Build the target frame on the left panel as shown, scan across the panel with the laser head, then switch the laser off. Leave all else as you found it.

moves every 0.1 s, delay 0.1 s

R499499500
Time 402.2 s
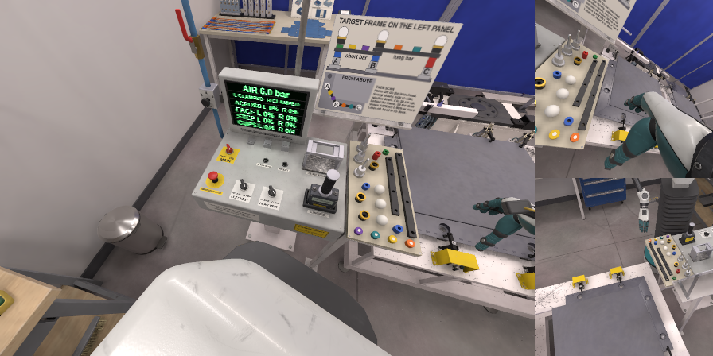C557 R632616290500600500552500585096t515488623i521606624m504606625r487607622l472604602e616520203 E532556

E491497
E467489
E434478
R498498500 E401467
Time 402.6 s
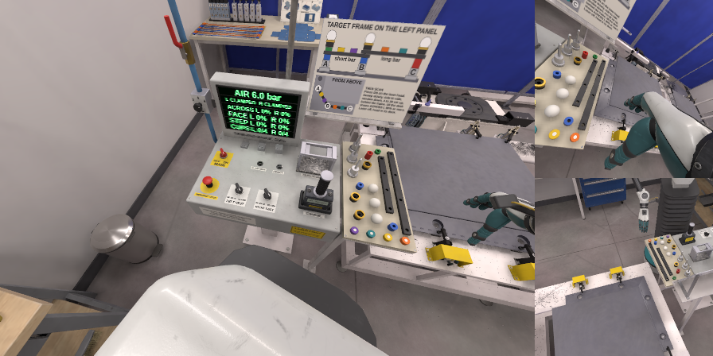C554 R625617305500600500542500591096t515488623i521606624m504606625r487607622l472604602e619521217 E525554

E378459
E369456
E376459
E399467
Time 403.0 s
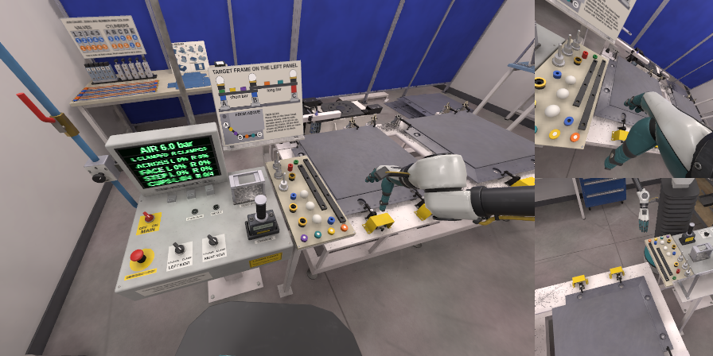C545 R578620351500600500496500600096t515488623i521606624m504606625r487607622l472604602e612524270 E498545

E434478
hold
hold
hold
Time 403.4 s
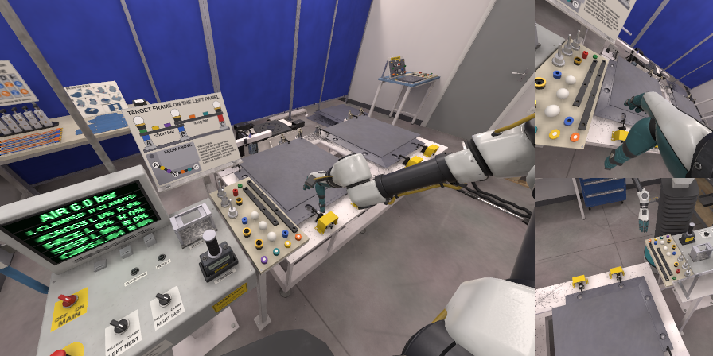C540 R539622368500600500468500595096t515488623i521606624m504606625r487607622l472604602e595526299 E481539

hold
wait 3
R499501499
R499507499e501510500
R499515499e501518500
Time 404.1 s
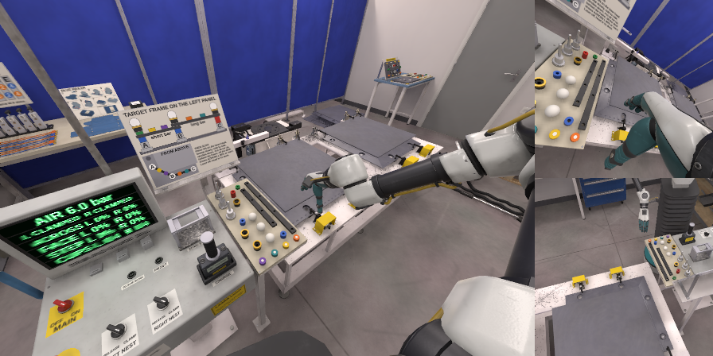C540 R538622368500600500467500595096t515488623i521606624m504606625r487607622l472604602e595527300 E481539

R499524499e501525502
R498523500e501525502
R498519500e502524500
R498518500e503524499
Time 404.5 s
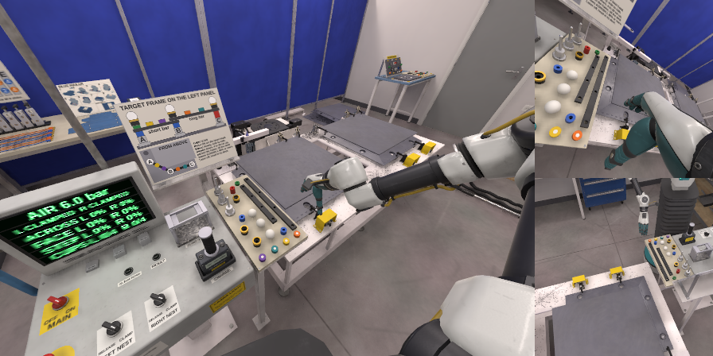C540 R539624367500600500467500595096t515488623i521606624m504606625r487607622l472604602e595529300 E481539

R499519499e504525499
R499518499e504524499
R499517499e504523499
R499517499e504523499
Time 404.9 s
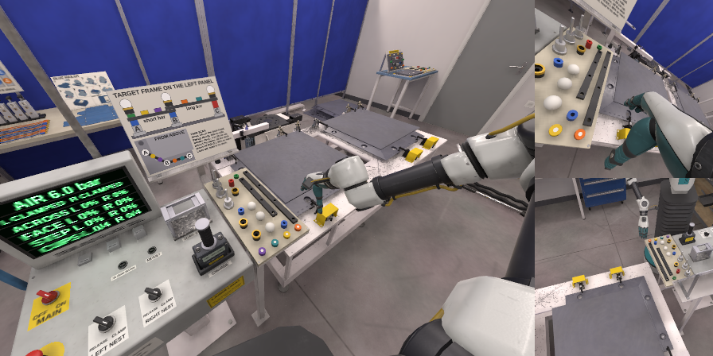C541 R539624366500600500467500595096t515488623i521606624m504606625r487607622l472604602e597529299 E481539

R499517499e504523499
R499516499e505523498
R499516499e505524498
R499512499e507524496
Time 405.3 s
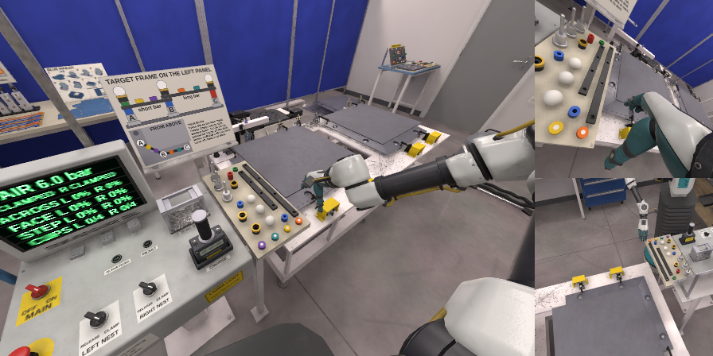C542 R540623363500600500467500595096t515488623i521606624m504606625r487607622l472604602e599530296 E481539

R499505499e507519494
hold
hold
hold
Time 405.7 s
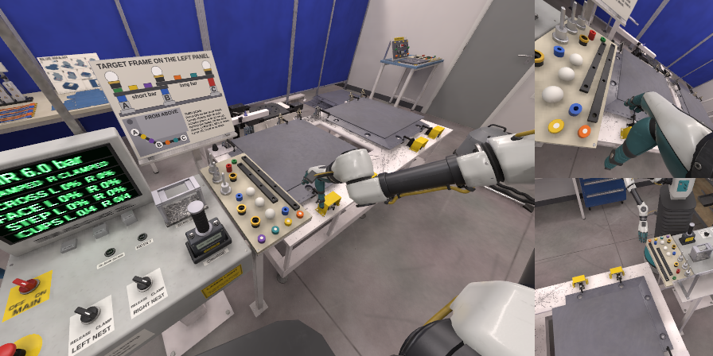C543 R540620362500600500467500595096t515488623i521606624m504606625r487607622l472604602e601528293 E481539

hold
hold
hold
Rr500497501
Ri501500500m501500500r500476499l501488505
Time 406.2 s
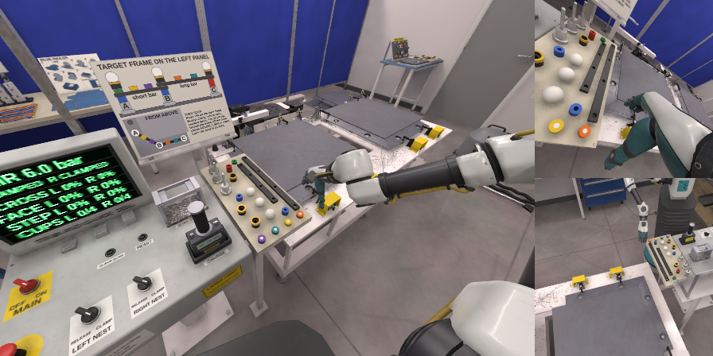C543 R541620362500600500467500595096t515488623i521606624m504606625r487606622l472604602e601528294 E481539

Ri502500500m502500500r501442481l505457504
Ri502500500r502442455l507438480
Rr503466451l505453456
Rl502481459
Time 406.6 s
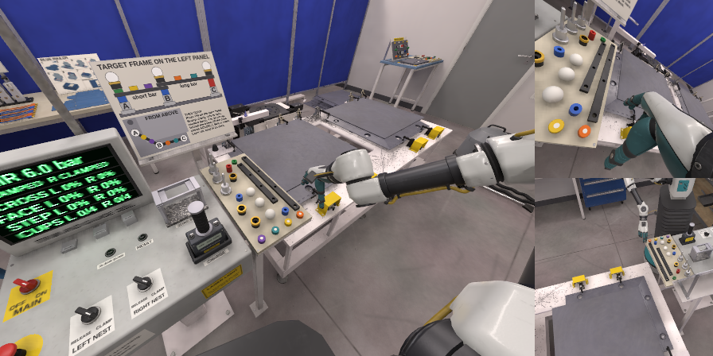C543 R541620362500600500467500595096t515488623i523605624m506606625r489542588l478546594e601528294 E481539

Rl500499478
Rl501500495
Rr500500496l501501497
R500497500501500500500r500500498l501500498
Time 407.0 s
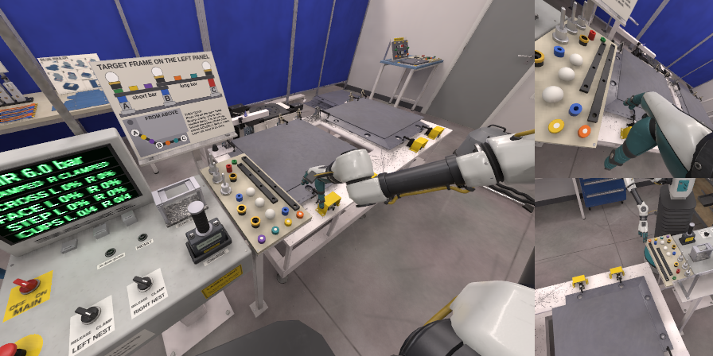C543 R541620362500600500467500595096t515488623i523606624m506606625r490540569l479538562e601528294 E481539

R502495503502501500500r500500498
R505492507503502500500r500500499l500500499
R508489510504503501500
R511485513506503501500
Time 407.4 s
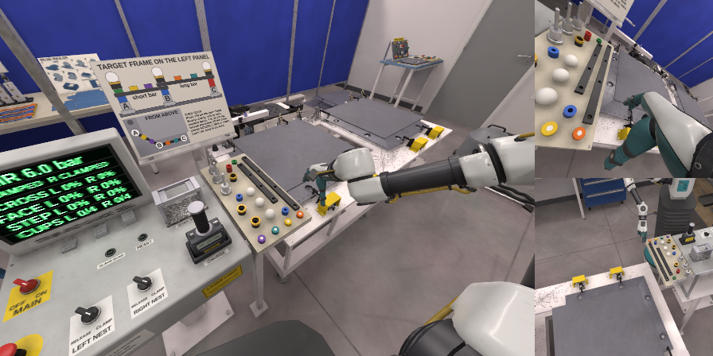C543 R543618365499600504470496595096t515488623i523606624m506606625r490540567l479539560e603530292 E481539

R515481516507504501500
R518479518508505501500
R520476519509506501500
R523475520510507501500
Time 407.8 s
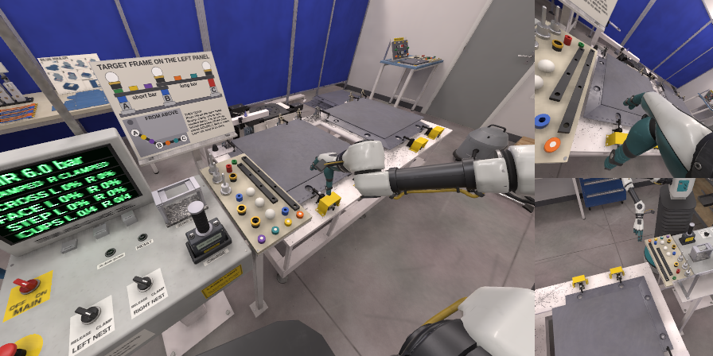C543 R550609373498599515476485596096t515488623i523606624m506606625r490540567l479539559e608535287 E481539

R527473521510508501500
R530473521510508502500
R532473520510509502500
R533474518510510503500
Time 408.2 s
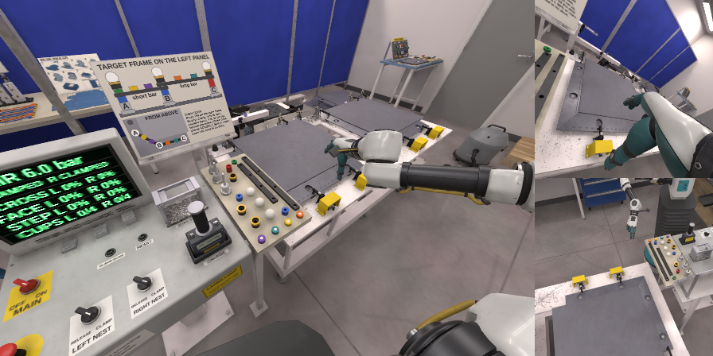C543 R562599383498596529488471595096t515488623i523606624m506606625r490540567l479539559e614545281 E481539

R533476516510511503500
R533479515509511504500
R532483514508511505500
R529487513506510505500e496545498
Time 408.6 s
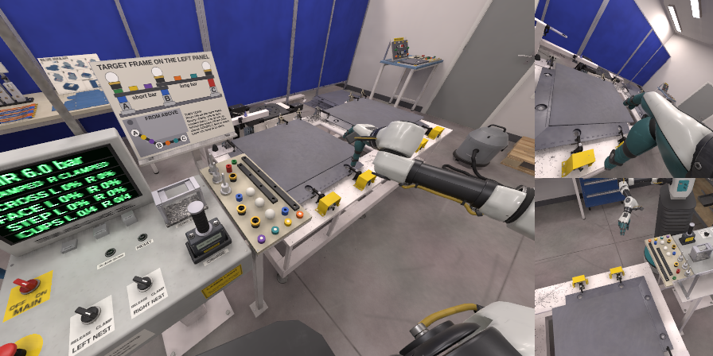C543 R576590390498591541505460591096t515488623i523606624m506606625r490540567l479539559e616563277 E481539

R525492513505510506500e491542502
R520495512504509506500
R513500512502508507500
R507501513501506508500
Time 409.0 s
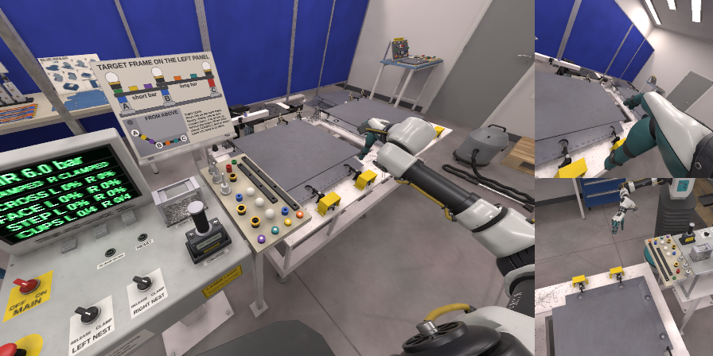C543 R586588395495589545521456588096t515488623i523606624m506606625r490540567l479539559e611581280 E481539

R500504514500505508500
R496505515498504506500
R493505516496502503500
R491504516494500500500
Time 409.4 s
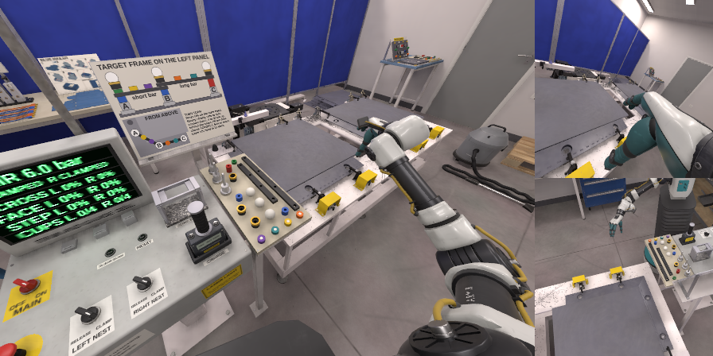C543 R585591402488590543529462588096t515488623i523606624m506606625r490540567l479539559e597596289 E481539

R490504514492499498500
R486503512491497496500
R481500511491495496500
R475497510491492496500
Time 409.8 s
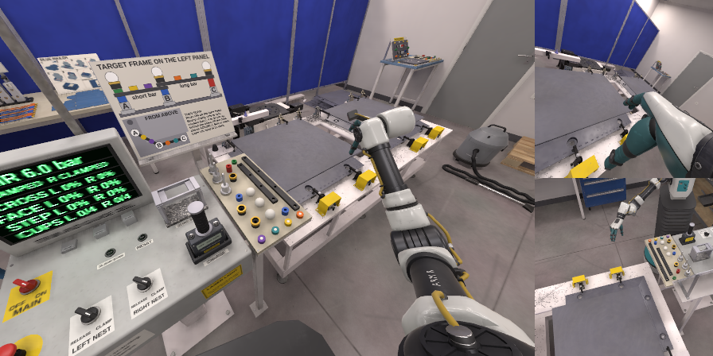C543 R580593407490594533525471592096t515488623i523606624m506606625r490540567l479539559e584599299 E481539

R470495508491490496500
R465492507491489496500
R463489505491488496500
R461486503492487497500
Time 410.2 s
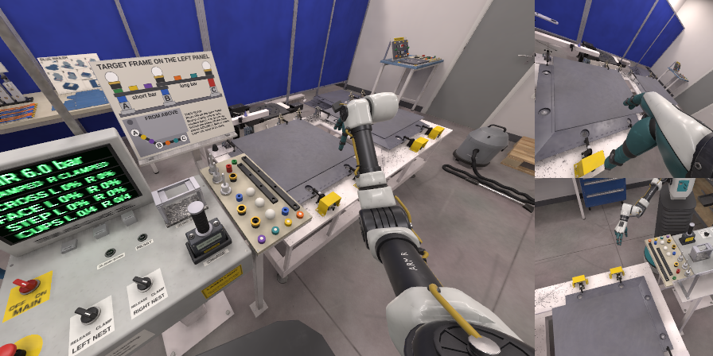C543 R566591410492598516507484598096t515488623i523606624m506606625r490540567l479539559e564594313 E481539

R462484501494486497500
R462483499495486496500
R465482498495486496500
R467482497495487496500
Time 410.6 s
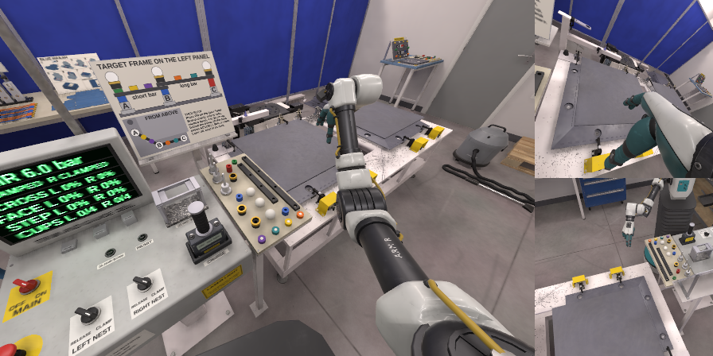C543 R551585410495600507487493599096t515488623i523606624m506606625r490540567l479539559e552586320 E481539

R470482496496488497500
R474483495497490497500
R479484495498491498500
R482487495499493498500
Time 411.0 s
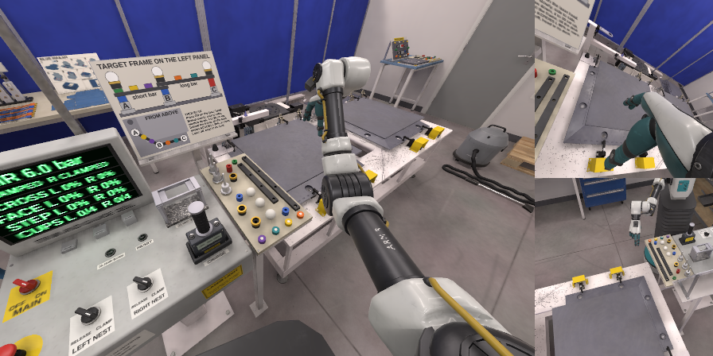C543 R540579409498600501471498596096t515488623i523606624m506606625r490540567l479539559e543578323 E481539

R487490496499495498500
R491493497499496499500
R495495498
R498497498
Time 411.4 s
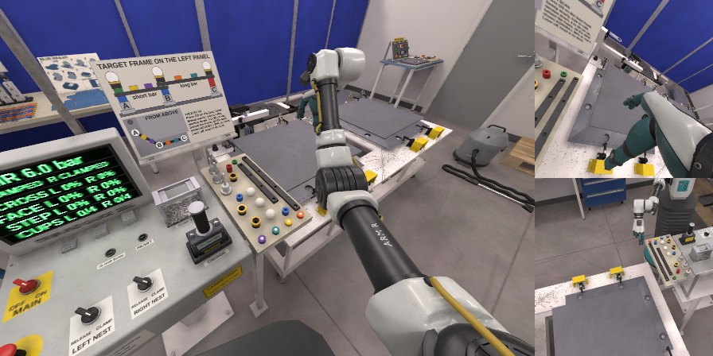C543 R536576408500600500466500594096t515488623i523606624m506606625r490540567l479539559e541576324 E481539

hold
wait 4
R499497497
R499496497
hold
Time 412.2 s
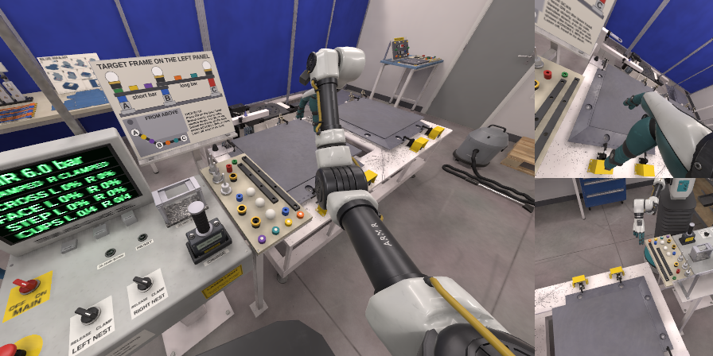C543 R536576408500600500466500594096t515488623i523606624m506606625r490540567l479539559e541576324 E481539

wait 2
R499498498
B499498503
B498494508
B497490513
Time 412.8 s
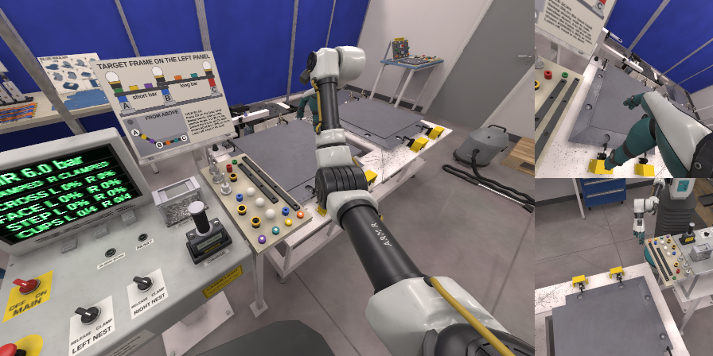C543 R536576408500600500466500594096t515488623i523606624m506606625r490540567l479539559e541576324 E481539

B497486518
B496482523
B494478528
B493474532
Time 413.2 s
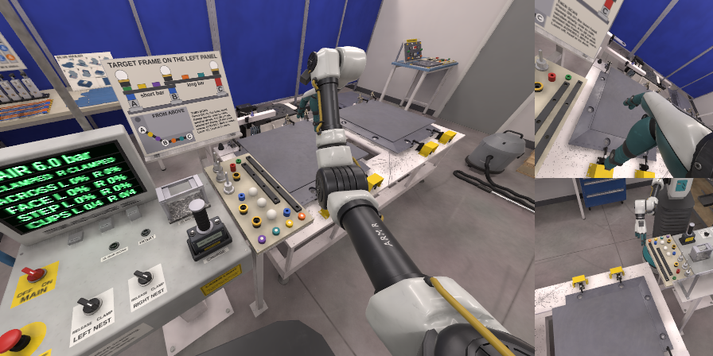C543 R537576408500600500466500594096t515488623i523606624m506606625r490540567l479539559e541576324 E481539

B493471537
B492468541
B491465544
B491462548
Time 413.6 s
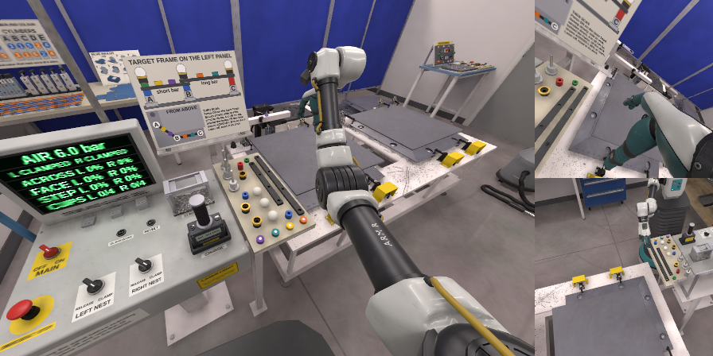C543 R537576408500600500466500594096t515488623i523606624m506606625r490540567l479539559e541576325 E481539

B491460552
B490458554
B489455557
B489453560
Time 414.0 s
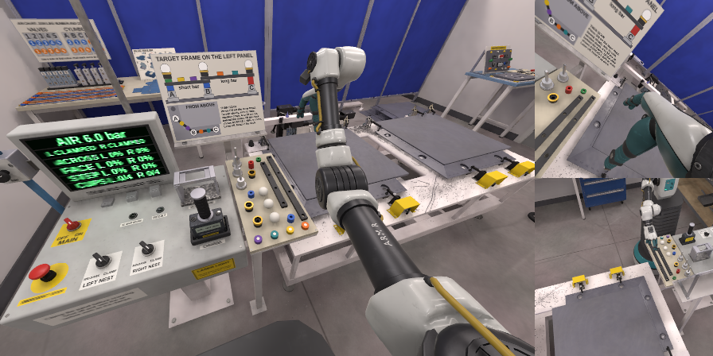C543 R537576408500600500466500594096t515488623i523606624m506606625r490540567l479539559e541576325 E481539

B489452560
B489450562
B489450563
B489450565
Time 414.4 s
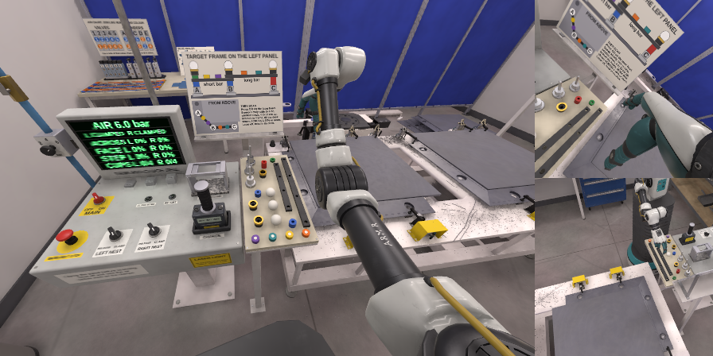C543 R536576408500600500466500594096t515488623i523606624m506606625r490540567l479539559e541576325 E481539

B489450564
B489450563
B489450563
B489451563
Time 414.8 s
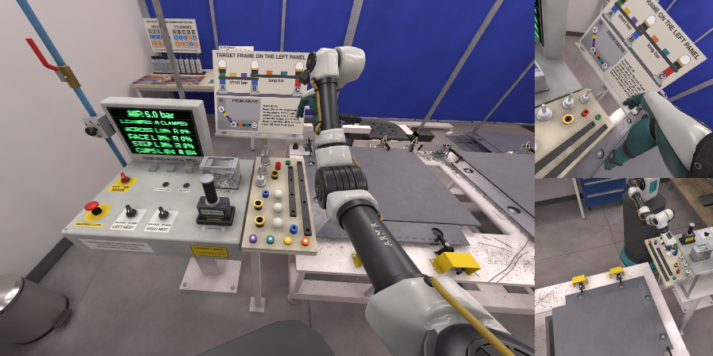C543 R536576408500600500466500594096t515488623i523606624m506606625r490540567l479539559e541576325 E481539

B489453560
B489454559
B490456557
B490458553
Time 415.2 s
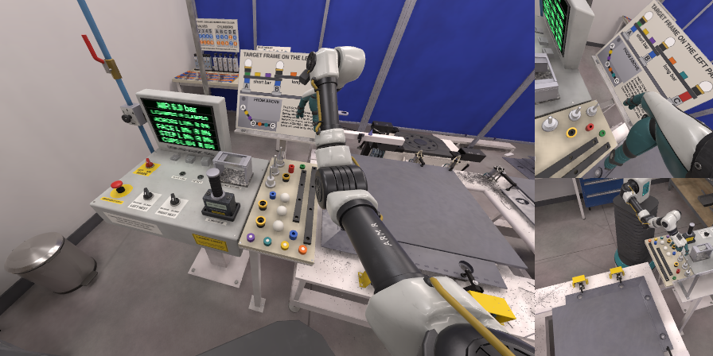C543 R536576408500600500466500594096t515488623i523606624m506606625r490540567l479539559e540576325 E481539

B491461549
B491463547
B492466543
B493470539
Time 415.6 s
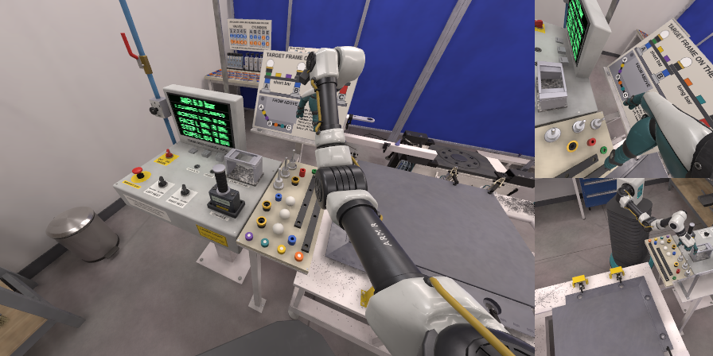C543 R536576408500600500466500594096t515488623i523606624m506606625r490540567l479539559e540576324 E481539

B493473535
B494476531
B495480526
B495484521
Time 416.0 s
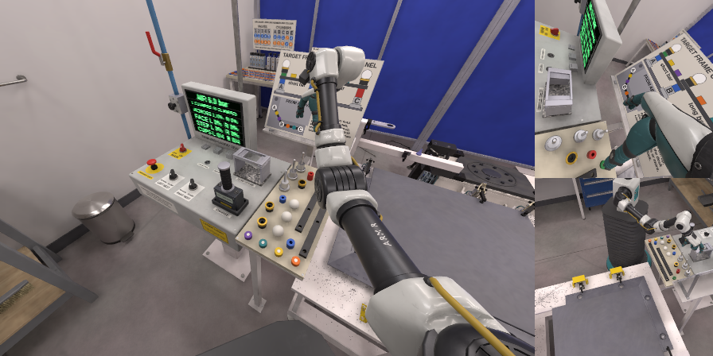C543 R536576408500600500466500594096t515488623i523606624m506606625r490540567l479539559e540576324 E481539

B496488516
B498491511
B499495506
hold
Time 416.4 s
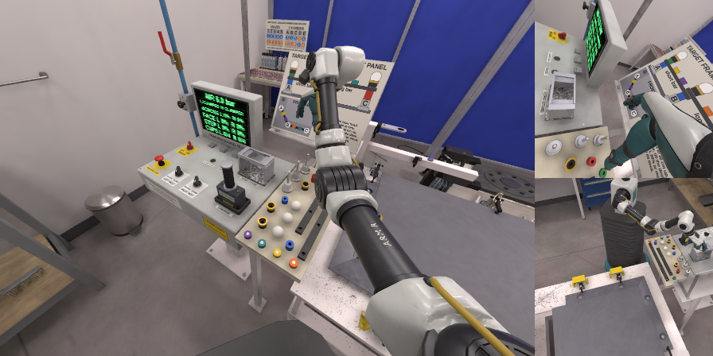C543 R536576408500600500466500594096t515488623i523606624m506606625r490540567l479539559e540576324 E481539

hold
hold
hold
hold
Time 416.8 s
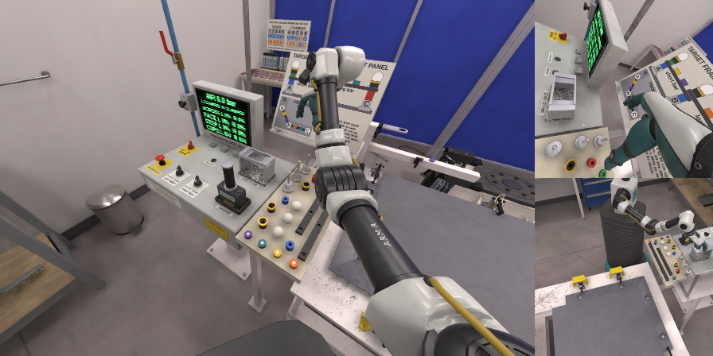C543 R536576408500600500466500594096t515488623i523606624m506606625r490540567l479539559e541576324 E481539

hold
hold
hold
R497502495500498500500t500505501i500493501m500494500
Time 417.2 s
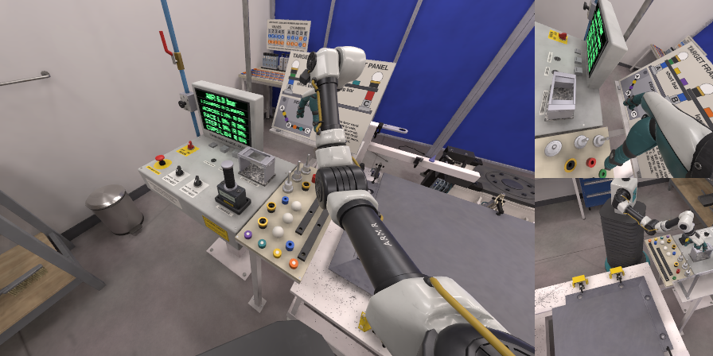C543 R536576408500600500466500594096t515488623i523606624m506606625r490540567l479539559e541576324 E481539

R494508491500497500500t500512501i500485501m500488500
R491517485500494500500t500512501i500486501m500488500
R487523480500491500500t500513500i501489500m500488500
R484528475500489500500t500512500i501489500m500488500
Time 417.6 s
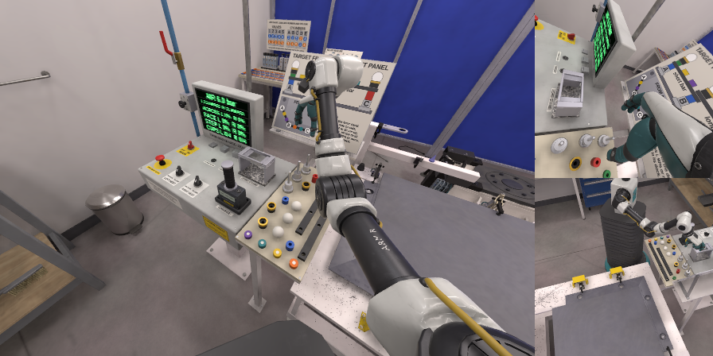C543 R533583403500600500458500591074t515502624i523589626m506592625r490540567l479539559e542585321 E481539

R481531472500488500500t500512500i500490500m500488500
R481535470500487500500t500512500i500490500m500488500
R482535471500487500500t500504500i500498500m500498500r500500499
R485535474500489500500t501515498i499493499m500494498r500500498l500501498
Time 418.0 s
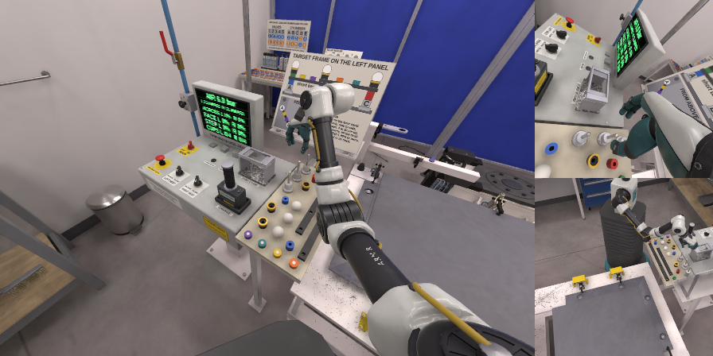C543 R526597391500600501443500582048t515515624i524577626m506579625r490540566l479539559e545601313 E481539

R488533479500492500500t500503500i500497500m501496500r500501500l500501500
R493526487t500502500i500497500m500497500l500500501
R497518494499498500500t501512498i500493499m500492499r500501498l500500499
R499508498t500498500i500501500m500499500r500499500l500500501
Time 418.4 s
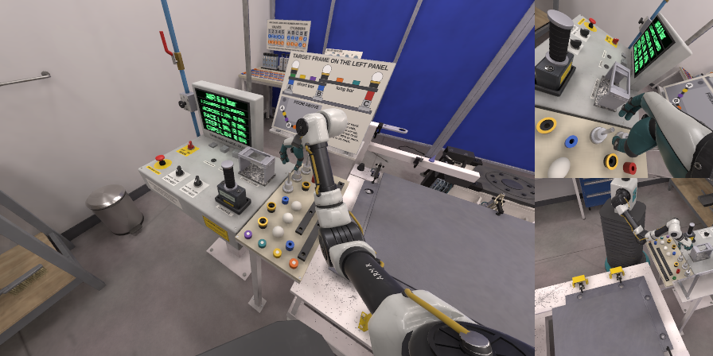C543 R523608386500600501437500578038t515521624i524573625m506575625r490541566l479539559e546608307 E481539

R499502498m500502501r500499501l500500501
Rt499492501m500504501
hold
hold
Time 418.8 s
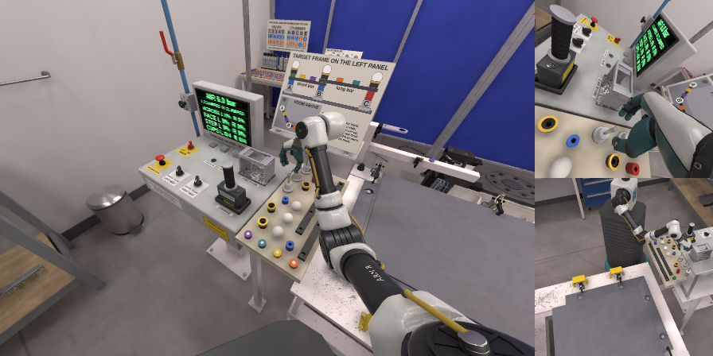C543 R522610386500600500436500577041t515519624i524575625m506575625r490540566l478539560e546610306 E481539

R500507499
R501516498500500501500
R501525498
R501529498
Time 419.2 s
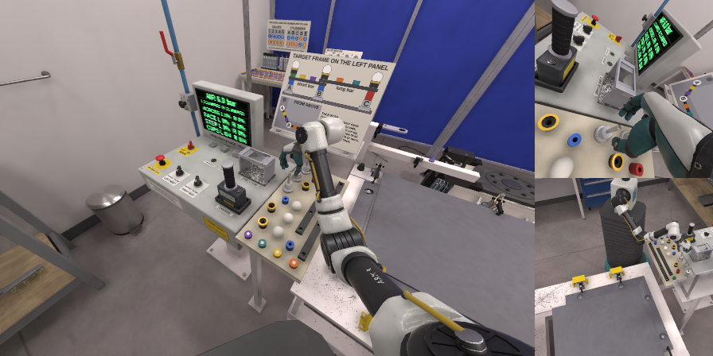C543 R523614385500600500436500577041t515519624i524575625m506575625r490540566l478539560e548611305 E481539

R500533499
R499532499
R499527499
R499519498t500506500i500494500m500494500
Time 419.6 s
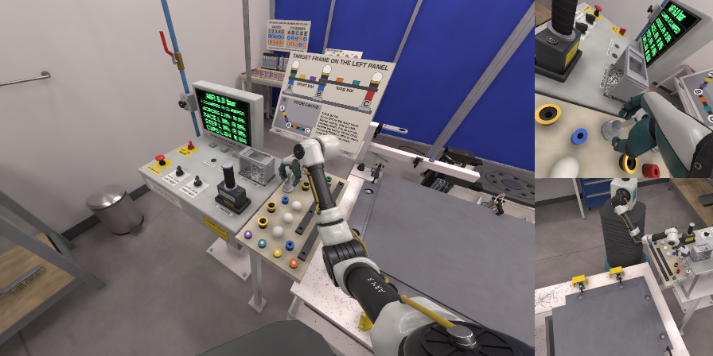C543 R523630385499600500436500577041t515519624i524575625m506575625r490540566l478539560e549617299 E481539

R499510499t500512500i500488500m500488500
Rt500512500i500488500m500488500
R500500499t500502499i500499499m500499499r500500499
Rt501512496i499496498m500496497r500501498l501500498
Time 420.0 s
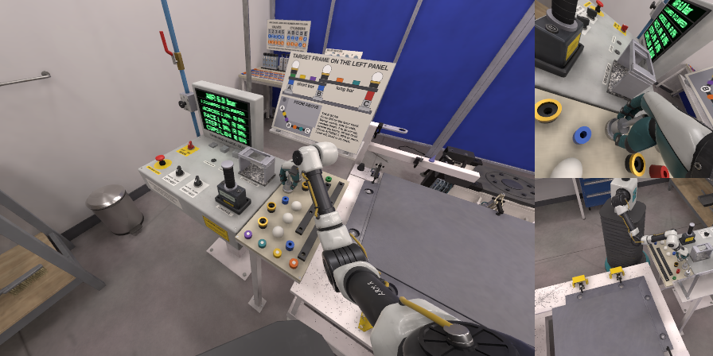C543 R523633386499600500436500577025t515527625i524566626m506567626r490540566l478539560e549618297 E481539

Rt503525491i498490496m500490495r500500497
Rt503530488i498485495m499486494r500500497l501500497
Ri498484495r500500497
R499498499t503530488i497482495m499484494r500500497l500500497
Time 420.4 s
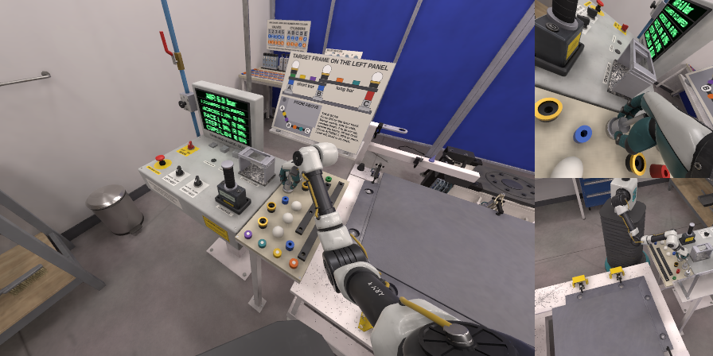C543 R523633385499600500436500577022t515530623i524566625m505566624r490540563l479539557e549619297 E481539

Rr500500497
R499495499i497482494r500500497l500500498
R499489499t504531487r500500497l500501498
R499483499
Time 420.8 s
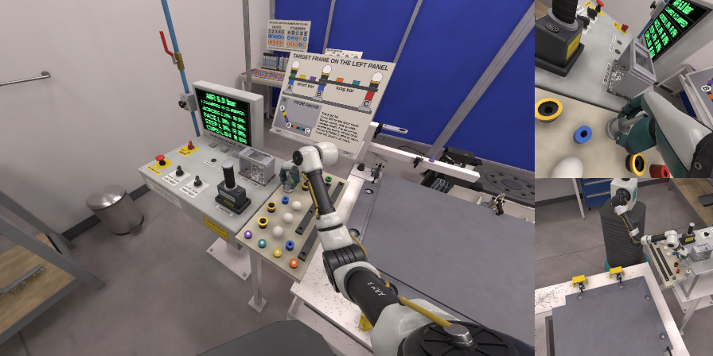C543 R523632385499600500436500577021t515529624i523566625m505565625r491540559l479540554e549618298 E481539

R499481499r499501498l500501498
R500484498
hold
Rt503531487r500502499l500501499
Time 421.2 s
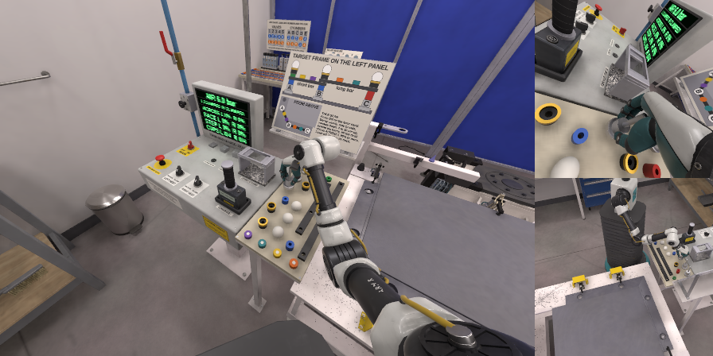C543 R523627385499600500436500577021t515529624i523566625m505565625r490541557l478541552e549617299 E481539

hold
hold
R505491498
R513485498
R527482498501501500500
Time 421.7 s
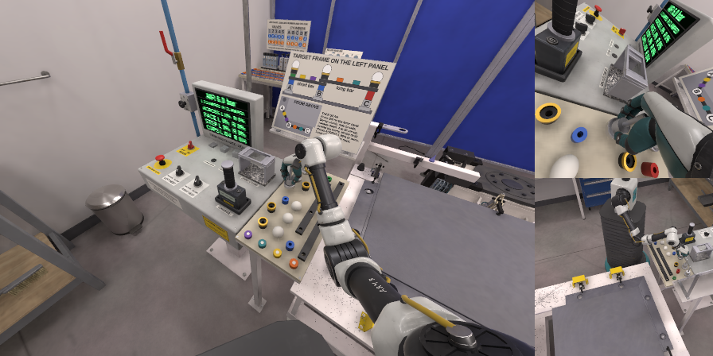C543 R526624385500600500436500577021t515529624i523566625m505565625r490542556l478542551e552616300 E481539

R539485497501502500500
R549489496500503500500
R552492496500503499500
R553495497500503499500
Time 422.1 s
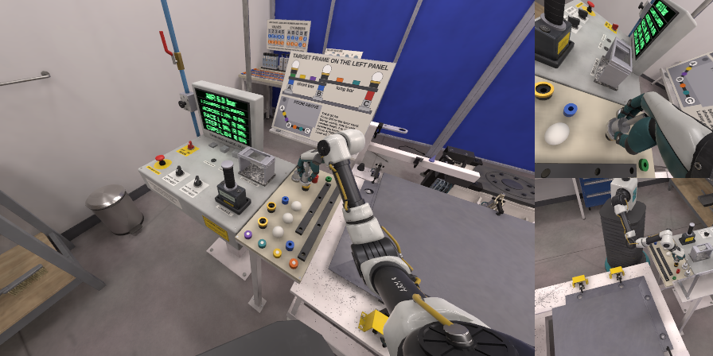C543 R544621384500600500439500579021t515529624i523566625m505565625r490542556l478542551e571611298 E481539

R553498497499503500500
R553500496499504500500
R554502495499504499500
R553505494500504499500
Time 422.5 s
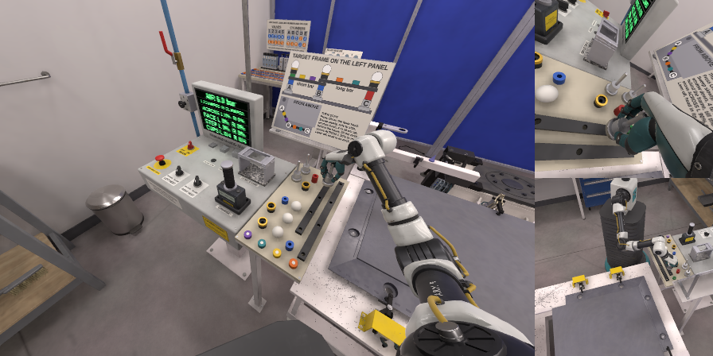C543 R567622383501600499443501582021t515529624i523566625m505565625r490542556l478542551e591601291 E481539

R553509493500505499500
R550516493499505499500
R547523493499505500500
R539531493500505500500
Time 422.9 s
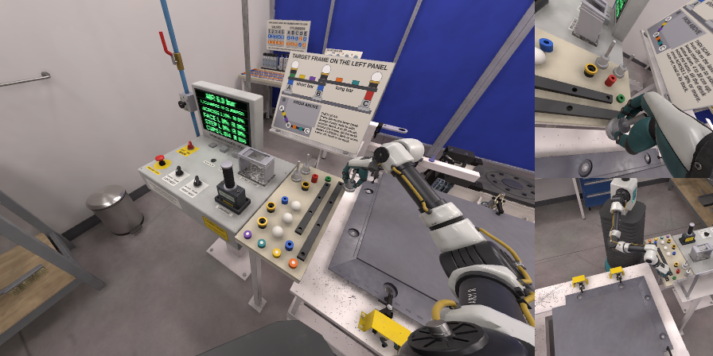C543 R588629381501600498449502586021t515529624i523566625m505565625r490542556l478542551e604591283 E481539

R533538492500506500500
R525544492500506500500
R519547492501505500500
R514550492501504500500
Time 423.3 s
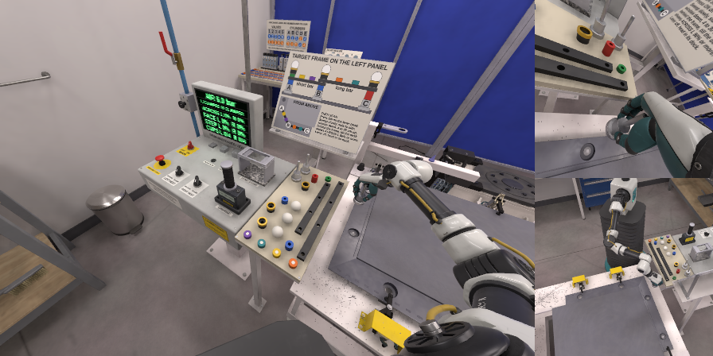C543 R599648379500600498456502590021t515529624i523566625m505565625r490542556l478542551e605594279 E481539

R513551490501505500500
R510550489501505499500
R509550489501505499500t502531487m501486494r500501499
R507548489501505500500
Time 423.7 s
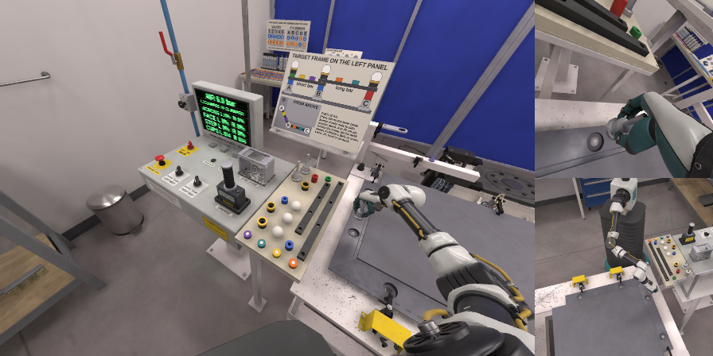C543 R604670375500600499462501592021t515529624i523566625m505565625r490543556l478542551e599604277 E481539

R505543490501504500500
R502530493501502499500
R500518497501501499500
R500507498
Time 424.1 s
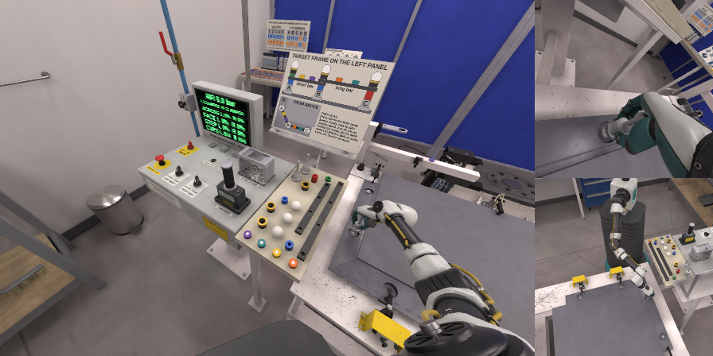C543 R606685372500600500466500594021t514529624i524565625m507566625r490543556l478542551e593610278 E481539

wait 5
R499496499
hold
hold
R499496499t504531487
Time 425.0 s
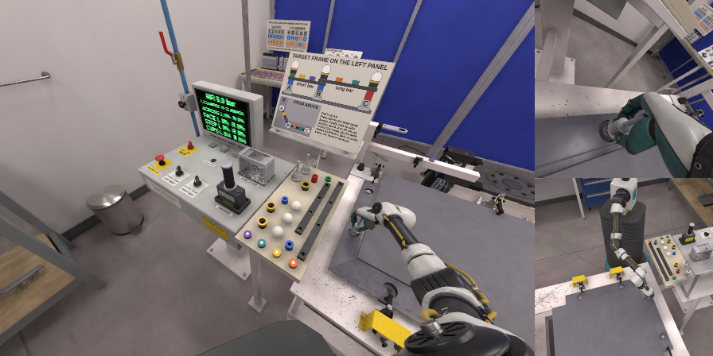C543 R606686373500600500466500594021t514529624i524565625m507566625r490543556l478542551e592610279 E481539

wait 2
R499502499
R498508499
R497509499
R497506499
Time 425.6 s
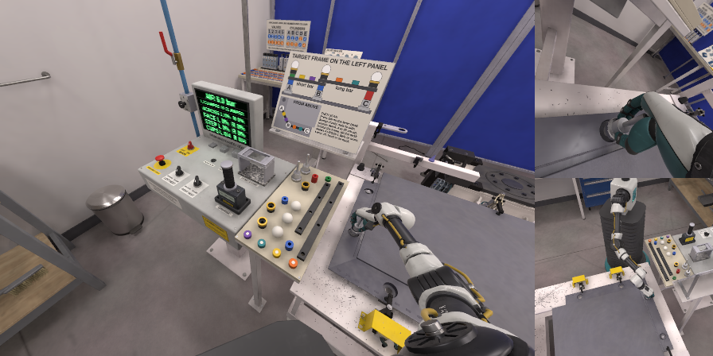C543 R606689373500600500466500594021t514529624i524565625m507566625r490543556l478542551e590611281 E481539

R499503498
R499502498
R499501499
R499502499t505531487m499485494
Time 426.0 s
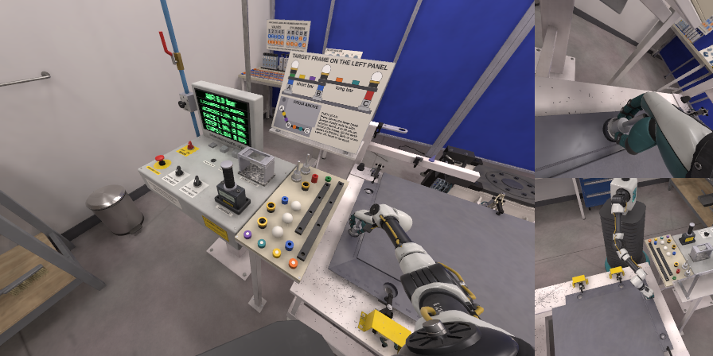C543 R606691373500600500466500594021t514529624i524565625m507566625r490543556l478542551e588612282 E481539

R499503498
R499503498
R499502498
R499501499
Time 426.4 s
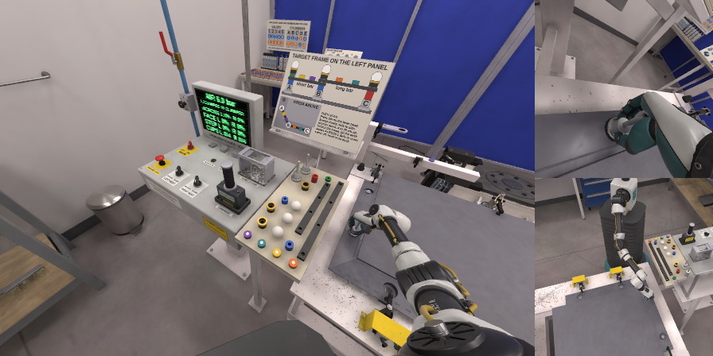C543 R606694372500600500466500594021t515529624i524566625m506566625r490543556l478542551e586612284 E481539

R499500499
hold
R499500498
hold
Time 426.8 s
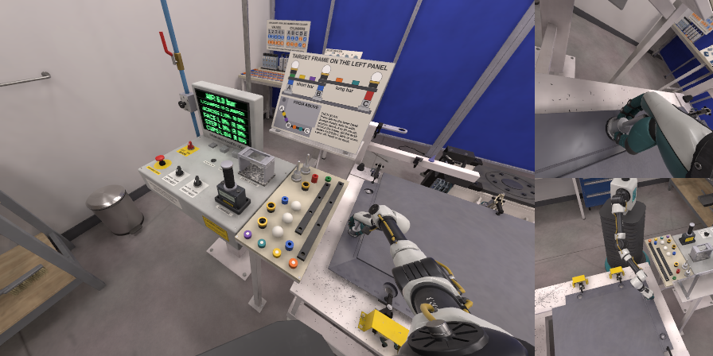C543 R606695373500600500466500594021t515529624i524565625m506565625r490543556l478542551e586612286 E481539

hold
Rt503524491i498487496m500489496
Rt501508498i499495499m500496499
R499499498t500499500i500501500m500501500
R499498498t500497500i500503500m500503500
R499495497t500496500i500505500m500505500
R499490498t500491500i500509500m500509500r500498504l501498502
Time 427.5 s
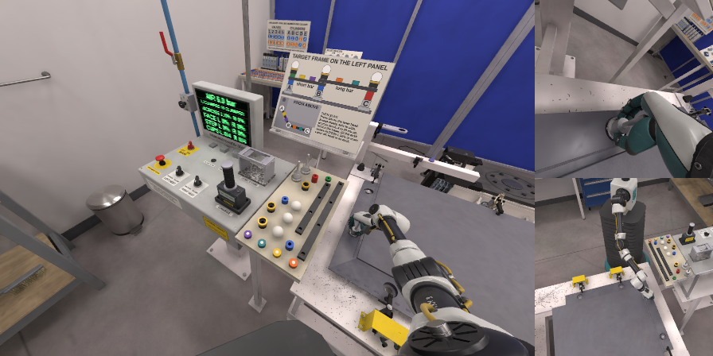C543 R606695373500600500466500594027t515526624i524568625m506568625r490543556l478542551e586612285 E481539

R499480498t500493500i500506500m500507500l501497503
R499471499m500503500r500498507l500498505
R499462498
R499456499r500500504l500500502
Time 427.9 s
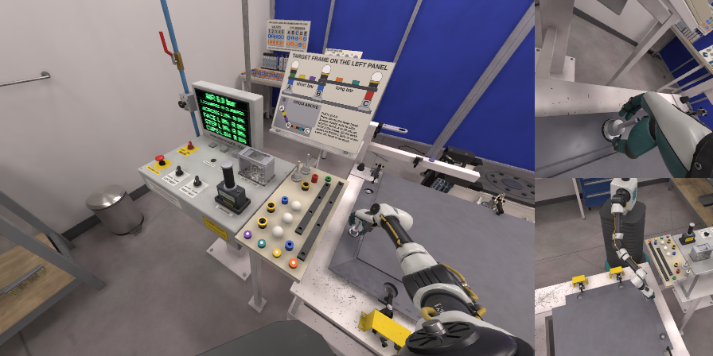C543 R606687373501600500466500594041t515519624i524575625m506575625r490540562l478539555e593610278 E481539

R497449502500501500500r500500502l501500502
R495446506499502500500r500500502
R492444511499503500500r500500502l500500502
R489445514499504501500l500500502
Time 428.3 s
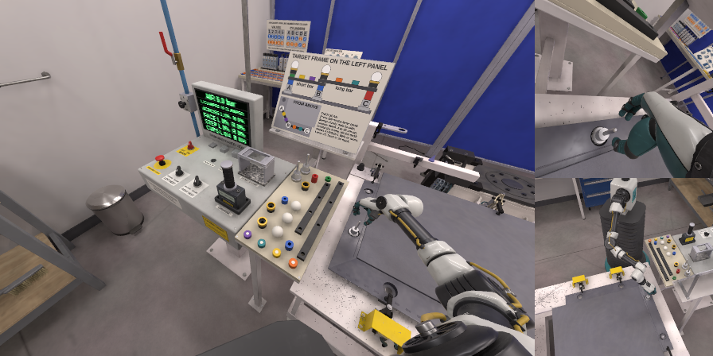C543 R605666375501600499468501595041t515518624i524575625m506575625r490540565l479539558e603600275 E481539

R486445515499505500500
R483445515499506500500
R479446516500506500500
R475450516500507500500
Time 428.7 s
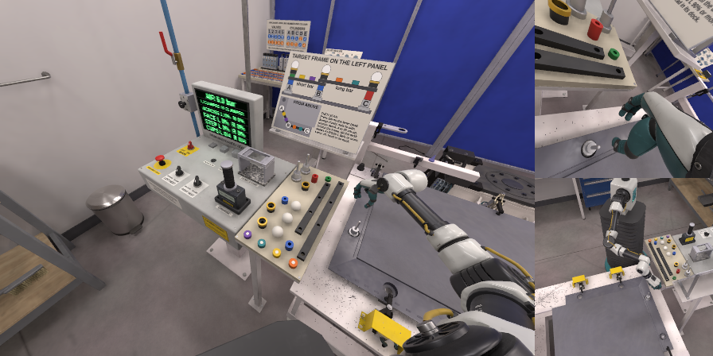C543 R599644381501600498475502597041t515518624i524575625m506575625r490540566l479539560e604595279 E481539

R469457517500507500500
R465463519501507500500
R463469520501507500500
R463473520501508500500
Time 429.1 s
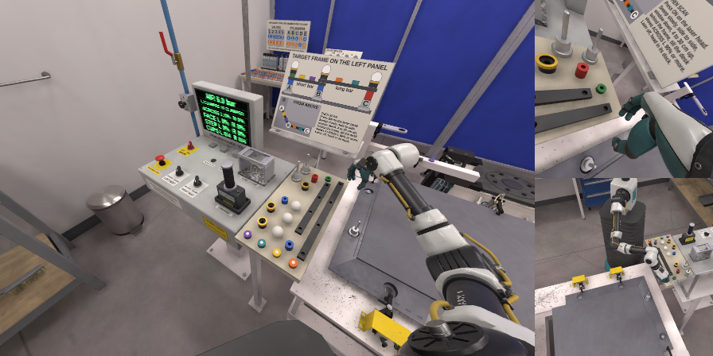C543 R586627389500600499485501599041t515518624i524575625m506575625r490540566l479539560e592601290 E481539

R463475521501508501500
R462476523501508501500
R461476524500509500500
R458476525500509500500
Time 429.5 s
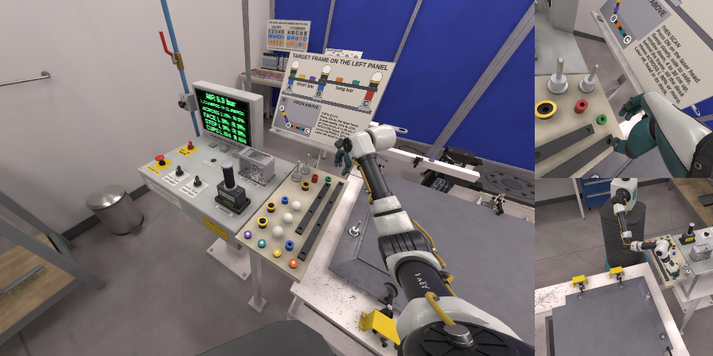C543 R571617399499600500497500600041t515518624i524575625m506575625r490540566l479539560e570604304 E481539

R456477525500510499500
R456479525500510499500
R459484522501509499500
R466490519501508499500
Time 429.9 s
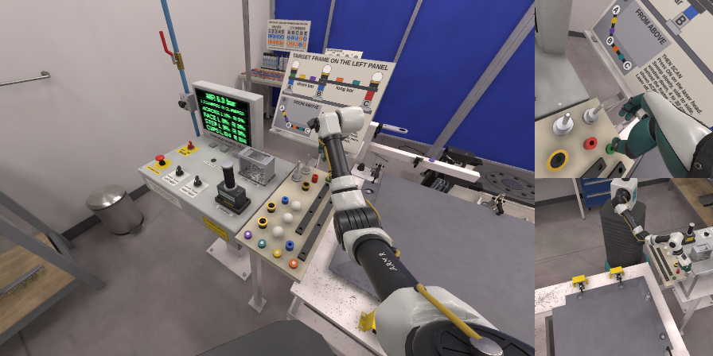C543 R554609409499600499511501599041t515518624i524575625m506575625r490540566l479539560e547596315 E481539

R478499512500506499500
R488505506
hold
R498501499
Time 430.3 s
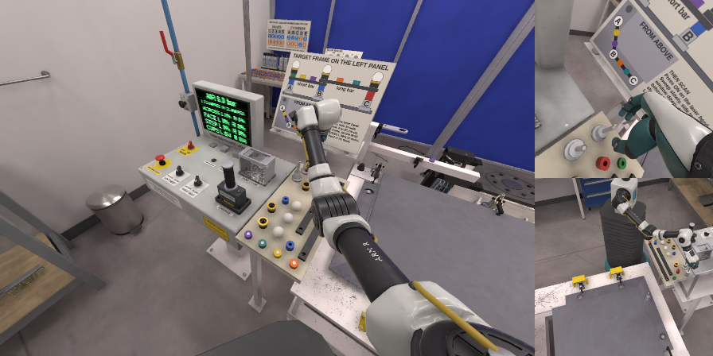C543 R546610414500600499518501598041t515518624i524575625m506575625r490540566l479539560e540593317 E481539

hold
hold
hold
hold
R500499498
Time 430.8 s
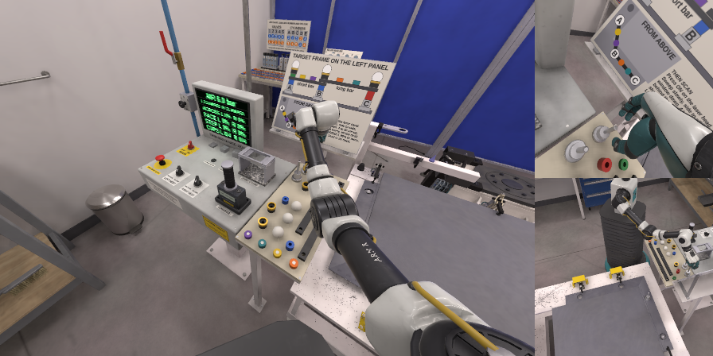C543 R545610414500600500518500598041t515518624i524575625m506575625r490540566l479539560e540593317 E481539

hold
hold
hold
R499506499
R500515499
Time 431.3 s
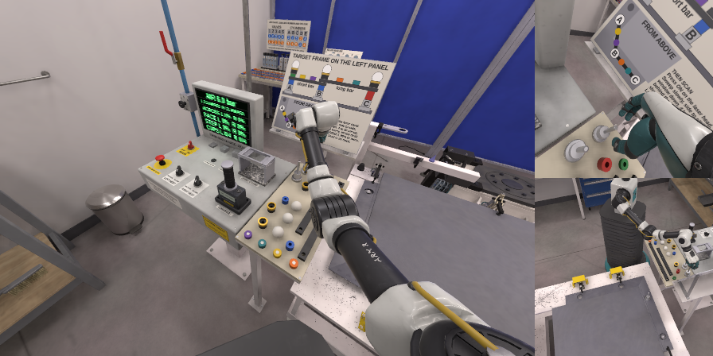C543 R545611414500600500518500598041t515518624i524575625m506575625r490540566l479539560e540594317 E481539

R500525499
R500529499501501500500
R499532498
R499531498
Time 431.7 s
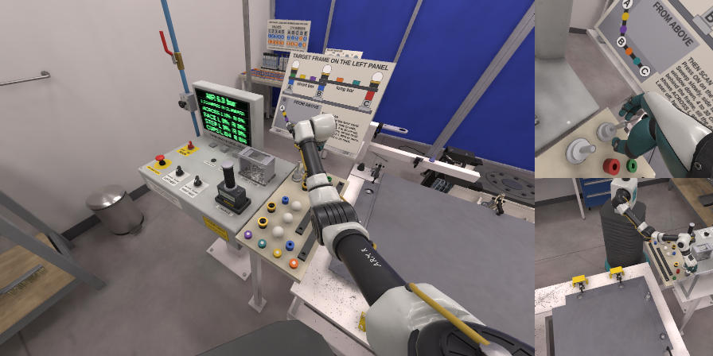C543 R546623414500600500519500598041t515518624i524575625m506575625r490540566l479539560e541599314 E481539

R499525499
R499518499t500505500i500494500m500495500
R499509499t500511500i500488500m500489500
R500503498t500511500i500488500m501489500
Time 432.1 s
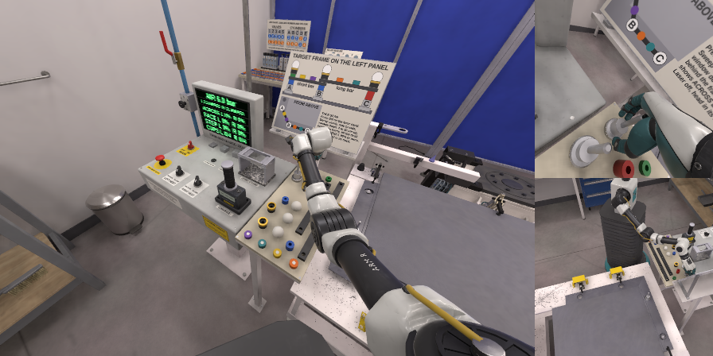C543 R545632415500600500518500598031t515523624i524569626m506569625r490540566l479539560e541602312 E481539

Rt500509501i500494500m500495500
R500499498t500503499i499497499m500498499
Rt502517494i498491496m499492496r500500497l500501498
Rt503529488i497484494m499486493l501500497
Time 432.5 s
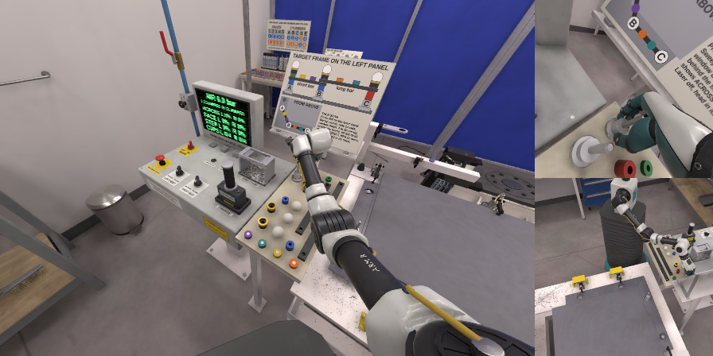C543 R546633415500600500519500598023t515527624i524566625m506565625r490540565l479539559e541602312 E481539

Rt504531487i498483494m500485493r500500497l501500497
Rt504532487i498481494m500485494r500500497l501501498
Ri497481494r500500497l501500498
R499495499r500500497l500500498
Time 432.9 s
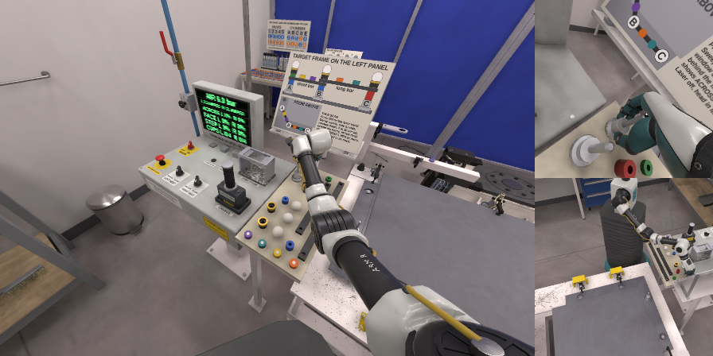C543 R546633415500600500519500598021t515529624i525565625m506564624r490540561l479540556e541602312 E481539

R499489499r500500497l500500498
R499483499
R500480499t503531487r500501497l500501498
R500483498
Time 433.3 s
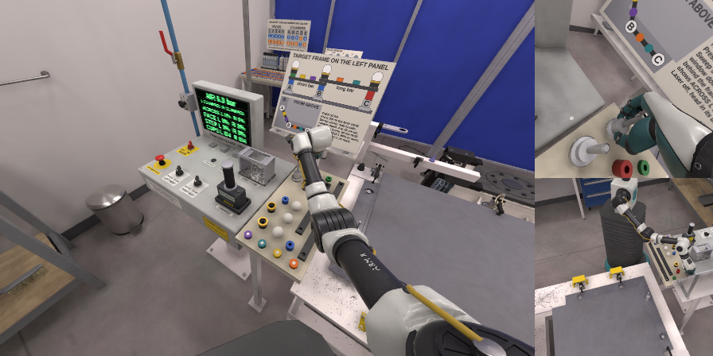C543 R545628414500600500519500598021t515528624i524565626m506564625r491541558l479540553e541601313 E481539

R499489498
Rt503530488i497482494r499501499l500501499
R499497499
hold
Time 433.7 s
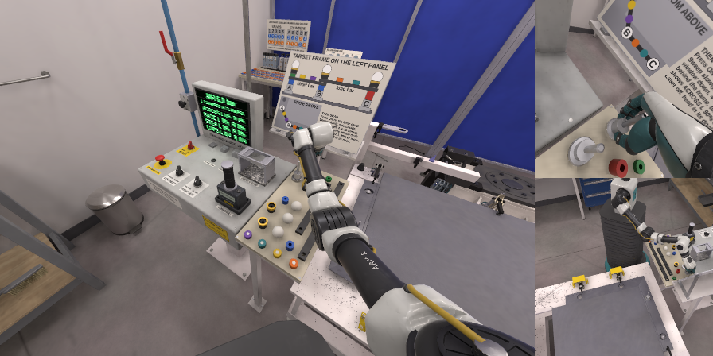C543 R545627414500600500519500598021t515528624i523565626m506564625r490542556l478541551e541600313 E481539

R500496498m500486494r500502499
R505490495500502500500
R511485491500505500500
R522482482501509500500
R532483473501514500500
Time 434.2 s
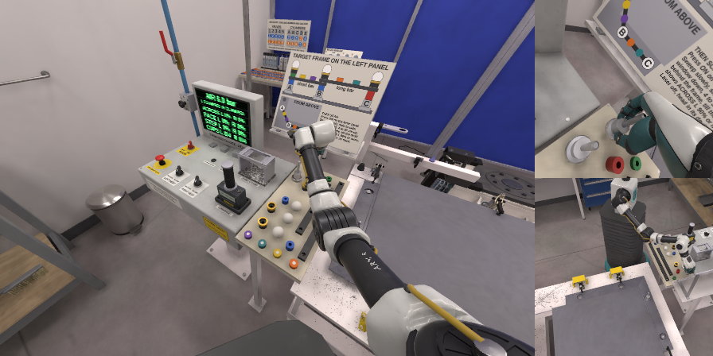C543 R549623412500600500523500597021t515528624i523565626m506564625r490543556l478542551e544602312 E481539

R539487466500518500500
R541492462499519501500
R540498459499519501500
R538502458499519500500
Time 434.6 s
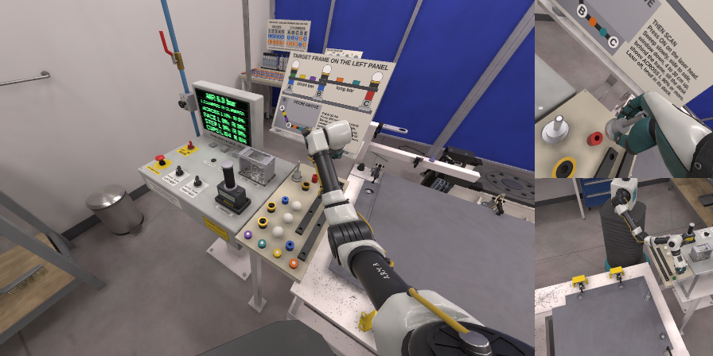C543 R565620399499600501546499589021t515528624i523565626m506564625r490543556l478542551e558610304 E481539

R536507458499520500500
R534511458499520500500
R531516459499519500500
R528520460499518499500
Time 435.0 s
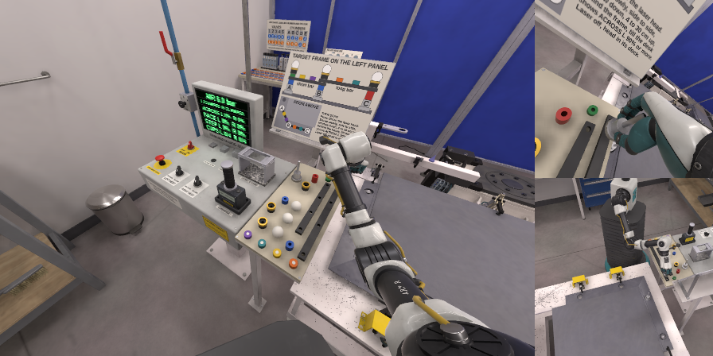C543 R579624382499600501569500572021t515528624i523565626m506564625r490543556l478542551e574615291 E481539

R525523462499517499500
R523525463499517500500
R522527464499516500500
R521528464499516499500
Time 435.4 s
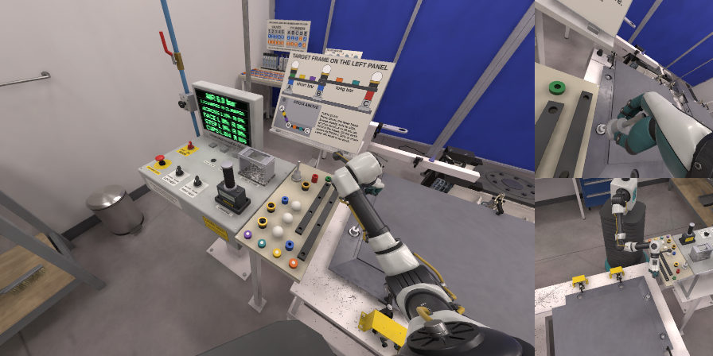C543 R590635367500600501585500553021t515528624i523565626m506564625r490543556l478542551e588615277 E481539

R520529464499516499500
R519529464499516499500
R519530463499515499500
R520531461499515500500
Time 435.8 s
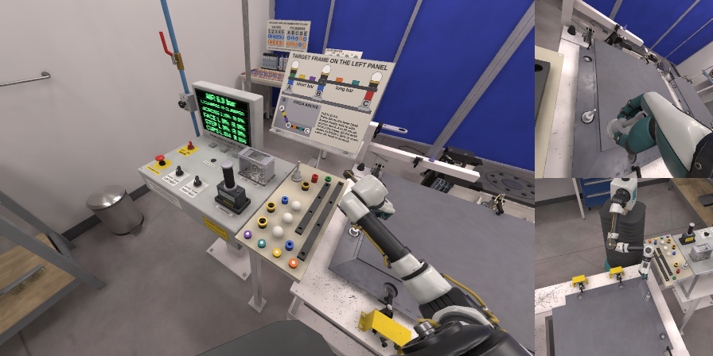C543 R597647354501600500594499535021t515528624i523565626m506564625r490543556l478542551e595613268 E481539

R520531460500515500500
R520531460500515499500
R520531460500515499500
R520531460499515500500
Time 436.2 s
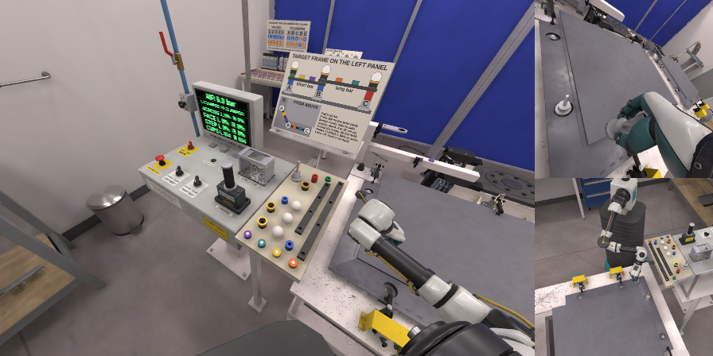C543 R607663336501600499599499512021t515528624i523565626m506564625r490543556l478542551e606606255 E481539

R520531460500514500500
R520530460500513500500
R519529461500512500500
R517526465501511501500
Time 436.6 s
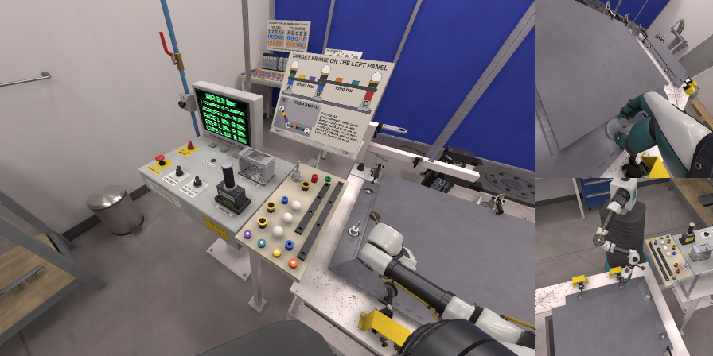C543 R616676319501600499600499492021t515528624i523565626m506564625r490543556l478542551e610601247 E481539

R511521476501508501500
R506515487
R501507495
hold
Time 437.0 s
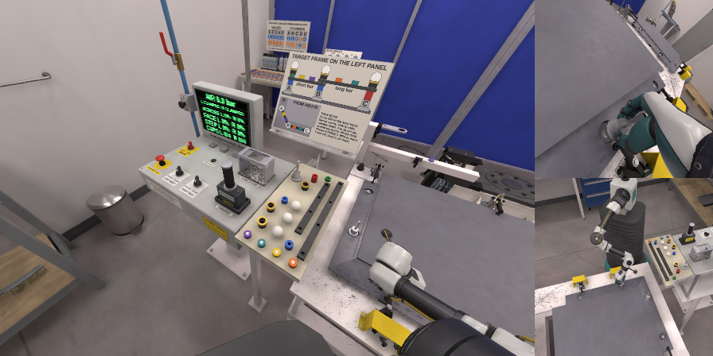C543 R620685311500600500598500483021t515528624i523565626m506564625r490543556l478542551e609603242 E481539

Rm500487495
hold
hold
Rt502529489
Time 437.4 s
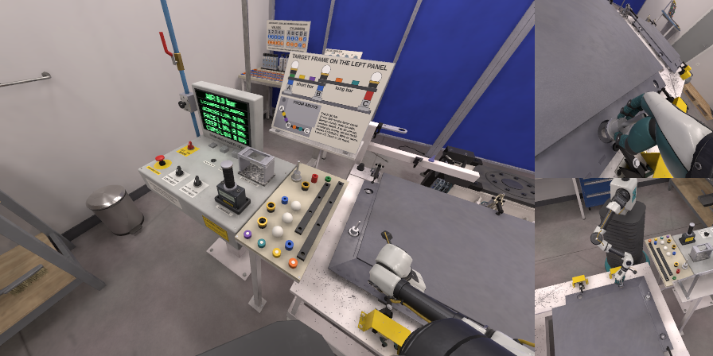C543 R620686310500600500599500483022t515529624i523565626m506565625r490543556l478542551e609603242 E481539

hold
R499498502
hold
hold
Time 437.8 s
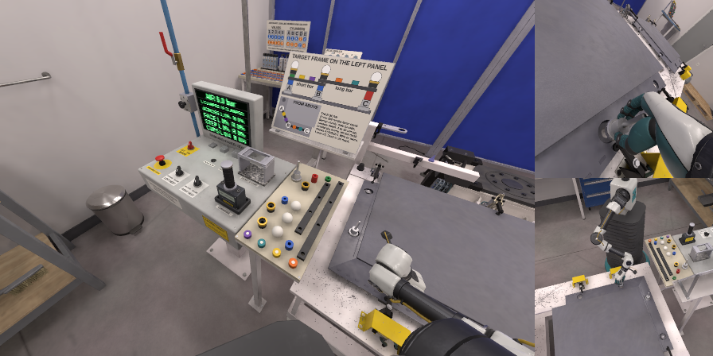C543 R620686311500600500599500483022t514528624i523565626m506565625r490543556l478542551e608603242 E481539

R499497500
Rt503528489i498483494
hold
R499500500
R499505501
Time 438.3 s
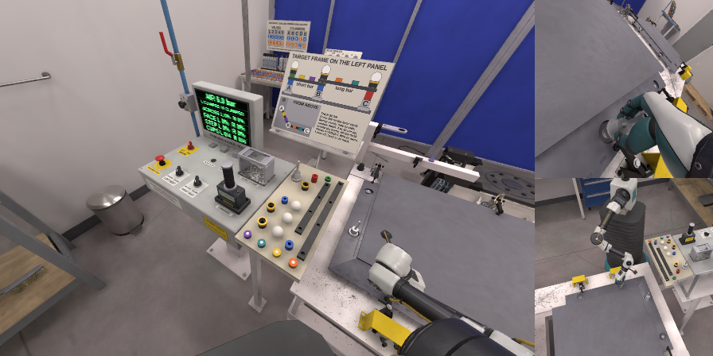C543 R620686311500600500599500483021t514528624i524565626m506565625r490543556l478542551e608604242 E481539

R499509501
R499509501
R499507500
R499506500
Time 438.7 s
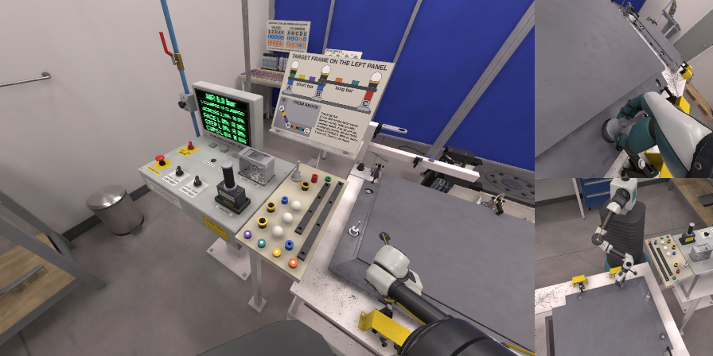C543 R620689311500600500599500483021t514528624i524565626m506565625r490543556l478542551e605608242 E481539

R500506500
R499507500
R499507500
R499505500
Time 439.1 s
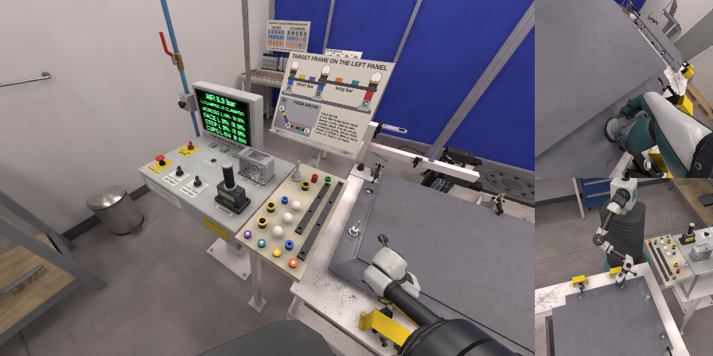C543 R620694311500600500599500483021t514528624i524565626m506565625r490543556l478542551e600613241 E481539

R499503500t504528489
hold
hold
Rt504522492i498488496m500490496
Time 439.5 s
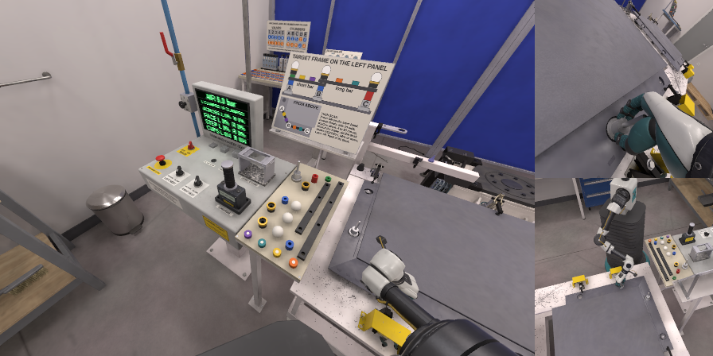C543 R621695312500600500599500483022t514528624i524564625m506564625r490543556l478542551e600614241 E481539

Rt501508498i499496499m500497499
R499500500t500499500i500501500m500501500
R499498500t500497500i500503500m500503500
R499492500t500496500i500505500m500505500
R499484500t501491500i500510500m500510500r500498504l500499502
R500474500t501493500i499508500m500508500r500499503l500498505
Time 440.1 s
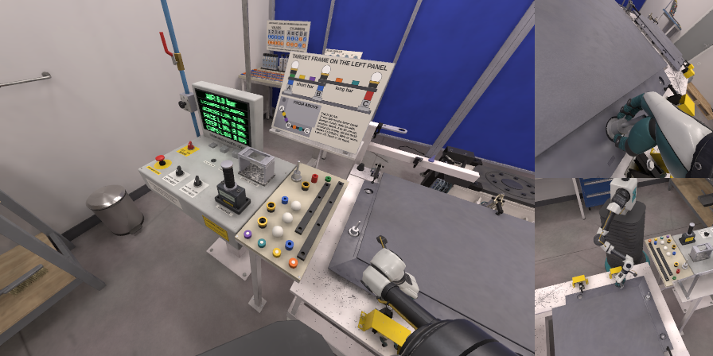C543 R620693311500600500599500483031t514523624i525569625m506569625r490543556l478542551e602611241 E481539

R500468500500501500500t501497500i499504500m500504500r500498506l500499503
R499468500r500499504l500500502
R499471500r500500504l500500502
R500476501r500500502
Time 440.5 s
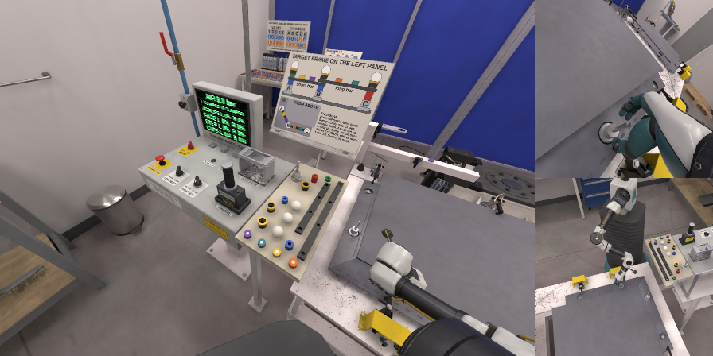C543 R620683311500600501598500482042t515518624i524575625m506575625r490541562l478540555e611599244 E481539

R498482501r500500502
R496486503499499500500r500500502l501500502
R495487506499498499500r500500502
R494488509499498499500r500499501
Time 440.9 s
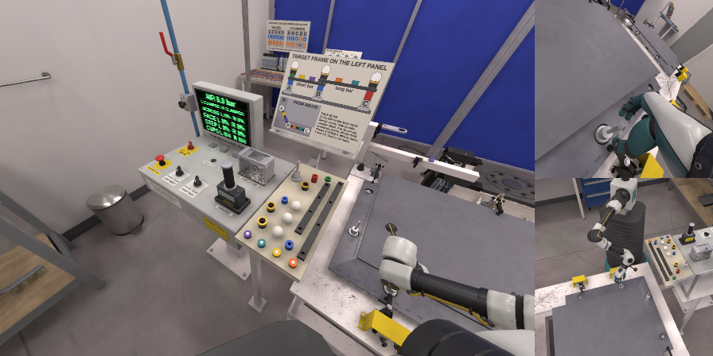C543 R620674312501600500599499483042t515519624i524575625m506575625r490541565l478540558e619578257 E481539

R493490511498498498500r500499501l500499501
R491491514498497498500
R488491516499496498500
R485488521499494498500
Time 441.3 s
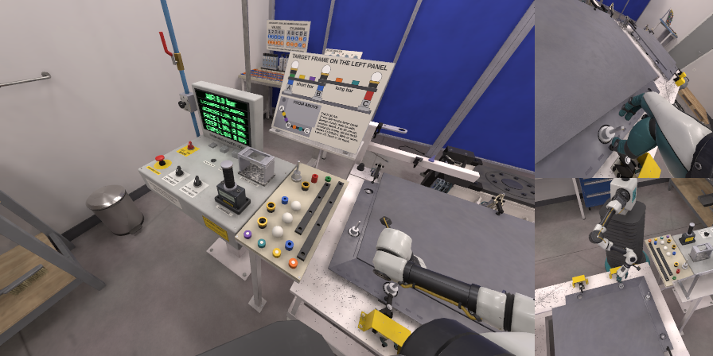C543 R617671316503600498599497486041t515519624i524575625m506575625r490540566l478539559e616588253 E481539

R481485525499493499500
R476478530500490500500
R472472533500487501500
R469468535501486502500
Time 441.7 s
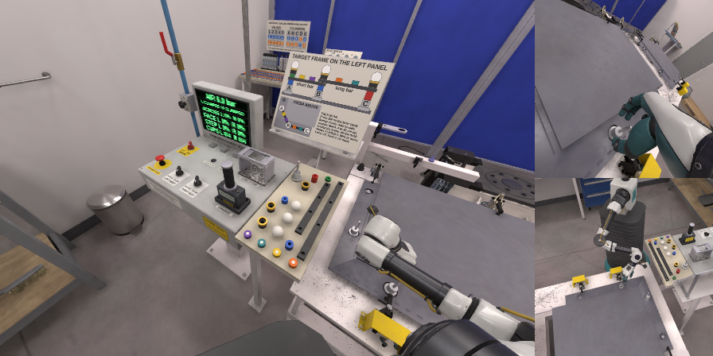C543 R609664328504600497600496499041t515519624i524575625m506575625r490540566l478539559e606605254 E481539

R468469535501485503500
R468470535501484502500
R469472534501483501500
R469472535501482501500
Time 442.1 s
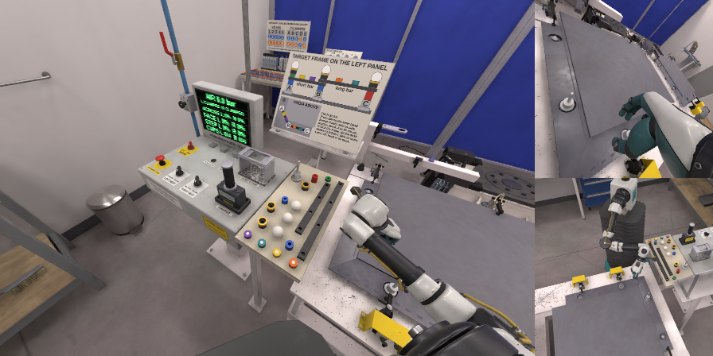C543 R596651343501600499598499521041t515519624i524575625m506575625r490540566l478539559e595616263 E481539

R468472535501482501500
R467472534501481501500
R466472534501480501500
R466471534501480501500
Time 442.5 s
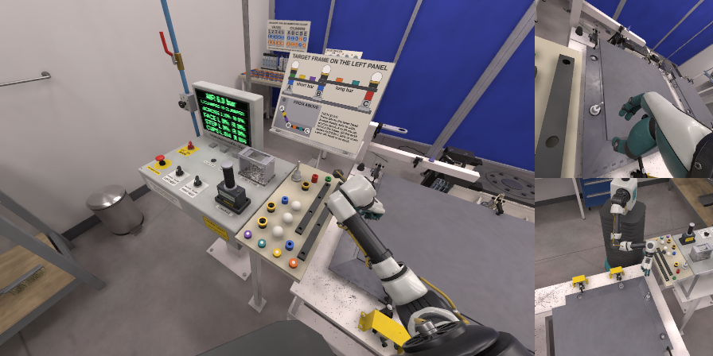C543 R583640357499600499589501546041t515519624i524575625m506575625r490540566l478539559e579622275 E481539

R465471534501481501500
R465471533501481500500
R464472533501480500500
R463471533501480500500
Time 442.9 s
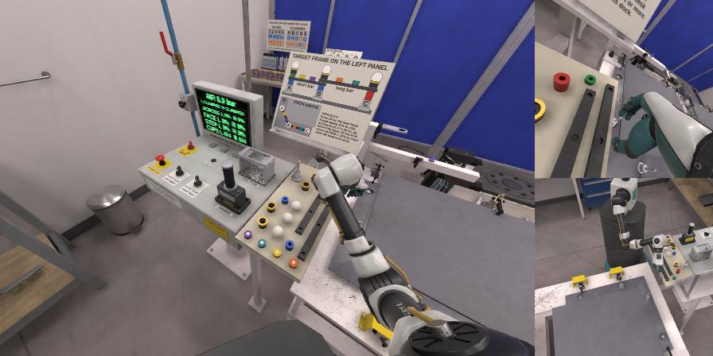C543 R569629372499600500572501569041t515519624i524575625m506575625r490540566l478539559e563622289 E481539

R463471532501481500500
R462471532501480500500
R462473532501480499500
R461474532501481499500
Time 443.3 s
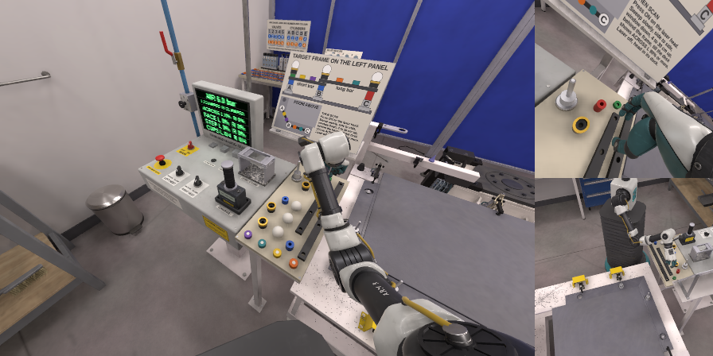C543 R553618386499600500550501587041t515519624i524575625m506575625r490540566l478539559e547615302 E481539

R461475532500481500500
R465480528500483500500
R470486524501485500500
R480496515501490500500
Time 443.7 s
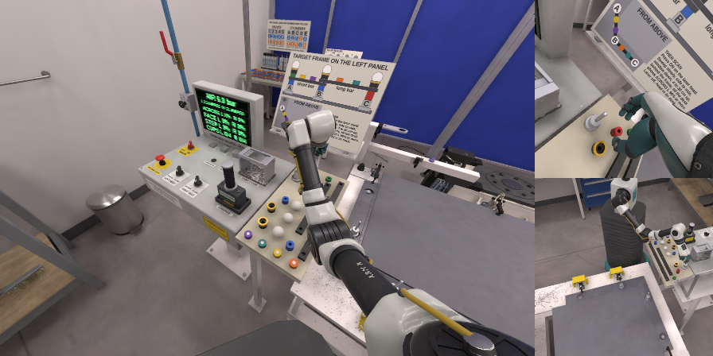C543 R538609399500600499526501597041t515519624i524575625m506575625r490540566l478539559e536604310 E481539

R488502508501495500500
R495504502501498500500
hold
hold
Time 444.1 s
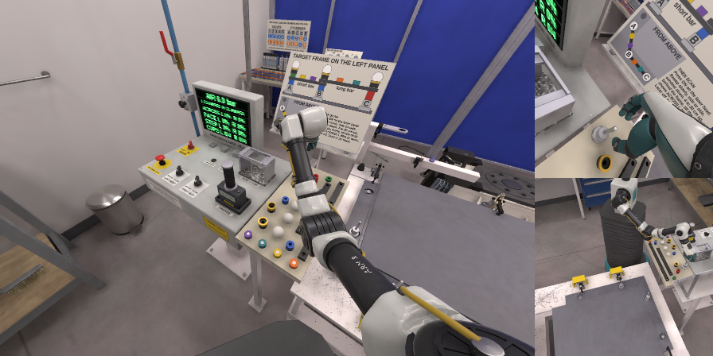C543 R534610402500600500518500598041t515519624i524575625m506575625r490540566l478539559e534604311 E481539

R500498499500500500500
hold
hold
R499506498
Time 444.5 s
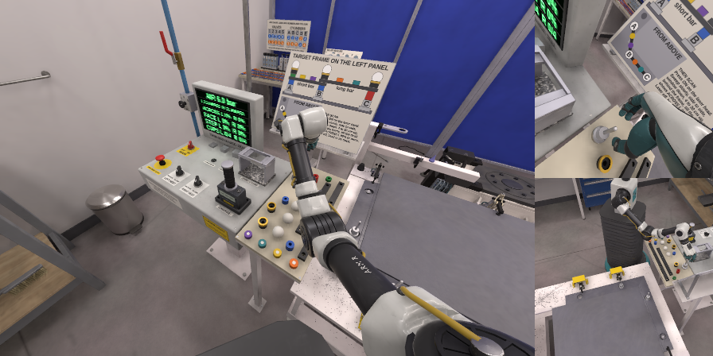C543 R534610403500600499518501598041t515519624i524575625m506575625r490540566l478539559e534603311 E481539

R499515498
R498524498
R499529499
R499533498
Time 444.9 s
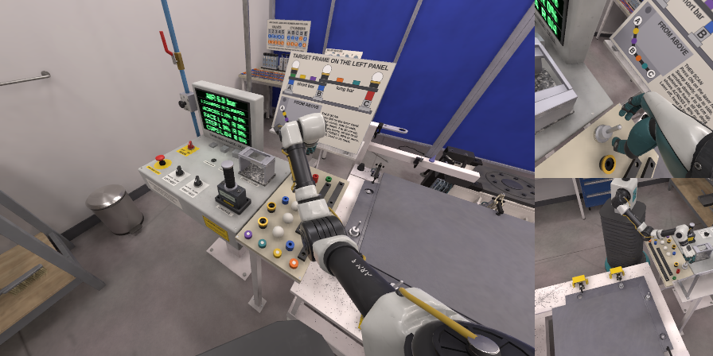C543 R534618402500600499518501598041t515519624i524575625m506575625r490540566l478539559e535608308 E481539

R499531498
R499525499
R500518499t500505501i500494500m500495501
R500510499t500511501i500488500m500489501
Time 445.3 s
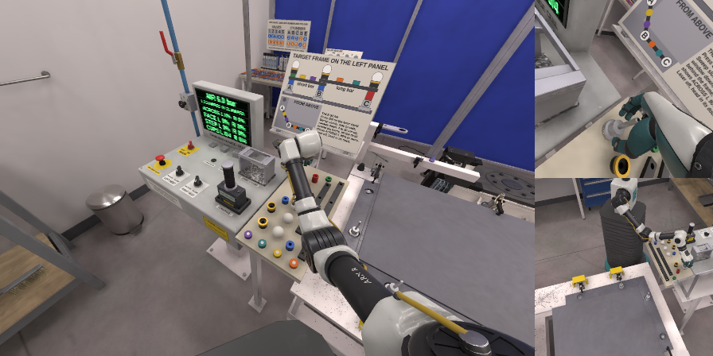C543 R534630402500600499518501598041t515519624i524575625m506575625r490540566l478539559e536612304 E481539

Rt500511500i500488500m500488500
R499499499t500503499i500497499m500497499
Rt501514496i499494498m500495497r500500498l501500499
R499499498t503527491i498488496m500489495r500500497l501500497
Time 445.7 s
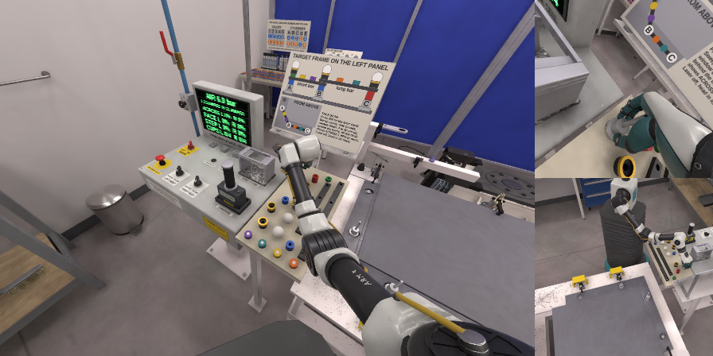C543 R534633402500600499518501598025t515526624i524566625m506566625r490540566l478539559e536612304 E481539

Rt504534486i498483494m499485493r500500497
Rt504532487r500500497l501500497
Rt504533486i497481493m499484493r500500497
Rr500500497l500501498
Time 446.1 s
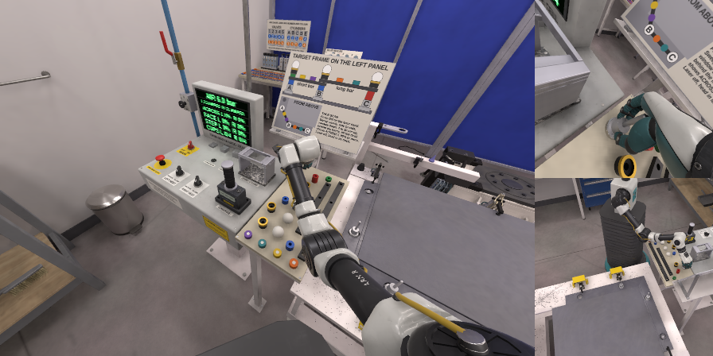C543 R534633402500600499518501598021t515529624i525566625m505565624r490540563l479539556e536613304 E481539

Rm500485494r500500497l500500498
hold
R500497498r500501497l500501498
hold
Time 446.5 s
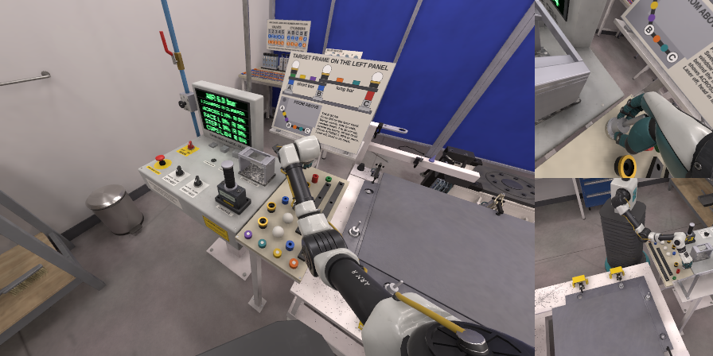C543 R534633402500600500518500598021t515529624i524566625m505564625r491540559l479539554e536613304 E481539

hold
Rr499501499l500501499
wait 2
R499491498r500501499l500501499
R499483498
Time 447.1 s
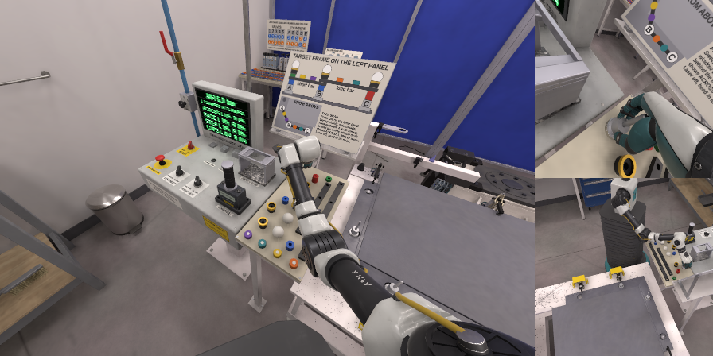C543 R534633402500600499518501598021t515529624i524566625m505564625r490541557l478541551e536613304 E481539

R499472499
R500466499
R500470499
R499478499
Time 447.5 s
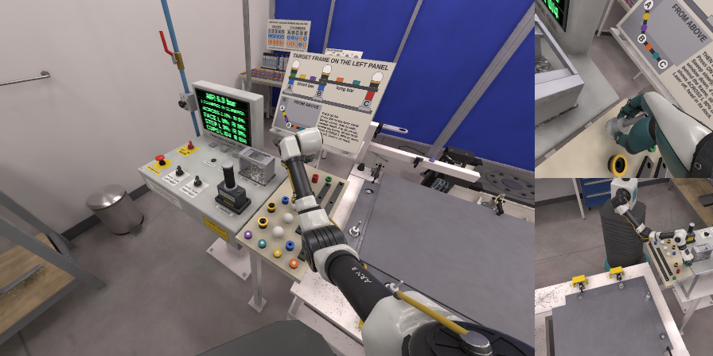C543 R534622402500600500518500598021t515529624i524566625m505564625r490542556l478542551e535609307 E481539

R499488499
R499493499
hold
hold
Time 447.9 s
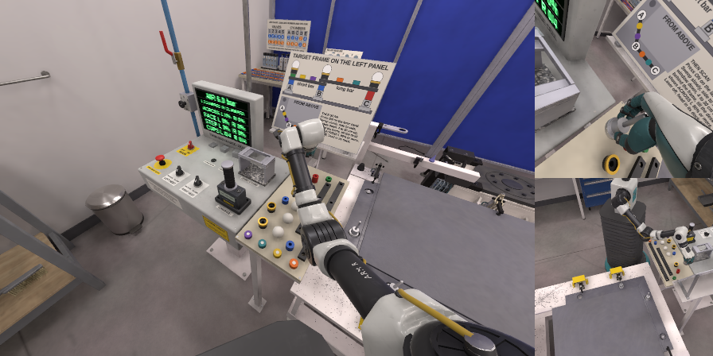C543 R534619402500600499518501598021t515529624i524566625m505564625r490542556l478542551e535608308 E481539

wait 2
B498497495
B494493485
B489487475
Ri496480493r500501500 B484482465
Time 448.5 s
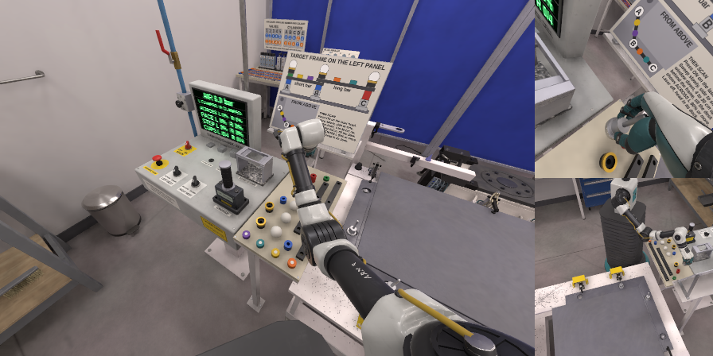C543 R535619402500600499518501598021t515529624i524566625m505564625r490542556l478542551e539608306 E481539

B479478456
B476475448
B473471441
B470469436
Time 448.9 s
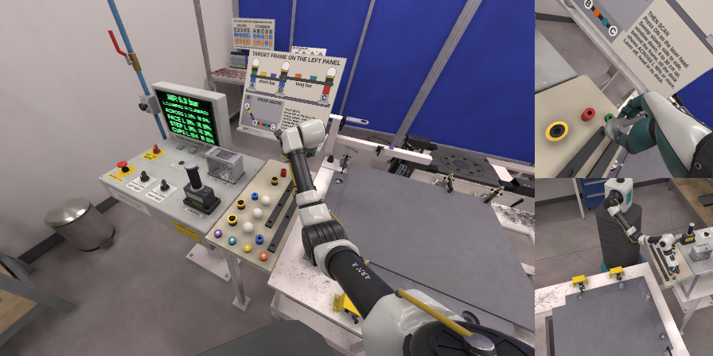C543 R534619402500600499518501598021t515529624i523566625m505564625r490543556l478542551e540608306 E481539

B468467432
B467466430
B466465428
B467466429
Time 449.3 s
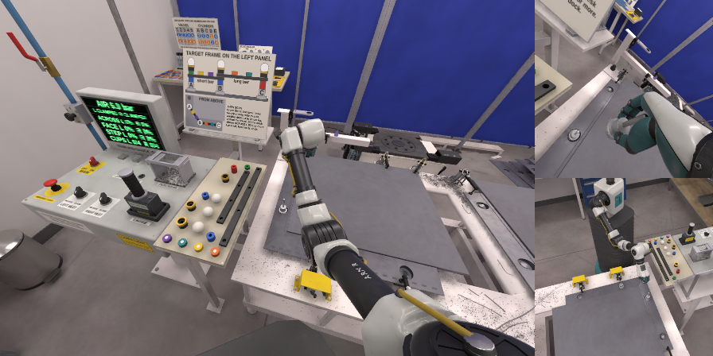C543 R534619402500600499518501598021t515529624i523566625m505564625r490543556l478542551e540608305 E481539

B468467431
B470469435
B473471441
Rt503532486m501486494 B476474447
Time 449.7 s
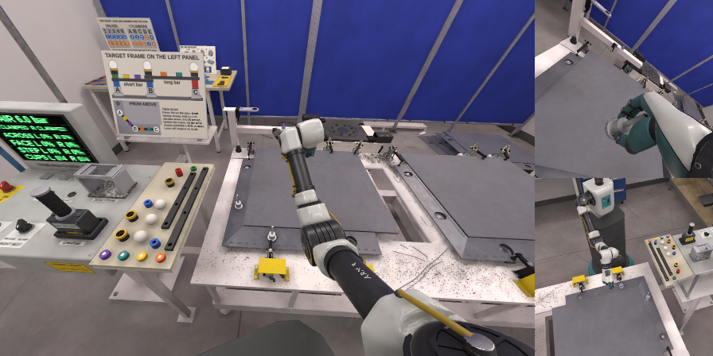C543 R533619402500600499518501598021t515529624i523566625m505564625r490543556l478542551e538608306 E481539

B480478455
B483482464
B488487474
B493492484
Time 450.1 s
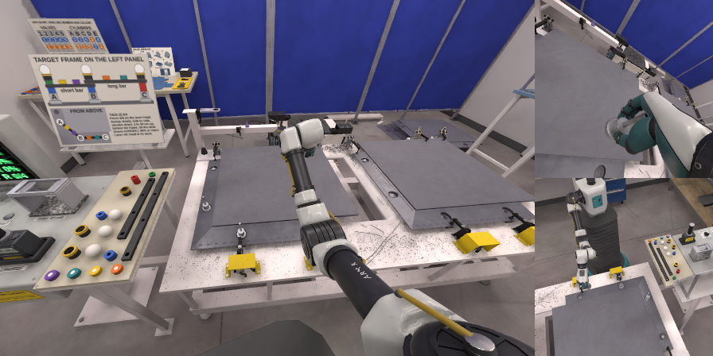C543 R533619402500600499518501598022t515529624i523566625m506565625r490543556l478542551e535608307 E481539

hold
hold
hold
hold
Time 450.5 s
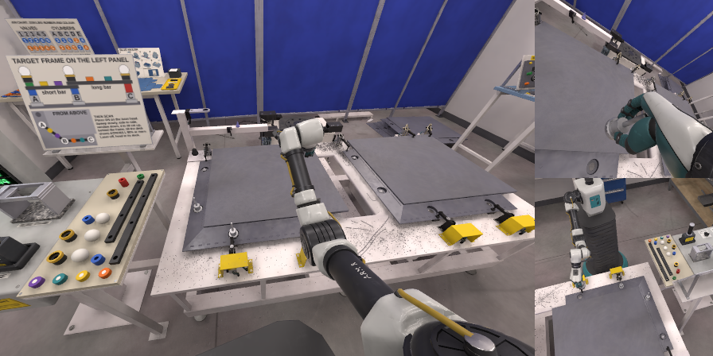C543 R533619402500600499518501598022t515529624i523566625m506565625r490543556l478542551e534608308 E481539

hold
hold
hold
hold
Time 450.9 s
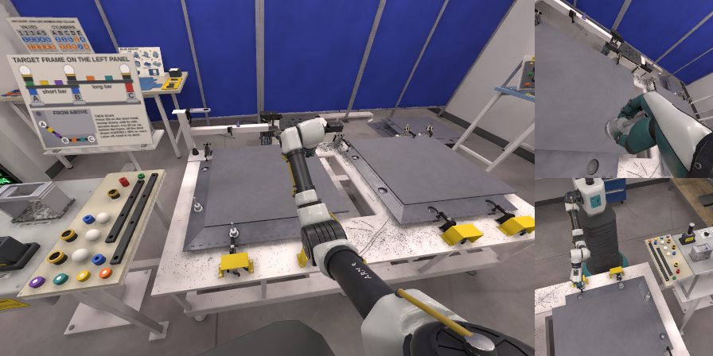C543 R534619402500600499518501598022t515529624i523566625m506565625r490543556l478542551e535608308 E481539

R499498498
R502505496500498500500
R505514494500496500500
R510526492501492500500t502532487
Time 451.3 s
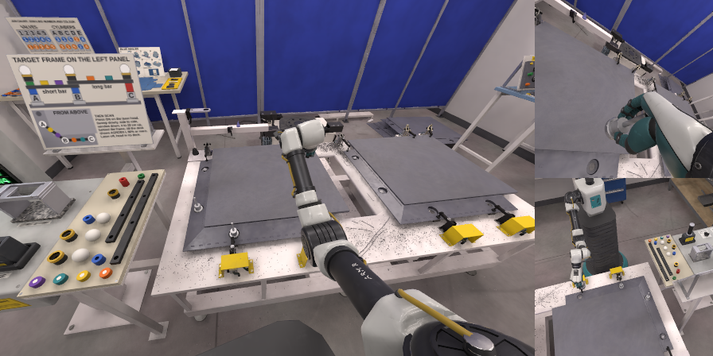C543 R535621401500600499516501599022t515529624i523566625m506565625r490543556l478542551e537610306 E481539

R513536490501489500500
R515543487500488500500
R515546486500487500500
R515546485500486500500
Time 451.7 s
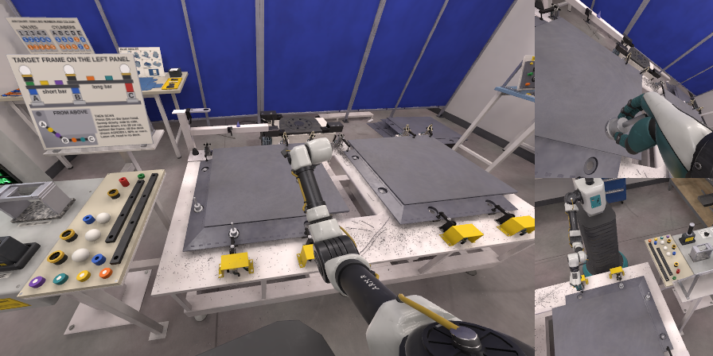C543 R539635398500600500503500600022t514529624i523566625m506565625r490543556l478542551e545616300 E481539

R515546484501486500500t503531488i498480493m499486495
R516546483501487500500
R516546482500488500500
R516545482500488500500
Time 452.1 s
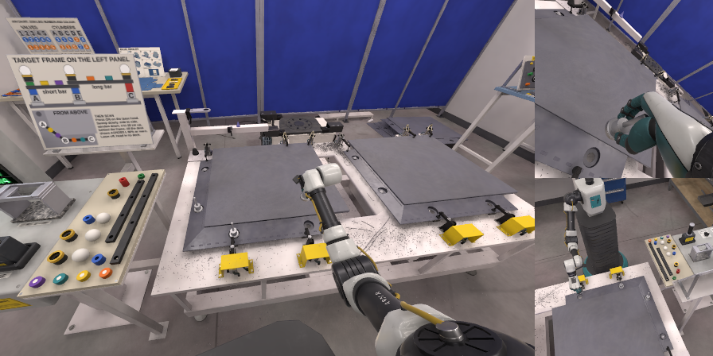C543 R547658391500600500482500598021t514529624i524565625m505565625r490543556l478542551e558624288 E481539

R515545481500488500500t504529489i498482494m500488495
R513543482500490500500
R510539484501492501500t504528489i497483494
R507529489
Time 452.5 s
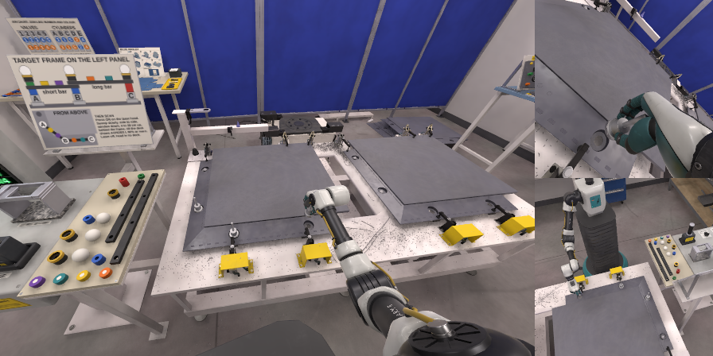C543 R552678384500600500466500594021t514529624i525565625m505564625r490543556l478542551e564626282 E481539

R503519494500498500500t504527490m500489495
R500507498
R499501499
hold
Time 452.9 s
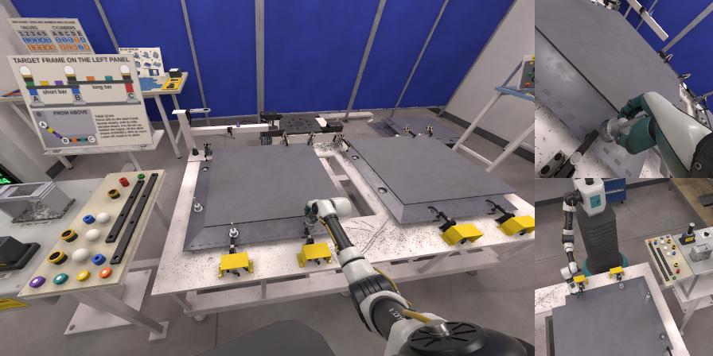C543 R554686382500600500463500593021t514528624i524565625m505564625r490543556l478542551e563626281 E481539

Rt504529489m500488495
hold
R499500499
R499506499
R500509500
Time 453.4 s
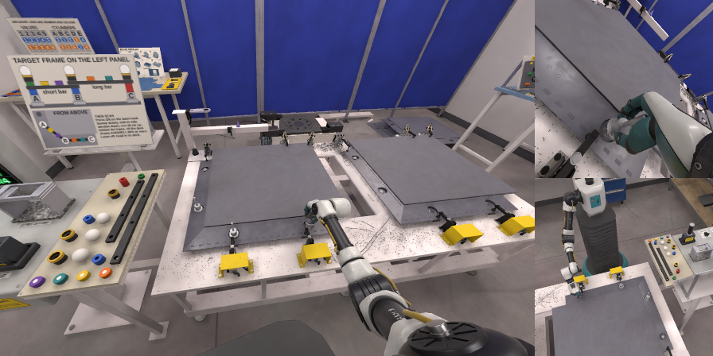C543 R554688382500600500463500593021t514529624i524565625m505564625r490543556l478542551e563626282 E481539

R500508500
R499506499
R499505499
R499504499
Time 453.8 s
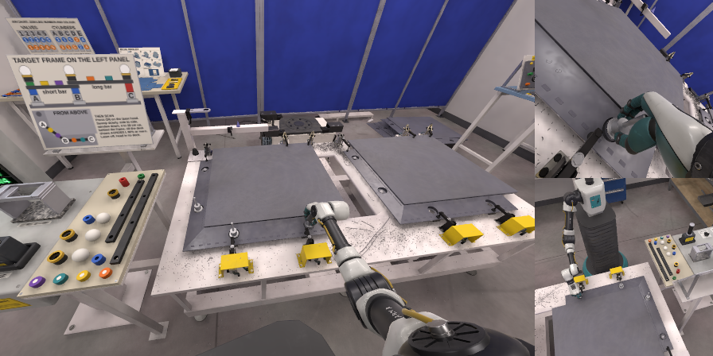C543 R554692382500600500463500593021t514528624i524565625m505564625r490543556l478542551e561626283 E481539

R500505499
R500505499
R500504499
R499501499
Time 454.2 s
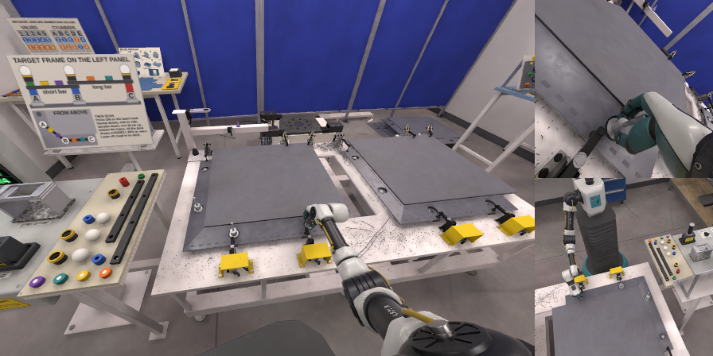C543 R554695383500600500463500593021t514528624i524565625m505564625r490543556l478542551e560626284 E481539

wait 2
Rt502515496i499491497m500494498
Rt500499500i500499500m500499500
Rt500498500i500502500m500502500
R500498498t500496500i500504500m500504500
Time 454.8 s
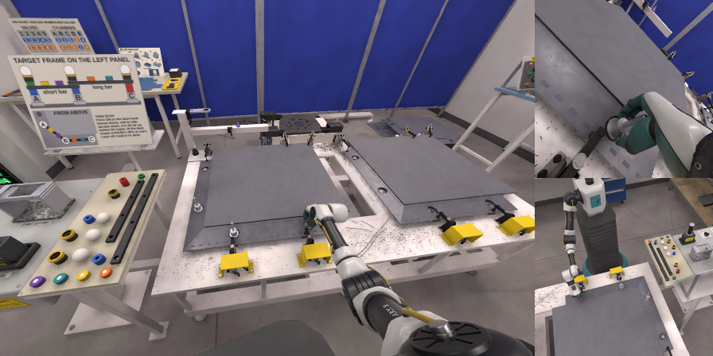C543 R554695383500600500463500593025t514526624i524567626m505565625r490543556l478542551e560626284 E481539

R500492498t500491500i500510500m500510500r500499502l500499501
R500483499i500510500m501510500r500498504l501497503
R500469499t501495500i500504500m501506500r500499503l500499504
R499457499t501499500m501501500r500499506l500499503
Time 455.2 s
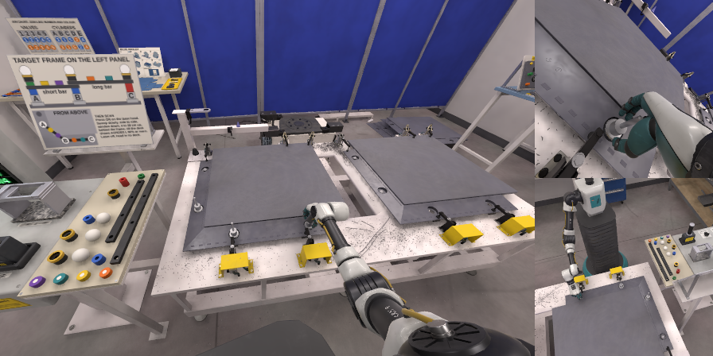C543 R554689383500600500463500593043t514518624i524577626m506576625r490541559l478540553e562626282 E481539

R497447500500501500500l501499505
R495443500500502500500t500502500r500499505l501499505
R488442502500506500500t500508499i499497499m500497499
R481445504499509500500t500503500i500497500m500497500
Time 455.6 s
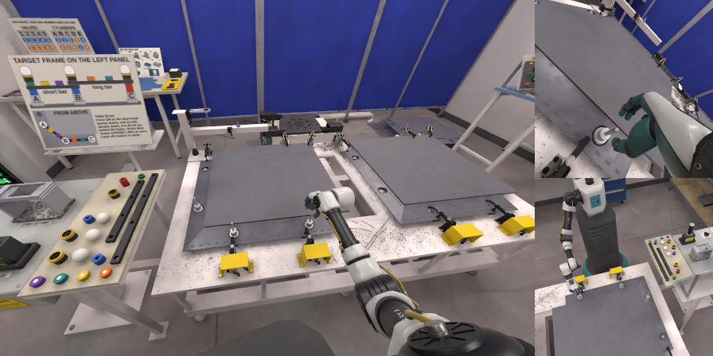C543 R552667383500600500467500595039t515521624i524574625m506574625r490540565l479539559e567625281 E481539

R474447504499513500500t501507499i500495499m500496499r500500499l500500499
R471448503500515500500t500498500i500501500m500501500r500500501l500500501
R469449501500516500500i500501500m500501500r500500501l500500501
R469449500500517500500m500501501
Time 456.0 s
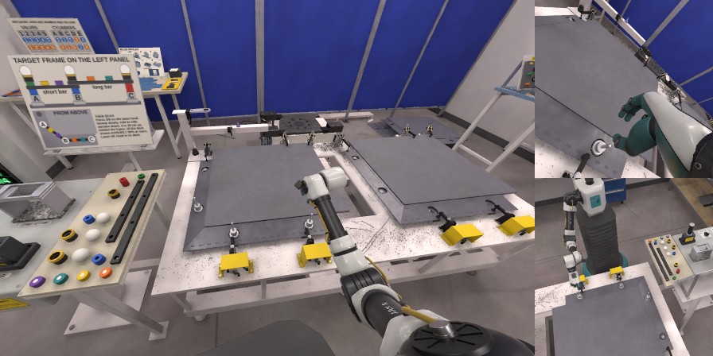C543 R541646385500600500487500599035t515523624i524573625m506573625r490540566l479539560e555625287 E481539

R471450499500517500500
R474455498500515499500
R480465498499511499500
R486476498499507500500
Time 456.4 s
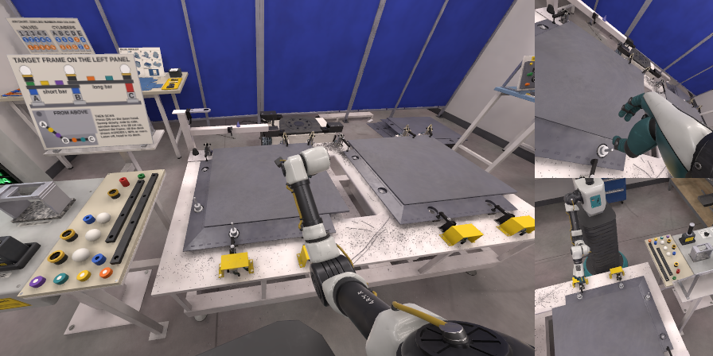C543 R531628384500600500509500600037t515521624i524573625m506573626r490540566l479539560e538622294 E481539

R493487499
R498494499500501500500
hold
hold
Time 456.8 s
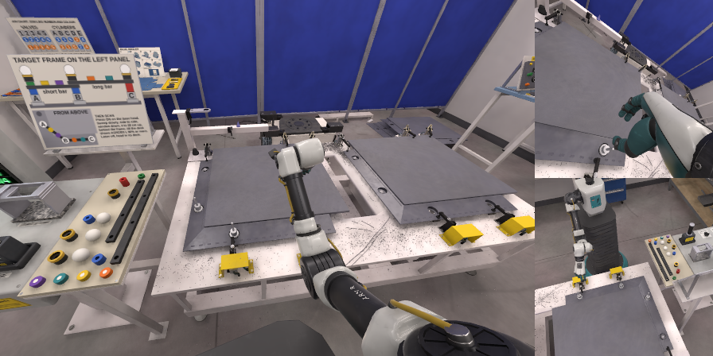C543 R529625384500600500512500599037t515521624i524573625m506573626r490540566l479539560e535621295 E481539

hold
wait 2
B501502505
B504506515
B507510527
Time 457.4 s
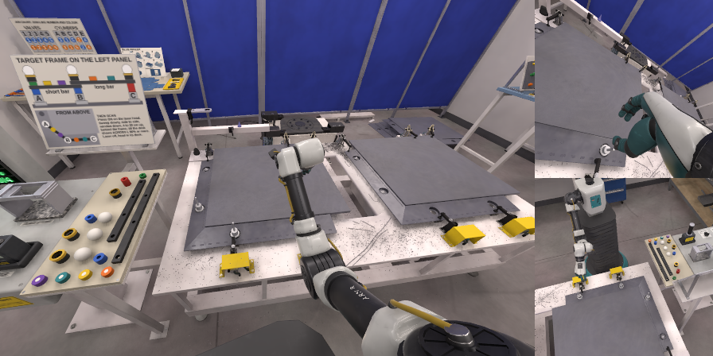C543 R529625384500600500512500599037t515521624i524573625m506573626r490540566l479539560e534621295 E481539

R496499500 B509513537
B511517546
B513521555
B514524563
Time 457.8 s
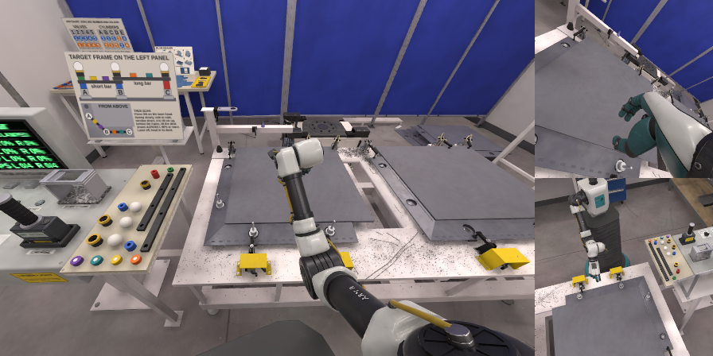C543 R528625384500600500512500599037t515521624i524573625m506573626r490540566l479539560e534621295 E481539

B516526569
B517528573
B517529576
B517530579
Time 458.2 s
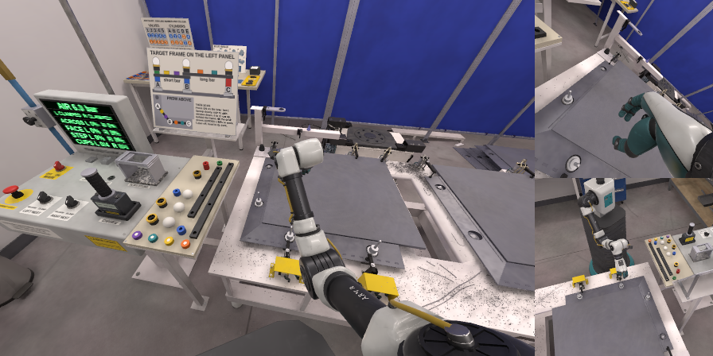C543 R529625384500600499512501599037t515521624i524573625m506573626r490540566l479539560e534621295 E481539

B518530578
B518530578
B517528575
B515526569
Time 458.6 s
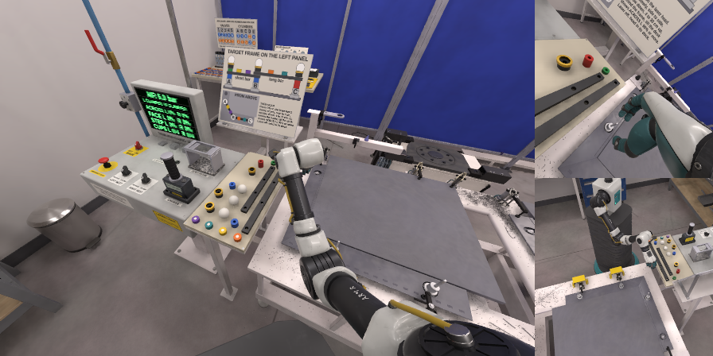C543 R529625384500600499512501599037t515521624i524573625m506573626r490540566l479539560e535621294 E481539

B514524564
B513521555
B511518548
B509514538
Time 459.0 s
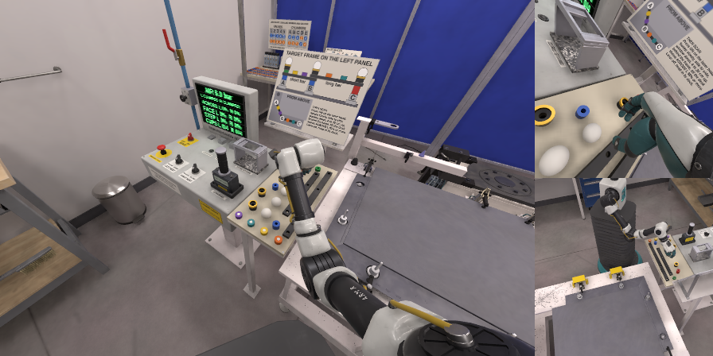C543 R529625384500600500512500599037t515521624i524573625m506573626r490540566l479539560e536621294 E481539

B507510528
B504506517
hold
hold
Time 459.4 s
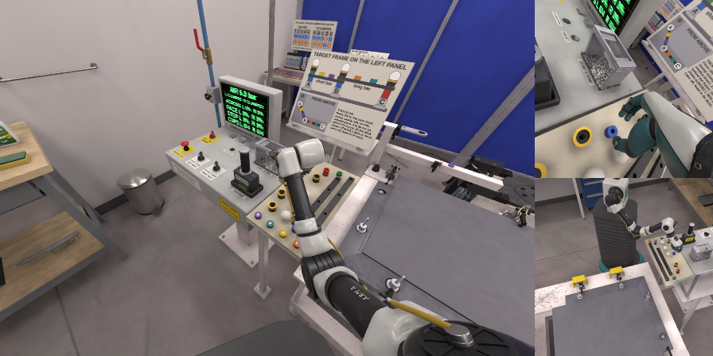C543 R530625384500600500512500599037t515521624i524573625m506573626r490540566l479539560e536621294 E481539

hold
hold
hold
R500504499
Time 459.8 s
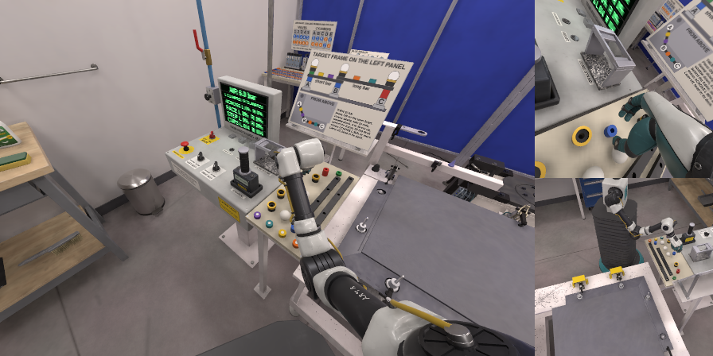C543 R529625384500600500512500599037t515521624i524573625m506573626r490540566l479539560e535621295 E481539

R502511498
R502519497
R501522498
R500520498
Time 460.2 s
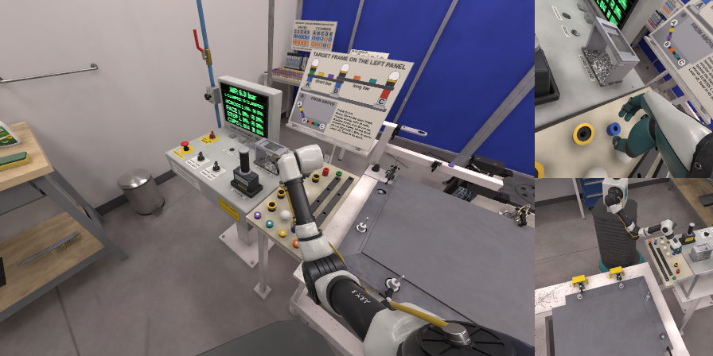C543 R530633384500600499512501599037t515521624i524573625m506573626r490540566l479539560e537623292 E481539

R499513499t500505501i500495501m500493500
R499507499t500511501i500489501m500488500
R499502499t500509500i500491500m500492500
Rt501510497i499494498m500495498r500500499l500500499
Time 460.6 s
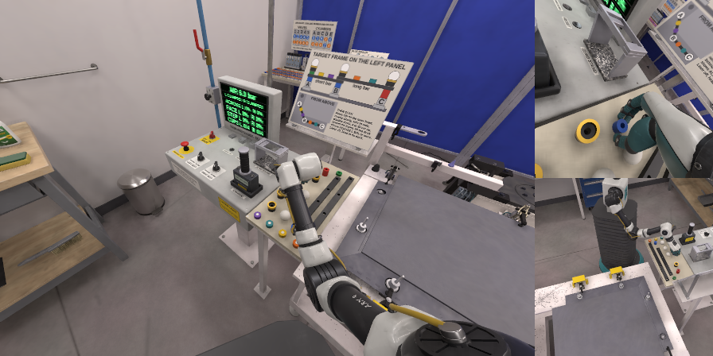C543 R530637384500600500512500599021t515529625i524565626m506564626r490540566l479539560e537625290 E481539

R500499498t502520493i498491496m499490495r500500497l501500497
Rt503529489i498486495m499486494
Rt503531487i498484494m499484493r500500497l501501497
R499498499t503531486i498483494r500500497l501500497
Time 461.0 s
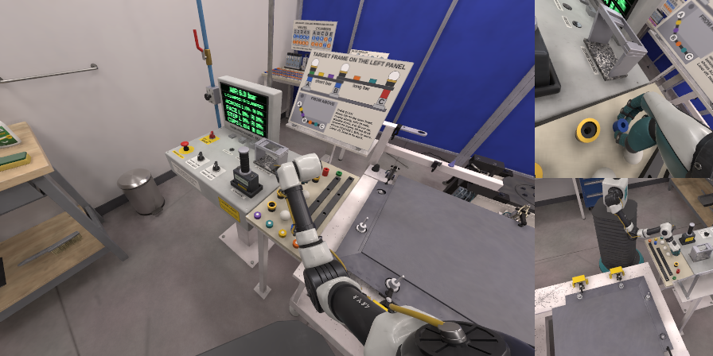C543 R530637384500600500512500599017t516531624i524564625m506562625r490540563l479539557e537625290 E481539

Rt503531486r500500497l500500498
Rt503530487r500500497l500500498
Rt503529488r500500497l500500498
R499497499t502527489i497485495m500486494l500501498
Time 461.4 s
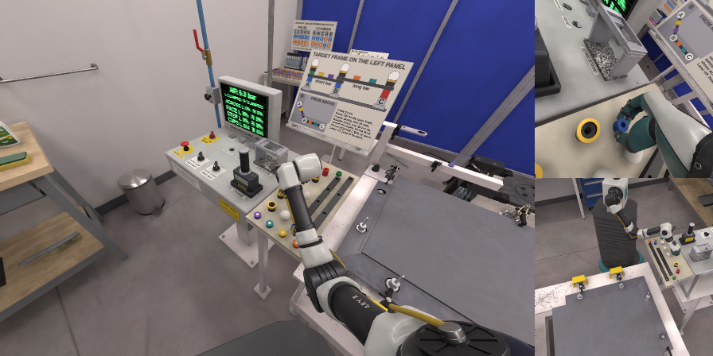C543 R530637384500600500512500599016t516532624i524564625m505562625r490540559l479540554e537625290 E481539

R500492499t502525490i497486495m500487494r500501498l500501498
R500486499t502524491i497487496m500487495
R500483499t501523491i498487496m500488495l500501499
R499484499r499501499l500501499
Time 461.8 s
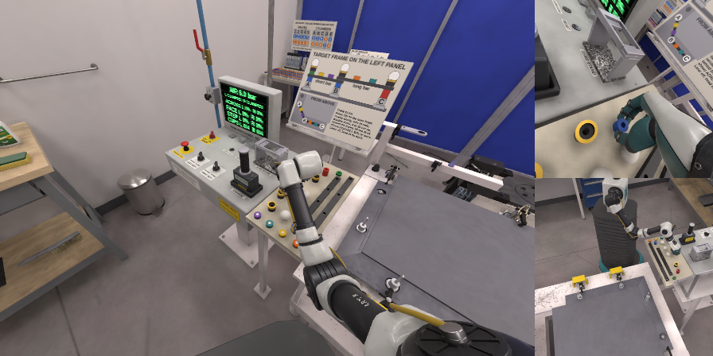C543 R530633384500600500512500599017t515532624i524564625m506563625r491541557l479541552e537624291 E481539

R499489499t501522492
Rr499501499
Ri498488496r500502499
hold
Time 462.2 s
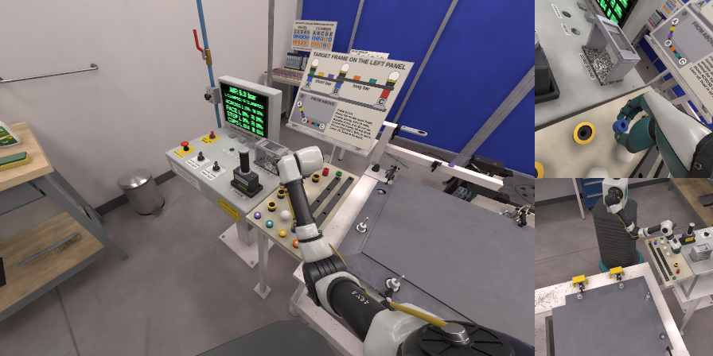C543 R530631384500600500512500599017t515531624i524564625m506563625r490543556l478542551e537623292 E481539

hold
R506492500
R514486502501499500500
R528484505501498500500
R540487506500497500500
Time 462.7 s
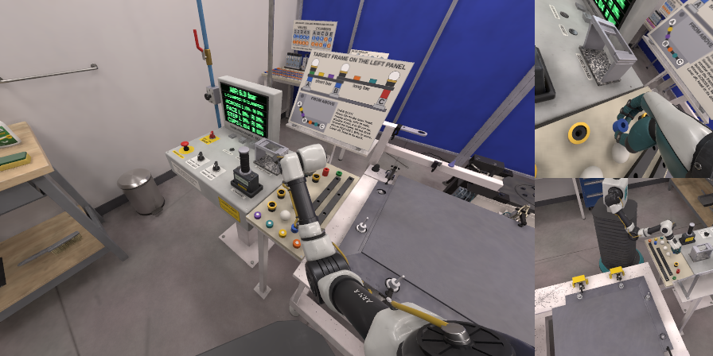C543 R534628385500600500511500599017t515531624i524564625m506563625r490543556l478541551e543621294 E481539

R549491505500497500500
R552495502500497500500
R552497501
R551499500500498500500
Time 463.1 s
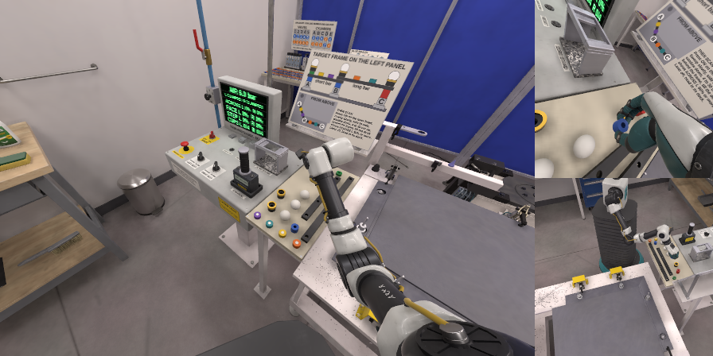C543 R554625387500600500507500600017t515531624i524564625m506563625r490543556l478541551e566616294 E481539

R552501499500497499500
R554502498500497499500
R554505496500498500500
R555509495500498500500
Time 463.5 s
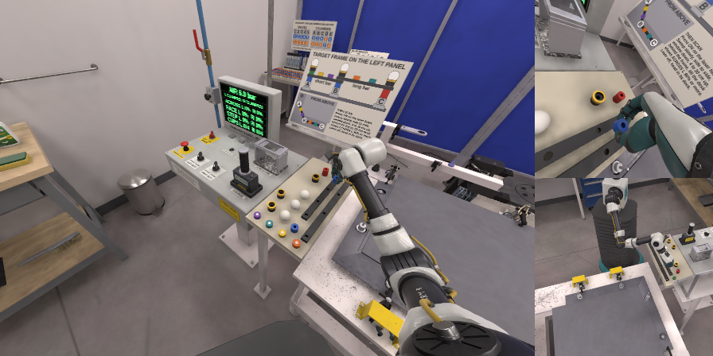C543 R576627387501600499503501600017t515531624i524564625m506563625r490543556l478541551e589607288 E481539

R553515493500497500500
R550522492500497500500
R545530491500498500500
R540536491500498500500
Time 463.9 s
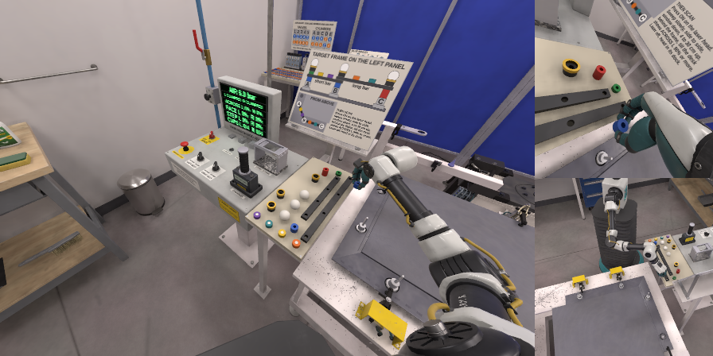C543 R598635385501600499499501600017t515531624i524564625m506563625r490543556l478541551e602597281 E481539

R535542489501498500500
R529545488501498500500
R524546487501498500500
R519543488501498500500
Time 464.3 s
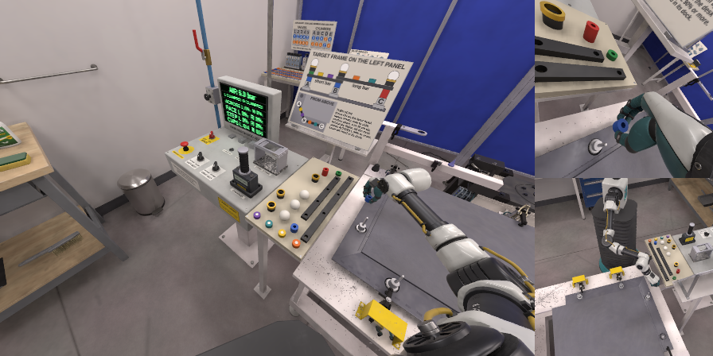C543 R612653381500600499496501600017t515531624i524564625m506563625r490543556l478541551e603599277 E481539

R513534491
R505522494
R501510497
hold
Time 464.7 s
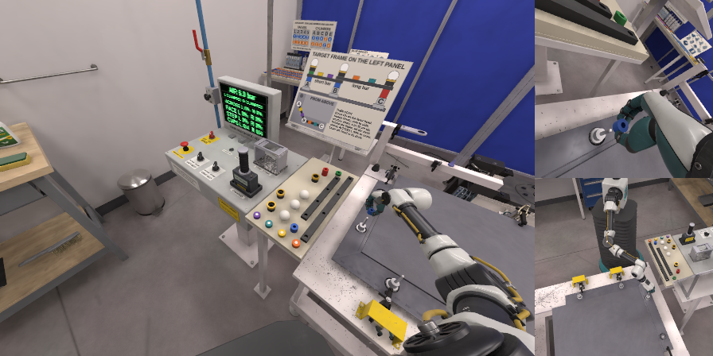C543 R617667378500600500494500600017t515531624i524564625m506563625r490543556l478541551e600603277 E481539

hold
hold
hold
R499505499
R499513499
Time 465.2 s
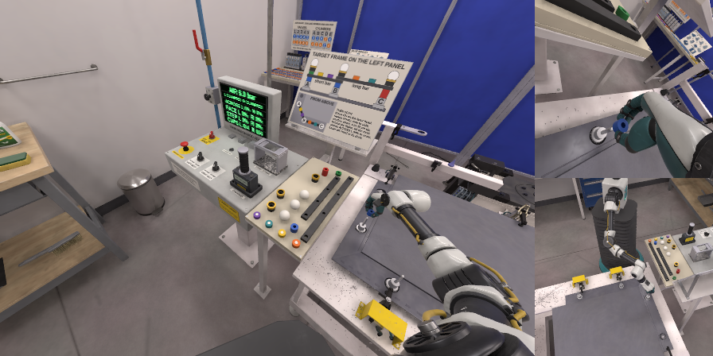C543 R617667378500600500495500600017t515531624i524564625m506563625r490543556l478541551e600603277 E481539

R499514499
R499510499
R499508499
R499508499
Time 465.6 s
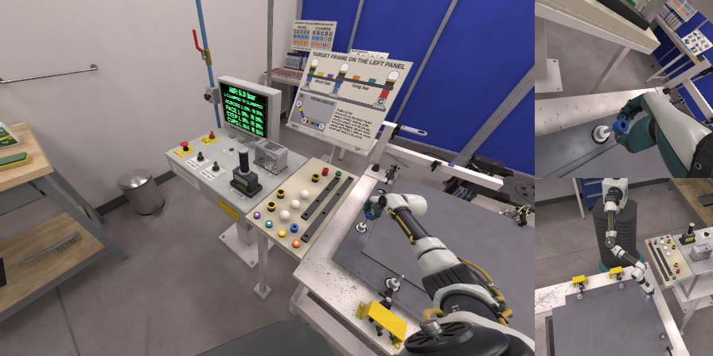C543 R617674378500600500495500600017t515531624i524564625m506563625r490543556l478541551e596606279 E481539

R499510499
R499515498
R499516498
R499516498
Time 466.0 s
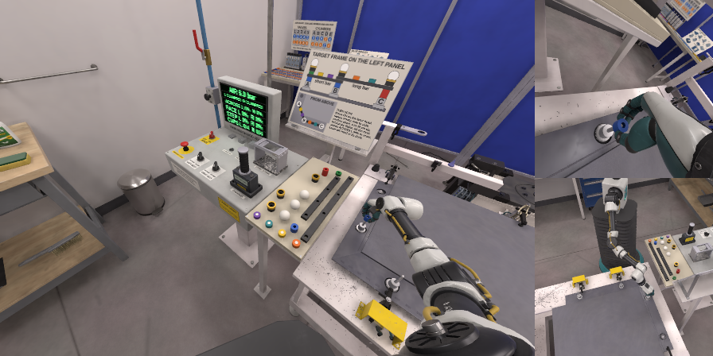C543 R617680378500600500495500600017t515531624i524564625m506563625r490543556l478541551e592608282 E481539

R499513499
R499512499
R499509498
R499506498
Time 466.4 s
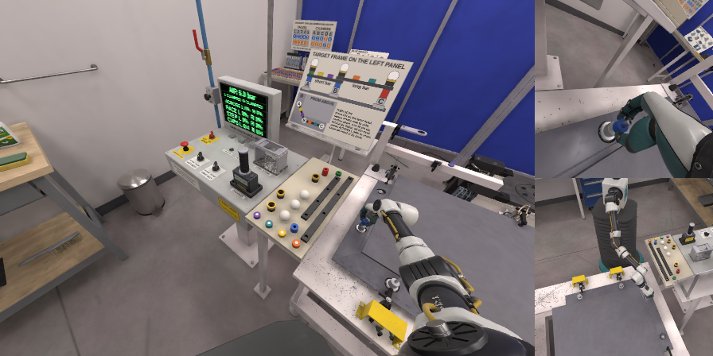C543 R617686378500600500494500600017t515531624i524564625m506563625r490543556l478541551e587609286 E481539

R499503498
R499501498
R499500498
R499500498
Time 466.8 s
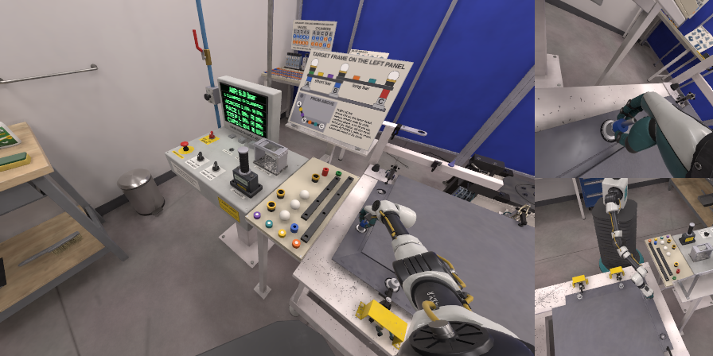C543 R617689378500600500494500600017t515531624i524564625m506563625r490543556l478541551e586609288 E481539

hold
Rt503523492m500487494
hold
hold
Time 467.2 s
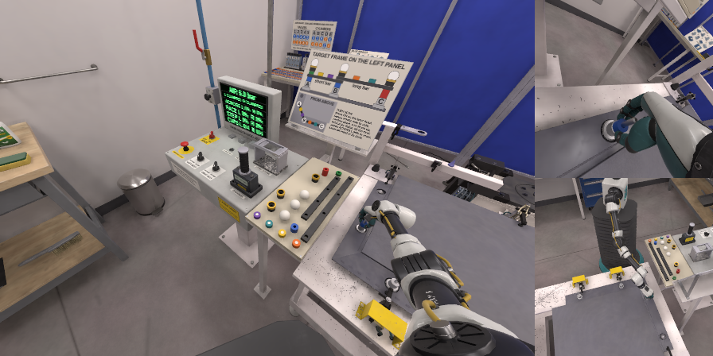C543 R617689378500600500495500600017t515531624i524564625m507562625r490543556l478541551e585609289 E481539

Rt501512496i499494498m499494497
R499497498t499500500i499500500m499500500
Rt500498500i500502500m500502500
R499496498t500496500i500504500m500504500
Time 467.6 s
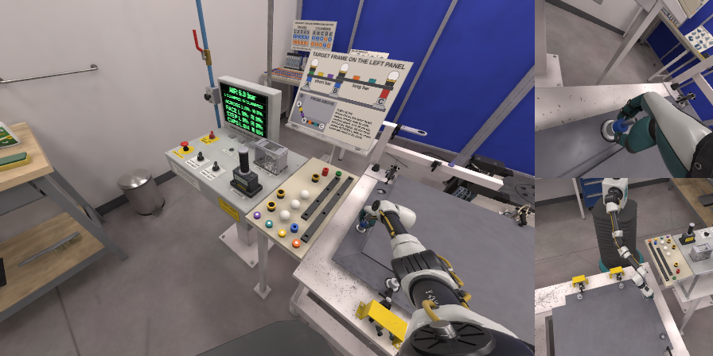C543 R617689378500600500495500600021t515529624i524565625m506564625r490543556l478541551e585609289 E481539

R499493498t500492500i500508500m500509500r500499502l500499501
R499488498i500508500m500508500r500500504l501497503
R499481498i500503500m500505500r500499503l500498505
R498473499m500501500r500498506l500499503
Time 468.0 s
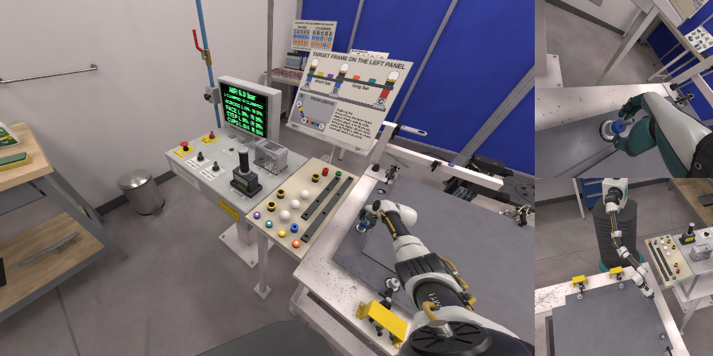C543 R617685378500600500495500600036t515522624i524573625m506573625r490542559l479539554e588609285 E481539

R498464499501499500500r500498505l500500502
R497456499500498500500r500499505l501500502
R491450499499495501500r500500502
R485446501499491501500r500500502l500500502
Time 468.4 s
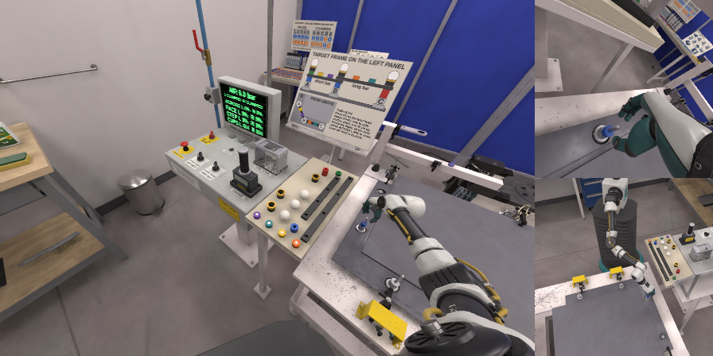C543 R616669378500600500491500600036t515521624i524572625m506573625r490540565l479539557e598604278 E481539

R480446500499487500500r500500501l500500502
R477447500499486500500
R472449498499485500500
R468451497499484501500l500500501
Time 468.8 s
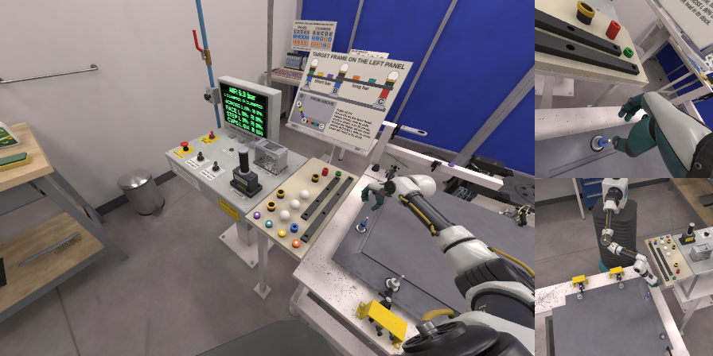C543 R608650379501600499475501597036t515521624i524572625m506573625r490540566l479539559e606595276 E481539

R463456495498484501500
R459461493499483500500
R453468491499482500500
R450475488500483501500
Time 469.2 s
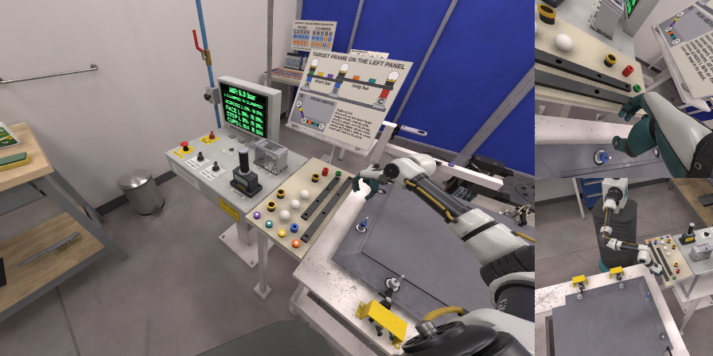C543 R590632376502600497450503587036t515521624i524572625m506573625r490540566l478539560e611583277 E481539

R448482485500484501500
R449486482500484501500
R449489479500484501500
R449490476501484501500
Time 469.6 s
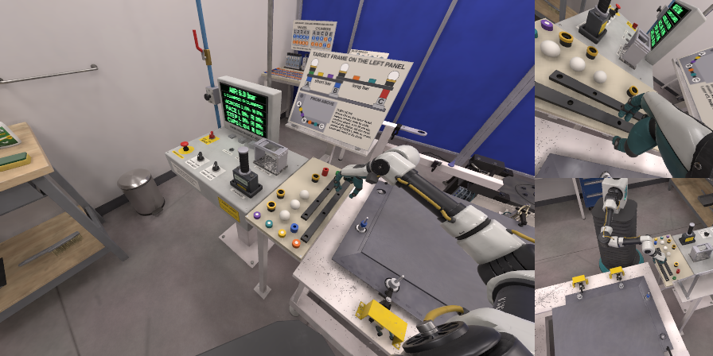C543 R571627370502600498433503575036t515521624i524572625m506573625r490540566l478539560e611584278 E481539

R450492473501484501500
R450493471500484501500
R452494470500484501500
R454495469500485501500
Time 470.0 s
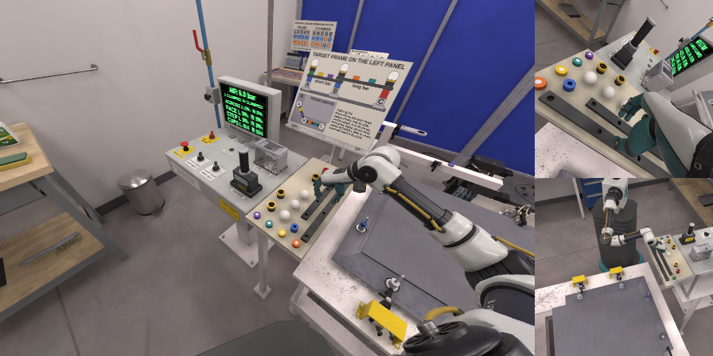C543 R548624357501600499416501555036t515521624i524572625m506573625r490540566l478539560e607592278 E481539

R455497466500485501500
R456499465500485501500
R460502467500486501500
R466505471500488501500
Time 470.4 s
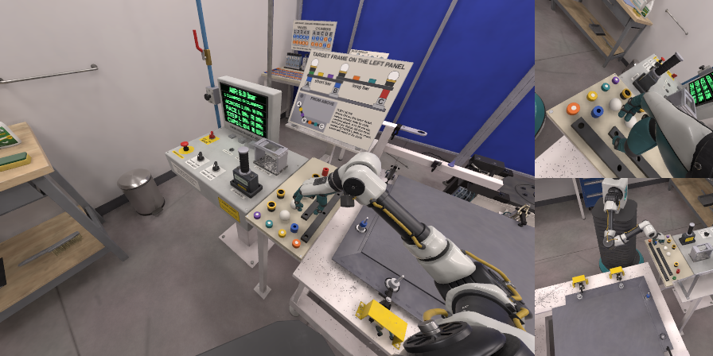C543 R533624345500600500408500538036t515521624i524572625m506573625r490540566l478539560e601602278 E481539

R477508480500492500500
R487509488500496500500
R494506495
R498502498
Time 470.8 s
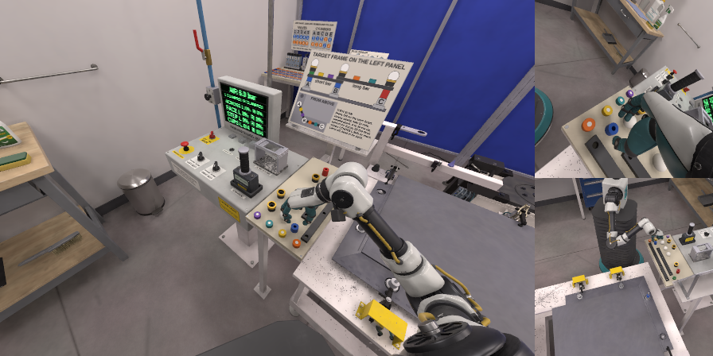C543 R525628338500600500404500529036t515521624i524572625m506573625r490540566l478539560e590615276 E481539

hold
hold
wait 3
R498499500
hold
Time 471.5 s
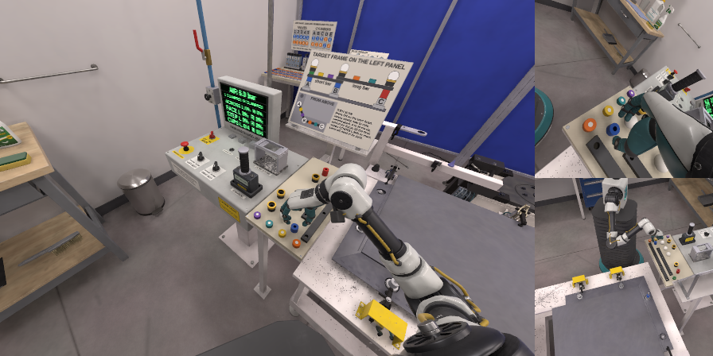C543 R525628338500600500404500529036t515521624i524572625m506573625r490540566l478539560e590615275 E481539

hold
hold
R499508500
R500516500500499499500
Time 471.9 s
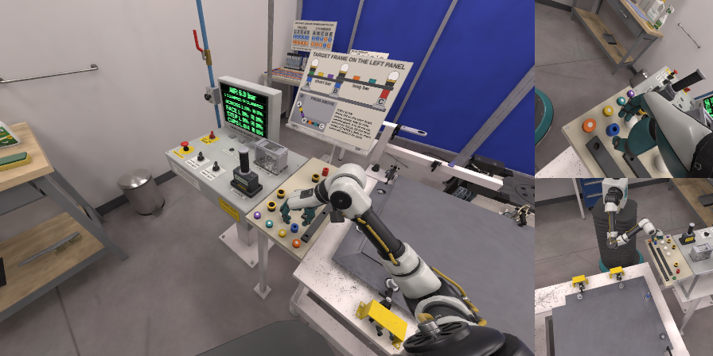C543 R524629338500600500404500529036t515521624i524572625m506573625r490540566l478539560e589616275 E481539

R500520500
R499517500t500506500i500495500m500495500
R499511500t500512500i500489500m500489500
R499504499t500506500i500494500m500495500
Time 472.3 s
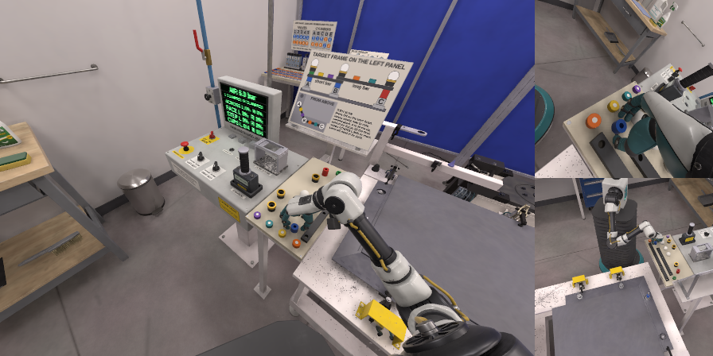C543 R525637338500600500404500528025t515527624i524567625m506567625r490540566l478539560e585620272 E481539

Rt501509498i499496499m500496499r500500499l501500499
R499500499t502520493i498491497m499492496r500500497l501500497
Rt504531487i497484495m499486494
Rt503530487i497483494m499485494r500500497l501500497
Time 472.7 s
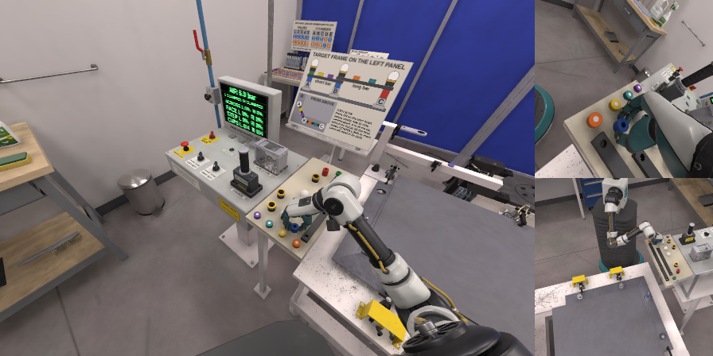C543 R525637338500600500404500528017t515532623i524565625m506564624r490540564l479539557e585620271 E481539

Rt503530487i497482494m500485494r500500497
Rt502523492i498486496m500489496r500500497l501501498
Rt502520493i499487496m500490496r500500497l500500498
R499496499i499488496r500500497l500500498
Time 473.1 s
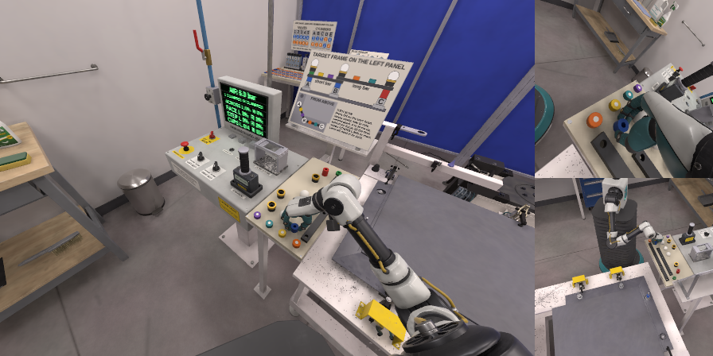C543 R525637338500600500404500528017t515532624i524564625m506563624r490540561l480539555e585620271 E481539

R499491499t502519493i498489496m500491496l500500498
R499485499m500492497r500501498l500501498
R499479500t501519494
R499478500t501520493m500491496r499501498l500501499
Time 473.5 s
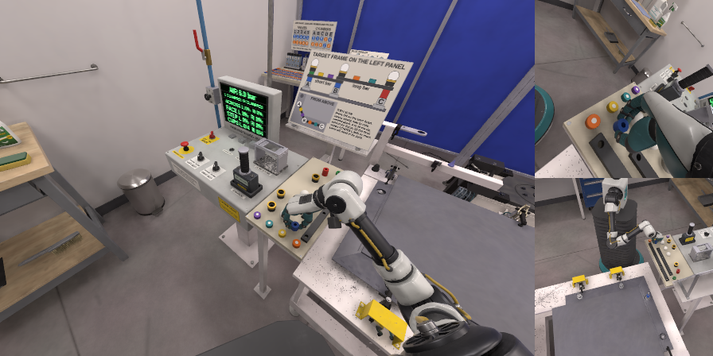C543 R525633338500600500404500528017t515532623i524564625m506563625r491541558l479540552e586619273 E481539

R499482500i498488496r499501499l500501499
R498489499
R499494499t502521492r500502499l500501499
hold
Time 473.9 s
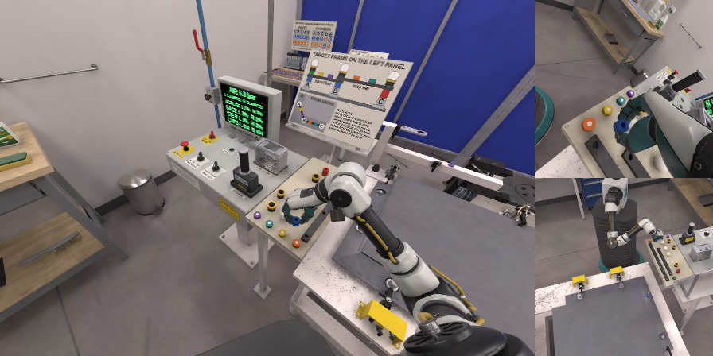C543 R525627338501600500404500528017t514531624i524564625m506563624r490542556l478541551e589615276 E481539

hold
Rm500490496
B500500499
B501498491
B503495476
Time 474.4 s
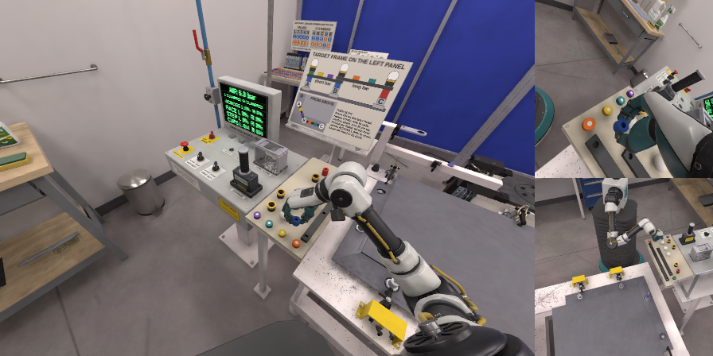C543 R525627338501600500404501528017t514532623i524564625m506563624r490543556l478542550e590615276 E481539

B506492459
B508490446
R499499500 B508488437
B508487435
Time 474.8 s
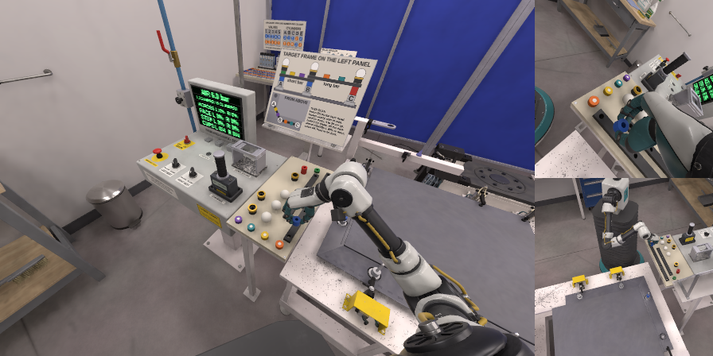C543 R525627338500600500404501528017t514532623i524564625m506563624r490543556l478542550e590615276 E481539

B508487437
B508489444
B506492457
B504495472
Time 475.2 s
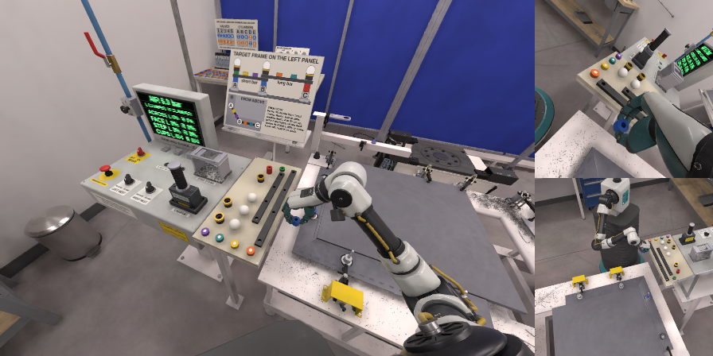C543 R524627338500600500404500528017t514532623i524564625m506563624r490543556l478542550e588615276 E481539

B501498489
hold
hold
hold
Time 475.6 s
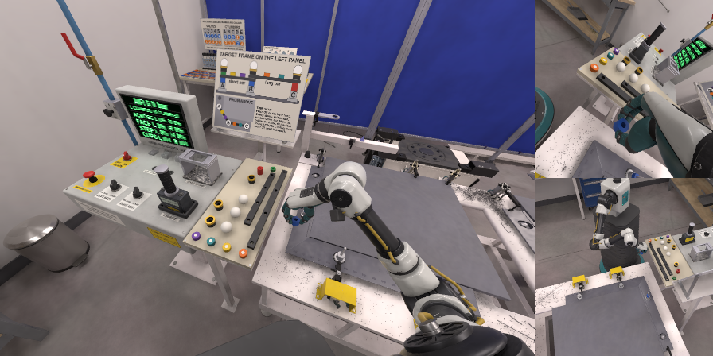C543 R525627338500600500404500528017t514532623i524564625m506563624r490543556l478542550e589615276 E481539

hold
R504502501
R509506502500499500500
R520515505500497500500
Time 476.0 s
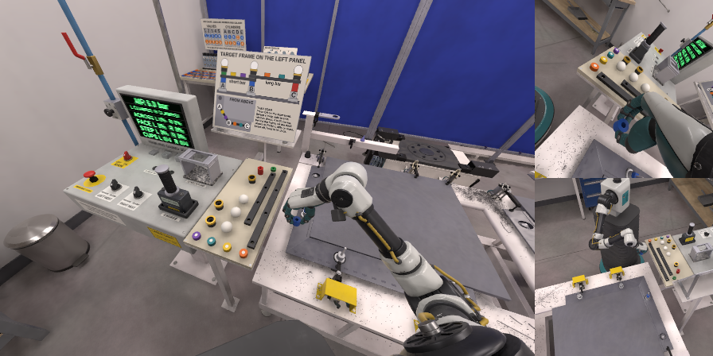C543 R527629339500600500404500528017t514532623i524564625m506563624r490543556l478542550e592613276 E481539

R529522508500495500500
R537527510500494500500t502522492i498487496
R541528510500494500500t502526490i498485495m500488495
R543528508500495500500t503529488i498484494m500486494
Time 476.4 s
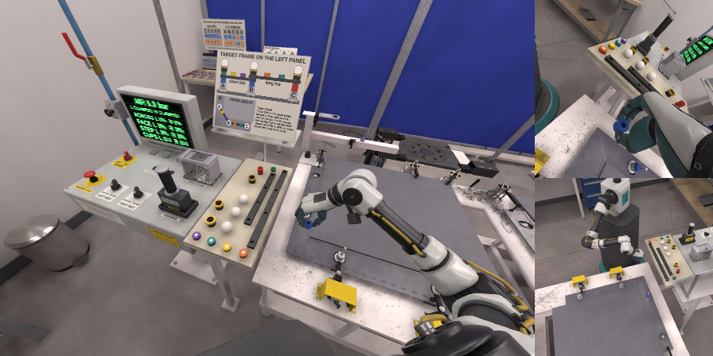C543 R539638342500600500402501521017t514532623i524564625m506563624r490543556l478542550e602603273 E481539

R545527506500495500500t503527489m500487494
R545526504500496500500t502520493i498489496m500490496
R545525502500497500500
R546526498500497500500m500491496
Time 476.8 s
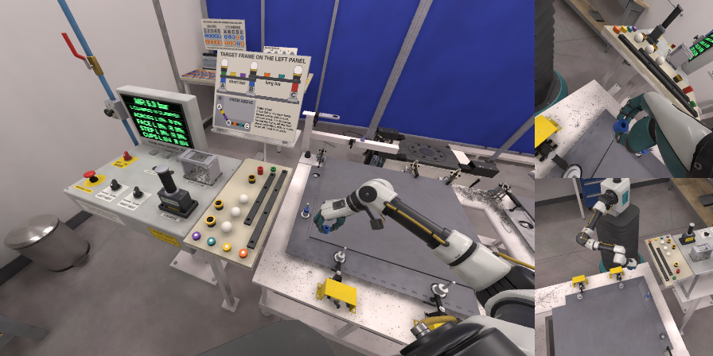C543 R560652345500600499401500514017t514531624i524563625m506563624r490543556l478542550e611590271 E481539

R545525495t502520493i498490497
R541525493500499499500
R534524492500499499500
R522521493
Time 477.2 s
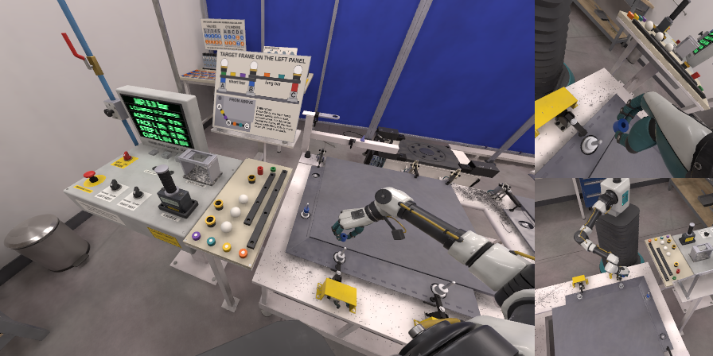C543 R577663343500600499401500512017t514531623i524564625m506564624r490543556l478542550e613587269 E481539

R510516495501500500500
R502508497
hold
hold
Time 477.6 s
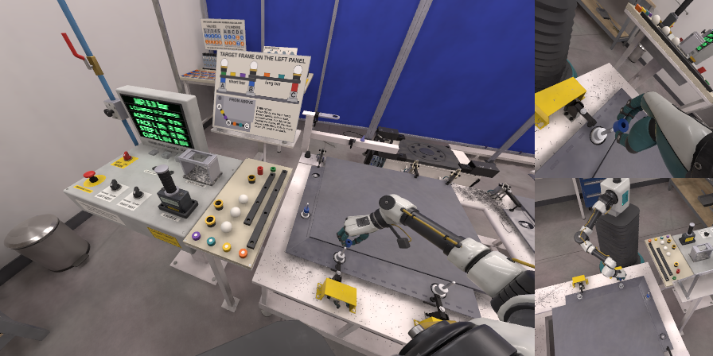C543 R580667342500600500401500512017t514531623i524564625m507564624r490543556l478542550e612590268 E481539

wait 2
R500498500t503520493i498489496m499490496
hold
R500498499
hold
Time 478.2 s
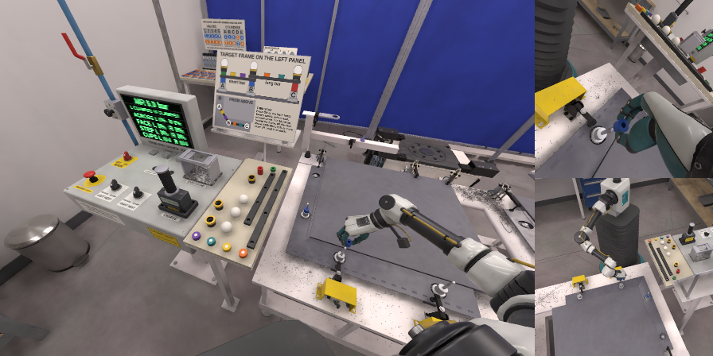C543 R580667342500600500401500512017t514531623i524564625m506563624r490543556l478542550e612590268 E481539

hold
hold
R500504499
R500510499
R500513499
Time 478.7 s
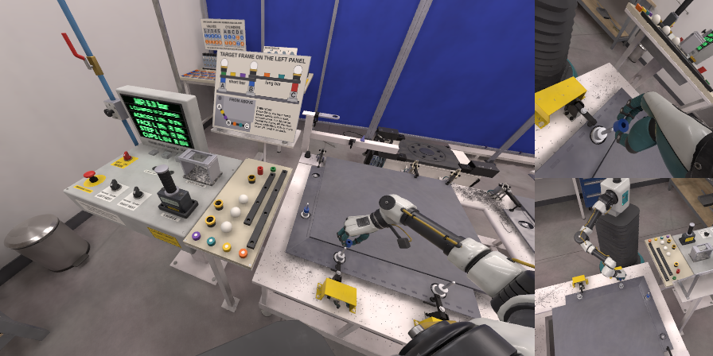C543 R581669342500600500401500512017t514531623i524564625m506563624r490543556l478542550e611592268 E481539

R500511500
R499509500
R499507499
R499510499
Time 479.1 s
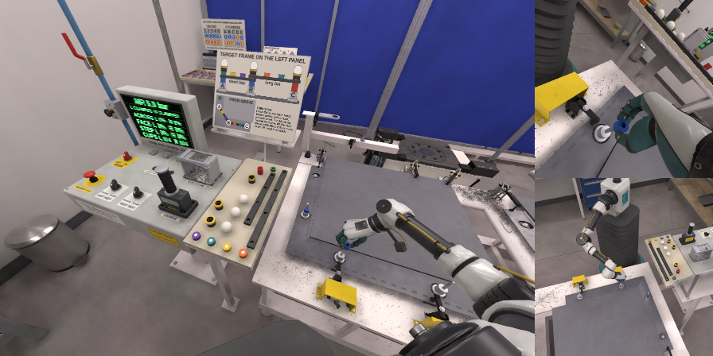C543 R581674342500600500401500512017t514531623i524564625m506563624r490543556l478542550e608598267 E481539

R499514499
R499519499
R500521499
R500521500
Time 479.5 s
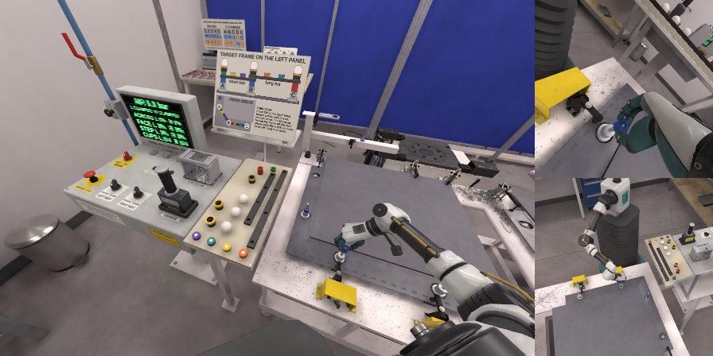C543 R581681342500600500401500512017t514532623i524564625m506563624r490543556l478542550e603605268 E481539

R499519499
R499513499
R499507500
hold
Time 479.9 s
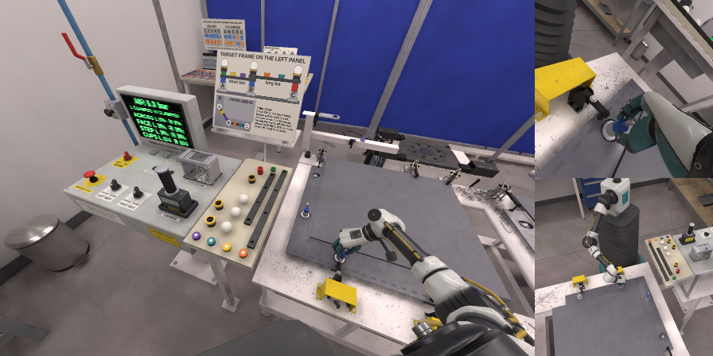C543 R581688341500600500401500512017t514531623i524564625m506563624r490543556l478542550e599609269 E481539

hold
R500499499
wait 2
R500498499t502511497i499494498m500495498
Rt501500500i500499500m500499500
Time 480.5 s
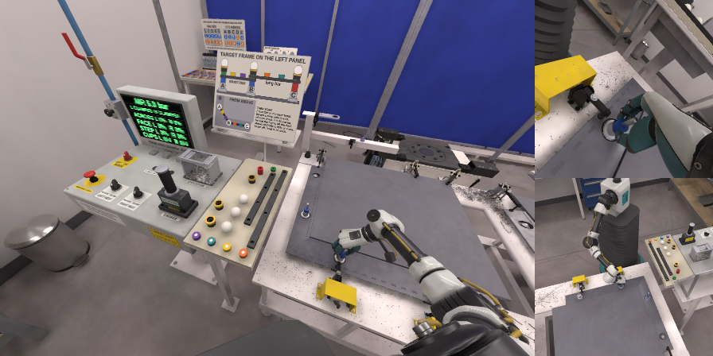C543 R581689342500600500401500512017t514531623i524564625m506563624r490543556l478542550e598610269 E481539

R500497499t500498500i500502500m500502500
R499495499t499496500i500504500m500504500
R499489499t500492500i500507500m500507500r500499502l500499501
R499480500i499507500m500507500r500497503l501498505
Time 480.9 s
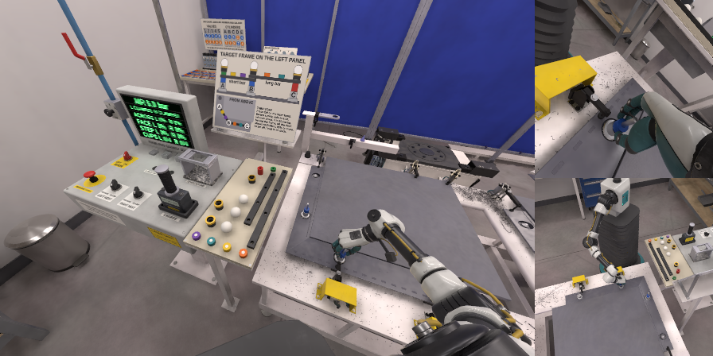C543 R581688341500600500401500512025t514528624i524567625m506567625r490543556l478542550e599609268 E481539

R500469500i499503500m500504500r500498506l500499504
R498460501r500499504l501498504
R493460507499502500500l500499504
R486463516499505500500m501500501r500500502l501500504
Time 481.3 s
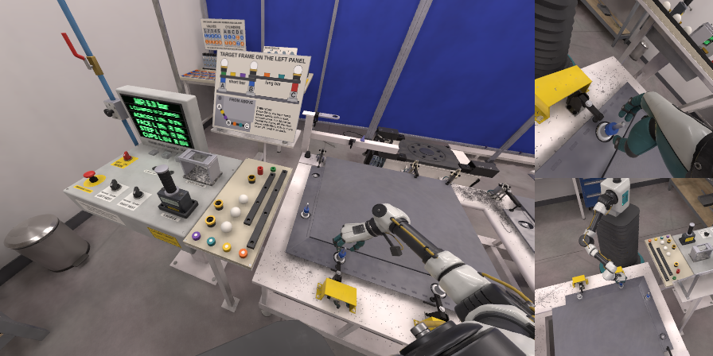C543 R580675342501600500401501512035t515522624i524572625m506572625r490540562l479539556e607598268 E481539

R477466526499508500500r500500502
R470467534499511500500r500500502
R466468538500513500500r500500502l500500501
R464469538501514500500r500500502
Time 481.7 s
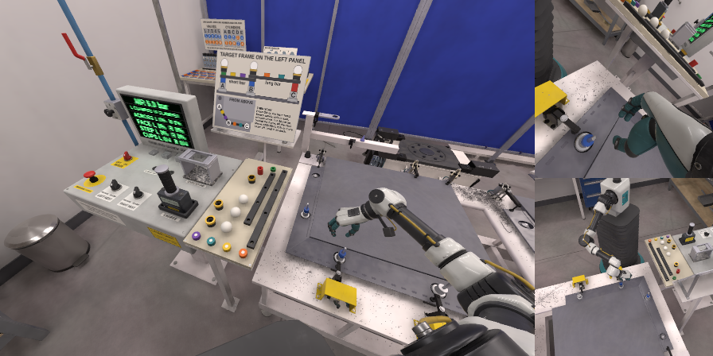C543 R571662354500600498403501525036t515522624i524572625m507572626r490540564l479539559e602602274 E481539

R464471536501515500500
R462471536501516500500r500500501
R462471535501516500500
R461470535501517500500
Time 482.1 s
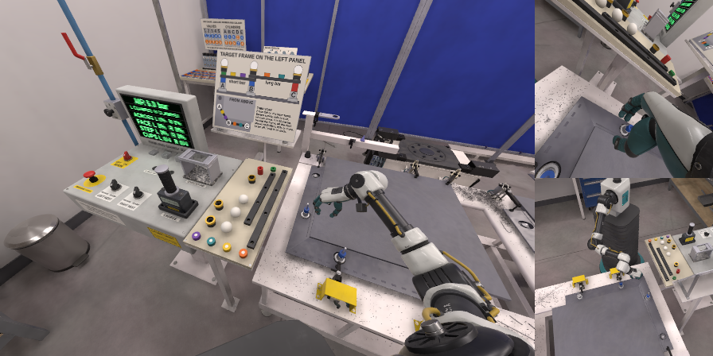C543 R556650369500600499411500545036t515522624i524572625m507572626r490540566l479539560e587612284 E481539

R461471534500517500500
R460471533500517500500
R459471531501518500500
R458472530501518500500
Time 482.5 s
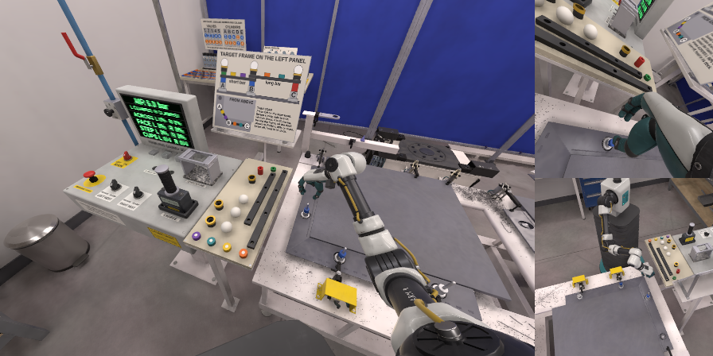C543 R540639384499600499425500566036t515522624i524572625m507572626r490540566l479539560e564615296 E481539

R456474529501518500500
R455476529501518499500
R453479528501518499500
R451481527501518499500
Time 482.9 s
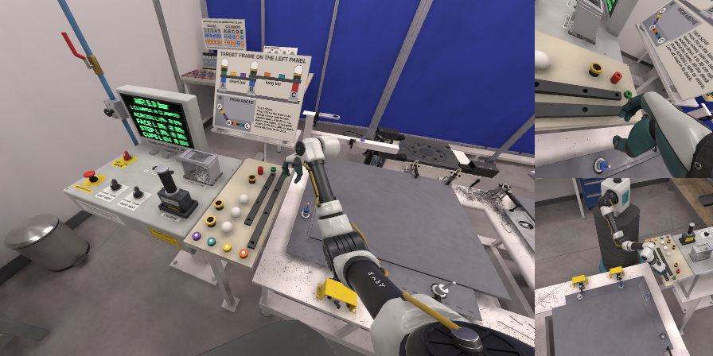C543 R522628396499600499445500583036t515522624i524572625m507572626r490540566l479539560e539610306 E481539

R451484525500518499500
R454487523500517499500
R460493519501514499500
R467498515501511499500
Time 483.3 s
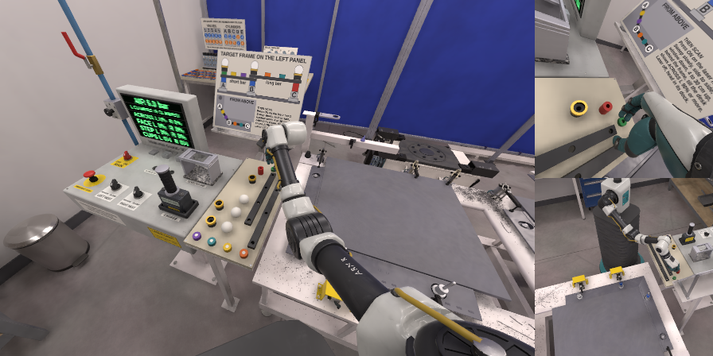C543 R502622407499600499467501594036t515522624i524572625m507572626r490540566l479539560e520599311 E481539

R478505509501508499500
R488508505
R496507501501502500500
hold
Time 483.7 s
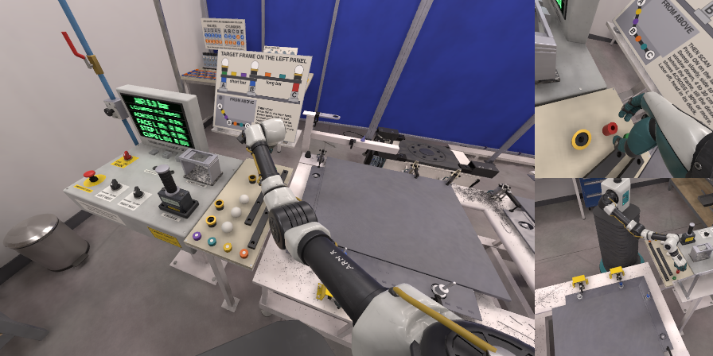C543 R494625411500600500476500597036t515522624i524572625m507572626r490540566l479539560e515595312 E481539

hold
hold
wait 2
R500499498
hold
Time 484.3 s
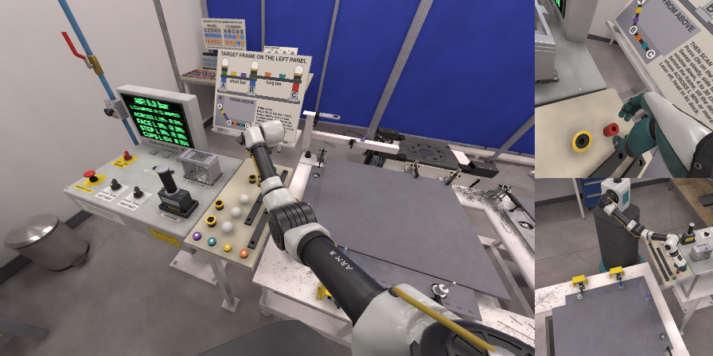C543 R494625411500600500477500597036t515522624i524572625m507572626r490540566l479539560e515595311 E481539

hold
hold
R499504499
R499510499
R499516499
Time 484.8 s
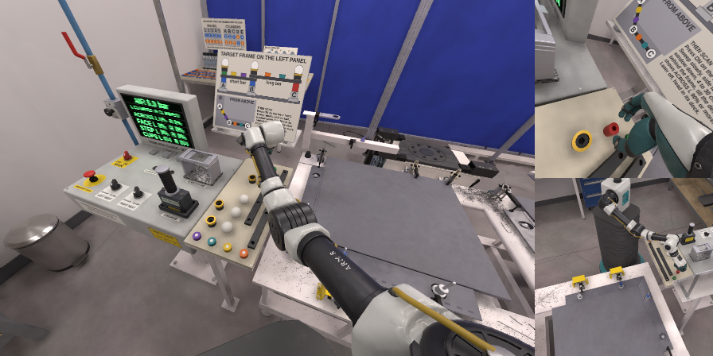C543 R494627411500600500477500597036t515522624i524572625m507572626r490540566l479539560e515596311 E481539

R500518499
R500516499
R500511499t500505501i500495501m500493500
R499506498t500511501i500489501m500488500
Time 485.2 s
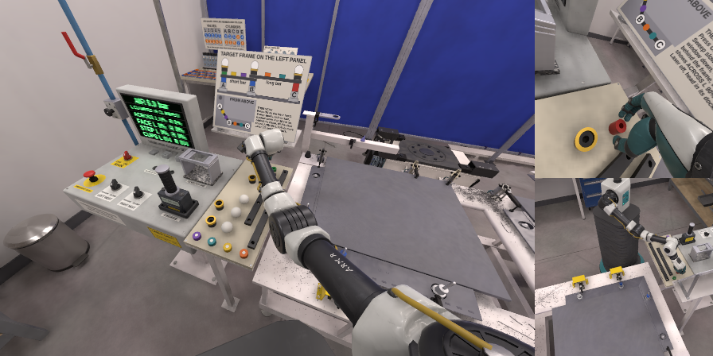C543 R494634411500600500477500597035t515522624i524572625m507572626r490540566l479539560e515597310 E481539

R499502498m500494499
Rt500505499m500495499
R500499499t501507498i499495498m499496499
Rt502518494i498490496m499491497r500500497l500500498
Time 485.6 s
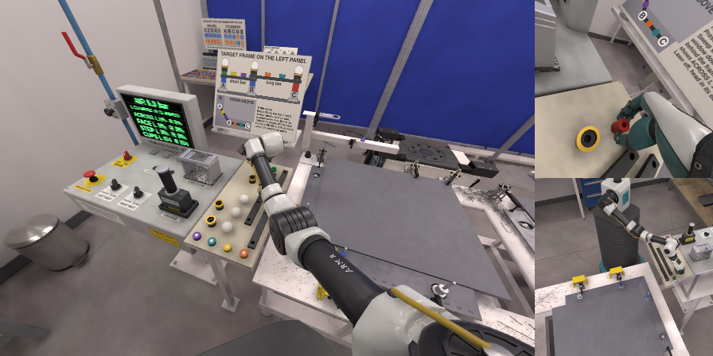C543 R494636411500600500477500597020t514529625i524564627m507563625r490540566l479539560e516598310 E481539

Rt503527490i498486495m499488495l501500497
Rt503525491m500490496r500500497
R499498498m500489495r500500497l501501497
Rt503523492r500500497
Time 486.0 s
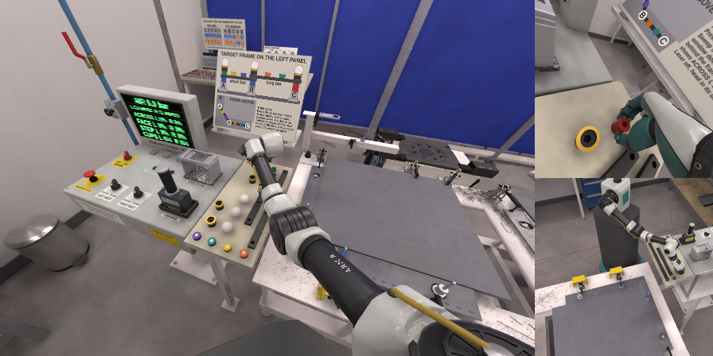C543 R494636411500600500477500597017t515530624i524563626m506562625r490540563l479539557e516598310 E481539

R499496498t503521493i498487496m499490496r500500497l500500498
R499491498t502518494i498489497m499492497r500500497l500500498
R499483499t502513496i498491498m500494498l500500498
R500477499r500501498l500501498
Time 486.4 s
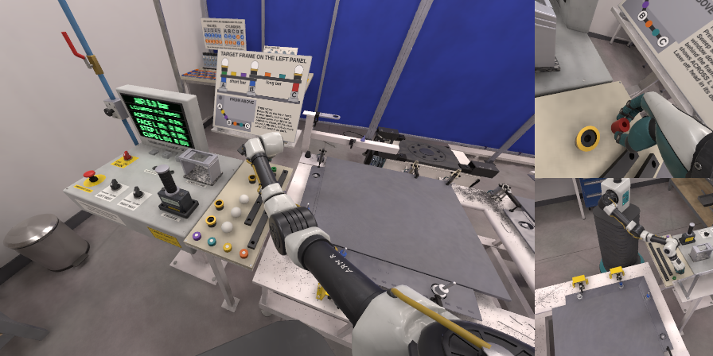C543 R494634411500600500477500597017t514530624i525563626m506562625r490540559l479540554e515597310 E481539

R500477499t502512496i498492497m500495498l500501498
R500481499r499501499
R499488499r499501499l500501499
R499494498t502516496i499491498m500494498
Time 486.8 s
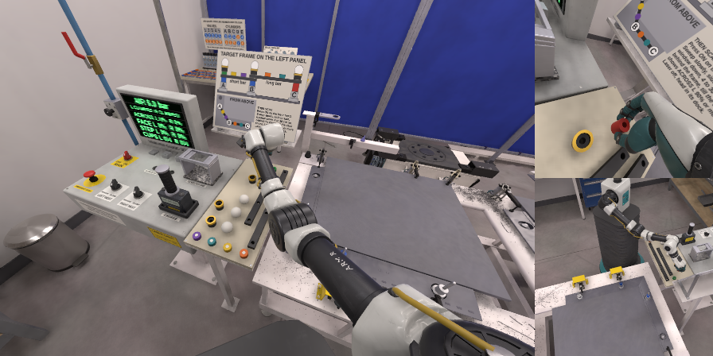C543 R494626411500600500477500597018t515529624i524563626m506562625r490541557l478541552e515595311 E481539

Rt502519495i498489497m500493497r500501499
Rt502520494m500492497r500502499
Rt502518494
Rt502516495i498490496m499493497 B500500499
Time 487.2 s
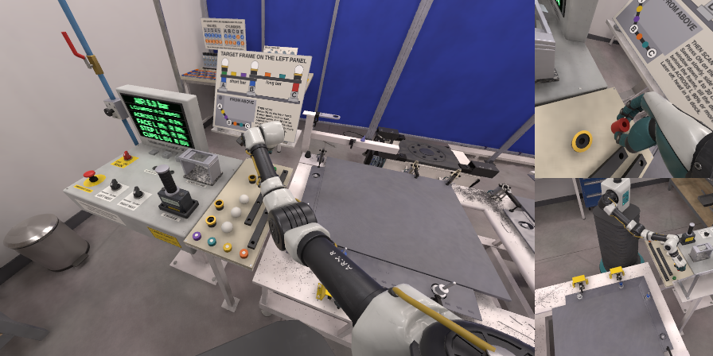C543 R494626411500600500477500597018t515530624i524563626m507562625r490543556l478542551e515595311 E481539

Rt502515496i499490497 B497496493
Rm500494498 B492490483
R503497498500501500500 B487484472
B481478461
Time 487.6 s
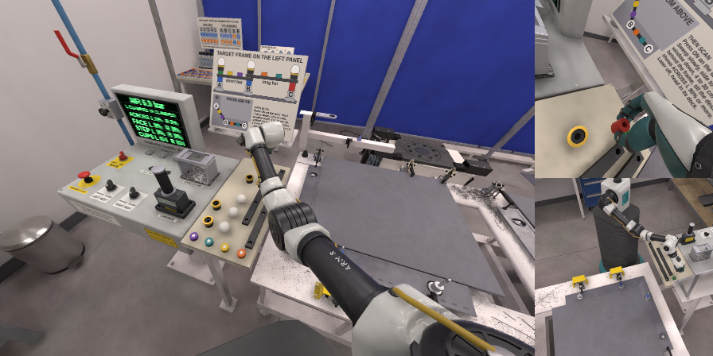C543 R495626411500600500477500597018t515530624i525563626m506562625r490543556l478542551e519596310 E481539

B476473451
Rt502514496i498491497 B473469444
B471466439
B469465436
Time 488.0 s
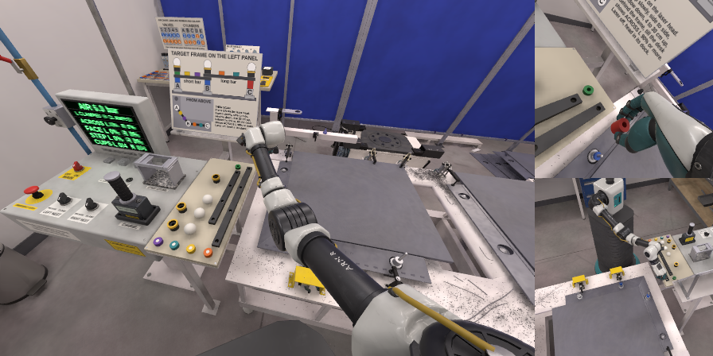C543 R495626411500600500477500597018t515530624i525563626m507562625r490543556l478542551e520596310 E481539

B469465435
B470466437
B472468442
B475471448
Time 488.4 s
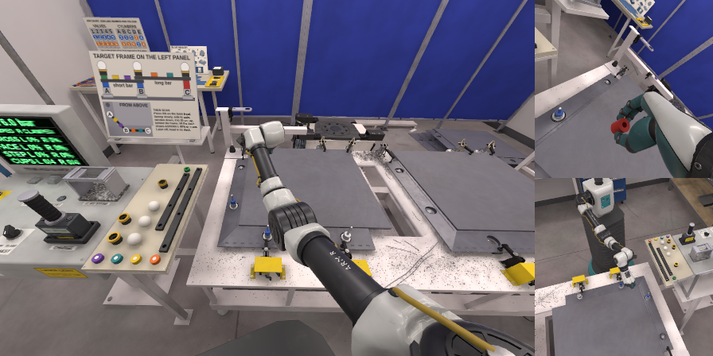C543 R494626411500600500477500597018t515530624i524563626m507562625r490543556l478542551e514595311 E481539

B480476458
B485482468
B490488479
B496495490
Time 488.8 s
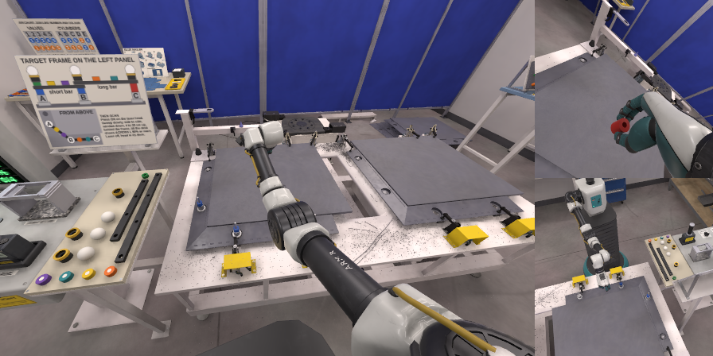C543 R493626411500600500477500597018t515530624i524563626m507562625r490543556l478542551e514595311 E481539

hold
hold
hold
hold
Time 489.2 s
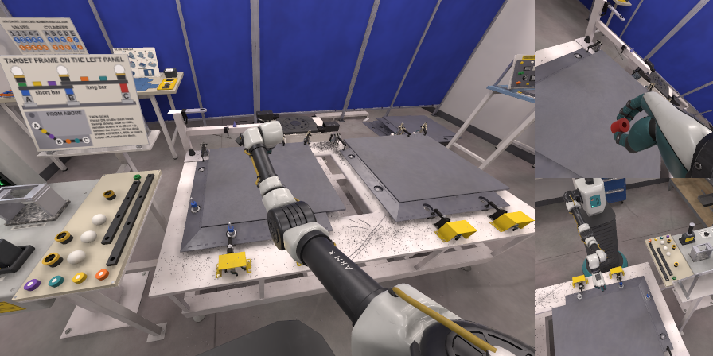C543 R494626411500600500477500597018t515530624i524563626m507562625r490543556l478542551e515595311 E481539

hold
hold
hold
hold
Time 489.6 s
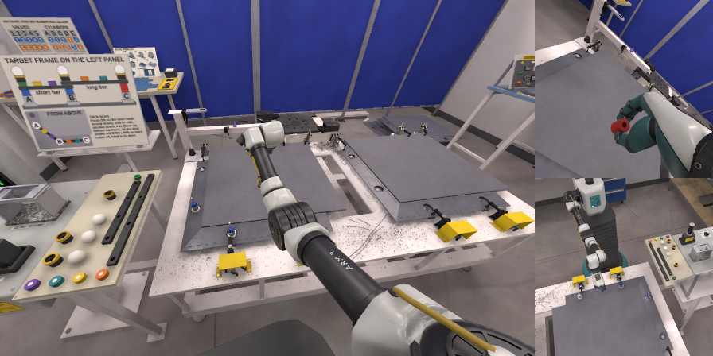C543 R495626411500600500477500597018t515530624i524563626m507562625r490543556l478542551e515595311 E481539

hold
Rt503514496m500495498
R503500497
R509504495500498500500
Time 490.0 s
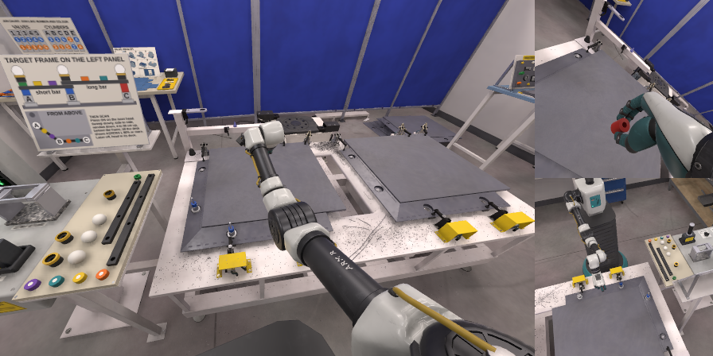C543 R495626411500600500477500597018t515529624i524563626m507562625r490543556l478542551e515596311 E481539

R518510491500497500500
R530517487500495500500
R539523483500493500500
R543524482500492500500t502515496i498490497m499494498
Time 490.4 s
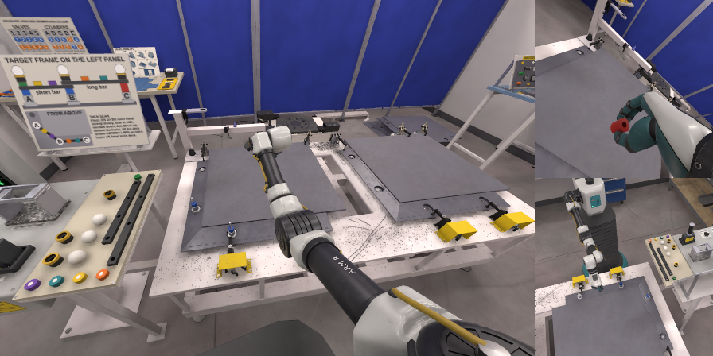C543 R504632407500600500472500596018t515529624i524563626m507562625r490543556l478542551e524606307 E481539

R544525480500492500500
R544524479500493500500t502517495m500494497
R545525478500493500500i498489497m500494497
R544524478500492500500
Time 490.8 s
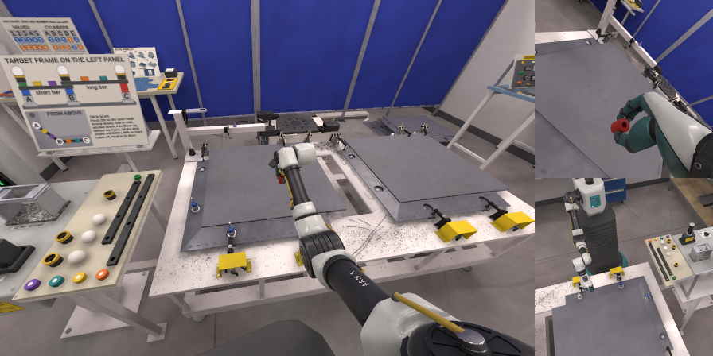C543 R520642401500600500463500593018t515529624i524563626m506561625r490543556l478542551e537614302 E481539

R544525477500492500500
R543524476500493500500
R541526476499493500500
R536526477499493500500
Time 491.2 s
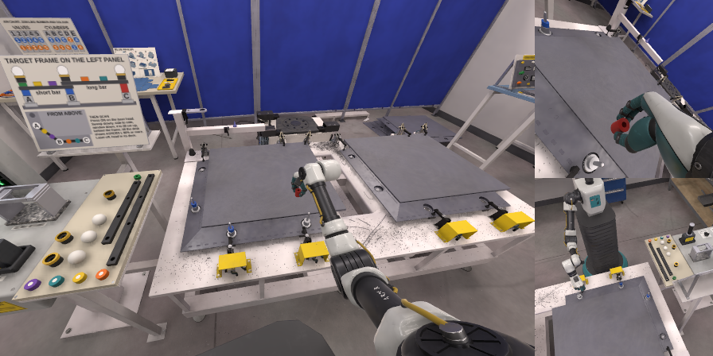C543 R538653392500600501453500588018t515529624i524563626m506561625r490543556l478542551e556621293 E481539

R529526481500495500500
R517521488
R507514494500499500500
R501506498
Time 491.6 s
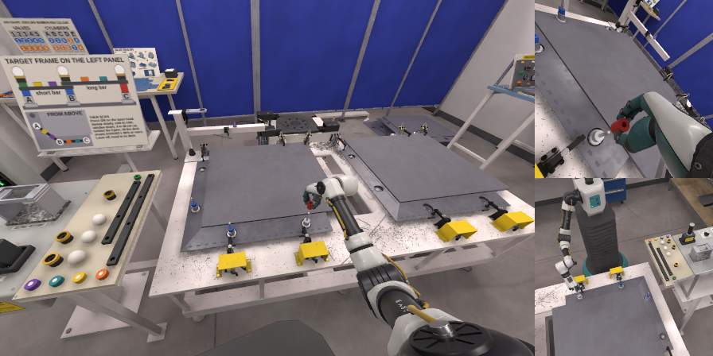C543 R550665384500600500447500585018t515529624i524563626m506561625r490543556l478542551e569622285 E481539

hold
hold
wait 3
R499497499
hold
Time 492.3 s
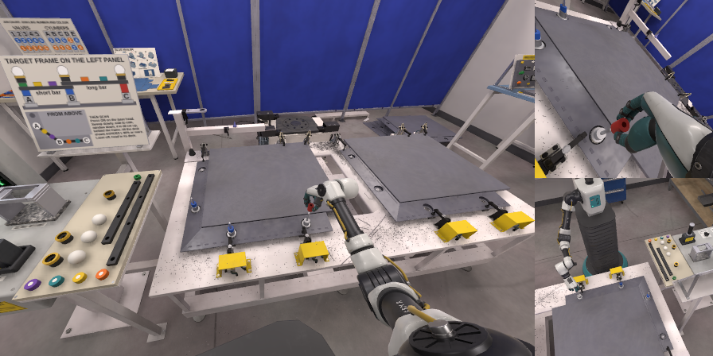C543 R551666384500600500446500584018t515529624i524563626m506561625r490543556l478542551e569622285 E481539

hold
hold
R499505500
R500512501
R500514500
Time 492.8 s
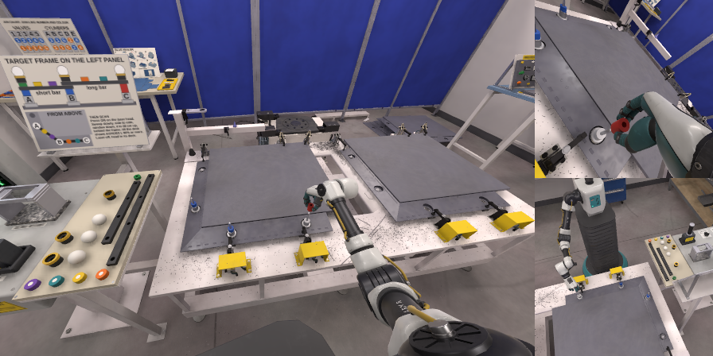C543 R551667384500600500446500584018t515529624i524563626m506561625r490543556l478542551e568622286 E481539

R500511500
R499509499
R499508499
R500512499
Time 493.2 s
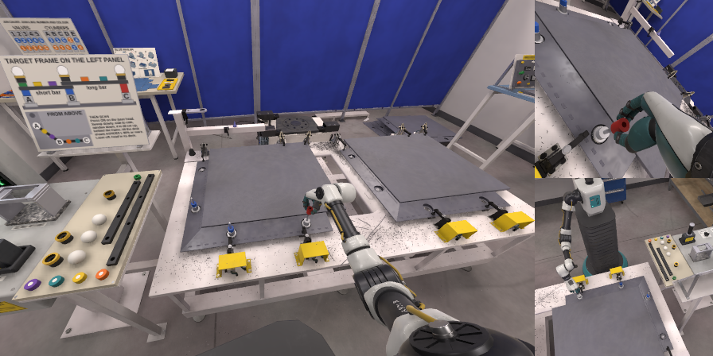C543 R551673385500600500446500584018t515529624i524563626m506561625r490543556l478542551e566623286 E481539

R500518499
R499521499
R499521499
R499518498
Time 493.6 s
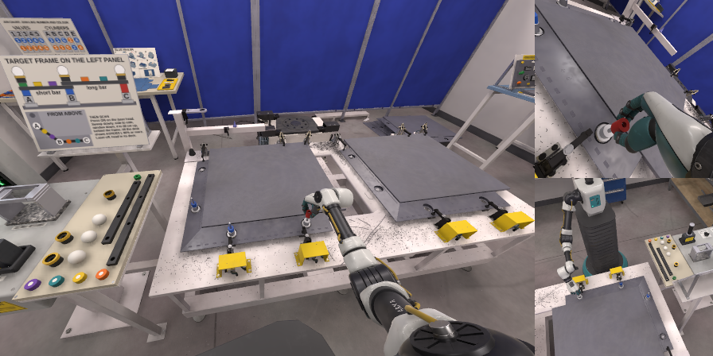C543 R551681385500600500446500584018t515529624i524563626m506561625r490543556l478542551e563623287 E481539

R499513498i497489496m500495498
R499508499
R500505499
Rt502518494i498488496m500494498
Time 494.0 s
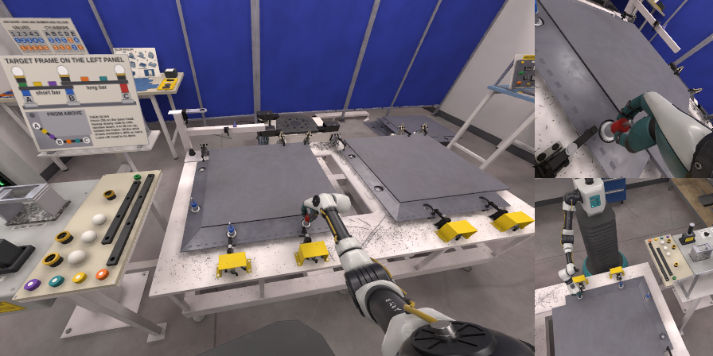C543 R551687385500600500446500584018t515529624i523563626m507561625r490543556l478542551e561623287 E481539

Rt502519494
Rt502520494
Ri498487496
hold
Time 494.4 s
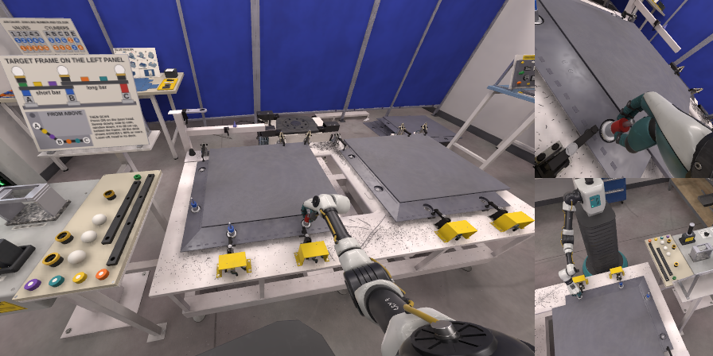C543 R551688385500600500446500584018t515530624i523563626m507562625r490543556l478542551e561623287 E481539

Rt501510497i499494498m500497499
Rt500499500i500499500m500499500
R499497499t500498500i500502500m500502500
Rt500496500i500504500m500504500
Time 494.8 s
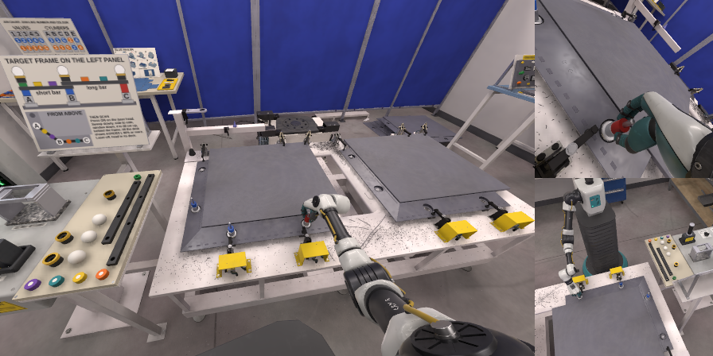C543 R551687385500600500446500584021t515527625i524564626m507562626r490543556l478542551e561623287 E481539

R500494499t500492500i500510500m500511500r500499502l500499501
R500488499r500500504l500500503
R500478499t501497500i500504500m500505500r500499504l500499504
R499466499r500497504
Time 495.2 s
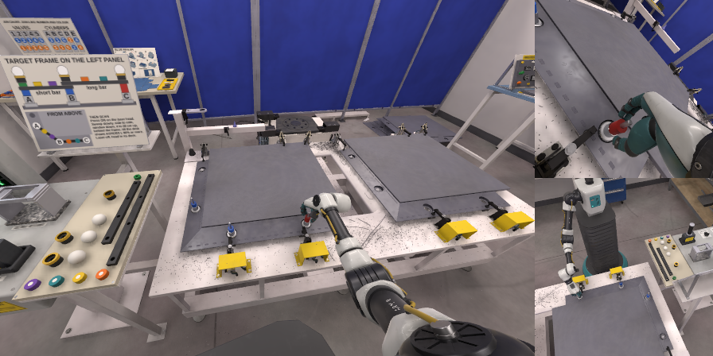C543 R551683385500600500446500584038t515520625i524573626m507573626r490543559l478541554e563623286 E481539

R499456499500499500500r500497504l501497504
R499450498500498500500r500499505l501498503
R499446497500496500500t500501500i500498500m499499500l501499503
R498446496500495501500r500500502
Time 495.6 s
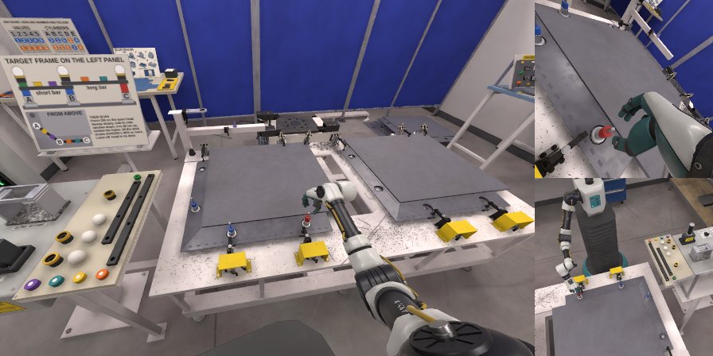C543 R551664384501600500444500583036t515521625i524572626m507572626r490540565l479539558e569621286 E481539

R496446494500494501500m500499500r500500501l500500501
R495446492500493500500i500500499l500500501
R496448491499492500500
R496452491499493500500
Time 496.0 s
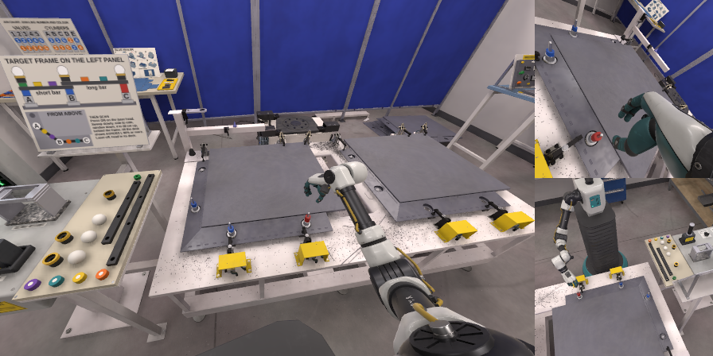C543 R549643382500600501436500577035t515522625i523571625m507571626r490540566l478539560e576616288 E481539

R497460492500495500500
R497470494500496500500
R498483496
R499492498
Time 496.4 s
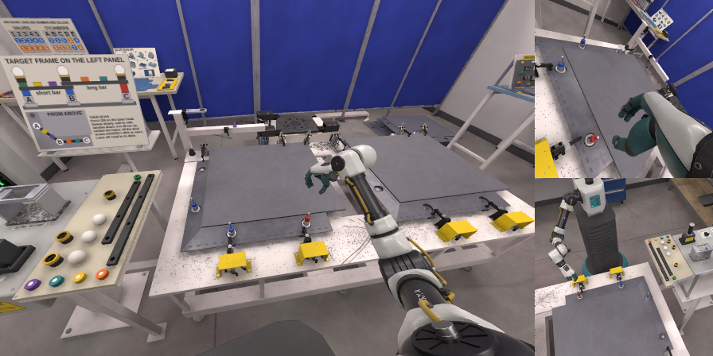C543 R549630380500600501432500573035t515522625i524571625m507571626r490540566l478539560e580612291 E481539

hold
hold
hold
B501500505
B503501514
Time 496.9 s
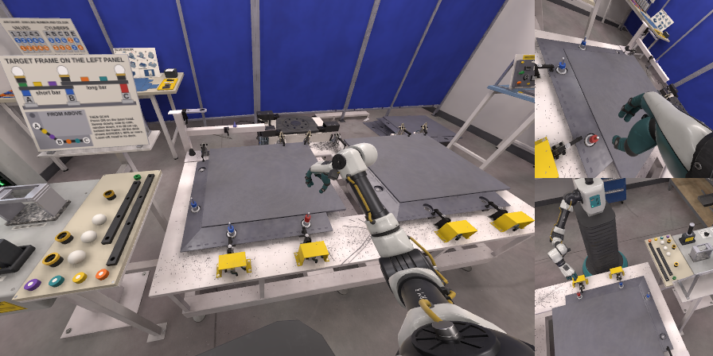C543 R549630380500600500432500573035t515522625i524571625m507571626r490540566l478539560e580612291 E481539

B505503524
B506504533
B508505542
B510505551
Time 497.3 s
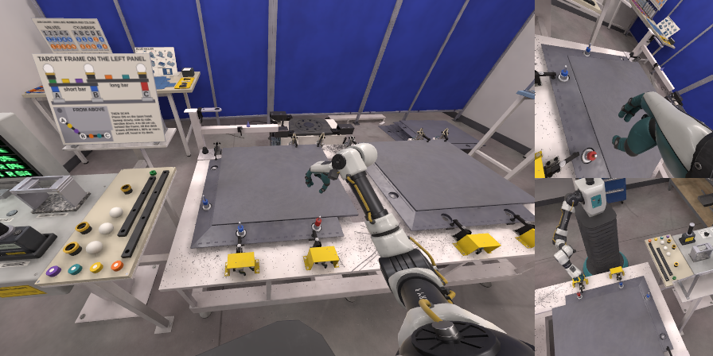C543 R548630380500600500432500573035t515522625i524571625m507571626r490540566l478539560e580612291 E481539

B511506558
B512507565
B513508570
B514509575
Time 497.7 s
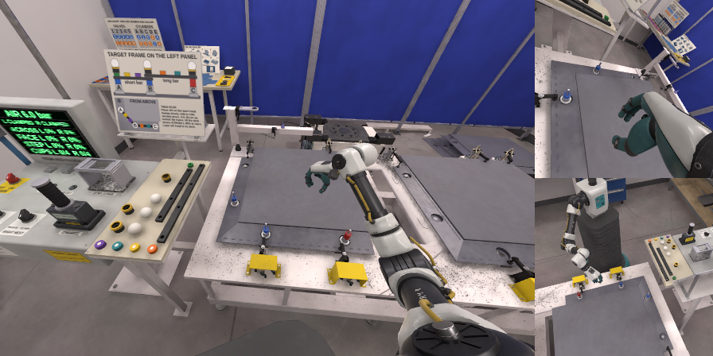C543 R548630380500600500432500573035t515522625i524571625m507571626r490540566l478539560e580612291 E481539

B514509578
B515509580
B515509580
B514509579
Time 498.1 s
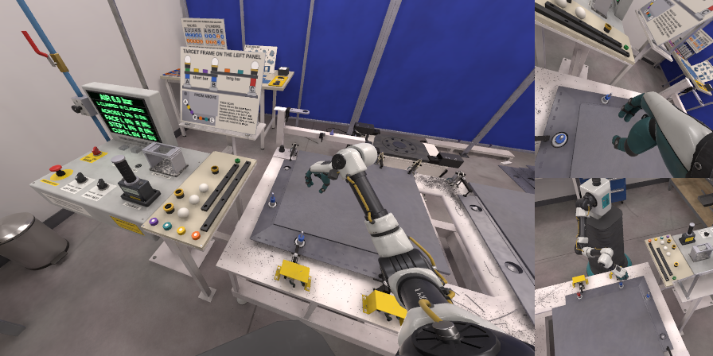C543 R548630379500600500432500573035t515522625i524571625m507571626r490540566l478539560e580612291 E481539

B514509578
B514508575
B513508570
B512507565
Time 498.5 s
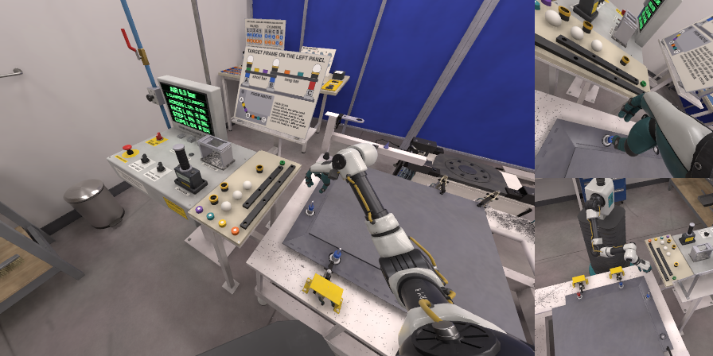C543 R549630379500600500432500573035t515522625i524571625m507571626r490540566l478539560e580612290 E481539

B511506558
B509506550
B508505541
B506503533
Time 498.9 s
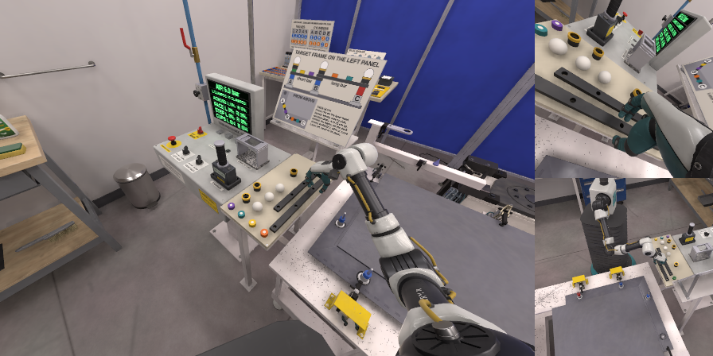C543 R549630379500600500432500573035t515522625i524571625m507571626r490540566l478539560e581611290 E481539

B504502524
B502501513
hold
hold
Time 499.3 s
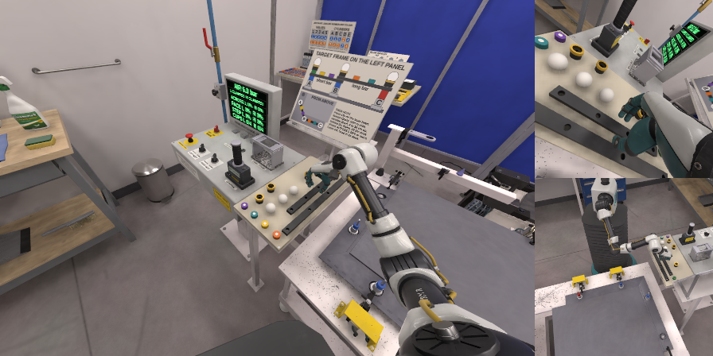C543 R549630379500600500432500573035t515522625i524571625m507571626r490540566l478539560e581611290 E481539

hold
hold
hold
R495504500500499500500
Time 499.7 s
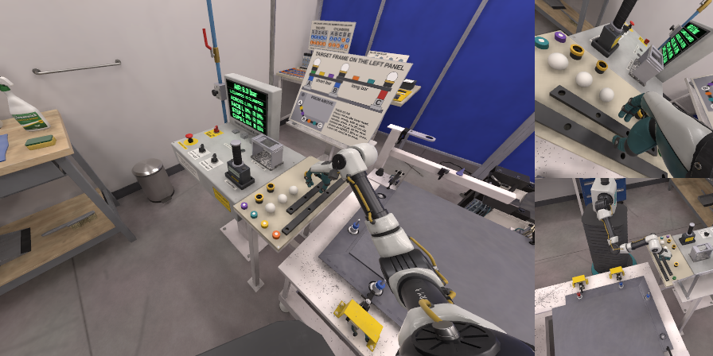C543 R549630380500600500432500573035t515522625i524571625m507571626r490540566l478539560e580612291 E481539

R493511500
R494515500
R497515499t500505500i500496500m500494500
R499510499
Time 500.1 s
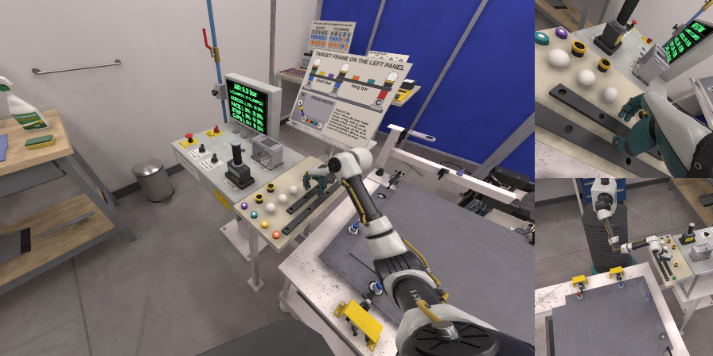C543 R547636380500600500431500573032t515523625i524570625m507570626r490540566l478539560e577614290 E481539

Rt500505500i500496501m500494500
Rt500505500i500496500
R499499498t500505500i500495500m500500499
Rt499500500i500494500
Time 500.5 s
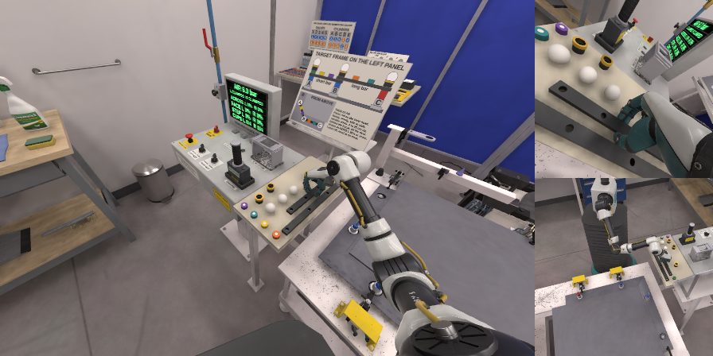C543 R547637380500600500431500573022t515528625i524565626m507565626r490540566l478539560e577615289 E481539

Rt500502499i500499499m500497499
R500499499t501509498i499496499m500494499r500500499l500501499
R500499499t502516496i499495498m499492498r500500497l501500497
Rt502517495i499493498l501501497
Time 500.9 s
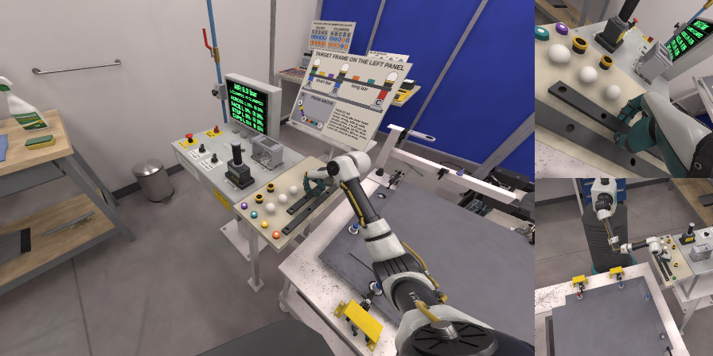C543 R547638380500600500431500573020t515529624i523564625m507564625r490540565l479539558e577615290 E481539

R499495499t501517495i499492498m499492497r500500497
R499489499r500500497l501500498
R499484499m500491497r500500497l500500498
R500482499r500500497l500500498
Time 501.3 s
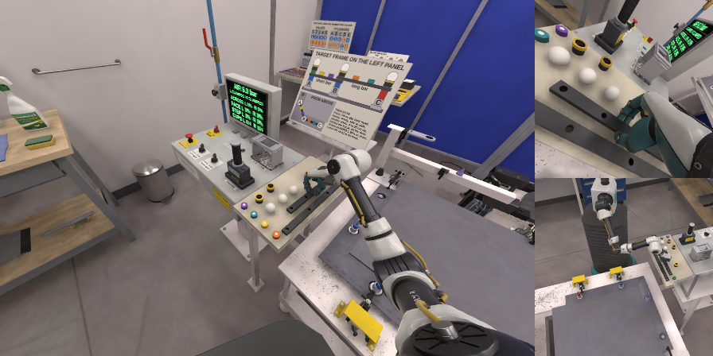C543 R547635380500600500431500573019t515530624i523564626m506564625r490540561l479540555e577614290 E481539

R499485499
Rr500501497l500501498
hold
hold
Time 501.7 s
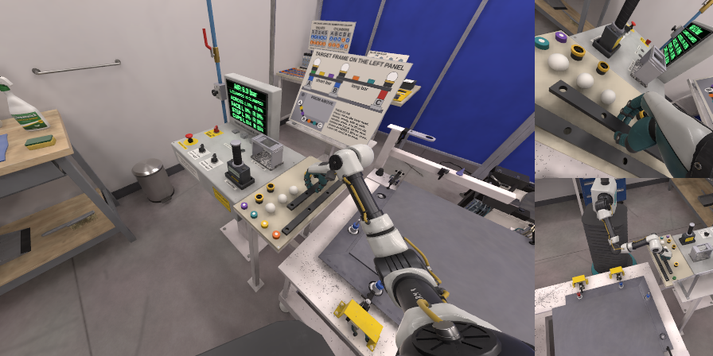C543 R547632380500600500431500573019t515530624i523564626m506564625r490541558l478541553e578613291 E481539

Rr500501499l500501498
R500497498
R504493498500499500500
R510489497500497500500r499501499
R520489494500495500500
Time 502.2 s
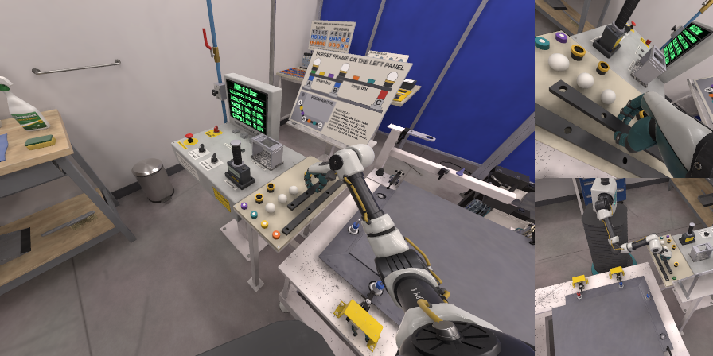C543 R548630380500600500430500572019t515530624i523564626m506564625r490542557l478542551e580611291 E481539

R530492491500493500500
R539495489500490500500
R544498487500489500500
R547502485500488500500
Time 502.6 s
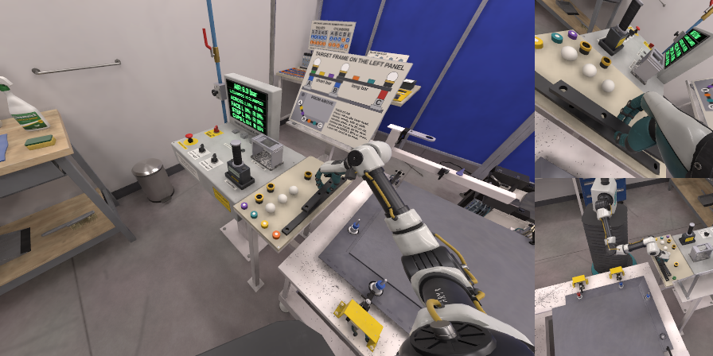C543 R561628376500600500422500563019t515530624i523564626m506564625r490542556l478542551e597600286 E481539

R549505483500487499500
R548509481500486499500
R547514479500485500500
R541522477499484500500
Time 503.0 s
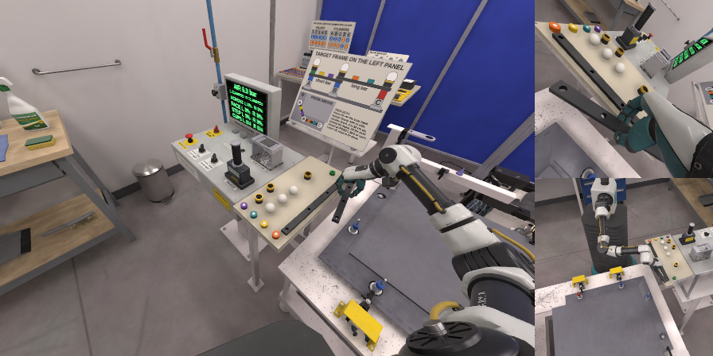C543 R581632370501600500412501547019t515530624i523564626m506564625r490542556l478542551e609585280 E481539

R535528475499483500500
R529533472499482501500
R526535469500483501500
R522537468500484500500
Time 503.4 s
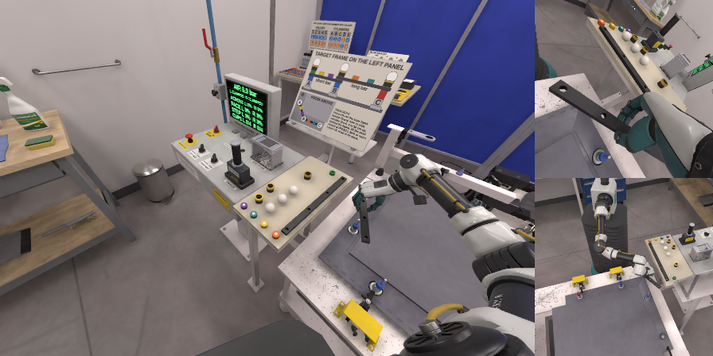C543 R596645359500600500403500524019t515530624i523564626m506564625r490542556l478542551e610585278 E481539

R521537468500485500500
R517537471500487500500
R514534474500489500500
R509527482500493500500
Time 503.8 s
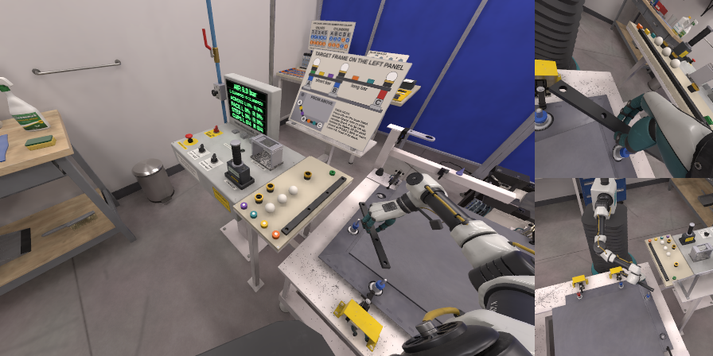C543 R604662348499600500400499505019t515530624i523564626m506564625r490542556l478542551e608591277 E481539

R504518490500496500500
R501509496
hold
hold
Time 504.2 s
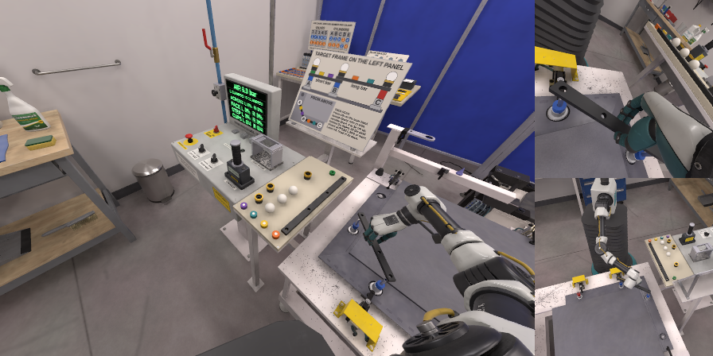C543 R607669344499600500400499499019t515530624i523564626m506564625r490542556l478542551e605595277 E481539

hold
R498497499500500499500
R499498499t502516496m499491496r500501500
R499503498501500500500
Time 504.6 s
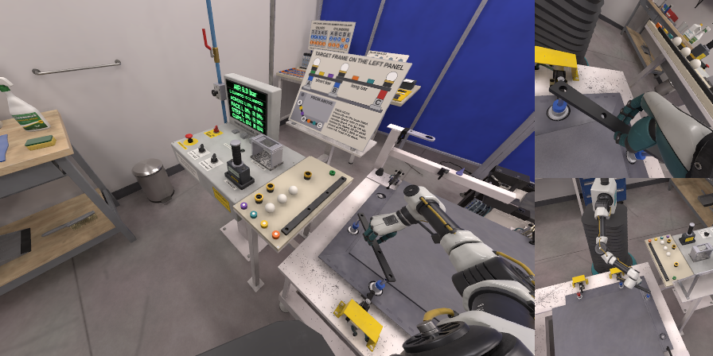C543 R607669344500600500400500499019t515529624i523564626m506563625r490542556l478542551e605595277 E481539

R499509498502500500500
R499510498
R500507499
R499504499
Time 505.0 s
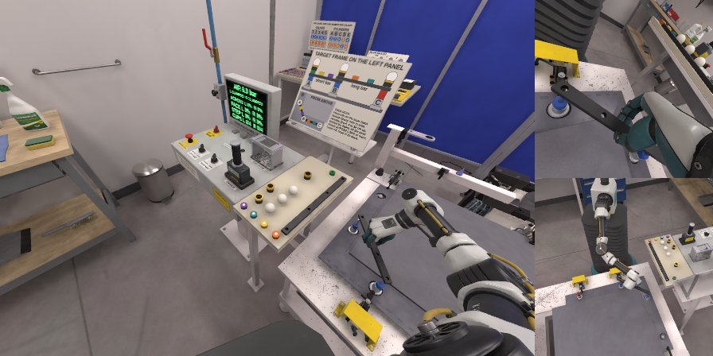C543 R607674344500600502400500499019t516529625i523564626m506563625r490543556l478542551e603598278 E481539

R499504498
R499505499
R498505499
hold
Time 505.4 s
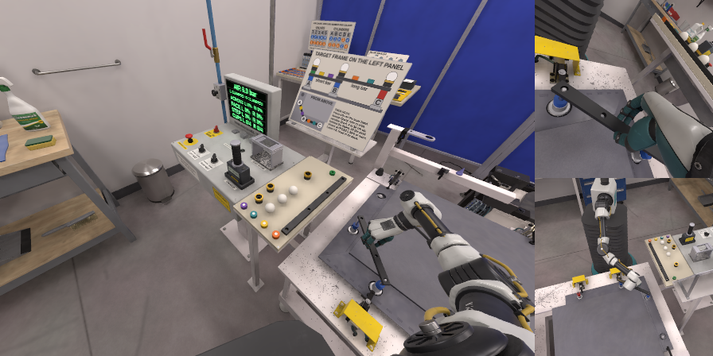C543 R607677344500600501400500499019t516529625i523564626m506563625r490543556l478542551e601600279 E481539

R499499498
hold
hold
R498498499500499500500
R497498499500498500500t500516495
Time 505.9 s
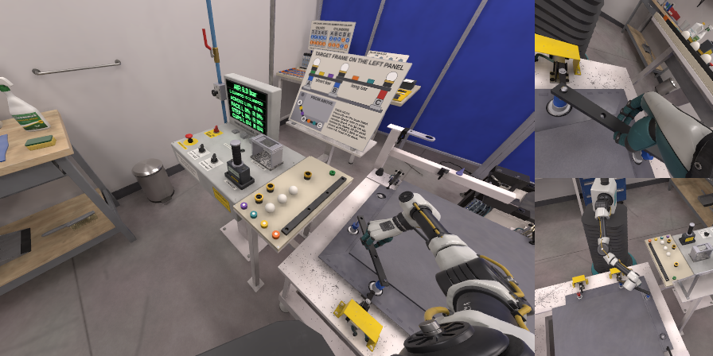C543 R607677344500600502400500498019t516529625i523564626m506563625r490543556l478542551e601600279 E481539

R496498499499497500500
R496498499
R498499499499500500500
R500498499499501500500
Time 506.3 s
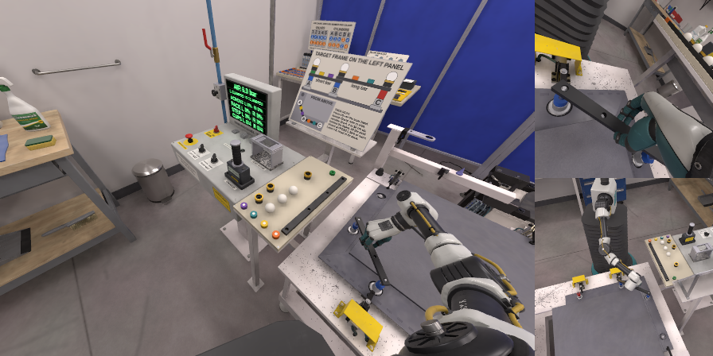C543 R606678344500600500400500496019t515529625i523563626m506563625r490543556l478542551e599601281 E481539

R501498499499502500500
R501498499
R499499499499500500500
R498499499
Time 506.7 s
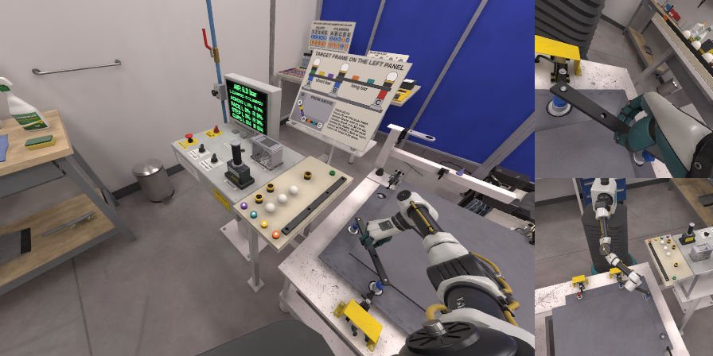C543 R607678344499600499400499497019t515529625i523564626m506563625r490543556l478542551e598601283 E481539

R498499499499499499500
hold
R498497498500500500500
hold
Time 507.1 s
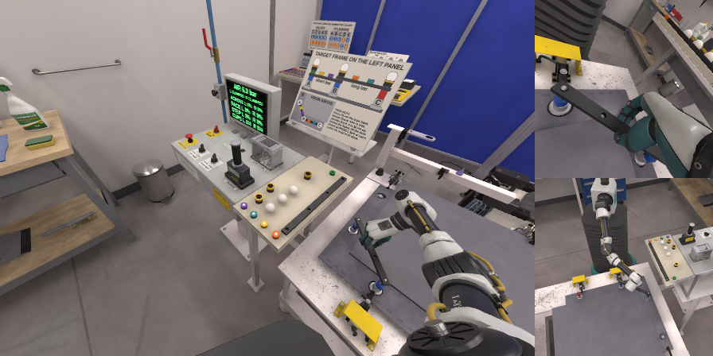C543 R606678344500600498400500497019t515529625i523563626m506563625r490543556l478542551e597602283 E481539

hold
hold
hold
hold
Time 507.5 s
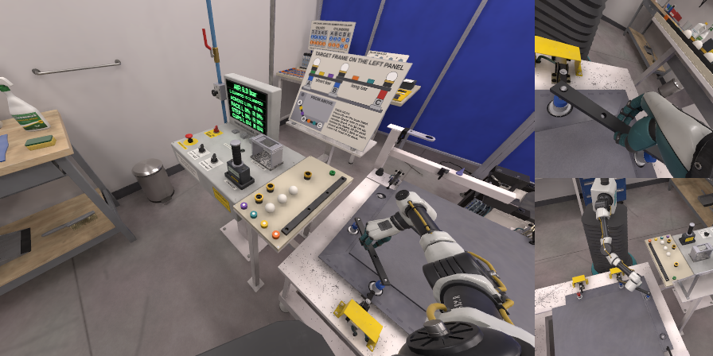C543 R606678344500600498400500497019t515529625i523563626m506563625r490543556l478542551e597602283 E481539

hold
hold
hold
R499501499
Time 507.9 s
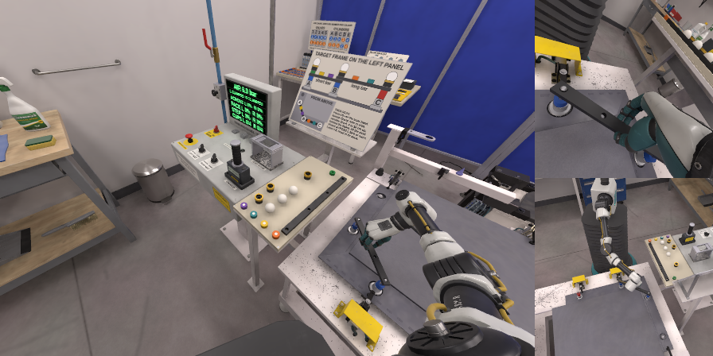C543 R606678344500600498400500497019t515529625i523563626m506563625r490543556l478542551e597602283 E481539

R499504498
R499506498
R500506498
R499505498
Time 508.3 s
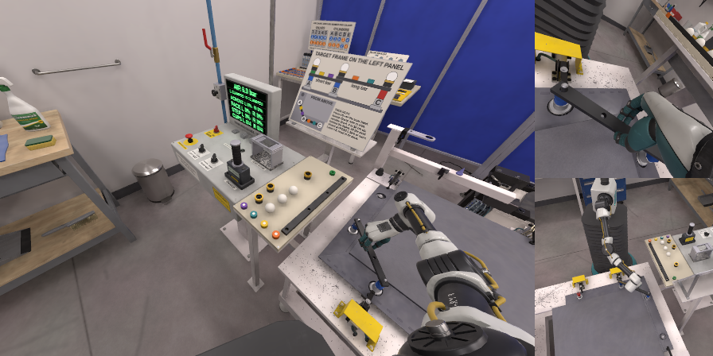C543 R606682344499600498400499497019t515529625i523564626m506563625r490543556l478542551e594603286 E481539

R499503498
R500501498
R500500498
R499499498
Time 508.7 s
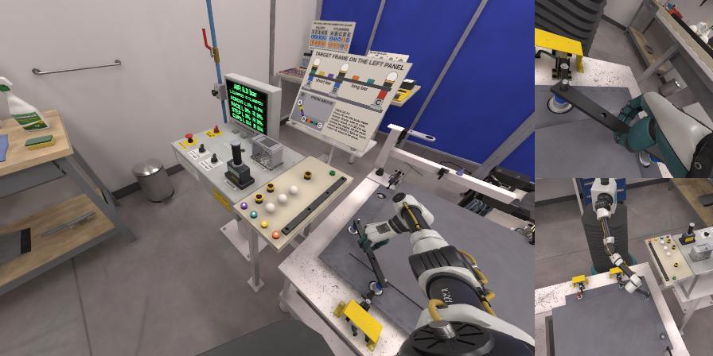C543 R607683344499600498400499497019t515529625i523564626m506563625r490543556l478542551e592603289 E481539

R499499498
R499499498
hold
R499498498
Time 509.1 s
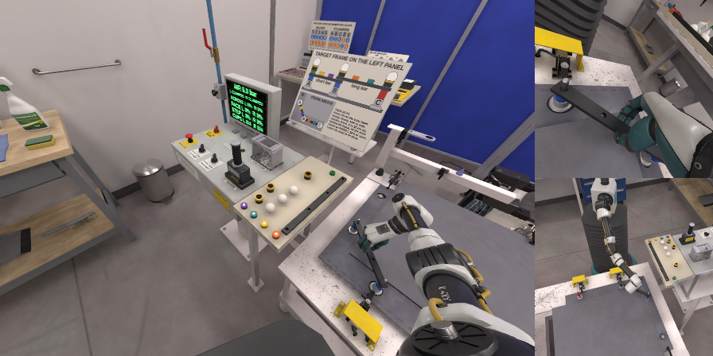C543 R607684344500600498400499497019t515529625i523564626m506563625r490543556l478542551e591603290 E481539

R499498498
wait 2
Rt500512497i499494498m500493498
Rt500504499i500498499m500498499
R499497498t500499500i500501500m500501500
R499496498t500497500i500503500m500503500
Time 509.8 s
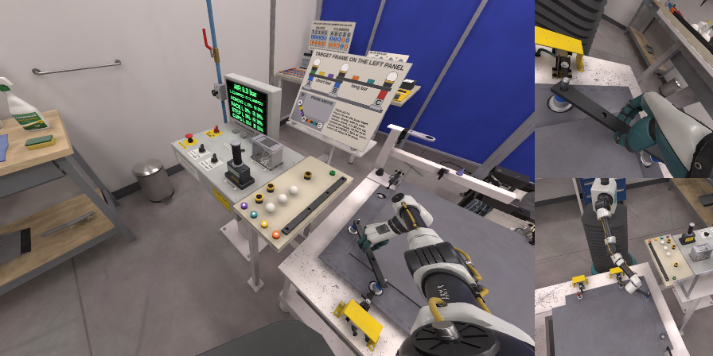C543 R607684344500600498400500497021t515529625i524565626m506565625r490543556l478542551e591603290 E481539

R499494497t500495500i500504500m500504500
R499491497t500493500i500507500m500507500r500498503l500499504
R498487498t500495500i500505500m500505500r500497504l500499503
R497481500r500498507l501498506
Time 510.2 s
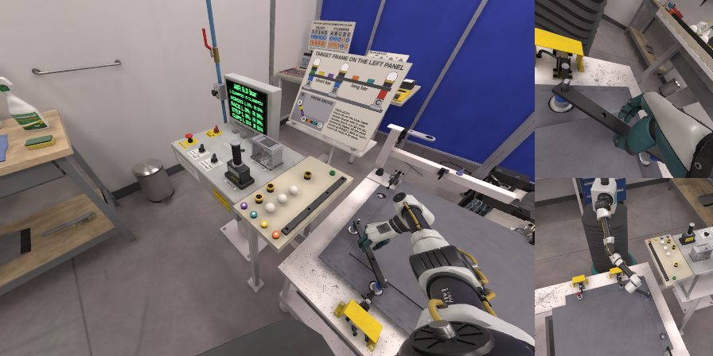C543 R607682344500600498400500497035t515522625i523572626m506572625r490541559l478541554e594603287 E481539

R497474505500502500500l501499503
R496468512500505500500r500500504l500500503
R494463523500510500500l500500502
R492458532500514500500r500500502
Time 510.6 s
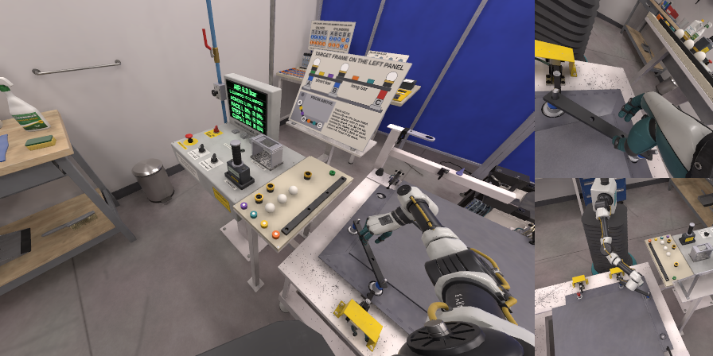C543 R606670350500600498400500504036t515522625i523572626m506572625r490540565l478540558e599599284 E481539

R490456537501516500500
R488457538501518499500l501500501
R487459537501519499500
R486460536501520499500
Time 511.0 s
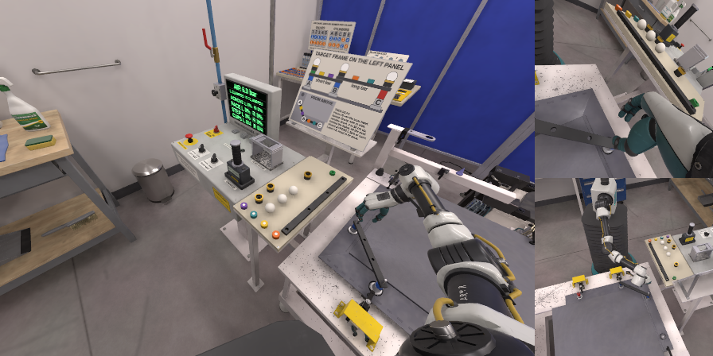C543 R602653366500600498404501529036t515521625i523572626m506572625r490540566l479539559e598594289 E481539

R485460536501520500500
R484463534500520500500
R483466532500520500500
R482468530501520499500
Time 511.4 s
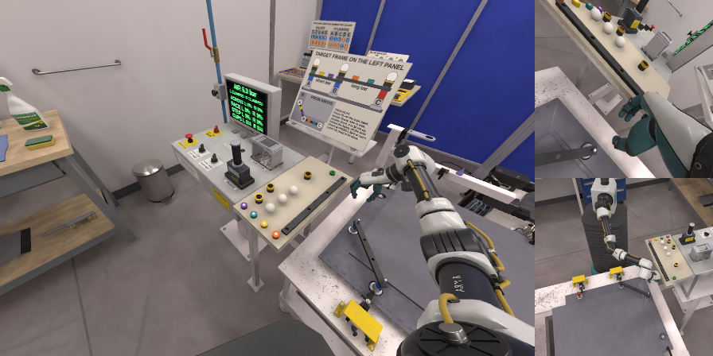C543 R595639381500600498416501555036t515521625i523572626m506572625r490540566l479539559e594593294 E481539

R481472530501520499500
R479476529501520500500
R477481529501520500500
R476485528501520500500
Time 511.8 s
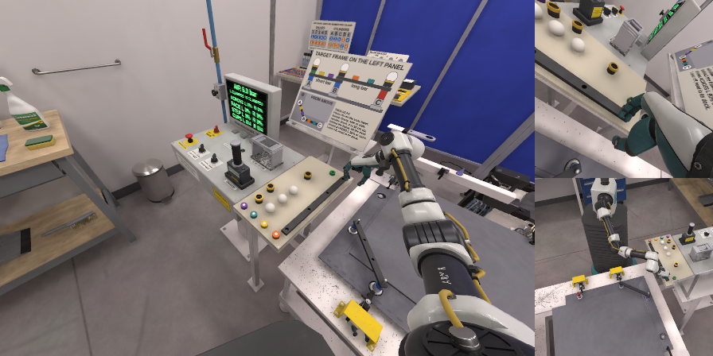C543 R587629394500600499436501577036t515521625i523572626m506572625r490540566l479539559e586594301 E481539

R475490528501520500500
R476493527501520499500
R480497526501519499500
R485501525501516499500
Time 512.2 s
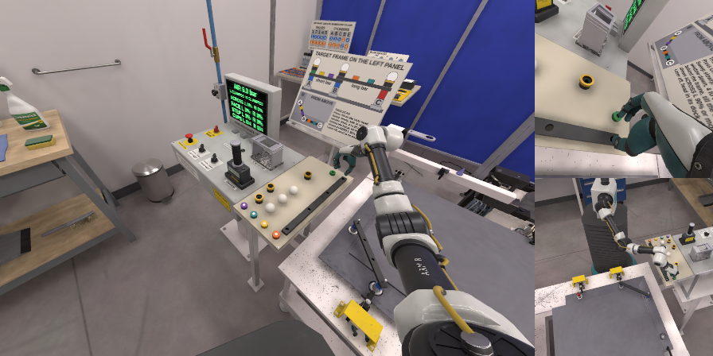C543 R578627406500600500460500592036t515521625i523572626m506572625r490540566l479539559e573596308 E481539

R491507518500511499500
R496509509500506500500
R499507502
hold
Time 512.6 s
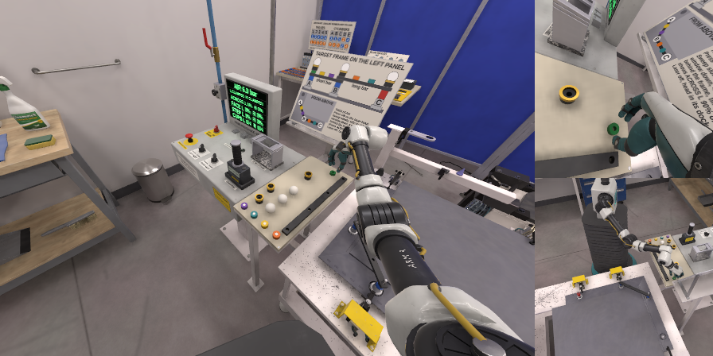C543 R576630411500600499470500595036t515521625i523572626m506572625r490540566l479539559e567594312 E481539

hold
hold
R499505499501501499500
R499512499
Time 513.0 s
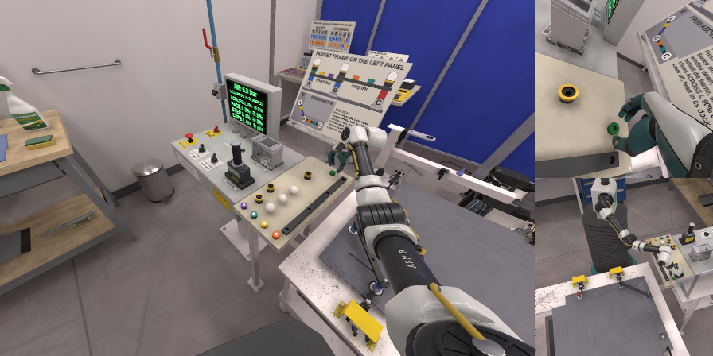C543 R576630411500600500470500595036t515521625i523572626m506572625r490540566l479539559e567594312 E481539

R499516499
R499514498t500507500i500493500m500494500
R499508498t500504499i500497499m500498499
R499502498t501515497i499492498m500493498r500500498l500500499
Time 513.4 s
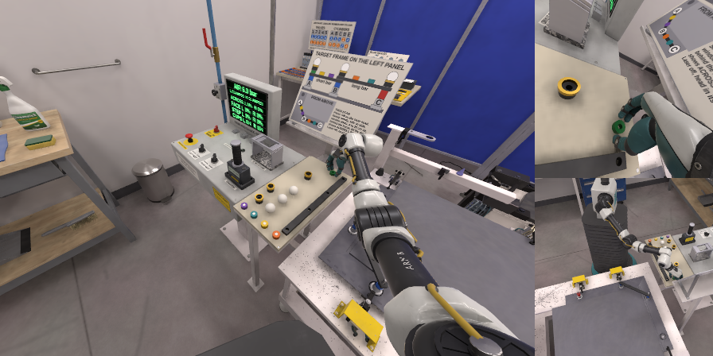C543 R576637411500600500471500596027t515526624i523568625m506568625r490540566l479539559e566596311 E481539

R500499498t500504500i500495500m500495500r501500500l500499500
R500499498t500498501i501500501m500497501r500500501l500500501
Rt500504499i500499500m500499500r500500501
Rt502519493i499493497m500494497r500500498l500501498
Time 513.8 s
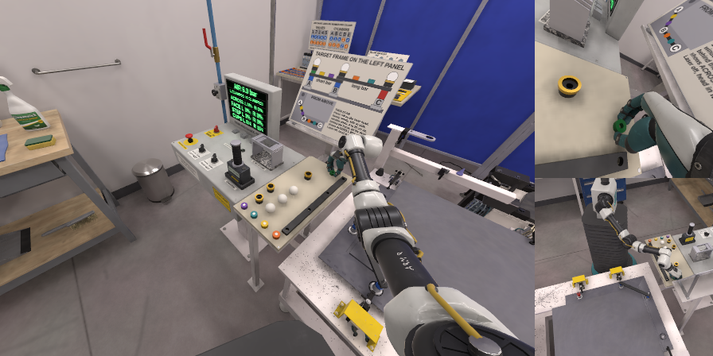C543 R576638411501600500471500596022t515529624i524566625m506565625r490540566l479539560e566596311 E481539

Rt503530488i498486495m500488494r500500497
Rt503529488i498484495m500487494r500500497l501500497
Rt502521493i498485496m500489496r500500497l501501498
R499494498t502518494i498487496m500490496r500500497l501501498
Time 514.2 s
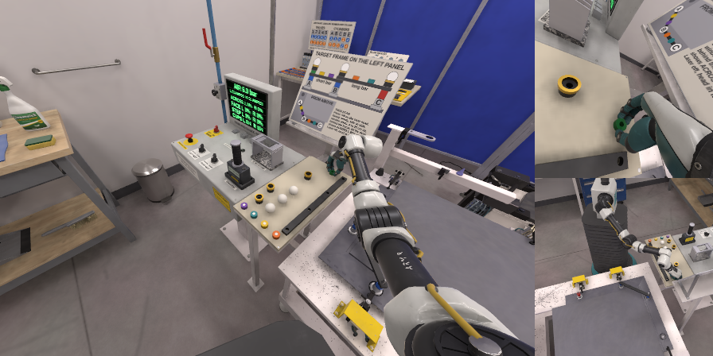C543 R576638411500600500471500596017t515533623i524566625m506564624r490540563l479540556e566596311 E481539

R499488498r500500497l500500498
R499484498r500500497l500500498
R499483498
R499486498t503520493m499492497r500501497l500501498
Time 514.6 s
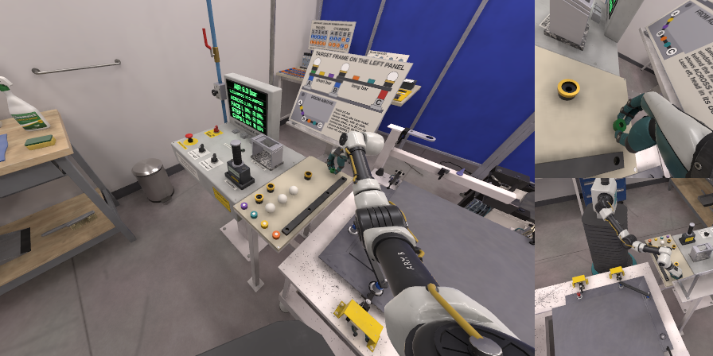C543 R576634411501600500471500596017t515532624i524565625m507563624r490540559l479540554e566596311 E481539

hold
hold
Rr499501499l500501498
hold
R499497498
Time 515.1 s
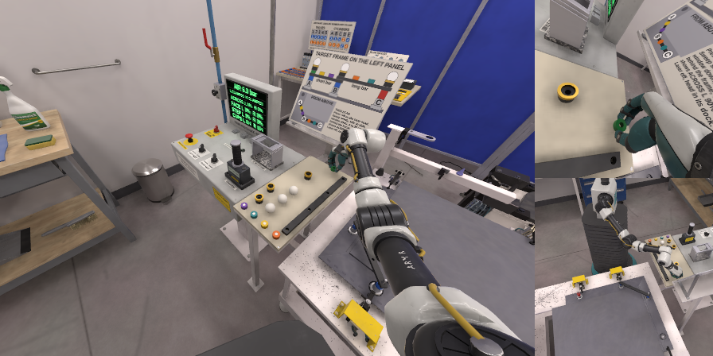C543 R576632411501600500471500596017t515532624i524565625m506563624r490542557l478542551e567595312 E481539

R499494496r500502499
R500491493500499500500
R503490487500498500500
R506492481500497500500
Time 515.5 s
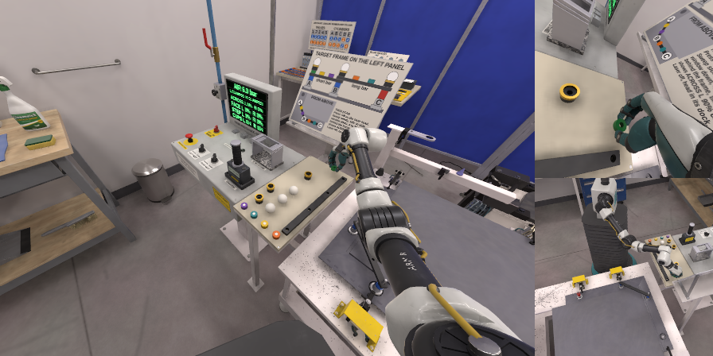C543 R576629409501600500470500595017t515532624i524565625m506563624r490543556l478542551e569597310 E481539

R515495476500497500500
R524498473500496500500t503522491i498487496m500491496
R532502471500495501500t504525490i498486496m500490496
R536507469499494501500t504528488i497484495m500488495
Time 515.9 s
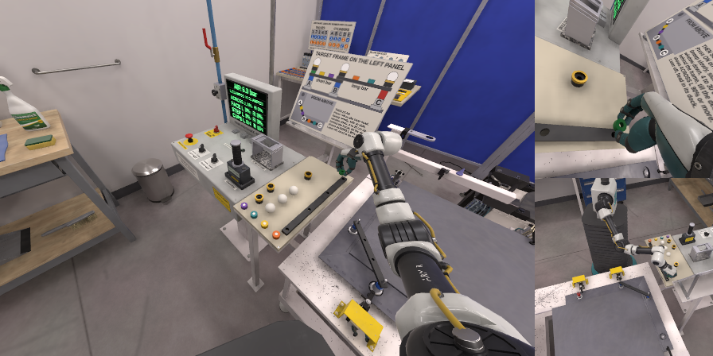C543 R585629399501600501464500593017t515533623i524566625m506563624r490543556l478542551e583599300 E481539

R536515470499495500500t504529487i497482494
R532523473500496500500t504525489i497483494m500489495
R525533476500496501500t503518494i498487496m500492497
R519539477500496501500
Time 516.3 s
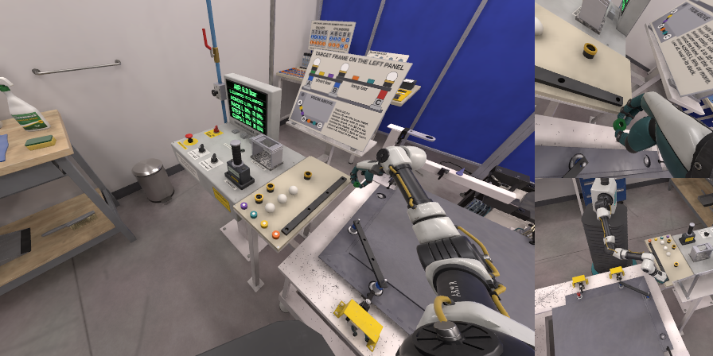C543 R599639388500600500458500591017t516533623i524566625m506563624r490543556l478542551e597596288 E481539

R515544477t502519493
R513544476500498500500
R511541477
R509537479500499500500
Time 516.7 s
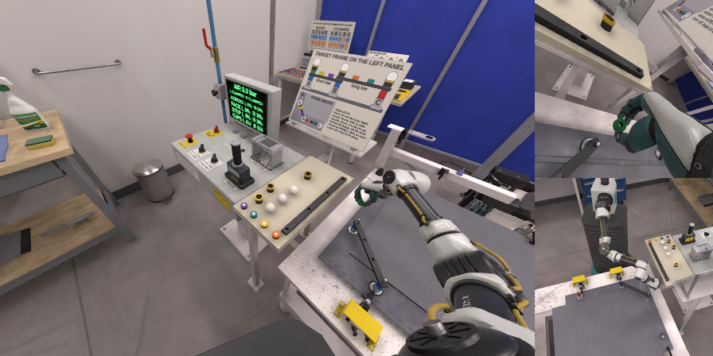C543 R605658379500600500455500589017t516533623i524566625m506563624r490543556l478542551e601599281 E481539

R505529486
R502520492
R499509497
R499502498500500499500
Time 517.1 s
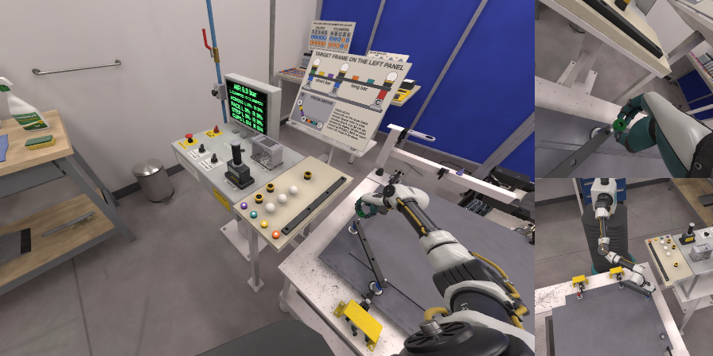C543 R606668375499600500455500589017t516533623i524566625m506563624r490543556l478542551e600602279 E481539

hold
hold
R499497499
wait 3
R499497500
hold
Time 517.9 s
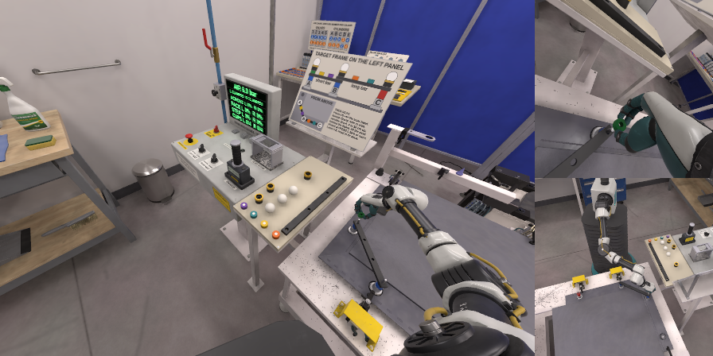C543 R606668376500600500455500589017t516533623i524566625m506563624r490543556l478542551e600602279 E481539

hold
hold
R500505498
R502512497
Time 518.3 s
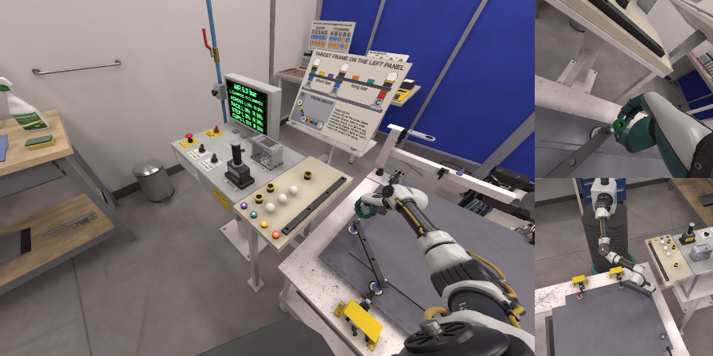C543 R606668376500600500455500589017t516533623i524566625m506563624r490543556l478542551e599602280 E481539

R502514497t501519493
R500511498
R499508499
R499507499
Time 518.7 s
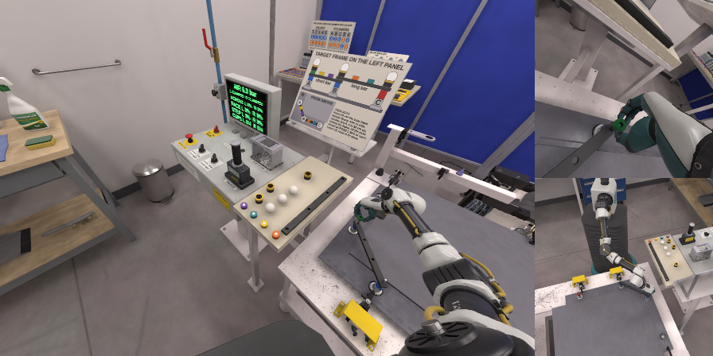C543 R607674375500600500455500589017t516533623i524566625m506563624r490543556l478542551e596604281 E481539

R499510499
R499512498
R499511498
R499508498
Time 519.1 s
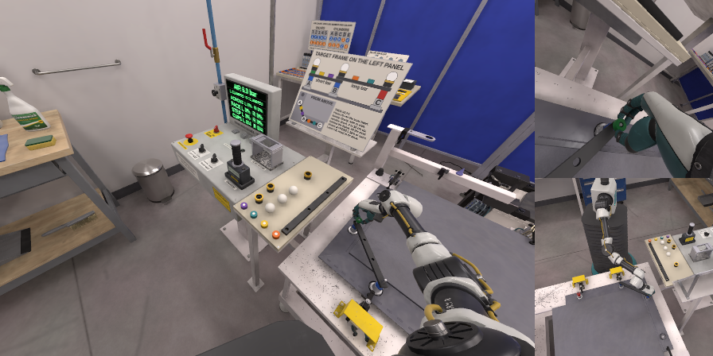C543 R607679375500600500455500589017t515533623i524566625m506563624r490543556l478542551e593606284 E481539

R499505498
R499503498
hold
hold
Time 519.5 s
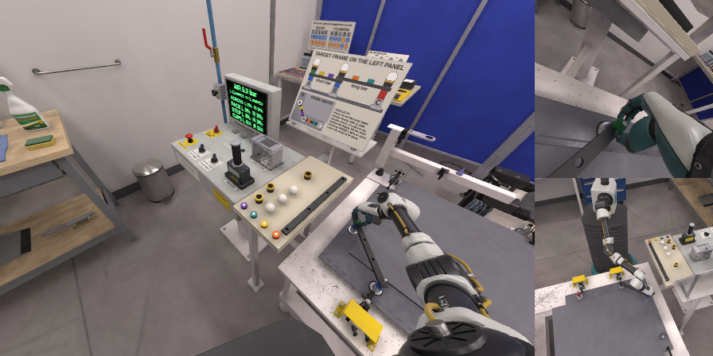C543 R607682375500600500455500589017t515533623i524566625m506563624r490543556l478542551e591607285 E481539

Rt501516495i498489497m500493497
R499497498t500505499i499496499m500498499
Rt500499500i500501500m500501500
R500496498t500497500i500503500m500503500
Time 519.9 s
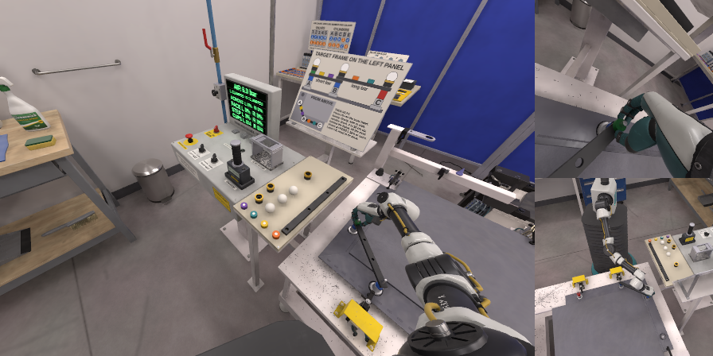C543 R607682375500600500455500589019t515531624i524566625m506564625r490543556l478542551e591607285 E481539

R500492499t500496500i500505500m500505500
R499485499t500492500i500507500m500508500r500498504l500498503
R498474499501499500500i500505500r500499503l500499503
R496464499i500499500m500502500r500498506l501498505
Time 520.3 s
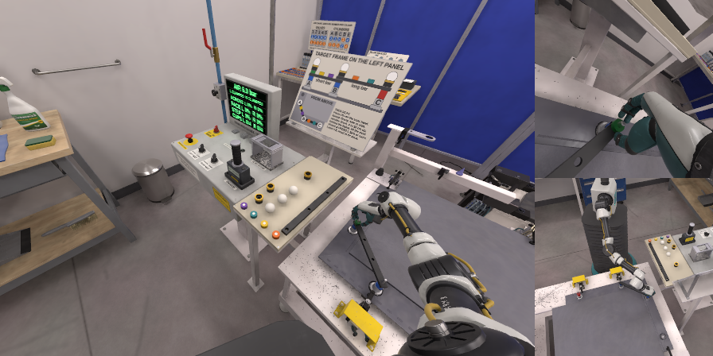C543 R607678375500600500455500589032t515525624i524573625m506571625r490542558l478541552e595605282 E481539

R489455500500497500500t500499501r500499504l500499503
R482450501499495501500r500500504
R476449501499494501500r500500502l500500502
R473450500499493500500m500500501r500500502
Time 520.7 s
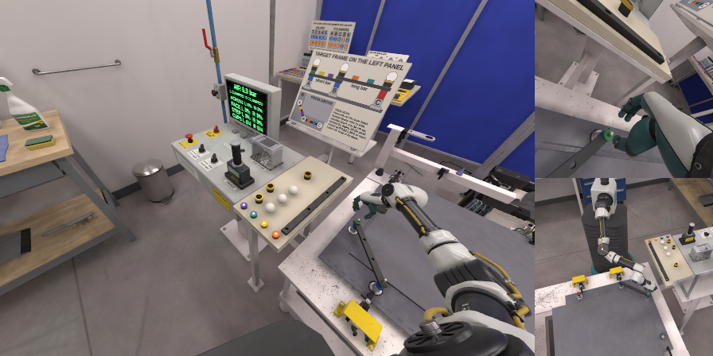C543 R603663376500600500451500587034t515523624i524571625m506571625r490541563l478540556e601600279 E481539

R469452498500493500500r500500502
R467454497500493500500r500500502l501500502
R463458495499493500500
R459463494499493500500r500499501
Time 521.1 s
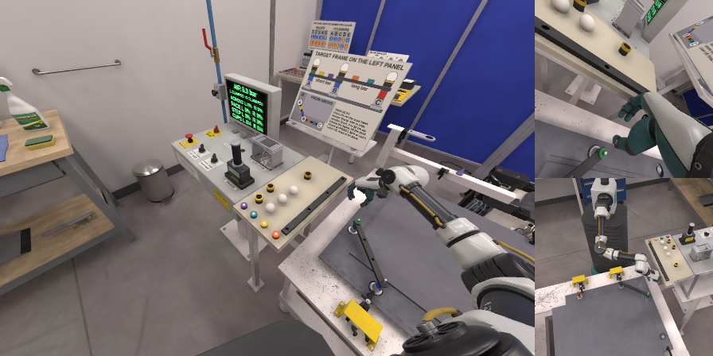C543 R589641376501600499442501581034t515523625i524571625m506572626r490541566l479540559e608589278 E481539

R454469493500494501500l500499501
R450475492500494501500
R448481491500494501500
R448486490501495501500
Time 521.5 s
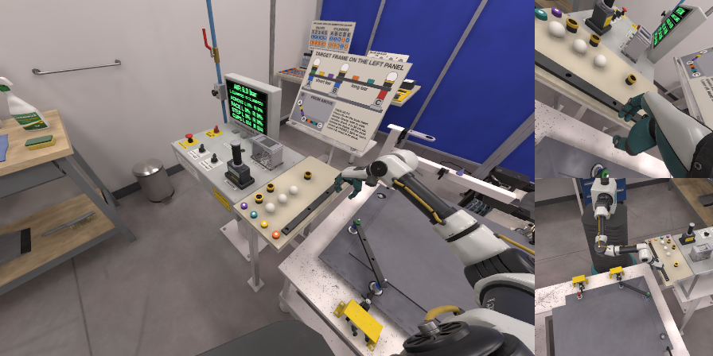C543 R570630373501600499434501575034t515523625i524571625m506572626r490540566l479539560e605593280 E481539

R453492490501496501500
R461498491
R474504493500498500500
R487509496
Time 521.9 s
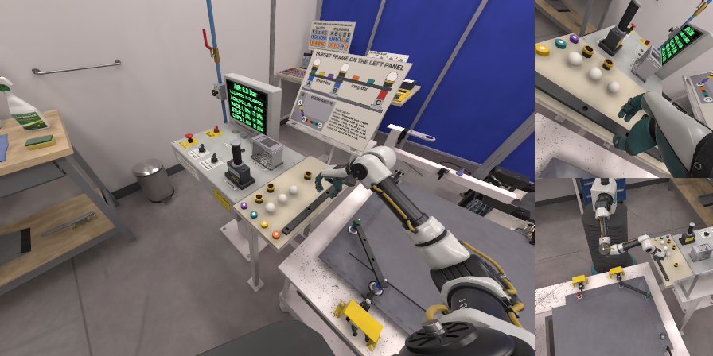C543 R553628369500600500431500572034t515523625i524571625m506572626r490540566l479539560e596604282 E481539

R495506498
hold
hold
hold
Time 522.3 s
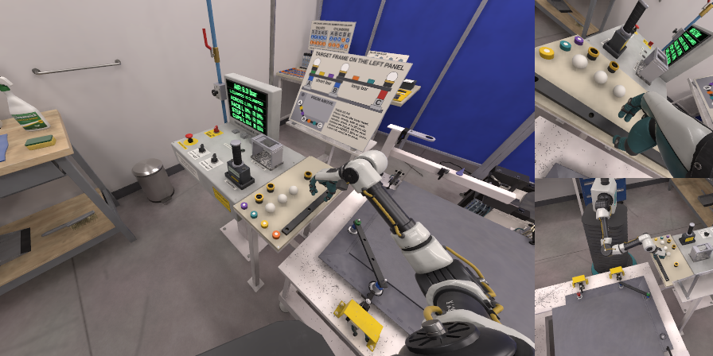C543 R551630369500600500430500572034t515523625i524571625m506572626r490540566l479539560e595606281 E481539

hold
hold
R500500499
hold
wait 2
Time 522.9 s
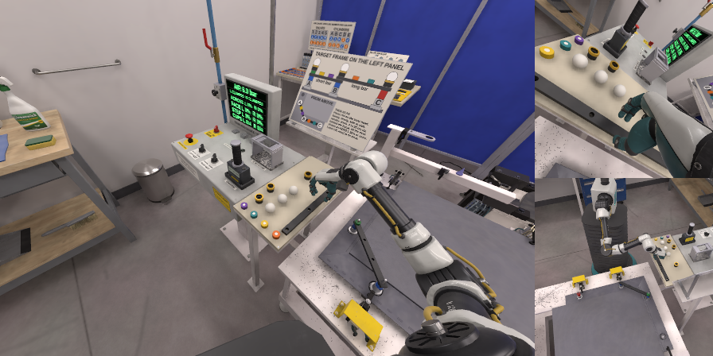C543 R551630369500600500430500572034t515523625i524571625m506572626r490540566l479539560e595606281 E481539

R500505499
R500512499
R500516499
R500514500t500506500i500495500m500494500
R499508499
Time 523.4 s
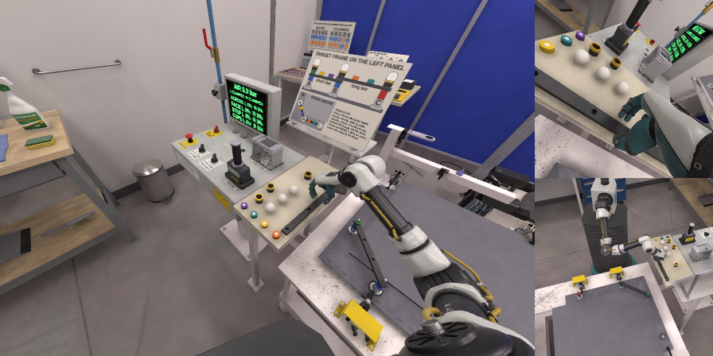C543 R551636369500600500430500572033t515523625i524571625m506571626r490540566l479539560e593609280 E481539

R499503499t500506500i500495500m500494500
R499500499t500505500i500495500m500494500
R499500499500501499500t500505500i500495500m500499500
Rt500504499i499499500m500498499
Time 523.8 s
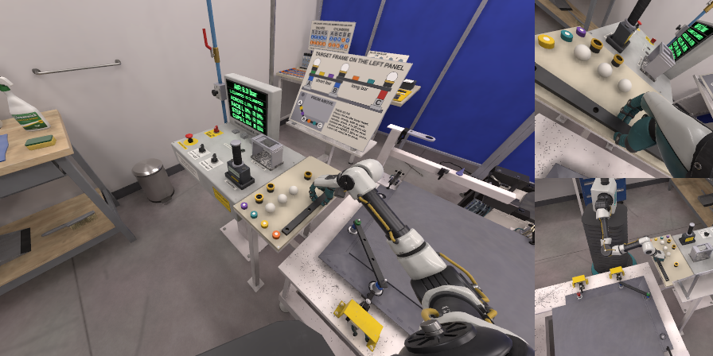C543 R551638369500600500430500572021t515528625i524565626m506565626r490540566l479539560e593610280 E481539

R500500499500500500500t501510497i499497499m500495498r500500498l500501498
Rt502515495i499494498m500492497r500500497l501500497
Rt502516495i499493498m500492497r500500497l501501497
Rt501517495i499492498m499491497r500500497l501501497
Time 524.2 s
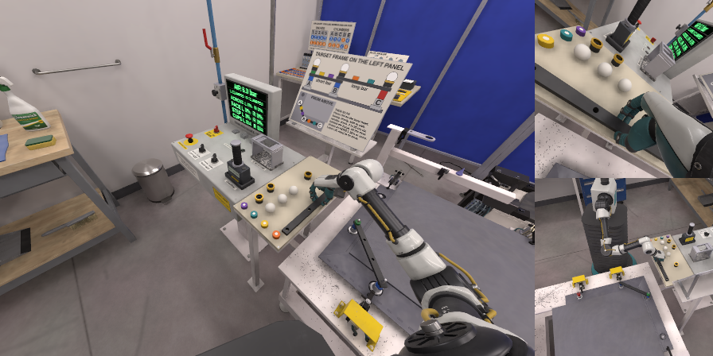C543 R551638369500600500430500572020t515530624i524564626m506564626r490540564l479539557e593610279 E481539

R499497499r500500497
R499492499r500500497l500500498
R499484499r500500497l500500498
R499477499
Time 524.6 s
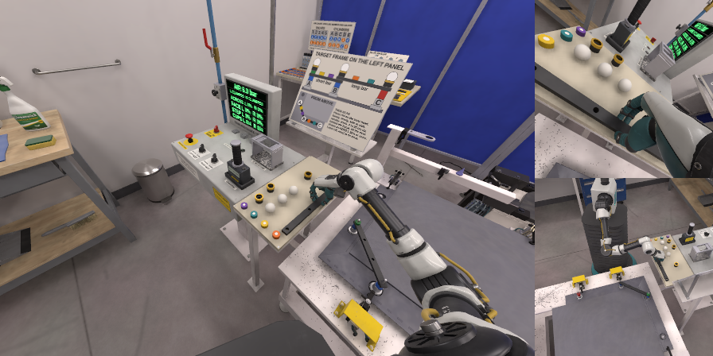C543 R551636369500600500431500572019t515530624i524564626m506564626r490540560l479540554e594608280 E481539

R499476499m500491496r500501497l500501498
R499480499
R499487499
Rr500501499l500501499
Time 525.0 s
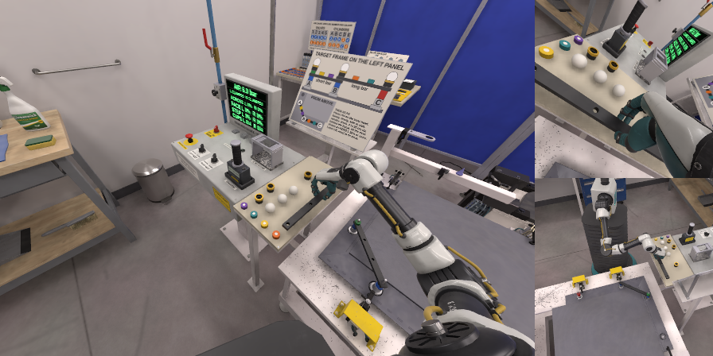C543 R551629369500600500431500572019t515530624i524564626m506564626r490541557l478541552e596605282 E481539

hold
hold
Rr499501499 B499500497
B494499488
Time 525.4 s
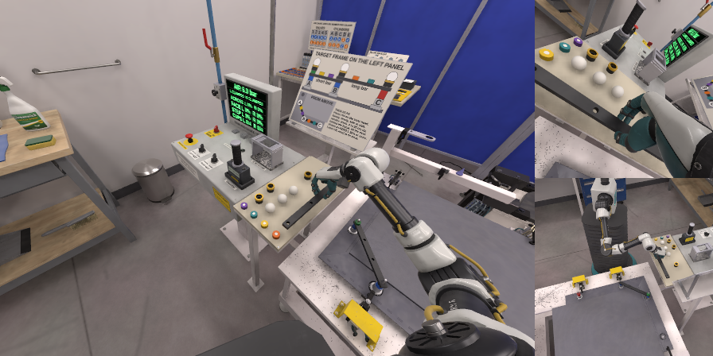C543 R551628369500600500431500572019t515530624i524564626m506564626r490542557l478542551e596605281 E481539

B487498475
B481497462
B475496451
B470495441
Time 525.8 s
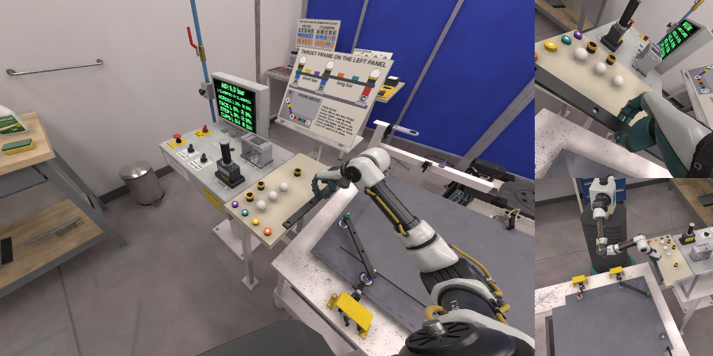C543 R552628368500600500431500572019t515530624i524564626m506564626r490542556l478542551e599604277 E481539

B466495433
B463495428
B462495426
B463495425
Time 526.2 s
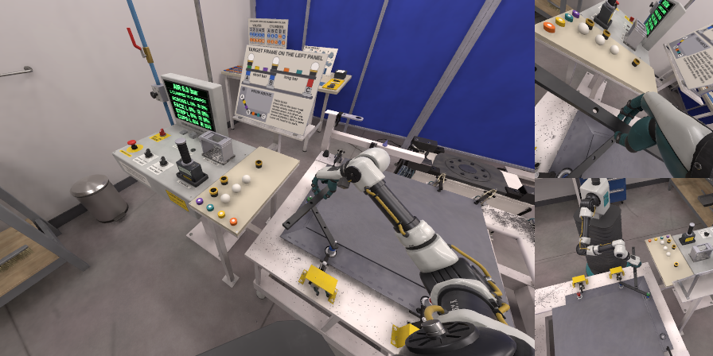C543 R551628368500600500431500572019t515530624i524564626m506564626r490542556l478542551e599604276 E481539

B464495428
B466496433
B470496440
B475496450
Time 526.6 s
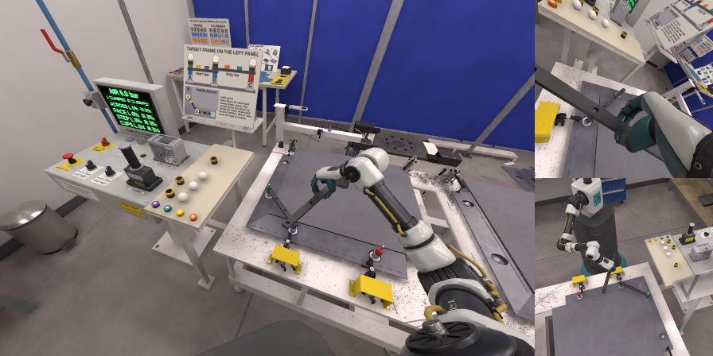C543 R551628369500600500431500572019t515530624i524564626m506564626r490542556l478542551e597605279 E481539

B481497462
B487498474
B494499487
hold
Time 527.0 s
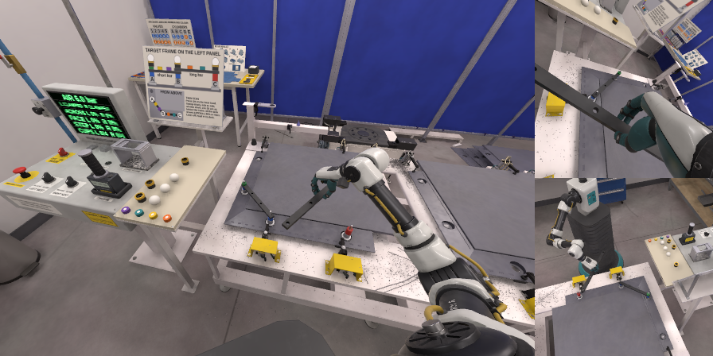C543 R551628369500600500431500572019t515530624i524564626m506564626r490542556l478542551e595605283 E481539

hold
hold
hold
hold
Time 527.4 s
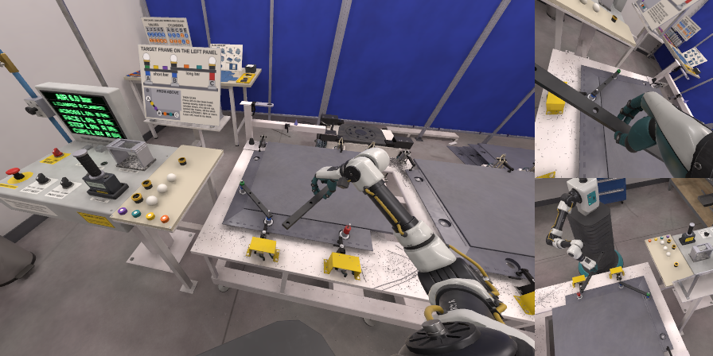C543 R551628368500600500431500572019t515530624i524564626m506564626r490542556l478542551e596605281 E481539

R499501499500503500500
R498506501500506500500
R498513504500511500500
R498517506500515500500
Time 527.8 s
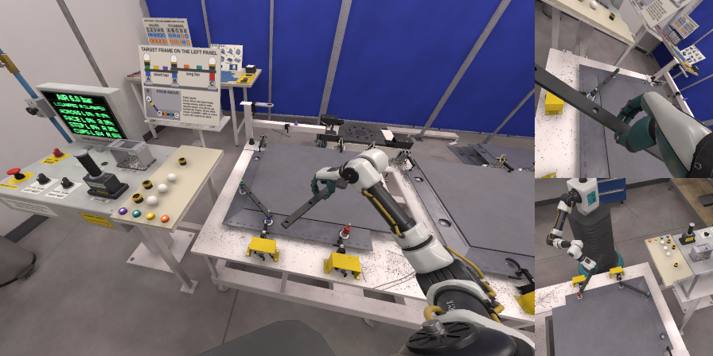C543 R551630369500600500435500576019t515530624i524564626m506564626r490542556l478542551e593608281 E481539

R498520506500517500500
R498520506501518500500
R499520506501518499500
R499520506500518499500
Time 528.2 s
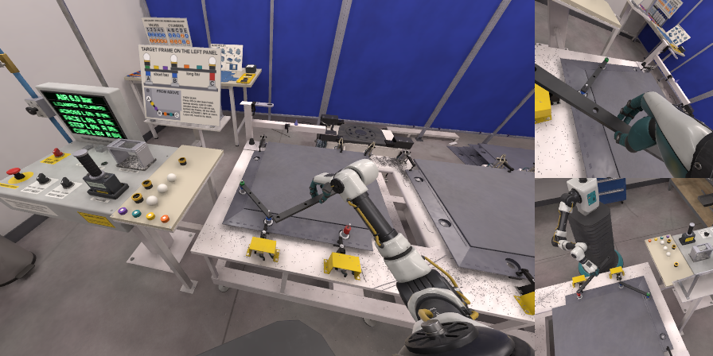C543 R551639372499600500456500590019t515530624i524564626m506564626r490542556l478542551e583618278 E481539

R499520506500519500500
R498521506501519500500
R498521505501519499500
R498521504500519499500
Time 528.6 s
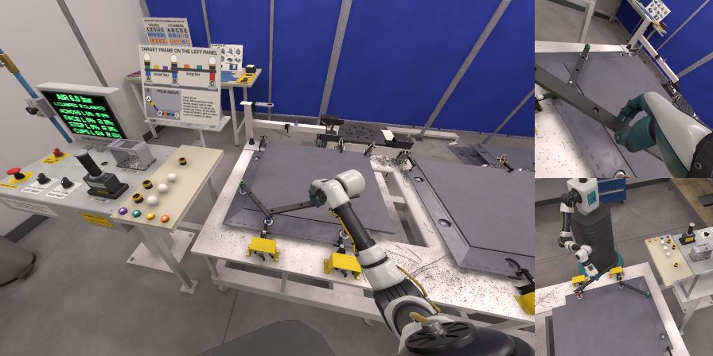C543 R550649375499600500481500598019t515530624i524564626m506564626r490542556l478542551e571626277 E481539

R498522504500518500500
R497523504500518500500
R497524503500516499500t502516495i499491497m500492497r500501500
R497523502501513499500
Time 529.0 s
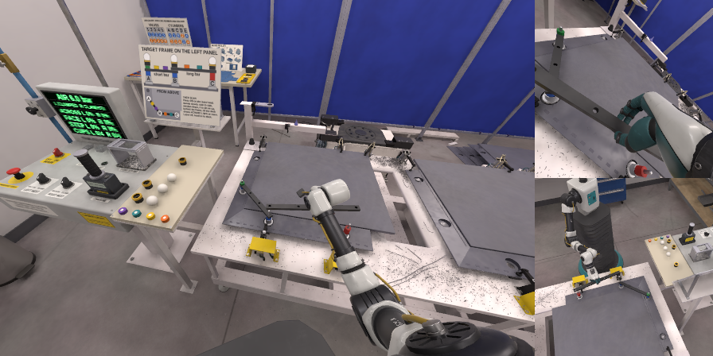C543 R550659377499600499507501600019t515530624i524564626m506564626r490542556l478542551e560630276 E481539

R497522500501509499500
R498517500501505500500
R499509499500502500500
hold
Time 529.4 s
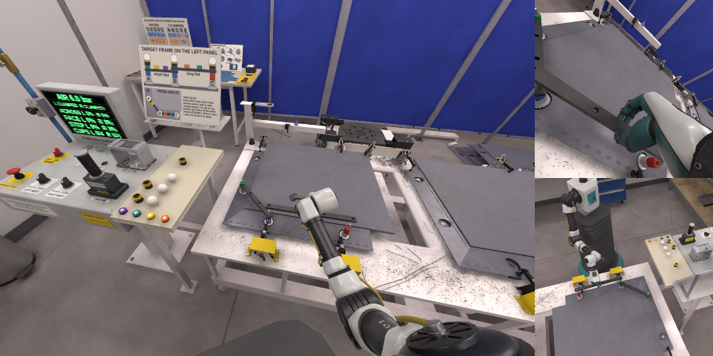C543 R549668378500600500519500598019t515530625i524564625m507564626r490543556l478542551e555631275 E481539

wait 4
R500497499
hold
hold
hold
R499505499500500499500
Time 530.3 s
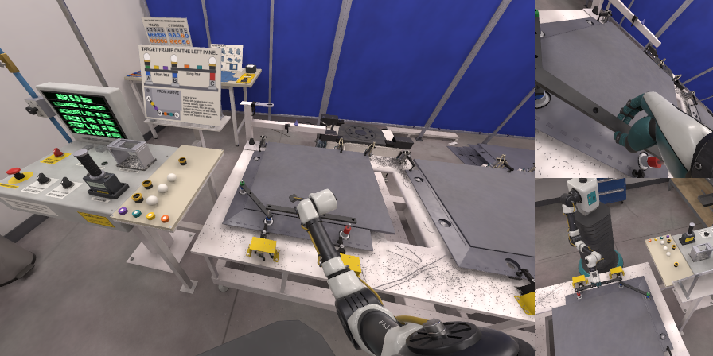C543 R549669378500600500519500598019t515530625i524564625m507564626r490543556l478542551e555631275 E481539

R499512500500501499500
R498513500
R499509500
R499508499
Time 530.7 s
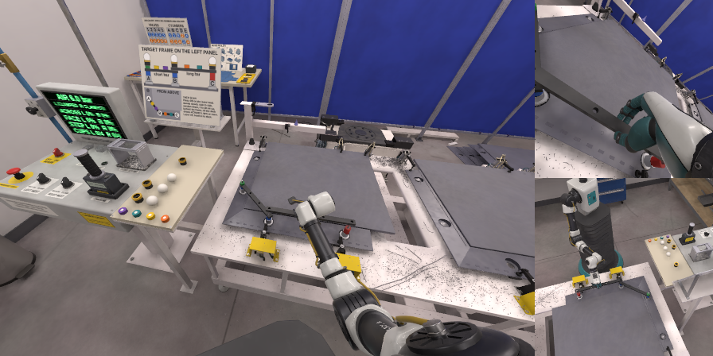C543 R549673378501600500520500598019t515530625i524564625m507564626r490543556l478542551e553632275 E481539

R500508498
R500504498
R500500499
hold
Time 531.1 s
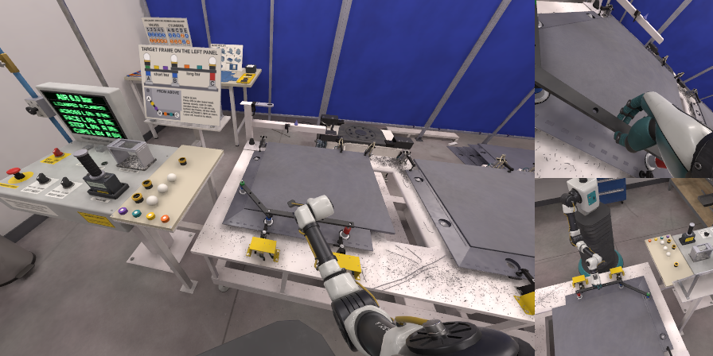C543 R549677378501600500520500598019t515530625i524564625m507564626r490543556l478542551e553632274 E481539

hold
hold
R499503499
R499509499
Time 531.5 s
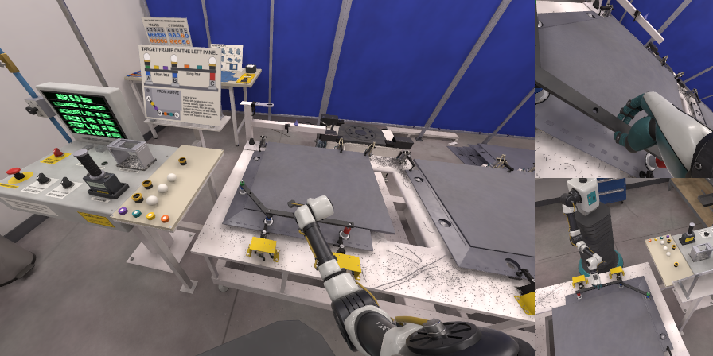C543 R549677378501600500520500598019t515530625i524564625m507564626r490543556l478542551e553632274 E481539

R499509499
R500506499
hold
hold
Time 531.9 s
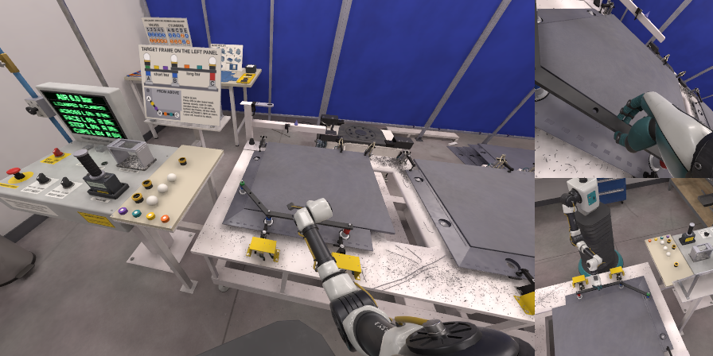C543 R549681378501600500520500598019t515530625i524564625m507564626r490543556l478542551e552632274 E481539

R499498499
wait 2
R499497499t502515496i499493498m499493498
Rt501507498i499497499m500497499
Rt500499500i500501500m500501500
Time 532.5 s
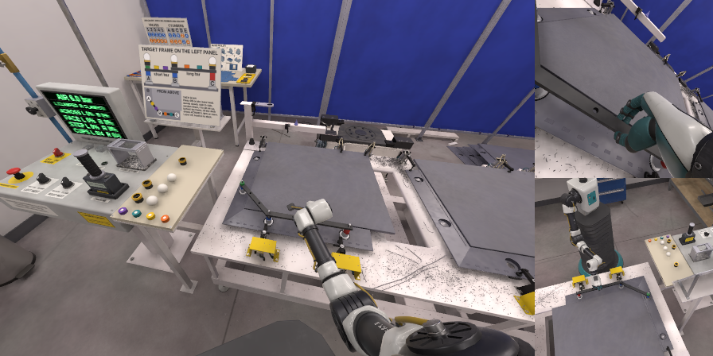C543 R549681378501600500520500598019t515530625i524564625m506564626r490543556l478542551e552632274 E481539

R500495499t500497500i500502500m500502500
R500489499t500496500i500504500m500504500
R499482499t500493500i500507500m500507500r500498502l500499501
R495471499t500495500i500505500m500505500r500499504l501498505
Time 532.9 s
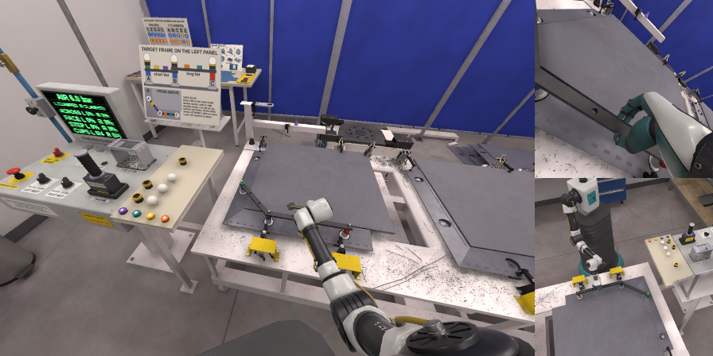C543 R549679378501600500520500598027t515526625i524567625m506568626r490543556l478542551e553632274 E481539

R491460500i500503500m500503499r500499503l500499503
R484454500500499500500r500499506l501498503
R477452500i500501500r500499505l501498503
R471453499500498500500r500499505
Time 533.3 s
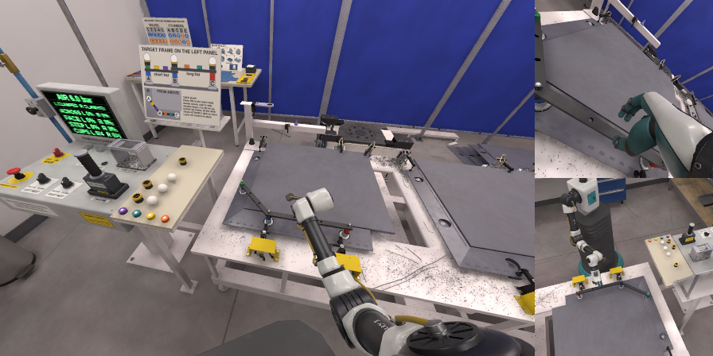C543 R546665378501600500519500598035t515522625i524572625m506572625r490541561l478540555e551632276 E481539

R469454498r500500502l500500502
R468456497500498500500r500500501
R468456496500498500500l500500501
R470458496500498500500l500501501
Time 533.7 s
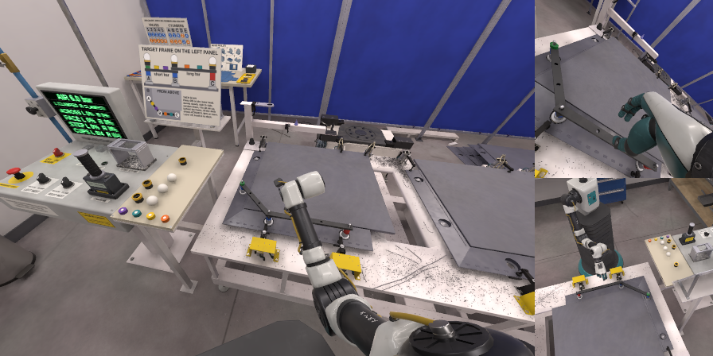C543 R532645378501600501516499599036t515521625i524572625m506572625r490540566l479539558e537629282 E481539

R474462496500498500500
R480470497
R488479497499499500500
R494489498
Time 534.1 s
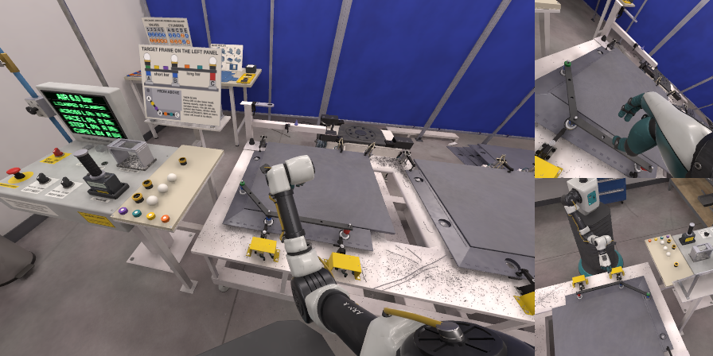C543 R522631377501600501514499599036t515521625i524572625m506572625r490540566l478539559e527626287 E481539

hold
hold
R499498499
hold
B500500502
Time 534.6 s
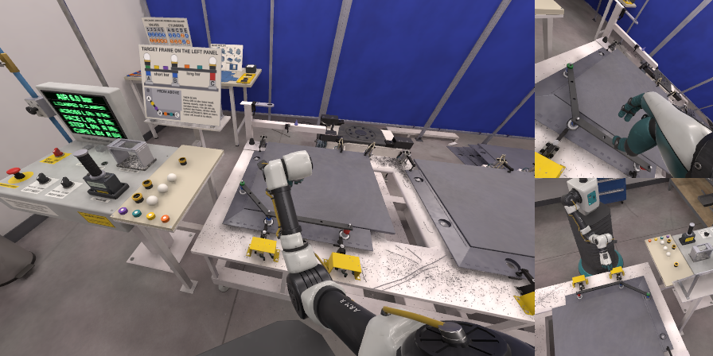C543 R521630377501600500514500599036t515521625i524572625m506572625r490540566l478539559e527625287 E481539

B501499509
B501498520
B502498531
B502498540
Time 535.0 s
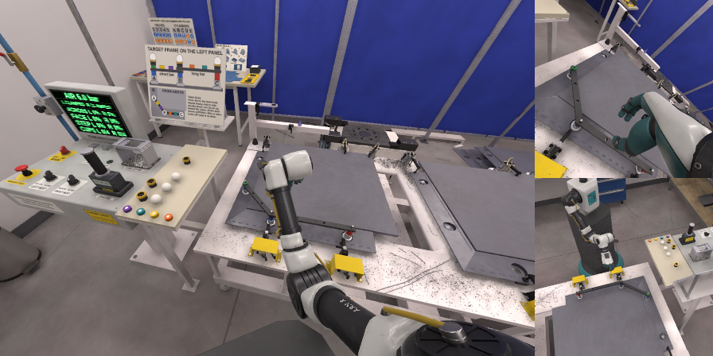C543 R521630377501600500514500599036t515521625i524572625m506572625r490540566l478539559e526625288 E481539

B503497549
B503496558
B504495565
B504495570
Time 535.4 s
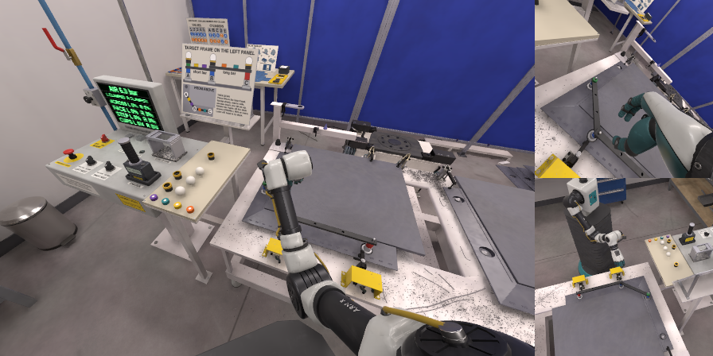C543 R521630377501600500514500599036t515521625i524572625m506572625r490540566l478539559e527625287 E481539

B504495575
B505495577
B505494579
B505494580
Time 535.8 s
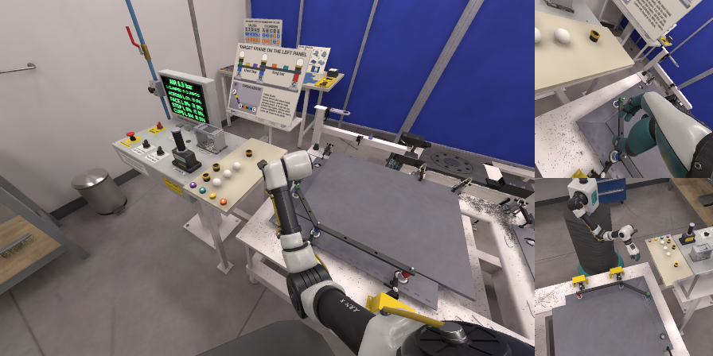C543 R521630377501600500514500599036t515521625i524572625m506572625r490540566l478539559e525625288 E481539

B504495578
B504495574
B504495570
B504495564
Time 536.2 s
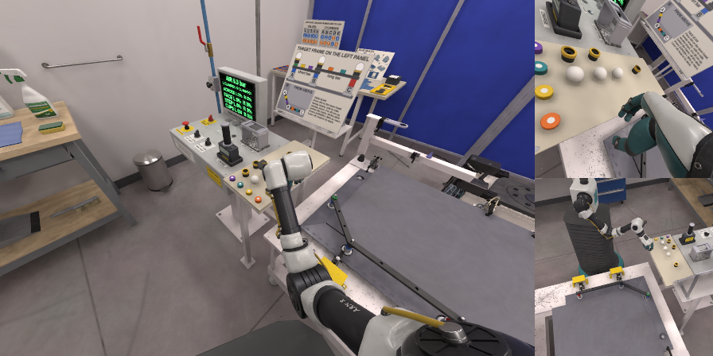C543 R521629376501600500514500599036t515521625i524572625m506572625r490540566l478539559e525625288 E481539

B504496558
B503497548
B502497540
B501498530
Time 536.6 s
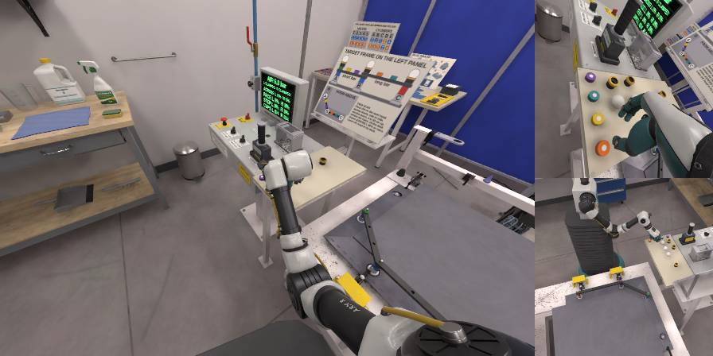C543 R521630376501600500514500599036t515521625i524572625m506572625r490540566l478539559e526625287 E481539

B501499520
B501499509
hold
hold
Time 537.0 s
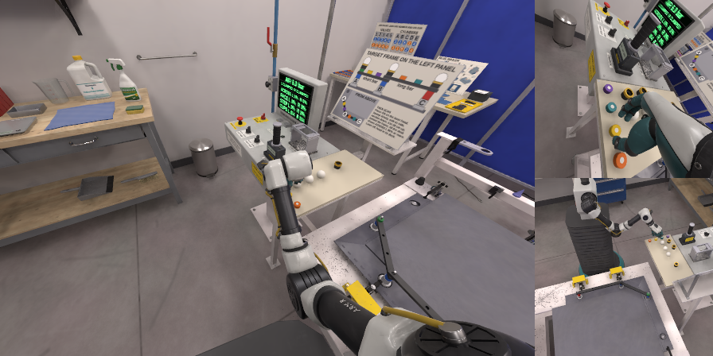C543 R521630376501600500514500599036t515521625i524572625m506572625r490540566l478539559e527625287 E481539

hold
hold
hold
R503505498
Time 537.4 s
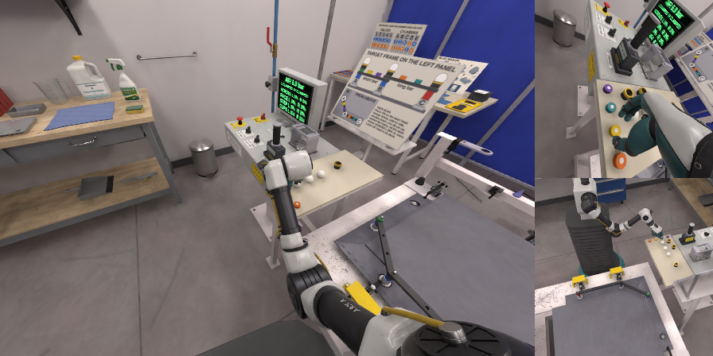C543 R521630377501600500514500599036t515521625i524572625m506572625r490540566l478539559e527625287 E481539

R506512497
R505517497
R502516498t500507500i500494500m500495500
R499510499t500504499i500497500m500498500
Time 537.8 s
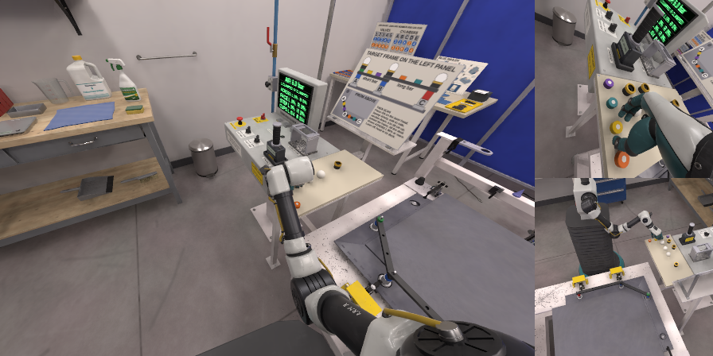C543 R523636376501600500514500599033t515523625i524571625m506571625r490540566l478539559e529628284 E481539

R499503499t501515496i499493498m500494498r500500499l501500499
R499499499t500504500i500495500m500496500r500500501l501500500
R500499499r500500501
R500499499t500494501i500502500m500497501
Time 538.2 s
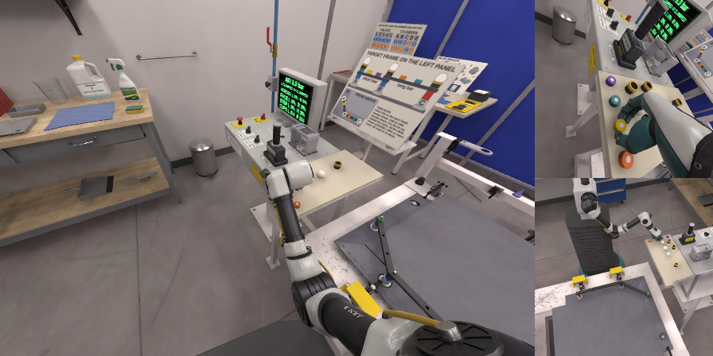C543 R523637376501600500514500599022t515529624i524566626m506566625r490540566l479539559e530628283 E481539

Rm500496500
R499499499t500503500i499498500m500499500
Rt501518495i499490498m500495497r500500498l500500499
Rt503530490i498484496m499489495r500500497l500500497
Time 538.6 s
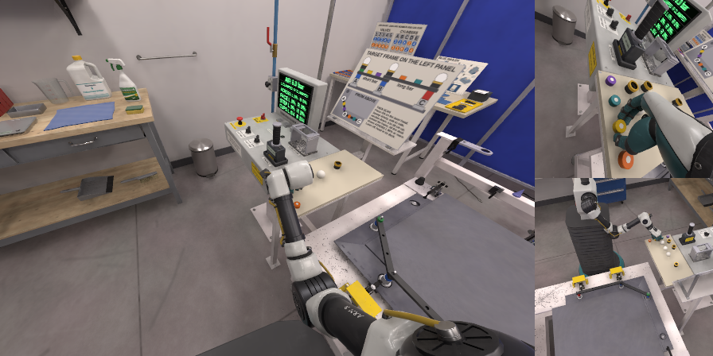C543 R523638376501600500514500599020t515529624i524565625m506563625r490540566l479539559e530628283 E481539

Rt503528489i498485495m499488495r500500497
R499497499t504528489i498483495m499488495r500500497l501500497
R499492499i497483494m500487494r500500497
R500486499t504528488i497482494r500500497l501501498
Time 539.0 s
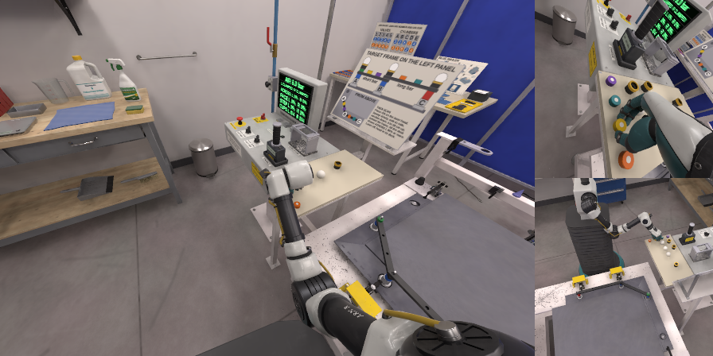C543 R523637376501600500514500599017t515532624i524565625m506562624r490540562l479539555e529628284 E481539

R500482499r500500497l500500498
R499484498
R499490498t503527489i497483494m499489495r500501497l500500498
Rt503525490i497484494
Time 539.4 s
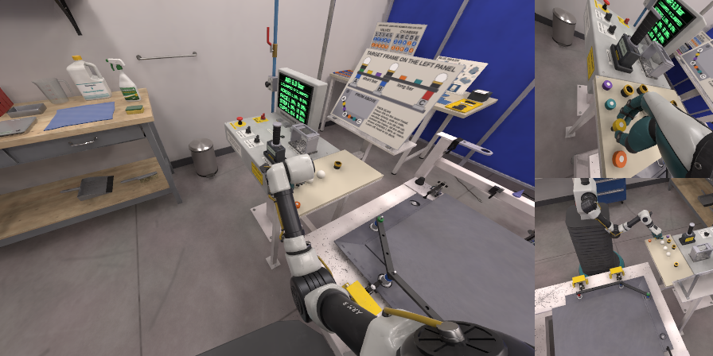C543 R523632376501600500514500599017t515532624i524565625m506562624r490540559l479540553e529626286 E481539

hold
Rt503524491i497484495m500490496r499501499l500501499
hold
R503495499500501501500
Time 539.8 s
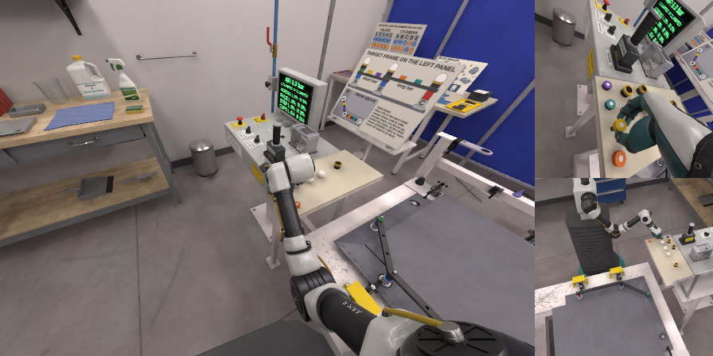C543 R523632376501600500514500599017t515532624i524565626m506562624r490541557l478541552e529626286 E481539

R509491498500502501500t503523492r500502499l500501499
R521488495501505501500t503522492i498484495m500491496
R536490492501508500500i498485495
R548493491500511500500t503522492
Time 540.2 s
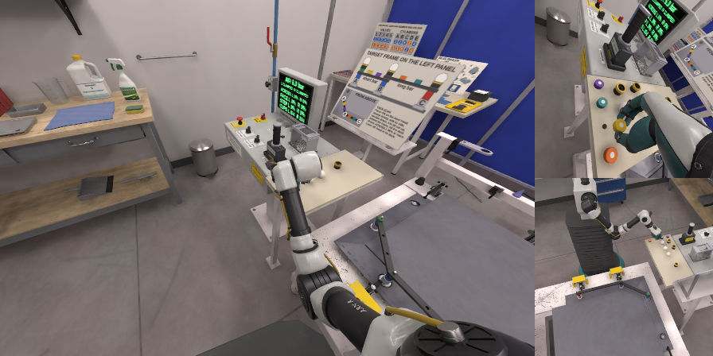C543 R530629375499600501519500598017t515531624i524564626m506561624r490543556l478542551e533626287 E481539

R554495490500512500500
R555497490500513500500
R553500490500513499500
R552503491499514499500m500492497
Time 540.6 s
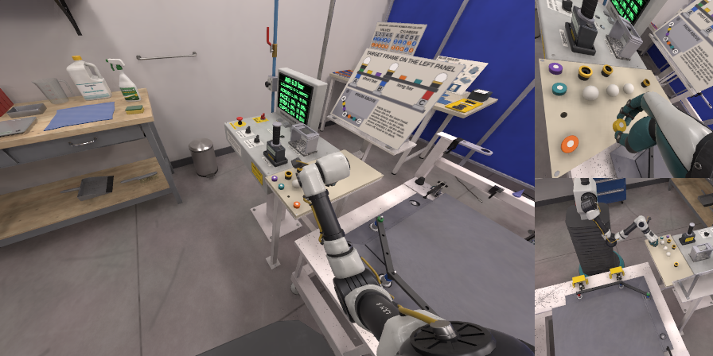C543 R552628372499600501536500593017t515531624i525564626m506561624r490543556l478542551e555626285 E481539

R552508492499514499500
R552513494500514499500
R552519495500513499500t504521493
R550523496500513499500
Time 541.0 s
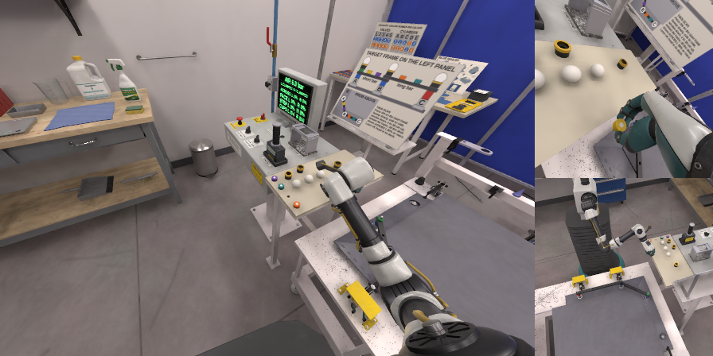C543 R576634369501600500556500583017t515531624i525564626m506562625r490543556l478542551e584618277 E481539

R548526496500513499500
R547528495500512500500
R546529494500511500500
R546530493500511499500
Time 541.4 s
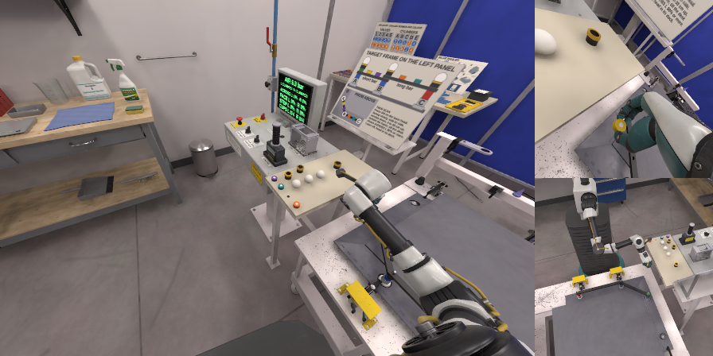C543 R596646367501600499569500572017t515531624i525564626m506561624r490543556l478542551e597610271 E481539

R545530492500511499500
R545530490501511500500
R545530489501510500500
R543531488501509500500
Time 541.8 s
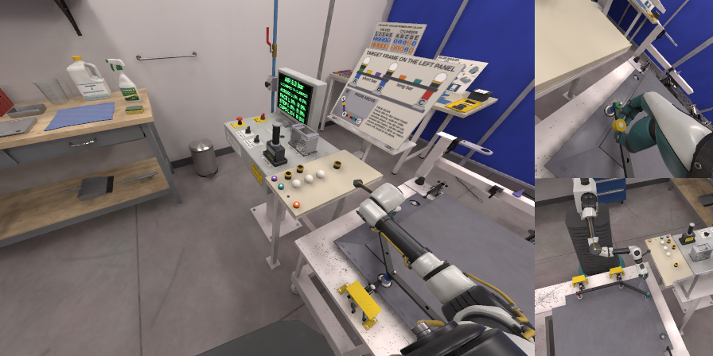C543 R615660364500600499580500561017t515531624i525564626m506561624r490543556l478542551e602606267 E481539

R539531488501508500500
R530528489501506500500
R518522492501504500500
R507513496
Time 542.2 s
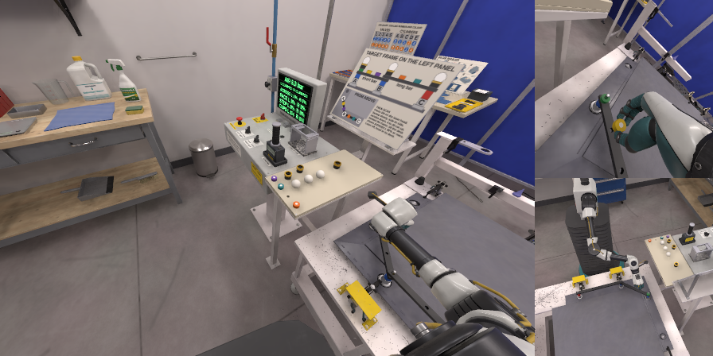C543 R628671360500600500584500554017t515531624i525564626m506561624r490543556l478542551e601607266 E481539

R501505498
hold
R499498499
Rm500494497
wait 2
R499498500
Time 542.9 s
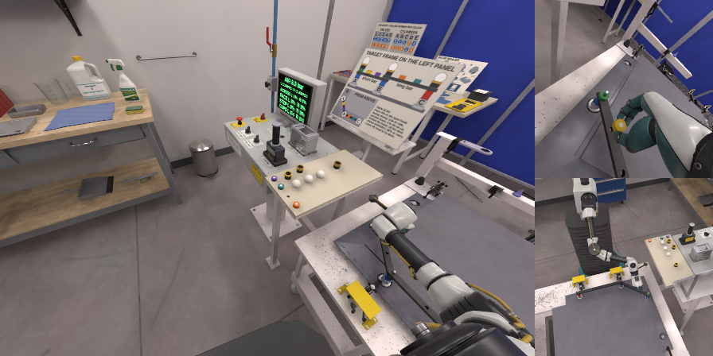C543 R629674360500600500585500553017t515531624i525564626m506561624r490543556l478542551e600609266 E481539

Rt503522492i497484494m500493497
R499498500
hold
hold
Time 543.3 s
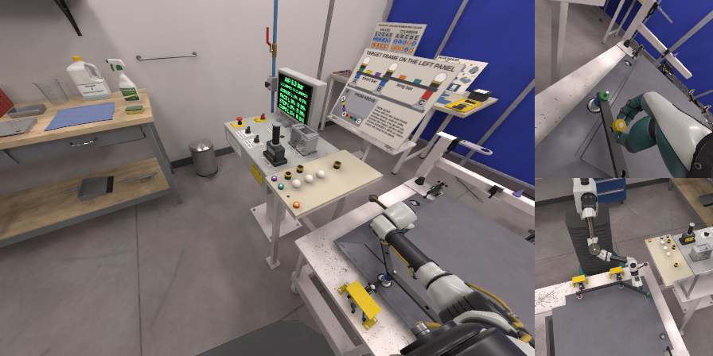C543 R629674360500600500585500553017t515531624i525564625m506561624r490543556l478542551e600609266 E481539

Rt503523491
R499499499
R500503499
R500508499
R500509499t504524491i496483494m500492497
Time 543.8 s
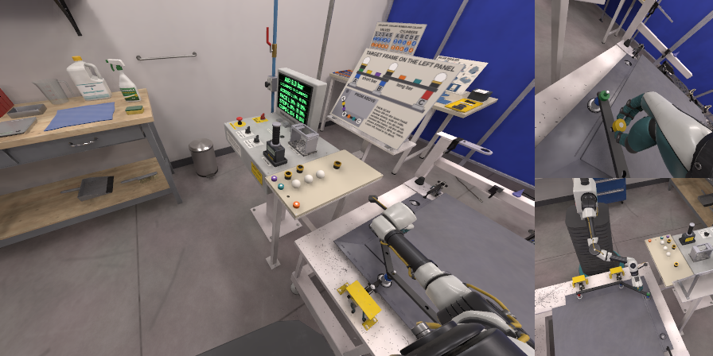C543 R629676360500600500585500553017t515531624i525564625m506562624r490543556l478542551e598611267 E481539

R499507499
R499506499t504525491
R499504499
hold
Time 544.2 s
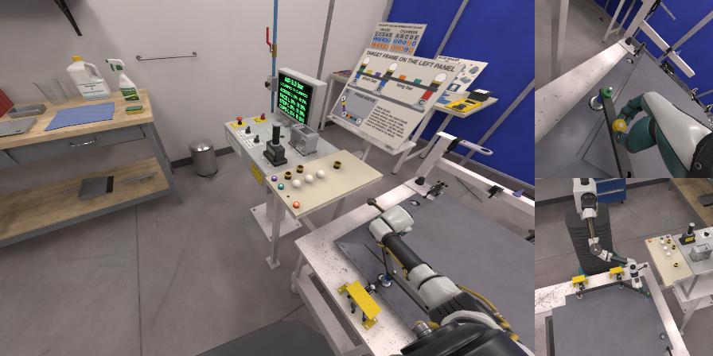C543 R629679360500600500585500553017t515531624i523565625m507562625r490543556l478542551e596613267 E481539

Rt503524491
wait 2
R499501499
R499503499
R499504500
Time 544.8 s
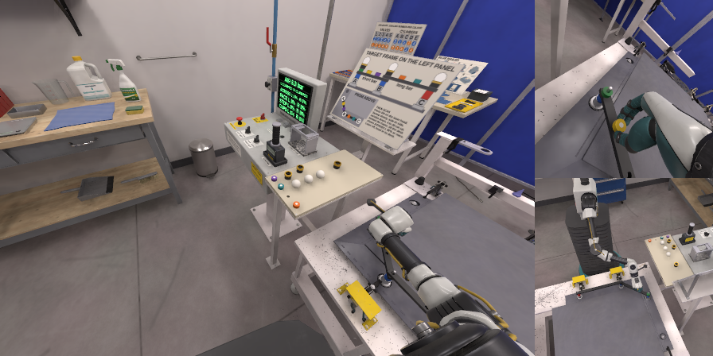C543 R629680360500600500585500553017t515531624i523565625m507562625r490543556l478542551e596613267 E481539

R499503500
hold
hold
Rt503523492i498483494m499493497
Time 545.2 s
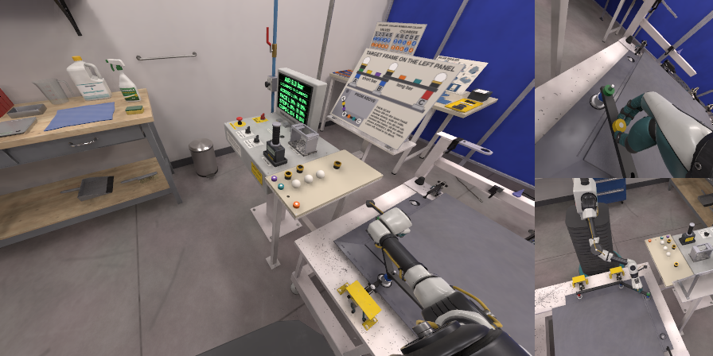C543 R629681360500600500585500553017t515531624i523565625m507562625r490543556l478542551e595614268 E481539

hold
hold
Rt501512497i498492498m500496499
R500497499t501500500i499500500m501500500
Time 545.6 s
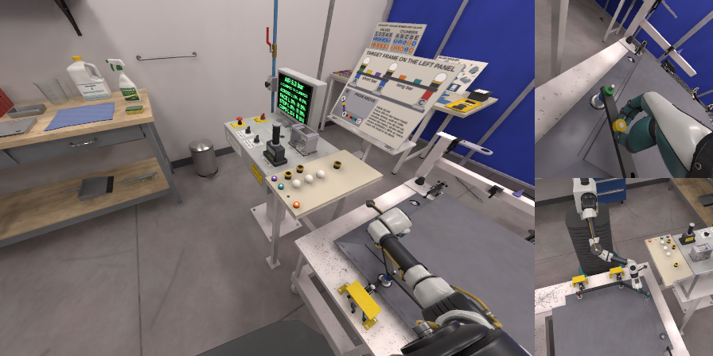C543 R629681360500600501585500553017t515531624i524564625m506561624r490543556l478542551e595614268 E481539

Rt500498500i500502500m501502500
R499496499t500496500i500504500m500505500
R499490499t500492500i500508500m500510500r500499502l500499501
R498482500i500506500r500500504l501497503
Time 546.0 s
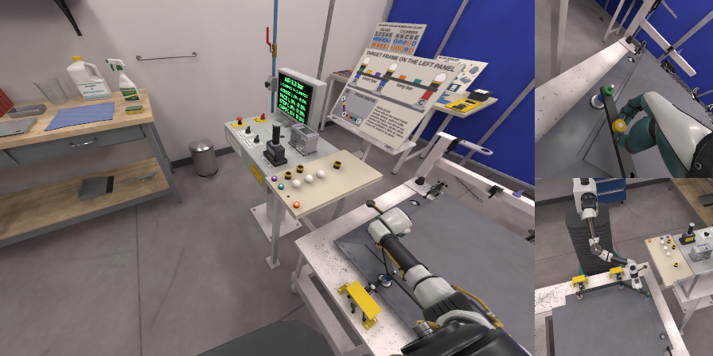C543 R629681360500600501585500553025t515527624i523568626m506565625r490543556l478542551e596613267 E481539

R492472503500499500500t500496500i500503500r500499503l501498505
R485464507499497500500r500498506
R476459511499495499500i500499500l500500502
R468458514499494499500r500501503l500500503
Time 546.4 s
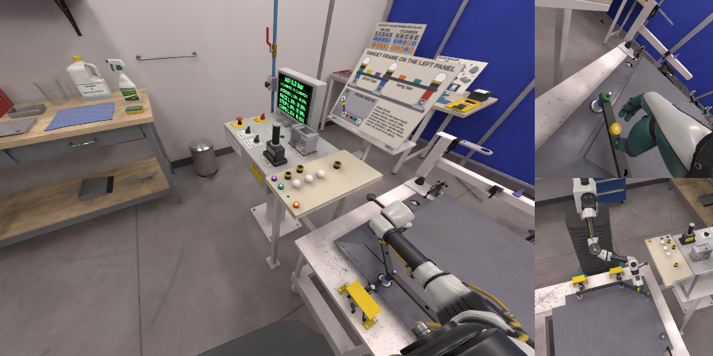C543 R625669362500600500583500555036t515521624i524573626m507572625r490541562l479539556e601608267 E481539

R463459516499494499500r500500502
R462460515499493500500r500500502
R461462514499492500500l500500502
R460462513500492500500r500499501
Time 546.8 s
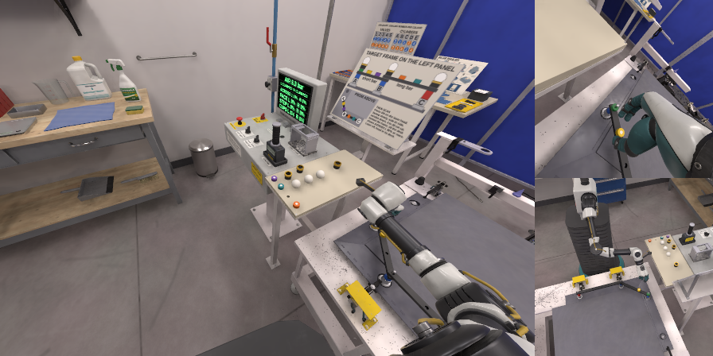C543 R611653368501600499578499563036t515521624i523572626m507572625r490541565l478539558e598608272 E481539

R458464512500491500500
R457466512500491500500l501500500
R455469512500490500500
R453472513500490501500
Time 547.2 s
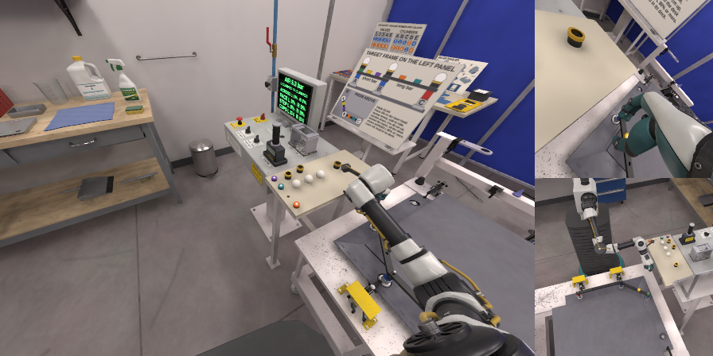C543 R596640373502600499570499571036t515521624i523572626m507572625r490540566l478539559e592612277 E481539

R451475514501489501500
R451479514501489501500
R449483515500489501500
R449486516500489501500
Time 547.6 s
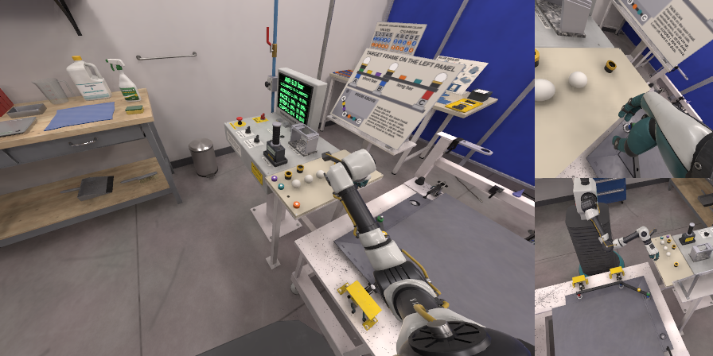C543 R574630379501600500557499582036t515521624i523572626m507572625r490540566l479539559e569619289 E481539

R448488516500489501500
R448490515501489500500
R449492515501489500500
R448493515500489500500
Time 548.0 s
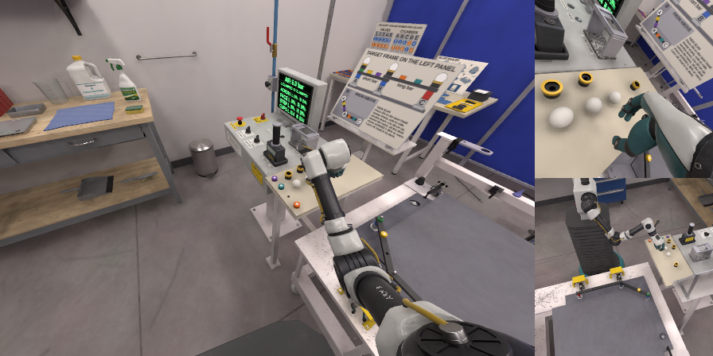C543 R552626386500600500543500590036t515521624i523572626m507572625r490540566l479539559e548619297 E481539

R448495516500489500500
R447497516500489500500
R447499517500489500500
R449500516501490500500
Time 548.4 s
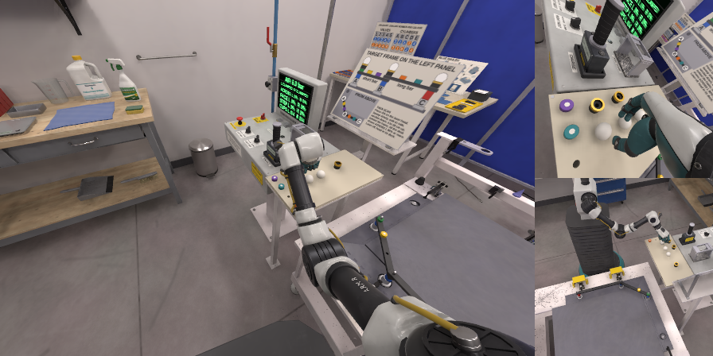C543 R531625393500600500528500596036t515521624i523572626m507572625r490540566l479539559e530614301 E481539

R452503515501491500500
R458506512500492500500
R471509508500494500500
R484510504
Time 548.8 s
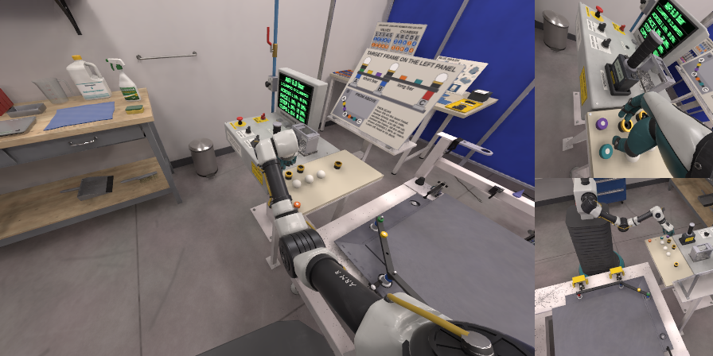C543 R514626399500600499517500599036t515521624i523572626m507572625r490540566l479539559e521610303 E481539

R494506501501499501500
hold
hold
hold
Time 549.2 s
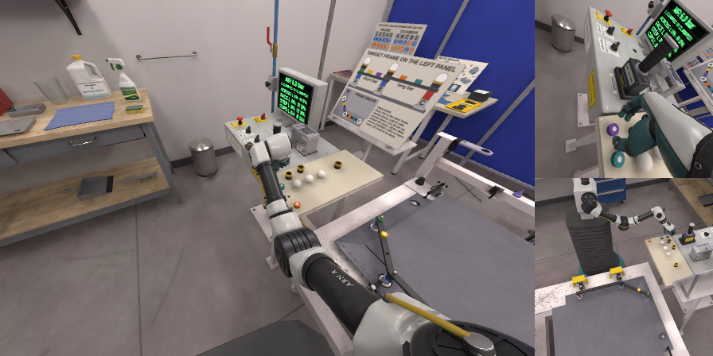C543 R510630401500600500514500599036t515521624i523572626m507572625r490540566l479539559e519609303 E481539

hold
hold
R500498498
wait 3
R499506499500500499500
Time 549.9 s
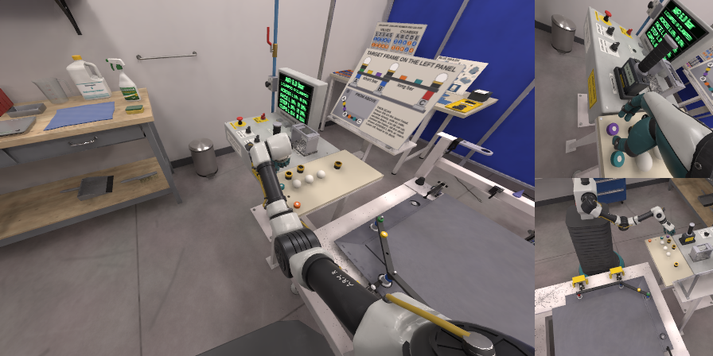C543 R510630400500600500514500599036t515521624i523572626m507572625r490540566l479539559e519610302 E481539

R499513499
R499517499
R500515498t500506500i500493500m500495501
R500509498t500512500i500488500m500489501
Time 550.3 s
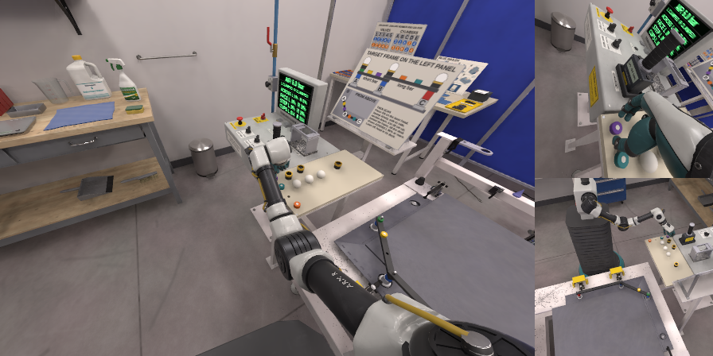C543 R510635400500600500514500599036t515521624i524572626m507572625r490540566l479539559e519611301 E481539

Ri500494499m500489500
R499499499t500504500i500497499m500494499
R499500499t501506498i499494498
Rt502518494i498488497m499493496r500500498l500500498
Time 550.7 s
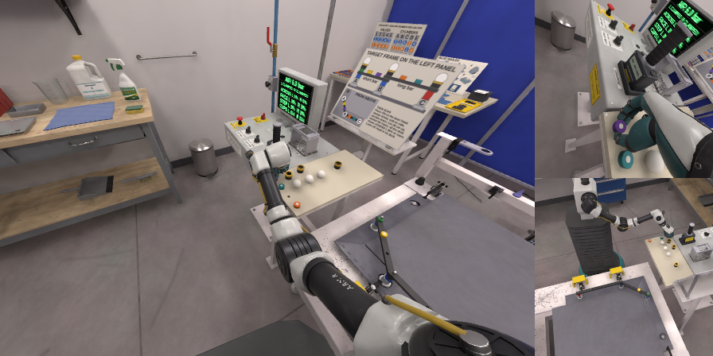C543 R510637400500600500514500599021t515528625i524565625m507563626r490540566l479539559e519612301 E481539

Rt502522492i498487496m499491495r500500497
Rr500500497l501500497
Rt503522492i498486496m500491497r500500497
Rt503523492r500500497l501501498
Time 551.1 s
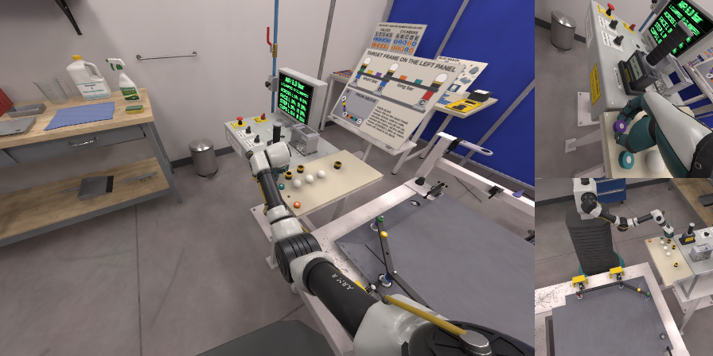C543 R510638401500600500514500599018t514530624i524563625m506562624r490540563l479539557e519612301 E481539

R500495499i498485495m500490496r500500497l500500498
R500489499t503524491r500500497l500500498
R500484499l500500498
R499482498r500501498l500501498
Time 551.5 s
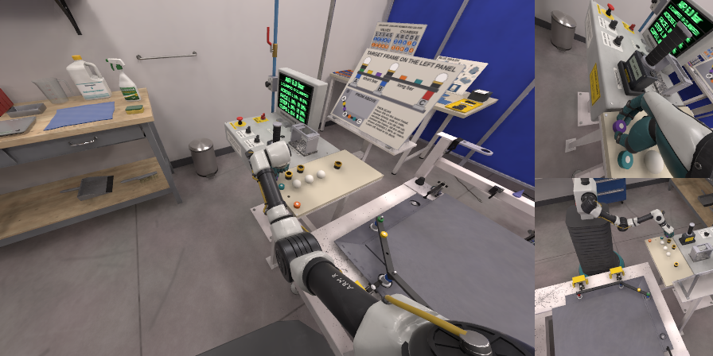C543 R510635400500600500514500599017t514530624i525563626m507562625r490540559l479540554e519611301 E481539

R499486498
R499492499t504523492r500501498l500501498
hold
hold
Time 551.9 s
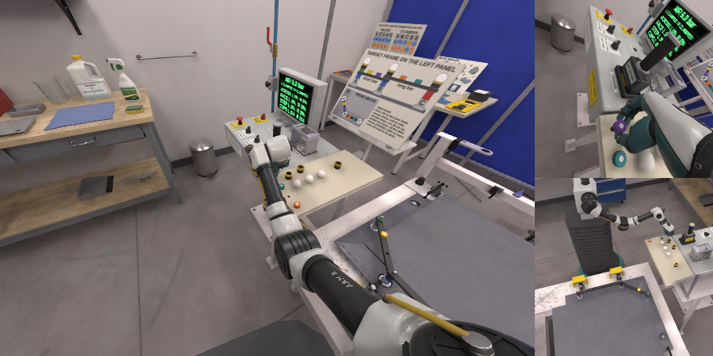C543 R510631400500600500514500599017t515530624i525563626m507562625r491541557l478541552e519610302 E481539

R505491496500501500500t503521493i497487496m499492497r499502499l500501500
R512483492500503500500
R525477486501506500500
R537477481500509500500t504520493r500501500
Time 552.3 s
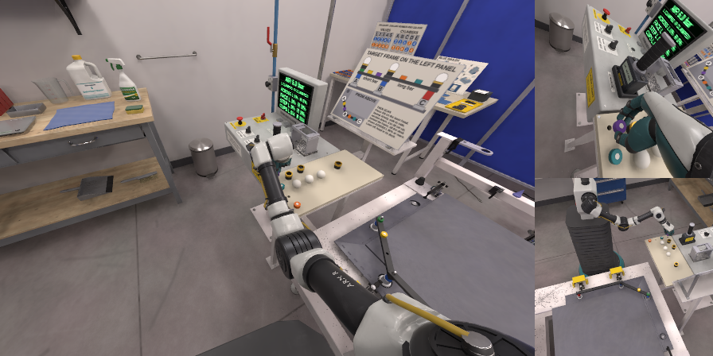C543 R513627399500600500517500599018t515530624i524563626m506562625r490542556l478542551e522611302 E481539

R545480476500511501500
R549486474500512501500
R551493473500512500500
R551498473499513500500
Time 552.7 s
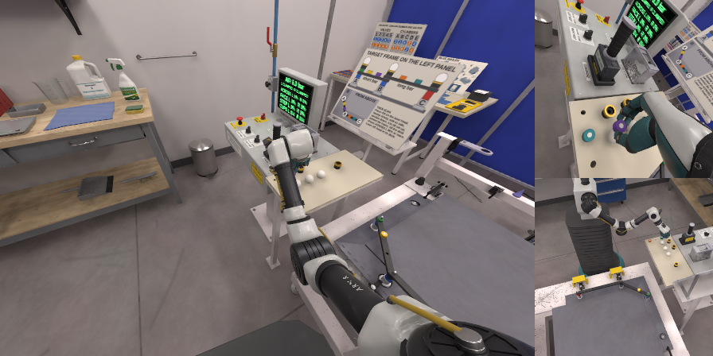C543 R532621389499600501533499595017t516530624i524564626m506562625r490543556l478542551e535617299 E481539

R550504473499513500500
R549509473499513500500
R549513473500513499500
R549515473500513499500t502521493i498486495m500493497
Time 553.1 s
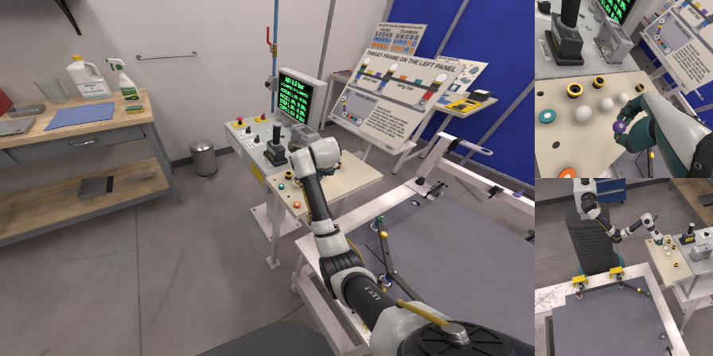C543 R553624379499600501550500587017t516530624i524564626m506562625r490543556l478542551e555622291 E481539

R547518473499513499500
R546520475499513499500
R544523476499513499500
R543526477499513499500
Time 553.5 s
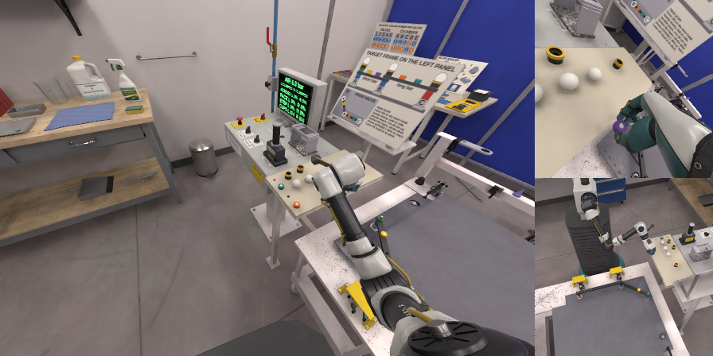C543 R573633368501600500565500576017t515530624i524563626m506562625r490543556l478542551e579621279 E481539

R542527478500512499500
R542528478500512499500
R541529478500512499500
R540530478499512499500
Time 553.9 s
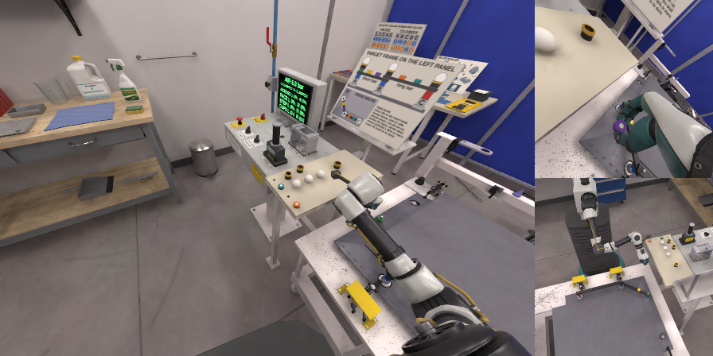C543 R591645359502600499577499563017t515530624i524563626m506562625r490543556l478542551e598611266 E481539

R540530478499512500500
R541531476500512500500
R541531475500511500500
R540530474501510500500
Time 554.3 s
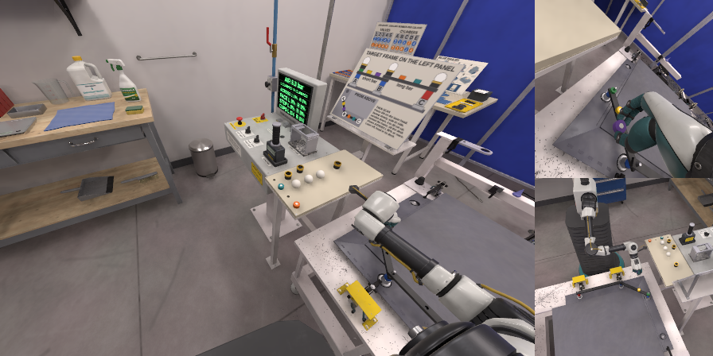C543 R608659350502600499587499549017t515530624i524563626m506562625r490543556l478542551e609600259 E481539

R536527475501509500500
R531525477501507501500
R520520484500505501500
R510514492
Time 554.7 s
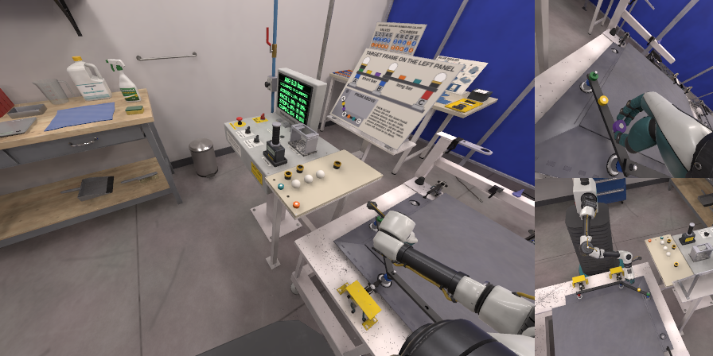C543 R622671340500600499592500539017t515530624i524563626m506562625r490543556l478542551e613593255 E481539

R502506497
R500501499
hold
R499498500501500500500
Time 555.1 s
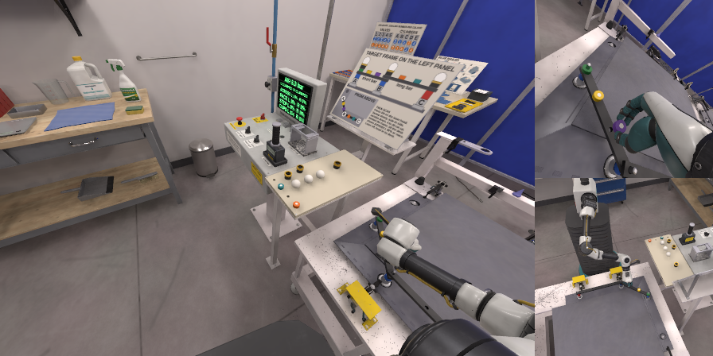C543 R624674339500600499593500538017t515530624i524563626m506562625r490543556l478542551e612596254 E481539

hold
R499498499
hold
hold
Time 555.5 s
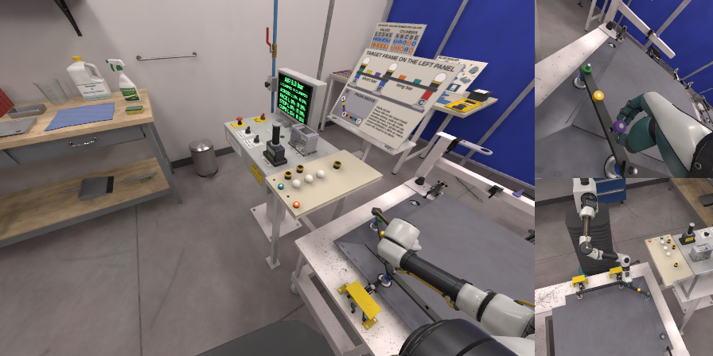C543 R624674339500600500593500538017t515530624i524563626m506562625r490543556l478542551e613595254 E481539

Ri497485495
R499498500
R499498501
hold
hold
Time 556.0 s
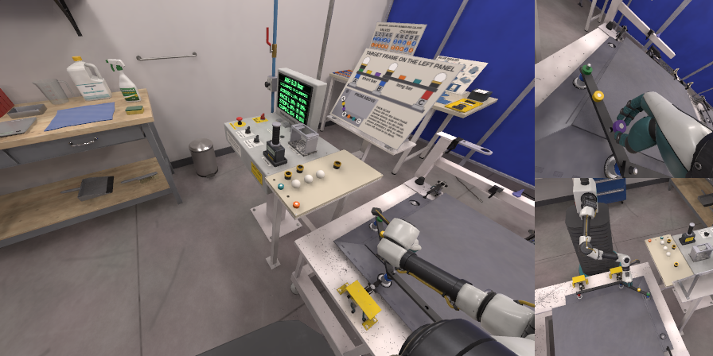C543 R624674340500600500593500538017t515530624i524563626m506562625r490543556l478542551e612596254 E481539

hold
R499501500
R499505500
R499507500m500494498
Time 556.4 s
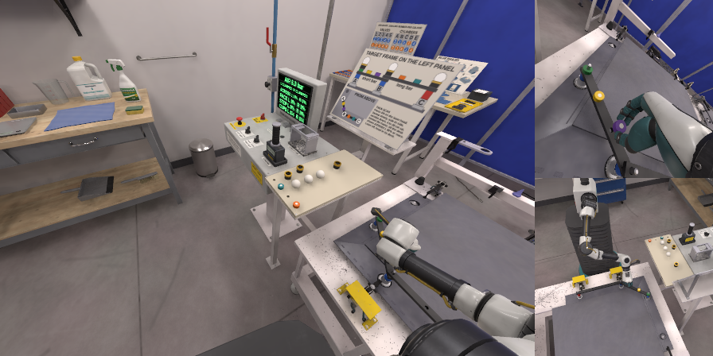C543 R624675340500600500593500538017t515530624i524563626m506562625r490543556l478542551e611598254 E481539

R499507500
R499506500
R499504499
R499503500
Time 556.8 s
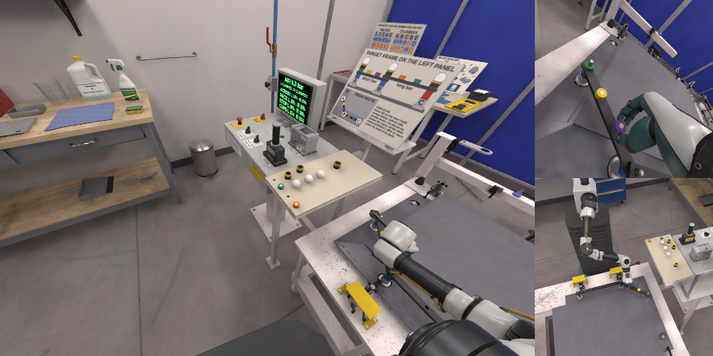C543 R624678340500600500593500538018t515530624i524563626m506562625r490543556l478542551e608603253 E481539

R499503499
hold
hold
hold
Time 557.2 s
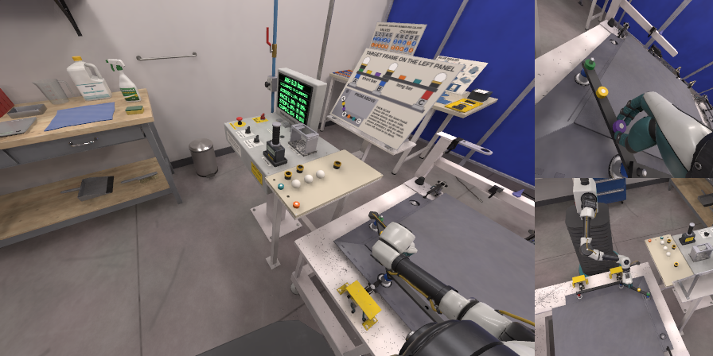C543 R624679340500600500593500538018t515530624i524563626m506562625r490543556l478542551e607604253 E481539

R499500500
R499503500
R499504500
R500503500
hold
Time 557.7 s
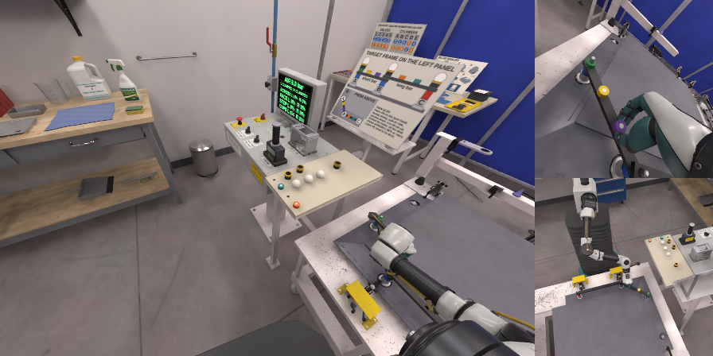C543 R624681340500600500593500538018t515530624i524563626m506562625r490543556l478542551e605607253 E481539

hold
hold
Rt501510497i499492498m500497499
R499498499t500501500i500500501m500499500
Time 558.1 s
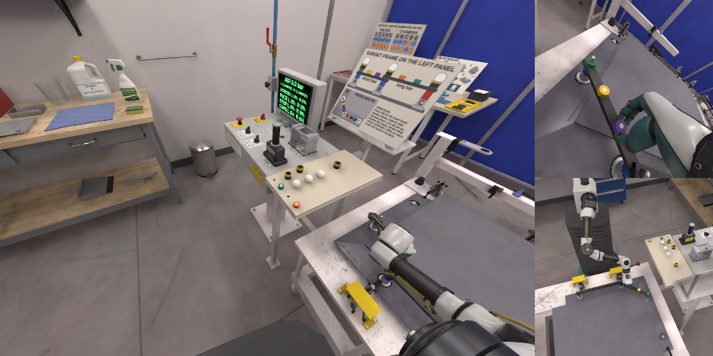C543 R624681340500600500593500538018t515530624i524563626m506562625r490543556l478542551e606607253 E481539

Rt500498500i500502500m500502500
R499497500t500496500i500504500m500504500
R499491500t500492500i500509499m500510500r500499502l500499501
R498484501m500509500r500498504l501498505
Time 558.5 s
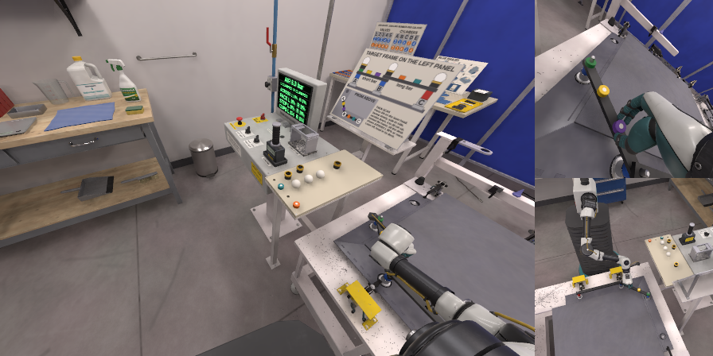C543 R624680340500600500593500538028t514525624i524569626m506568625r490543557l478542551e606605253 E481539

R493477503500499499500t501496500i500504499m500505500r500499503l500499503
R486472507499496499500r500499506l501498503
R473469512499492499500l501498503
R462469517499489499500r500499505
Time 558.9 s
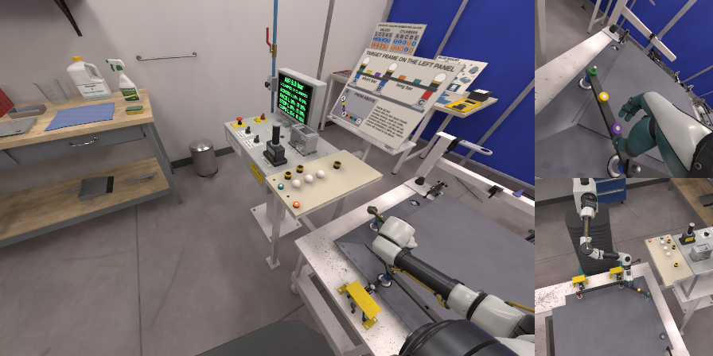C543 R618670343501600500590499543037t515521624i524573625m506573625r490540563l479539556e611598255 E481539

R455469518499486500500r500500502l500500502
R452470518499484500500r500500502
R451471516500483500500r500500501l500500501
R450471514500483501500l500500501
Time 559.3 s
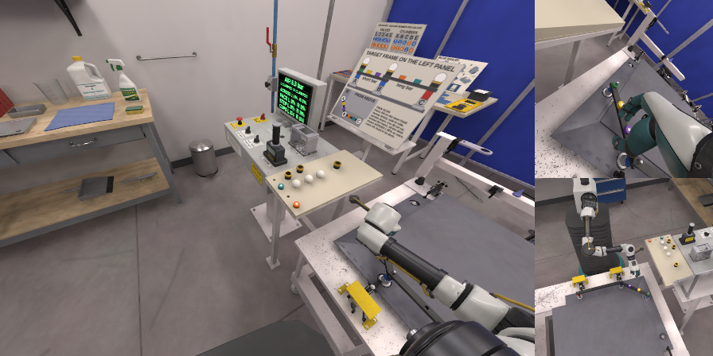C543 R599658350502600499579499562037t515521624i524573625m506573625r490540566l479539558e606604258 E481539

R450470513500482501500
R450470512500482501500
R450470511500481501500
R449470510501480501500
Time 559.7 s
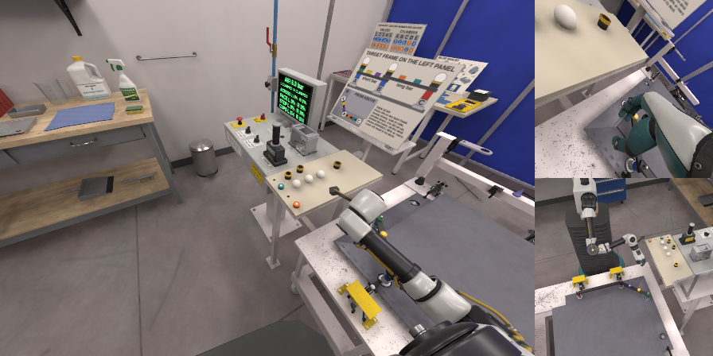C543 R578646355501600499560500580037t515521624i524573625m506573625r490540566l478538559e595615263 E481539

R450471509501480500500
R450471509500480500500
R450474509500480501500
R449476509500480501500
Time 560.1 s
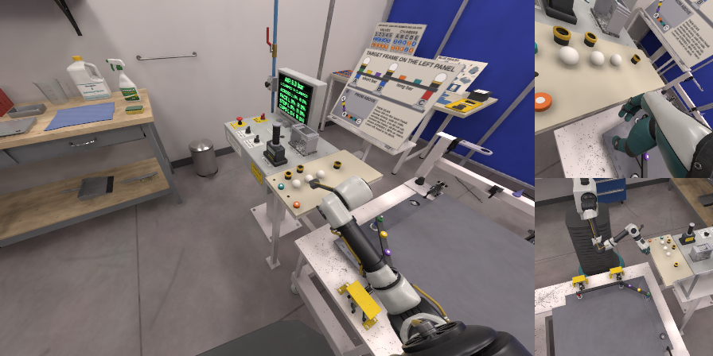C543 R558634359500600500535500594037t515521624i524573625m506573625r490540566l478538559e575626271 E481539

R448480509500480500500
R449483509501480500500
R452489508500482500500
R459494507500485500500
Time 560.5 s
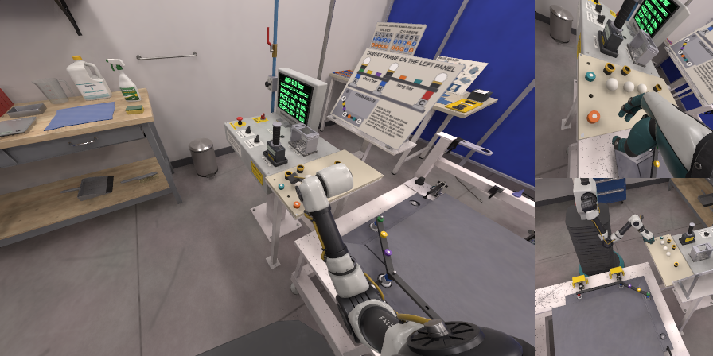C543 R538628362500600500508500600037t515521624i524573625m506573625r490540566l478538559e550631279 E481539

R471501504500489500500
R485506501500494500500
R494505499
hold
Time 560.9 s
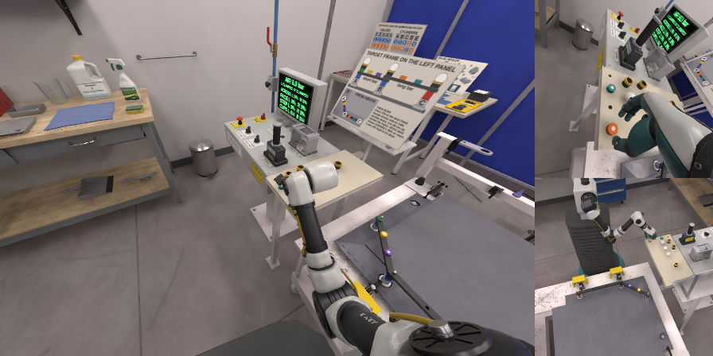C543 R530630364500600500497500600037t515521624i524573625m506573625r490540566l478538559e542631279 E481539

R499499499
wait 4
R500498498
hold
hold
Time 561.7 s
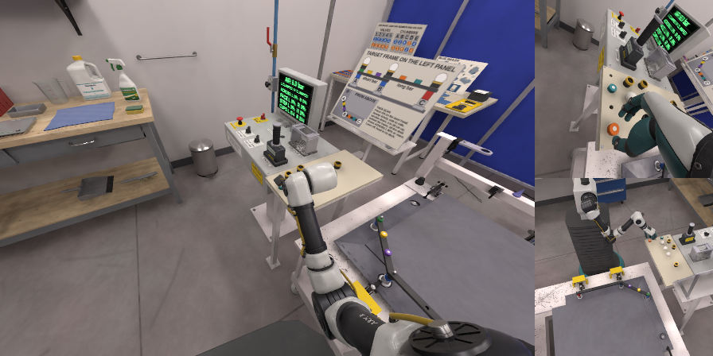C543 R530630364500600500497500600037t515521624i524573625m506573625r490540566l478538559e542631279 E481539

hold
R499506499500499500500
R499513500
R500517499
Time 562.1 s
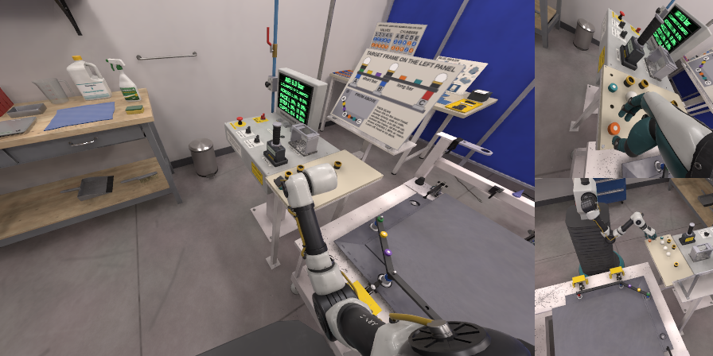C543 R530633364500600500496500600037t515521624i524573625m506573625r490540566l478538559e543632277 E481539

R500514499501500500500t500506500i500495500m500494500
R499509499t500512500i500489500m500488500
Ri500489500
R499499499t500508498i499497499m500496498r500500499l501501500
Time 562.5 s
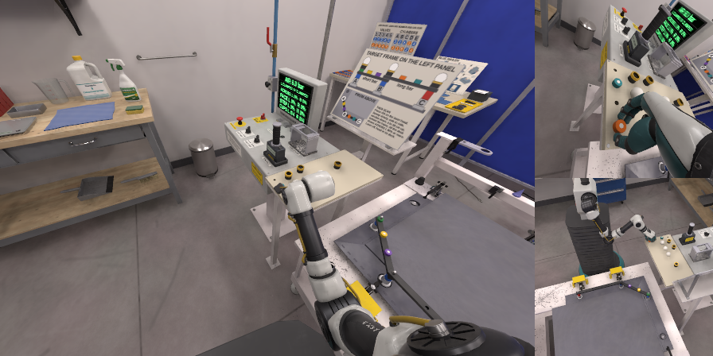C543 R530637364500600500496500600021t515529625i524564626m506563626r490540566l478538559e543633275 E481539

Rt502520493i498492497m500492495r500500497l501501498
R500500499t504531487i497486495m500486493
Rt504531486i498484494m499485493r500500497l500500497
Rt503531487i498483494m499484493r500500497
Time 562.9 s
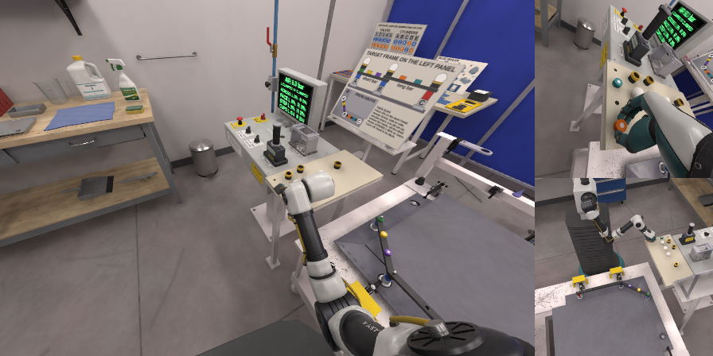C543 R530638364500600500496500600018t515532623i524565625m506563625r490540563l479539557e543633275 E481539

Rr500500497l501500498
Rr500500497l501501498
Rr500500497l500501498
R499498499t503529488i497485495m500486494l500500498
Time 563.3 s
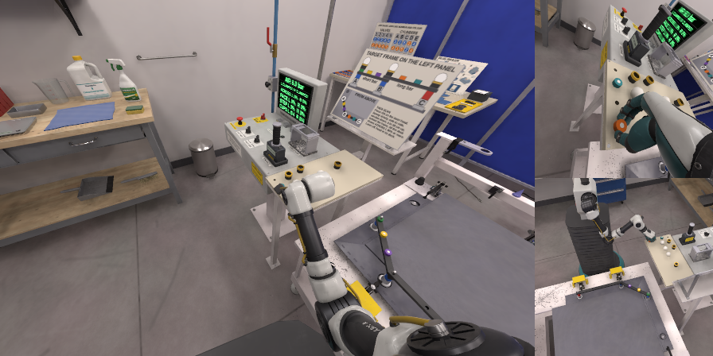C543 R530638364500600500496500600017t515531624i524564625m506563625r490540559l479540554e543633275 E481539

R499493499r500501498l500500498
R499487499
R499481499t503528489r499501498l500501499
R499478499
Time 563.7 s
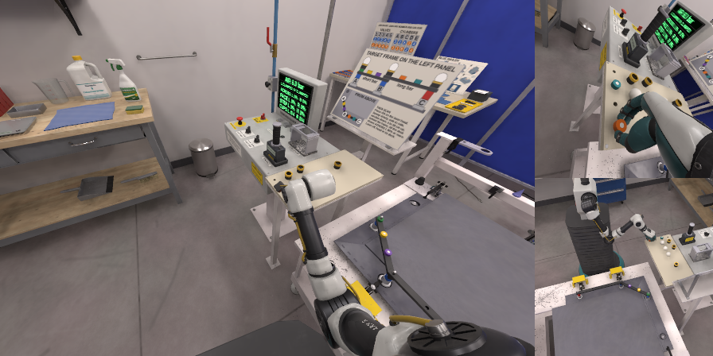C543 R530634364500600500496500600018t515531624i524565625m507563625r490541557l479540552e543632277 E481539

R499479499t503527489m499486494r500501499l500501499
R499484499i498485495r500502499l500501499
R500491498
Ri497486495
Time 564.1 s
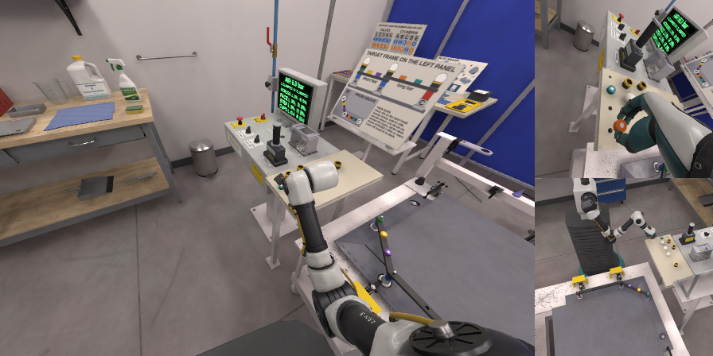C543 R530628364500600500496500600017t515531624i525564625m507563625r490543556l478542551e542630280 E481539

hold
R499498499
hold
B500500498
B500500490
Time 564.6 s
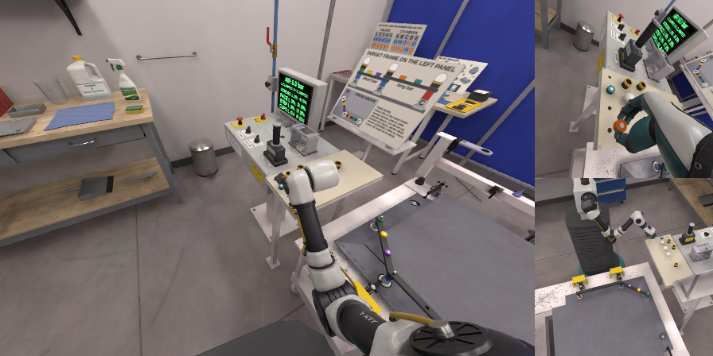C543 R530628364500600500496500600018t515531624i524565625m506563625r490543556l478542551e542630280 E481539

B500500478
B500500466
B500499455
B500499446
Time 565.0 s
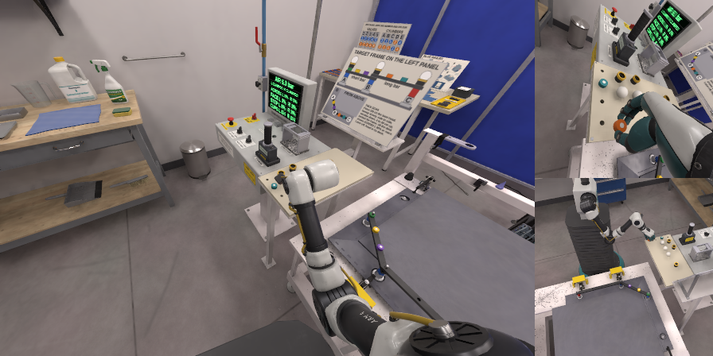C543 R530628364500600500496500600018t515531624i524565625m506563625r490543556l478542551e544630279 E481539

B500499438
B500499431
B500499426
B499500423
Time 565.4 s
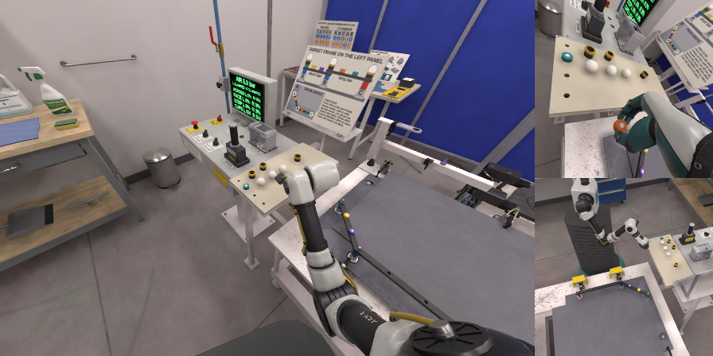C543 R530628364500600500496500600018t515531624i523565625m506563625r490543556l478542551e542630280 E481539

B499500423
B500499423
B500499427
B500499430
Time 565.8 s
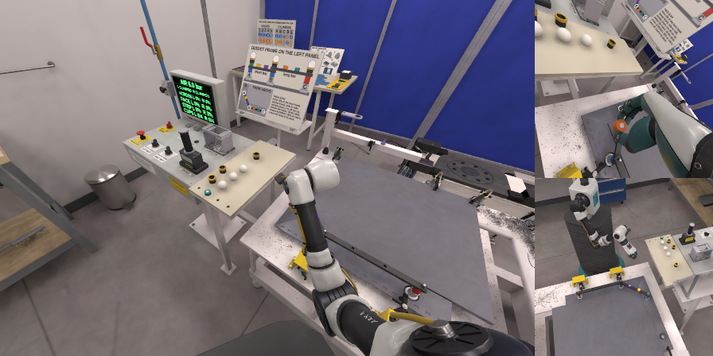C543 R530628364500600500496500600018t515531624i523565625m506563625r490543556l478542551e544630279 E481539

B500499436
B500499445
B500500454
B500500464
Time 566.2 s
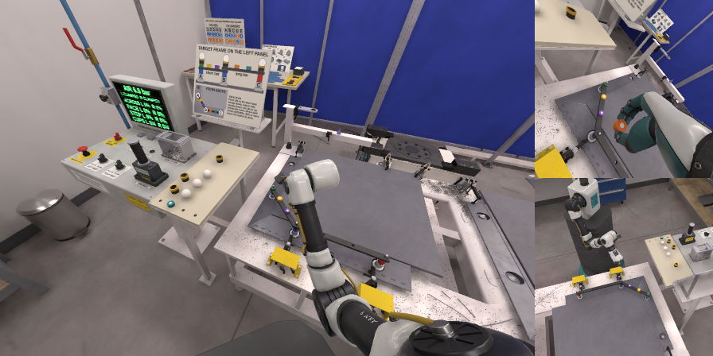C543 R530628364500600500496500600018t515531624i523565625m506563625r490543556l478542551e543630280 E481539

B500500476
B500500488
hold
hold
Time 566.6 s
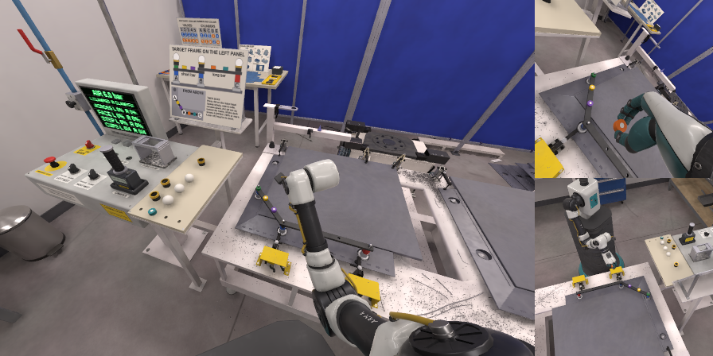C543 R530628364500600500496500600018t515531624i523565625m506563625r490543556l478542551e542630280 E481539

R500499499 B500500500
R503505499
R507513499500501500500
R513525499500503500500
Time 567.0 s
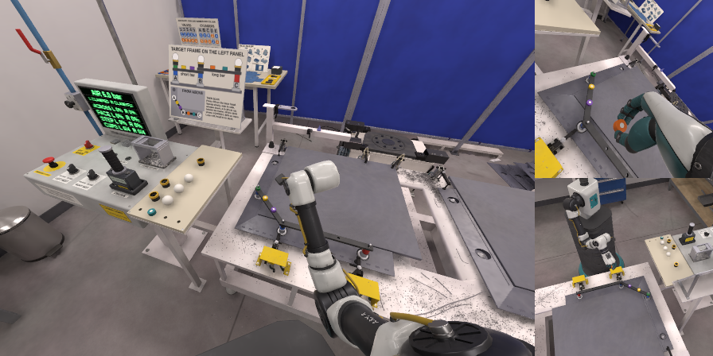C543 R531631364500600500497500600018t515531624i523565625m506563625r490543556l478542551e545631279 E481539

R517534500500504500500
R521540500500504500500
R523542500500504500500
R523543499500504500500
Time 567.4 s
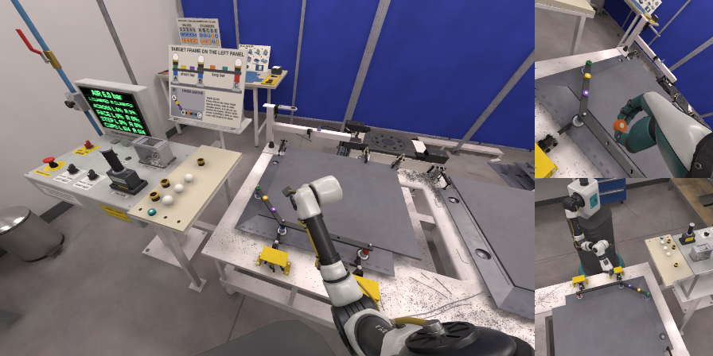C543 R540647365500600500502500600018t515531624i523565625m506563625r490543556l478542551e556633270 E481539

R523544499501504500500
R520542498501504499500
R516538498
R509529498500502500500
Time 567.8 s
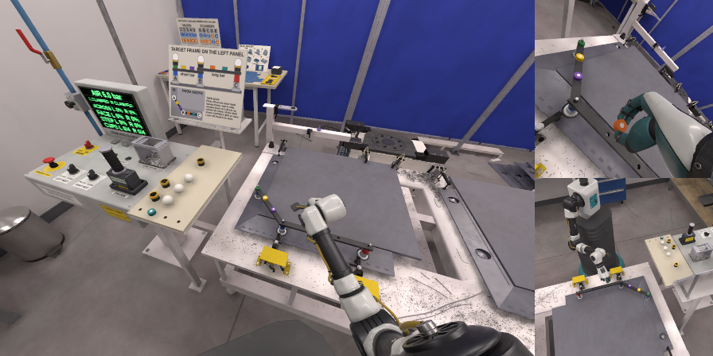C543 R548665364500600500507500600018t515531624i523565625m506563625r490543556l478542551e562634263 E481539

R504519499
R500509499
hold
R499499499
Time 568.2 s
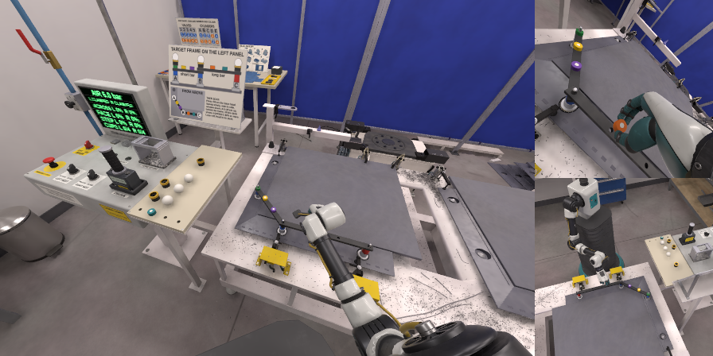C543 R549671364500600500508500600018t515531624i523565625m506563625r490543556l478542551e562634262 E481539

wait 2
R499503498
R499508498
R499510498
R499508499
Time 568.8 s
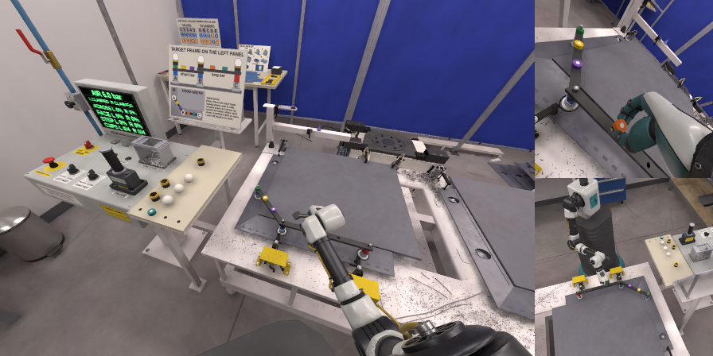C543 R549673364500600499508501600018t515531624i523565625m506563625r490543556l478542551e562634261 E481539

R499506499
R500504499
hold
R500500499
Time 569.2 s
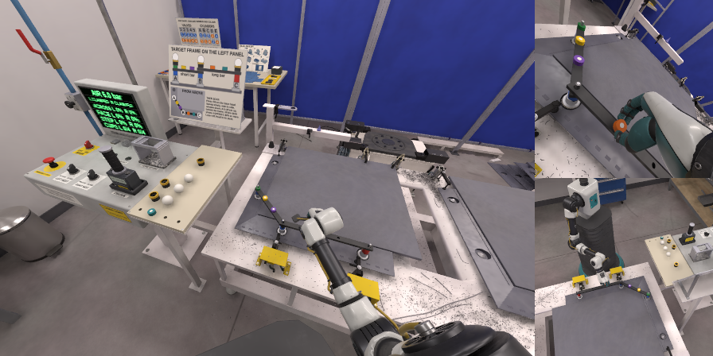C543 R549676364500600500508500600018t515531624i523565625m506563625r490543556l478542551e561635261 E481539

hold
hold
hold
R499500499
R499503500t502527489m499487495
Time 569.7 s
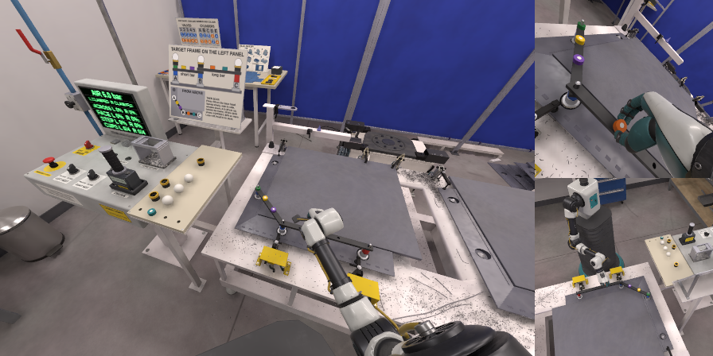C543 R549676364500600500508500600018t515531624i523565625m506563625r490543556l478542551e561635261 E481539

R499504500
R499503499
hold
hold
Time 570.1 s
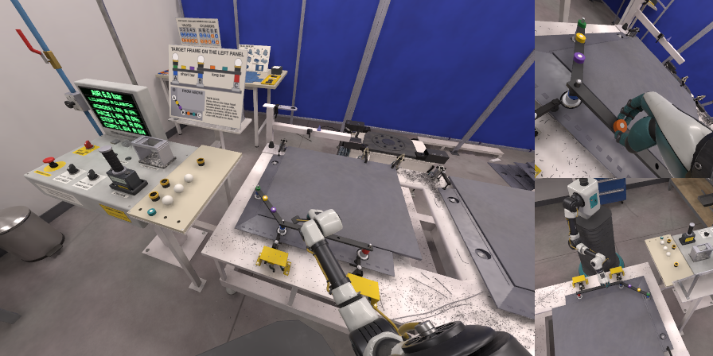C543 R549678364500600500508500600018t515531624i523565625m506563625r490543556l478542551e560635261 E481539

Rt502520493i499489497m500490496
R500498500t500507498i500496499m500497499
Rt500499500i500501500m500501500
R500496499t500497500i499503500m500503500
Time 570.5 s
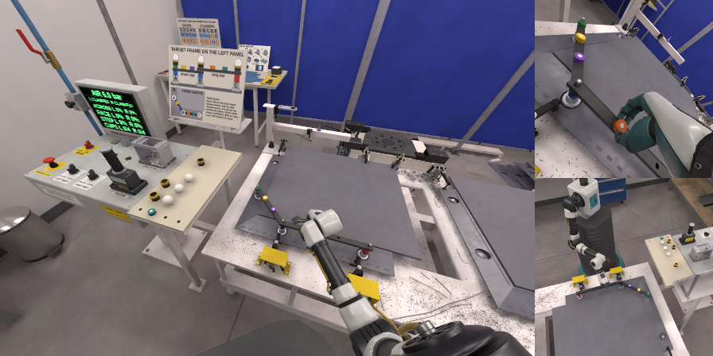C543 R549678364500600500508500600020t515530624i524565625m506564625r490543556l478542551e561635261 E481539

R499489499t500496500i499505500m500505500
R498480500t500491500i500509500m500508500r500498504l500498504
R494468502501498500500t500493500i500506500r500499504l500499503
R488458505501496500500i500501500m501503500r500498507l501498505
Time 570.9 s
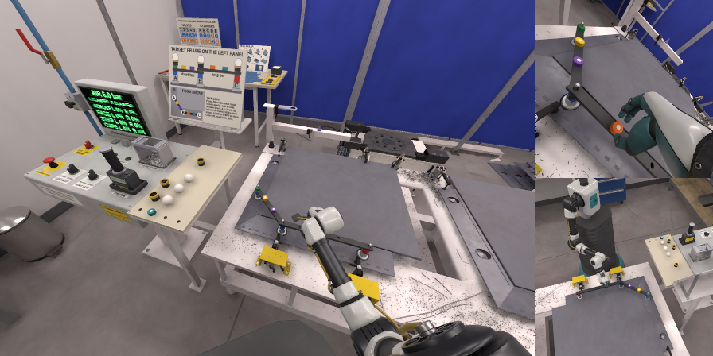C543 R548671364500600500508500600036t515522624i523574625m506572625r490541559l478540554e562634262 E481539

R480453508500494500500t500499500l501500503
R473453511500492499500r500499505l500500503
R468454513500490499500r500500502l500500502
R466455513500489500500r500500502
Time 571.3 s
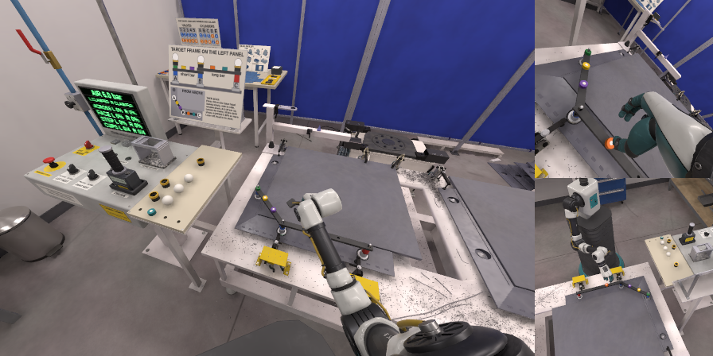C543 R538652369501600501497499600036t514521624i523572625m507572625r490540565l478540557e554633271 E481539

R465456512499488500500l500500501
R465456511500488500500l500500501
R467458510500489500500
R470461509500490500500
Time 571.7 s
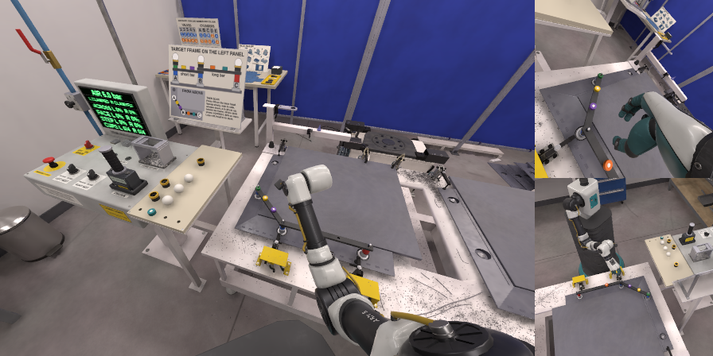C543 R524635374501600501480500598036t514521624i523572625m507572625r490540566l478540559e541629284 E481539

R477470507500492501500
R485478504500495501500l501499501
R493489501500498500500
hold
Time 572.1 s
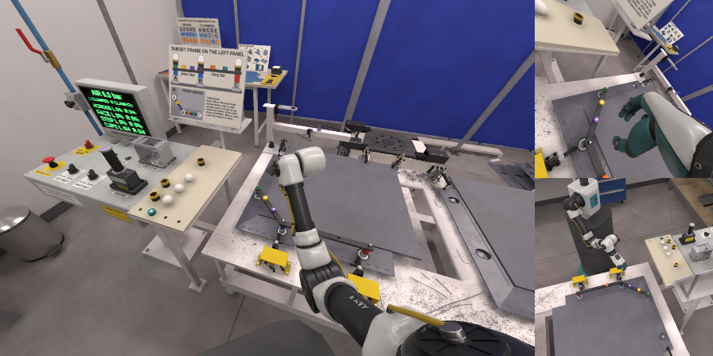C543 R518626376500600500472500596036t514521624i523572625m507572625r490540566l479539560e534624290 E481539

hold
B500500501
B501504508
B504512520
B507520534
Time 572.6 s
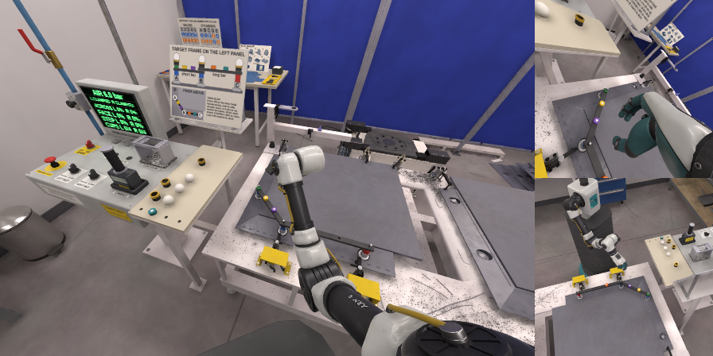C543 R517626376500600501472499596036t514521624i523572625m507572625r490540566l479539560e531624290 E481539

B509528548
B510534559
B511539567
B511541571
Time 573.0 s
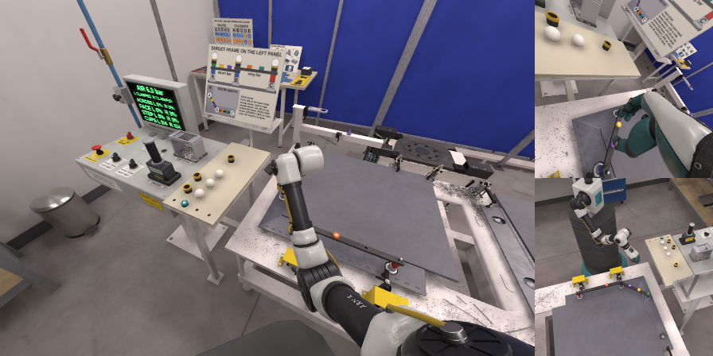C543 R517626376500600500472500596036t514521624i523572625m507572625r490540566l479539560e528624290 E481539

R501497498500500500500 B511541572
B511541570
B510538566
B509533558
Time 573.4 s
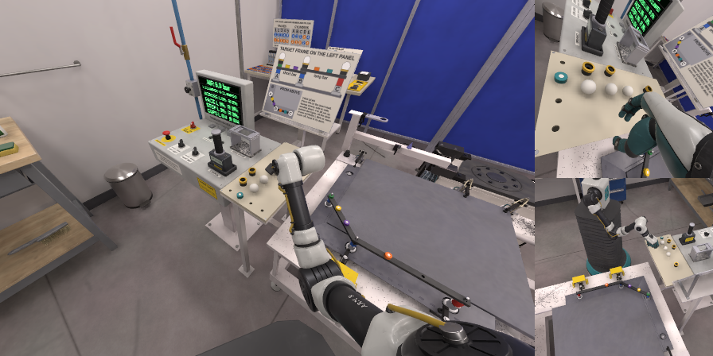C543 R518626376500600500472500596036t514521624i523572625m507572625r490540566l479539560e530624290 E481539

B508527547
B506520534
R502499499 B504511520
hold
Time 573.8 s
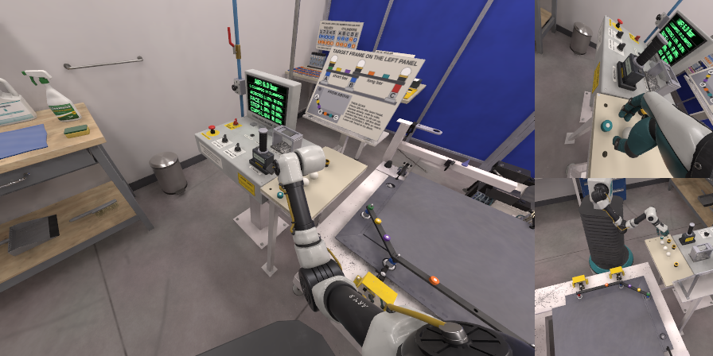C543 R518626376500600500472500596036t515521624i523572625m507572625r490540566l479539560e535624290 E481539

hold
hold
hold
hold
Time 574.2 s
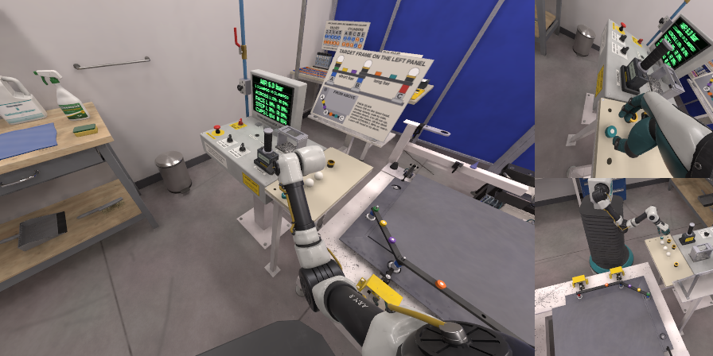C543 R518626376500600500472500596036t515521624i523572625m507572625r490540566l479539560e534624290 E481539

R499504499
R502511498500501500500
R503518498
R502521499
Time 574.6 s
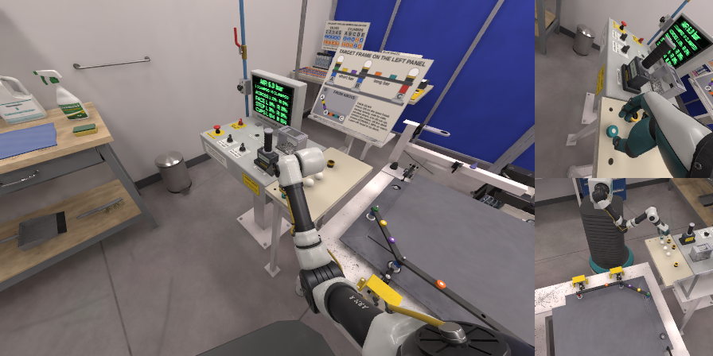C543 R518629376500600500473500596036t515521624i523572625m507572625r490540566l479539560e535625289 E481539

R501519499
R500513499t500505500i500495500m500494500
R499506499t500511500i500489500m500488500
R499502499t500511500i500490500
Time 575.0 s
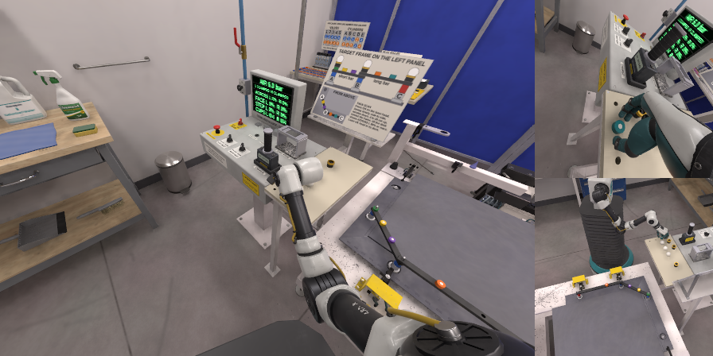C543 R519637376500600500473500596030t515524624i523569625m507569626r490540566l479539560e536628285 E481539

Rt500503500i500495500
R500500498t501505498i500498499m499497498
Rt502518494i499492497m499491496r500500497l500500498
Rt504530488i498486495m499486493
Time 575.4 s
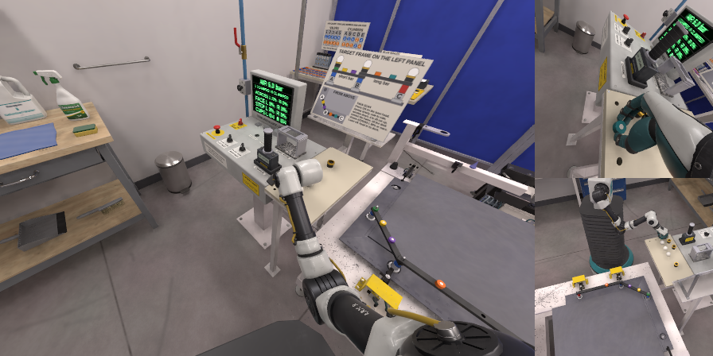C543 R519637376500600500473500596021t514528624i524564626m506563626r490540566l479539560e537628285 E481539

Rt504532487i497484494m499485493r500500497l501500497
R499499499t504532487i497483494m499484493r500500497
Rr500500497l501501497
R499495499t504531487r500500497
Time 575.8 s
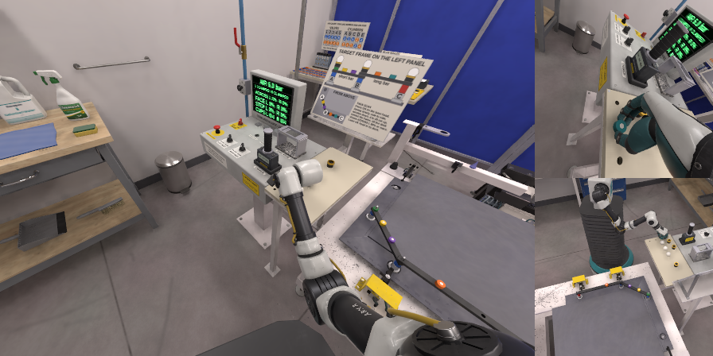C543 R519638376500600500473500596017t515530624i523563625m505561625r490540562l479539556e537628285 E481539

R499489499t503530487m501486493r500500497l500500498
R499479499t503528489i498484495m501487494r500501497l500500498
R500470499t502526490m500488494l500500498
R500469499t501519494i498488496m500491496r500501498l500501498
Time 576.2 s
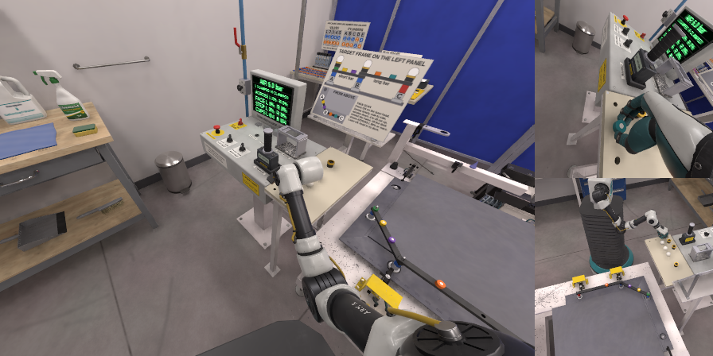C543 R519632376500600500473500596017t515530624i524564625m506561625r490540558l479540553e536626288 E481539

R499475499t500516495i499490497m500492497
R499484499t500515495m500493497r499501499l500501499
Ri499491497l500501499
Rm500493497r499501499
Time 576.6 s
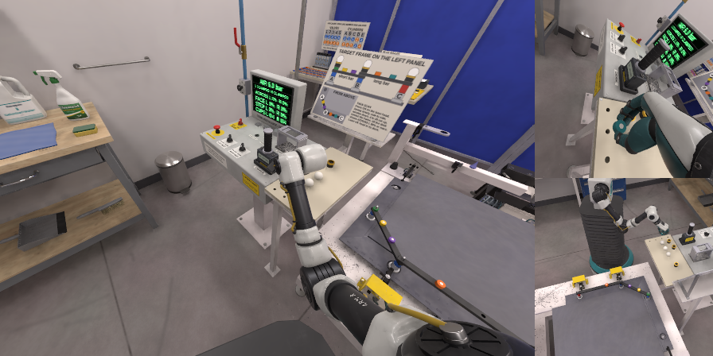C543 R519624376500600500473500596018t515529624i524563625m506562625r490541557l478541551e535624291 E481539

Rt501516495r500502499
Rt501518495i498490497m500492497l500501500
Rt502519494m500491496
B499498495
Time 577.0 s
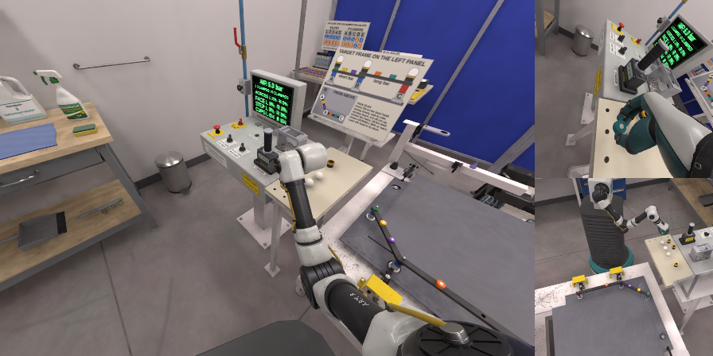C543 R519624376500600500473500596018t514529624i524563625m506562625r490543556l478542551e535624291 E481539

B498495485
B496492474
B495489463
B493486453
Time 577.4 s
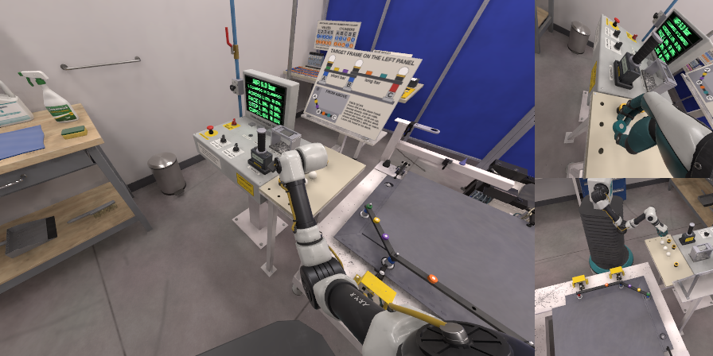C543 R519624376500600500473500596018t514529624i524563625m506562625r490543556l478542551e538624290 E481539

B492484445
B491481438
B490479431
B488478426
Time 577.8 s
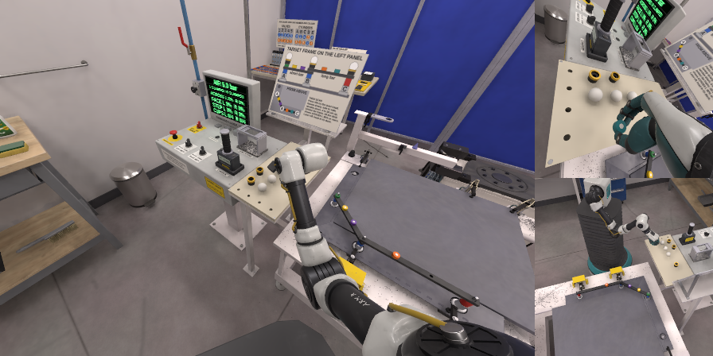C543 R519624376500600500473500596018t514529624i524563625m506562625r490543556l478542551e539624290 E481539

B488478423
B488477422
B488477421
B488477423
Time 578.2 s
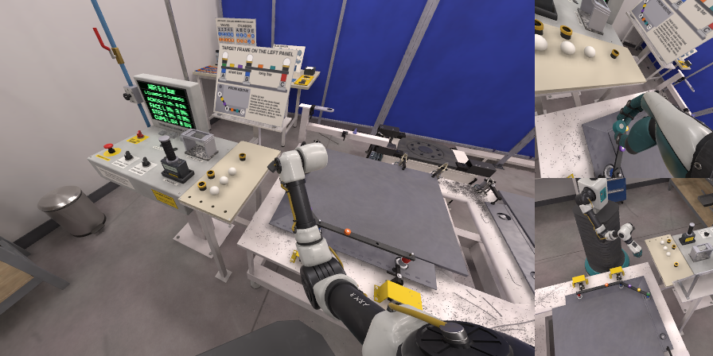C543 R519624376500600500473500596018t514529624i524563625m506562625r490543556l478542551e538624289 E481539

B488478425
B489479430
B491481436
B492483443
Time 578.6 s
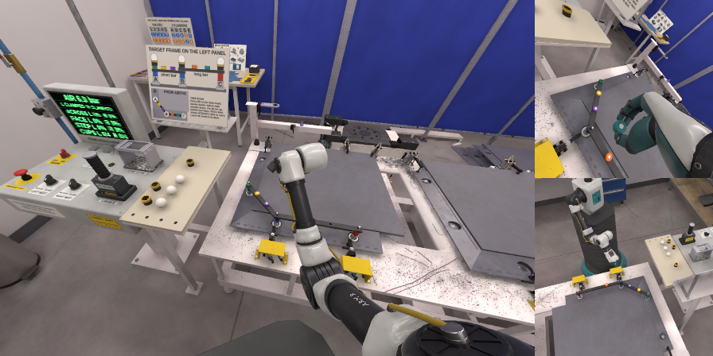C543 R519624376500600500473500596018t514529624i524563625m506562625r490543556l478542551e535624291 E481539

R498498499 B493486452
B494489462
B496491471
B498495482
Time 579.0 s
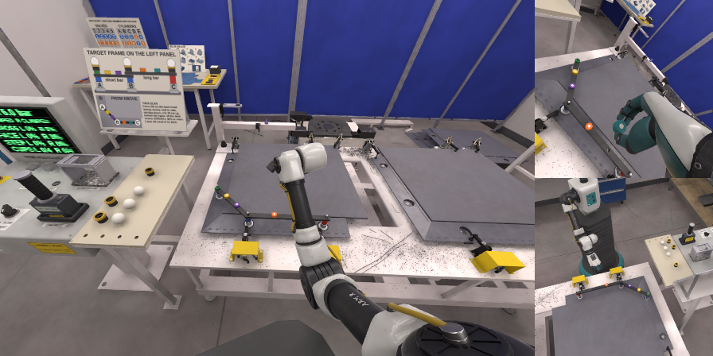C543 R518624376500600500473500596018t514529624i524563625m506562625r490543556l478542551e535624291 E481539

B499498492
Rm500492497
hold
hold
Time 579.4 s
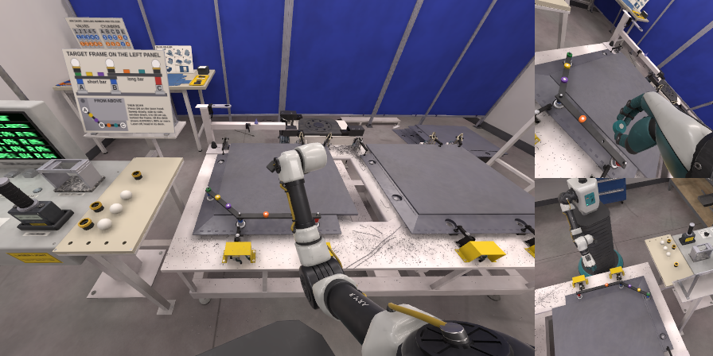C543 R518624376500600500473500596018t514529624i524563625m506562625r490543556l478542551e535624291 E481539

hold
R502506500500498500500
R504515503500496500500
R508527506500493500500t502518495
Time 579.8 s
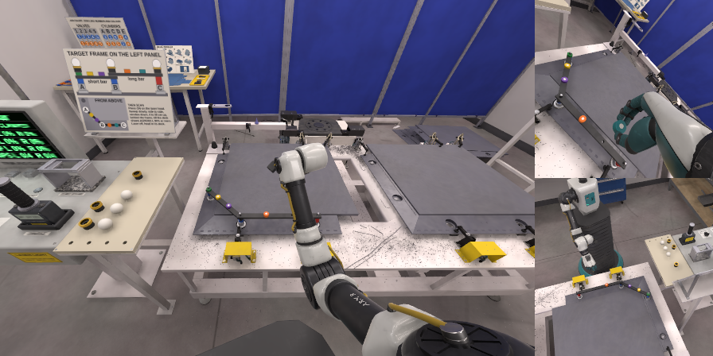C543 R519626376500600500471500596018t514529624i524563625m506562625r490543556l478542551e537624290 E481539

R511536508500491500500
R514544509500490500500t502519494i498488496
R515546510501489500500t502521493i497487496m500490496
R516547509501489500500t502524491i497486495m499489495
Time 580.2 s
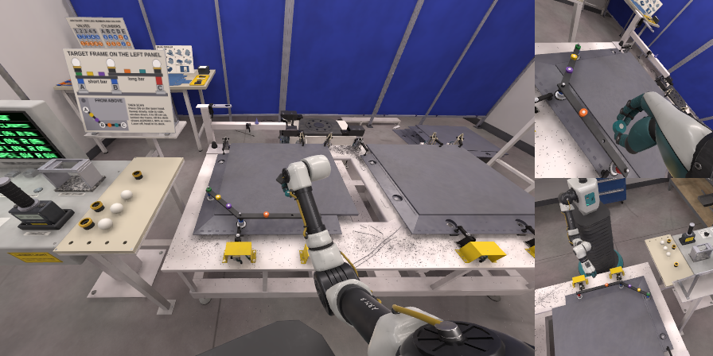C543 R524642380500600499459501591018t515529624i524563625m507562625r490543556l478542551e547626287 E481539

R515547507501489500500
R513545505501491500500
R511542503501493500500
R507531501500496500500
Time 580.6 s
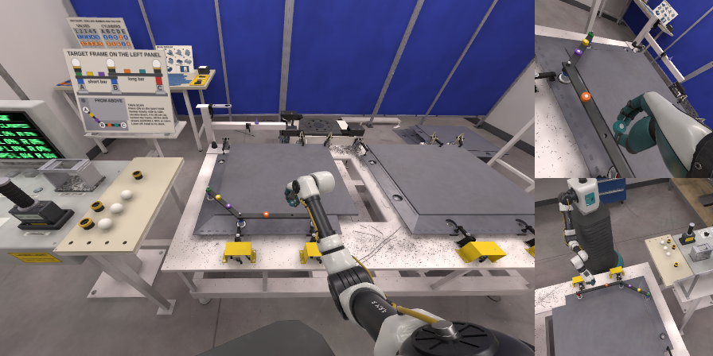C543 R530662383500600500446500584018t514530624i523563625m506562625r490543556l478542551e553626286 E481539

R503520500500498500500
R500509499
Rt502517495i499489496m500493497
R499498499501500500500t502516495
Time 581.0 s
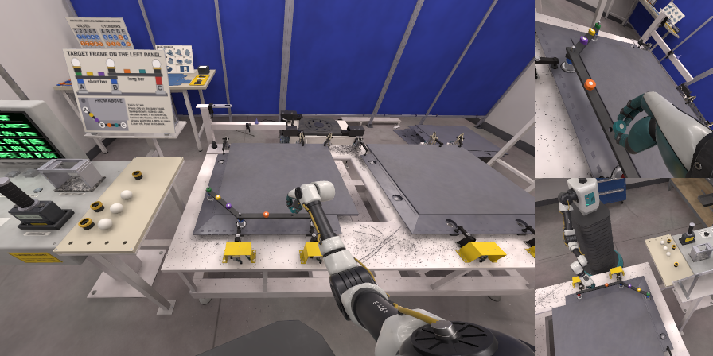C543 R532671384500600500444501583018t514530624i523563625m506562625r490543556l478542551e553626286 E481539

hold
R499498499
R499501499
R498506498t502518495
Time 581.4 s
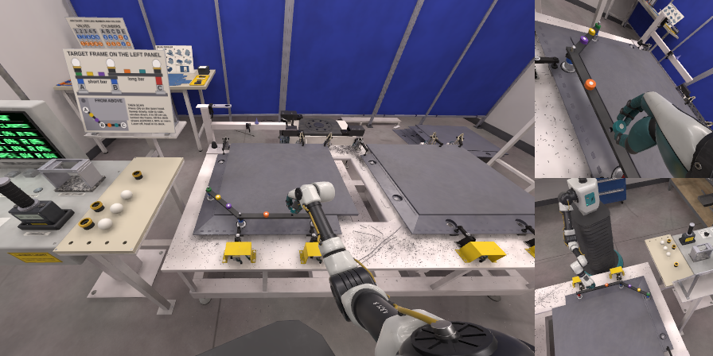C543 R532671384500600500444500583018t514529624i524563625m506562625r490543556l478542551e553626286 E481539

R498508498
R499508498
R500506499
R500505499
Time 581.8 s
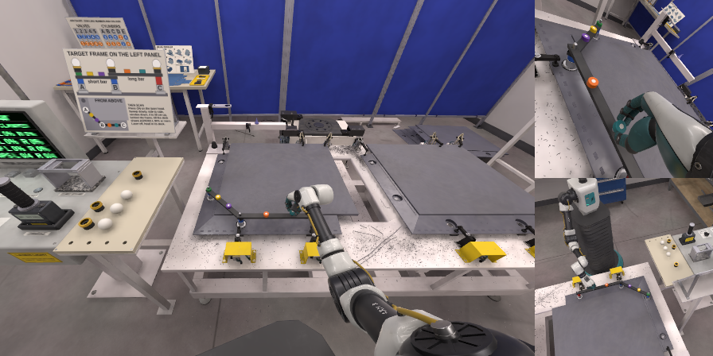C543 R531674384500600500444500583018t514529624i524563625m506562625r490543556l478542551e552627285 E481539

R500504499
hold
R499499499
hold
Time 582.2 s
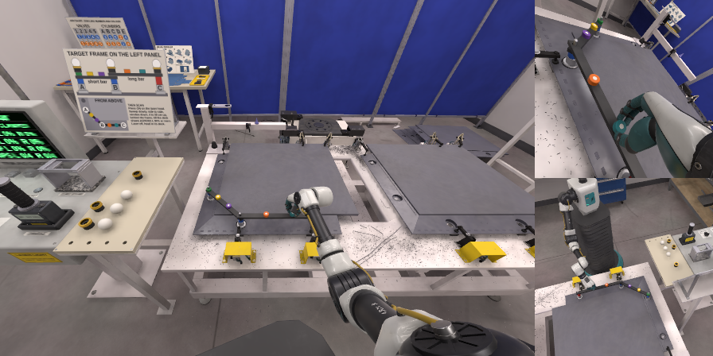C543 R531676384500600500444500583018t514529624i524563625m506562625r490543556l478542551e552627285 E481539

hold
R499500499
R499502499
R500503499
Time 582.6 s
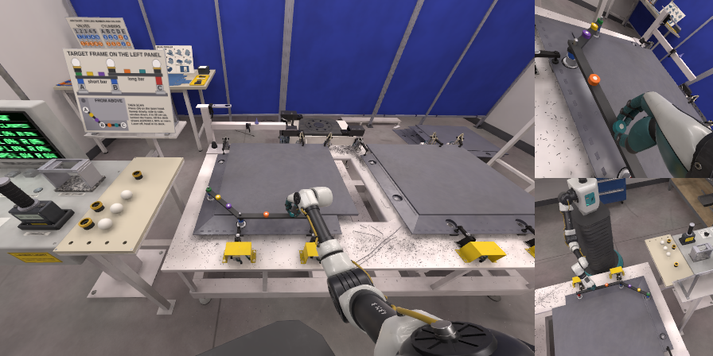C543 R531677384500600500444500583018t514529624i524563625m506562625r490543556l478542551e551627285 E481539

R500503499
hold
hold
Rt501515495i498491497m500494497
R499498499t500505499i499497499m500498499
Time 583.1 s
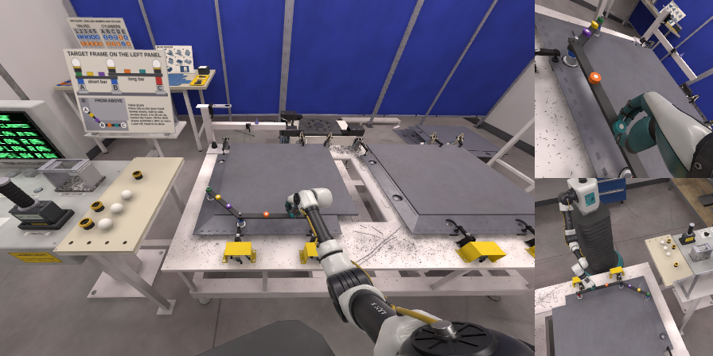C543 R531678384500600500444500583018t514529624i524563625m506562625r490543556l478542551e551627285 E481539

Rt500499500i500501500m500501500
R499496499t500497500i500503500m500503500
R500489499t500495500i500505500m500505500
R499481499t501492500i500508500m500510500r500498504l501498503
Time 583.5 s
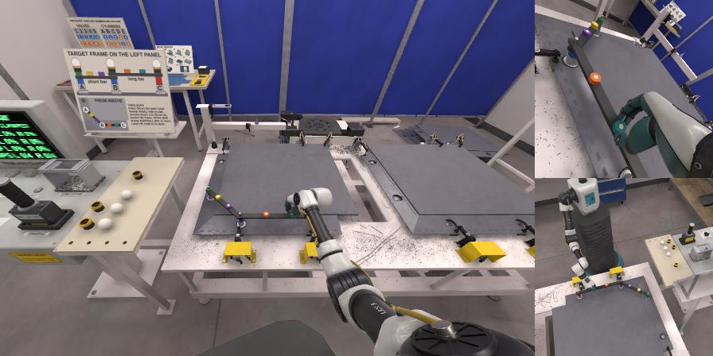C543 R531677384500600500444500583025t514526624i524567625m506565625r490543556l478542551e551627285 E481539

R494469500500499500500t501495500i500506500m500508500r500499503l500499503
R486460501500497500500t501496500i500505500m500506500r500498506l500499504
R476455502500496500500t500496500i500504500m500505500r500499504l500499502
R468457502499495500500t500497500r500500504l500500502
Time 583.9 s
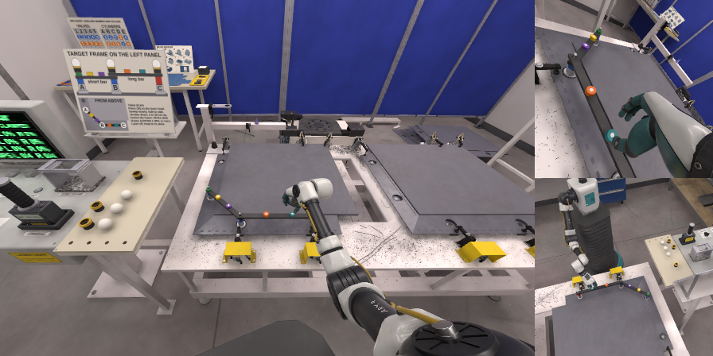C543 R526662384500600500441500581040t515519624i524574625m506575625r490541562l478540555e549626288 E481539

R462458502499493500500i500502500r500500502l501498503
R460459501500493500500r500500502
R459461500500493500500r500500502l501499503
R459462499500493500500r500500502
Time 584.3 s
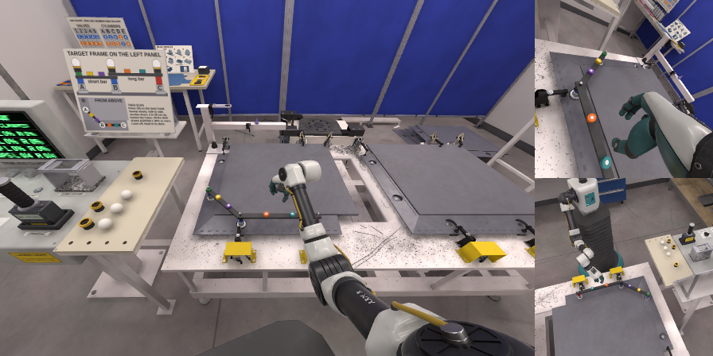C543 R510646385500600500434500575044t515518624i524576625m506577625r490541565l479538558e537622294 E481539

R459461498500493500500
R459461497500493501500
R460463497500493501500
R465466497500494500500
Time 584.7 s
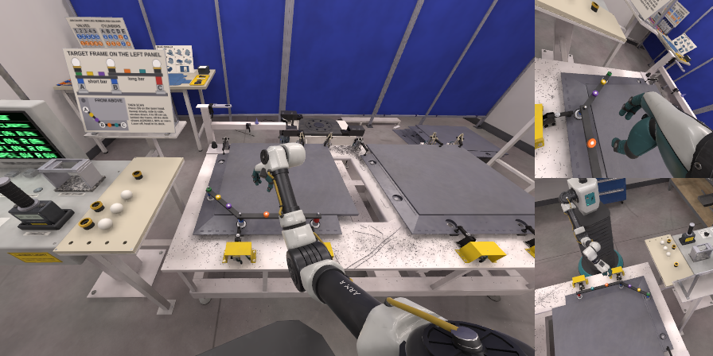C543 R495633385499600500427500569044t515517624i524576625m506577625r490541566l479539559e527617298 E481539

R473472497500495500500
R482480498500497500500
R491490498
hold
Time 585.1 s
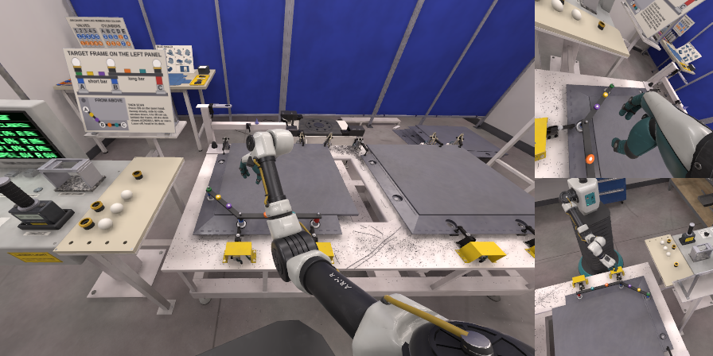C543 R485623384500600500423500564044t515517624i524576625m506577625r490541566l479539559e517610301 E481539

hold
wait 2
B501501503
B505505512
B511511525
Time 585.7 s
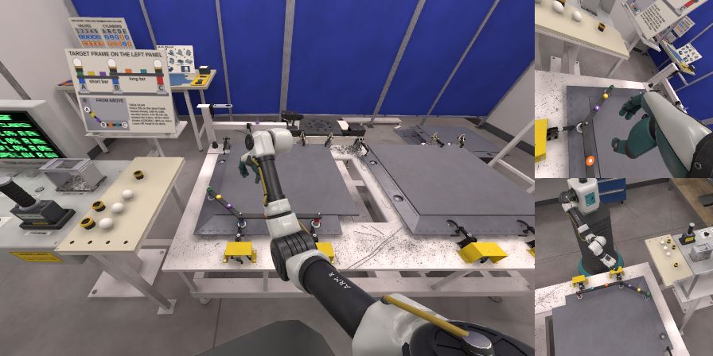C543 R485623384499600500423499564044t515517624i524576625m506577625r490541566l479539559e515610302 E481539

B517517539
B522523551
B526528561
B529531568
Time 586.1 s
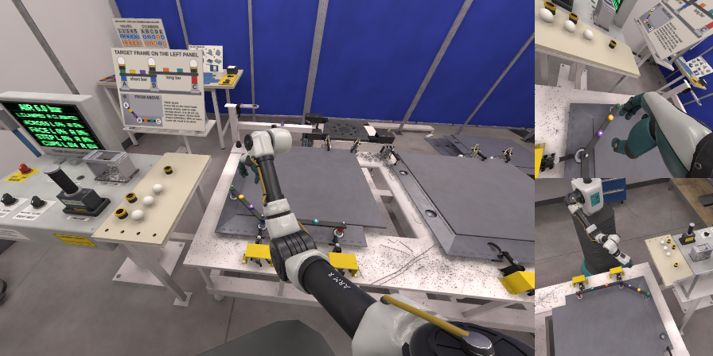C543 R484623384499600500423500564044t515517624i524576625m506577625r490541566l479539559e515610301 E481539

R499498499 B530532572
B531533575
B531533573
B530532570
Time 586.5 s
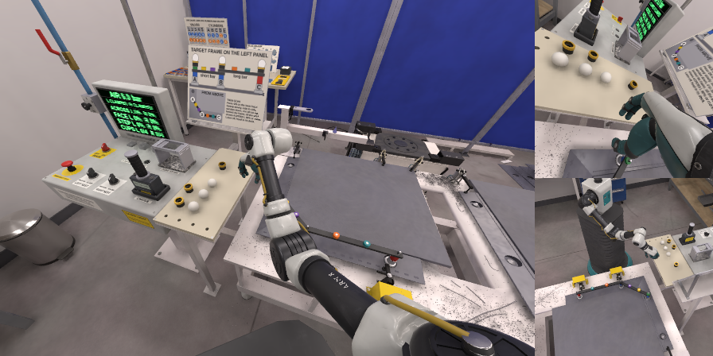C543 R485623384499600500423500564044t515517624i524576625m506577625r490541566l479539559e516610301 E481539

B527529564
B523525556
B519520545
B514514533
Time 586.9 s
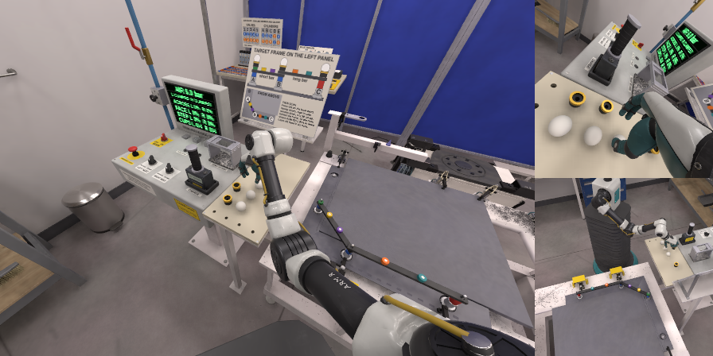C543 R486623384500600500423500564044t515517624i524576625m506577625r490541566l479539559e518610300 E481539

B508509521
hold
hold
hold
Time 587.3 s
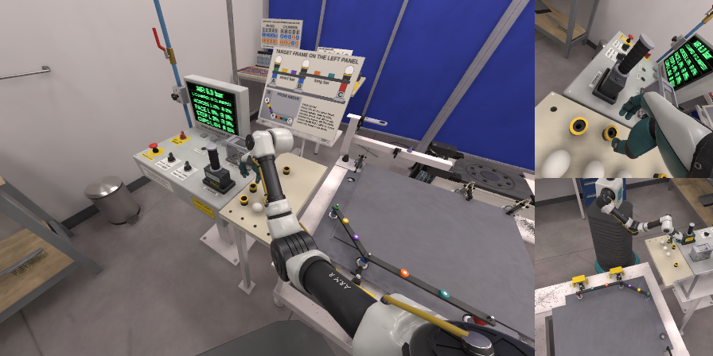C543 R486623384500600500423500564044t515517624i524576625m506577625r490541566l479539559e517610301 E481539

hold
hold
hold
hold
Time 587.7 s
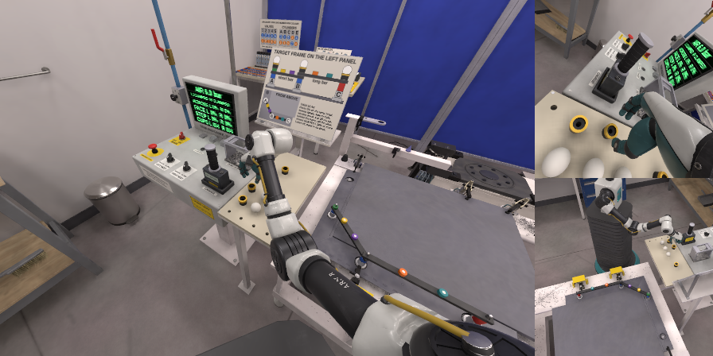C543 R485623384500600500423500564044t515517624i524576625m506577625r490541566l479539559e517610301 E481539

hold
hold
hold
R500504499
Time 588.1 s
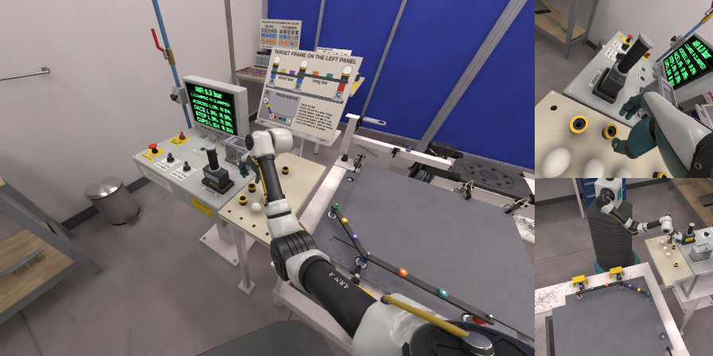C543 R485623384499600500423500564044t515517624i524576625m506577625r490541566l479539559e517610301 E481539

R501511499
R502518499500500499500
R502521499
R500519499
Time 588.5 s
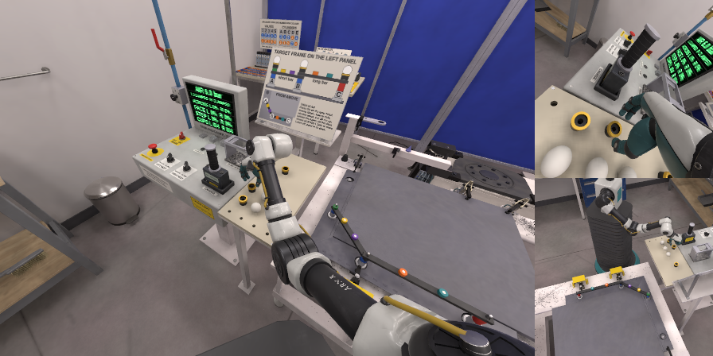C543 R486630384500600500423500564044t515517624i524576625m506577625r490541566l479539559e518612299 E481539

R500514498t500506500i500494500m500494500
R499506499t500512500i500488500m500488500
R499502499t500511500i500489500m500488500
Rt501506499i500498499m500498499r500500499l500500499
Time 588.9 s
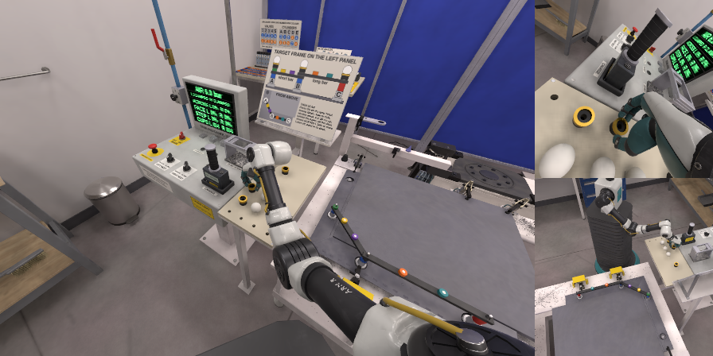C543 R486634384500600500423500564028t515525625i524568626m506568626r490541566l479539559e518614298 E481539

Rt502520494i499493497m500493496r500500497l500501498
R500500498t503532488i498486496m500487494l501500497
Rt503531487i498484495m500485494r500500497l501500497
Rt503531488i497482495m500484494r500500497l501500498
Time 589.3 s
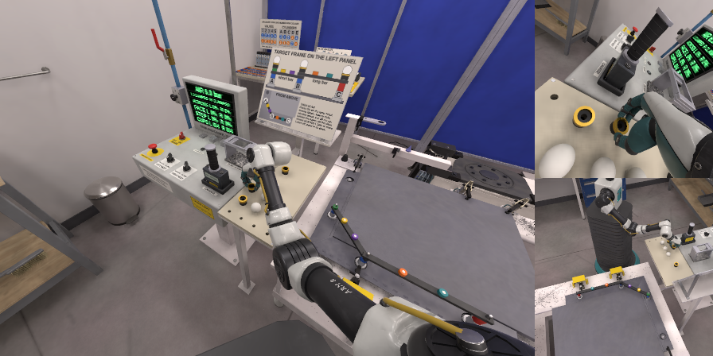C543 R486635384500600500423500564025t515528623i525568625m506568625r490541563l479539556e518614298 E481539

Rm499483494r500500497l500500498
Rr500500497l500500498
R499495499t504531488m500484494l500500498
R500489499t504530488i498483495m501486494r500501497l500501498
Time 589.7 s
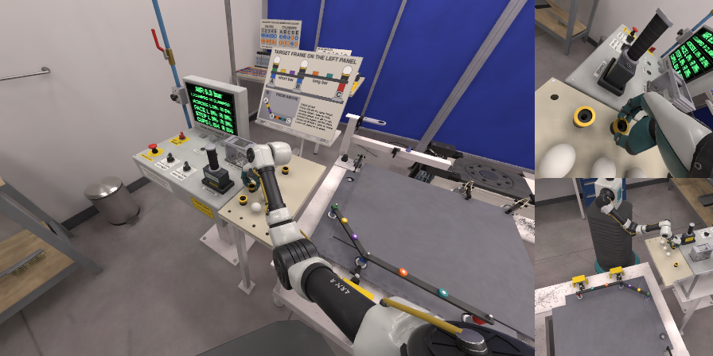C543 R486634384500600500423500564025t515528624i524568625m505567625r490541559l479539554e518614298 E481539

R499484499t504528489i498484495l500501498
R499483499t503527490i498485496m499487495r500501498
R499486499t503526491i497486496m499487495l500501499
Rt503525491m500488495r499501499
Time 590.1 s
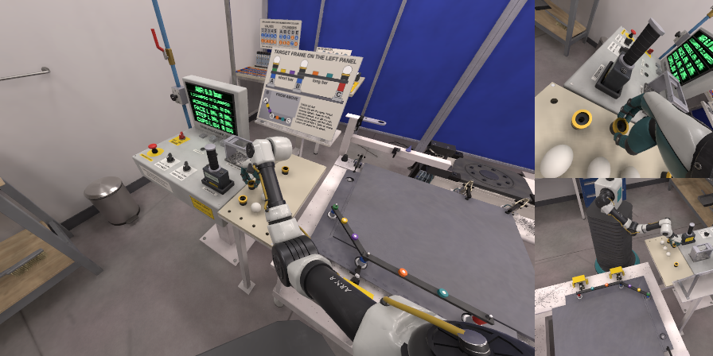C543 R486629384500600500424500564025t515528624i524568625m505567625r490542557l479540552e518612300 E481539

Rr499501499l500501499
R500498499t503524492i498486496
Rr500501499
R500497499
R505492500
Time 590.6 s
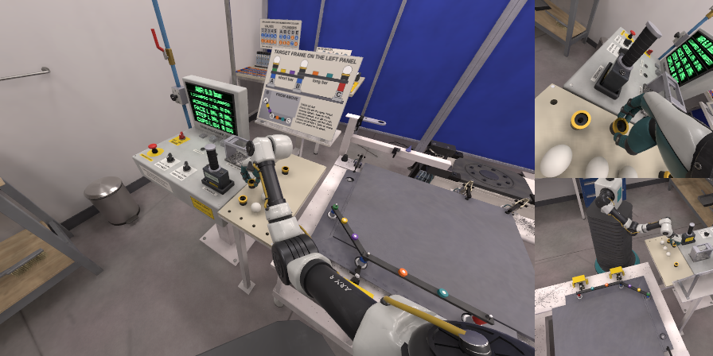C543 R486628384500600500423500564025t515527624i524568625m506567625r490543556l478541551e518612300 E481539

R513486502500502500500
R526483505501505500500
R538483507500507501500
R548486509500508500500
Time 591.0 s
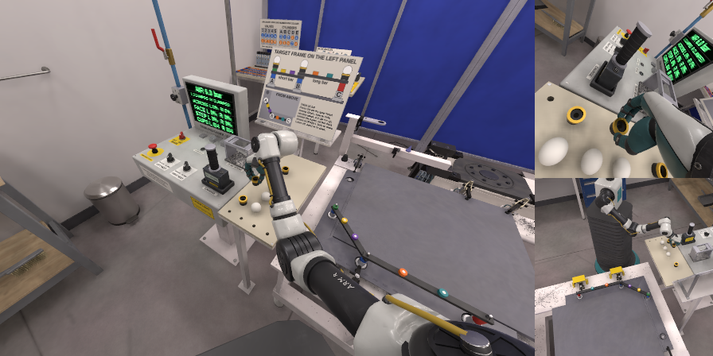C543 R494624386500600500426500568025t515527624i524568625m506567625r490543556l478541551e525612303 E481539

R553490509500509500500
R553495508500509500500
R553499508500509500500
R553502507500509500500
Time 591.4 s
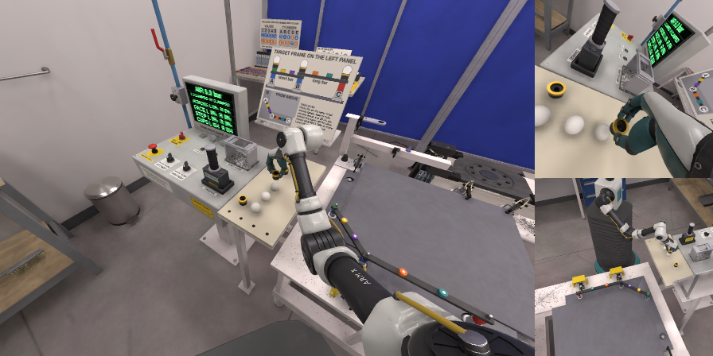C543 R516621390500600500436500576025t515527624i524568625m506567625r490543556l478541551e542612305 E481539

R554504506500510499500
R553507505500510499500
R553508506500510499500
R553511505500510500500
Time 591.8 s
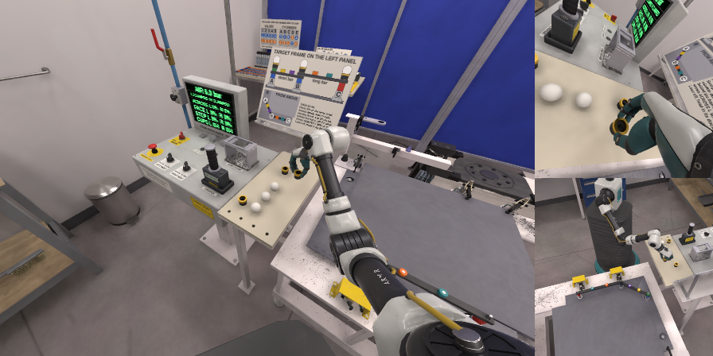C543 R538624393501600500447501585025t515527624i524568625m506567625r490543556l478541551e559611303 E481539

R551513504500510500500
R549519504500510499500
R547523505500510499500
R544528504501510500500
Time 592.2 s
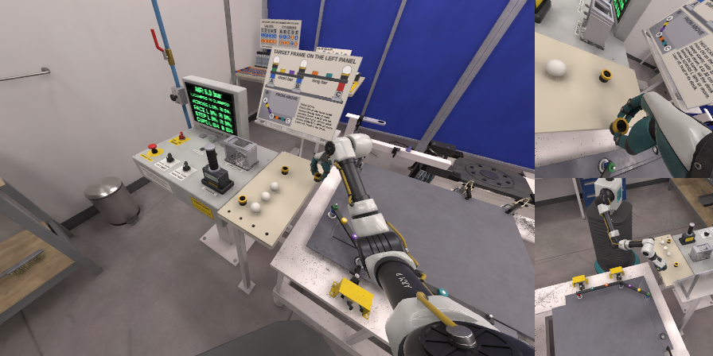C543 R559631396501600499460501592025t515527624i524568625m506567625r490543556l478541551e572609300 E481539

R542533503501510500500
R539537502501510500500
R535538501501509500500
R531539500501508500500
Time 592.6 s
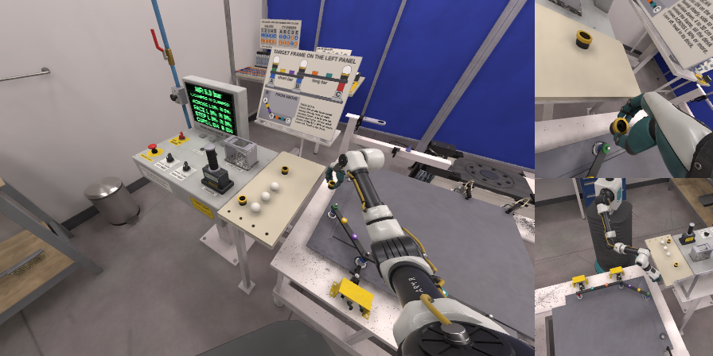C543 R577646398500600499473501596025t515527624i524568625m506567625r490543556l478541551e577609296 E481539

R526537499501507499500
R517529499501505499500t503525491m499489496
R508520499501503499500
R501508499
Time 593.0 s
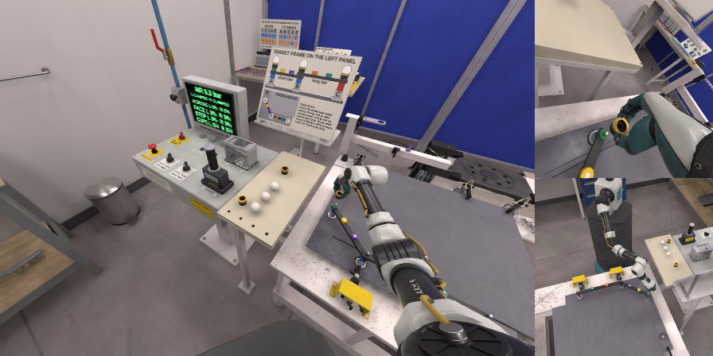C543 R586661398500600500482500598025t515527624i524568625m506567625r490543556l478541551e576609296 E481539

R499502498t503526491i497485496m500488496
R499498498500500500500
hold
hold
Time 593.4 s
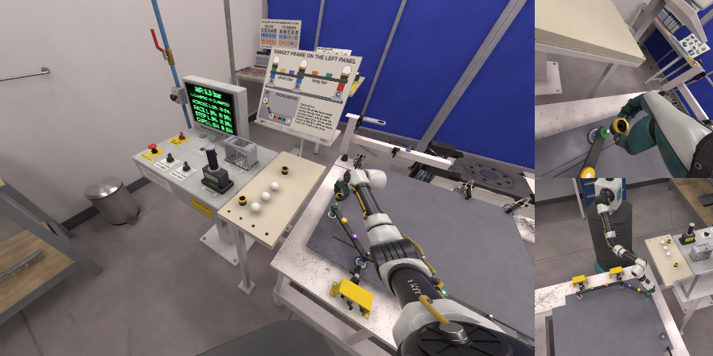C543 R587663398500600500482500598025t515528624i523568626m505567625r490543556l478541551e576610296 E481539

hold
R499505498
R499513498t503525491
R499517498
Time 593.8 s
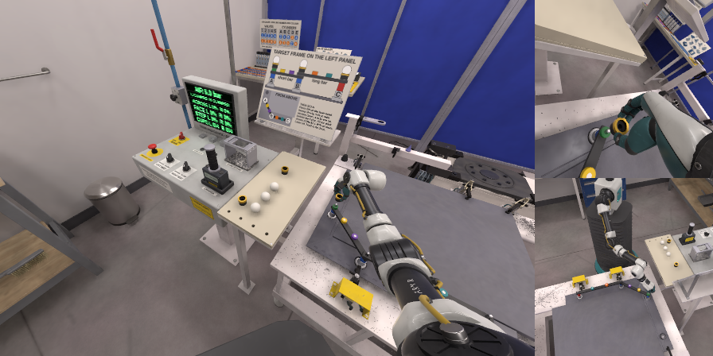C543 R587666398500600500482500598025t515528624i523568626m505567625r490543556l478541551e574610297 E481539

R499514498
R499510498
R499506498
R499505499t502524492i499486495m500489496
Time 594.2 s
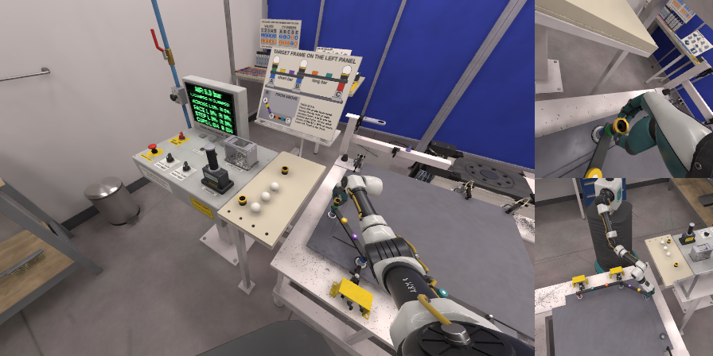C543 R587671398500600500482500598025t515527624i523568626m505567625r490543556l478541551e572610298 E481539

R499506499
R499505499
R499504498t503525492i497486496
R499503498t503526490i497485495m500488495
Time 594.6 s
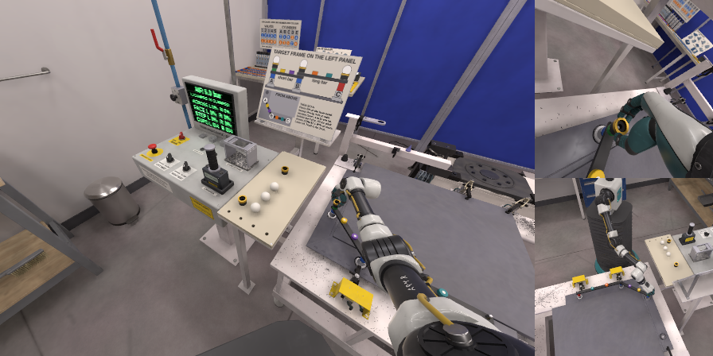C543 R587675398500600500482500598025t515527624i524567625m505567625r490543556l478541551e571610299 E481539

R499502498
R499500499
Rt504530489i498484495m500487495
Rt504532488i498483495m500486495
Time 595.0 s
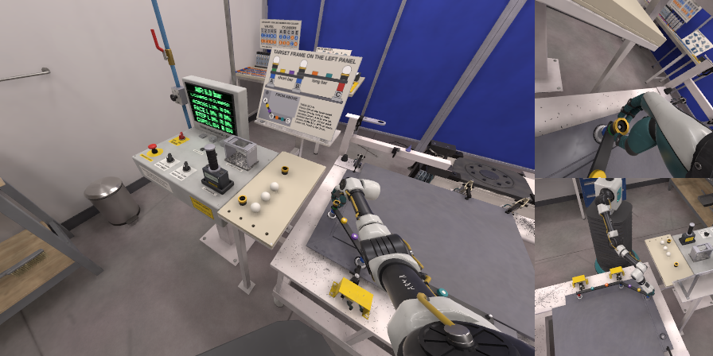C543 R587675398500600500482500598025t514527624i524567625m505567625r490543556l478541551e570609300 E481539

Rt504532487
Rt504531488
Rt502517496i498491498m500493498
R499499498t500499500i499500500m500499500
Rt500498500i500502500m500502500
R499498497t500497500i500504500m500504500
R499495497t500492500i500509500m500509500r500499502l500499501
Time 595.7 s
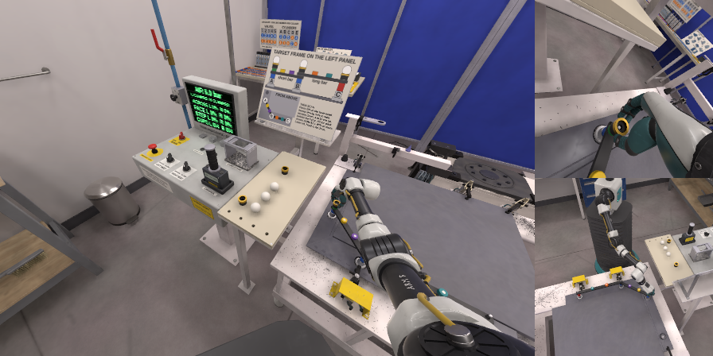C543 R587676398500600500482500598029t514524624i524569625m505569625r490543556l478541551e570610299 E481539

R500488498t501491500i500508500m501509500r500497503l501498505
R498477500t501495500i500504500m501504500r500499505l500499504
R496464502500501500500r500499503l500499503
R492453504499503500500r500500502l500500503
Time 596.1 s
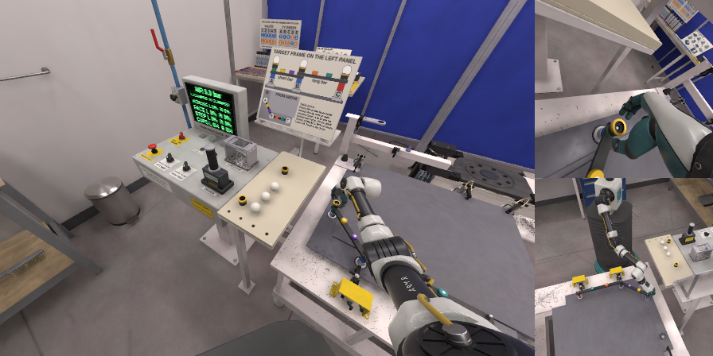C543 R586670398500600500482500598045t515517624i524577625m506577625r490541560l478540555e573610297 E481539

R486446507499504500500r500500502
R480444509499505500500r500500502l501501503
R476445510500506500500r500500502l501500502
R470449510500506500500r500500502
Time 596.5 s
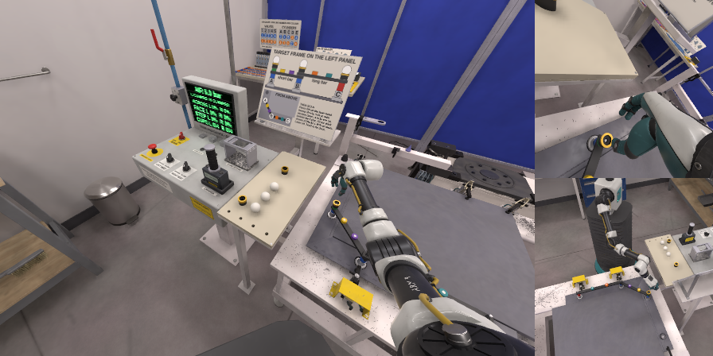C543 R580648402500600499489501599045t515517624i524577625m506576625r490541563l478540558e572608300 E481539

R463454510500506500500r500500502
R456460510500507500500r500500502l500499501
R451470510500507500500
R447477510500507500500
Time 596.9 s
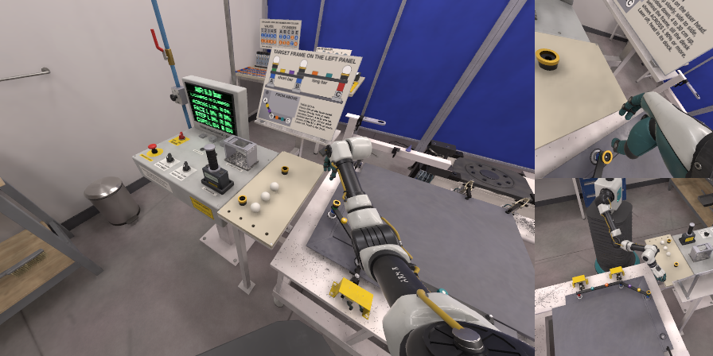C543 R564631406500600500499500600045t515517624i524577625m506576625r490541565l479539559e558606307 E481539

R444481509500507500500
R442484507500507500500
R442488506500507500500
R445492505500507500500
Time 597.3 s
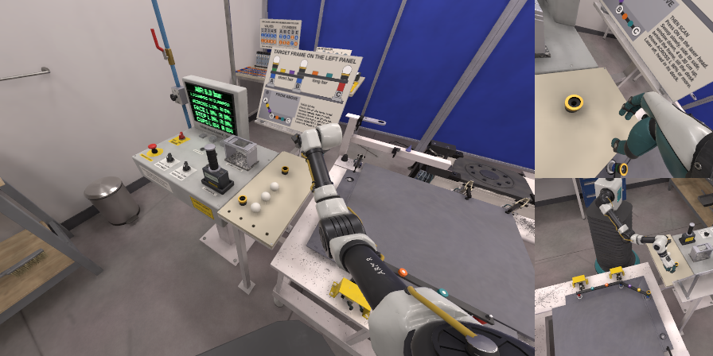C543 R541624410500600500509500600045t515517624i524577625m506576625r490541566l478539560e538603312 E481539

R451497504500506500500
R462503502500504500500
R477509501501503500500
R490509499
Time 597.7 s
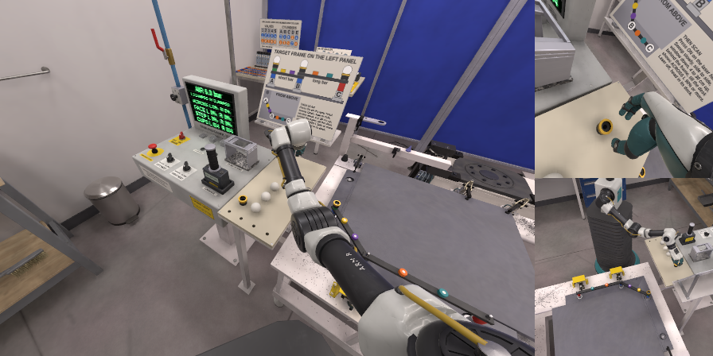C543 R523625412499600499516501599045t515517624i524577625m506576625r490541566l478539560e526600312 E481539

hold
hold
hold
R499498499
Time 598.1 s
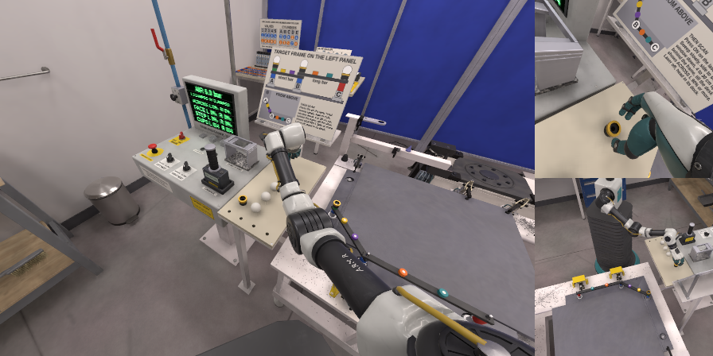C543 R522627412499600500517500598045t515517624i524577625m506576625r490541566l478539560e526601311 E481539

R499499499
R499505499500500499500
R499512499
R499516499
R500514499t500506500i499494500m500494500
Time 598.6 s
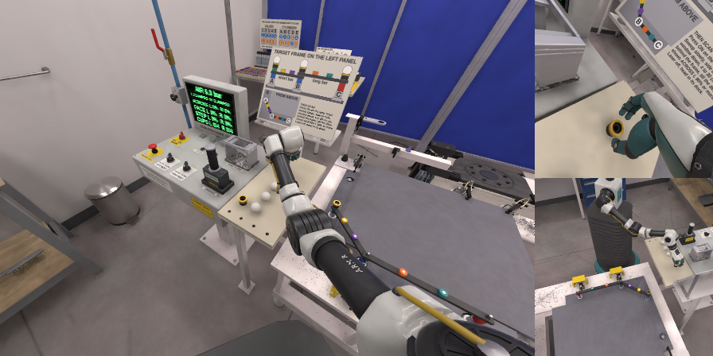C543 R522631413500600500517500598045t515517624i524577625m506576625r490541566l478539560e526601311 E481539

R500508499t500512500i499488500m500488500
R500503498t500511500i500489500m500489500
R499500498500500500500t500503500i500498500m500498500
Rt501514496i499494498m500495497r500500498l500501498
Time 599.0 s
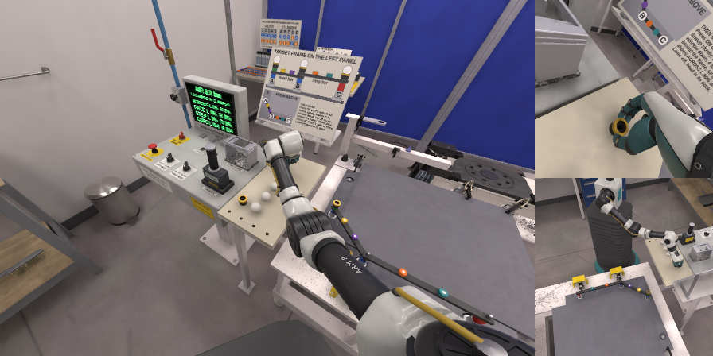C543 R522634413500600500517500598029t515524625i524568626m506567626r490541566l478539560e526602310 E481539

Rt503527490i498488495m500489494r500500497l501500497
Rt504532488i498484495m499486494r500500497l501501497
Rt503530488r500500497l501501497
Rt503531488i498482495m500484494r500500497
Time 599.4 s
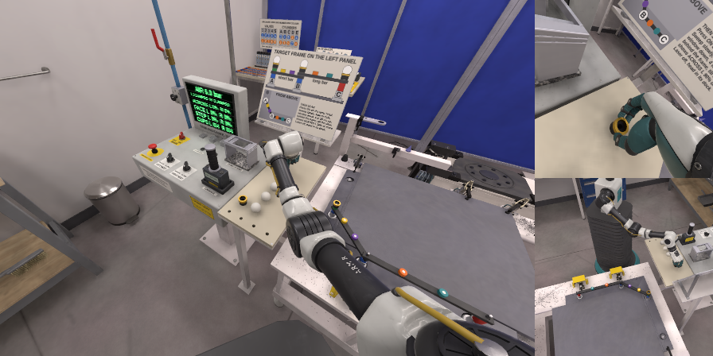C543 R522635413500600500517500598025t516527624i524568625m505567624r490541562l479540557e526602310 E481539

Rr500500497l500500498
R500495499r500500497l500500498
R500489499
R500484499t503529489i496484495m499486494r500501498l500501498
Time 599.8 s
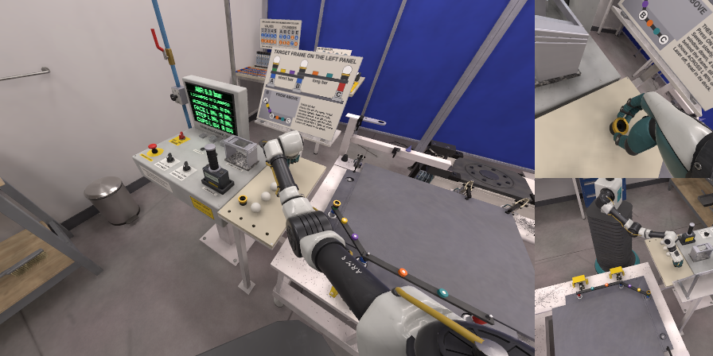C543 R522633413500600500517500598025t515527624i525567625m507567625r490541558l479540553e526602311 E481539

R499482498t503528490i496485495m499487495r500501498l500501498
R499486498t503526490
R499491499t502526491i498485496r499501499l500501499
Rm500488496
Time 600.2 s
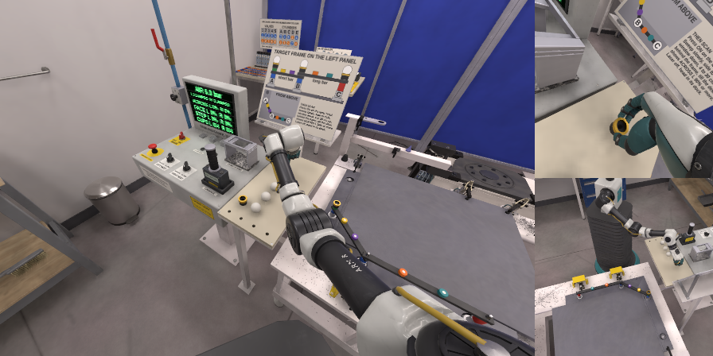C543 R522629412500600500517500598025t516527624i523568625m506566625r490542557l478541552e526601311 E481539

hold
Rt502525491r500501499
R500497498t502524492i498486496
R504494495500501500500m500488495
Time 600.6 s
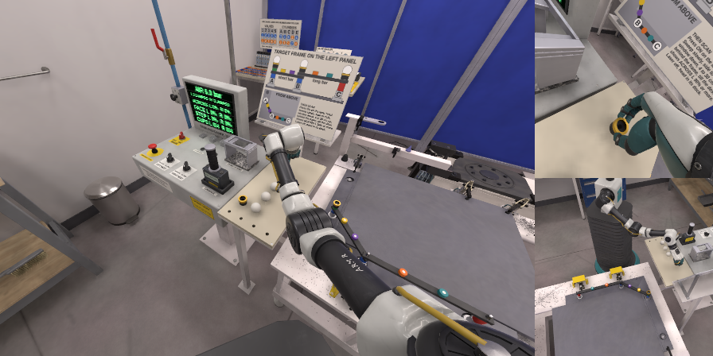C543 R522629413500600500517500598025t516527624i524568625m506567625r490543556l478542551e526600311 E481539

R509491491500504500500
R519492483500508500500
R529496475500511500500
R538499468500514500500
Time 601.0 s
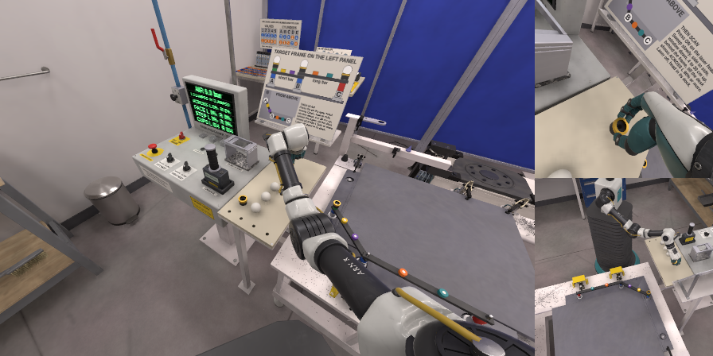C543 R529626406500600500527500596025t516527624i524568625m506567625r490543556l478542551e530606308 E481539

R542501464500516500500
R544504462500517500500
R544507461500518500500
R543509461499518500500
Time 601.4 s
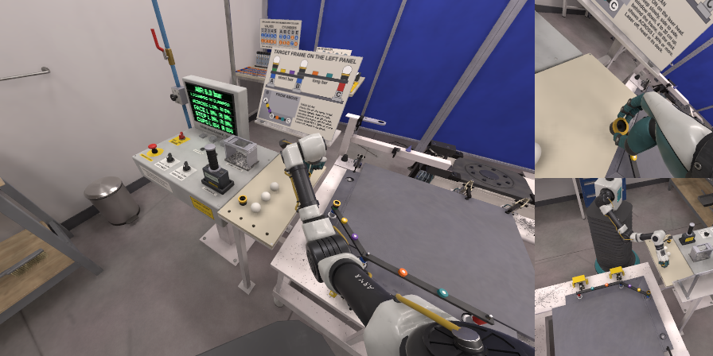C543 R547629392499600501549500587025t516527624i524568625m506567625r490543556l478542551e542617299 E481539

R543511461499518500500
R542514461499518500500
R541516461499518500500
R540517461499518499500
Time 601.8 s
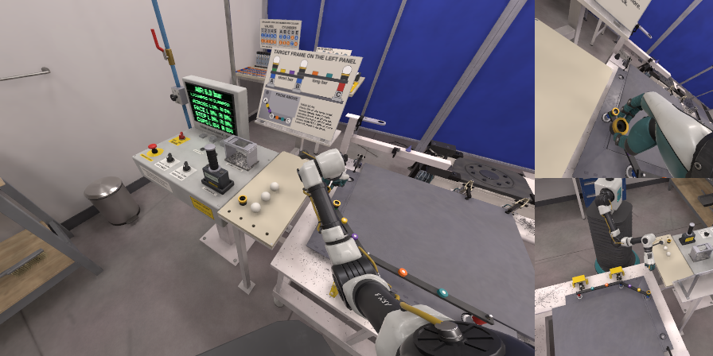C543 R564635376499600500570500572025t516527624i524568625m506567625r490543556l478542551e559624288 E481539

R539518460499518499500
R537519460499518500500
R536519461500518500500
R535520462500518499500
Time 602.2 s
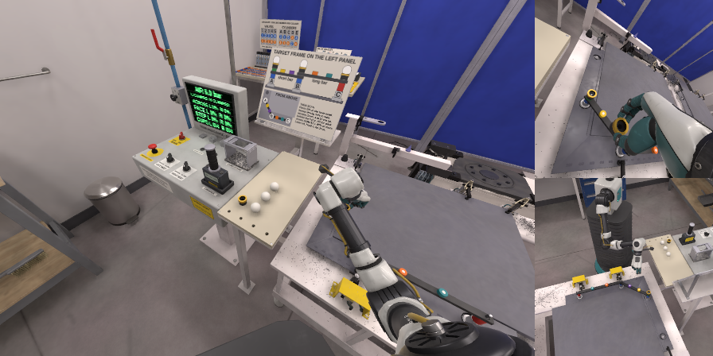C543 R579642362499600500584501554025t516527624i524568625m506567625r490543556l478542551e573625277 E481539

R533520463499517499500
R531521463499516499500
R529521465499515499500
R526521468500514500500
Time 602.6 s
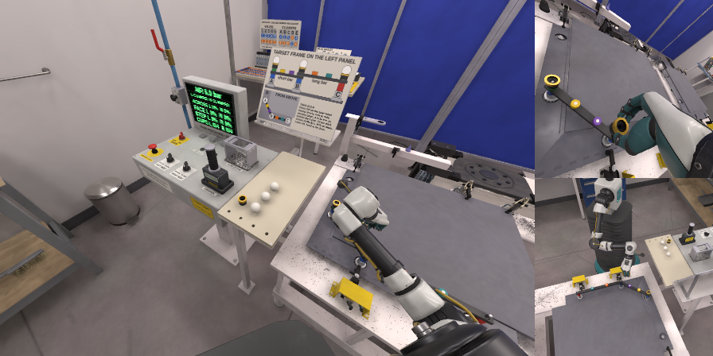C543 R594653345501600499595499530025t516527624i524568625m506567625r490543556l478542551e594617261 E481539

R522520473500511501500
R515519480500508500500
R508516489500505500500
R503509495
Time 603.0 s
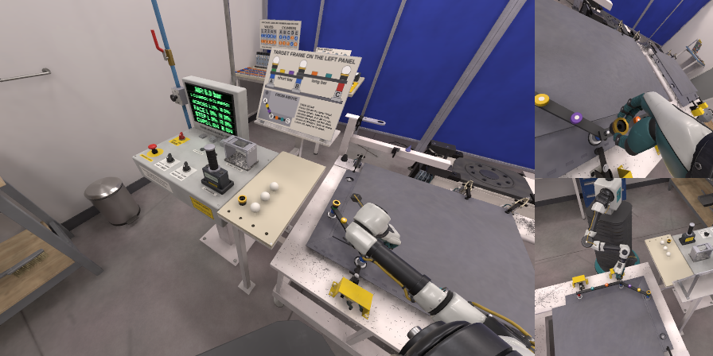C543 R601662337500600500598500518025t516527624i524568625m506567625r490543556l478542551e601611255 E481539

hold
hold
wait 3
R499499501
hold
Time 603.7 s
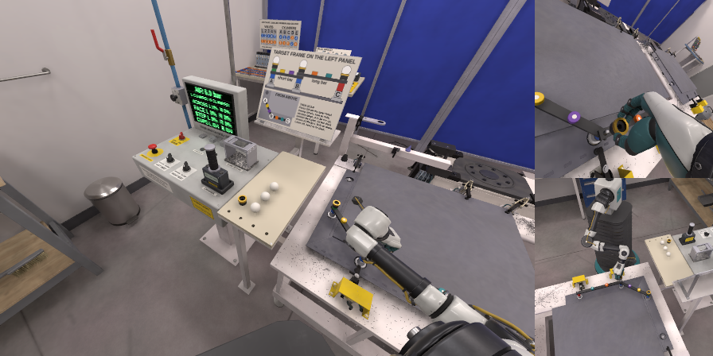C543 R601662336500600500598500517025t516527624i524568625m506567625r490543556l478542551e602611255 E481539

hold
hold
R499505499
R499511499
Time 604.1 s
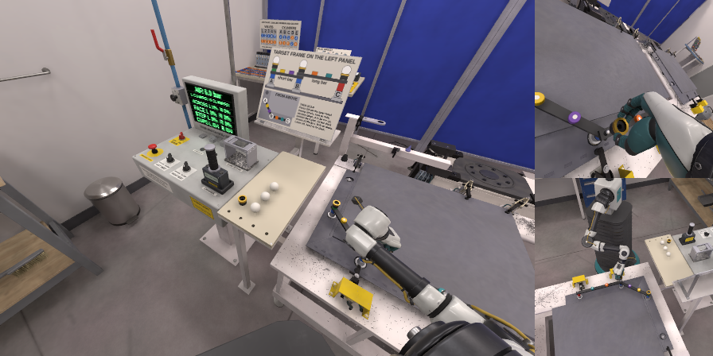C543 R601663337500600500598500517025t516527624i524568625m506567625r490543556l478542551e601612255 E481539

R498516500i497485495m500489496
R498517500
R499514500
R499510500t502526491
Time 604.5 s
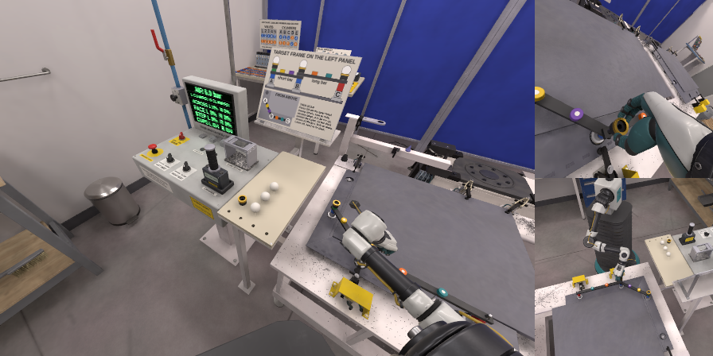C543 R601670336500600499598500517025t516527624i523568625m506566625r490543556l478542551e595618253 E481539

R499508500
R499509499
R499508500
R499506500
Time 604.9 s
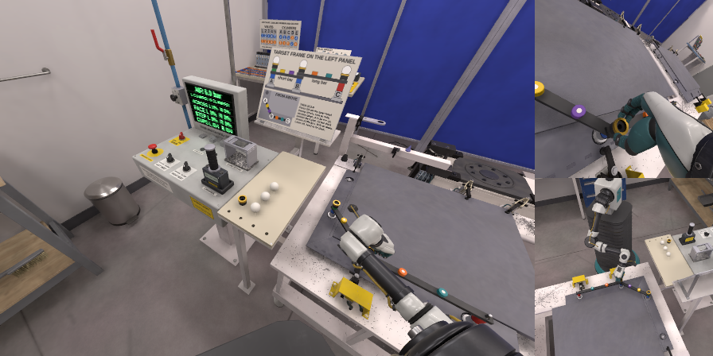C543 R601674337500600500598500517025t516527624i523568625m506566625r490543556l478542551e592620253 E481539

hold
hold
Rt501520494i499489497m500491497
Rt500507498i499496499m500497499
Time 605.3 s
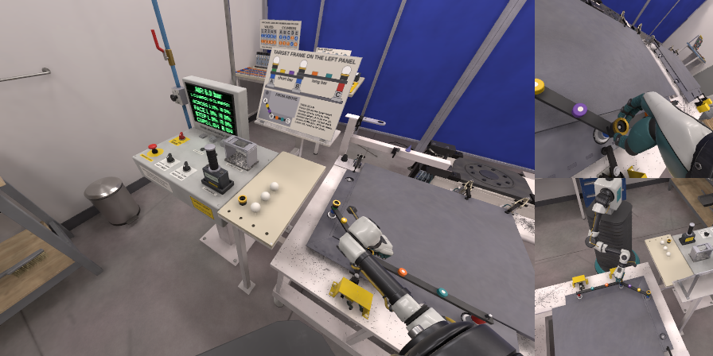C543 R601675337500600500598500517025t515527624i523568625m506566625r490543556l478542551e592621253 E481539

Rt500499500i500501500m500501500
R499497500t500497500i500503500m500503500
R499491500t500496500i500505500m500505500
R498483500t500491500i500509500m500509500r500498504l501498502
R494474503500498500500t500493500i500505500m500507500r500499504l500499503
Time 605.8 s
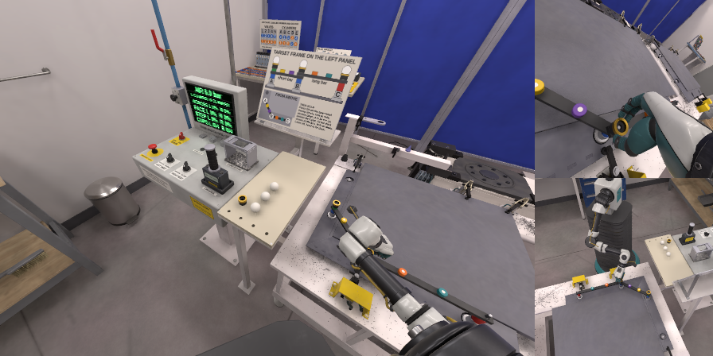C543 R601674337500600500598500517035t515522624i524572625m506571625r490543556l478542551e593619253 E481539

R487469509500495500500t500496500r500498507l500498505
R478467516499490499500r500499505l500500504
R469468522499486499500t500501500r500500504
R463470525500484500500r500500502l501500502
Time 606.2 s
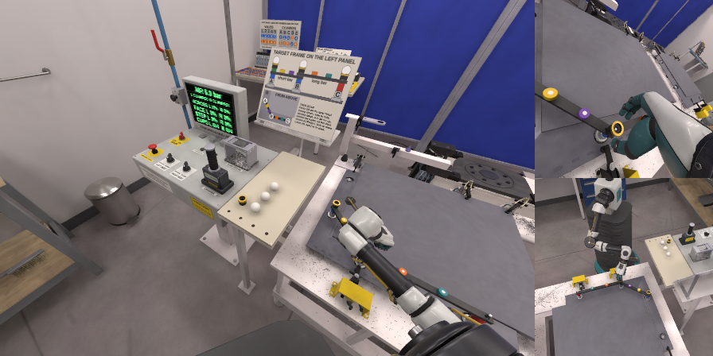C543 R595661341501600499596499527045t515517624i524576625m506577625r490540563l478540557e591620258 E481539

R460472526500483501500r500500502l500500502
R460474525500482501500
R460475525501481500500r500500501l500500501
R460475524501481500500
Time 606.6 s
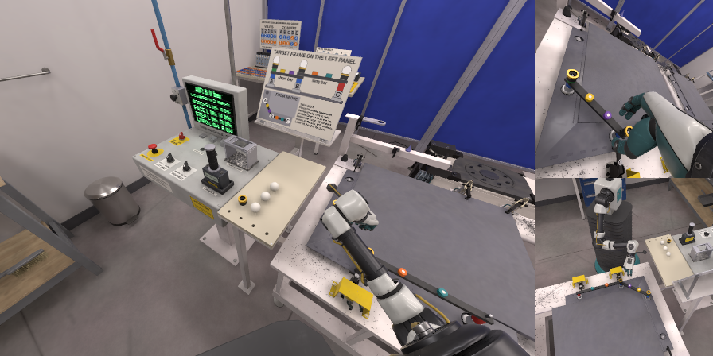C543 R579650352500600499586500550044t515518624i524576625m506577625r490540566l478540559e576627267 E481539

R459476524500482500500
R459475523500482500500l501499501
R458475523500481501500
R458475523501481501500
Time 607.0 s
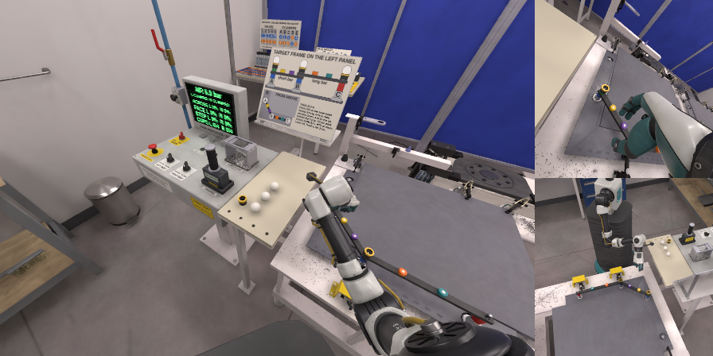C543 R562641362500600499570500571044t515518624i524576625m506577625r490540566l479539560e559630277 E481539

R458475522501482500500
R460476521500483500500
R464477519500484500500
R473482514501488500500
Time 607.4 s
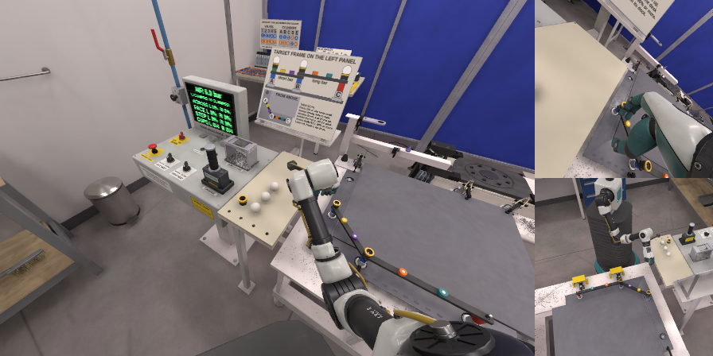C543 R545631372500600499549501587044t515518624i524576625m506577625r490540566l479539560e543627286 E481539

R482487508501492500500
R491493503
R497496500
hold
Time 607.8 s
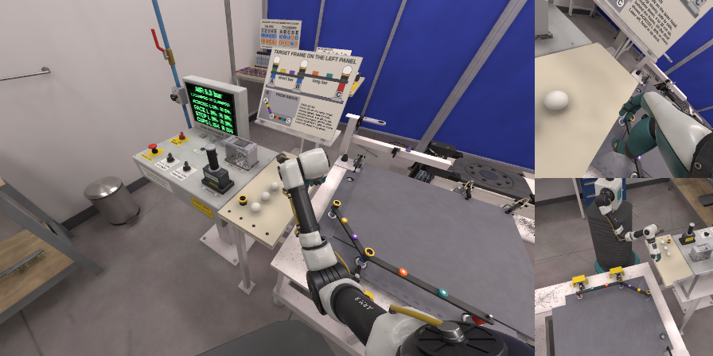C543 R539627375500600500541500591044t515518624i524576625m506577625r490540566l479539560e539625289 E481539

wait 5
R500498498
hold
hold
hold
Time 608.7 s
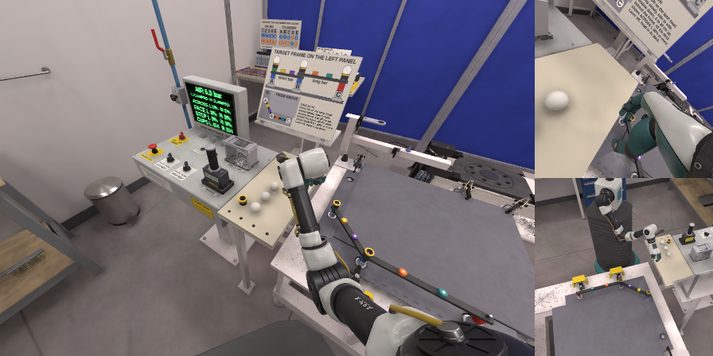C543 R539627375500600500541500591044t515518624i524576625m506577625r490540566l479539560e539625289 E481539

B500504505
B499514519
B497528536
B496539550
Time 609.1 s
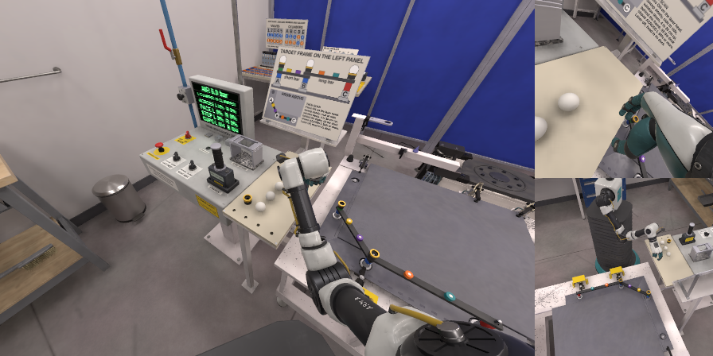C543 R538628374499600500541501591044t515518624i524576625m506577625r490540566l479539560e535625288 E481539

B495544557
B495543555
B497535546
B498522530
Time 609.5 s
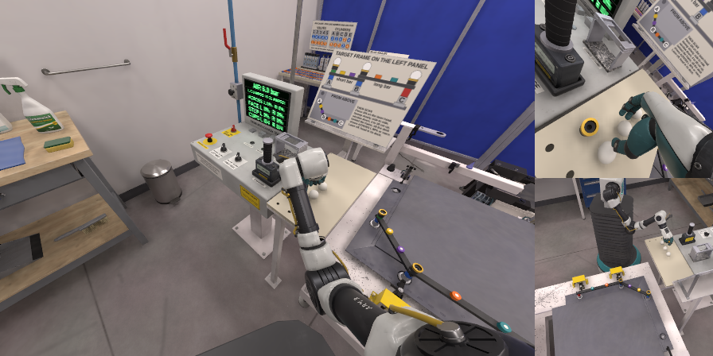C543 R540626375501600500541500591044t515518624i524576625m506577625r490540566l479539560e541626289 E481539

hold
hold
R503500500
hold
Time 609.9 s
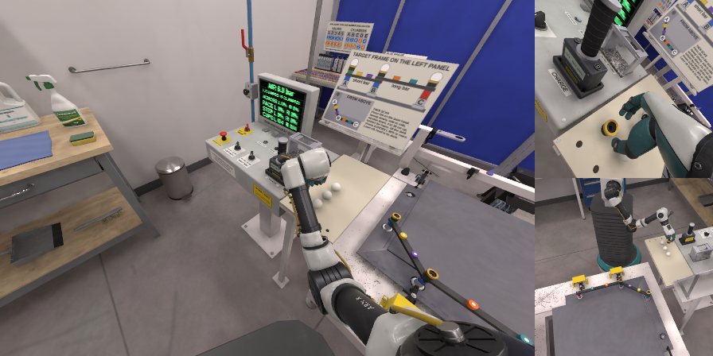C543 R539627375500600500541500591044t515518624i524576625m506577625r490540566l479539560e539625289 E481539

hold
R493500498
R493505500501499499500
R494510500
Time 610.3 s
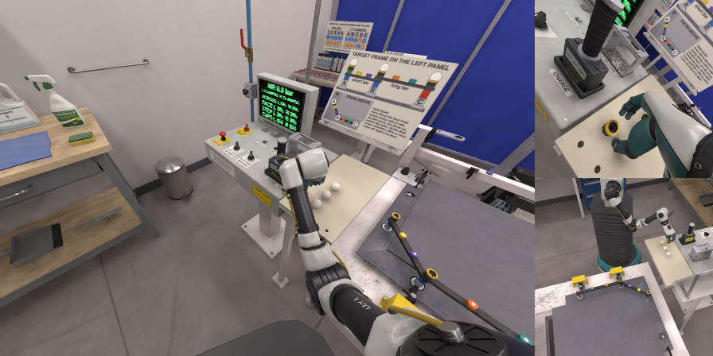C543 R538628375500600500540500592044t515518624i524576625m506577625r490540566l479539560e538626288 E481539

R497511500
R499511499
R499510499t500505500i500494500m500494500
R499506499t500511500i500488500m500488500
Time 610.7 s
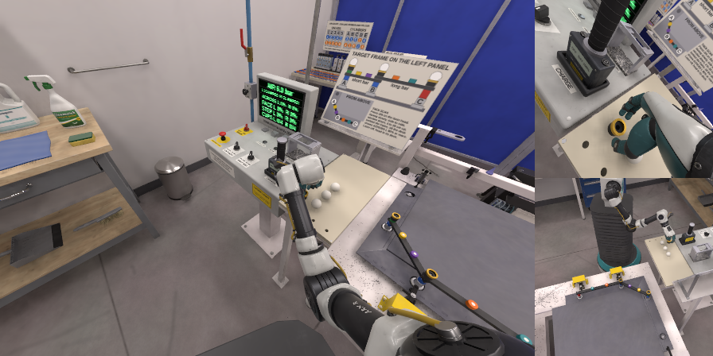C543 R537634375501600500540499592041t515519624i524575625m506575625r490540566l479539560e537627286 E481539

Rt500511500i500489500m500488500
R499499499t500502500i500499500m500500499
R499500498t501515496i499495498m500496497r500500498l500500498
Rt503528490i498488496m499489495r500500497
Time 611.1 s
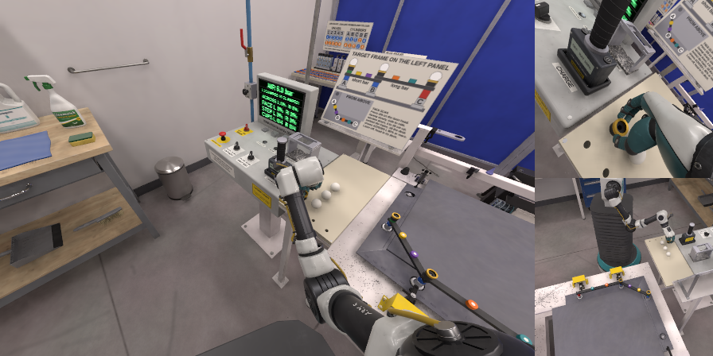C543 R537634375501600501540499592028t515526624i524568625m506568624r490540565l479539559e537628285 E481539

Rt504532488i498484495m499485495r500500497l501500497
Rt503529489r500500497
Rt503531488i497481494m500484494r500500497l501501497
Ri497482494r500500497
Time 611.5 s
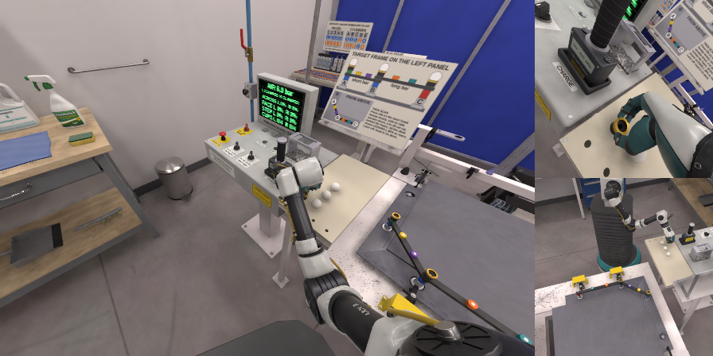C543 R537635375501600501540499592025t515528624i524567625m505567624r490540562l479539556e537628285 E481539

R500495499r500500497l500500498
R500488499r500501497l500500498
R499478499
R499470499t503530489i498484495m500486495r500501498l500501498
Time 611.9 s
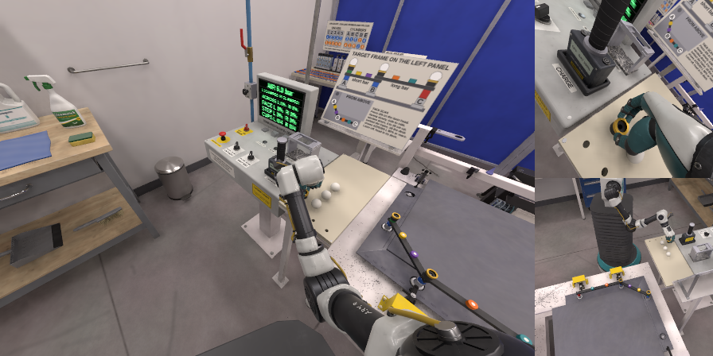C543 R537631375501600500540499592025t515527624i524567625m505567624r490541558l479540553e537627287 E481539

R499469499
R499475499t503529489m500487495r499501499
R499484499t502528490r499501499l500501499
Rt502527490i497485496r500501499
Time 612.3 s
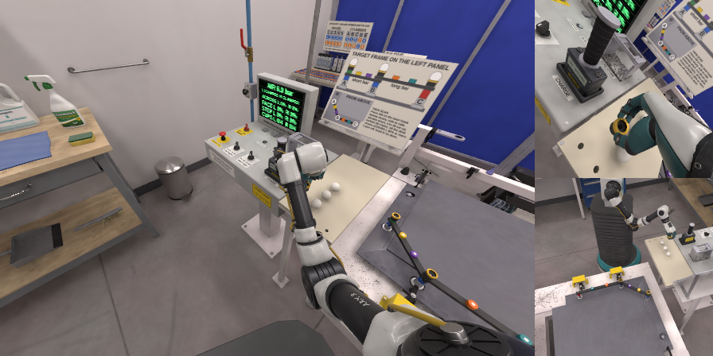C543 R537622375501600501540499592025t515527624i524567625m505567625r490542557l479541552e536624291 E481539

Rr500501499
hold
Rt502526491m501488496
Rt502525492i498486496r500501500
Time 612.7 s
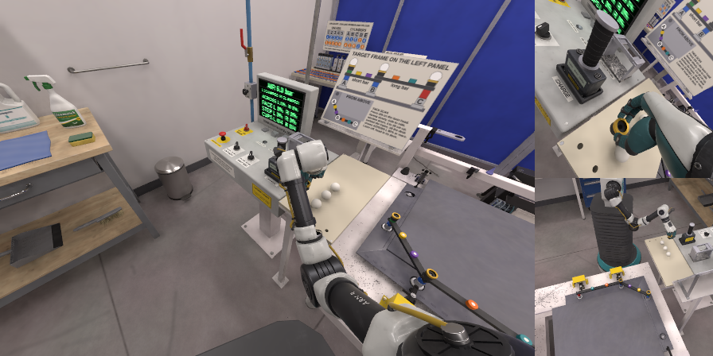C543 R537621375501600500540499592025t515527624i524567625m506567625r490542556l478542551e535623292 E481539

B499497495
Rt502524492 B496491484
Ri498487496m499489496 B494485473
R503498498500500501500 B491480462
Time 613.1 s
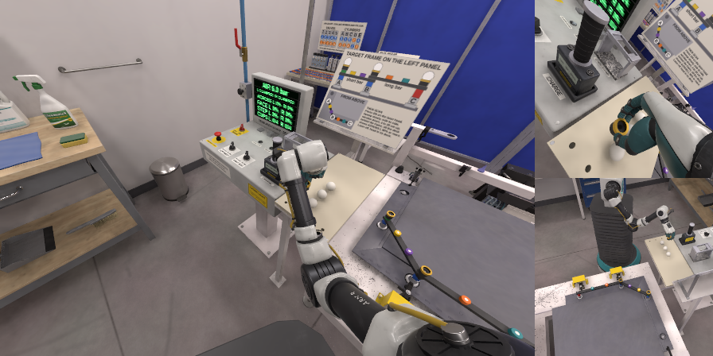C543 R538621375501600500540499592025t515527624i524567625m506567625r490543556l478542551e537623292 E481539

B489475453
B487470444
B485466436
Rt503525491i498486495m500488495 B483463430
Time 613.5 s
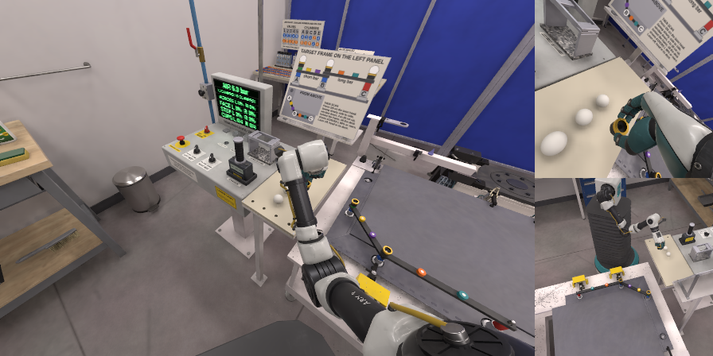C543 R538621375500600500540500592025t515527624i524567625m506567625r490543556l478542551e537623291 E481539

B481461426
B481460423
Rt503528490i498485496m500487495 B481459421
Rt503529489i498484495 B481459422
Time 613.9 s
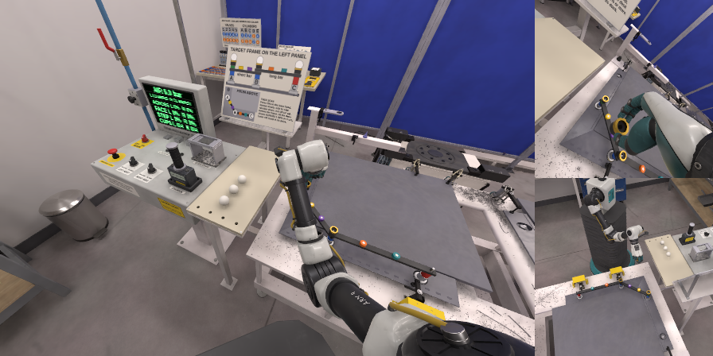C543 R537621375500600500540500592025t515527624i524567625m506567625r490543556l478542551e536623291 E481539

R499498499 B481460424
B482462427
Rt502528490 B483465432
B485468440
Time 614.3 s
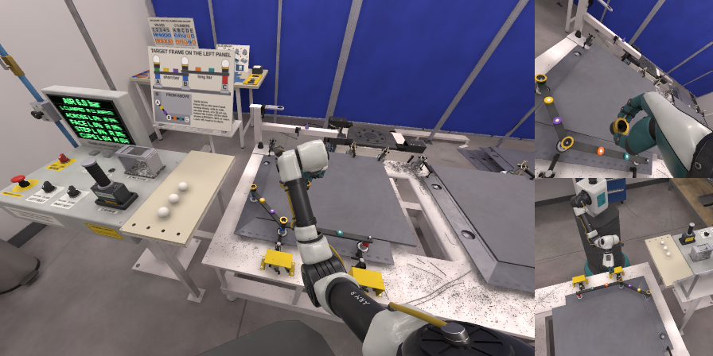C543 R537621375500600500540500592025t515527624i524567625m506567625r490543556l478542551e535623291 E481539

B488473448
Rt502527490i498485495 B490477457
B493483468
Rt503526491i498486496m500488496 B495489479
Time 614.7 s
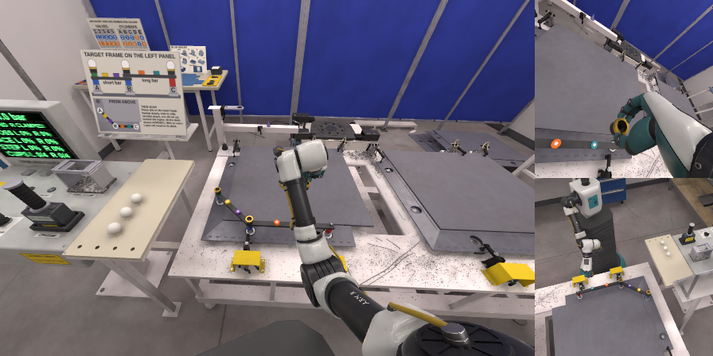C543 R536621375500600500540500592025t514527624i524567625m506567625r490543556l478542551e534623292 E481539

B498495489
hold
Rt503525491
hold
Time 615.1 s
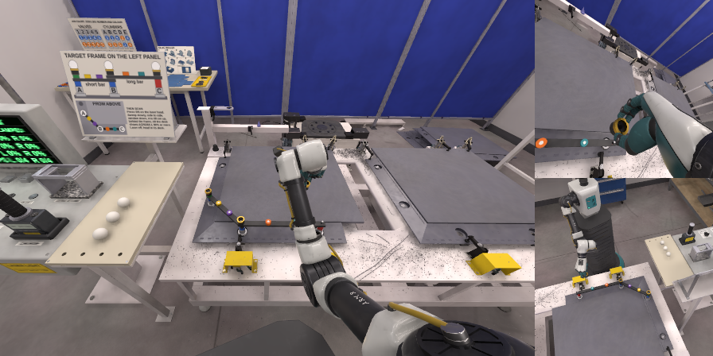C543 R536621375500600500540500592025t515527624i524567625m506567625r490543556l478542551e535623292 E481539

Rt503524492
hold
hold
hold
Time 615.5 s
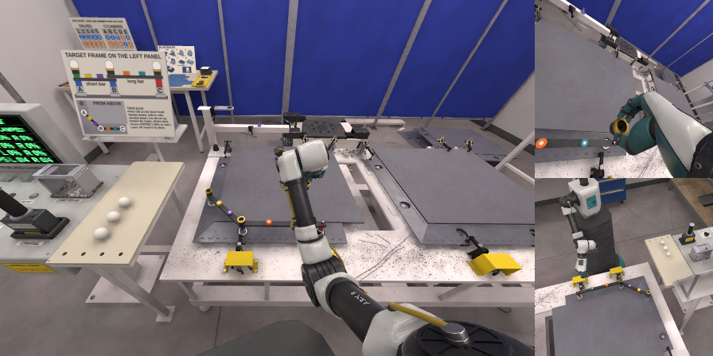C543 R537621375500600500540500592025t515527624i524567625m506567625r490543556l478542551e536623292 E481539

hold
R504505499500499500500
R511513498500497500500
R519524498500494500500
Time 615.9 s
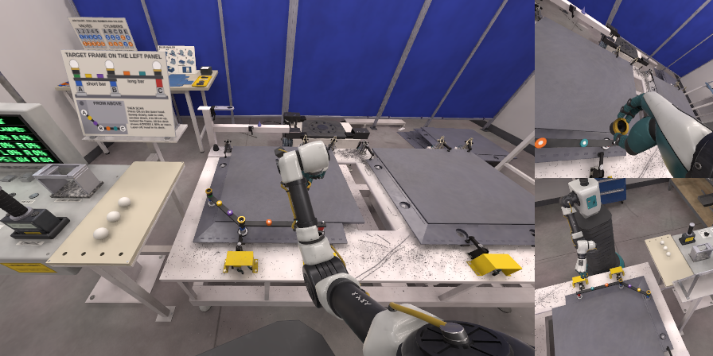C543 R539624375500600500538500592025t515527624i524567625m506567625r490543556l478542551e540624290 E481539

R525532498500492500500
R530538498500490500500
R532540497500490500500
R532540495501490500500
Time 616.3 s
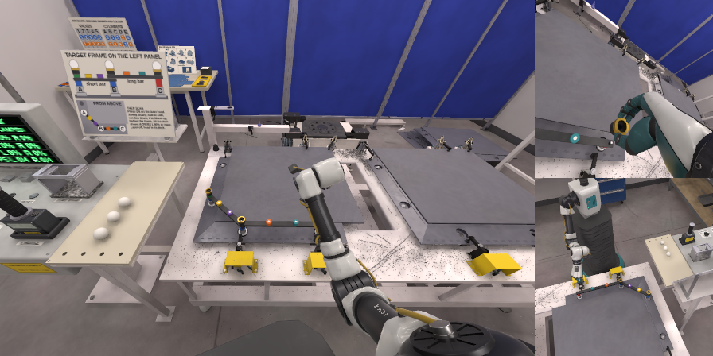C543 R549637375500600500527500596025t515527624i524567625m506567625r490543556l478542551e553627284 E481539

R531540494501490500500
R528539494500491500500
R523537495500493500500
R514529496501496500500
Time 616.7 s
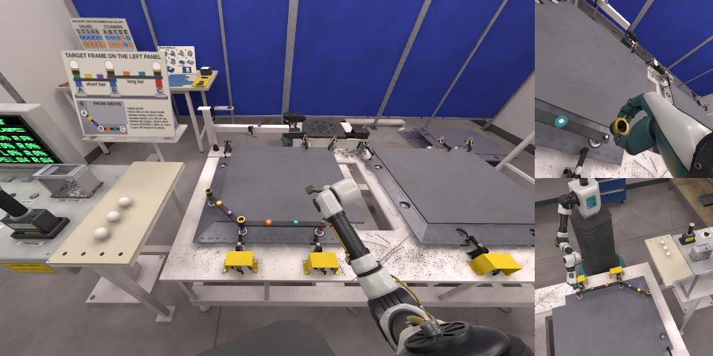C543 R562656373500600499513501599025t515527624i524567625m506567625r490543556l478542551e575626272 E481539

R507520497
R501509499
R499502499500500500500
hold
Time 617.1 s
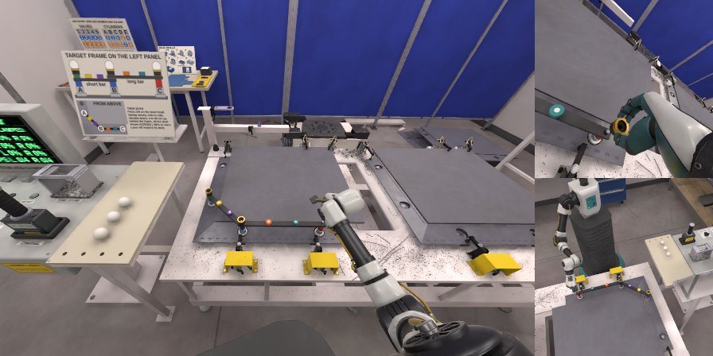C543 R564662373500600500512500599025t515527624i524567625m506567625r490543556l478542551e576626270 E481539

R500498499
hold
R500502499
R500509499
R500515499
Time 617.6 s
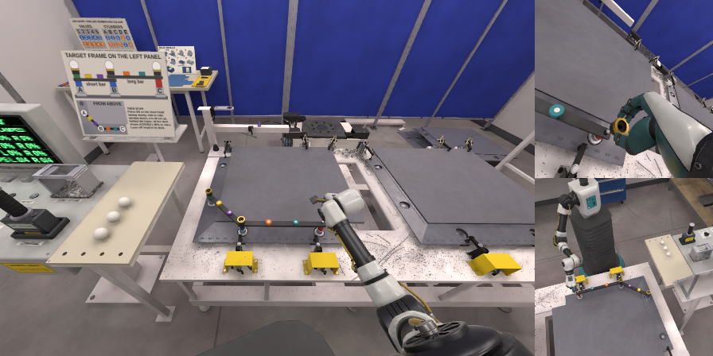C543 R565664373500600500512500599025t515527624i524567625m506567625r490543556l478542551e575627270 E481539

R500517499
R500514499
R499510499
R499509499
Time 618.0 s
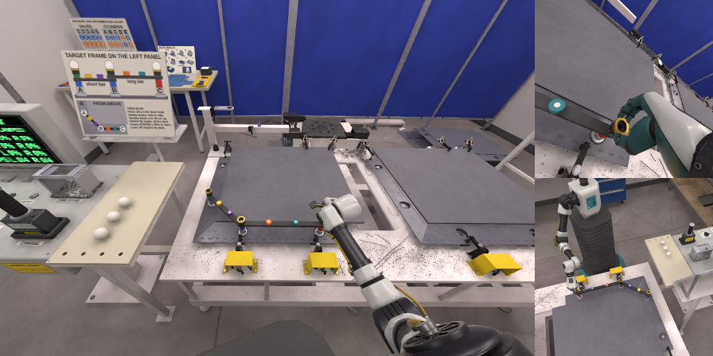C543 R565671373500600500512500599025t515527624i524567625m506567625r490543556l478542551e573628269 E481539

R499509499
R500508499
R500506499
R499504499
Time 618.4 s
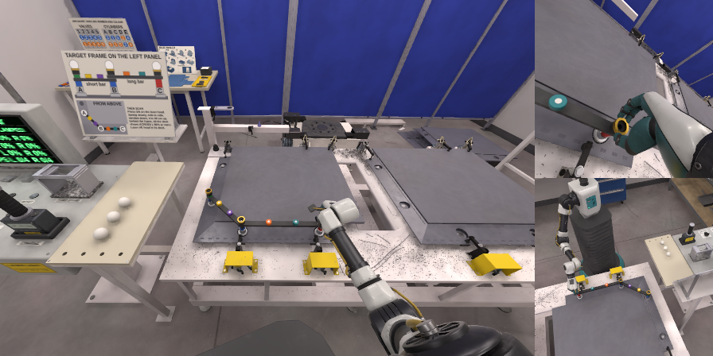C543 R565675373500600500512500599025t515527624i524567625m506567625r490543556l478542551e572629268 E481539

hold
R500500499
hold
hold
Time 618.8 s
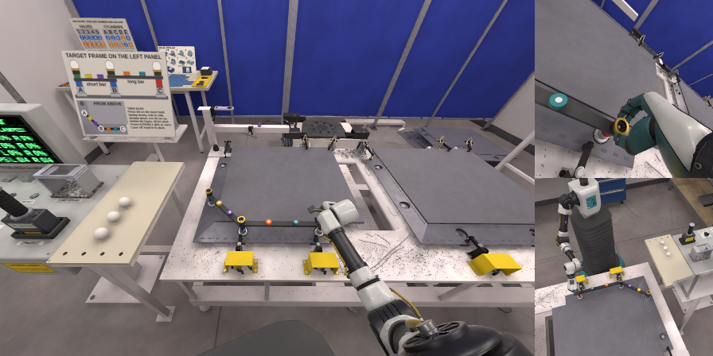C543 R565675373500600500512500599025t515527624i524567625m506567625r490543556l478542551e572629269 E481539

Rt501522493i497487496m500490496
Rt500510498i499494499m500496499
R500499499t500499500i500501500m500501500
R500497499t500498500i501503500m500503500
R500491499t500496500i500504500m500504500
R498482499500499500500t500491500i500509500m500509500r500499502l500499502
R491472500500497500500t500492500i499507500m500507500r500500504l501498505
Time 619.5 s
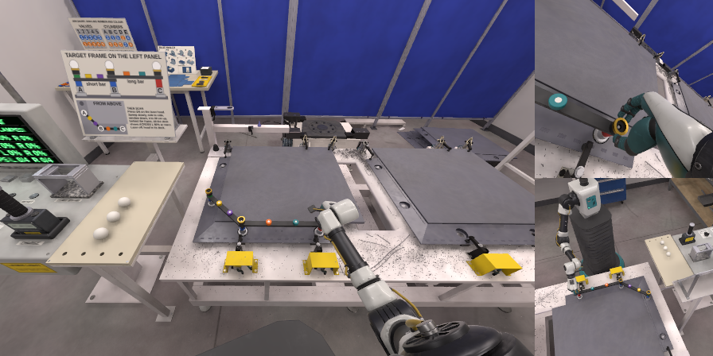C543 R565674373500600500512500599031t515524624i525570625m506570625r490543556l478542551e572629268 E481539

R482465501500494500500t500495500r500499504l500499504
R470463503500489500500t500497500i500502500m501503500r500497504
R460465504499485500500t500499500i500501500r500498504l500500502
R453469504499483500500r500499505
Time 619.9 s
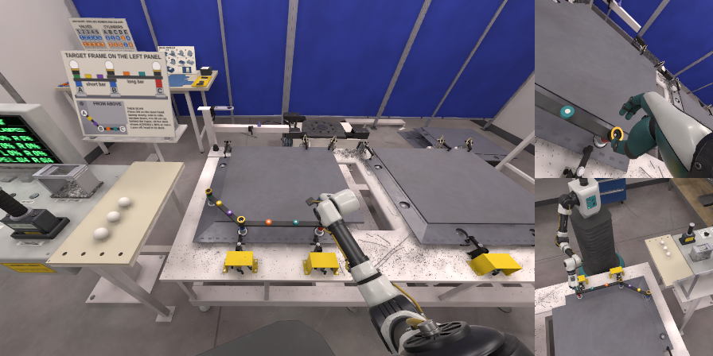C543 R556660374501600500500500600047t515516624i524578625m506578625r490540562l478540556e569628273 E481539

R450471503500482500500
R450473502500481501500l500500502
R450473501500480501500
R450474500500480500500
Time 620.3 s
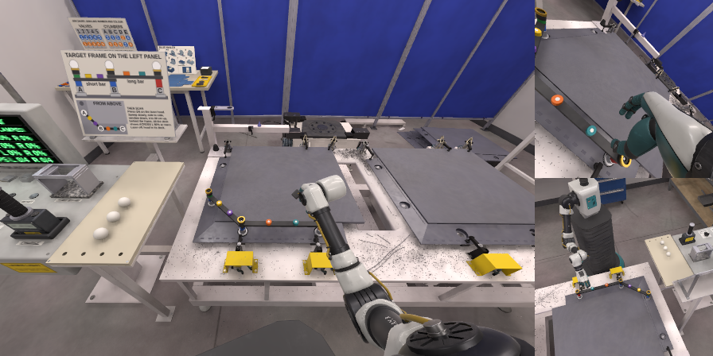C543 R536649375500600500474500597048t515515624i524578625m507579625r490540566l478540558e555629280 E481539

R450475500500481500500l501500501
R450475499500481500500
R450475499500481501500l501499501
R451475498500481501500
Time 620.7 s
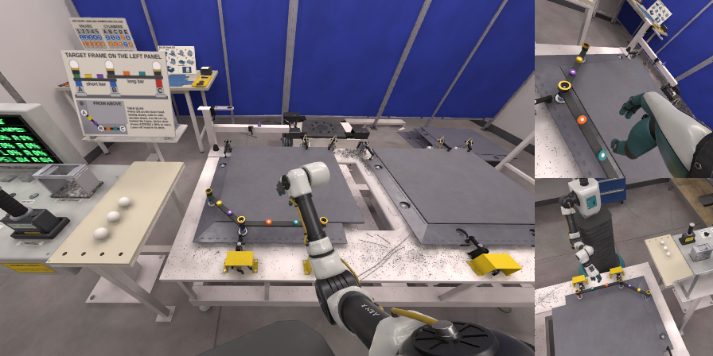C543 R515639375500600500448500585048t515515624i524578625m507579625r490540566l479540559e538626287 E481539

R452474498500481500500
R454475498500481500500
R458476498500483500500
R468481498500487500500
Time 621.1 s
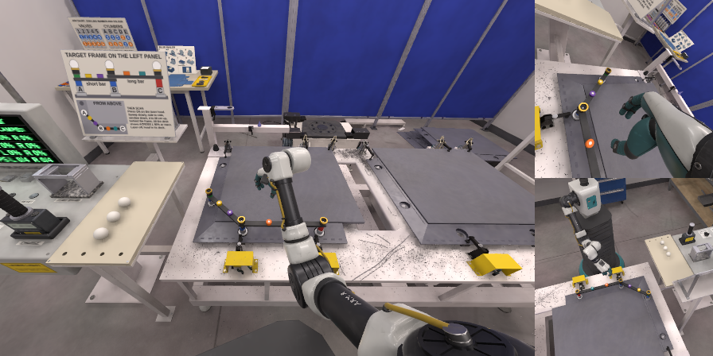C543 R496629375500600500427500568048t515515624i524578625m507579625r490540566l479539560e523620293 E481539

R478486498500492500500
R489493499500496501500
hold
R500498499500500500500
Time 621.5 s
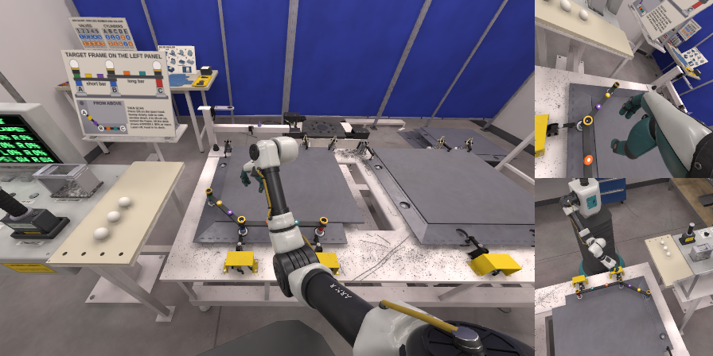C543 R488625375500600500420500560048t515515624i524578625m507579625r490540566l479539560e519617295 E481539

hold
hold
B500501503
B502502511
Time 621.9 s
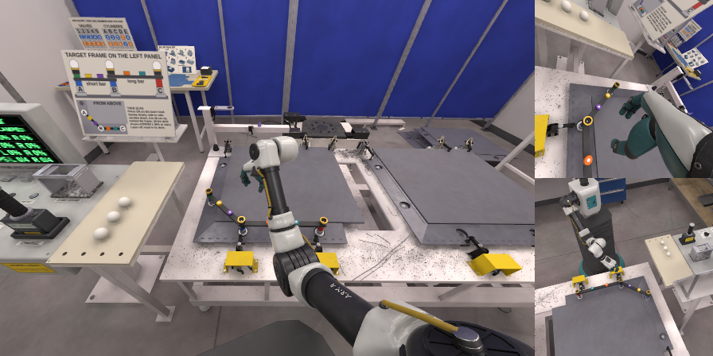C543 R488625375500600500420501560048t515515624i524578625m507579625r490540566l479539560e518617295 E481539

B504504523
B505507536
B507510547
B508512556
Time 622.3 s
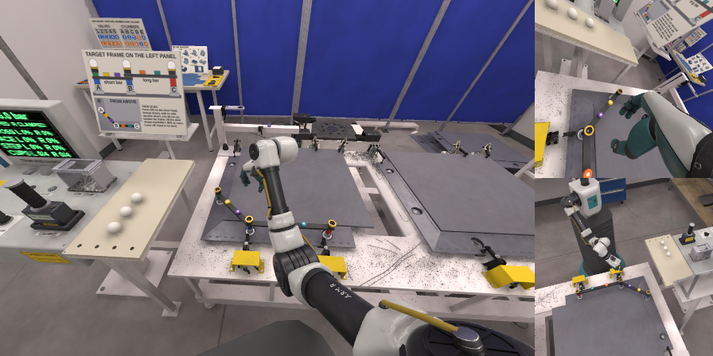C543 R488625375500600499420500560048t515515624i524578625m507579625r490540566l479539560e515616296 E481539

B509513563
B510515570
B511516575
B510516576
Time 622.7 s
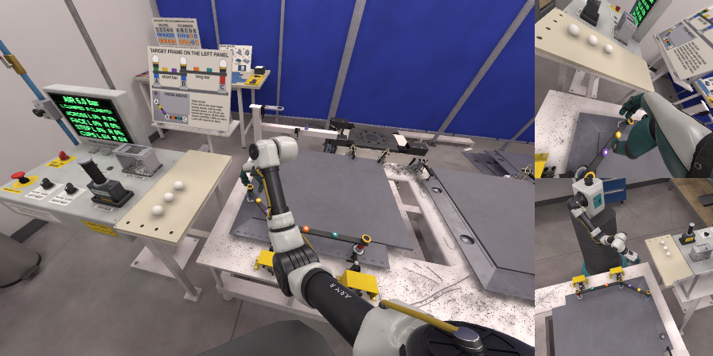C543 R488625375500600500420500560048t515515624i524578625m507579625r490540566l479539560e515616296 E481539

B510516577
B510515575
B510514570
B509513563
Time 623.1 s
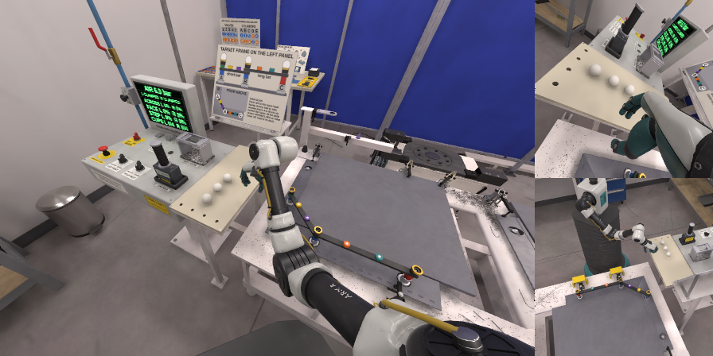C543 R488625374500600499420501560048t515515624i524578625m507579625r490540566l479539560e516617296 E481539

B508512555
B507510545
B505507535
B503504523
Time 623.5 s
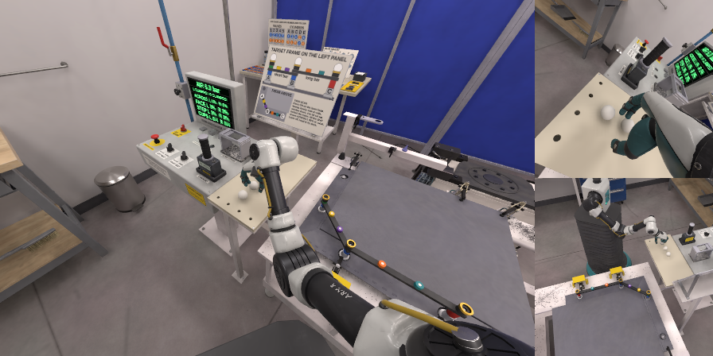C543 R489625374501600500420501560048t515515624i524578625m507579625r490540566l479539560e518617295 E481539

B502502511
hold
hold
hold
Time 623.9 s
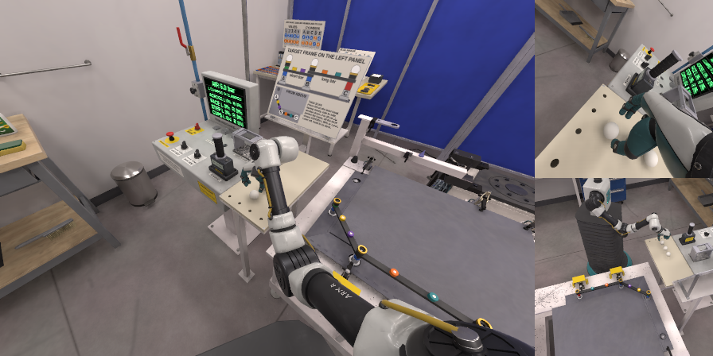C543 R489625375500600500420501560048t515515624i524578625m507579625r490540566l479539560e519617295 E481539

hold
R499504499
R500511498
R500518498
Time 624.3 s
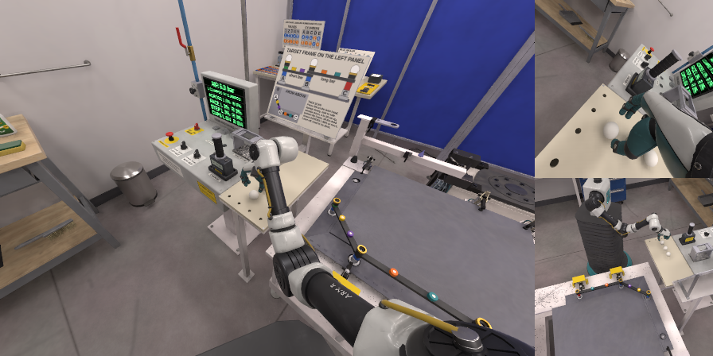C543 R488626375500600500420500560048t515515624i524578625m507579625r490540566l479539560e519617295 E481539

R500521499
R500519499
R500513499t500506500i500494500m500494500
R499507498t500512500i500488500m500488500
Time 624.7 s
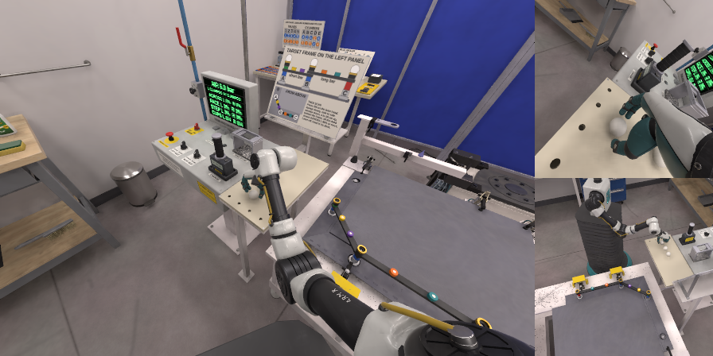C543 R489635375500600499420501560048t515516624i524578625m507578625r490540566l479539560e520620292 E481539

R499502499t500501500i500498500m500498500
Rt500507499i499497499m500498499r500500499l500500499
R500500499t501519495i498492498m499493497r500500497l500500497
Rt503532489i498485496m499486495
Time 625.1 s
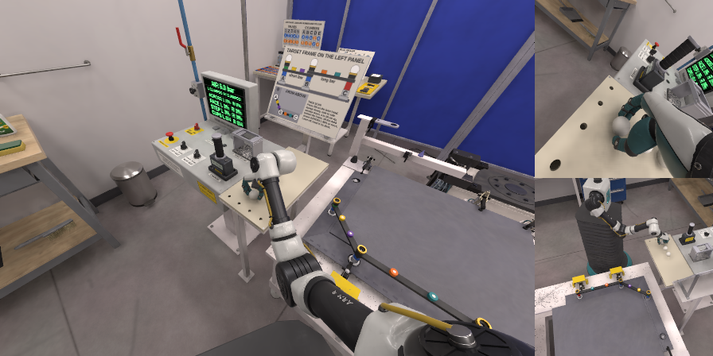C543 R488637375500600500420501560036t515522624i524573625m507573625r490540566l479539559e520620291 E481539

Ri499484496r500500497l501500497
Rt503531489i498481495m500484495r500500497
R499498499r500500497l501501498
Rr500500497l500500498
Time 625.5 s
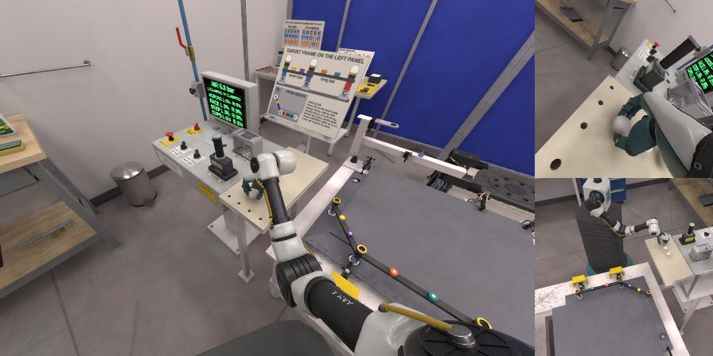C543 R488637375500600500420500560030t515526624i524571625m506570624r490540561l479539556e520620291 E481539

Ri498482495r500500497l500500498
R500497498
R500492498t503530489i498483495m499486495r500501498l500501498
R500486499
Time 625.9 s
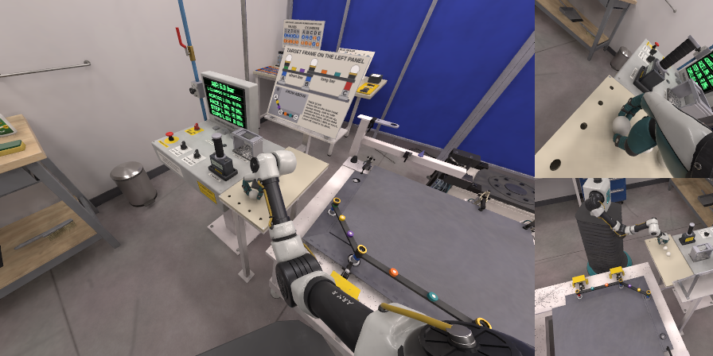C543 R489637374500600499420501560030t515525624i524571625m506570625r491540558l479539553e520620291 E481539

R499482499t502529490i498484496m500487496
R499484499r499501499l500501499
R499490499t502528490
R499495499r499501499l500501499
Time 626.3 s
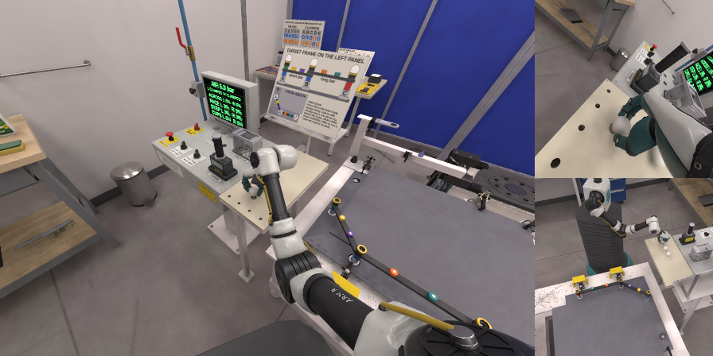C543 R489631375500600500420500560030t515525624i524571625m506570625r490541557l478541551e519619293 E481539

Rt503527491i498485496m500487495r500502499
hold
hold
R505492500501501500500
R513486502501504501500
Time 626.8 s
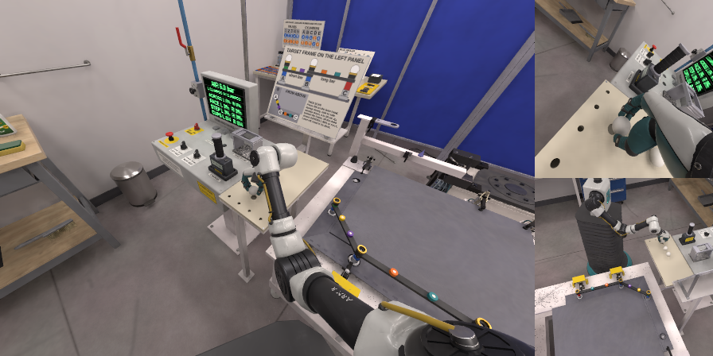C543 R489630375500600500420500560030t515525624i524571625m507570625r490543556l478542551e520619293 E481539

R528484506501508501500
R540487510500511500500
R549492513500513500500
R552496514500514500500
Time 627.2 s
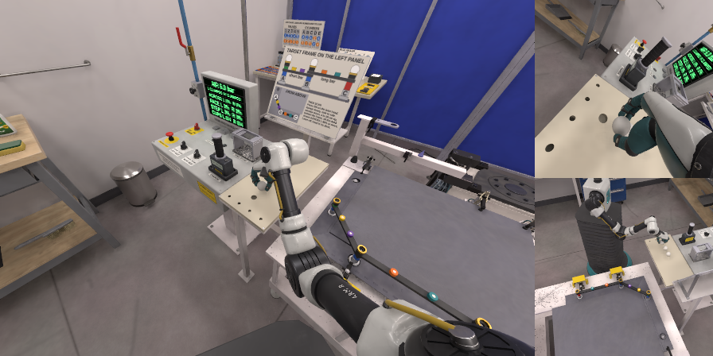C543 R502625378500600500428500570030t515525624i524571625m507570625r490543556l478542551e532619297 E481539

R553500514500515500500
R553502513500515500500
R552504513500515499500
R552506513500515499500
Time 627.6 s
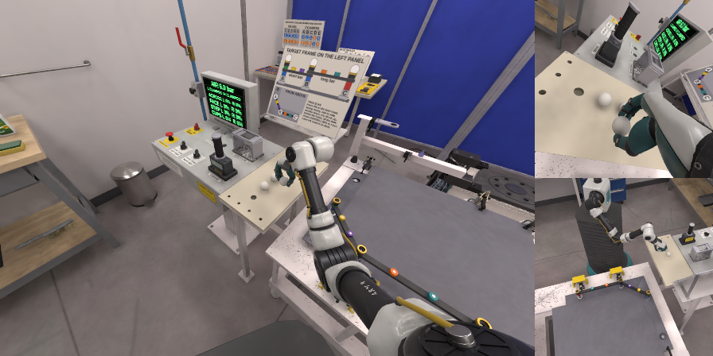C543 R524626384499600500444499583030t515525624i524571625m507570625r490543556l478542551e550618298 E481539

R552508513500515499500
R552508513501515500500t503526491m499488496
R551510512501515500500
R551513511501515499500
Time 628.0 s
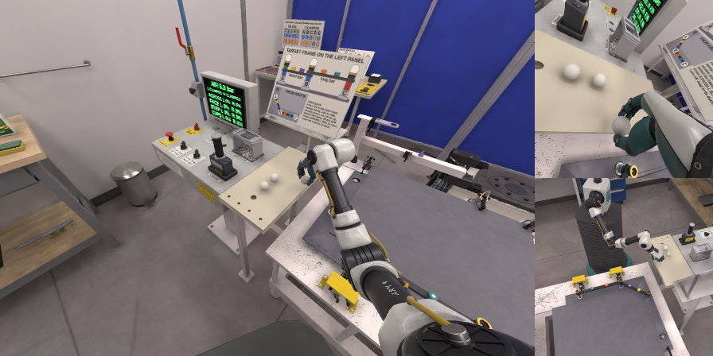C543 R545630390500600500464500593030t515525624i524571625m506570625r490543556l478542551e565615296 E481539

R549518511500515499500
R547522512500515500500
R545526513501515500500
R543529512501515499500
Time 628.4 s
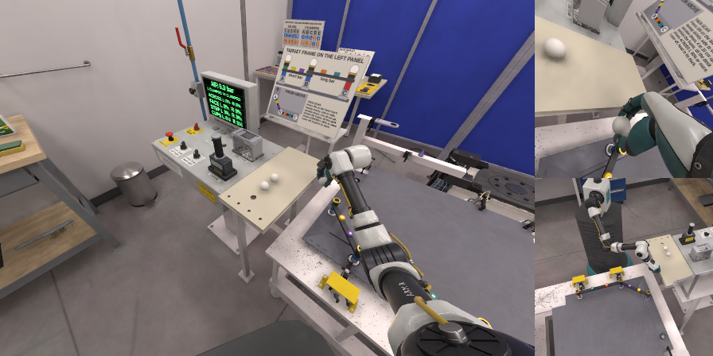C543 R566639396500600500485500599030t515525624i524571625m506570625r490543556l478542551e572612295 E481539

R539533510501514499500
R536534509501513500500
R530533507501511500500
R524530505501509499500
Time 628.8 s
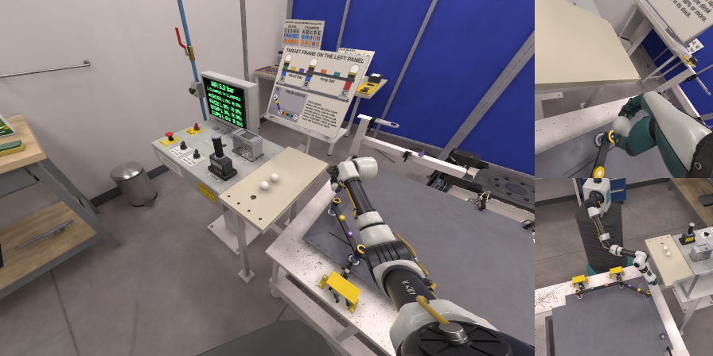C543 R582654401500600500504500600030t515525624i524571625m506570625r490543556l478542551e572611297 E481539

R514523502500506499500
R505515500
R500507500501501499500
R499501499
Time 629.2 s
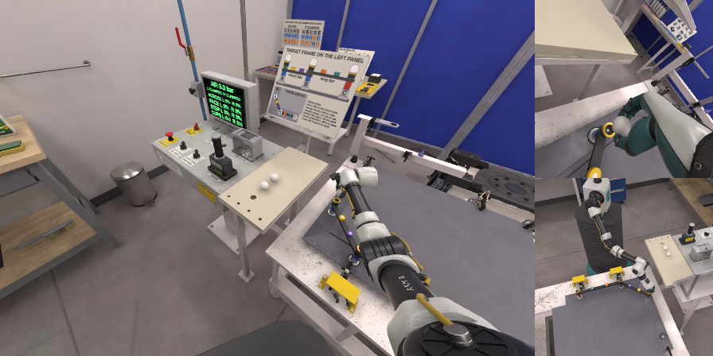C543 R588663402500600500511500599030t515525624i524571625m506570625r490543556l478542551e569610299 E481539

hold
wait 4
R499497499
hold
R499497499
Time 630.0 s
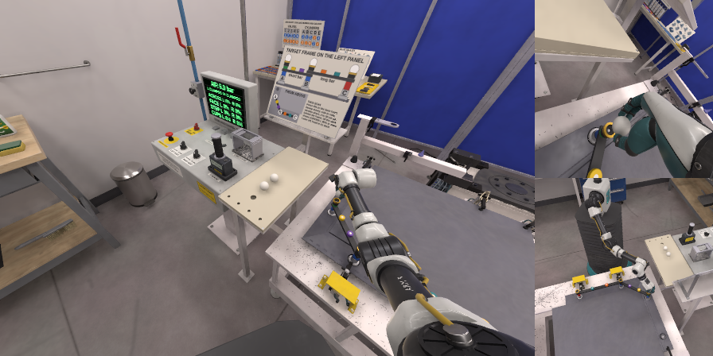C543 R588664402501600501512499599030t515525624i524571625m506570625r490543556l478542551e569611299 E481539

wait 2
R499505498
R498512497
R498515497
R499512498
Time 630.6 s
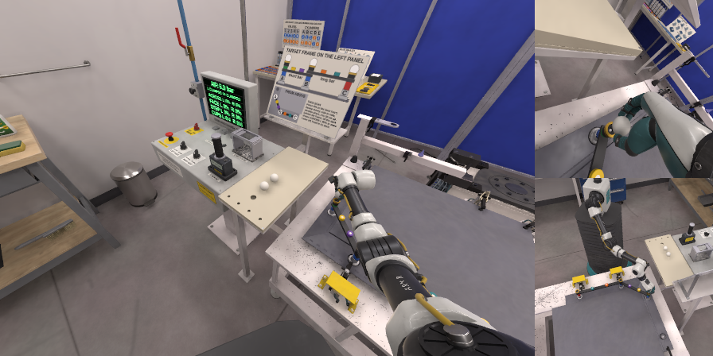C543 R588667402501600501512499599030t515525624i524571625m506570625r490543556l478542551e568611299 E481539

R499508498
R500504498500500500500
R500500499
hold
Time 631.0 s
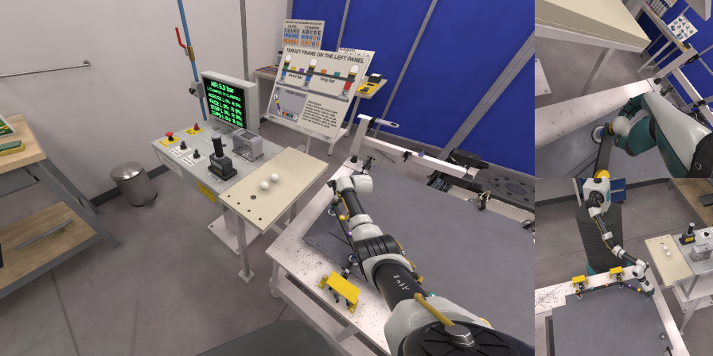C543 R588671402500600501512499599030t515525624i524571625m506570625r490543556l478542551e567611300 E481539

hold
Rt502520494i499488497m500491497
Rt501507498i499496499m500497499
R499497498t500499500i500501500m500501500
R499495498t500497500i500503500m500503500
R499490498t500496500i500505500m500505500
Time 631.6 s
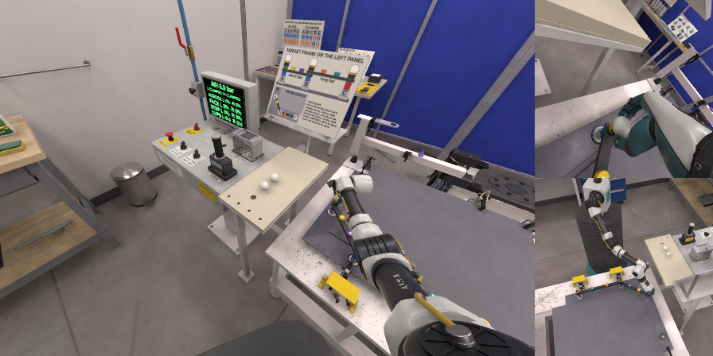C543 R587671402500600500512500599035t515523624i524573625m506572625r490543556l478542551e567611300 E481539

R499483499t500491500i500508500m500508500r500498504l500499504
R497472499t500493500i500504500m500505500r500499503l500499503
R493461499500499500500m500502500r500498506l501498505
R484453499500497500500r500500504l500500503
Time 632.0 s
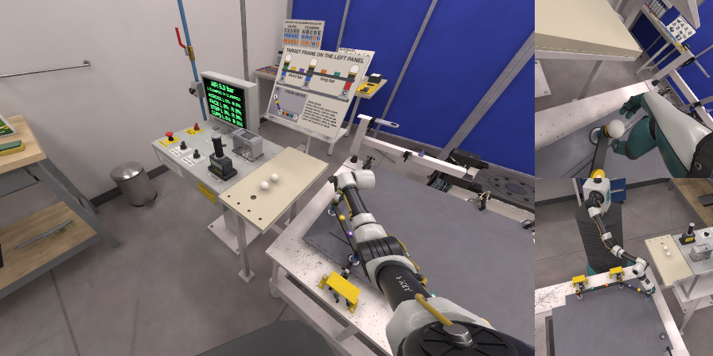C543 R586661402501600501511499599049t515515624i524579625m506579625r490541560l478540554e570611298 E481539

R476451500499496501500r500500504l500500503
R468452500499496501500r500500502l500500502
R464455499499495500500r500500502
R459459498500494500500r500500502l500500501
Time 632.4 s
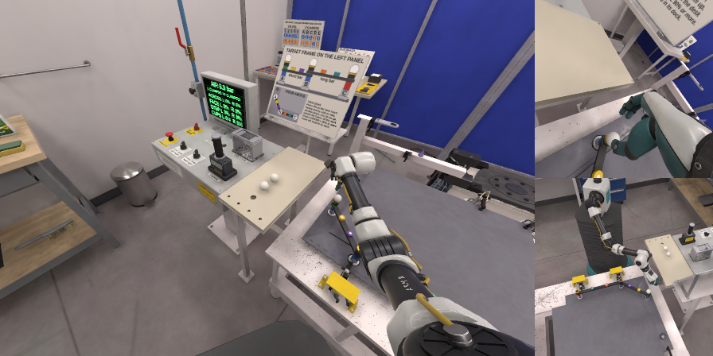C543 R574642402500600500505500600049t515515624i524579625m506579625r490541564l478540558e568610299 E481539

R456463498500494500500l501500501
R452470498500494500500r500499501
R449475499500494500500
R447480499500493501500l500499501
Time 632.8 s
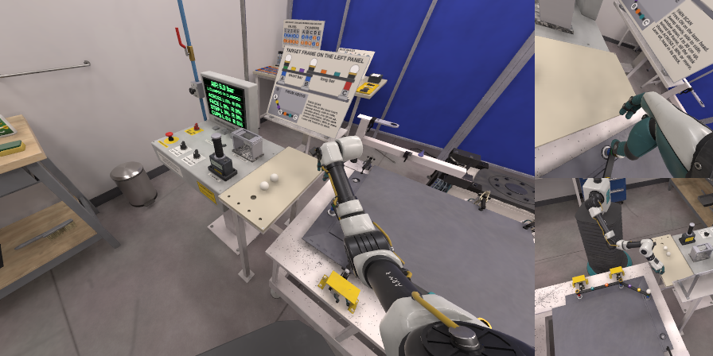C543 R558631402500600500498500600049t515515624i524579625m506579625r490541566l479540559e561611302 E481539

R446482498500493501500
R446484497500493500500
R445485497500493500500
R445488496500494500500
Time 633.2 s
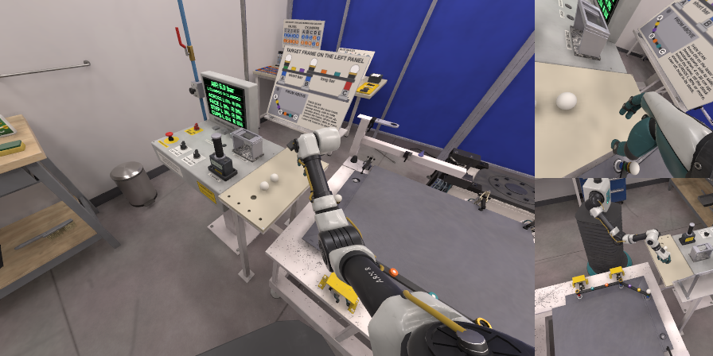C543 R533623401500600501487499599049t515515624i524579625m506579625r490540566l479539560e542610306 E481539

R445491495500494500500
R451495495500494500500
R460499496500495500500
R473505497500497500500
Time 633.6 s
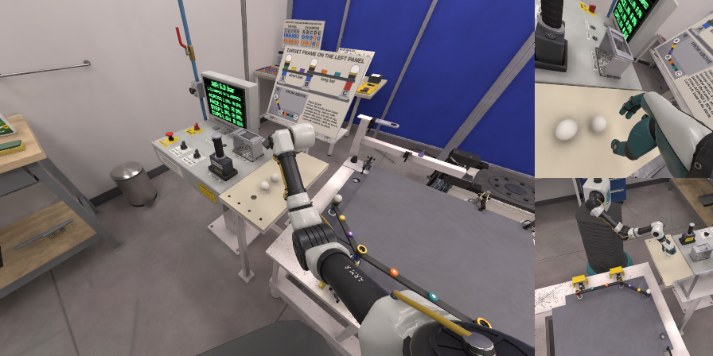C543 R515622400500600500479500598049t515515624i524579625m506579625r490540566l479539560e530609306 E481539

R485509497
R495506498500499500500
R498501498
hold
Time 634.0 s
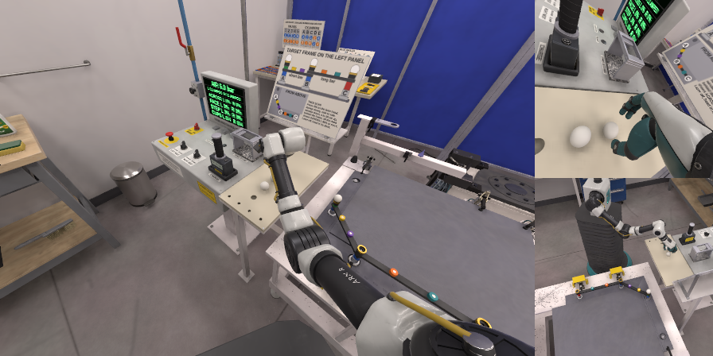C543 R509625399500600500477500597049t515515624i524579625m506579625r490540566l479539560e525609305 E481539

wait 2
R499504499
R499511499
R500519499
R500522499
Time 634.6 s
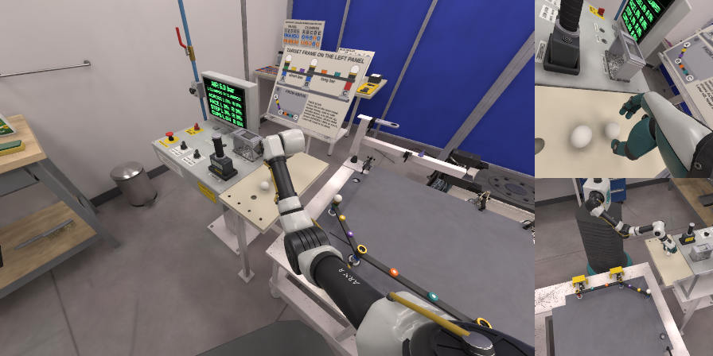C543 R509628399500600500477500597049t515515624i524579625m506579625r490540566l479539560e525611303 E481539

R500519499
R499513499t500506500i500494500m500495500
R499507499t500512500i500488500m500489500
Rt500508500i500492500m500492500
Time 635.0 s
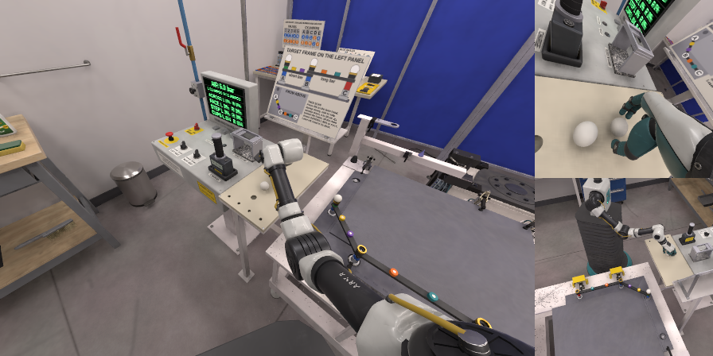C543 R509636400500600500477500597042t515518624i524575625m506576625r490540566l479539560e526613302 E481539

R500499499t501507499i499497499m500497499r500500499l500501499
R500499498t502517496i499493498m500495498r500500497l501501498
Rt503527491i498487496m500489495l501500497
Rt502527491r500500497l501500497
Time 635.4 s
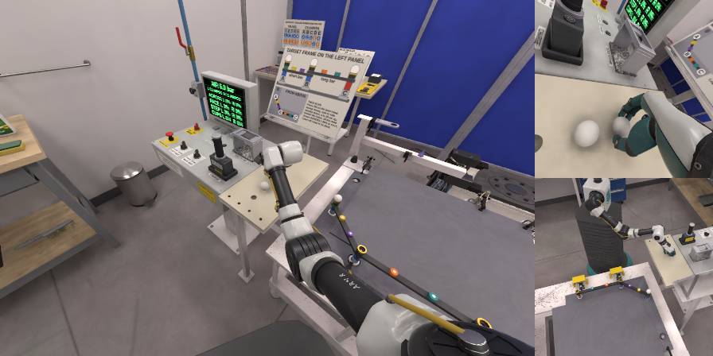C543 R509637400500600500477500597032t515524624i524571625m506571625r490540564l479540558e526613301 E481539

Rt502529490i498483495m500485495r500500497
Rr500500497l500500498
Rt503530489r500500497l500500498
R499495499t503531489i498483496l500501498
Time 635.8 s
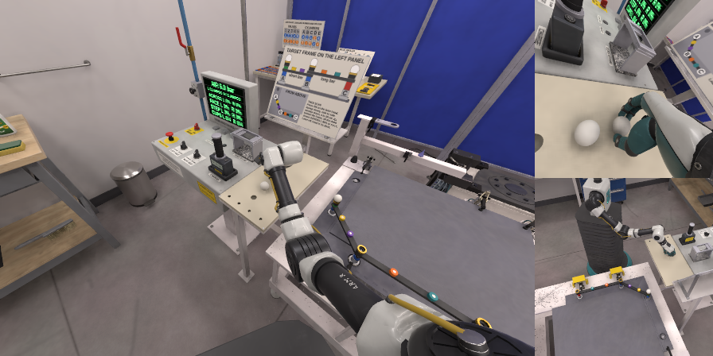C543 R509637400500600500477500597030t515525624i524570625m506570624r490540560l479539555e526613301 E481539

R499489499t503532488i498482495r500501497l500501498
R499483499m499485494l500501498
R500482499t503531489i497483495m499485495l500501498
R500486498t503530489m500486495r499501499
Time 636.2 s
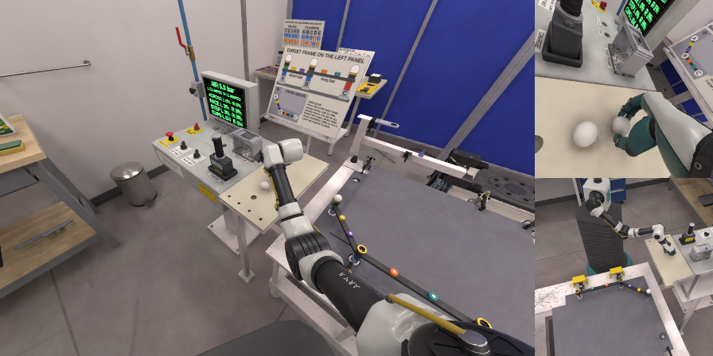C543 R509632400500600500477500597030t515525624i524570625m506570624r490541557l479541552e525612303 E481539

Rt503529490i498484496l500501499
R499496499
Rr500502499
hold
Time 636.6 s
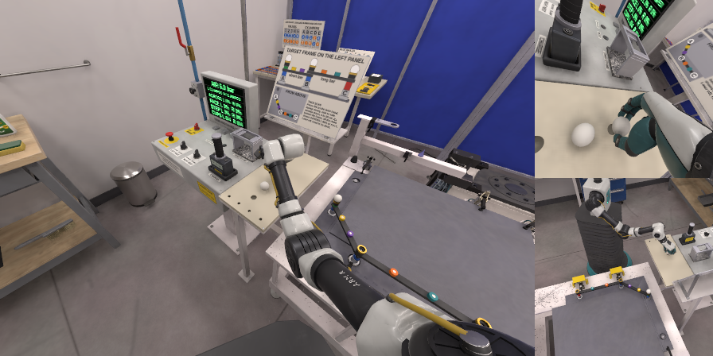C543 R509630399500600500477500597030t515525624i524570625m506570624r490542557l478542551e525611303 E481539

R500497498500501500500t503527491i498485496m499487496
R504494496500502500500i498486496
R511491492500504500500
R523492484500509500500t503526492m500488496
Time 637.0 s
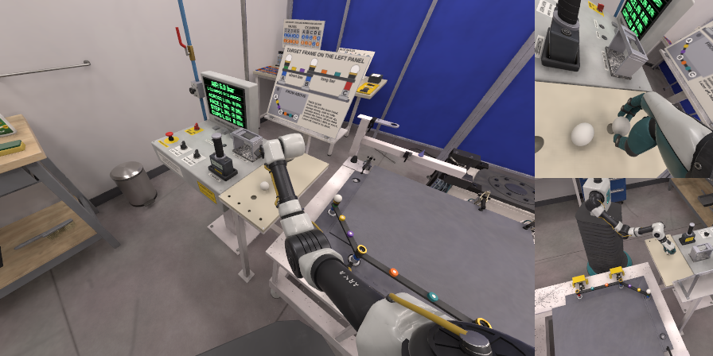C543 R511629398500600500480500598030t515525624i525570625m506570625r490543556l478542551e526612302 E481539

R534496477500513500500
R542500472500516500500
R546503470500517500500
R547506469499518500500
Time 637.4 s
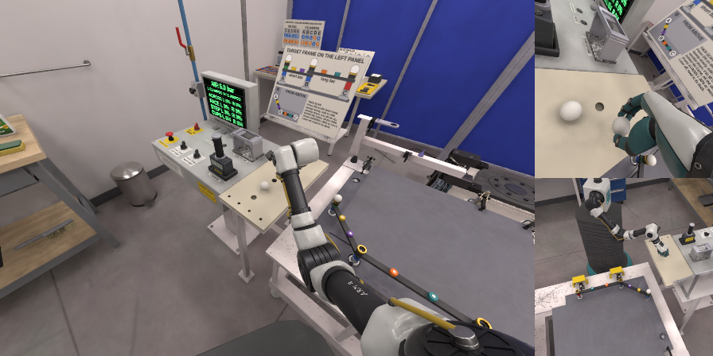C543 R528629388499600501501499600030t515525624i524570625m506570625r490543556l478542551e537621295 E481539

R546509470499518500500
R545512470499518500500
R544514469499518500500
R543515469499518499500
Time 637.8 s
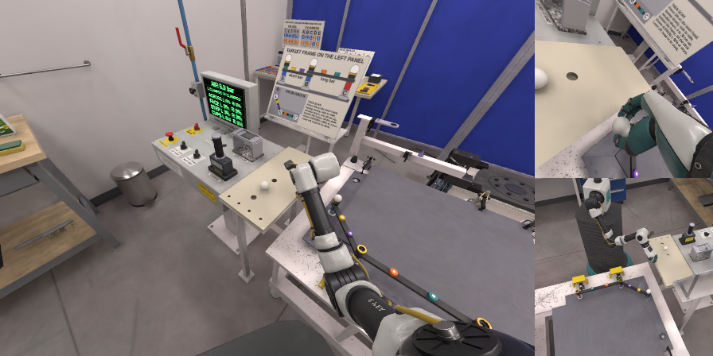C543 R547634376499600500527500596030t515525624i524570625m506570625r490543556l478542551e554627285 E481539

R542517469500518499500
R541518469500518499500
R541518469499518500500
R540518469499517500500
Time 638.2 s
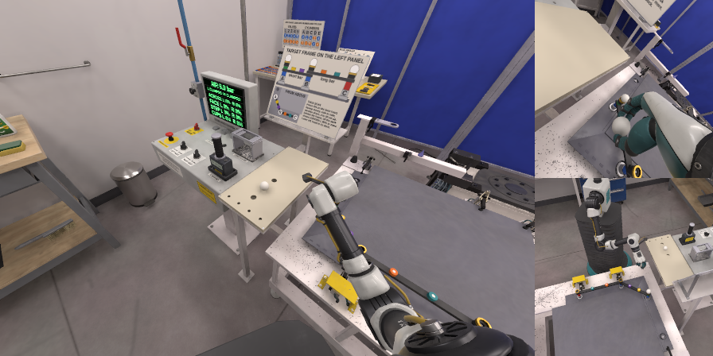C543 R564642363499600500551500586030t515525624i524570625m506570625r490543556l478542551e573627272 E481539

R539518470499517499500
R537518470500517499500
R534518471500516499500
R533519472500515499500
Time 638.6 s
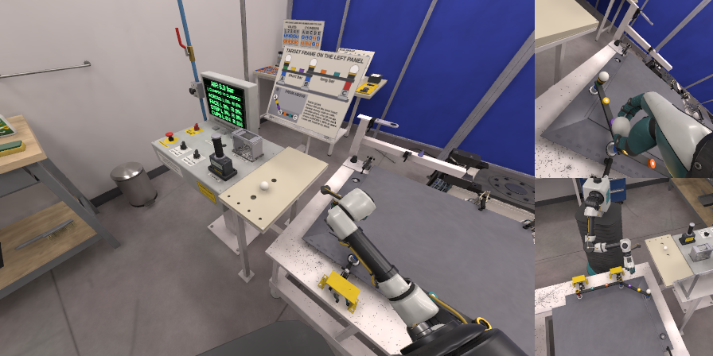C543 R580651351500600500570500571030t515525624i524570625m506570625r490543556l478542551e592619260 E481539

R532519473499515500500t504525492m500489496
R528518476500513500500
R524517479500510500500
R515515486500506500500
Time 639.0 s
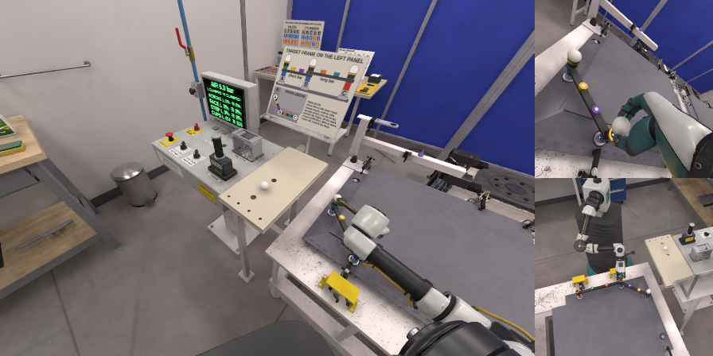C543 R592659341500600500582500557030t516525624i525570625m506570625r490543556l478542551e605607253 E481539

R508513492500504500500
R503508497
hold
R499498500
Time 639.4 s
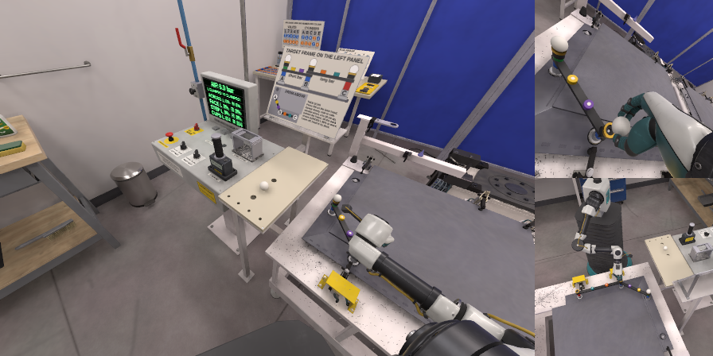C543 R595663339500600500584500554031t516525624i525570625m506570625r490543556l478542551e605607251 E481539

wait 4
R499499501
hold
hold
hold
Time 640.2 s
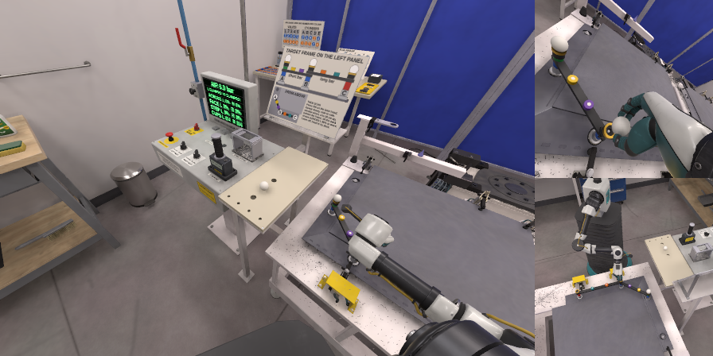C543 R595663339500600500584500554031t516525624i525570625m506570625r490543556l478542551e605608251 E481539

R499504500
R499510500
R498514499
R498513499
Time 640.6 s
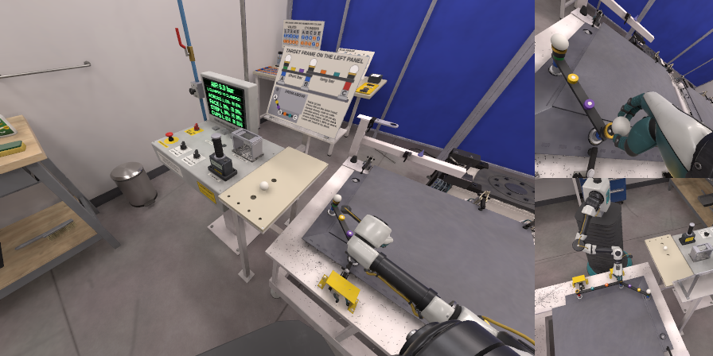C543 R595666340500600500584500554031t516525624i525570625m506570625r490543556l478542551e603610250 E481539

R498511500
R499507500t502526491
hold
hold
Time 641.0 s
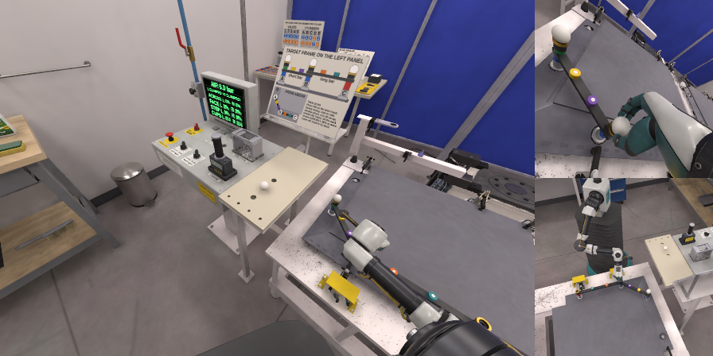C543 R595671339500600500584500554030t515525624i525570625m506570625r490543556l478542551e598616248 E481539

Rt502520494i498490497m500491497
Rt501507498i499496499m500497499
R500498500t500499500i500501500m500501500
R499497500t500497500i500503500m500503500
R499491500t500496500i500505500m500505500
R498483500t500492500i500508500m500508500r500498504l500498504
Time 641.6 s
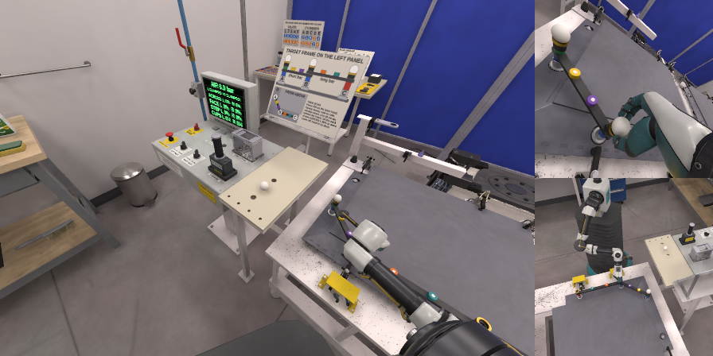C543 R595670339500600500584500554036t515522624i524573625m506573625r490543556l478542551e599615249 E481539

R496476501500499500500i500505500m500505500r500499503l500499503
R492472504500497500500t500496500r500498506l501498505
R482471511499493500500i499500500r500500504l500500503
R470472518499489500500r500500504l500500503
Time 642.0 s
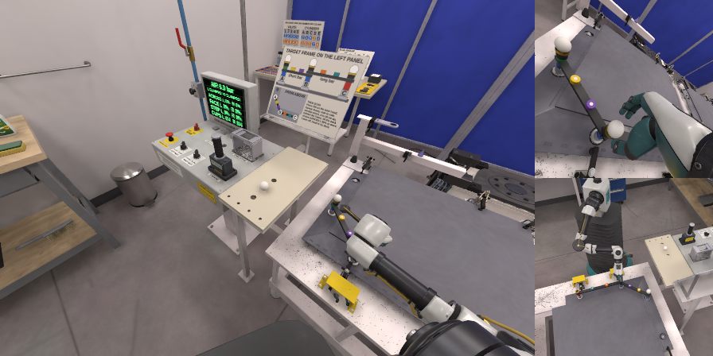C543 R593661341500600500582500557049t515515624i524579625m506579625r490541561l478540556e604609252 E481539

R461472524500484500500r500500502l500500502
R457474525500482500500r500500502
R455475526500481500500l501500501
R454477525500480500500r500500501l501500501
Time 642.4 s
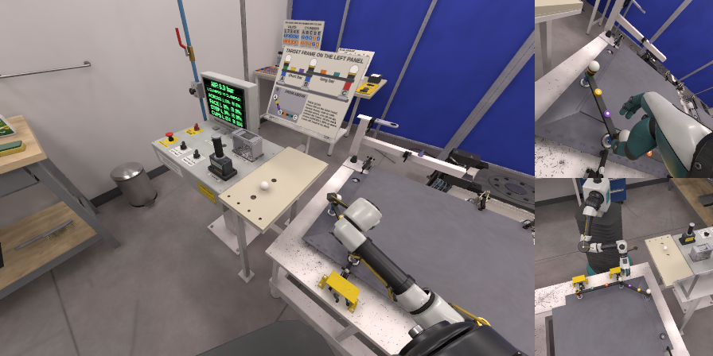C543 R577650350500600499567500574049t515515624i523579625m506579625r490541564l478540558e587622260 E481539

R454479525500479501500r500499501
R454480524500480501500l500499501
R455480523501480500500r500499501
R454479522501480500500
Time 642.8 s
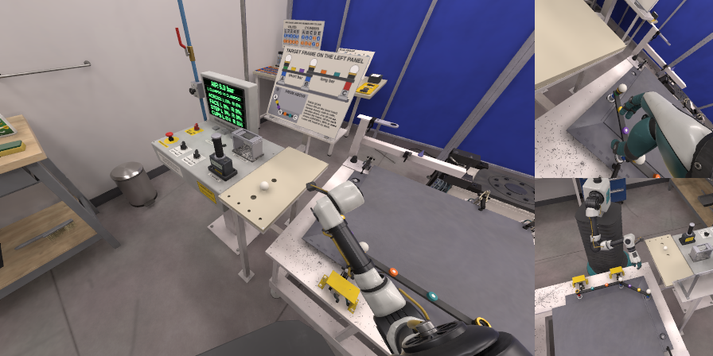C543 R558642361499600499543501590049t515515624i523579625m506579625r490540566l479539559e566630271 E481539

R453479522501480500500
R452479522501480501500
R452480522500480500500
R451480522500480500500
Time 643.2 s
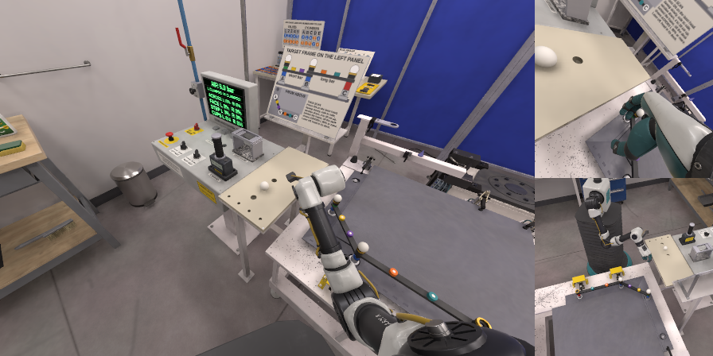C543 R539634370499600499516501599049t515515624i523579625m506579625r490540566l478539560e546629283 E481539

R450480521501480500500
R450481520501480501500
R450482520501480500500
R451484519501481500500
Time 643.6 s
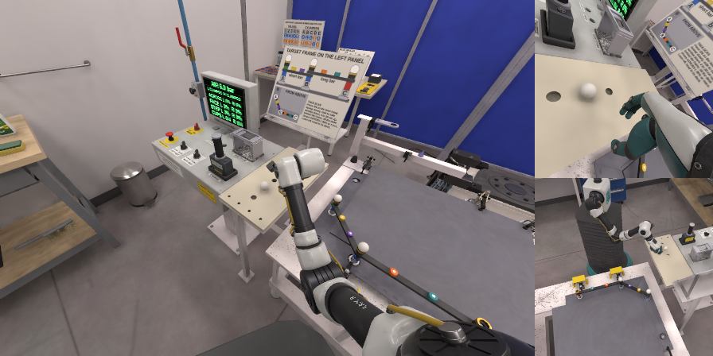C543 R521627378500600499490501600049t515515624i523579625m506579625r490540566l478539560e533624290 E481539

R455488517500483500500
R461493514500485500500
R474500510501489500500
R486506505501494500500
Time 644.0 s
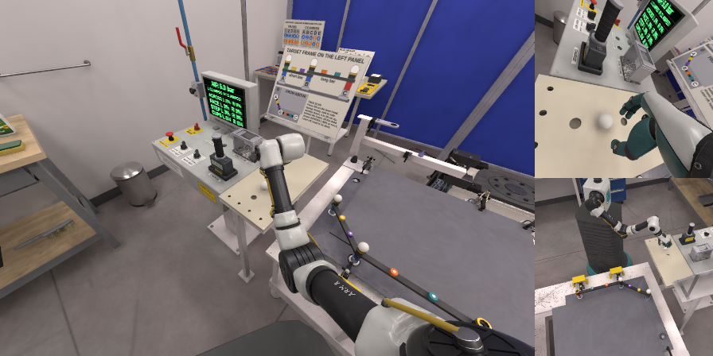C543 R501623386500600499464501593049t515515624i523579625m506579625r490540566l478539560e520615298 E481539

R494504501
hold
R499499498
hold
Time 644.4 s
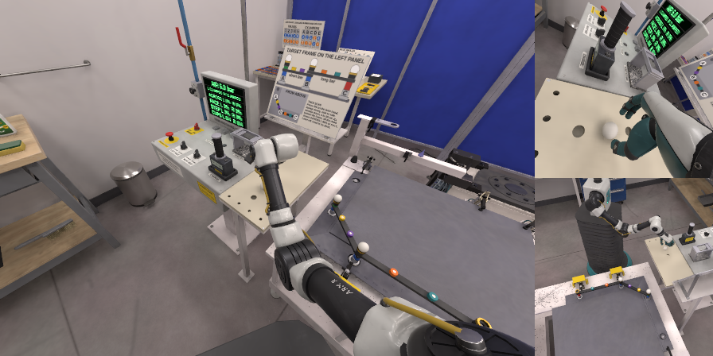C543 R499625387500600500461501592049t515515624i523579625m506579625r490540566l478539560e519615298 E481539

hold
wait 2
R500497498
hold
hold
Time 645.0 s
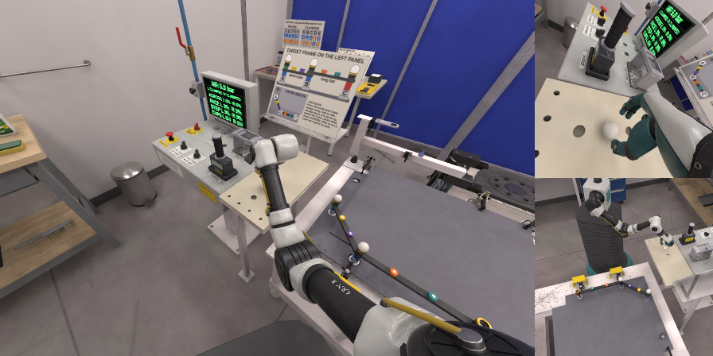C543 R499625387500600500461500592049t515515624i523579625m506579625r490540566l478539560e519615297 E481539

hold
R500504499
R499511499500500501500
R499519498
R499522498
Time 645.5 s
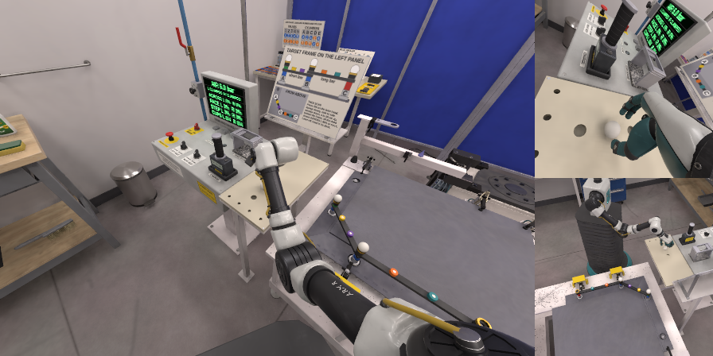C543 R499630387499600500461500592049t515515624i523579625m506579625r490540566l478539560e520617296 E481539

R500519499
R500512499t500506500i500494500m500495500
R499507499t500512500i500488500m500489500
R499502499t500508501i500492501m500492501
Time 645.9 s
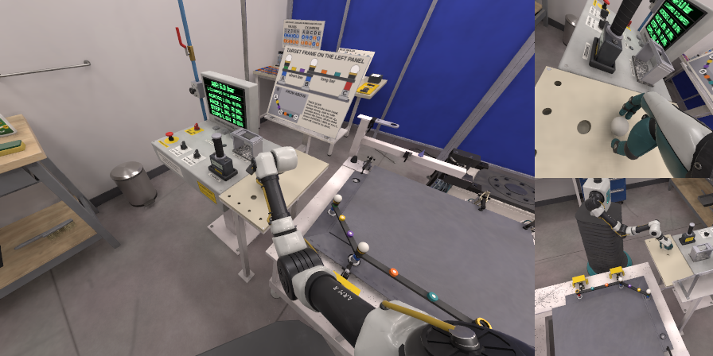C543 R499636387499600500461500592038t515520624i524573625m506573625r490540566l478539560e521619294 E481539

Rt500507499i500498499m500498499r500500499l500500499
R500499498t502517495i499494497m500495497r500500497l501501498
Rt503529490i498487496m499489495l501501497
Rt503529489i498485496m499487495r500500497
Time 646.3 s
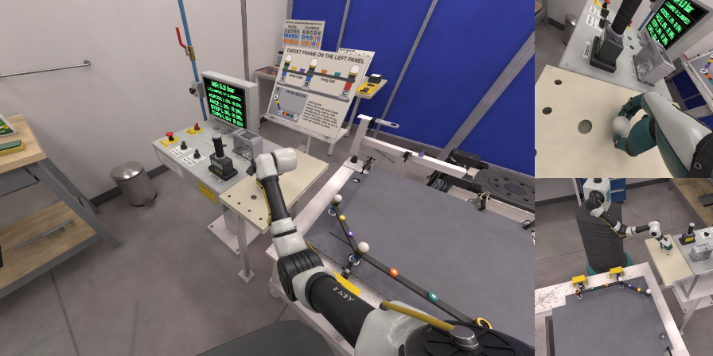C543 R499637387499600500461500592031t515525623i524572625m506571624r490540564l479540557e521619294 E481539

Rt503530489i498481496m500484495r500500497l500500498
Ri498481495r500500497l500500498
Rr500500497l500500498
R499495499t503531489i498482495r500500497l500501498
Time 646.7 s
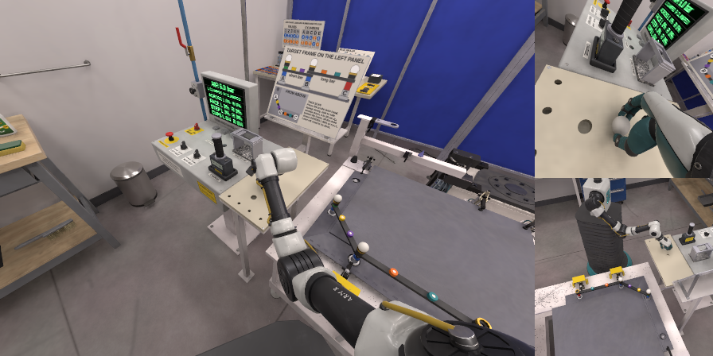C543 R499637387499600500461500592030t515525624i524571625m506570624r490540560l479540555e521619294 E481539

R499489499
R499484499t503530489i498483495m499486495r500501498l500501498
R499483499
R500486498t502528490i498484496m500487495l500501498
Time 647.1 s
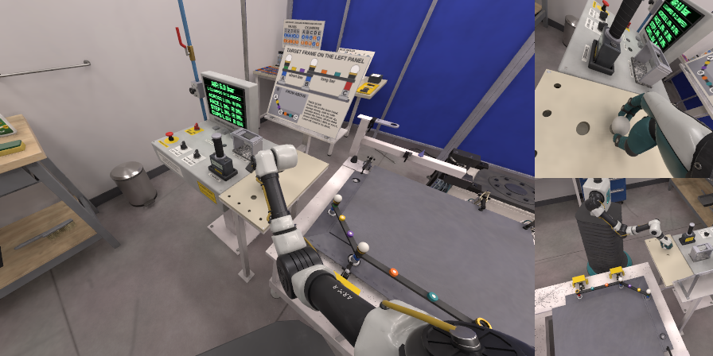C543 R499633387499600500461500592030t515525624i524571625m506570624r490540558l478541553e521618295 E481539

Rr500501499
hold
R499498499t503527491i498485496m499487496r499501499
Rr499501499
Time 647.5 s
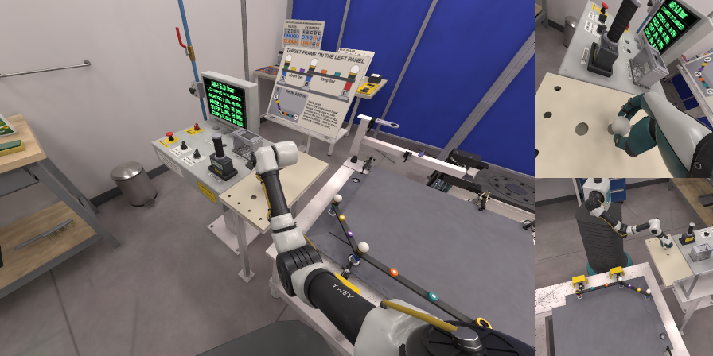C543 R499631387499600500461500592030t515525624i524571625m506570625r490542557l478542551e520617295 E481539

hold
B499499495
Rt503526492m500488496r500501500 B497498485
B495497474
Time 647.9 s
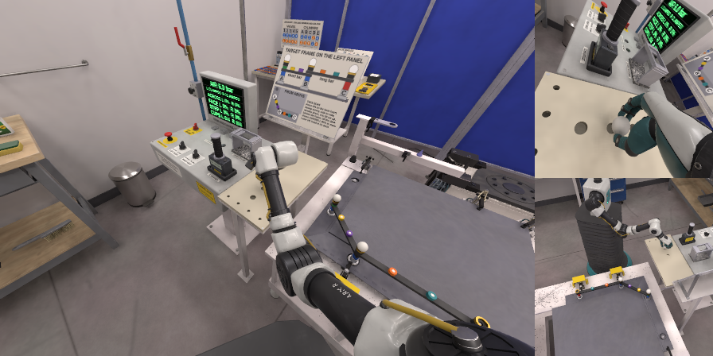C543 R499631387500600500461500592030t515525624i524571625m506570625r490542556l478542551e521617295 E481539

Ri498486497 B493496464
Rt503525492m500489496 B490494455
B488493446
B487493438
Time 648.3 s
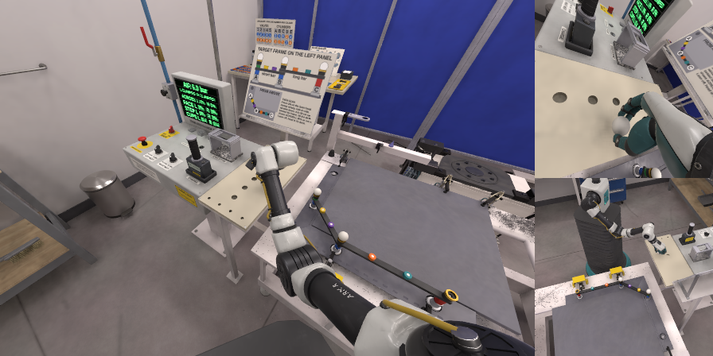C543 R499630387499600500461500592030t515525624i524571625m506570625r490543556l478542551e521617295 E481539

B486492432
B485492427
B484491424
B484491423
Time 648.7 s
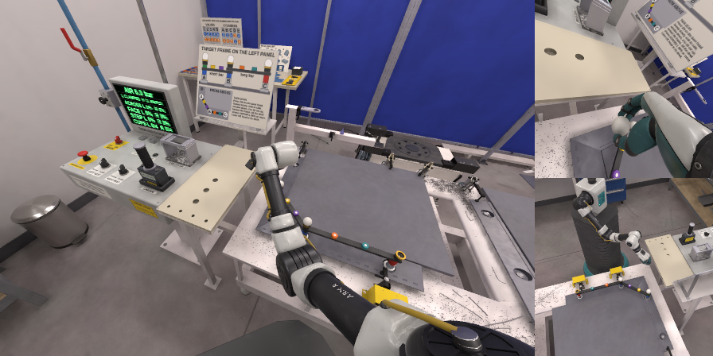C543 R499631387499600500461500592030t515525624i524571625m506570625r490543556l478542551e517617296 E481539

B484491421
B484491422
B484491425
B485492429
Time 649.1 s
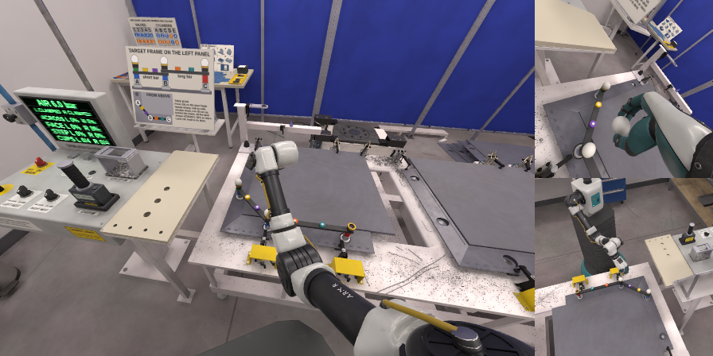C543 R499630387499600500461500592030t515525624i524571625m506570625r490543556l478542551e520617295 E481539

B486493434
B488493442
B490494450
B492495459
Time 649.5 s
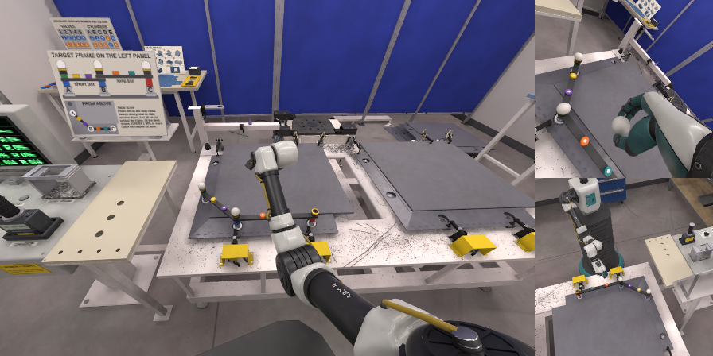C543 R499630387499600500461500592030t515525624i524571625m506570625r490543556l478542551e520617296 E481539

B493496469
B495497479
B498499490
hold
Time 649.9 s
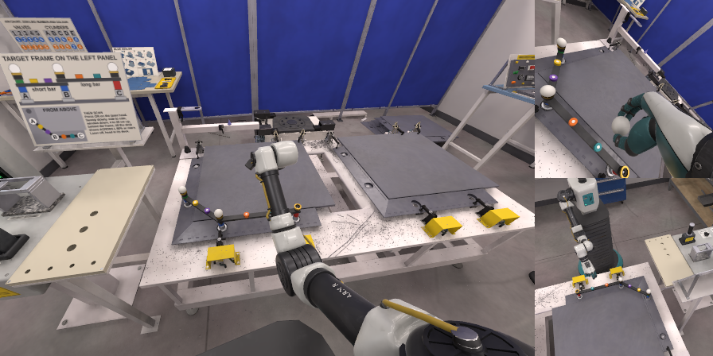C543 R499630387499600500461500592030t515525624i524571625m506570625r490543556l478542551e520617296 E481539

hold
hold
hold
hold
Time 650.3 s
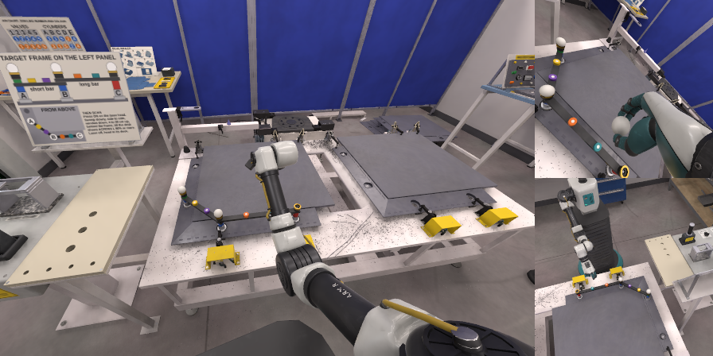C543 R499630387499600500461500592030t515525624i524571625m506570625r490543556l478542551e520617295 E481539

hold
hold
R506503500500501500500
R515509501500502500500
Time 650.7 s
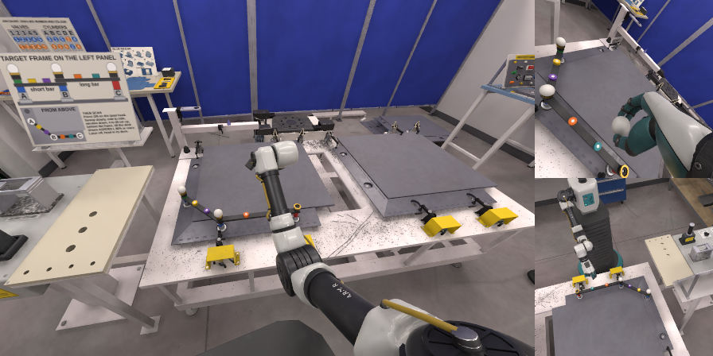C543 R500631387499600500461500592030t515525624i524571625m506570625r490543556l478542551e521617295 E481539

R527518503500504499500
R536523505501505499500
R542527506501506500500
R545528505500506500500
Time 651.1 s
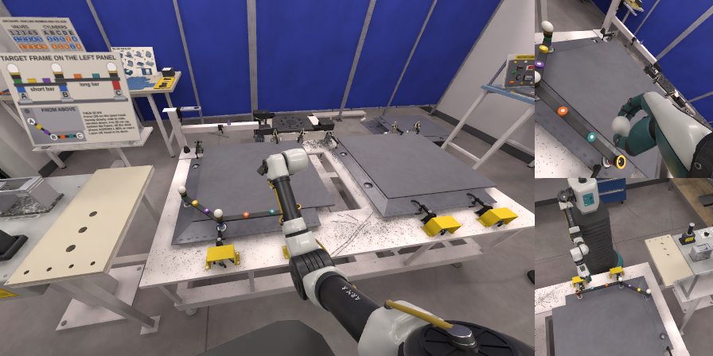C543 R514641390500600500467500595030t515525624i524571625m506570625r490543556l478542551e532621294 E481539

R545529504500507500500
R544529504500506500500
R539531503500506500500
R534532501501505500500
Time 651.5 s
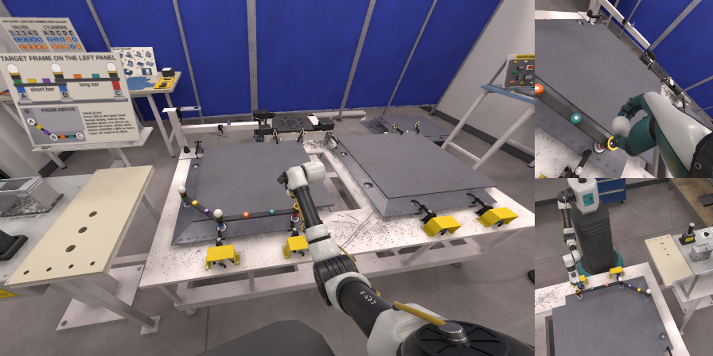C543 R532654392500600499476501597030t515525624i524571625m506570625r490543556l478542551e546623292 E481539

R521527500
R509519499
R502509499
R500502498500501499500
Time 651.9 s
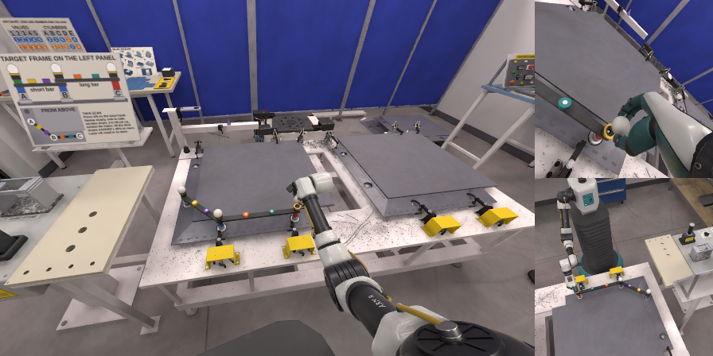C543 R538663392500600500478500598030t515525624i524571625m506570625r490543556l478542551e550624289 E481539

hold
hold
hold
R499504499
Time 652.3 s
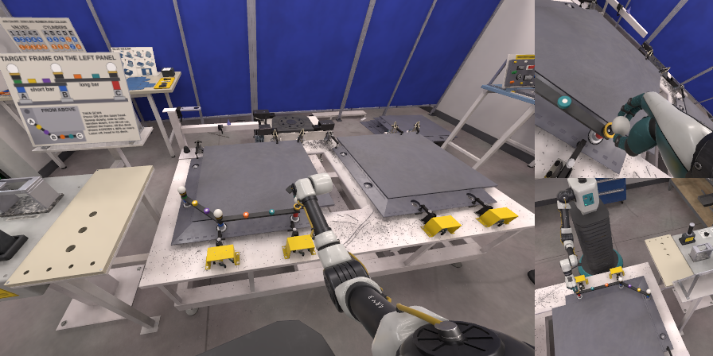C543 R538663392500600500479500598030t515525624i524571625m506570625r490543556l478542551e549625289 E481539

R500510499
R500514499
R500512499t503524493i497486496m500490497
R500509499
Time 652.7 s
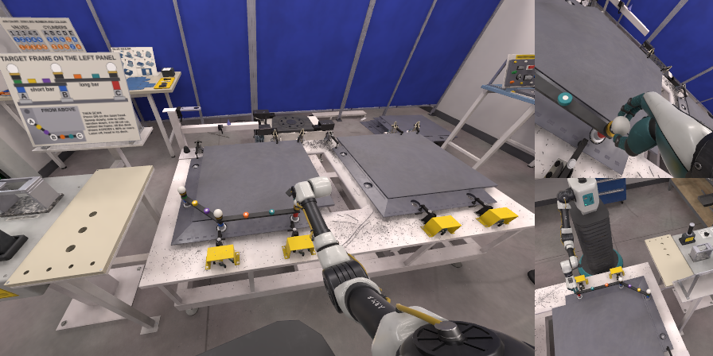C543 R538669392500600500479500598030t515525624i524571625m506570625r490543556l478542551e549625289 E481539

R500505499
hold
R500499499t503525492
hold
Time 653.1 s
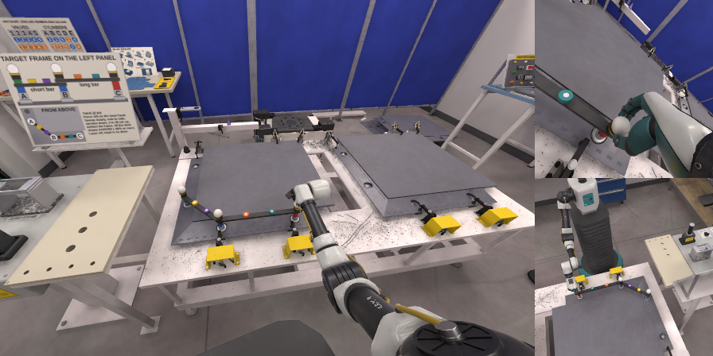C543 R538671392500600500479500598031t516525624i523571625m506570625r490543556l478542551e548625289 E481539

hold
Rt501513496i499492498m500495498
R500498499t499500500i500499500m500499500
Rt500498500i500502500m500502500
R499496499t500496500i500504500m500504500
R499489499t500492500i500508500m500508500r500499502l500499501
R499479499i500507500m500507500r500498504l500500503
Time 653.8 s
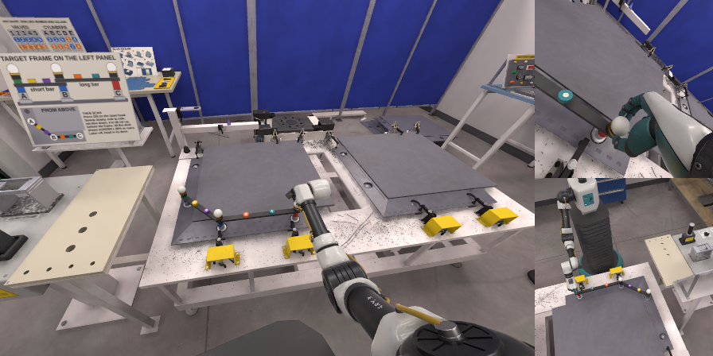C543 R538670392500600500479500598038t516521624i523574625m506573625r490543556l478542551e549625289 E481539

R497465502500501500500i500503500m500504500r500499503l500499504
R493453504500503500500t500499500r500499506l501497504
R488446509500506500500i500499500l501498505
R483446512500509500500r500499505
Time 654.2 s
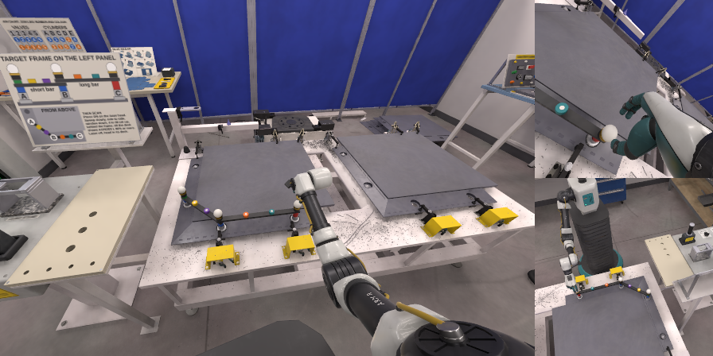C543 R535653394500600500483500599049t515515624i523579625m506579625r490540563l478539557e547622293 E481539

R480445514500511500500r500500502
R479446513500512500500r500500501l500500501
R479446513500512500500r500500501
R478446512500512500500
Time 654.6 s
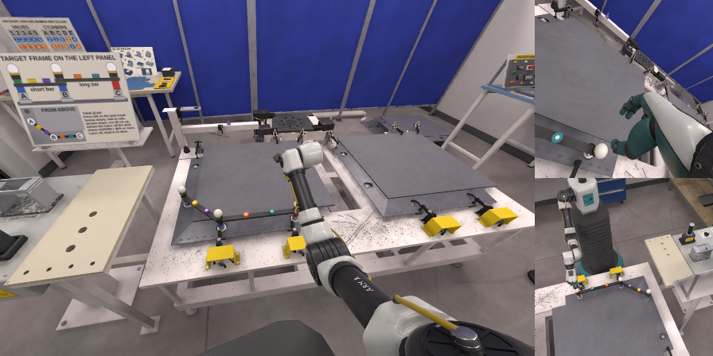C543 R527631400500600500500500600049t515515624i523579625m506579625r490540566l478539559e535614303 E481539

R478445511500513500500
R478446510500513500500
R478446509500513500500
R477445508500513500500
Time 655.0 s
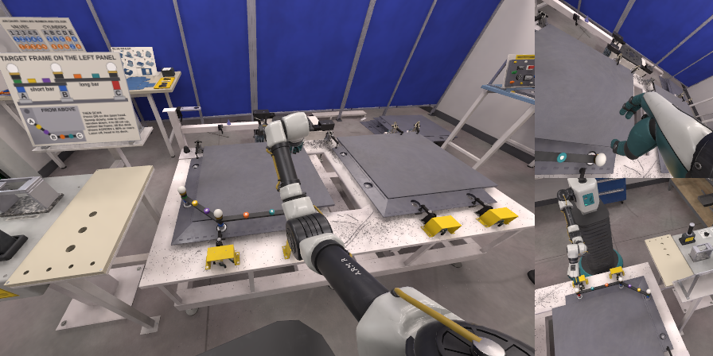C543 R519609405499600500519500598049t515515624i523579625m506579625r490540566l478539559e523599312 E481539

R479447506500512499500
R481452505500511499500
R486462504500508500500
R491475502500505500500
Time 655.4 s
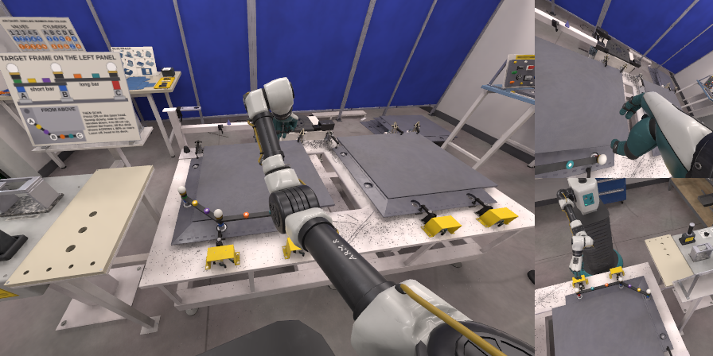C543 R511590408500600500534500594049t515515624i523579625m506579625r490540566l478539559e514582317 E481539

R496488500
hold
R499498499
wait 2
B500502502
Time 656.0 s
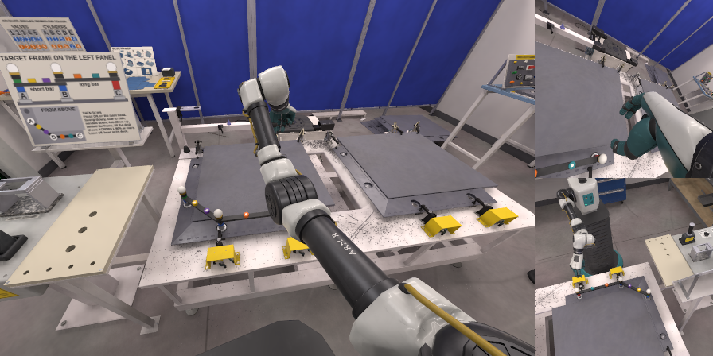C543 R510587408500600500536500593049t515515624i523579625m506579625r490540566l478539559e513579317 E481539

B501508506
B502516513
B503526520
B504534527
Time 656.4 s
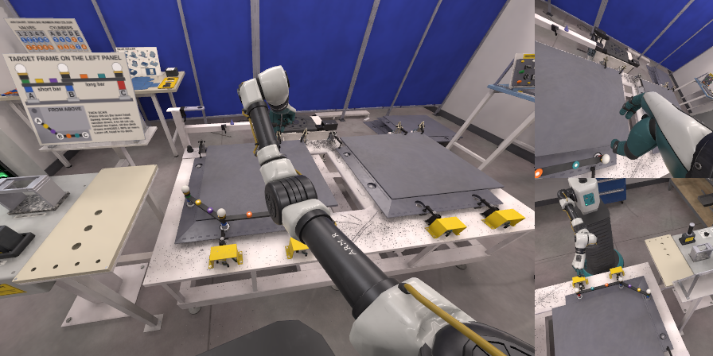C543 R509588408499600500535501594049t515515624i523579625m506579625r490540566l478539559e508579317 E481539

B505542534
B505549540
B505555544
B506559547
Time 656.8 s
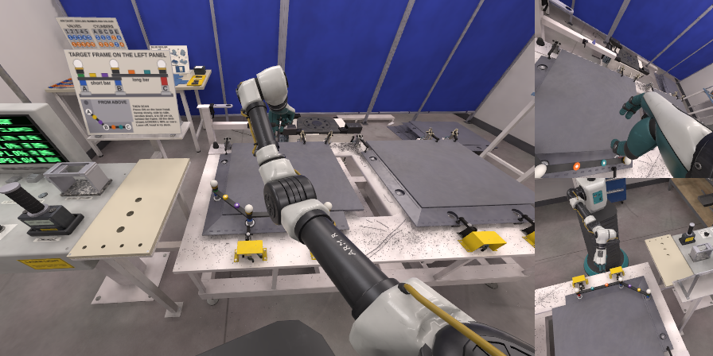C543 R509587408500600500535501594049t515515624i523579625m506579625r490540566l478539559e507579316 E481539

B506564552
B506567554
B506569555
B506569556
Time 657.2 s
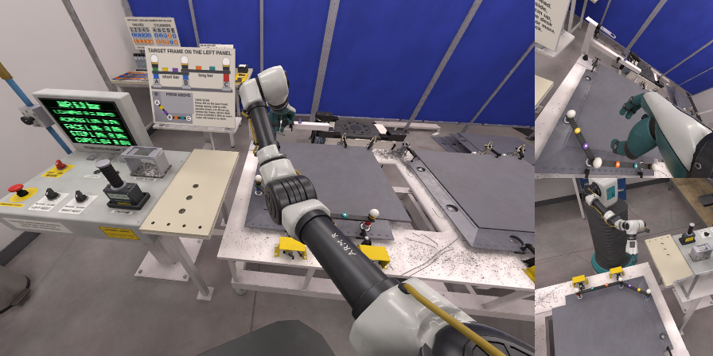C543 R510587408500600500535501594049t515515624i523579625m506579625r490540566l478539559e506579316 E481539

B505569556
B505567554
B506564552
B506560549
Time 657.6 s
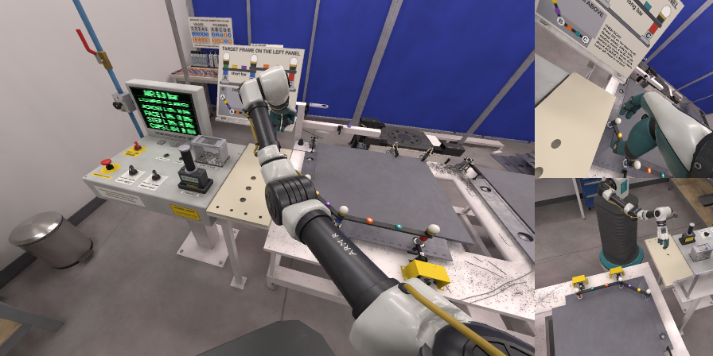C543 R510587408500600500535500593049t515515624i523579625m506579625r490540566l478539559e508580317 E481539

B505556545
B505551540
B505543535
B504535529
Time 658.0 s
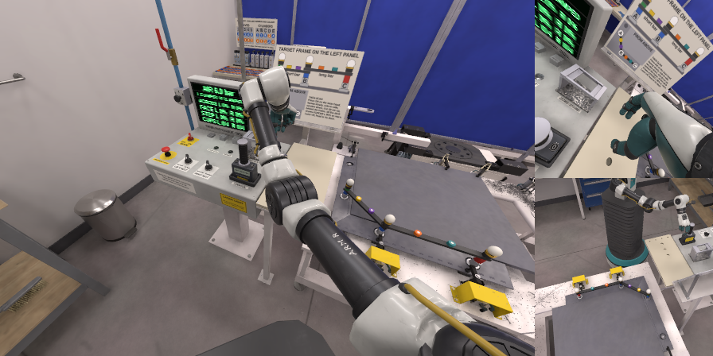C543 R511587408500600500535500593049t515515624i523579625m506579625r490540566l478539559e511580317 E481539

B503527522
B502519515
B501510508
hold
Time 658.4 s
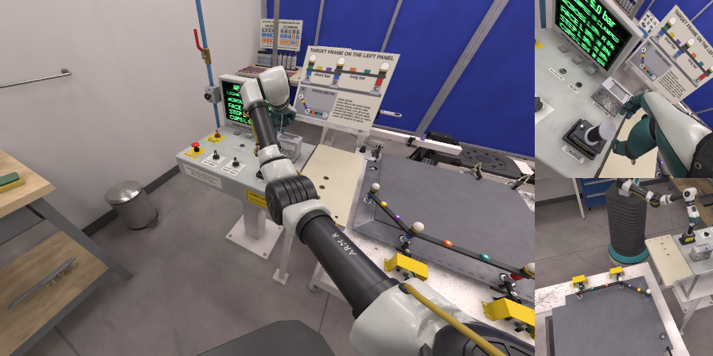C543 R511587408500600500535500593049t515515624i523579625m506579625r490540566l478539559e514580318 E481539

hold
hold
hold
hold
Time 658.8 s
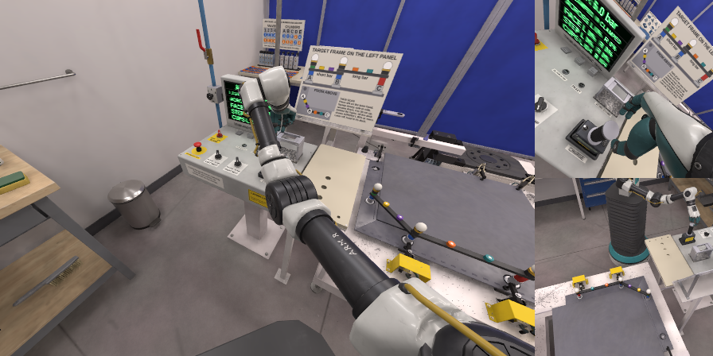C543 R510588408500600500535501593049t515515624i523579625m506579625r490540566l478539559e512579317 E481539

hold
hold
hold
hold
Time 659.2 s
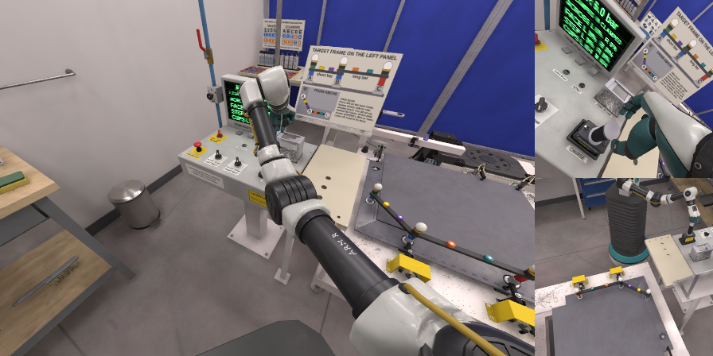C543 R510587408500600500535500594049t515515624i523579625m506579625r490540566l478539559e513579318 E481539

Rt515508501i501511500m500504501r500500501
Rt540527494i502532495m500523503r500500517l501498505
Rt551549478i503550483m500547496r496527548l497507529
Rt535563462i502546476m499560481r493579545l487543544
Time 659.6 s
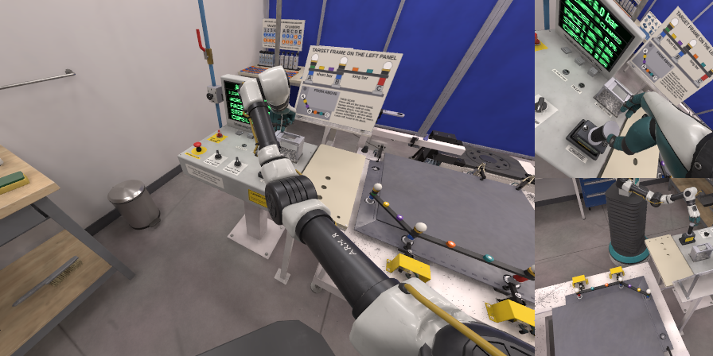C543 R510587408500600500535500593052t546532622i525602623m506595628r490539579l480538564e513579317 E481539

Rt499564455i501526482m498542481r493597512l477575523
Rt484541470i500511490m498520487r497572482l485569497
Rt488514491i500507493m499509491r500521489l494532488
Rt495500503i501501500m500497502r501502498l499509493
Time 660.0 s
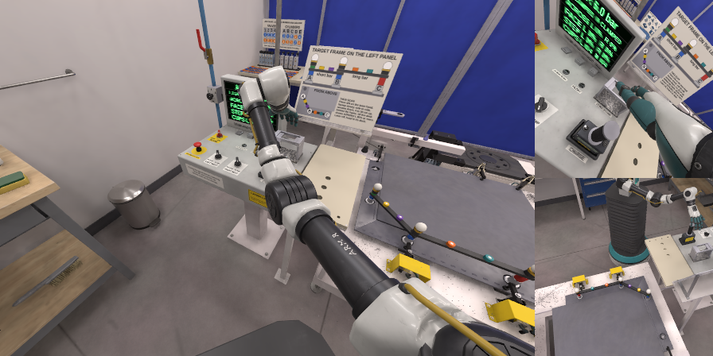C543 R510587408500600500535500594028t563600575i527638602m504647609r483635607l459608598e513579317 E481539

Rt496491511i502492507m500450520r502472515l500495503
Rt488486515i502478518m501402500r505423507l508459512
Rt480482514i502478516m501407456r506406466l518426489
Rt481486508i501484510m500449443r505437441l517436459
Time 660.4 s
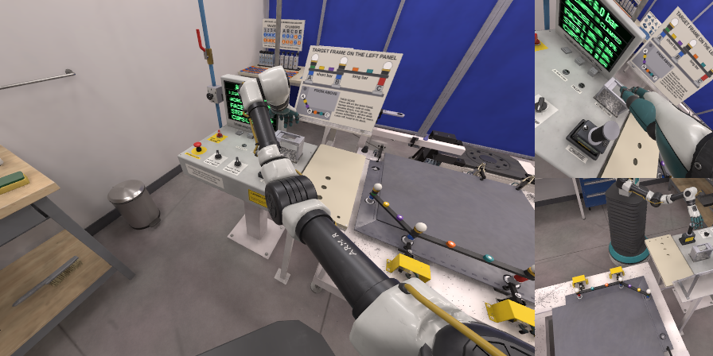C543 R510587408500600500535500594000t550590589i529626613m505567618r487577619l462585604e513579317 E481539

Rt486493503i500489505r502481452l515471456
Rt494497500i499492503m500499489l504498476
Rt499497501m500500493r500501494l501501491
R498499498i500498501m500501495l500501496
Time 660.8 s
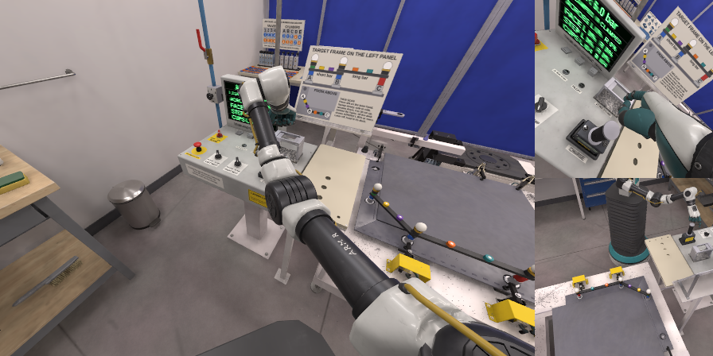C543 R510587408500600500535500594000t533580594i529611620m505540568r490537561l478538558e513579317 E481539

R494503494t500498501
R487508489501501499500l500500499
R477512481501503499500
R469515475500504500500
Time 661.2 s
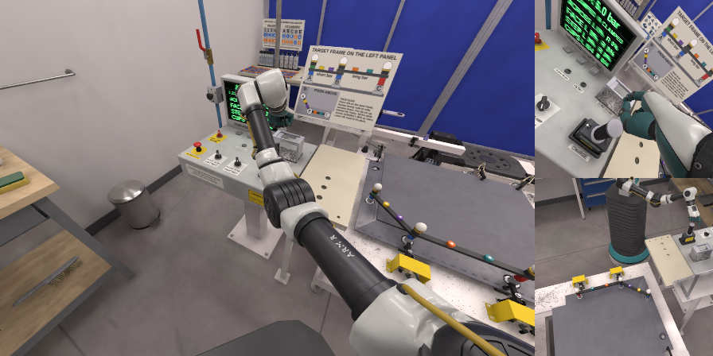C543 R508589406500600500536500593000t533578595i529610621m505540564r490538559l478538555e511582316 E481539

R469518474501503499500
R476521478502503498500
R486528485504502495500
R496533492507501492500
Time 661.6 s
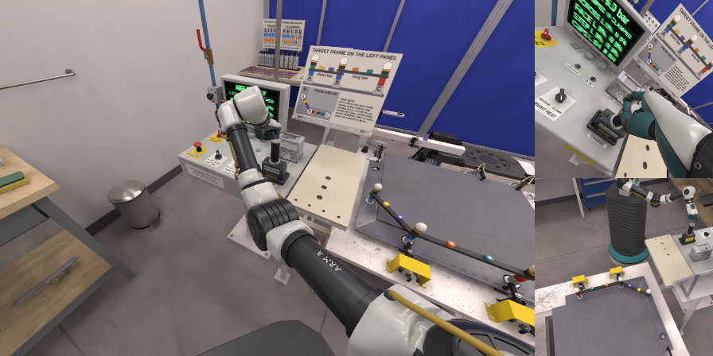C543 R497597397502600502540497591000t533578595i529610621m505540564r490538559l478538554e503591308 E481539

R501537497509501489500
R503536500510500489500
R502533501507500492500
R501528500504500495500
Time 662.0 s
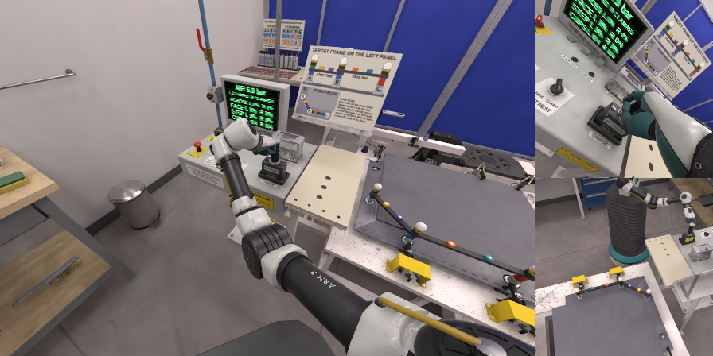C543 R497614397517597515540480589000t533578595i529610621m505540564r490538559l478538554e501605297 E481539

R500520499
R500513498
R500509498
R500507499
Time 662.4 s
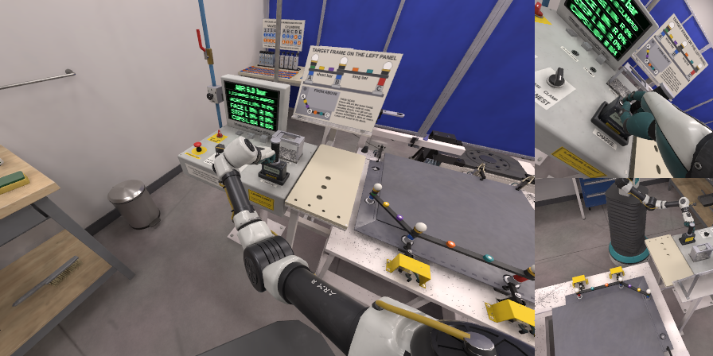C543 R497622397519597517539477589000t533578595i529610621m505540564r490538559l478538554e502608295 E481539

R499504499
R499500499
R500493499i500499501
R500483499
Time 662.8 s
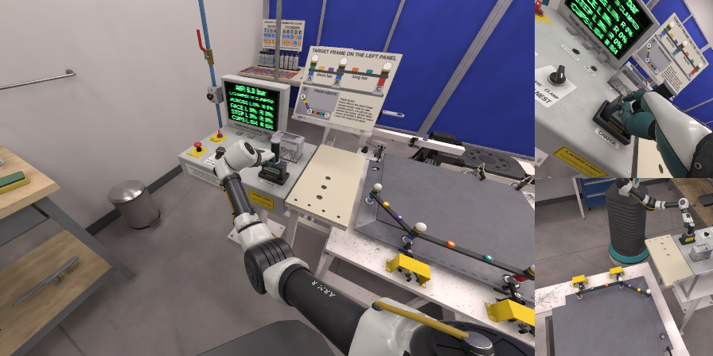C543 R497623397520597517539476589000t533578595i529611621m505540564r490538559l478538554e502608295 E481539

R499469499499500501500
R498460498498500503500
R497459496495500506500
R496465496492500508500
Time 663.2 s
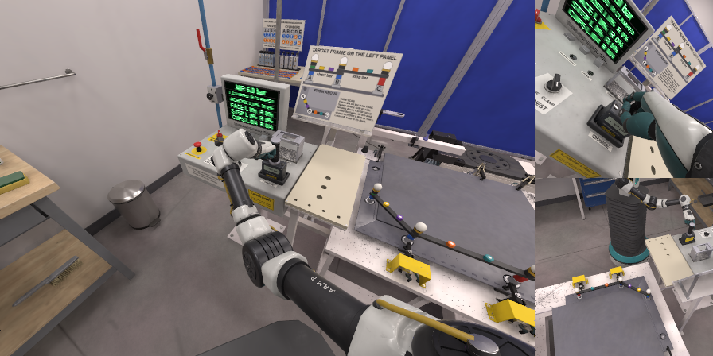C543 R497613397518597516540478589000t533578595i529610622m505540564r490538559l478538554e501604297 E481539

R497466499491499510500
R501467503491499510500
R509469509493498508500
R516474515495497505500
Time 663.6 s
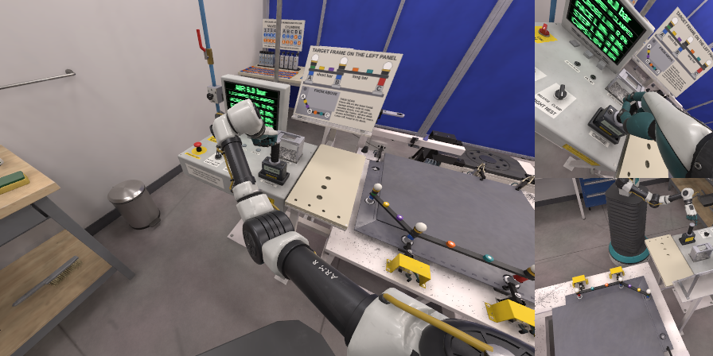C543 R496598397503600503540496591000t533578595i529610622m505540564r490538559l478538554e503591308 E481539

R524477520498497502500
R528479522500497500500
R522482517501497500500
R514485511
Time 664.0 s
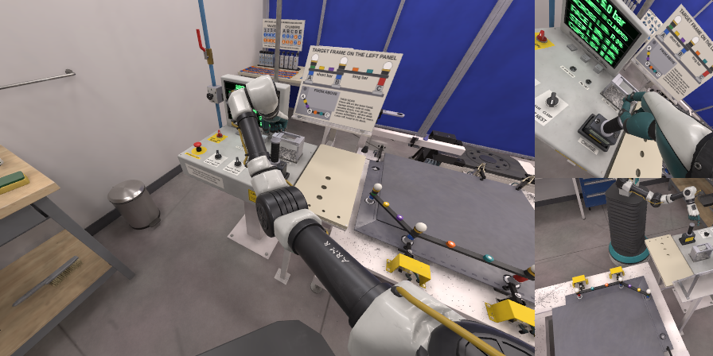C543 R506590405500600500536500593000t533578595i529610622m505540564r490538559l478538554e511582316 E481539

R505491504500499500500
R501496500
hold
hold
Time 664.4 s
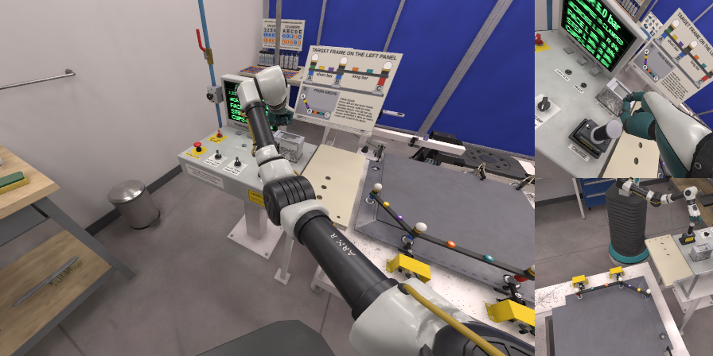C543 R509587408500600499535501594000t533578595i529610622m505540564r490538559l478538554e512580317 E481539

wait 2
Rt500494507i499500500m500499504
Rt497474522i498498501m500499521r500500501
Rt490439531i496497502m500526552r500501503l500500502
Rt486429521i496497502m501559554l501500502
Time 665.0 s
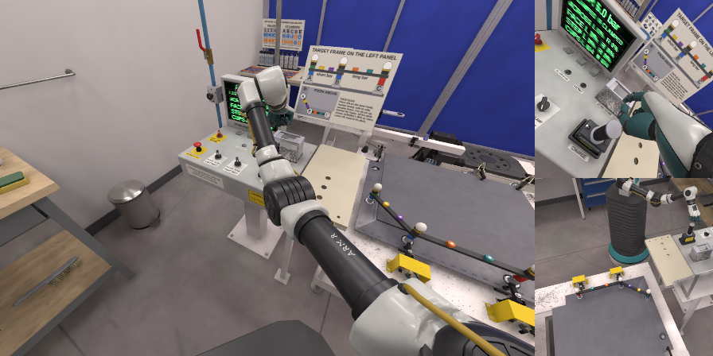C543 R509587408500600500535500594000t531562611i527609622m505538580r490538559l478538555e512580317 E481539

Rt486443506m501557534r500502505l501501504
Rt491466496m501536507
Rt496483496m501517499r500501503l500501503
hold
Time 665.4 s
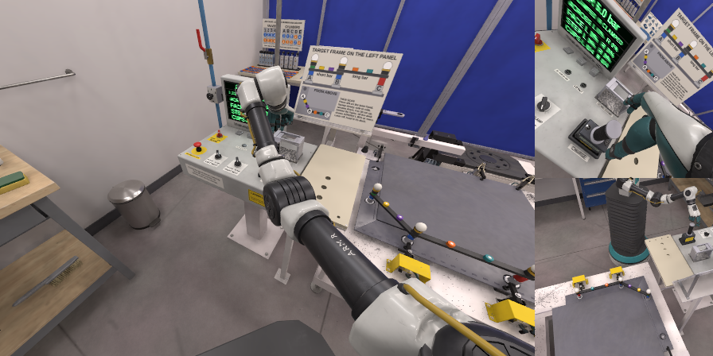C543 R509587408500600500535500594095t516493624i524606624m506599626r490540565l479539559e512580317 E481539

Rm500505500
Rr500500501
hold
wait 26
R499504498t499512502i500490502m500493500
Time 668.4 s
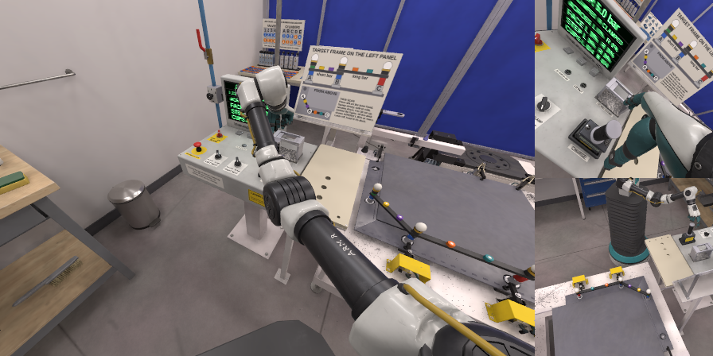C543 R509587408500600500535500594096t516487623i524606624m506606625r490540566l479539560e512580317 E481539

R499511498501500500500t499517502i500484502m500488500
R499519498t500514501i500486501m500489500
R500522499t500510500i500490500m500488500
R500519499t500509500i500491500m500488500
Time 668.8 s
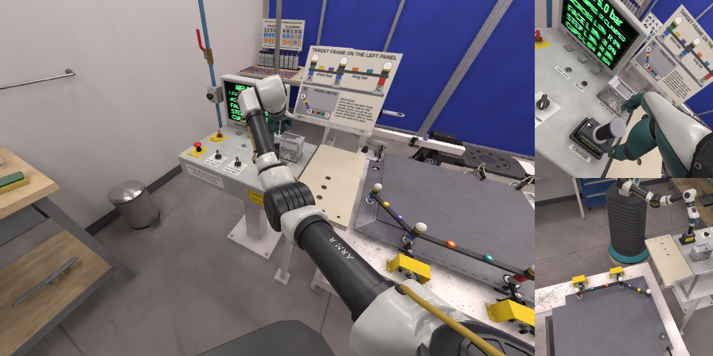C543 R509593408500600500535500594073t515504625i524590626m506594625r490540566l479539560e512583316 E481539

R500513498t500504500i500497500m500489500
R499506498t500503500i500497500m500495500
Ri500497500m500497500
hold
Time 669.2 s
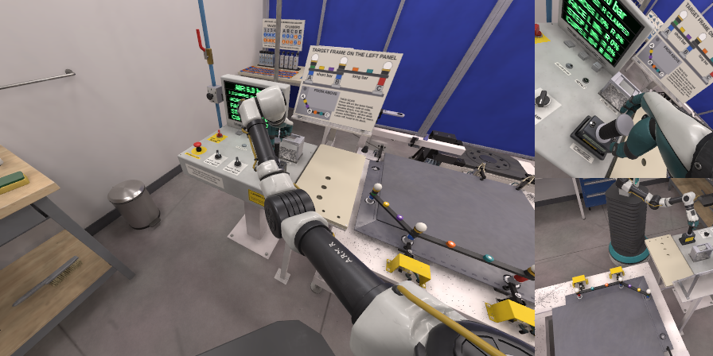C543 R509599407500600500535500594057t515511625i524583626m506582626r490540566l479539560e513587314 E481539

Rt500502499i500500499m500497499l500500499
R500499499t501514498i500495499m500492498r500501498l500500498
Rt500508500i500490500m500490500r500501500l501500500
R500499498t500511500i500488500m500489501
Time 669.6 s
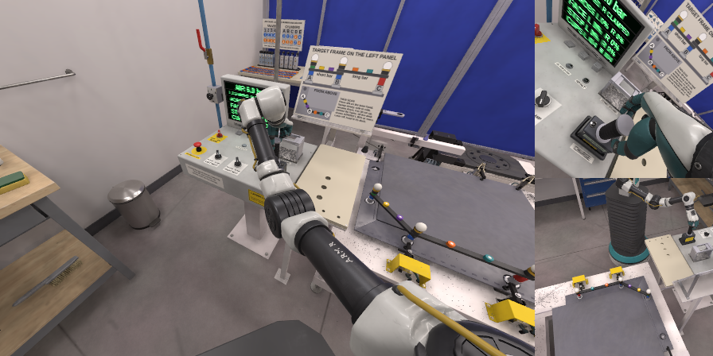C543 R509599408500600500535500594044t515519624i524579625m506576624r490540565l478539559e513587314 E481539

R499499498t500509501i500488500m500490501r500500501l500500501
Rt500510500i500488500m500490500
Rt500503499i500498500m500497499
Rt501517494i499493497m500492496r500500498l500500498
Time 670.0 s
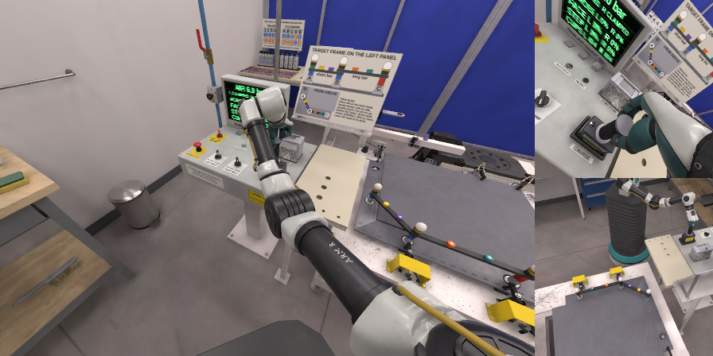C543 R509599408500600501535499594028t515524625i524567626m506567626r490541566l479539560e513588314 E481539

Rt503530488i498488495m499487493r500500497l501500497
Rt504533487i498485495m499484493
Rt504533488i497482495m499482493r500500497l501501497
Rm500482493r500500497
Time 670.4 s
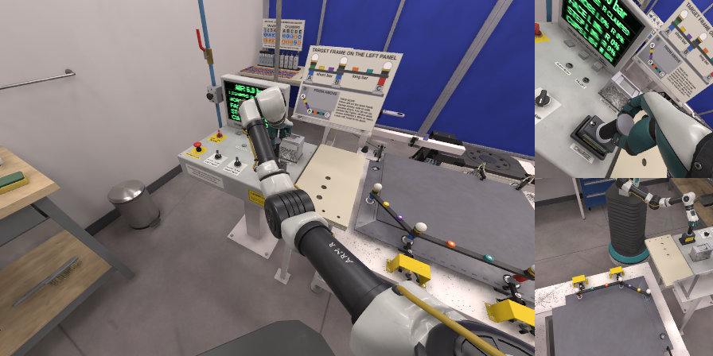C543 R509599407500600500535500594025t515527624i524568625m505567625r490541563l479539556e513588314 E481539

Rt504532487l500500498
Rr500500497l500500498
hold
Rr499500497l500501498
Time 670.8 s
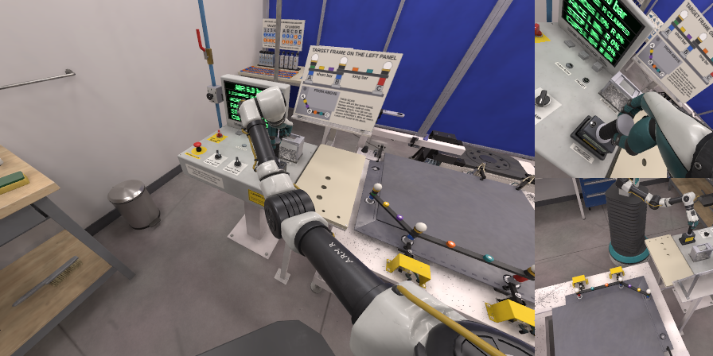C543 R509599408500600500535500594025t515527624i523567625m506567625r491540559l479540554e513588314 E481539

hold
hold
R499492498r500501499l500501499
R499485498
R499476499
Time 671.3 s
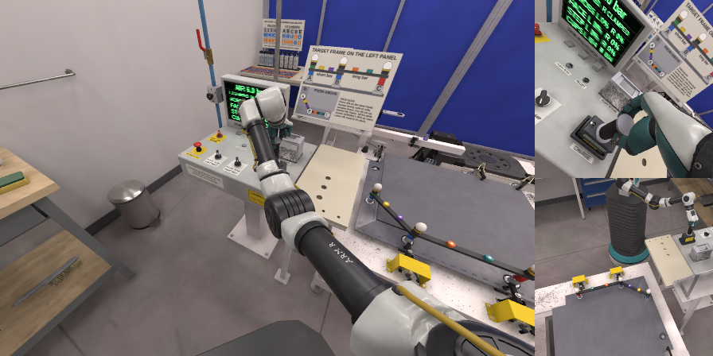C543 R508599407500600500535500594025t515527624i523568626m506567625r490541557l478541552e512587314 E481539

R500470499i498482494r500501499l500500499
R500471498
R500477498
R500487498
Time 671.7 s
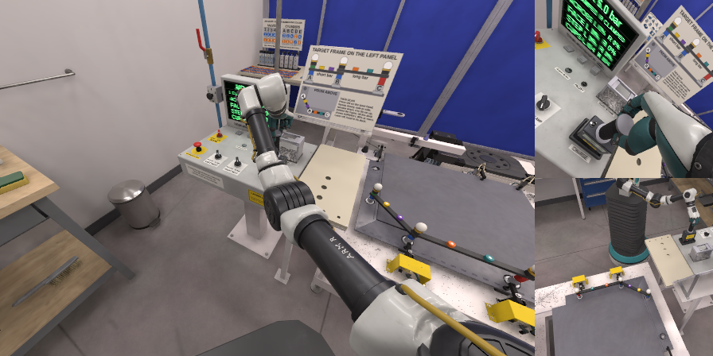C543 R509589407500600500535500594025t516527624i524567626m506567625r490542556l478541551e512581316 E481539

R500493498
hold
hold
R499496498
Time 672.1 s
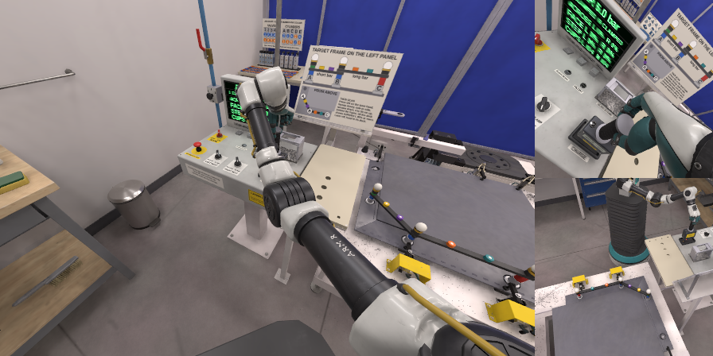C543 R509587407500600500535500594025t516527624i524567626m506567625r490542556l478541551e512580316 E481539

hold
hold
R499496497
hold
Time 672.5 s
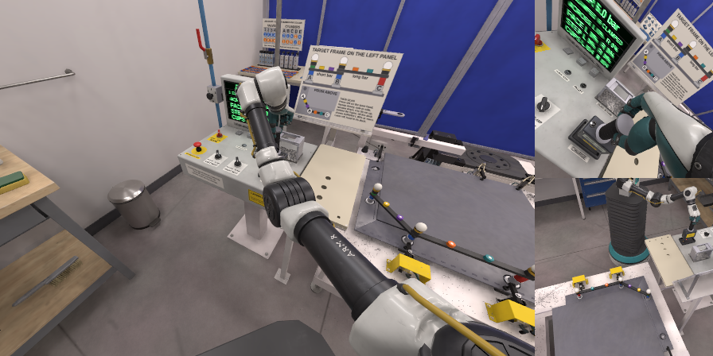C543 R509587407500600500535500594025t516527624i524567626m506567625r490542556l478541551e512581316 E481539

hold
hold
hold
B500496499
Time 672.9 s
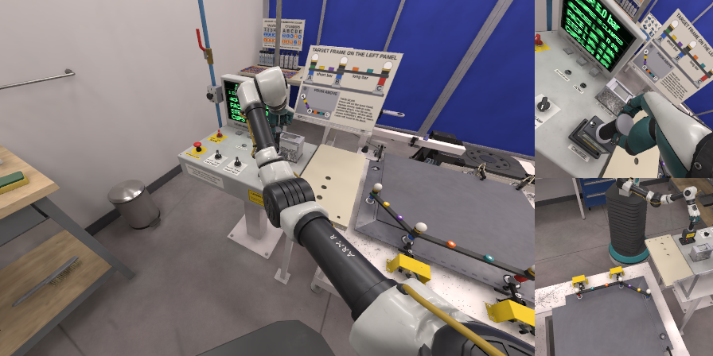C543 R508587407500600500535500594025t516527624i524567626m506567625r490542556l478541551e512581316 E481539

B500490496
B500483493
B500476490
B500469487
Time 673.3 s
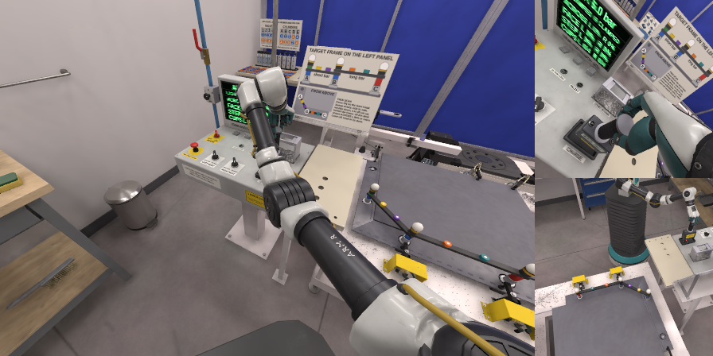C543 R509587407500600500535500594025t516527624i524567626m506567626r490542556l478541551e515581317 E481539

B500463484
B499457482
B499453480
B499449479
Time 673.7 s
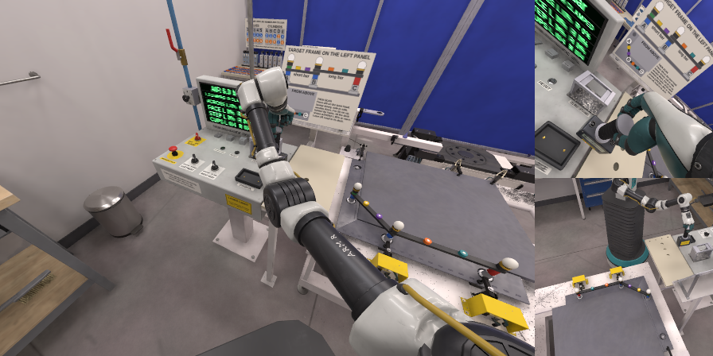C543 R509587407500600500535500594025t516527624i524567626m506567626r490542556l478541551e516581317 E481539

B499445477
R500497499 B499444476
B499442476
B499441476
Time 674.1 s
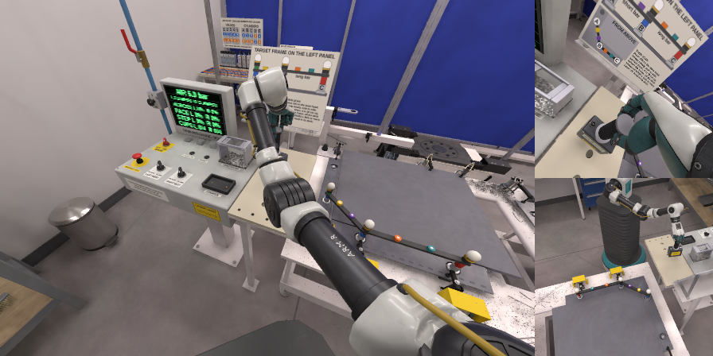C543 R509588407500600500535500594025t516527624i524567626m506567626r490542556l478541551e516581317 E481539

B499442476
B499443476
B499445477
B499448478
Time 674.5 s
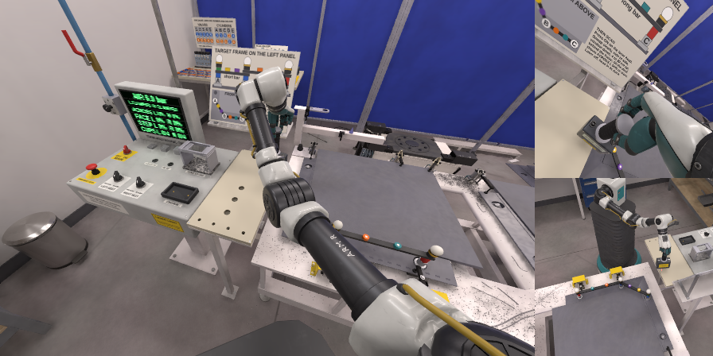C543 R508588407500600500535500594025t516527624i524567626m506567626r490542556l478541551e515581317 E481539

B499453480
B499458482
B499464485
B500469487
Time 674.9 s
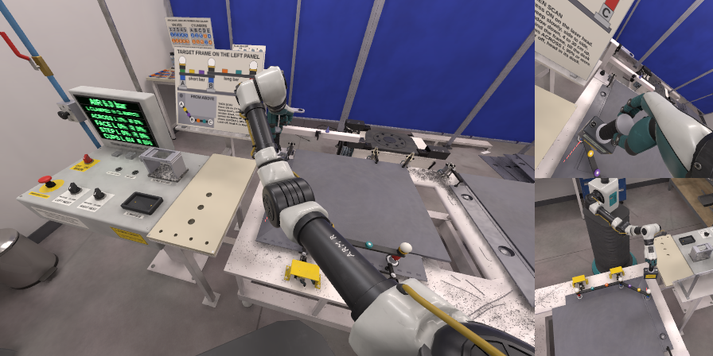C543 R508588407500600500535500594025t516527624i524567626m506567626r490542556l478541551e513581316 E481539

B500475490
B500482493
B500490496
hold
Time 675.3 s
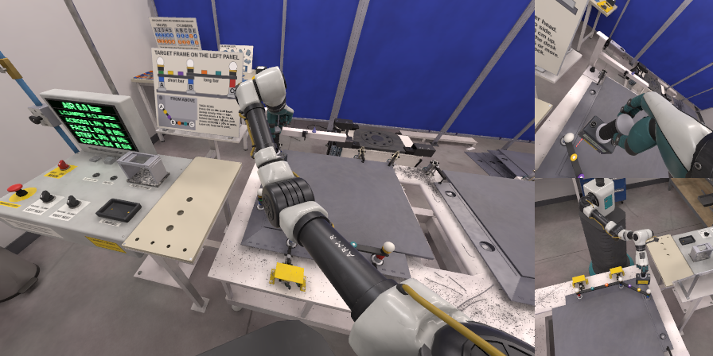C543 R508588407500600500535500594025t516527624i524567626m506567626r490542556l478541551e510580316 E481539

hold
hold
hold
hold
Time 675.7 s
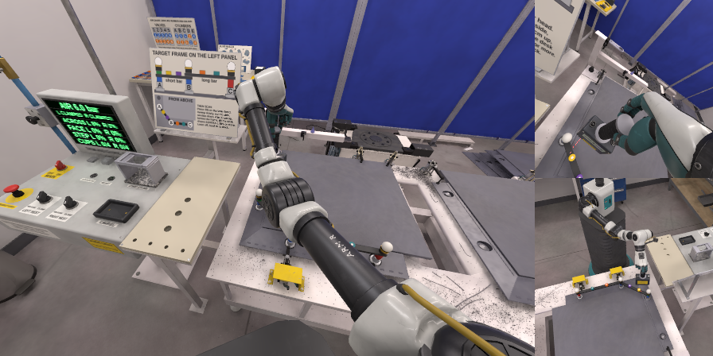C543 R508587407500600500535500594025t516527624i524567626m506567626r490542556l478541551e512581317 E481539

R510498497
R518499495
R526502494
R530505494
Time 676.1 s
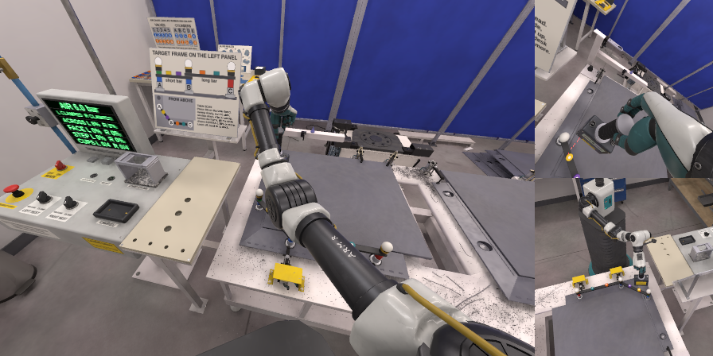C543 R513588406500600500535500594025t516527624i524567626m506567626r490542556l478541551e515584316 E481539

R533509493
R533511493
R531512493
R530513493
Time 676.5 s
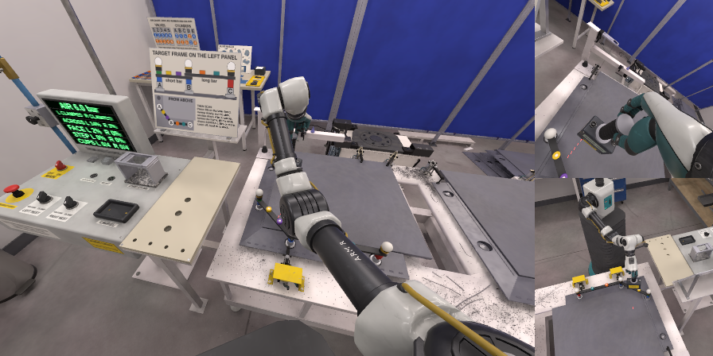C543 R527594404500600500535500594025t516527624i524567626m506567626r490542556l478541551e525592316 E481539

R530514493
R531514493
R532512493
R532510493500501500500
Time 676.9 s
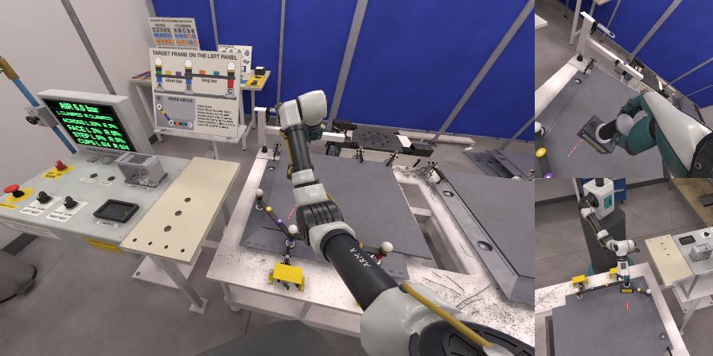C543 R540601402500600500535500594025t516527624i524567626m506567626r490542556l478541551e536600313 E481539

R533508492500502500500
R534505492500503500500
R535501491500504500500
R535498491500505500500
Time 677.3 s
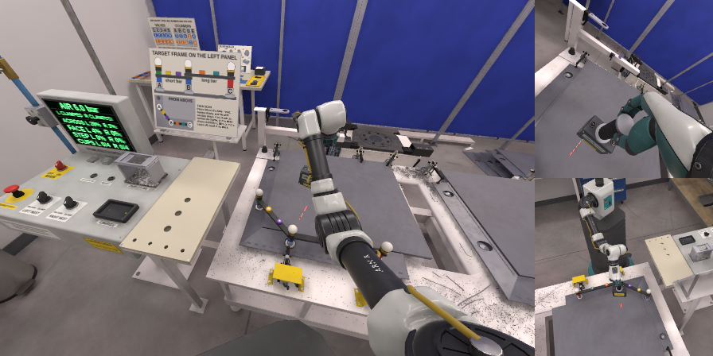C543 R554606400500600500538500593025t516527624i524567626m506567626r490542556l478541551e548603311 E481539

R535496491500507500500
R535496491500508500500
R534496490500508500500
R535496490500508499500
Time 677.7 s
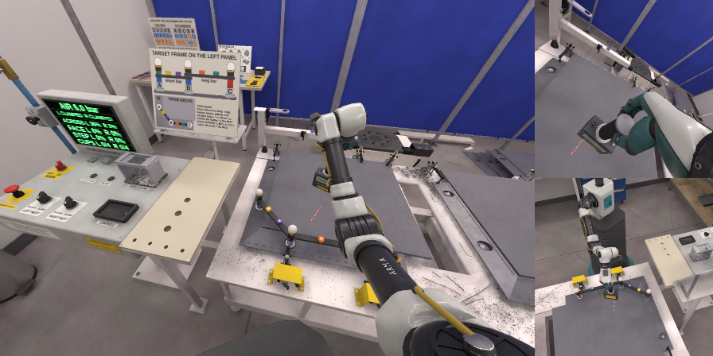C543 R569606396500600500547500588025t516527624i524567626m506567626r490542556l478541551e560603308 E481539

R535496490500509499500
R535496490500509500500
R535496490501509500500
R534495490501508500500t502532487i497481493r500501499
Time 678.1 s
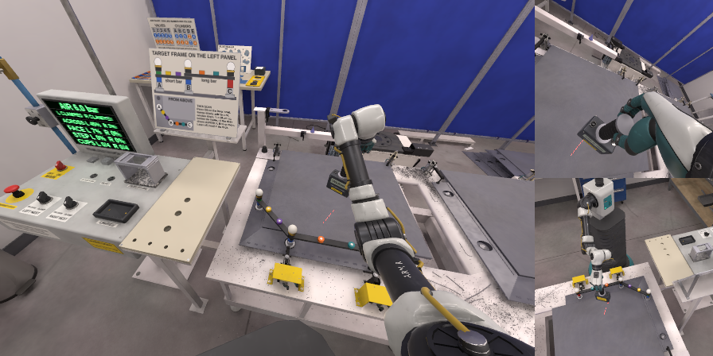C543 R584606393500600500557500582025t516527624i524567626m506567626r490542556l478541551e571602305 E481539

R534495489500508500500
R534496489500509500500
R535496489500509499500
R535496489500509499500
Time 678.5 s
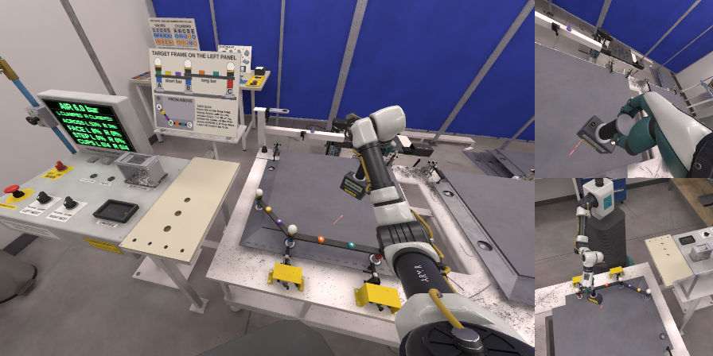C543 R598606389500600500567500574025t515527624i524567625m506566626r490543556l478541551e581599301 E481539

R535496488500509500500
R534496488500509500500
R534495488500508500500
R534496488501508500500
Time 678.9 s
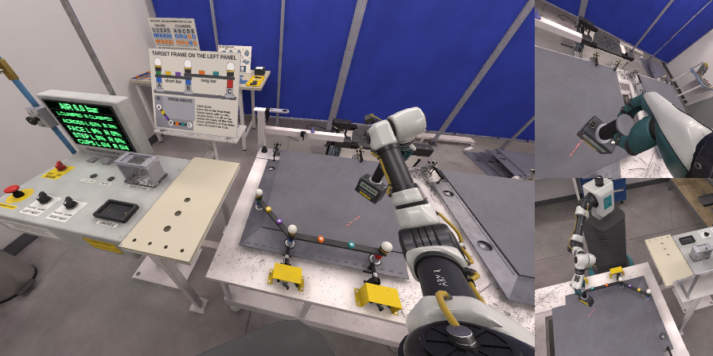C543 R613606385500600500576500565025t515527624i524567625m506566626r490543556l478541551e591594296 E481539

R534496488501509500500
R534496488500510500500
R534495487500510499500
R534496487500511499500
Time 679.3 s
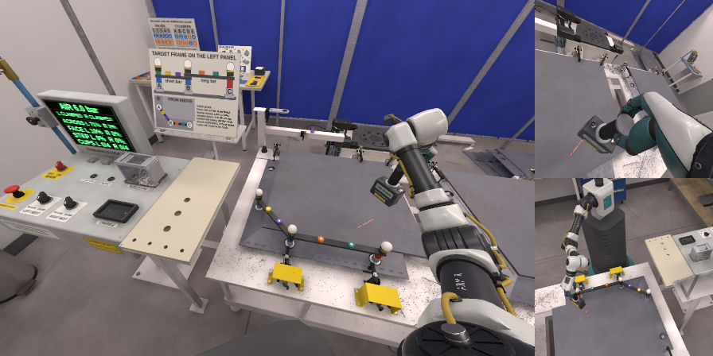C543 R627606381500600500584500555025t515527624i524567625m506566626r490543556l478541551e598590293 E481539

R533496487500512500500
R532496487500512500500
R533495486500512499500
R533495486501512499500t504532487
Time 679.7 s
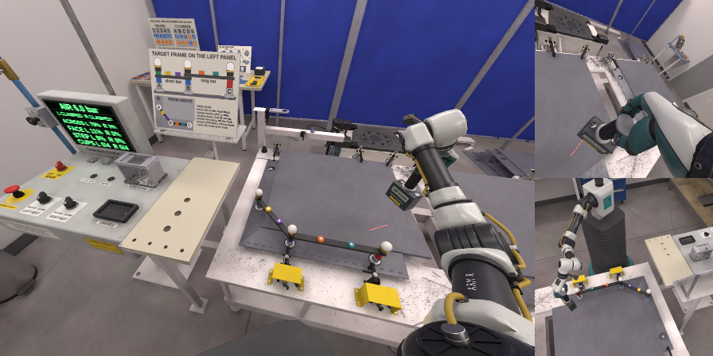C543 R641606377500600500592500540025t515526624i524567625m506566626r490543556l478541551e600586292 E481539

R533496486501512500500
R533496485500511500500
R532496485500508500500
R531496485500506499500
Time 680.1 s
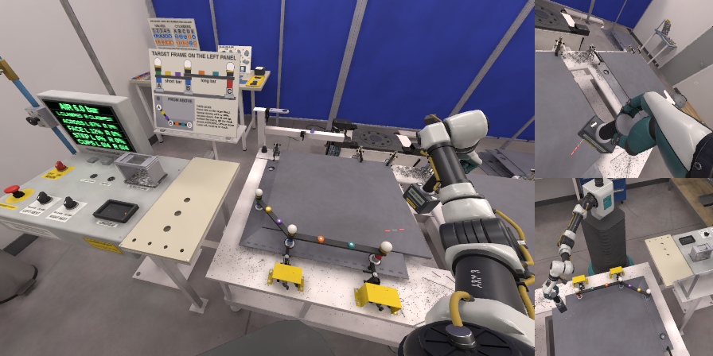C543 R656606372499600501597500524025t515526624i524567625m506566625r490543556l478541551e600582294 E481539

R529495486500504499500
R525496487500502499500
R520496489
R515496491
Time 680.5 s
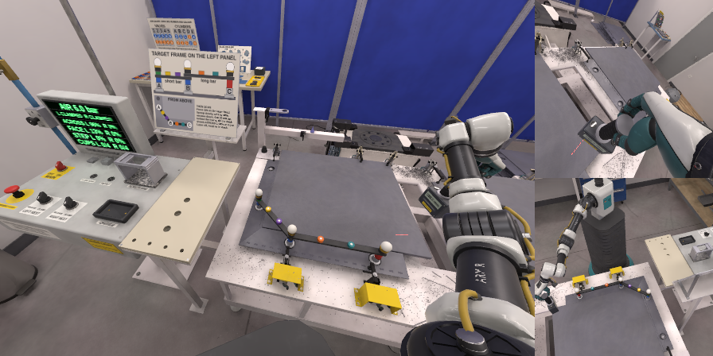C543 R668606367500600500598500520025t515526624i524567625m506566625r490543556l478541551e600578296 E481539

R507496494
hold
hold
hold
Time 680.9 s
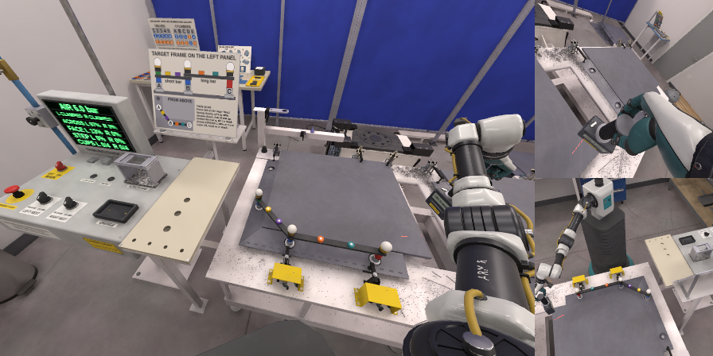C543 R672606366500600500598500520025t515526624i524567625m506566625r490543556l478541551e600577297 E481539

R497496496
hold
R493493499500499500500
R486491502500498500500
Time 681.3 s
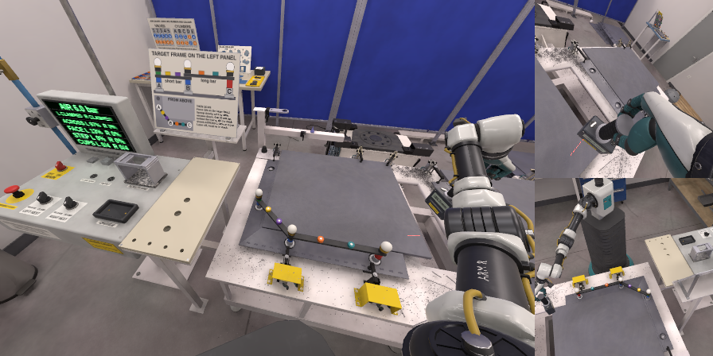C543 R671606366500600500598500520025t515526624i524567625m506566625r490543556l478541551e600577297 E481539

R474486509500495500500
R464482514500492500500
R456479517500490501500
R452479517500489501500
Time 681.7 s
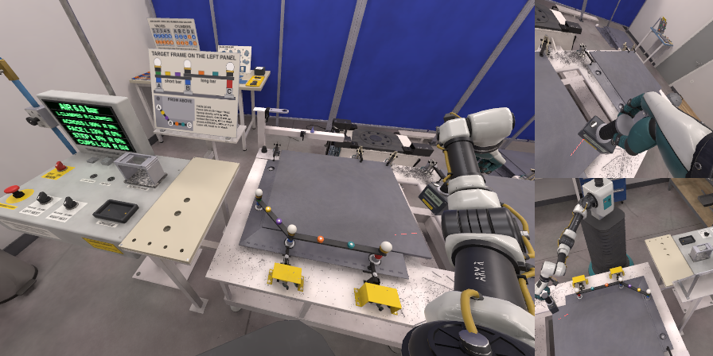C543 R660601372500600500596500528025t515526624i524567625m506566625r490543556l478541551e598580297 E481539

R451478515500489501500
R450479514500489500500
R450479512501488500500
R450479512501488501500
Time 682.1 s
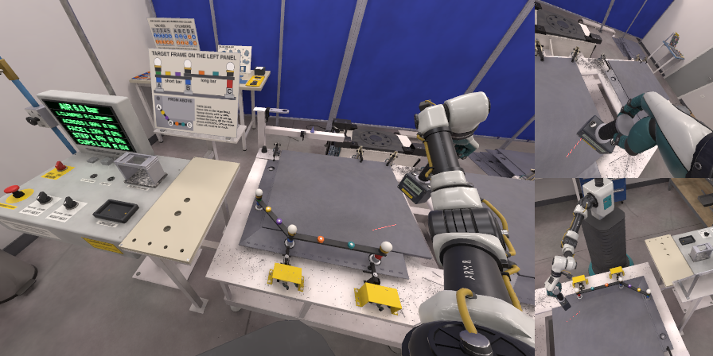C543 R640594379500600500590500543025t516526624i524567625m506566625r490543556l478541551e594583300 E481539

R453480509501489501500
R456482508501490500500
R466486506501492500500
R477489504501494501500
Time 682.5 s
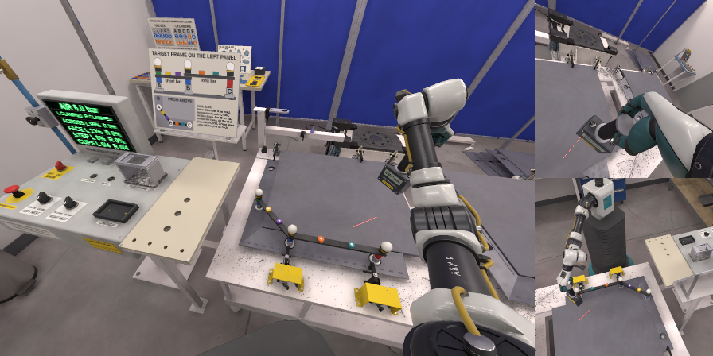C543 R621588384500600501583499556025t516526624i524567625m506566625r490543556l478541551e588586304 E481539

R489492501
hold
hold
hold
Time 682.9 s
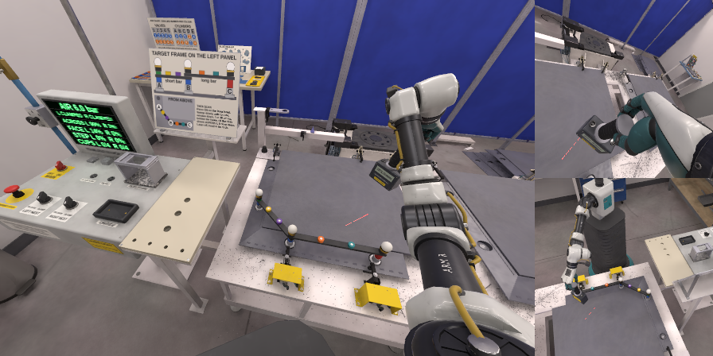C543 R617586385499600502580500559025t516526624i524567625m506566625r490543556l478541551e586586305 E481539

hold
B500502502
B501508509
B502517520
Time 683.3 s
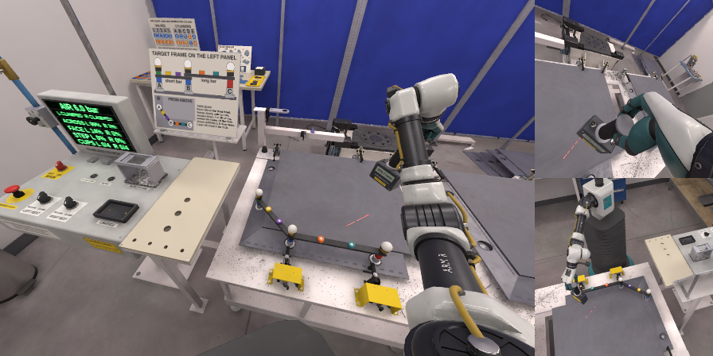C543 R617587385499600502580500559025t516526624i524567625m506566625r490543556l478541551e584586305 E481539

B503526530
B504534540
B505542549
R498496498 B505549557
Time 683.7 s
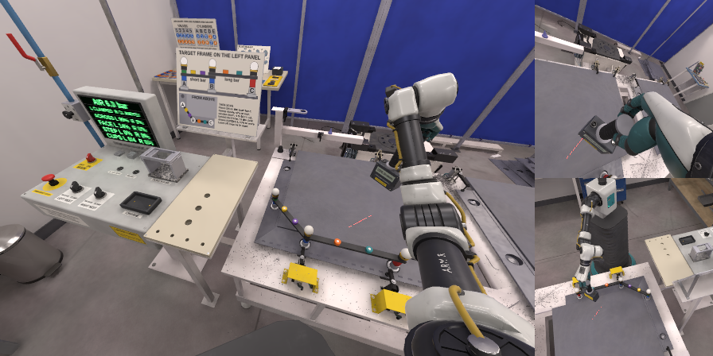C543 R616586385499600502580500559025t516526624i524567625m506566625r490543556l478541551e584586305 E481539

B506556564
B506560570
B505564574
B505566577
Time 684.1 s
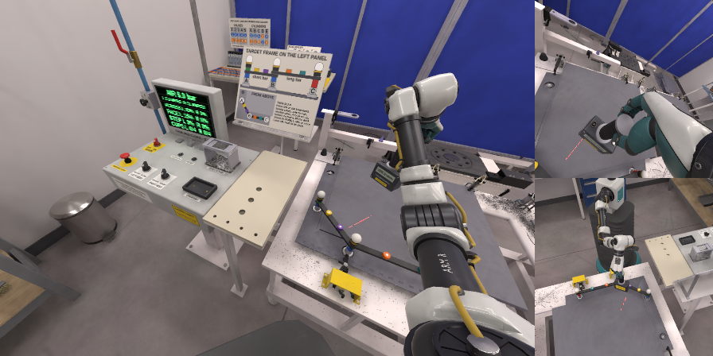C543 R617586384499600502580500560025t516526624i524567625m506566625r490543556l478541551e580586306 E481539

B505568579
B505569580
B506567578
B506565576
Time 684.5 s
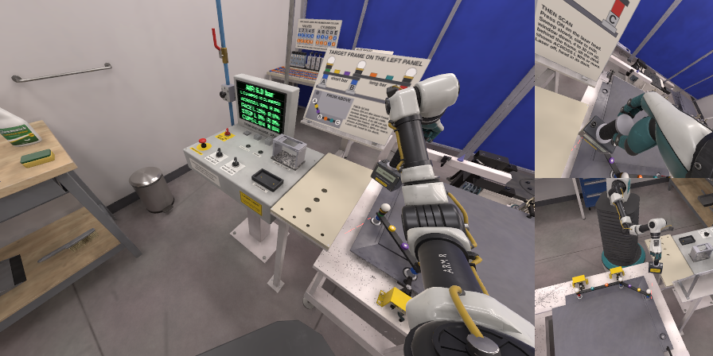C543 R617586384499600502580500559025t516526624i524567625m506566625r490543556l478541551e581586306 E481539

B505561571
B505558566
B505552560
B504545553
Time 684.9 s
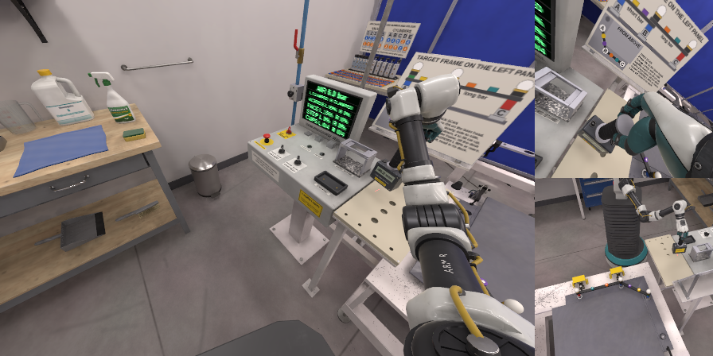C543 R618586384499600502580500559025t516526624i524567625m506566625r490543556l478541551e583586306 E481539

B504538544
B503529534
B502521524
B501512514
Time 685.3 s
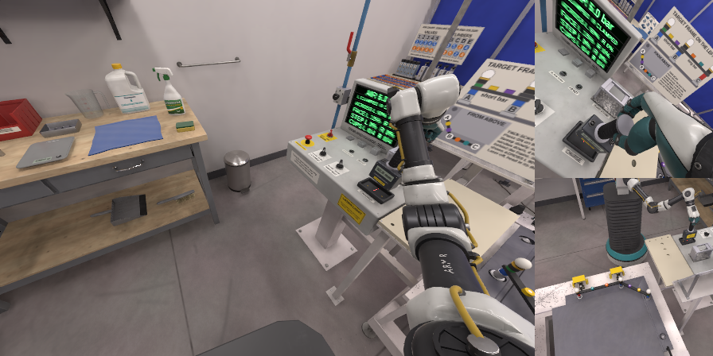C543 R618586385499600502580500559025t516526624i524567625m506566625r490543556l478541551e588586305 E481539

hold
hold
hold
Rt502532487
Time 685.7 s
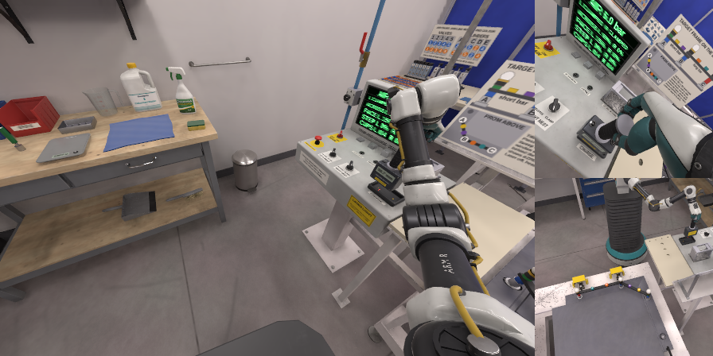C543 R618587385499600502580500559025t516526624i524567625m506566625r490543556l478541551e587586305 E481539

hold
hold
hold
hold
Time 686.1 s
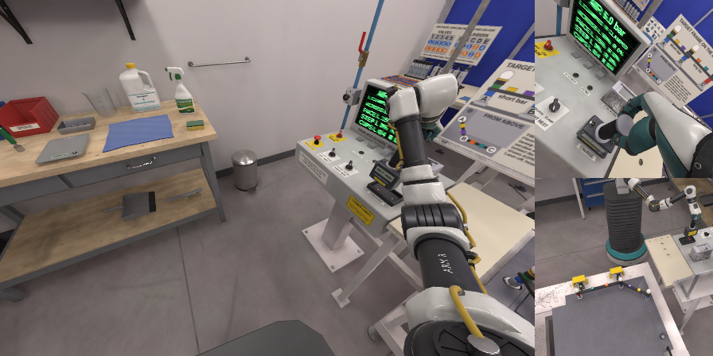C543 R617586385499600502580500559025t515526624i524567625m506566625r490543556l478541551e587586305 E481539

R505500496500501500500
R510504494499502500500
R513509492
R511511493499501499500
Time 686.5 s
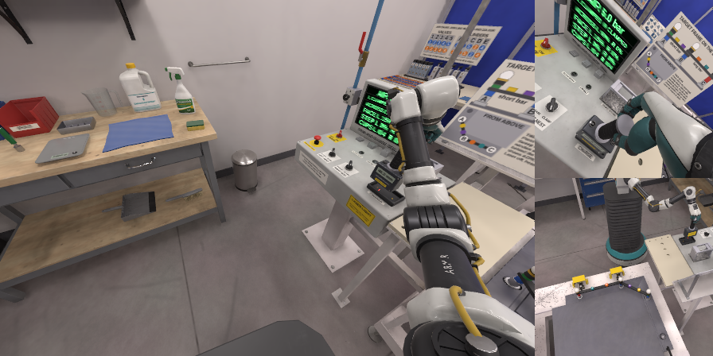C543 R620588384499600501581500558025t515526624i524567625m506566625r490543556l478541551e589586303 E481539

R506511495499501499500
R501508497
R499507498
R499506498
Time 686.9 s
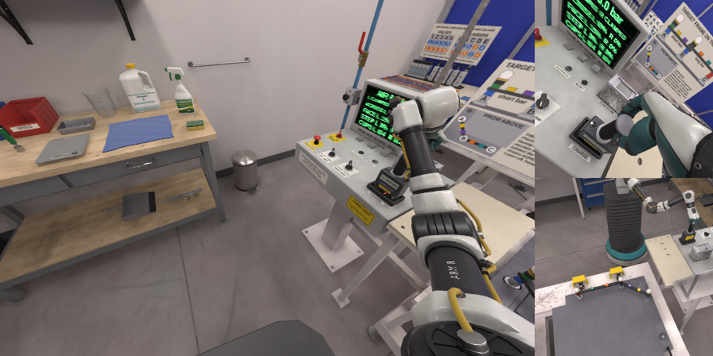C543 R622594383500600500582500557025t515526624i524567625m506566625r490543556l478541551e592588300 E481539

R499506498
R499507498
R499508499
R499509500
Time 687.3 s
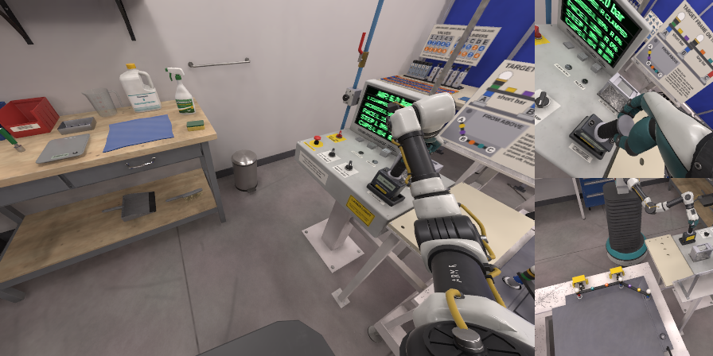C543 R623596383500600500582500557025t514526624i524566625m506566625r490543556l478541551e593589299 E481539

Rt505534487
hold
hold
R498501501
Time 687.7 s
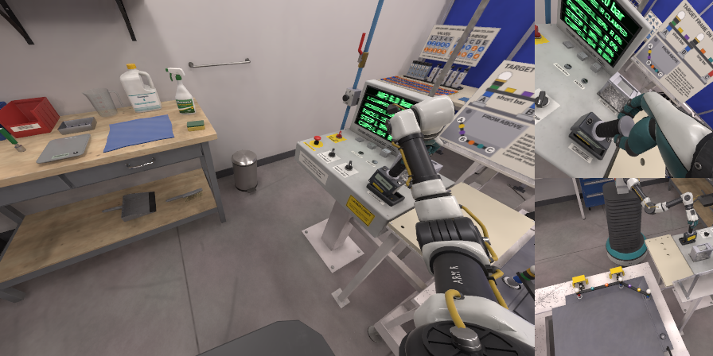C543 R624597383500600501582499557025t513525624i524565624m506565625r490543556l478541551e594589299 E481539

R497496501
R497492501
R498487500
R498483499499500500500
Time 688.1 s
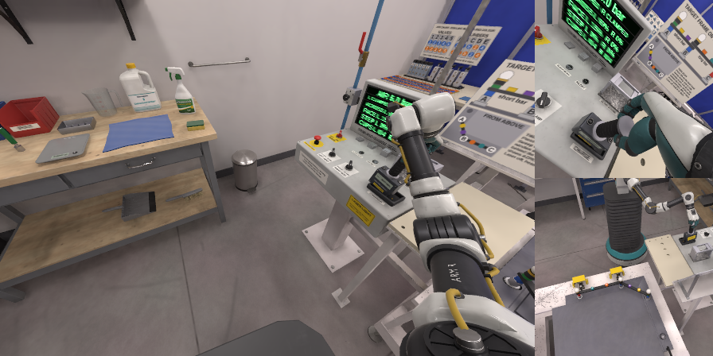C543 R623596383500600500582501557025t514525624i524565625m506565625r490543556l478541551e592588299 E481539

R498481498
R498483498
R499486498
R499490499500500500500
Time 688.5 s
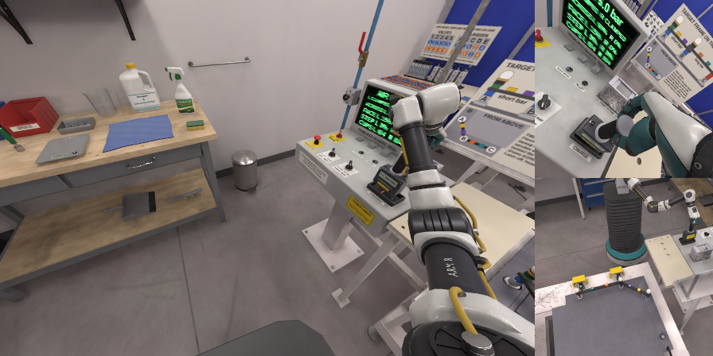C543 R622590383499600499582501557025t515525624i524566625m506565625r490543556l478541551e589586303 E481539

hold
Rt505534487i497483494
hold
R499496498
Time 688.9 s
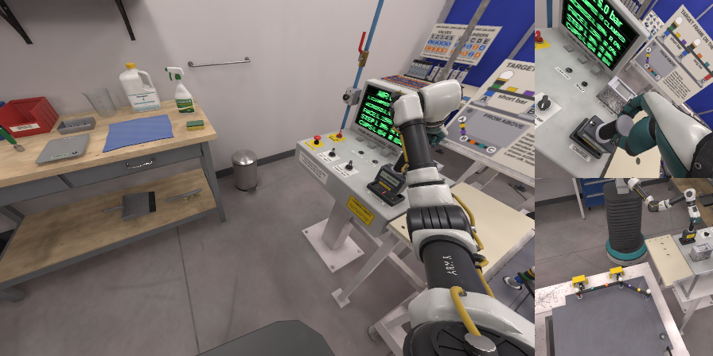C543 R622590383499600499582501557025t516525624i523566625m506565625r490543556l478541551e589586303 E481539

R499497497
R500499497
R501501497
R501502497
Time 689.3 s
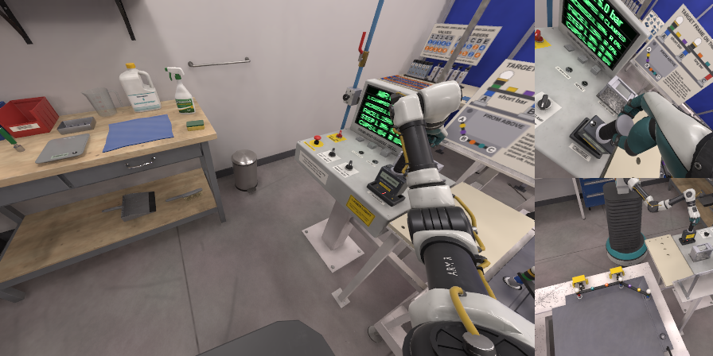C543 R622591383499600499582501557025t516525624i523566625m506565625r490543556l478541551e589586303 E481539

R500502497
R499502497
R499501498
R499502498
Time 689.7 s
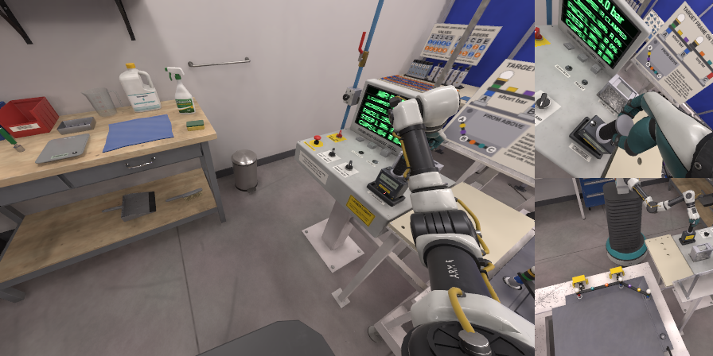C543 R623593383499600499582501557025t516525624i523566625m506565625r490543556l478541551e591587301 E481539

R499502498
R499502498
R499502498t502534487m500485493
R499504498
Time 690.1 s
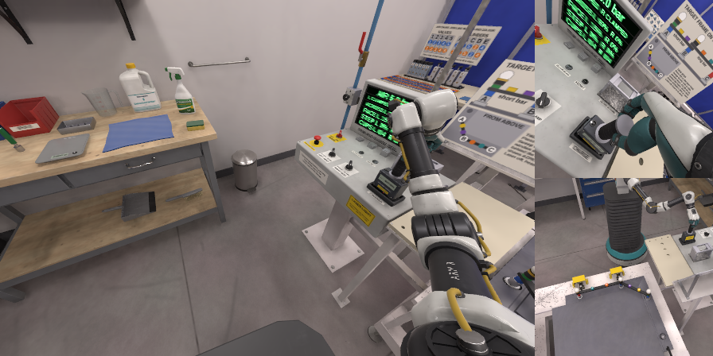C543 R623595383499600499582501557025t517525624i523566625m506565625r490543556l478541551e591588300 E481539

R499506498
R499496498
hold
R499497499
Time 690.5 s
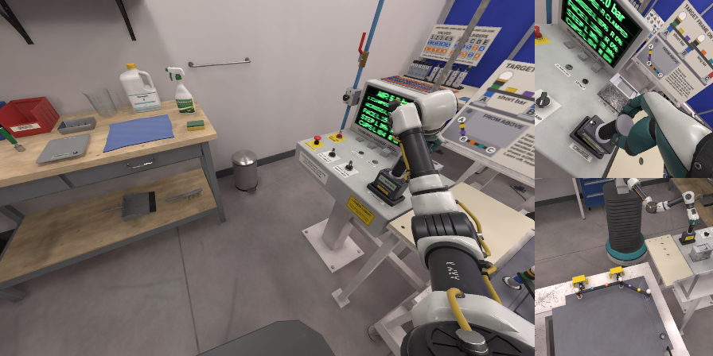C543 R623595383499600499582502557025t516525624i523566625m506565625r490543556l478541551e591588301 E481539

hold
hold
hold
R499492498501500500500t501534487i498483494
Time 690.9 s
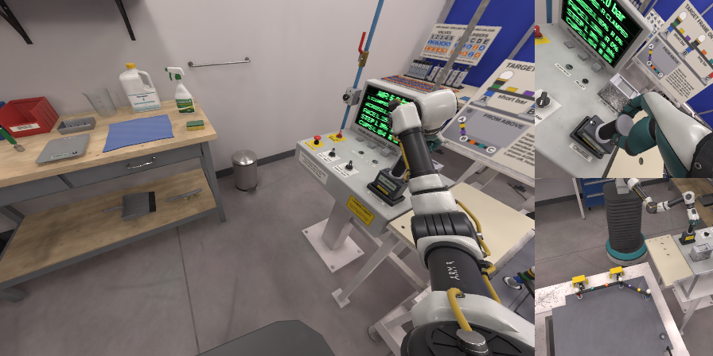C543 R623595383499600499582501557025t516525624i523566625m506565625r490543556l478541551e591588300 E481539

R499487498
R500482498
R499481498
R499483498
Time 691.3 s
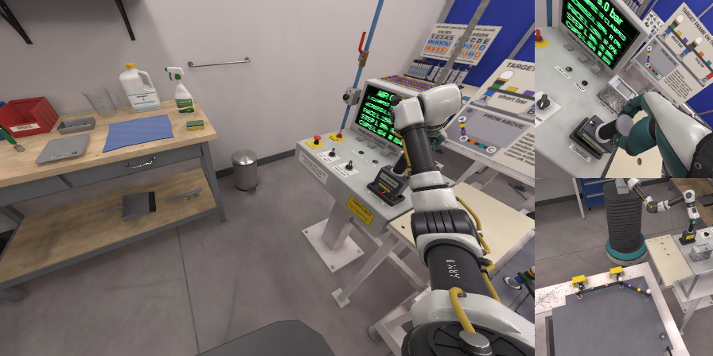C543 R623591383499600500582501557025t515525624i524566625m506565625r490543556l478541551e590586302 E481539

R499486498
R499490498
hold
hold
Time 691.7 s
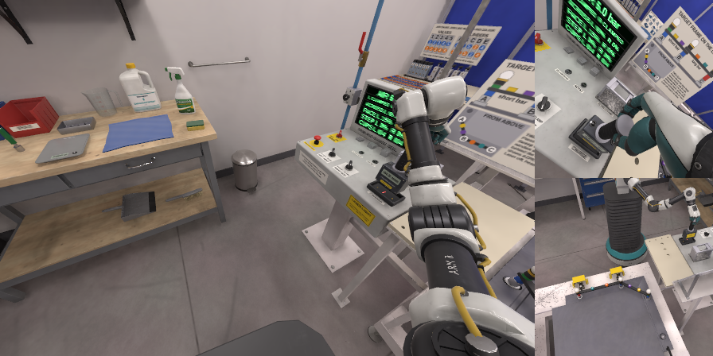C543 R623588383499600499582501557025t515525624i524566625m506565625r490543556l478541551e589585304 E481539

hold
R499498498
R499500498
R499502498
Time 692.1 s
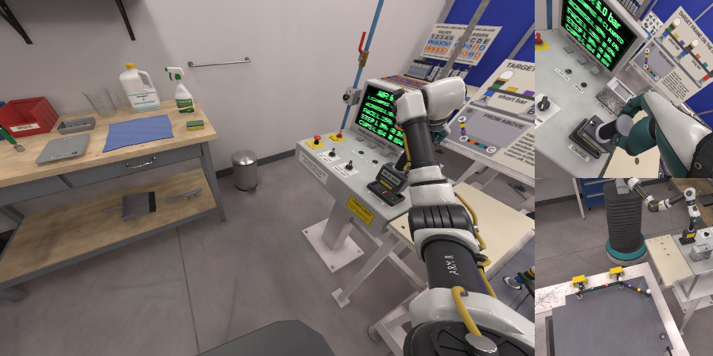C543 R623589383499600499582501557025t515525624i524566625m506565625r490543556l478541551e589585303 E481539

R499502498
R499502498500500500500
R499502498
R499502498
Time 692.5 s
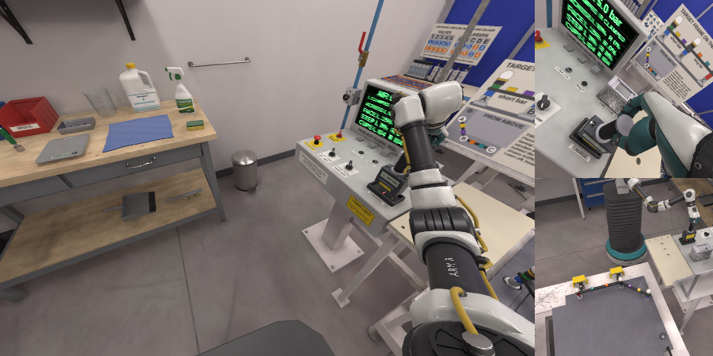C543 R623591383499600499582501557025t515525624i524566625m506565625r490543556l478541551e590586302 E481539

R499502498
R499502498
R499502497
R499502497
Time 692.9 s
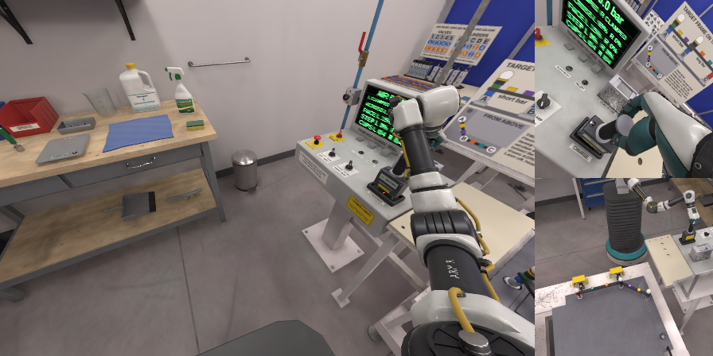C543 R623594383499600499582501557025t515525624i524566625m506565625r490543556l478541551e591587301 E481539

R499502498
R499502499
R499502498
R499503498
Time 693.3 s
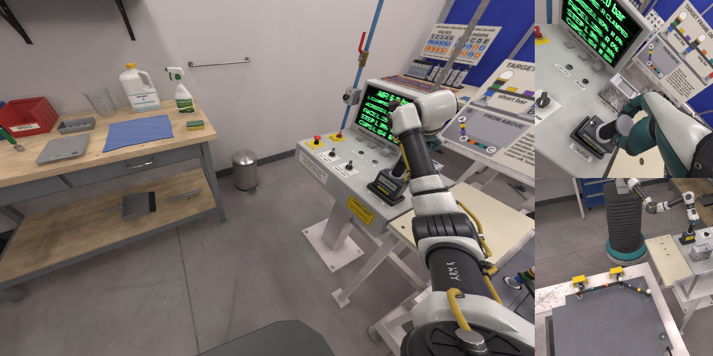C543 R623596383499600499582501557025t515525624i524566625m506565625r490543556l478541551e592588300 E481539

R499502498
R499502498
R499502498
R499501498
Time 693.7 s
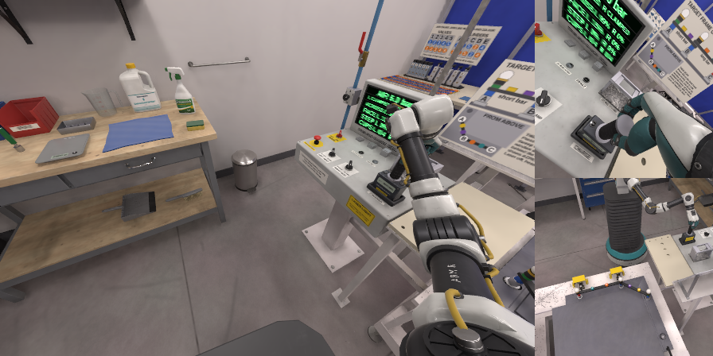C543 R623599383499600499582501557025t515525624i524566625m507565625r490543556l478541551e592589298 E481539

R499499498
hold
hold
R499496499
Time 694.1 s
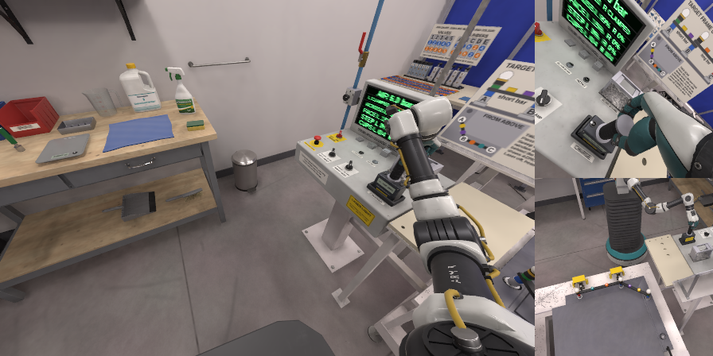C543 R623599383499600499582501557025t515525624i524566625m507565625r490543556l478541551e593590298 E481539

hold
R499497498
hold
hold
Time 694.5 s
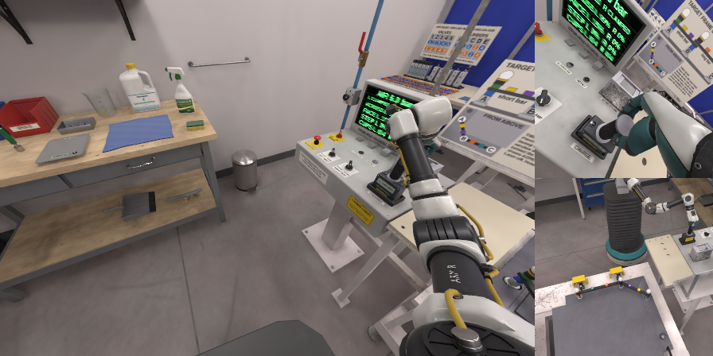C543 R623599383499600499582501557025t515525624i524566625m507565625r490543556l478541551e592589299 E481539

hold
R500498498t501524492i498488496m500489495
R500499498t500507499i499497499m500497499
Rt500499500i500501500m500501500
Rt500497500i500503500m500503500
Rt500495499i500505500m500506500r500500501
Rt500486499i500516500m500516500r500499502l500499501
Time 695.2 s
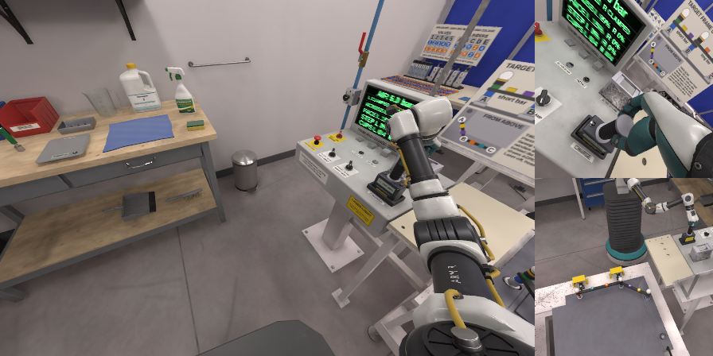C543 R623599383499600499582501557032t515522624i524569625m507568625r490543556l478541551e593589298 E481539

Rt500489500i500512500m500512500r500498506l501498505
Rt500494500i500506500r500499504l501499504
Rt500500501r500499507l501499506
hold
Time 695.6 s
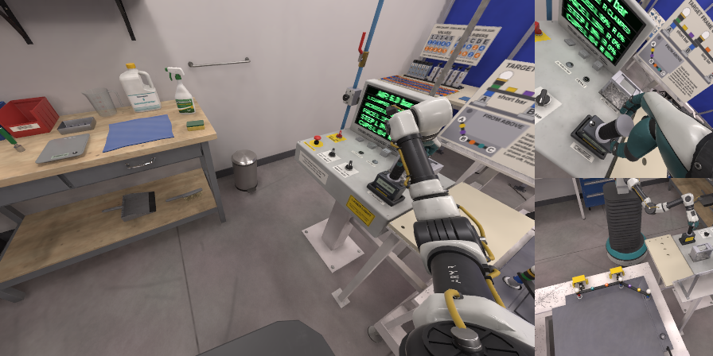C543 R623599383499600499582501557055t515511624i524581625m507581625r490541561l479540555e593590298 E481539

Rr500499503l500499504
Rr500500502l500500502
R499496499
R499490498
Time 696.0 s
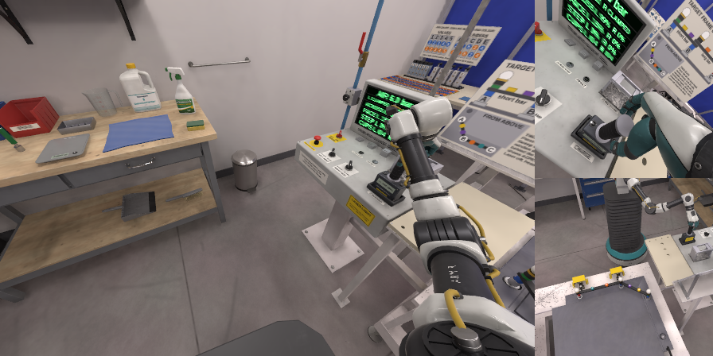C543 R623599383499600499582501557054t515512625i524581625m507581625r490540566l479539560e592589299 E481539

R499484498500500499500
R500477498
R499474498
R499477498
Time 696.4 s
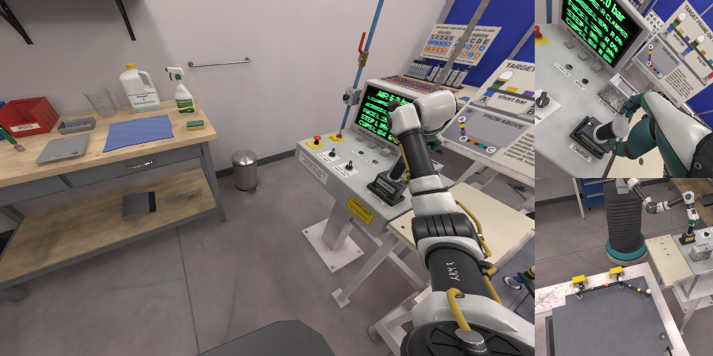C543 R623593383500600499582501557054t515512625i524581625m507581625r490540566l479539560e590587302 E481539

R499483498
hold
hold
hold
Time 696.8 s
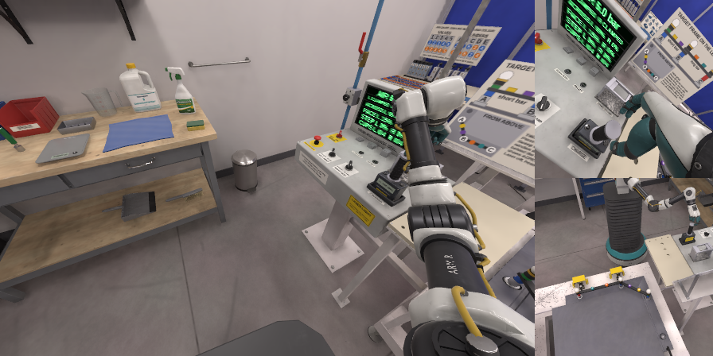C543 R623587383500600499582501557054t515512625i524581625m507581625r490540566l479539560e589585304 E481539

hold
R499497499
Rt506503500i500505500m500501500
Rt533520497i501521498m500512501r500498506l500500501
Rt551543484i502541489m499534501r498509535l499501517
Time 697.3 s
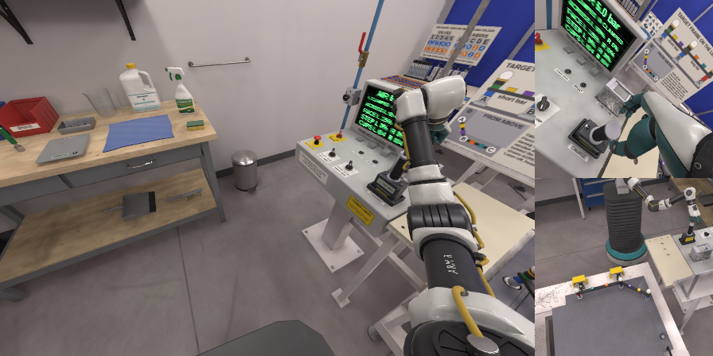C543 R623587383500600499582501557055t528518625i524589625m507585626r490540568l479539560e589585304 E481539

Rt544562466i502548478m498554489r494553553l491526542
Rt512567456i501534480m498554477r493597527l482570532
R499498498t487551464i500516487m498534478r495591492l482576506
Rt486525482i500508492m499510492r499540485l490549486
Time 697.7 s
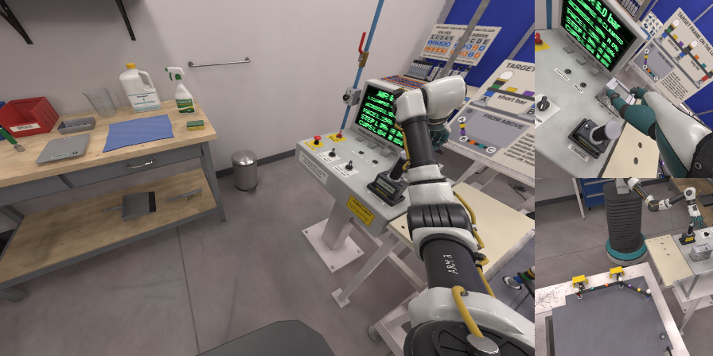C543 R623587383500600499582501557034t567594580i526638603m505649607r483630611l462602600e589585304 E481539

Rt491508496i501504496m500497503r500508494
Rt496496507i502494506m500471518r501488508l499504497
Rt492487515i503485513m500417512r503442514l503476513
Rt484481516i502474519m501399469r506406484l513433506
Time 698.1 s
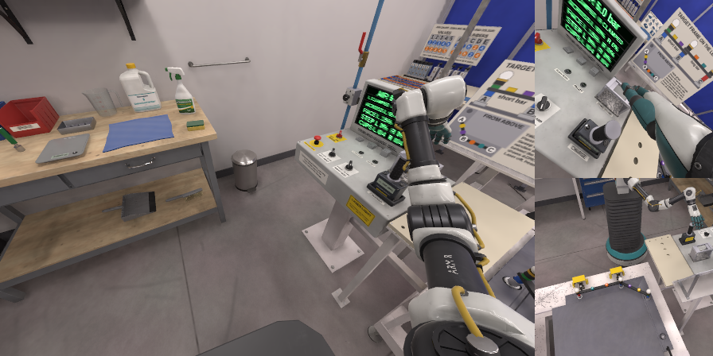C543 R623587383500600499582501557018t557599580i528637604m504628621r484628612l460618591e589585304 E481539

Rt477483511i501479513m501430442r506422445l518423471
Rt483489506i500487507r503465443l511452450
Rt492497499i500493503l506489464
Rt499497501m500500493r500501492l502501487
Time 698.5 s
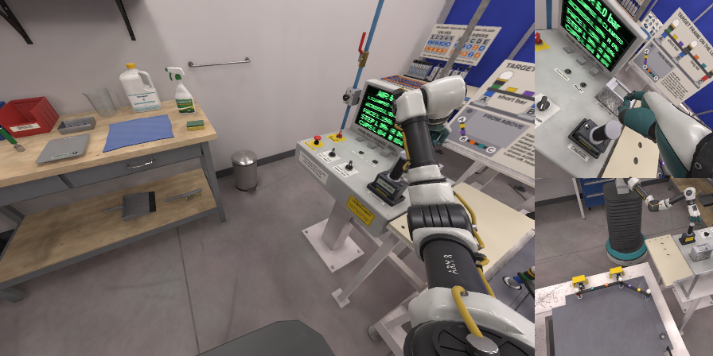C543 R623587383500600499582501557000t533580594i529612620m505539569r490537562l478537558e589585304 E481539

Rt500498501m500501495r500501497l501501496
R496501498t500498501l500500498
R490505498501501499500l500500499
R479509498501502499500
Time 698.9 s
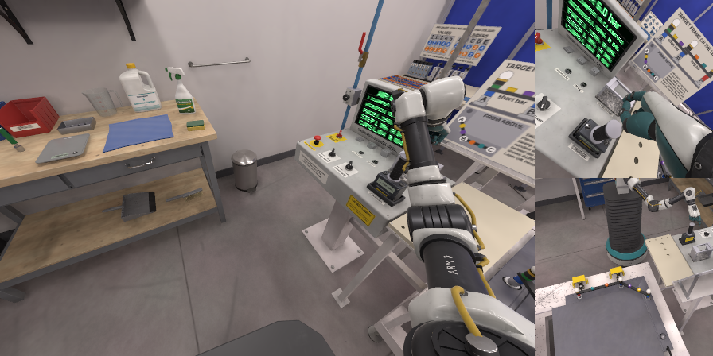C543 R621589383500600500582500557000t533579595i529610621m505540564r490538559l478538555e589586303 E481539

R467513499501504500500
R462516498501504499500
R464520495500504497500
R474526493500503494500
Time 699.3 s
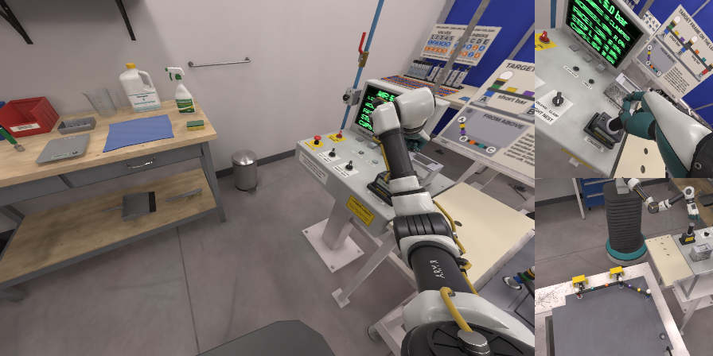C543 R608596382503600501585497552000t533578594i529610621m505540564r490538559l478538554e583595303 E481539

R487531494501503491500
R497535495501502488500
R502538496501501485500
R503536497501500487500
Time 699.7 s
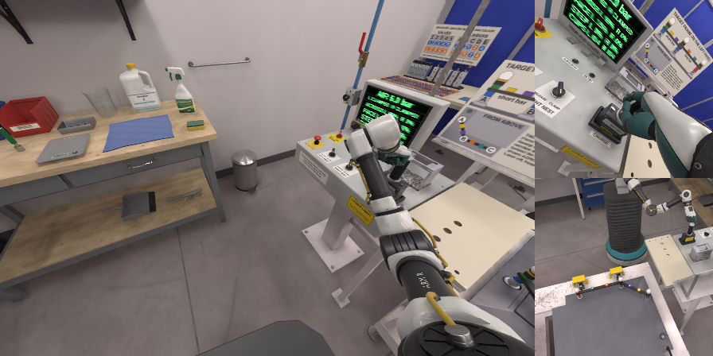C543 R606611381519598502585482550000t533578594i529610621m505540564r490538559l478538554e579607297 E481539

R502531498501500493500
R501522499501500497500
R500514499
R500509499
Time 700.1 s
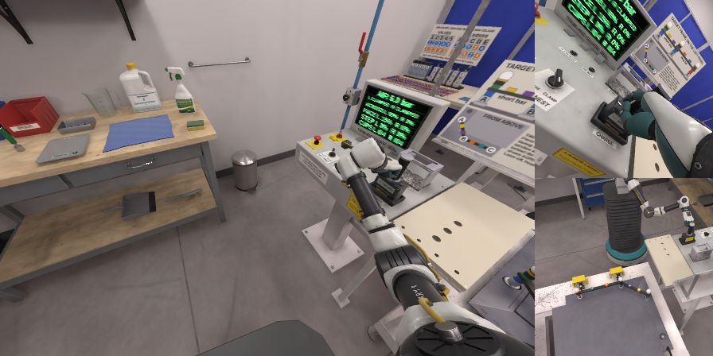C543 R607621381526597503583476550000t533578594i529610621m505540564r490538559l478538554e578612292 E481539

R499508499
R499505499
hold
hold
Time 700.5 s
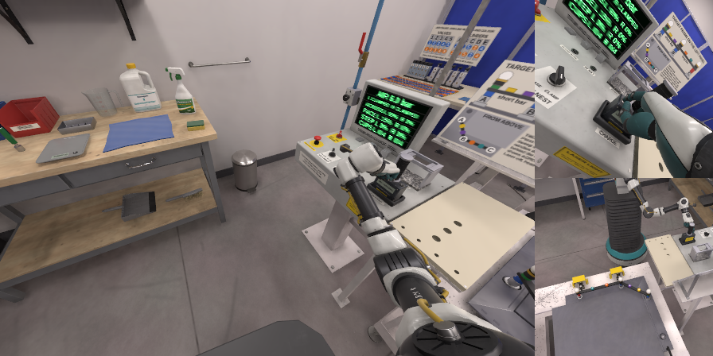C543 R607623381526596504583475549000t533578594i529611621m505540564r490538559l478538554e578613292 E481539

R500492498
R500482498i500498501
R499469499499500502500
R497463499500500503500
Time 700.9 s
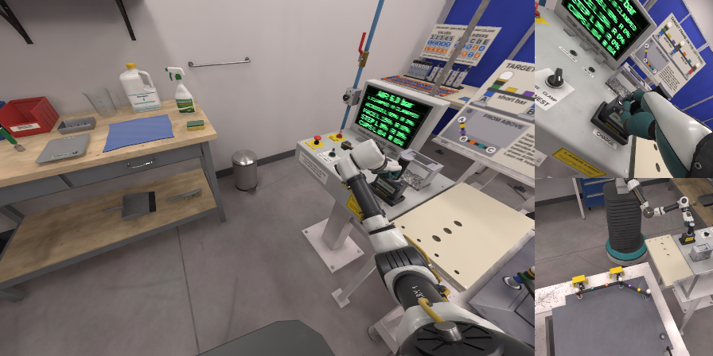C543 R607618380525597503584477550000t533578594i529609622m505540564r490538559l478538554e578610293 E481539

R495467500499500507500
R493478500499500511500i500501500
R489487501499500513500
R484494500499500513500
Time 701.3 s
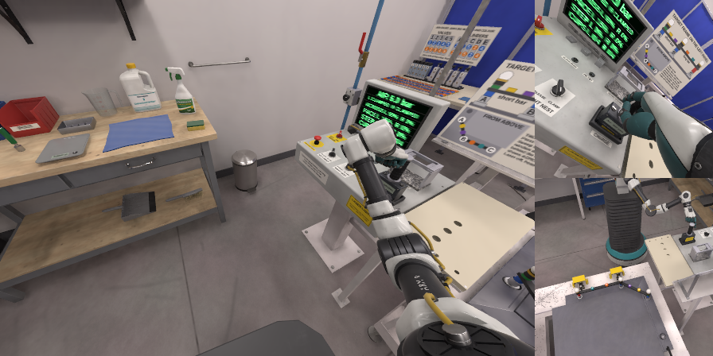C543 R603608381512599502586489550000t533578594i529610622m505540564r490538559l478538554e579605299 E481539

R476503499499500510500
R472509497499499506500
R472510493500499499500
R476506490502499493500
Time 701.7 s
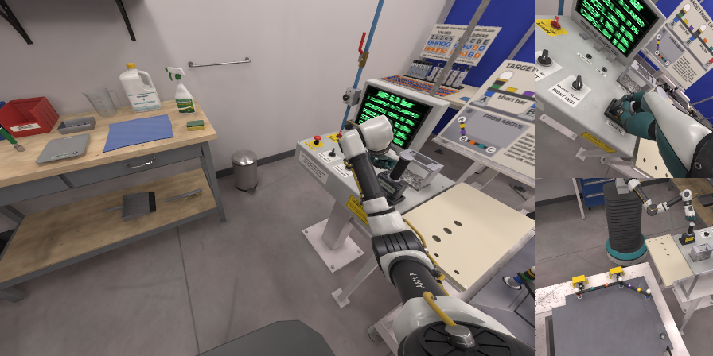C543 R593611380503600501586497551000t533578594i529610622m505540564r490538559l478538554e574607299 E481539

R480502485502499487500
R483497481502500484500
R486494480501501482500
R488493482501501483500
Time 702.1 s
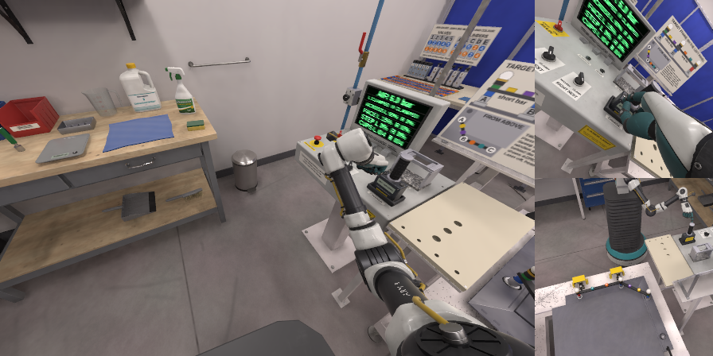C543 R587611374525597504583477550000t533578594i529610622m505540564r490538559l478538554e565616295 E481539

R490493486501501487500
R493495490500501491500
R496496494
hold
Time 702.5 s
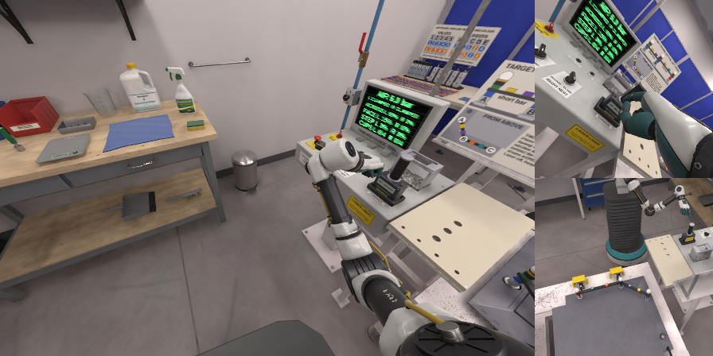C543 R584610370538592504580465549000t533578594i529610622m505540564r490538559l478538554e560620292 E481539

hold
R500498499
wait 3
R500498500
hold
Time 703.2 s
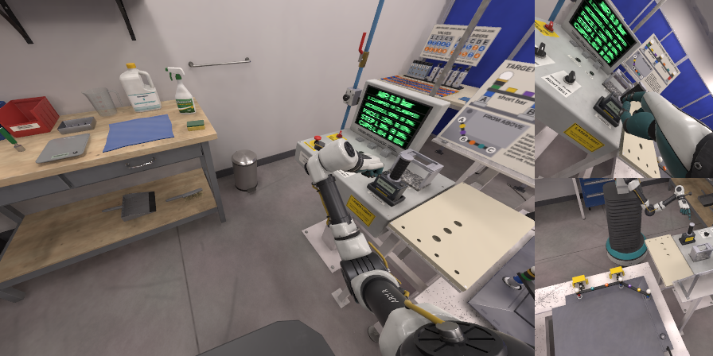C543 R584610370538593504580466549000t533578594i529610622m505540564r490538559l478538554e560620293 E481539

hold
R499498499
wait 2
Rt500498502
Rt499484517i497499501m500498512r500498504l501499501
Rt494457530i495497502m500510541r500499528l502496514
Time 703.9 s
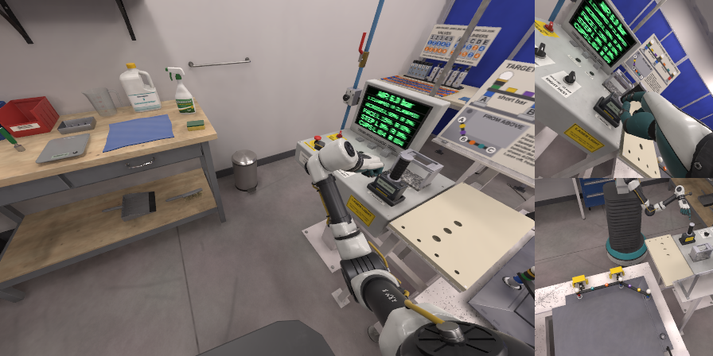C543 R585610370538593504580466549000t533574600i528610622m505539567r490537560l478537555e560620293 E481539

Rt489433527i493496502m499542556r498520555l499507541
Rt486429511m499565543r497564555l495542551
Rt488451499m499553518r498563531l492568530
Rl496553505
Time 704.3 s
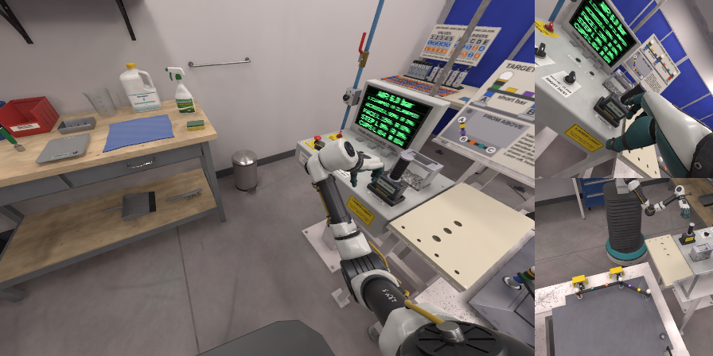C543 R584610370538593504580466549091t519496626i521607624m504597626r487589624l474576610e560620293 E481539

Rm500509499r500517497l498527493
Rt499497499r500509498l500510495
Rl500504498
Rl500502499
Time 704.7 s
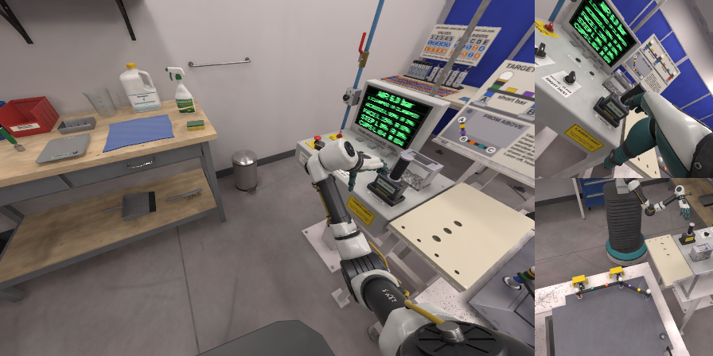C543 R585610370538593504580466549096t516488623i521606624m504606625r488606621l472604602e560620293 E481539

hold
hold
hold
hold
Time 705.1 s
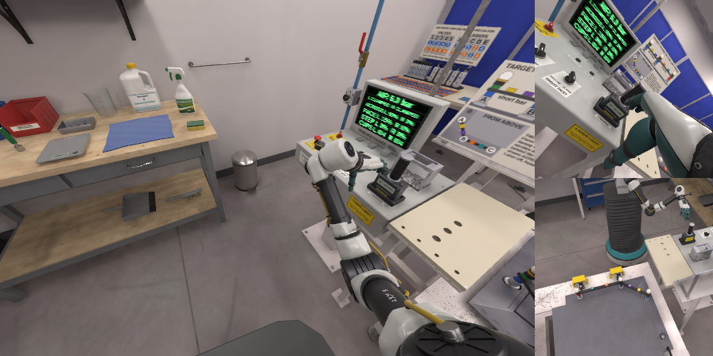C543 R585610370538593504580466549096t516488623i521606624m504606625r488606621l472605602e560620293 E481539

hold
hold
hold
hold
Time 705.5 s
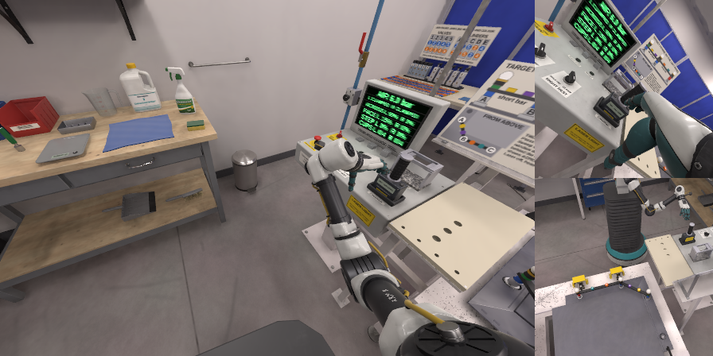C543 R585610370538593504580466549096t516488623i521606624m504606625r488606621l472605602e560620293 E481539

done
